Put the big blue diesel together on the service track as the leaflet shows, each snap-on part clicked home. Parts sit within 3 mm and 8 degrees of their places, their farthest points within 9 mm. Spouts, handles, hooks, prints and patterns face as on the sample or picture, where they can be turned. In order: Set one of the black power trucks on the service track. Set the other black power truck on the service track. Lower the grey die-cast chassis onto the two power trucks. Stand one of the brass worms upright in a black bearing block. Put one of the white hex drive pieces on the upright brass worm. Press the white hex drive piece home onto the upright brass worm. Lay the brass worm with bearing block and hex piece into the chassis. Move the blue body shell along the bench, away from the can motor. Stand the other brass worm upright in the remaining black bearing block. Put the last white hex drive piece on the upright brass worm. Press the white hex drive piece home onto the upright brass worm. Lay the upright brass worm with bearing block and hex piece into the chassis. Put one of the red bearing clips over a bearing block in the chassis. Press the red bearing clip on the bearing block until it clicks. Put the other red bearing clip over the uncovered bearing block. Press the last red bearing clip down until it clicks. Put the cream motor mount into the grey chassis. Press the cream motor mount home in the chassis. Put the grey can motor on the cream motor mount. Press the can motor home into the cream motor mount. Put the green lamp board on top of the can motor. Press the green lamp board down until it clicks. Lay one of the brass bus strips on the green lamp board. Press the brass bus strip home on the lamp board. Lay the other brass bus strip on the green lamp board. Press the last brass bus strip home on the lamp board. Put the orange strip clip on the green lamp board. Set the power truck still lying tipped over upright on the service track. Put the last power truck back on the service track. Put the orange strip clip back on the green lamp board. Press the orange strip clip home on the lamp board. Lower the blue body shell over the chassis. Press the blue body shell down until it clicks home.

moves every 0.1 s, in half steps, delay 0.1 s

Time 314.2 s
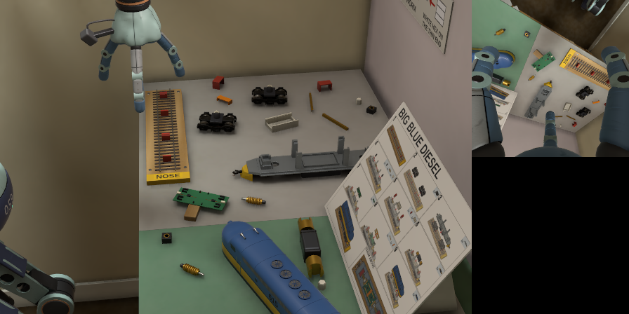C534 R454654535499600500493500600142t500418647i571541647m429541647e371572556

hold
B502498500
B508493500
B516487500
B523480500
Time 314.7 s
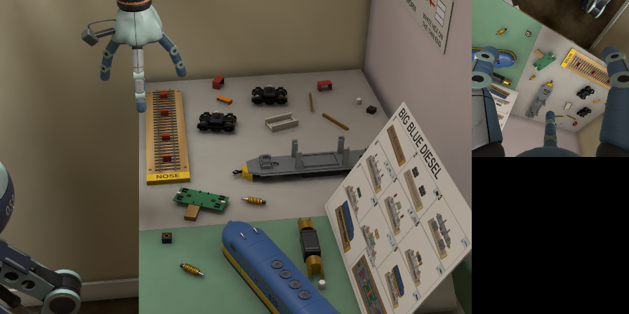C534 R455654534500600500493500600142t500418647i571541647m429541647e373572555

B529474500
B534470500
B538468500
B540466500
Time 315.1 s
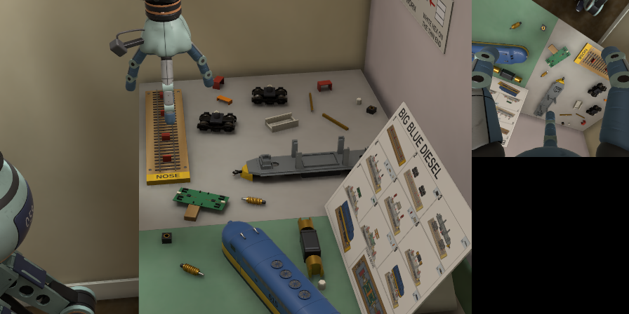C534 R470654523500600500493500600142t500418647i571541647m429541647e385572546

B539466500
B537468500
B533472500
B528475500
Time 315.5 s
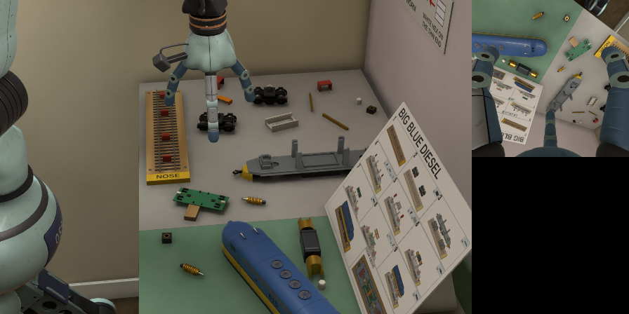C534 R488654510499600500493500600142t500418647i571541647m429541647e404572532

B522480500
B516486500
B508494500
hold
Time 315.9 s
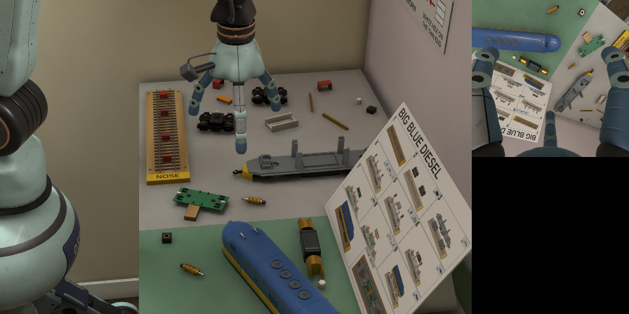C534 R498655502499600500493500600142t500418647i571541647m429541647e415572524

hold
hold
hold
hold
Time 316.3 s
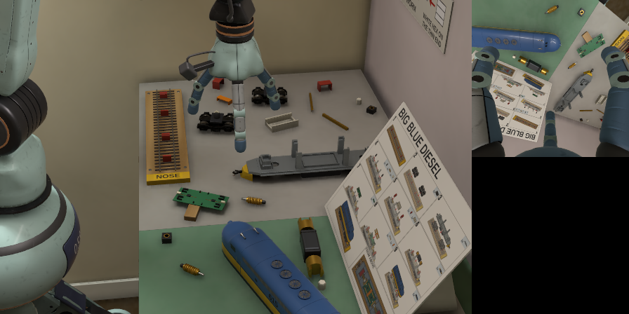C534 R497654503499600500493500600142t500418647i571541647m429541647e415572524

hold
hold
R502502503t500501500i499500500m501500500
R510510525500502500500t500512500i490494500m510494500
R521520551
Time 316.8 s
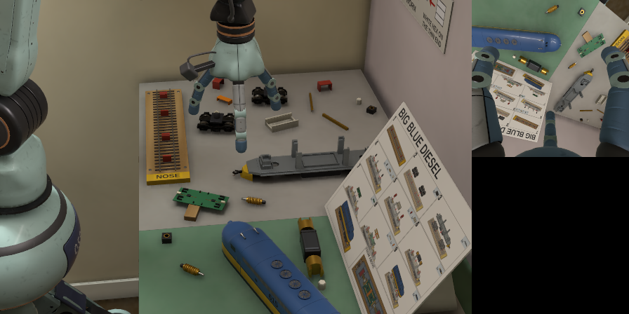C534 R498654503499600500493500600142t500418647i571541647m429541647e415572524

R528530580500504500500t500511499i491495499m509495499
R530538600500506500500t500507499i491495499m509495499
R526544608502506499500t500506500i490495500m510495500
R520546610502506499500t500505500i490494500m510494500
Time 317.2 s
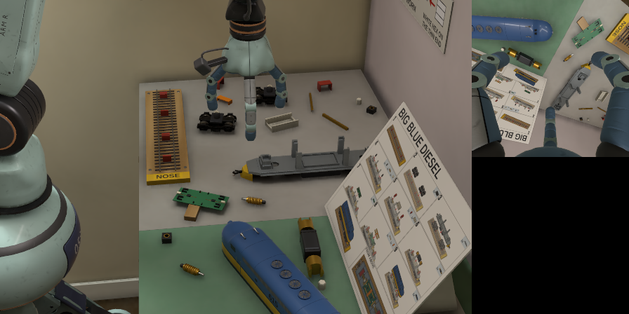C534 R503661519499600499496501600119t500432646i558534647m442534647e420573525

R514548612t500506500i495497500m505497500
R510546612502504499500t500507500i496497500m504497500
R503548614502506499500t500503500i499499500m501499500
R498552613503506501500t500500501i492496500m508496500
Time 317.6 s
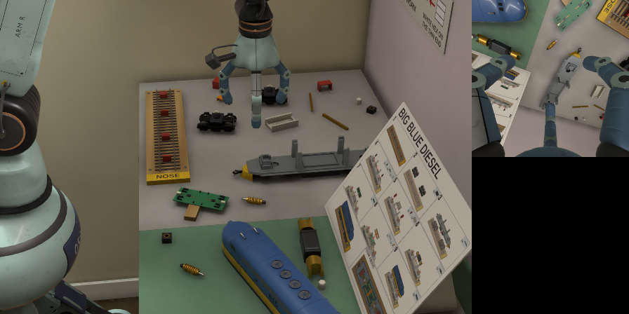C534 R506671543499600499499501600101t500440646i550529647m450529647e427576530

R492552608503506501500t500501500i499500500m501500500
R486552610503506498500t500502500i497498500m503498500
R478552610502504499500t500504500i502501500m498501500
R475554607502504499500t500503500i502501500m498501500
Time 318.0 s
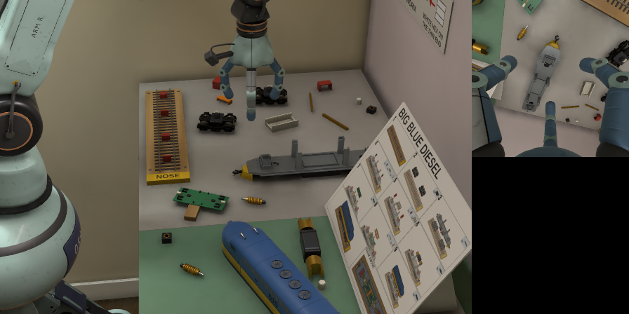C534 R505682568500600499504501600094t500442647i546527647m454527647e433580537

R471556605503504501500
R466556602503506501500
R460558600
R456558598502504499500
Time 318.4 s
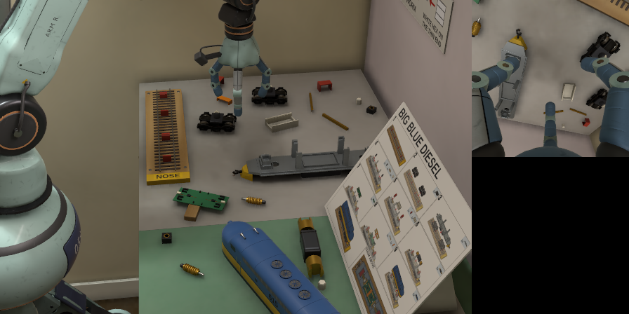C534 R498694591500600499508501600094t500445647i548528647m452528647e438585548

R451560595502506499500
R450556586
R461550566503502501500
R473542543
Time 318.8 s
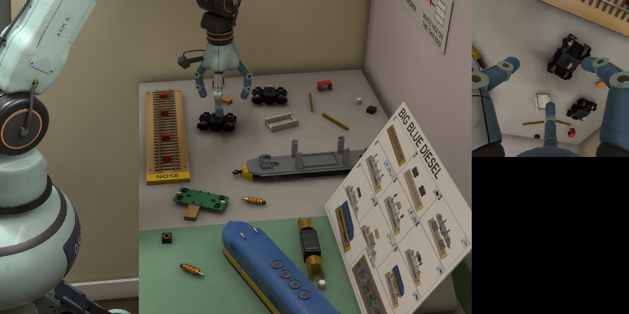C534 R488707611500600499511501599095t500445647i548528647m452528647e441591561

R486524519501502502500
hold
R500500500
hold
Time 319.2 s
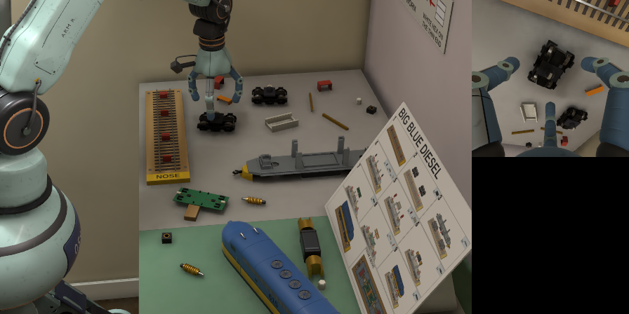C534 R484713617500600500512500599095t500445647i548528647m452528647e441594565

hold
R503506505
R507512510
R507518514502500499500
R506518513
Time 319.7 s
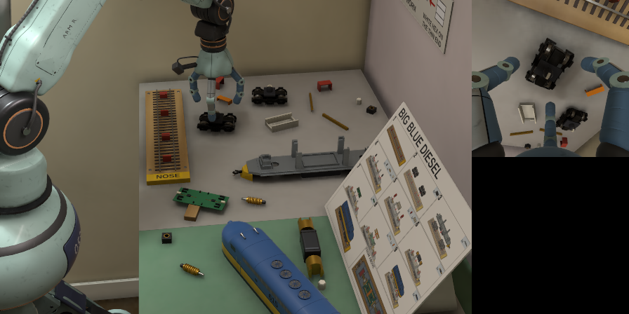C534 R485715619500600500512500599095t500445647i548528647m452528647e442596566

R503520508
R502520503
R501518502
R500518500
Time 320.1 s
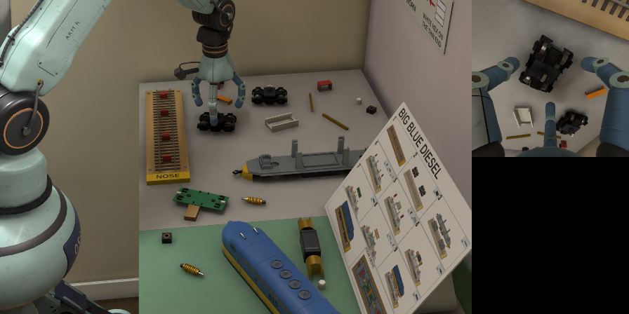C534 R486719620500600501512499599095t500445647i548528647m452528647e444598569

R500518500
R500518500
R500518500
R500518500
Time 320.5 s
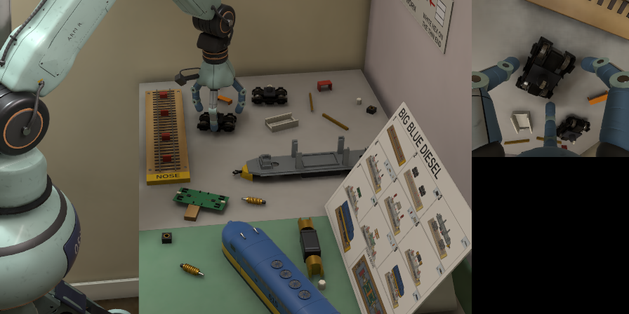C534 R486723620500600501512499599095t500445647i548528647m452528647e445600570

R500512500
hold
hold
Rt500505500i495497500m505497500
Rt500511500i490494500m510494500
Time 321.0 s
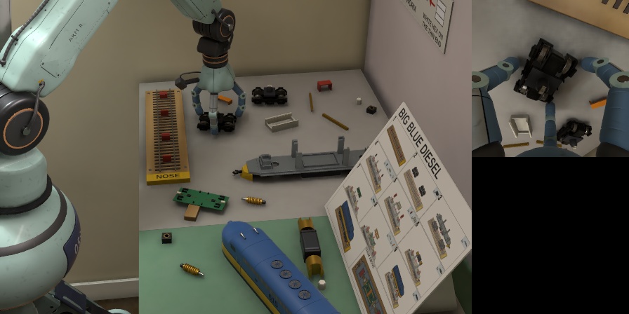C534 R486725620500600501512499599094t500445647i548528647m452528647e446602571

Rt500511500i490494500m510494500
Rt500499500i499500500m501500500
Rt500504499i494496499m506496499
Rt500511499i487492498m513491498
Rt500515498i483489497m518488497
Rt500515498i486491497m516489497
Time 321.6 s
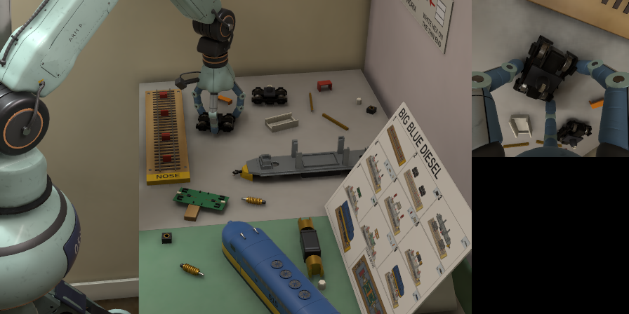C534 R486725620500600501512499599080t500450647i540524646m459524646e446601571

Rt500519497i484489496m518487496
hold
Ri486489497m516486496
R499494498t500518497i486488497
R493472493500510500500
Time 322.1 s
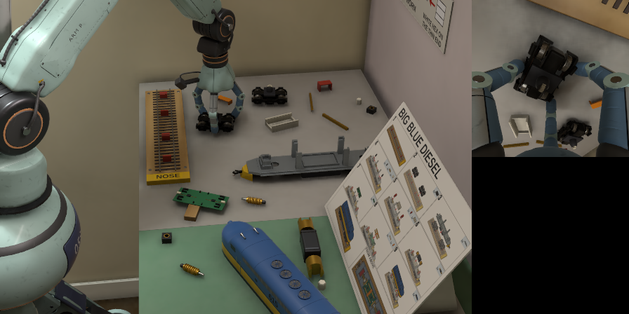C534 R486725620500600501512499599076t500451647i537523646m462524647e446601571

R483452483500524500500
R462452458500554500500i487488497m515485496
R442462438500582500500
R434474429501596502500i488487496m515484495
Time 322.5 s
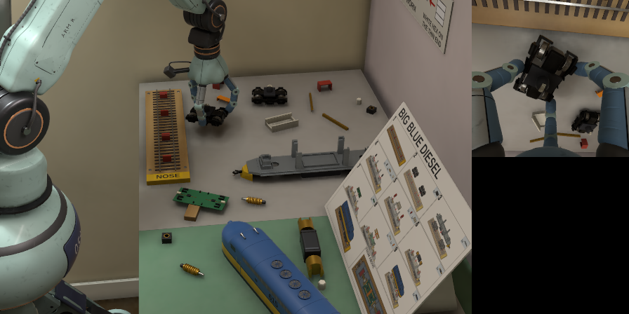C534 R480716614501600501540499591076t500451647i537523646m461523647e441594565

R433486427501598502500
R434496429499598503500
R435502431499594503500
R449510448500572500500
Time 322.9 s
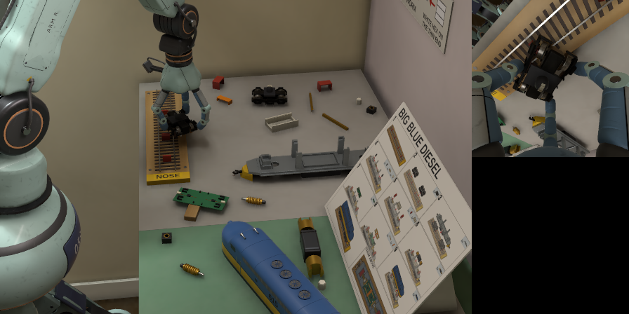C534 R465714598501600501591499541076t500451647i537522646m461523646e433584554

R465516463500550500500i489487497m514485496
R483512483499528503500
hold
hold
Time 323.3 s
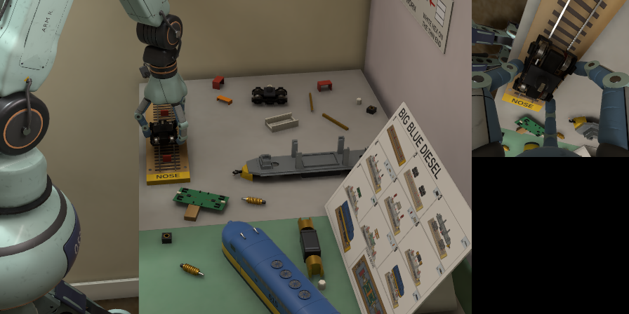C534 R459716591501600501600499510076t500450647i537521646m461523646e430581551

R500500500i490487497m513484496
R502500499
R503502491498500501500
R507502483
R507504483498500501500
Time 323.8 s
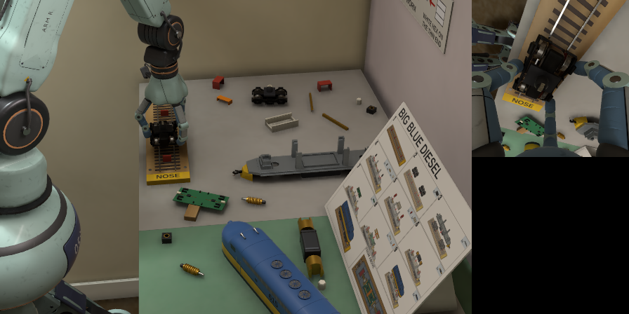C534 R459716590500600500600500510076t500450647i537521646m461522646e430581551

R505506489
R503508493i491488497m512484496
R502508499
R500508500
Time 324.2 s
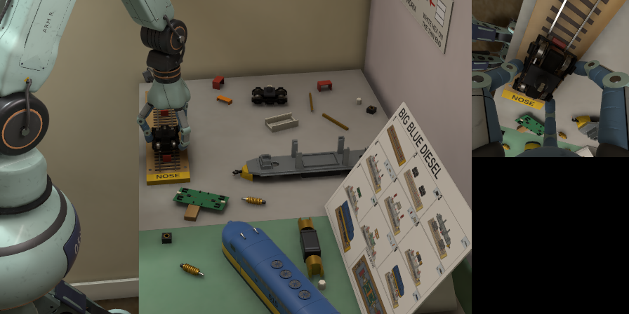C534 R460718588500600499600500510076t500450647i537521646m461522646e431582550

R500508500
R500510500
R500508500i492487497
R500506500
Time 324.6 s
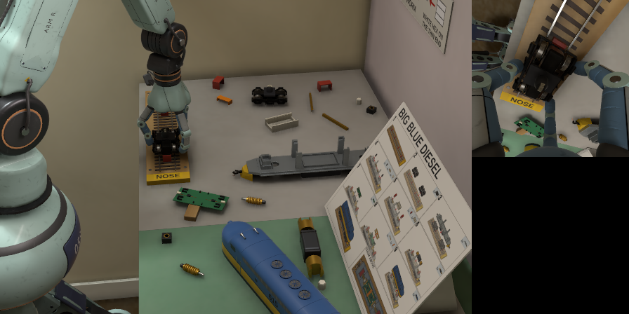C534 R460720588500600499600500510076t500450647i537521646m461522646e432583552

R500506500
hold
R498502501
hold
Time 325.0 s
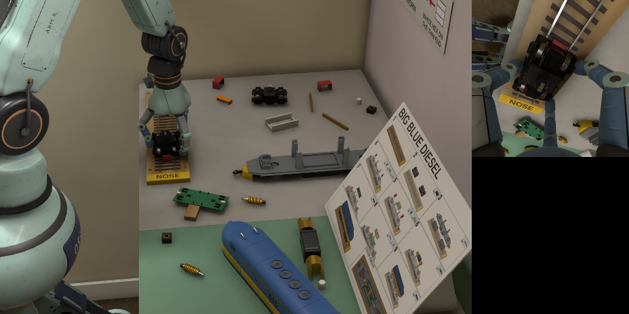C534 R460721588500600499600500510076t500450647i537521646m461522646e433583552

R502502499
hold
hold
hold
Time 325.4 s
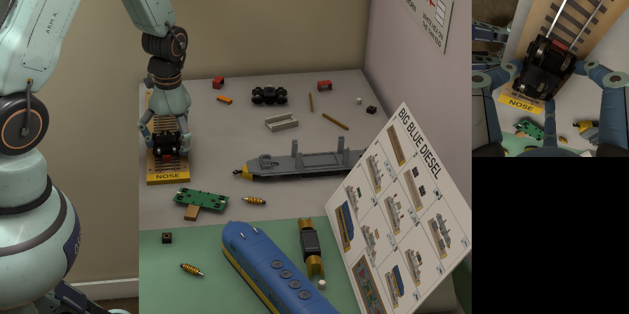C534 R460721588500600499600500510078t500448647i538521646m461522646e433583552

Rt500510499i496494499m506493499
Rt500499500i500500501m500500501
Rt500498500i502501500m498501500
Rt500496500i504502500m496502500
Rt500497500
Rm497501500
Rt500501500i505503500m496502500
Rt500503500m497502500
R500494500i504503500
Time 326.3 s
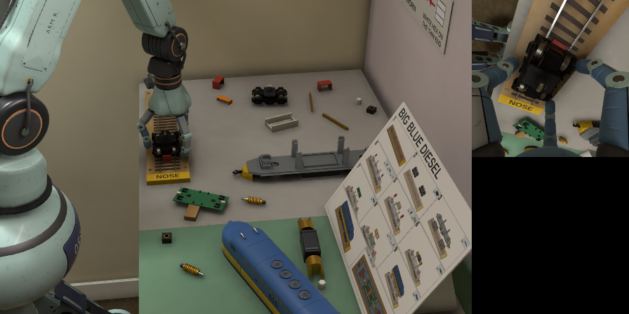C534 R460721588500600499600500510086t500445647i542523646m457524647e433583552

R498482501
R498474501
R500472500
R502478499
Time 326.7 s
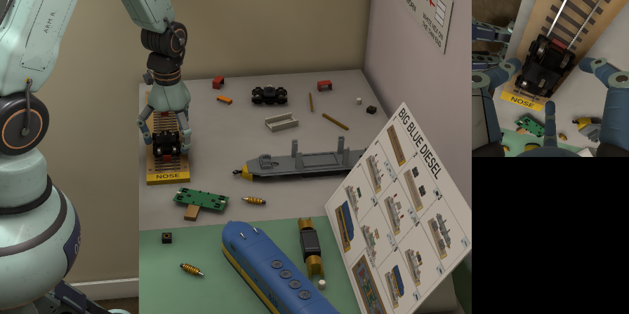C534 R460718588500600499600500510089t500447647i546526646m455526647e431582551

hold
hold
hold
R512484514500512500500t500496500i503502500m496502500
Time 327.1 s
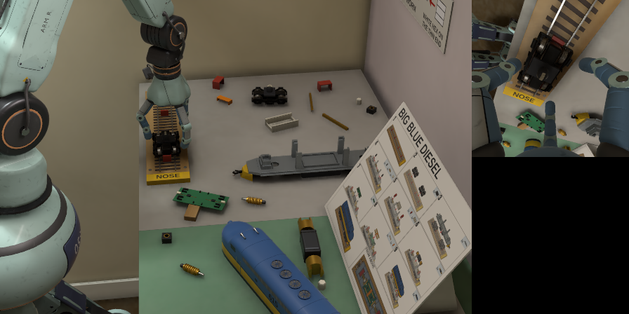C534 R460715588500600499600500510089t500447647i546526646m455526646e430581549

R528466530500526500500
R551458550500542500500t500497500m497502500
R568458567500556500500
R577464576500564500500
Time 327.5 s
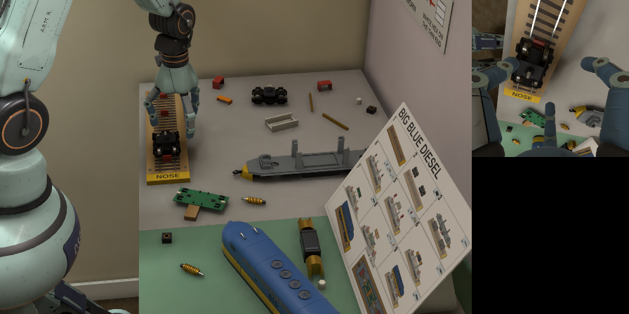C534 R466709594500600499600500491096t500444647i548527647m452527647e430581550

R579472579502568499500
R581482582502570499500
R581492582502570499500
R584504583502570499500
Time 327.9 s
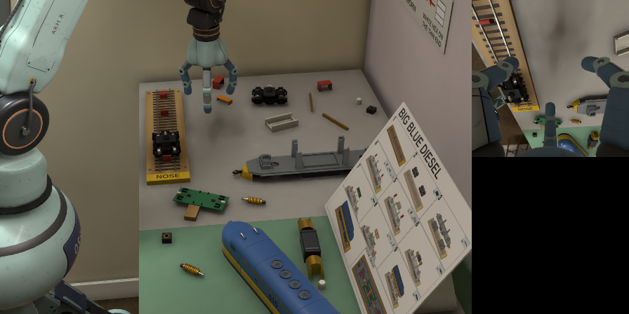C534 R483703611499600499583500444096t500444647i548528646m451528647e437588559

R584512583502570499500
R580524581502568499500
R579534579502568499500
R577542576501564497500
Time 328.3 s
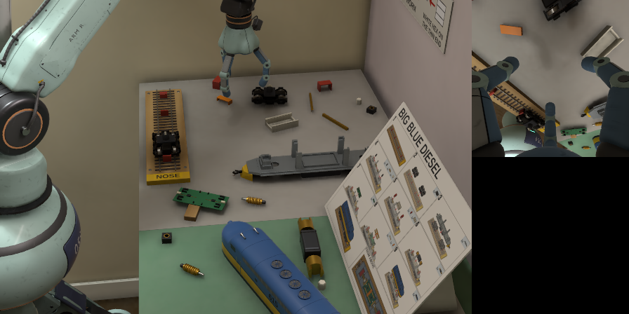C534 R501705629499600499543500410096t500444647i548528646m451528647e448604572

R573548571501560497500
R555548555502546496500
R534540532502528496500
R517522515
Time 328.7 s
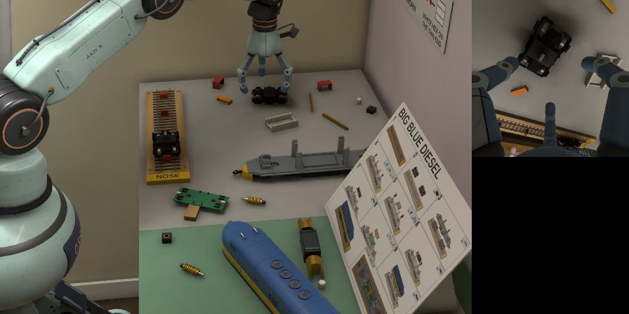C534 R516715644499600499501499400096t500444647i548528646m451528647e457629584

R505508504502504499500
hold
hold
R504508502
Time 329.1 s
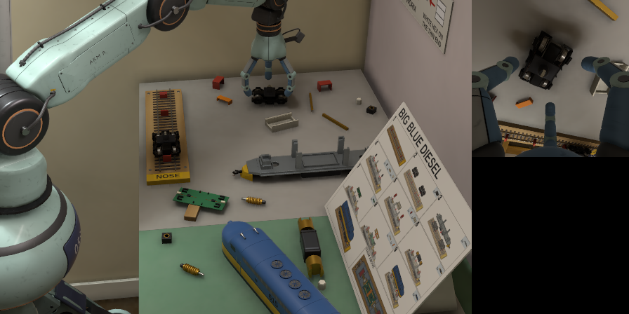C534 R518718645500600500495500400096t500444647i548528646m451528647e458634585

R509516503
R507518503
R503516501
R500518500
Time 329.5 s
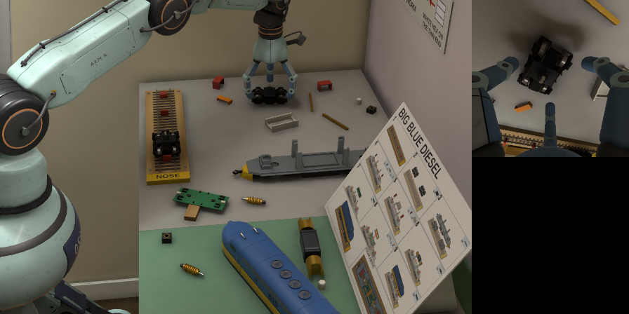C534 R519720646500600500495500400096t500444647i548528646m451528647e459637586

R500518500
R500516500
R500514500
R500510500
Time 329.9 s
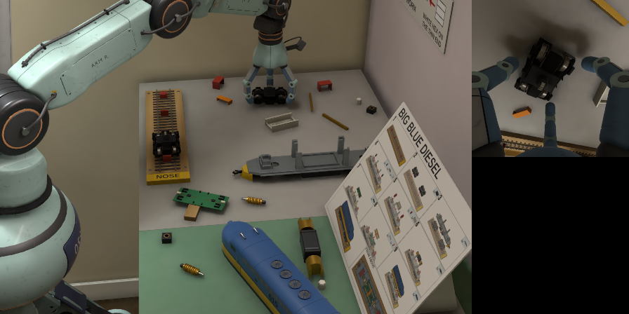C534 R519724646500600500495500400096t500444647i548528646m451528647e459638586

hold
hold
hold
Rt500513500i489494500m511494500
hold
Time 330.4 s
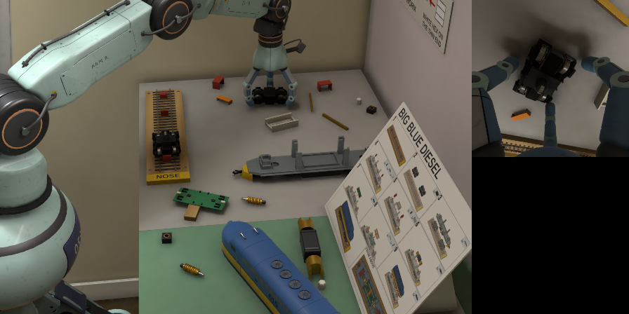C534 R519725646501600500495500400096t500444647i548528646m452528647e459639586

Rt500511500i490494500m510494500
Rt500501500i497498500m503498500
Rt500507499i490493499m510493499
Rt500513498i483489497m517489497
Rt500514497
Rt500519497i482487496m517489496
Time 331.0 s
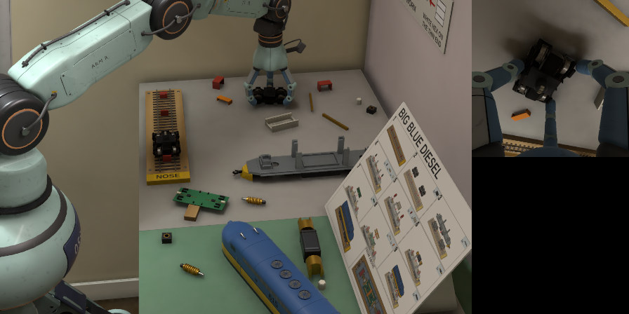C534 R519725646501600500495500400079t500451647i540524647m460524647e459639586

Rm515489496
Rm515488496
Rt500517497i484486495
R491488501498492501500
R472470502498480501500
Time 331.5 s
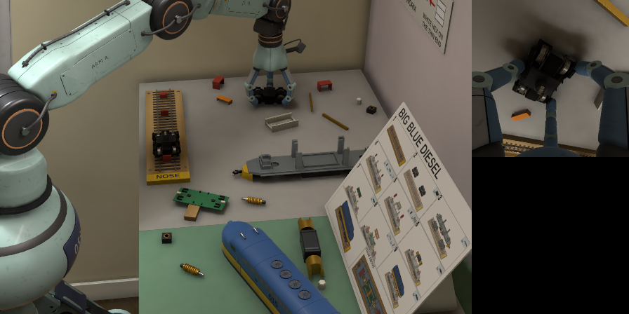C534 R519725646500600500496500400076t500452647i539524646m462523646e459639586

R442460504500460500500i485485496m514487496
R405462503502432499500
R379470501500414500500
R372476498501408502500
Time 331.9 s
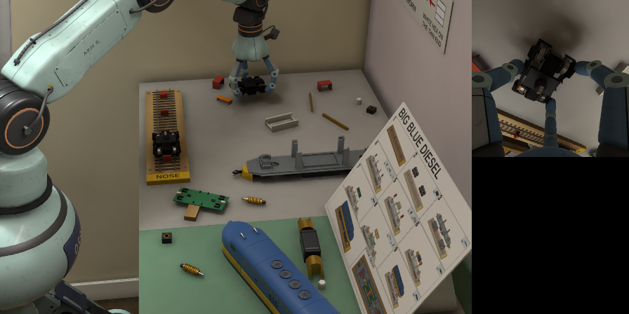C534 R503718647501600500534500406076t500451647i539523646m462523646e453624585

R371482492499404503500t500518497i486485496m513487497
R375486484498404501500
R374490480499400503500
R377496473499402503500
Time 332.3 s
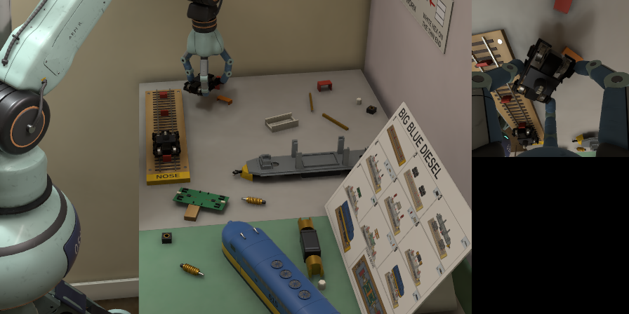C534 R476714644500600500588500453076t500451647i539523646m462522646e440605581

R396506472499414503500
R425514479499438503500i486484496m511487497
R458514488498464501500
R484508494498484501500
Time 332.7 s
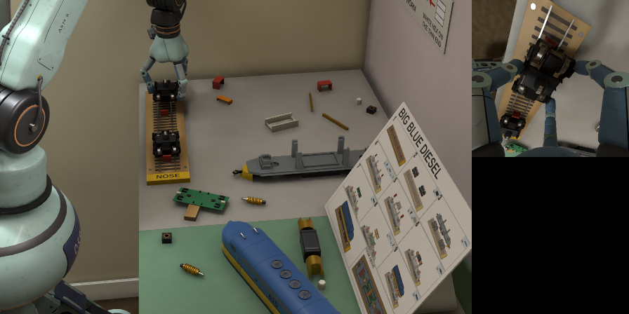C534 R456715639499600500600501507076t500450647i539522646m462522646e431596577

R497502499
hold
Ri487484496m510487497
R500504500
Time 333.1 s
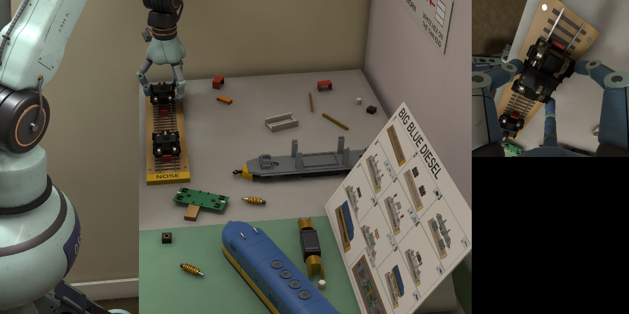C534 R455716639498600499599502511077t500450647i539522646m462522646e431596578

R501510502
R504512502
R503510501
R500508500
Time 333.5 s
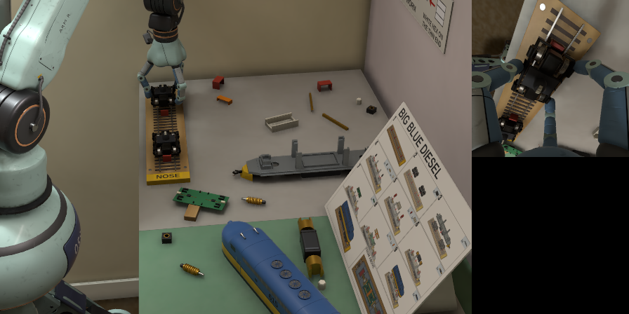C534 R455718639498600499599502511077t500450646i539522646m462521646e431597579

R500508500
R500508500
R500508500i488484496m509487497
R500508500
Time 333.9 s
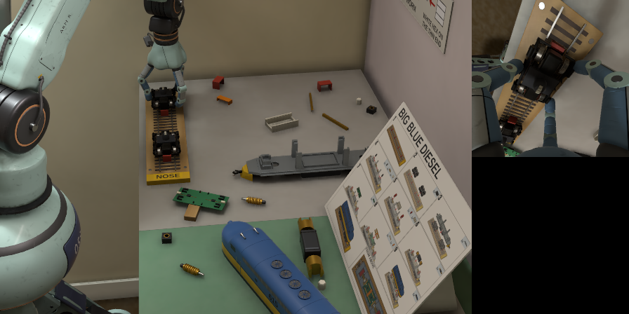C534 R455720639498600499599502511077t500450646i539522646m462521646e432598579

R501506502
R500504500
R497504499
Ri488485496m508486497
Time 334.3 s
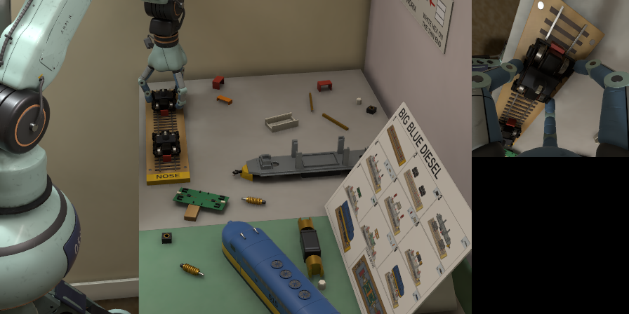C534 R455721639498600499599502511077t500450647i539522646m462521646e432599580

R500502500
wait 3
Rt500510499i494493499m505494499
Rt500501500i500500501m501500500
Rt500498500i502501500m498501500
Rt500496500i504502500m496502500
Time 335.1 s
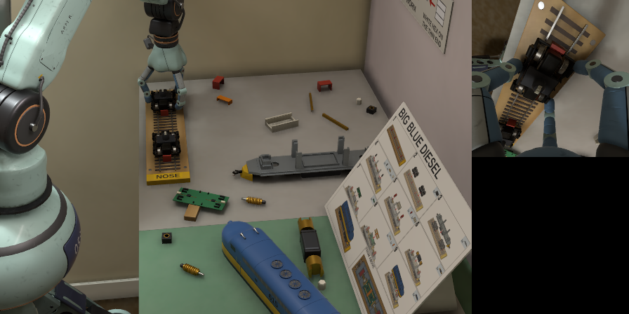C534 R455721639498600500599502511079t500448646i540522647m461521646e432599580

Rt500495500i508504500m492504500
Ri508504500m491505500
Rt500501500i505503500m495504500
Rt500503500i501501500
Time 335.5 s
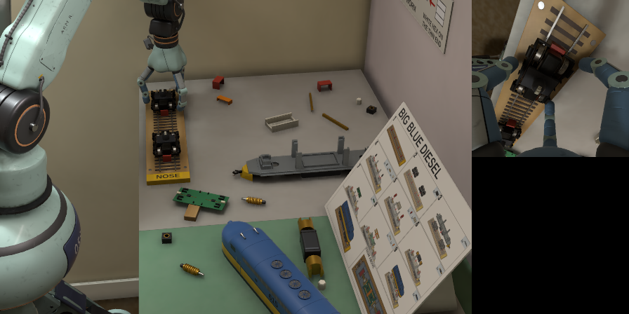C534 R455722639498600499599502511093t500443646i547526647m453525646e432599580

R500494500
R500482500m501500500
R500474500
R500472500
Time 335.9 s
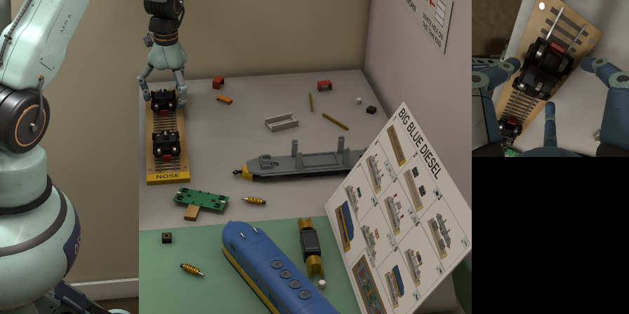C534 R455719639498600499599502511092t500446646i547527647m453527646e432598579

R500478500
hold
hold
hold
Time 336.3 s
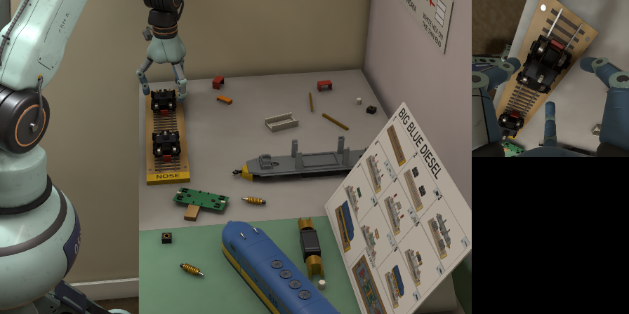C534 R455715639498600499599502511092t500446646i547527647m454527646e431596578

R517484486500508500500t500488500i510506500m489506500
R536468468500518500500i511507500m489507500
R556460444500530500500t500490500i509506500
R571458424500542500500
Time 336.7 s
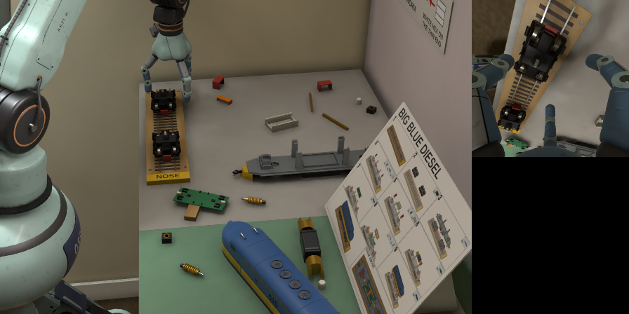C534 R460711634498600500600502502112t500436647i555532647m445532647e432594574

R578462412500548500500
R576470409500546500500
R577476403499546498500
R575480405497548499500
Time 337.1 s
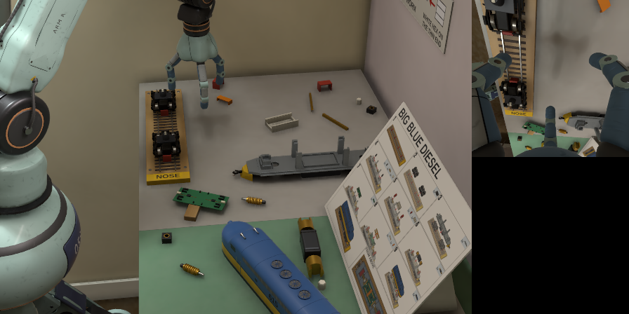C534 R477703615498600501595502467116t500434647i557533647m443533646e435588561

R575488405497548499500
R578494405499548498500
R580502408499548498500
R585508412497548499500
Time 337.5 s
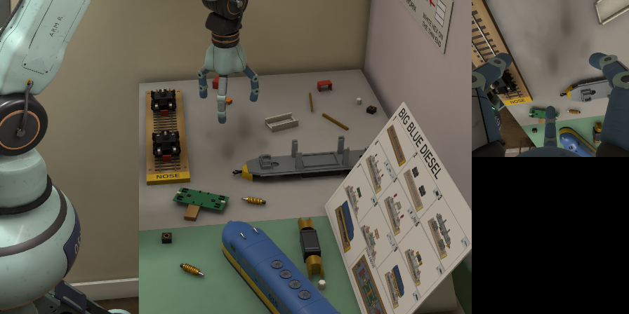C534 R494701594499600501576502435116t500434647i557533647m443533646e439586551

R590516419497548499500
R594522425499548498500
R598528435499548498500
R605532445499546498500
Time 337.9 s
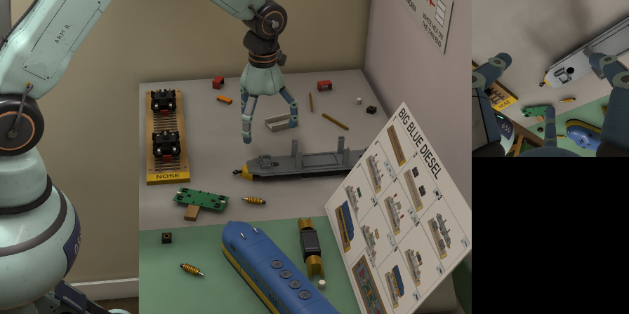C534 R514705577499600501548501412116t500434647i557533647m443533646e448591546

R609538457499544498500
R604542467499540498500
R583542479499530498500
R558538492499520498500
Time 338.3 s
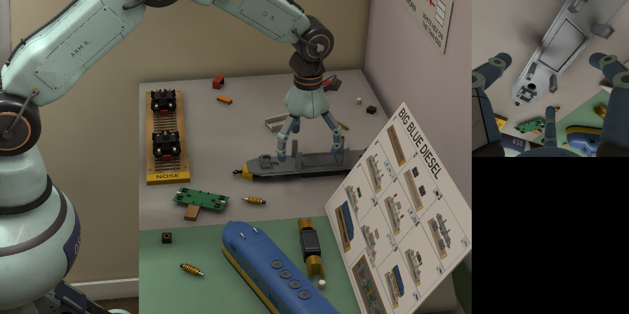C534 R536713567499600501517501402117t500434647i557533647m443533646e463604545

R527522501
hold
hold
hold
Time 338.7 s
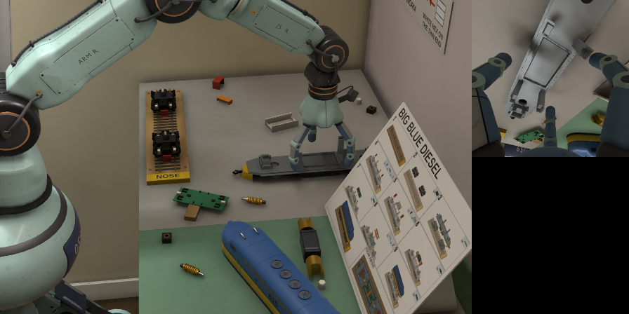C534 R541717567499600500512500401117t500434647i557533647m443533646e468612545

hold
hold
R501508502500502500500
R503514501
R503518501
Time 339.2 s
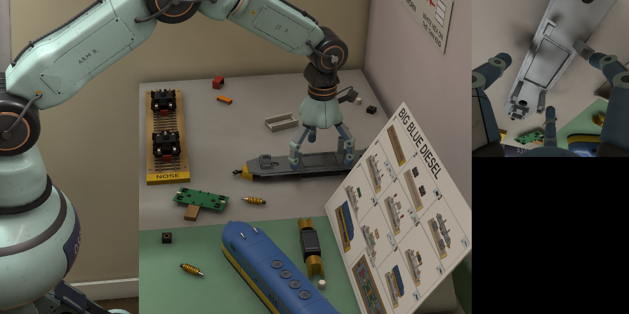C534 R542718567500600500511500401117t500434647i557533647m443533646e469612545

R503518501
R501516502499500498500
R500516500
R500518500
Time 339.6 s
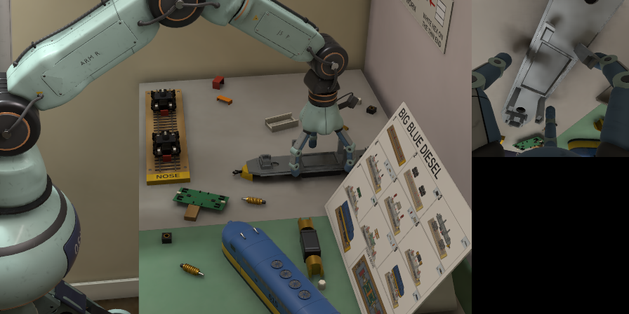C534 R542722567500600500511500401117t500434647i557533647m443533646e470614546

R500518500
R500518500
R500516500
R500510500
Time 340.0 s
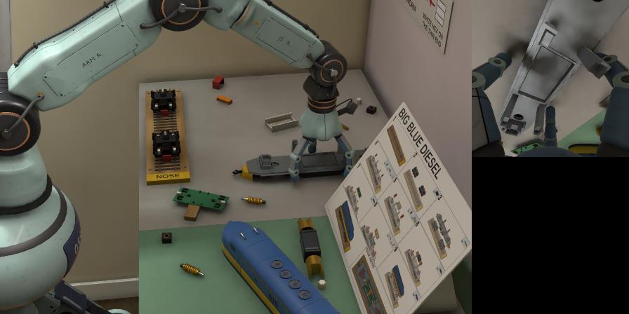C534 R542726567500600500511500401117t500434647i557533647m443533646e471616546

hold
hold
Rt500509500i496497500m505497500
Rt500515500i490494500m511494500
Rt500513500m511494500
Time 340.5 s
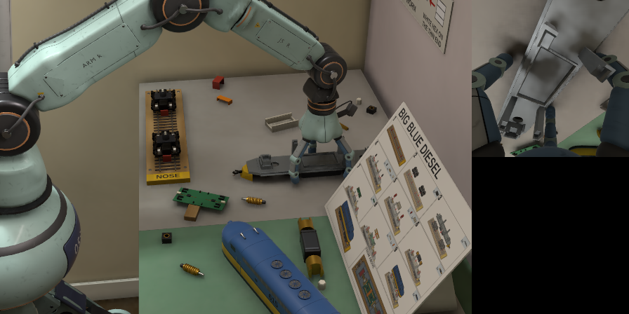C534 R542726567500600500511500401110t500439647i555532647m445532646e471617546

Rt500506500i490494500m511494500
Ri490494500m511494500
Rt500489500i490494500m510494500
Ri490494500m510493500
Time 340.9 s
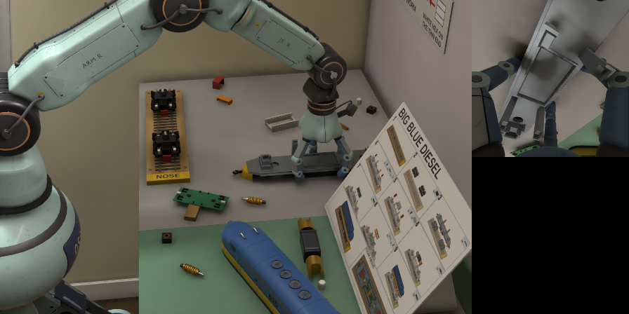C534 R542726567500600500511500401086t500447647i544525647m458525647e471617546

Rt500497500i497499500m501498500
Rt500518499i486492497m514492497
Rt500533496i473484490m528484490
Rt500538491i464479482m537479482
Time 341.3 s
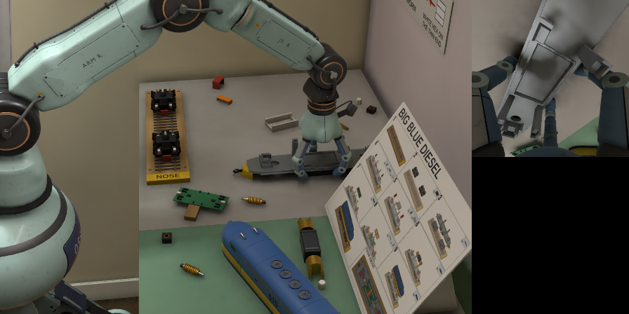C534 R542726567500600500511500401073t500445647i534521646m467521646e471617546

Ri470480484m530479484
Rt500538489i476479486m524478485
Rt500536491i481479489m519477488
Rt500534492i483479490m517477489
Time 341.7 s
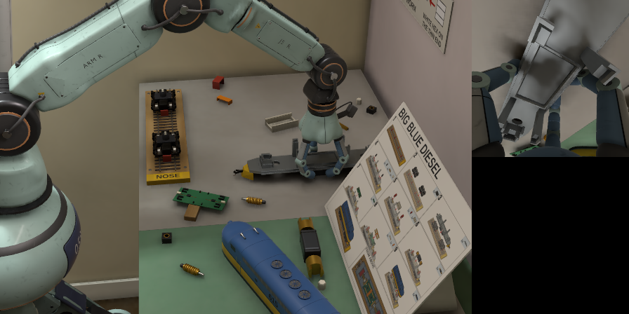C534 R542727567500600499511499401055t500450646i520520642m481520642e471617546

Rt500532492i485479490m516478490
Rt500530493i486479491m514478491
Rt500529494i488480492m512478492
Rt500528494i489480493m511479492
R500494500i490480493m511479492
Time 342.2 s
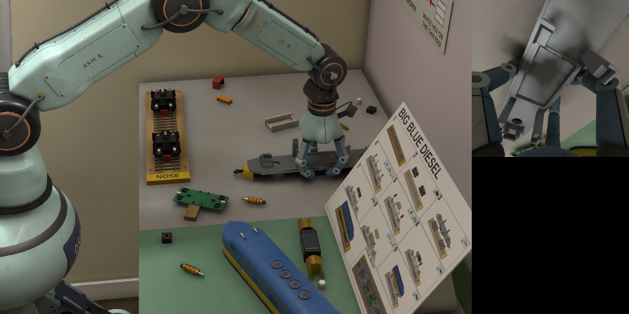C534 R542727567500600499511499401056t500450646i520520643m480520643e471617546

R498492501t500528495i491480494m510479493
hold
hold
hold
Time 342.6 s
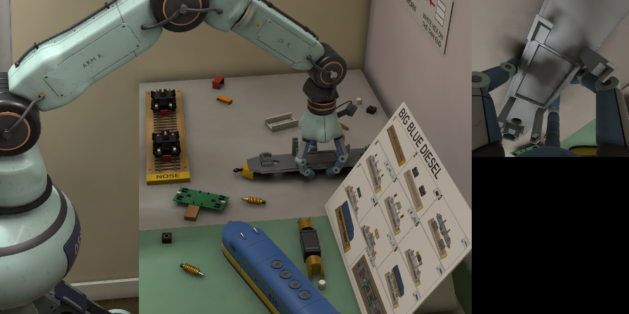C534 R542726567500600499511499401056t500448646i521519644m480519644e471617546

R490476510502494499500t500531494i490480493m511479492
R478458525502484499500
R456452552500466500500
R435456574499450503500t500531493m510478492
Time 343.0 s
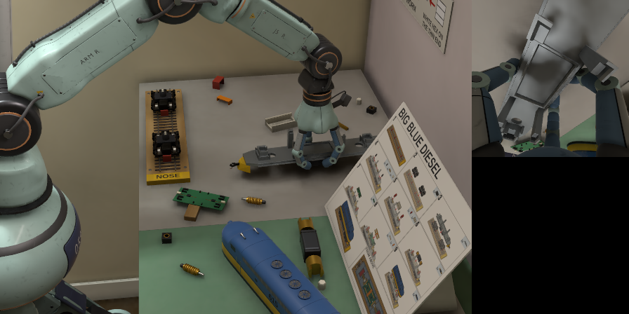C534 R539721571501600500520500402056t500448646i521519644m480519644e469613547

R420460584501442502500
R415468581501440502500
R411472576501440502500i491479492m509478492
R409476572501438502500
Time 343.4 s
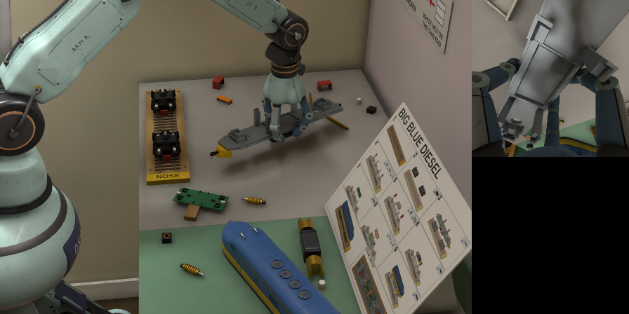C534 R521714589500600499560499420056t500448646i521518644m480519644e459603553

R407478566501438502500
R404480561499440503500
R405482556498440501500
R406486550501440502500t500533493i491479493m509477492
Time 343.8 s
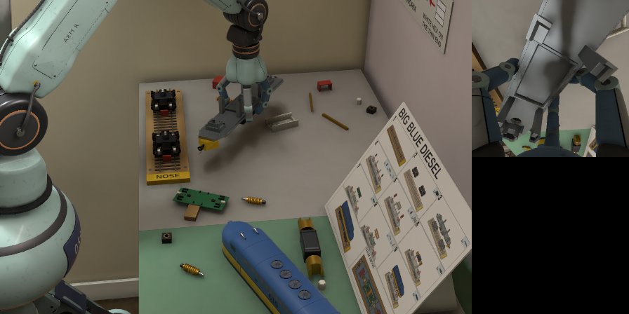C534 R501710603500600499589499455056t500448646i521518644m480518644e448596558

R401488544501438502500
R405490539501440502500i492478493
R422494527499452503500
R445496519499466503500
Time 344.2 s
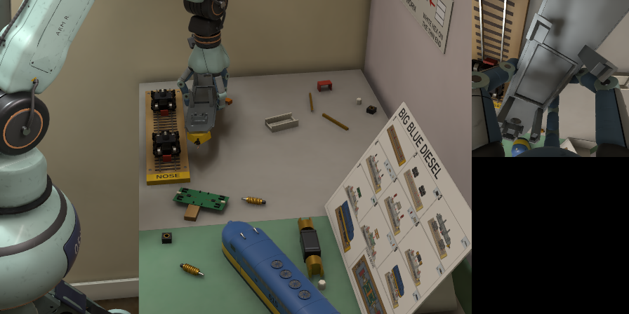C534 R480709613501600499600499499056t500447646i521518644m480518644e439590561

R472496509501482502500
R491496501i492478492m508476492
hold
hold
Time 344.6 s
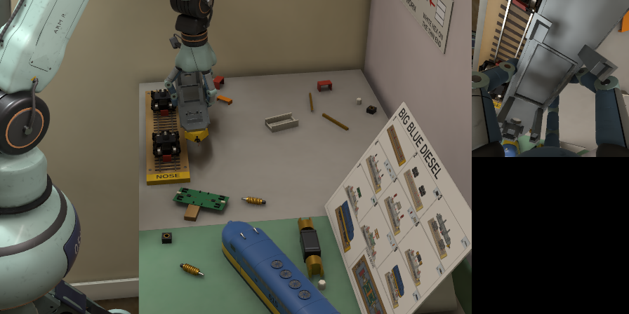C534 R475709614501600499599499511056t500447646i521517644m480518644e436588561

hold
Ri493477492m507476492
R500498500499500503500
R500500500
hold
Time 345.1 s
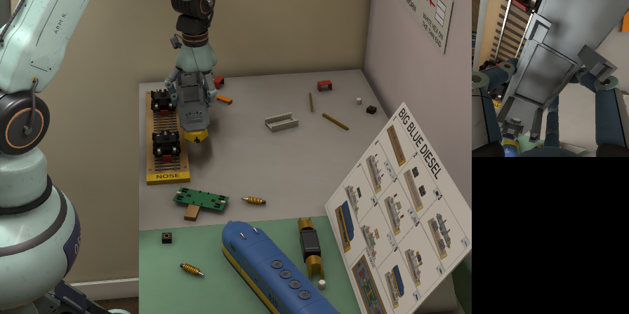C534 R475709614500600499599500511056t500447646i521517644m479517644e436589561

hold
hold
R488498496
R475498495
R465500495499500503500
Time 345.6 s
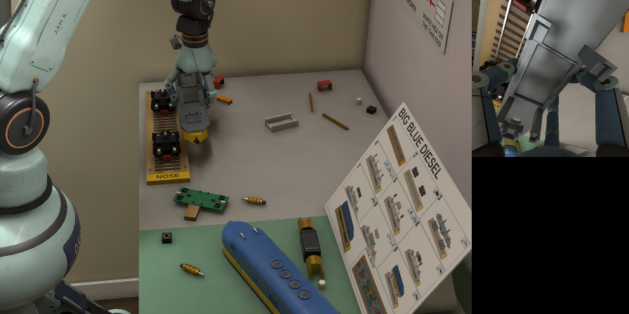C534 R474710614499600499599501511056t500447646i521517644m479517644e436588561

R462502494
R459504494501500504500
R457506493
R459510494501500504500
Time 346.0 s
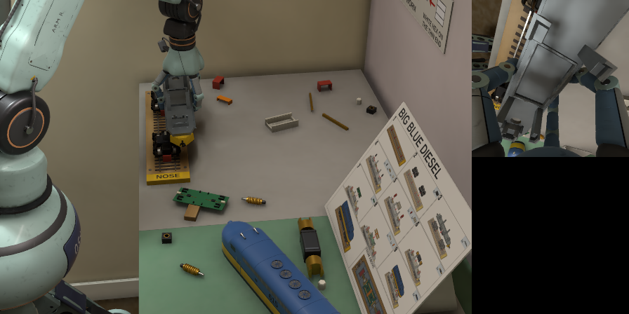C534 R466711613498600499599502511056t500447646i521517644m479517644e433587561

R467516494
R479522498
R489524498
R497522499
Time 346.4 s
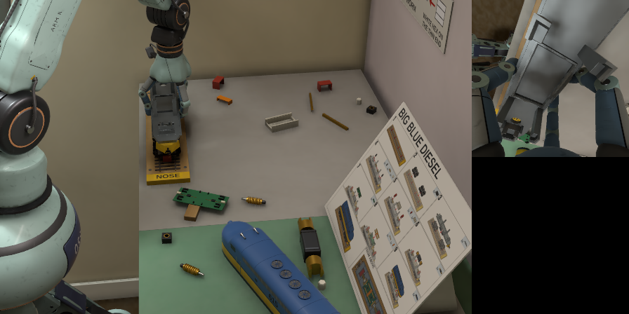C534 R459715612497600499599503511056t500447646i521517644m479517644e432587562

R500518500
R500514500
R499510498
hold
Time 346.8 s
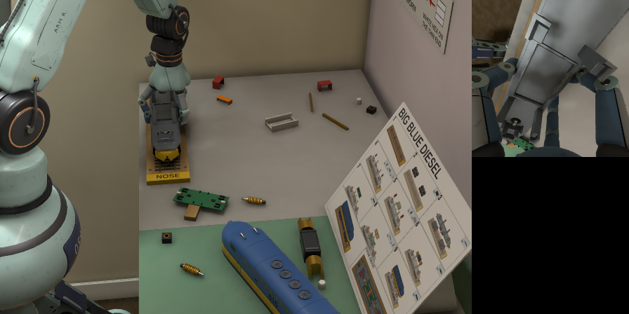C534 R458720612496600499599504511056t500447646i521517644m479517644e434589565

R500498500
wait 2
R500500500t500526496i493485495m508484495
Rt500509500i498495499m503495499
Rt500499500i501500500m499500500
Rt500497500i503501500m497501500
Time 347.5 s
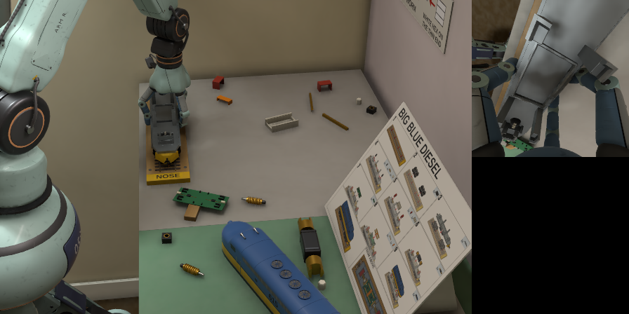C534 R458721612496600499599504511057t500446646i521518644m480518644e434589565

Rt500496500i505502500m495502500
Rt500485500i528512502m471512502
Rt500480500i539517501m461518501
Rt500487500i530513501m470512501
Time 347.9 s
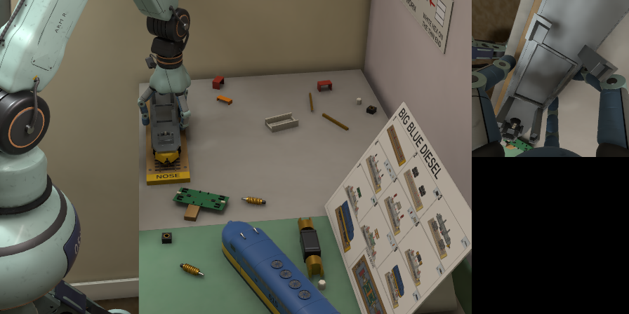C534 R458721612496600499599504511085t500435647i536524646m464525646e434589565

Rt500500499i512505500m487504500
Rt500508500i500499500m499499500
R500498500t500509500m502498500
R500486500
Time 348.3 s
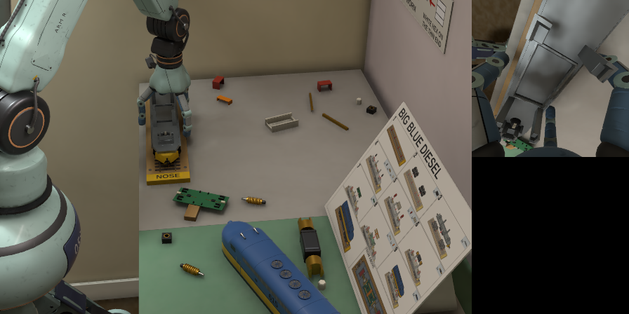C534 R458721612496600499599504511116t500432646i556533646m444533647e434589565

R500470500
R500462500
R499466498
R500480500
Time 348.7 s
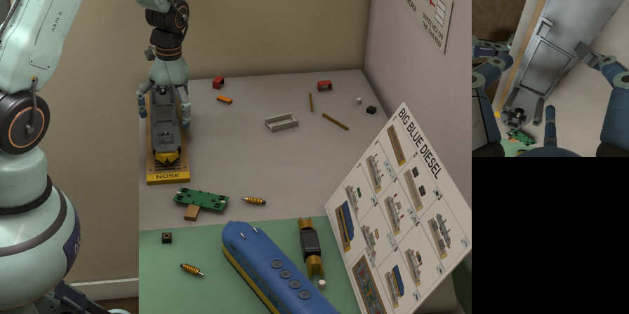C534 R458715612496600500599504511112t500436646i555532646m445532646e432587562

R500494500
hold
hold
R520478494499486503500t500510500i489494500m511494500
R543454485498466508500
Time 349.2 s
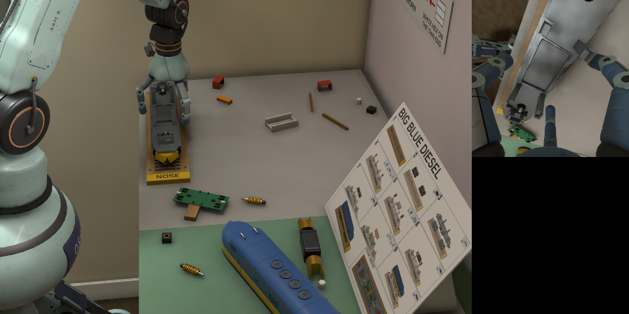C534 R458713612496600499599504511112t500436646i555532646m445532646e431586561

R568438468496442512500t500509500i489494500m511494500
R582434453491422516500t500505500i490494500m511494500
R580438443487410516500t500504500i490493500m510494500
R572448431484402516500t500505500i490494500m510494500
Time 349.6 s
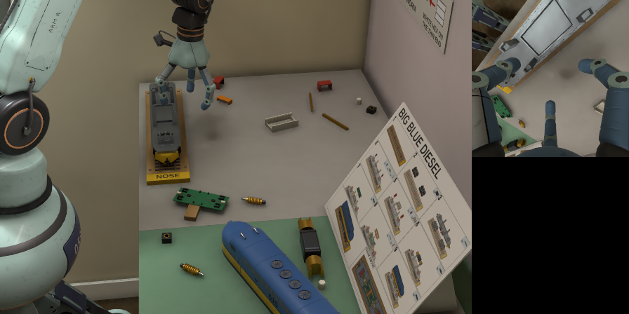C534 R471701605489599494587513548086t500447646i543525646m457525646e434585556

R559464423482402512500t500507500i490494500m510494500
R547480417480404509500t500512500i490494500m510494500
R538494411476402504500t500512500i490494500m510494500
R529508407474404501500t500512500i490494500m510494500
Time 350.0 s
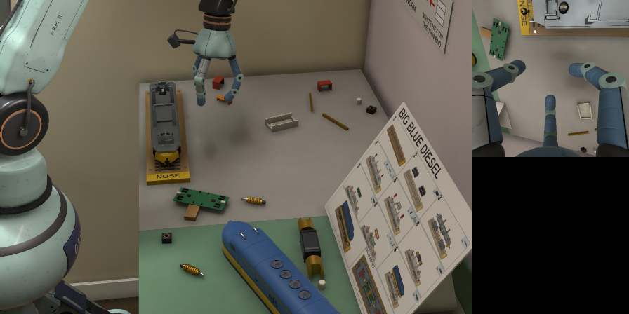C534 R484692588490596474531528591062t500455647i531518647m469518646e437586553

R523524404475404495500t500512500i490494500m510494500
R524538401475402493500t500512500i496498500m504497500
R523554399478402489500t500512500i495497500m504497500
R521566403480406485500t500501499i497498499m503499499
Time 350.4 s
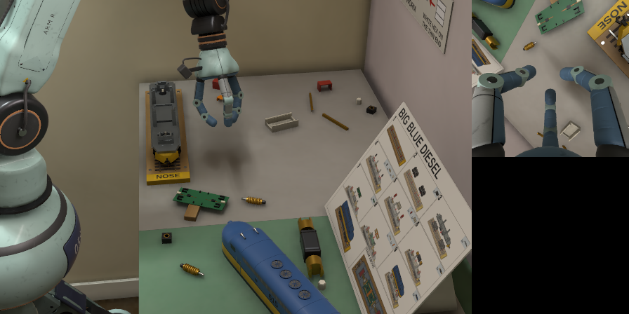C534 R491696567517590459466544583035t500471647i520512647m480512647e433582548

R515564424486422487500t500504498i490494497m510495497
R513558445490438490500t500501499i498499499m502499499
R513554452493448490500t500508499i494497498m506497498
R511556456494454492500t500511497i491495495m509495495
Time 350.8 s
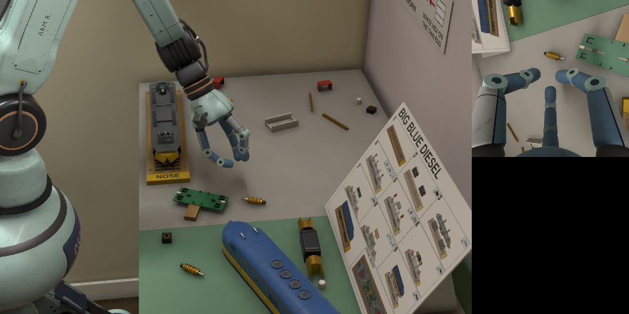C534 R497709550547582468432557546022t500476645i514508645m486508645e434581543

R508560463497460492500t500502502i503502502m497501502
R506550477499470496500t500498501i501501501m499500501
R502526492t500496503i508504504m492504504
hold
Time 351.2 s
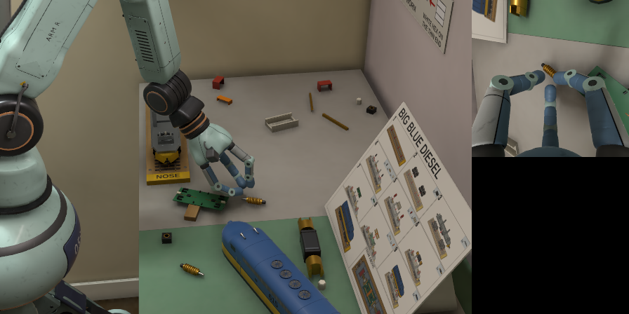C534 R500720542559579482425561523017t500481646i513508645m487507645e444586542

hold
hold
R503508501
R508516502
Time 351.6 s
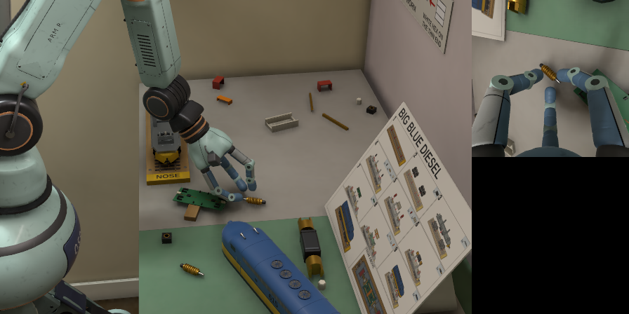C534 R500721542559579483424561522024t500480647i517509647m483510647e445587542

R513516501
R513514501
R512512499
R512512496
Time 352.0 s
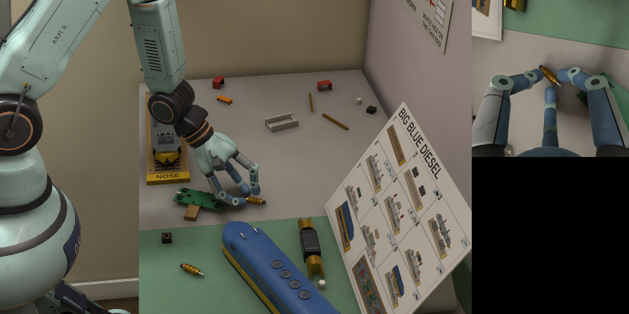C534 R503724542559579483424561522024t500480647i517509647m483510647e448590543

R509508499
R503502501
Ri500501500
Rm500501500
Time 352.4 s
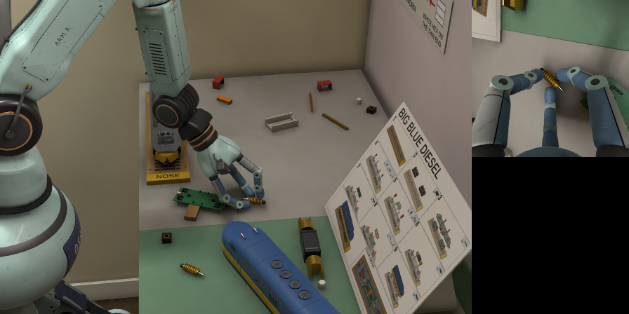C534 R504726542559579483424561522024t500480647i517509647m483509647e450591543

Rt500506500i495498500m504498500
hold
Rt500506499m504498500
Rt500504500i496498500m505498500
Rt500503499i496498498m504498498
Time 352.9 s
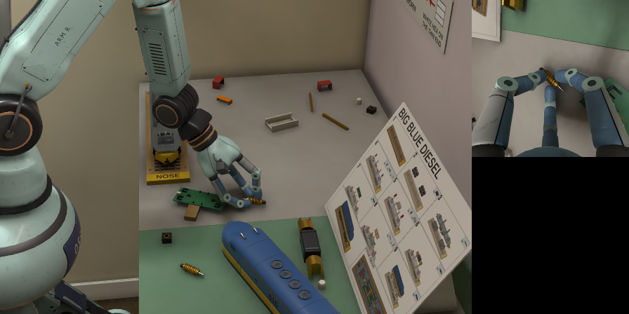C534 R504726542559579483424561522016t500486647i514508647m485508647e450591543

Rt500506497i491495495m508496495
hold
Rt500505497i490496495m509496495
Rt500506497i487495493m512495494
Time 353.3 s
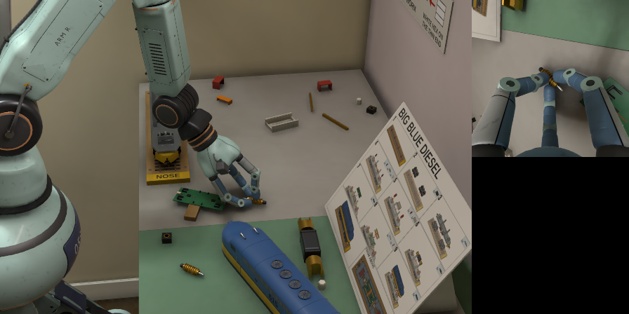C534 R504726542559579483424561522010t500490645i513505646m487506646e450591543

Rt500506497m513495494
Ri487495493m513495493
R502496499500502500500
R507480495499512503500
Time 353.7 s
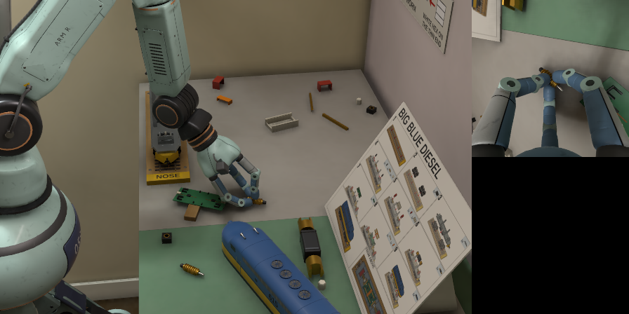C534 R504726542559579483424561522008t500491644i512505646m487505645e450591543

R512464492497524507500i486496493
R516464489499538513500t500504498
R523474484501548516500m513496494
R527480483502554518500
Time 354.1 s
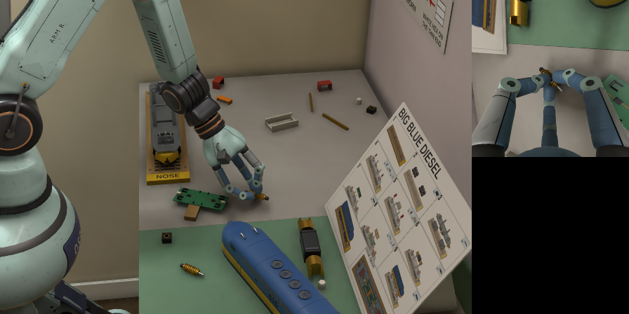C534 R506720540551581472426558534008t500492644i512505646m487505645e446588542

R528482481504560519500
R530482477508570522500m514497493
R532482473511576524500
R536482471516580523500
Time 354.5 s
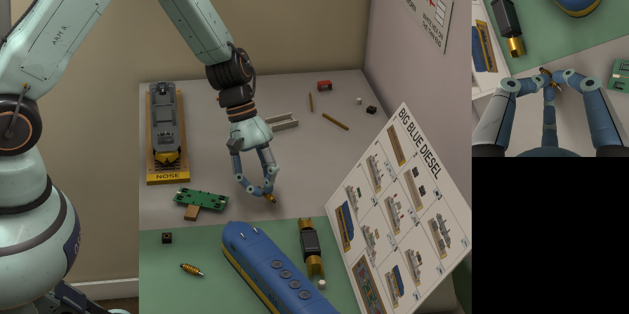C534 R512716535523588458443547567008t500492644i512505646m487505646e449591542

R536484471519580521500
R529488475517566515500i486497492
R520492484513544508500
R509496492506522505500t500503498
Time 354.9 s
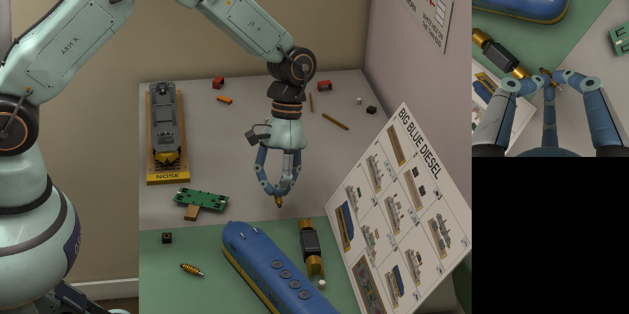C534 R518713529487594467482531594008t500492644i512505646m487506646e460599537

R502498499501506502500
hold
Ri485497493
Rm515497493 B500501500
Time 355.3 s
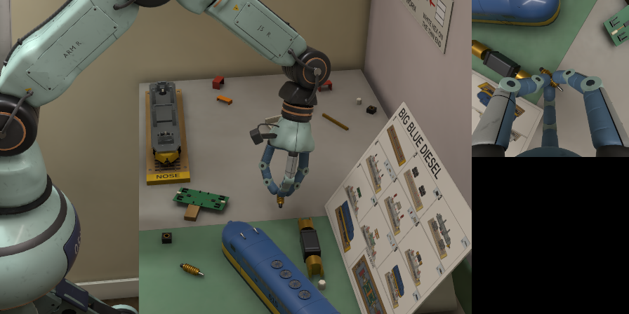C534 R519712528482594471491528596008t500492644i512505645m487506646e461600535

B501504500
R500500500 B503509500
Rt500502499m515497492 B506514500
B508519500
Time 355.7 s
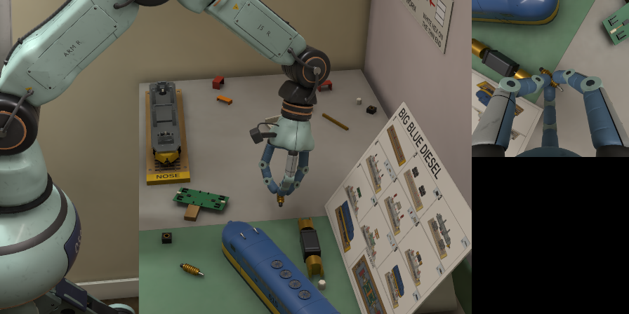C534 R519712530482594471491528596007t500492644i512505645m488506646e462600537

B509524500
Ri484497492 B511528500
B512531500
B513533500
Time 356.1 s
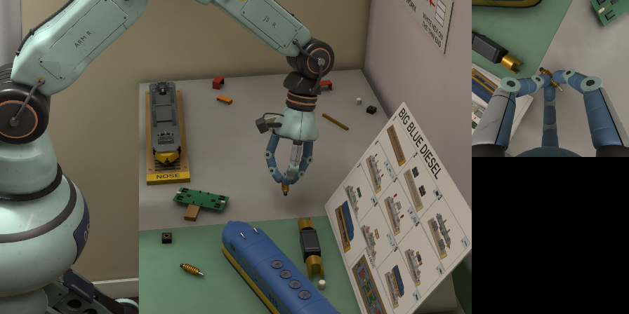C534 R522712540482594471491528596007t500492644i512505646m488506645e465600547

B514534500
Rt500501500 B514536500
B514536500
Rm516497492 B514536500
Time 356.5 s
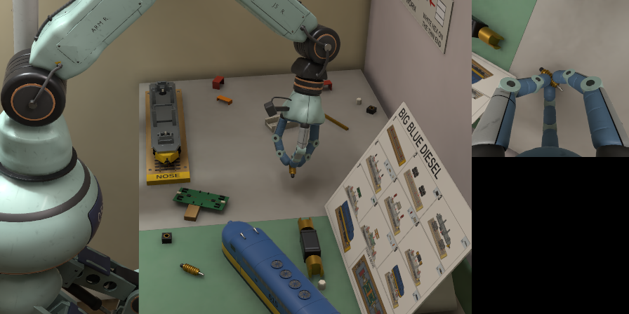C534 R527712556482594471491528596008t500492644i512505646m488506645e470600563

B514535500
B513533500
B512530499
B510526499
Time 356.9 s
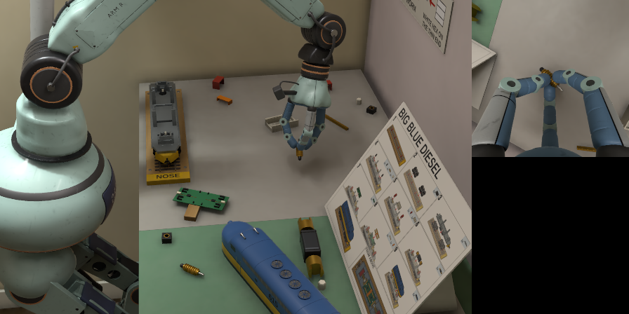C534 R532712572482594471491528596008t500492644i512505646m488506645e474600579

Ri483497492 B509522500
B507519500
Ri483497491 B506514500
B504509500
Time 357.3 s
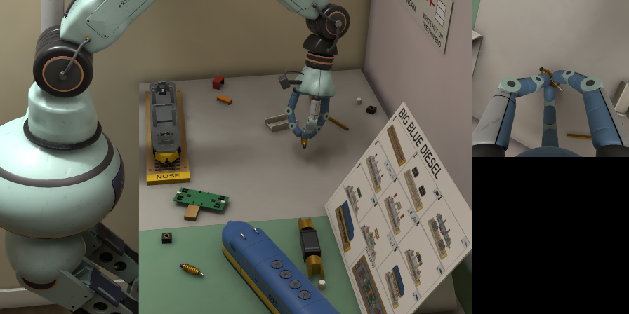C534 R535712582482594471491528596008t500492644i512505646m488506645e478600589

hold
hold
Rt500501500i483498492
hold
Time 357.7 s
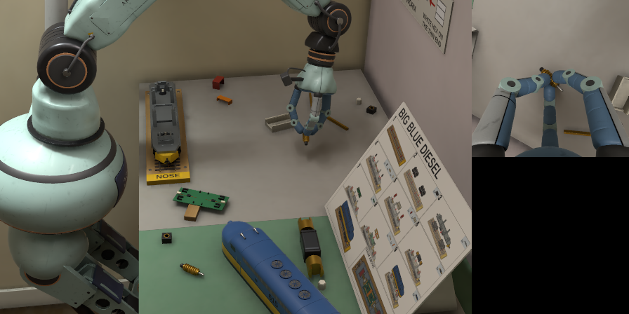C534 R536712584482594471491528596008t500492644i512505645m488506645e478600591

hold
R521496520514504500500
R542492539530508498500
R564492558544514497500t500500499
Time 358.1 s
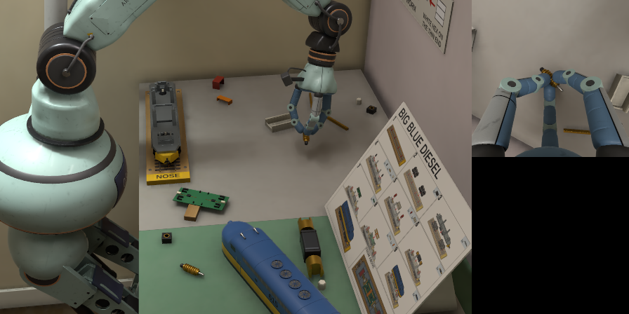C534 R538712586482595475492524597008t500492645i512505646m488506645e479601591

R579492572554516494500i483498491
R585496577560518492500
R586500579561518490500m516498492
R587506581563518486500i484498492
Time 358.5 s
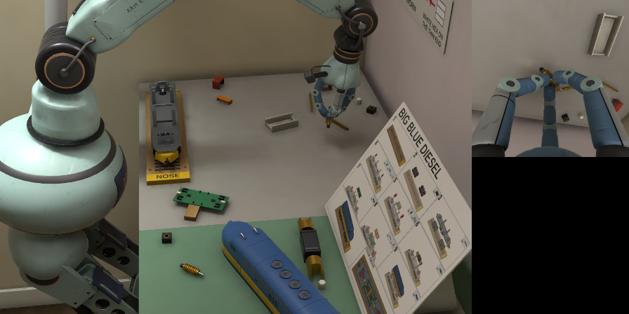C534 R553710602484598513504487599008t500491644i512505646m488506645e486609588

R584510580562518484500
R584514580562518484500
R581520575558518482500t500500501
R564526558545516484500
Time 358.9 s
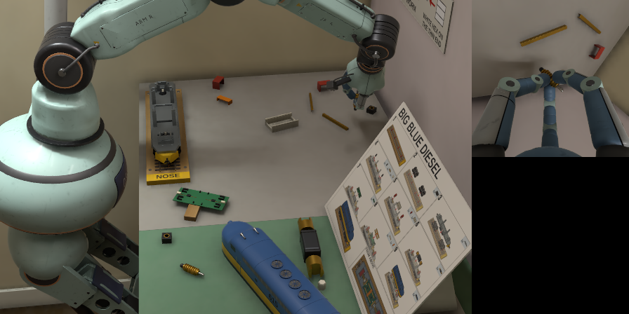C534 R572712621498583556512445583008t500491644i512505645m488506645e494623584

R541526538531510488500
R520514518517506493500
R506506505
hold
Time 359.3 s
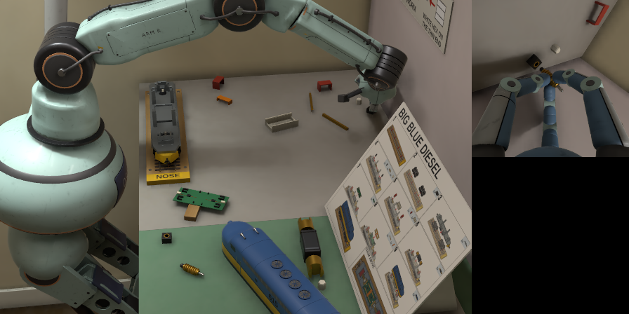C534 R582716631509567574513426566008t500491645i512505645m488506645e499634584

hold
R501506502497500499500
R499512503494500499500
R498514504
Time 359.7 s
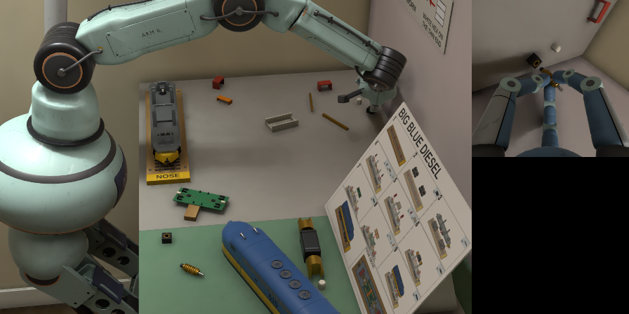C534 R582717631510567574513426566008t500491645i512505645m488506645e499634584

R498510501496502501500
R498506501
hold
hold
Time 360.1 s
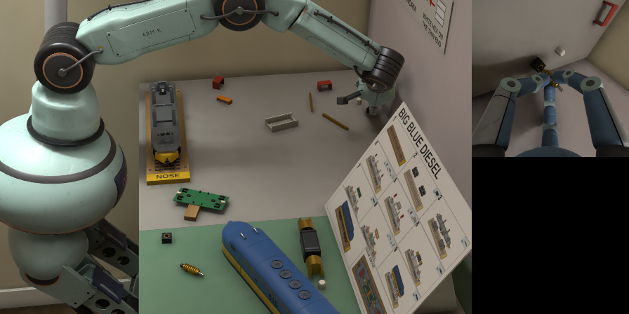C534 R582719631510569571513428568008t500491645i512505645m488506645e499634585

hold
R500502500
R500506500
R502506499
R502504499
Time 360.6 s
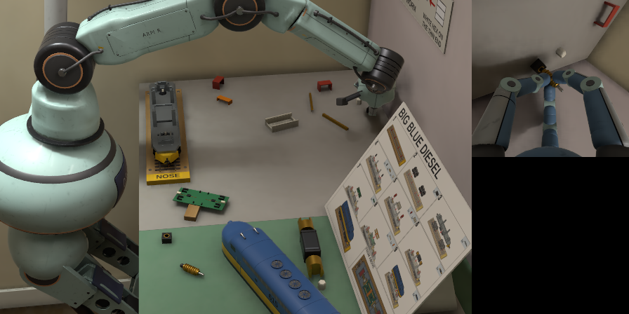C534 R582720631510569571513428568008t500491645i512505645m488506645e499634585

R500504500
R500504500
hold
hold
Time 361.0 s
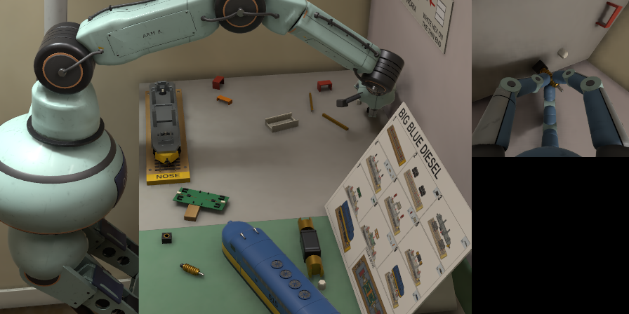C534 R582721631510569571513428568008t500491645i512505645m488506645e499635585

hold
R498500501i492499496m508499496
Ri499500500m501500500
R500500500t500498500i502501500m498501500
Rt500495500i503502500m497502500
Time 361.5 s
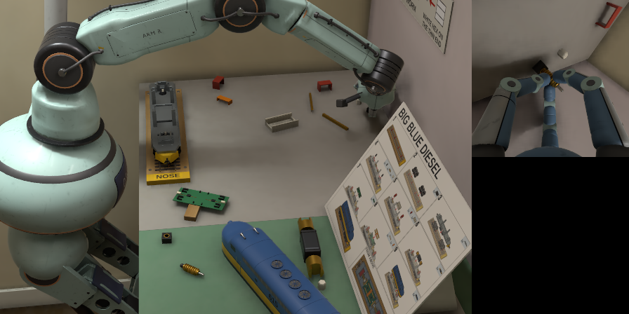C534 R582721631510569571513428568010t500491645i513506646m486506646e499635585

Rt500489501i507505500m493505500
Rt500489501i507506500m492506500
Ri504504501m496503501
Rt500496501
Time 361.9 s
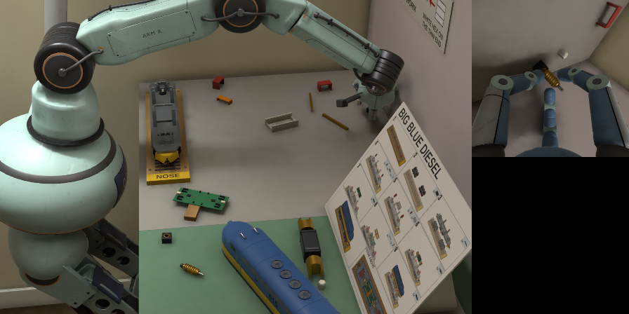C534 R582721631510569571513428568027t500480646i519510646m480511646e499635585

R499494496t500498501m501500501
R498482487
R496474481
R497470478
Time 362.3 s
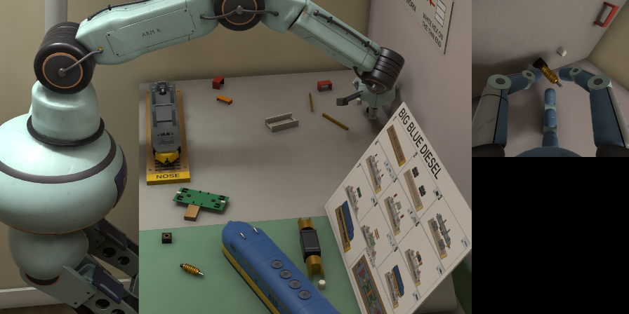C534 R582718629510569571513428568030t500477647i520511647m480511647e499634584

R499476484
hold
R499500498
hold
R500500500
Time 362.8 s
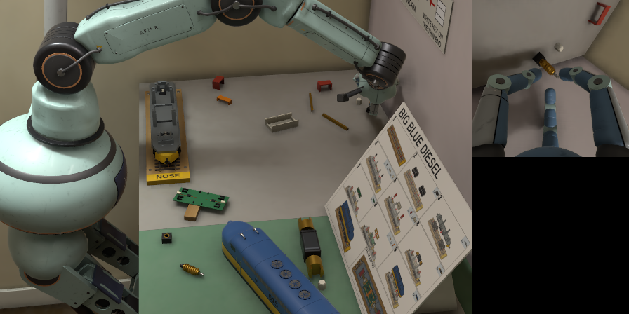C534 R581715627510569571513428568030t500477647i520511647m480511647e497630582

R495486506493500500500t500503499i497498499m504498499
R483464517478502500500t500507498i492495497m508495497
R456460531453506503500t500503499i497498499m504498499
R423478543429510506500t500505498i493496497m507496497
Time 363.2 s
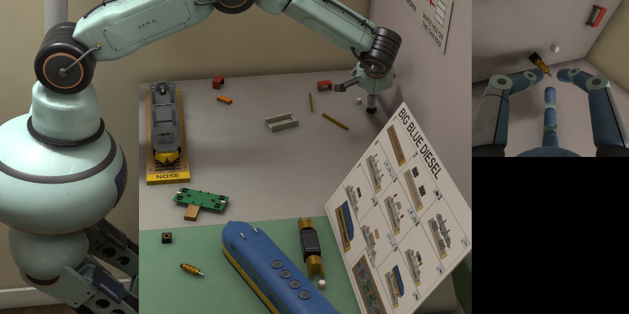C534 R578710628511577563515436576020t500482646i515509645m485508645e495625585

R437510556420512504500t500497501i503502501m497502501
R491548567427512504500i503502502
R532566563445510504500t500497502m495503502
R541560542467506501500
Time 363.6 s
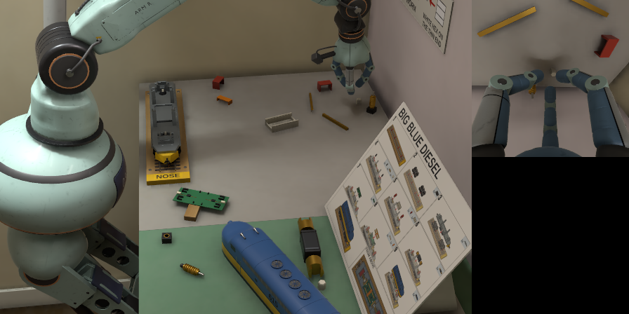C534 R570716640511598514523484596022t500480646i516509646m484509646e487615603

R526538521484502501500
R510518508
hold
hold
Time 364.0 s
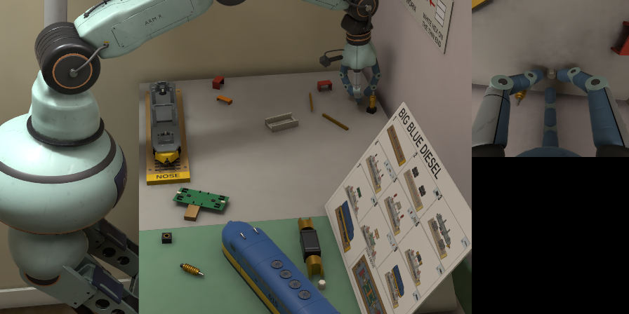C534 R575723643510599503525495597024t500480647i517510647m482510646e492631612

hold
R499508503499502498500
R501514504
R501516504
R501512502
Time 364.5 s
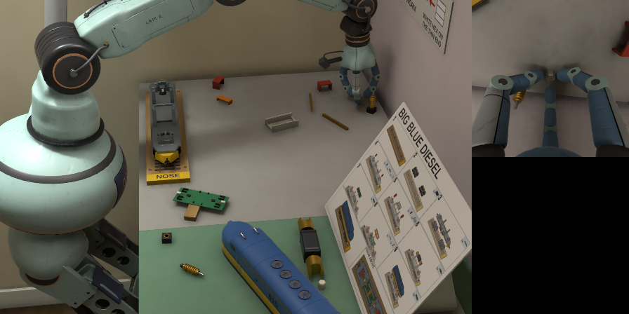C534 R575724644510599502525495597024t500480647i517510647m482510646e492632612

R500512500
R500512500
hold
hold
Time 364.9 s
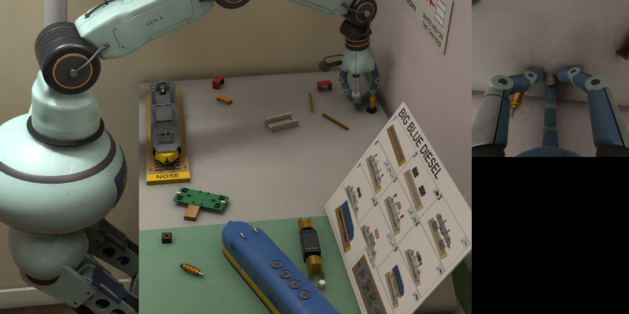C534 R575727644511599502525495597024t500480647i517510647m482510646e493634612

hold
Rt500506500i495497500m505497500
Rm508495500
Rt500506500i495497500m504498500
Rt500506500i495497500m505498500
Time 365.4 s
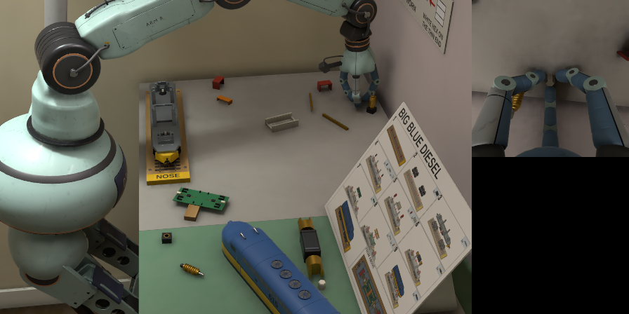C534 R575727644511599502525495597017t500484647i514508647m486508647e493634612

Rt500503499i496498499m503499499
Rt500506497i492496496m508495496
Rt500509495i488493493m512493493
Rt500509495i488493492m512493493
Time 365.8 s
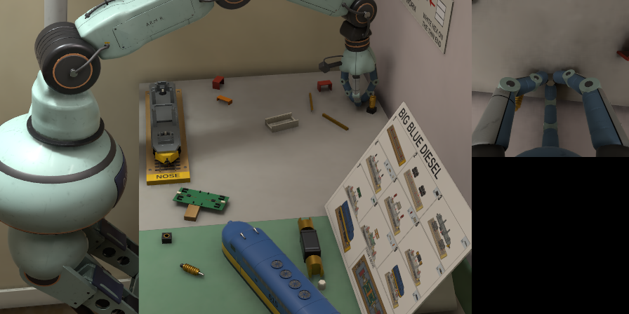C534 R575727644511599502525495597010t500488647i511506647m489507647e493634612

hold
hold
R501468497500506500500
R503436493500516500500i489494494
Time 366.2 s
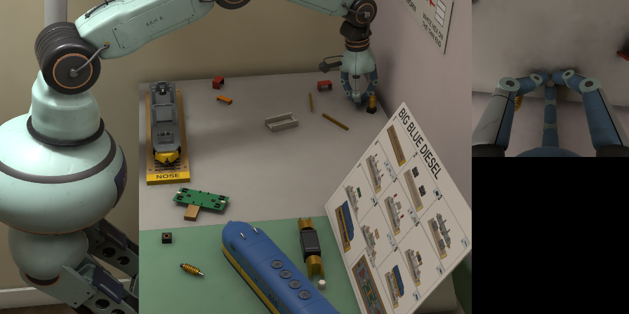C534 R575727644511599502525495597008t500488646i510506646m490506646e493634612

R510422483500546500500
R520426472501580502500
R525440466500596500500
R522462465500594500500
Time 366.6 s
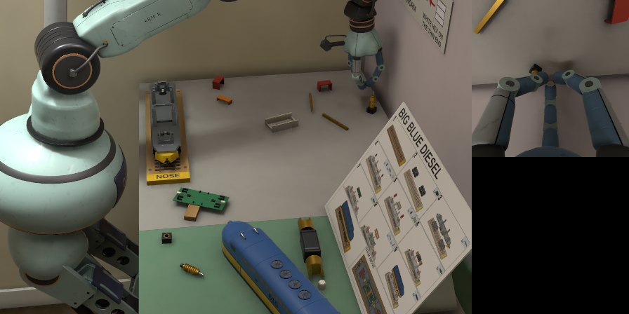C534 R578712640511599499557495582008t500488646i510506646m490506646e492629611

R518484473500576500500
R512500482500552500500
R506504491500528500500
hold
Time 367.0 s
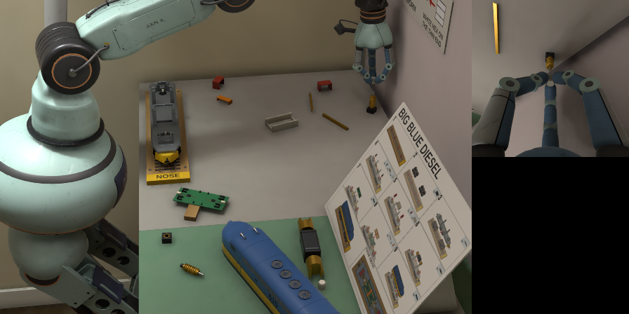C534 R581707634508599493592495539008t500488646i510506646m490506646e494635610

hold
hold
R500512500
R502522499501500502500
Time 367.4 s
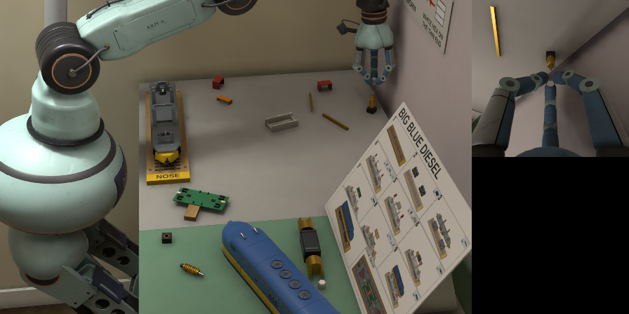C534 R582707634508599493594495535008t500488646i510506646m490506646e495636610

R502524499
R503518501501502502500
R501510502
R500504500
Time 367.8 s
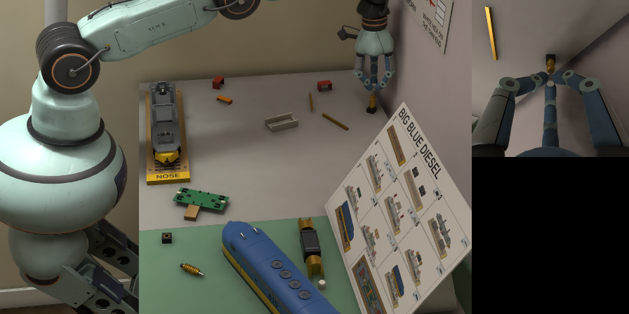C534 R582712634507600493594495534008t500488646i510506646m490506646e496639610

hold
hold
R500504500
R500508500
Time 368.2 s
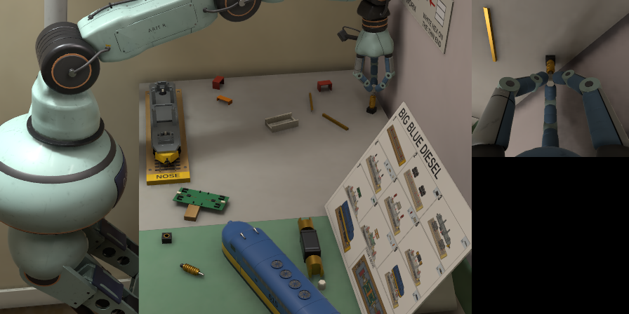C534 R582712634507600493594496534008t500488646i510506646m490506646e496640610

R500510500
R500510500
R500510500m511492493
R500510500
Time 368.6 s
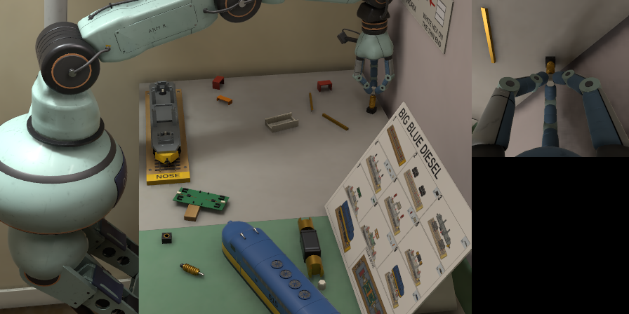C534 R582714634507600493594496534008t500488646i510506646m490506646e496640610

hold
hold
hold
Rt500504498i495497497m506497497
Rt500501500i499500500m501500500
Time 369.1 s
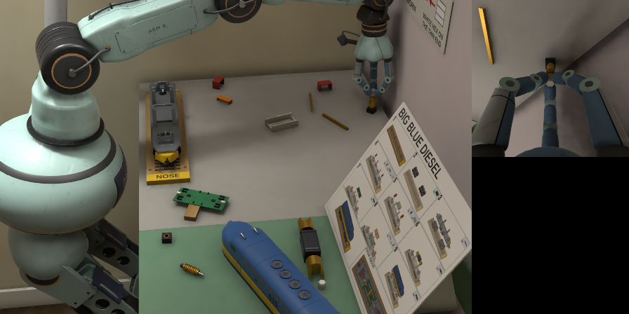C534 R582715634507600493594496534008t500488646i510506646m490506646e496641610

Rt500498500i502501500m498501500
Rt500496500i503502500m496502500
Rt500493500i506503500m494503500
Rt500493500i506503500m494503500
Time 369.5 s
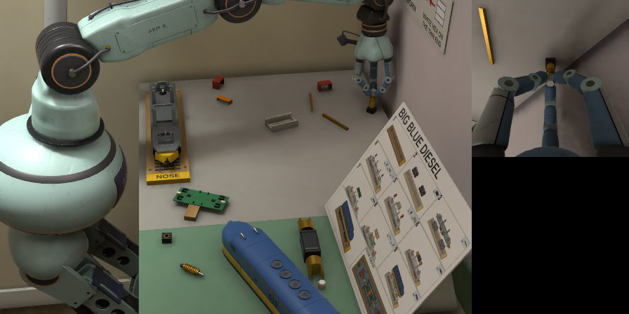C534 R582715634507600493594496534013t500486646i512507646m488507646e496641610

Rt500496500m496502500
Ri502501500
R500494500
R500486500
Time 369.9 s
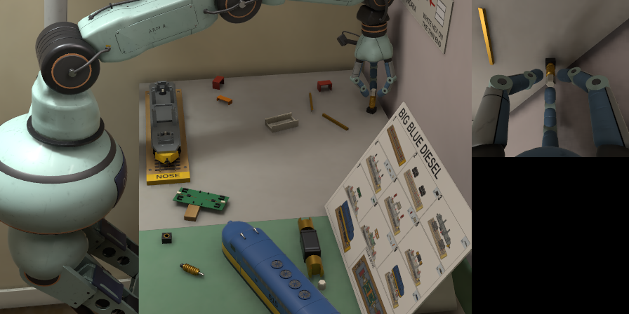C534 R582715634507600493594496534025t500480646i518510646m482510646e496641610

R500478500
R500476500
R500482500
hold
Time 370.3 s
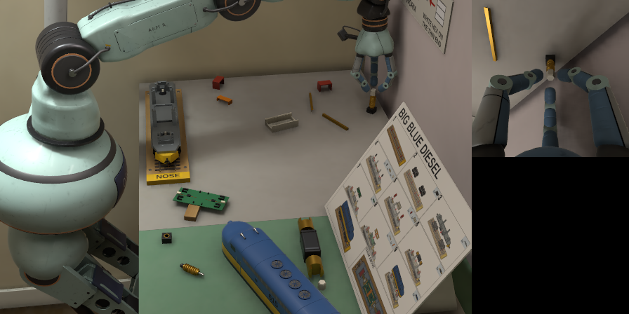C534 R582711634507600494594495534025t500480646i518510646m482510646e496639610

hold
hold
R496502505495500496500
R490506510492500491500
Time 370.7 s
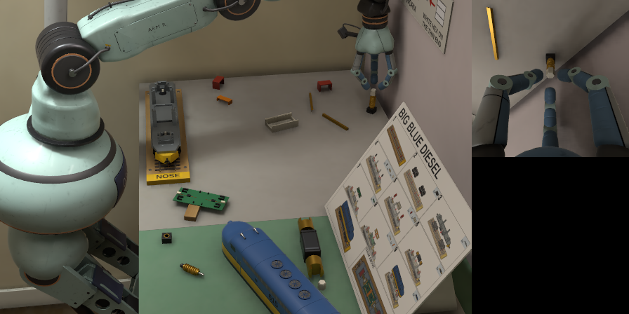C534 R582710634507600493594496534025t500480646i518510646m482510646e495639610

R485506513491500487500
R485504513491500487500
R485504510489500488500
R490506510492500491500
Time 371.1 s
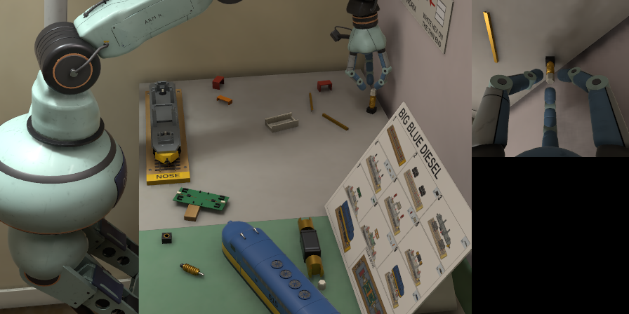C534 R580711636515598487593490534025t500480646i518510646m482510646e491630612

R495508506495500493500
R497512502
R498518501
R499522498
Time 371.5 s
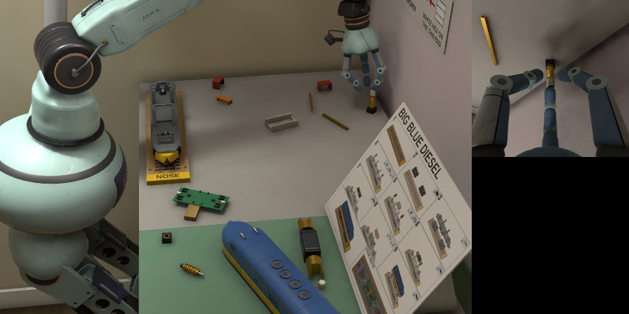C534 R578713637520596483593487535025t500480646i518510646m482510646e489627614

R499526498m500501501
R497532499
R496538501m500500503
R496544501
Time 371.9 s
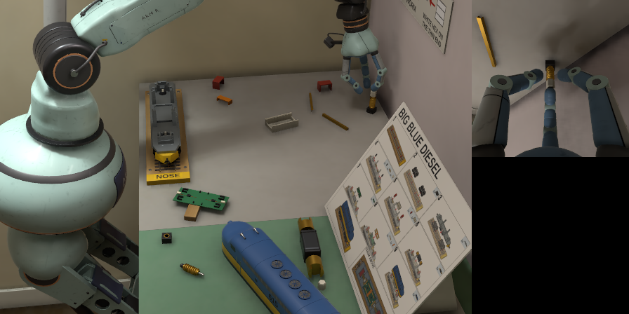C534 R578714637522596483592485535025t500480646i518510646m482510644e489627614

R496552498m502500504
R496558498m502500505
R496558498
Rm503500506
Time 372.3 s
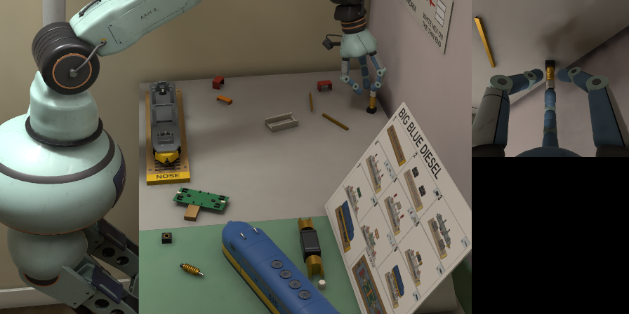C534 R578715637524595482592483535026t500480646i518510646m481511643e489626615

Rm503500507
hold
R496554498m503500508
R499544498
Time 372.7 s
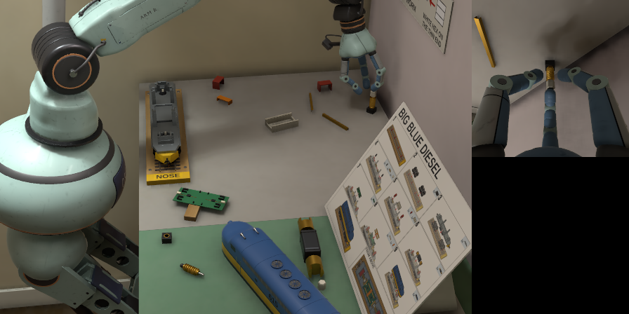C534 R578715637525595481592483535026t500480646i518510646m480511644e489626615

R501530497m504499507
R501520497
R502508496
R503496498m503501501
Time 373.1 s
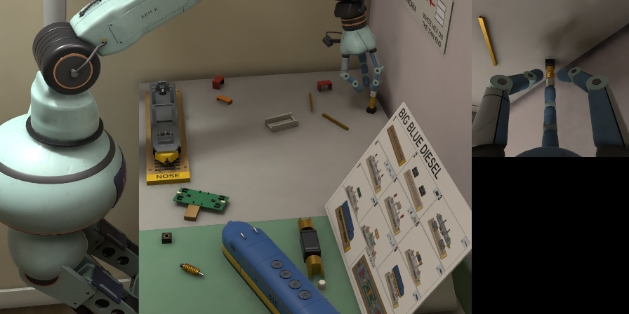C534 R578713637523596481592485535024t500480646i518510646m483510650e489626615

R503486498
R502486499m500501498
Rm498500497
Rm497500496
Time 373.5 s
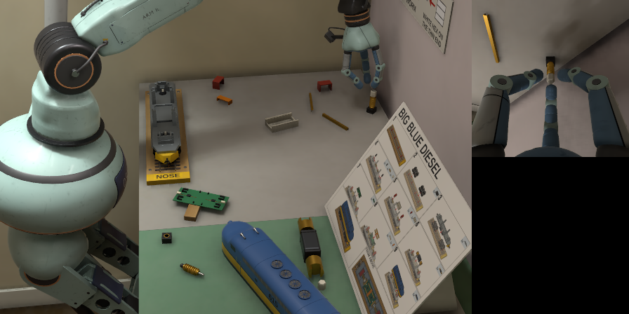C534 R578711637520596483593487535023t500480646i518510646m485510650e489626614

hold
Rt500509500i504502500m494503499
Rt500521492
Rt500527483m496502500
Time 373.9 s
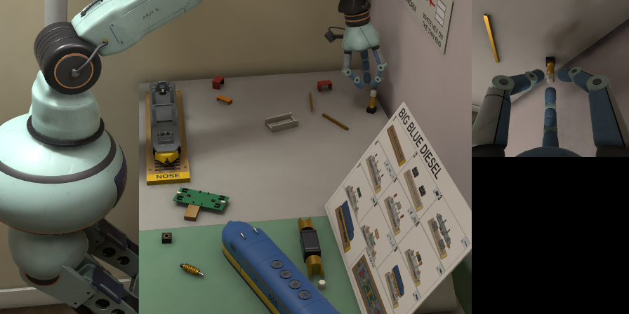C534 R578711637520596483593487535024t500484646i519511646m481511646e489626614

Rt500527478
Rt500523477
Rt500517481
Rt500514483
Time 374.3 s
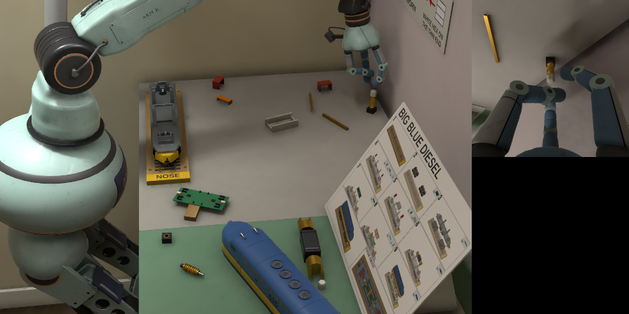C534 R578711637520597483593487535029t500518621i521512646m479512646e489626614

Rt500508485
hold
Rt500500495
Rt500499496
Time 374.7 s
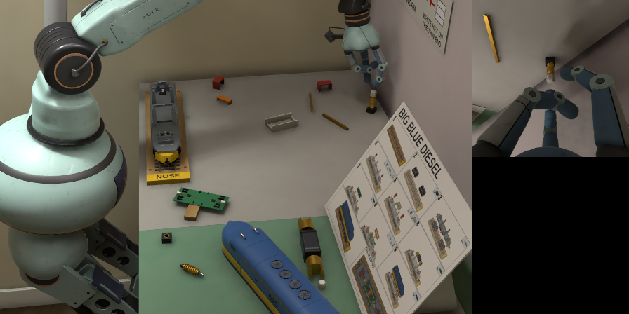C534 R578711637520597483593487535036t500528604i521512646m479512646e489626614

Rt500499496
Rt500500496
R500500500499502498500
R498500501494516492500t500500499
R498502504488532482500
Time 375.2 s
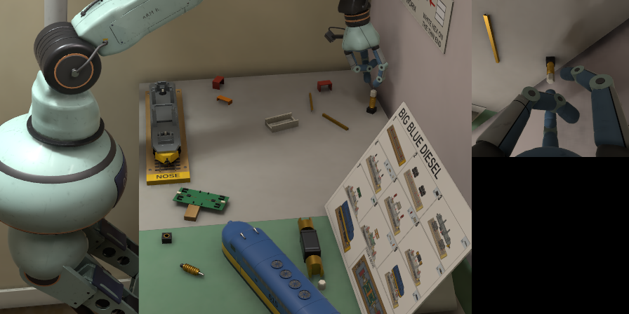C534 R578711637520596483593487535036t500528599i521512646m479512646e489626614

R496512505481550465500
R495520506479564449500t500500501
R495522506483564436500
R496524505488556426500t500500502
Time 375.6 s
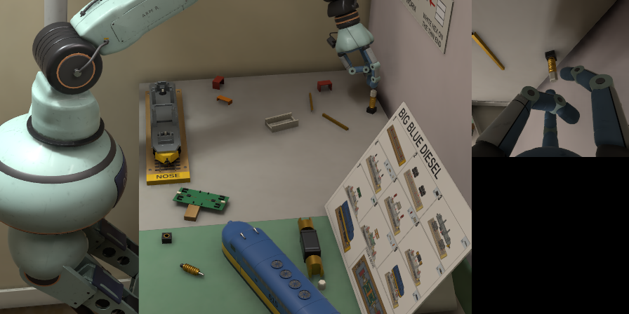C534 R578713637533586462594466504036t500528599i522512646m479512646e486627621

R495528503498546419500t500501502
R493530505506534418500t500501502
R495538503509522433500
R498540504510512452500t500500501
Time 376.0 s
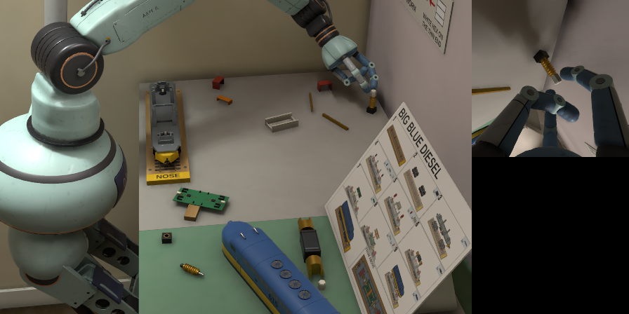C534 R578717638559558444557421477036t500528602i522512646m479512646e483631629

R500524500507504475500
hold
hold
hold
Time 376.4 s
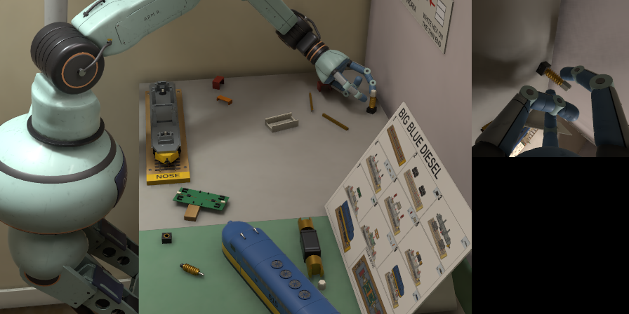C534 R578722638568547444536412470036t500528602i522512646m479512646e484636632

hold
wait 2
R501500497
hold
hold
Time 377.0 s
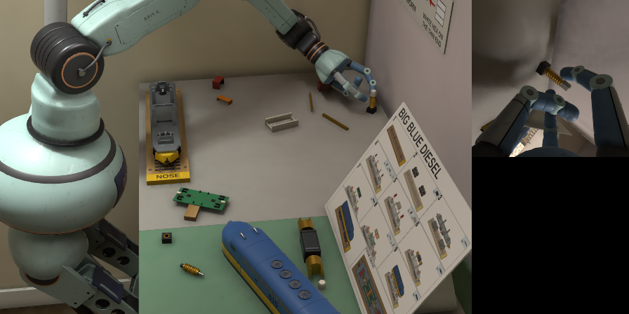C534 R578722638568547444536412470036t500528602i522512646m479512646e484636632

hold
R503504498500502500500
R508508497499504498500
R509508496
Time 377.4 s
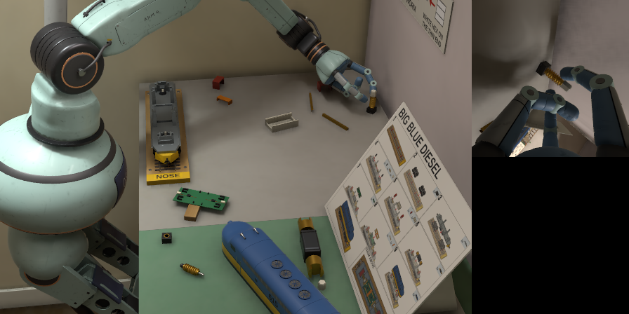C534 R578723637567547443536412470036t500528603i522512646m479512646e484636632

R510508493
R509506492
R509506492
hold
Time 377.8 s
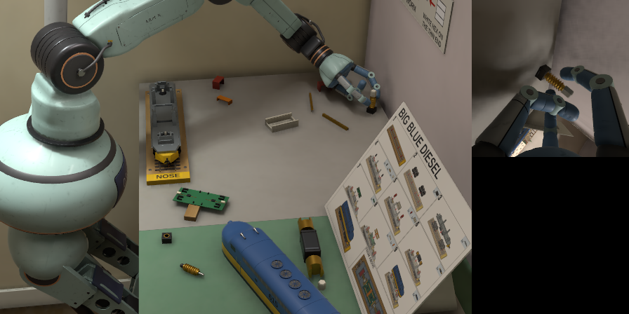C534 R580724636567546442535411470036t500528602i522512646m479512646e485639631

R502502499
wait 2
Ri492496501m508495501
hold
Ri492496501m508495501
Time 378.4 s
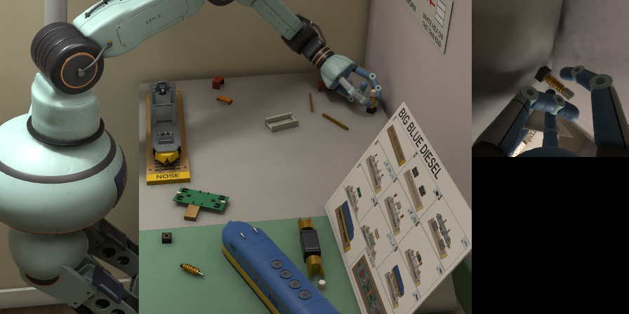C534 R581725635567546442535411470035t500528602i521511647m479512647e485640631

Ri490494499m510494499
Ri490495498m511494498
Ri488494496m512494496
Ri486494495m514493494
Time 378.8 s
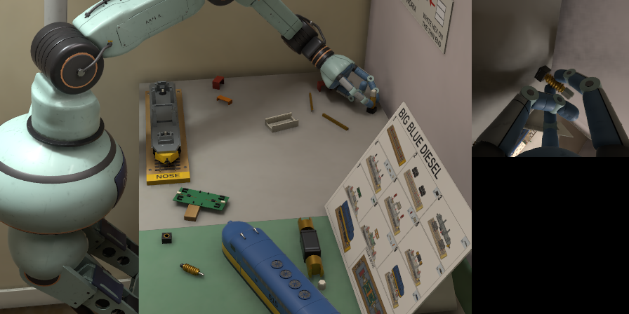C534 R581724635567546442535411470023t500528603i513507648m487507649e485639631

Rm514494494
hold
Rm514495494
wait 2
R487482502505502507500
R467462506510506515500
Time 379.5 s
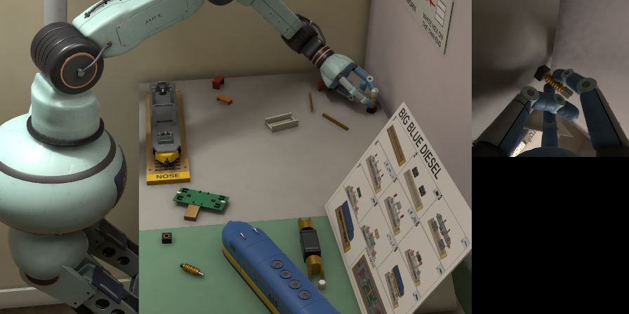C534 R580724636567547442536412470022t500528603i513505649m487505649e485639631

R434450509520510525500
R404452513526514538500
R391458514532518543500
R391470514534518542500
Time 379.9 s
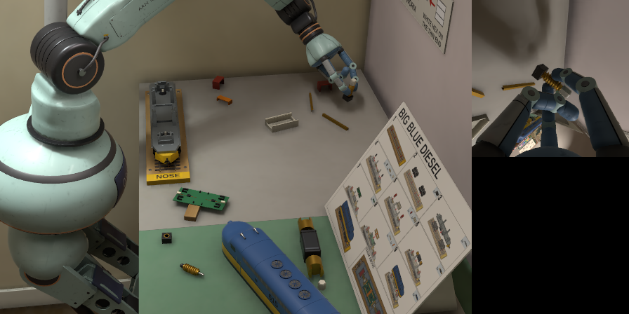C534 R564715638550568447550427454021t500528603i513503649m487503649e479622628

R407478513529516536500
R434486509521512527500
R465494505511506516500
hold
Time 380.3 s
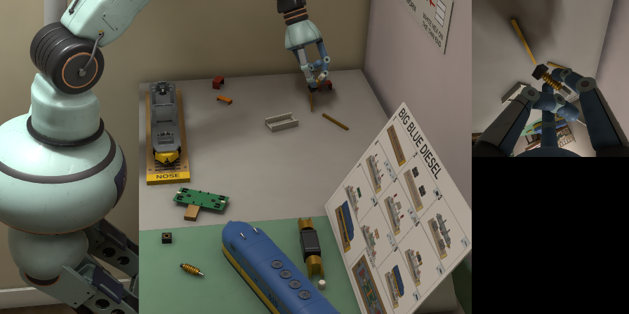C534 R546711641528586458559450437021t500528602i513503649m487502649e473608622

R500500500
R500500500501502502500
hold
R500500500
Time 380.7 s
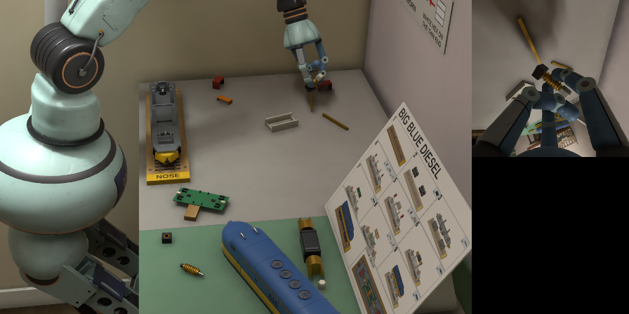C534 R545711641526587458559451435021t500528603i513503649m487502649e473607622

hold
B495496500
B486489500
B476482500
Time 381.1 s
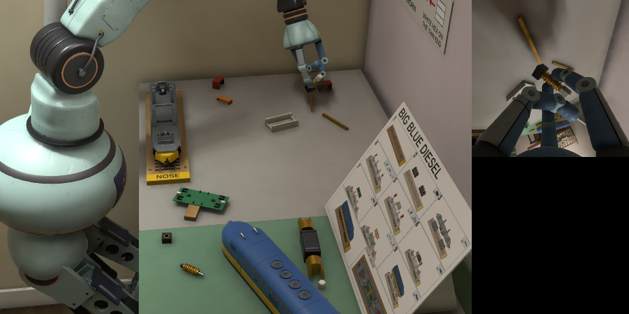C534 R544712640526587458559451436021t500528602i513503649m487502649e472607621

B468476500
B462472500
B458469500
B456467500
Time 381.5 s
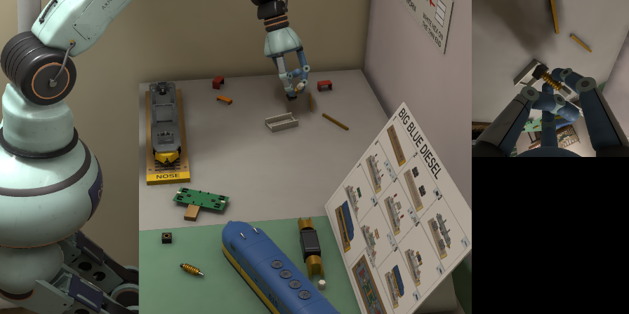C534 R530711628526587458559451435021t500528602i513503649m487502649e460607610

B456467500
B459469500
B464473500
B471478500
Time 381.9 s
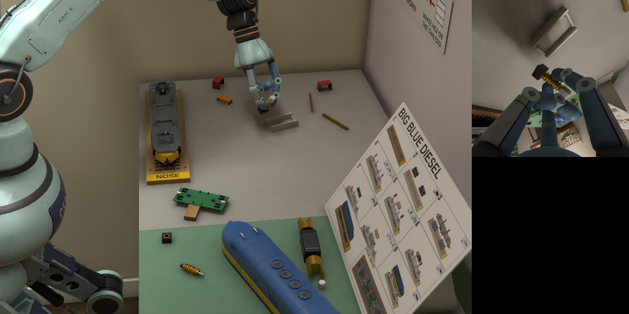C534 R513711612526587458559451435021t500528603i513503649m487502649e442607595

B479484500
B488491500
hold
hold
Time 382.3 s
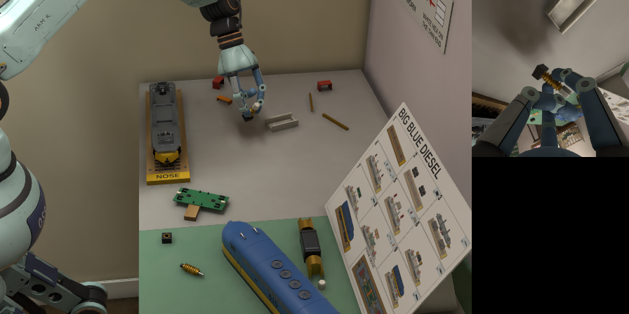C534 R505711605526587458559451435021t500528602i513503649m487502649e433607587

hold
hold
hold
hold
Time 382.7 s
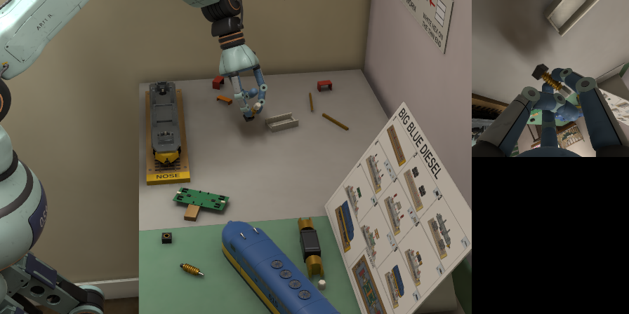C534 R506711606526587458559451435021t500528603i513503649m487502649e433607587

hold
R479480512509506506500
R457460525519514514500
R434446538531524520500
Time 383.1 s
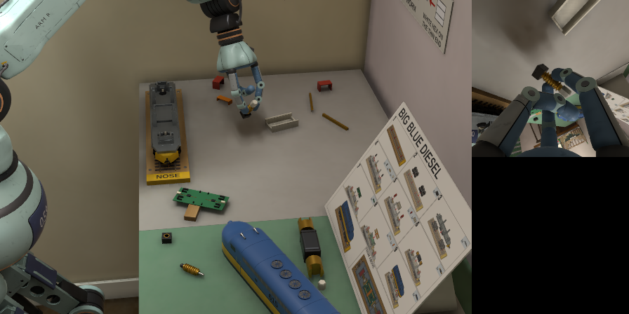C534 R502708608522590462558456431021t500528602i513503649m487502649e432606586

R416444548539530524500
R407450555546532524500
R399462558550534524500
R393480559554536521500
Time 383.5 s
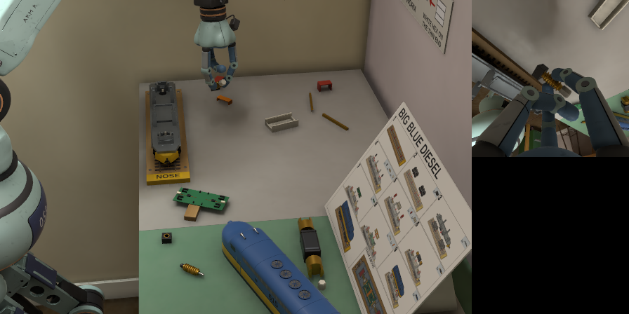C534 R483698619501599488546489412021t500528602i513503649m487502649e425595580

R393500559556536517500
R396520560558536514500
R404536554554534511500
R427542538541526506500
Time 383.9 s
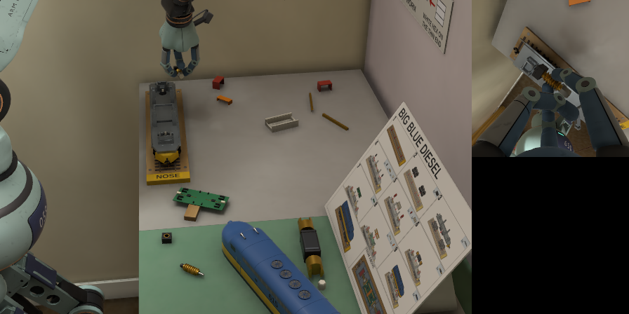C534 R460699634492595529521530407021t500528603i513503649m487502649e415585571

R453542523527518503500
R476526511
hold
hold
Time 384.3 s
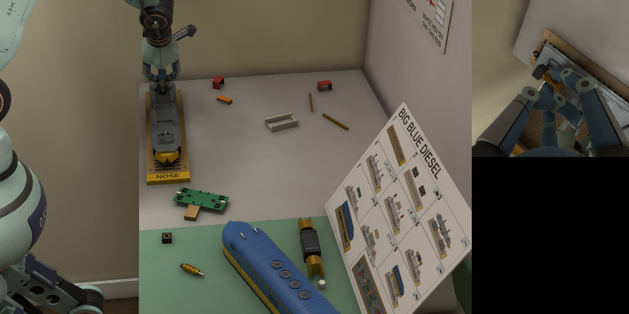C534 R451706639494589545510545411021t500528602i513503649m487502649e413584571

hold
hold
hold
hold
R501500502502502499500
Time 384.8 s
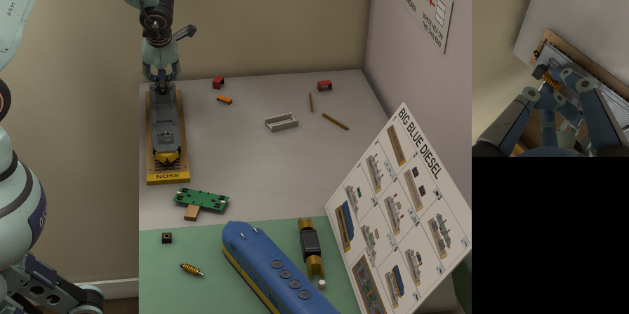C534 R451706639494589545510546412021t500528603i513503649m487502649e413584571

hold
R500500500500500500500
hold
hold
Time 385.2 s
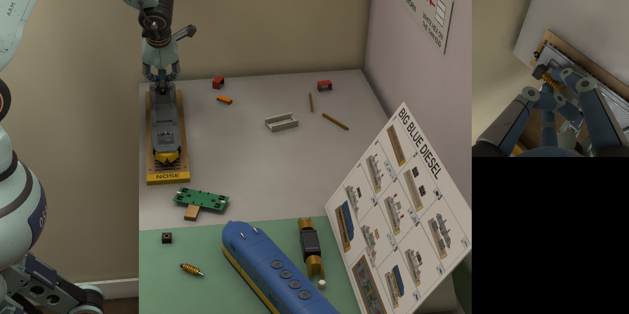C534 R451706639494589546509546412021t500528602i513503649m487502649e413584571

R498502497494498495500
R497504492489496488500
R497506492491498487500
R497506492492498488500
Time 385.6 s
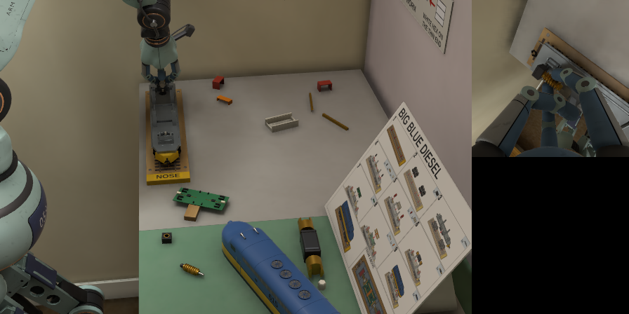C534 R451706638497591542513542410021t500528603i513503649m487502649e412583571

hold
R499502498
hold
hold
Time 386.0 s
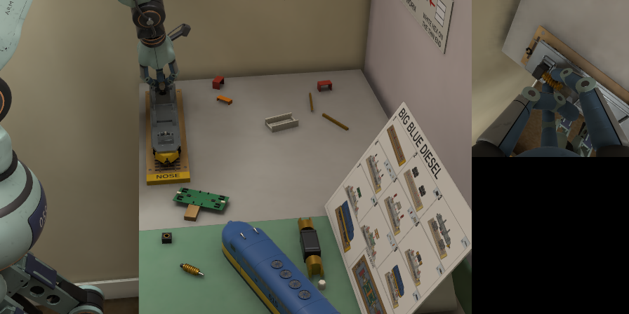C534 R451707637502592539515538409021t500528602i513503649m487502649e411583571

R500504500
R500508500
R501510502
R501510502
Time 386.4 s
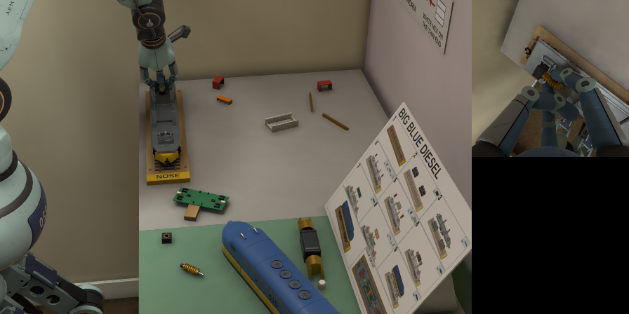C534 R451709637502592539515538409021t500528602i513503649m487502649e412583572

R498510501504500499500
R499512498509500499500
R501508497507500500500
hold
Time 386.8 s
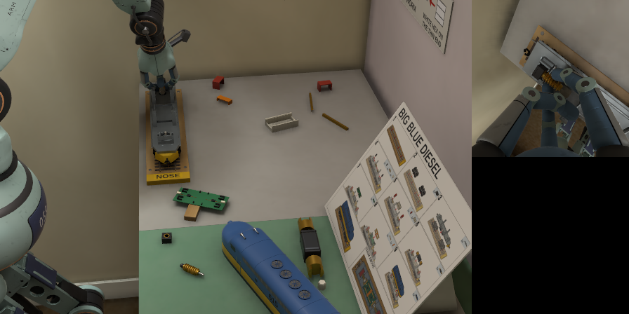C534 R451711637502591542516542410021t500528603i513503649m487502649e413584573

hold
hold
Rt500500499i508505500m492505500
hold
Rt500500501i508504499m492504499
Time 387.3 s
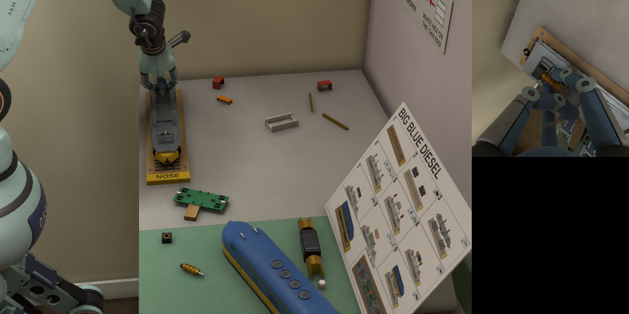C534 R451711637502590543515542411022t500528602i514504649m487503649e413584572

Rt500500501i505504500m495504500
Ri500502499m500503499
Ri498502499
Rm502502499
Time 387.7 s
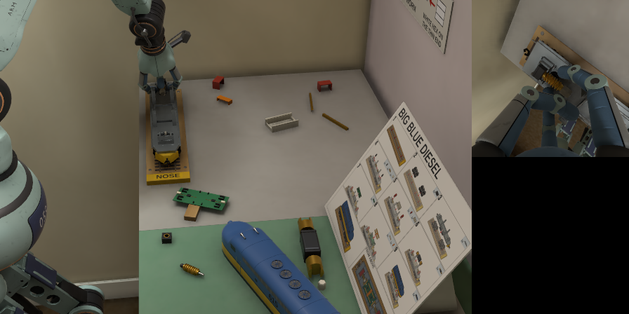C534 R451711637502590543516542411033t500529603i521509648m480508648e413584572

Ri498501499
Ri499501499
hold
hold
R500488500
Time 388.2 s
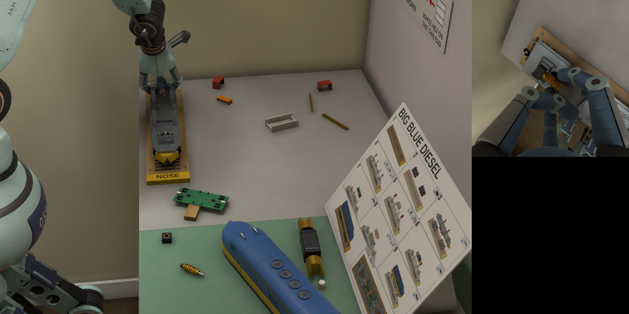C534 R451711637502590543516542411031t500528603i518510647m482510647e413584572

R500476500
R500472500
R500476500
R500486500
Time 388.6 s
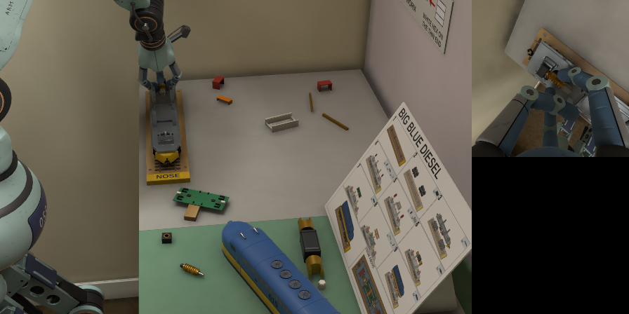C534 R451707637502590543516542411031t500529603i518510647m482510647e411582571

hold
hold
hold
R504480485499504498500t500471534i504503500m496503500
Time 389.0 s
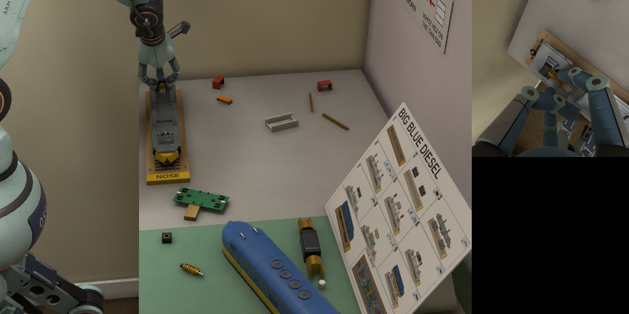C534 R451705637502590543516542411031t500529603i518510647m482510647e410582570

R512460465497508499500t500440543i515509500m486509500
R522458434493514500500t500432536i524514500m476514500
R536466407488520501500t500440515i531518500m469518500
R541476394487522502500t500458503i527515499m473516499
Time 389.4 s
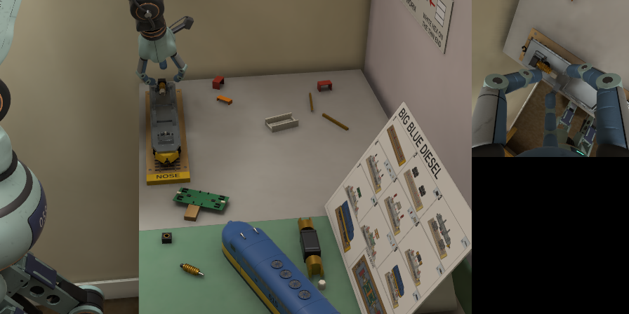C534 R454698627506592539509539408058t500469646i534520647m466520647e405578564

R542484388485524503500t500474500
R540488390485524503500i508505499m492505499
R544490387485524503500i503502500
R543492386483524504500
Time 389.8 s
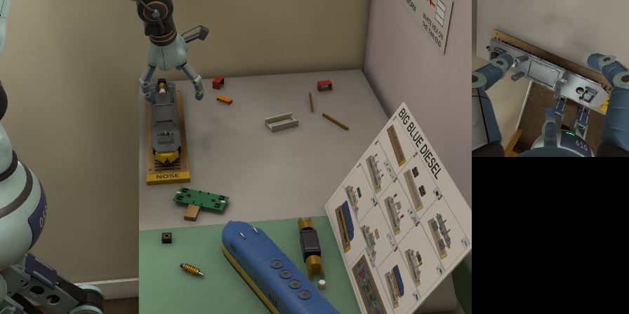C534 R464694603510595529491530405113t500436647i556532646m444532647e401575555

R543492386483526504500
R544494387483526504500
R544494387486524505500
R544496387487524506500
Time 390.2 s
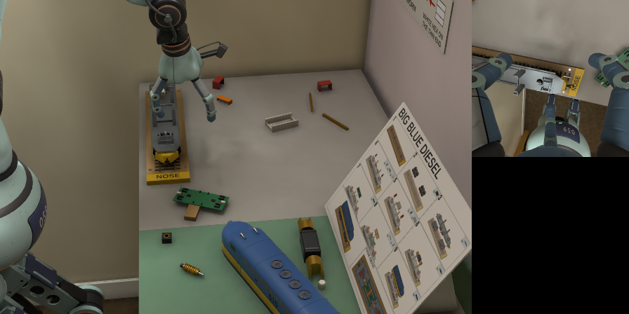C534 R473692578511598517473520406114t500435647i557533647m444533647e401575551

R545498386486524507500
R545500386486524507500
R544502387486524507500
R545504386486526507500
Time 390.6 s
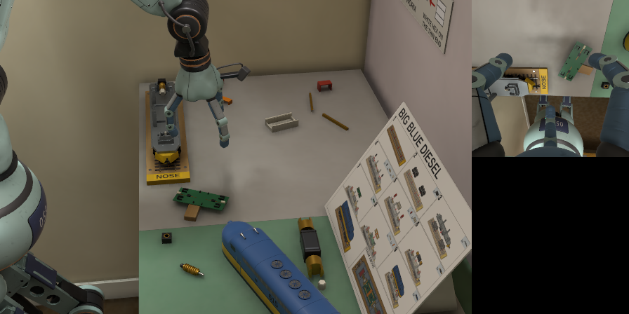C534 R482692553507599507456510411114t500435647i556533647m444533647e406577548

R545504386486524507500
R544506387488524508500
R544508387490524510500
R545508389490524510500
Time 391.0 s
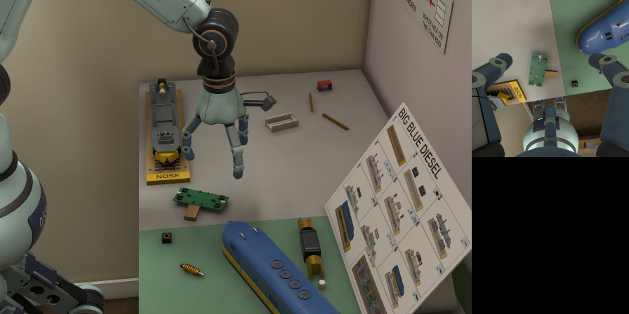C534 R492692528501600498440499420114t500435647i556533647m444533647e417582543

R545510386490524510500
R545512386490524510500
R545514386491524511500
R545516389491524511500
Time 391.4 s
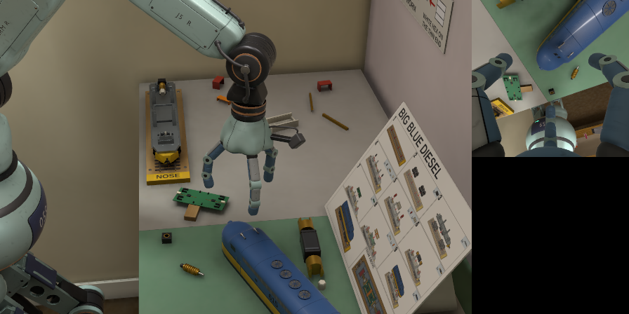C534 R501694503492599492427489433114t500435647i556533647m444533647e430592534

R545522389491524511500
R542532396492522510500
R538544403494520509500
R527554433495512506500
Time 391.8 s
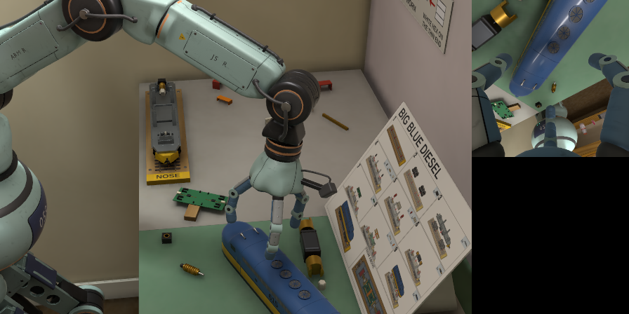C534 R510700480482598489418479448114t500435647i556533647m444533647e443610522

R513554467497506502500
R505532489
hold
hold
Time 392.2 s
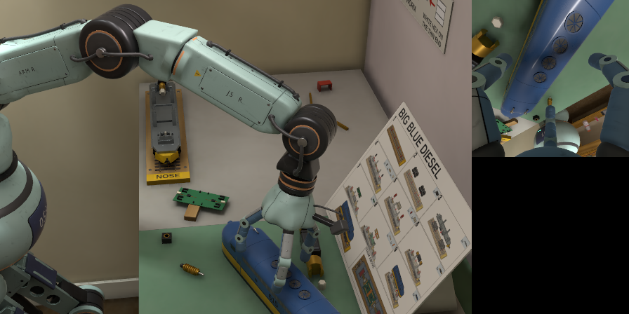C534 R513709473479597488416476452114t500435647i556533647m444533647e450624516

hold
R498504501498502501500
R494508499
R496514498
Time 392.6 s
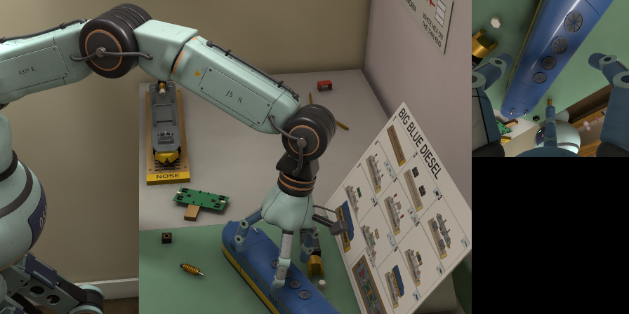C534 R512709473479597488415475453114t500435647i556533647m444533647e450623516

R499518498
R500520500
R499520503
R501520502
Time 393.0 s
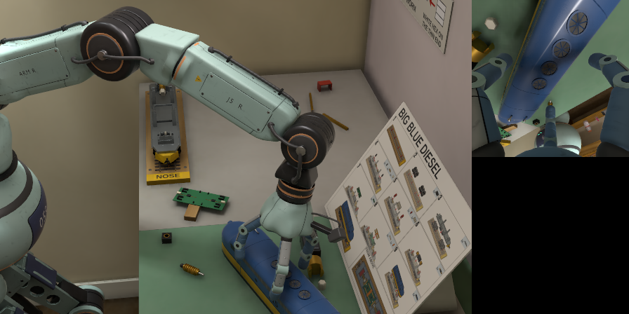C534 R512713473479597488415475453114t500435647i556533647m444533647e450625515

R500520500
R500518500
R500518500
R500512500
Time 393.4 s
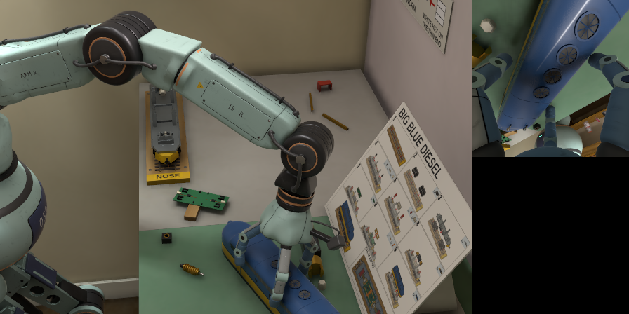C534 R512717473479597488415475453114t500435647i556533647m444533647e451626515

hold
hold
Rt500508500i495497500m505497500
Ri490494500m510494500
Rt500511500i490494500m510494500
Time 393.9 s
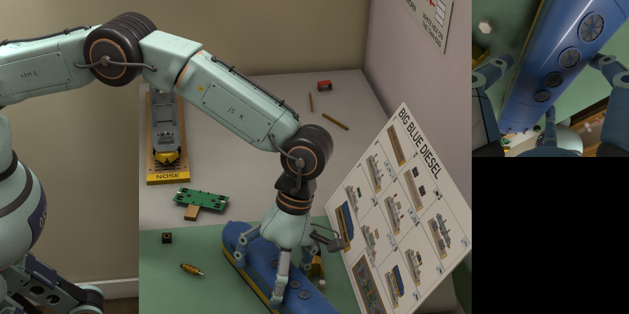C534 R512718473479597488415475453108t500439647i554531647m446531647e451627515

Rt500501500i498499500m502499500
Rt500505500i494497500m506496500
Rt500510500i488493500m512493500
Rt500514499i483490499m517490499
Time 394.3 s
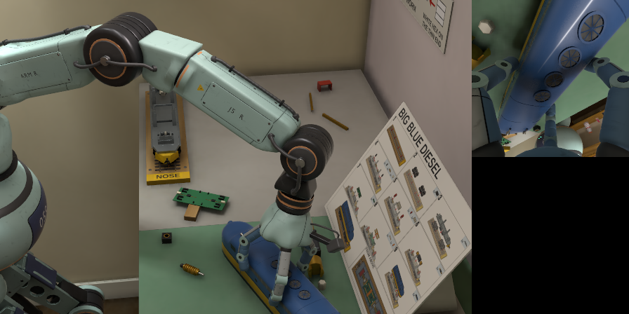C534 R512718473479597488415475453094t500444647i547528647m453527647e451627515

Rt500513499
Rt500517498i483489497m517489497
Rt500515499i486491498m514490498
Rt500512499i490493498m511492498
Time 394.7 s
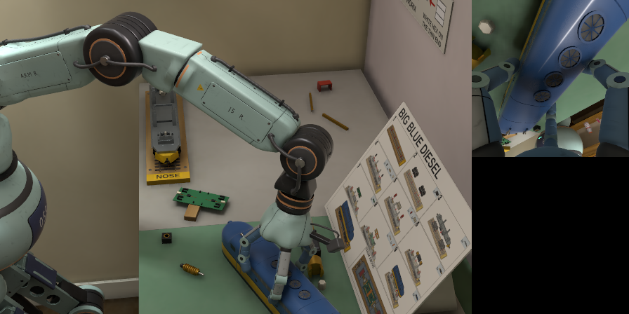C534 R512718473479597488415476453087t500446647i543526647m457526647e451627515

R501496502t500508499i495496499m505495499
R502476511500498500500t500506500i497497500m503497500
R504452524500494500500t500505500i498497500m502497500
R502434552500486500500t500505500i499498500m501498500
R498424579500478500500m502497500
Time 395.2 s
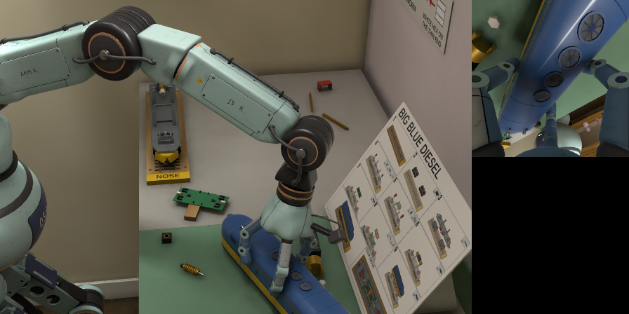C534 R512713475479597487416476451089t500446647i544527647m456527647e450624517

R490426594500474500500t500506500i497497500m503496500
R482434600501474502500t500507500i495496500m505496500
R475444605501474502500t500508500m505495500
R473454609501472502500
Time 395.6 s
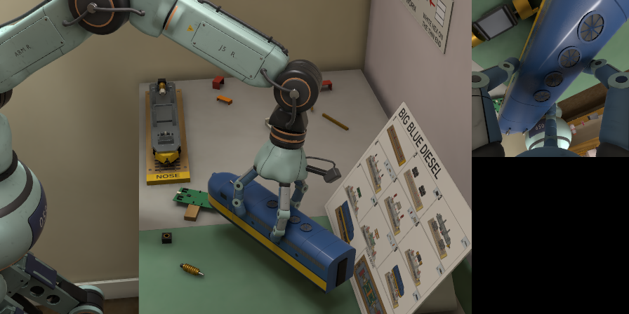C534 R511698494482597484427476437089t500446647i544527647m456527647e444607529

R470466611500472500500t500507500m505496500
R469474614500472500500
R475486615501470502500t500506500i497496500m504496500
R482500615501470502500
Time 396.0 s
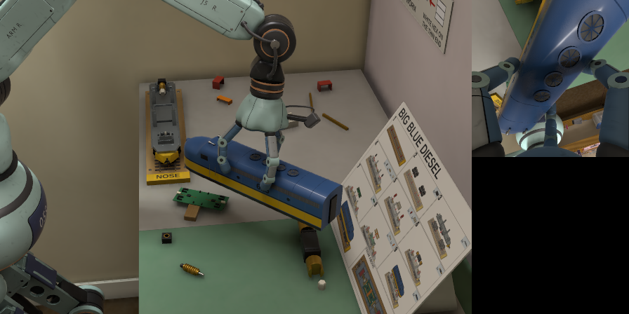C534 R504690518486597480442475422089t500446647i544527647m456527647e433594541

R496514617501468502500i497497500
R512526616501468502500
R534538605502470499500
R552546593502472499500t500507500i496496500
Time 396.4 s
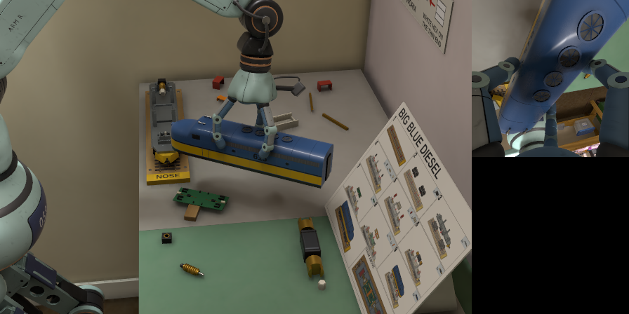C534 R503693543490597476463474411089t500446647i544527647m456527647e432593552

R569552579502474499500
R581556568500476500500
R586556555500480500500
R589556545502482499500
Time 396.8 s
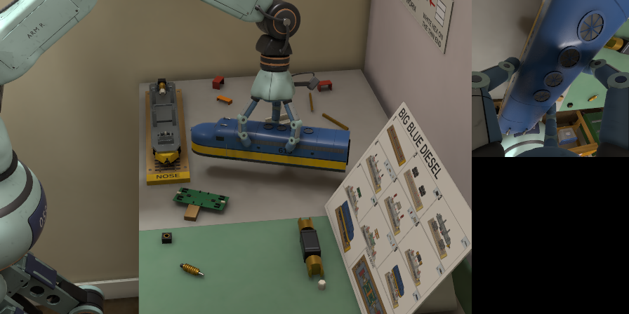C534 R517703561495597475481474405089t500446647i544527647m456527647e443606561

R572548530502486499500
R549540518502492499500
R523520506501496497500
hold
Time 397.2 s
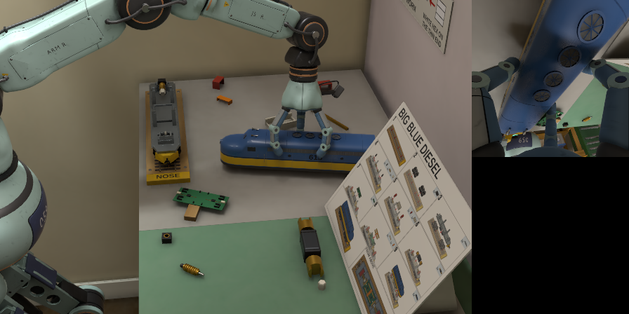C534 R532714569497597475491475404089t500446647i544527647m456527647e454625566

R502498499
hold
R502502499502500499500
R501506497503500498500
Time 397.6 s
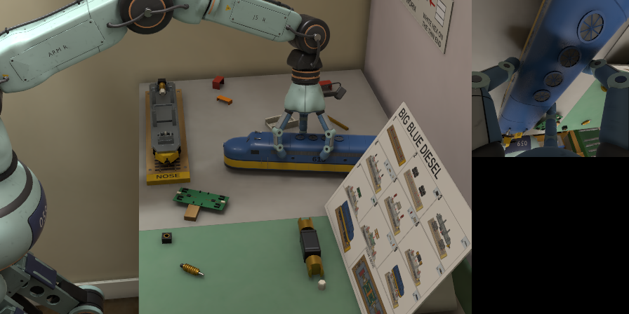C534 R533715569498597475492475404089t500446647i544527647m456527647e454626566

R499512496504500499500
R499514498504502499500
R499514498504502499500
hold
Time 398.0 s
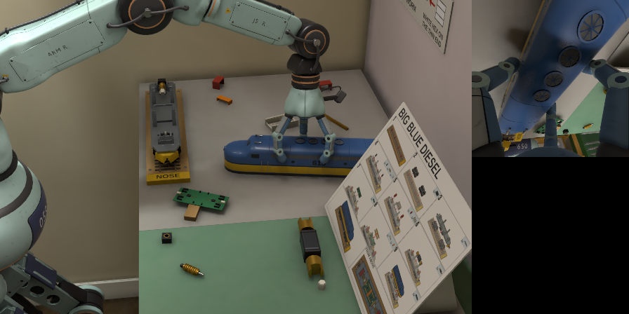C534 R533718569498597478491478403089t500446647i544527647m456527647e454626565

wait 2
R500502500
Rt500503500i500498500m501498500
Rt500497500i505502500m495501500
Rt500493500i509504500m491504500
Rt500493500i510504500m490504500
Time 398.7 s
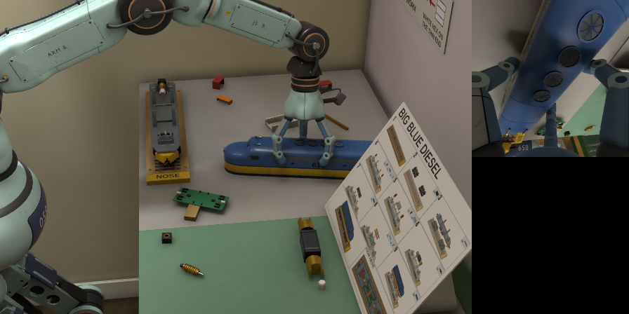C534 R533718569498598479490479403091t500445647i545527647m456527647e454626564

Ri507503500
Ri503501500m497501500
hold
R501496502
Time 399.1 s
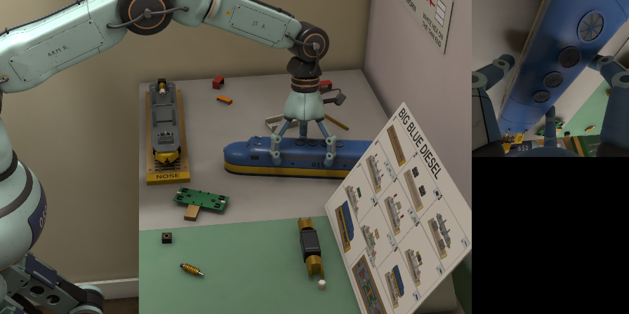C534 R533719569499598479490479403108t500438647i554531647m446531647e454626564

R502482503
R501466504
R499458506
R499462506
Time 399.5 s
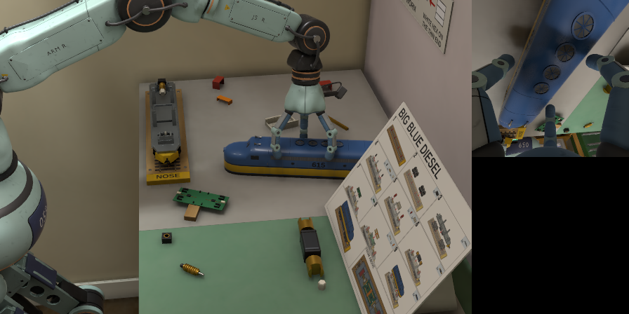C534 R533714569499598479490479403108t500438647i554531647m446531647e454625564

R501476504
hold
R500500500
hold
R499498496502498499500t500508500i495498500m505497500
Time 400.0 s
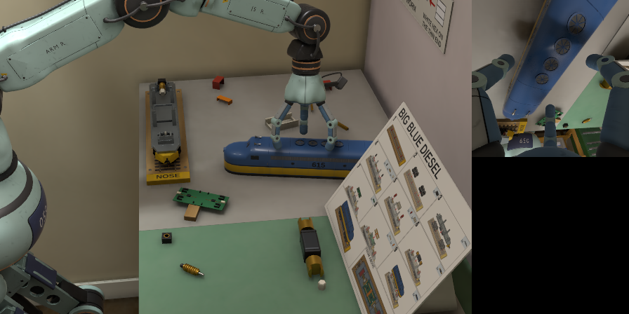C534 R533709570499598479490479403108t500438647i554531647m446531647e453623565

R494486477506492498500t500514500i490495500m510494500
R488472450512486499500i490495500m510494500
R476464417522478500500i490494500m510494500
R467466392530468501500i490494500m510494500
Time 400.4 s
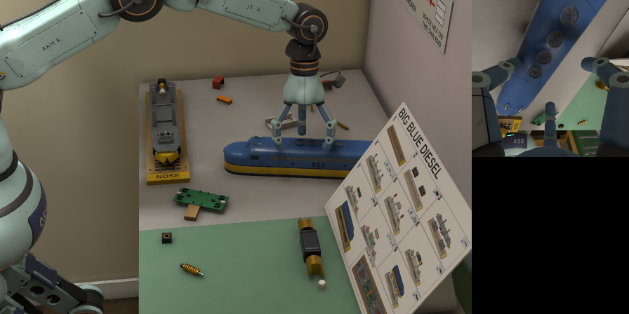C534 R532707565500599483496483402089t500449647i546527647m454526647e450617561

R460470379532464504500t500502500i490494500m510494500
R455478378532464507500t500507500i490494500m511494500
R450488382533462509500t500511500i489494500m511494500
R445496385533460509500t500512500i489494500m511494500
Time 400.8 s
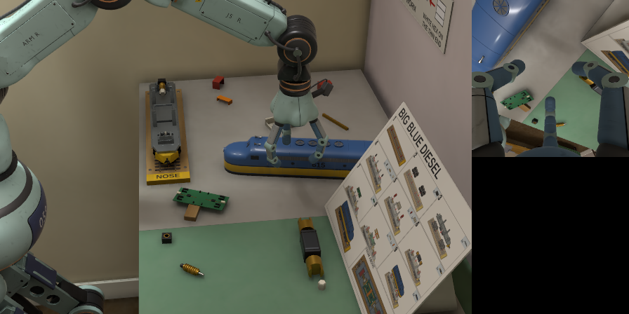C534 R524700541499600506521506402069t500454647i535520647m465520647e444605543

R440504388532460512500t500513500i489493500m511494500
R436512393531460517500t500513500i489493500m511494500
R432522398531460520500t500513500i495497500m505497500
R427530402529458521500t500506499i495497499m505497499
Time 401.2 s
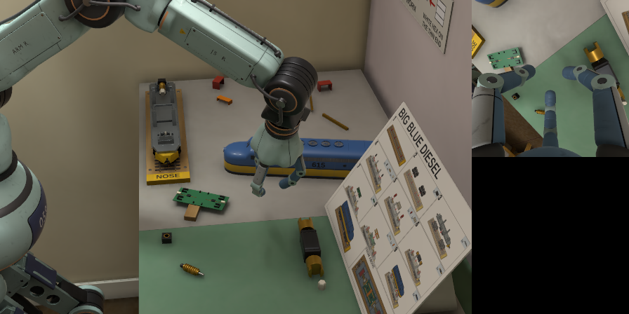C534 R510700517485595529546532417039t500470647i523513647m478513647e443608526

R423540410528458522500t500506499
R422550415524460525500t500503499i494497498m506497498
R423562424521462527500t500503500i499499500m501499500
R429570435518464526500t500504499i494497498m506497498
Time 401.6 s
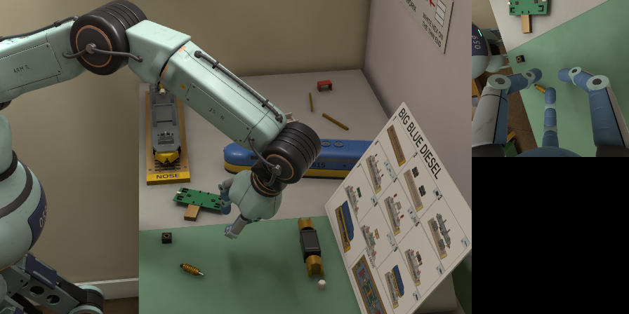C534 R493708497460583540560556443025t500478646i518510646m483510646e448623511

R446568457514474520500t500499501i501501501m499501501
R467560477506484513500t500500501m498501501
R486534490502492506500
hold
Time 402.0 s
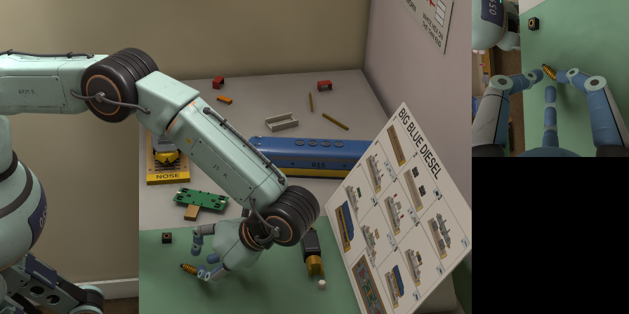C534 R481722487441571539560570462022t500479647i516509646m484509646e451639504

hold
hold
R499502506
R498504508
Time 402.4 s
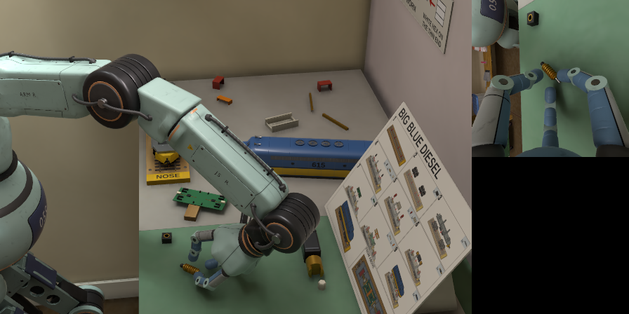C534 R480723487440571538560571463024t500480647i517510647m483510647e451641504

R493504507
R490506507
R489508505
R489508505
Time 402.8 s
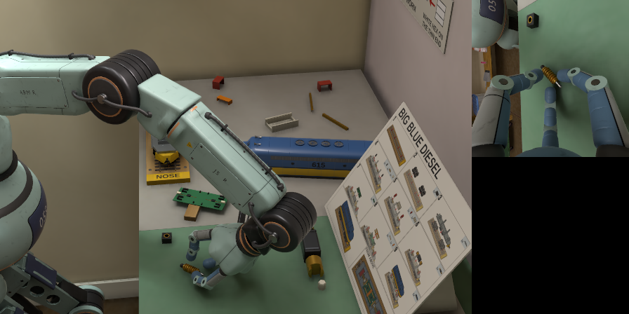C534 R479724488440571538560571462024t500480647i517510647m483510647e451639505

R489508505
R491508504
R492506503
hold
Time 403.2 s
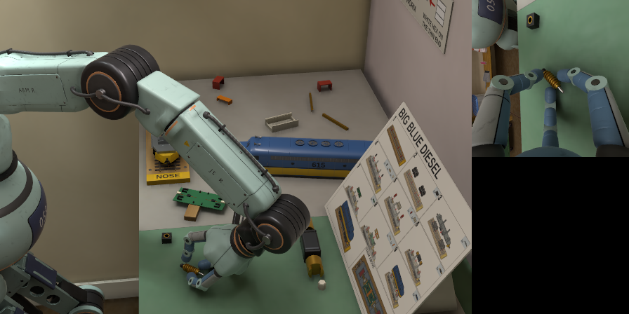C534 R477726489440571538560571463024t500480647i517510647m483510647e451637505

hold
hold
Rt500506499i496498500m504498500
hold
Rt500506500i496498500m504498500
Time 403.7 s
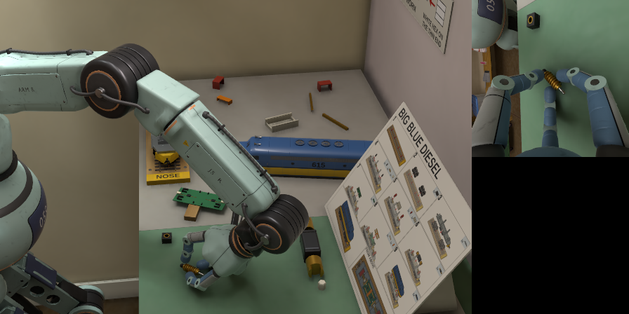C534 R476726489440571538560571463019t500483647i516509647m484508647e450636505

R500500500t500504500i496498500m505498500
Rt500501499i497499498m503499498
Rt500503498i493496496m507497496
Rt500506496i488494493m512494493
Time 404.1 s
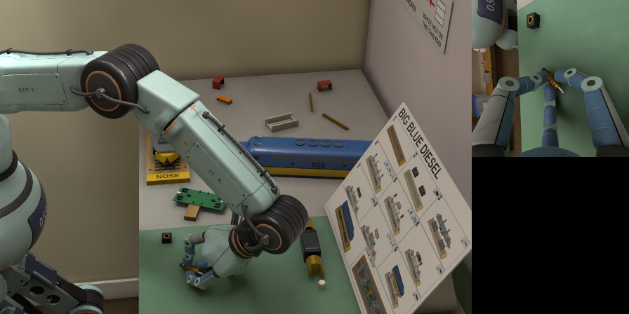C534 R476726489440571538560571462013t500487646i514507647m486507647e450637505

Rt500508496i486493493m513493493
Rt500506497
Ri487496493m513496493
Rt500504498
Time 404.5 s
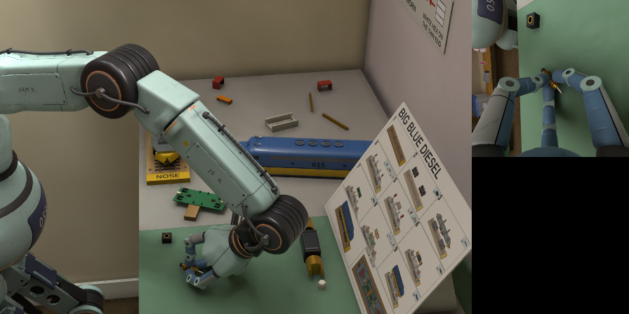C534 R476726489440571538560571462008t500491644i512504646m487504645e450637505

hold
hold
R498482504489504502500
R497466509476510507500
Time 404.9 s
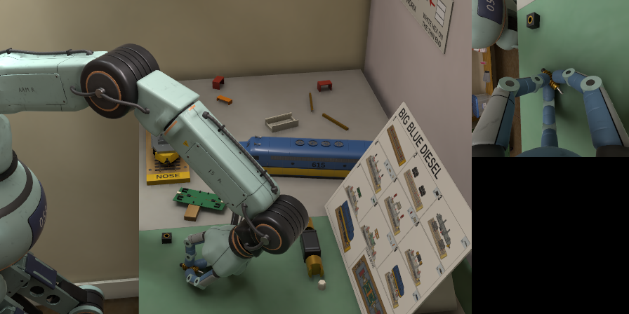C534 R476726489440571538559571462008t500491644i512504645m487504645e450637505

R492468520453518516500
R489480530433526519500
R485484535422530517500m514497494
R483486536419530512500
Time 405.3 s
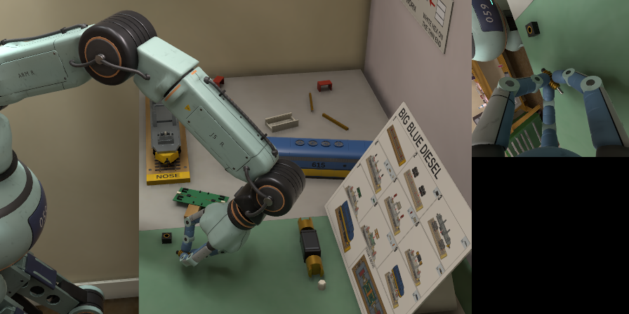C534 R474720494436575518544554428008t500491644i512504645m487504645e450625513

R483488536417530504500
R485488537416530495500m514497493
R481488540419530485500
R480490541421528477500
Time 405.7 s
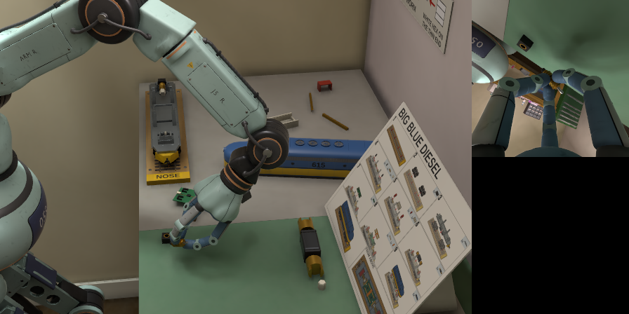C534 R470718500437576484524500403008t500491644i513504645m487505646e448614528

R480492541423528466500
R480492541429526457500
R476492543436528447500i486497493
R477496540447526441500
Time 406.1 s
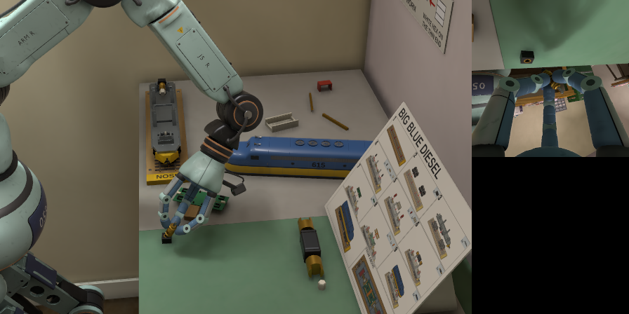C534 R466716508452574453497445417008t500491644i513504645m488505646e442603542

R482506530463520453500
R488512521478514469500
R495510511491508484500
hold
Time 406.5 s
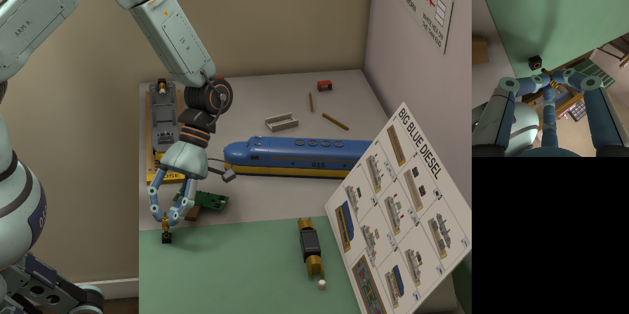C534 R463717514468573440468432434008t500491644i513504645m488505646e436597550

Rt500503498
hold
hold
R500506500
R499510503499502498500m514498493
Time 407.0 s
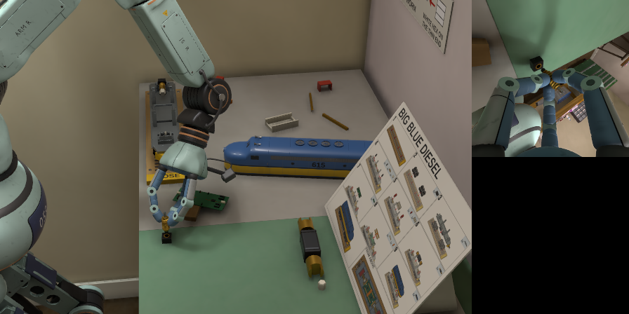C534 R463717514468574440467432434008t500491644i513504645m488505646e436597550

R499508503
hold
hold
hold
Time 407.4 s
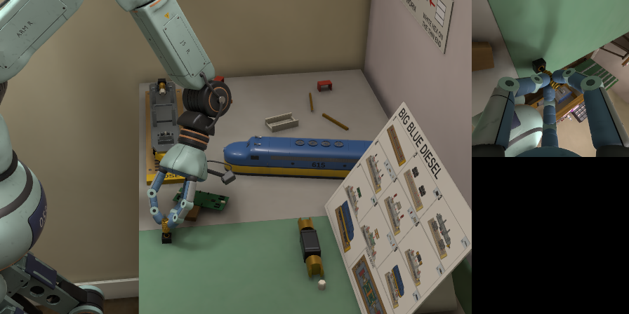C534 R463719514468574440465432435008t500491644i513504645m488505645e437598550

R500504500m515497493
R500506500i486498493
R500506500t500503499
R500506500
R500506500
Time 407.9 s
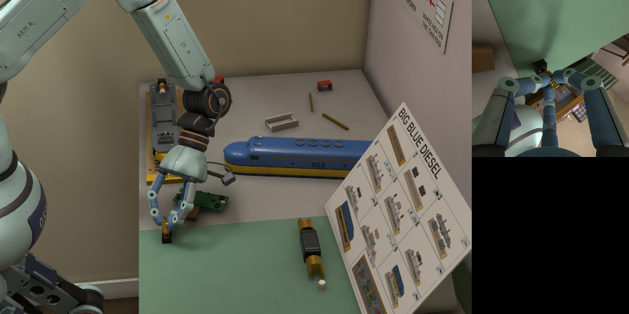C534 R463720514468574440465432435008t500491644i513505645m488505646e438598550

R500506500m515497492
hold
hold
Ri485497493
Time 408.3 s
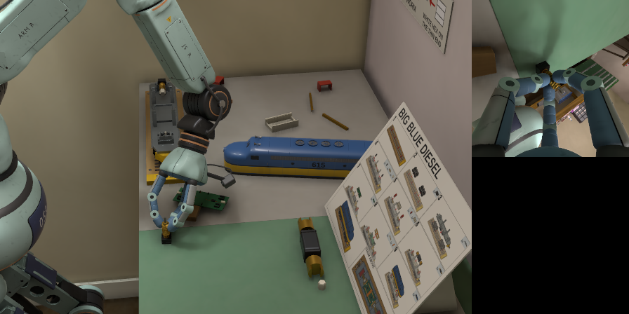C534 R463721514468574440466432435008t500491644i513505645m488505645e439599550

hold
Rt500502499i489497495m511497495
Rt500501500i496499499m504499499
Rt500499500i501501500m499501500
Rt500497500i503502500m497502500
Rt500495500i504503500m496502500
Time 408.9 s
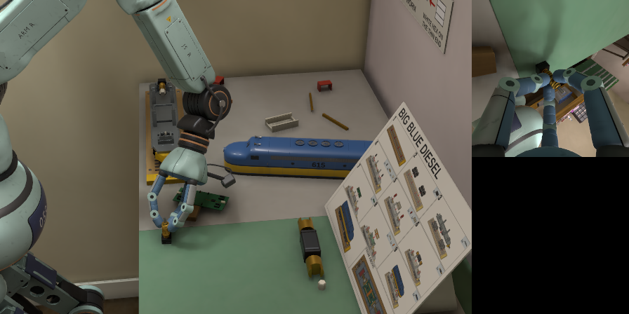C534 R463721514468574440465432435010t500490644i514505646m487505646e439599550

Rt500490501i506505500m494505500
Rt500491502
Rt500493502i503503501
R501498502t500496501
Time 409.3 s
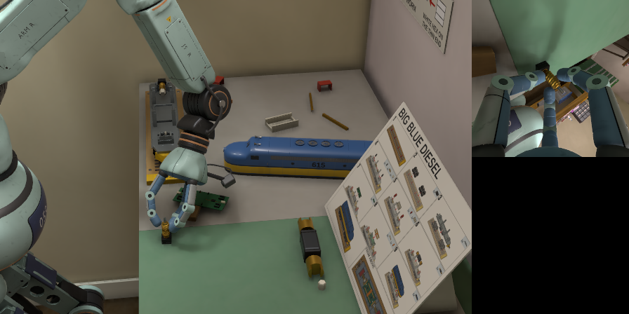C534 R463721514468574440465432435025t500481645i519509646m481509646e439599550

R503488508m500501501
R507476514i500501500
R510470518
R509472516
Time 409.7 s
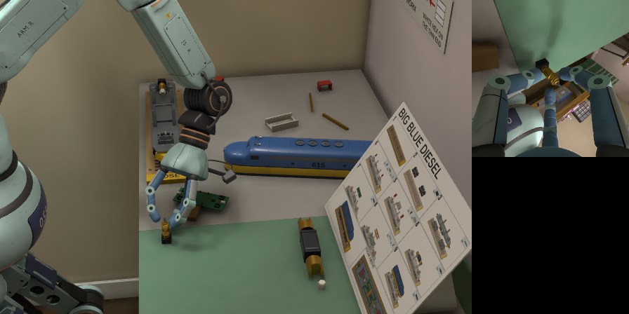C534 R464718516468574440465432435030t500478646i520511647m480511647e437598551

R504484509
hold
hold
hold
R519484492503502498500t500501500i497499499m503498499
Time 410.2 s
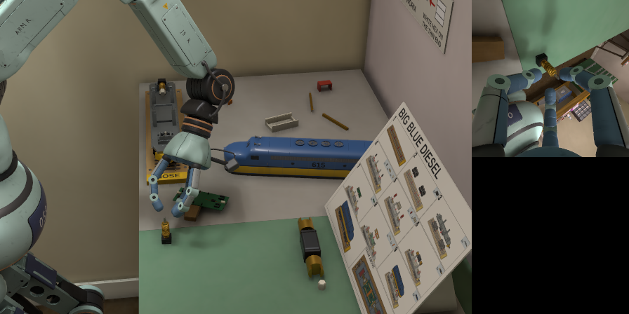C534 R465714518468574440465432435030t500478646i520511647m480511647e435596552

R539468483510504493500t500505498i492496496m509495496
R565460467518506490500t500502500i497498499m504498499
R586458455523508487500t500506498i493496497m508496497
R596466449524510486500t500500501i501500501m500500501
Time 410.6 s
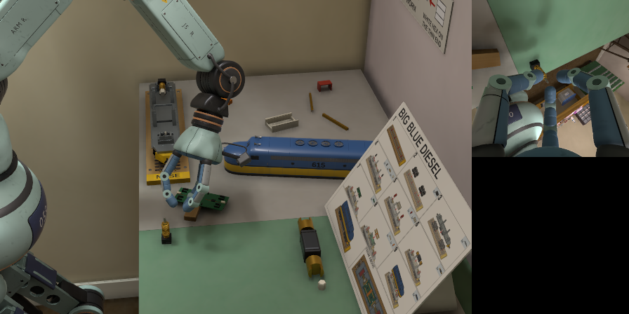C534 R473709515470579447461439431020t500481645i515509644m486508645e434594548

R601476445525510483500t500504498i495497498m505497497
R601488442525510483500t500497502i504502503m494503503
R600496441524510481500m494503502
R600508441524510481500
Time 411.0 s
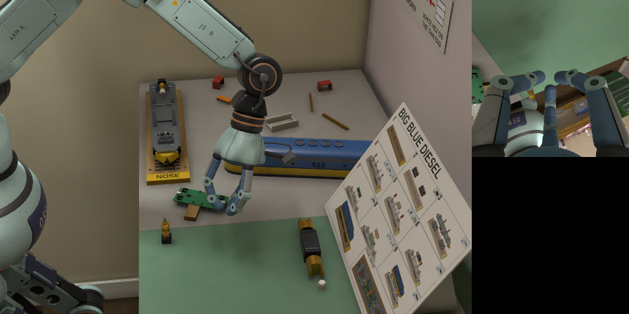C534 R495704504476591465449458425015t500483645i513507644m488507644e438599539

R599518439524510481500
R595530437524510481500
R591540438522510480500
R587550440521510478500
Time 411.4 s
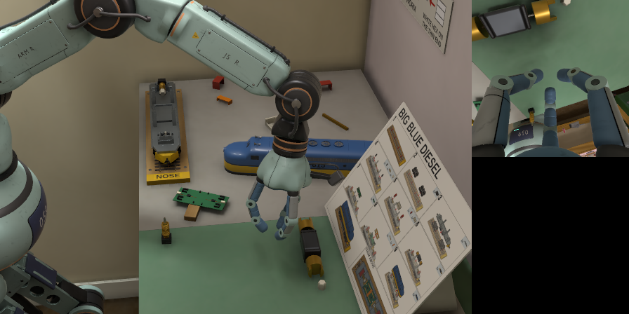C534 R516707491486598484439478424025t500480647i517510647m482510646e448614527

R581554444519510482500
R559552459514508485500
R536544475508504490500
R518526488504502495500
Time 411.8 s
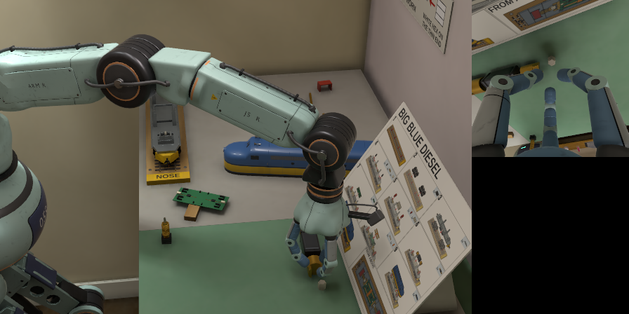C534 R533718480498600498432497427025t500480647i517510647m482510646e455639515

hold
hold
hold
R497504502
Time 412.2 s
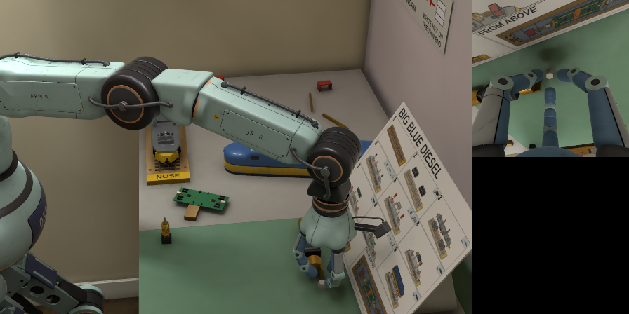C534 R535721478500600500431500427025t500480647i517510647m482510646e456646513

R492508503
R495510503
R498514501
R500518500
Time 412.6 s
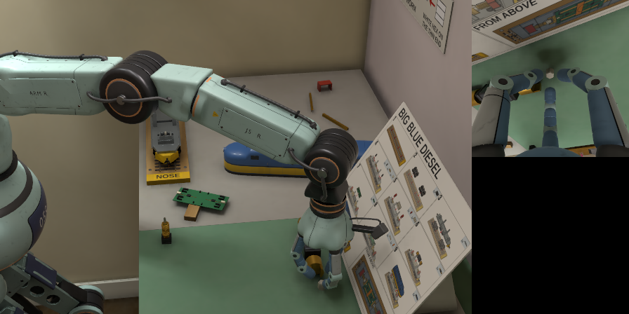C534 R534722479500600500431500427025t500480647i517510647m482510646e456644513

R500518500
R500516500
R500514500
R500510500
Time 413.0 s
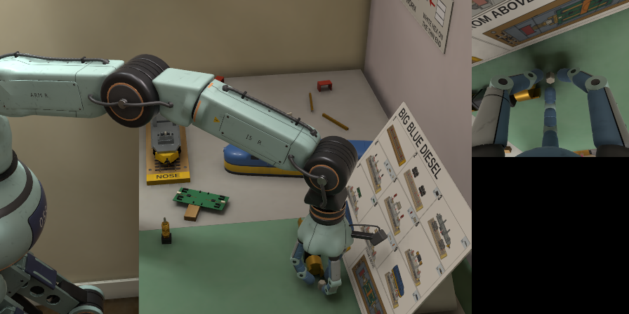C534 R534726479500600500431500427025t500480647i517510647m482510646e456646513

R500504500
hold
hold
Rt500506500i495497500m509495500
hold
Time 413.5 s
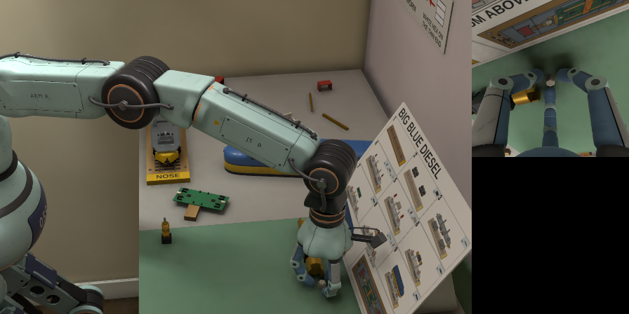C534 R534727479500600500431500427025t500480647i517510647m482510646e456646513

Rt500506500i495497500m505498500
Rt500506500i495497500m504498500
Rt500504498i495497497m504498497
Rt500506496i492495495m509494495
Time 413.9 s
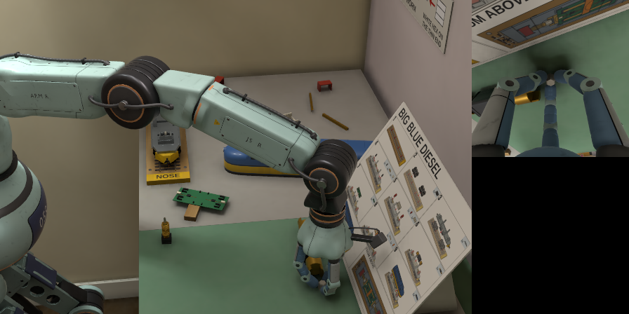C534 R534727479500600500431500427012t500486648i513507648m489507647e456646513

hold
Rm507495496
Ri492497496
hold
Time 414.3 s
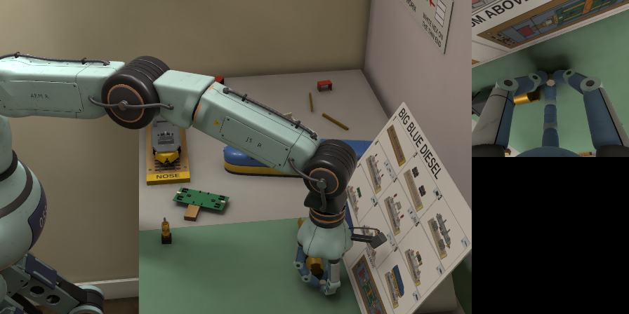C534 R534727479500600500431500427010t500486646i512506646m490506646e456646513

hold
R488480496499498498500t500506497i491497495m507495496
R468462493
R437458493i491496495
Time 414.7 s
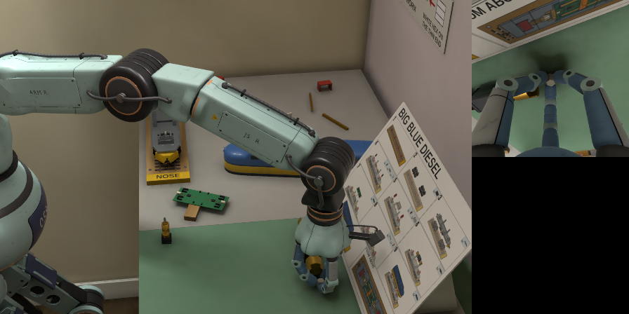C534 R533724478501600500432500427010t500487646i512506646m490506646e456643513

R407462496
R391462507t500507497i490496495m508494495
R391466524i489495495m509494495
R393470542498498501500
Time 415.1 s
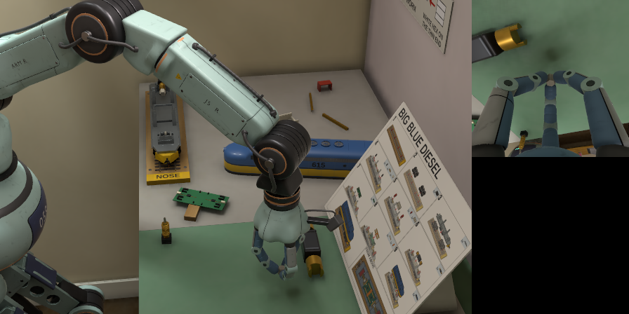C534 R513716479501600499432501427010t500487646i512506646m490506646e445616515

R398474556
R405476566501498502500
R409478572501498502500
R410482577
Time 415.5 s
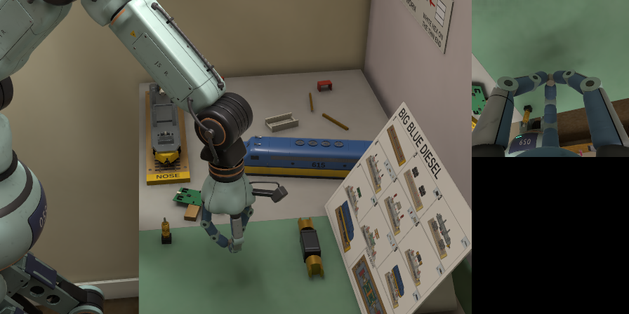C534 R491710491502600499433500426009t500487646i512506646m491506646e431595524

R411484579
R409486575499498503500
R410492567
R426502551
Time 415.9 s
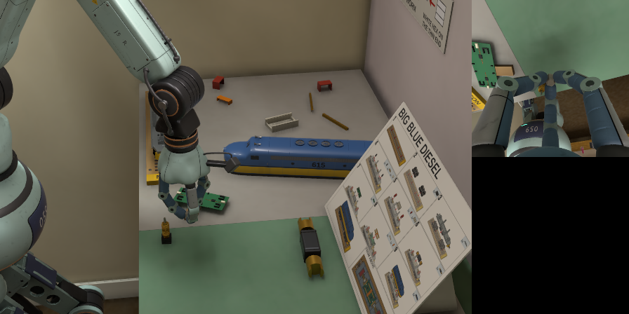C534 R471707507502600498434499425009t500487646i512506646m491506646e417583534

R448510531m508493495
R473510514
hold
hold
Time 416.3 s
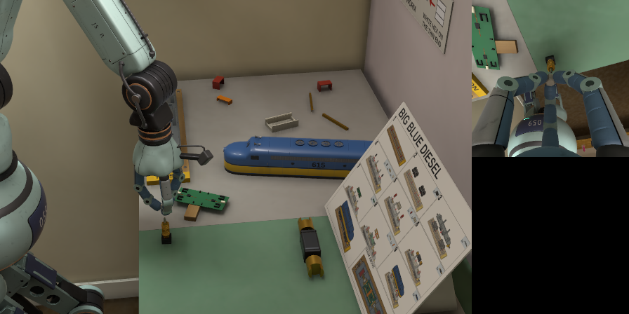C534 R461708513502600498434499425009t500487646i512506646m490505646e409578538

hold
R502508499502498499500
R501516497
R498518497503498501500
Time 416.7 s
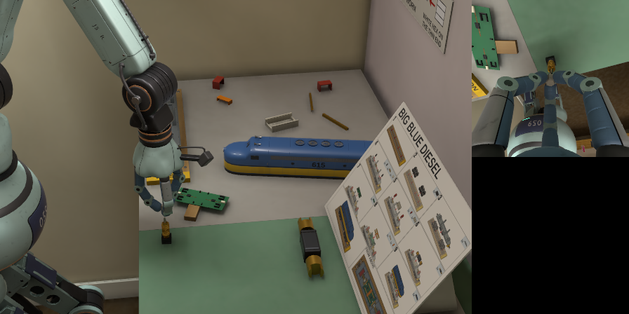C534 R462709513502600499435500424009t500487646i512506646m490505646e410579538

R499516498
R501508497502500499500
hold
R500500500
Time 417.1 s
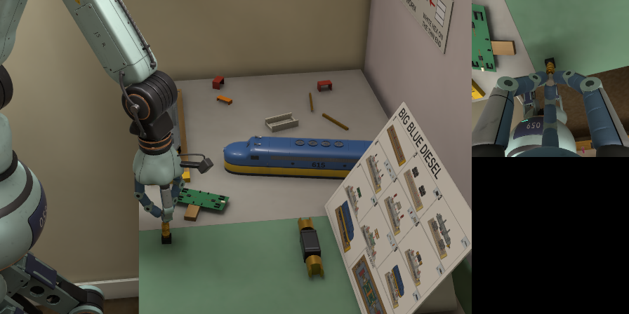C534 R461712512502600500435501424009t500487646i512506646m490505646e412580536

hold
hold
R498500501
hold
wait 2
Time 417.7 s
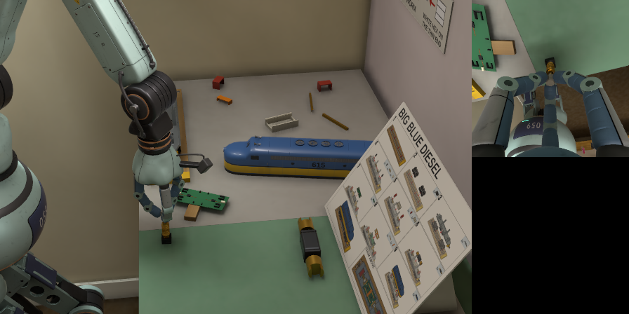C534 R461712513502600500435501424009t500487646i512506646m490505646e412580536

R500504500
R500508500
R500510500
R500510500
R500512500
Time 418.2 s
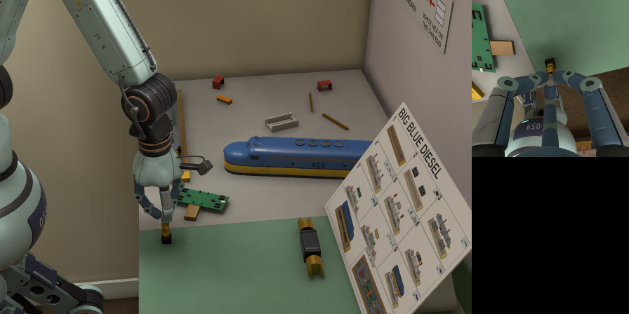C534 R461713513502600500435501424009t500487646i512506646m490505646e413580536

R500512500i489496495
hold
hold
hold
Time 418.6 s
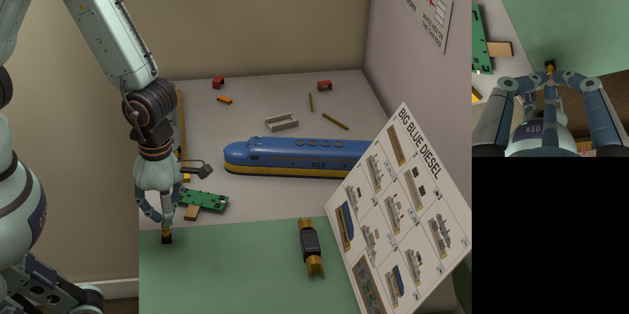C534 R461715513502600500435501424009t500487646i511506646m490505646e415581535

Rt500504498i494498497m504497497
Rt500501500i500499500m501500500
Rt500498500i502501500m498501500
Rt500496500i503502500m496502500
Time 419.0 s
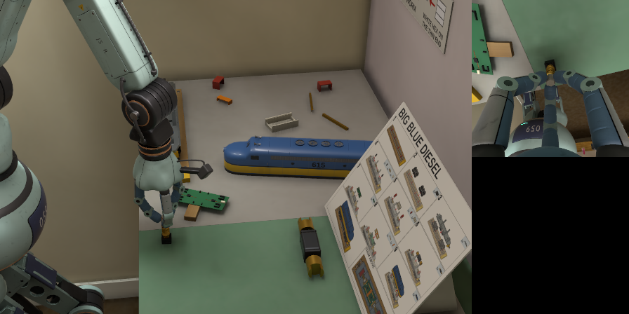C534 R461715513502600500435501424011t500486646i513506647m490506646e415581535

Rt500494500i505503500m493504500
Rt500494500i505503500
Rt500497500i503502500
hold
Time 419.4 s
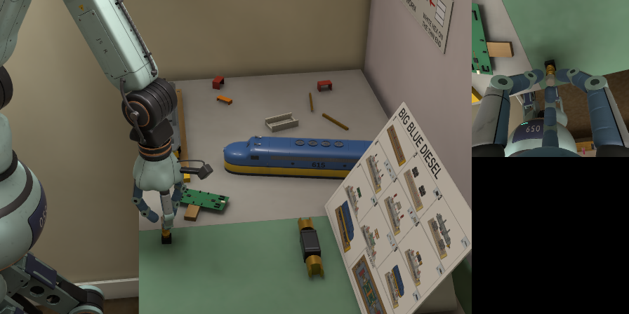C534 R461715513502600500435501424024t500480646i517509646m484509646e415581535

R500494500
R500486500
R500480500
R500476500
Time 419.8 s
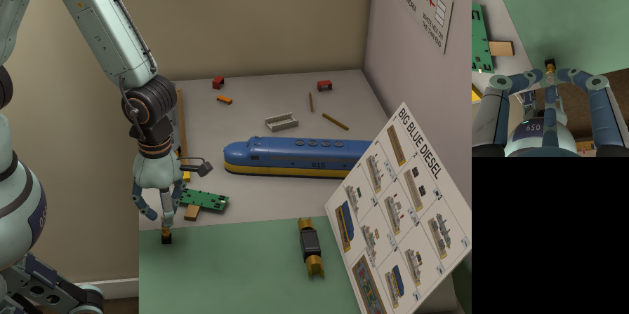C534 R461713513502600500435501424025t500479646i518510646m483510646e414581536

R500482500
hold
hold
hold
R497502495507500495500
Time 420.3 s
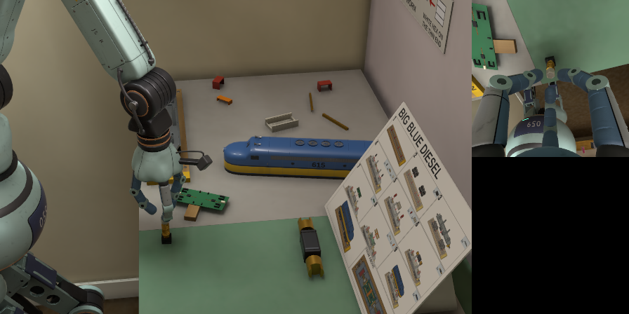C534 R461710513502600500435501424025t500479646i518510646m482510646e411579537

R492502488515500490500
R488504482517500486500
R488504482519500485500
R489504484518500488500
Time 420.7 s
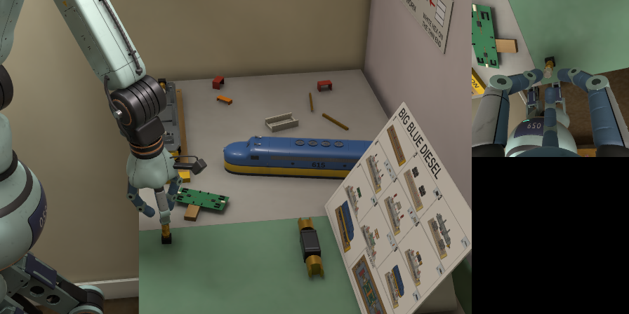C534 R460711511509599509436512424025t500479646i518510646m482510646e410579534

R491504487516498489500
R494508492509498492500
R498512497
R500518500
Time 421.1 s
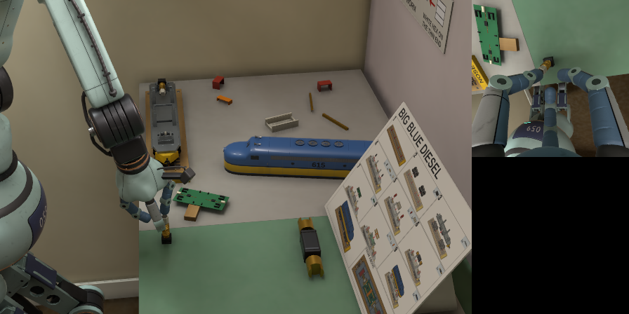C534 R458712508517597520438526426025t500479646i518510646m482510646e410580530

R499522503
R498524501
R498530501t500500501
R497536502t500501502
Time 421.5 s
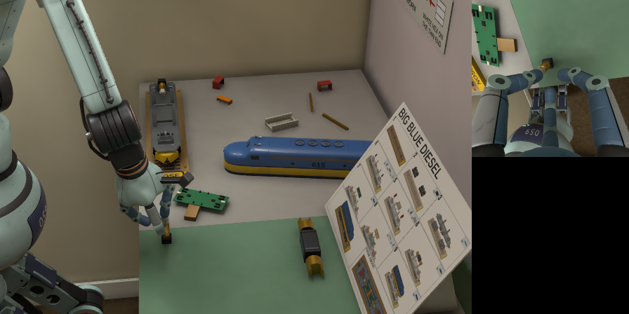C534 R458714508518596520438528426025t500479645i518510646m482510646e412581528

R497542502
Rt500502503
R498542504
Rt500503503
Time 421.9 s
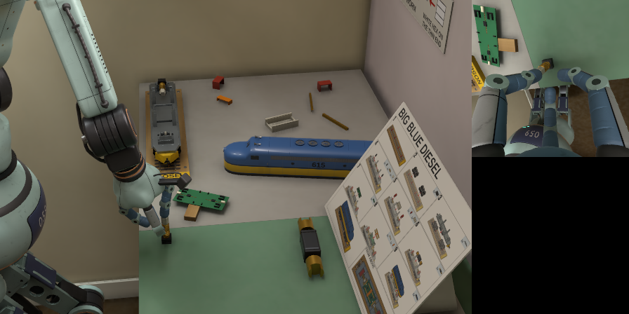C534 R458714508521595522439530427026t500478645i518510646m482510646e412581527

Rt500503503
R499538503t500503504
R499524503492500510500t500504503
R501508504t500504503
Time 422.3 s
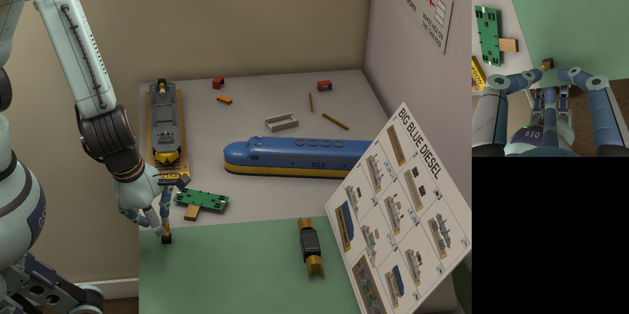C534 R458714508521595523439531427026t500478646i518510646m482510646e412581527

R503492505
R502480503t500503501
R500482500t500500499
R500492500t500498498
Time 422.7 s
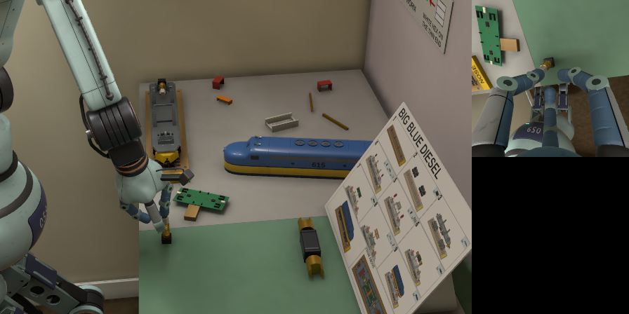C534 R458711508518596521438527427023t500482649i518510646m482510646e410580530

hold
hold
Rt500511499i504503500m496502500
Rt500524489
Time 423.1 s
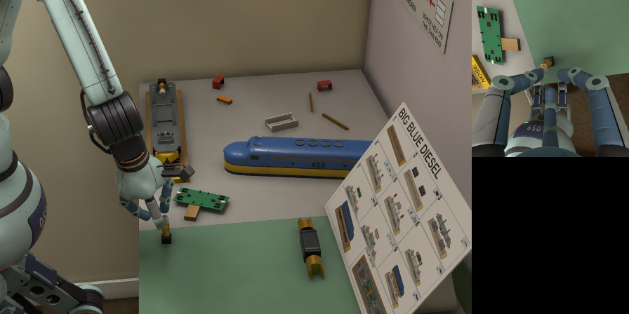C534 R459710508517597520438526426025t500480647i518510646m482510646e409579530

Rt500529480i503502500
Rt500527478
Rt500522476
Rt500517480
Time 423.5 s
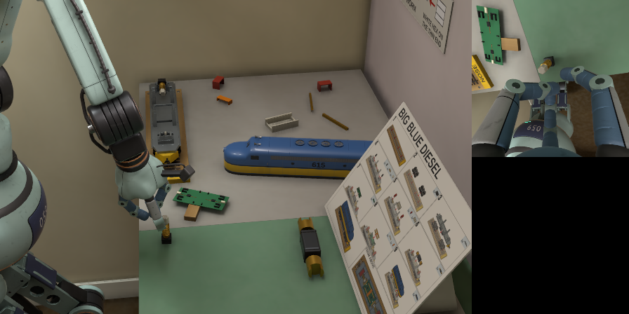C534 R458710508517597520438526426023t500510630i521512646m479512646e409579530

Rt500512483
Rt500506486
Rt500502493
Rt500500496
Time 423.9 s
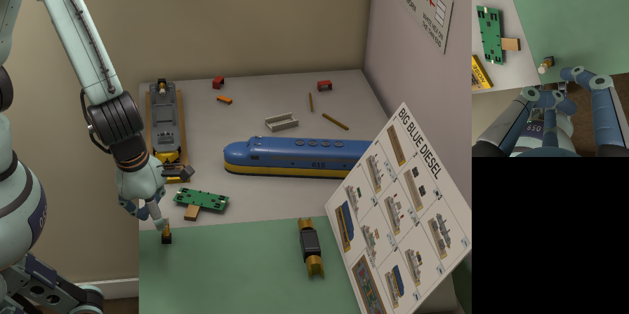C534 R458710508517597520438526426035t500528607i521512646m479512646e409579530

Rt500499497
Rt500499496
R500500500500496500500t500499496
R502498499499480496500
R501496497502460492500t500500499
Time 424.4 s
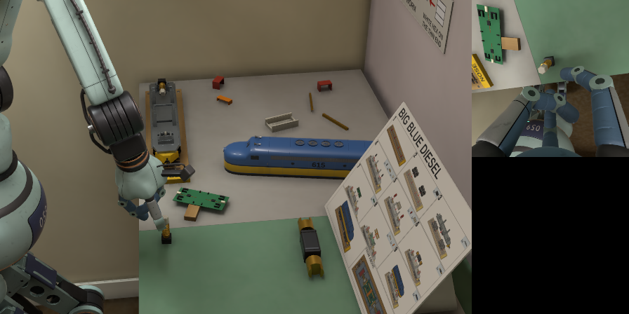C534 R458710508517597520440526424035t500527599i521512646m479512646e409579530

R502498496503436486500
R505502497502418482500t500500501
R505504497504410478500t500500501
R502504496507408475500t500500501
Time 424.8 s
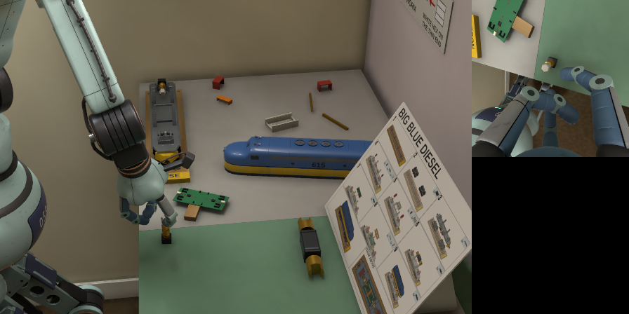C534 R459710508515594530488532406035t500527599i521512646m479512646e411581527

R504506495507410471500t500501501
R505506497508410465500t500501502
R503506498509412464500t500501502
R502506496510414462500t500500502
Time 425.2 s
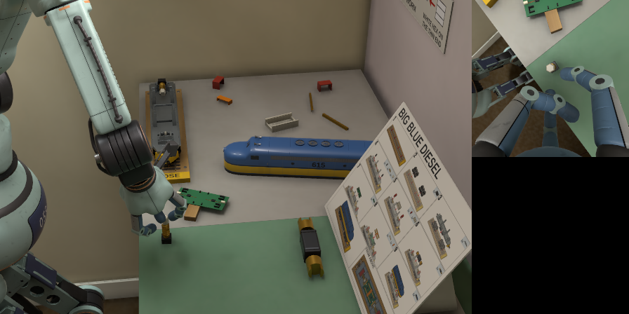C534 R460711508511589544556531423036t500528601i521512646m479512646e416585521

R504506495511416456500
R505506497513418452500
R503506498515420451500
R503508498514422447500
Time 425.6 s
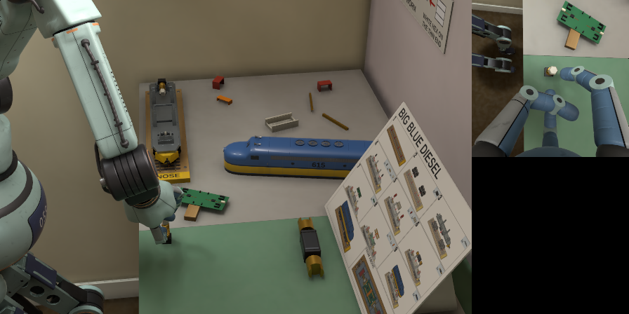C534 R460712507507581558597509476036t500528603i521512646m479512646e421591513

R505506497515426444500
R505506497515426441500
R503508498517428437500
R503508498519432436500
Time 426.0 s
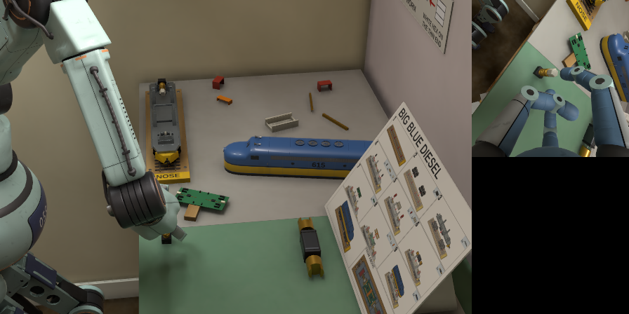C534 R461713507504571570590467529036t500528603i521512646m479512646e425598506

R504506495519436433500
R502508496518440431500
R503516498522442429500
R503524498523446431500
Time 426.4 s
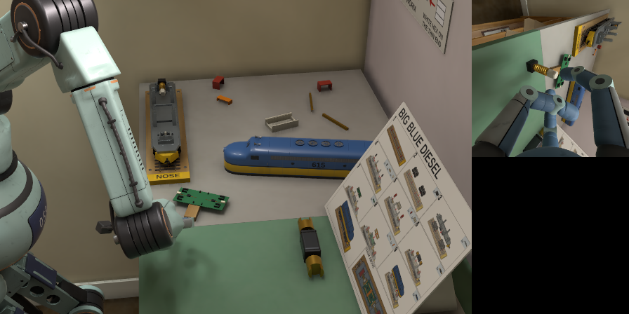C534 R462714507500558581541426553036t500528603i521512646m479512646e429607499

R503538498519460446500
R502544499515476465500
R501530502509488484500
hold
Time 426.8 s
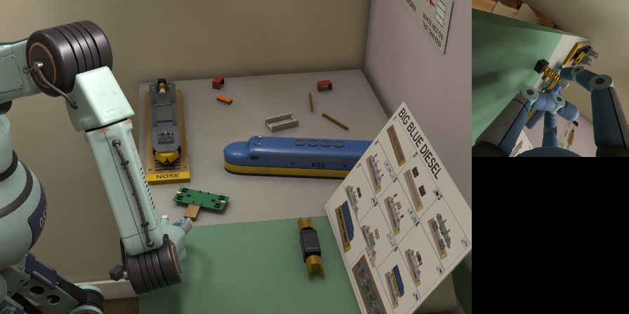C534 R462722506496547588499412547036t500528603i521512646m479512646e434620493

R500500500
R500500500500500500500
hold
hold
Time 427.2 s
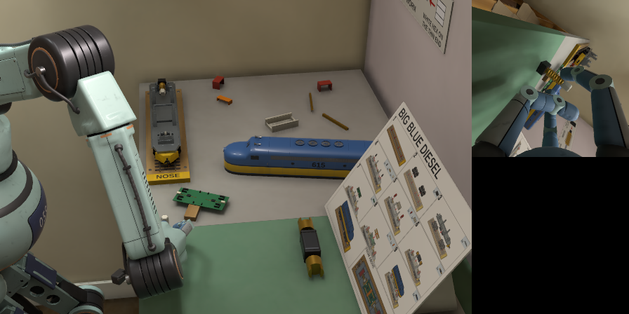C534 R462722507496547588498412547036t500528603i521512646m479512646e435622492

R498502504
R497504507500502500500
R497506509
R498508511
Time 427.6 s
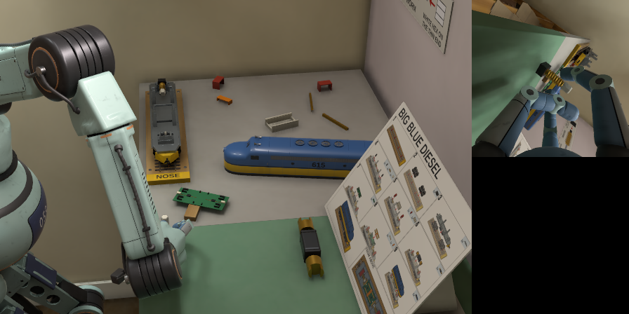C534 R462723508497547588498412547036t500528603i521512646m479512646e435621492

R501508512
R501506512
hold
R499500503
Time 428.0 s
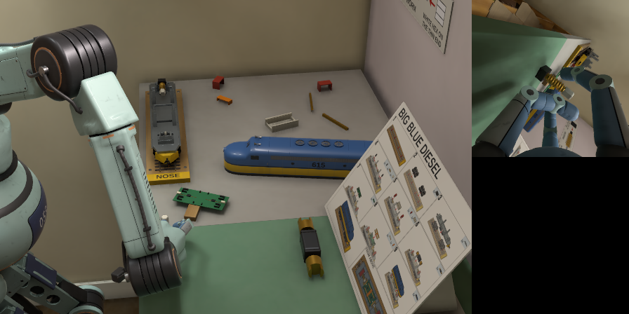C534 R462724510497547588498412547036t500528603i521512646m479512646e436622493

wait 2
Ri492495501m509495501
Rm508496501
Ri492495501m508496501
Ri489494498m510494498
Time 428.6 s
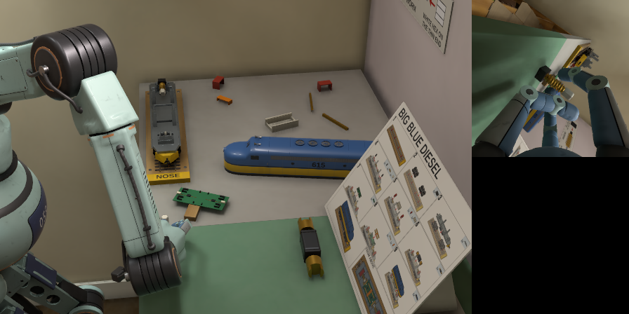C534 R462724510497547588498412547028t500528603i517509648m483509647e436622493

Ri489494497m511494497
Ri487493496m511494497
Ri486494495m513494496
hold
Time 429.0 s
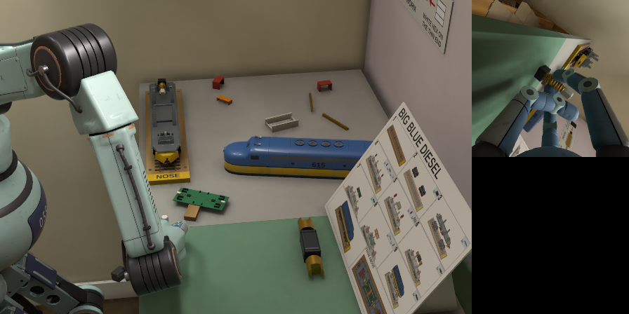C534 R462724510497547588498411547022t500528603i513506649m487506649e436621493

hold
R500480510492496506500m513495494
R499456527483490514500
R501438558467480530500
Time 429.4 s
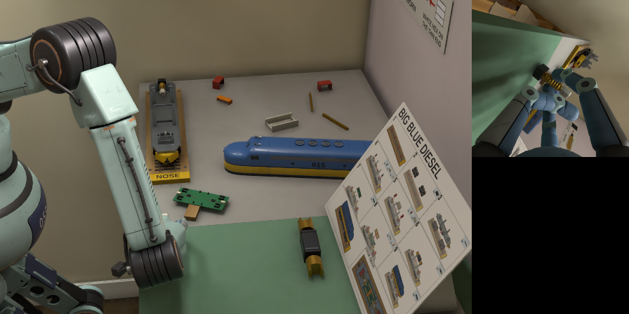C534 R462721511493550586500413550021t500528603i512503649m487504649e435619495

R499430583452472543500
R499432600435468543500
R497438609426468537500
R495448613423472522500
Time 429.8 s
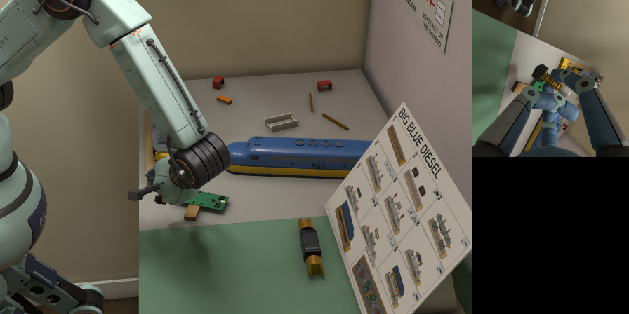C534 R460708529461573556507442581021t500528603i512503649m487503649e434600519

R495456615421474508500
R492466619422478493500
R491478621428480480500
R489490622437480465500
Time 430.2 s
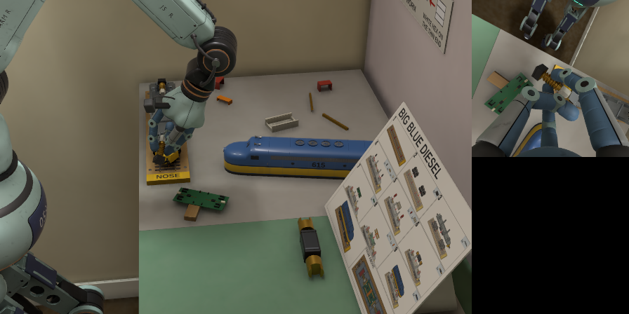C534 R459699553454589498491498600021t500528603i512503649m486503649e424586547

R488502623447482454500
R487514618459486448500
R488524610472488449500
R491530582484492463500
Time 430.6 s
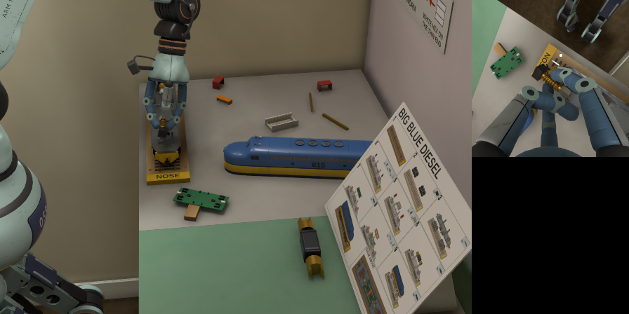C534 R457701578489590459486540591021t500528603i512503649m486503649e414583565

R493530553493494476500
R497520524
R499508506501500497500
hold
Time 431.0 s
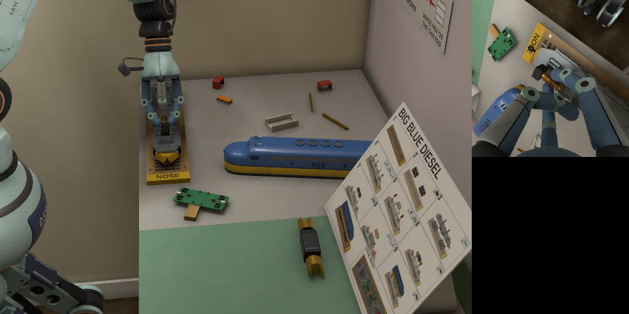C534 R456706588505588453489547588021t500528603i512503649m487503649e414585574

hold
hold
hold
R498500504507502495500
R497502507510502490500
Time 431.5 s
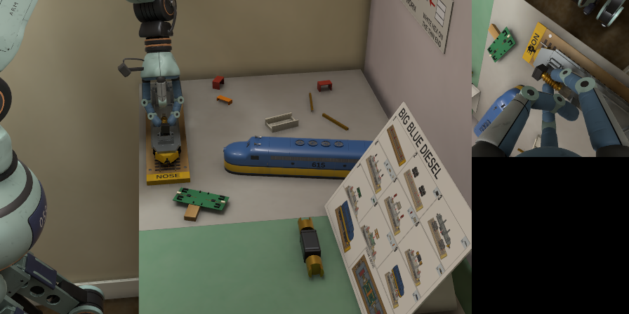C534 R456706587505588454489547588021t500528603i512503649m487503649e414585574

R497504507512502489500
R497506507510502493500
hold
R501502502502500499500
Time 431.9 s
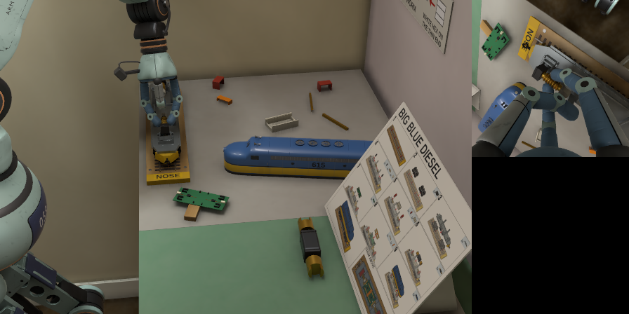C534 R456707589510591460494540591021t500528603i512503649m487503649e411583572

hold
hold
R499504498
R499508498
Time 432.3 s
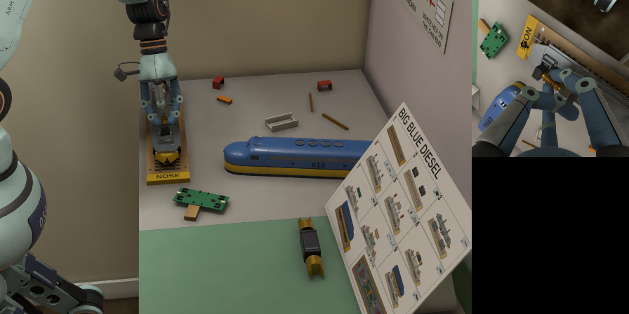C534 R456707589510592461494540592021t500528603i512503649m487503649e411583572

R500510500
R500510500
R500510500494500499500
R500510500490500500500
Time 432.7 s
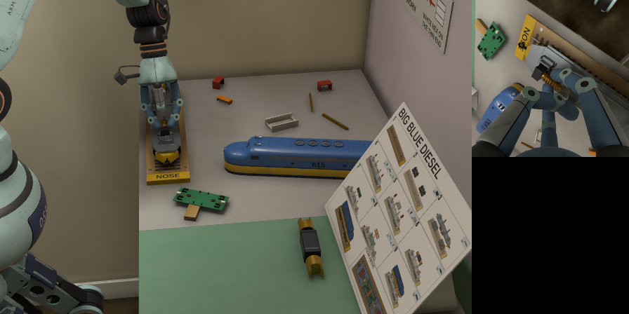C534 R456709589511591461494540591021t500528603i512502649m487503649e412584573

R499506503
hold
hold
Rt500500499i506504500m493504500
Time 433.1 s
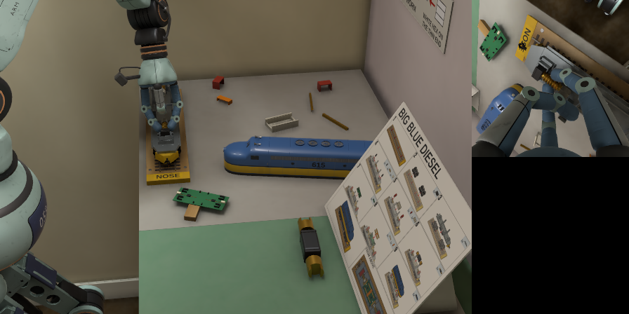C534 R456710589511590457494544590021t500528603i512502649m486503649e414585575

R500500500i508505500m492504500
Ri508504499m492504499
Rt500500501i508505499m493505499
Rt500500501i507506499m493507499
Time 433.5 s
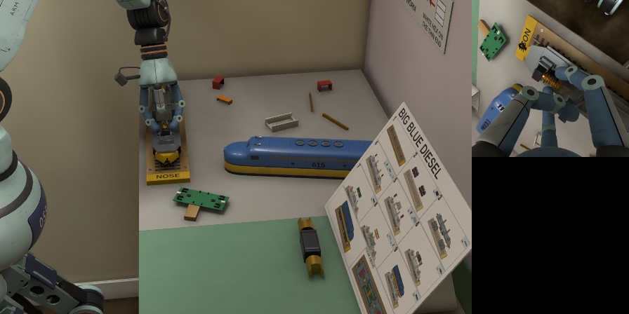C534 R456710589511590457494544590031t500528602i519506648m480507649e414585575

Ri507508499m493508499
Ri508508499m492508499
Ri507506500
Ri505504500
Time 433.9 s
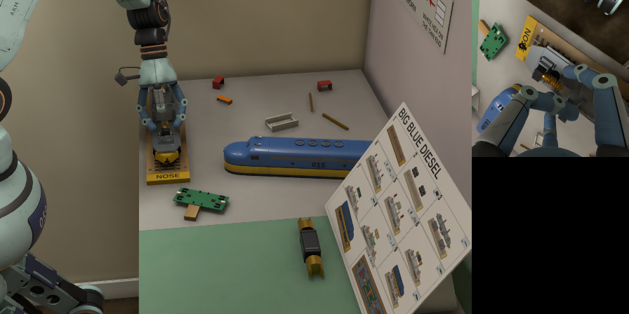C534 R456710589511590457494544590045t500528603i527515647m472516647e414585575

hold
hold
R500490500
R500478500
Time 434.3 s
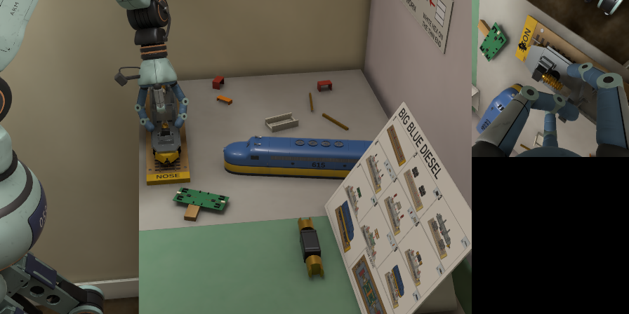C534 R456710589511590457494544590050t500528603i531517647m469517647e414585575

R499472498
R500474500
R500484500
hold
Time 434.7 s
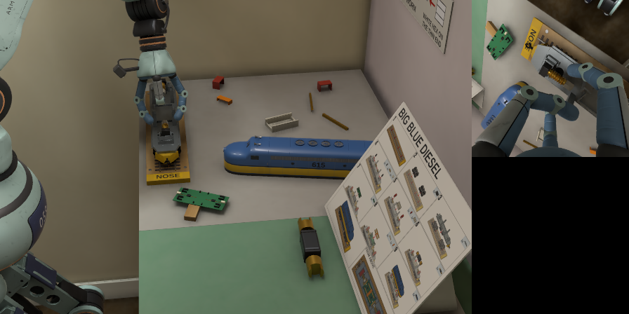C534 R456705589511590457494544590050t500528603i531517647m469517647e411583573

hold
hold
R514484517503492501500
R531468537510480500500
R547464565516468501500
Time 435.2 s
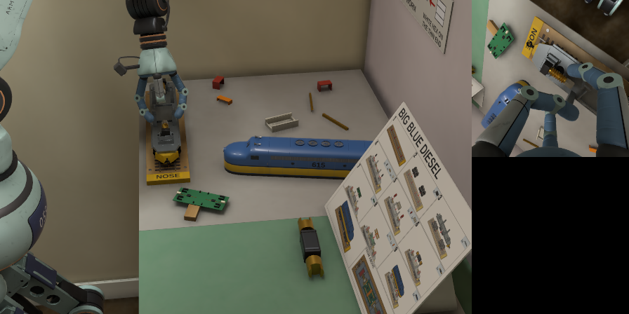C534 R457703590511590458492543590050t500528603i531517647m469517647e410583572

R560468587519456504500
R562478601523452506500
R561488606525450507500
R556500610521450510500
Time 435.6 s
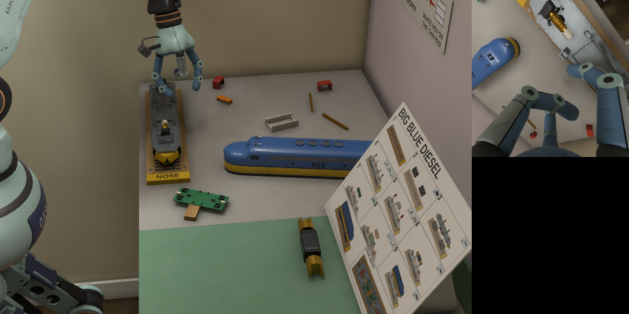C534 R469697608518595476464530589050t500528603i531517647m469518647e411583573

R551512613520452511500
R544524613521454512500
R540532614519454514500
R537542613517454515500
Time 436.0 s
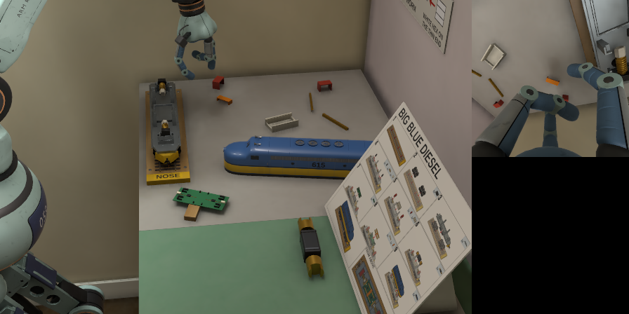C534 R480699633514599496433513573050t500528603i531517647m469518647e419591582

R530552610515458514500
R522562606513460515500
R518570597512464514500
R512568570510476510500
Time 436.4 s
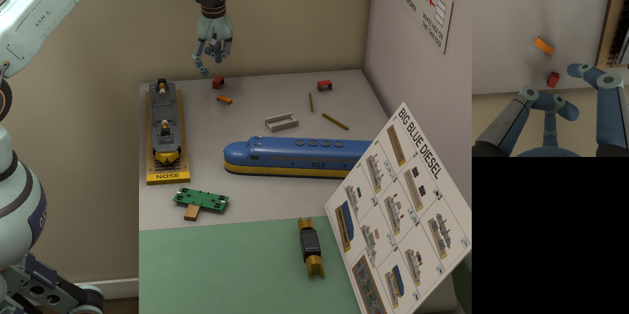C534 R486709657502600509412497548050t500528603i531517647m469518647e430610595

R504560541505486507500
R501534519
R499514506
hold
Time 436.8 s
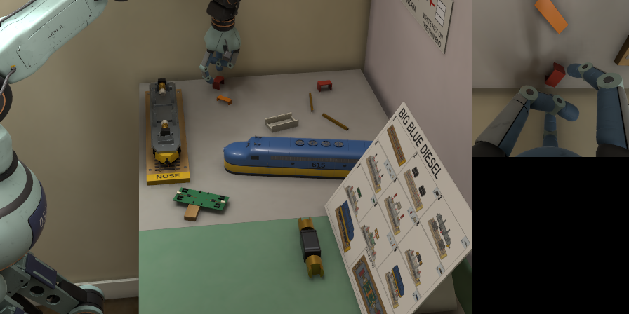C534 R487721668494599512407490536050t500528603i531517647m469518647e434625603

hold
R504502499
R507506500
R506514501
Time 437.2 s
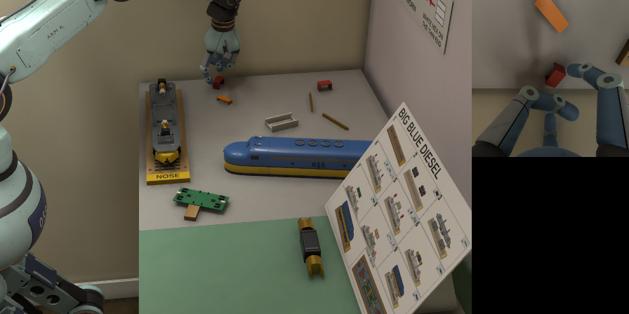C534 R488721668495599512407491537050t500528603i531517647m469518647e435625603

R503518501
R500518500
R500516500
R500510500
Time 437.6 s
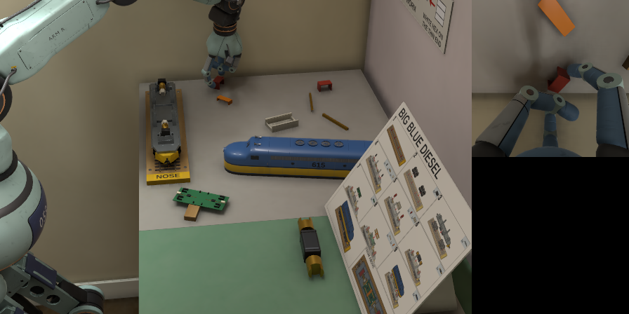C534 R488725668495599512407490537050t500528603i531517647m469518647e435628603

R500504500
hold
hold
Ri490494501m510494501
hold
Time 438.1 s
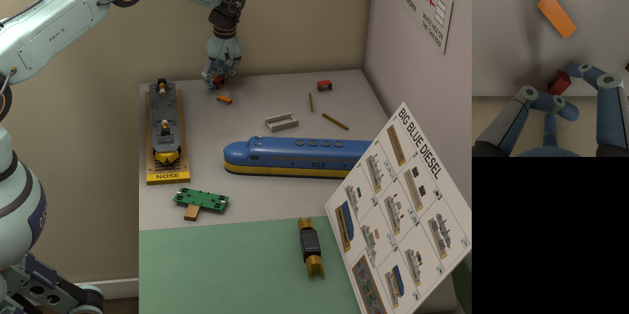C534 R488726668495599512407490537050t500528603i531517647m469517647e436629603

Ri489494500m511494500
Ri492495499m509495499
Ri487494497m514494497
hold
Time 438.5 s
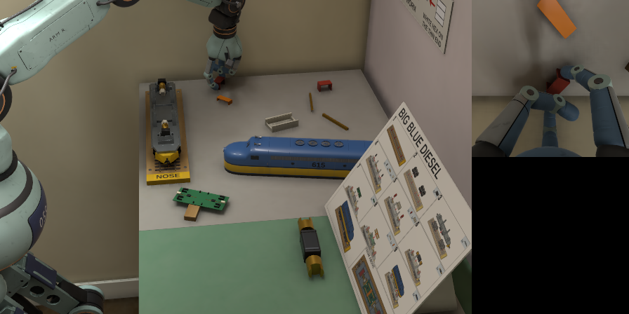C534 R488726668495599512407490537038t500528603i523511649m477511649e436628603

Ri488497497m512497497
Ri488499496m512499496
hold
hold
hold
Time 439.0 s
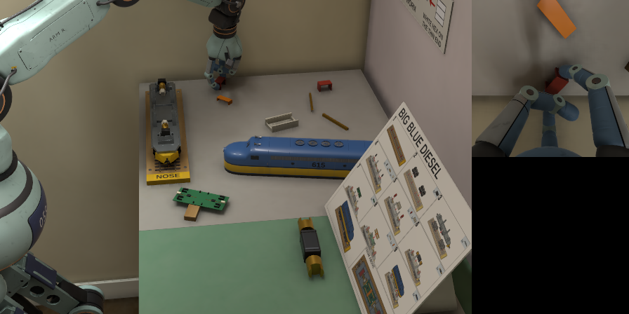C534 R488726668495599512407490537036t500528603i523509649m477509649e436628603

R495474493501502502500
R492446481501506502500
R484428453502516499500
R475426425499526498500
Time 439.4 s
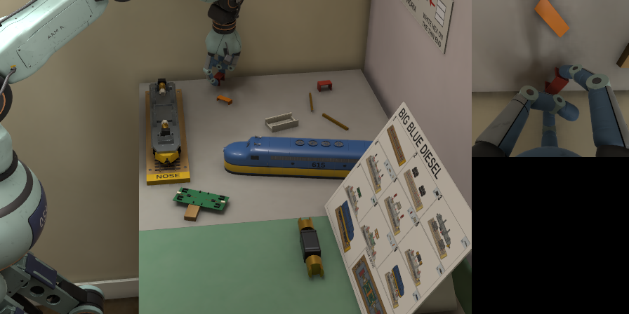C534 R488721666494599513408490538036t500528603i523509649m477509649e434623601

R467428406500532500500
R464438398498534501500
R461448394498538501500
R461458391498538501500
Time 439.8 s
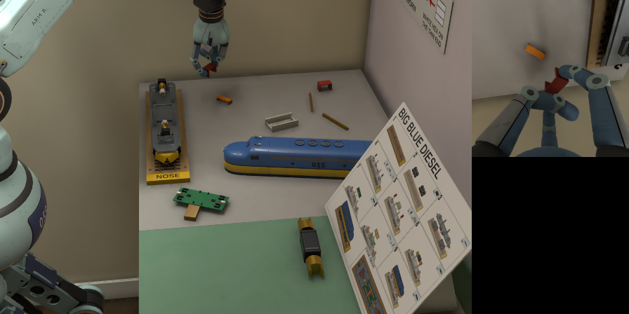C534 R481705648499599514419490558036t500528603i523509649m477509649e426600587

R460464389498540501500
R460472386498540501500
R459482385498540501500
R459490385498540501500
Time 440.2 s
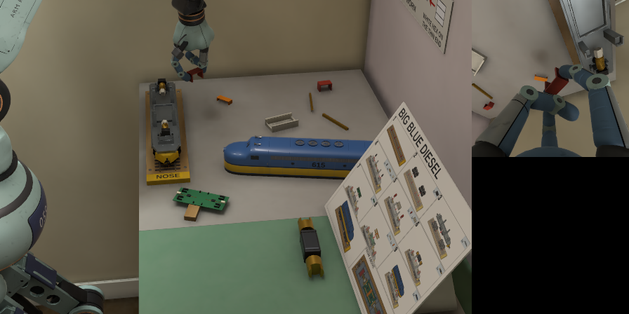C534 R473697624503599514439490579036t500528603i523509649m477509649e415585570

R460500386498540501500
R460508386497542502500
R462518388497540502500
R463526394498538501500
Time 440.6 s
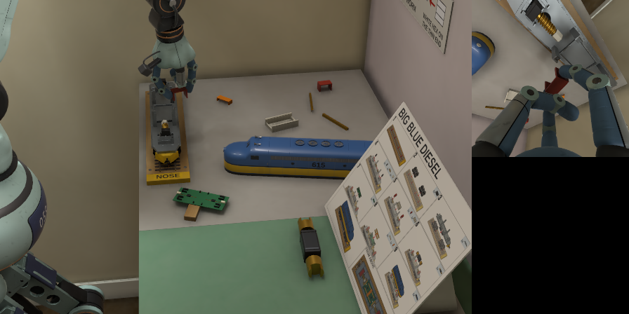C534 R464697598507599512466491594036t500528603i523509649m477509649e404576557

R472532417498530501500
R483532446498520501500
R492520474
hold
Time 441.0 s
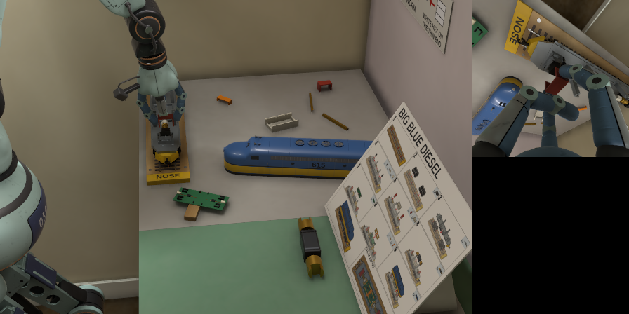C534 R458703580509599511488490599036t500528603i523509649m477509649e400574553

hold
hold
R499508503
R499516506503498501500
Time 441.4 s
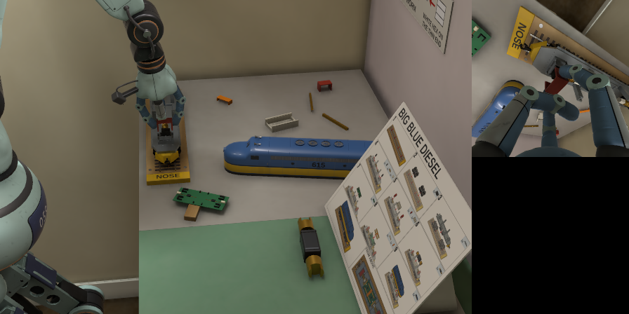C534 R457704579509599510489491599036t500528603i523509649m477509649e400574553

R499518506
R501514502
R500510500502500499500
R500508500
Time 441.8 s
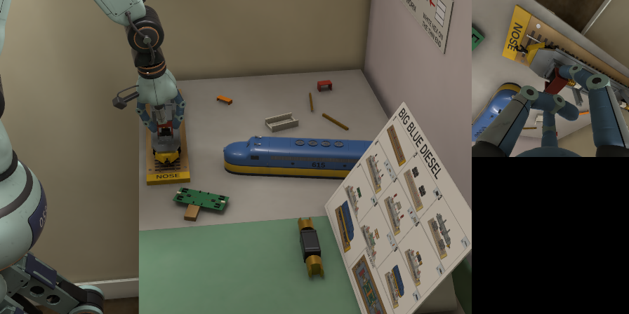C534 R457707580508599511488490599036t500528603i523509649m477509649e403576554

R500508500
R500508500
R500508500
R500508500
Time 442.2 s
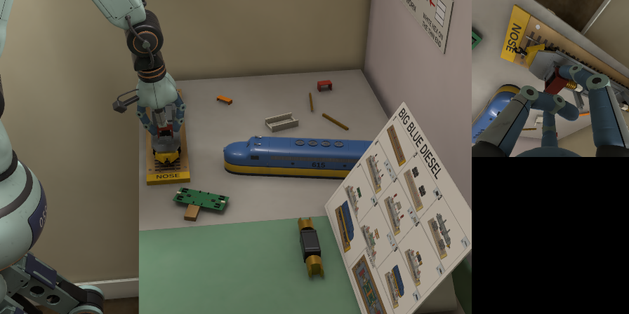C534 R457709580509599512488489599036t500528603i523509649m477509649e404576554

hold
hold
hold
Ri508504500m492504500
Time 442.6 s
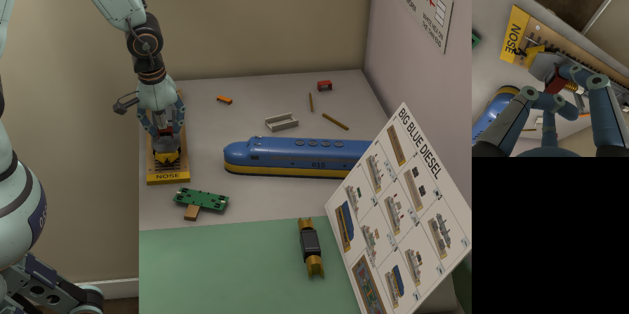C534 R457710580509599512488489599036t500528603i523509649m477509649e405576554

Ri511506500m489506500
hold
Ri507505499m493505499
Ri500503499m500502499
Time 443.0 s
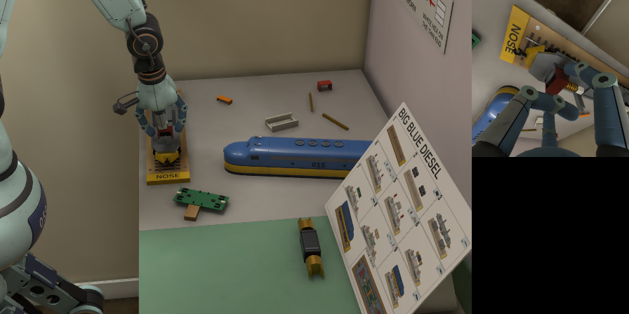C534 R457710580509599512488489599049t500528603i531514649m469514649e405576554

Ri497501499m503501499
Rm503501499
Ri498500499
hold
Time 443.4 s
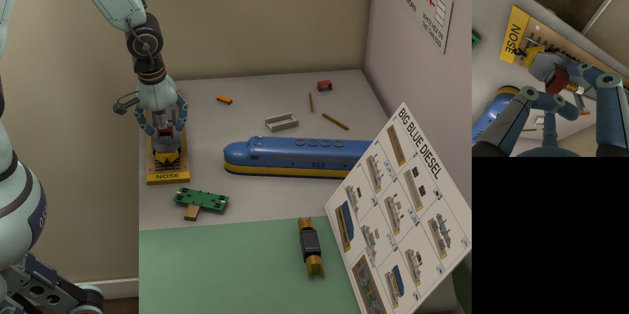C534 R457710580509599512488489599049t500528603i531516647m470517647e405576554

hold
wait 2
R500490500
R500478500
R500472500
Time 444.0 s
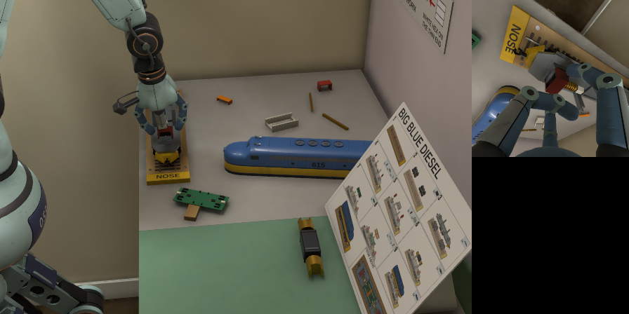C534 R457709580509599512488489599049t500528603i530517647m470517647e404576554

R500476500
R501486502
hold
R500500500
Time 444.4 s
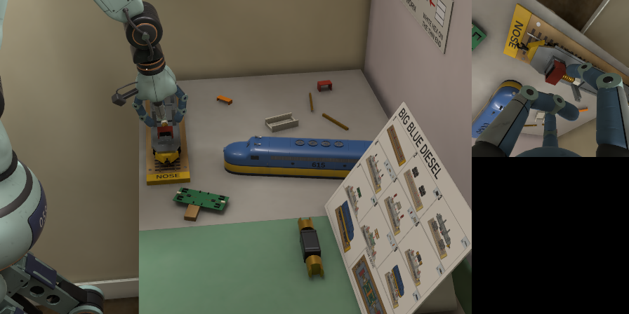C534 R457704580509599512488489599049t500528603i530517647m470517647e400575553

hold
Ri492496500m508495500
Ri492496502m508496502
Ri492496502m508496502
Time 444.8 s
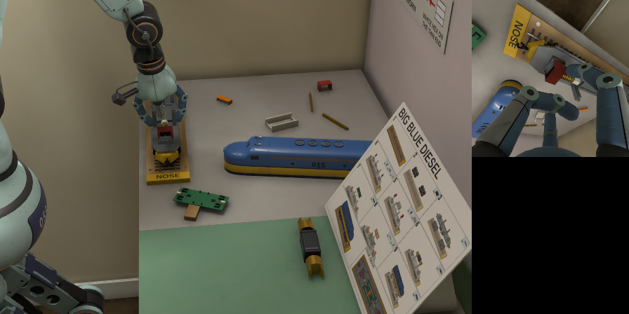C534 R457704580509599512488489599047t500528603i529516647m471516647e400575553

Ri492496502m508496502
Ri491495501m509495500
Ri490494499m511494499
Ri488493497m512493497
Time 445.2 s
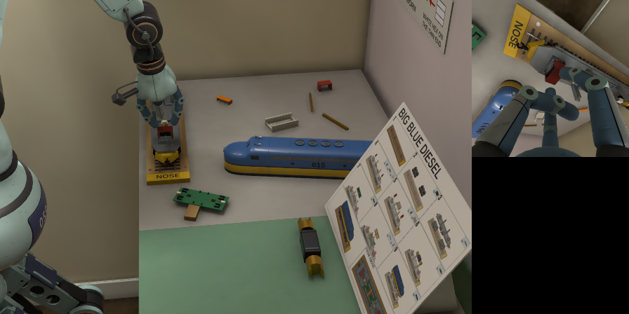C534 R457704580509599512488489599032t500528603i519511649m481511649e400575553

hold
hold
hold
R501500504493500507500
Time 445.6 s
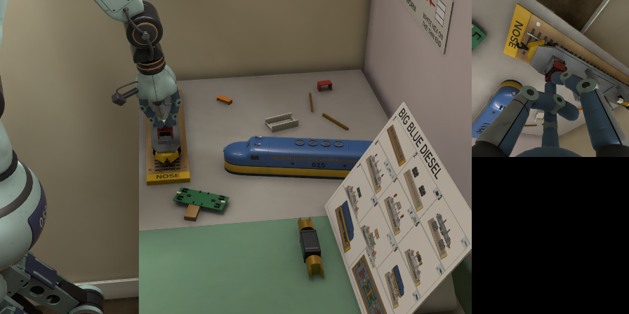C534 R457704580509599512488489599015t500528603i508505647m492505647e400575553

R501500509485500513500
R502500511482502512500t500500499
R501502509485502510500t500500498
R499504506490500507500
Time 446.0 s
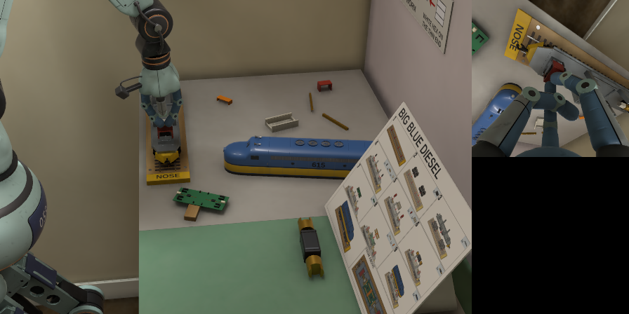C534 R457704582502600503489497599015t500528602i508504647m493504647e404576555

R500510500
R500516500
R497520499t500500501
R497524499
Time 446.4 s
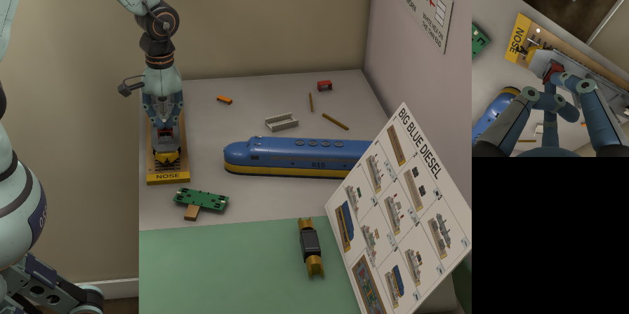C534 R457706582499600499489501599014t500528601i507504646m493504646e406577557

R496530498t500500502i499502502m500502502
R498536497t500500501i499503503m500504503
R497538495i496504502m502505503
R497540495t500500498i494505502m504506502
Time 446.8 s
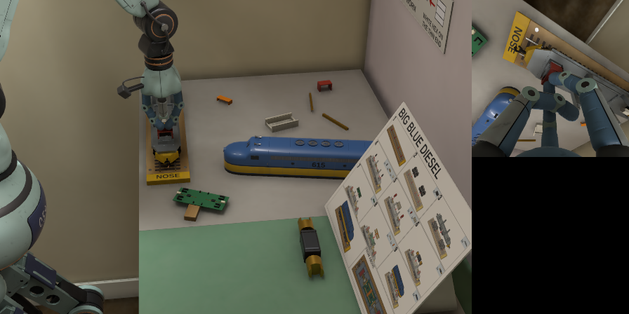C534 R457707582500600500489500599013t500528603i507502645m493502645e407578557

Ri493506502m506507502
hold
hold
hold
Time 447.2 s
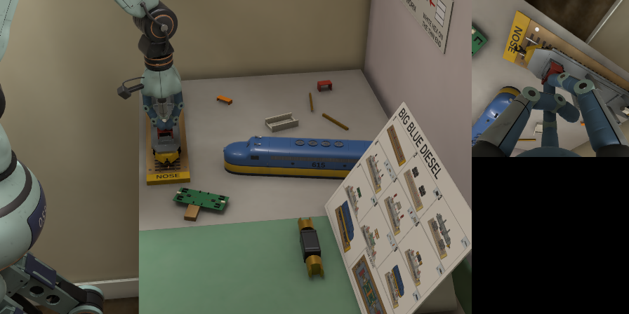C534 R457707582500600500489500599011t500528601i504502645m493502645e407578557

R496522498
R498504497
R499488498t500500502i503502501m500502501
R501476502
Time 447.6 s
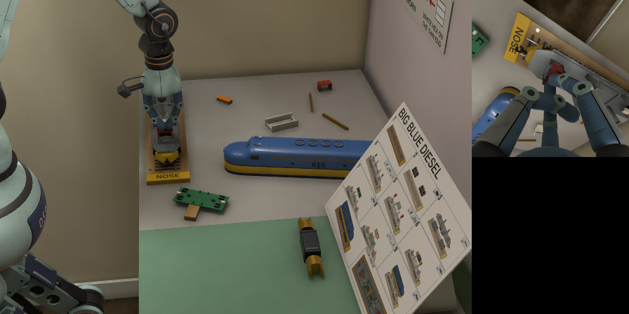C534 R457706582499600499489501599012t500528600i504504647m493504647e406577557

R501480502m500497498
R500492500t500500498i500499499
R500498500
hold
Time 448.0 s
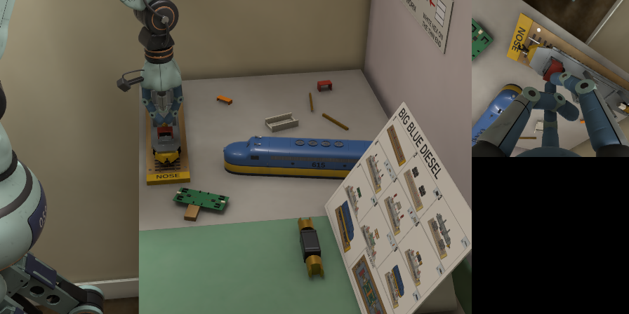C534 R457703582499600499489501599015t500528602i507504647m492504647e404576556

Ri508505500m492505500
Rt500500501
Ri508504499m492505499
Rt500500502i508504499m492505499
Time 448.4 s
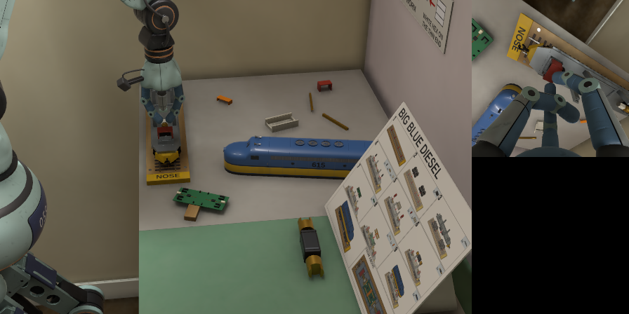C534 R457702582499600499489501599022t500528600i512507647m488507646e404576556

Ri509505500m491505500
Ri510506500m489506500
Ri511507501m488507501
Ri510506500
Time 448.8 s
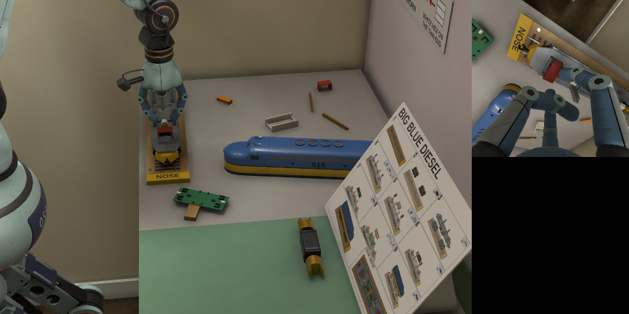C534 R457702582499600499489501599036t500528602i521512646m478512646e404576556

hold
Ri504502500
hold
hold
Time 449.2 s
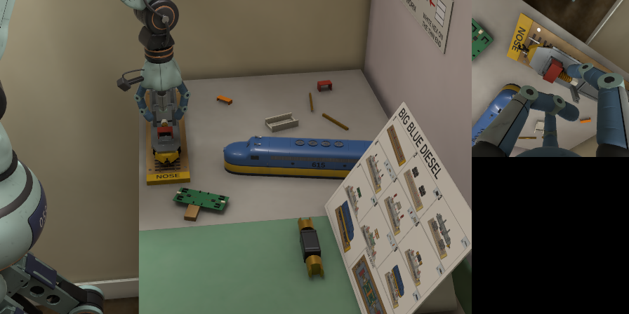C534 R457702582499600499489501599050t500528602i530518646m470517647e404576556

R518494512502500499500
R541488528
R567490544503498498500
R586496555505498497500
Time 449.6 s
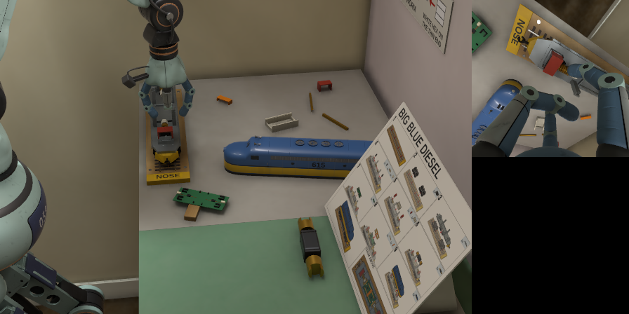C534 R461701585500600499489501599051t500528602i531518646m469517647e406577557

R593502557507498495500
R590506557507498495500
R575510548505498497500
R554510536505498497500
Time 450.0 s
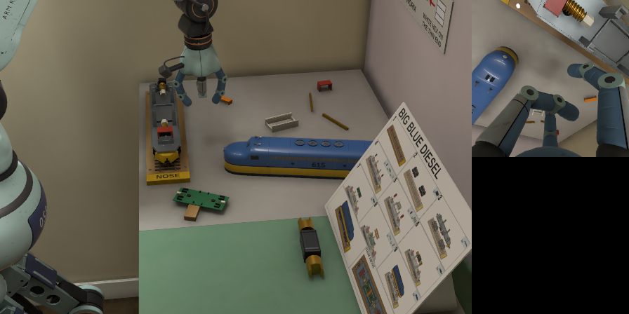C534 R480701597502600503487497599050t500528602i531518646m469517647e418585564

R527506518
R508500504
hold
hold
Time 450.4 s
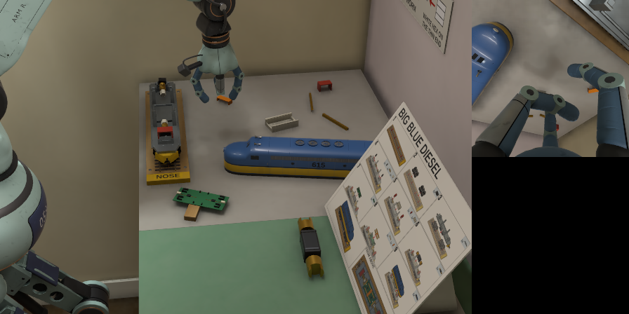C534 R488703602503600505487495599051t500528602i531518646m469517647e423588566

B501501500
B509503500
B522508500
B536514500
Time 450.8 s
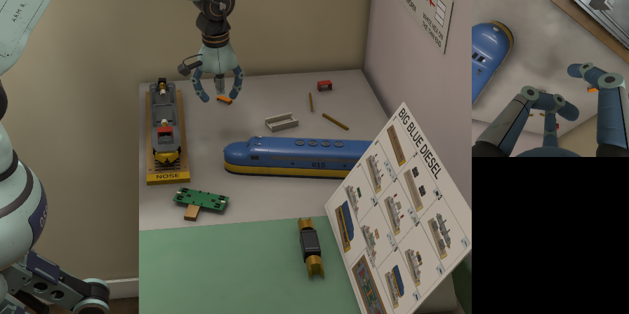C534 R488702602503600506487495599050t500528602i531518646m469517647e424588567

R508506504 B546518500
B550520500
B547519500
B539515500
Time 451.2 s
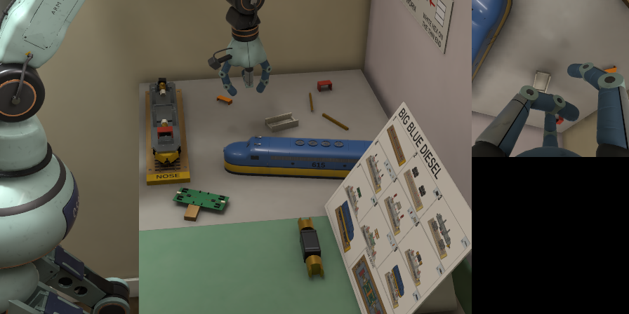C534 R507703611503600505487495599051t500528602i531518646m469517647e442588576

B527510500
B512505500
hold
hold
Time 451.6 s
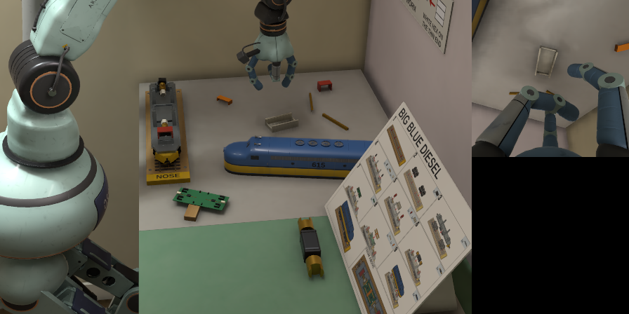C534 R520703617503600505487495599051t500528602i531518646m469517647e454588582

hold
hold
hold
hold
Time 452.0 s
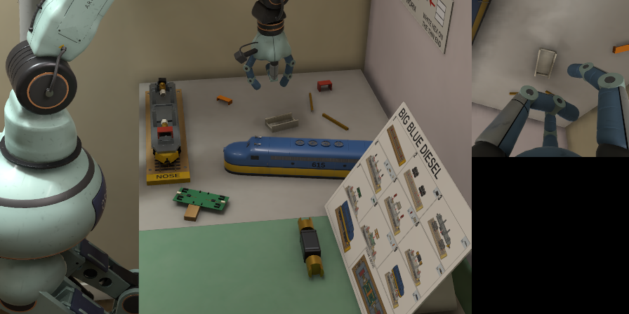C534 R518703617503600505487495599051t500528602i531518646m469517647e453588581

hold
R517504517
R536508538502498499500
R555514562503496498500
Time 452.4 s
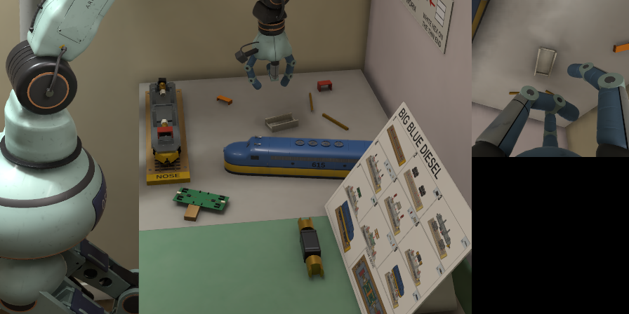C534 R519703618503600505487495599051t500528602i531518646m469517647e455589582

R566520574502496496500
R573526581502494496500
R574528583505494497500
R572532579505496497500
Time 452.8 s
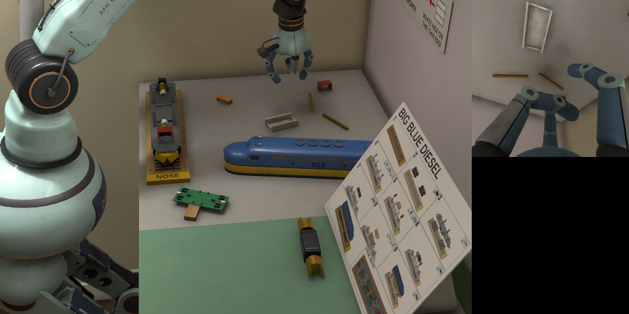C534 R533707634504600507483494598050t500528602i531518646m469517647e465601591

R572534579504496495500
R572538579504496495500
R568542574505496497500
R551542557505496497500
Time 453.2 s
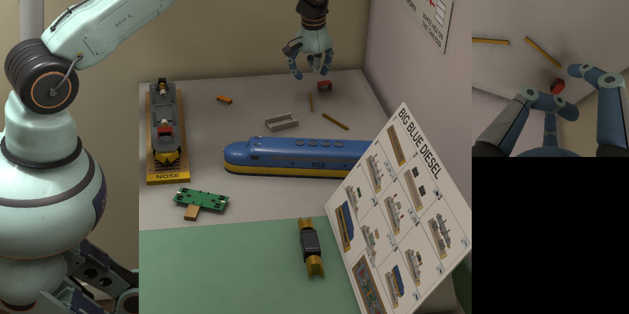C534 R548714651506599509480492598051t500528602i531518646m469517647e475622602

R531534534
R516518516
hold
hold
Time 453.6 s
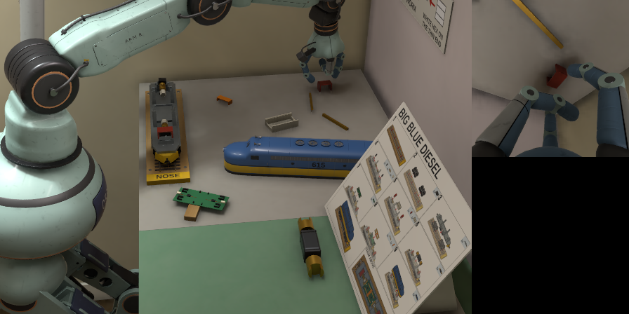C534 R556721659506599511478490597050t500528602i531518646m469517647e479641608

hold
R500500500
hold
R499500498
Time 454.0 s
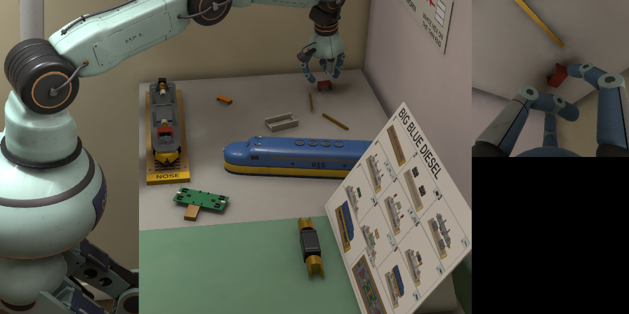C534 R556721659507599512478490597051t500528602i531518646m469517647e479641607

hold
hold
hold
R501508502
R502516503501500497500
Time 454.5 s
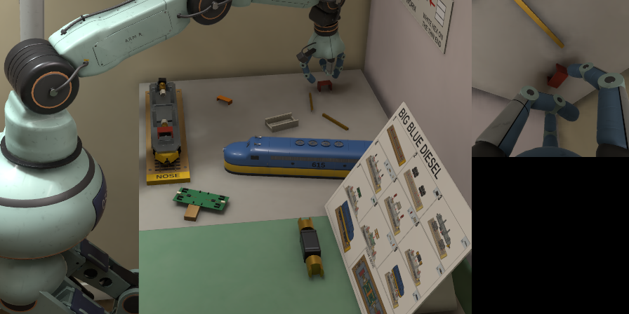C534 R556721659507599512478490597051t500528602i531518646m469517647e479640607

R501518502
R500512500
R500512500
R500512500
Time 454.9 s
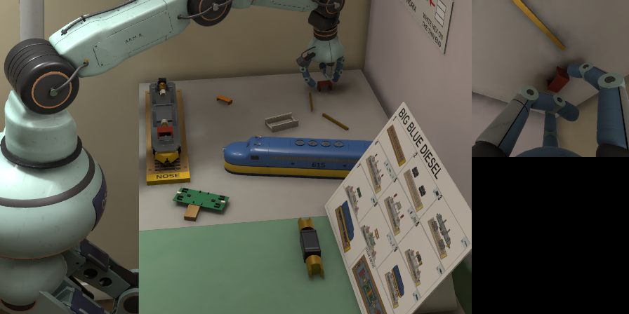C534 R556725660508599512478490597051t500528602i531518646m469517647e479641608

R500508500
hold
hold
hold
Ri491495500m509495500
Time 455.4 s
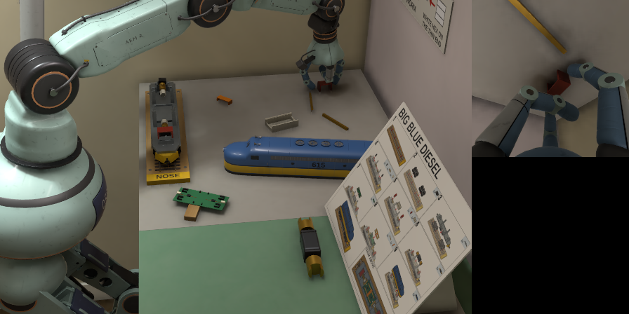C534 R556726660508599512478490597051t500528602i531518646m469517647e479642608

Ri491495501m510495501
Ri491495501m510495501
Ri491495500m509495500
Ri489494499m512493498
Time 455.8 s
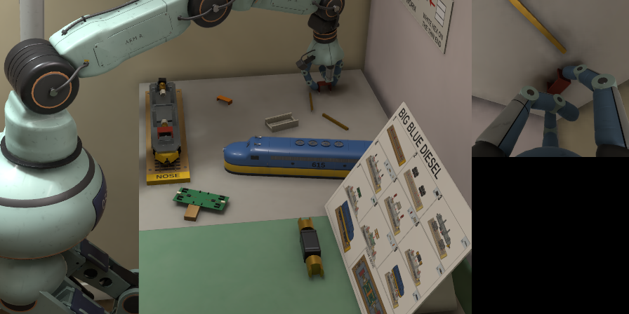C534 R556726660508599512478490597040t500528602i524514647m476513648e479642608

Ri488494498m513493497
Ri487496497m513495496
Ri487498497m513498497
Rm513500497
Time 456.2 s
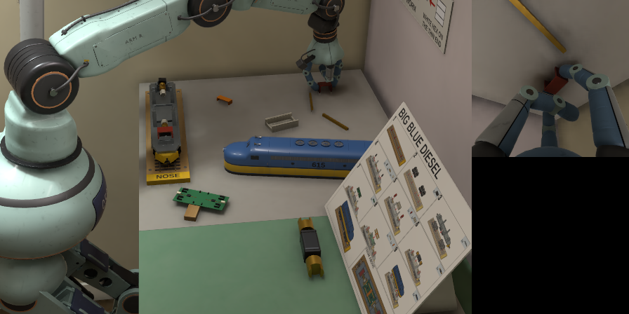C534 R556726660508599512478490597036t500528602i523510649m477508649e479642608

hold
hold
R483482497
R461462493
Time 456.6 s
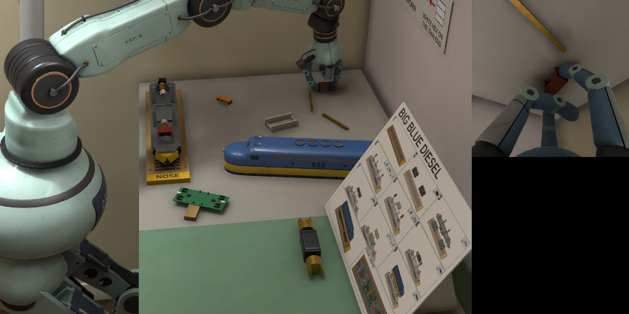C534 R556726659508599512478490597036t500528602i523510649m477509649e479642608

R425452486500502500500
R394458481498504501500
R378460478498504501500
R376466476499504503500
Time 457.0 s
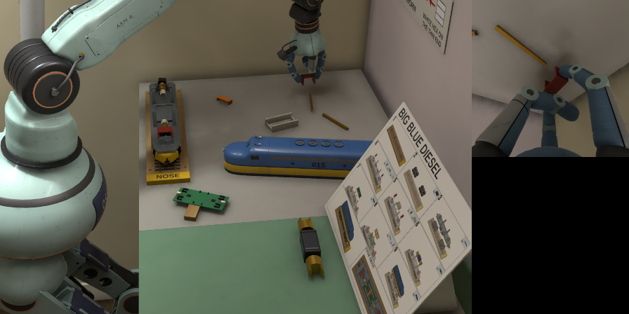C534 R541717657509599512479490597036t500528602i523510649m478509649e471618604

R374468475499504503500
R372472476499504503500
R373476478499504503500
R372478476
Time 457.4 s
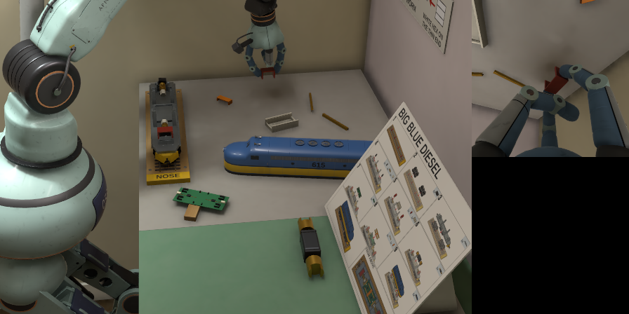C534 R514710652509599512482490598036t500528602i523510649m478509649e456596597

R372480476498504504500
R374482475
R374484475498504501500
R373488478498504501500
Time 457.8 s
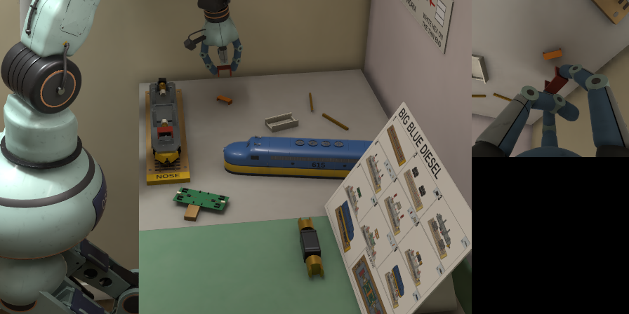C534 R486705646509599511485490598036t500528602i523510649m478509649e441583590

R373492478499504503500
R379496479499504503500
R403504482
R434512489498502504500
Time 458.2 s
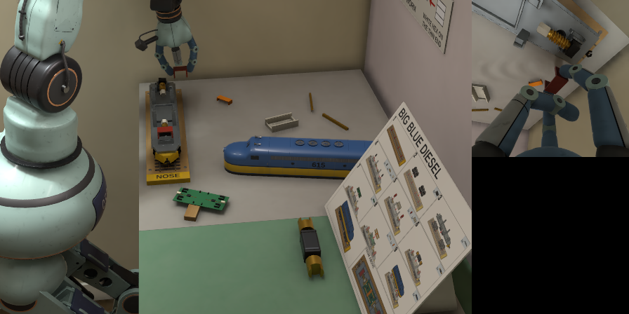C534 R459703641510599511488490599036t500528602i523510649m478509649e428576582

R468512496
hold
hold
R500500500
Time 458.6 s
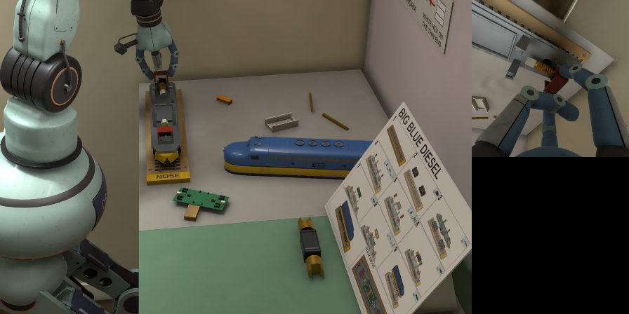C534 R450705639509599510489491599036t500528602i523510649m478509649e426575581

hold
R501504504502498499500
R501508509502496499500
R500510507
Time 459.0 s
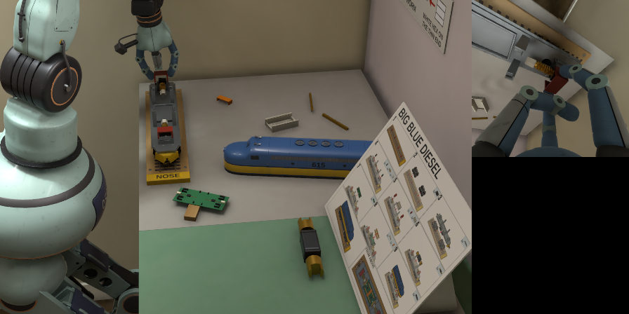C534 R450705640509599510488491599036t500528602i523510649m478509649e426575582

R499508503
R501508502
R500508500
R500508500
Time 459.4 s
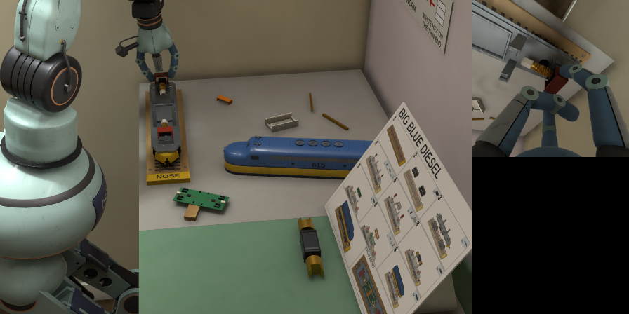C534 R450707641509599511487491599036t500528602i523510649m478509649e427576584

R500508500
R500508500
R500508500
R500506500
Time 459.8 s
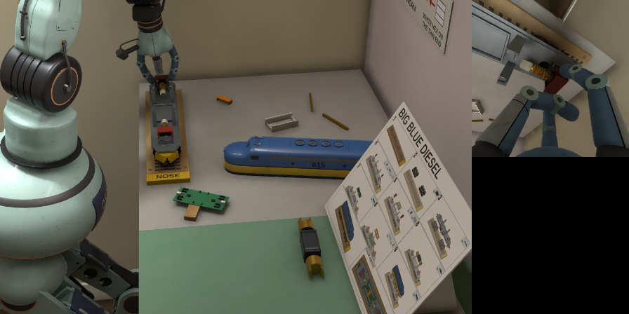C534 R450709641509599511487491599036t500528602i523510649m478509649e428577585

hold
hold
Ri508505500m489506500
Ri511506500m490506500
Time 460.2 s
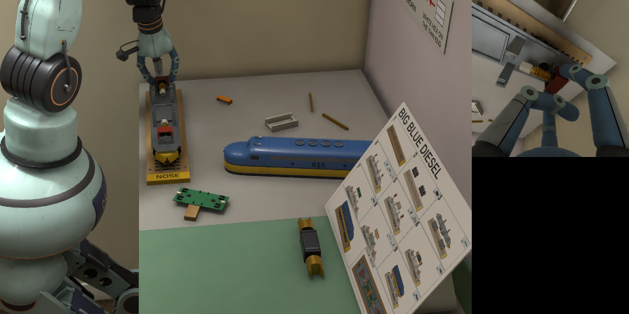C534 R450710641509599511487490599036t500528602i523510649m478509649e428577585

Ri511506500m490506499
Ri506504499m494504499
Ri499502498m500502498
Ri496501498m502501499
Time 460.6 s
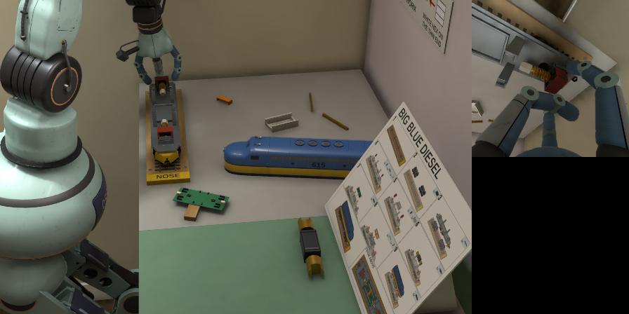C534 R450710641509599511487491599052t500528602i533516649m467516648e428577586

Rm503501499
hold
Ri499500499m501500499
hold
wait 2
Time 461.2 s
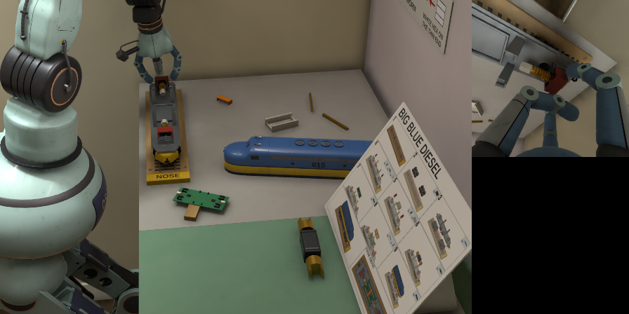C534 R450710641509599511487491599048t500528602i529517647m471517647e428577586

R500488500
R500478500
R499474498
R500476500
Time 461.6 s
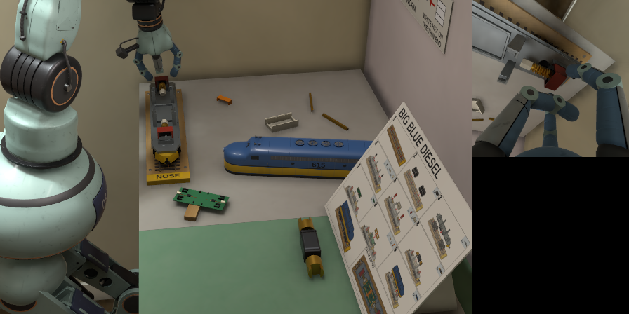C534 R450707641509599511487490599048t500528602i529517647m470517647e427576584

R500484500
hold
hold
hold
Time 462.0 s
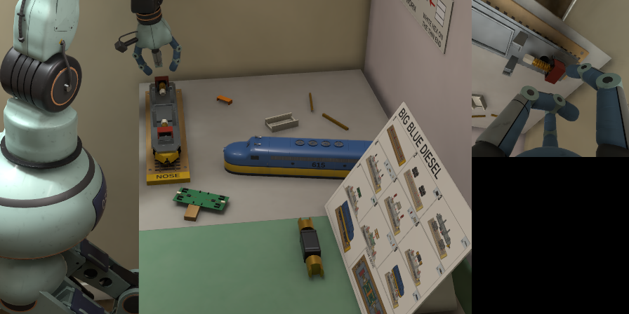C534 R450704641509599511487490599048t500528602i529517647m470517647e425575581

Ri492496502m508496502
hold
Ri492496502m508496502
Ri492495501m508495501
Ri491494500m509495500
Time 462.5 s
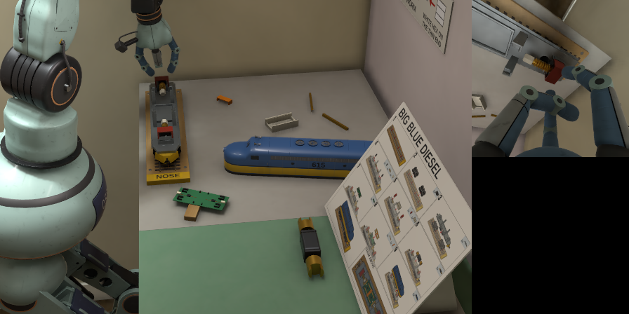C534 R450704641509599511487491599038t500528602i522513649m477513649e425575581

Ri490494499m511494499
Ri489494497m512493497
hold
Rm505497498
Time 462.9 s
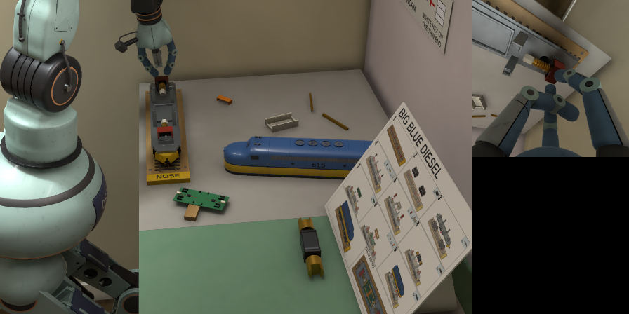C534 R450704641509599511487491599022t500528602i512507648m488507648e425575581

hold
Ri499499500
hold
R501500502
R501502504495500506500
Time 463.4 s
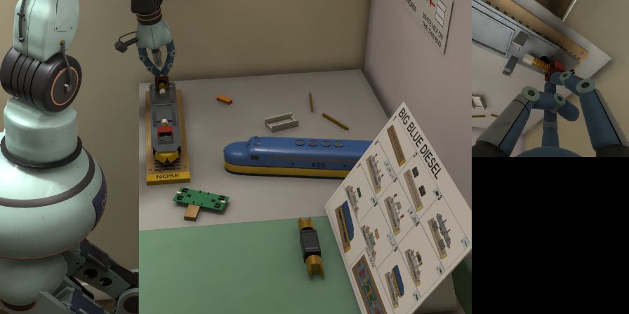C534 R450704641509599511487491599015t500528602i508504647m493504647e425575581

R500502507488502511500
R501502509484502511500
R500502507485502510500
R498506504490502507500t500500498
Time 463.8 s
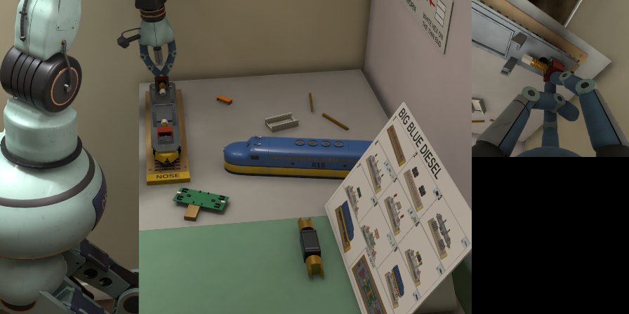C534 R450704642503600503488497599015t500528602i508504647m493504647e427577585

R500510500
R500516500
R500520500
R499522498
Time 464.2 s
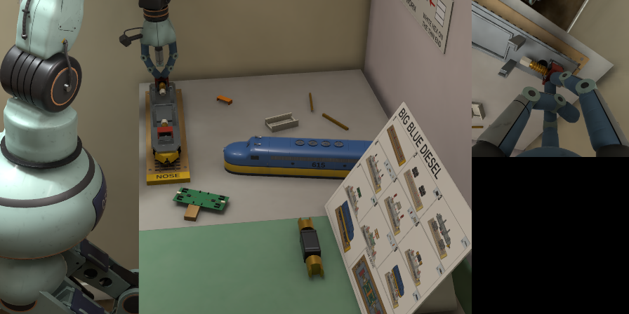C534 R450706642500600499489501599014t500528600i507503646m493503646e429578589

R499528496500500500500t500500501i500503501m501502501
R499534496i500505503m501504503
R498538494t500500502i499506503m503506503
R498538494i496507502m505507502
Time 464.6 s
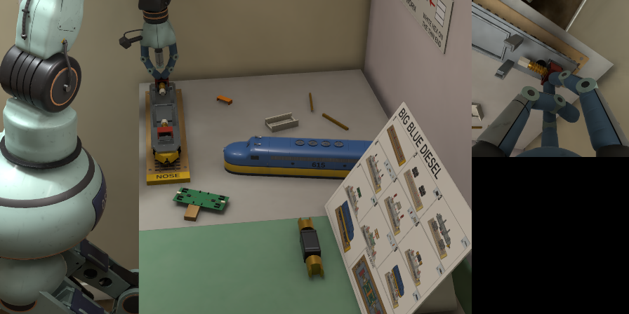C534 R450707643500600501489499599013t500528601i507502645m493502645e429578589

Ri493508502m506508502
hold
hold
R499522496
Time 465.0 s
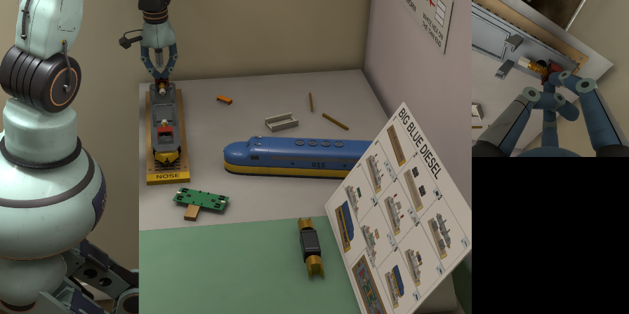C534 R450707642500600501489499599013t500528603i507502645m493502645e429578589

R501504497
R500490500
R499476503t500500499i502499499m500499499
R501478502t500500499
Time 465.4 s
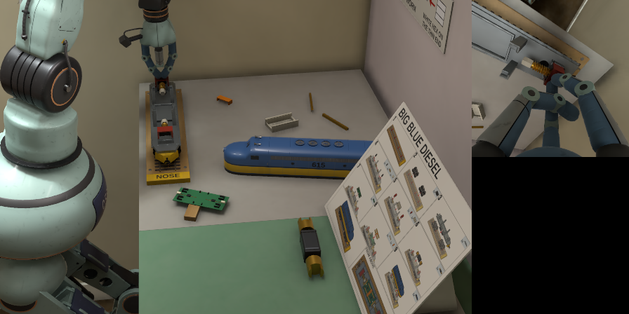C534 R450705642500600499489501599017t500528602i506509649m493509649e429578588

R500490500t500500501i501495498
Rt500500501
hold
R504500499500504500500t500488523i503502500m496502500
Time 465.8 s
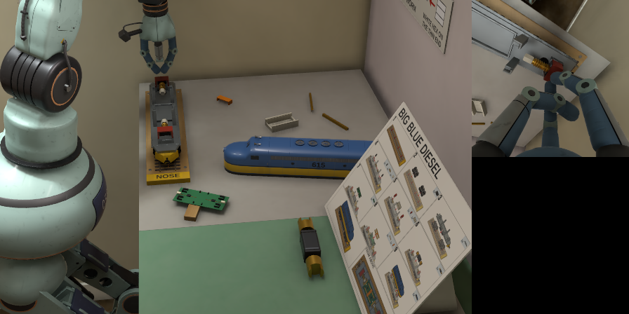C534 R450702642500600499489501599015t500528603i508504647m493504647e428577586

R520498494500520500500t500452543i513508500m486508500
R539496486500542500500t500439539i523514500m476514500
R560500478501566502500t500448521i527516500m472516500
R578506473500586500500t500467505
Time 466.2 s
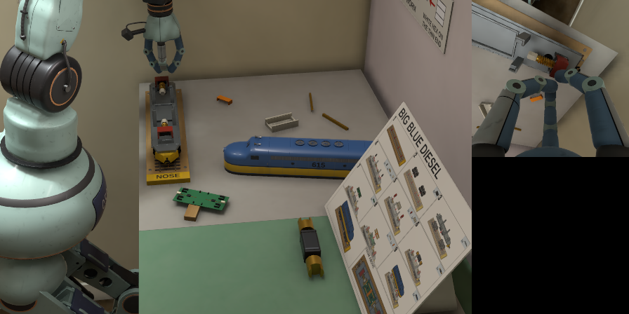C534 R454702641500600499505501600018t500490642i518510647m482510647e429577585

R586510470500594500500t500483501
R586512470500594500500
R586514470500594500500
R586518470499592498500
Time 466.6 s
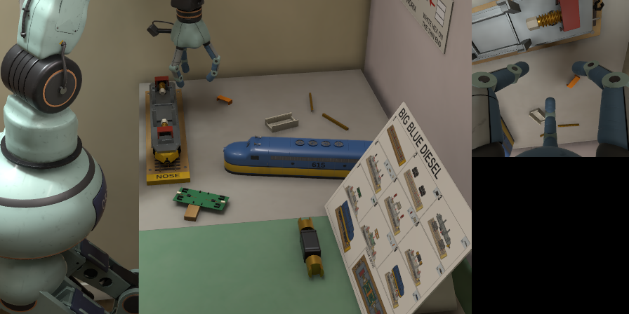C534 R472704634499600500567501574071t500457647i537521647m462522647e436579585

R588518469499594498500
R586520470499594498500
R588522469501596497500
R586524470501592497500
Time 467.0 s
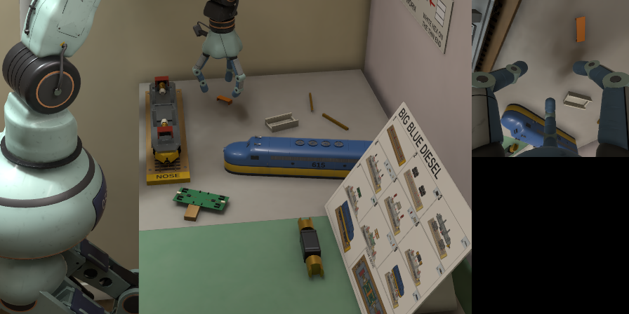C534 R491708628499600500599501512072t500456647i538522647m462522647e445584586

R586526470500594500500
R587528471500596500500
R586530470499594498500
R582532470499590498500
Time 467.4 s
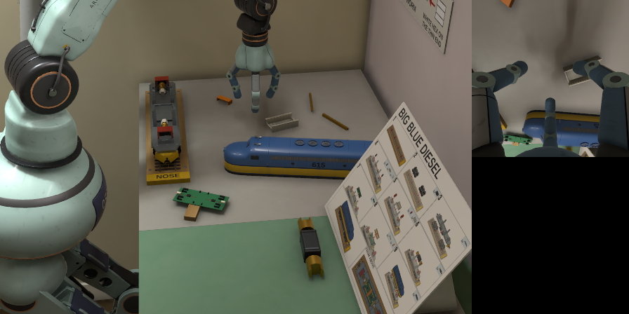C534 R510713621499600501583501444072t500456647i538522647m462522647e456592586

R566532476499572498500
R543530485499548498500
R520518494501522497500
hold
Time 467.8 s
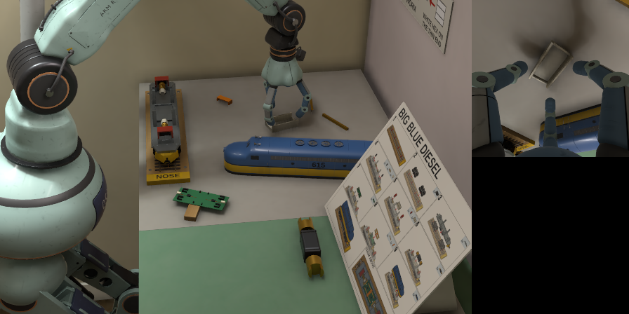C534 R525720616499600500542500409072t500456647i538522647m462522647e466600587

hold
hold
R502508503500500500500
R502514503
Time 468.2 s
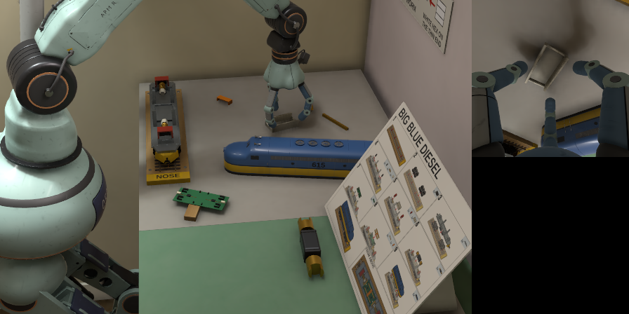C534 R525721616500600500540500408072t500456647i538522647m462522647e466601587

R502514503
R501512502
R500512500
R499512498
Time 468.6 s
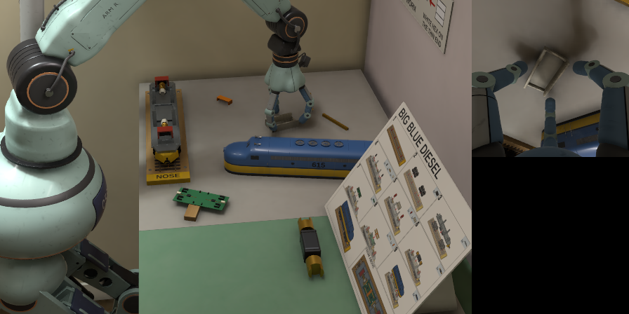C534 R526724616500600500540500408072t500456647i538522647m462522647e467603587

hold
R500502500
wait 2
Rt500511500i490495500m510494500
Rt500504499i495497499m505497499
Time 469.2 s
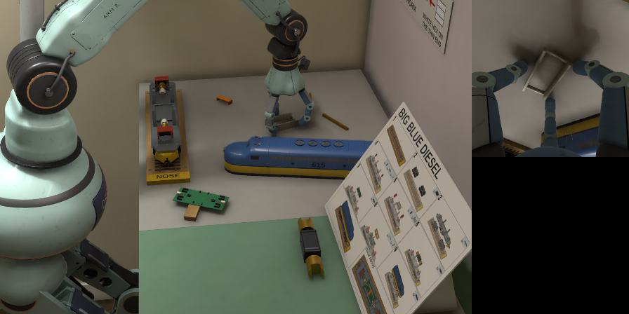C534 R526725616500600500540500408072t500456647i538522647m462522647e468603588

Rt500504500i497498500m503498500
Rt500505500i496497500m504498500
Rt500505500i496498500
Rt500505500i496498500
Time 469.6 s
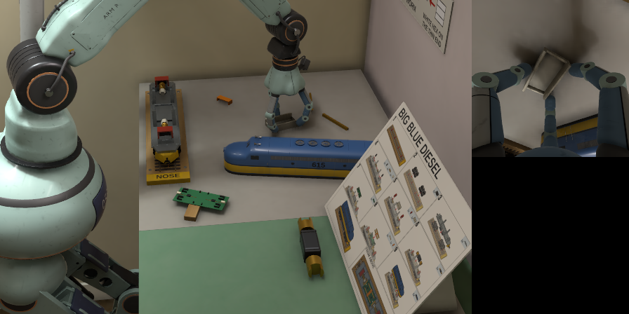C534 R526725616500600500540500408059t500463647i532518647m467519646e468603588

Rt500503499i496498499m503498499
Rt500509498i490494497m510494497
Rt500514496i484490494m516490494
Rt500514495i484489494m516490494
Rt500515495i484489494m515490494
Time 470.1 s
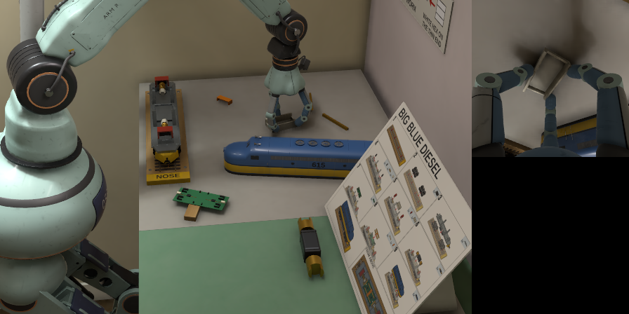C534 R526725616500600500540500408052t500466647i529517646m471517646e468603588

Rt500514496i486490495m513491496
Ri487490495
Rt500513496m512490496
Ri488490496
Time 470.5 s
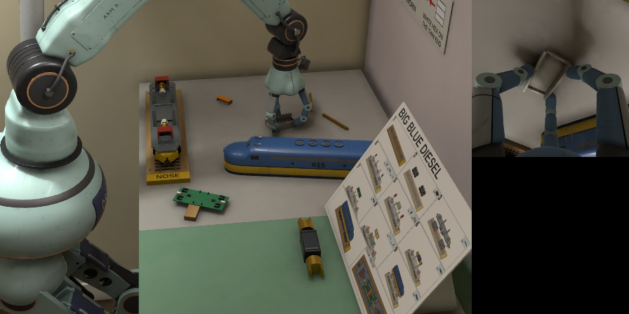C534 R526725616500600500540500408050t500466646i528517646m472517646e468603588

R496486501500498500500t500512496i489490496m511491496
R488460504500494500500i490490496
R468434507500486500500m510491496
R445416511500474500500
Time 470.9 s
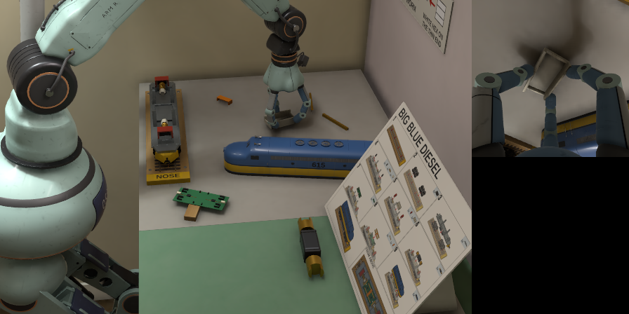C534 R525722617500600500542500409051t500466646i528517646m472517646e466601587

R426408512498464501500i488490496m511490496
R417412514498460501500
R408418510499454503500t500514496i488490495
R401428508499450503500
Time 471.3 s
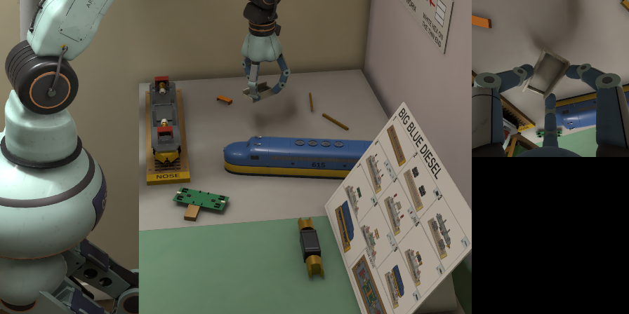C534 R510703619501600500562500422051t500465646i528516646m472516646e450587583

R393444503499446503500
R385464499499442503500i489489496
R382488491498438501500i487492495m513492495
R382514484498436501500
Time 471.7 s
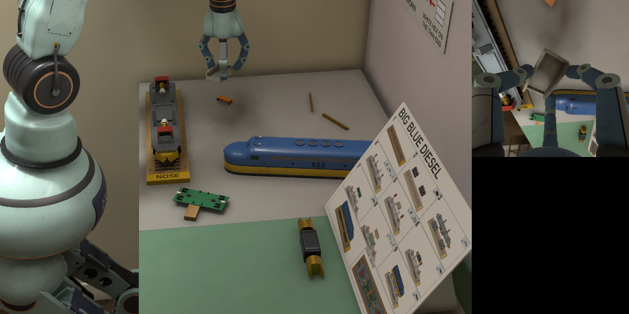C534 R487690620500600500588500452051t500465646i528516646m472516646e433576575

R390540481499440503500
R398562478499444503500
R420568480499454503500
R448558485499470503500t500512497i488492496m512492496
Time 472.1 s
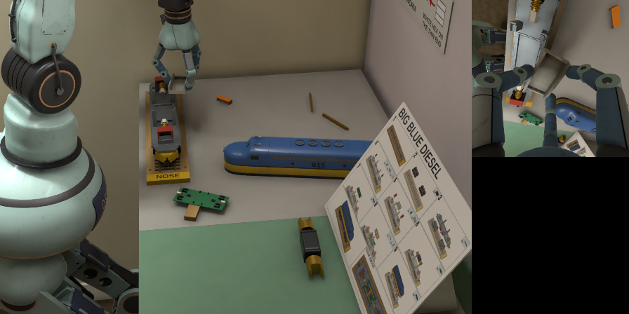C534 R463698616500600499600500496050t500466646i527517646m472517646e423573570

R472542490501484502500
hold
R497504499i489492496m511493496
hold
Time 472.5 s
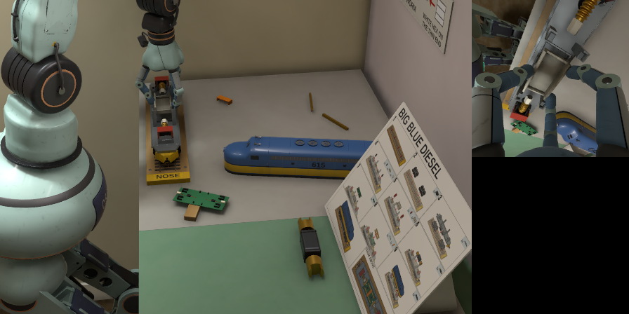C534 R456707613500600499599500511050t500466647i527517646m472517646e425573573

R500500500
R501504502t500511497i490492496m510493497
R501510502501500504500
R502514503
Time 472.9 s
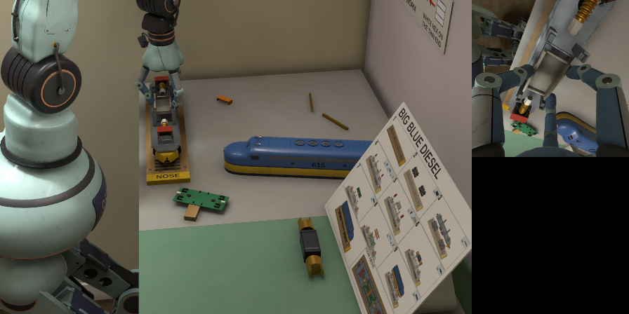C534 R456708614499600500599501511050t500466647i527517646m472517646e426574573

R501516502501500502500
R500512500
R500508500
R500508500
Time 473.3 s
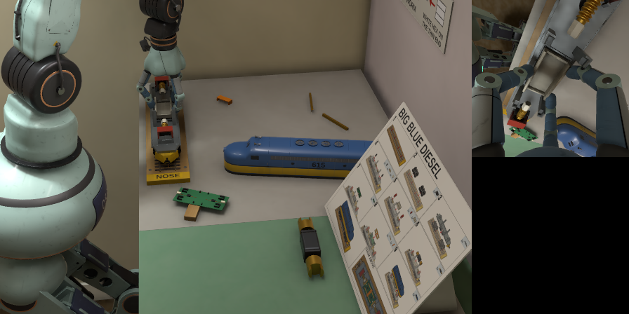C534 R456710614498600500599502511051t500466647i527517646m472517646e428575575

R500508500
R500506500
hold
hold
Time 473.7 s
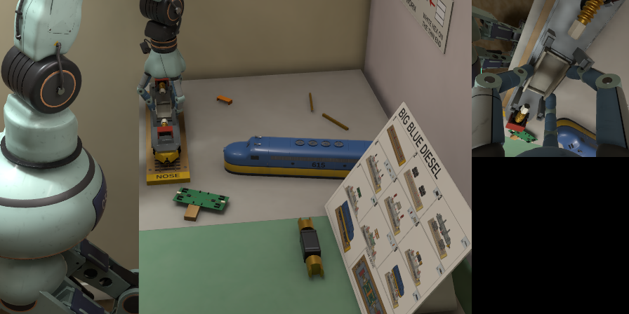C534 R456712614498600500599502511051t500466647i527517646m472517646e430575576

hold
Rt500505499i495496499m505496499
Rt500501500i499500500m501500500
Rt500498500i502501500m498501500
R500502500t500496500i504502500m496502500
Rt500495500i506502500m495502500
Ri506502500m495502500
Ri504501500m497501500
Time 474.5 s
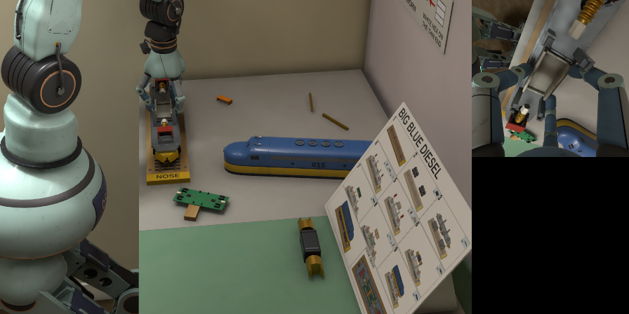C534 R456712614498600500599502511059t500461647i531519646m468519646e430575577

hold
R500490500
R500474500
R499472498
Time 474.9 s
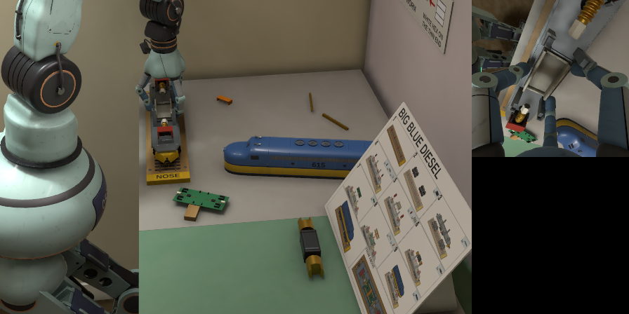C534 R456711614498600500599502511065t500459647i535520646m466520646e429575576

R500484500
hold
hold
hold
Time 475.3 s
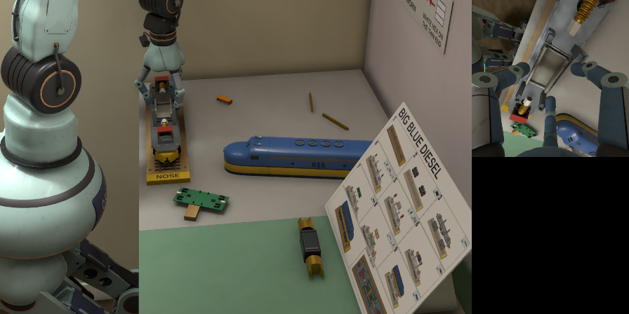C534 R456707614498600500599502511065t500459647i535520646m466520646e426574573

R510504500499500506500
R521508502498500511500
R529508504497500514500
R531508503497500514500
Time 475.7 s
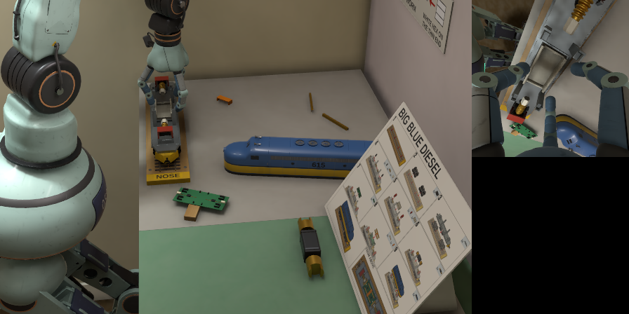C534 R458708614493600499599507511065t500459647i535520646m466520646e429575575

R528508502499500513500
R524508503498500511500
R513512501499500506500
R504518499
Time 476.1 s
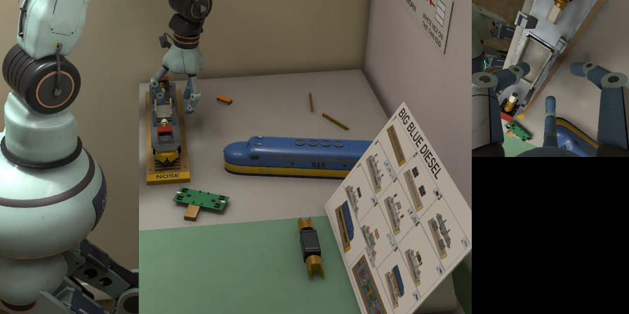C534 R464710615483599498598517511065t500459647i535520646m466520646e436578579

R500520500500500500500
R500518500
R500520500
R499524498
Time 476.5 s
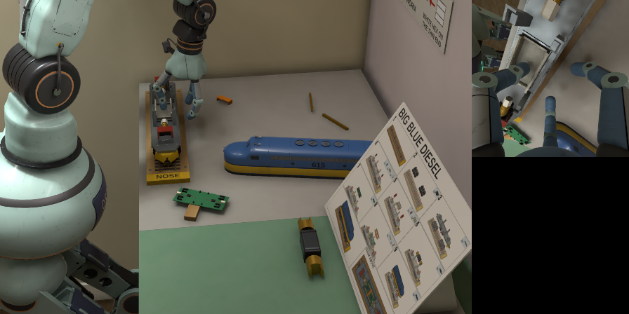C534 R464714615483598498598518511065t500459647i535520646m466520646e439580581

R499522498
R497526499t500501500
R496532498t500501501
R496536498
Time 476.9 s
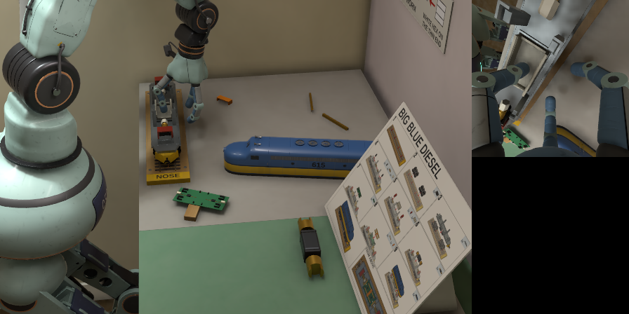C534 R464716615480598498597520511065t500459645i535520646m466520646e442582583

R496536498
Rt500501503
Rt500501504
hold
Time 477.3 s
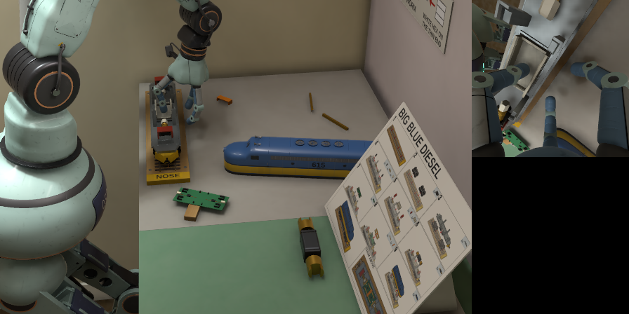C534 R464717615477597498597523511064t500460644i535520646m466520646e443582584

R497532499
R499520498t500500504
R497506499t500501504
R497492499
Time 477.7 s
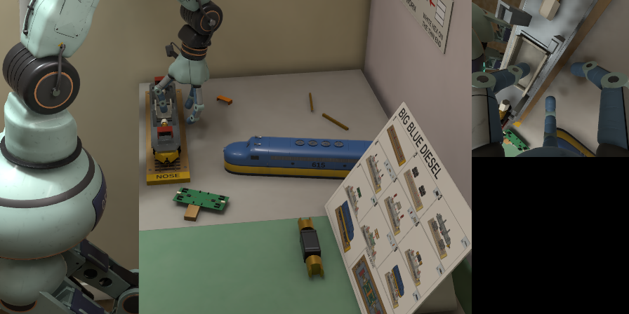C534 R464716615477597498597523511065t500460646i535520646m466520646e443582583

R499482498t500500502
R500472500t500499500
R501466502t500499498
R501478502
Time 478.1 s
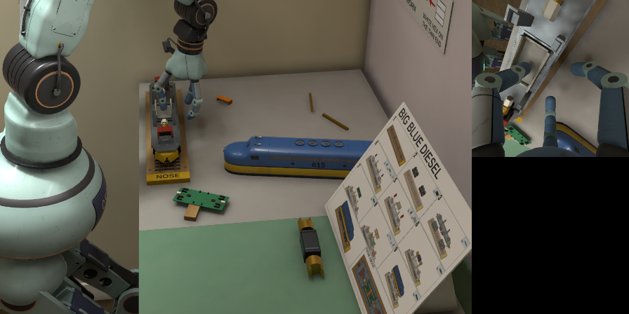C534 R464712615482598498598518511064t500460649i535520646m466520646e438580581

hold
Rt500500499
hold
R502498496i499500500
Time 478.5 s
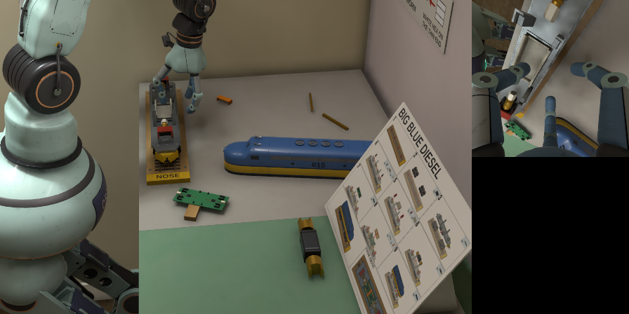C534 R464709615483598498598517511064t500460647i535520646m466520646e436578579

R521488485
R546478471501500497500
R572470450
R589468431499502496500
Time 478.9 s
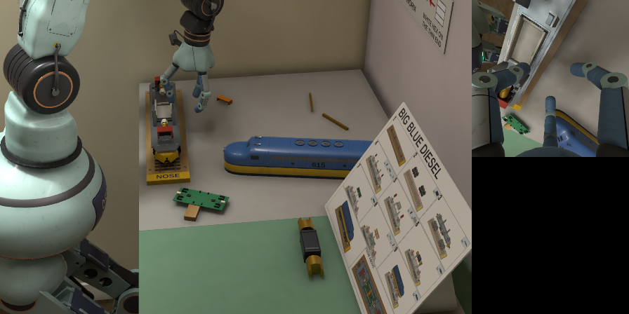C534 R471706610484599498598516511064t500460647i534520646m466520646e436578577

R591470418499502496500
R586474409499502496500
R580480401498502494500
R574486396498502494500
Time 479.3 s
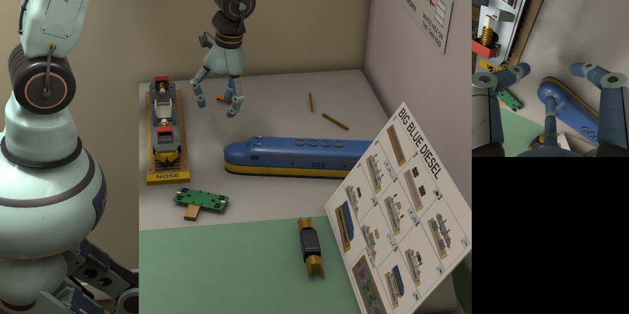C534 R490700592486599499599514509064t500460647i534520646m466520646e438578571

R568490390498502494500
R563496386498500494500
R558502383498500494500
R553508383498502494500
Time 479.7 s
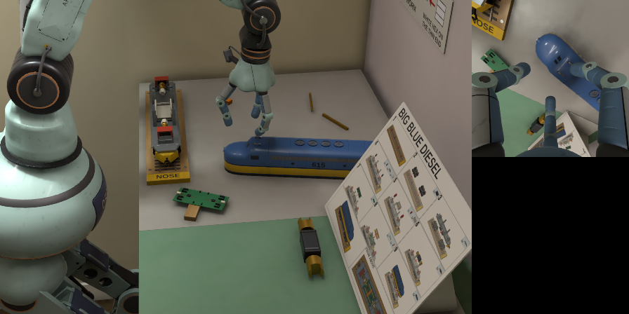C534 R504698568490599500599510509064t500460647i534520646m466520646e443579565

R549514381498502494500
R546518381498502494500
R546524383498502494500
R548530382498502494500
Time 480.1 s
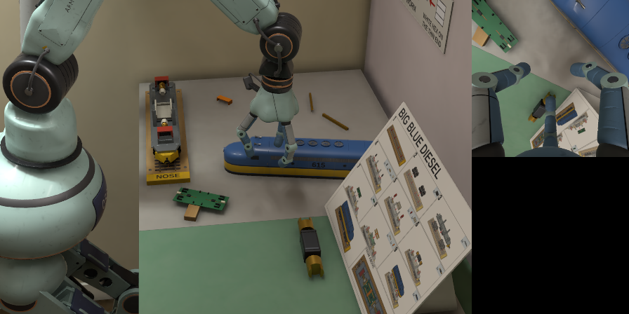C534 R515701543494600500600506507064t500460647i534520646m466520646e450584557

R548536382498500494500
R549540384498500494500
R550544393498502494500
R551550397
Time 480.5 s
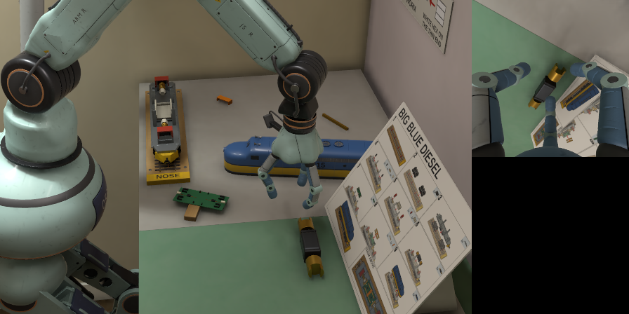C534 R526708518497600501600503506064t500460647i534520646m466520646e461593546

R540548421498502497500
R529542451
R516526477498500497500
hold
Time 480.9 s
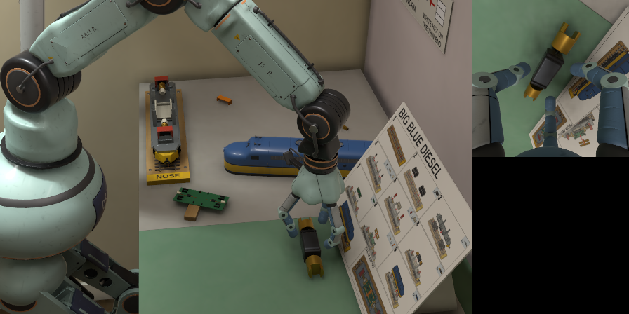C534 R533718503499600500600501505064t500460647i534520646m466520646e470605536

R500500500
hold
hold
R497502502
R496504505502502499500
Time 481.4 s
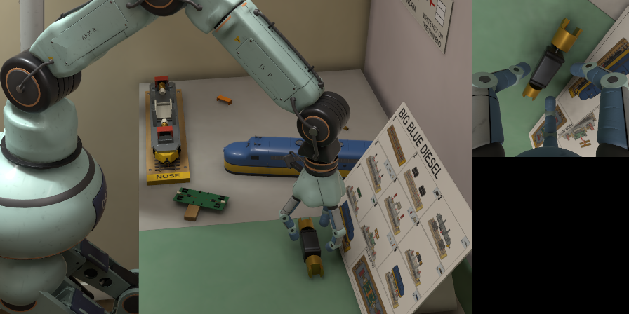C534 R534718503500600500600500505064t500460647i534520646m466520646e470605536

R498510504
R500516500
R500520500
R500518500
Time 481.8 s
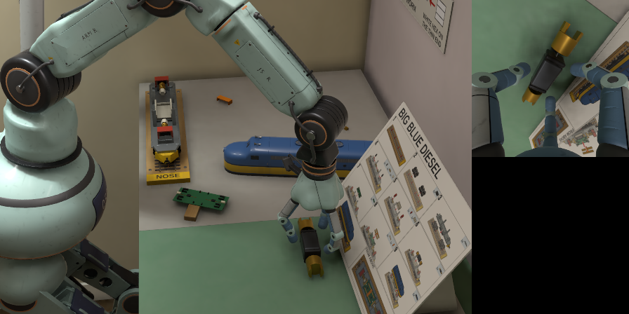C534 R533721503500600500600500505064t500460647i534520646m466520646e470606536

R500512500
hold
hold
hold
Rt500512500i490494500m510494500
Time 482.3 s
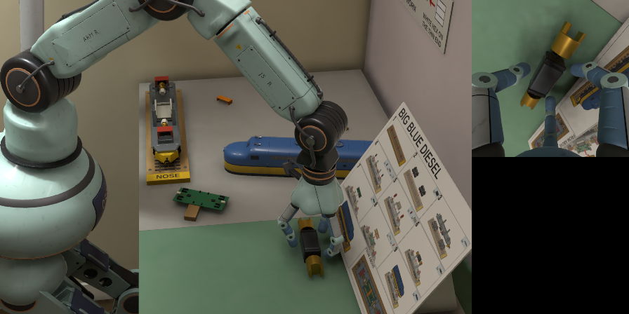C534 R533723503500600500600500505064t500460647i534520646m466520646e471607535

hold
Rt500511500i490494500m510494500
Rt500504499i495497499m505497499
Rt500509496i489493495m511493495
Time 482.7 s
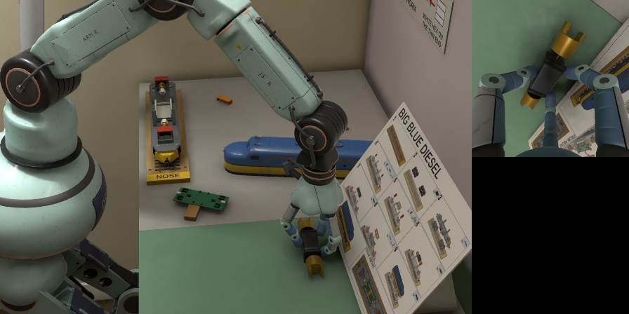C534 R533723503500600500600500505044t500470647i525515647m474515647e471607535

Rt500516493i482489490m519489490
Rt500516493i482489491m518489491
Rt500518493i483488492m517488492
Rm513488494
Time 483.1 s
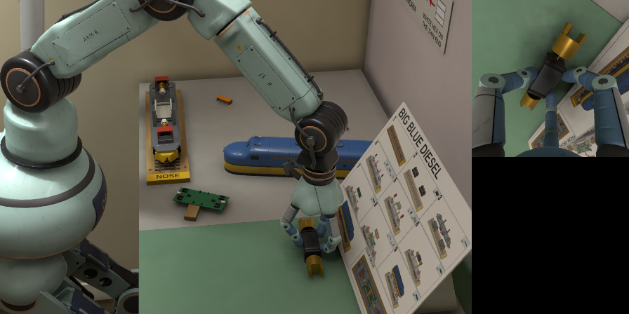C534 R533723503500600500600500505036t500472646i521514644m480514644e471607535

Ri485487493
Rt500518493
hold
Rt500517494i486486492m513488493
hold
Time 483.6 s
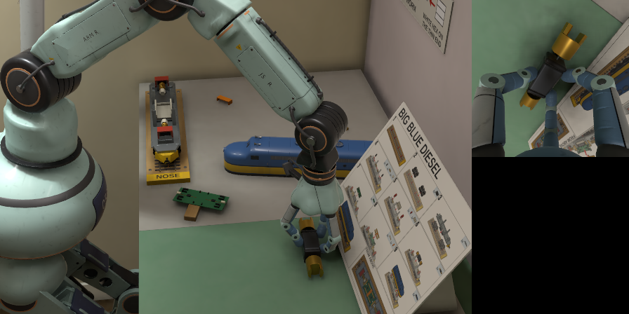C534 R533723503500600500600500505036t500472646i520514645m480513645e471607535

Ri488486493m511488494
R497498499
Rt500516494i489487493m509488494
R500498500m509489495
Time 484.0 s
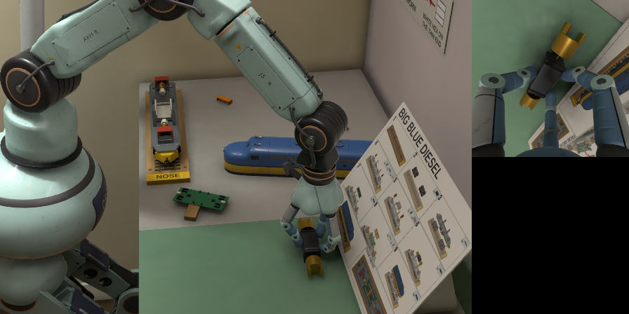C534 R533723503500600500600500505036t500471646i521513645m480513645e471607535

R499494503t500516494i490488494m508489495
R492476510
R483454524
R465442551
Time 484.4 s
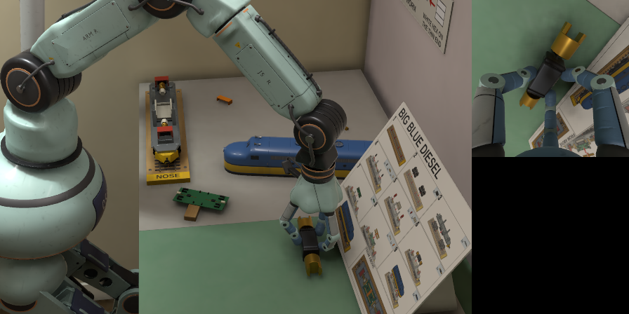C534 R532721504500600500600500505036t500470646i521513645m479512645e470605536

R447438575500498500500i491487494m507489495
R441438587
R436444590
R436452590501498502500
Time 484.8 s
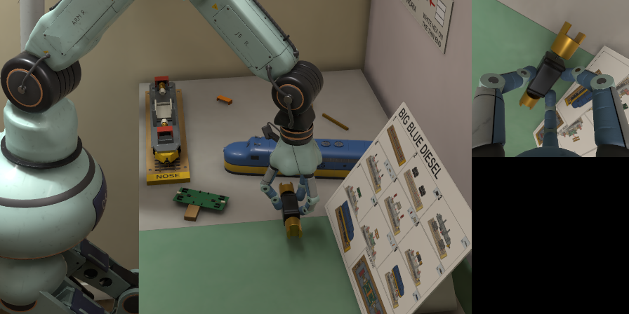C534 R523708518501600500600499505036t500470647i521512645m479512645e459591545

R435454593
R433456597
R433462597501498502500
R434468594
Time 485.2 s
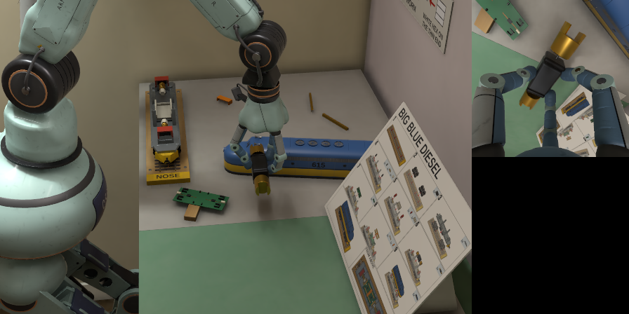C534 R508699539501600500600499506037t500470647i521512645m479512645e443580556

R433472597i492487495m506489496
R431474601501498502500
R432480598
R431484601
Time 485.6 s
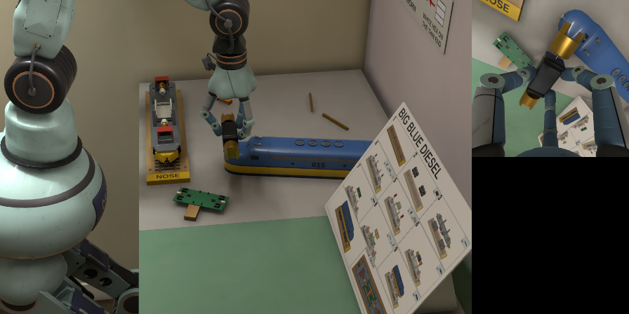C534 R494693559501600499600499508037t500470647i521512645m479512645e427573562

R431490601502498503500
R431496601i493487495m505489497
R433500600
R433504600
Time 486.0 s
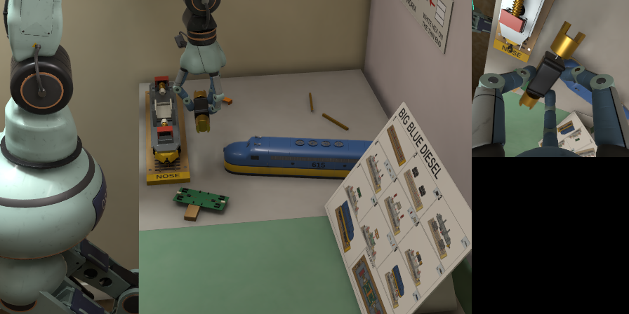C534 R479691581500600499600500509037t500470647i521512645m479512645e416571562

R431510601
R433514600502498503500i494488496m504490497
R435518596t500516494i494489496
R451524573503498501500m503490497
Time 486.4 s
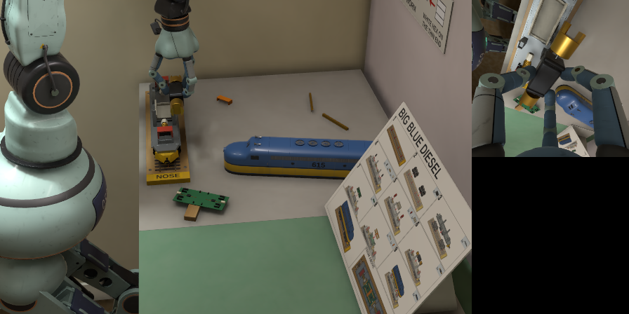C534 R464693602500600499600500509037t500470647i521512645m479512646e415570562

R468524549i495489496m503491497
R484516523
R494504509t500515494
R499498503501500502500
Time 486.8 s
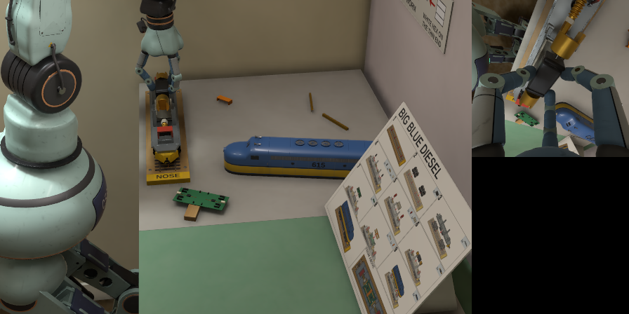C534 R456698614501600499599500510037t500469647i521512646m479512646e419571566

R500498500
R500500500t500517494i494489495m504490496
R501508502498498501500i493488495m505490496
R501518502
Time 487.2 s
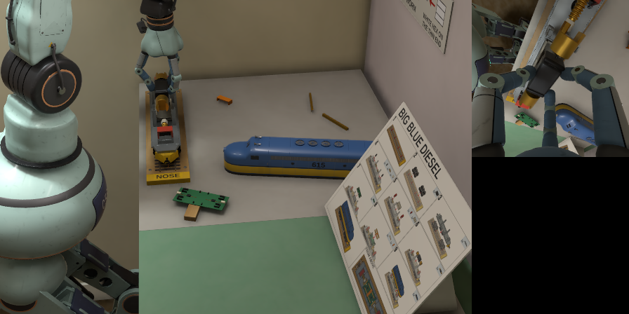C534 R456698614500600500599500510037t500469647i521512645m479511645e420571567

R501518502498498501500t500518493m505489496
R500516500
R500510500
R500508500
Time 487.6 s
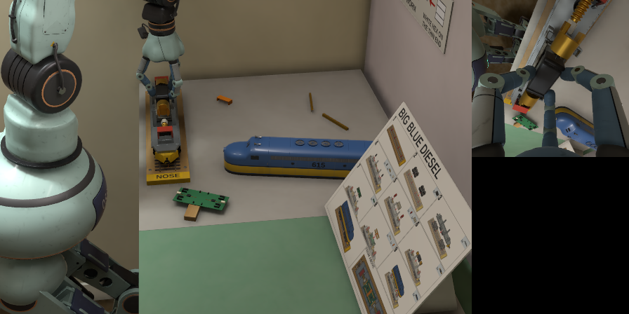C534 R456702614499600498599501512037t500469647i521512645m479511645e423572570

R500508500
R500508500
R500508500
R500508500
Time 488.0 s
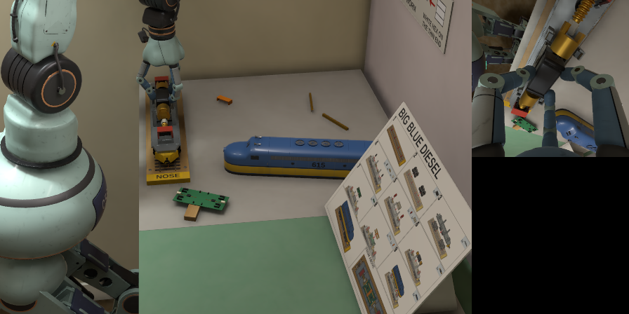C534 R456705614499600498599501512037t500469647i521512645m479511645e424573572

R500510500
R500510500
R500510500
R500508500
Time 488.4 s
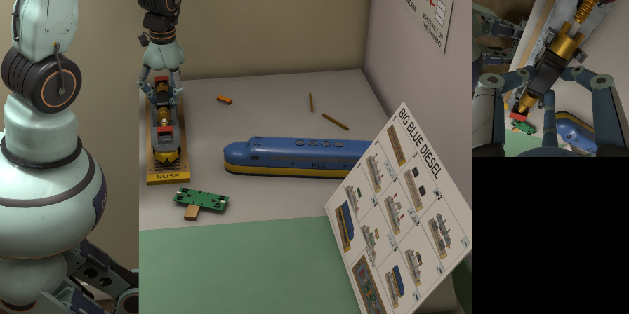C534 R456707614499600498599501512037t500469647i521512645m479511645e426574574

hold
hold
hold
R500500500t500510497i496494498m503495498
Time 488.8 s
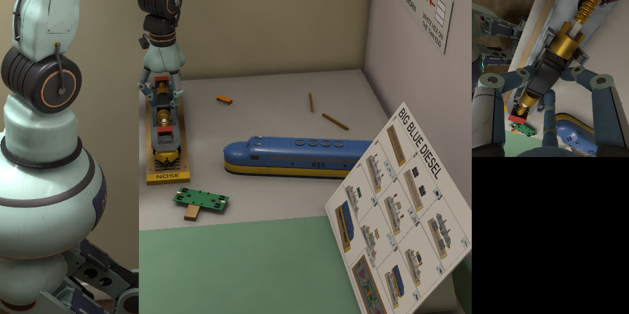C534 R456708614499600498599501512037t500469647i521512645m479511645e427574574

Rt500501500i499500500m501500500
R500500500t500498500i502501500m498501500
Rt500496500i504502500m496502500
Rt500494499i508504500m492504500
Ri510505501m490505501
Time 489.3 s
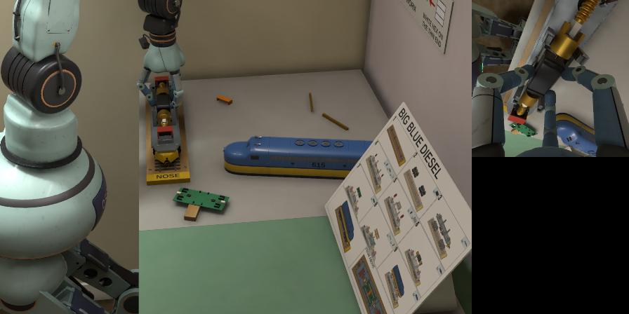C534 R456709614499600498599501512041t500467647i522513646m477513645e427574575

Rt500499500i506503501m494504501
hold
R500494500t500502500
R500484500
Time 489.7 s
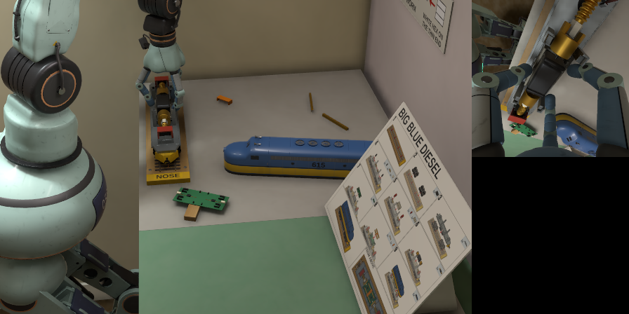C534 R456709614499600498599501512056t500463646i530517646m469517646e427574575

R500478500t500501500
R499476498
R500480500
R500490500
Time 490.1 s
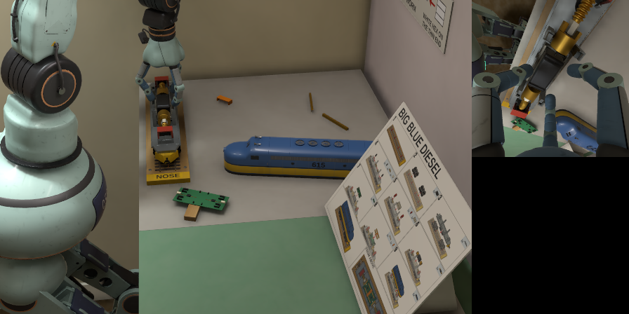C534 R456704614499600499599501512055t500464646i531517647m469518646e424573571

hold
hold
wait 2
R500502500
hold
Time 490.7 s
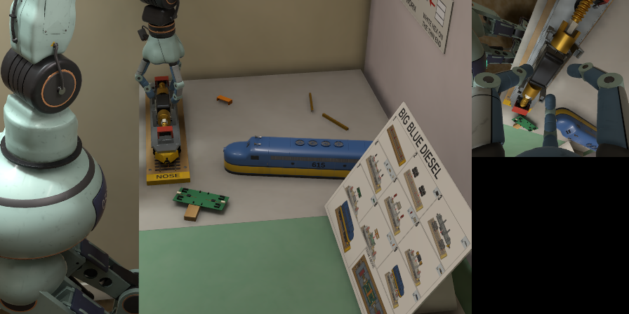C534 R456703614499600498599501512055t500465646i531517647m469518646e423573571

hold
hold
R489500498t500505500i496498500m504498500
R478502496
R473502497503502501500t500505500i496498500m504498500
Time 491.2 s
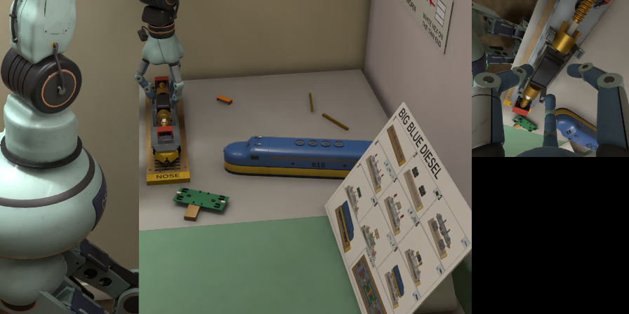C534 R455703614499600498599501512053t500466646i530517647m470517646e423573571

R476502497t500504500i496498500m504498500
R487506499t500506499i492496498m507496498
R496510501t500502500i498499500m502499500
R498516501t500506498i492495497m508495497
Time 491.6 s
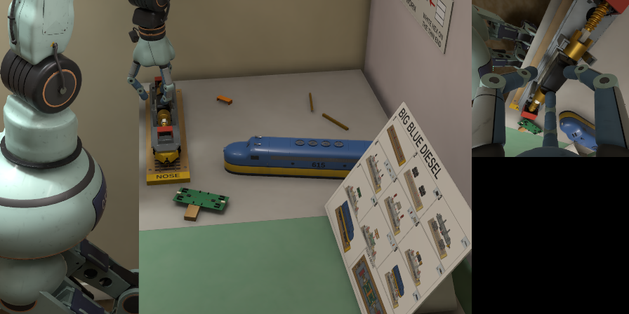C534 R450704613499600500599501511041t500472646i524514646m475514646e422572569

R499518498t500498501i502501501m498501501
R498522497
R496526498i504503503m497503503
R496532498t500499500m496503503
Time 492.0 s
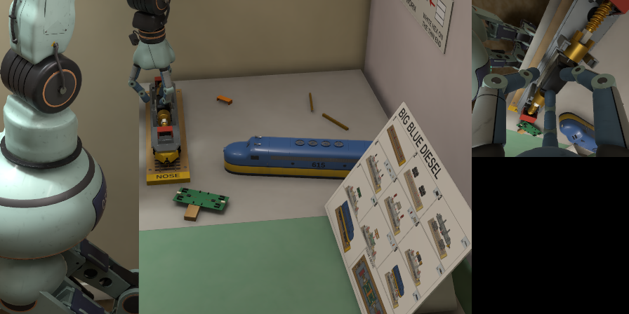C534 R451706613500600500599500511035t500473646i521512644m479512644e423572570

R496536498i505504504m495503505
Ri506505505
Rm494505507
Ri507506506m493506507
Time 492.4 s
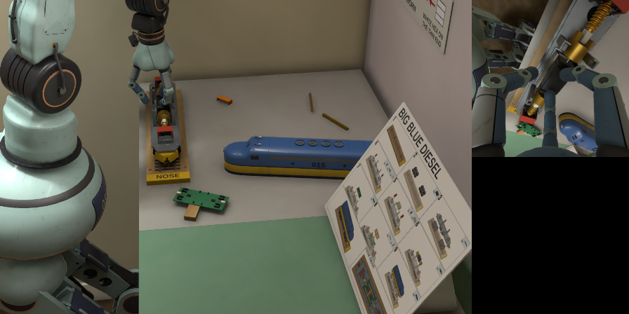C534 R451706613501600501599499511035t500472647i522511643m479511643e423572571

Ri507507507m491507508
Ri508507507m490507508
R496528498i509508507m489508508
R496512498i510508507m488509508
R497498499i510508507m486509507
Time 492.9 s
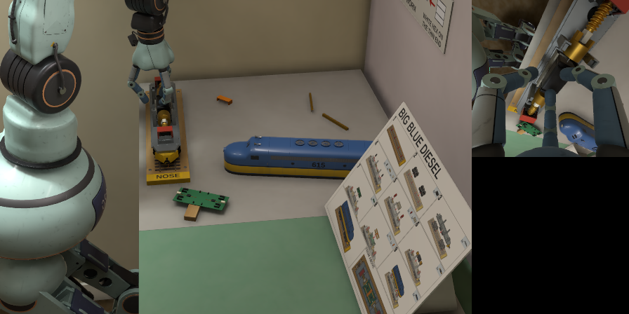C534 R450706613501600500599499511034t500472646i521512645m480512644e422572570

R501484502i511507505m484508506
R503478501m486506503
Ri499498498m500499498
R500496500i494495496m507495496
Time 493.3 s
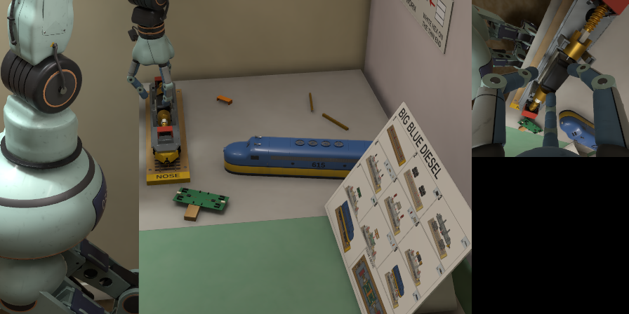C534 R450702613499600500599501511053t500472646i531519651m467520652e420572568

Rm508495496
Ri496497497m506496497
R508494494500508500500t500490500i507504499m494503499
R524484479500524500500t500479500i517509499m484509499
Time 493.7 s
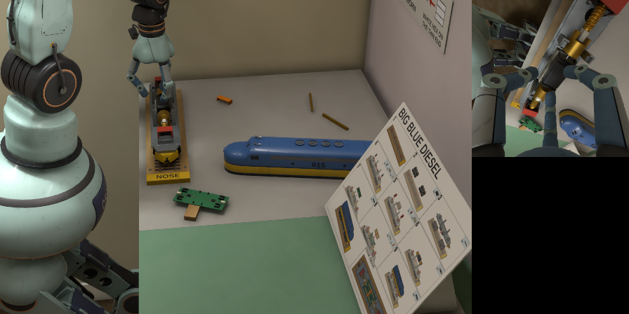C534 R450702613499600500599501511042t500472646i525515647m474515647e420572567

R544478458500544500500i516509500
R564476434500566500500
R571482417500580500500
R569492403497584499500t500499500m498501500
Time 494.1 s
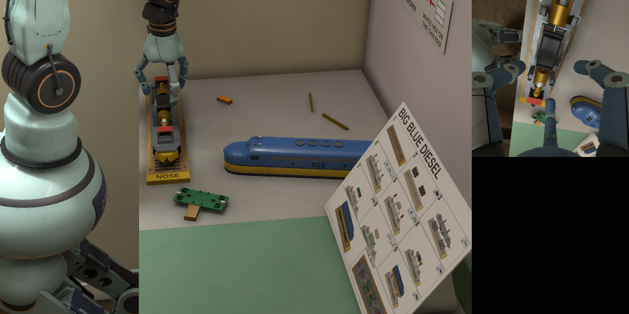C534 R459698605499600500598501480078t500452647i540523647m460523647e417571563

R562504396497584499500
R553514390497584499500
R542524388497584499500
R533534390496580498500
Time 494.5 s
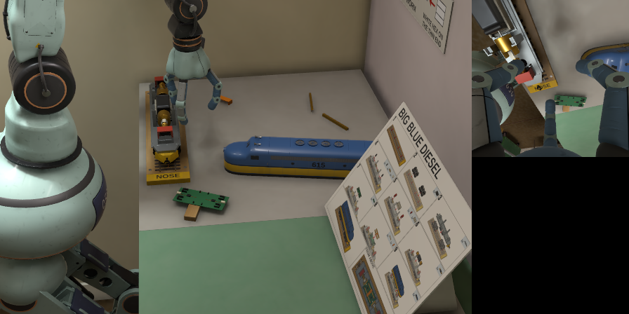C534 R473698583498600501567502426081t500451646i542524647m458524646e418571563

R522544390496576498500
R513552392497576499500
R505556395497572499500
R497562397497568499500
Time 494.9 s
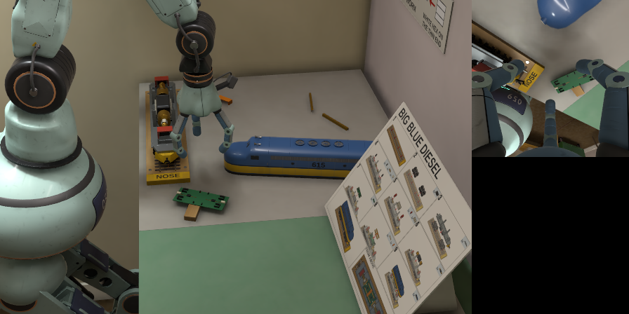C534 R478707559499600501514501401081t500451646i542524647m458524646e428573562

R491560414497558499500
R491554438497542499500
R492540464497524499500
R495520486
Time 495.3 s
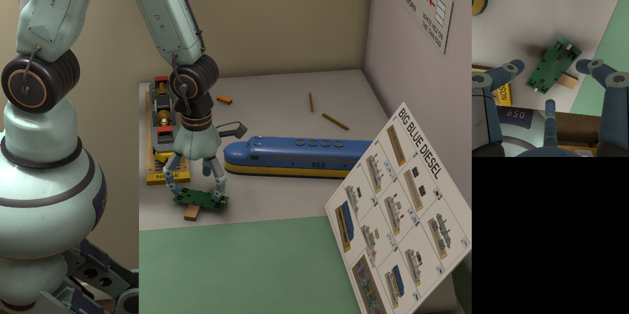C534 R477719541499600501471501404081t500451646i542524647m458524646e441579555

R499506498497502499500
R500500500
hold
R500502500
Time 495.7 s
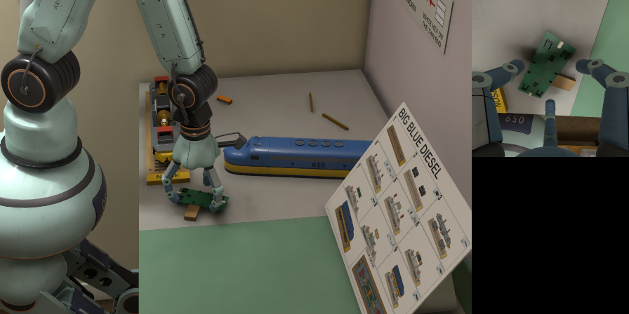C534 R477722539500600500467500406081t500451646i542524647m458524646e443580554

R501508504
R501512504500502500500
R499514503
R501514502
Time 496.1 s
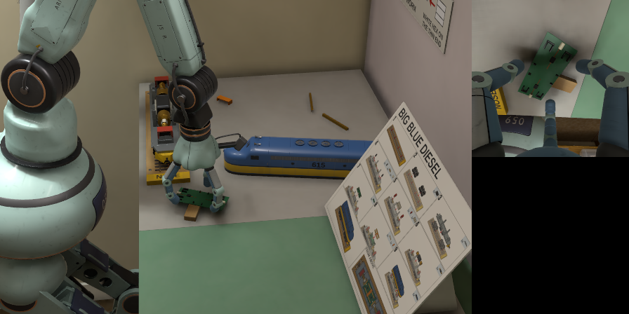C534 R477723539500600500467500406081t500451646i542524647m458524646e444580554

R500514500
R500512500
hold
hold
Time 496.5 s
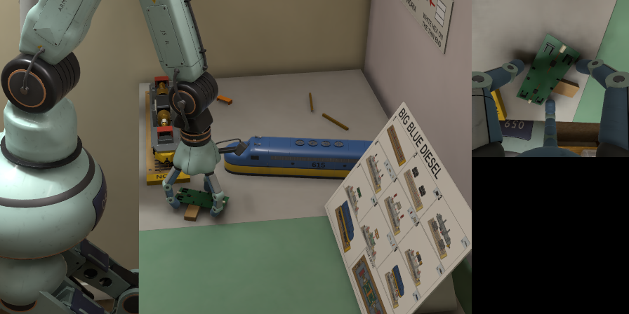C534 R477726540500600500466500406081t500451646i542524647m458524646e447582553

R500500500
hold
Rt500505500i496498500m504498500
hold
Rt500505500i496498500m504498500
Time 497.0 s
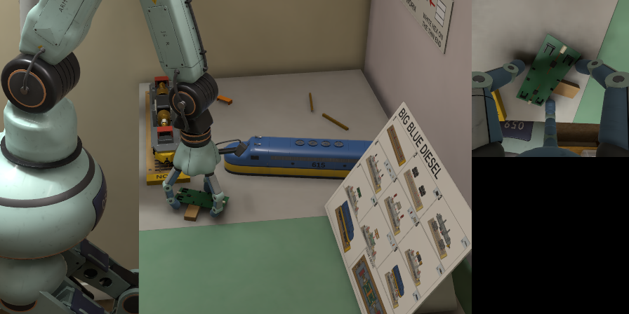C534 R477726540500600500466500406077t500454647i540523647m460523647e448582553

Rt500505500i496498500m504497500
Rt500505500i496498500m504497500
Ri496498500m504498500
Rt500503499i495497499m505498499
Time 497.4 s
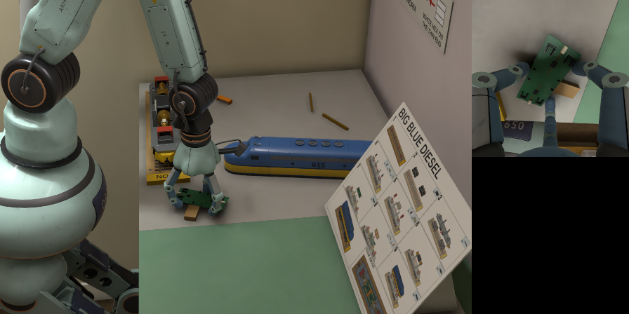C534 R477726540500600500466500406066t500460647i535521647m464520647e448582553

Rt500505499i493496499m506496499
Ri494496499
Rt500506499m505496499
Rt500507499i496496499m505496499
Rt500506499m504496499
Rt500505499i497496499m503496499
R501488504500498500500t500504500i498497500m502496500
R502462511500492500500i499497500m501497500
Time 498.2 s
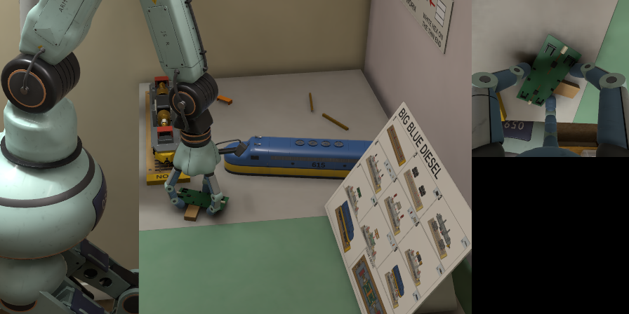C534 R477726540500600500466500406061t500461646i532519646m467520646e448582553

R505438528500478500500t500504500
R509424559500458500500t500503499i500498499m500498499
R510424585500440500500
R508432599501430502500i500499500m500499500
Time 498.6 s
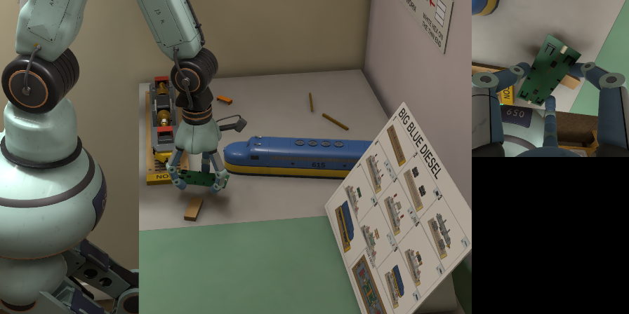C534 R478714547500600499484499401062t500460647i533519647m466519647e435576558

R501440607501424502500t500505499i498497500m502498500
R492450612503420501500t500507499i496496499m505496499
R483460616503416501500i495495499m505495499
R473470616501414502500t500506499
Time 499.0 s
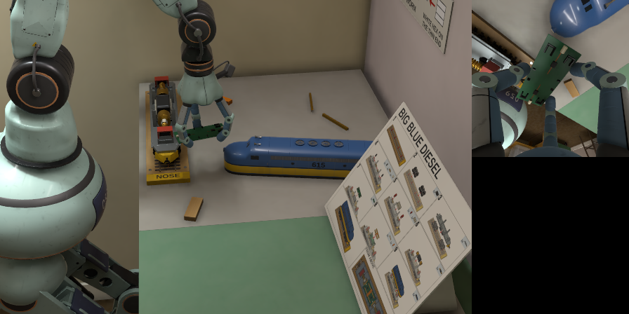C534 R478701569500600499539499408062t500460647i533519647m466520646e422572563

R463480615502412503500t500505499i497496499m502496499
R453492615502410503500t500504500i499498500m500497500
R444506609501412502500t500503499i501498500m500498500
R435518603501412502500i501499500
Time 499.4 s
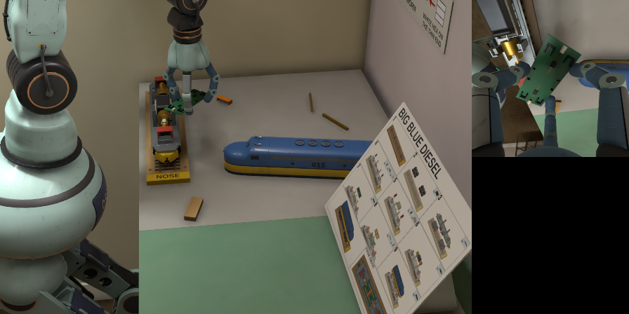C534 R471696594500600498587499451061t500460647i532519646m467519646e418571563

R436526588502422503500t500503499m500499500
R450534561502442503500t500505499i498498499m501498499
R469530536503466501500t500507499i496496499m504496499
R486516515503486501500i495496499
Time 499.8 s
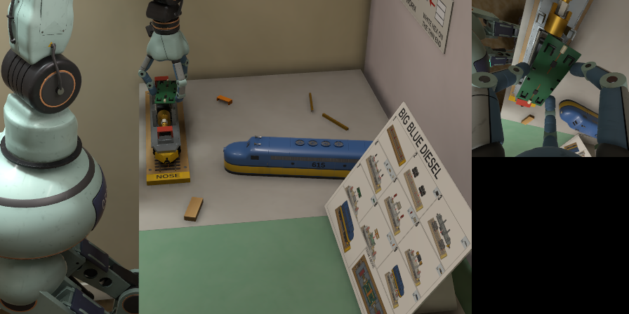C534 R458701612500600498600500504063t500460647i534519647m466519647e422572569

Ri496495499
Rt500506499i498496499
R500500500501500502500t500505499i499497499m501497499
Rt500504499i500498500m500497500
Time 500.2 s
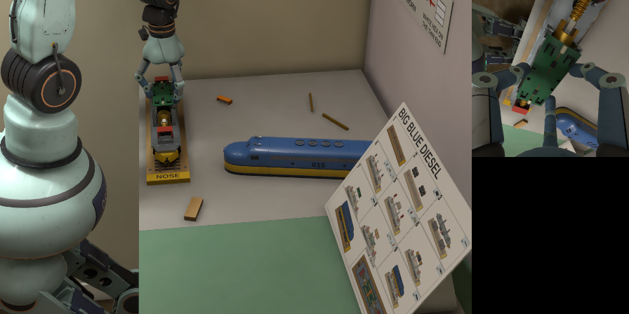C534 R456703614500600499599500511061t500460647i532519646m467519646e423573570

Ri500498500m500498500
R500504500i499497500m501497500
R500510500t500506499i498496499m503496499
R500514500t500507499i497496499m504496499
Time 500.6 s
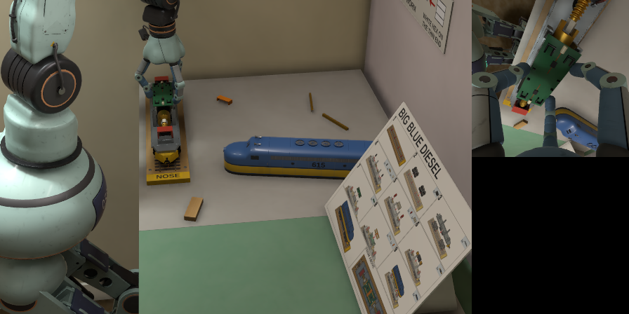C534 R456703614499600499599501511062t500460647i533519646m466519646e423573571

R501512502t500506499m503496499
R500508500i498496499
R500506500t500505499i499497500m501496500
R500506500m501497500
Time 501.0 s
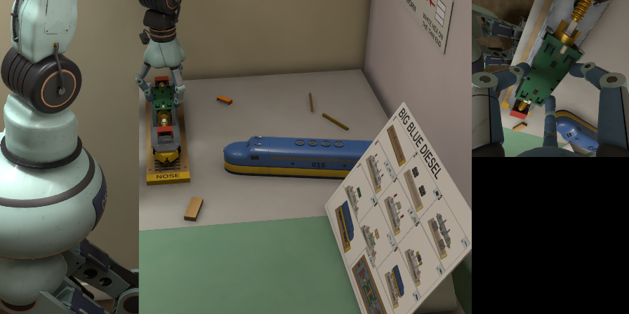C534 R456706614499600499599501511061t500460647i533519646m467519646e425573572

Rt500504499i500497500
hold
Ri499498500
Rt500505499
Rt500503500m501498500
Rt500501500i500499500m500499500
Rt500498500i502501500m498501500
Rt500496500i504502500m496502500
Rt500494500i506504500m494504500
hold
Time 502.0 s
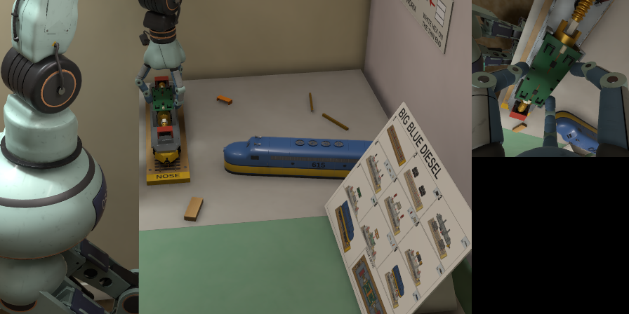C534 R456706614499600499599501511066t500458647i535520647m465520647e426573573

Rt500498500
hold
R500496500t500501500
R500486500
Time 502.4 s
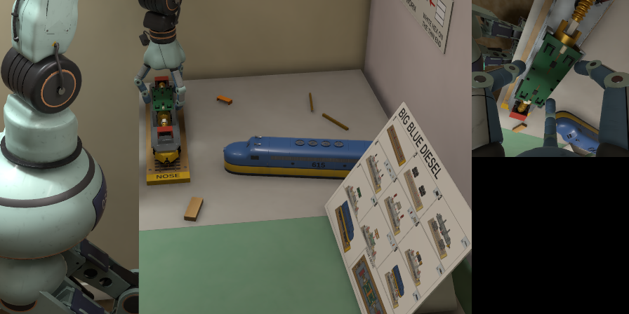C534 R456706614499600499599501511076t500454647i539523647m461523647e426574573

R500480500
R500478500
R500482500499498503500
hold
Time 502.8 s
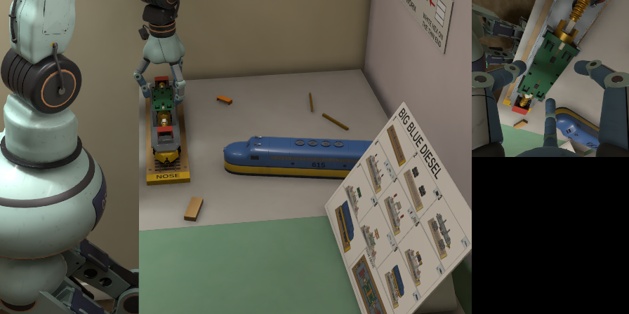C534 R456702614499600499599501511076t500454647i539523647m461523647e423573570

R500498500500500500500
hold
hold
R511502502499500506500
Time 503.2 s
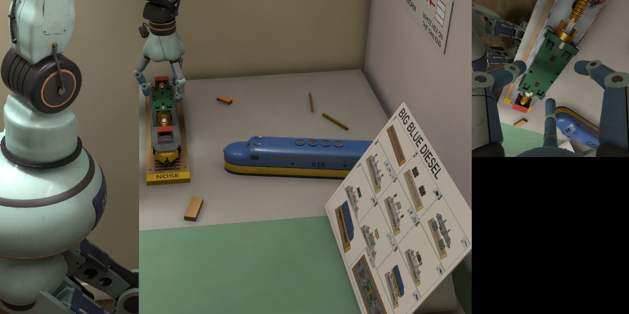C534 R456701614499600499599501511076t500454647i539523647m461523647e423572569

R524504503498500511500
R531504503499500516500
R533504502500500514500
R531504503500502514500
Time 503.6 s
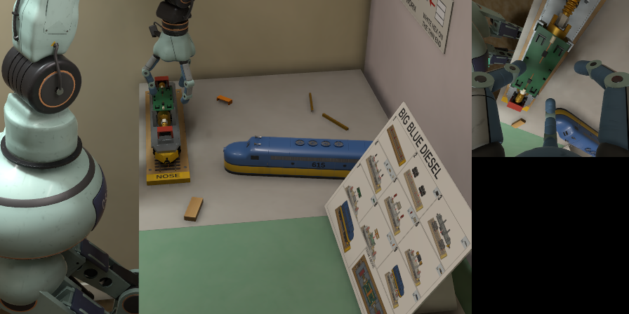C534 R461702615490599498599510511076t500454647i539523647m461523647e427574573

R527506503499500513500
R516508501500500507500
R504508499
R499510498
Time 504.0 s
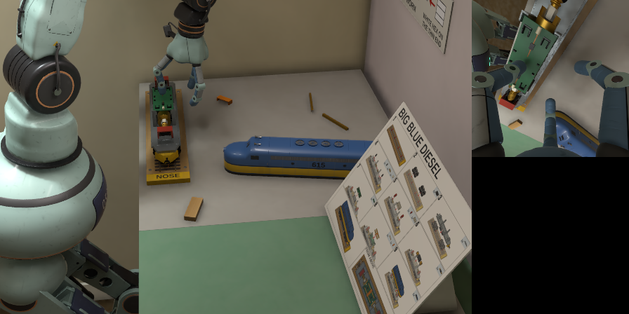C534 R465703615482598498598518511076t500454647i539523647m461523647e433576576

R498512501
R500516500
R500522500
R499522498
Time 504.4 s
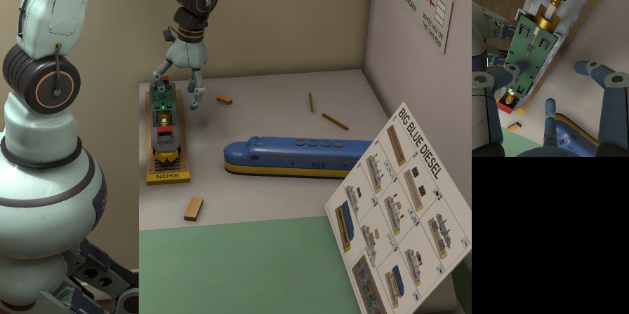C534 R465706615482598498598518511076t500454646i539523647m461523647e435577578

R497526499499500498500
R496532498
R496534498
R495534496t500502502
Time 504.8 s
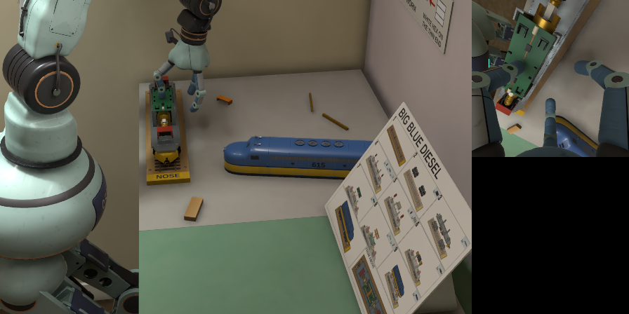C534 R465707615479598498597521511077t500453645i539523647m461523647e437578579

Rt500503503
hold
hold
R496518498t500503503
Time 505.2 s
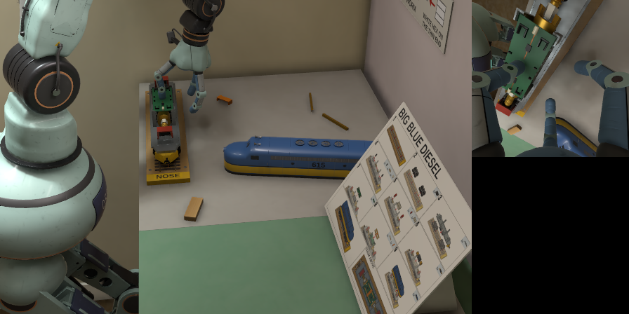C534 R465708615476597498597524511077t500453645i539523647m461523647e438579580

R496506498t500504504
R496496498
R499486498
R500476500
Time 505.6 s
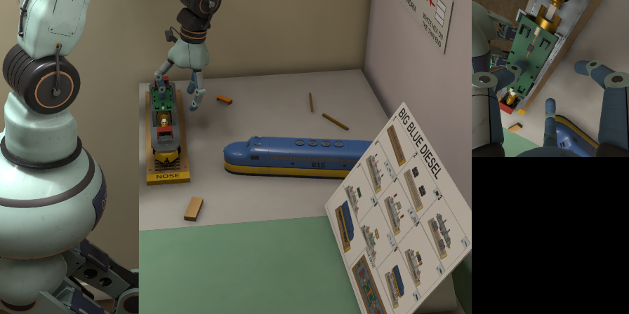C534 R465706615480598498597521511075t500456649i539523647m461523647e436578578

R501472502t500499498
R500482500t500498498
R500494500
hold
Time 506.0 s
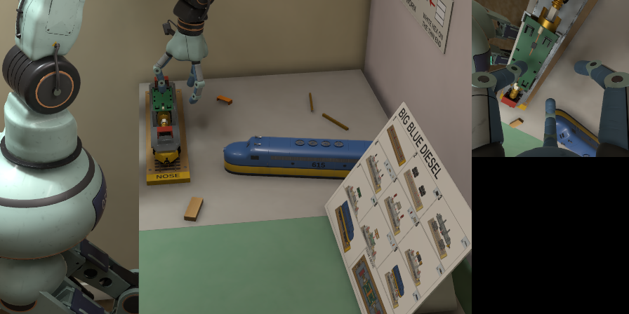C534 R465702615483598498598517511075t500455647i539523647m461523647e432576576

hold
Rt500499499
Rt500494501i505503501m495502501
Rt500484503i515508503m485508503
Rt500473502i525514502m475514502
Rt500470499i526515499m474515499
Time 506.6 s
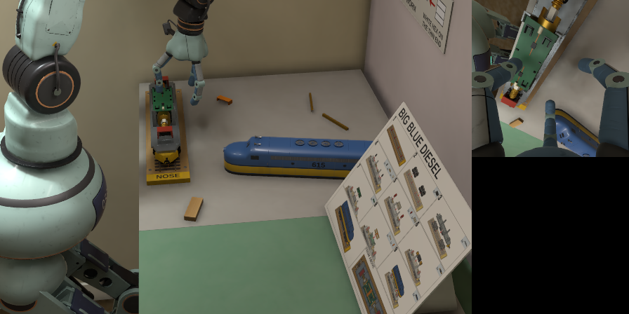C534 R465702615483598498598517511096t500444649i548528649m451528649e432576576

Rt500480497
Rt500489497i509505497m491505497
hold
Rt500499499
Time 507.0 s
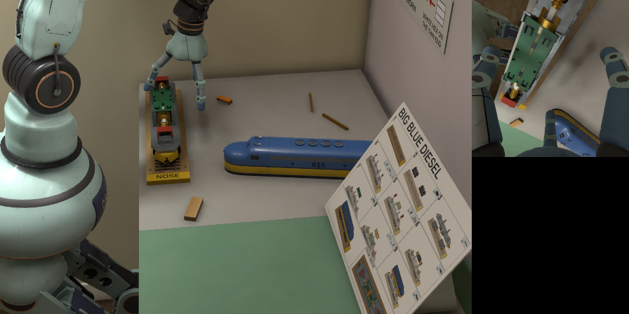C534 R465702615483598498598517511142t500419647i570540647m430540647e432576576

R503500501t500506500i495497500m505498500
R511498505500498500500t500514500i489494500m510494500
R523496509499496498500i490494500m510494500
R543500517501492497500t500509500i491495500m509495500
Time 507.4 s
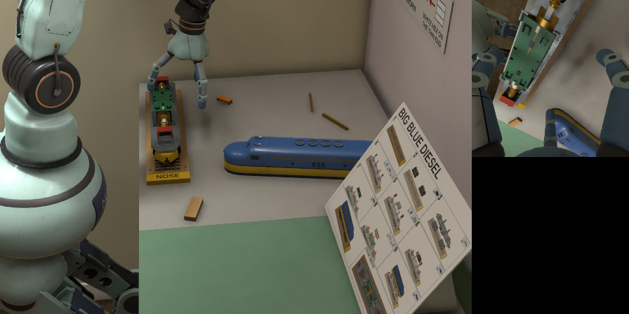C534 R467701616483598498598517512130t500428647i563536647m437537647e433576576

R560506520502490496500t500506500i490495500m509495500
R570512520501488494500i490494500m510495500
R572514520501486494500t500505500i491494500m509495500
R574514519501486494500t500506500i491494500m509495500
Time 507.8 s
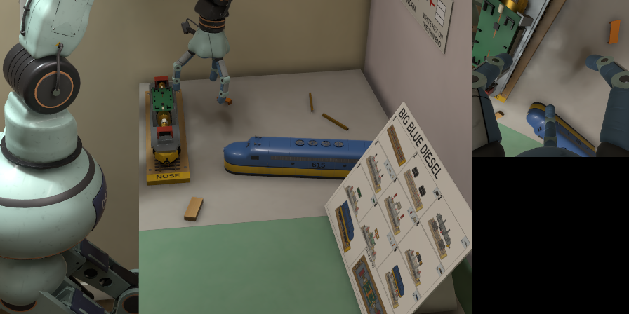C534 R480703620486599497597514520107t500436647i552530647m448530647e439580580

R577514517501488494500t500508500i490494500m509494500
R578516514501488494500t500508500i490495500m510494500
R574516512501488494500t500508499i490495495m510494497
R576518511501488494500t500508500i490494491m510494493
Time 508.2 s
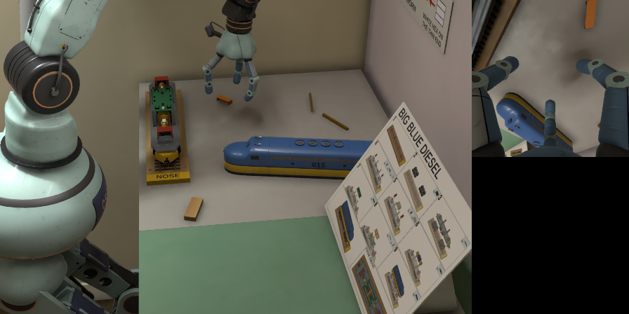C534 R497706623489599496595512529085t500445647i541523647m458524647e449586586

R577520510502488496500t500508500i489494487m510494489
R577520505502488496500t500511496i490494490m511494489
R576520504501488494500t500512492i490494494m510495492
R576522501501488494500t500512490i491495498m509495496
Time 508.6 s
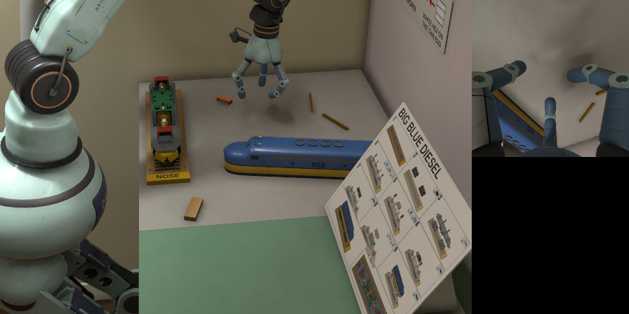C534 R514711625492600497592509538056t500457645i527516634m472516635e458595589

R578524500503488493500t500512489i495497499m508495498
R577524498503488493500t500510493i495497499m505497499
R574522495502488496500t500508496i496498500m505497500
R573524493502488496500t500506499
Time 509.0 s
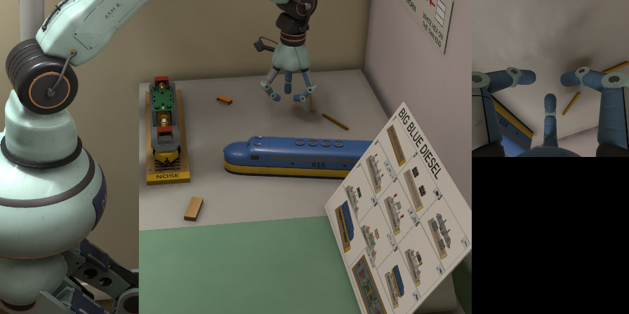C534 R530716625495600497588505546034t500471633i520511632m480511632e467605591

R575526492501488494500t500505500i498499500
R572526492501488494500t500504500
R572528489502490496500i499499499m501499499
R567528488502490496500t500504498i495497497m505497497
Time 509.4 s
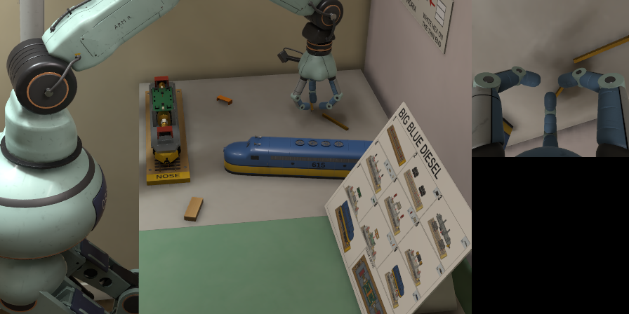C534 R547721623498600498584503554026t500477632i517510633m483510633e476617592

R560528488502490496500t500501499i499499499m502499499
R543524492502494496500t500503499i495497498m505498498
R524522496t500501502i502501502m497502502
R509512499
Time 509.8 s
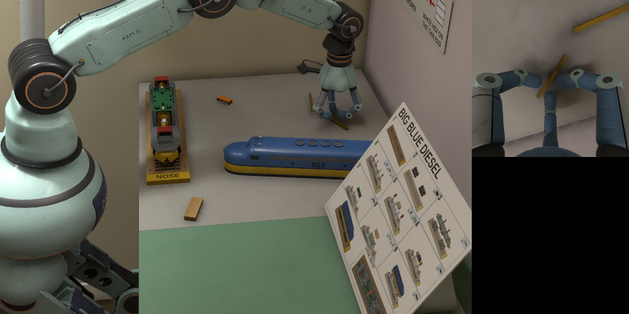C534 R558727621499600500581501559019t500480631i514508631m487508631e483630592

Rt500500501
R500500500
hold
hold
R500504500
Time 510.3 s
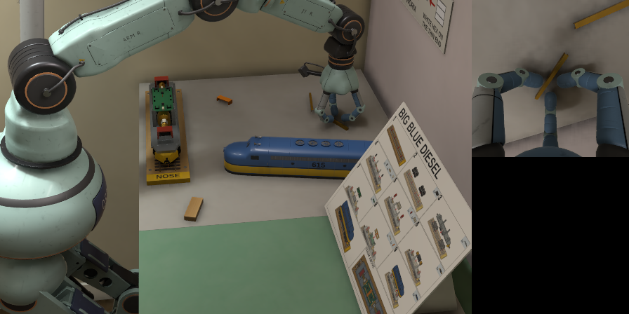C534 R558728621500600500581500559023t500480633i516509633m483510633e484632592

R499508503
R499512503
R501512502
R500512500
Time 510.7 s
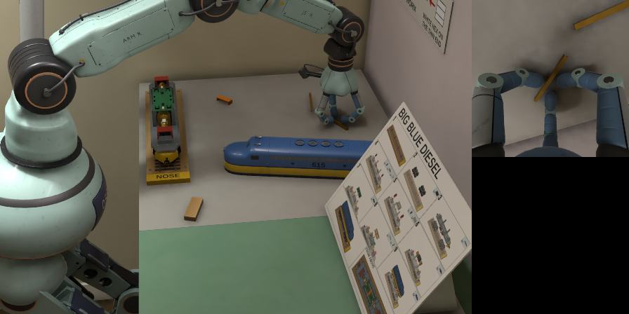C534 R558730621500600500581500559023t500480633i516509633m483510633e484633592

R500512500
hold
hold
Rt500505500i496498500m504497500
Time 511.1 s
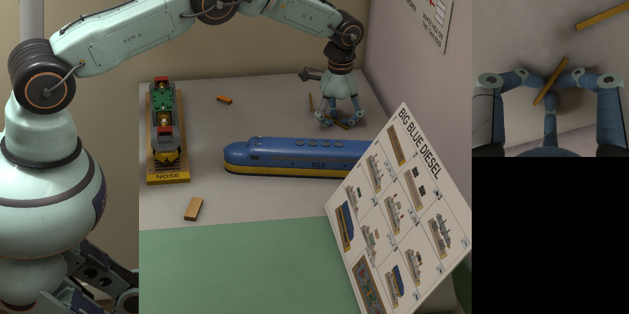C534 R559731621500600500581500559023t500480632i516509632m483510632e484634592

hold
Rt500505500i496498500m504498500
Rt500504500i496498500m504498500
Ri496498500m504498500
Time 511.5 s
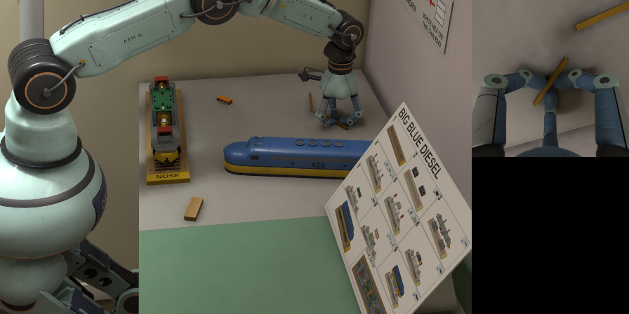C534 R559731621500600500581500559014t500486632i513507632m487507632e484634592

Rt500504500i496498500m504498500
Rt500499500i500500501m504498500
Rt500498500i501500500m504497500
Rm504497500
Rt500501500i499500500m500499500
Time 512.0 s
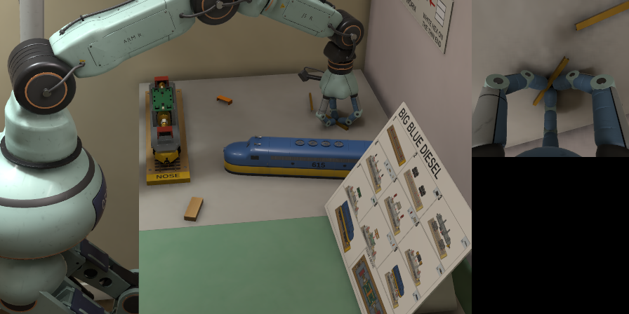C534 R559731621500600500581500559009t500486632i511506633m491506633e484634592

Rt500504499i496498498m502499498
Rt500506496i492496495m505497495
Rt500507496i492495494m508495494
hold
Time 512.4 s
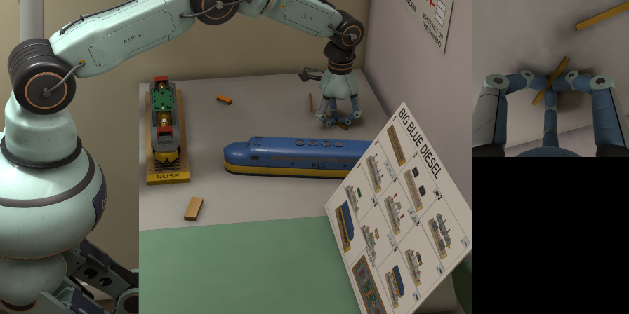C534 R558732621500600500581500559006t500488632i509506632m492505632e484634592

R500502500i495495496
Ri494495496
hold
R497498499
R487478499
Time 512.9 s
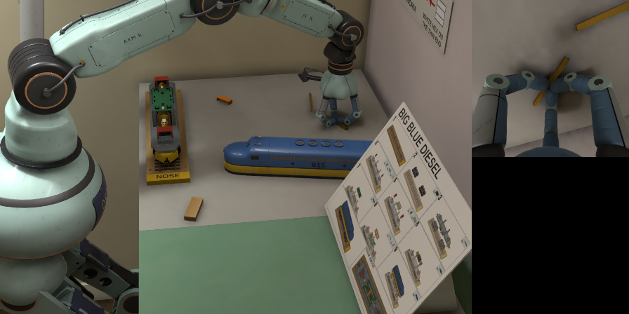C534 R558732621500600500581500559004t500488631i507505631m493505631e484634592

R474456498502502499500
R443438495502508499500
R413434494500512500500
R396434494498514501500
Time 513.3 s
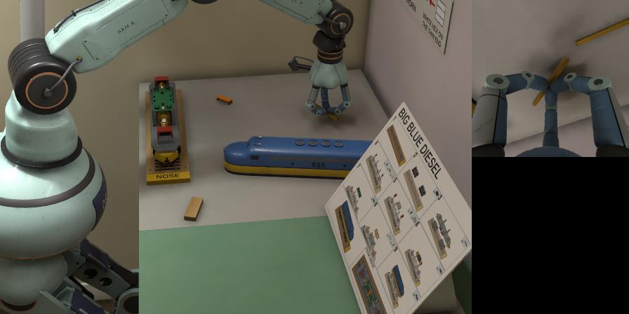C534 R550722620501600500583499556004t500488632i507505631m493505631e480622591

R393442493498516501500
R389446491499516503500
R387450491499516503500
R385456492499516503500
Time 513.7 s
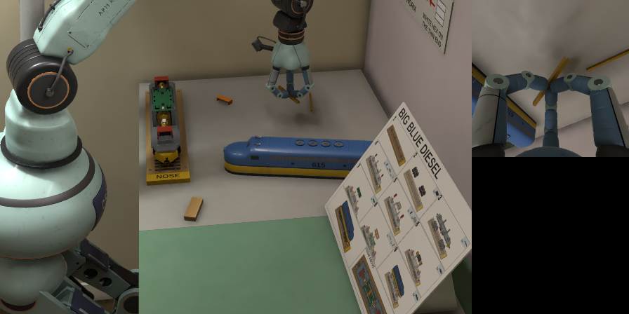C534 R526709619501600500589499546004t500488632i507505631m493505631e464599587

R385462492499516503500
R382468491499516503500
R382474491499516503500
R378480492499518503500
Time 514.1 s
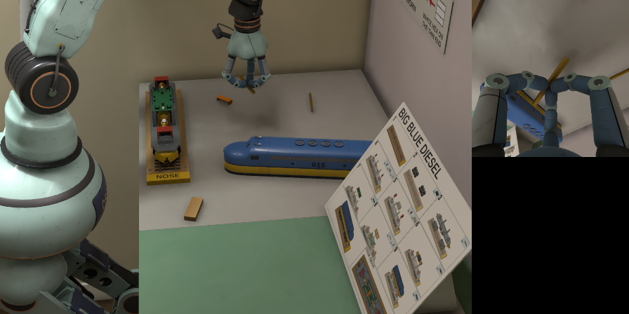C534 R501701617501600500594499535004t500488632i507505631m493505631e447584581

R378488492499518503500
R379496494499518503500
R381504492499516503500
R382510491499516503500
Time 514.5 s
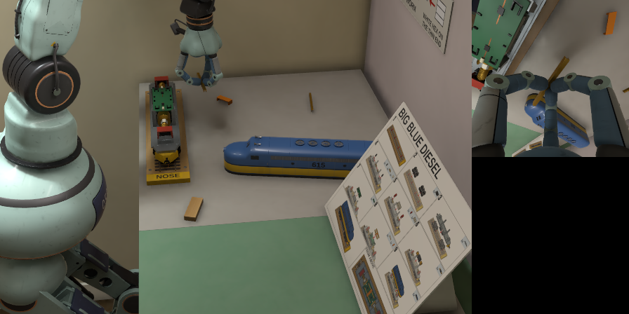C534 R475699615501600499597499522004t500488632i507505631m493505631e431575574

R385518492499516503500
R411524494499512503500
R442526496499508503500
R473516499
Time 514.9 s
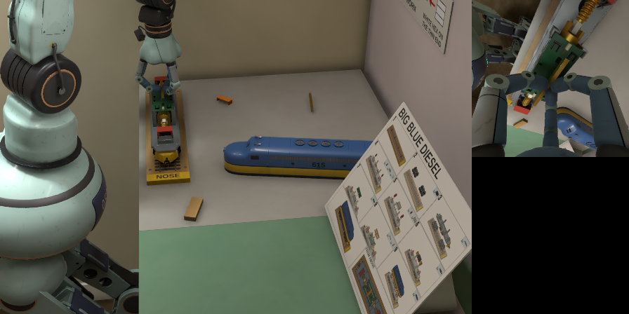C534 R453703613500600499599500512004t500488632i507505631m493505631e422572569

R493506500501502502500
hold
hold
R499506503
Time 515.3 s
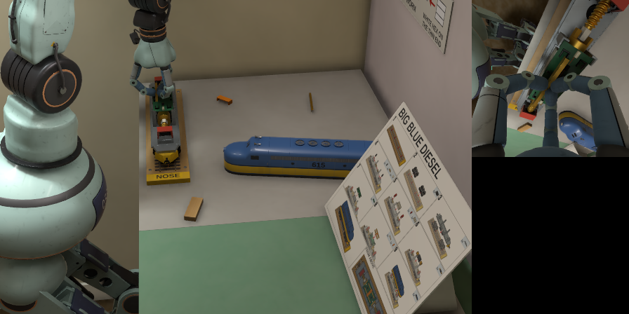C534 R451705613500600499599500511004t500488632i507505631m493505631e422572570

R499512503503498501500
R501512502
R500510500
R500508500
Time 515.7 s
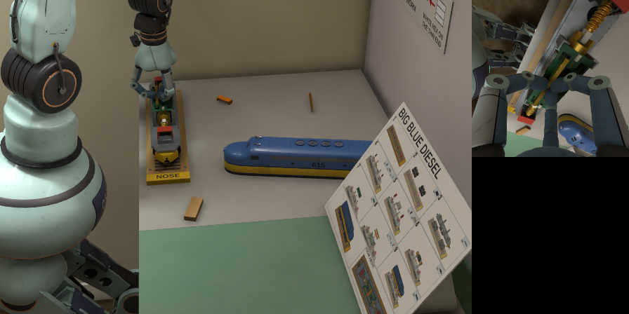C534 R451707613499600500599501512004t500488632i507505631m493505631e423573571

R500506500
hold
hold
Rt500504497i496497496m505496496
Rt500502499i499499499m502499499
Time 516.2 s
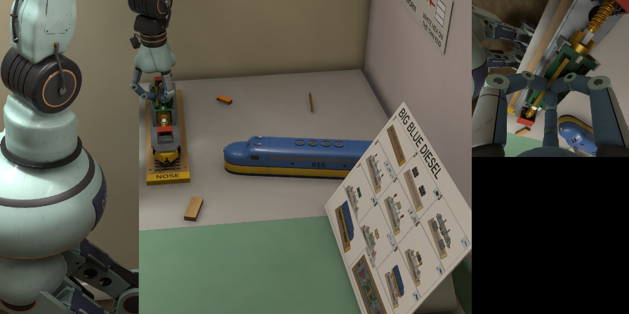C534 R451708613499600500599501512004t500488632i507505631m493505631e424573572

Rt500499500i501500500m499501500
Rt500497500i503502500m497502500
Rt500496500i504502500m496502500
hold
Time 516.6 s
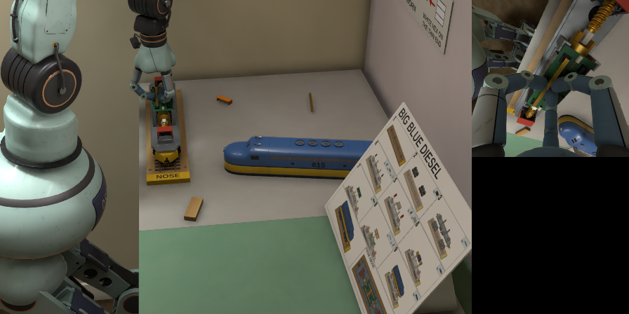C534 R451708613499600501599501512007t500486632i508506631m492506631e424573572

Rt500499500i504502500m496502500
Ri503501501m496501501
R500498500t500500501
R500488500i502500502
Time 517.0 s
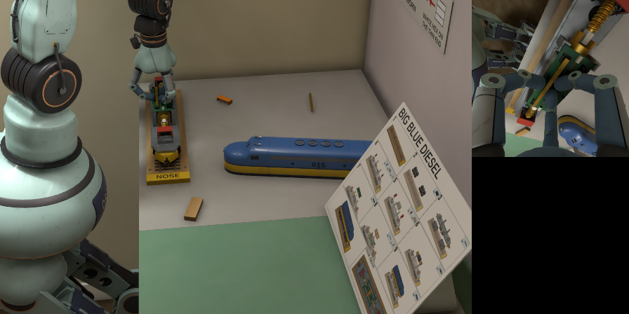C534 R451708613499600501599501512014t500484632i512508631m488508631e424573572

R500478500
R500482500
Ri501500500
hold
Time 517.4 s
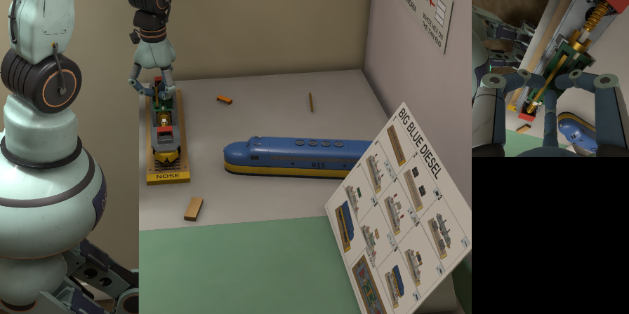C534 R451705613499600501599500512016t500483633i514508633m486508632e422572570

hold
R497500499t500505500i496497500m504497500
R494498499i496498500
R494498499499502503500t500505500i496498500
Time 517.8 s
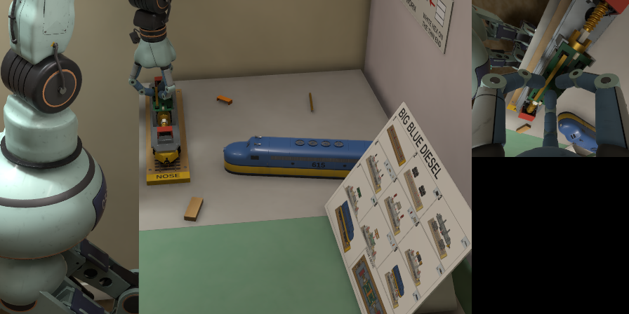C534 R451705613499600501599501512015t500484633i514508633m487508632e422572570

R496498501t500505500i495498500m504498500
R498498501498500501500t500505500i496498500m504498500
R497498499498500501500t500505500i496497500m504498500
R494498499t500505500i495497500m504498500
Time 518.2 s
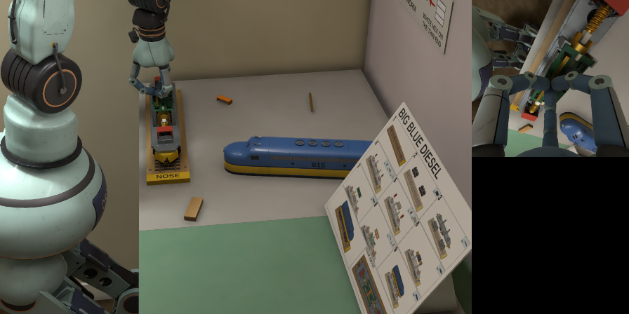C534 R450704613498600500599502511003t500491633i508505633m492505633e422572569

R496500501499500503500t500502498i497498498m503498498
R497504499t500503498i496497497m504497498
R500508500t500504497i495497496m504497497
R500514500
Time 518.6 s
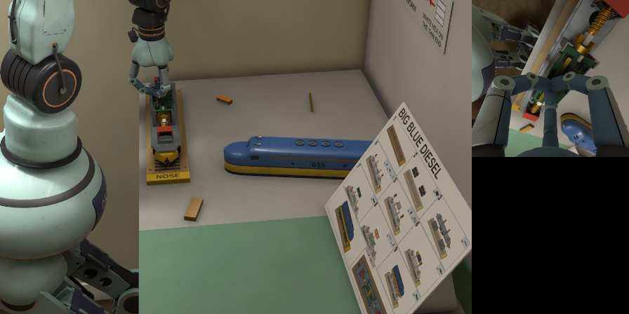C534 R449704613497600499599503511000t500493633i507504634m493504633e422572570

R499520498
R499520498
R496524498i496498498
R496530498
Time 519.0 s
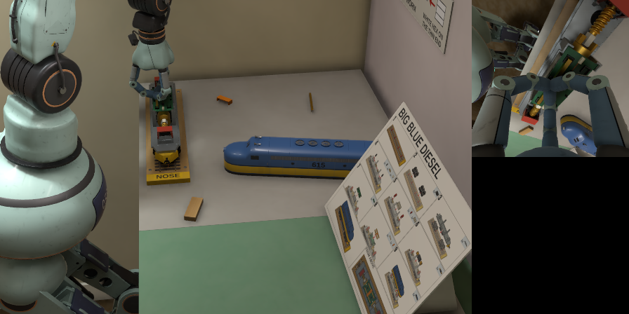C534 R449706613497600500599503511000t500493633i507503632m493503632e423573571

R496534498
Rt500503499m504499500
Ri496498501m504499501
Rt500502500
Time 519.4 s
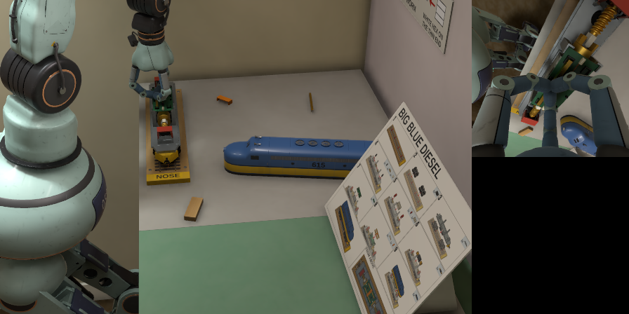C534 R449707613498600500599502511000t500494631i507504630m492504629e424573571

hold
R498528497
R498514497
R499498498
R499482498
R500472500
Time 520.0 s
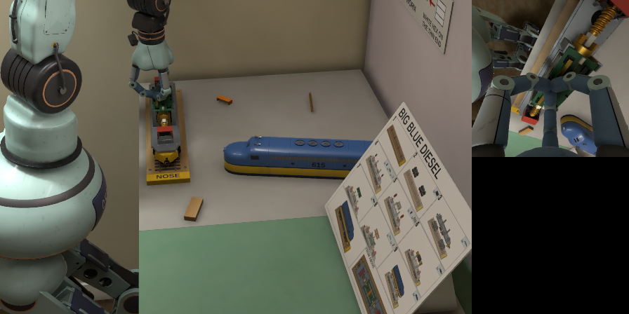C534 R449706613497600500599503511000t500493632i507504632m493504632e423573571

R501478502
hold
hold
hold
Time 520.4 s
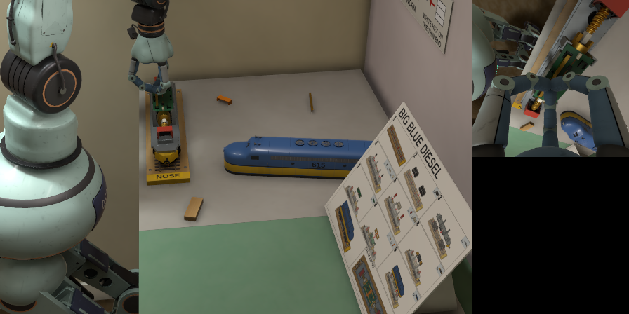C534 R449702613497600499599503511000t500493633i507504633m493504633e420572568

R522490514500502500500
R548480530499504498500t500499499i500500499m500501499
R576480547499504498500t500492500i506504500m494504500
R599484558500504500500t500487500i510506500m490507500
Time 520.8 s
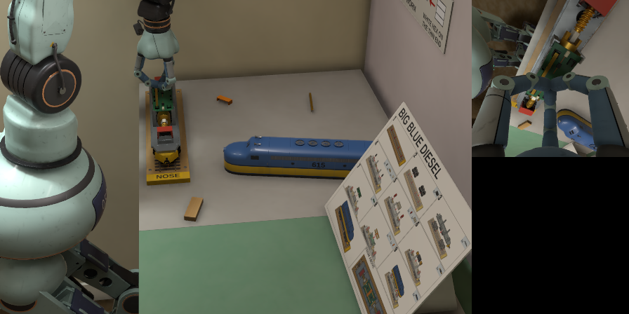C534 R454700616497600499599503510000t500492633i507504633m493504633e422572570

R611492559502504499500t500489500
R615500554501504497500
R617508550501504497500m497501500
R618518548501504497500t500501500m499500500
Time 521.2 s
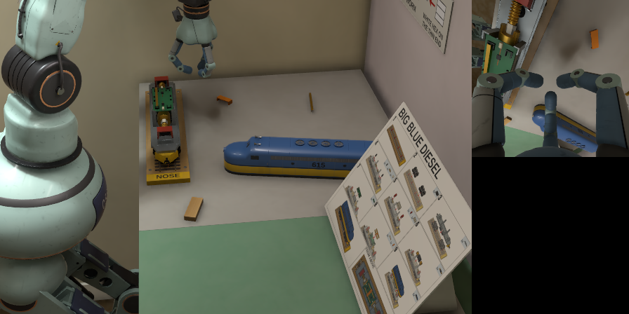C534 R477698629497600499600503507023t500480633i516510633m484510633e434578581

R618526540501504497500t500501500
R617534536502504496500
R615540530502504496500
R615546525501504497500
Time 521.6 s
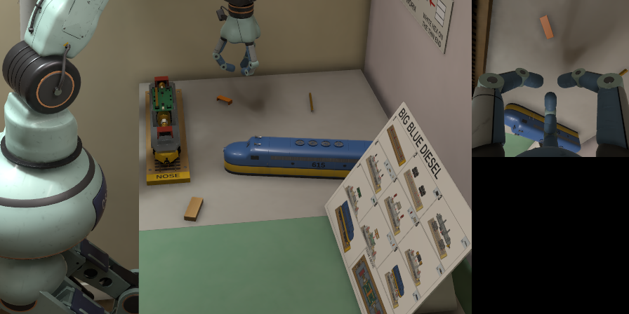C534 R503703638497600499600503503023t500481633i517510633m483510633e450590592

R612552522501504497500
R611558520501504494500
R611564516501504494500
R604566511501504497500
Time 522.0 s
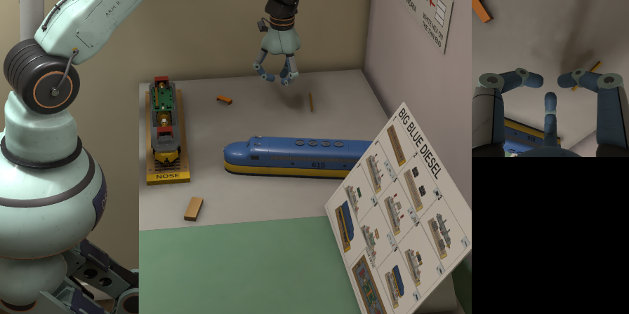C534 R527714643498600499600502500023t500481633i517510633m483510633e466608599

R579560506
R553550502501502497500
R526528502
hold
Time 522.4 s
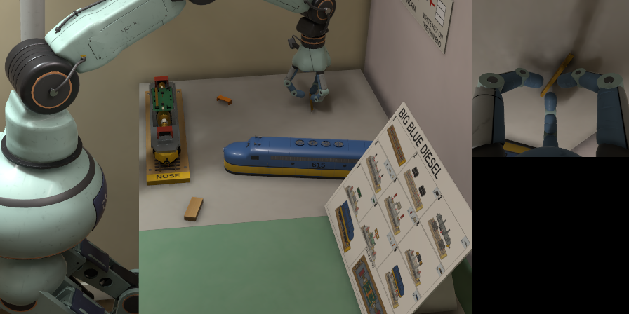C534 R545727645499600500600501498023t500481633i517510633m483510633e477629603

hold
hold
R501504502
R503508505502502499500
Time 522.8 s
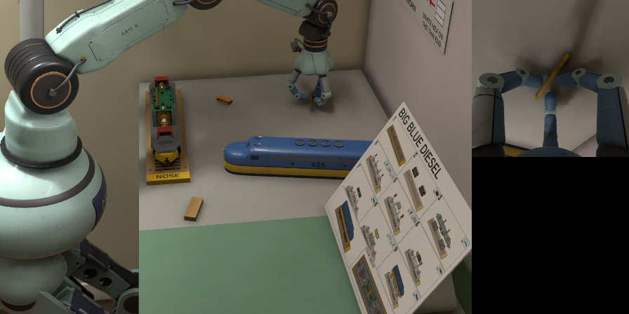C534 R546728645500600500600500498023t500481633i517510633m483510633e478630603

R502510503
R501512502
R500512500
R500510500
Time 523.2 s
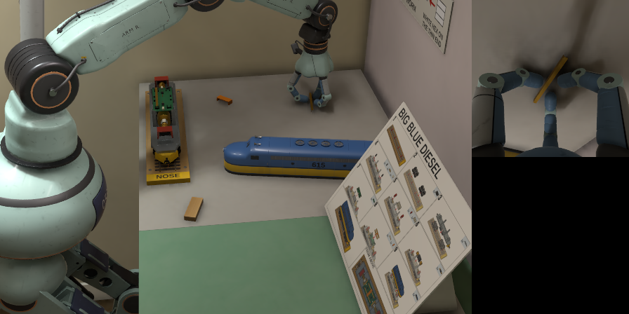C534 R546730645500600500600500497023t500481633i517510633m483510633e478632604

R500506500
hold
hold
Rt500505500i496497500m504497500
hold
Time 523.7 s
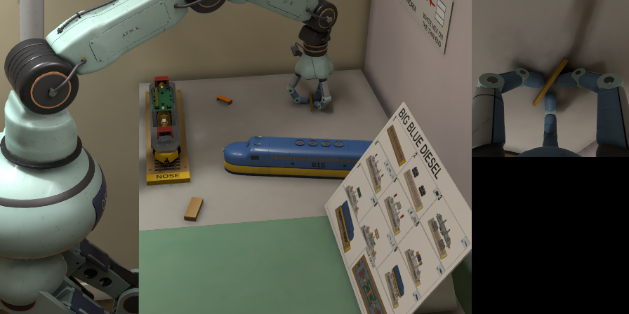C534 R546731645500600500600500497023t500481633i517510633m483510632e478632604

Ri496497500m504497500
Rt500504500i496497500m504498500
Rt500504500i496498500m504498500
Rt500504500i496498500m504498500
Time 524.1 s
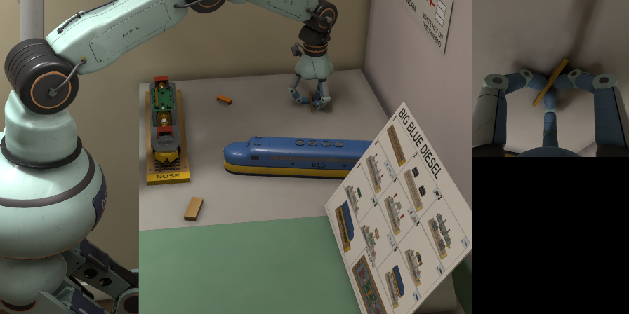C534 R546731645500600500600500497013t500486632i512507633m487507632e478632604

Rt500498500i499500500m504498500
Rm505497500
R500504500
Ri501500500m505497500
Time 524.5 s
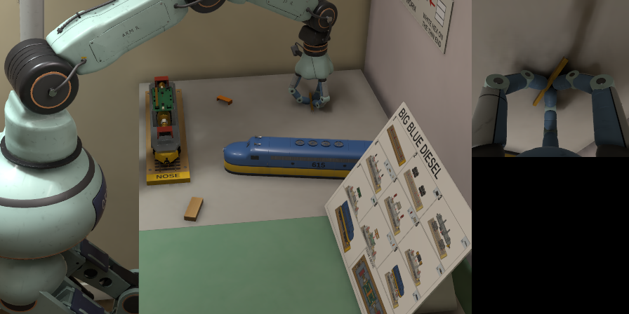C534 R546731645500600500600500497009t500486633i510506633m491506633e478632604

Rt500502499i498498498m501499498
Rt500505497i494496496m504497496
Rt500508496i491495494m506496494
Rm507495494
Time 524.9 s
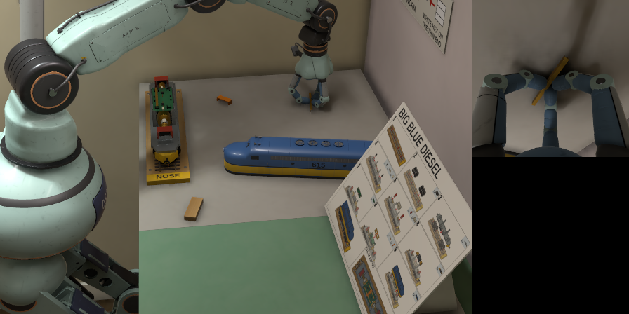C534 R546732645500600500600500497006t500486632i509505632m493504632e478632604

hold
Ri494495495m507495494
hold
hold
R487480495499486498500
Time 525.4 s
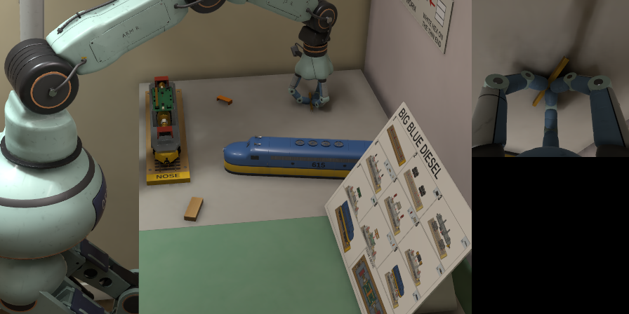C534 R546732645500600500600500497003t500488632i507505631m494505631e478632604

R468458488499466498500
R440448480500438500500
R417454472500414500500
R405460468500404500500
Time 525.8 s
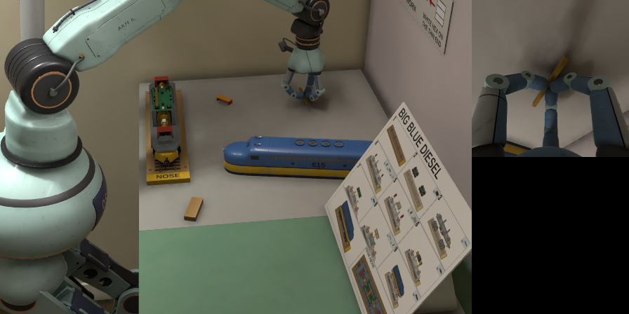C534 R539725643501600500597499523003t500487632i507505631m494505631e474620601

R404464467498402501500
R404466467498400501500
R404468467498400501500
R405470468498402501500
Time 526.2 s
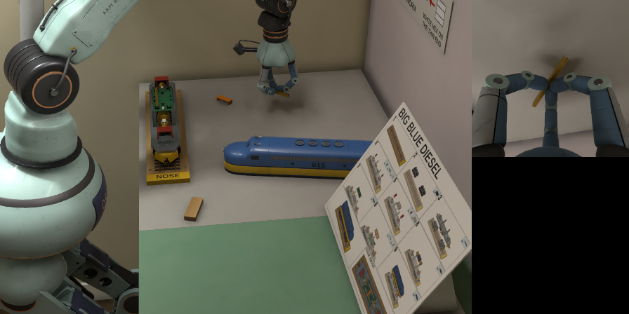C534 R519717636501600501557499582003t500487632i507505631m494505631e462600595

R405472468498402501500
R405474468498400501500
R405476468497400502500
R407478467497402502500
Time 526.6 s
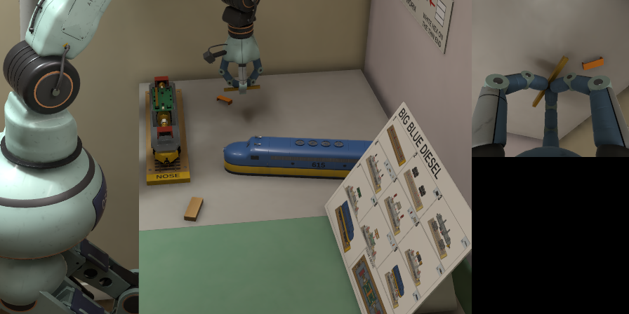C534 R498710629501600501486499599003t500487632i507505631m494505631e449587588

R407480467498402501500
R407482467498402501500
R405484468498400501500
R405486468498400501500
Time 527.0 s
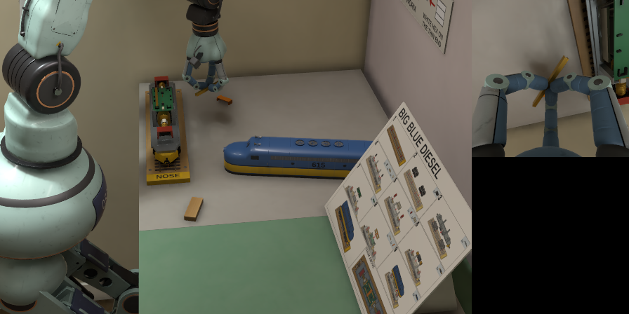C534 R478706621500600500423500564003t500487632i507505631m494505631e436578580

R411490469498406501500
R430500476498426501500
R453508484498448501500
R475508493498474501500
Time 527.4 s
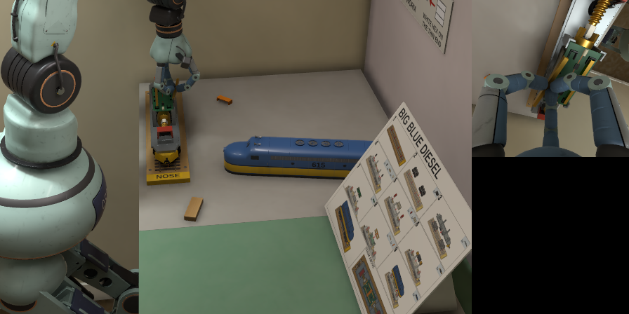C534 R459704615501600499400501501003t500487632i507505631m494505631e425573572

hold
R500500500501500502500
hold
hold
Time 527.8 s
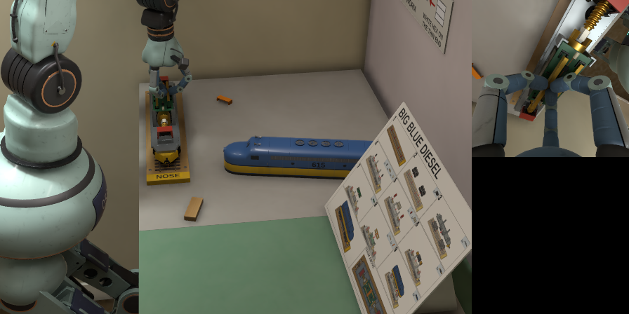C534 R456705614500600499401500489003t500487632i507505631m494505631e424573571

R501506502496502501500
R501512502492502498500
R501512502
R498508501
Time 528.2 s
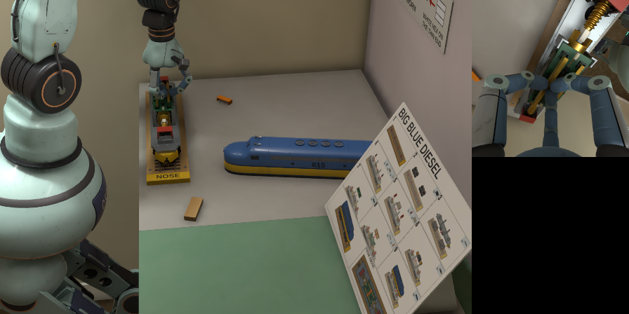C534 R456706614500600496400500490003t500487632i507505631m494505631e426574573

R499508498
R500508500
R500504500
Rm506495495
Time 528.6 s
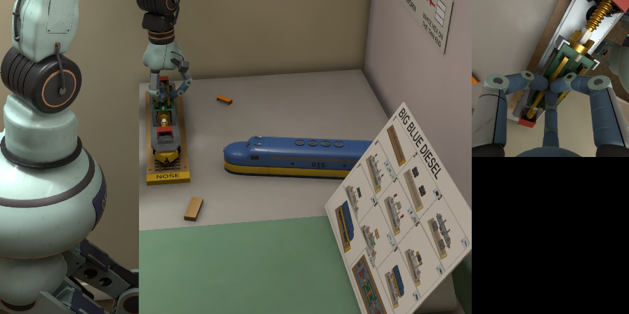C534 R456708614501600496400500490003t500487632i507505631m494505631e427574575

Rt500506496
hold
Rt500505497i496497497m505496496
Rt500502499i498499499m502499499
Rt500499500i501500500m499501500
Rt500497500i503502500m497502500
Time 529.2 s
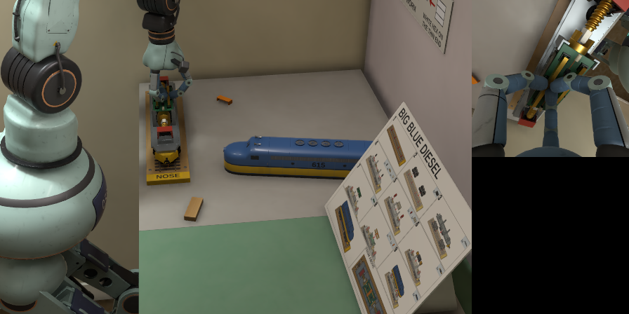C534 R456708614500600496400500490003t500487632i507505631m494505631e427574574

Rt500496500i504502500m496502500
hold
Rt500499500m496502501
hold
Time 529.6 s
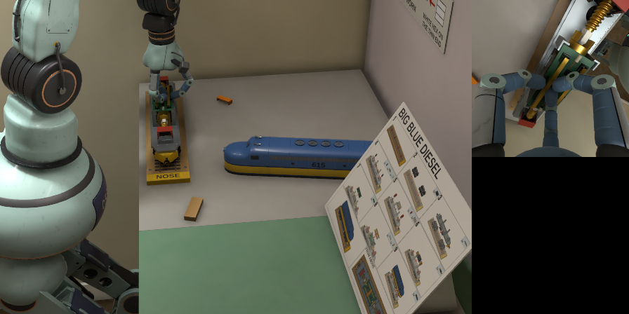C534 R456708614500600496400500490009t500483632i510506630m493505630e427574575

R498500501t500501500m496503502
R498490501m495503503
R498480501
R500484500i502501500m496502501
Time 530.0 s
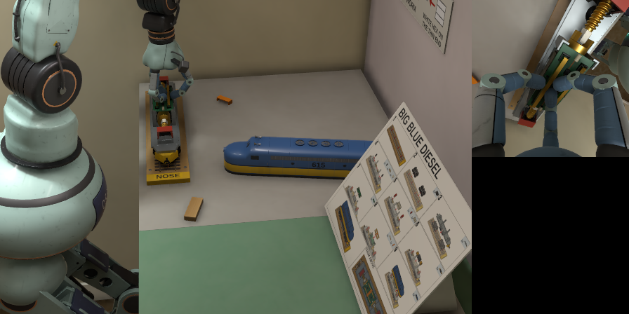C534 R456707614500600496400500490012t500484632i511507631m490507631e426574574

Ri502501501
Ri503501501m498500500
hold
R500498500t500505501i497498502m503497501
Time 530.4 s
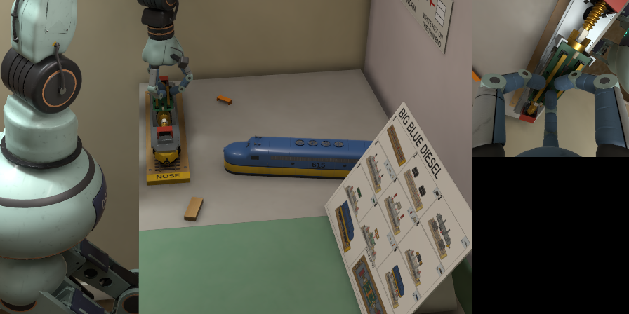C534 R456705614501600496400500490016t500484632i513508631m486508632e425573572

Ri497498501
R500496500t500505500m504498500
R503498501t500505500i495497500m505497500
R504498499502500499500t500505500m505497500
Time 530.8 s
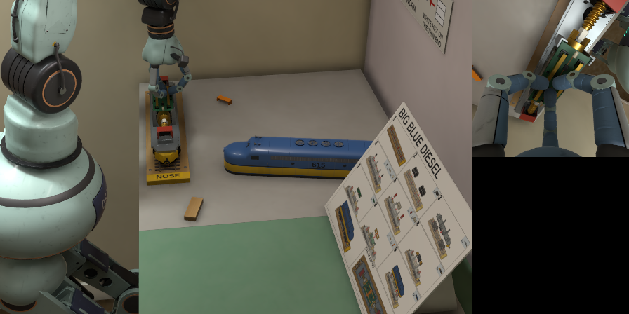C534 R456704614501600496400500490008t500489633i511506633m490506633e424573572

R504498499503500498500t500505500i496497500
R503498501503498498500t500504500i495497500m505497500
R504500502503498498500t500503498i496498497m504498497
R506500501503500498500t500504498i496497497m504497497
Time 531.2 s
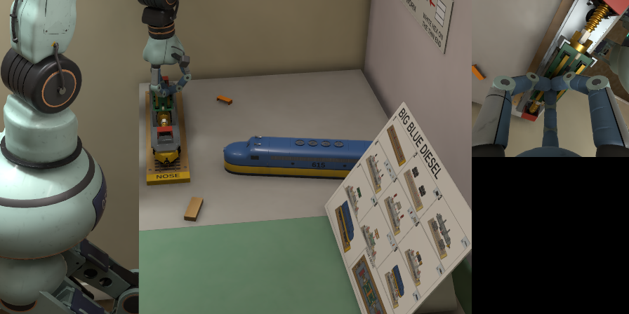C534 R457704614502600498401502489000t500493634i507504634m493504634e424573571

R504498499t500504497i495497496m505497496
R504500499502500499500
R503504501502500499500
R500510500
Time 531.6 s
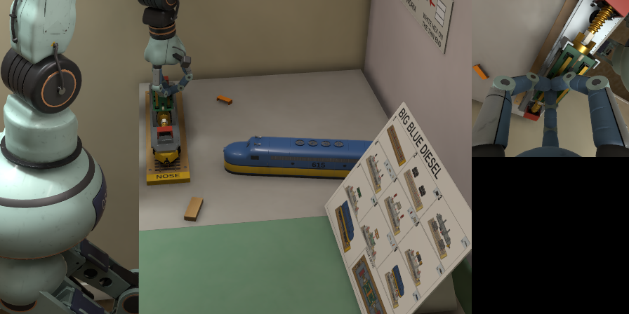C534 R458704614503600499401503489000t500493634i507504634m493504634e424573571

R500516500
R499520498
R499520498
R499524498t500504498
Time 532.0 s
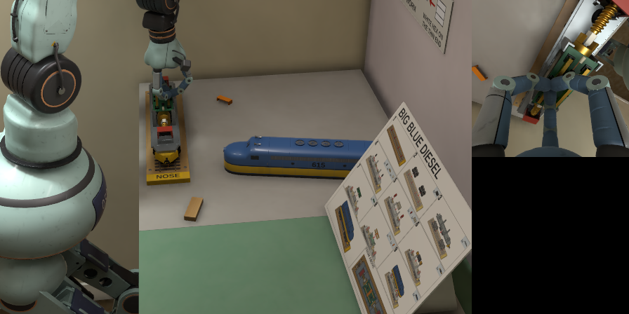C534 R458706614503600500401503489000t500493633i507503632m493503632e425573572

R501530497
R501534497
R499534498t500503499i495498500m505499500
hold
Ri495499500m504499500
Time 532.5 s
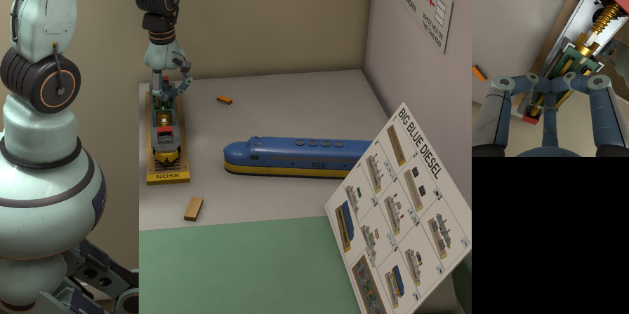C534 R458707614503600500401503489000t500493631i507503630m493503630e425573573

hold
R501530497t500503500i496499501
R501516497
R502498499
R502482499
R500472500m504499499
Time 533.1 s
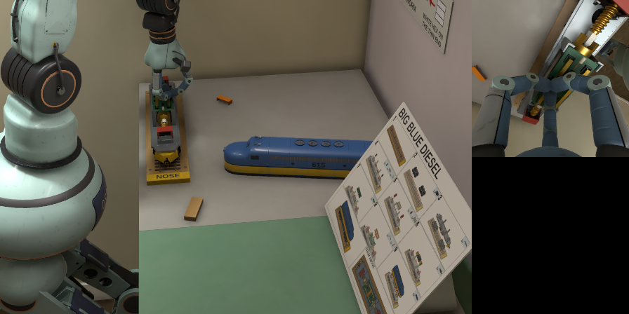C534 R458706614503600500401503490000t500493633i507504632m493504632e425573572

R500478500i496498498
R500490500
hold
hold
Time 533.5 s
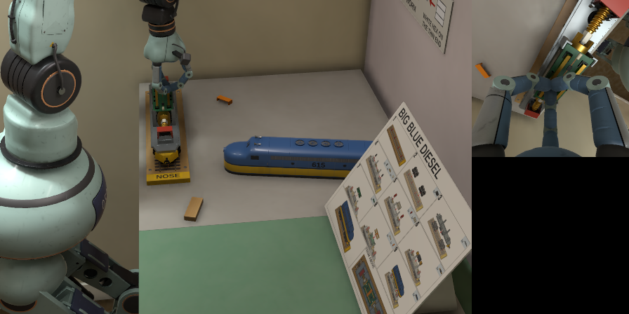C534 R458702614503600499401503489000t500493633i507504633m493504633e422572569

R508490509502520499500t500502498i497498498
R518482519501542497500t500494501i503502501m497503501
R527482532499562496500t500482503i516509504m484510504
R534486539499580496500t500474504i524514505m476514505
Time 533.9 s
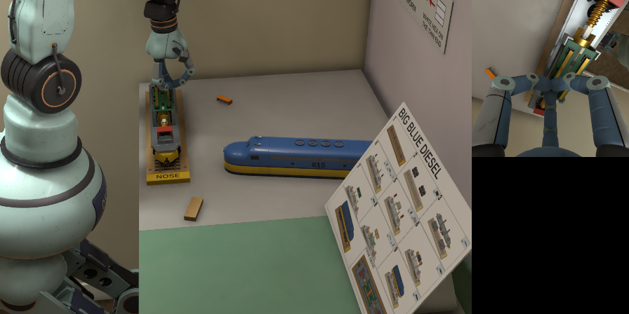C534 R460700616504600499400504505000t500492633i507505633m493505633e422572569

R538494544498590494500t500478503i522513504m478512504
R540502543497592495500t500486501i513508501
R540510543497592495500i506503500m494503500
R541518545497592495500m498501500
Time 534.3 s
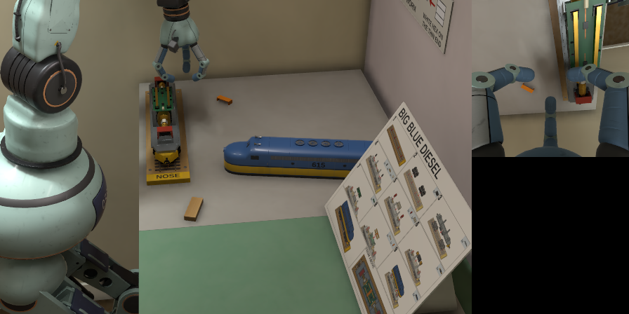C534 R468698625506600494423509563053t500466637i530518638m470518638e428575577

R541526545495592496500t500500499
R541536545496592498500t500501500m500499500
R540544543496592498500t500500501
R541554542494592499500t500499501
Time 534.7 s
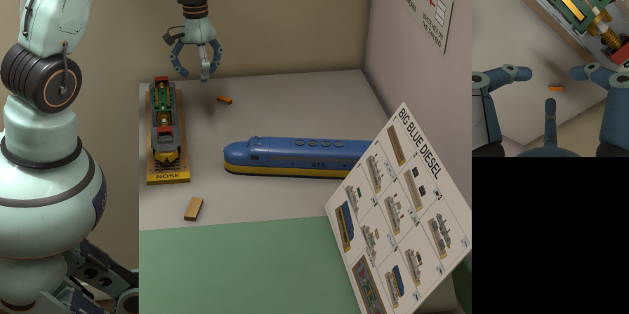C534 R476704634502599486481514597057t500465637i532519638m468519638e438582590

R541566542496590501500
R537576540496584501500
R527574528497562502500
R516560516500534500500
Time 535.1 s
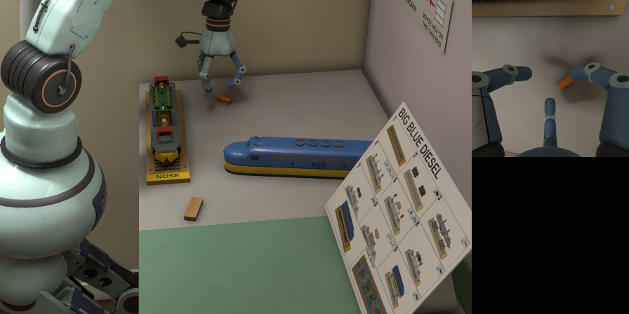C534 R485718643491598483546519587058t500464638i532519638m468518638e451596604

R506534505502514499500
hold
R500500500500500500500
R500500500
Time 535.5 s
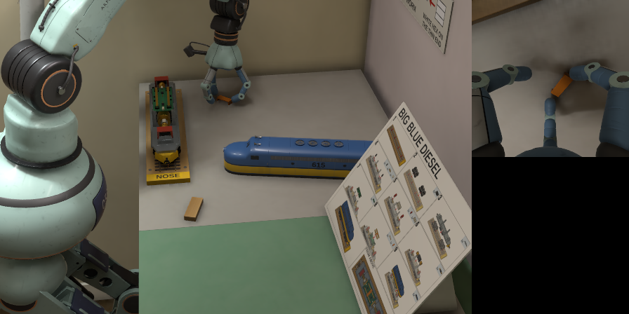C534 R486726645488598485559519578058t500464638i532519638m468518638e455602607

hold
R500502500
R501506502502500499500
R502512503
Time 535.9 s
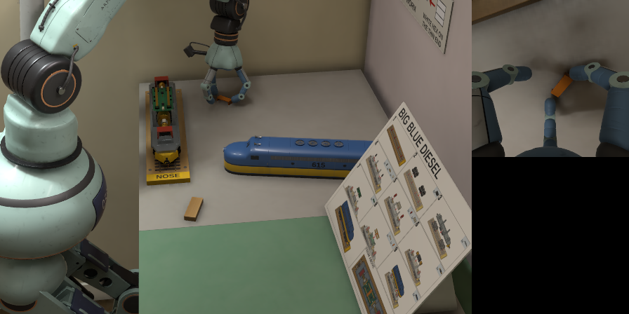C534 R487726645488598485559519578058t500464638i532519638m468518638e455602607

R502514503
R501512502
R500510500
R500510500
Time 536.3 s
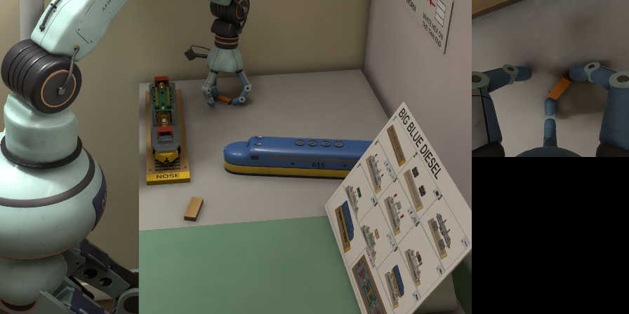C534 R487729646489598485560519578057t500464638i532518637m468517637e456604608

R499510498i499500501m501501501
R499510498
Rm501502501
hold
Rt500502498i494498496m506499496
Rt500505495
Rm505498496
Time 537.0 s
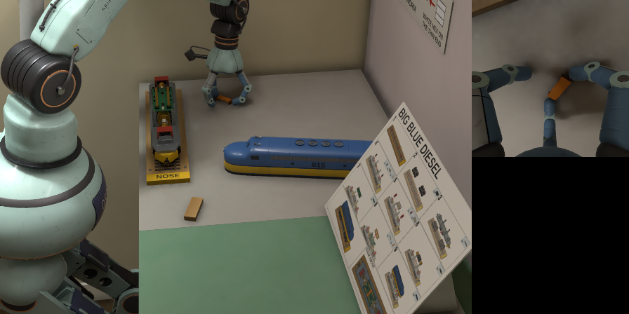C534 R487729646489598486560518578055t500464637i531517636m469517636e456604608

Rt500503497i496498499m503498499
Ri501501500m499501500
Rt500501499
Rt500502500m499501500
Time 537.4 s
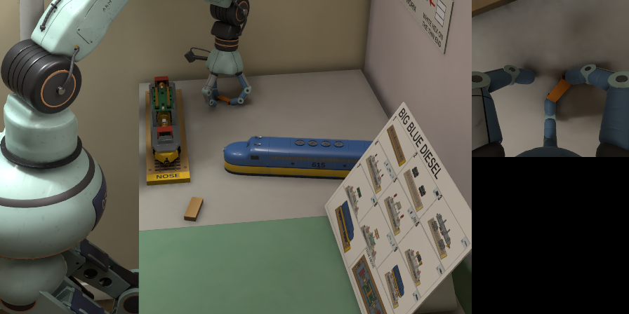C534 R487730646489598485560519578046t500469633i527515633m473515633e456605609

Rt500503500
Rt500499501i499500500m501500500
Rt500502499i494497498m506497498
Rt500503498i493496497m507496497
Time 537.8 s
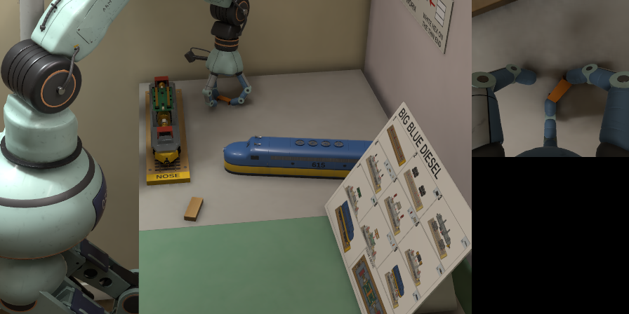C534 R487730646489598485560519578047t500470633i528516633m473516633e456605609

hold
Ri494497498
Rt500501500m506498498
hold
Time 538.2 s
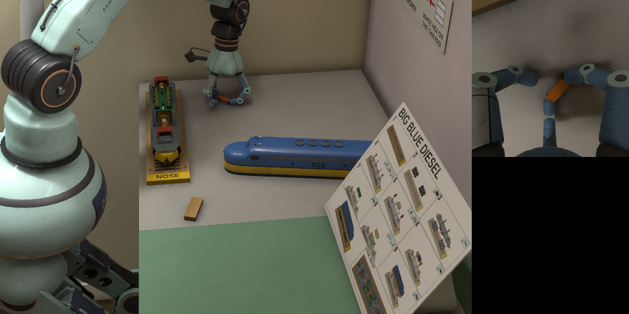C534 R487730646489598485560519578041t500473631i526513632m474513632e456605609

hold
R495474493500496500500
R487446485500492500500
R470424470500482500500
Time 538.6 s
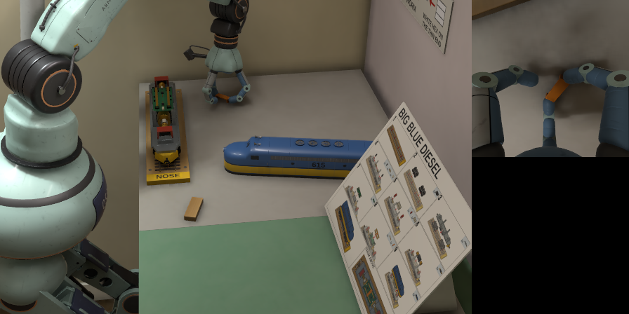C534 R486726645489598485558519579040t500474631i526512632m474512632e456603608

R455416453500472500500
R445412441500464500500
R439420436498462501500
R431430428498458501500
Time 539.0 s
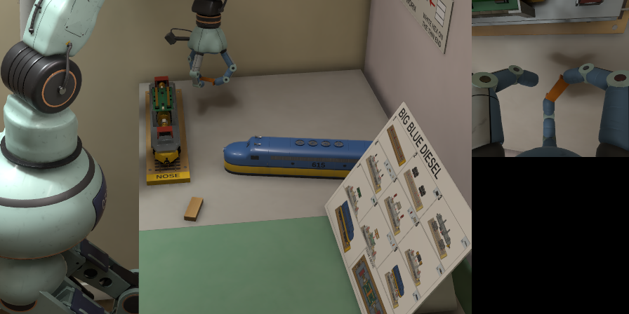C534 R476708634493598484539518590040t500474631i526512632m474512632e445588596

R427446422498454501500
R424468419498450501500
R423486420498450501500
R440508437498462501500
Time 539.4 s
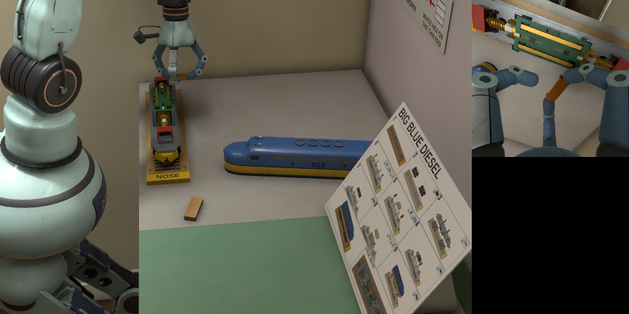C534 R461699618499598482506518598040t500474631i526512632m474512632e429576579

R459522458498474501500
R482518481498488501500
hold
R500500500500500500500
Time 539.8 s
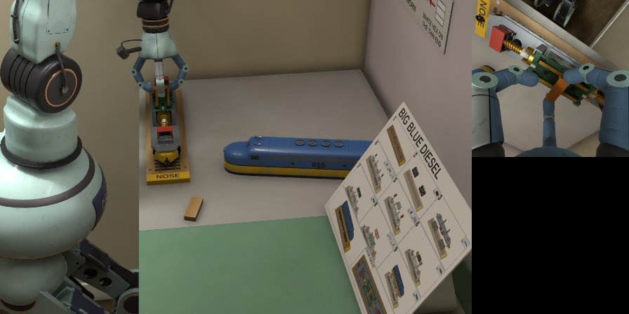C534 R454701610502598482490518598040t500474631i526512632m474512632e423573573

hold
hold
R501508502501500502500
R501514504
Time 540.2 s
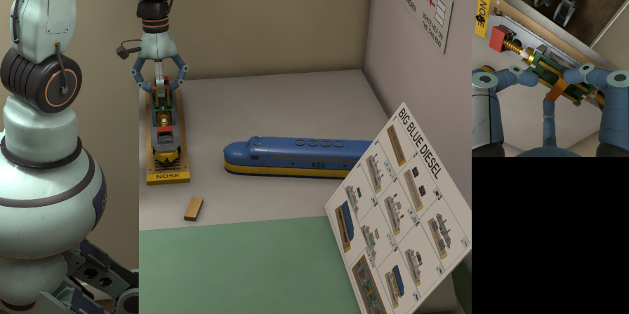C534 R454702610502598482489518598040t500474631i526512632m474512632e423573573

R501516504503500501500
R501512502
R500510500
R499508498
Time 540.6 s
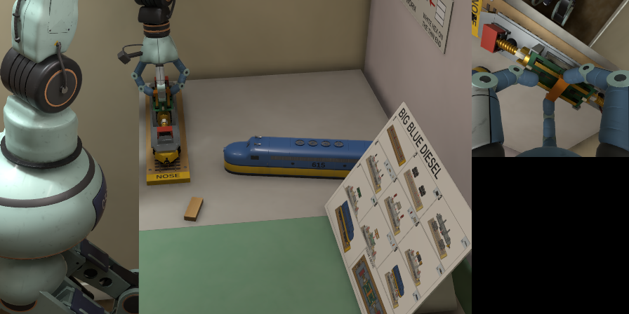C534 R454705611502599484489516598040t500474631i526512632m474512632e425574575

R500504500
R501502502
R500504500
hold
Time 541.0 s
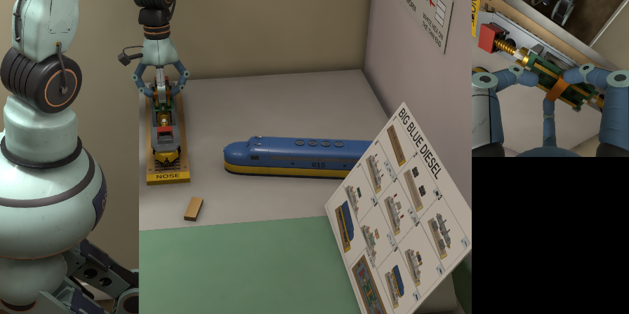C534 R454706611502599484489516598040t500474631i526512632m474512632e426574575

R500504500
R500506500
hold
hold
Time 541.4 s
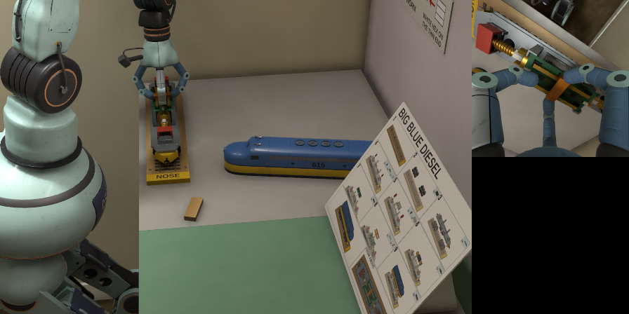C534 R454707611502599484489516598040t500474631i526512632m474512632e426574576

hold
Rt500499501i495500499m505500499
Rt500496503i498502501m502502501
Rt500493503i503504503m497504503
Rt500493504i504505504m496505504
Rt500495502i504505503m496504503
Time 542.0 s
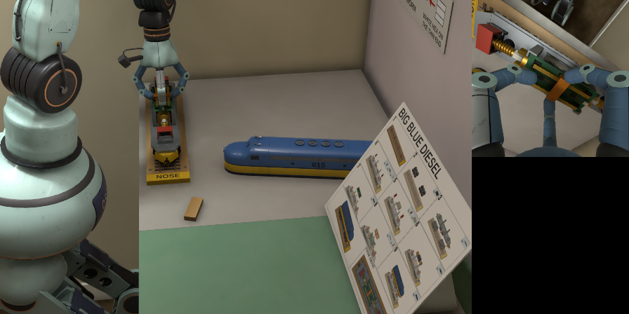C534 R454707610502599484489516598044t500470633i527514634m473514634e426574576

Ri504504503m496504503
Ri505504503m496504503
Ri505504503m495504503
Ri505505503
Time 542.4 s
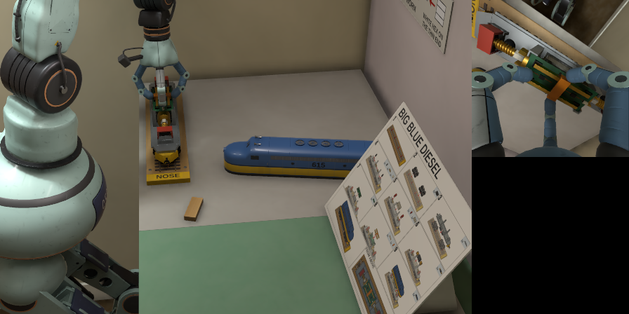C534 R454706610502599484489516598051t500466635i528516635m472516635e426574576

Ri500500499m495505503
Rm494505503
Rt500499501i498498499
Rm494506503
R501496502m493506503
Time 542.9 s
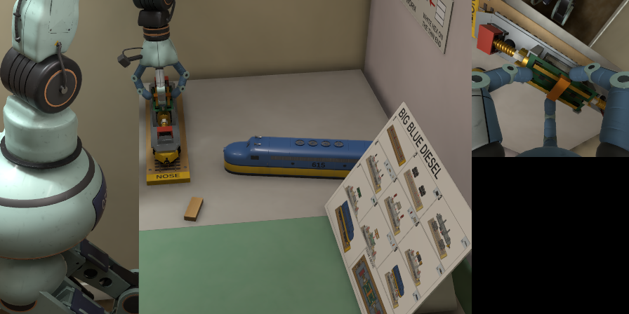C534 R454706610502599484489516598054t500465636i531518637m471516635e426574576

R501484502
R500480500m499501500
Rm503497499
Rm504497498
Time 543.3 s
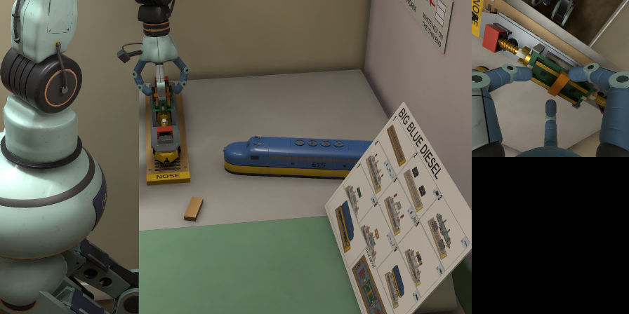C534 R454703610502599484489516598058t500465637i530518637m466521638e425573574

Rm503497499
hold
R500498500t500493508i510506510m491505510
R500494500t500490510
R504494502502496503500t500491508
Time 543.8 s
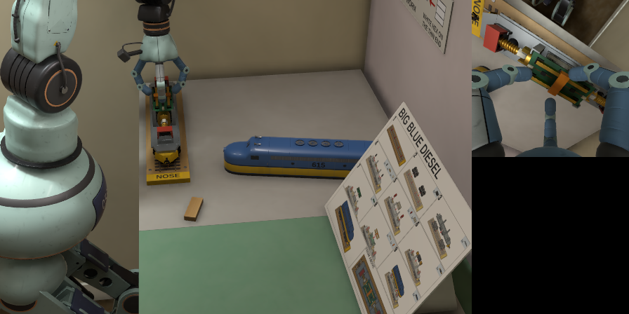C534 R454703610502599484489516598059t500463638i532519639m467519639e424573574

R511496502505492507500
R518498502508488509500
R523500501512484511500
R526500502512482511500t500499500
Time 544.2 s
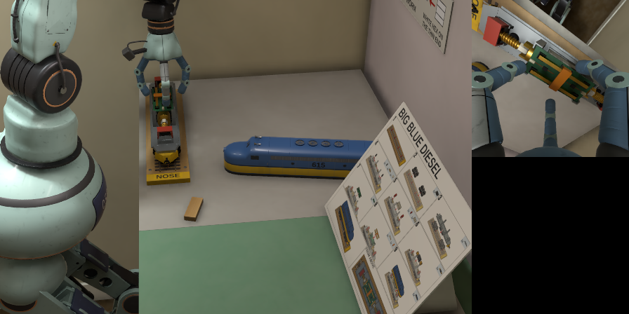C534 R456702611498599487483512598077t500454646i541524647m460523647e425573573

R528498502514480513500
R527498503512480514500
R524498503511482512500
R523498501511486509500
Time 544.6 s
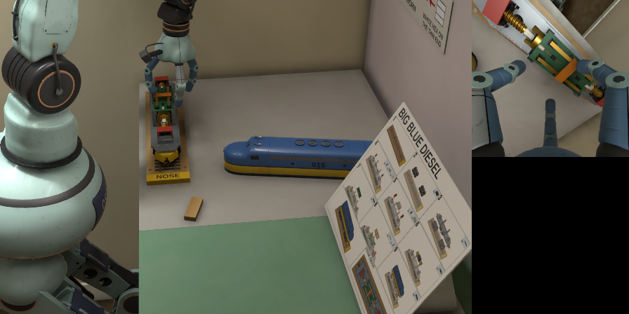C534 R461702612489599496469500595080t500453646i543525647m460523647e428574573

R520500501510486508500i497497500
R516502501506490505500i495496499
R508504502i494495499
R502512499
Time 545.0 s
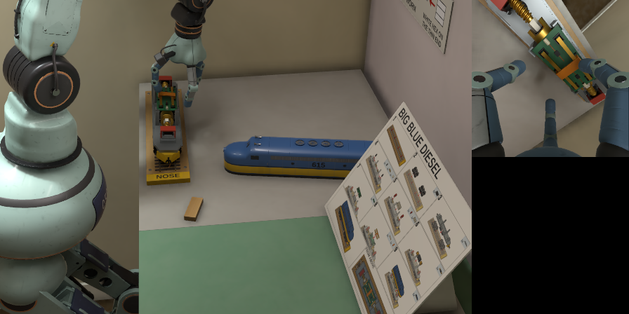C534 R465702612483599502460492591081t500453646i544526647m460523647e431575573

R499520498i494495500
R499522498i494496500
R502522499i490494500
R503524501i485492500
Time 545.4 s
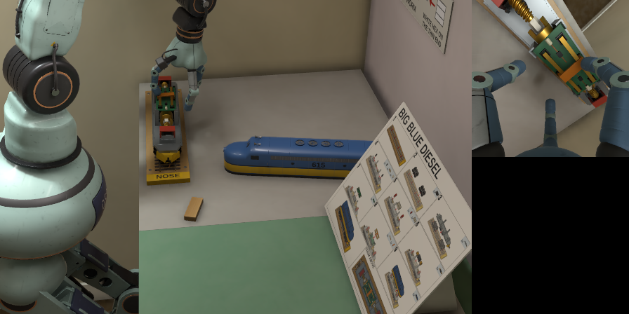C534 R464705612482598502460491591084t500453646i549528646m460523647e433576575

R503526501i482490500
R502526499i479489501
Ri477488501
Ri475487501
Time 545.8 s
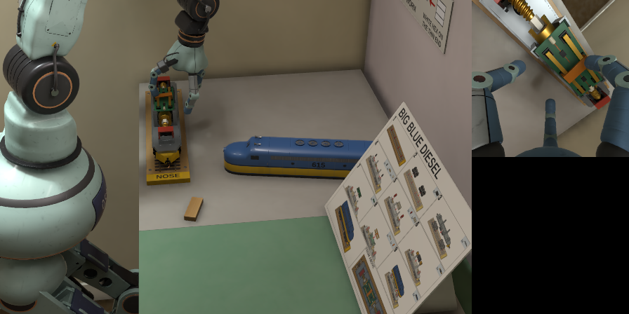C534 R464706612479598502460489591086t500453646i552529644m460523647e435577576

Ri473486501
Ri471485501
R504512499i469484501
R506496501i468483500
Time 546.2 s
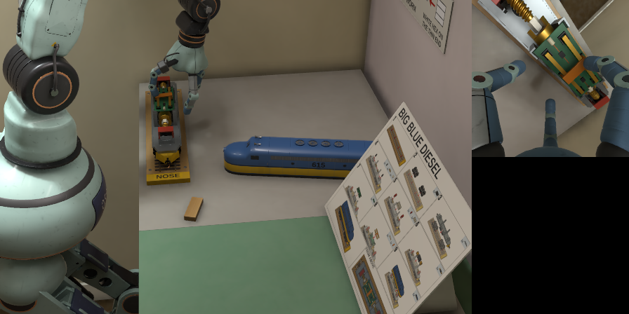C534 R464706612478597503460488591085t500453646i550528645m460523647e435577576

R508482502i467483499
R508472502i468484497
R506476501
Ri489493497
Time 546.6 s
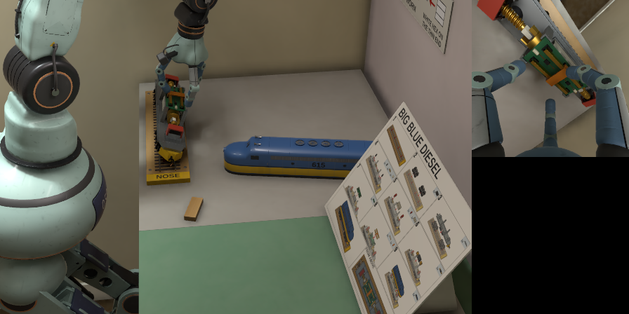C534 R465701612481598502460491591064t500453646i522515646m460523647e431576574

Ri514506501
Ri522511502
Ri521511502
Ri513507501
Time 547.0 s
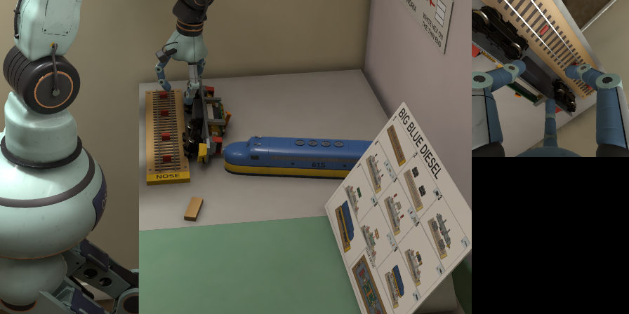C534 R465700612483599502460491591071t500453646i531519646m460523647e430575573

hold
hold
hold
hold
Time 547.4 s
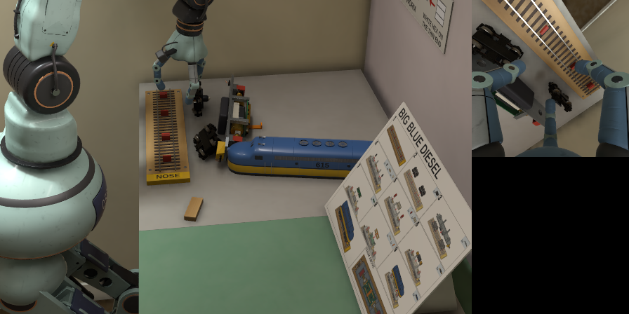C534 R465700612483599502460492591078t500453646i540523647m460523647e430575573

Rt500499500i501501500m499501500
Rt500492503i508504502m493504502
Rt500482503i518510502m482510502
Rt500472501i526514500m475514501
Rt500476498i523513498m476513498
Ri515509497
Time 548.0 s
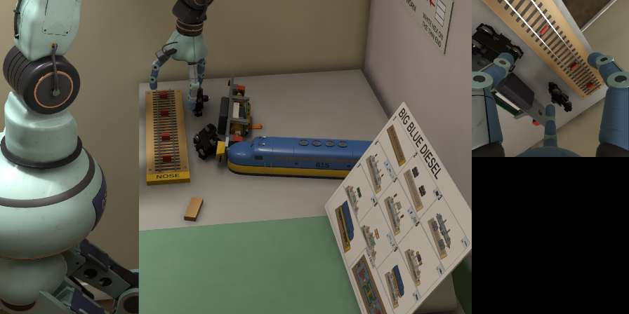C534 R465700612483599502460492591124t500430649i561535649m439535649e430575573

Rt500490498m493504498
hold
Rt500497500
Rt500504500i497498500m502499500
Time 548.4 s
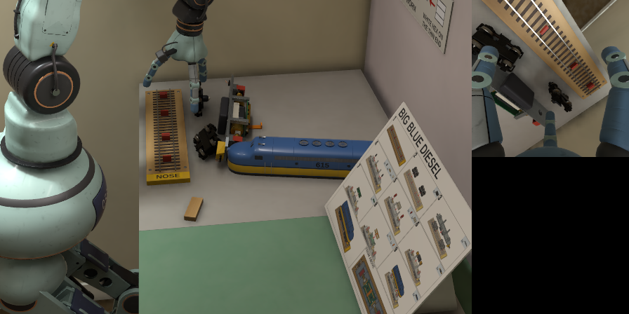C534 R465700612483599502460492591142t500417647i571541647m429541647e430575573

Rt500504500m502499499
Rt500525507i497498500m502499499
Rt500528507i496498500m503498500
Rt500529505i495497500m506497500
Rt500534499i495497500m506497500
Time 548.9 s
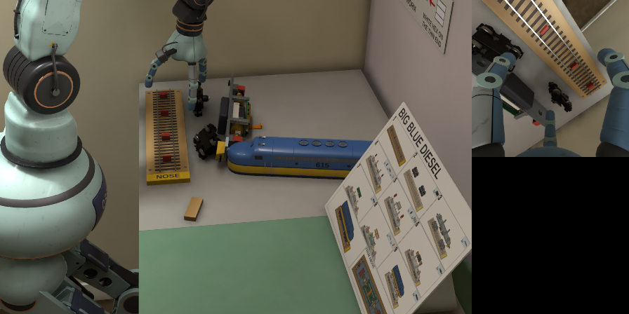C534 R465700612483599502460492591125t500442653i566538647m433539646e430575573

Rt500535495i495497500m506497500
Rt500534491i495497500m505497500
Rt500532485i497498500
Rt500530482
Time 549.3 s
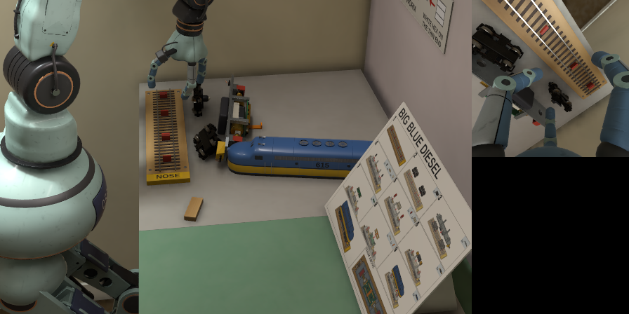C534 R465700612483599502460492591087t500484647i559534647m440535646e430575573

Rt500527478
Rt500522476
Rt500518479
Rt500509491
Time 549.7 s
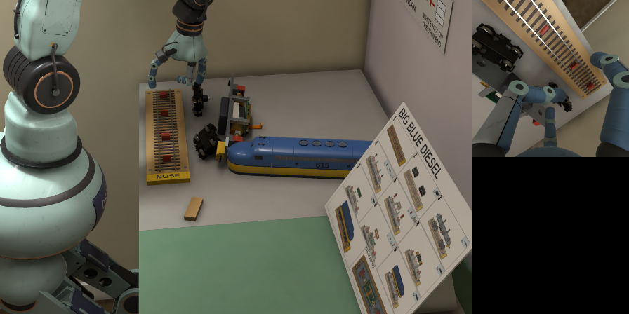C534 R465700612483599502460492591086t500517620i559534647m441534646e430575573

R502498503500496500500t500507495
R505496507502490499500t500505492
R509498516502480499500t500503495
R513504523503472498500t500500498
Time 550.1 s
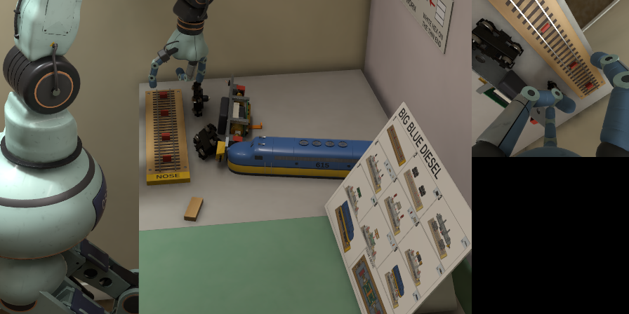C534 R466700613483599501455491589093t500527610i559534647m441534646e430575573

R516510530506464498500t500499499
R519512535506458498500t500499499
R522514536506456498500t500500498
R522516536506456498500t500500498
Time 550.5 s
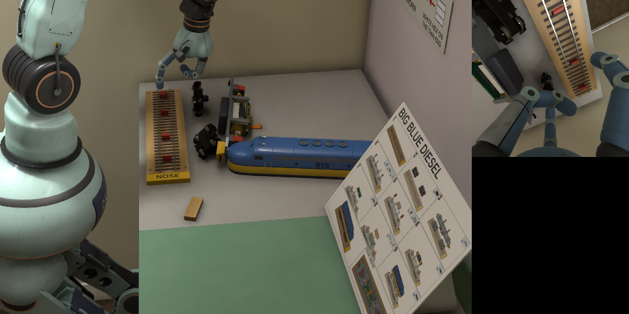C534 R470702620484599500431489572092t500527608i559534647m441534646e434577577

R522516536506456498500t500500497
R521518537506454498500t500500497
R521520537507456500500t500500497
R522520538508456502500t500501497
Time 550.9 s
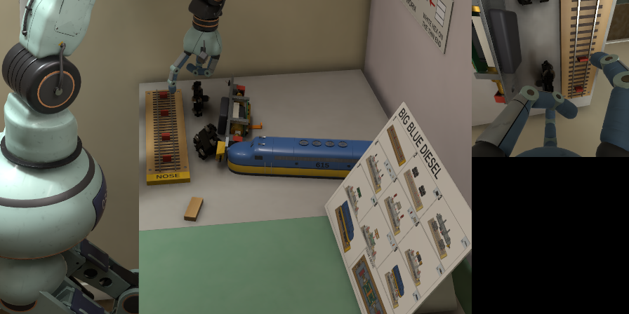C534 R474706628485599499411486544093t500527604i559534647m441534646e440581584

R522522536507456500500t500501496
R522526536507456500500
R520528532506460501500t500500497
R517528527506468501500t500499499
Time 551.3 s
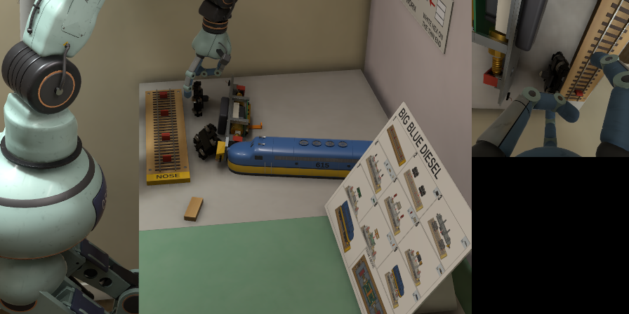C534 R479711636483599499402484512093t500528600i559534647m441534646e446587591

R511524519506478501500
R507520510503486501500t500499499
R503512505
Rt500499498
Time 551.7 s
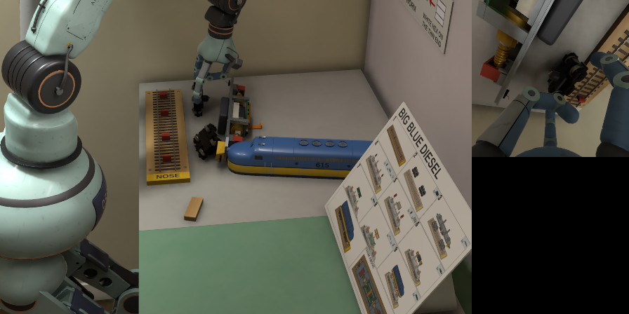C534 R481716640482598499402482496092t500527599i559534647m441534646e450591596

R500500500t500499498
Rt500500498
Rt500500499
R500508500501500502500
R499518503499500503500t500501501
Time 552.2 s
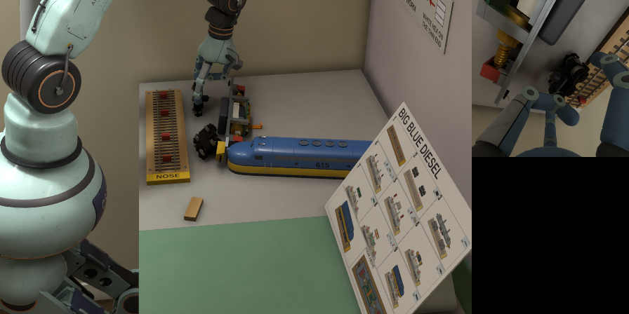C534 R481716640483598499402483496092t500526596i559534647m441534646e450592596

R499520503
R498520501t500501502
R497518499t500500501
R496518501t500499499
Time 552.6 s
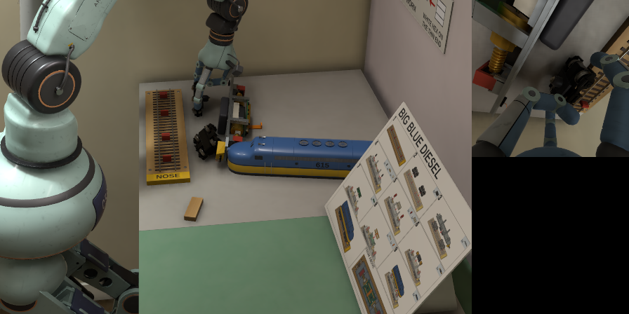C534 R481721640481598499402481496093t500527598i559534647m441534646e452594598

R497512499t500499499
Rt500499499
Rt500499498
hold
Rt500500499i495498500m505497500
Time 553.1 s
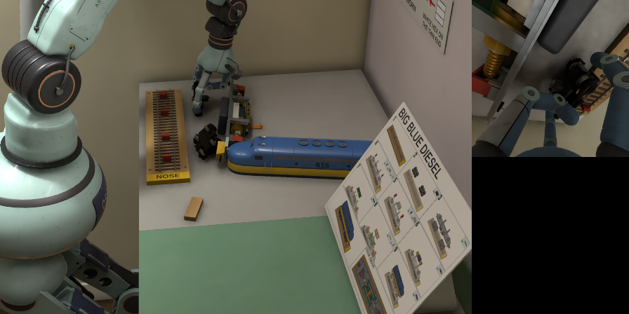C534 R481723640482598499402482496092t500526596i559534647m441534646e453595599

Ri489494501m511494501
Rt500501501
Ri490494501m511494501
Rt500501502i491494500m510494500
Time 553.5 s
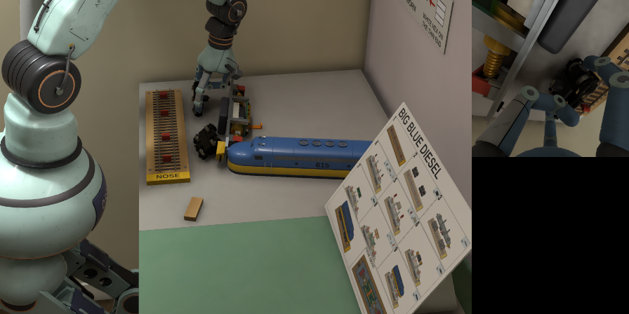C534 R481723640482598499402482496078t500526596i549529648m450529647e453595599

Ri492495500m509495500
Rt500500502i489495500m511495500
Rt500500502
Rt500501502
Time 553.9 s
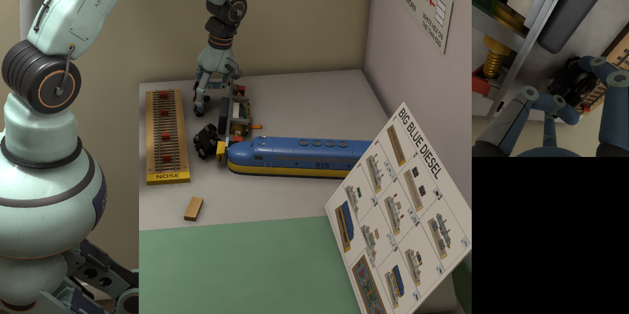C534 R481723640481598499402481496073t500527598i547525648m454524648e453595599

Rt500501502m511498499
Rt500501502
Rt500501502
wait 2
R498486504500498490500
R496470508502498474500
R491470508502500460500
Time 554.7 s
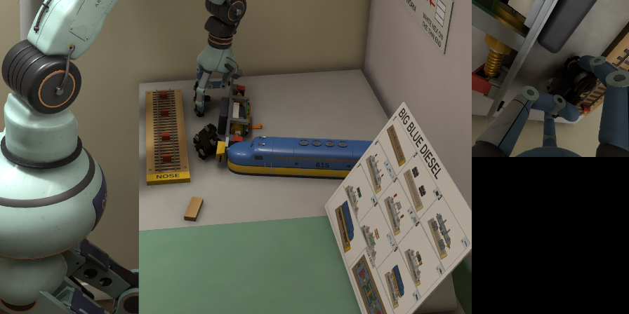C534 R481722640484599499401484496073t500529602i547524648m454524647e452594598

R490482510500502454500
R490488514500500451500
R489492515501500453500
R489494515503500452500
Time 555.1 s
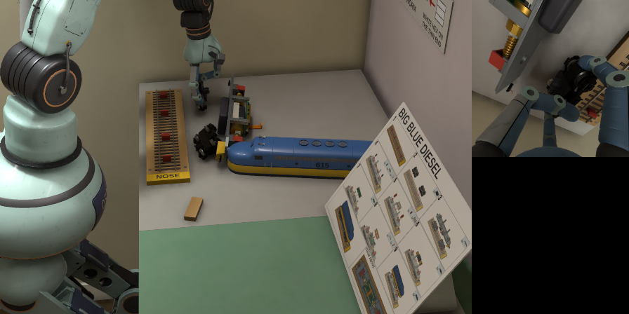C534 R480717643517599499402517495073t500529602i547524648m454524647e441586597

R490496514502500450500
R493496515501500448500
R493496515502500447500
R491498518504500432500
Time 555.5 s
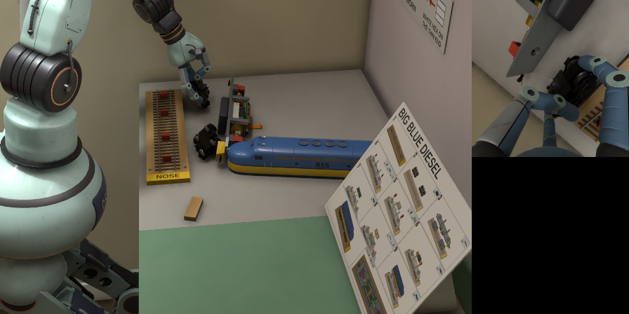C534 R478716646551586500414551495073t500529602i547524648m454524647e435586603

R490500524504500414500
R489506527505500423500
R492514520505500443500
R497512507502500467500
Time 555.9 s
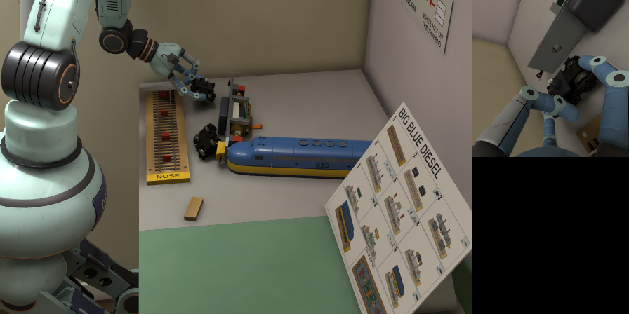C534 R477715650588548503452588497073t500529602i547524648m454524647e428601625

R500504500
hold
hold
R500508500
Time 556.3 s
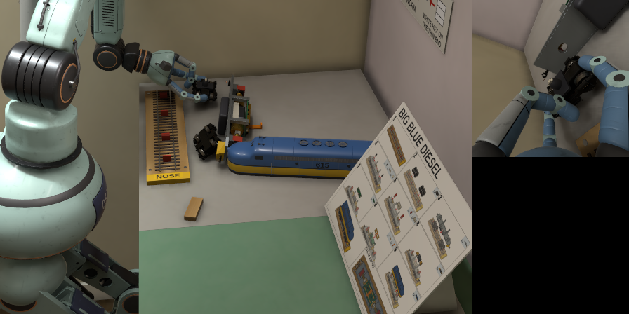C534 R477716651594535504465594498073t500529602i547524648m454524647e427608633

R500516500499500503500
R501518502
R501514502
R500508500
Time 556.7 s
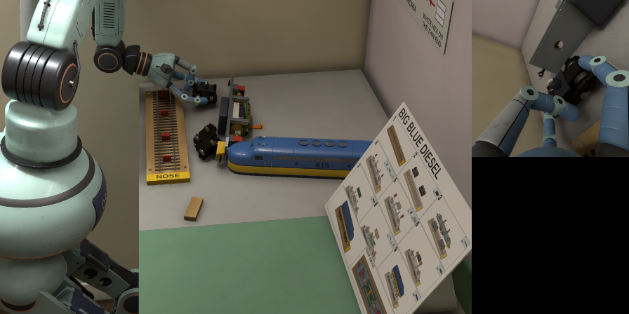C534 R477718652593536503464593498073t500529602i547524648m454524647e427610634

hold
hold
R500500500499502503500i508504500m492505500
Ri510506499m490506499
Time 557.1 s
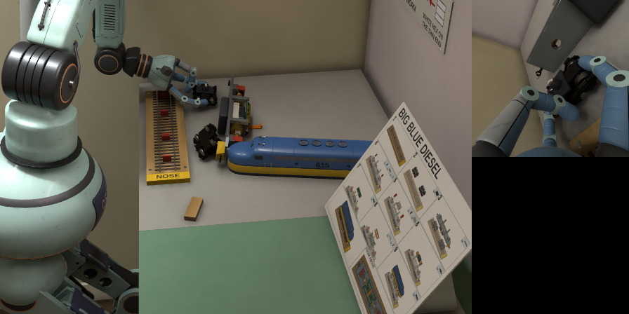C534 R477719652593536503464593498073t500529602i547524648m454524647e428611634

R500500500500500500500i511506499m490506499
Ri509506499m491506499
Ri503504500m495504500
Ri499502499m499502500
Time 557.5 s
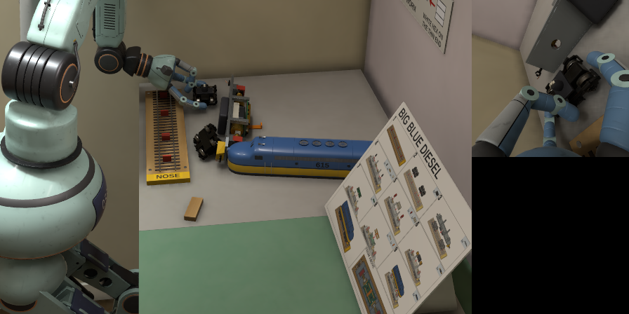C534 R477719652593536503464593498089t500529602i558530647m444530647e427611634

Rt500499499m501501500
Rt500498500
Ri499501500
Rt500499499
hold
Rt500500498
R497498499t500500498
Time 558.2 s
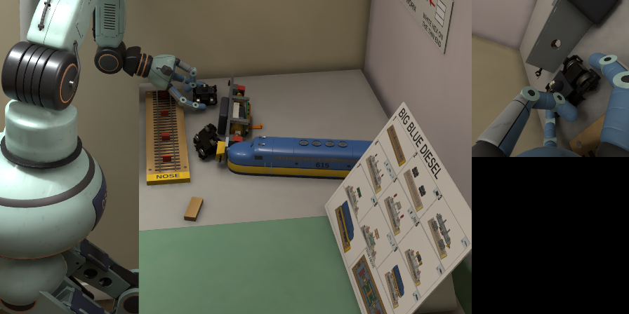C534 R477719652593536503464593498090t500527601i557533647m443533647e428611634

R490490500t500500498
R480480499t500500498
R473476499t500500499
R474478498
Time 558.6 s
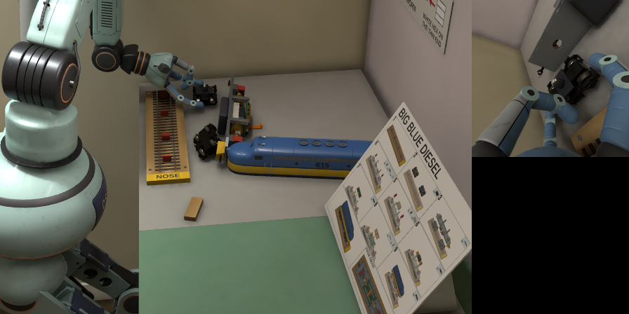C534 R475717651593536503464593498090t500527598i557533647m443533647e426609633

R484486499t500500501
hold
Rt500499498
Rt500499499
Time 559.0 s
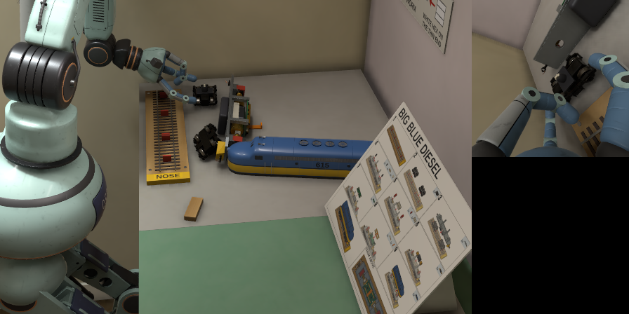C534 R471714651593536503464593498090t500527598i557533647m443533647e423606632

R501496497498500501500t500499499
R504476485491504508500t500499499
R509454467484508519500
R518440434472512541500t500500499
R525440405464514561500
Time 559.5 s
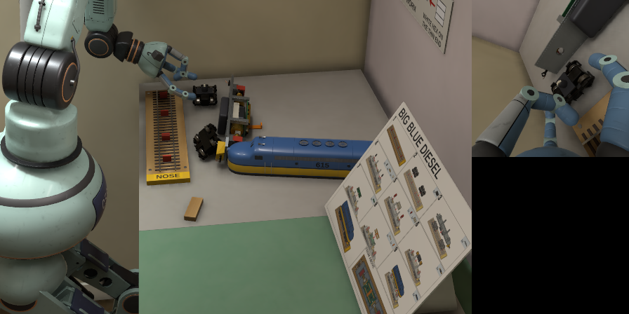C534 R472709648590543498457590493089t500526596i557533647m443533647e423598625

R530452392473510574500t500501501
R529470390486502578500
R528490396501496568500
R527506399511492555500t500501502
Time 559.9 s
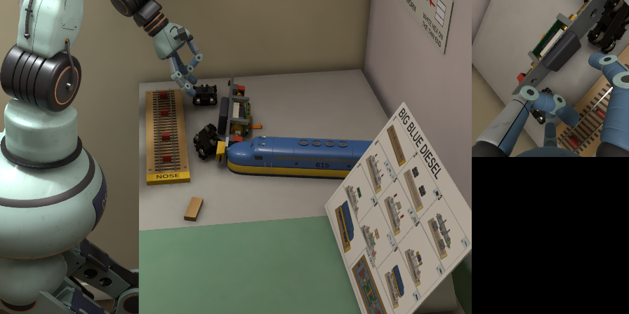C534 R477700625558579481419555481089t500526597i556533647m443533647e428578590

R527520399516488545500
R525536403518488534500
R522548412517490525500t500499498
R518552431511492516500t500499499
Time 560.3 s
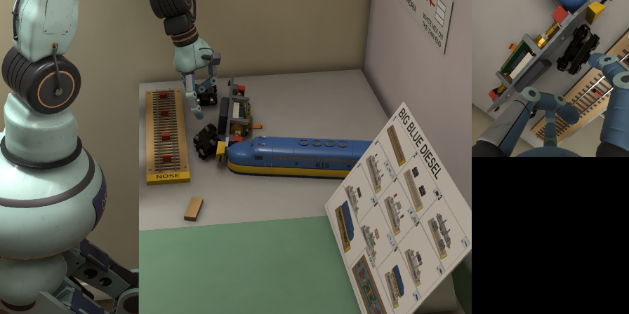C534 R482705604528596495406526479090t500527599i556533647m443533647e428574572

R512546458506494508500t500499499
R504526481t500499499
hold
Rt500500499
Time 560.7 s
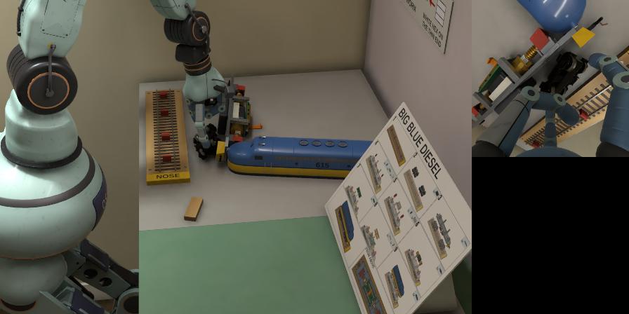C534 R484714593520598502405520477089t500526597i556533647m443533647e435576571

hold
R503502501501500502500t500501501
R504512499502500503500
R505520497505500504500t500501502
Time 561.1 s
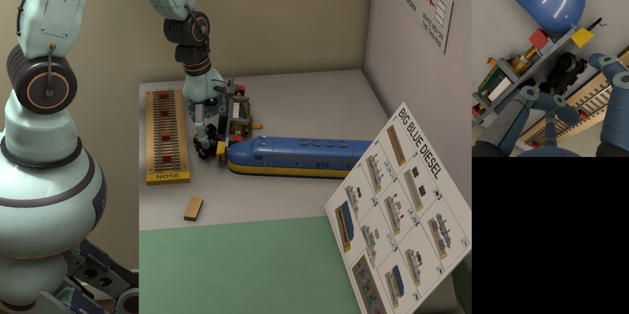C534 R484714593519598502405519477089t500526596i556533647m443533647e435577571

R504520499
R503516501t500500502
R501514502t500500501
R500514500t500499498
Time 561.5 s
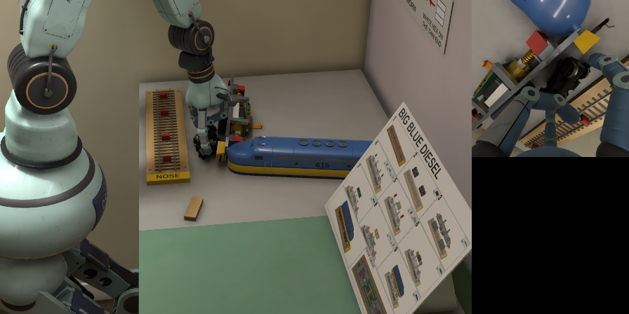C534 R485719593518598504404518477090t500527598i556533647m443533647e440579573

R502514499t500499499
R503512501t500499499
R501506502t500499499
R500502500
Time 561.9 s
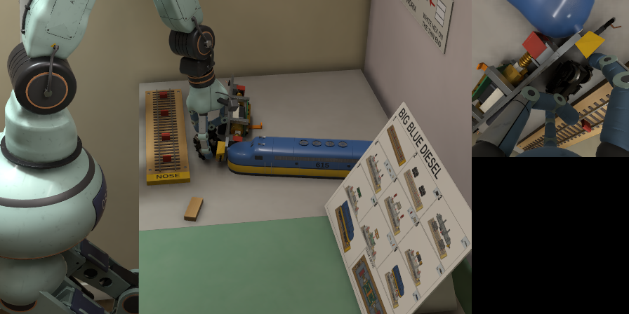C534 R486721593518598504404518477089t500526598i556533647m443533647e443580574

Rt500500499
hold
Ri490494501m510494501
Rt500501501m511494501
Ri490494501m511494501
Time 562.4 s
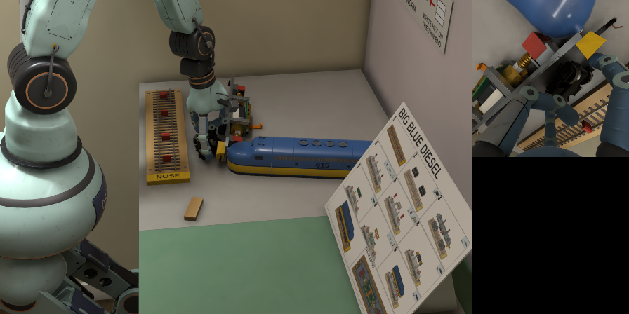C534 R486722593518598504404518477087t500526596i555532647m445532647e443580574

Rt500501502i491494500m510495500
Rt500501502i490494500m510495500
Ri489495500m510495500
Rt500501503i490498500
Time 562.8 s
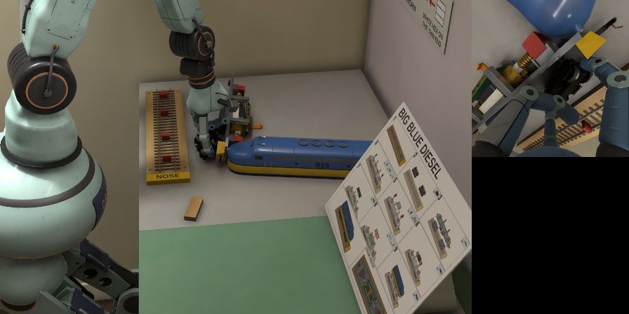C534 R486722593518598504404518477074t500527598i547525648m453526648e443580574

Rm510498500
Rt500501503
Rt500500502
hold
hold
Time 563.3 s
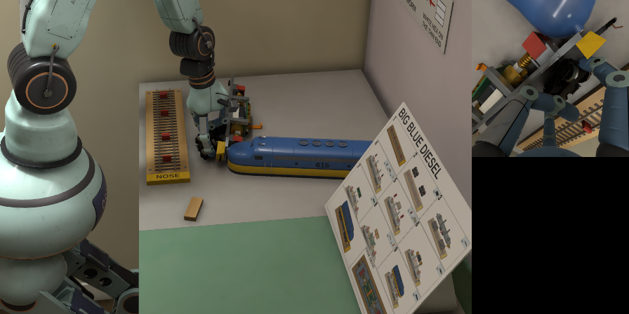C534 R486722593518598504404518477073t500529602i547524648m453524648e443580574

R497494507
R495484513
R497460509503500493500
R505436507505502487500
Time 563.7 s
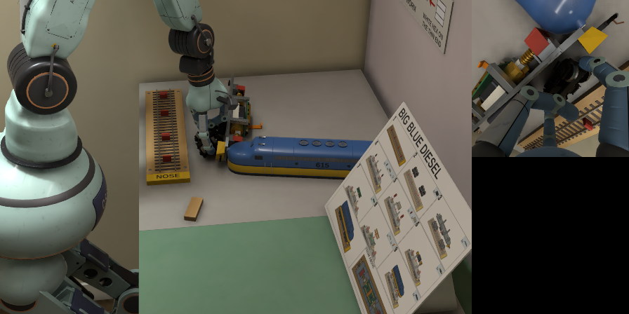C534 R485720595518598504404518477073t500528603i547524648m453524648e441580574

R525412515504512481500
R550402526500522478500
R573412539494536480500
R593432550486548480500
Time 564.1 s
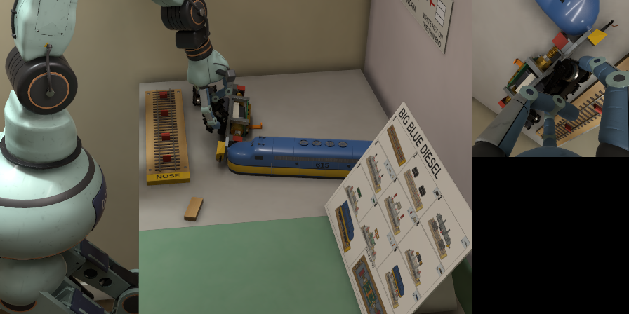C534 R491702598531595504406531486073t500528603i547524648m453524648e427573568

R607462560480558475500
R612488561477564467500
R614516563477566453500
R608540562477562443500
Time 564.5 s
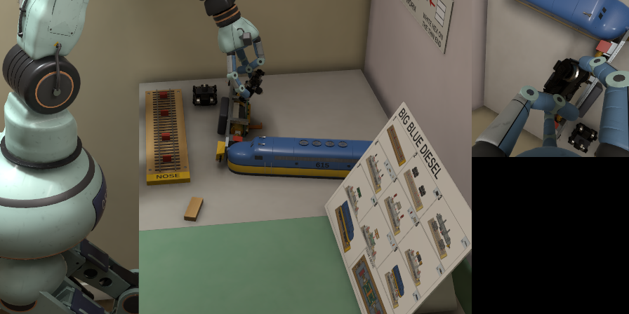C534 R513693609544586475415549518073t500528603i547524648m453524648e438579581

R596568555482552439500
R581588546486542441500
R551586528490526461500
R525576512492512481500
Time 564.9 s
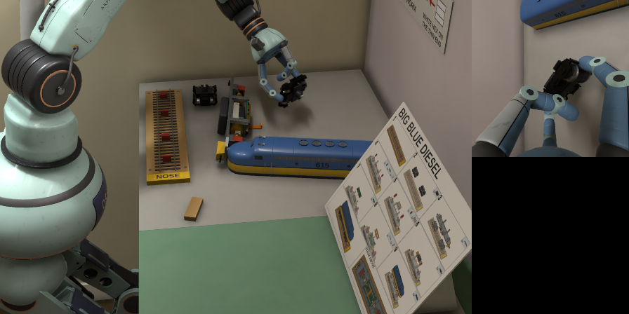C534 R535704620558559444455581537073t500528603i547524648m453524648e458605608

R508544502
R501516497
hold
R499502498
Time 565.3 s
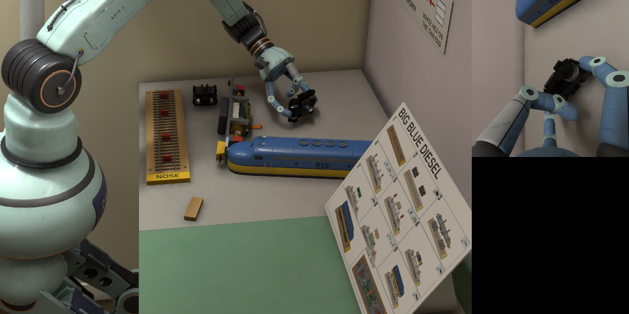C534 R538714622560551439464586537073t500528603i547524648m453524648e462617615

R500504500
R498510501498500497500
R498516501497500495500
R498518501495500496500
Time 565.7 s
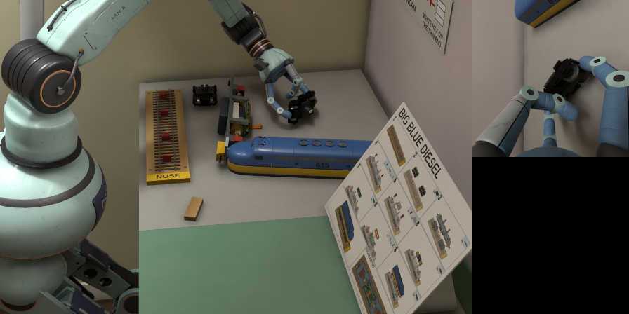C534 R538715622561551439464586536073t500528603i547524648m453524648e463618615

R500514500496500498500
R500508500
R500502500
hold
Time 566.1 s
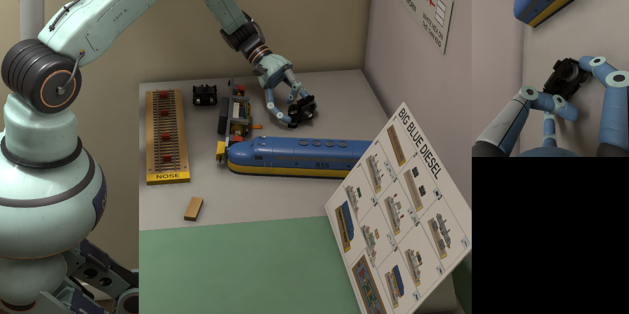C534 R538718622561548437466588534073t500528603i547524648m453524648e463621617

hold
Ri508504500m492504500
Ri510506499m490506499
Ri510507499m490506499
Ri509507499m490507499
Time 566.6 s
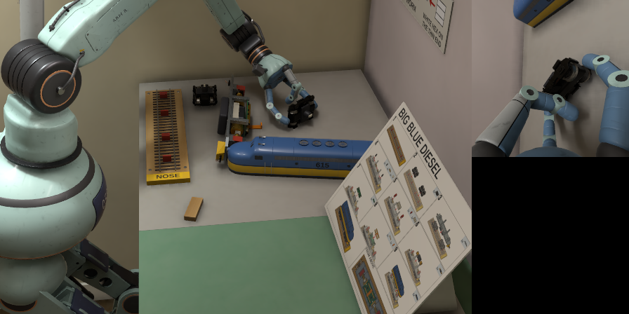C534 R538718622561548437466588534083t500528603i553528648m447528648e463621617

Ri505505499m495505499
Ri502503500m498503500
Rt500499498i499501500
Ri499500500m501501500
hold
Rt500500498
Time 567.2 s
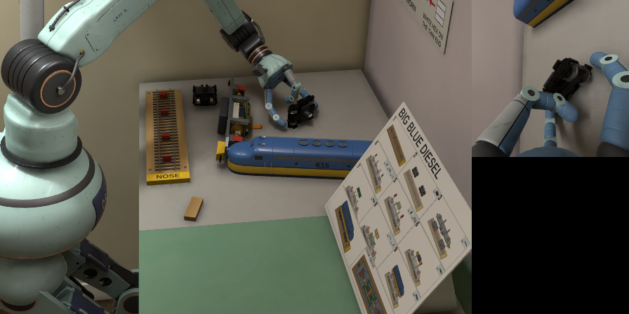C534 R538718622561548437466588534092t500527601i558533647m442534647e463621617

Rt500500498
hold
Rt500501500
R500492500t500500499
R500484500t500499499
Rt500498500
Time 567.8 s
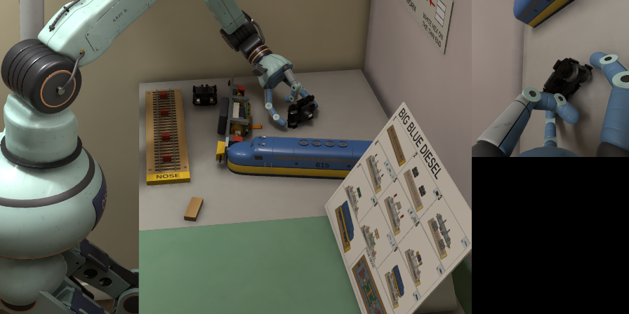C534 R538717622561548437466588534093t500528599i558533647m442534647e463621617

R499496498t500499499
R500500500t500499498
hold
R500500500501500502500
R502500496516500516500
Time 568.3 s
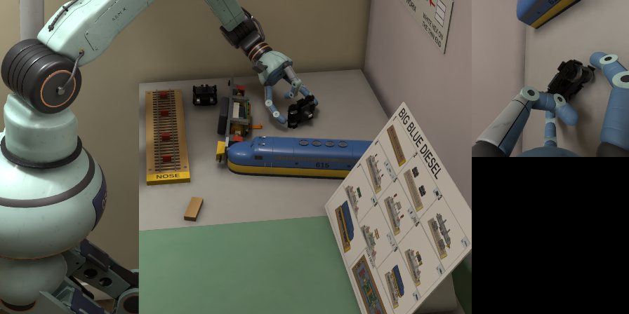C534 R538716622561548437466588534091t500526596i558533647m442534647e463620616

R508498490534502532500
R511496485551502550500t500501501
R515498483562500562500
R517498483566500564500t500501501
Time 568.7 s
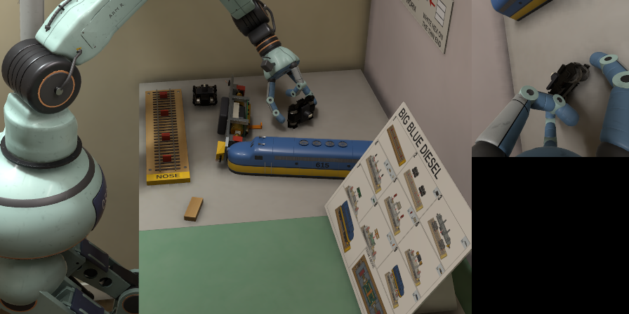C534 R538717620547573450449568552091t500526596i558533647m442534647e463611607

R520498484568502563500t500501502
R520504484569502562500t500500501
R520512484570500563500t500499499
R517520486562500555500t500499499
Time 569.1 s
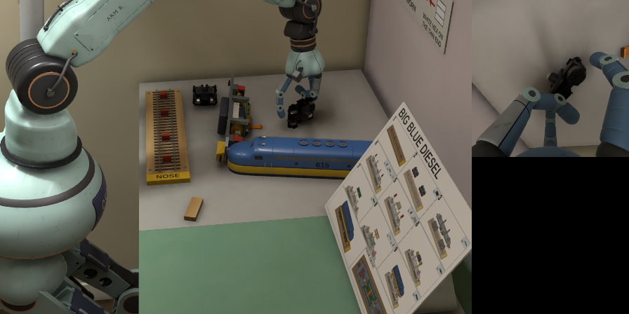C534 R541718618505600493431508572092t500527599i558533647m442534647e471608590

R513526491548500542500t500499499
R505520494527498525500t500499498
R501510497
Rt500500499
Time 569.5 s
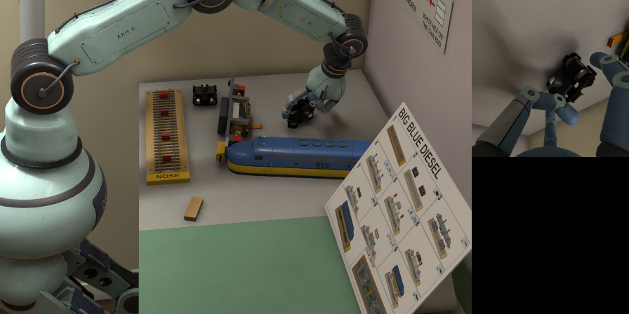C534 R543722616474593527436462567091t500526597i558533647m442534647e484624581

hold
hold
R502504499501500502500t500501501
R502508499502498503500t500501502
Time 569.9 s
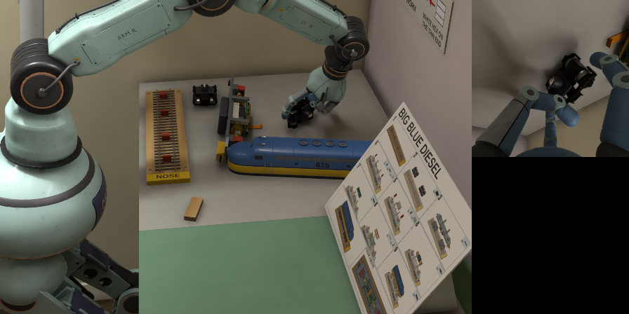C534 R543722616473592528436461566091t500526596i558533647m442534647e484624580

R500512500502498503500
R498514501t500501502
R497510502t500500501
Rt500499499
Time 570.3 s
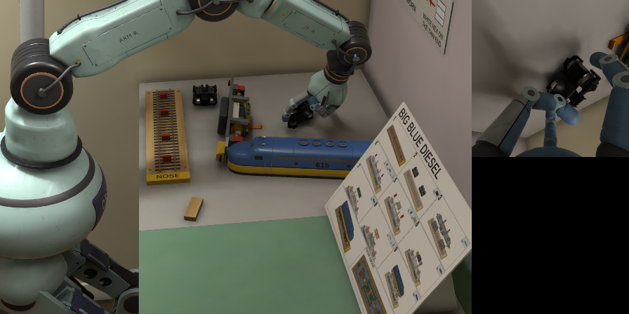C534 R543724616471591529436459565092t500527598i558533647m442534647e485627580

Rt500499499
Rt500499499
Rt500499498i496498500m504498500
Ri489494501m510494501
Rt500500499m510494501
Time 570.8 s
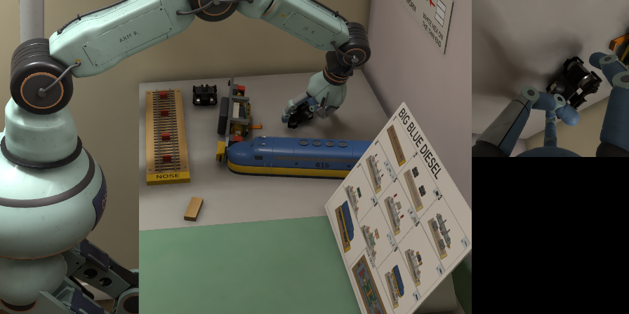C534 R542725617471591529436459565088t500526596i556532647m443533647e485627580

Ri489494501m510494501
Rt500501501i491495500m509494500
Ri492496499m508495499
Rt500501502i490495500m511494500
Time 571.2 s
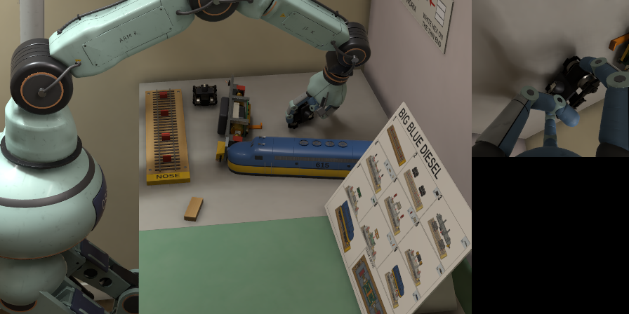C534 R542725617471591529436459565074t500526596i547526648m452526648e485627580

Ri489496500m510496500
Rt500501502m510498500
Rt500500502
Rt500500502
Rt500501502
hold
R500500500
R498486501494500495500
R497470502485500486500
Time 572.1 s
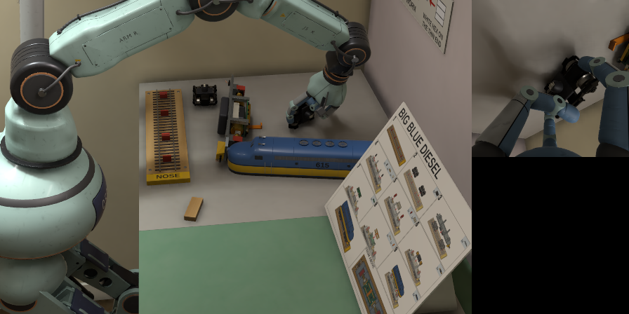C534 R542724616471591529436459565073t500528601i546524648m453524648e485627580

R490468510467500469500
R485474513448502453500
R481478515439502443500
R480484516436500439500
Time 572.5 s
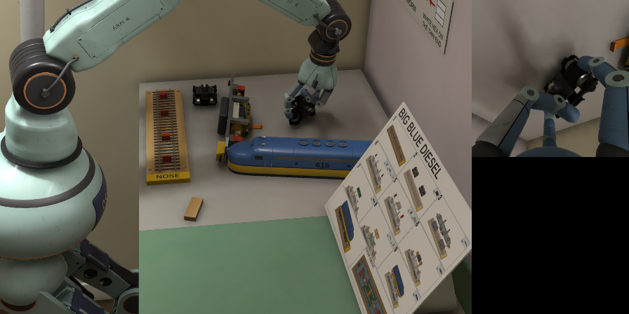C534 R541719617492600506431490572073t500528601i546523648m453524648e475612586

R481488518435498438500
R484490519436500439500
R486492519438500438500
R487496516438500438500
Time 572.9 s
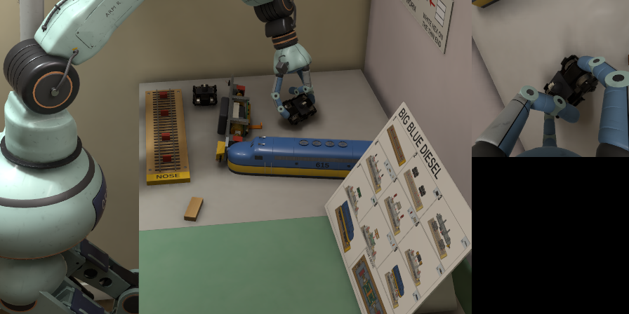C534 R538716619535586462440552562073t500529600i546523648m453524648e464606601

R490502514450500449500
R492510510465500463500
R496510505479500480500
hold
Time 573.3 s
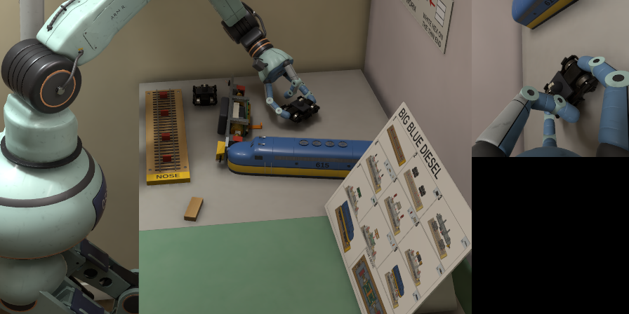C534 R537715621560550437466587536073t500529601i546524648m453524648e462618616

hold
hold
R499510498501500502500
R498518501503500501500
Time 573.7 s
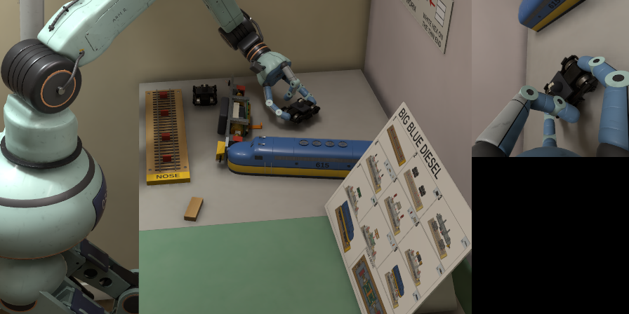C534 R537716621562545436469589533073t500529601i546524648m453524648e463621617

R498520501503500501500
R498516501504500502500
R500510500
hold
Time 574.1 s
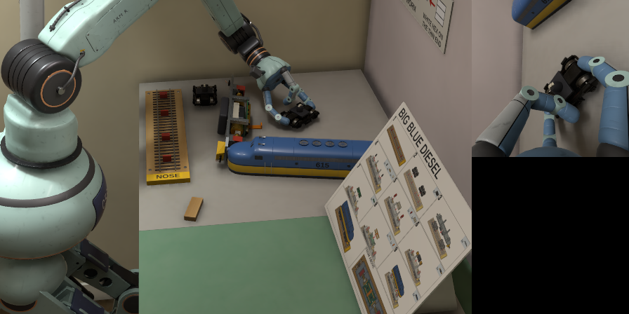C534 R537719622561547437468588535073t500529600i546524648m453524648e463622618

hold
hold
Rt500500502i510506499m490506499
hold
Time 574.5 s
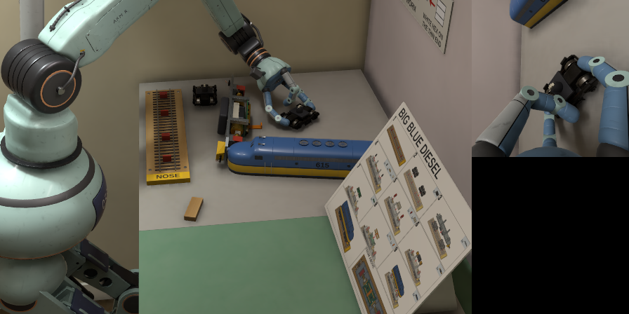C534 R537720622561548437468588535073t500528601i546523648m453525648e463622618

Ri511506499m489506499
Ri509506499m492505499
Ri504504499m498503499
Ri500503500m501501500
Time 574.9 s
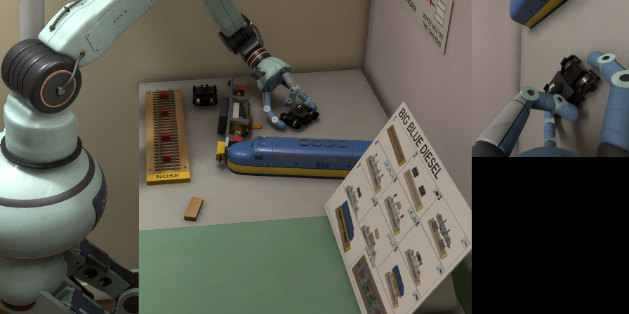C534 R537720621561548437468588535092t500529603i558531647m441532647e463622618

Rt500499499i498501500
hold
Rt500499499m501500500
Rt500499498
Rt500500498
hold
R498498501t500500499
R493488507t500499499
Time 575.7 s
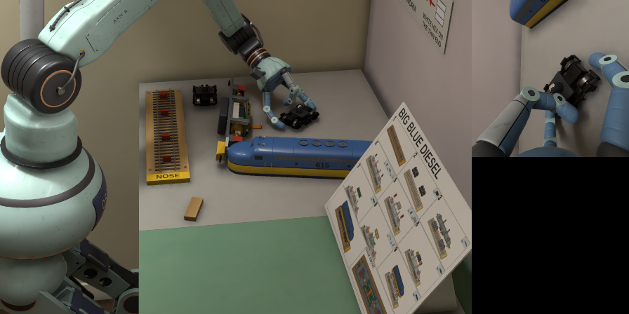C534 R537720621561548437468588535090t500527600i557533647m443532647e463622618

R486478515
R481474518t500499499
R483474517t500499498
R491484511
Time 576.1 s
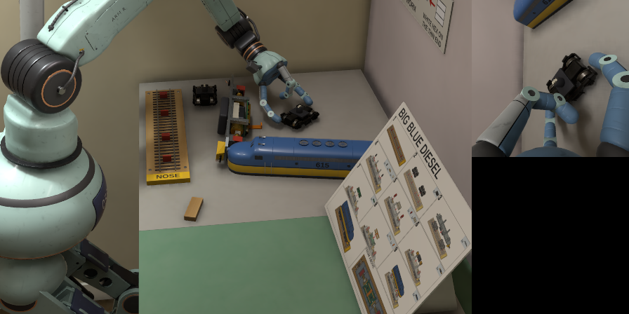C534 R534716624561548437468588535089t500526599i557533647m443532647e461620618

Rt500500498
hold
hold
R492486488505518504500t500492517i480489500m520489500
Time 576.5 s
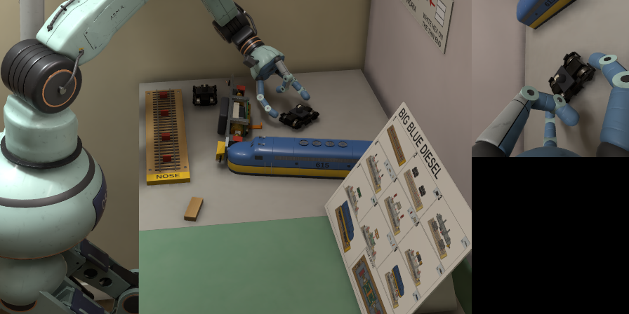C534 R533714626561548437468588535089t500526596i557533647m443532647e460619618

R484472477511542509500t500461543i490495500m509495500
R482466471520566511500t500427546i495497499m504498499
R483468468525584512500t500434532
R488472469531594510500t500454511m497502500
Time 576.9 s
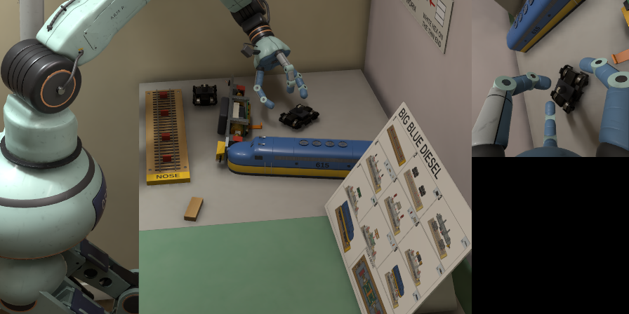C534 R529708620532558425479581554072t500477642i547527647m453527647e462618616

R496478476533594506500t500479501
R503484483533594499500
R509486489532594493500t500495499
R514490493530594487500t500498500
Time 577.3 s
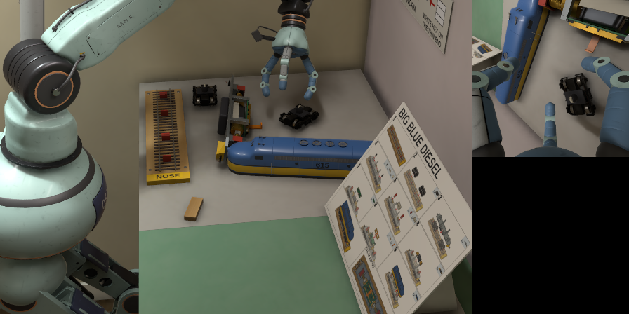C534 R526704616481576438525564572096t500445646i549528646m451528647e471624609

R518494498527594483500
R520500501524596479500
R522504504521596474500
R522508507514594471500
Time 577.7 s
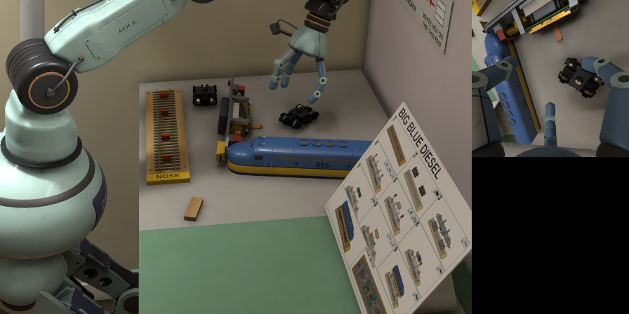C534 R530704617462589476577545546097t500443646i549528646m451528647e478624597

R522510507510596469500
R520516508504594468500
R517522507497594468500
R515530507491592470500
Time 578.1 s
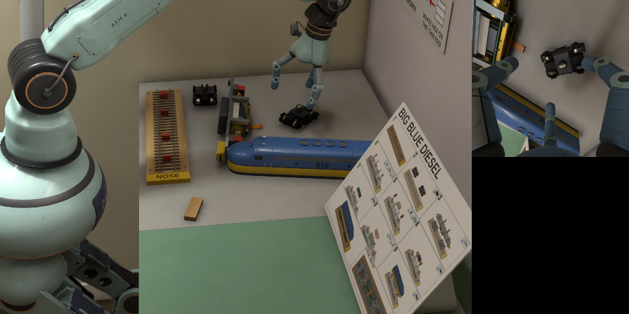C534 R535707620478598503596522484097t500443647i549528646m451528647e475613588

R511538505488588472500
R507548503490568478500
R503550501493546486500
R500532500495522493500
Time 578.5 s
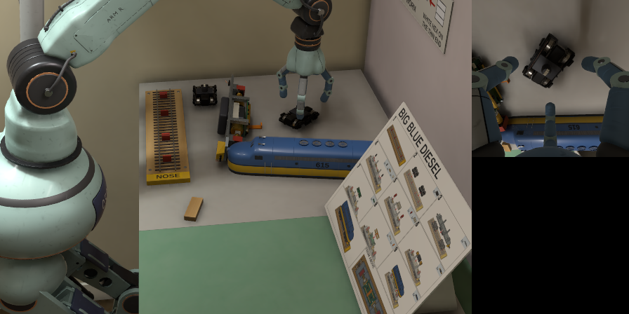C534 R537716621498600502574503433097t500443647i549528646m451528647e471607588

R500510500
hold
R500500500
hold
R503508501
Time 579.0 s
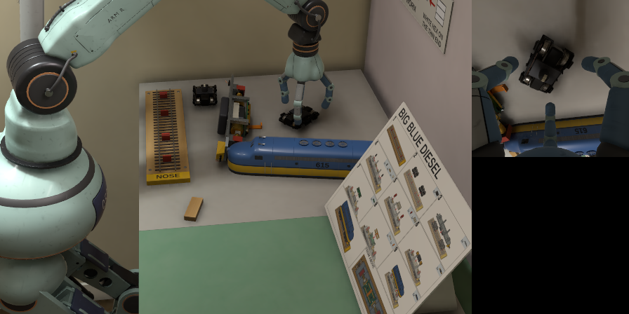C534 R537719621500600500570500428097t500443647i549528646m451528647e471608589

R502516499
R502518499
R502518499499502498500
R500518500
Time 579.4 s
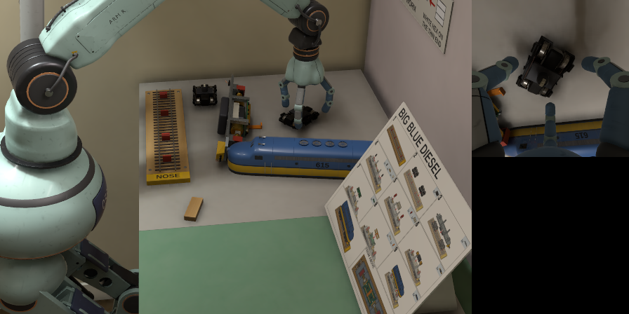C534 R538722620500600500569500428097t500443647i549528646m451528647e472610590

R500518500500500500500
R500510500
hold
hold
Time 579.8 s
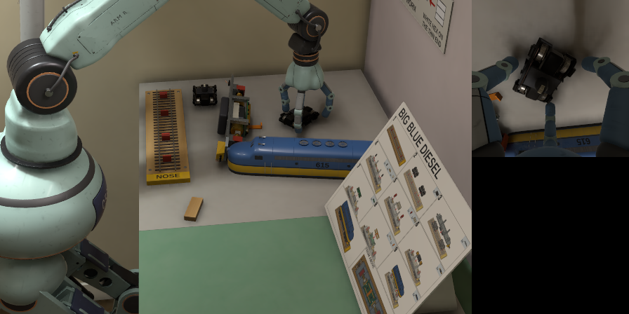C534 R538725620500600500569500428097t500443647i549528646m451528647e473611590

hold
Rt500512500i489494500m510494500
hold
Rt500510500i490494500m510494500
Rt500501500i498498500m502499500
Rt500507499i491494499m509495499
Rt500513498i484490497m516490497
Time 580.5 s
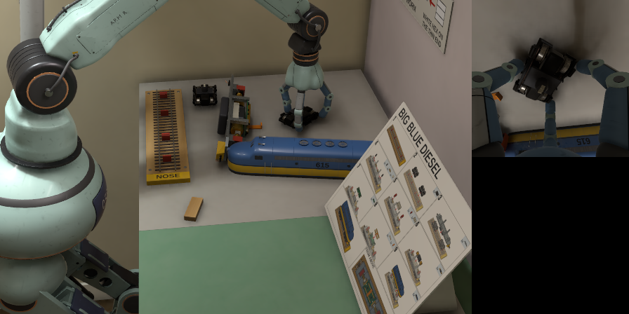C534 R538725620500600500569500428083t500450647i542525647m457525647e473611590

Rt500516497i481488496m518489496
Rt500519497i481486495m516489496
Rt500519497
Ri483485496m514489497
Rt500518497i484485496
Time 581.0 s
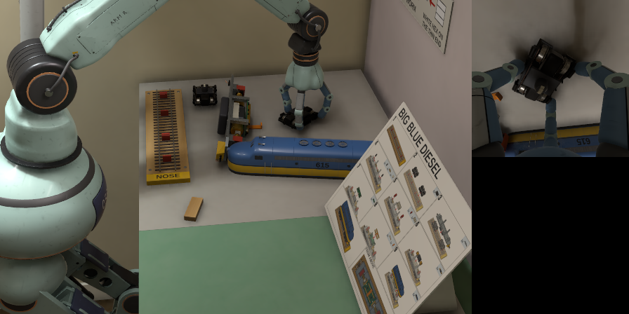C534 R538725620500600500569500428076t500452647i538524646m463523646e473611590

R500492500
R500476500
R500464500i485484496m513488497
R500462500
R502472499
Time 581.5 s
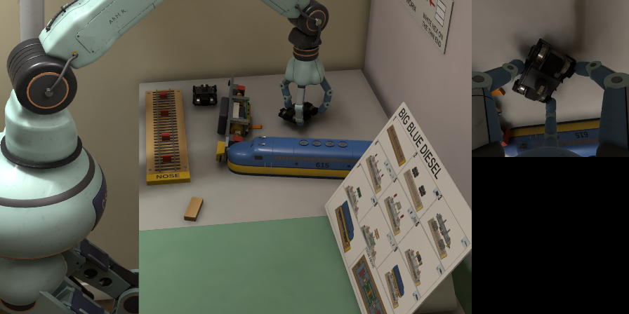C534 R538721620500600500569500428076t500451647i538524646m463523646e472609589

Ri485483495m512487497
hold
hold
B496498500
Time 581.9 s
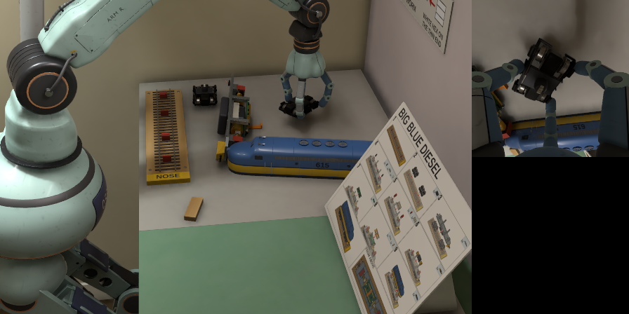C534 R538717620500600500569500428076t500451647i539523646m463522646e471608589

Ri486484496m511488497 B485493500
R497496499499500498500 B474487500
R493494497 B469484500
Ri486483495m510487497 B475487500
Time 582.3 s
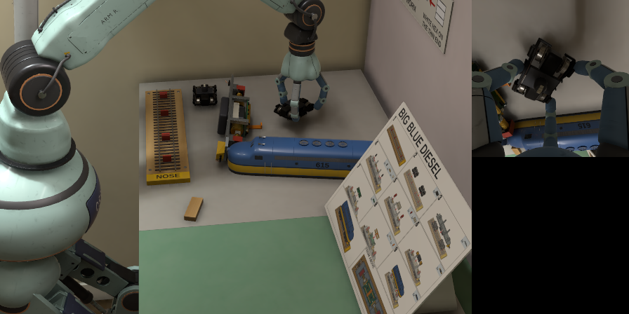C534 R533717617500600499569499428076t500451647i539522646m463522646e465608586

B488493500
hold
Rm509488498
hold
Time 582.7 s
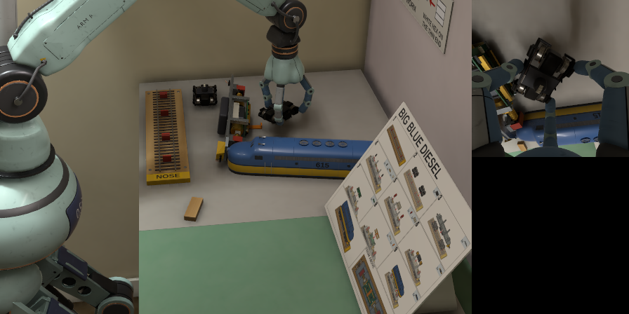C534 R526717613501600500569499428076t500450647i539522646m463522646e459607582

hold
Ri487483496m508488497
hold
hold
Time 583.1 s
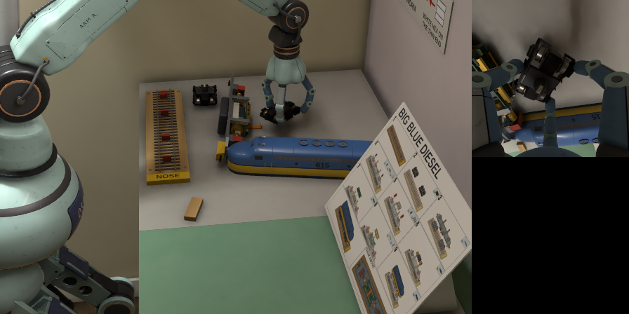C534 R526717613501600499569499428076t500450647i539522646m462522647e459608582

hold
R487472495500494500500
R469444490500488500500
R439430479500478500500i487484496m507487498
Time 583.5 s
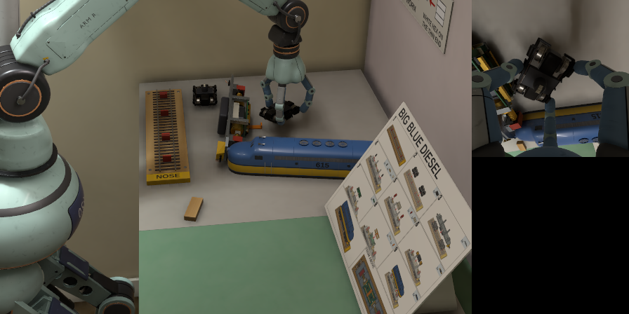C534 R526715613501600499570499429076t500450647i539522646m462521646e458606581

R412434468498468501500
R396446462498460501500
R384460459498456501500
R378480458499454503500
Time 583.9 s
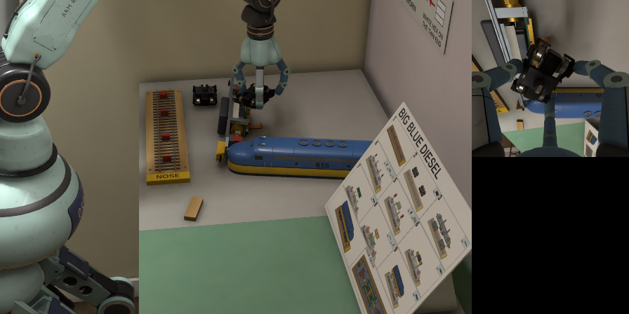C534 R509701607502600499584498446076t500450647i538522646m462521646e443589574

R378496458499454503500
R381514458499454503500
R384528459498454501500
R388546461498456501500
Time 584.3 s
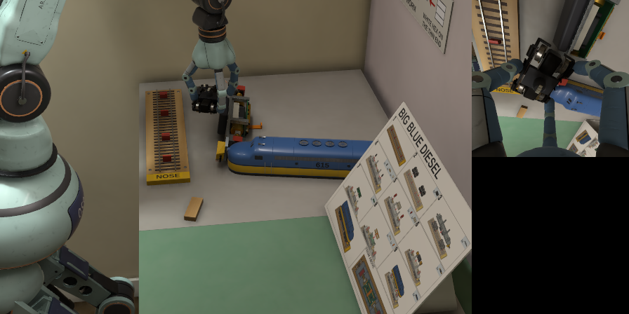C534 R482700597502600500598498479076t500450647i538522646m461520646e425578566

R397558464497460502500
R426560473498472504500
R458552485499484503500
R481534494
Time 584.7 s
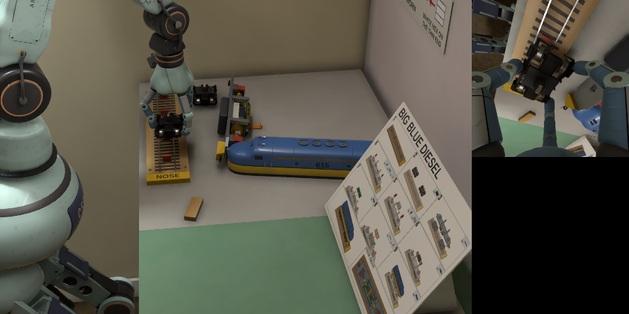C534 R461711590501600499600499507076t500449647i538522646m461520646e420575564

hold
R500500500500500500500
hold
hold
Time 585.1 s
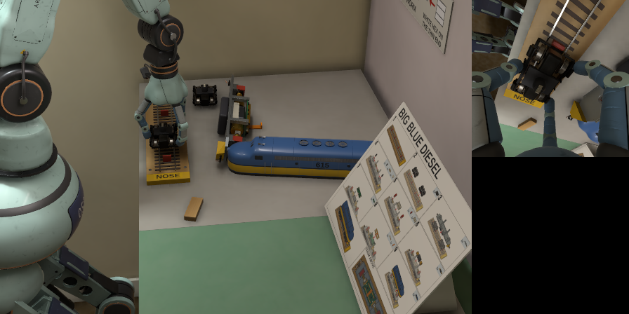C534 R459715589501600499599499510076t500449647i538522646m461520646e423576565

R504504499501498502500
R507506500502496503500
R506508501501496504500
R503508501
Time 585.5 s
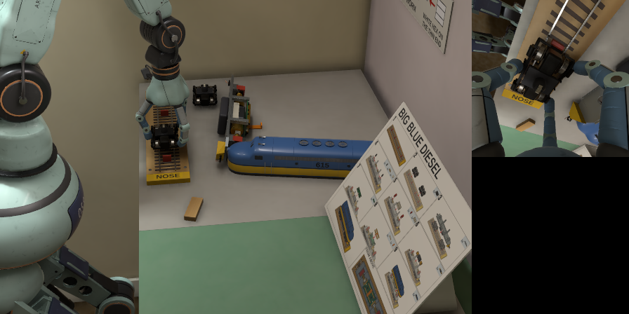C534 R460716589500600500599500512076t500449647i538522646m461520646e424577566

R501508502
R500508500
R500508500
R500508500
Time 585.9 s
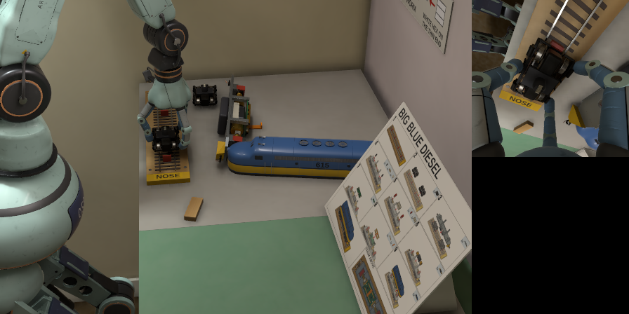C534 R460718589499600500599501513076t500449647i538522646m461520646e426578567

R500508500
R500508500
R502508499
R502506499
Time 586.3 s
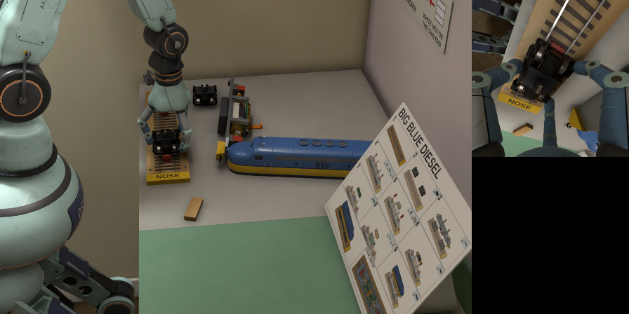C534 R460720589499600500599501513076t500449647i538522646m461520646e428579568

R500504500
R497502499
R498500501
R501500502
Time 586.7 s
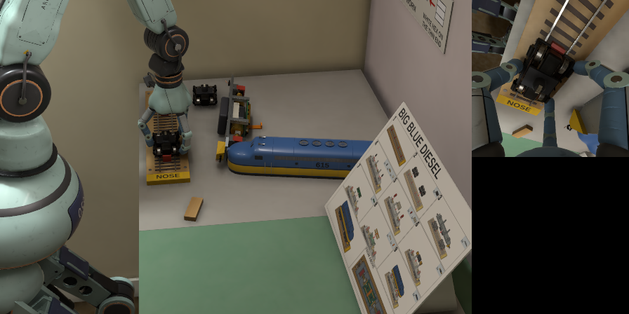C534 R460721589499600500599501513076t500449647i538522646m461520647e429579568

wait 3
Rt500510499i493492499m504494499
Rt500499500i499500500m500500501
Rt500498500i502501500m498501500
Rt500497500i504502500m496502500
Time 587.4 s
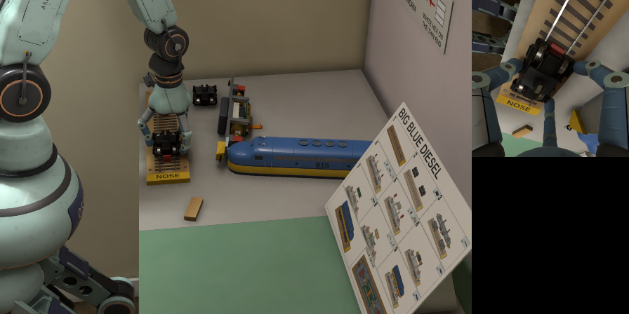C534 R460721589499600500599501513079t500447647i538523646m461521647e429579568

R500502500t500495500i509504500m492505499
Ri509504500m492505500
Rt500499500i505503500m495504500
Rt500503500
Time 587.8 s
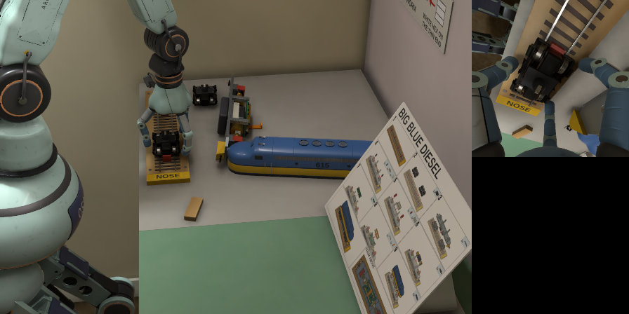C534 R460721589499600500599501513093t500443647i546526646m454525647e429580568

R500494500m500501500
R500482500
R500474500
R499472498
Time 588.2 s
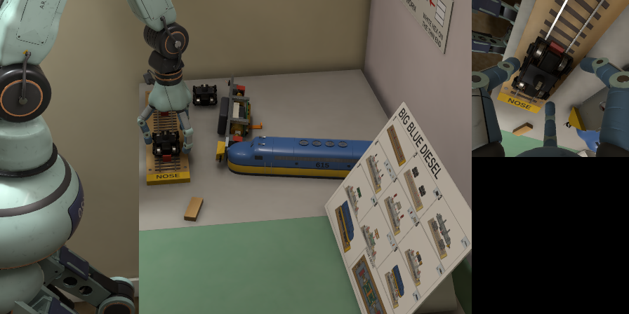C534 R460718589499600500599501512092t500446647i547527646m453527647e427579567

R500480500
R500490500
hold
hold
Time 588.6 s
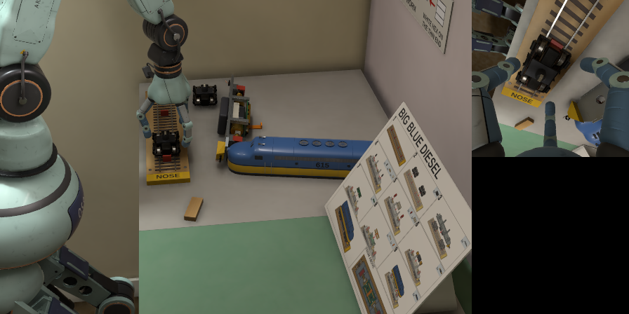C534 R460715589499600500599501513092t500446647i547527646m453527647e424577565

hold
R504484517t500498500i502501500m498502500
R511468536500502500500
R520458564
R527458586502504499500
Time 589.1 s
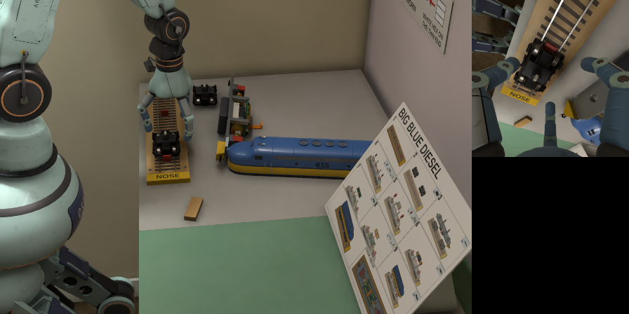C534 R461711593499600500599501512095t500445647i548527646m452528647e422576565

R531466598
R532478602500504500500
R534492605500504500500
R533506608502504499500
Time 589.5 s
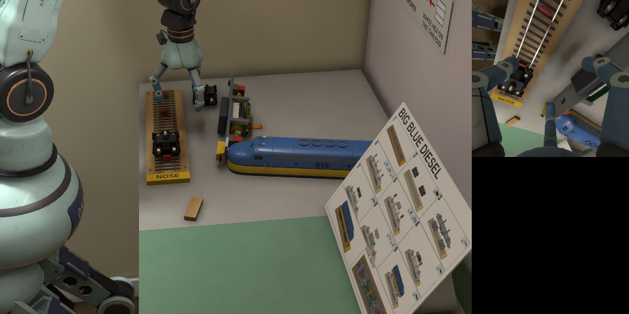C534 R468704613499600499600501509096t500444647i548528646m451528647e424578572

R531520605502504499500
R530532600502504499500
R530544596502504499500
R529552587
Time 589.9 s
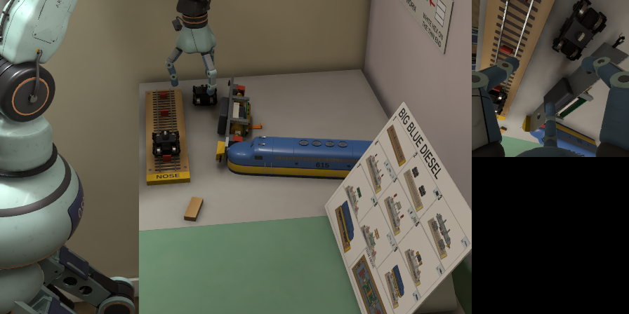C534 R475708636500600499600500506096t500444647i548528646m451528647e433587586

R523552565502502499500
R513542540
R506524515
R502508503
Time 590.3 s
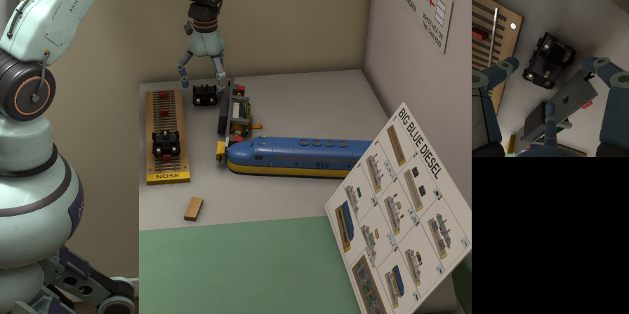C534 R479718651500600499600500504096t500444647i548528646m451528647e439598599

hold
hold
R502508499503502501500
R503516498
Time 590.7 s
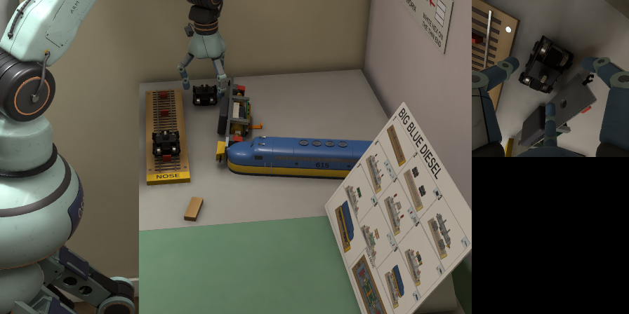C534 R479719651500600500600500504096t500444647i548528646m451528647e440598599

R502520499
R500518500
R500516500
R500516500
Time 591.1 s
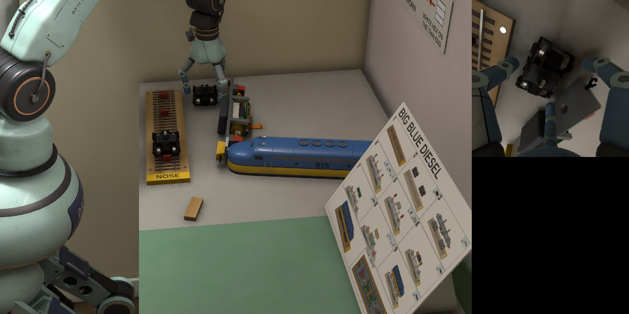C534 R480723651500600501600500504096t500444647i548528646m451528647e441600600

R500512500
hold
hold
hold
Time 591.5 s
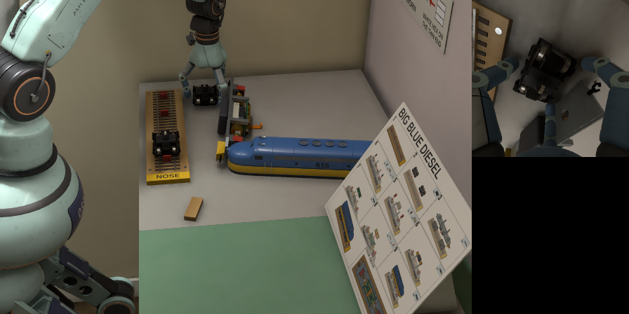C534 R480725651500600501600500504096t500444647i548528646m451528647e442601601

hold
hold
R501498502
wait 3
Rt500512500i489494500m510494500
hold
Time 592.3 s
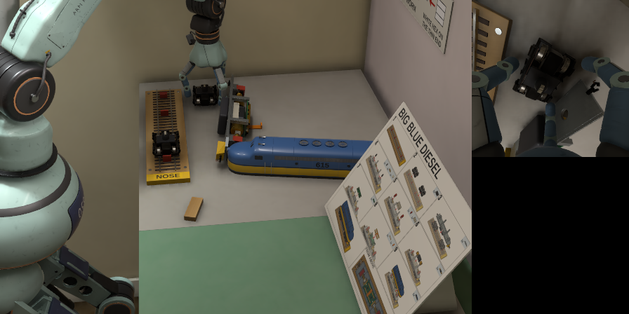C534 R480725651500600501600500504096t500444647i548528646m452528647e442601601

Rt500511500i490494500m510494500
Rt500501500i498498500m502498500
Rt500506499i491494499m509494499
Rt500513498i484489497m516490497
Rt500514498i483489497m517490497
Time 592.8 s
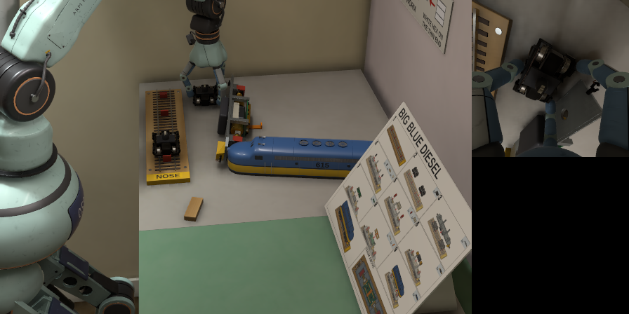C534 R480725651500600501600500504081t500451647i541524647m459524647e442601601

Rt500519497i482487496m517489496
Ri483487496m515489497
Rt500520497i484486496m513489497
Rt500518497
R497488499
R492466496i485485496m512488497
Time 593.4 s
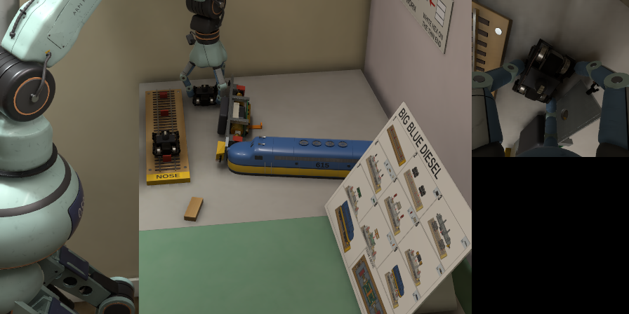C534 R480725651500600501600500504075t500452647i538524646m463523646e442601601

R473452485500498500500
R441452470500496500500i485484496
R416464459498494501500
R405480454499492503500i485483496m511487497
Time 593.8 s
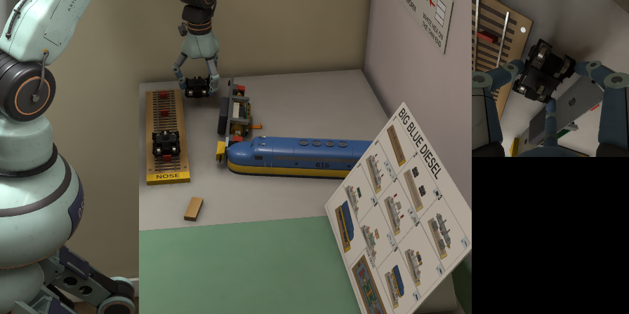C534 R473716648500600501600500505076t500451647i538524647m463523646e436593596

R417496457499494503500
R441510470499496503500
R468514486i487483496
R487508495
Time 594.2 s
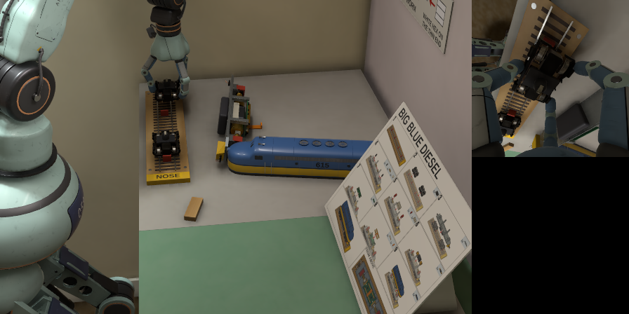C534 R456715639499600501600501509076t500451647i538523647m463522646e428586589

hold
Rm510488497
hold
R503504501500498500500
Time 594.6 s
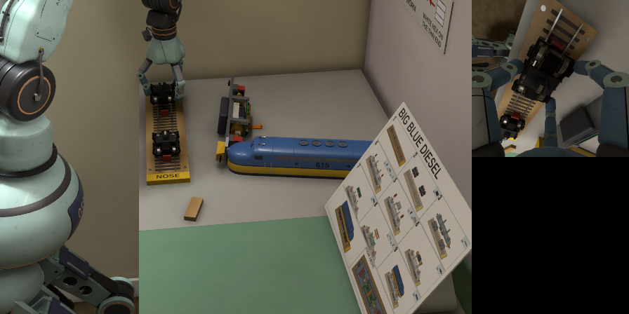C534 R454716639499600501600501510076t500450647i539522647m463522646e428586589

R504508502m509488498
R501510502500498500500
R500510500i488483496m508488498
R500510500
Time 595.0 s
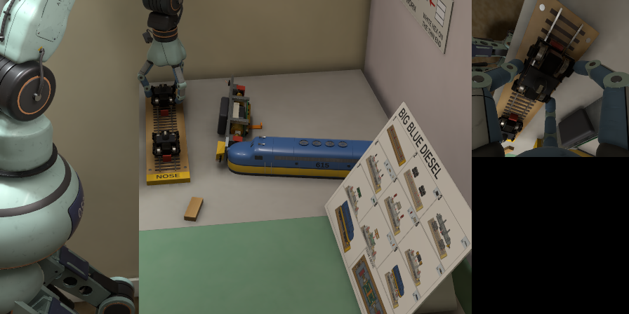C534 R455717639499600501599501511076t500450647i539522647m463522647e428586590

R500508500
R500508500
R500508500
R500508500
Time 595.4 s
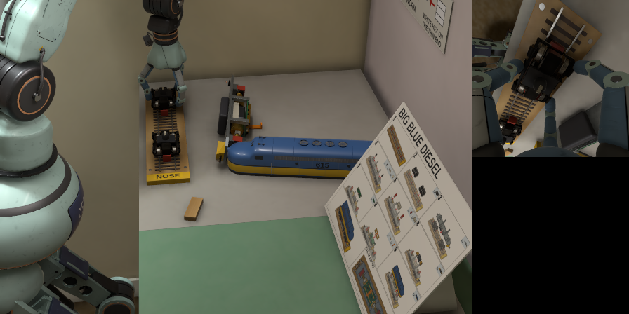C534 R455719639499600501599501511076t500450647i539522647m463521647e429587592

R503506501m507487497
R500504500
R497504499
hold
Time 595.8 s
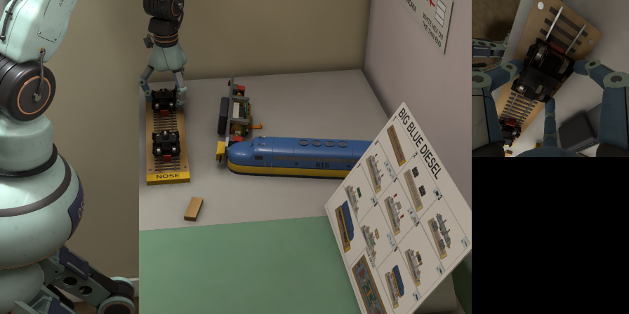C534 R455720639499600501599501511076t500450647i539522647m463521646e430588592

R500502500
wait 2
Rt500510499i494493498m504494499
Rt500501500i499500500m500500501
Rt500498500i502501500m498501500
Rt500496500i504502500m496502500
Rt500495500i508504500m491505500
Rt500495500i509505500m490506500
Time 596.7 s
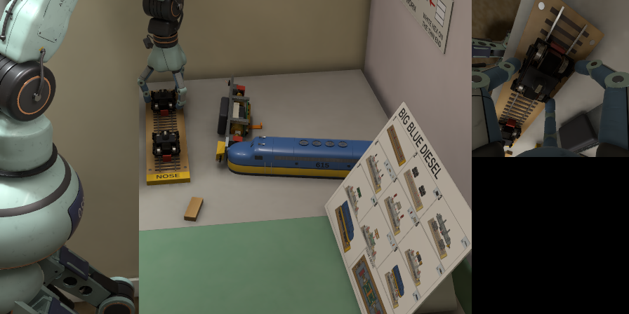C534 R455721639499600501599501511082t500446647i541524646m460522647e430588592

Rt500499500i505503500m494504500
Rt500503500
R501494502
R500482500i499500500m501500500
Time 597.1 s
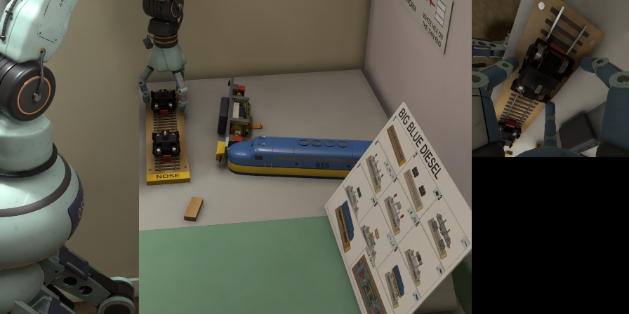C534 R455721639499600501599501511094t500445647i547527647m453527647e430588592

R500474500
R500472500
R500478500
hold
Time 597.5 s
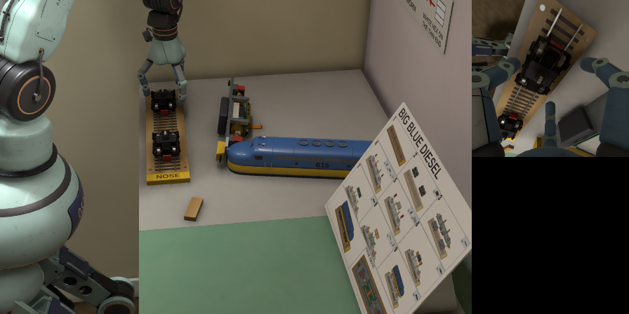C534 R455715639499600501599501511092t500446647i547527647m453527647e428586590

hold
hold
Rt500513500i507504500m492504500
Rt500504503i506503500m494503500
Rt500511500m494503500
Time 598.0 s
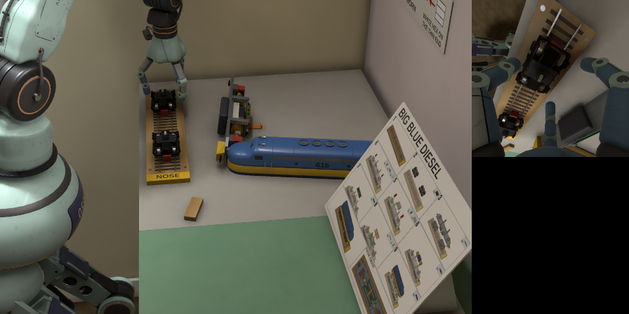C534 R455715639499600501599501511092t500448647i548528647m452528647e428585589

Rt500517496i504502500m496502500
Rt500517497
Rt500516496m497502501
Rt500516494i502501501m497502501
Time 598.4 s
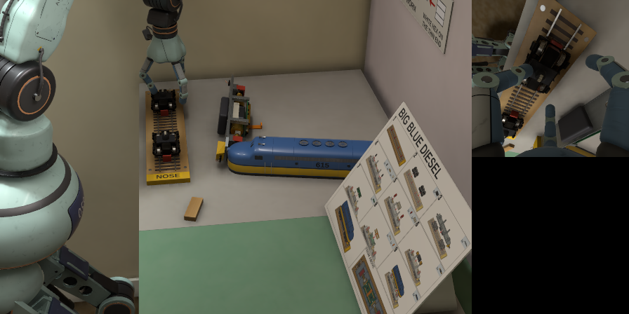C534 R455715639499600501599501511090t500467645i554531647m446531647e428585589

Rt500515493
Rt500515492i502501500m497502500
Rt500512494i503502500m496502500
Rt500510496i503502500m496502500
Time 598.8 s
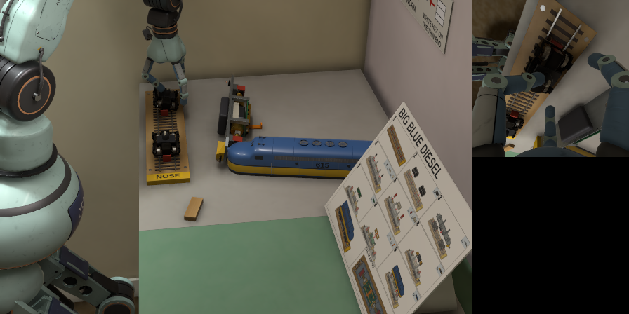C534 R455715639499600501599501511082t500485638i556532648m442533648e428585589

Rt500508497m496502500
Rt500508497i503502500m496502500
Rt500508496m496502499
Rt500508496i503501500m496502499
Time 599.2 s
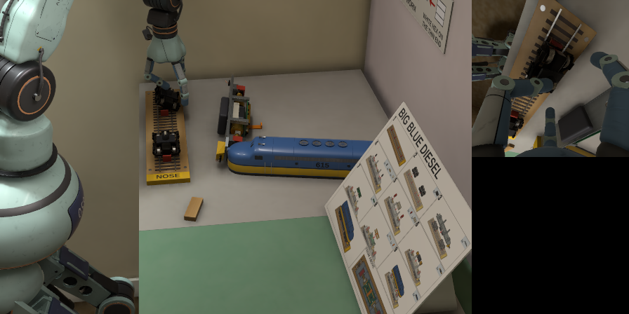C534 R455715639499600501599501511081t500496633i559534648m437536648e428585589

R502498499500498500500t500516489i506503500m494504499
R509480499501486497500t500516488
R520458498503470493500t500515488i506504499m495503499
R537450494504444488500t500514488i506504499m496502499
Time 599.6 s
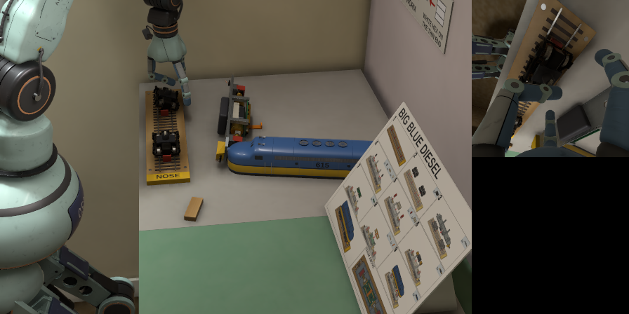C534 R456713639499600501599500515096t500512623i565537647m431540647e427585588

R552454491506422484500t500512488i506504498
R561462490509412484500
R563470486511410485500i502501499
R564476483514412485500t500501494
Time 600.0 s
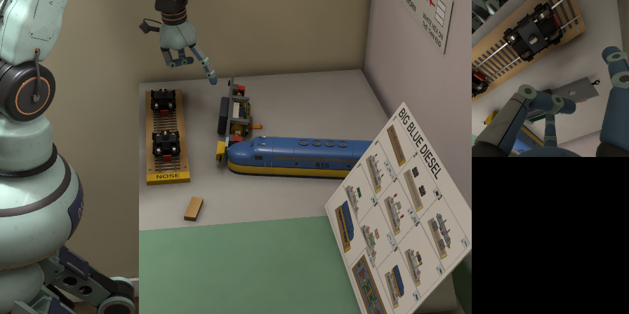C534 R466703637507599508578490562114t500528609i572542646m427542646e425581581

R558484482515416490500t500500495
R558490482514418493500t500499497
R557494480515420494500t500499497
R558498479517420496500t500499497
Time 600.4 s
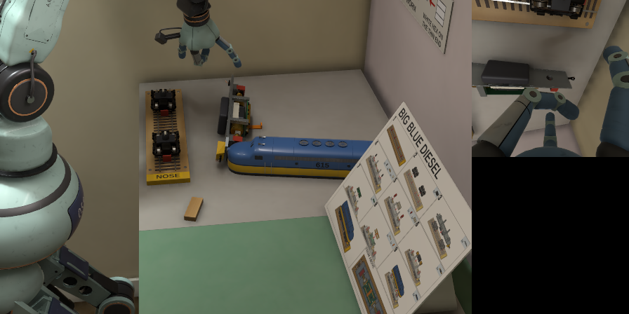C534 R479699634504597523525476594115t500529604i572542646m427542646e428581575

R561502475516416499500t500499496
R567508473517410503500
R568514472517408507500
R567520471517408510500
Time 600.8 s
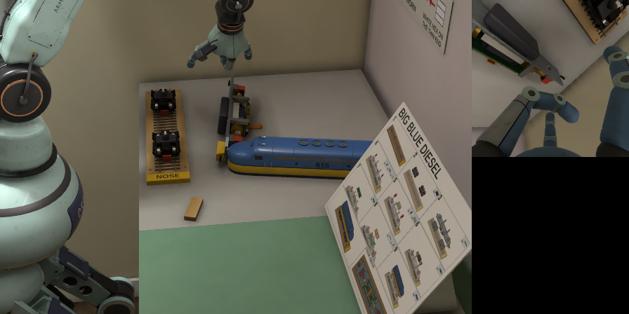C534 R492699629485593533466464587115t500527600i572542646m427542646e441588575

R566526469515408511500
R565536465512408514500t500501501
R564548466507410514500
R554558470505422514500t500501502
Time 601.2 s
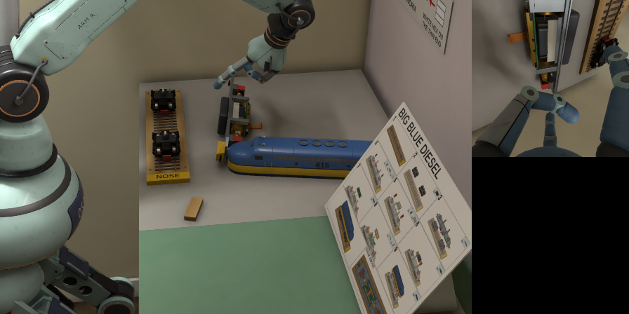C534 R506705622456587523424450541115t500527600i572542645m427542646e462610579

R536562478502446511500t500500501
R518552488501470504500t500499498
R507528495500486500500t500499497
R501508502500496500500t500499497
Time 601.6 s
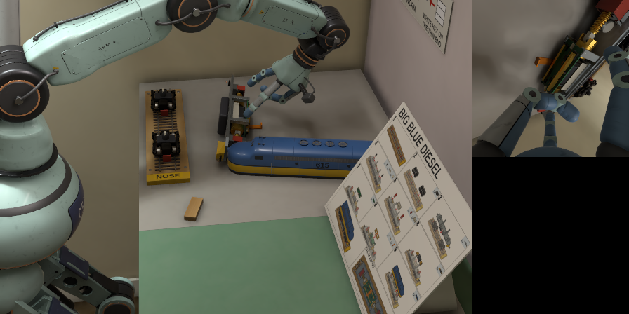C534 R514717616443582503418443505115t500528601i572542645m427542646e473635585

hold
hold
R496506501
R490512500t500500501
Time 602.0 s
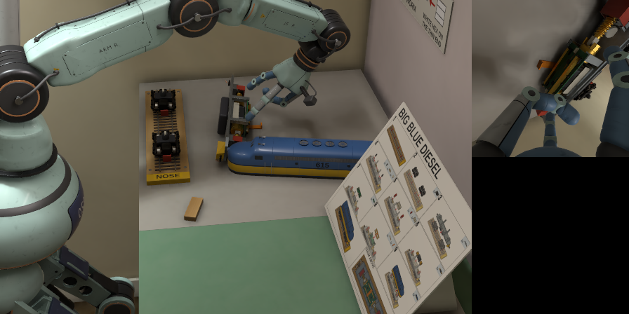C534 R514718616442582502418442504114t500527598i572542645m427542646e474637585

R490516500
R490516500
R491514501t500501501
R493510500t500501502
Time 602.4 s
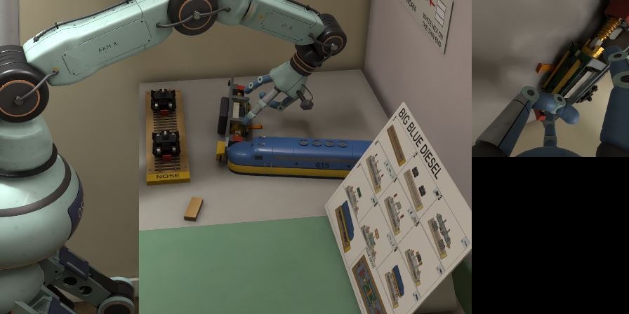C534 R512721616443582502418442504114t500527599i572542645m427542646e473636585

R496506501
hold
Rt500499498
Rt500499497
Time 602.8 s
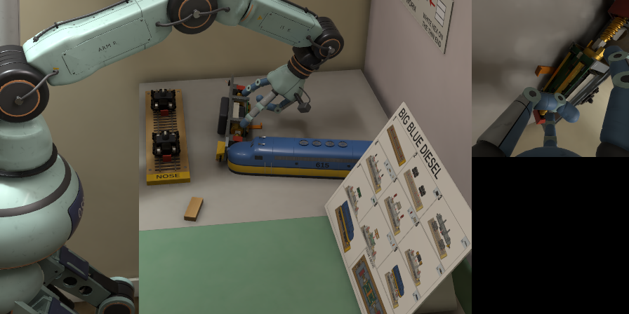C534 R511722616443582502418443504115t500528599i572542645m427542646e473635585

Ri495497501m504498501
Rm504498500
Ri495497501m504498500
Ri494497500m504498500
Rt500500501i494497501m506497501
Ri494497500m507496501
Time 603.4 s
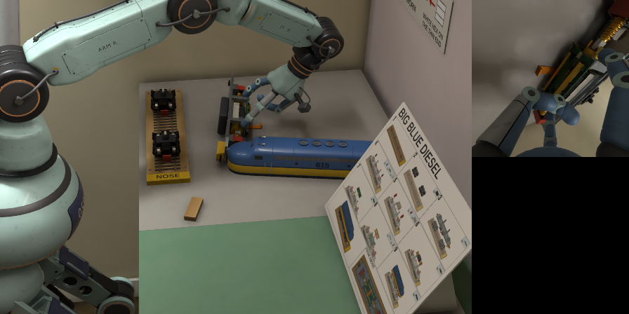C534 R511722616443582502418443504106t500527598i566538647m432539646e473635585

Rt500500501i493496500m506496500
Rt500501502i492495501m507496501
Ri489494502m509496501
Rt500501502i485493502m512496501
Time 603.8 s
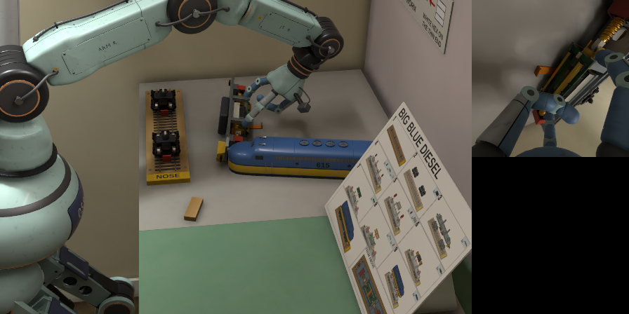C534 R511722616443582502418443504101t500527599i564536646m435536646e473635585

Ri483493503
Rt500499498i483494502
Rt500499497i484495502m512498502
R500500500499502498500
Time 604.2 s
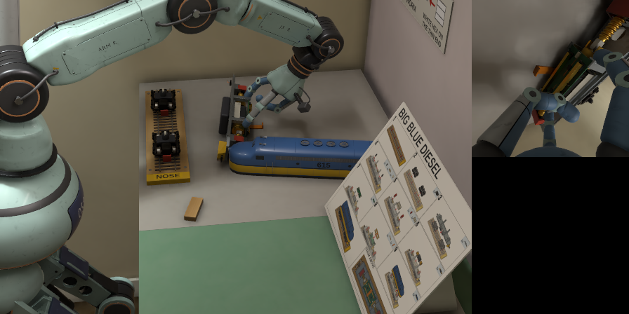C534 R511722616443582502418443504100t500528600i563534646m435534645e473635585

R498498501498502494500
R496492501499500488500
R492488503500500483500
R492484506500500478500
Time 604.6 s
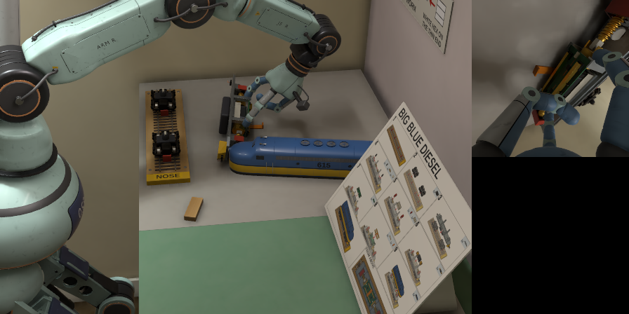C534 R511722616446584502416446505099t500527598i563532646m435534645e471631585

R491480508499500474500
R490476510500500471500
R490476510498500470500
R488476511499500467500
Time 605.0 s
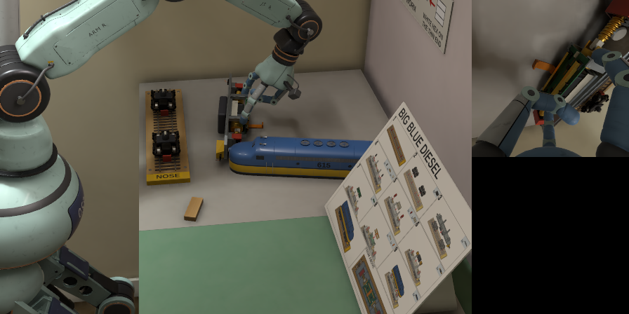C534 R509718618463593501407463505098t500527598i563532646m435534645e464616585

R486474512500500468500
R484474511498500470500
R485478510498500470500
R485480510500500471500
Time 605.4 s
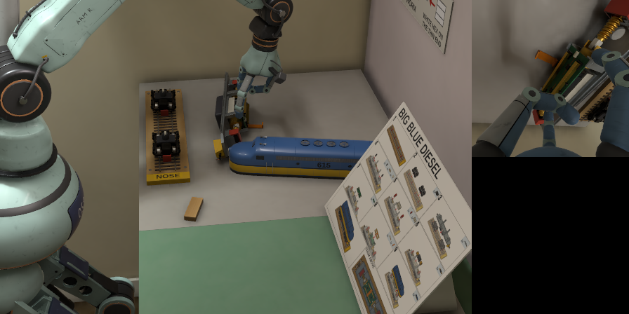C534 R507714620487599500401487505098t500527598i562531646m435534645e453602584

R484480509500500476500
R487484506499500481500
R489488505499502484500
R492490503499502488500
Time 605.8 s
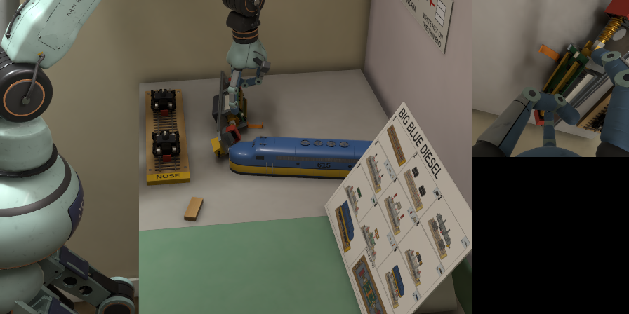C534 R505711622506600499400506505098t500527598i562531646m434535645e445594583

hold
R498496501
hold
R500496500500500500500
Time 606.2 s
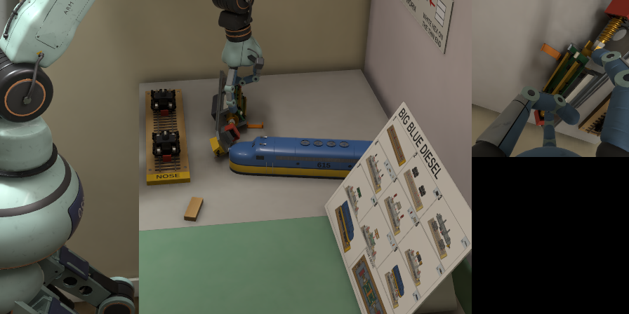C534 R504710622512599499401512506099t500527598i562531646m434535645e442592583

hold
hold
R494494499499500496500
R487492499499500488500
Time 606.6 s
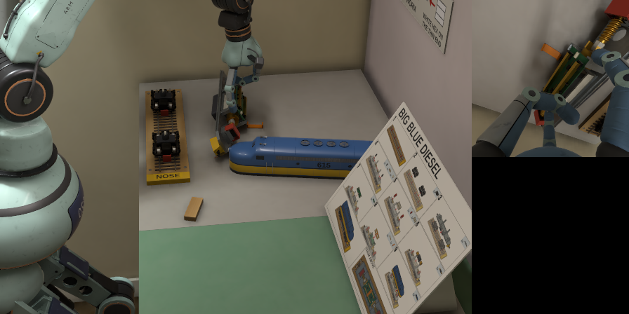C534 R504710622513599499401513506098t500527598i562532646m434535645e442592583

R481488501500500483500
R478488500500500478500
R476488500497500475500
R471488500498500472500
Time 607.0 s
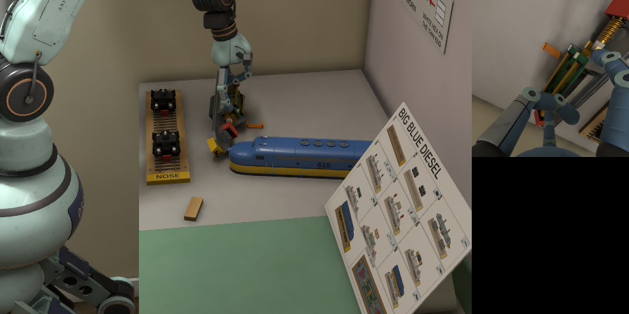C534 R501708622528596498404528506099t500527598i562532646m434535645e437587582

R468490500498500470500
R467492501498500470500
R467494501498500470500
R468496500499500467500
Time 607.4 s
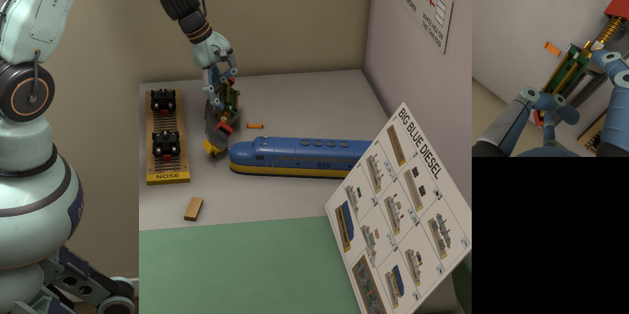C534 R494706622549587497413549505099t500527598i562532646m434535645e430583581

R471498500499500467500
R470500502499500467500
R470502502499502467500
R470504502499502467500
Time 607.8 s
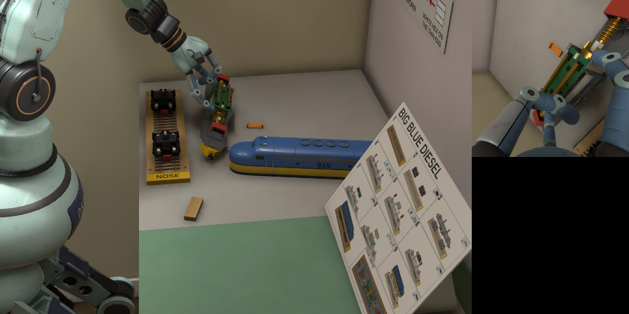C534 R488705623569572497428569504099t500527598i561533646m434536645e426583585

R471504503499500467500
R470504502497500468500
R471506500498500470500
R474506501500500471500
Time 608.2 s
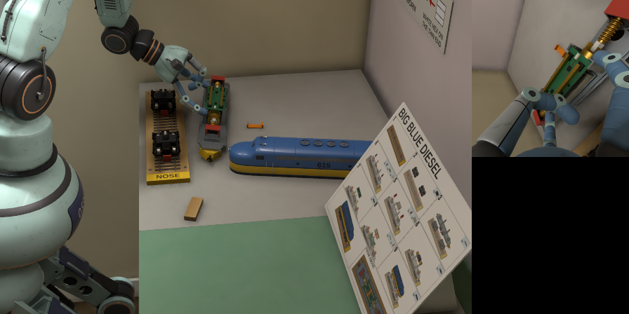C534 R482706623585553496447585504100t500527598i562535646m434537645e426588597

R478504500499500477500
R482502498498500480500
R487502499500500486500
R490502500500500490500
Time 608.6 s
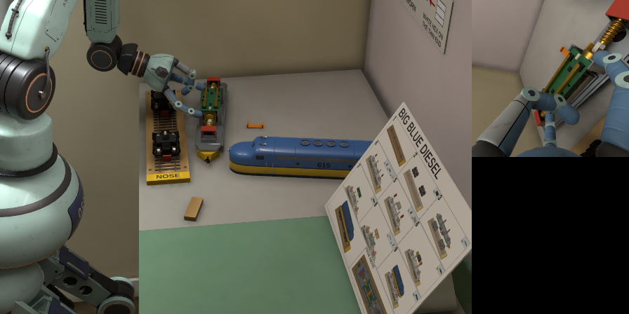C534 R478706623593538496462593503100t500527598i562535646m434537645e425596609

hold
R497502499
hold
hold
Rt500501502i502501501m496502500
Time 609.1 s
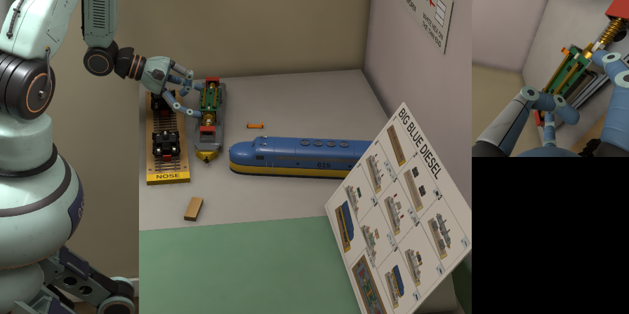C534 R477707623594535497465594503100t500527598i562533646m433536645e425599612

Rt500500499i501501502m498501501
Ri499500503m499501502
Ri500500502m498502501
R501502502i505503499m495503499
Ri509506497m496502498
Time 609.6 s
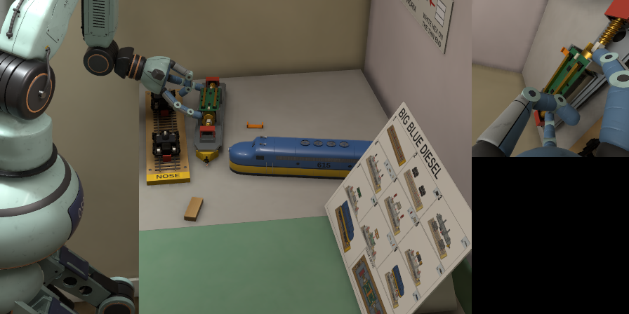C534 R477707623594535496465594503104t500527597i563534648m430539646e425599612

Rt500500501i509506497
Ri506505498m499501500
Rt500500502m500502501
Ri501502500
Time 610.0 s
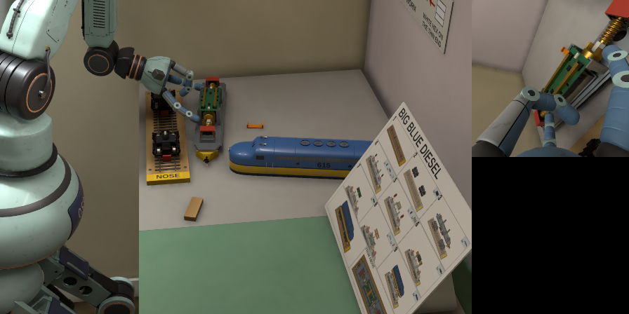C534 R477707623594535496465594503114t500527598i573540646m426541644e425599612

Rt500500502
hold
R499498498t500501502
R493490500t500501501
R486482500t500500498
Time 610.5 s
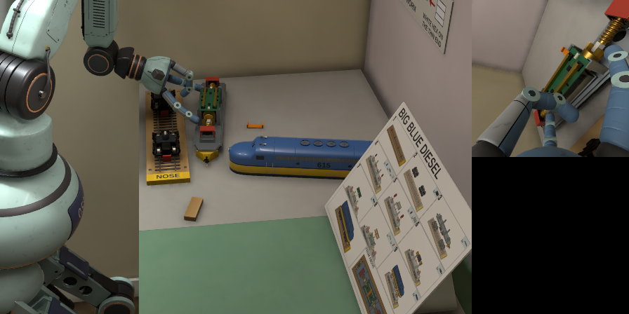C534 R477707623594535496465594503115t500528601i573542646m427542645e425599612

R483480500t500499497
R483480500
R490488500
hold
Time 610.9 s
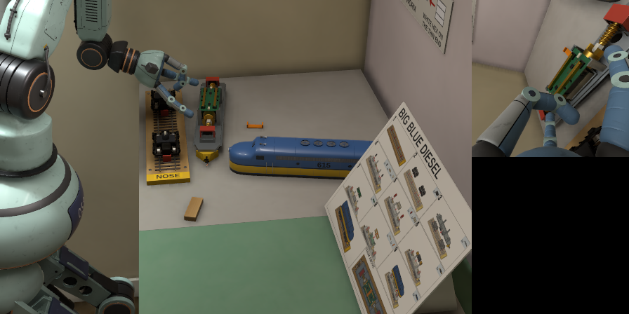C534 R473702623594535497465594503115t500527598i573542646m427542645e421595610

hold
R504480502501518504500t500491516i481490503m518490503
R507462503501536512500t500459542i480489501m520489501
R511464505506560523500t500420546i486492500m514492500
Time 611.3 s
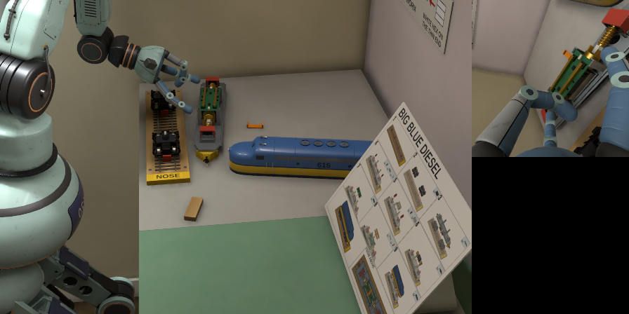C534 R474699623592537488464593507099t500523607i564537648m435537647e420593608

R515478507512580531500t500427531
R516490509517586532500t500447509
R516496506522588529500t500476500
R517498503527590525500
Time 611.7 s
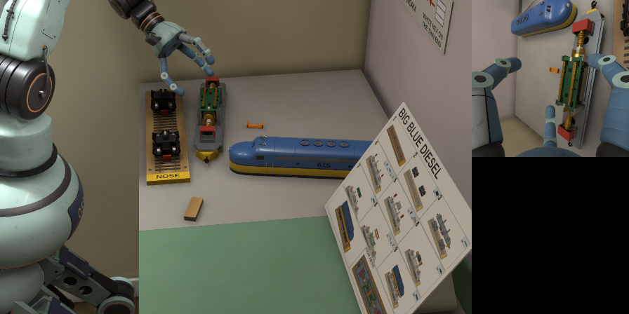C534 R476696623562557447458582539108t500443648i556532647m444532646e422591604

R518498502531590520500t500495499
R517498500533590513500
R516498499535590508500
R515498497536588502500
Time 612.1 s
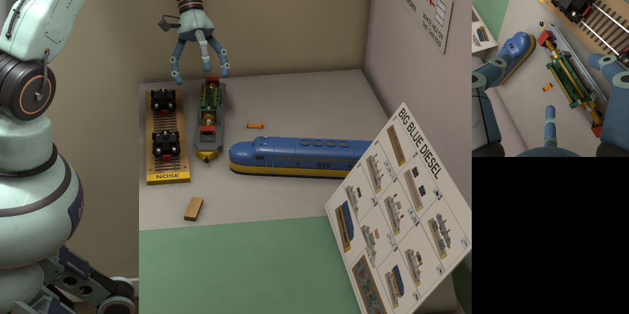C534 R478696623512577438489563577113t500435647i556532647m444532646e432596602

R515498494535588498500
R515496494536588492500
R514498495534590486500
R511498495530588480500
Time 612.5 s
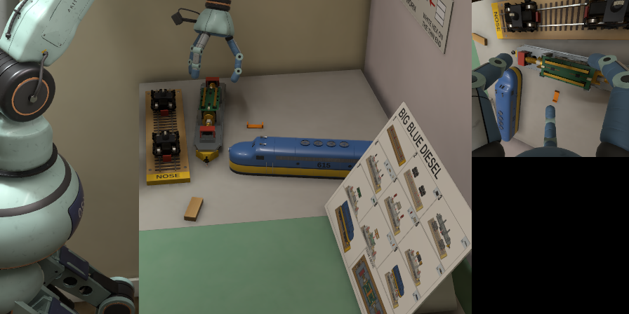C534 R481696623481591464546541579113t500435647i556532647m444532646e440595593

R508500494525588476500
R509508496520588472500
R509522496516586470500
R506556498511578470500
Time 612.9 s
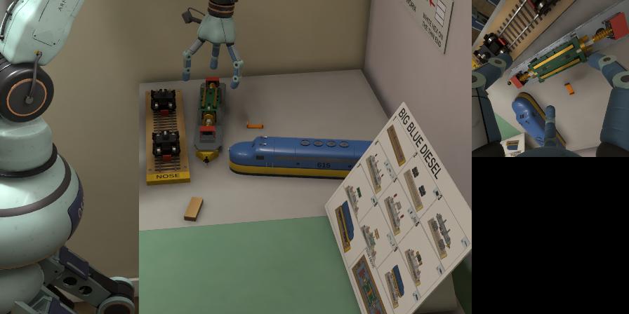C534 R483698623486599493592515535113t500435647i556532647m444532646e437588582

R504586499506562477500
R503588501503538486500
R501572502500516493500
R500538500
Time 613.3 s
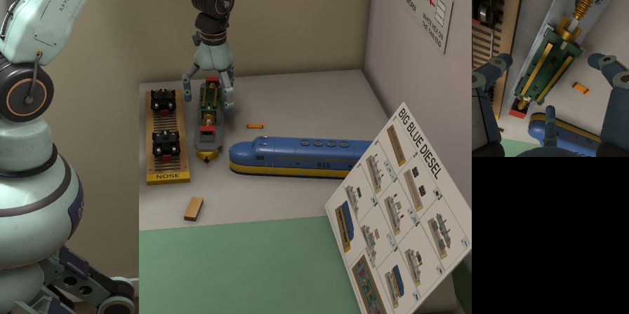C534 R484714623499600500600501497113t500435647i556532647m444532646e438588582

R499512498
hold
hold
R503512501503500501500
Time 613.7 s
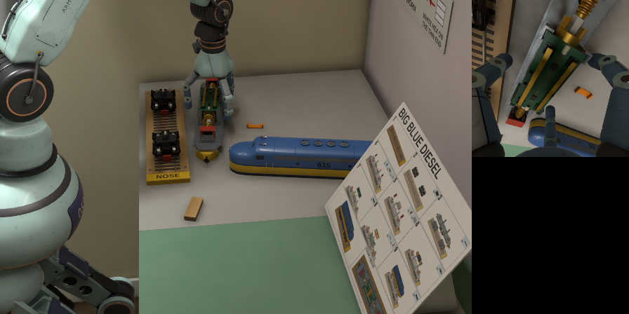C534 R484717623500600499600500497113t500435647i556532647m444532646e440590584

R503524501
R502524499
R500520500
R500518500
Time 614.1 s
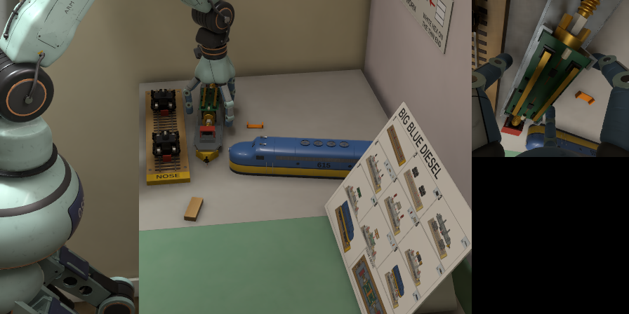C534 R485721623500600501600500497113t500435647i556532647m444532646e442592585

R500518500
R500518500
R500516500
R500508500
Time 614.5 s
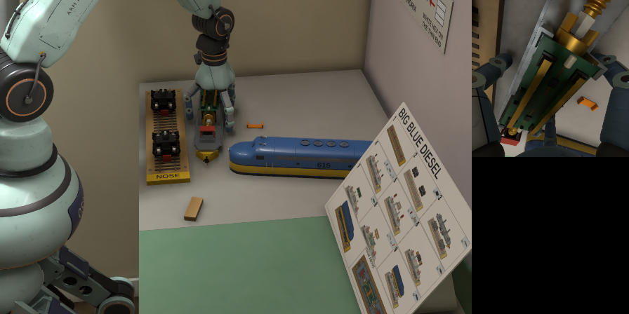C534 R485726623500600501600500497113t500435647i556532647m444532646e444594586

hold
hold
Rt500513500i490494500m511494500
hold
Rt500511500i490494500m511494500
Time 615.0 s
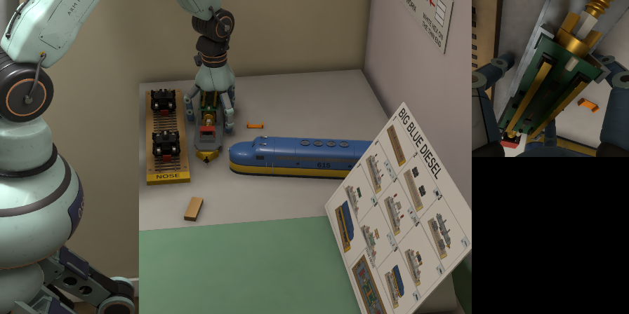C534 R485726623500600501600500497102t500442647i551530647m449529647e444595587

Ri490494500m511494500
Rt500491500i490494500m511494500
Ri490494500m510494500
Rt500503500i493496499m507496499
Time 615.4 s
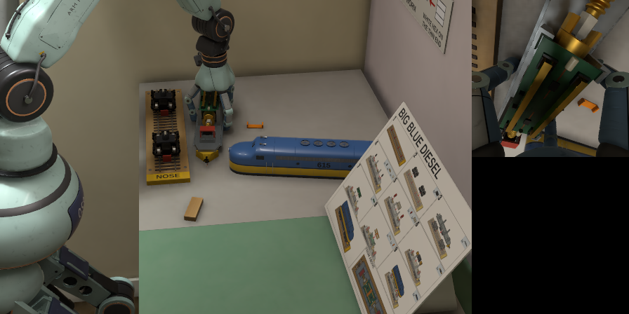C534 R485726623500600501600500497084t500443647i541523647m461523647e444595587

Rt500523498i479488494m521487494
Rt500536493i466481485m533480485
Rt500536492i465479483m535479483
Rt500538490i470478483m530478483
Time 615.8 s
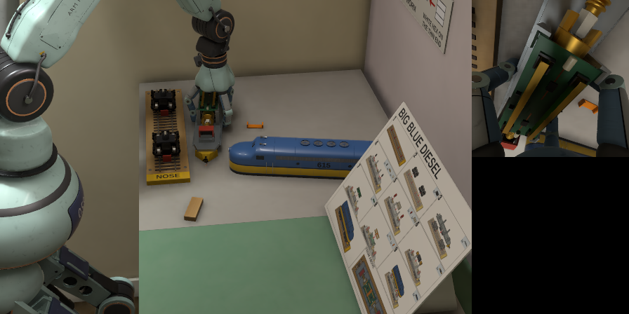C534 R484727623500600500600500497058t500448646i522519643m478519643e444595587

Rt500538490i480480487m522479486
Rt500535492i484480490m516479490
Rt500533493i487481492m513480492
Rt500531494i488481493m511480493
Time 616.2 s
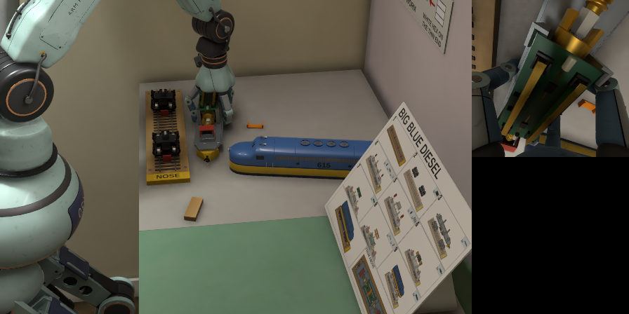C534 R485727623500600500600500497053t500449646i518519642m483520642e444595587

R496484498t500528494i490482493m509481493
R494466495500498500500t500527495i492482494m508481494
R481448484499492503500t500526495i493483494m507481494
R463428467500486507500
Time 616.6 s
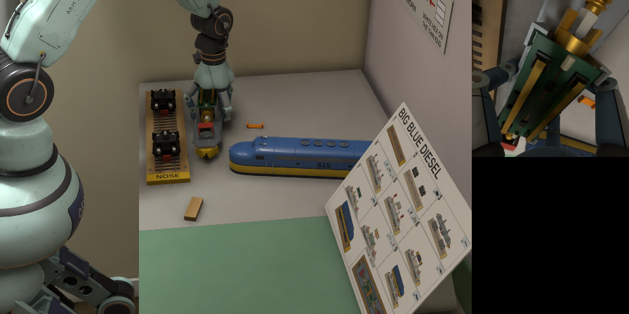C534 R484723622500600500600500498054t500448646i518519643m482519643e443593586

R457432462500484510500i494483495m506481494
R463452467500486510500t500527495i493482494m507481493
R475472478500490507500
Rt500529495m508480493
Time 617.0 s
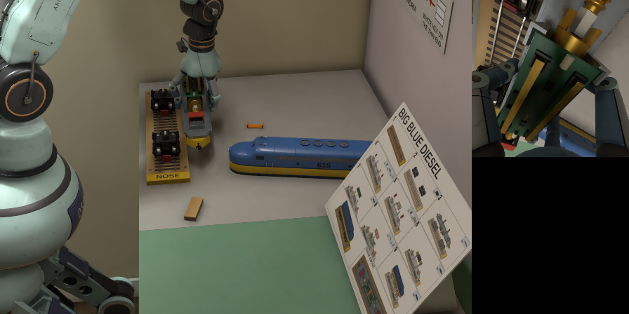C534 R475712615495600500599505509054t500447646i518518643m482519643e434585578

R498492497
R500492500498500501500i492481494
R500492500
hold
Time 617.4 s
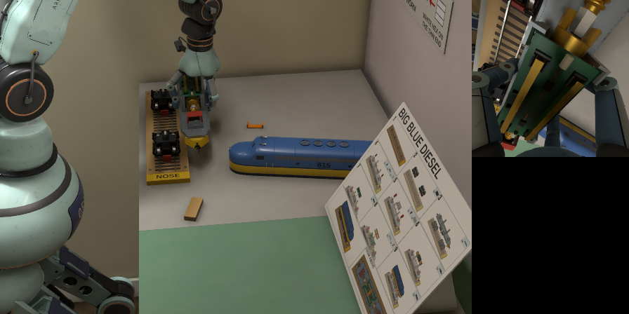C534 R475712615494600500599506510054t500447646i518518643m482518643e433584577

R493494497
R482494498
R471494496t500530494i493481493m507479493
R463496496499498503500
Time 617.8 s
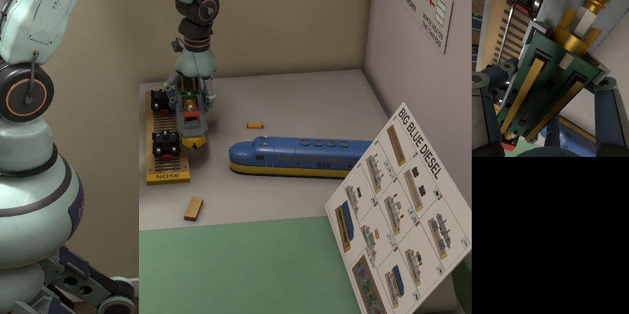C534 R472712614494600500599506510054t500447646i518518643m482518643e433583577

R461498496
R458500495
R458500495499500503500
R459502497t500531494i494481494
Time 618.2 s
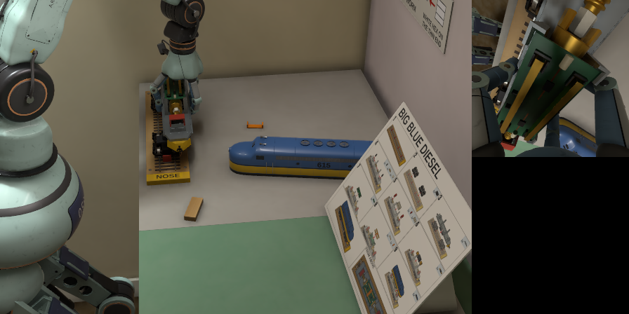C534 R464713613494600500599506511054t500447646i518518643m481518643e429582576

R469506497
R482512498
R489516498
R497516499i495480494m506478493
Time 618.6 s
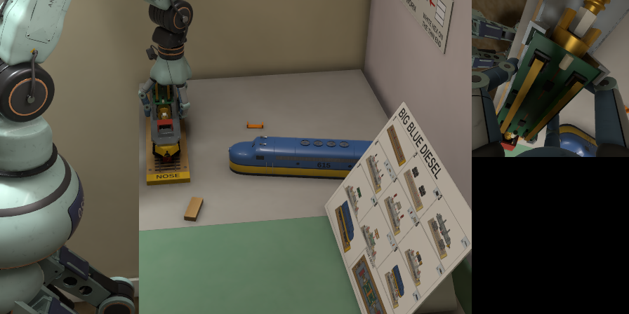C534 R458717613494600499599506511054t500447646i518518643m481518643e428581577

R500512500
R500508500
R499502498
Ri496480494
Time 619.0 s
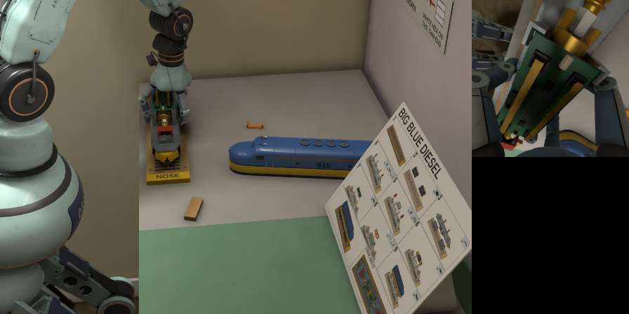C534 R458720613493600499599507511054t500447646i518518643m481518643e431583579

Rm505478493
R500496500
hold
R500502500t500516498i497491497m504490497
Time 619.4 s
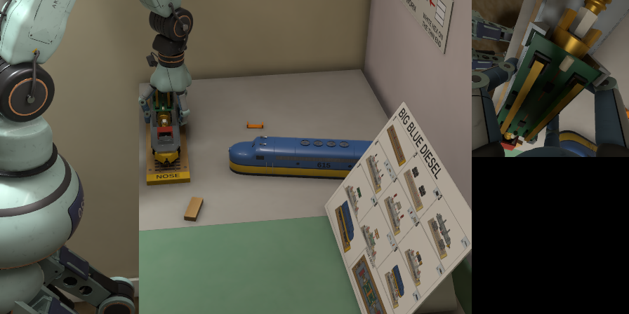C534 R458721613493600500599507511054t500447646i518517643m481517643e431583579

Rt500501500i500500501m501500500
Rt500498500i502501500m498501500
Rt500497500i504502500m496502500
Rt500491500i517507502m483507502
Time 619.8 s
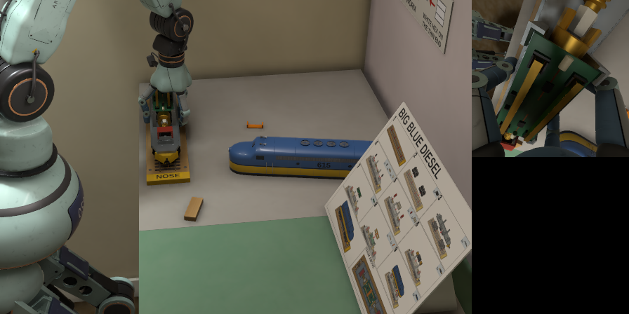C534 R458721613493600500599507511058t500444646i519519643m481519643e431583579

Rt500481500i537517502m463517502
Rt500485500i532513502m467513502
Rt500495500i520507501m480507501
Rt500506500i506500500m494500500
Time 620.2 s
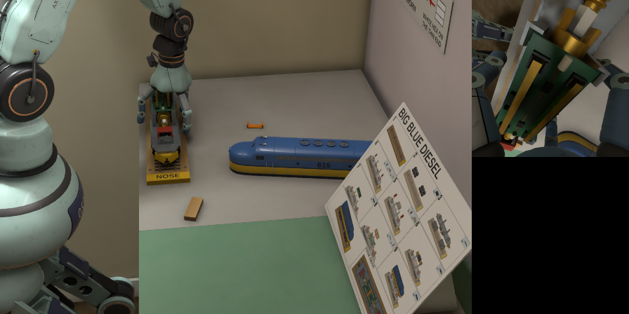C534 R458721613493600499599507511114t500427646i551532646m448532646e432584579

Rt500509500
R500490500t500508500i500499500
R500476500
R499466498
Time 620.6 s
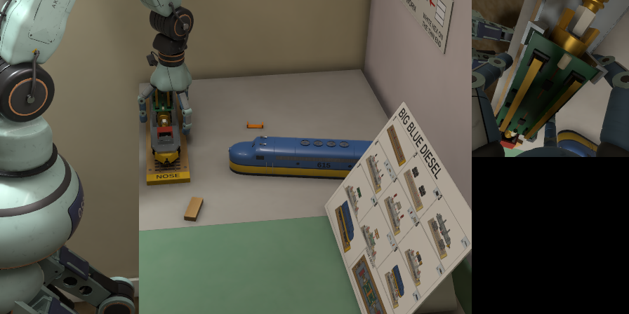C534 R458719613493600499599507511110t500436646i554531647m446532647e431583579

R499464498
R500472500
R501486502
hold
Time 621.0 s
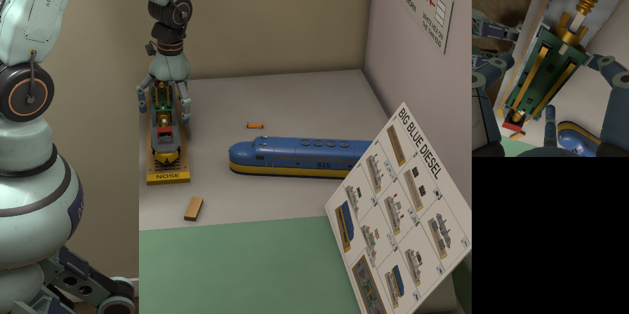C534 R458713613493600499599507511109t500437647i554531647m446532647e427580575

hold
hold
Rt500521500i482489500m518489500
Rt500523502
Rt500520502i483490500m517490500
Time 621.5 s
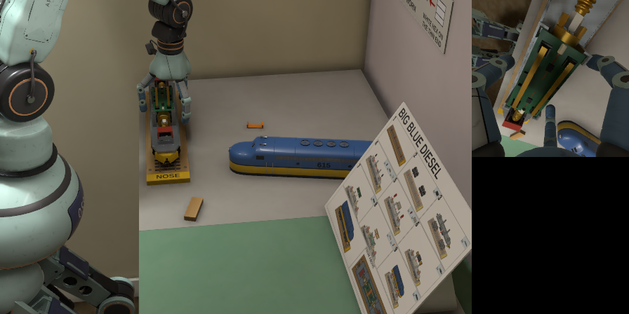C534 R458713613493600499599507511102t500442647i551530647m449530647e426580575

Rt500528494
Rt500532488
Rt500528488
Rm502495499
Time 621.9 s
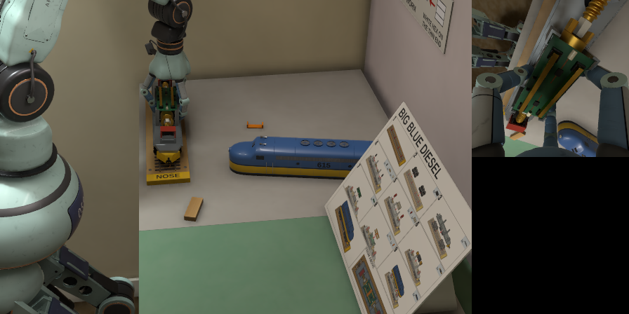C534 R457713613493600499599507511061t500468646i535521647m465523647e426580575

R503500501i499494499m503489498
Ri499490498m504484497
Ri499486498m505481497
Ri499484498m506480496
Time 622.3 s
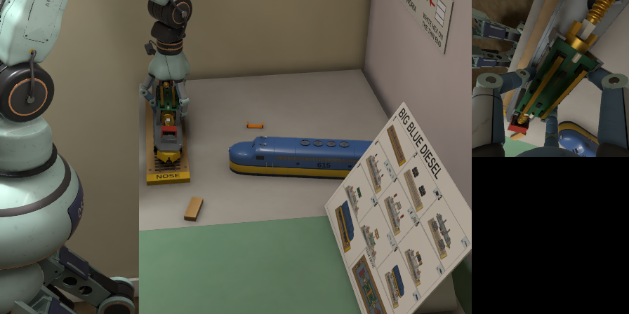C534 R457713613492600499599508511059t500470645i534523646m466524646e426580575

Ri499484499m506480497
hold
hold
hold
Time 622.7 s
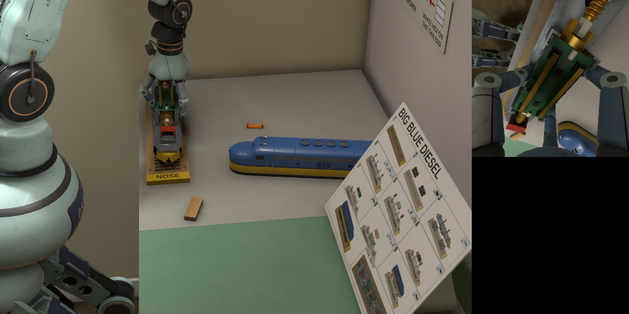C534 R457713613493600499599507511057t500467646i534518646m467519646e426580575

R500500500
R497498499
R496498501
R496498501
hold
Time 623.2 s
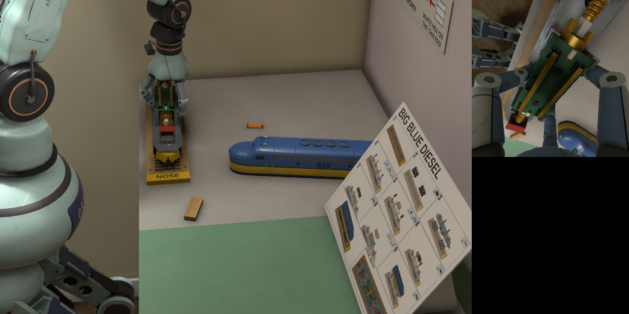C534 R457713613493600500599507511057t500467646i534518647m467519646e426580575

R497500499
hold
Ri500503500m499502501
Ri500505500m498503501
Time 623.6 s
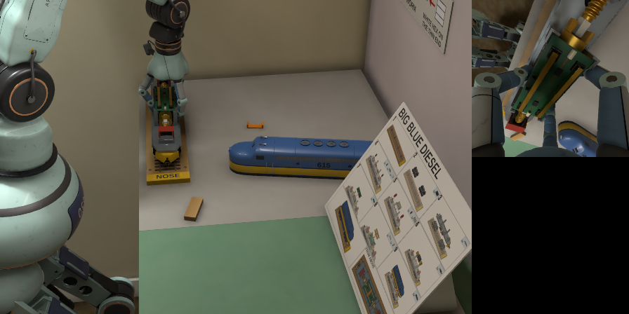C534 R457713613494600500599506511057t500467646i534518647m467518646e426579575

Ri500505500m497503502
Ri501499500m497495501
Ri501492500m498487501
Ri501485500m502482500
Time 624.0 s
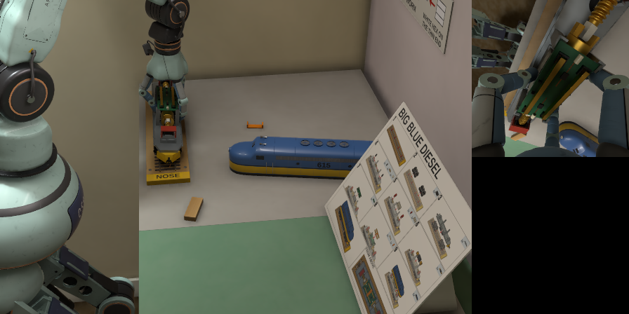C534 R456713613493600499599507511061t500473644i534527646m465528647e426580575

Rt500509496i499495500m503495500
Rt500501500i500502500m500502500
Rt500499500i502504500m497504500
Rt500498500i504505500m495504500
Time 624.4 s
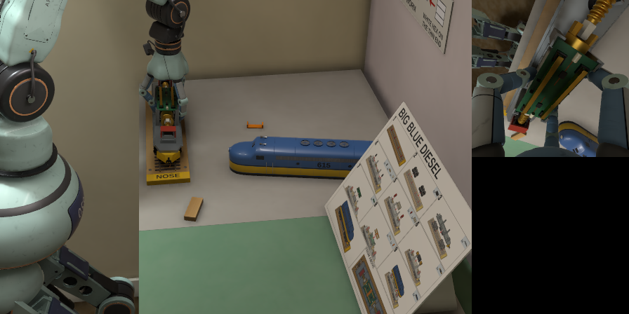C534 R456713613493600499599507511061t500471645i534525647m466526648e426580575

Rt500485500i510505500m489504499
Rt500472500i517506500m483505499
Rt500472500i513502500m488502499
Rt500485500i507499499m494499499
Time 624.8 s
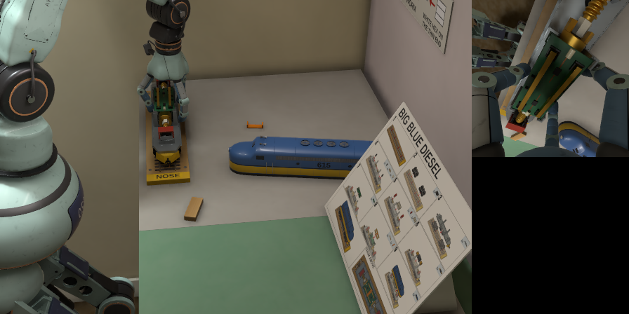C534 R456713613493600499599507511085t500455646i543530647m456531647e426580575

Rt500498501i501498500
Rt500503501m500498500
Ri500499500
hold
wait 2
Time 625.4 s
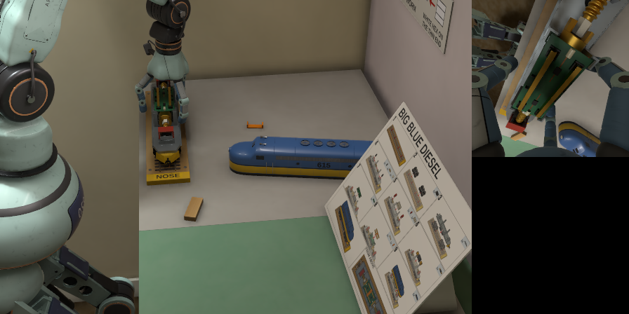C534 R456713613493600499599507511100t500442647i550529647m450530647e426580575

R504494499
R508484502
R507464500
R506446501499504498500
R522434504493522490500
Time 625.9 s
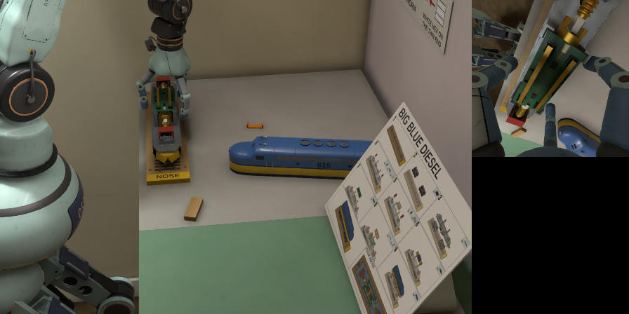C534 R458709613493600499599507511100t500442647i550529647m450530647e424578573

R546432510488546482500
R563452515479564476500
R572476516475570474500
R563490515476562480500
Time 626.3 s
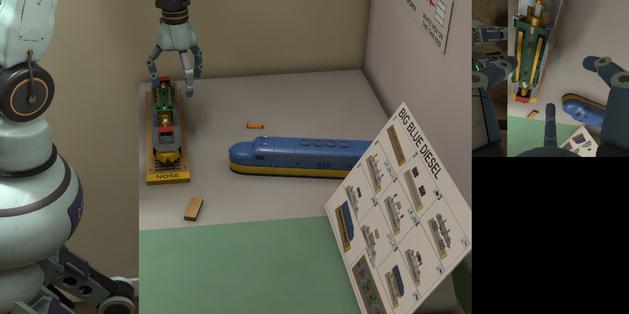C534 R467696614503599490598495480100t500442647i550529647m450530647e420576571

R546498510481546486500
R523502506489526491500
hold
R500500500
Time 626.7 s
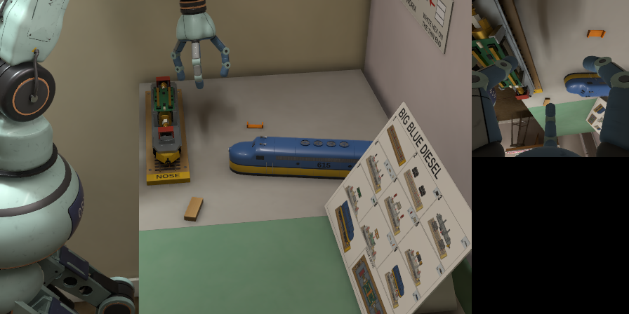C534 R477694616509596474584479450100t500442647i550529647m450530647e426581579

hold
Rt500511500i491495500m508495500
Rt500523501i484491500m516490500
Rt500516503m515491500
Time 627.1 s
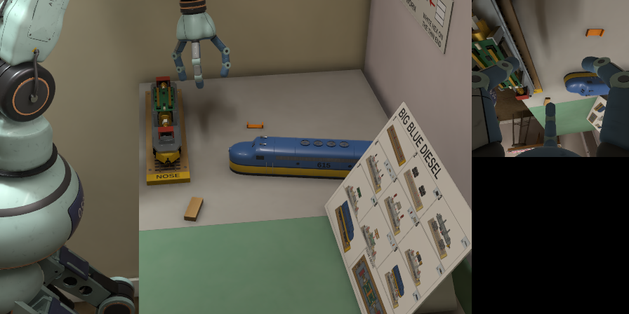C534 R477694616509596474584478450091t500448647i546527647m453527647e426581579

Rt500526496
Rt500532487
Rt500531486
Rt500526485
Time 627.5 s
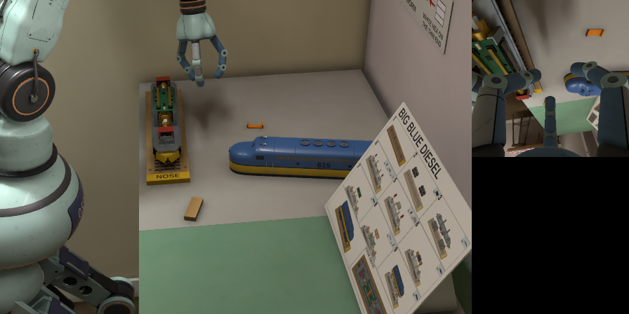C534 R477694616509596474584478450049t500483641i534520647m465520647e426581579

Rt500520488
Rt500518488
Rt500516489
Rt500514489
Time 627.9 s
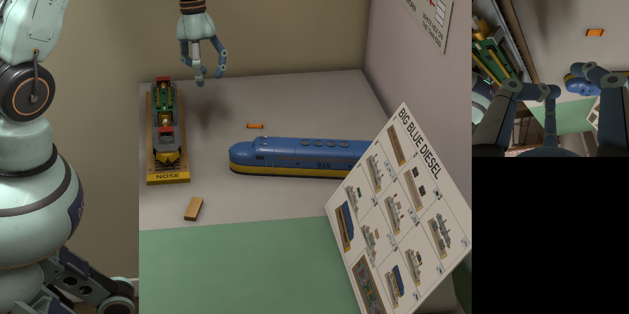C534 R477694616509596474584478450044t500510625i534520647m465520647e426581579

Rt500514483
Rt500511484
R503502501500502500500t500505493
R512510504498512497500t500501497
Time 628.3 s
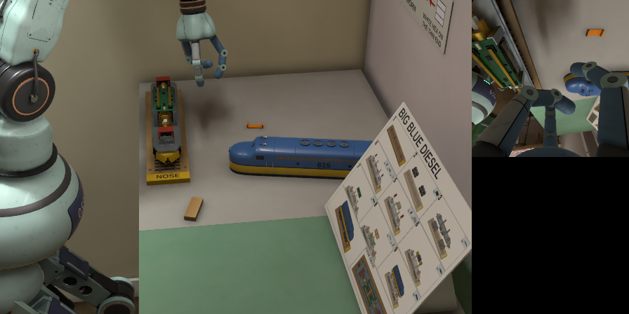C534 R477694616509596474584478449055t500526607i534520647m465520647e426581579

R526522506496524491500t500500499
R542538512493538483500t500500498
R553548517490548478500t500500498
R560556520486554476500t500500498
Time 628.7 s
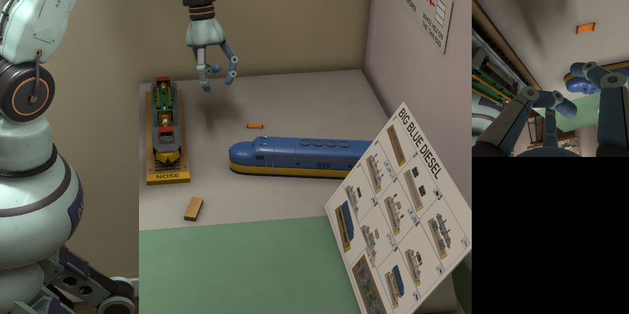C534 R484700618511594468568469434055t500526606i534520647m465520647e431585584

R562560520481558476500t500500497
R562562520481556479500t500501497
R562564520479556480500t500501497
R559562518480552485500t500501497
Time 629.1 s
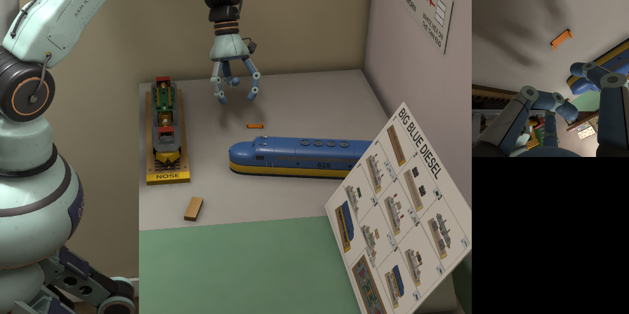C534 R497713622509587451530451418055t500527602i534520647m465520647e444602599

R553558514481546486500t500500497
R541546510483536490500t500500499
R530534508488526494500
R515516504495512496500
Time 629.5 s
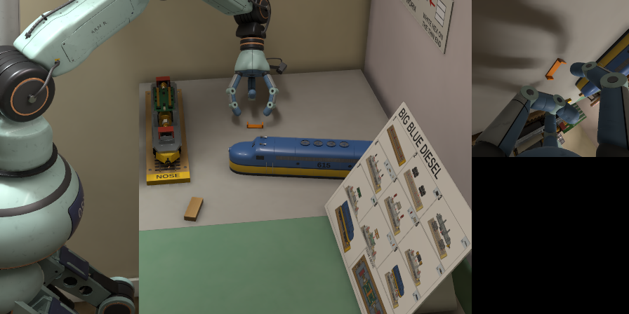C534 R507724624497578438499438422056t500527599i534520647m465520647e455627610

Rt500501502
Rt500501502
Rt500501502
R500502500
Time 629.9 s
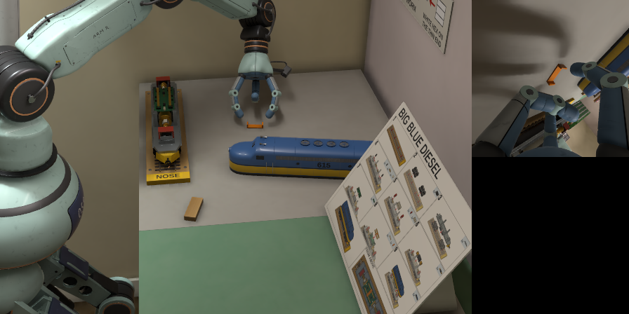C534 R508725624496578437496437422056t500528602i534520647m465520647e457633611

R501510494
R502518489
R502520489
R500516490t500500499
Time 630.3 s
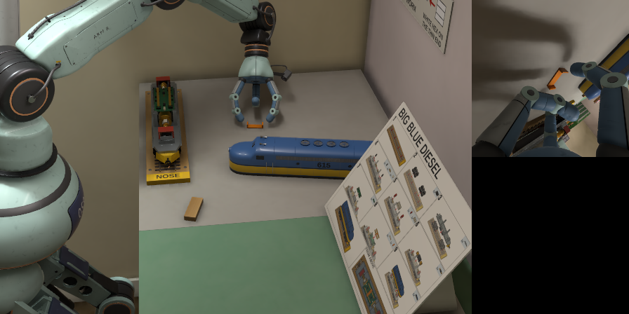C534 R509728623496578437496437422056t500529602i534520647m465520647e457633611

R499510496
R499504498t500500501
Rt500500501
hold
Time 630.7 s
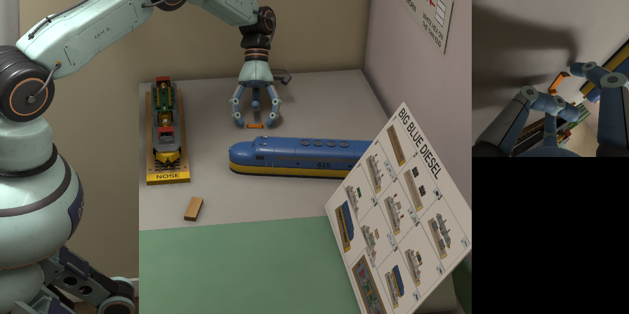C534 R509730622497578437496437422056t500529602i534520647m465520647e458634610

Ri496498500m504498500
Ri498498501m503498501
Rt500500499i498498501
Ri497498501m503498501
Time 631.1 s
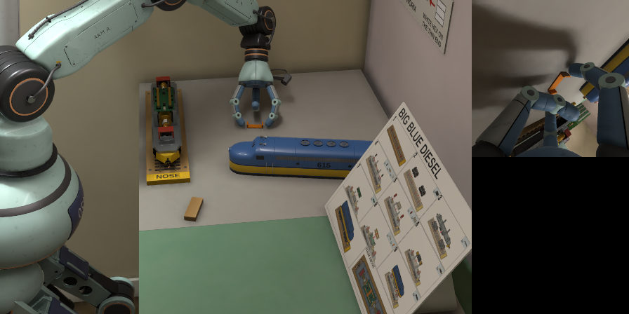C534 R509730622496578437496437422053t500529602i532518647m468518647e458634610

Rt500499500i496498500m504498500
Rt500500501i496498500m505498500
Ri496498500m505497500
Ri496498499m505497499
Rt500500499i495497499m505496498
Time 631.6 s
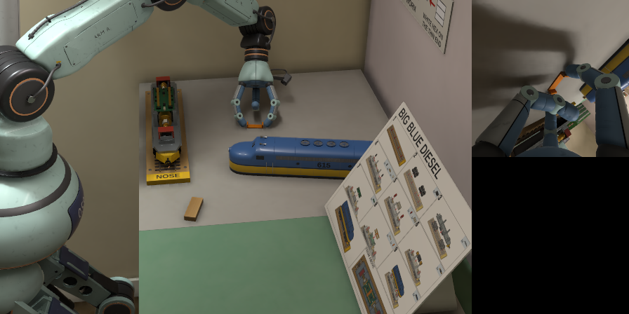C534 R509730622496578437496437422047t500528603i528516648m472517648e458634610

hold
Rm504497499
hold
Rt500500501m503498500
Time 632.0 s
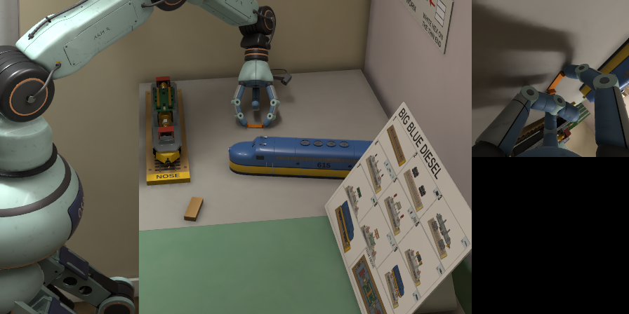C534 R509730622496578437496437422044t500529602i527515647m474515647e458634610

R502498499501502502500i496498499
R502480499514500510500
R501462494528500520500t500500499m503499499
R501462487551498535500
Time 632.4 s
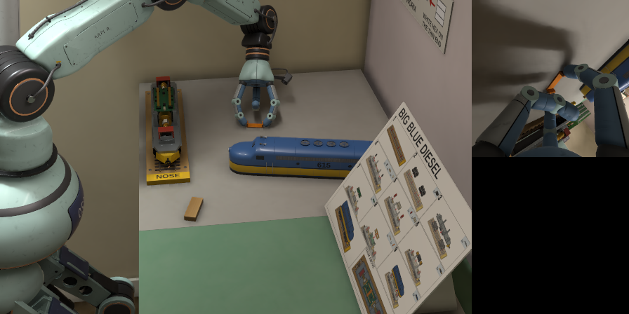C534 R509728622494580440498440420043t500529603i527514647m473514648e458632609

R503474486573496547500
R503486486588496544500t500500501m503500499
R501494484593496533500
R499496484596500519500
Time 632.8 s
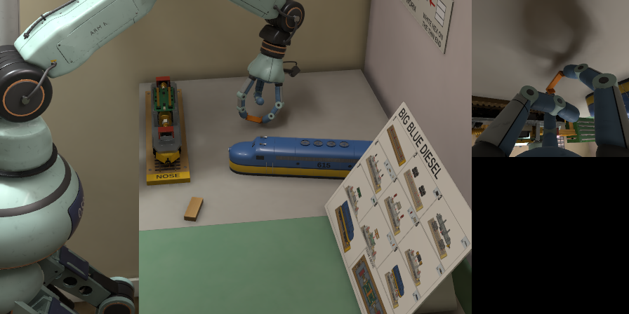C534 R508723621469594483511486402043t500529602i527514647m473514647e463620592

R498498482598506505500
R496498481596516487500
R495500482587526474500
R494504485562530467500
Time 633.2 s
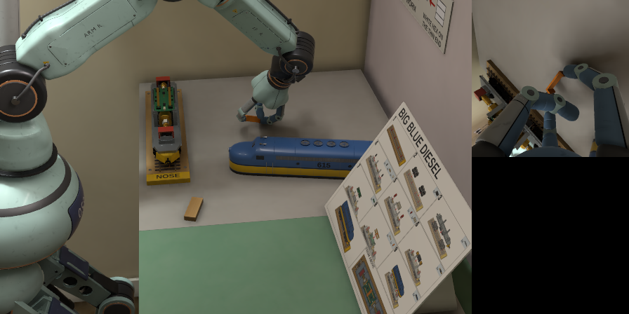C534 R507722619466580549508555417043t500529603i527514647m473514647e466613572

R495510486537528469500
R495508493516516481500
hold
R500500500
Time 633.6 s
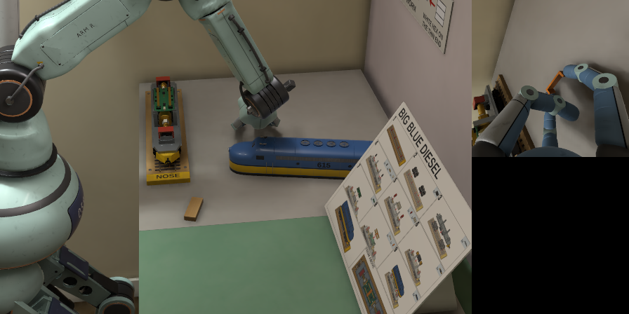C534 R507723618492564576509577437044t500529603i527514647m473514647e465609563

hold
hold
R500506500
R500510500499500503500
R499512498
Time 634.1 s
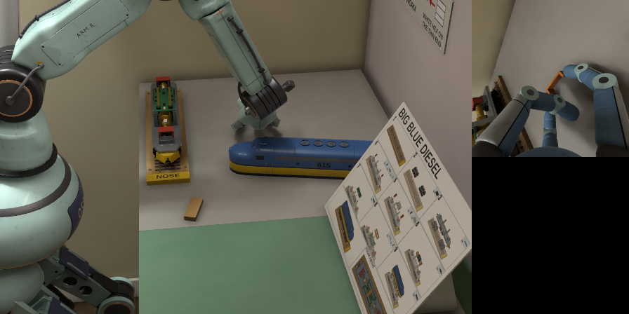C534 R507723617492564577509577437044t500529603i527514647m473514647e465609563

R499510498498500501500
hold
hold
hold
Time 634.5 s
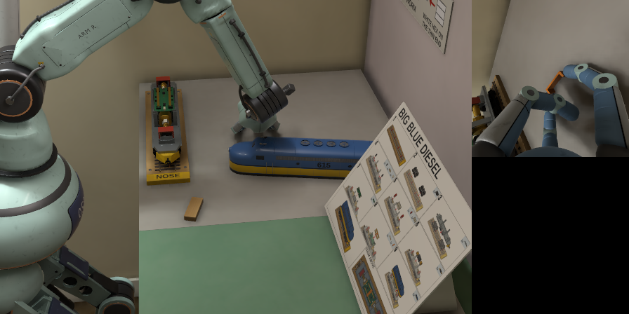C534 R507725617492564576508577436044t500529603i527514647m473514647e466610564

Ri504502500m496502500
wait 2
Ri504502500m496503500
Ri504502500m496503500
Rt500500499i504503500m496504500
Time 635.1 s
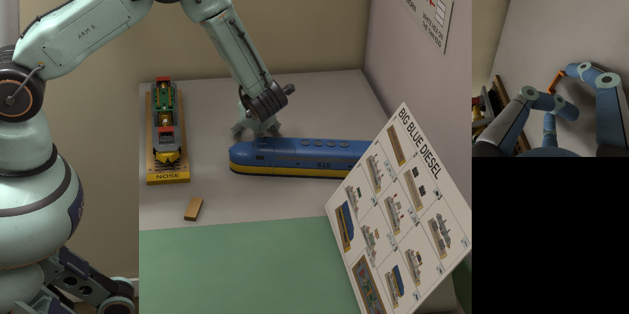C534 R507725617492564576508577436048t500529603i530516647m470515647e466610564

Ri504504501m495505501
Ri505505501m495506501
Rt500500501i504505501m496506501
Ri504506501m496506501
Ri503506501m497506501
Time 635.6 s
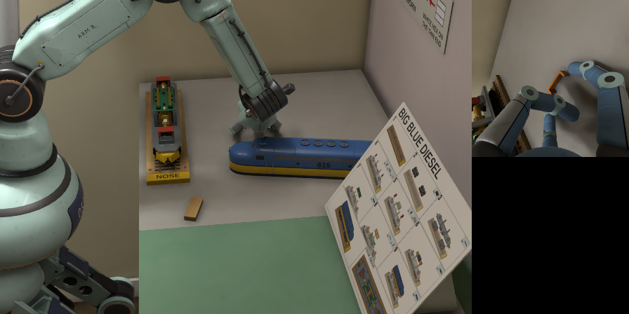C534 R507724617492564576508577436053t500529602i534517647m468517647e466610564

Ri502506501
R500502500
R500492500
R500484500
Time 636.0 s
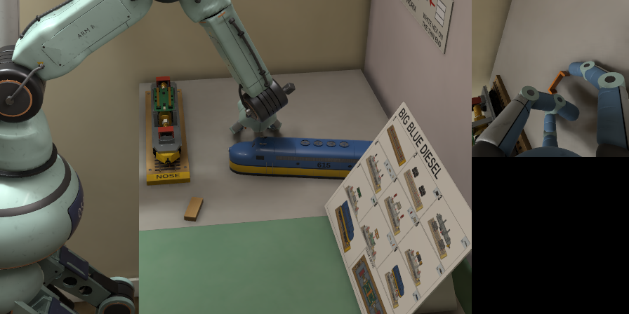C534 R507724617492564576508577436054t500529603i534519648m467518647e466610564

R500486500i499497499m500498500
Ri499496499m501497499
Ri499497499
Rm500500499
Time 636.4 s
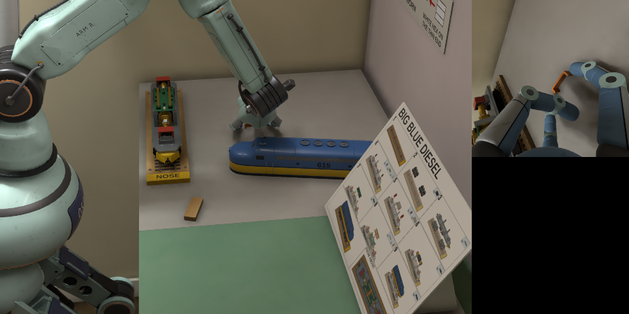C534 R507722617492564576508577436055t500529603i534519647m466519647e465608563

R500500500496498501500
R499500506474498498500t500500499
R498502511452498494500
R495502513439498493500i500501500
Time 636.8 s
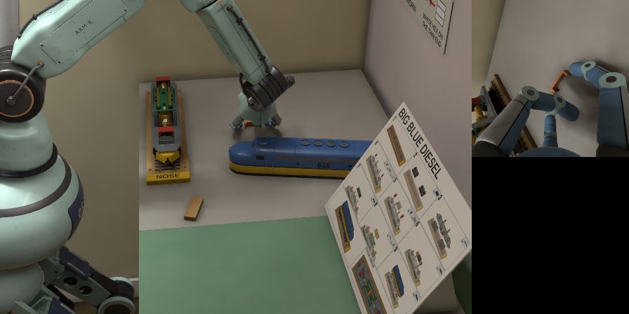C534 R507722618491574567509568427056t500529602i534519647m466519646e463606565

R496502515434498492500
R500502517433498491500
R501504519430498490500
R498506518430498490500
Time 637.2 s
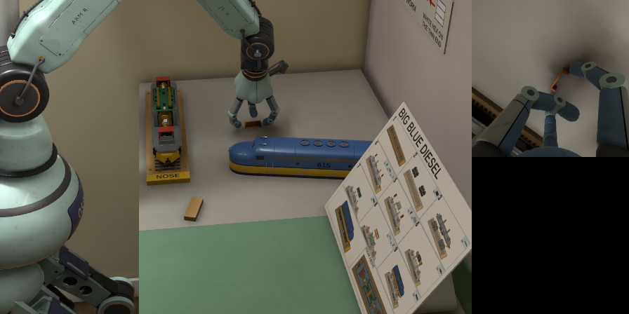C534 R506724620496597525514525404056t500529602i534520647m466520646e455600576

R498510518426498488500
R498512518415498486500
R498514518408498486500
R500512517419498485500
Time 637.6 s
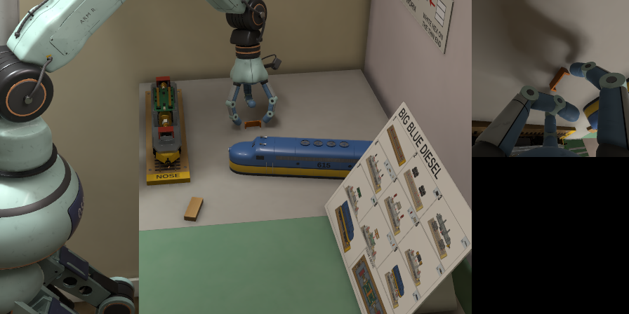C534 R506726622505594467516467407056t500529602i534520647m466520646e453608595

R498510511442500489500
R497506502469500494500
hold
hold
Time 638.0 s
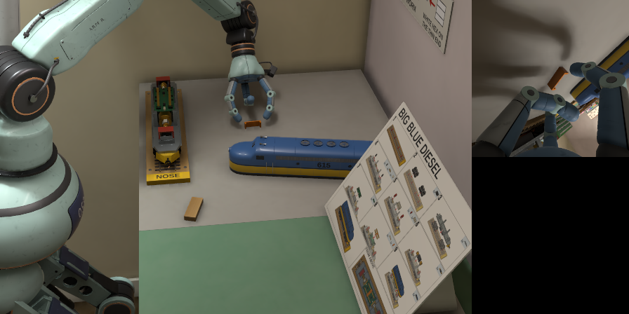C534 R506727623511577437513436424056t500529602i534520647m466520646e453625611

hold
hold
hold
hold
R499502498
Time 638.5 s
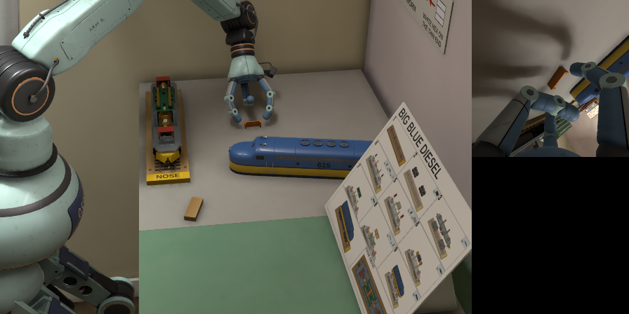C534 R506727623511577437513436424056t500529602i534520647m466520646e453625611

hold
hold
R501506497
R501512494500502500500
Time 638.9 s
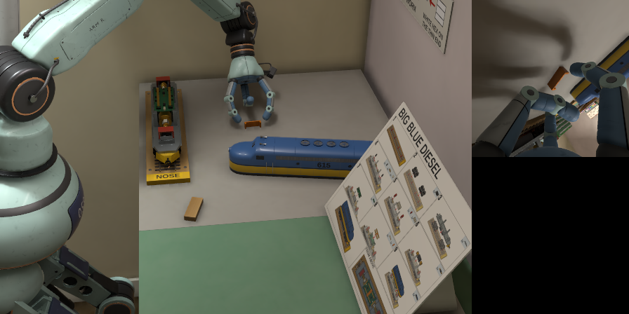C534 R506727623511577437513436424056t500529602i534520647m466520646e453625611

R503512493
R503510493
hold
hold
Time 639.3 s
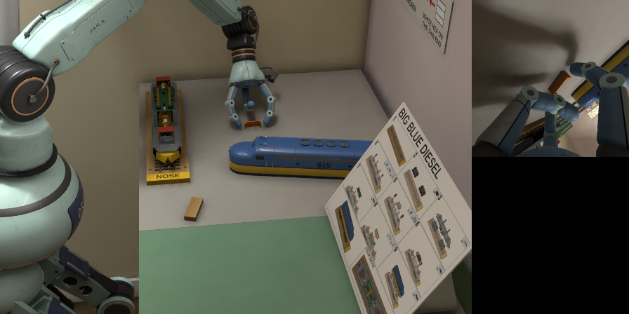C534 R506730621510577437512436424056t500529602i534520647m466520646e454626611

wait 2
Ri496497500m503498501
Ri497498500m502499501
Ri497498501m503499501
Ri497498500m504498500
Ri496498500m504498500
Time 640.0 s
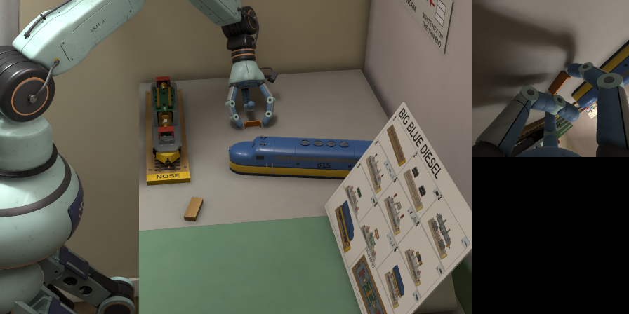C534 R506730621510577437512436424052t500529602i531518647m468519647e454626611

Ri496497500m504498500
Ri496498500m504498500
Ri496498500m504498500
Ri495497499m504497499
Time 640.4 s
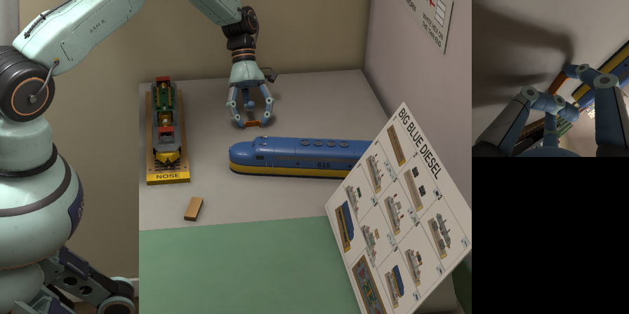C534 R506730621510577437512436424045t500529602i527515648m472516647e454626611

Rm505497499
Ri494497498
Ri493498498
R500498500
R493476500504490502500i493500498
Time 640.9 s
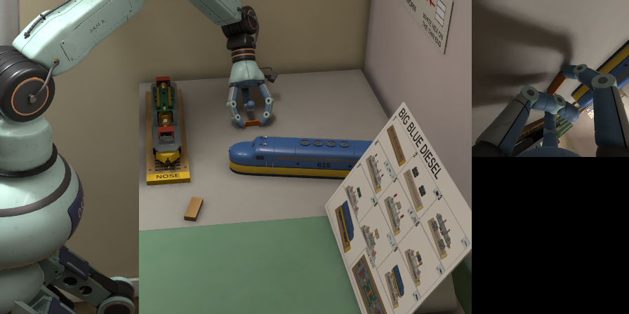C534 R506729622510577437512436424043t500529602i525513647m473515648e454626611

R482452498512474504500i492500498
R466436497526450509500
R452432494535428515500
R448438492536420521500
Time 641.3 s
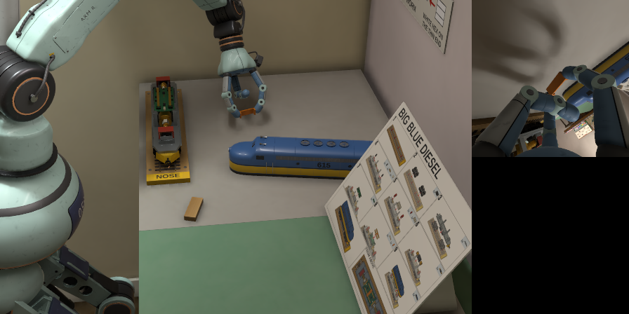C534 R501719622522585452537447423043t500529602i524514647m472514648e448611605

R445442491535418529500
R450450491527420535500
R454454490522420536500
R457462491516422537500
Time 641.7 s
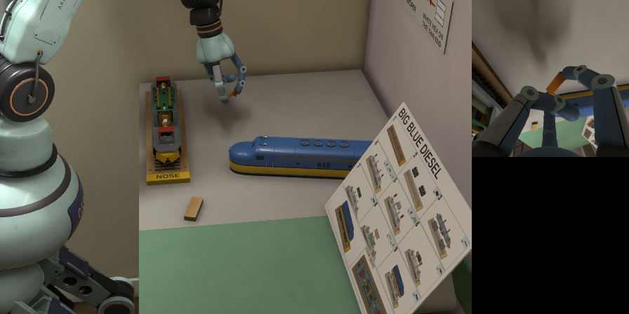C534 R490707621520597488585477453043t500529602i524514647m472514648e435587585

R458464492510420542500
R459468494503420544500
R456472496497418546500
R453478496490418546500
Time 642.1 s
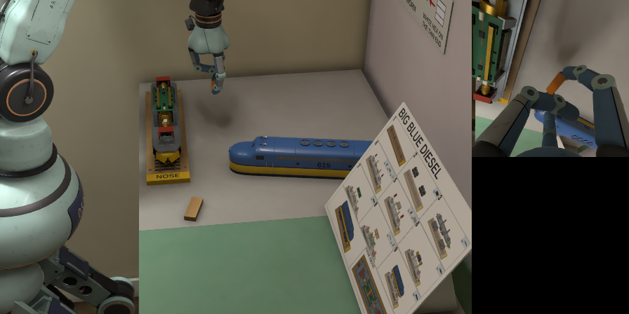C534 R480700619494600498599506510043t500529602i524514647m472514648e431582576

R453482496483416546500
R455486495476416543500
R453490496472416537500
R452494494466416531500
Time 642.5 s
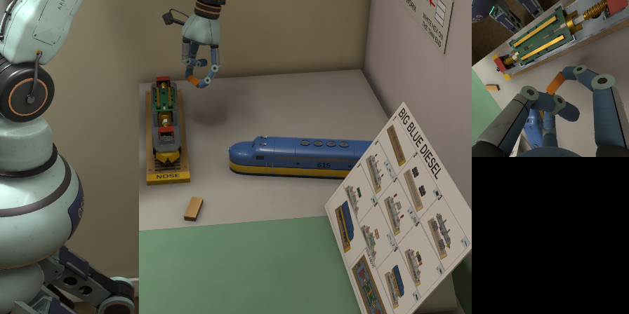C534 R469695617471592473568540562043t500529602i524514647m472514648e435587583

R451498492461418524500
R451504492458420517500
R450508491459420511500
R457514491465434505500
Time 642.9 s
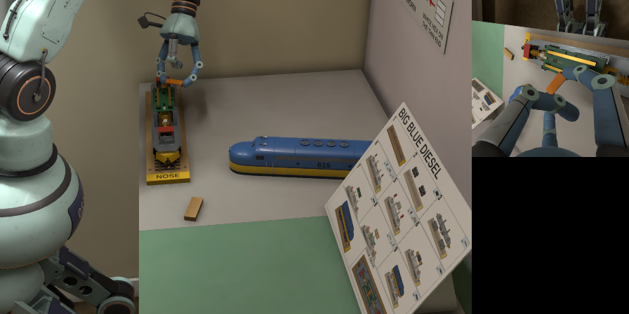C534 R459695614488574434515567572043t500529602i524514647m472514648e433592596

R473520492476456500500
R488516496487476502500
R496508498496492501500
R500502500
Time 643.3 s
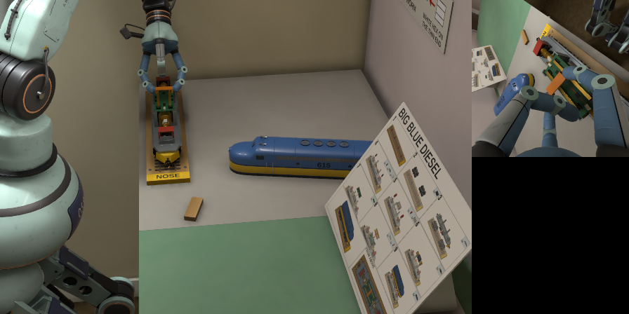C534 R454698613508562422494578562043t500529602i524514647m472514648e428595605

hold
hold
hold
R497504499502496499500
R496508501503492501500
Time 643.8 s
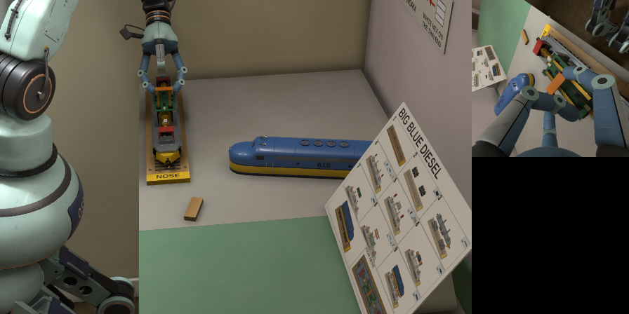C534 R454698613508563422494578562043t500529602i524514647m472514648e428595605

R494508502
R498508501502498499500
R500506500
hold
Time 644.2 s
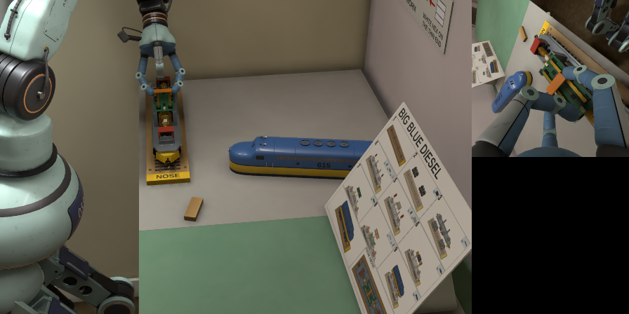C534 R454699613511564424492577563043t500529602i524514647m472514648e427595606

hold
R500502500
R500504500
R500506500
hold
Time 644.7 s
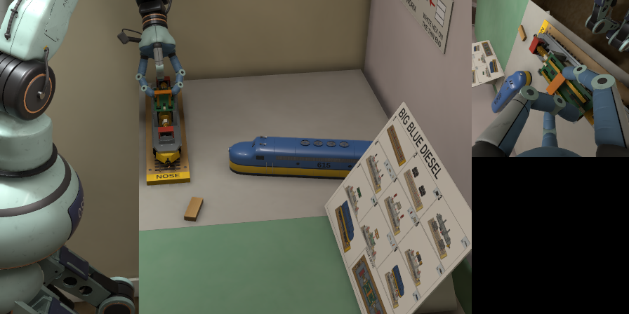C534 R454700613512564424492577563043t500529602i524514647m472514648e427595606

R500502500
R503502501
R501504502
R500504500
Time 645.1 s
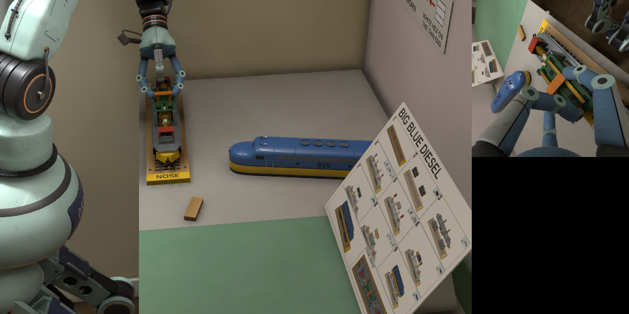C534 R454701613512564424492577563043t500529602i524514647m472514648e427595606

R500504500
R500506500
hold
hold
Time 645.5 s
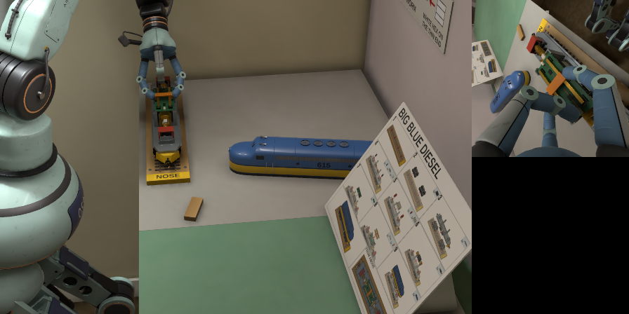C534 R454702613512564424492577563043t500529602i524514647m472514648e427596607

Ri496501499
hold
Ri503502500m496502500
hold
Ri502502499m496502500
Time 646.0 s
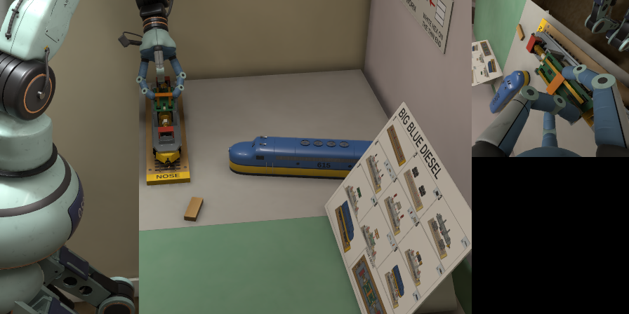C534 R454702613511564424492577563045t500529602i525514646m470515648e427596607

Ri503502500m496503500
Ri504502500m498503499
Ri505503501
Ri504503500m499502499
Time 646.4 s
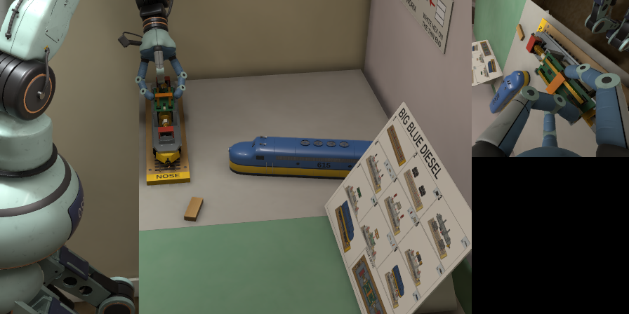C534 R454702613512564424492577563050t500529602i528516646m466518647e427596607

Ri504503500
Ri504502500
Rm500501500
hold
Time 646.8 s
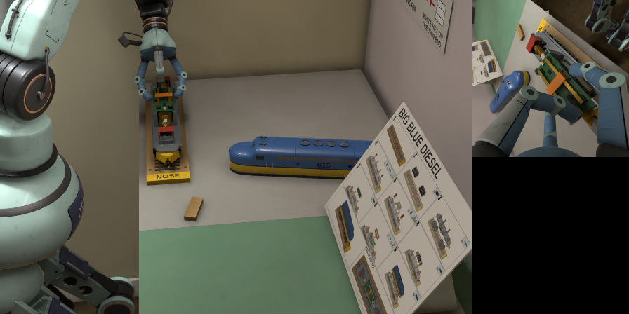C534 R454702613512564424492577563055t500529602i533519647m466519647e427596607

hold
hold
R500488500
R500476500
R499470498
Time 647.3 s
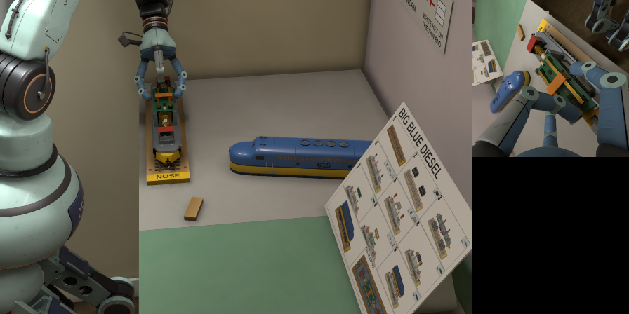C534 R454701613512564424492577563056t500529602i534519647m466520647e427596606

R499474498
R500484500
hold
hold
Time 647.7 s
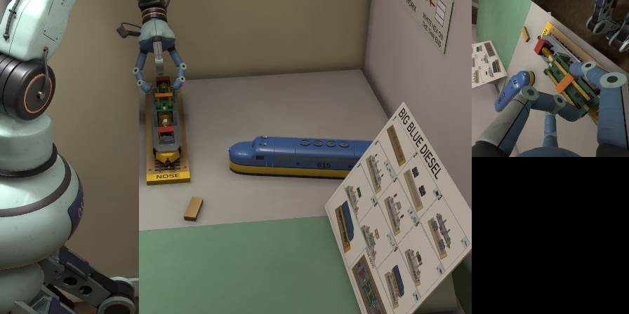C534 R454696613512564424492577563056t500529602i534519647m466520647e426593604

R500500500
Ri497498500m504498500
Ri497499501m502499501
Rm502499501
Ri497499501m502499501
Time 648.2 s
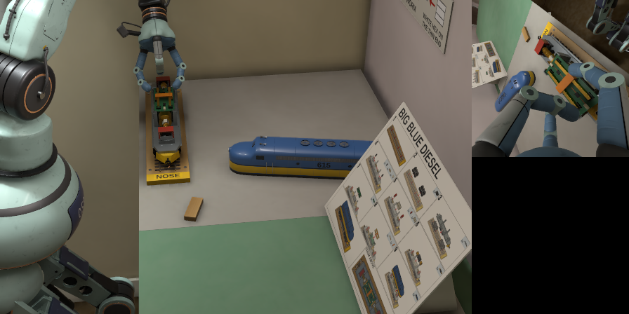C534 R454696613512564424492577563053t500529602i532518647m468519647e426593604

hold
Ri498498501m502499501
Ri498498501m502499501
Ri498498501m502499501
Ri497499501m502499501
Ri497499501m502499501
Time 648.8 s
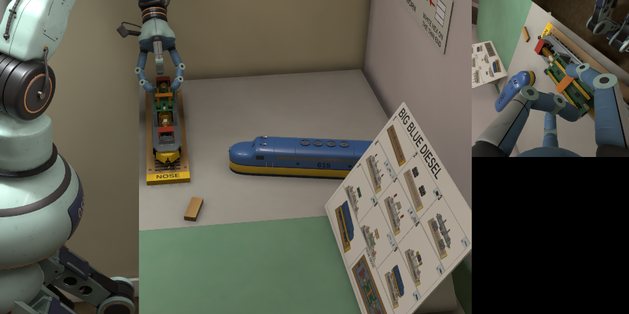C534 R454696613512564424492577563048t500529602i528516649m471517649e426593604

Ri497499501m502499501
Rm502499501
Ri498498501m502499501
R500500500503500501500i489494499m511494499
R502502499517500503500i489493499m512493499
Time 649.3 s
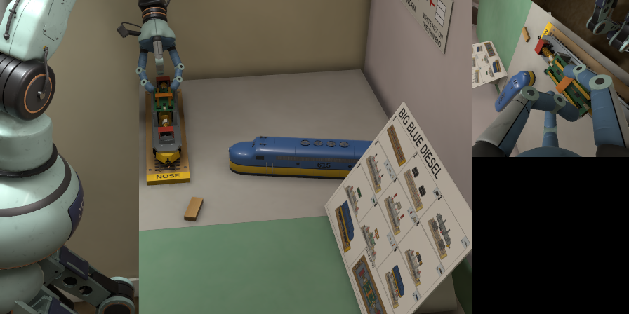C534 R454696613512564424492577563044t500529602i525515650m473516650e426593604

R502502496535500505500i488493498m512493498
R500504493553502507500i488493497m512493497
R502506492570502510500m510494497
R504506492577502510500
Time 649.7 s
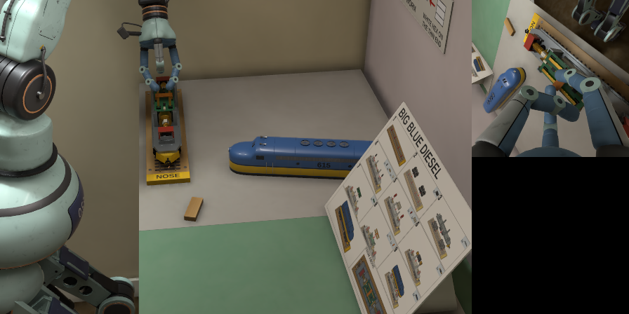C534 R454697613509580441490559580024t500529602i512507648m486508649e424585593

R503506493574502509500
R501506494562502508500
R502504496543502507500
R504502499524502503500t500499499
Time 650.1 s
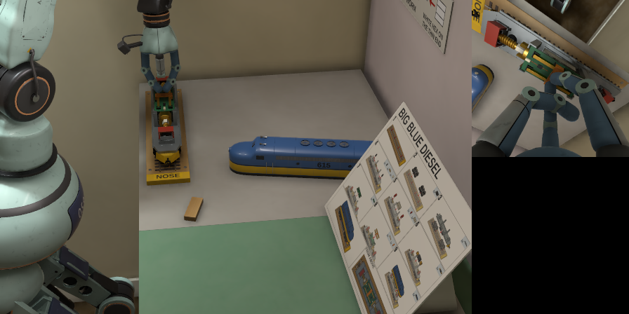C534 R454699612501599490489510599015t500529602i507504647m492504647e417575570

Rt500499498
hold
hold
R496506498
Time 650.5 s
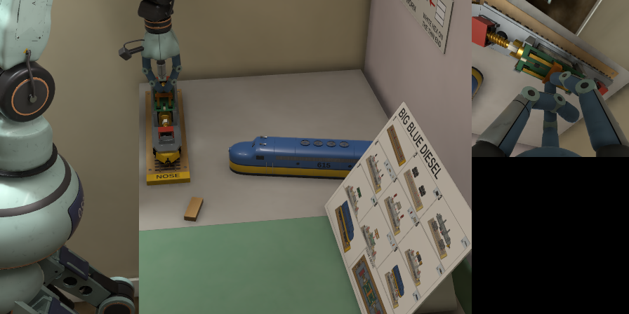C534 R455700613500600500490500599014t500528600i507504647m492504647e415574566

R495510496t500500501
R495514496
R499514498t500501502
R499516498
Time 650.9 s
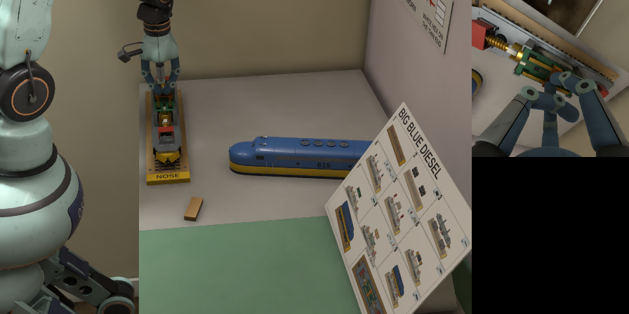C534 R454701612500600500490500599014t500528601i507504647m493504646e416574567

R499520498i500501501
R499520498t500500499i500503502m501502502
Rt500499498m501503503
Ri500505503m502504502
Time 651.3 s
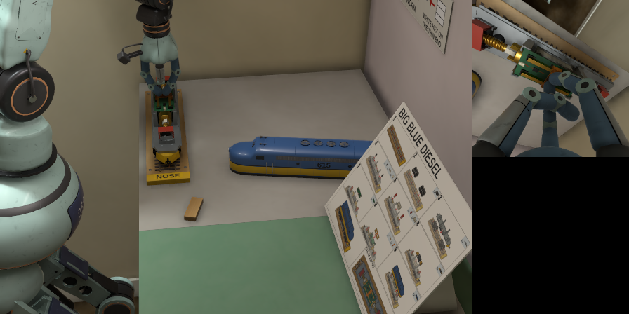C534 R454702612500600501490499599013t500529602i507503646m493503646e416574567

Ri500507504m502506503
R498520497
R498526497
R499530498
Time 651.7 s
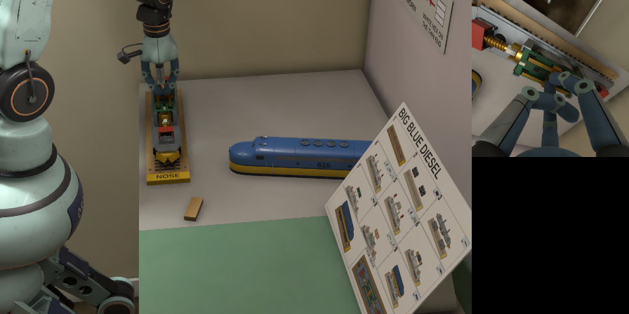C534 R454701612500600501490499599012t500528600i507503647m493503647e416574567

R499532498t500501502i501501499m499501499
Ri501502498m499502498
Ri501503498m499503498
Rt500500499i501505501m499505501
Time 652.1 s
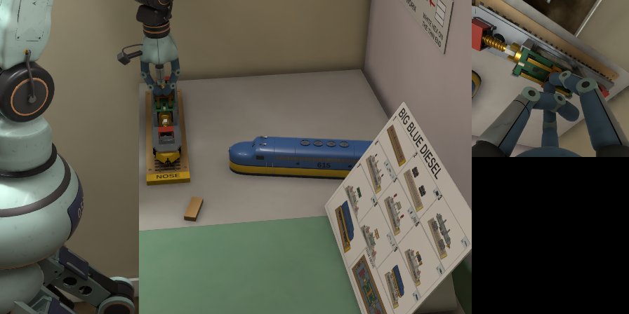C534 R454702613500600501490499599014t500528602i507502644m493503644e416574567

Rt500499498i499506504m500506504
R498528497i492503501m507503501
R498532497
hold
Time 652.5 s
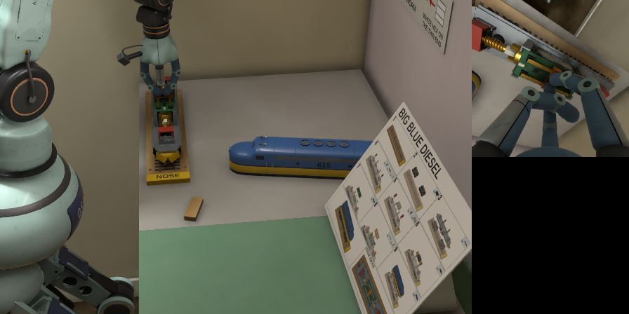C534 R454702612500600501490499599012t500528600i506503643m493503643e416574567

Rt500500501i501501504m501501503
Ri500501503m504500502
Rt500501502i498501503m507500501
R498532494i496502502m509501500
R498536494i494504502m510502500
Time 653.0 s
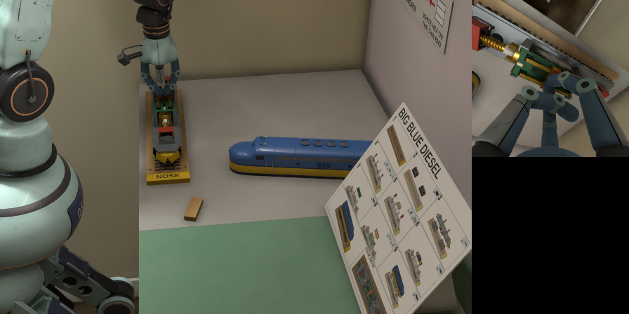C534 R454702613500600501490499599010t500528601i505501643m495501643e416574567

R497542492t500500499i493505502m511504500
hold
hold
hold
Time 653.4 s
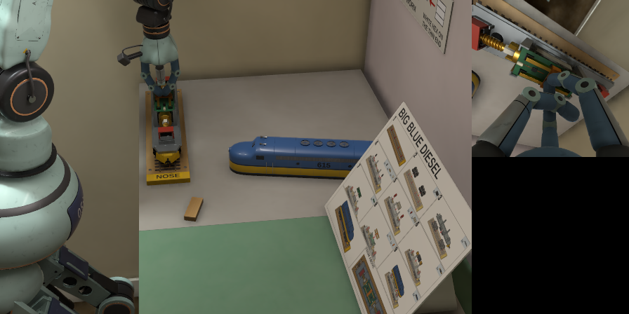C534 R454702613501600502490498599010t500528601i506501643m496501644e416574567

R497528495
R497514495
R498500497t500500501i502503502m498503502
R499486498
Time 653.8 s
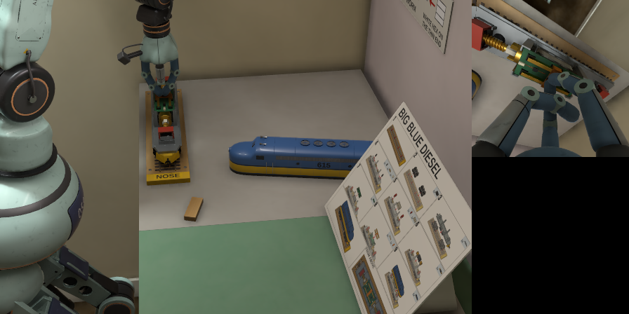C534 R454702612500600501490499599011t500528601i506502646m495502646e416574567

R500474500t500500501
R501468502
R500480500t500500499
Rt500500498
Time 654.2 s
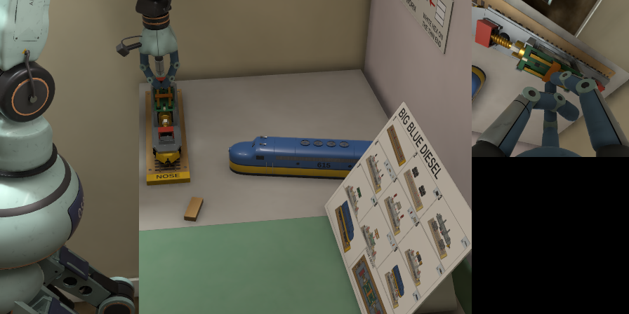C534 R454696612500600500490500599015t500528602i508504647m493504647e413573564

hold
hold
R520488491t500489523i503502500m496502500
R544480479503502501500t500454545i514508500m486508500
R574486466507506500500t500439541i524514500m476514500
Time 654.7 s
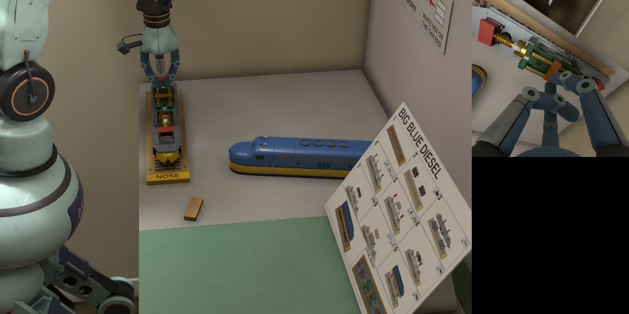C534 R455695611500600500490500599014t500527605i508504647m492505647e413573563

R600498455509508499500t500439523i531518500m469518500
R613506449507508500500t500456506i534520500m466520500
R615510448507508500500t500463501i529517500m471517500
R615514448509508499500
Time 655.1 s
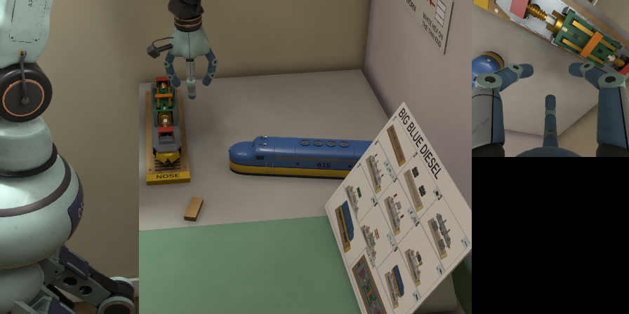C534 R475694603499600506495494600070t500459647i538522647m463522647e419575563

R613516449509508499500
R613520449509508499500i503502499
R611522450509508499500
R611524450508508497500
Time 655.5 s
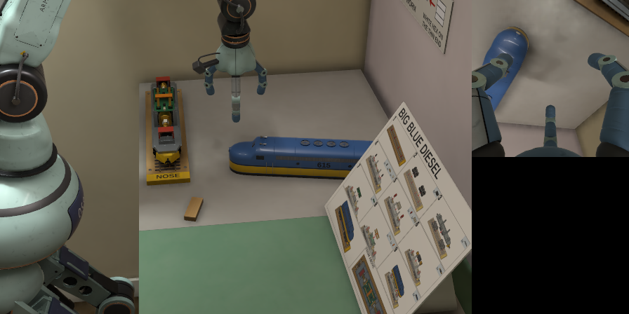C534 R500697592499599514501486599114t500435647i556532647m444533647e434581564

R611528450508508497500
R611532450509508499500
R605534452508508497500
R580534464507506495500
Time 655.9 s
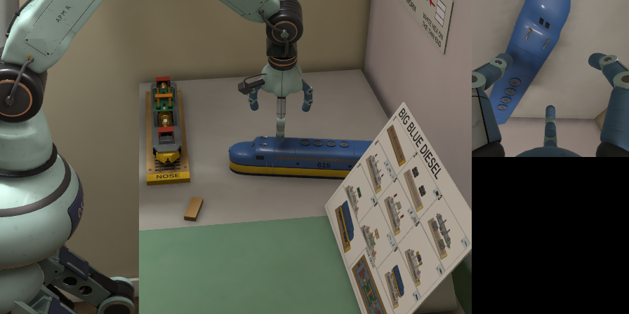C534 R524703581500598520507480598114t500435647i556533647m444533647e451593560

R553532478505504497500
R525520490
hold
hold
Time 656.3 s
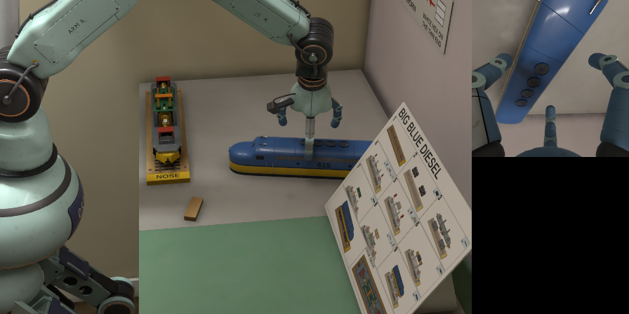C534 R537709575502597524509476597114t500435647i556533646m444533647e461603558

hold
hold
hold
R499508498
R499514498500502500500
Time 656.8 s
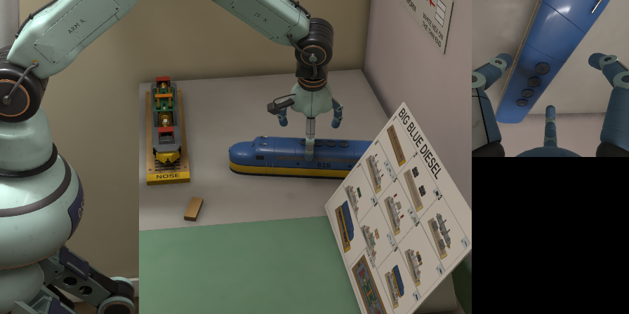C534 R537709575502597524509476597114t500435647i557533646m444533647e461603558

R499516498
R499516498
R499518498
R499518498
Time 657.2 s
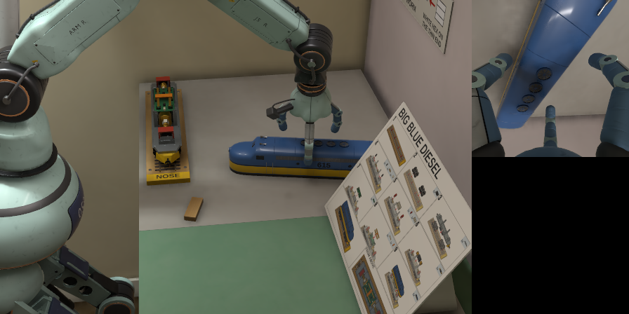C534 R537712575503597524510476597114t500435647i557533646m444533647e461604558

R500518500
R500518500
R500520500
R500518500
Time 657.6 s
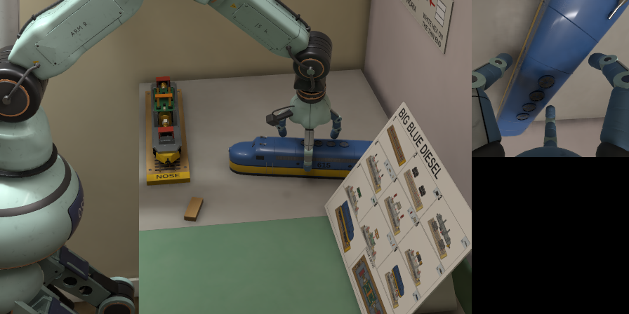C534 R536716575503597524510476597114t500435647i557533646m444533647e463605558

R500510500
hold
hold
R500500500
hold
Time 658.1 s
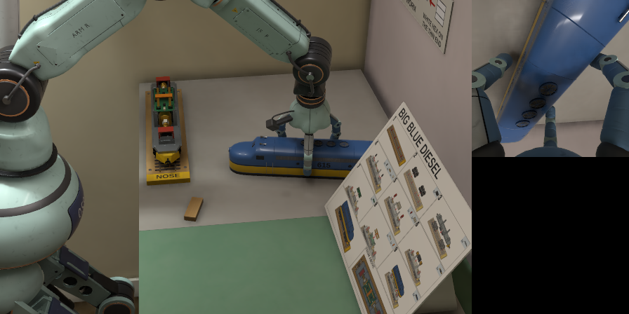C534 R536718575503597524510476597114t500435647i557533646m444533647e464607558

Rt500508500i489494500m509494500
hold
Rt500511500m509494500
Rt500502500i499499500m501500500
Rt500506500i494496500m506497500
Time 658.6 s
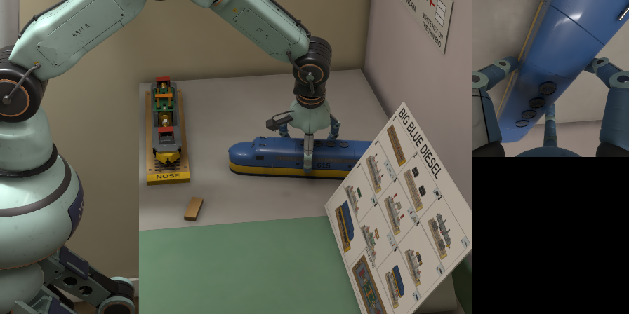C534 R536718575503597524510476597095t500444647i547527646m452528647e464607558

Rt500510499i487492499m513492499
Rt500513500i484490499m516491499
Rt500516499i482489498m517489498
hold
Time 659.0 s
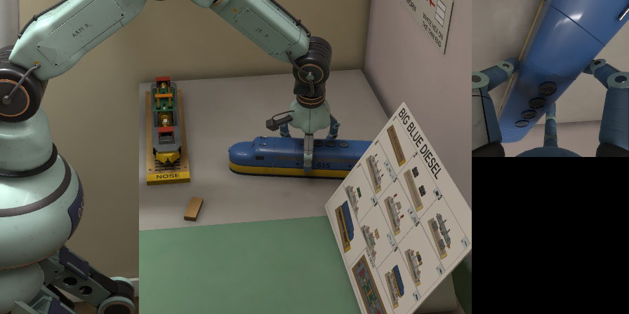C534 R536718575503597524510476597088t500446647i543526647m457526647e464607558

Rt500513498i488492498m511492498
Rt500510499i492494499m507495499
R492488503501498502500t500507500i496496500m503497500
R483464507501490502500t500505500i498497500m502498500
R461442517500478500500t500505500i499497500m501498500
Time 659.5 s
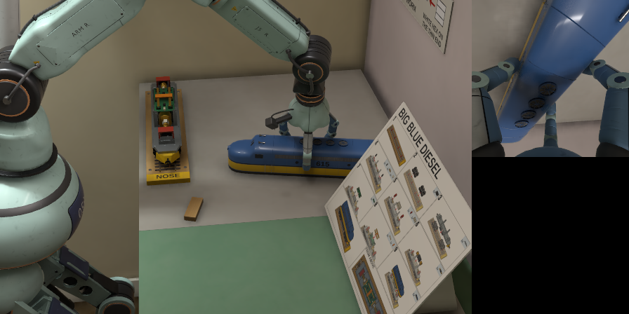C534 R535716575502597524509476597088t500445647i543527647m456526647e463606558

R432430528500462500500t500504500m501498500
R411430537500450500500t500505500
R403434543500444500500t500506500i497496500m503497500
R399440543501442502500t500507500i495495500m504496500
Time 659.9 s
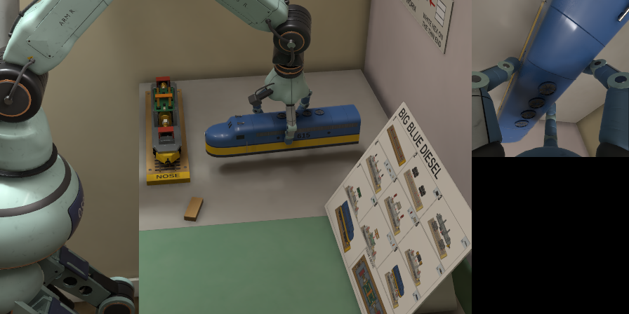C534 R520702582495597524479476595090t500445647i544527647m456527647e453594560

R399446543501442502500t500508500m505496500
R395452545499440503500
R391458546498436501500t500507500
R389468547500436500500i496496500m503497500
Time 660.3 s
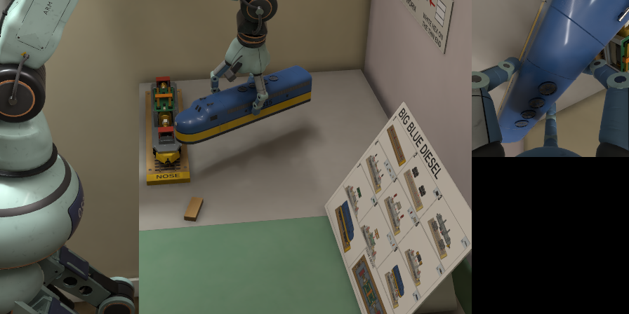C534 R497691591485597519441476577088t500446647i543527647m456527647e437583562

R386474550501436502500t500506500i497496500
R386482550499434503500m502497500
R386490550499434503500i497497500
R386500550499436503500
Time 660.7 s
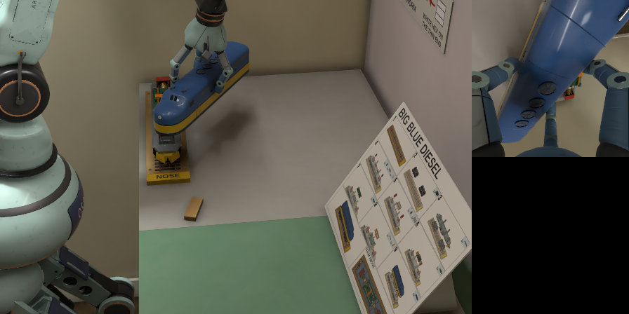C534 R473686601478597510412476540089t500445647i543527647m456527647e423576563

R386508550501436502500i496496500m503497500
R399512543501442502500
R419514534500454500500
R450512522500472500500
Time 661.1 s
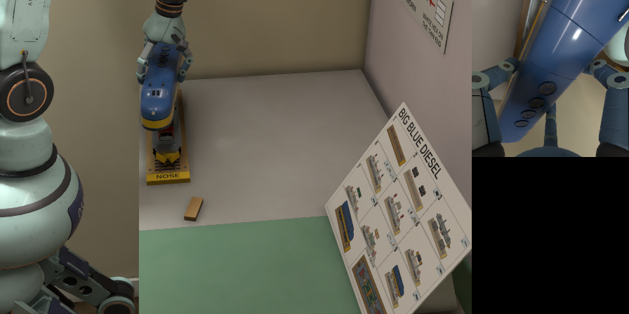C534 R450688610476597499403476498089t500445647i543527647m456527647e415573563

R480506509501488502500
hold
hold
hold
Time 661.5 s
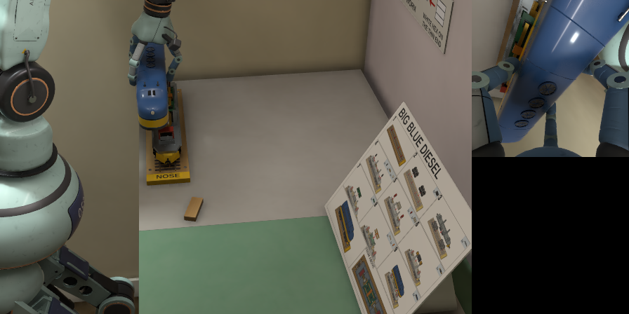C534 R445689612476597497404476490089t500445647i543527647m456527647e414573564

hold
R501498502
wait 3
R511504502
R523508501501500497500
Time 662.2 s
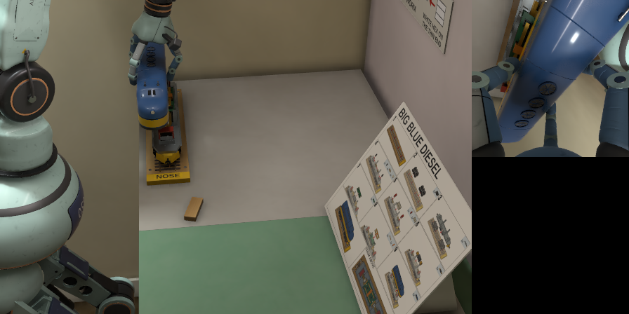C534 R446689612476597497404476490089t500445647i543527647m456527647e414573564

R526516502
R523522501
R516530501502500499500
R507534500
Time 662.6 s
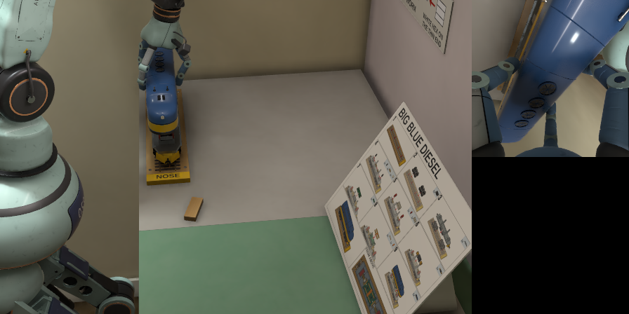C534 R451693613477597497403477490089t500445647i543527647m456527647e418575567

R502532499
R500528500
R500524500
R500520500
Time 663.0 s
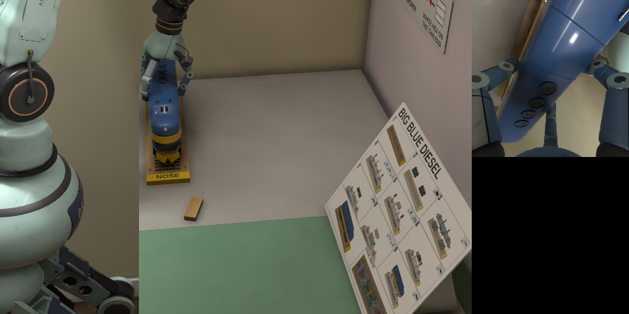C534 R451700613477597498403477489089t500445647i543527647m456527647e422577570

R500516500
R500512500
hold
hold
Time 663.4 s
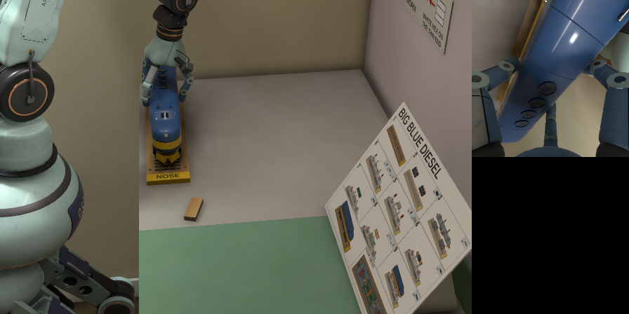C534 R451704613477597498403477490089t500445647i543527647m456527647e424578572

hold
R500502500499500498500
R499506498499498498500
R499506498
R500506500
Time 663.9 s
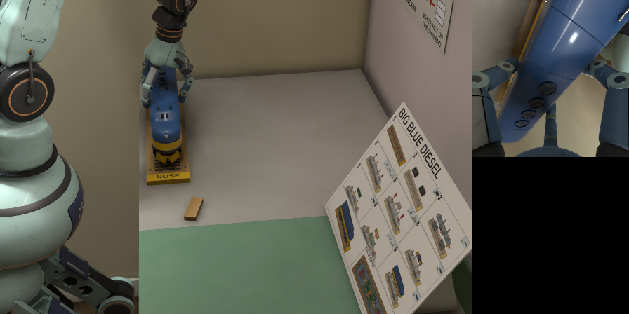C534 R451704612478597497403478489089t500445647i543527647m456527647e424578573

R500506500
R500506500
R500504500
hold
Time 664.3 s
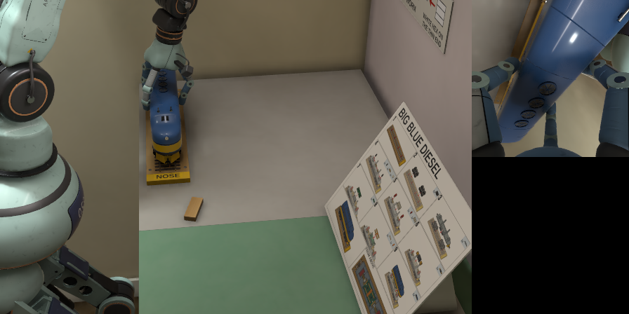C534 R451706613478597497403478489089t500445647i543527647m456527647e425579573

hold
R498500501
R497500499
R497500499
R494500499
hold
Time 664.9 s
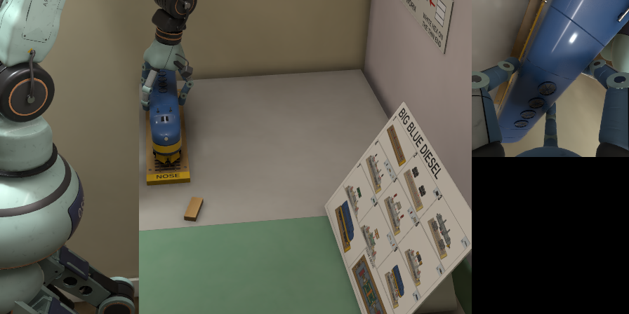C534 R451706613478598497403478489089t500445647i543527647m456526647e425579573

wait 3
Rt500504500i500499500m500499500
Rt500498500i506502500m494502500
R500500500t500494500i510504500m491504500
Rt500494500i510505500m490505500
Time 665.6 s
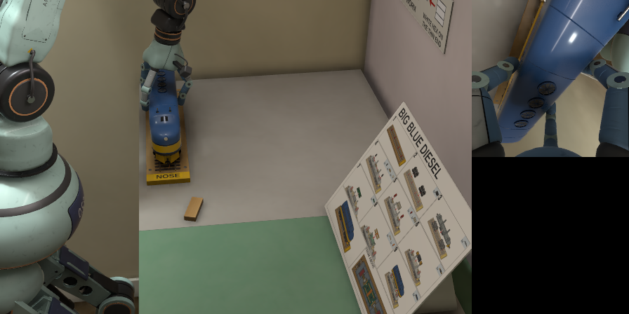C534 R450706613478597497403478489091t500444647i544527647m455527647e424578573

Rt500495499i507503499m494503499
Ri503501499
hold
Rt500501500
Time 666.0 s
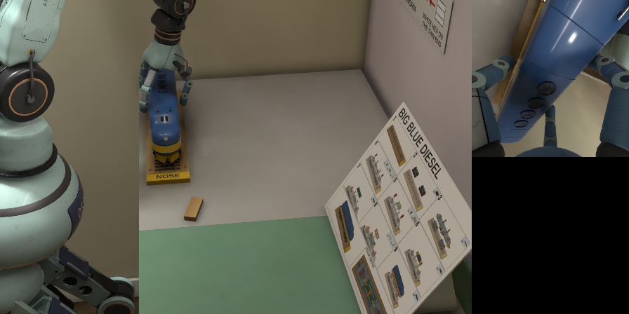C534 R450706613478597497403478489108t500438646i554531647m447531647e424579573

hold
R500496500
R500482500
R500466500
R500458500
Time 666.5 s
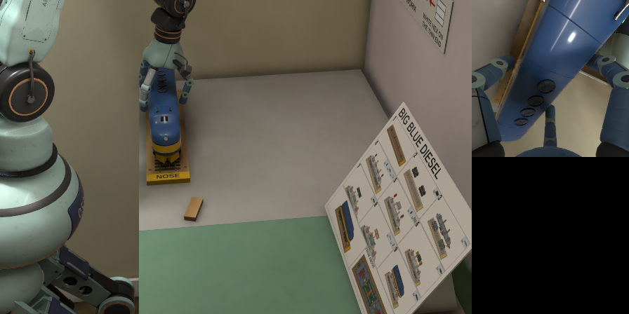C534 R450704613478597497403478489108t500439646i554531646m446531646e424578572

R500460500
R500476500
hold
hold
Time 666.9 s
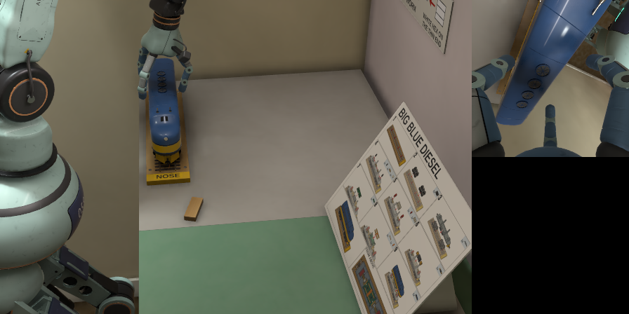C534 R450697612478598497403478489108t500439646i554531646m446531646e419576569

hold
R500486500
R502474499
R508482502501500494500
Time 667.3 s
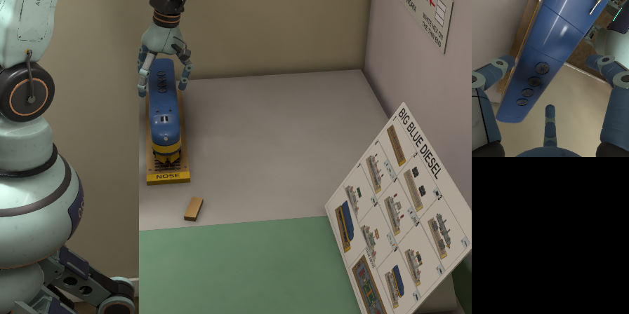C534 R451695613478598497403478489108t500439646i554531646m446531646e419575568

R518498502500500490500
R524504503501500487500
R527506503501500484500
R527506503502502482500
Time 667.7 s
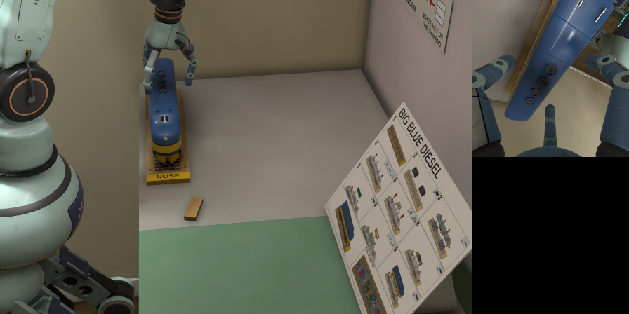C534 R455694613486599498402486489108t500439646i554531646m446531646e417575567

R527506503501502484500
R524504503501500484500
R519506504501500487500
R511508502500500493500
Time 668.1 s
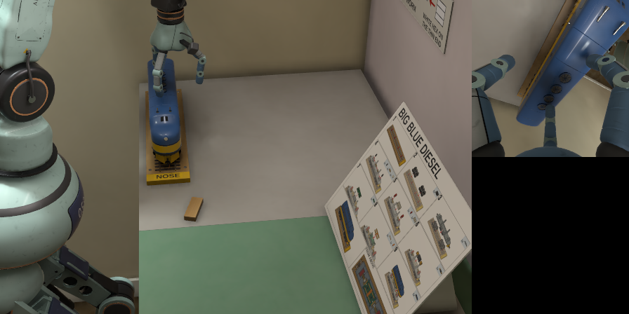C534 R461695614497600499401497489108t500439646i554531646m446531646e417575567

R504514499
R500516500
R499518498
R499520498
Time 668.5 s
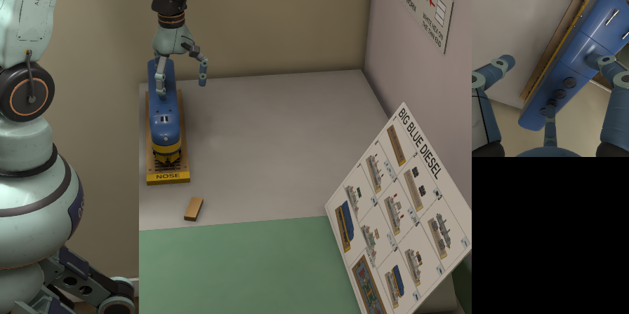C534 R462697614499600499401499489108t500439646i554531646m447531646e418575568

R497524499i499500501m500500501
hold
R499522498i499501502
Rm500501502
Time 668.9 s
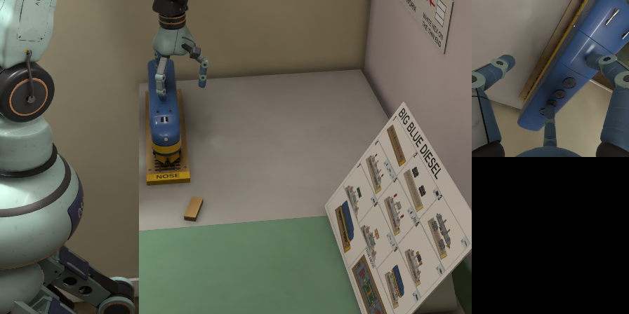C534 R462698614498600499401498489108t500439646i554530645m446530645e419575569

hold
R497522499i499502502
R497524499i499502502m501501502
R497528499
R496530498i498502503
R498534497m500502503
hold
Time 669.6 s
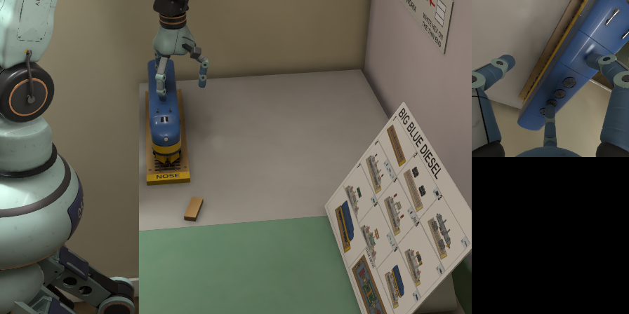C534 R462698614497600499401497489108t500439646i554530646m446530646e419576569

R496534498i498502503
Rm500502502
Ri498503502
R496532498
R496520498
R498504497i497503502
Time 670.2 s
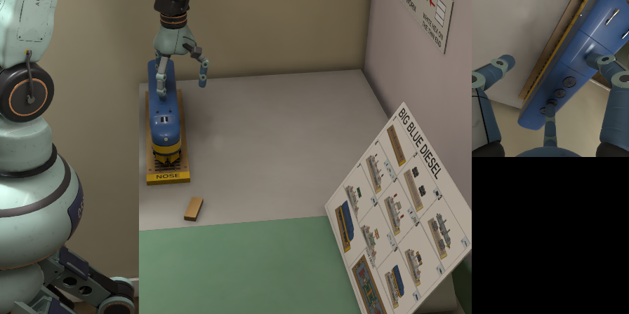C534 R462698614496600499401496489107t500439646i554530647m447530647e419576569

R498488497i497503501m499503500
R497476499
R498480501i501499499m500500499
R500492500i502498498m500498499
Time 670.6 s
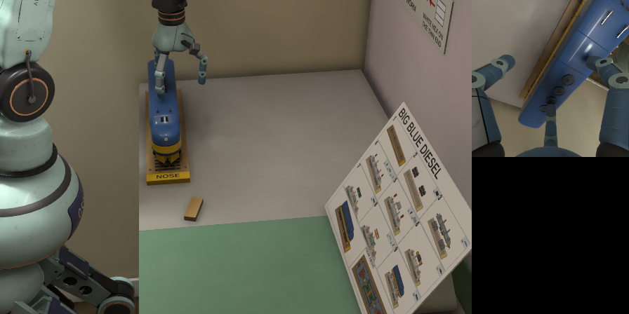C534 R461695614498600499401498489108t500439646i552533648m446533648e417575567

hold
hold
R505476504t500493500i506503499m494503499
R511448509t500481501i516509500m484509500
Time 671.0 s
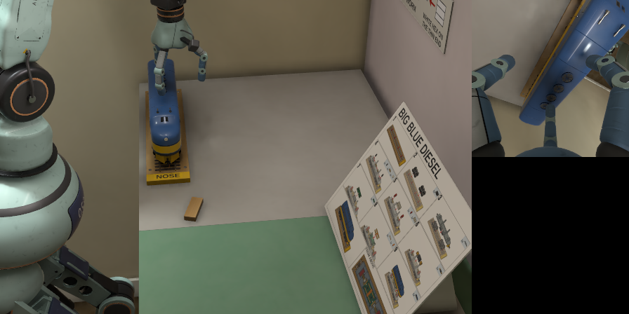C534 R461694614499600499401499489107t500439646i553531647m447531647e416574566

R522424519t500484501i517509500m483510500
R533414526
R531426524t500494499
R524444520t500496499
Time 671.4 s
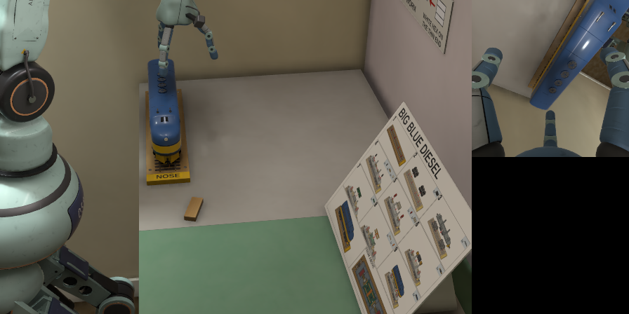C534 R466679618500600499401499489142t500421647i570541647m429541647e413573564

R512470511
hold
hold
hold
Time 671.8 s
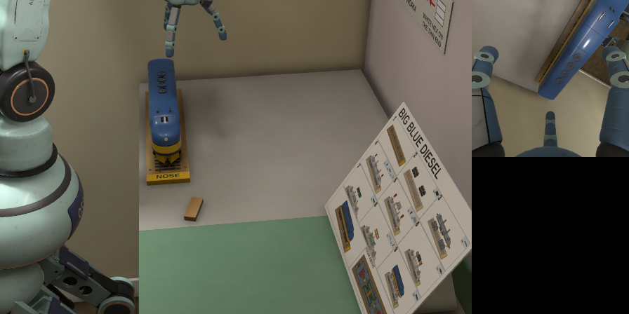C534 R469671620499600499401499489142t500417646i571541646m429541647e413573564

hold
hold
hold
hold
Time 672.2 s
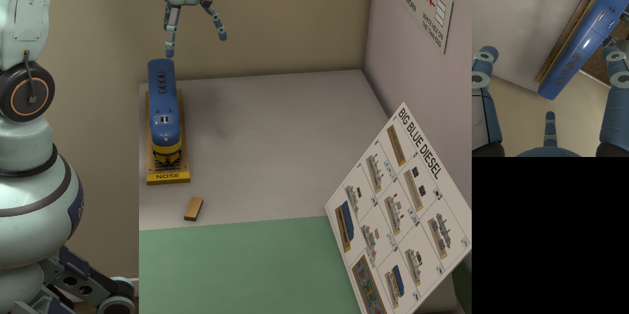C534 R469671620499600499401499489142t500417646i571541646m429541647e413573564

hold
hold
hold
hold
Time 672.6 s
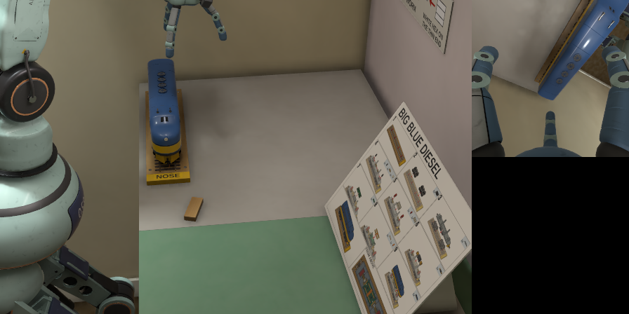C534 R469671620499600499401499489142t500417646i571541646m429541647e413573564

done
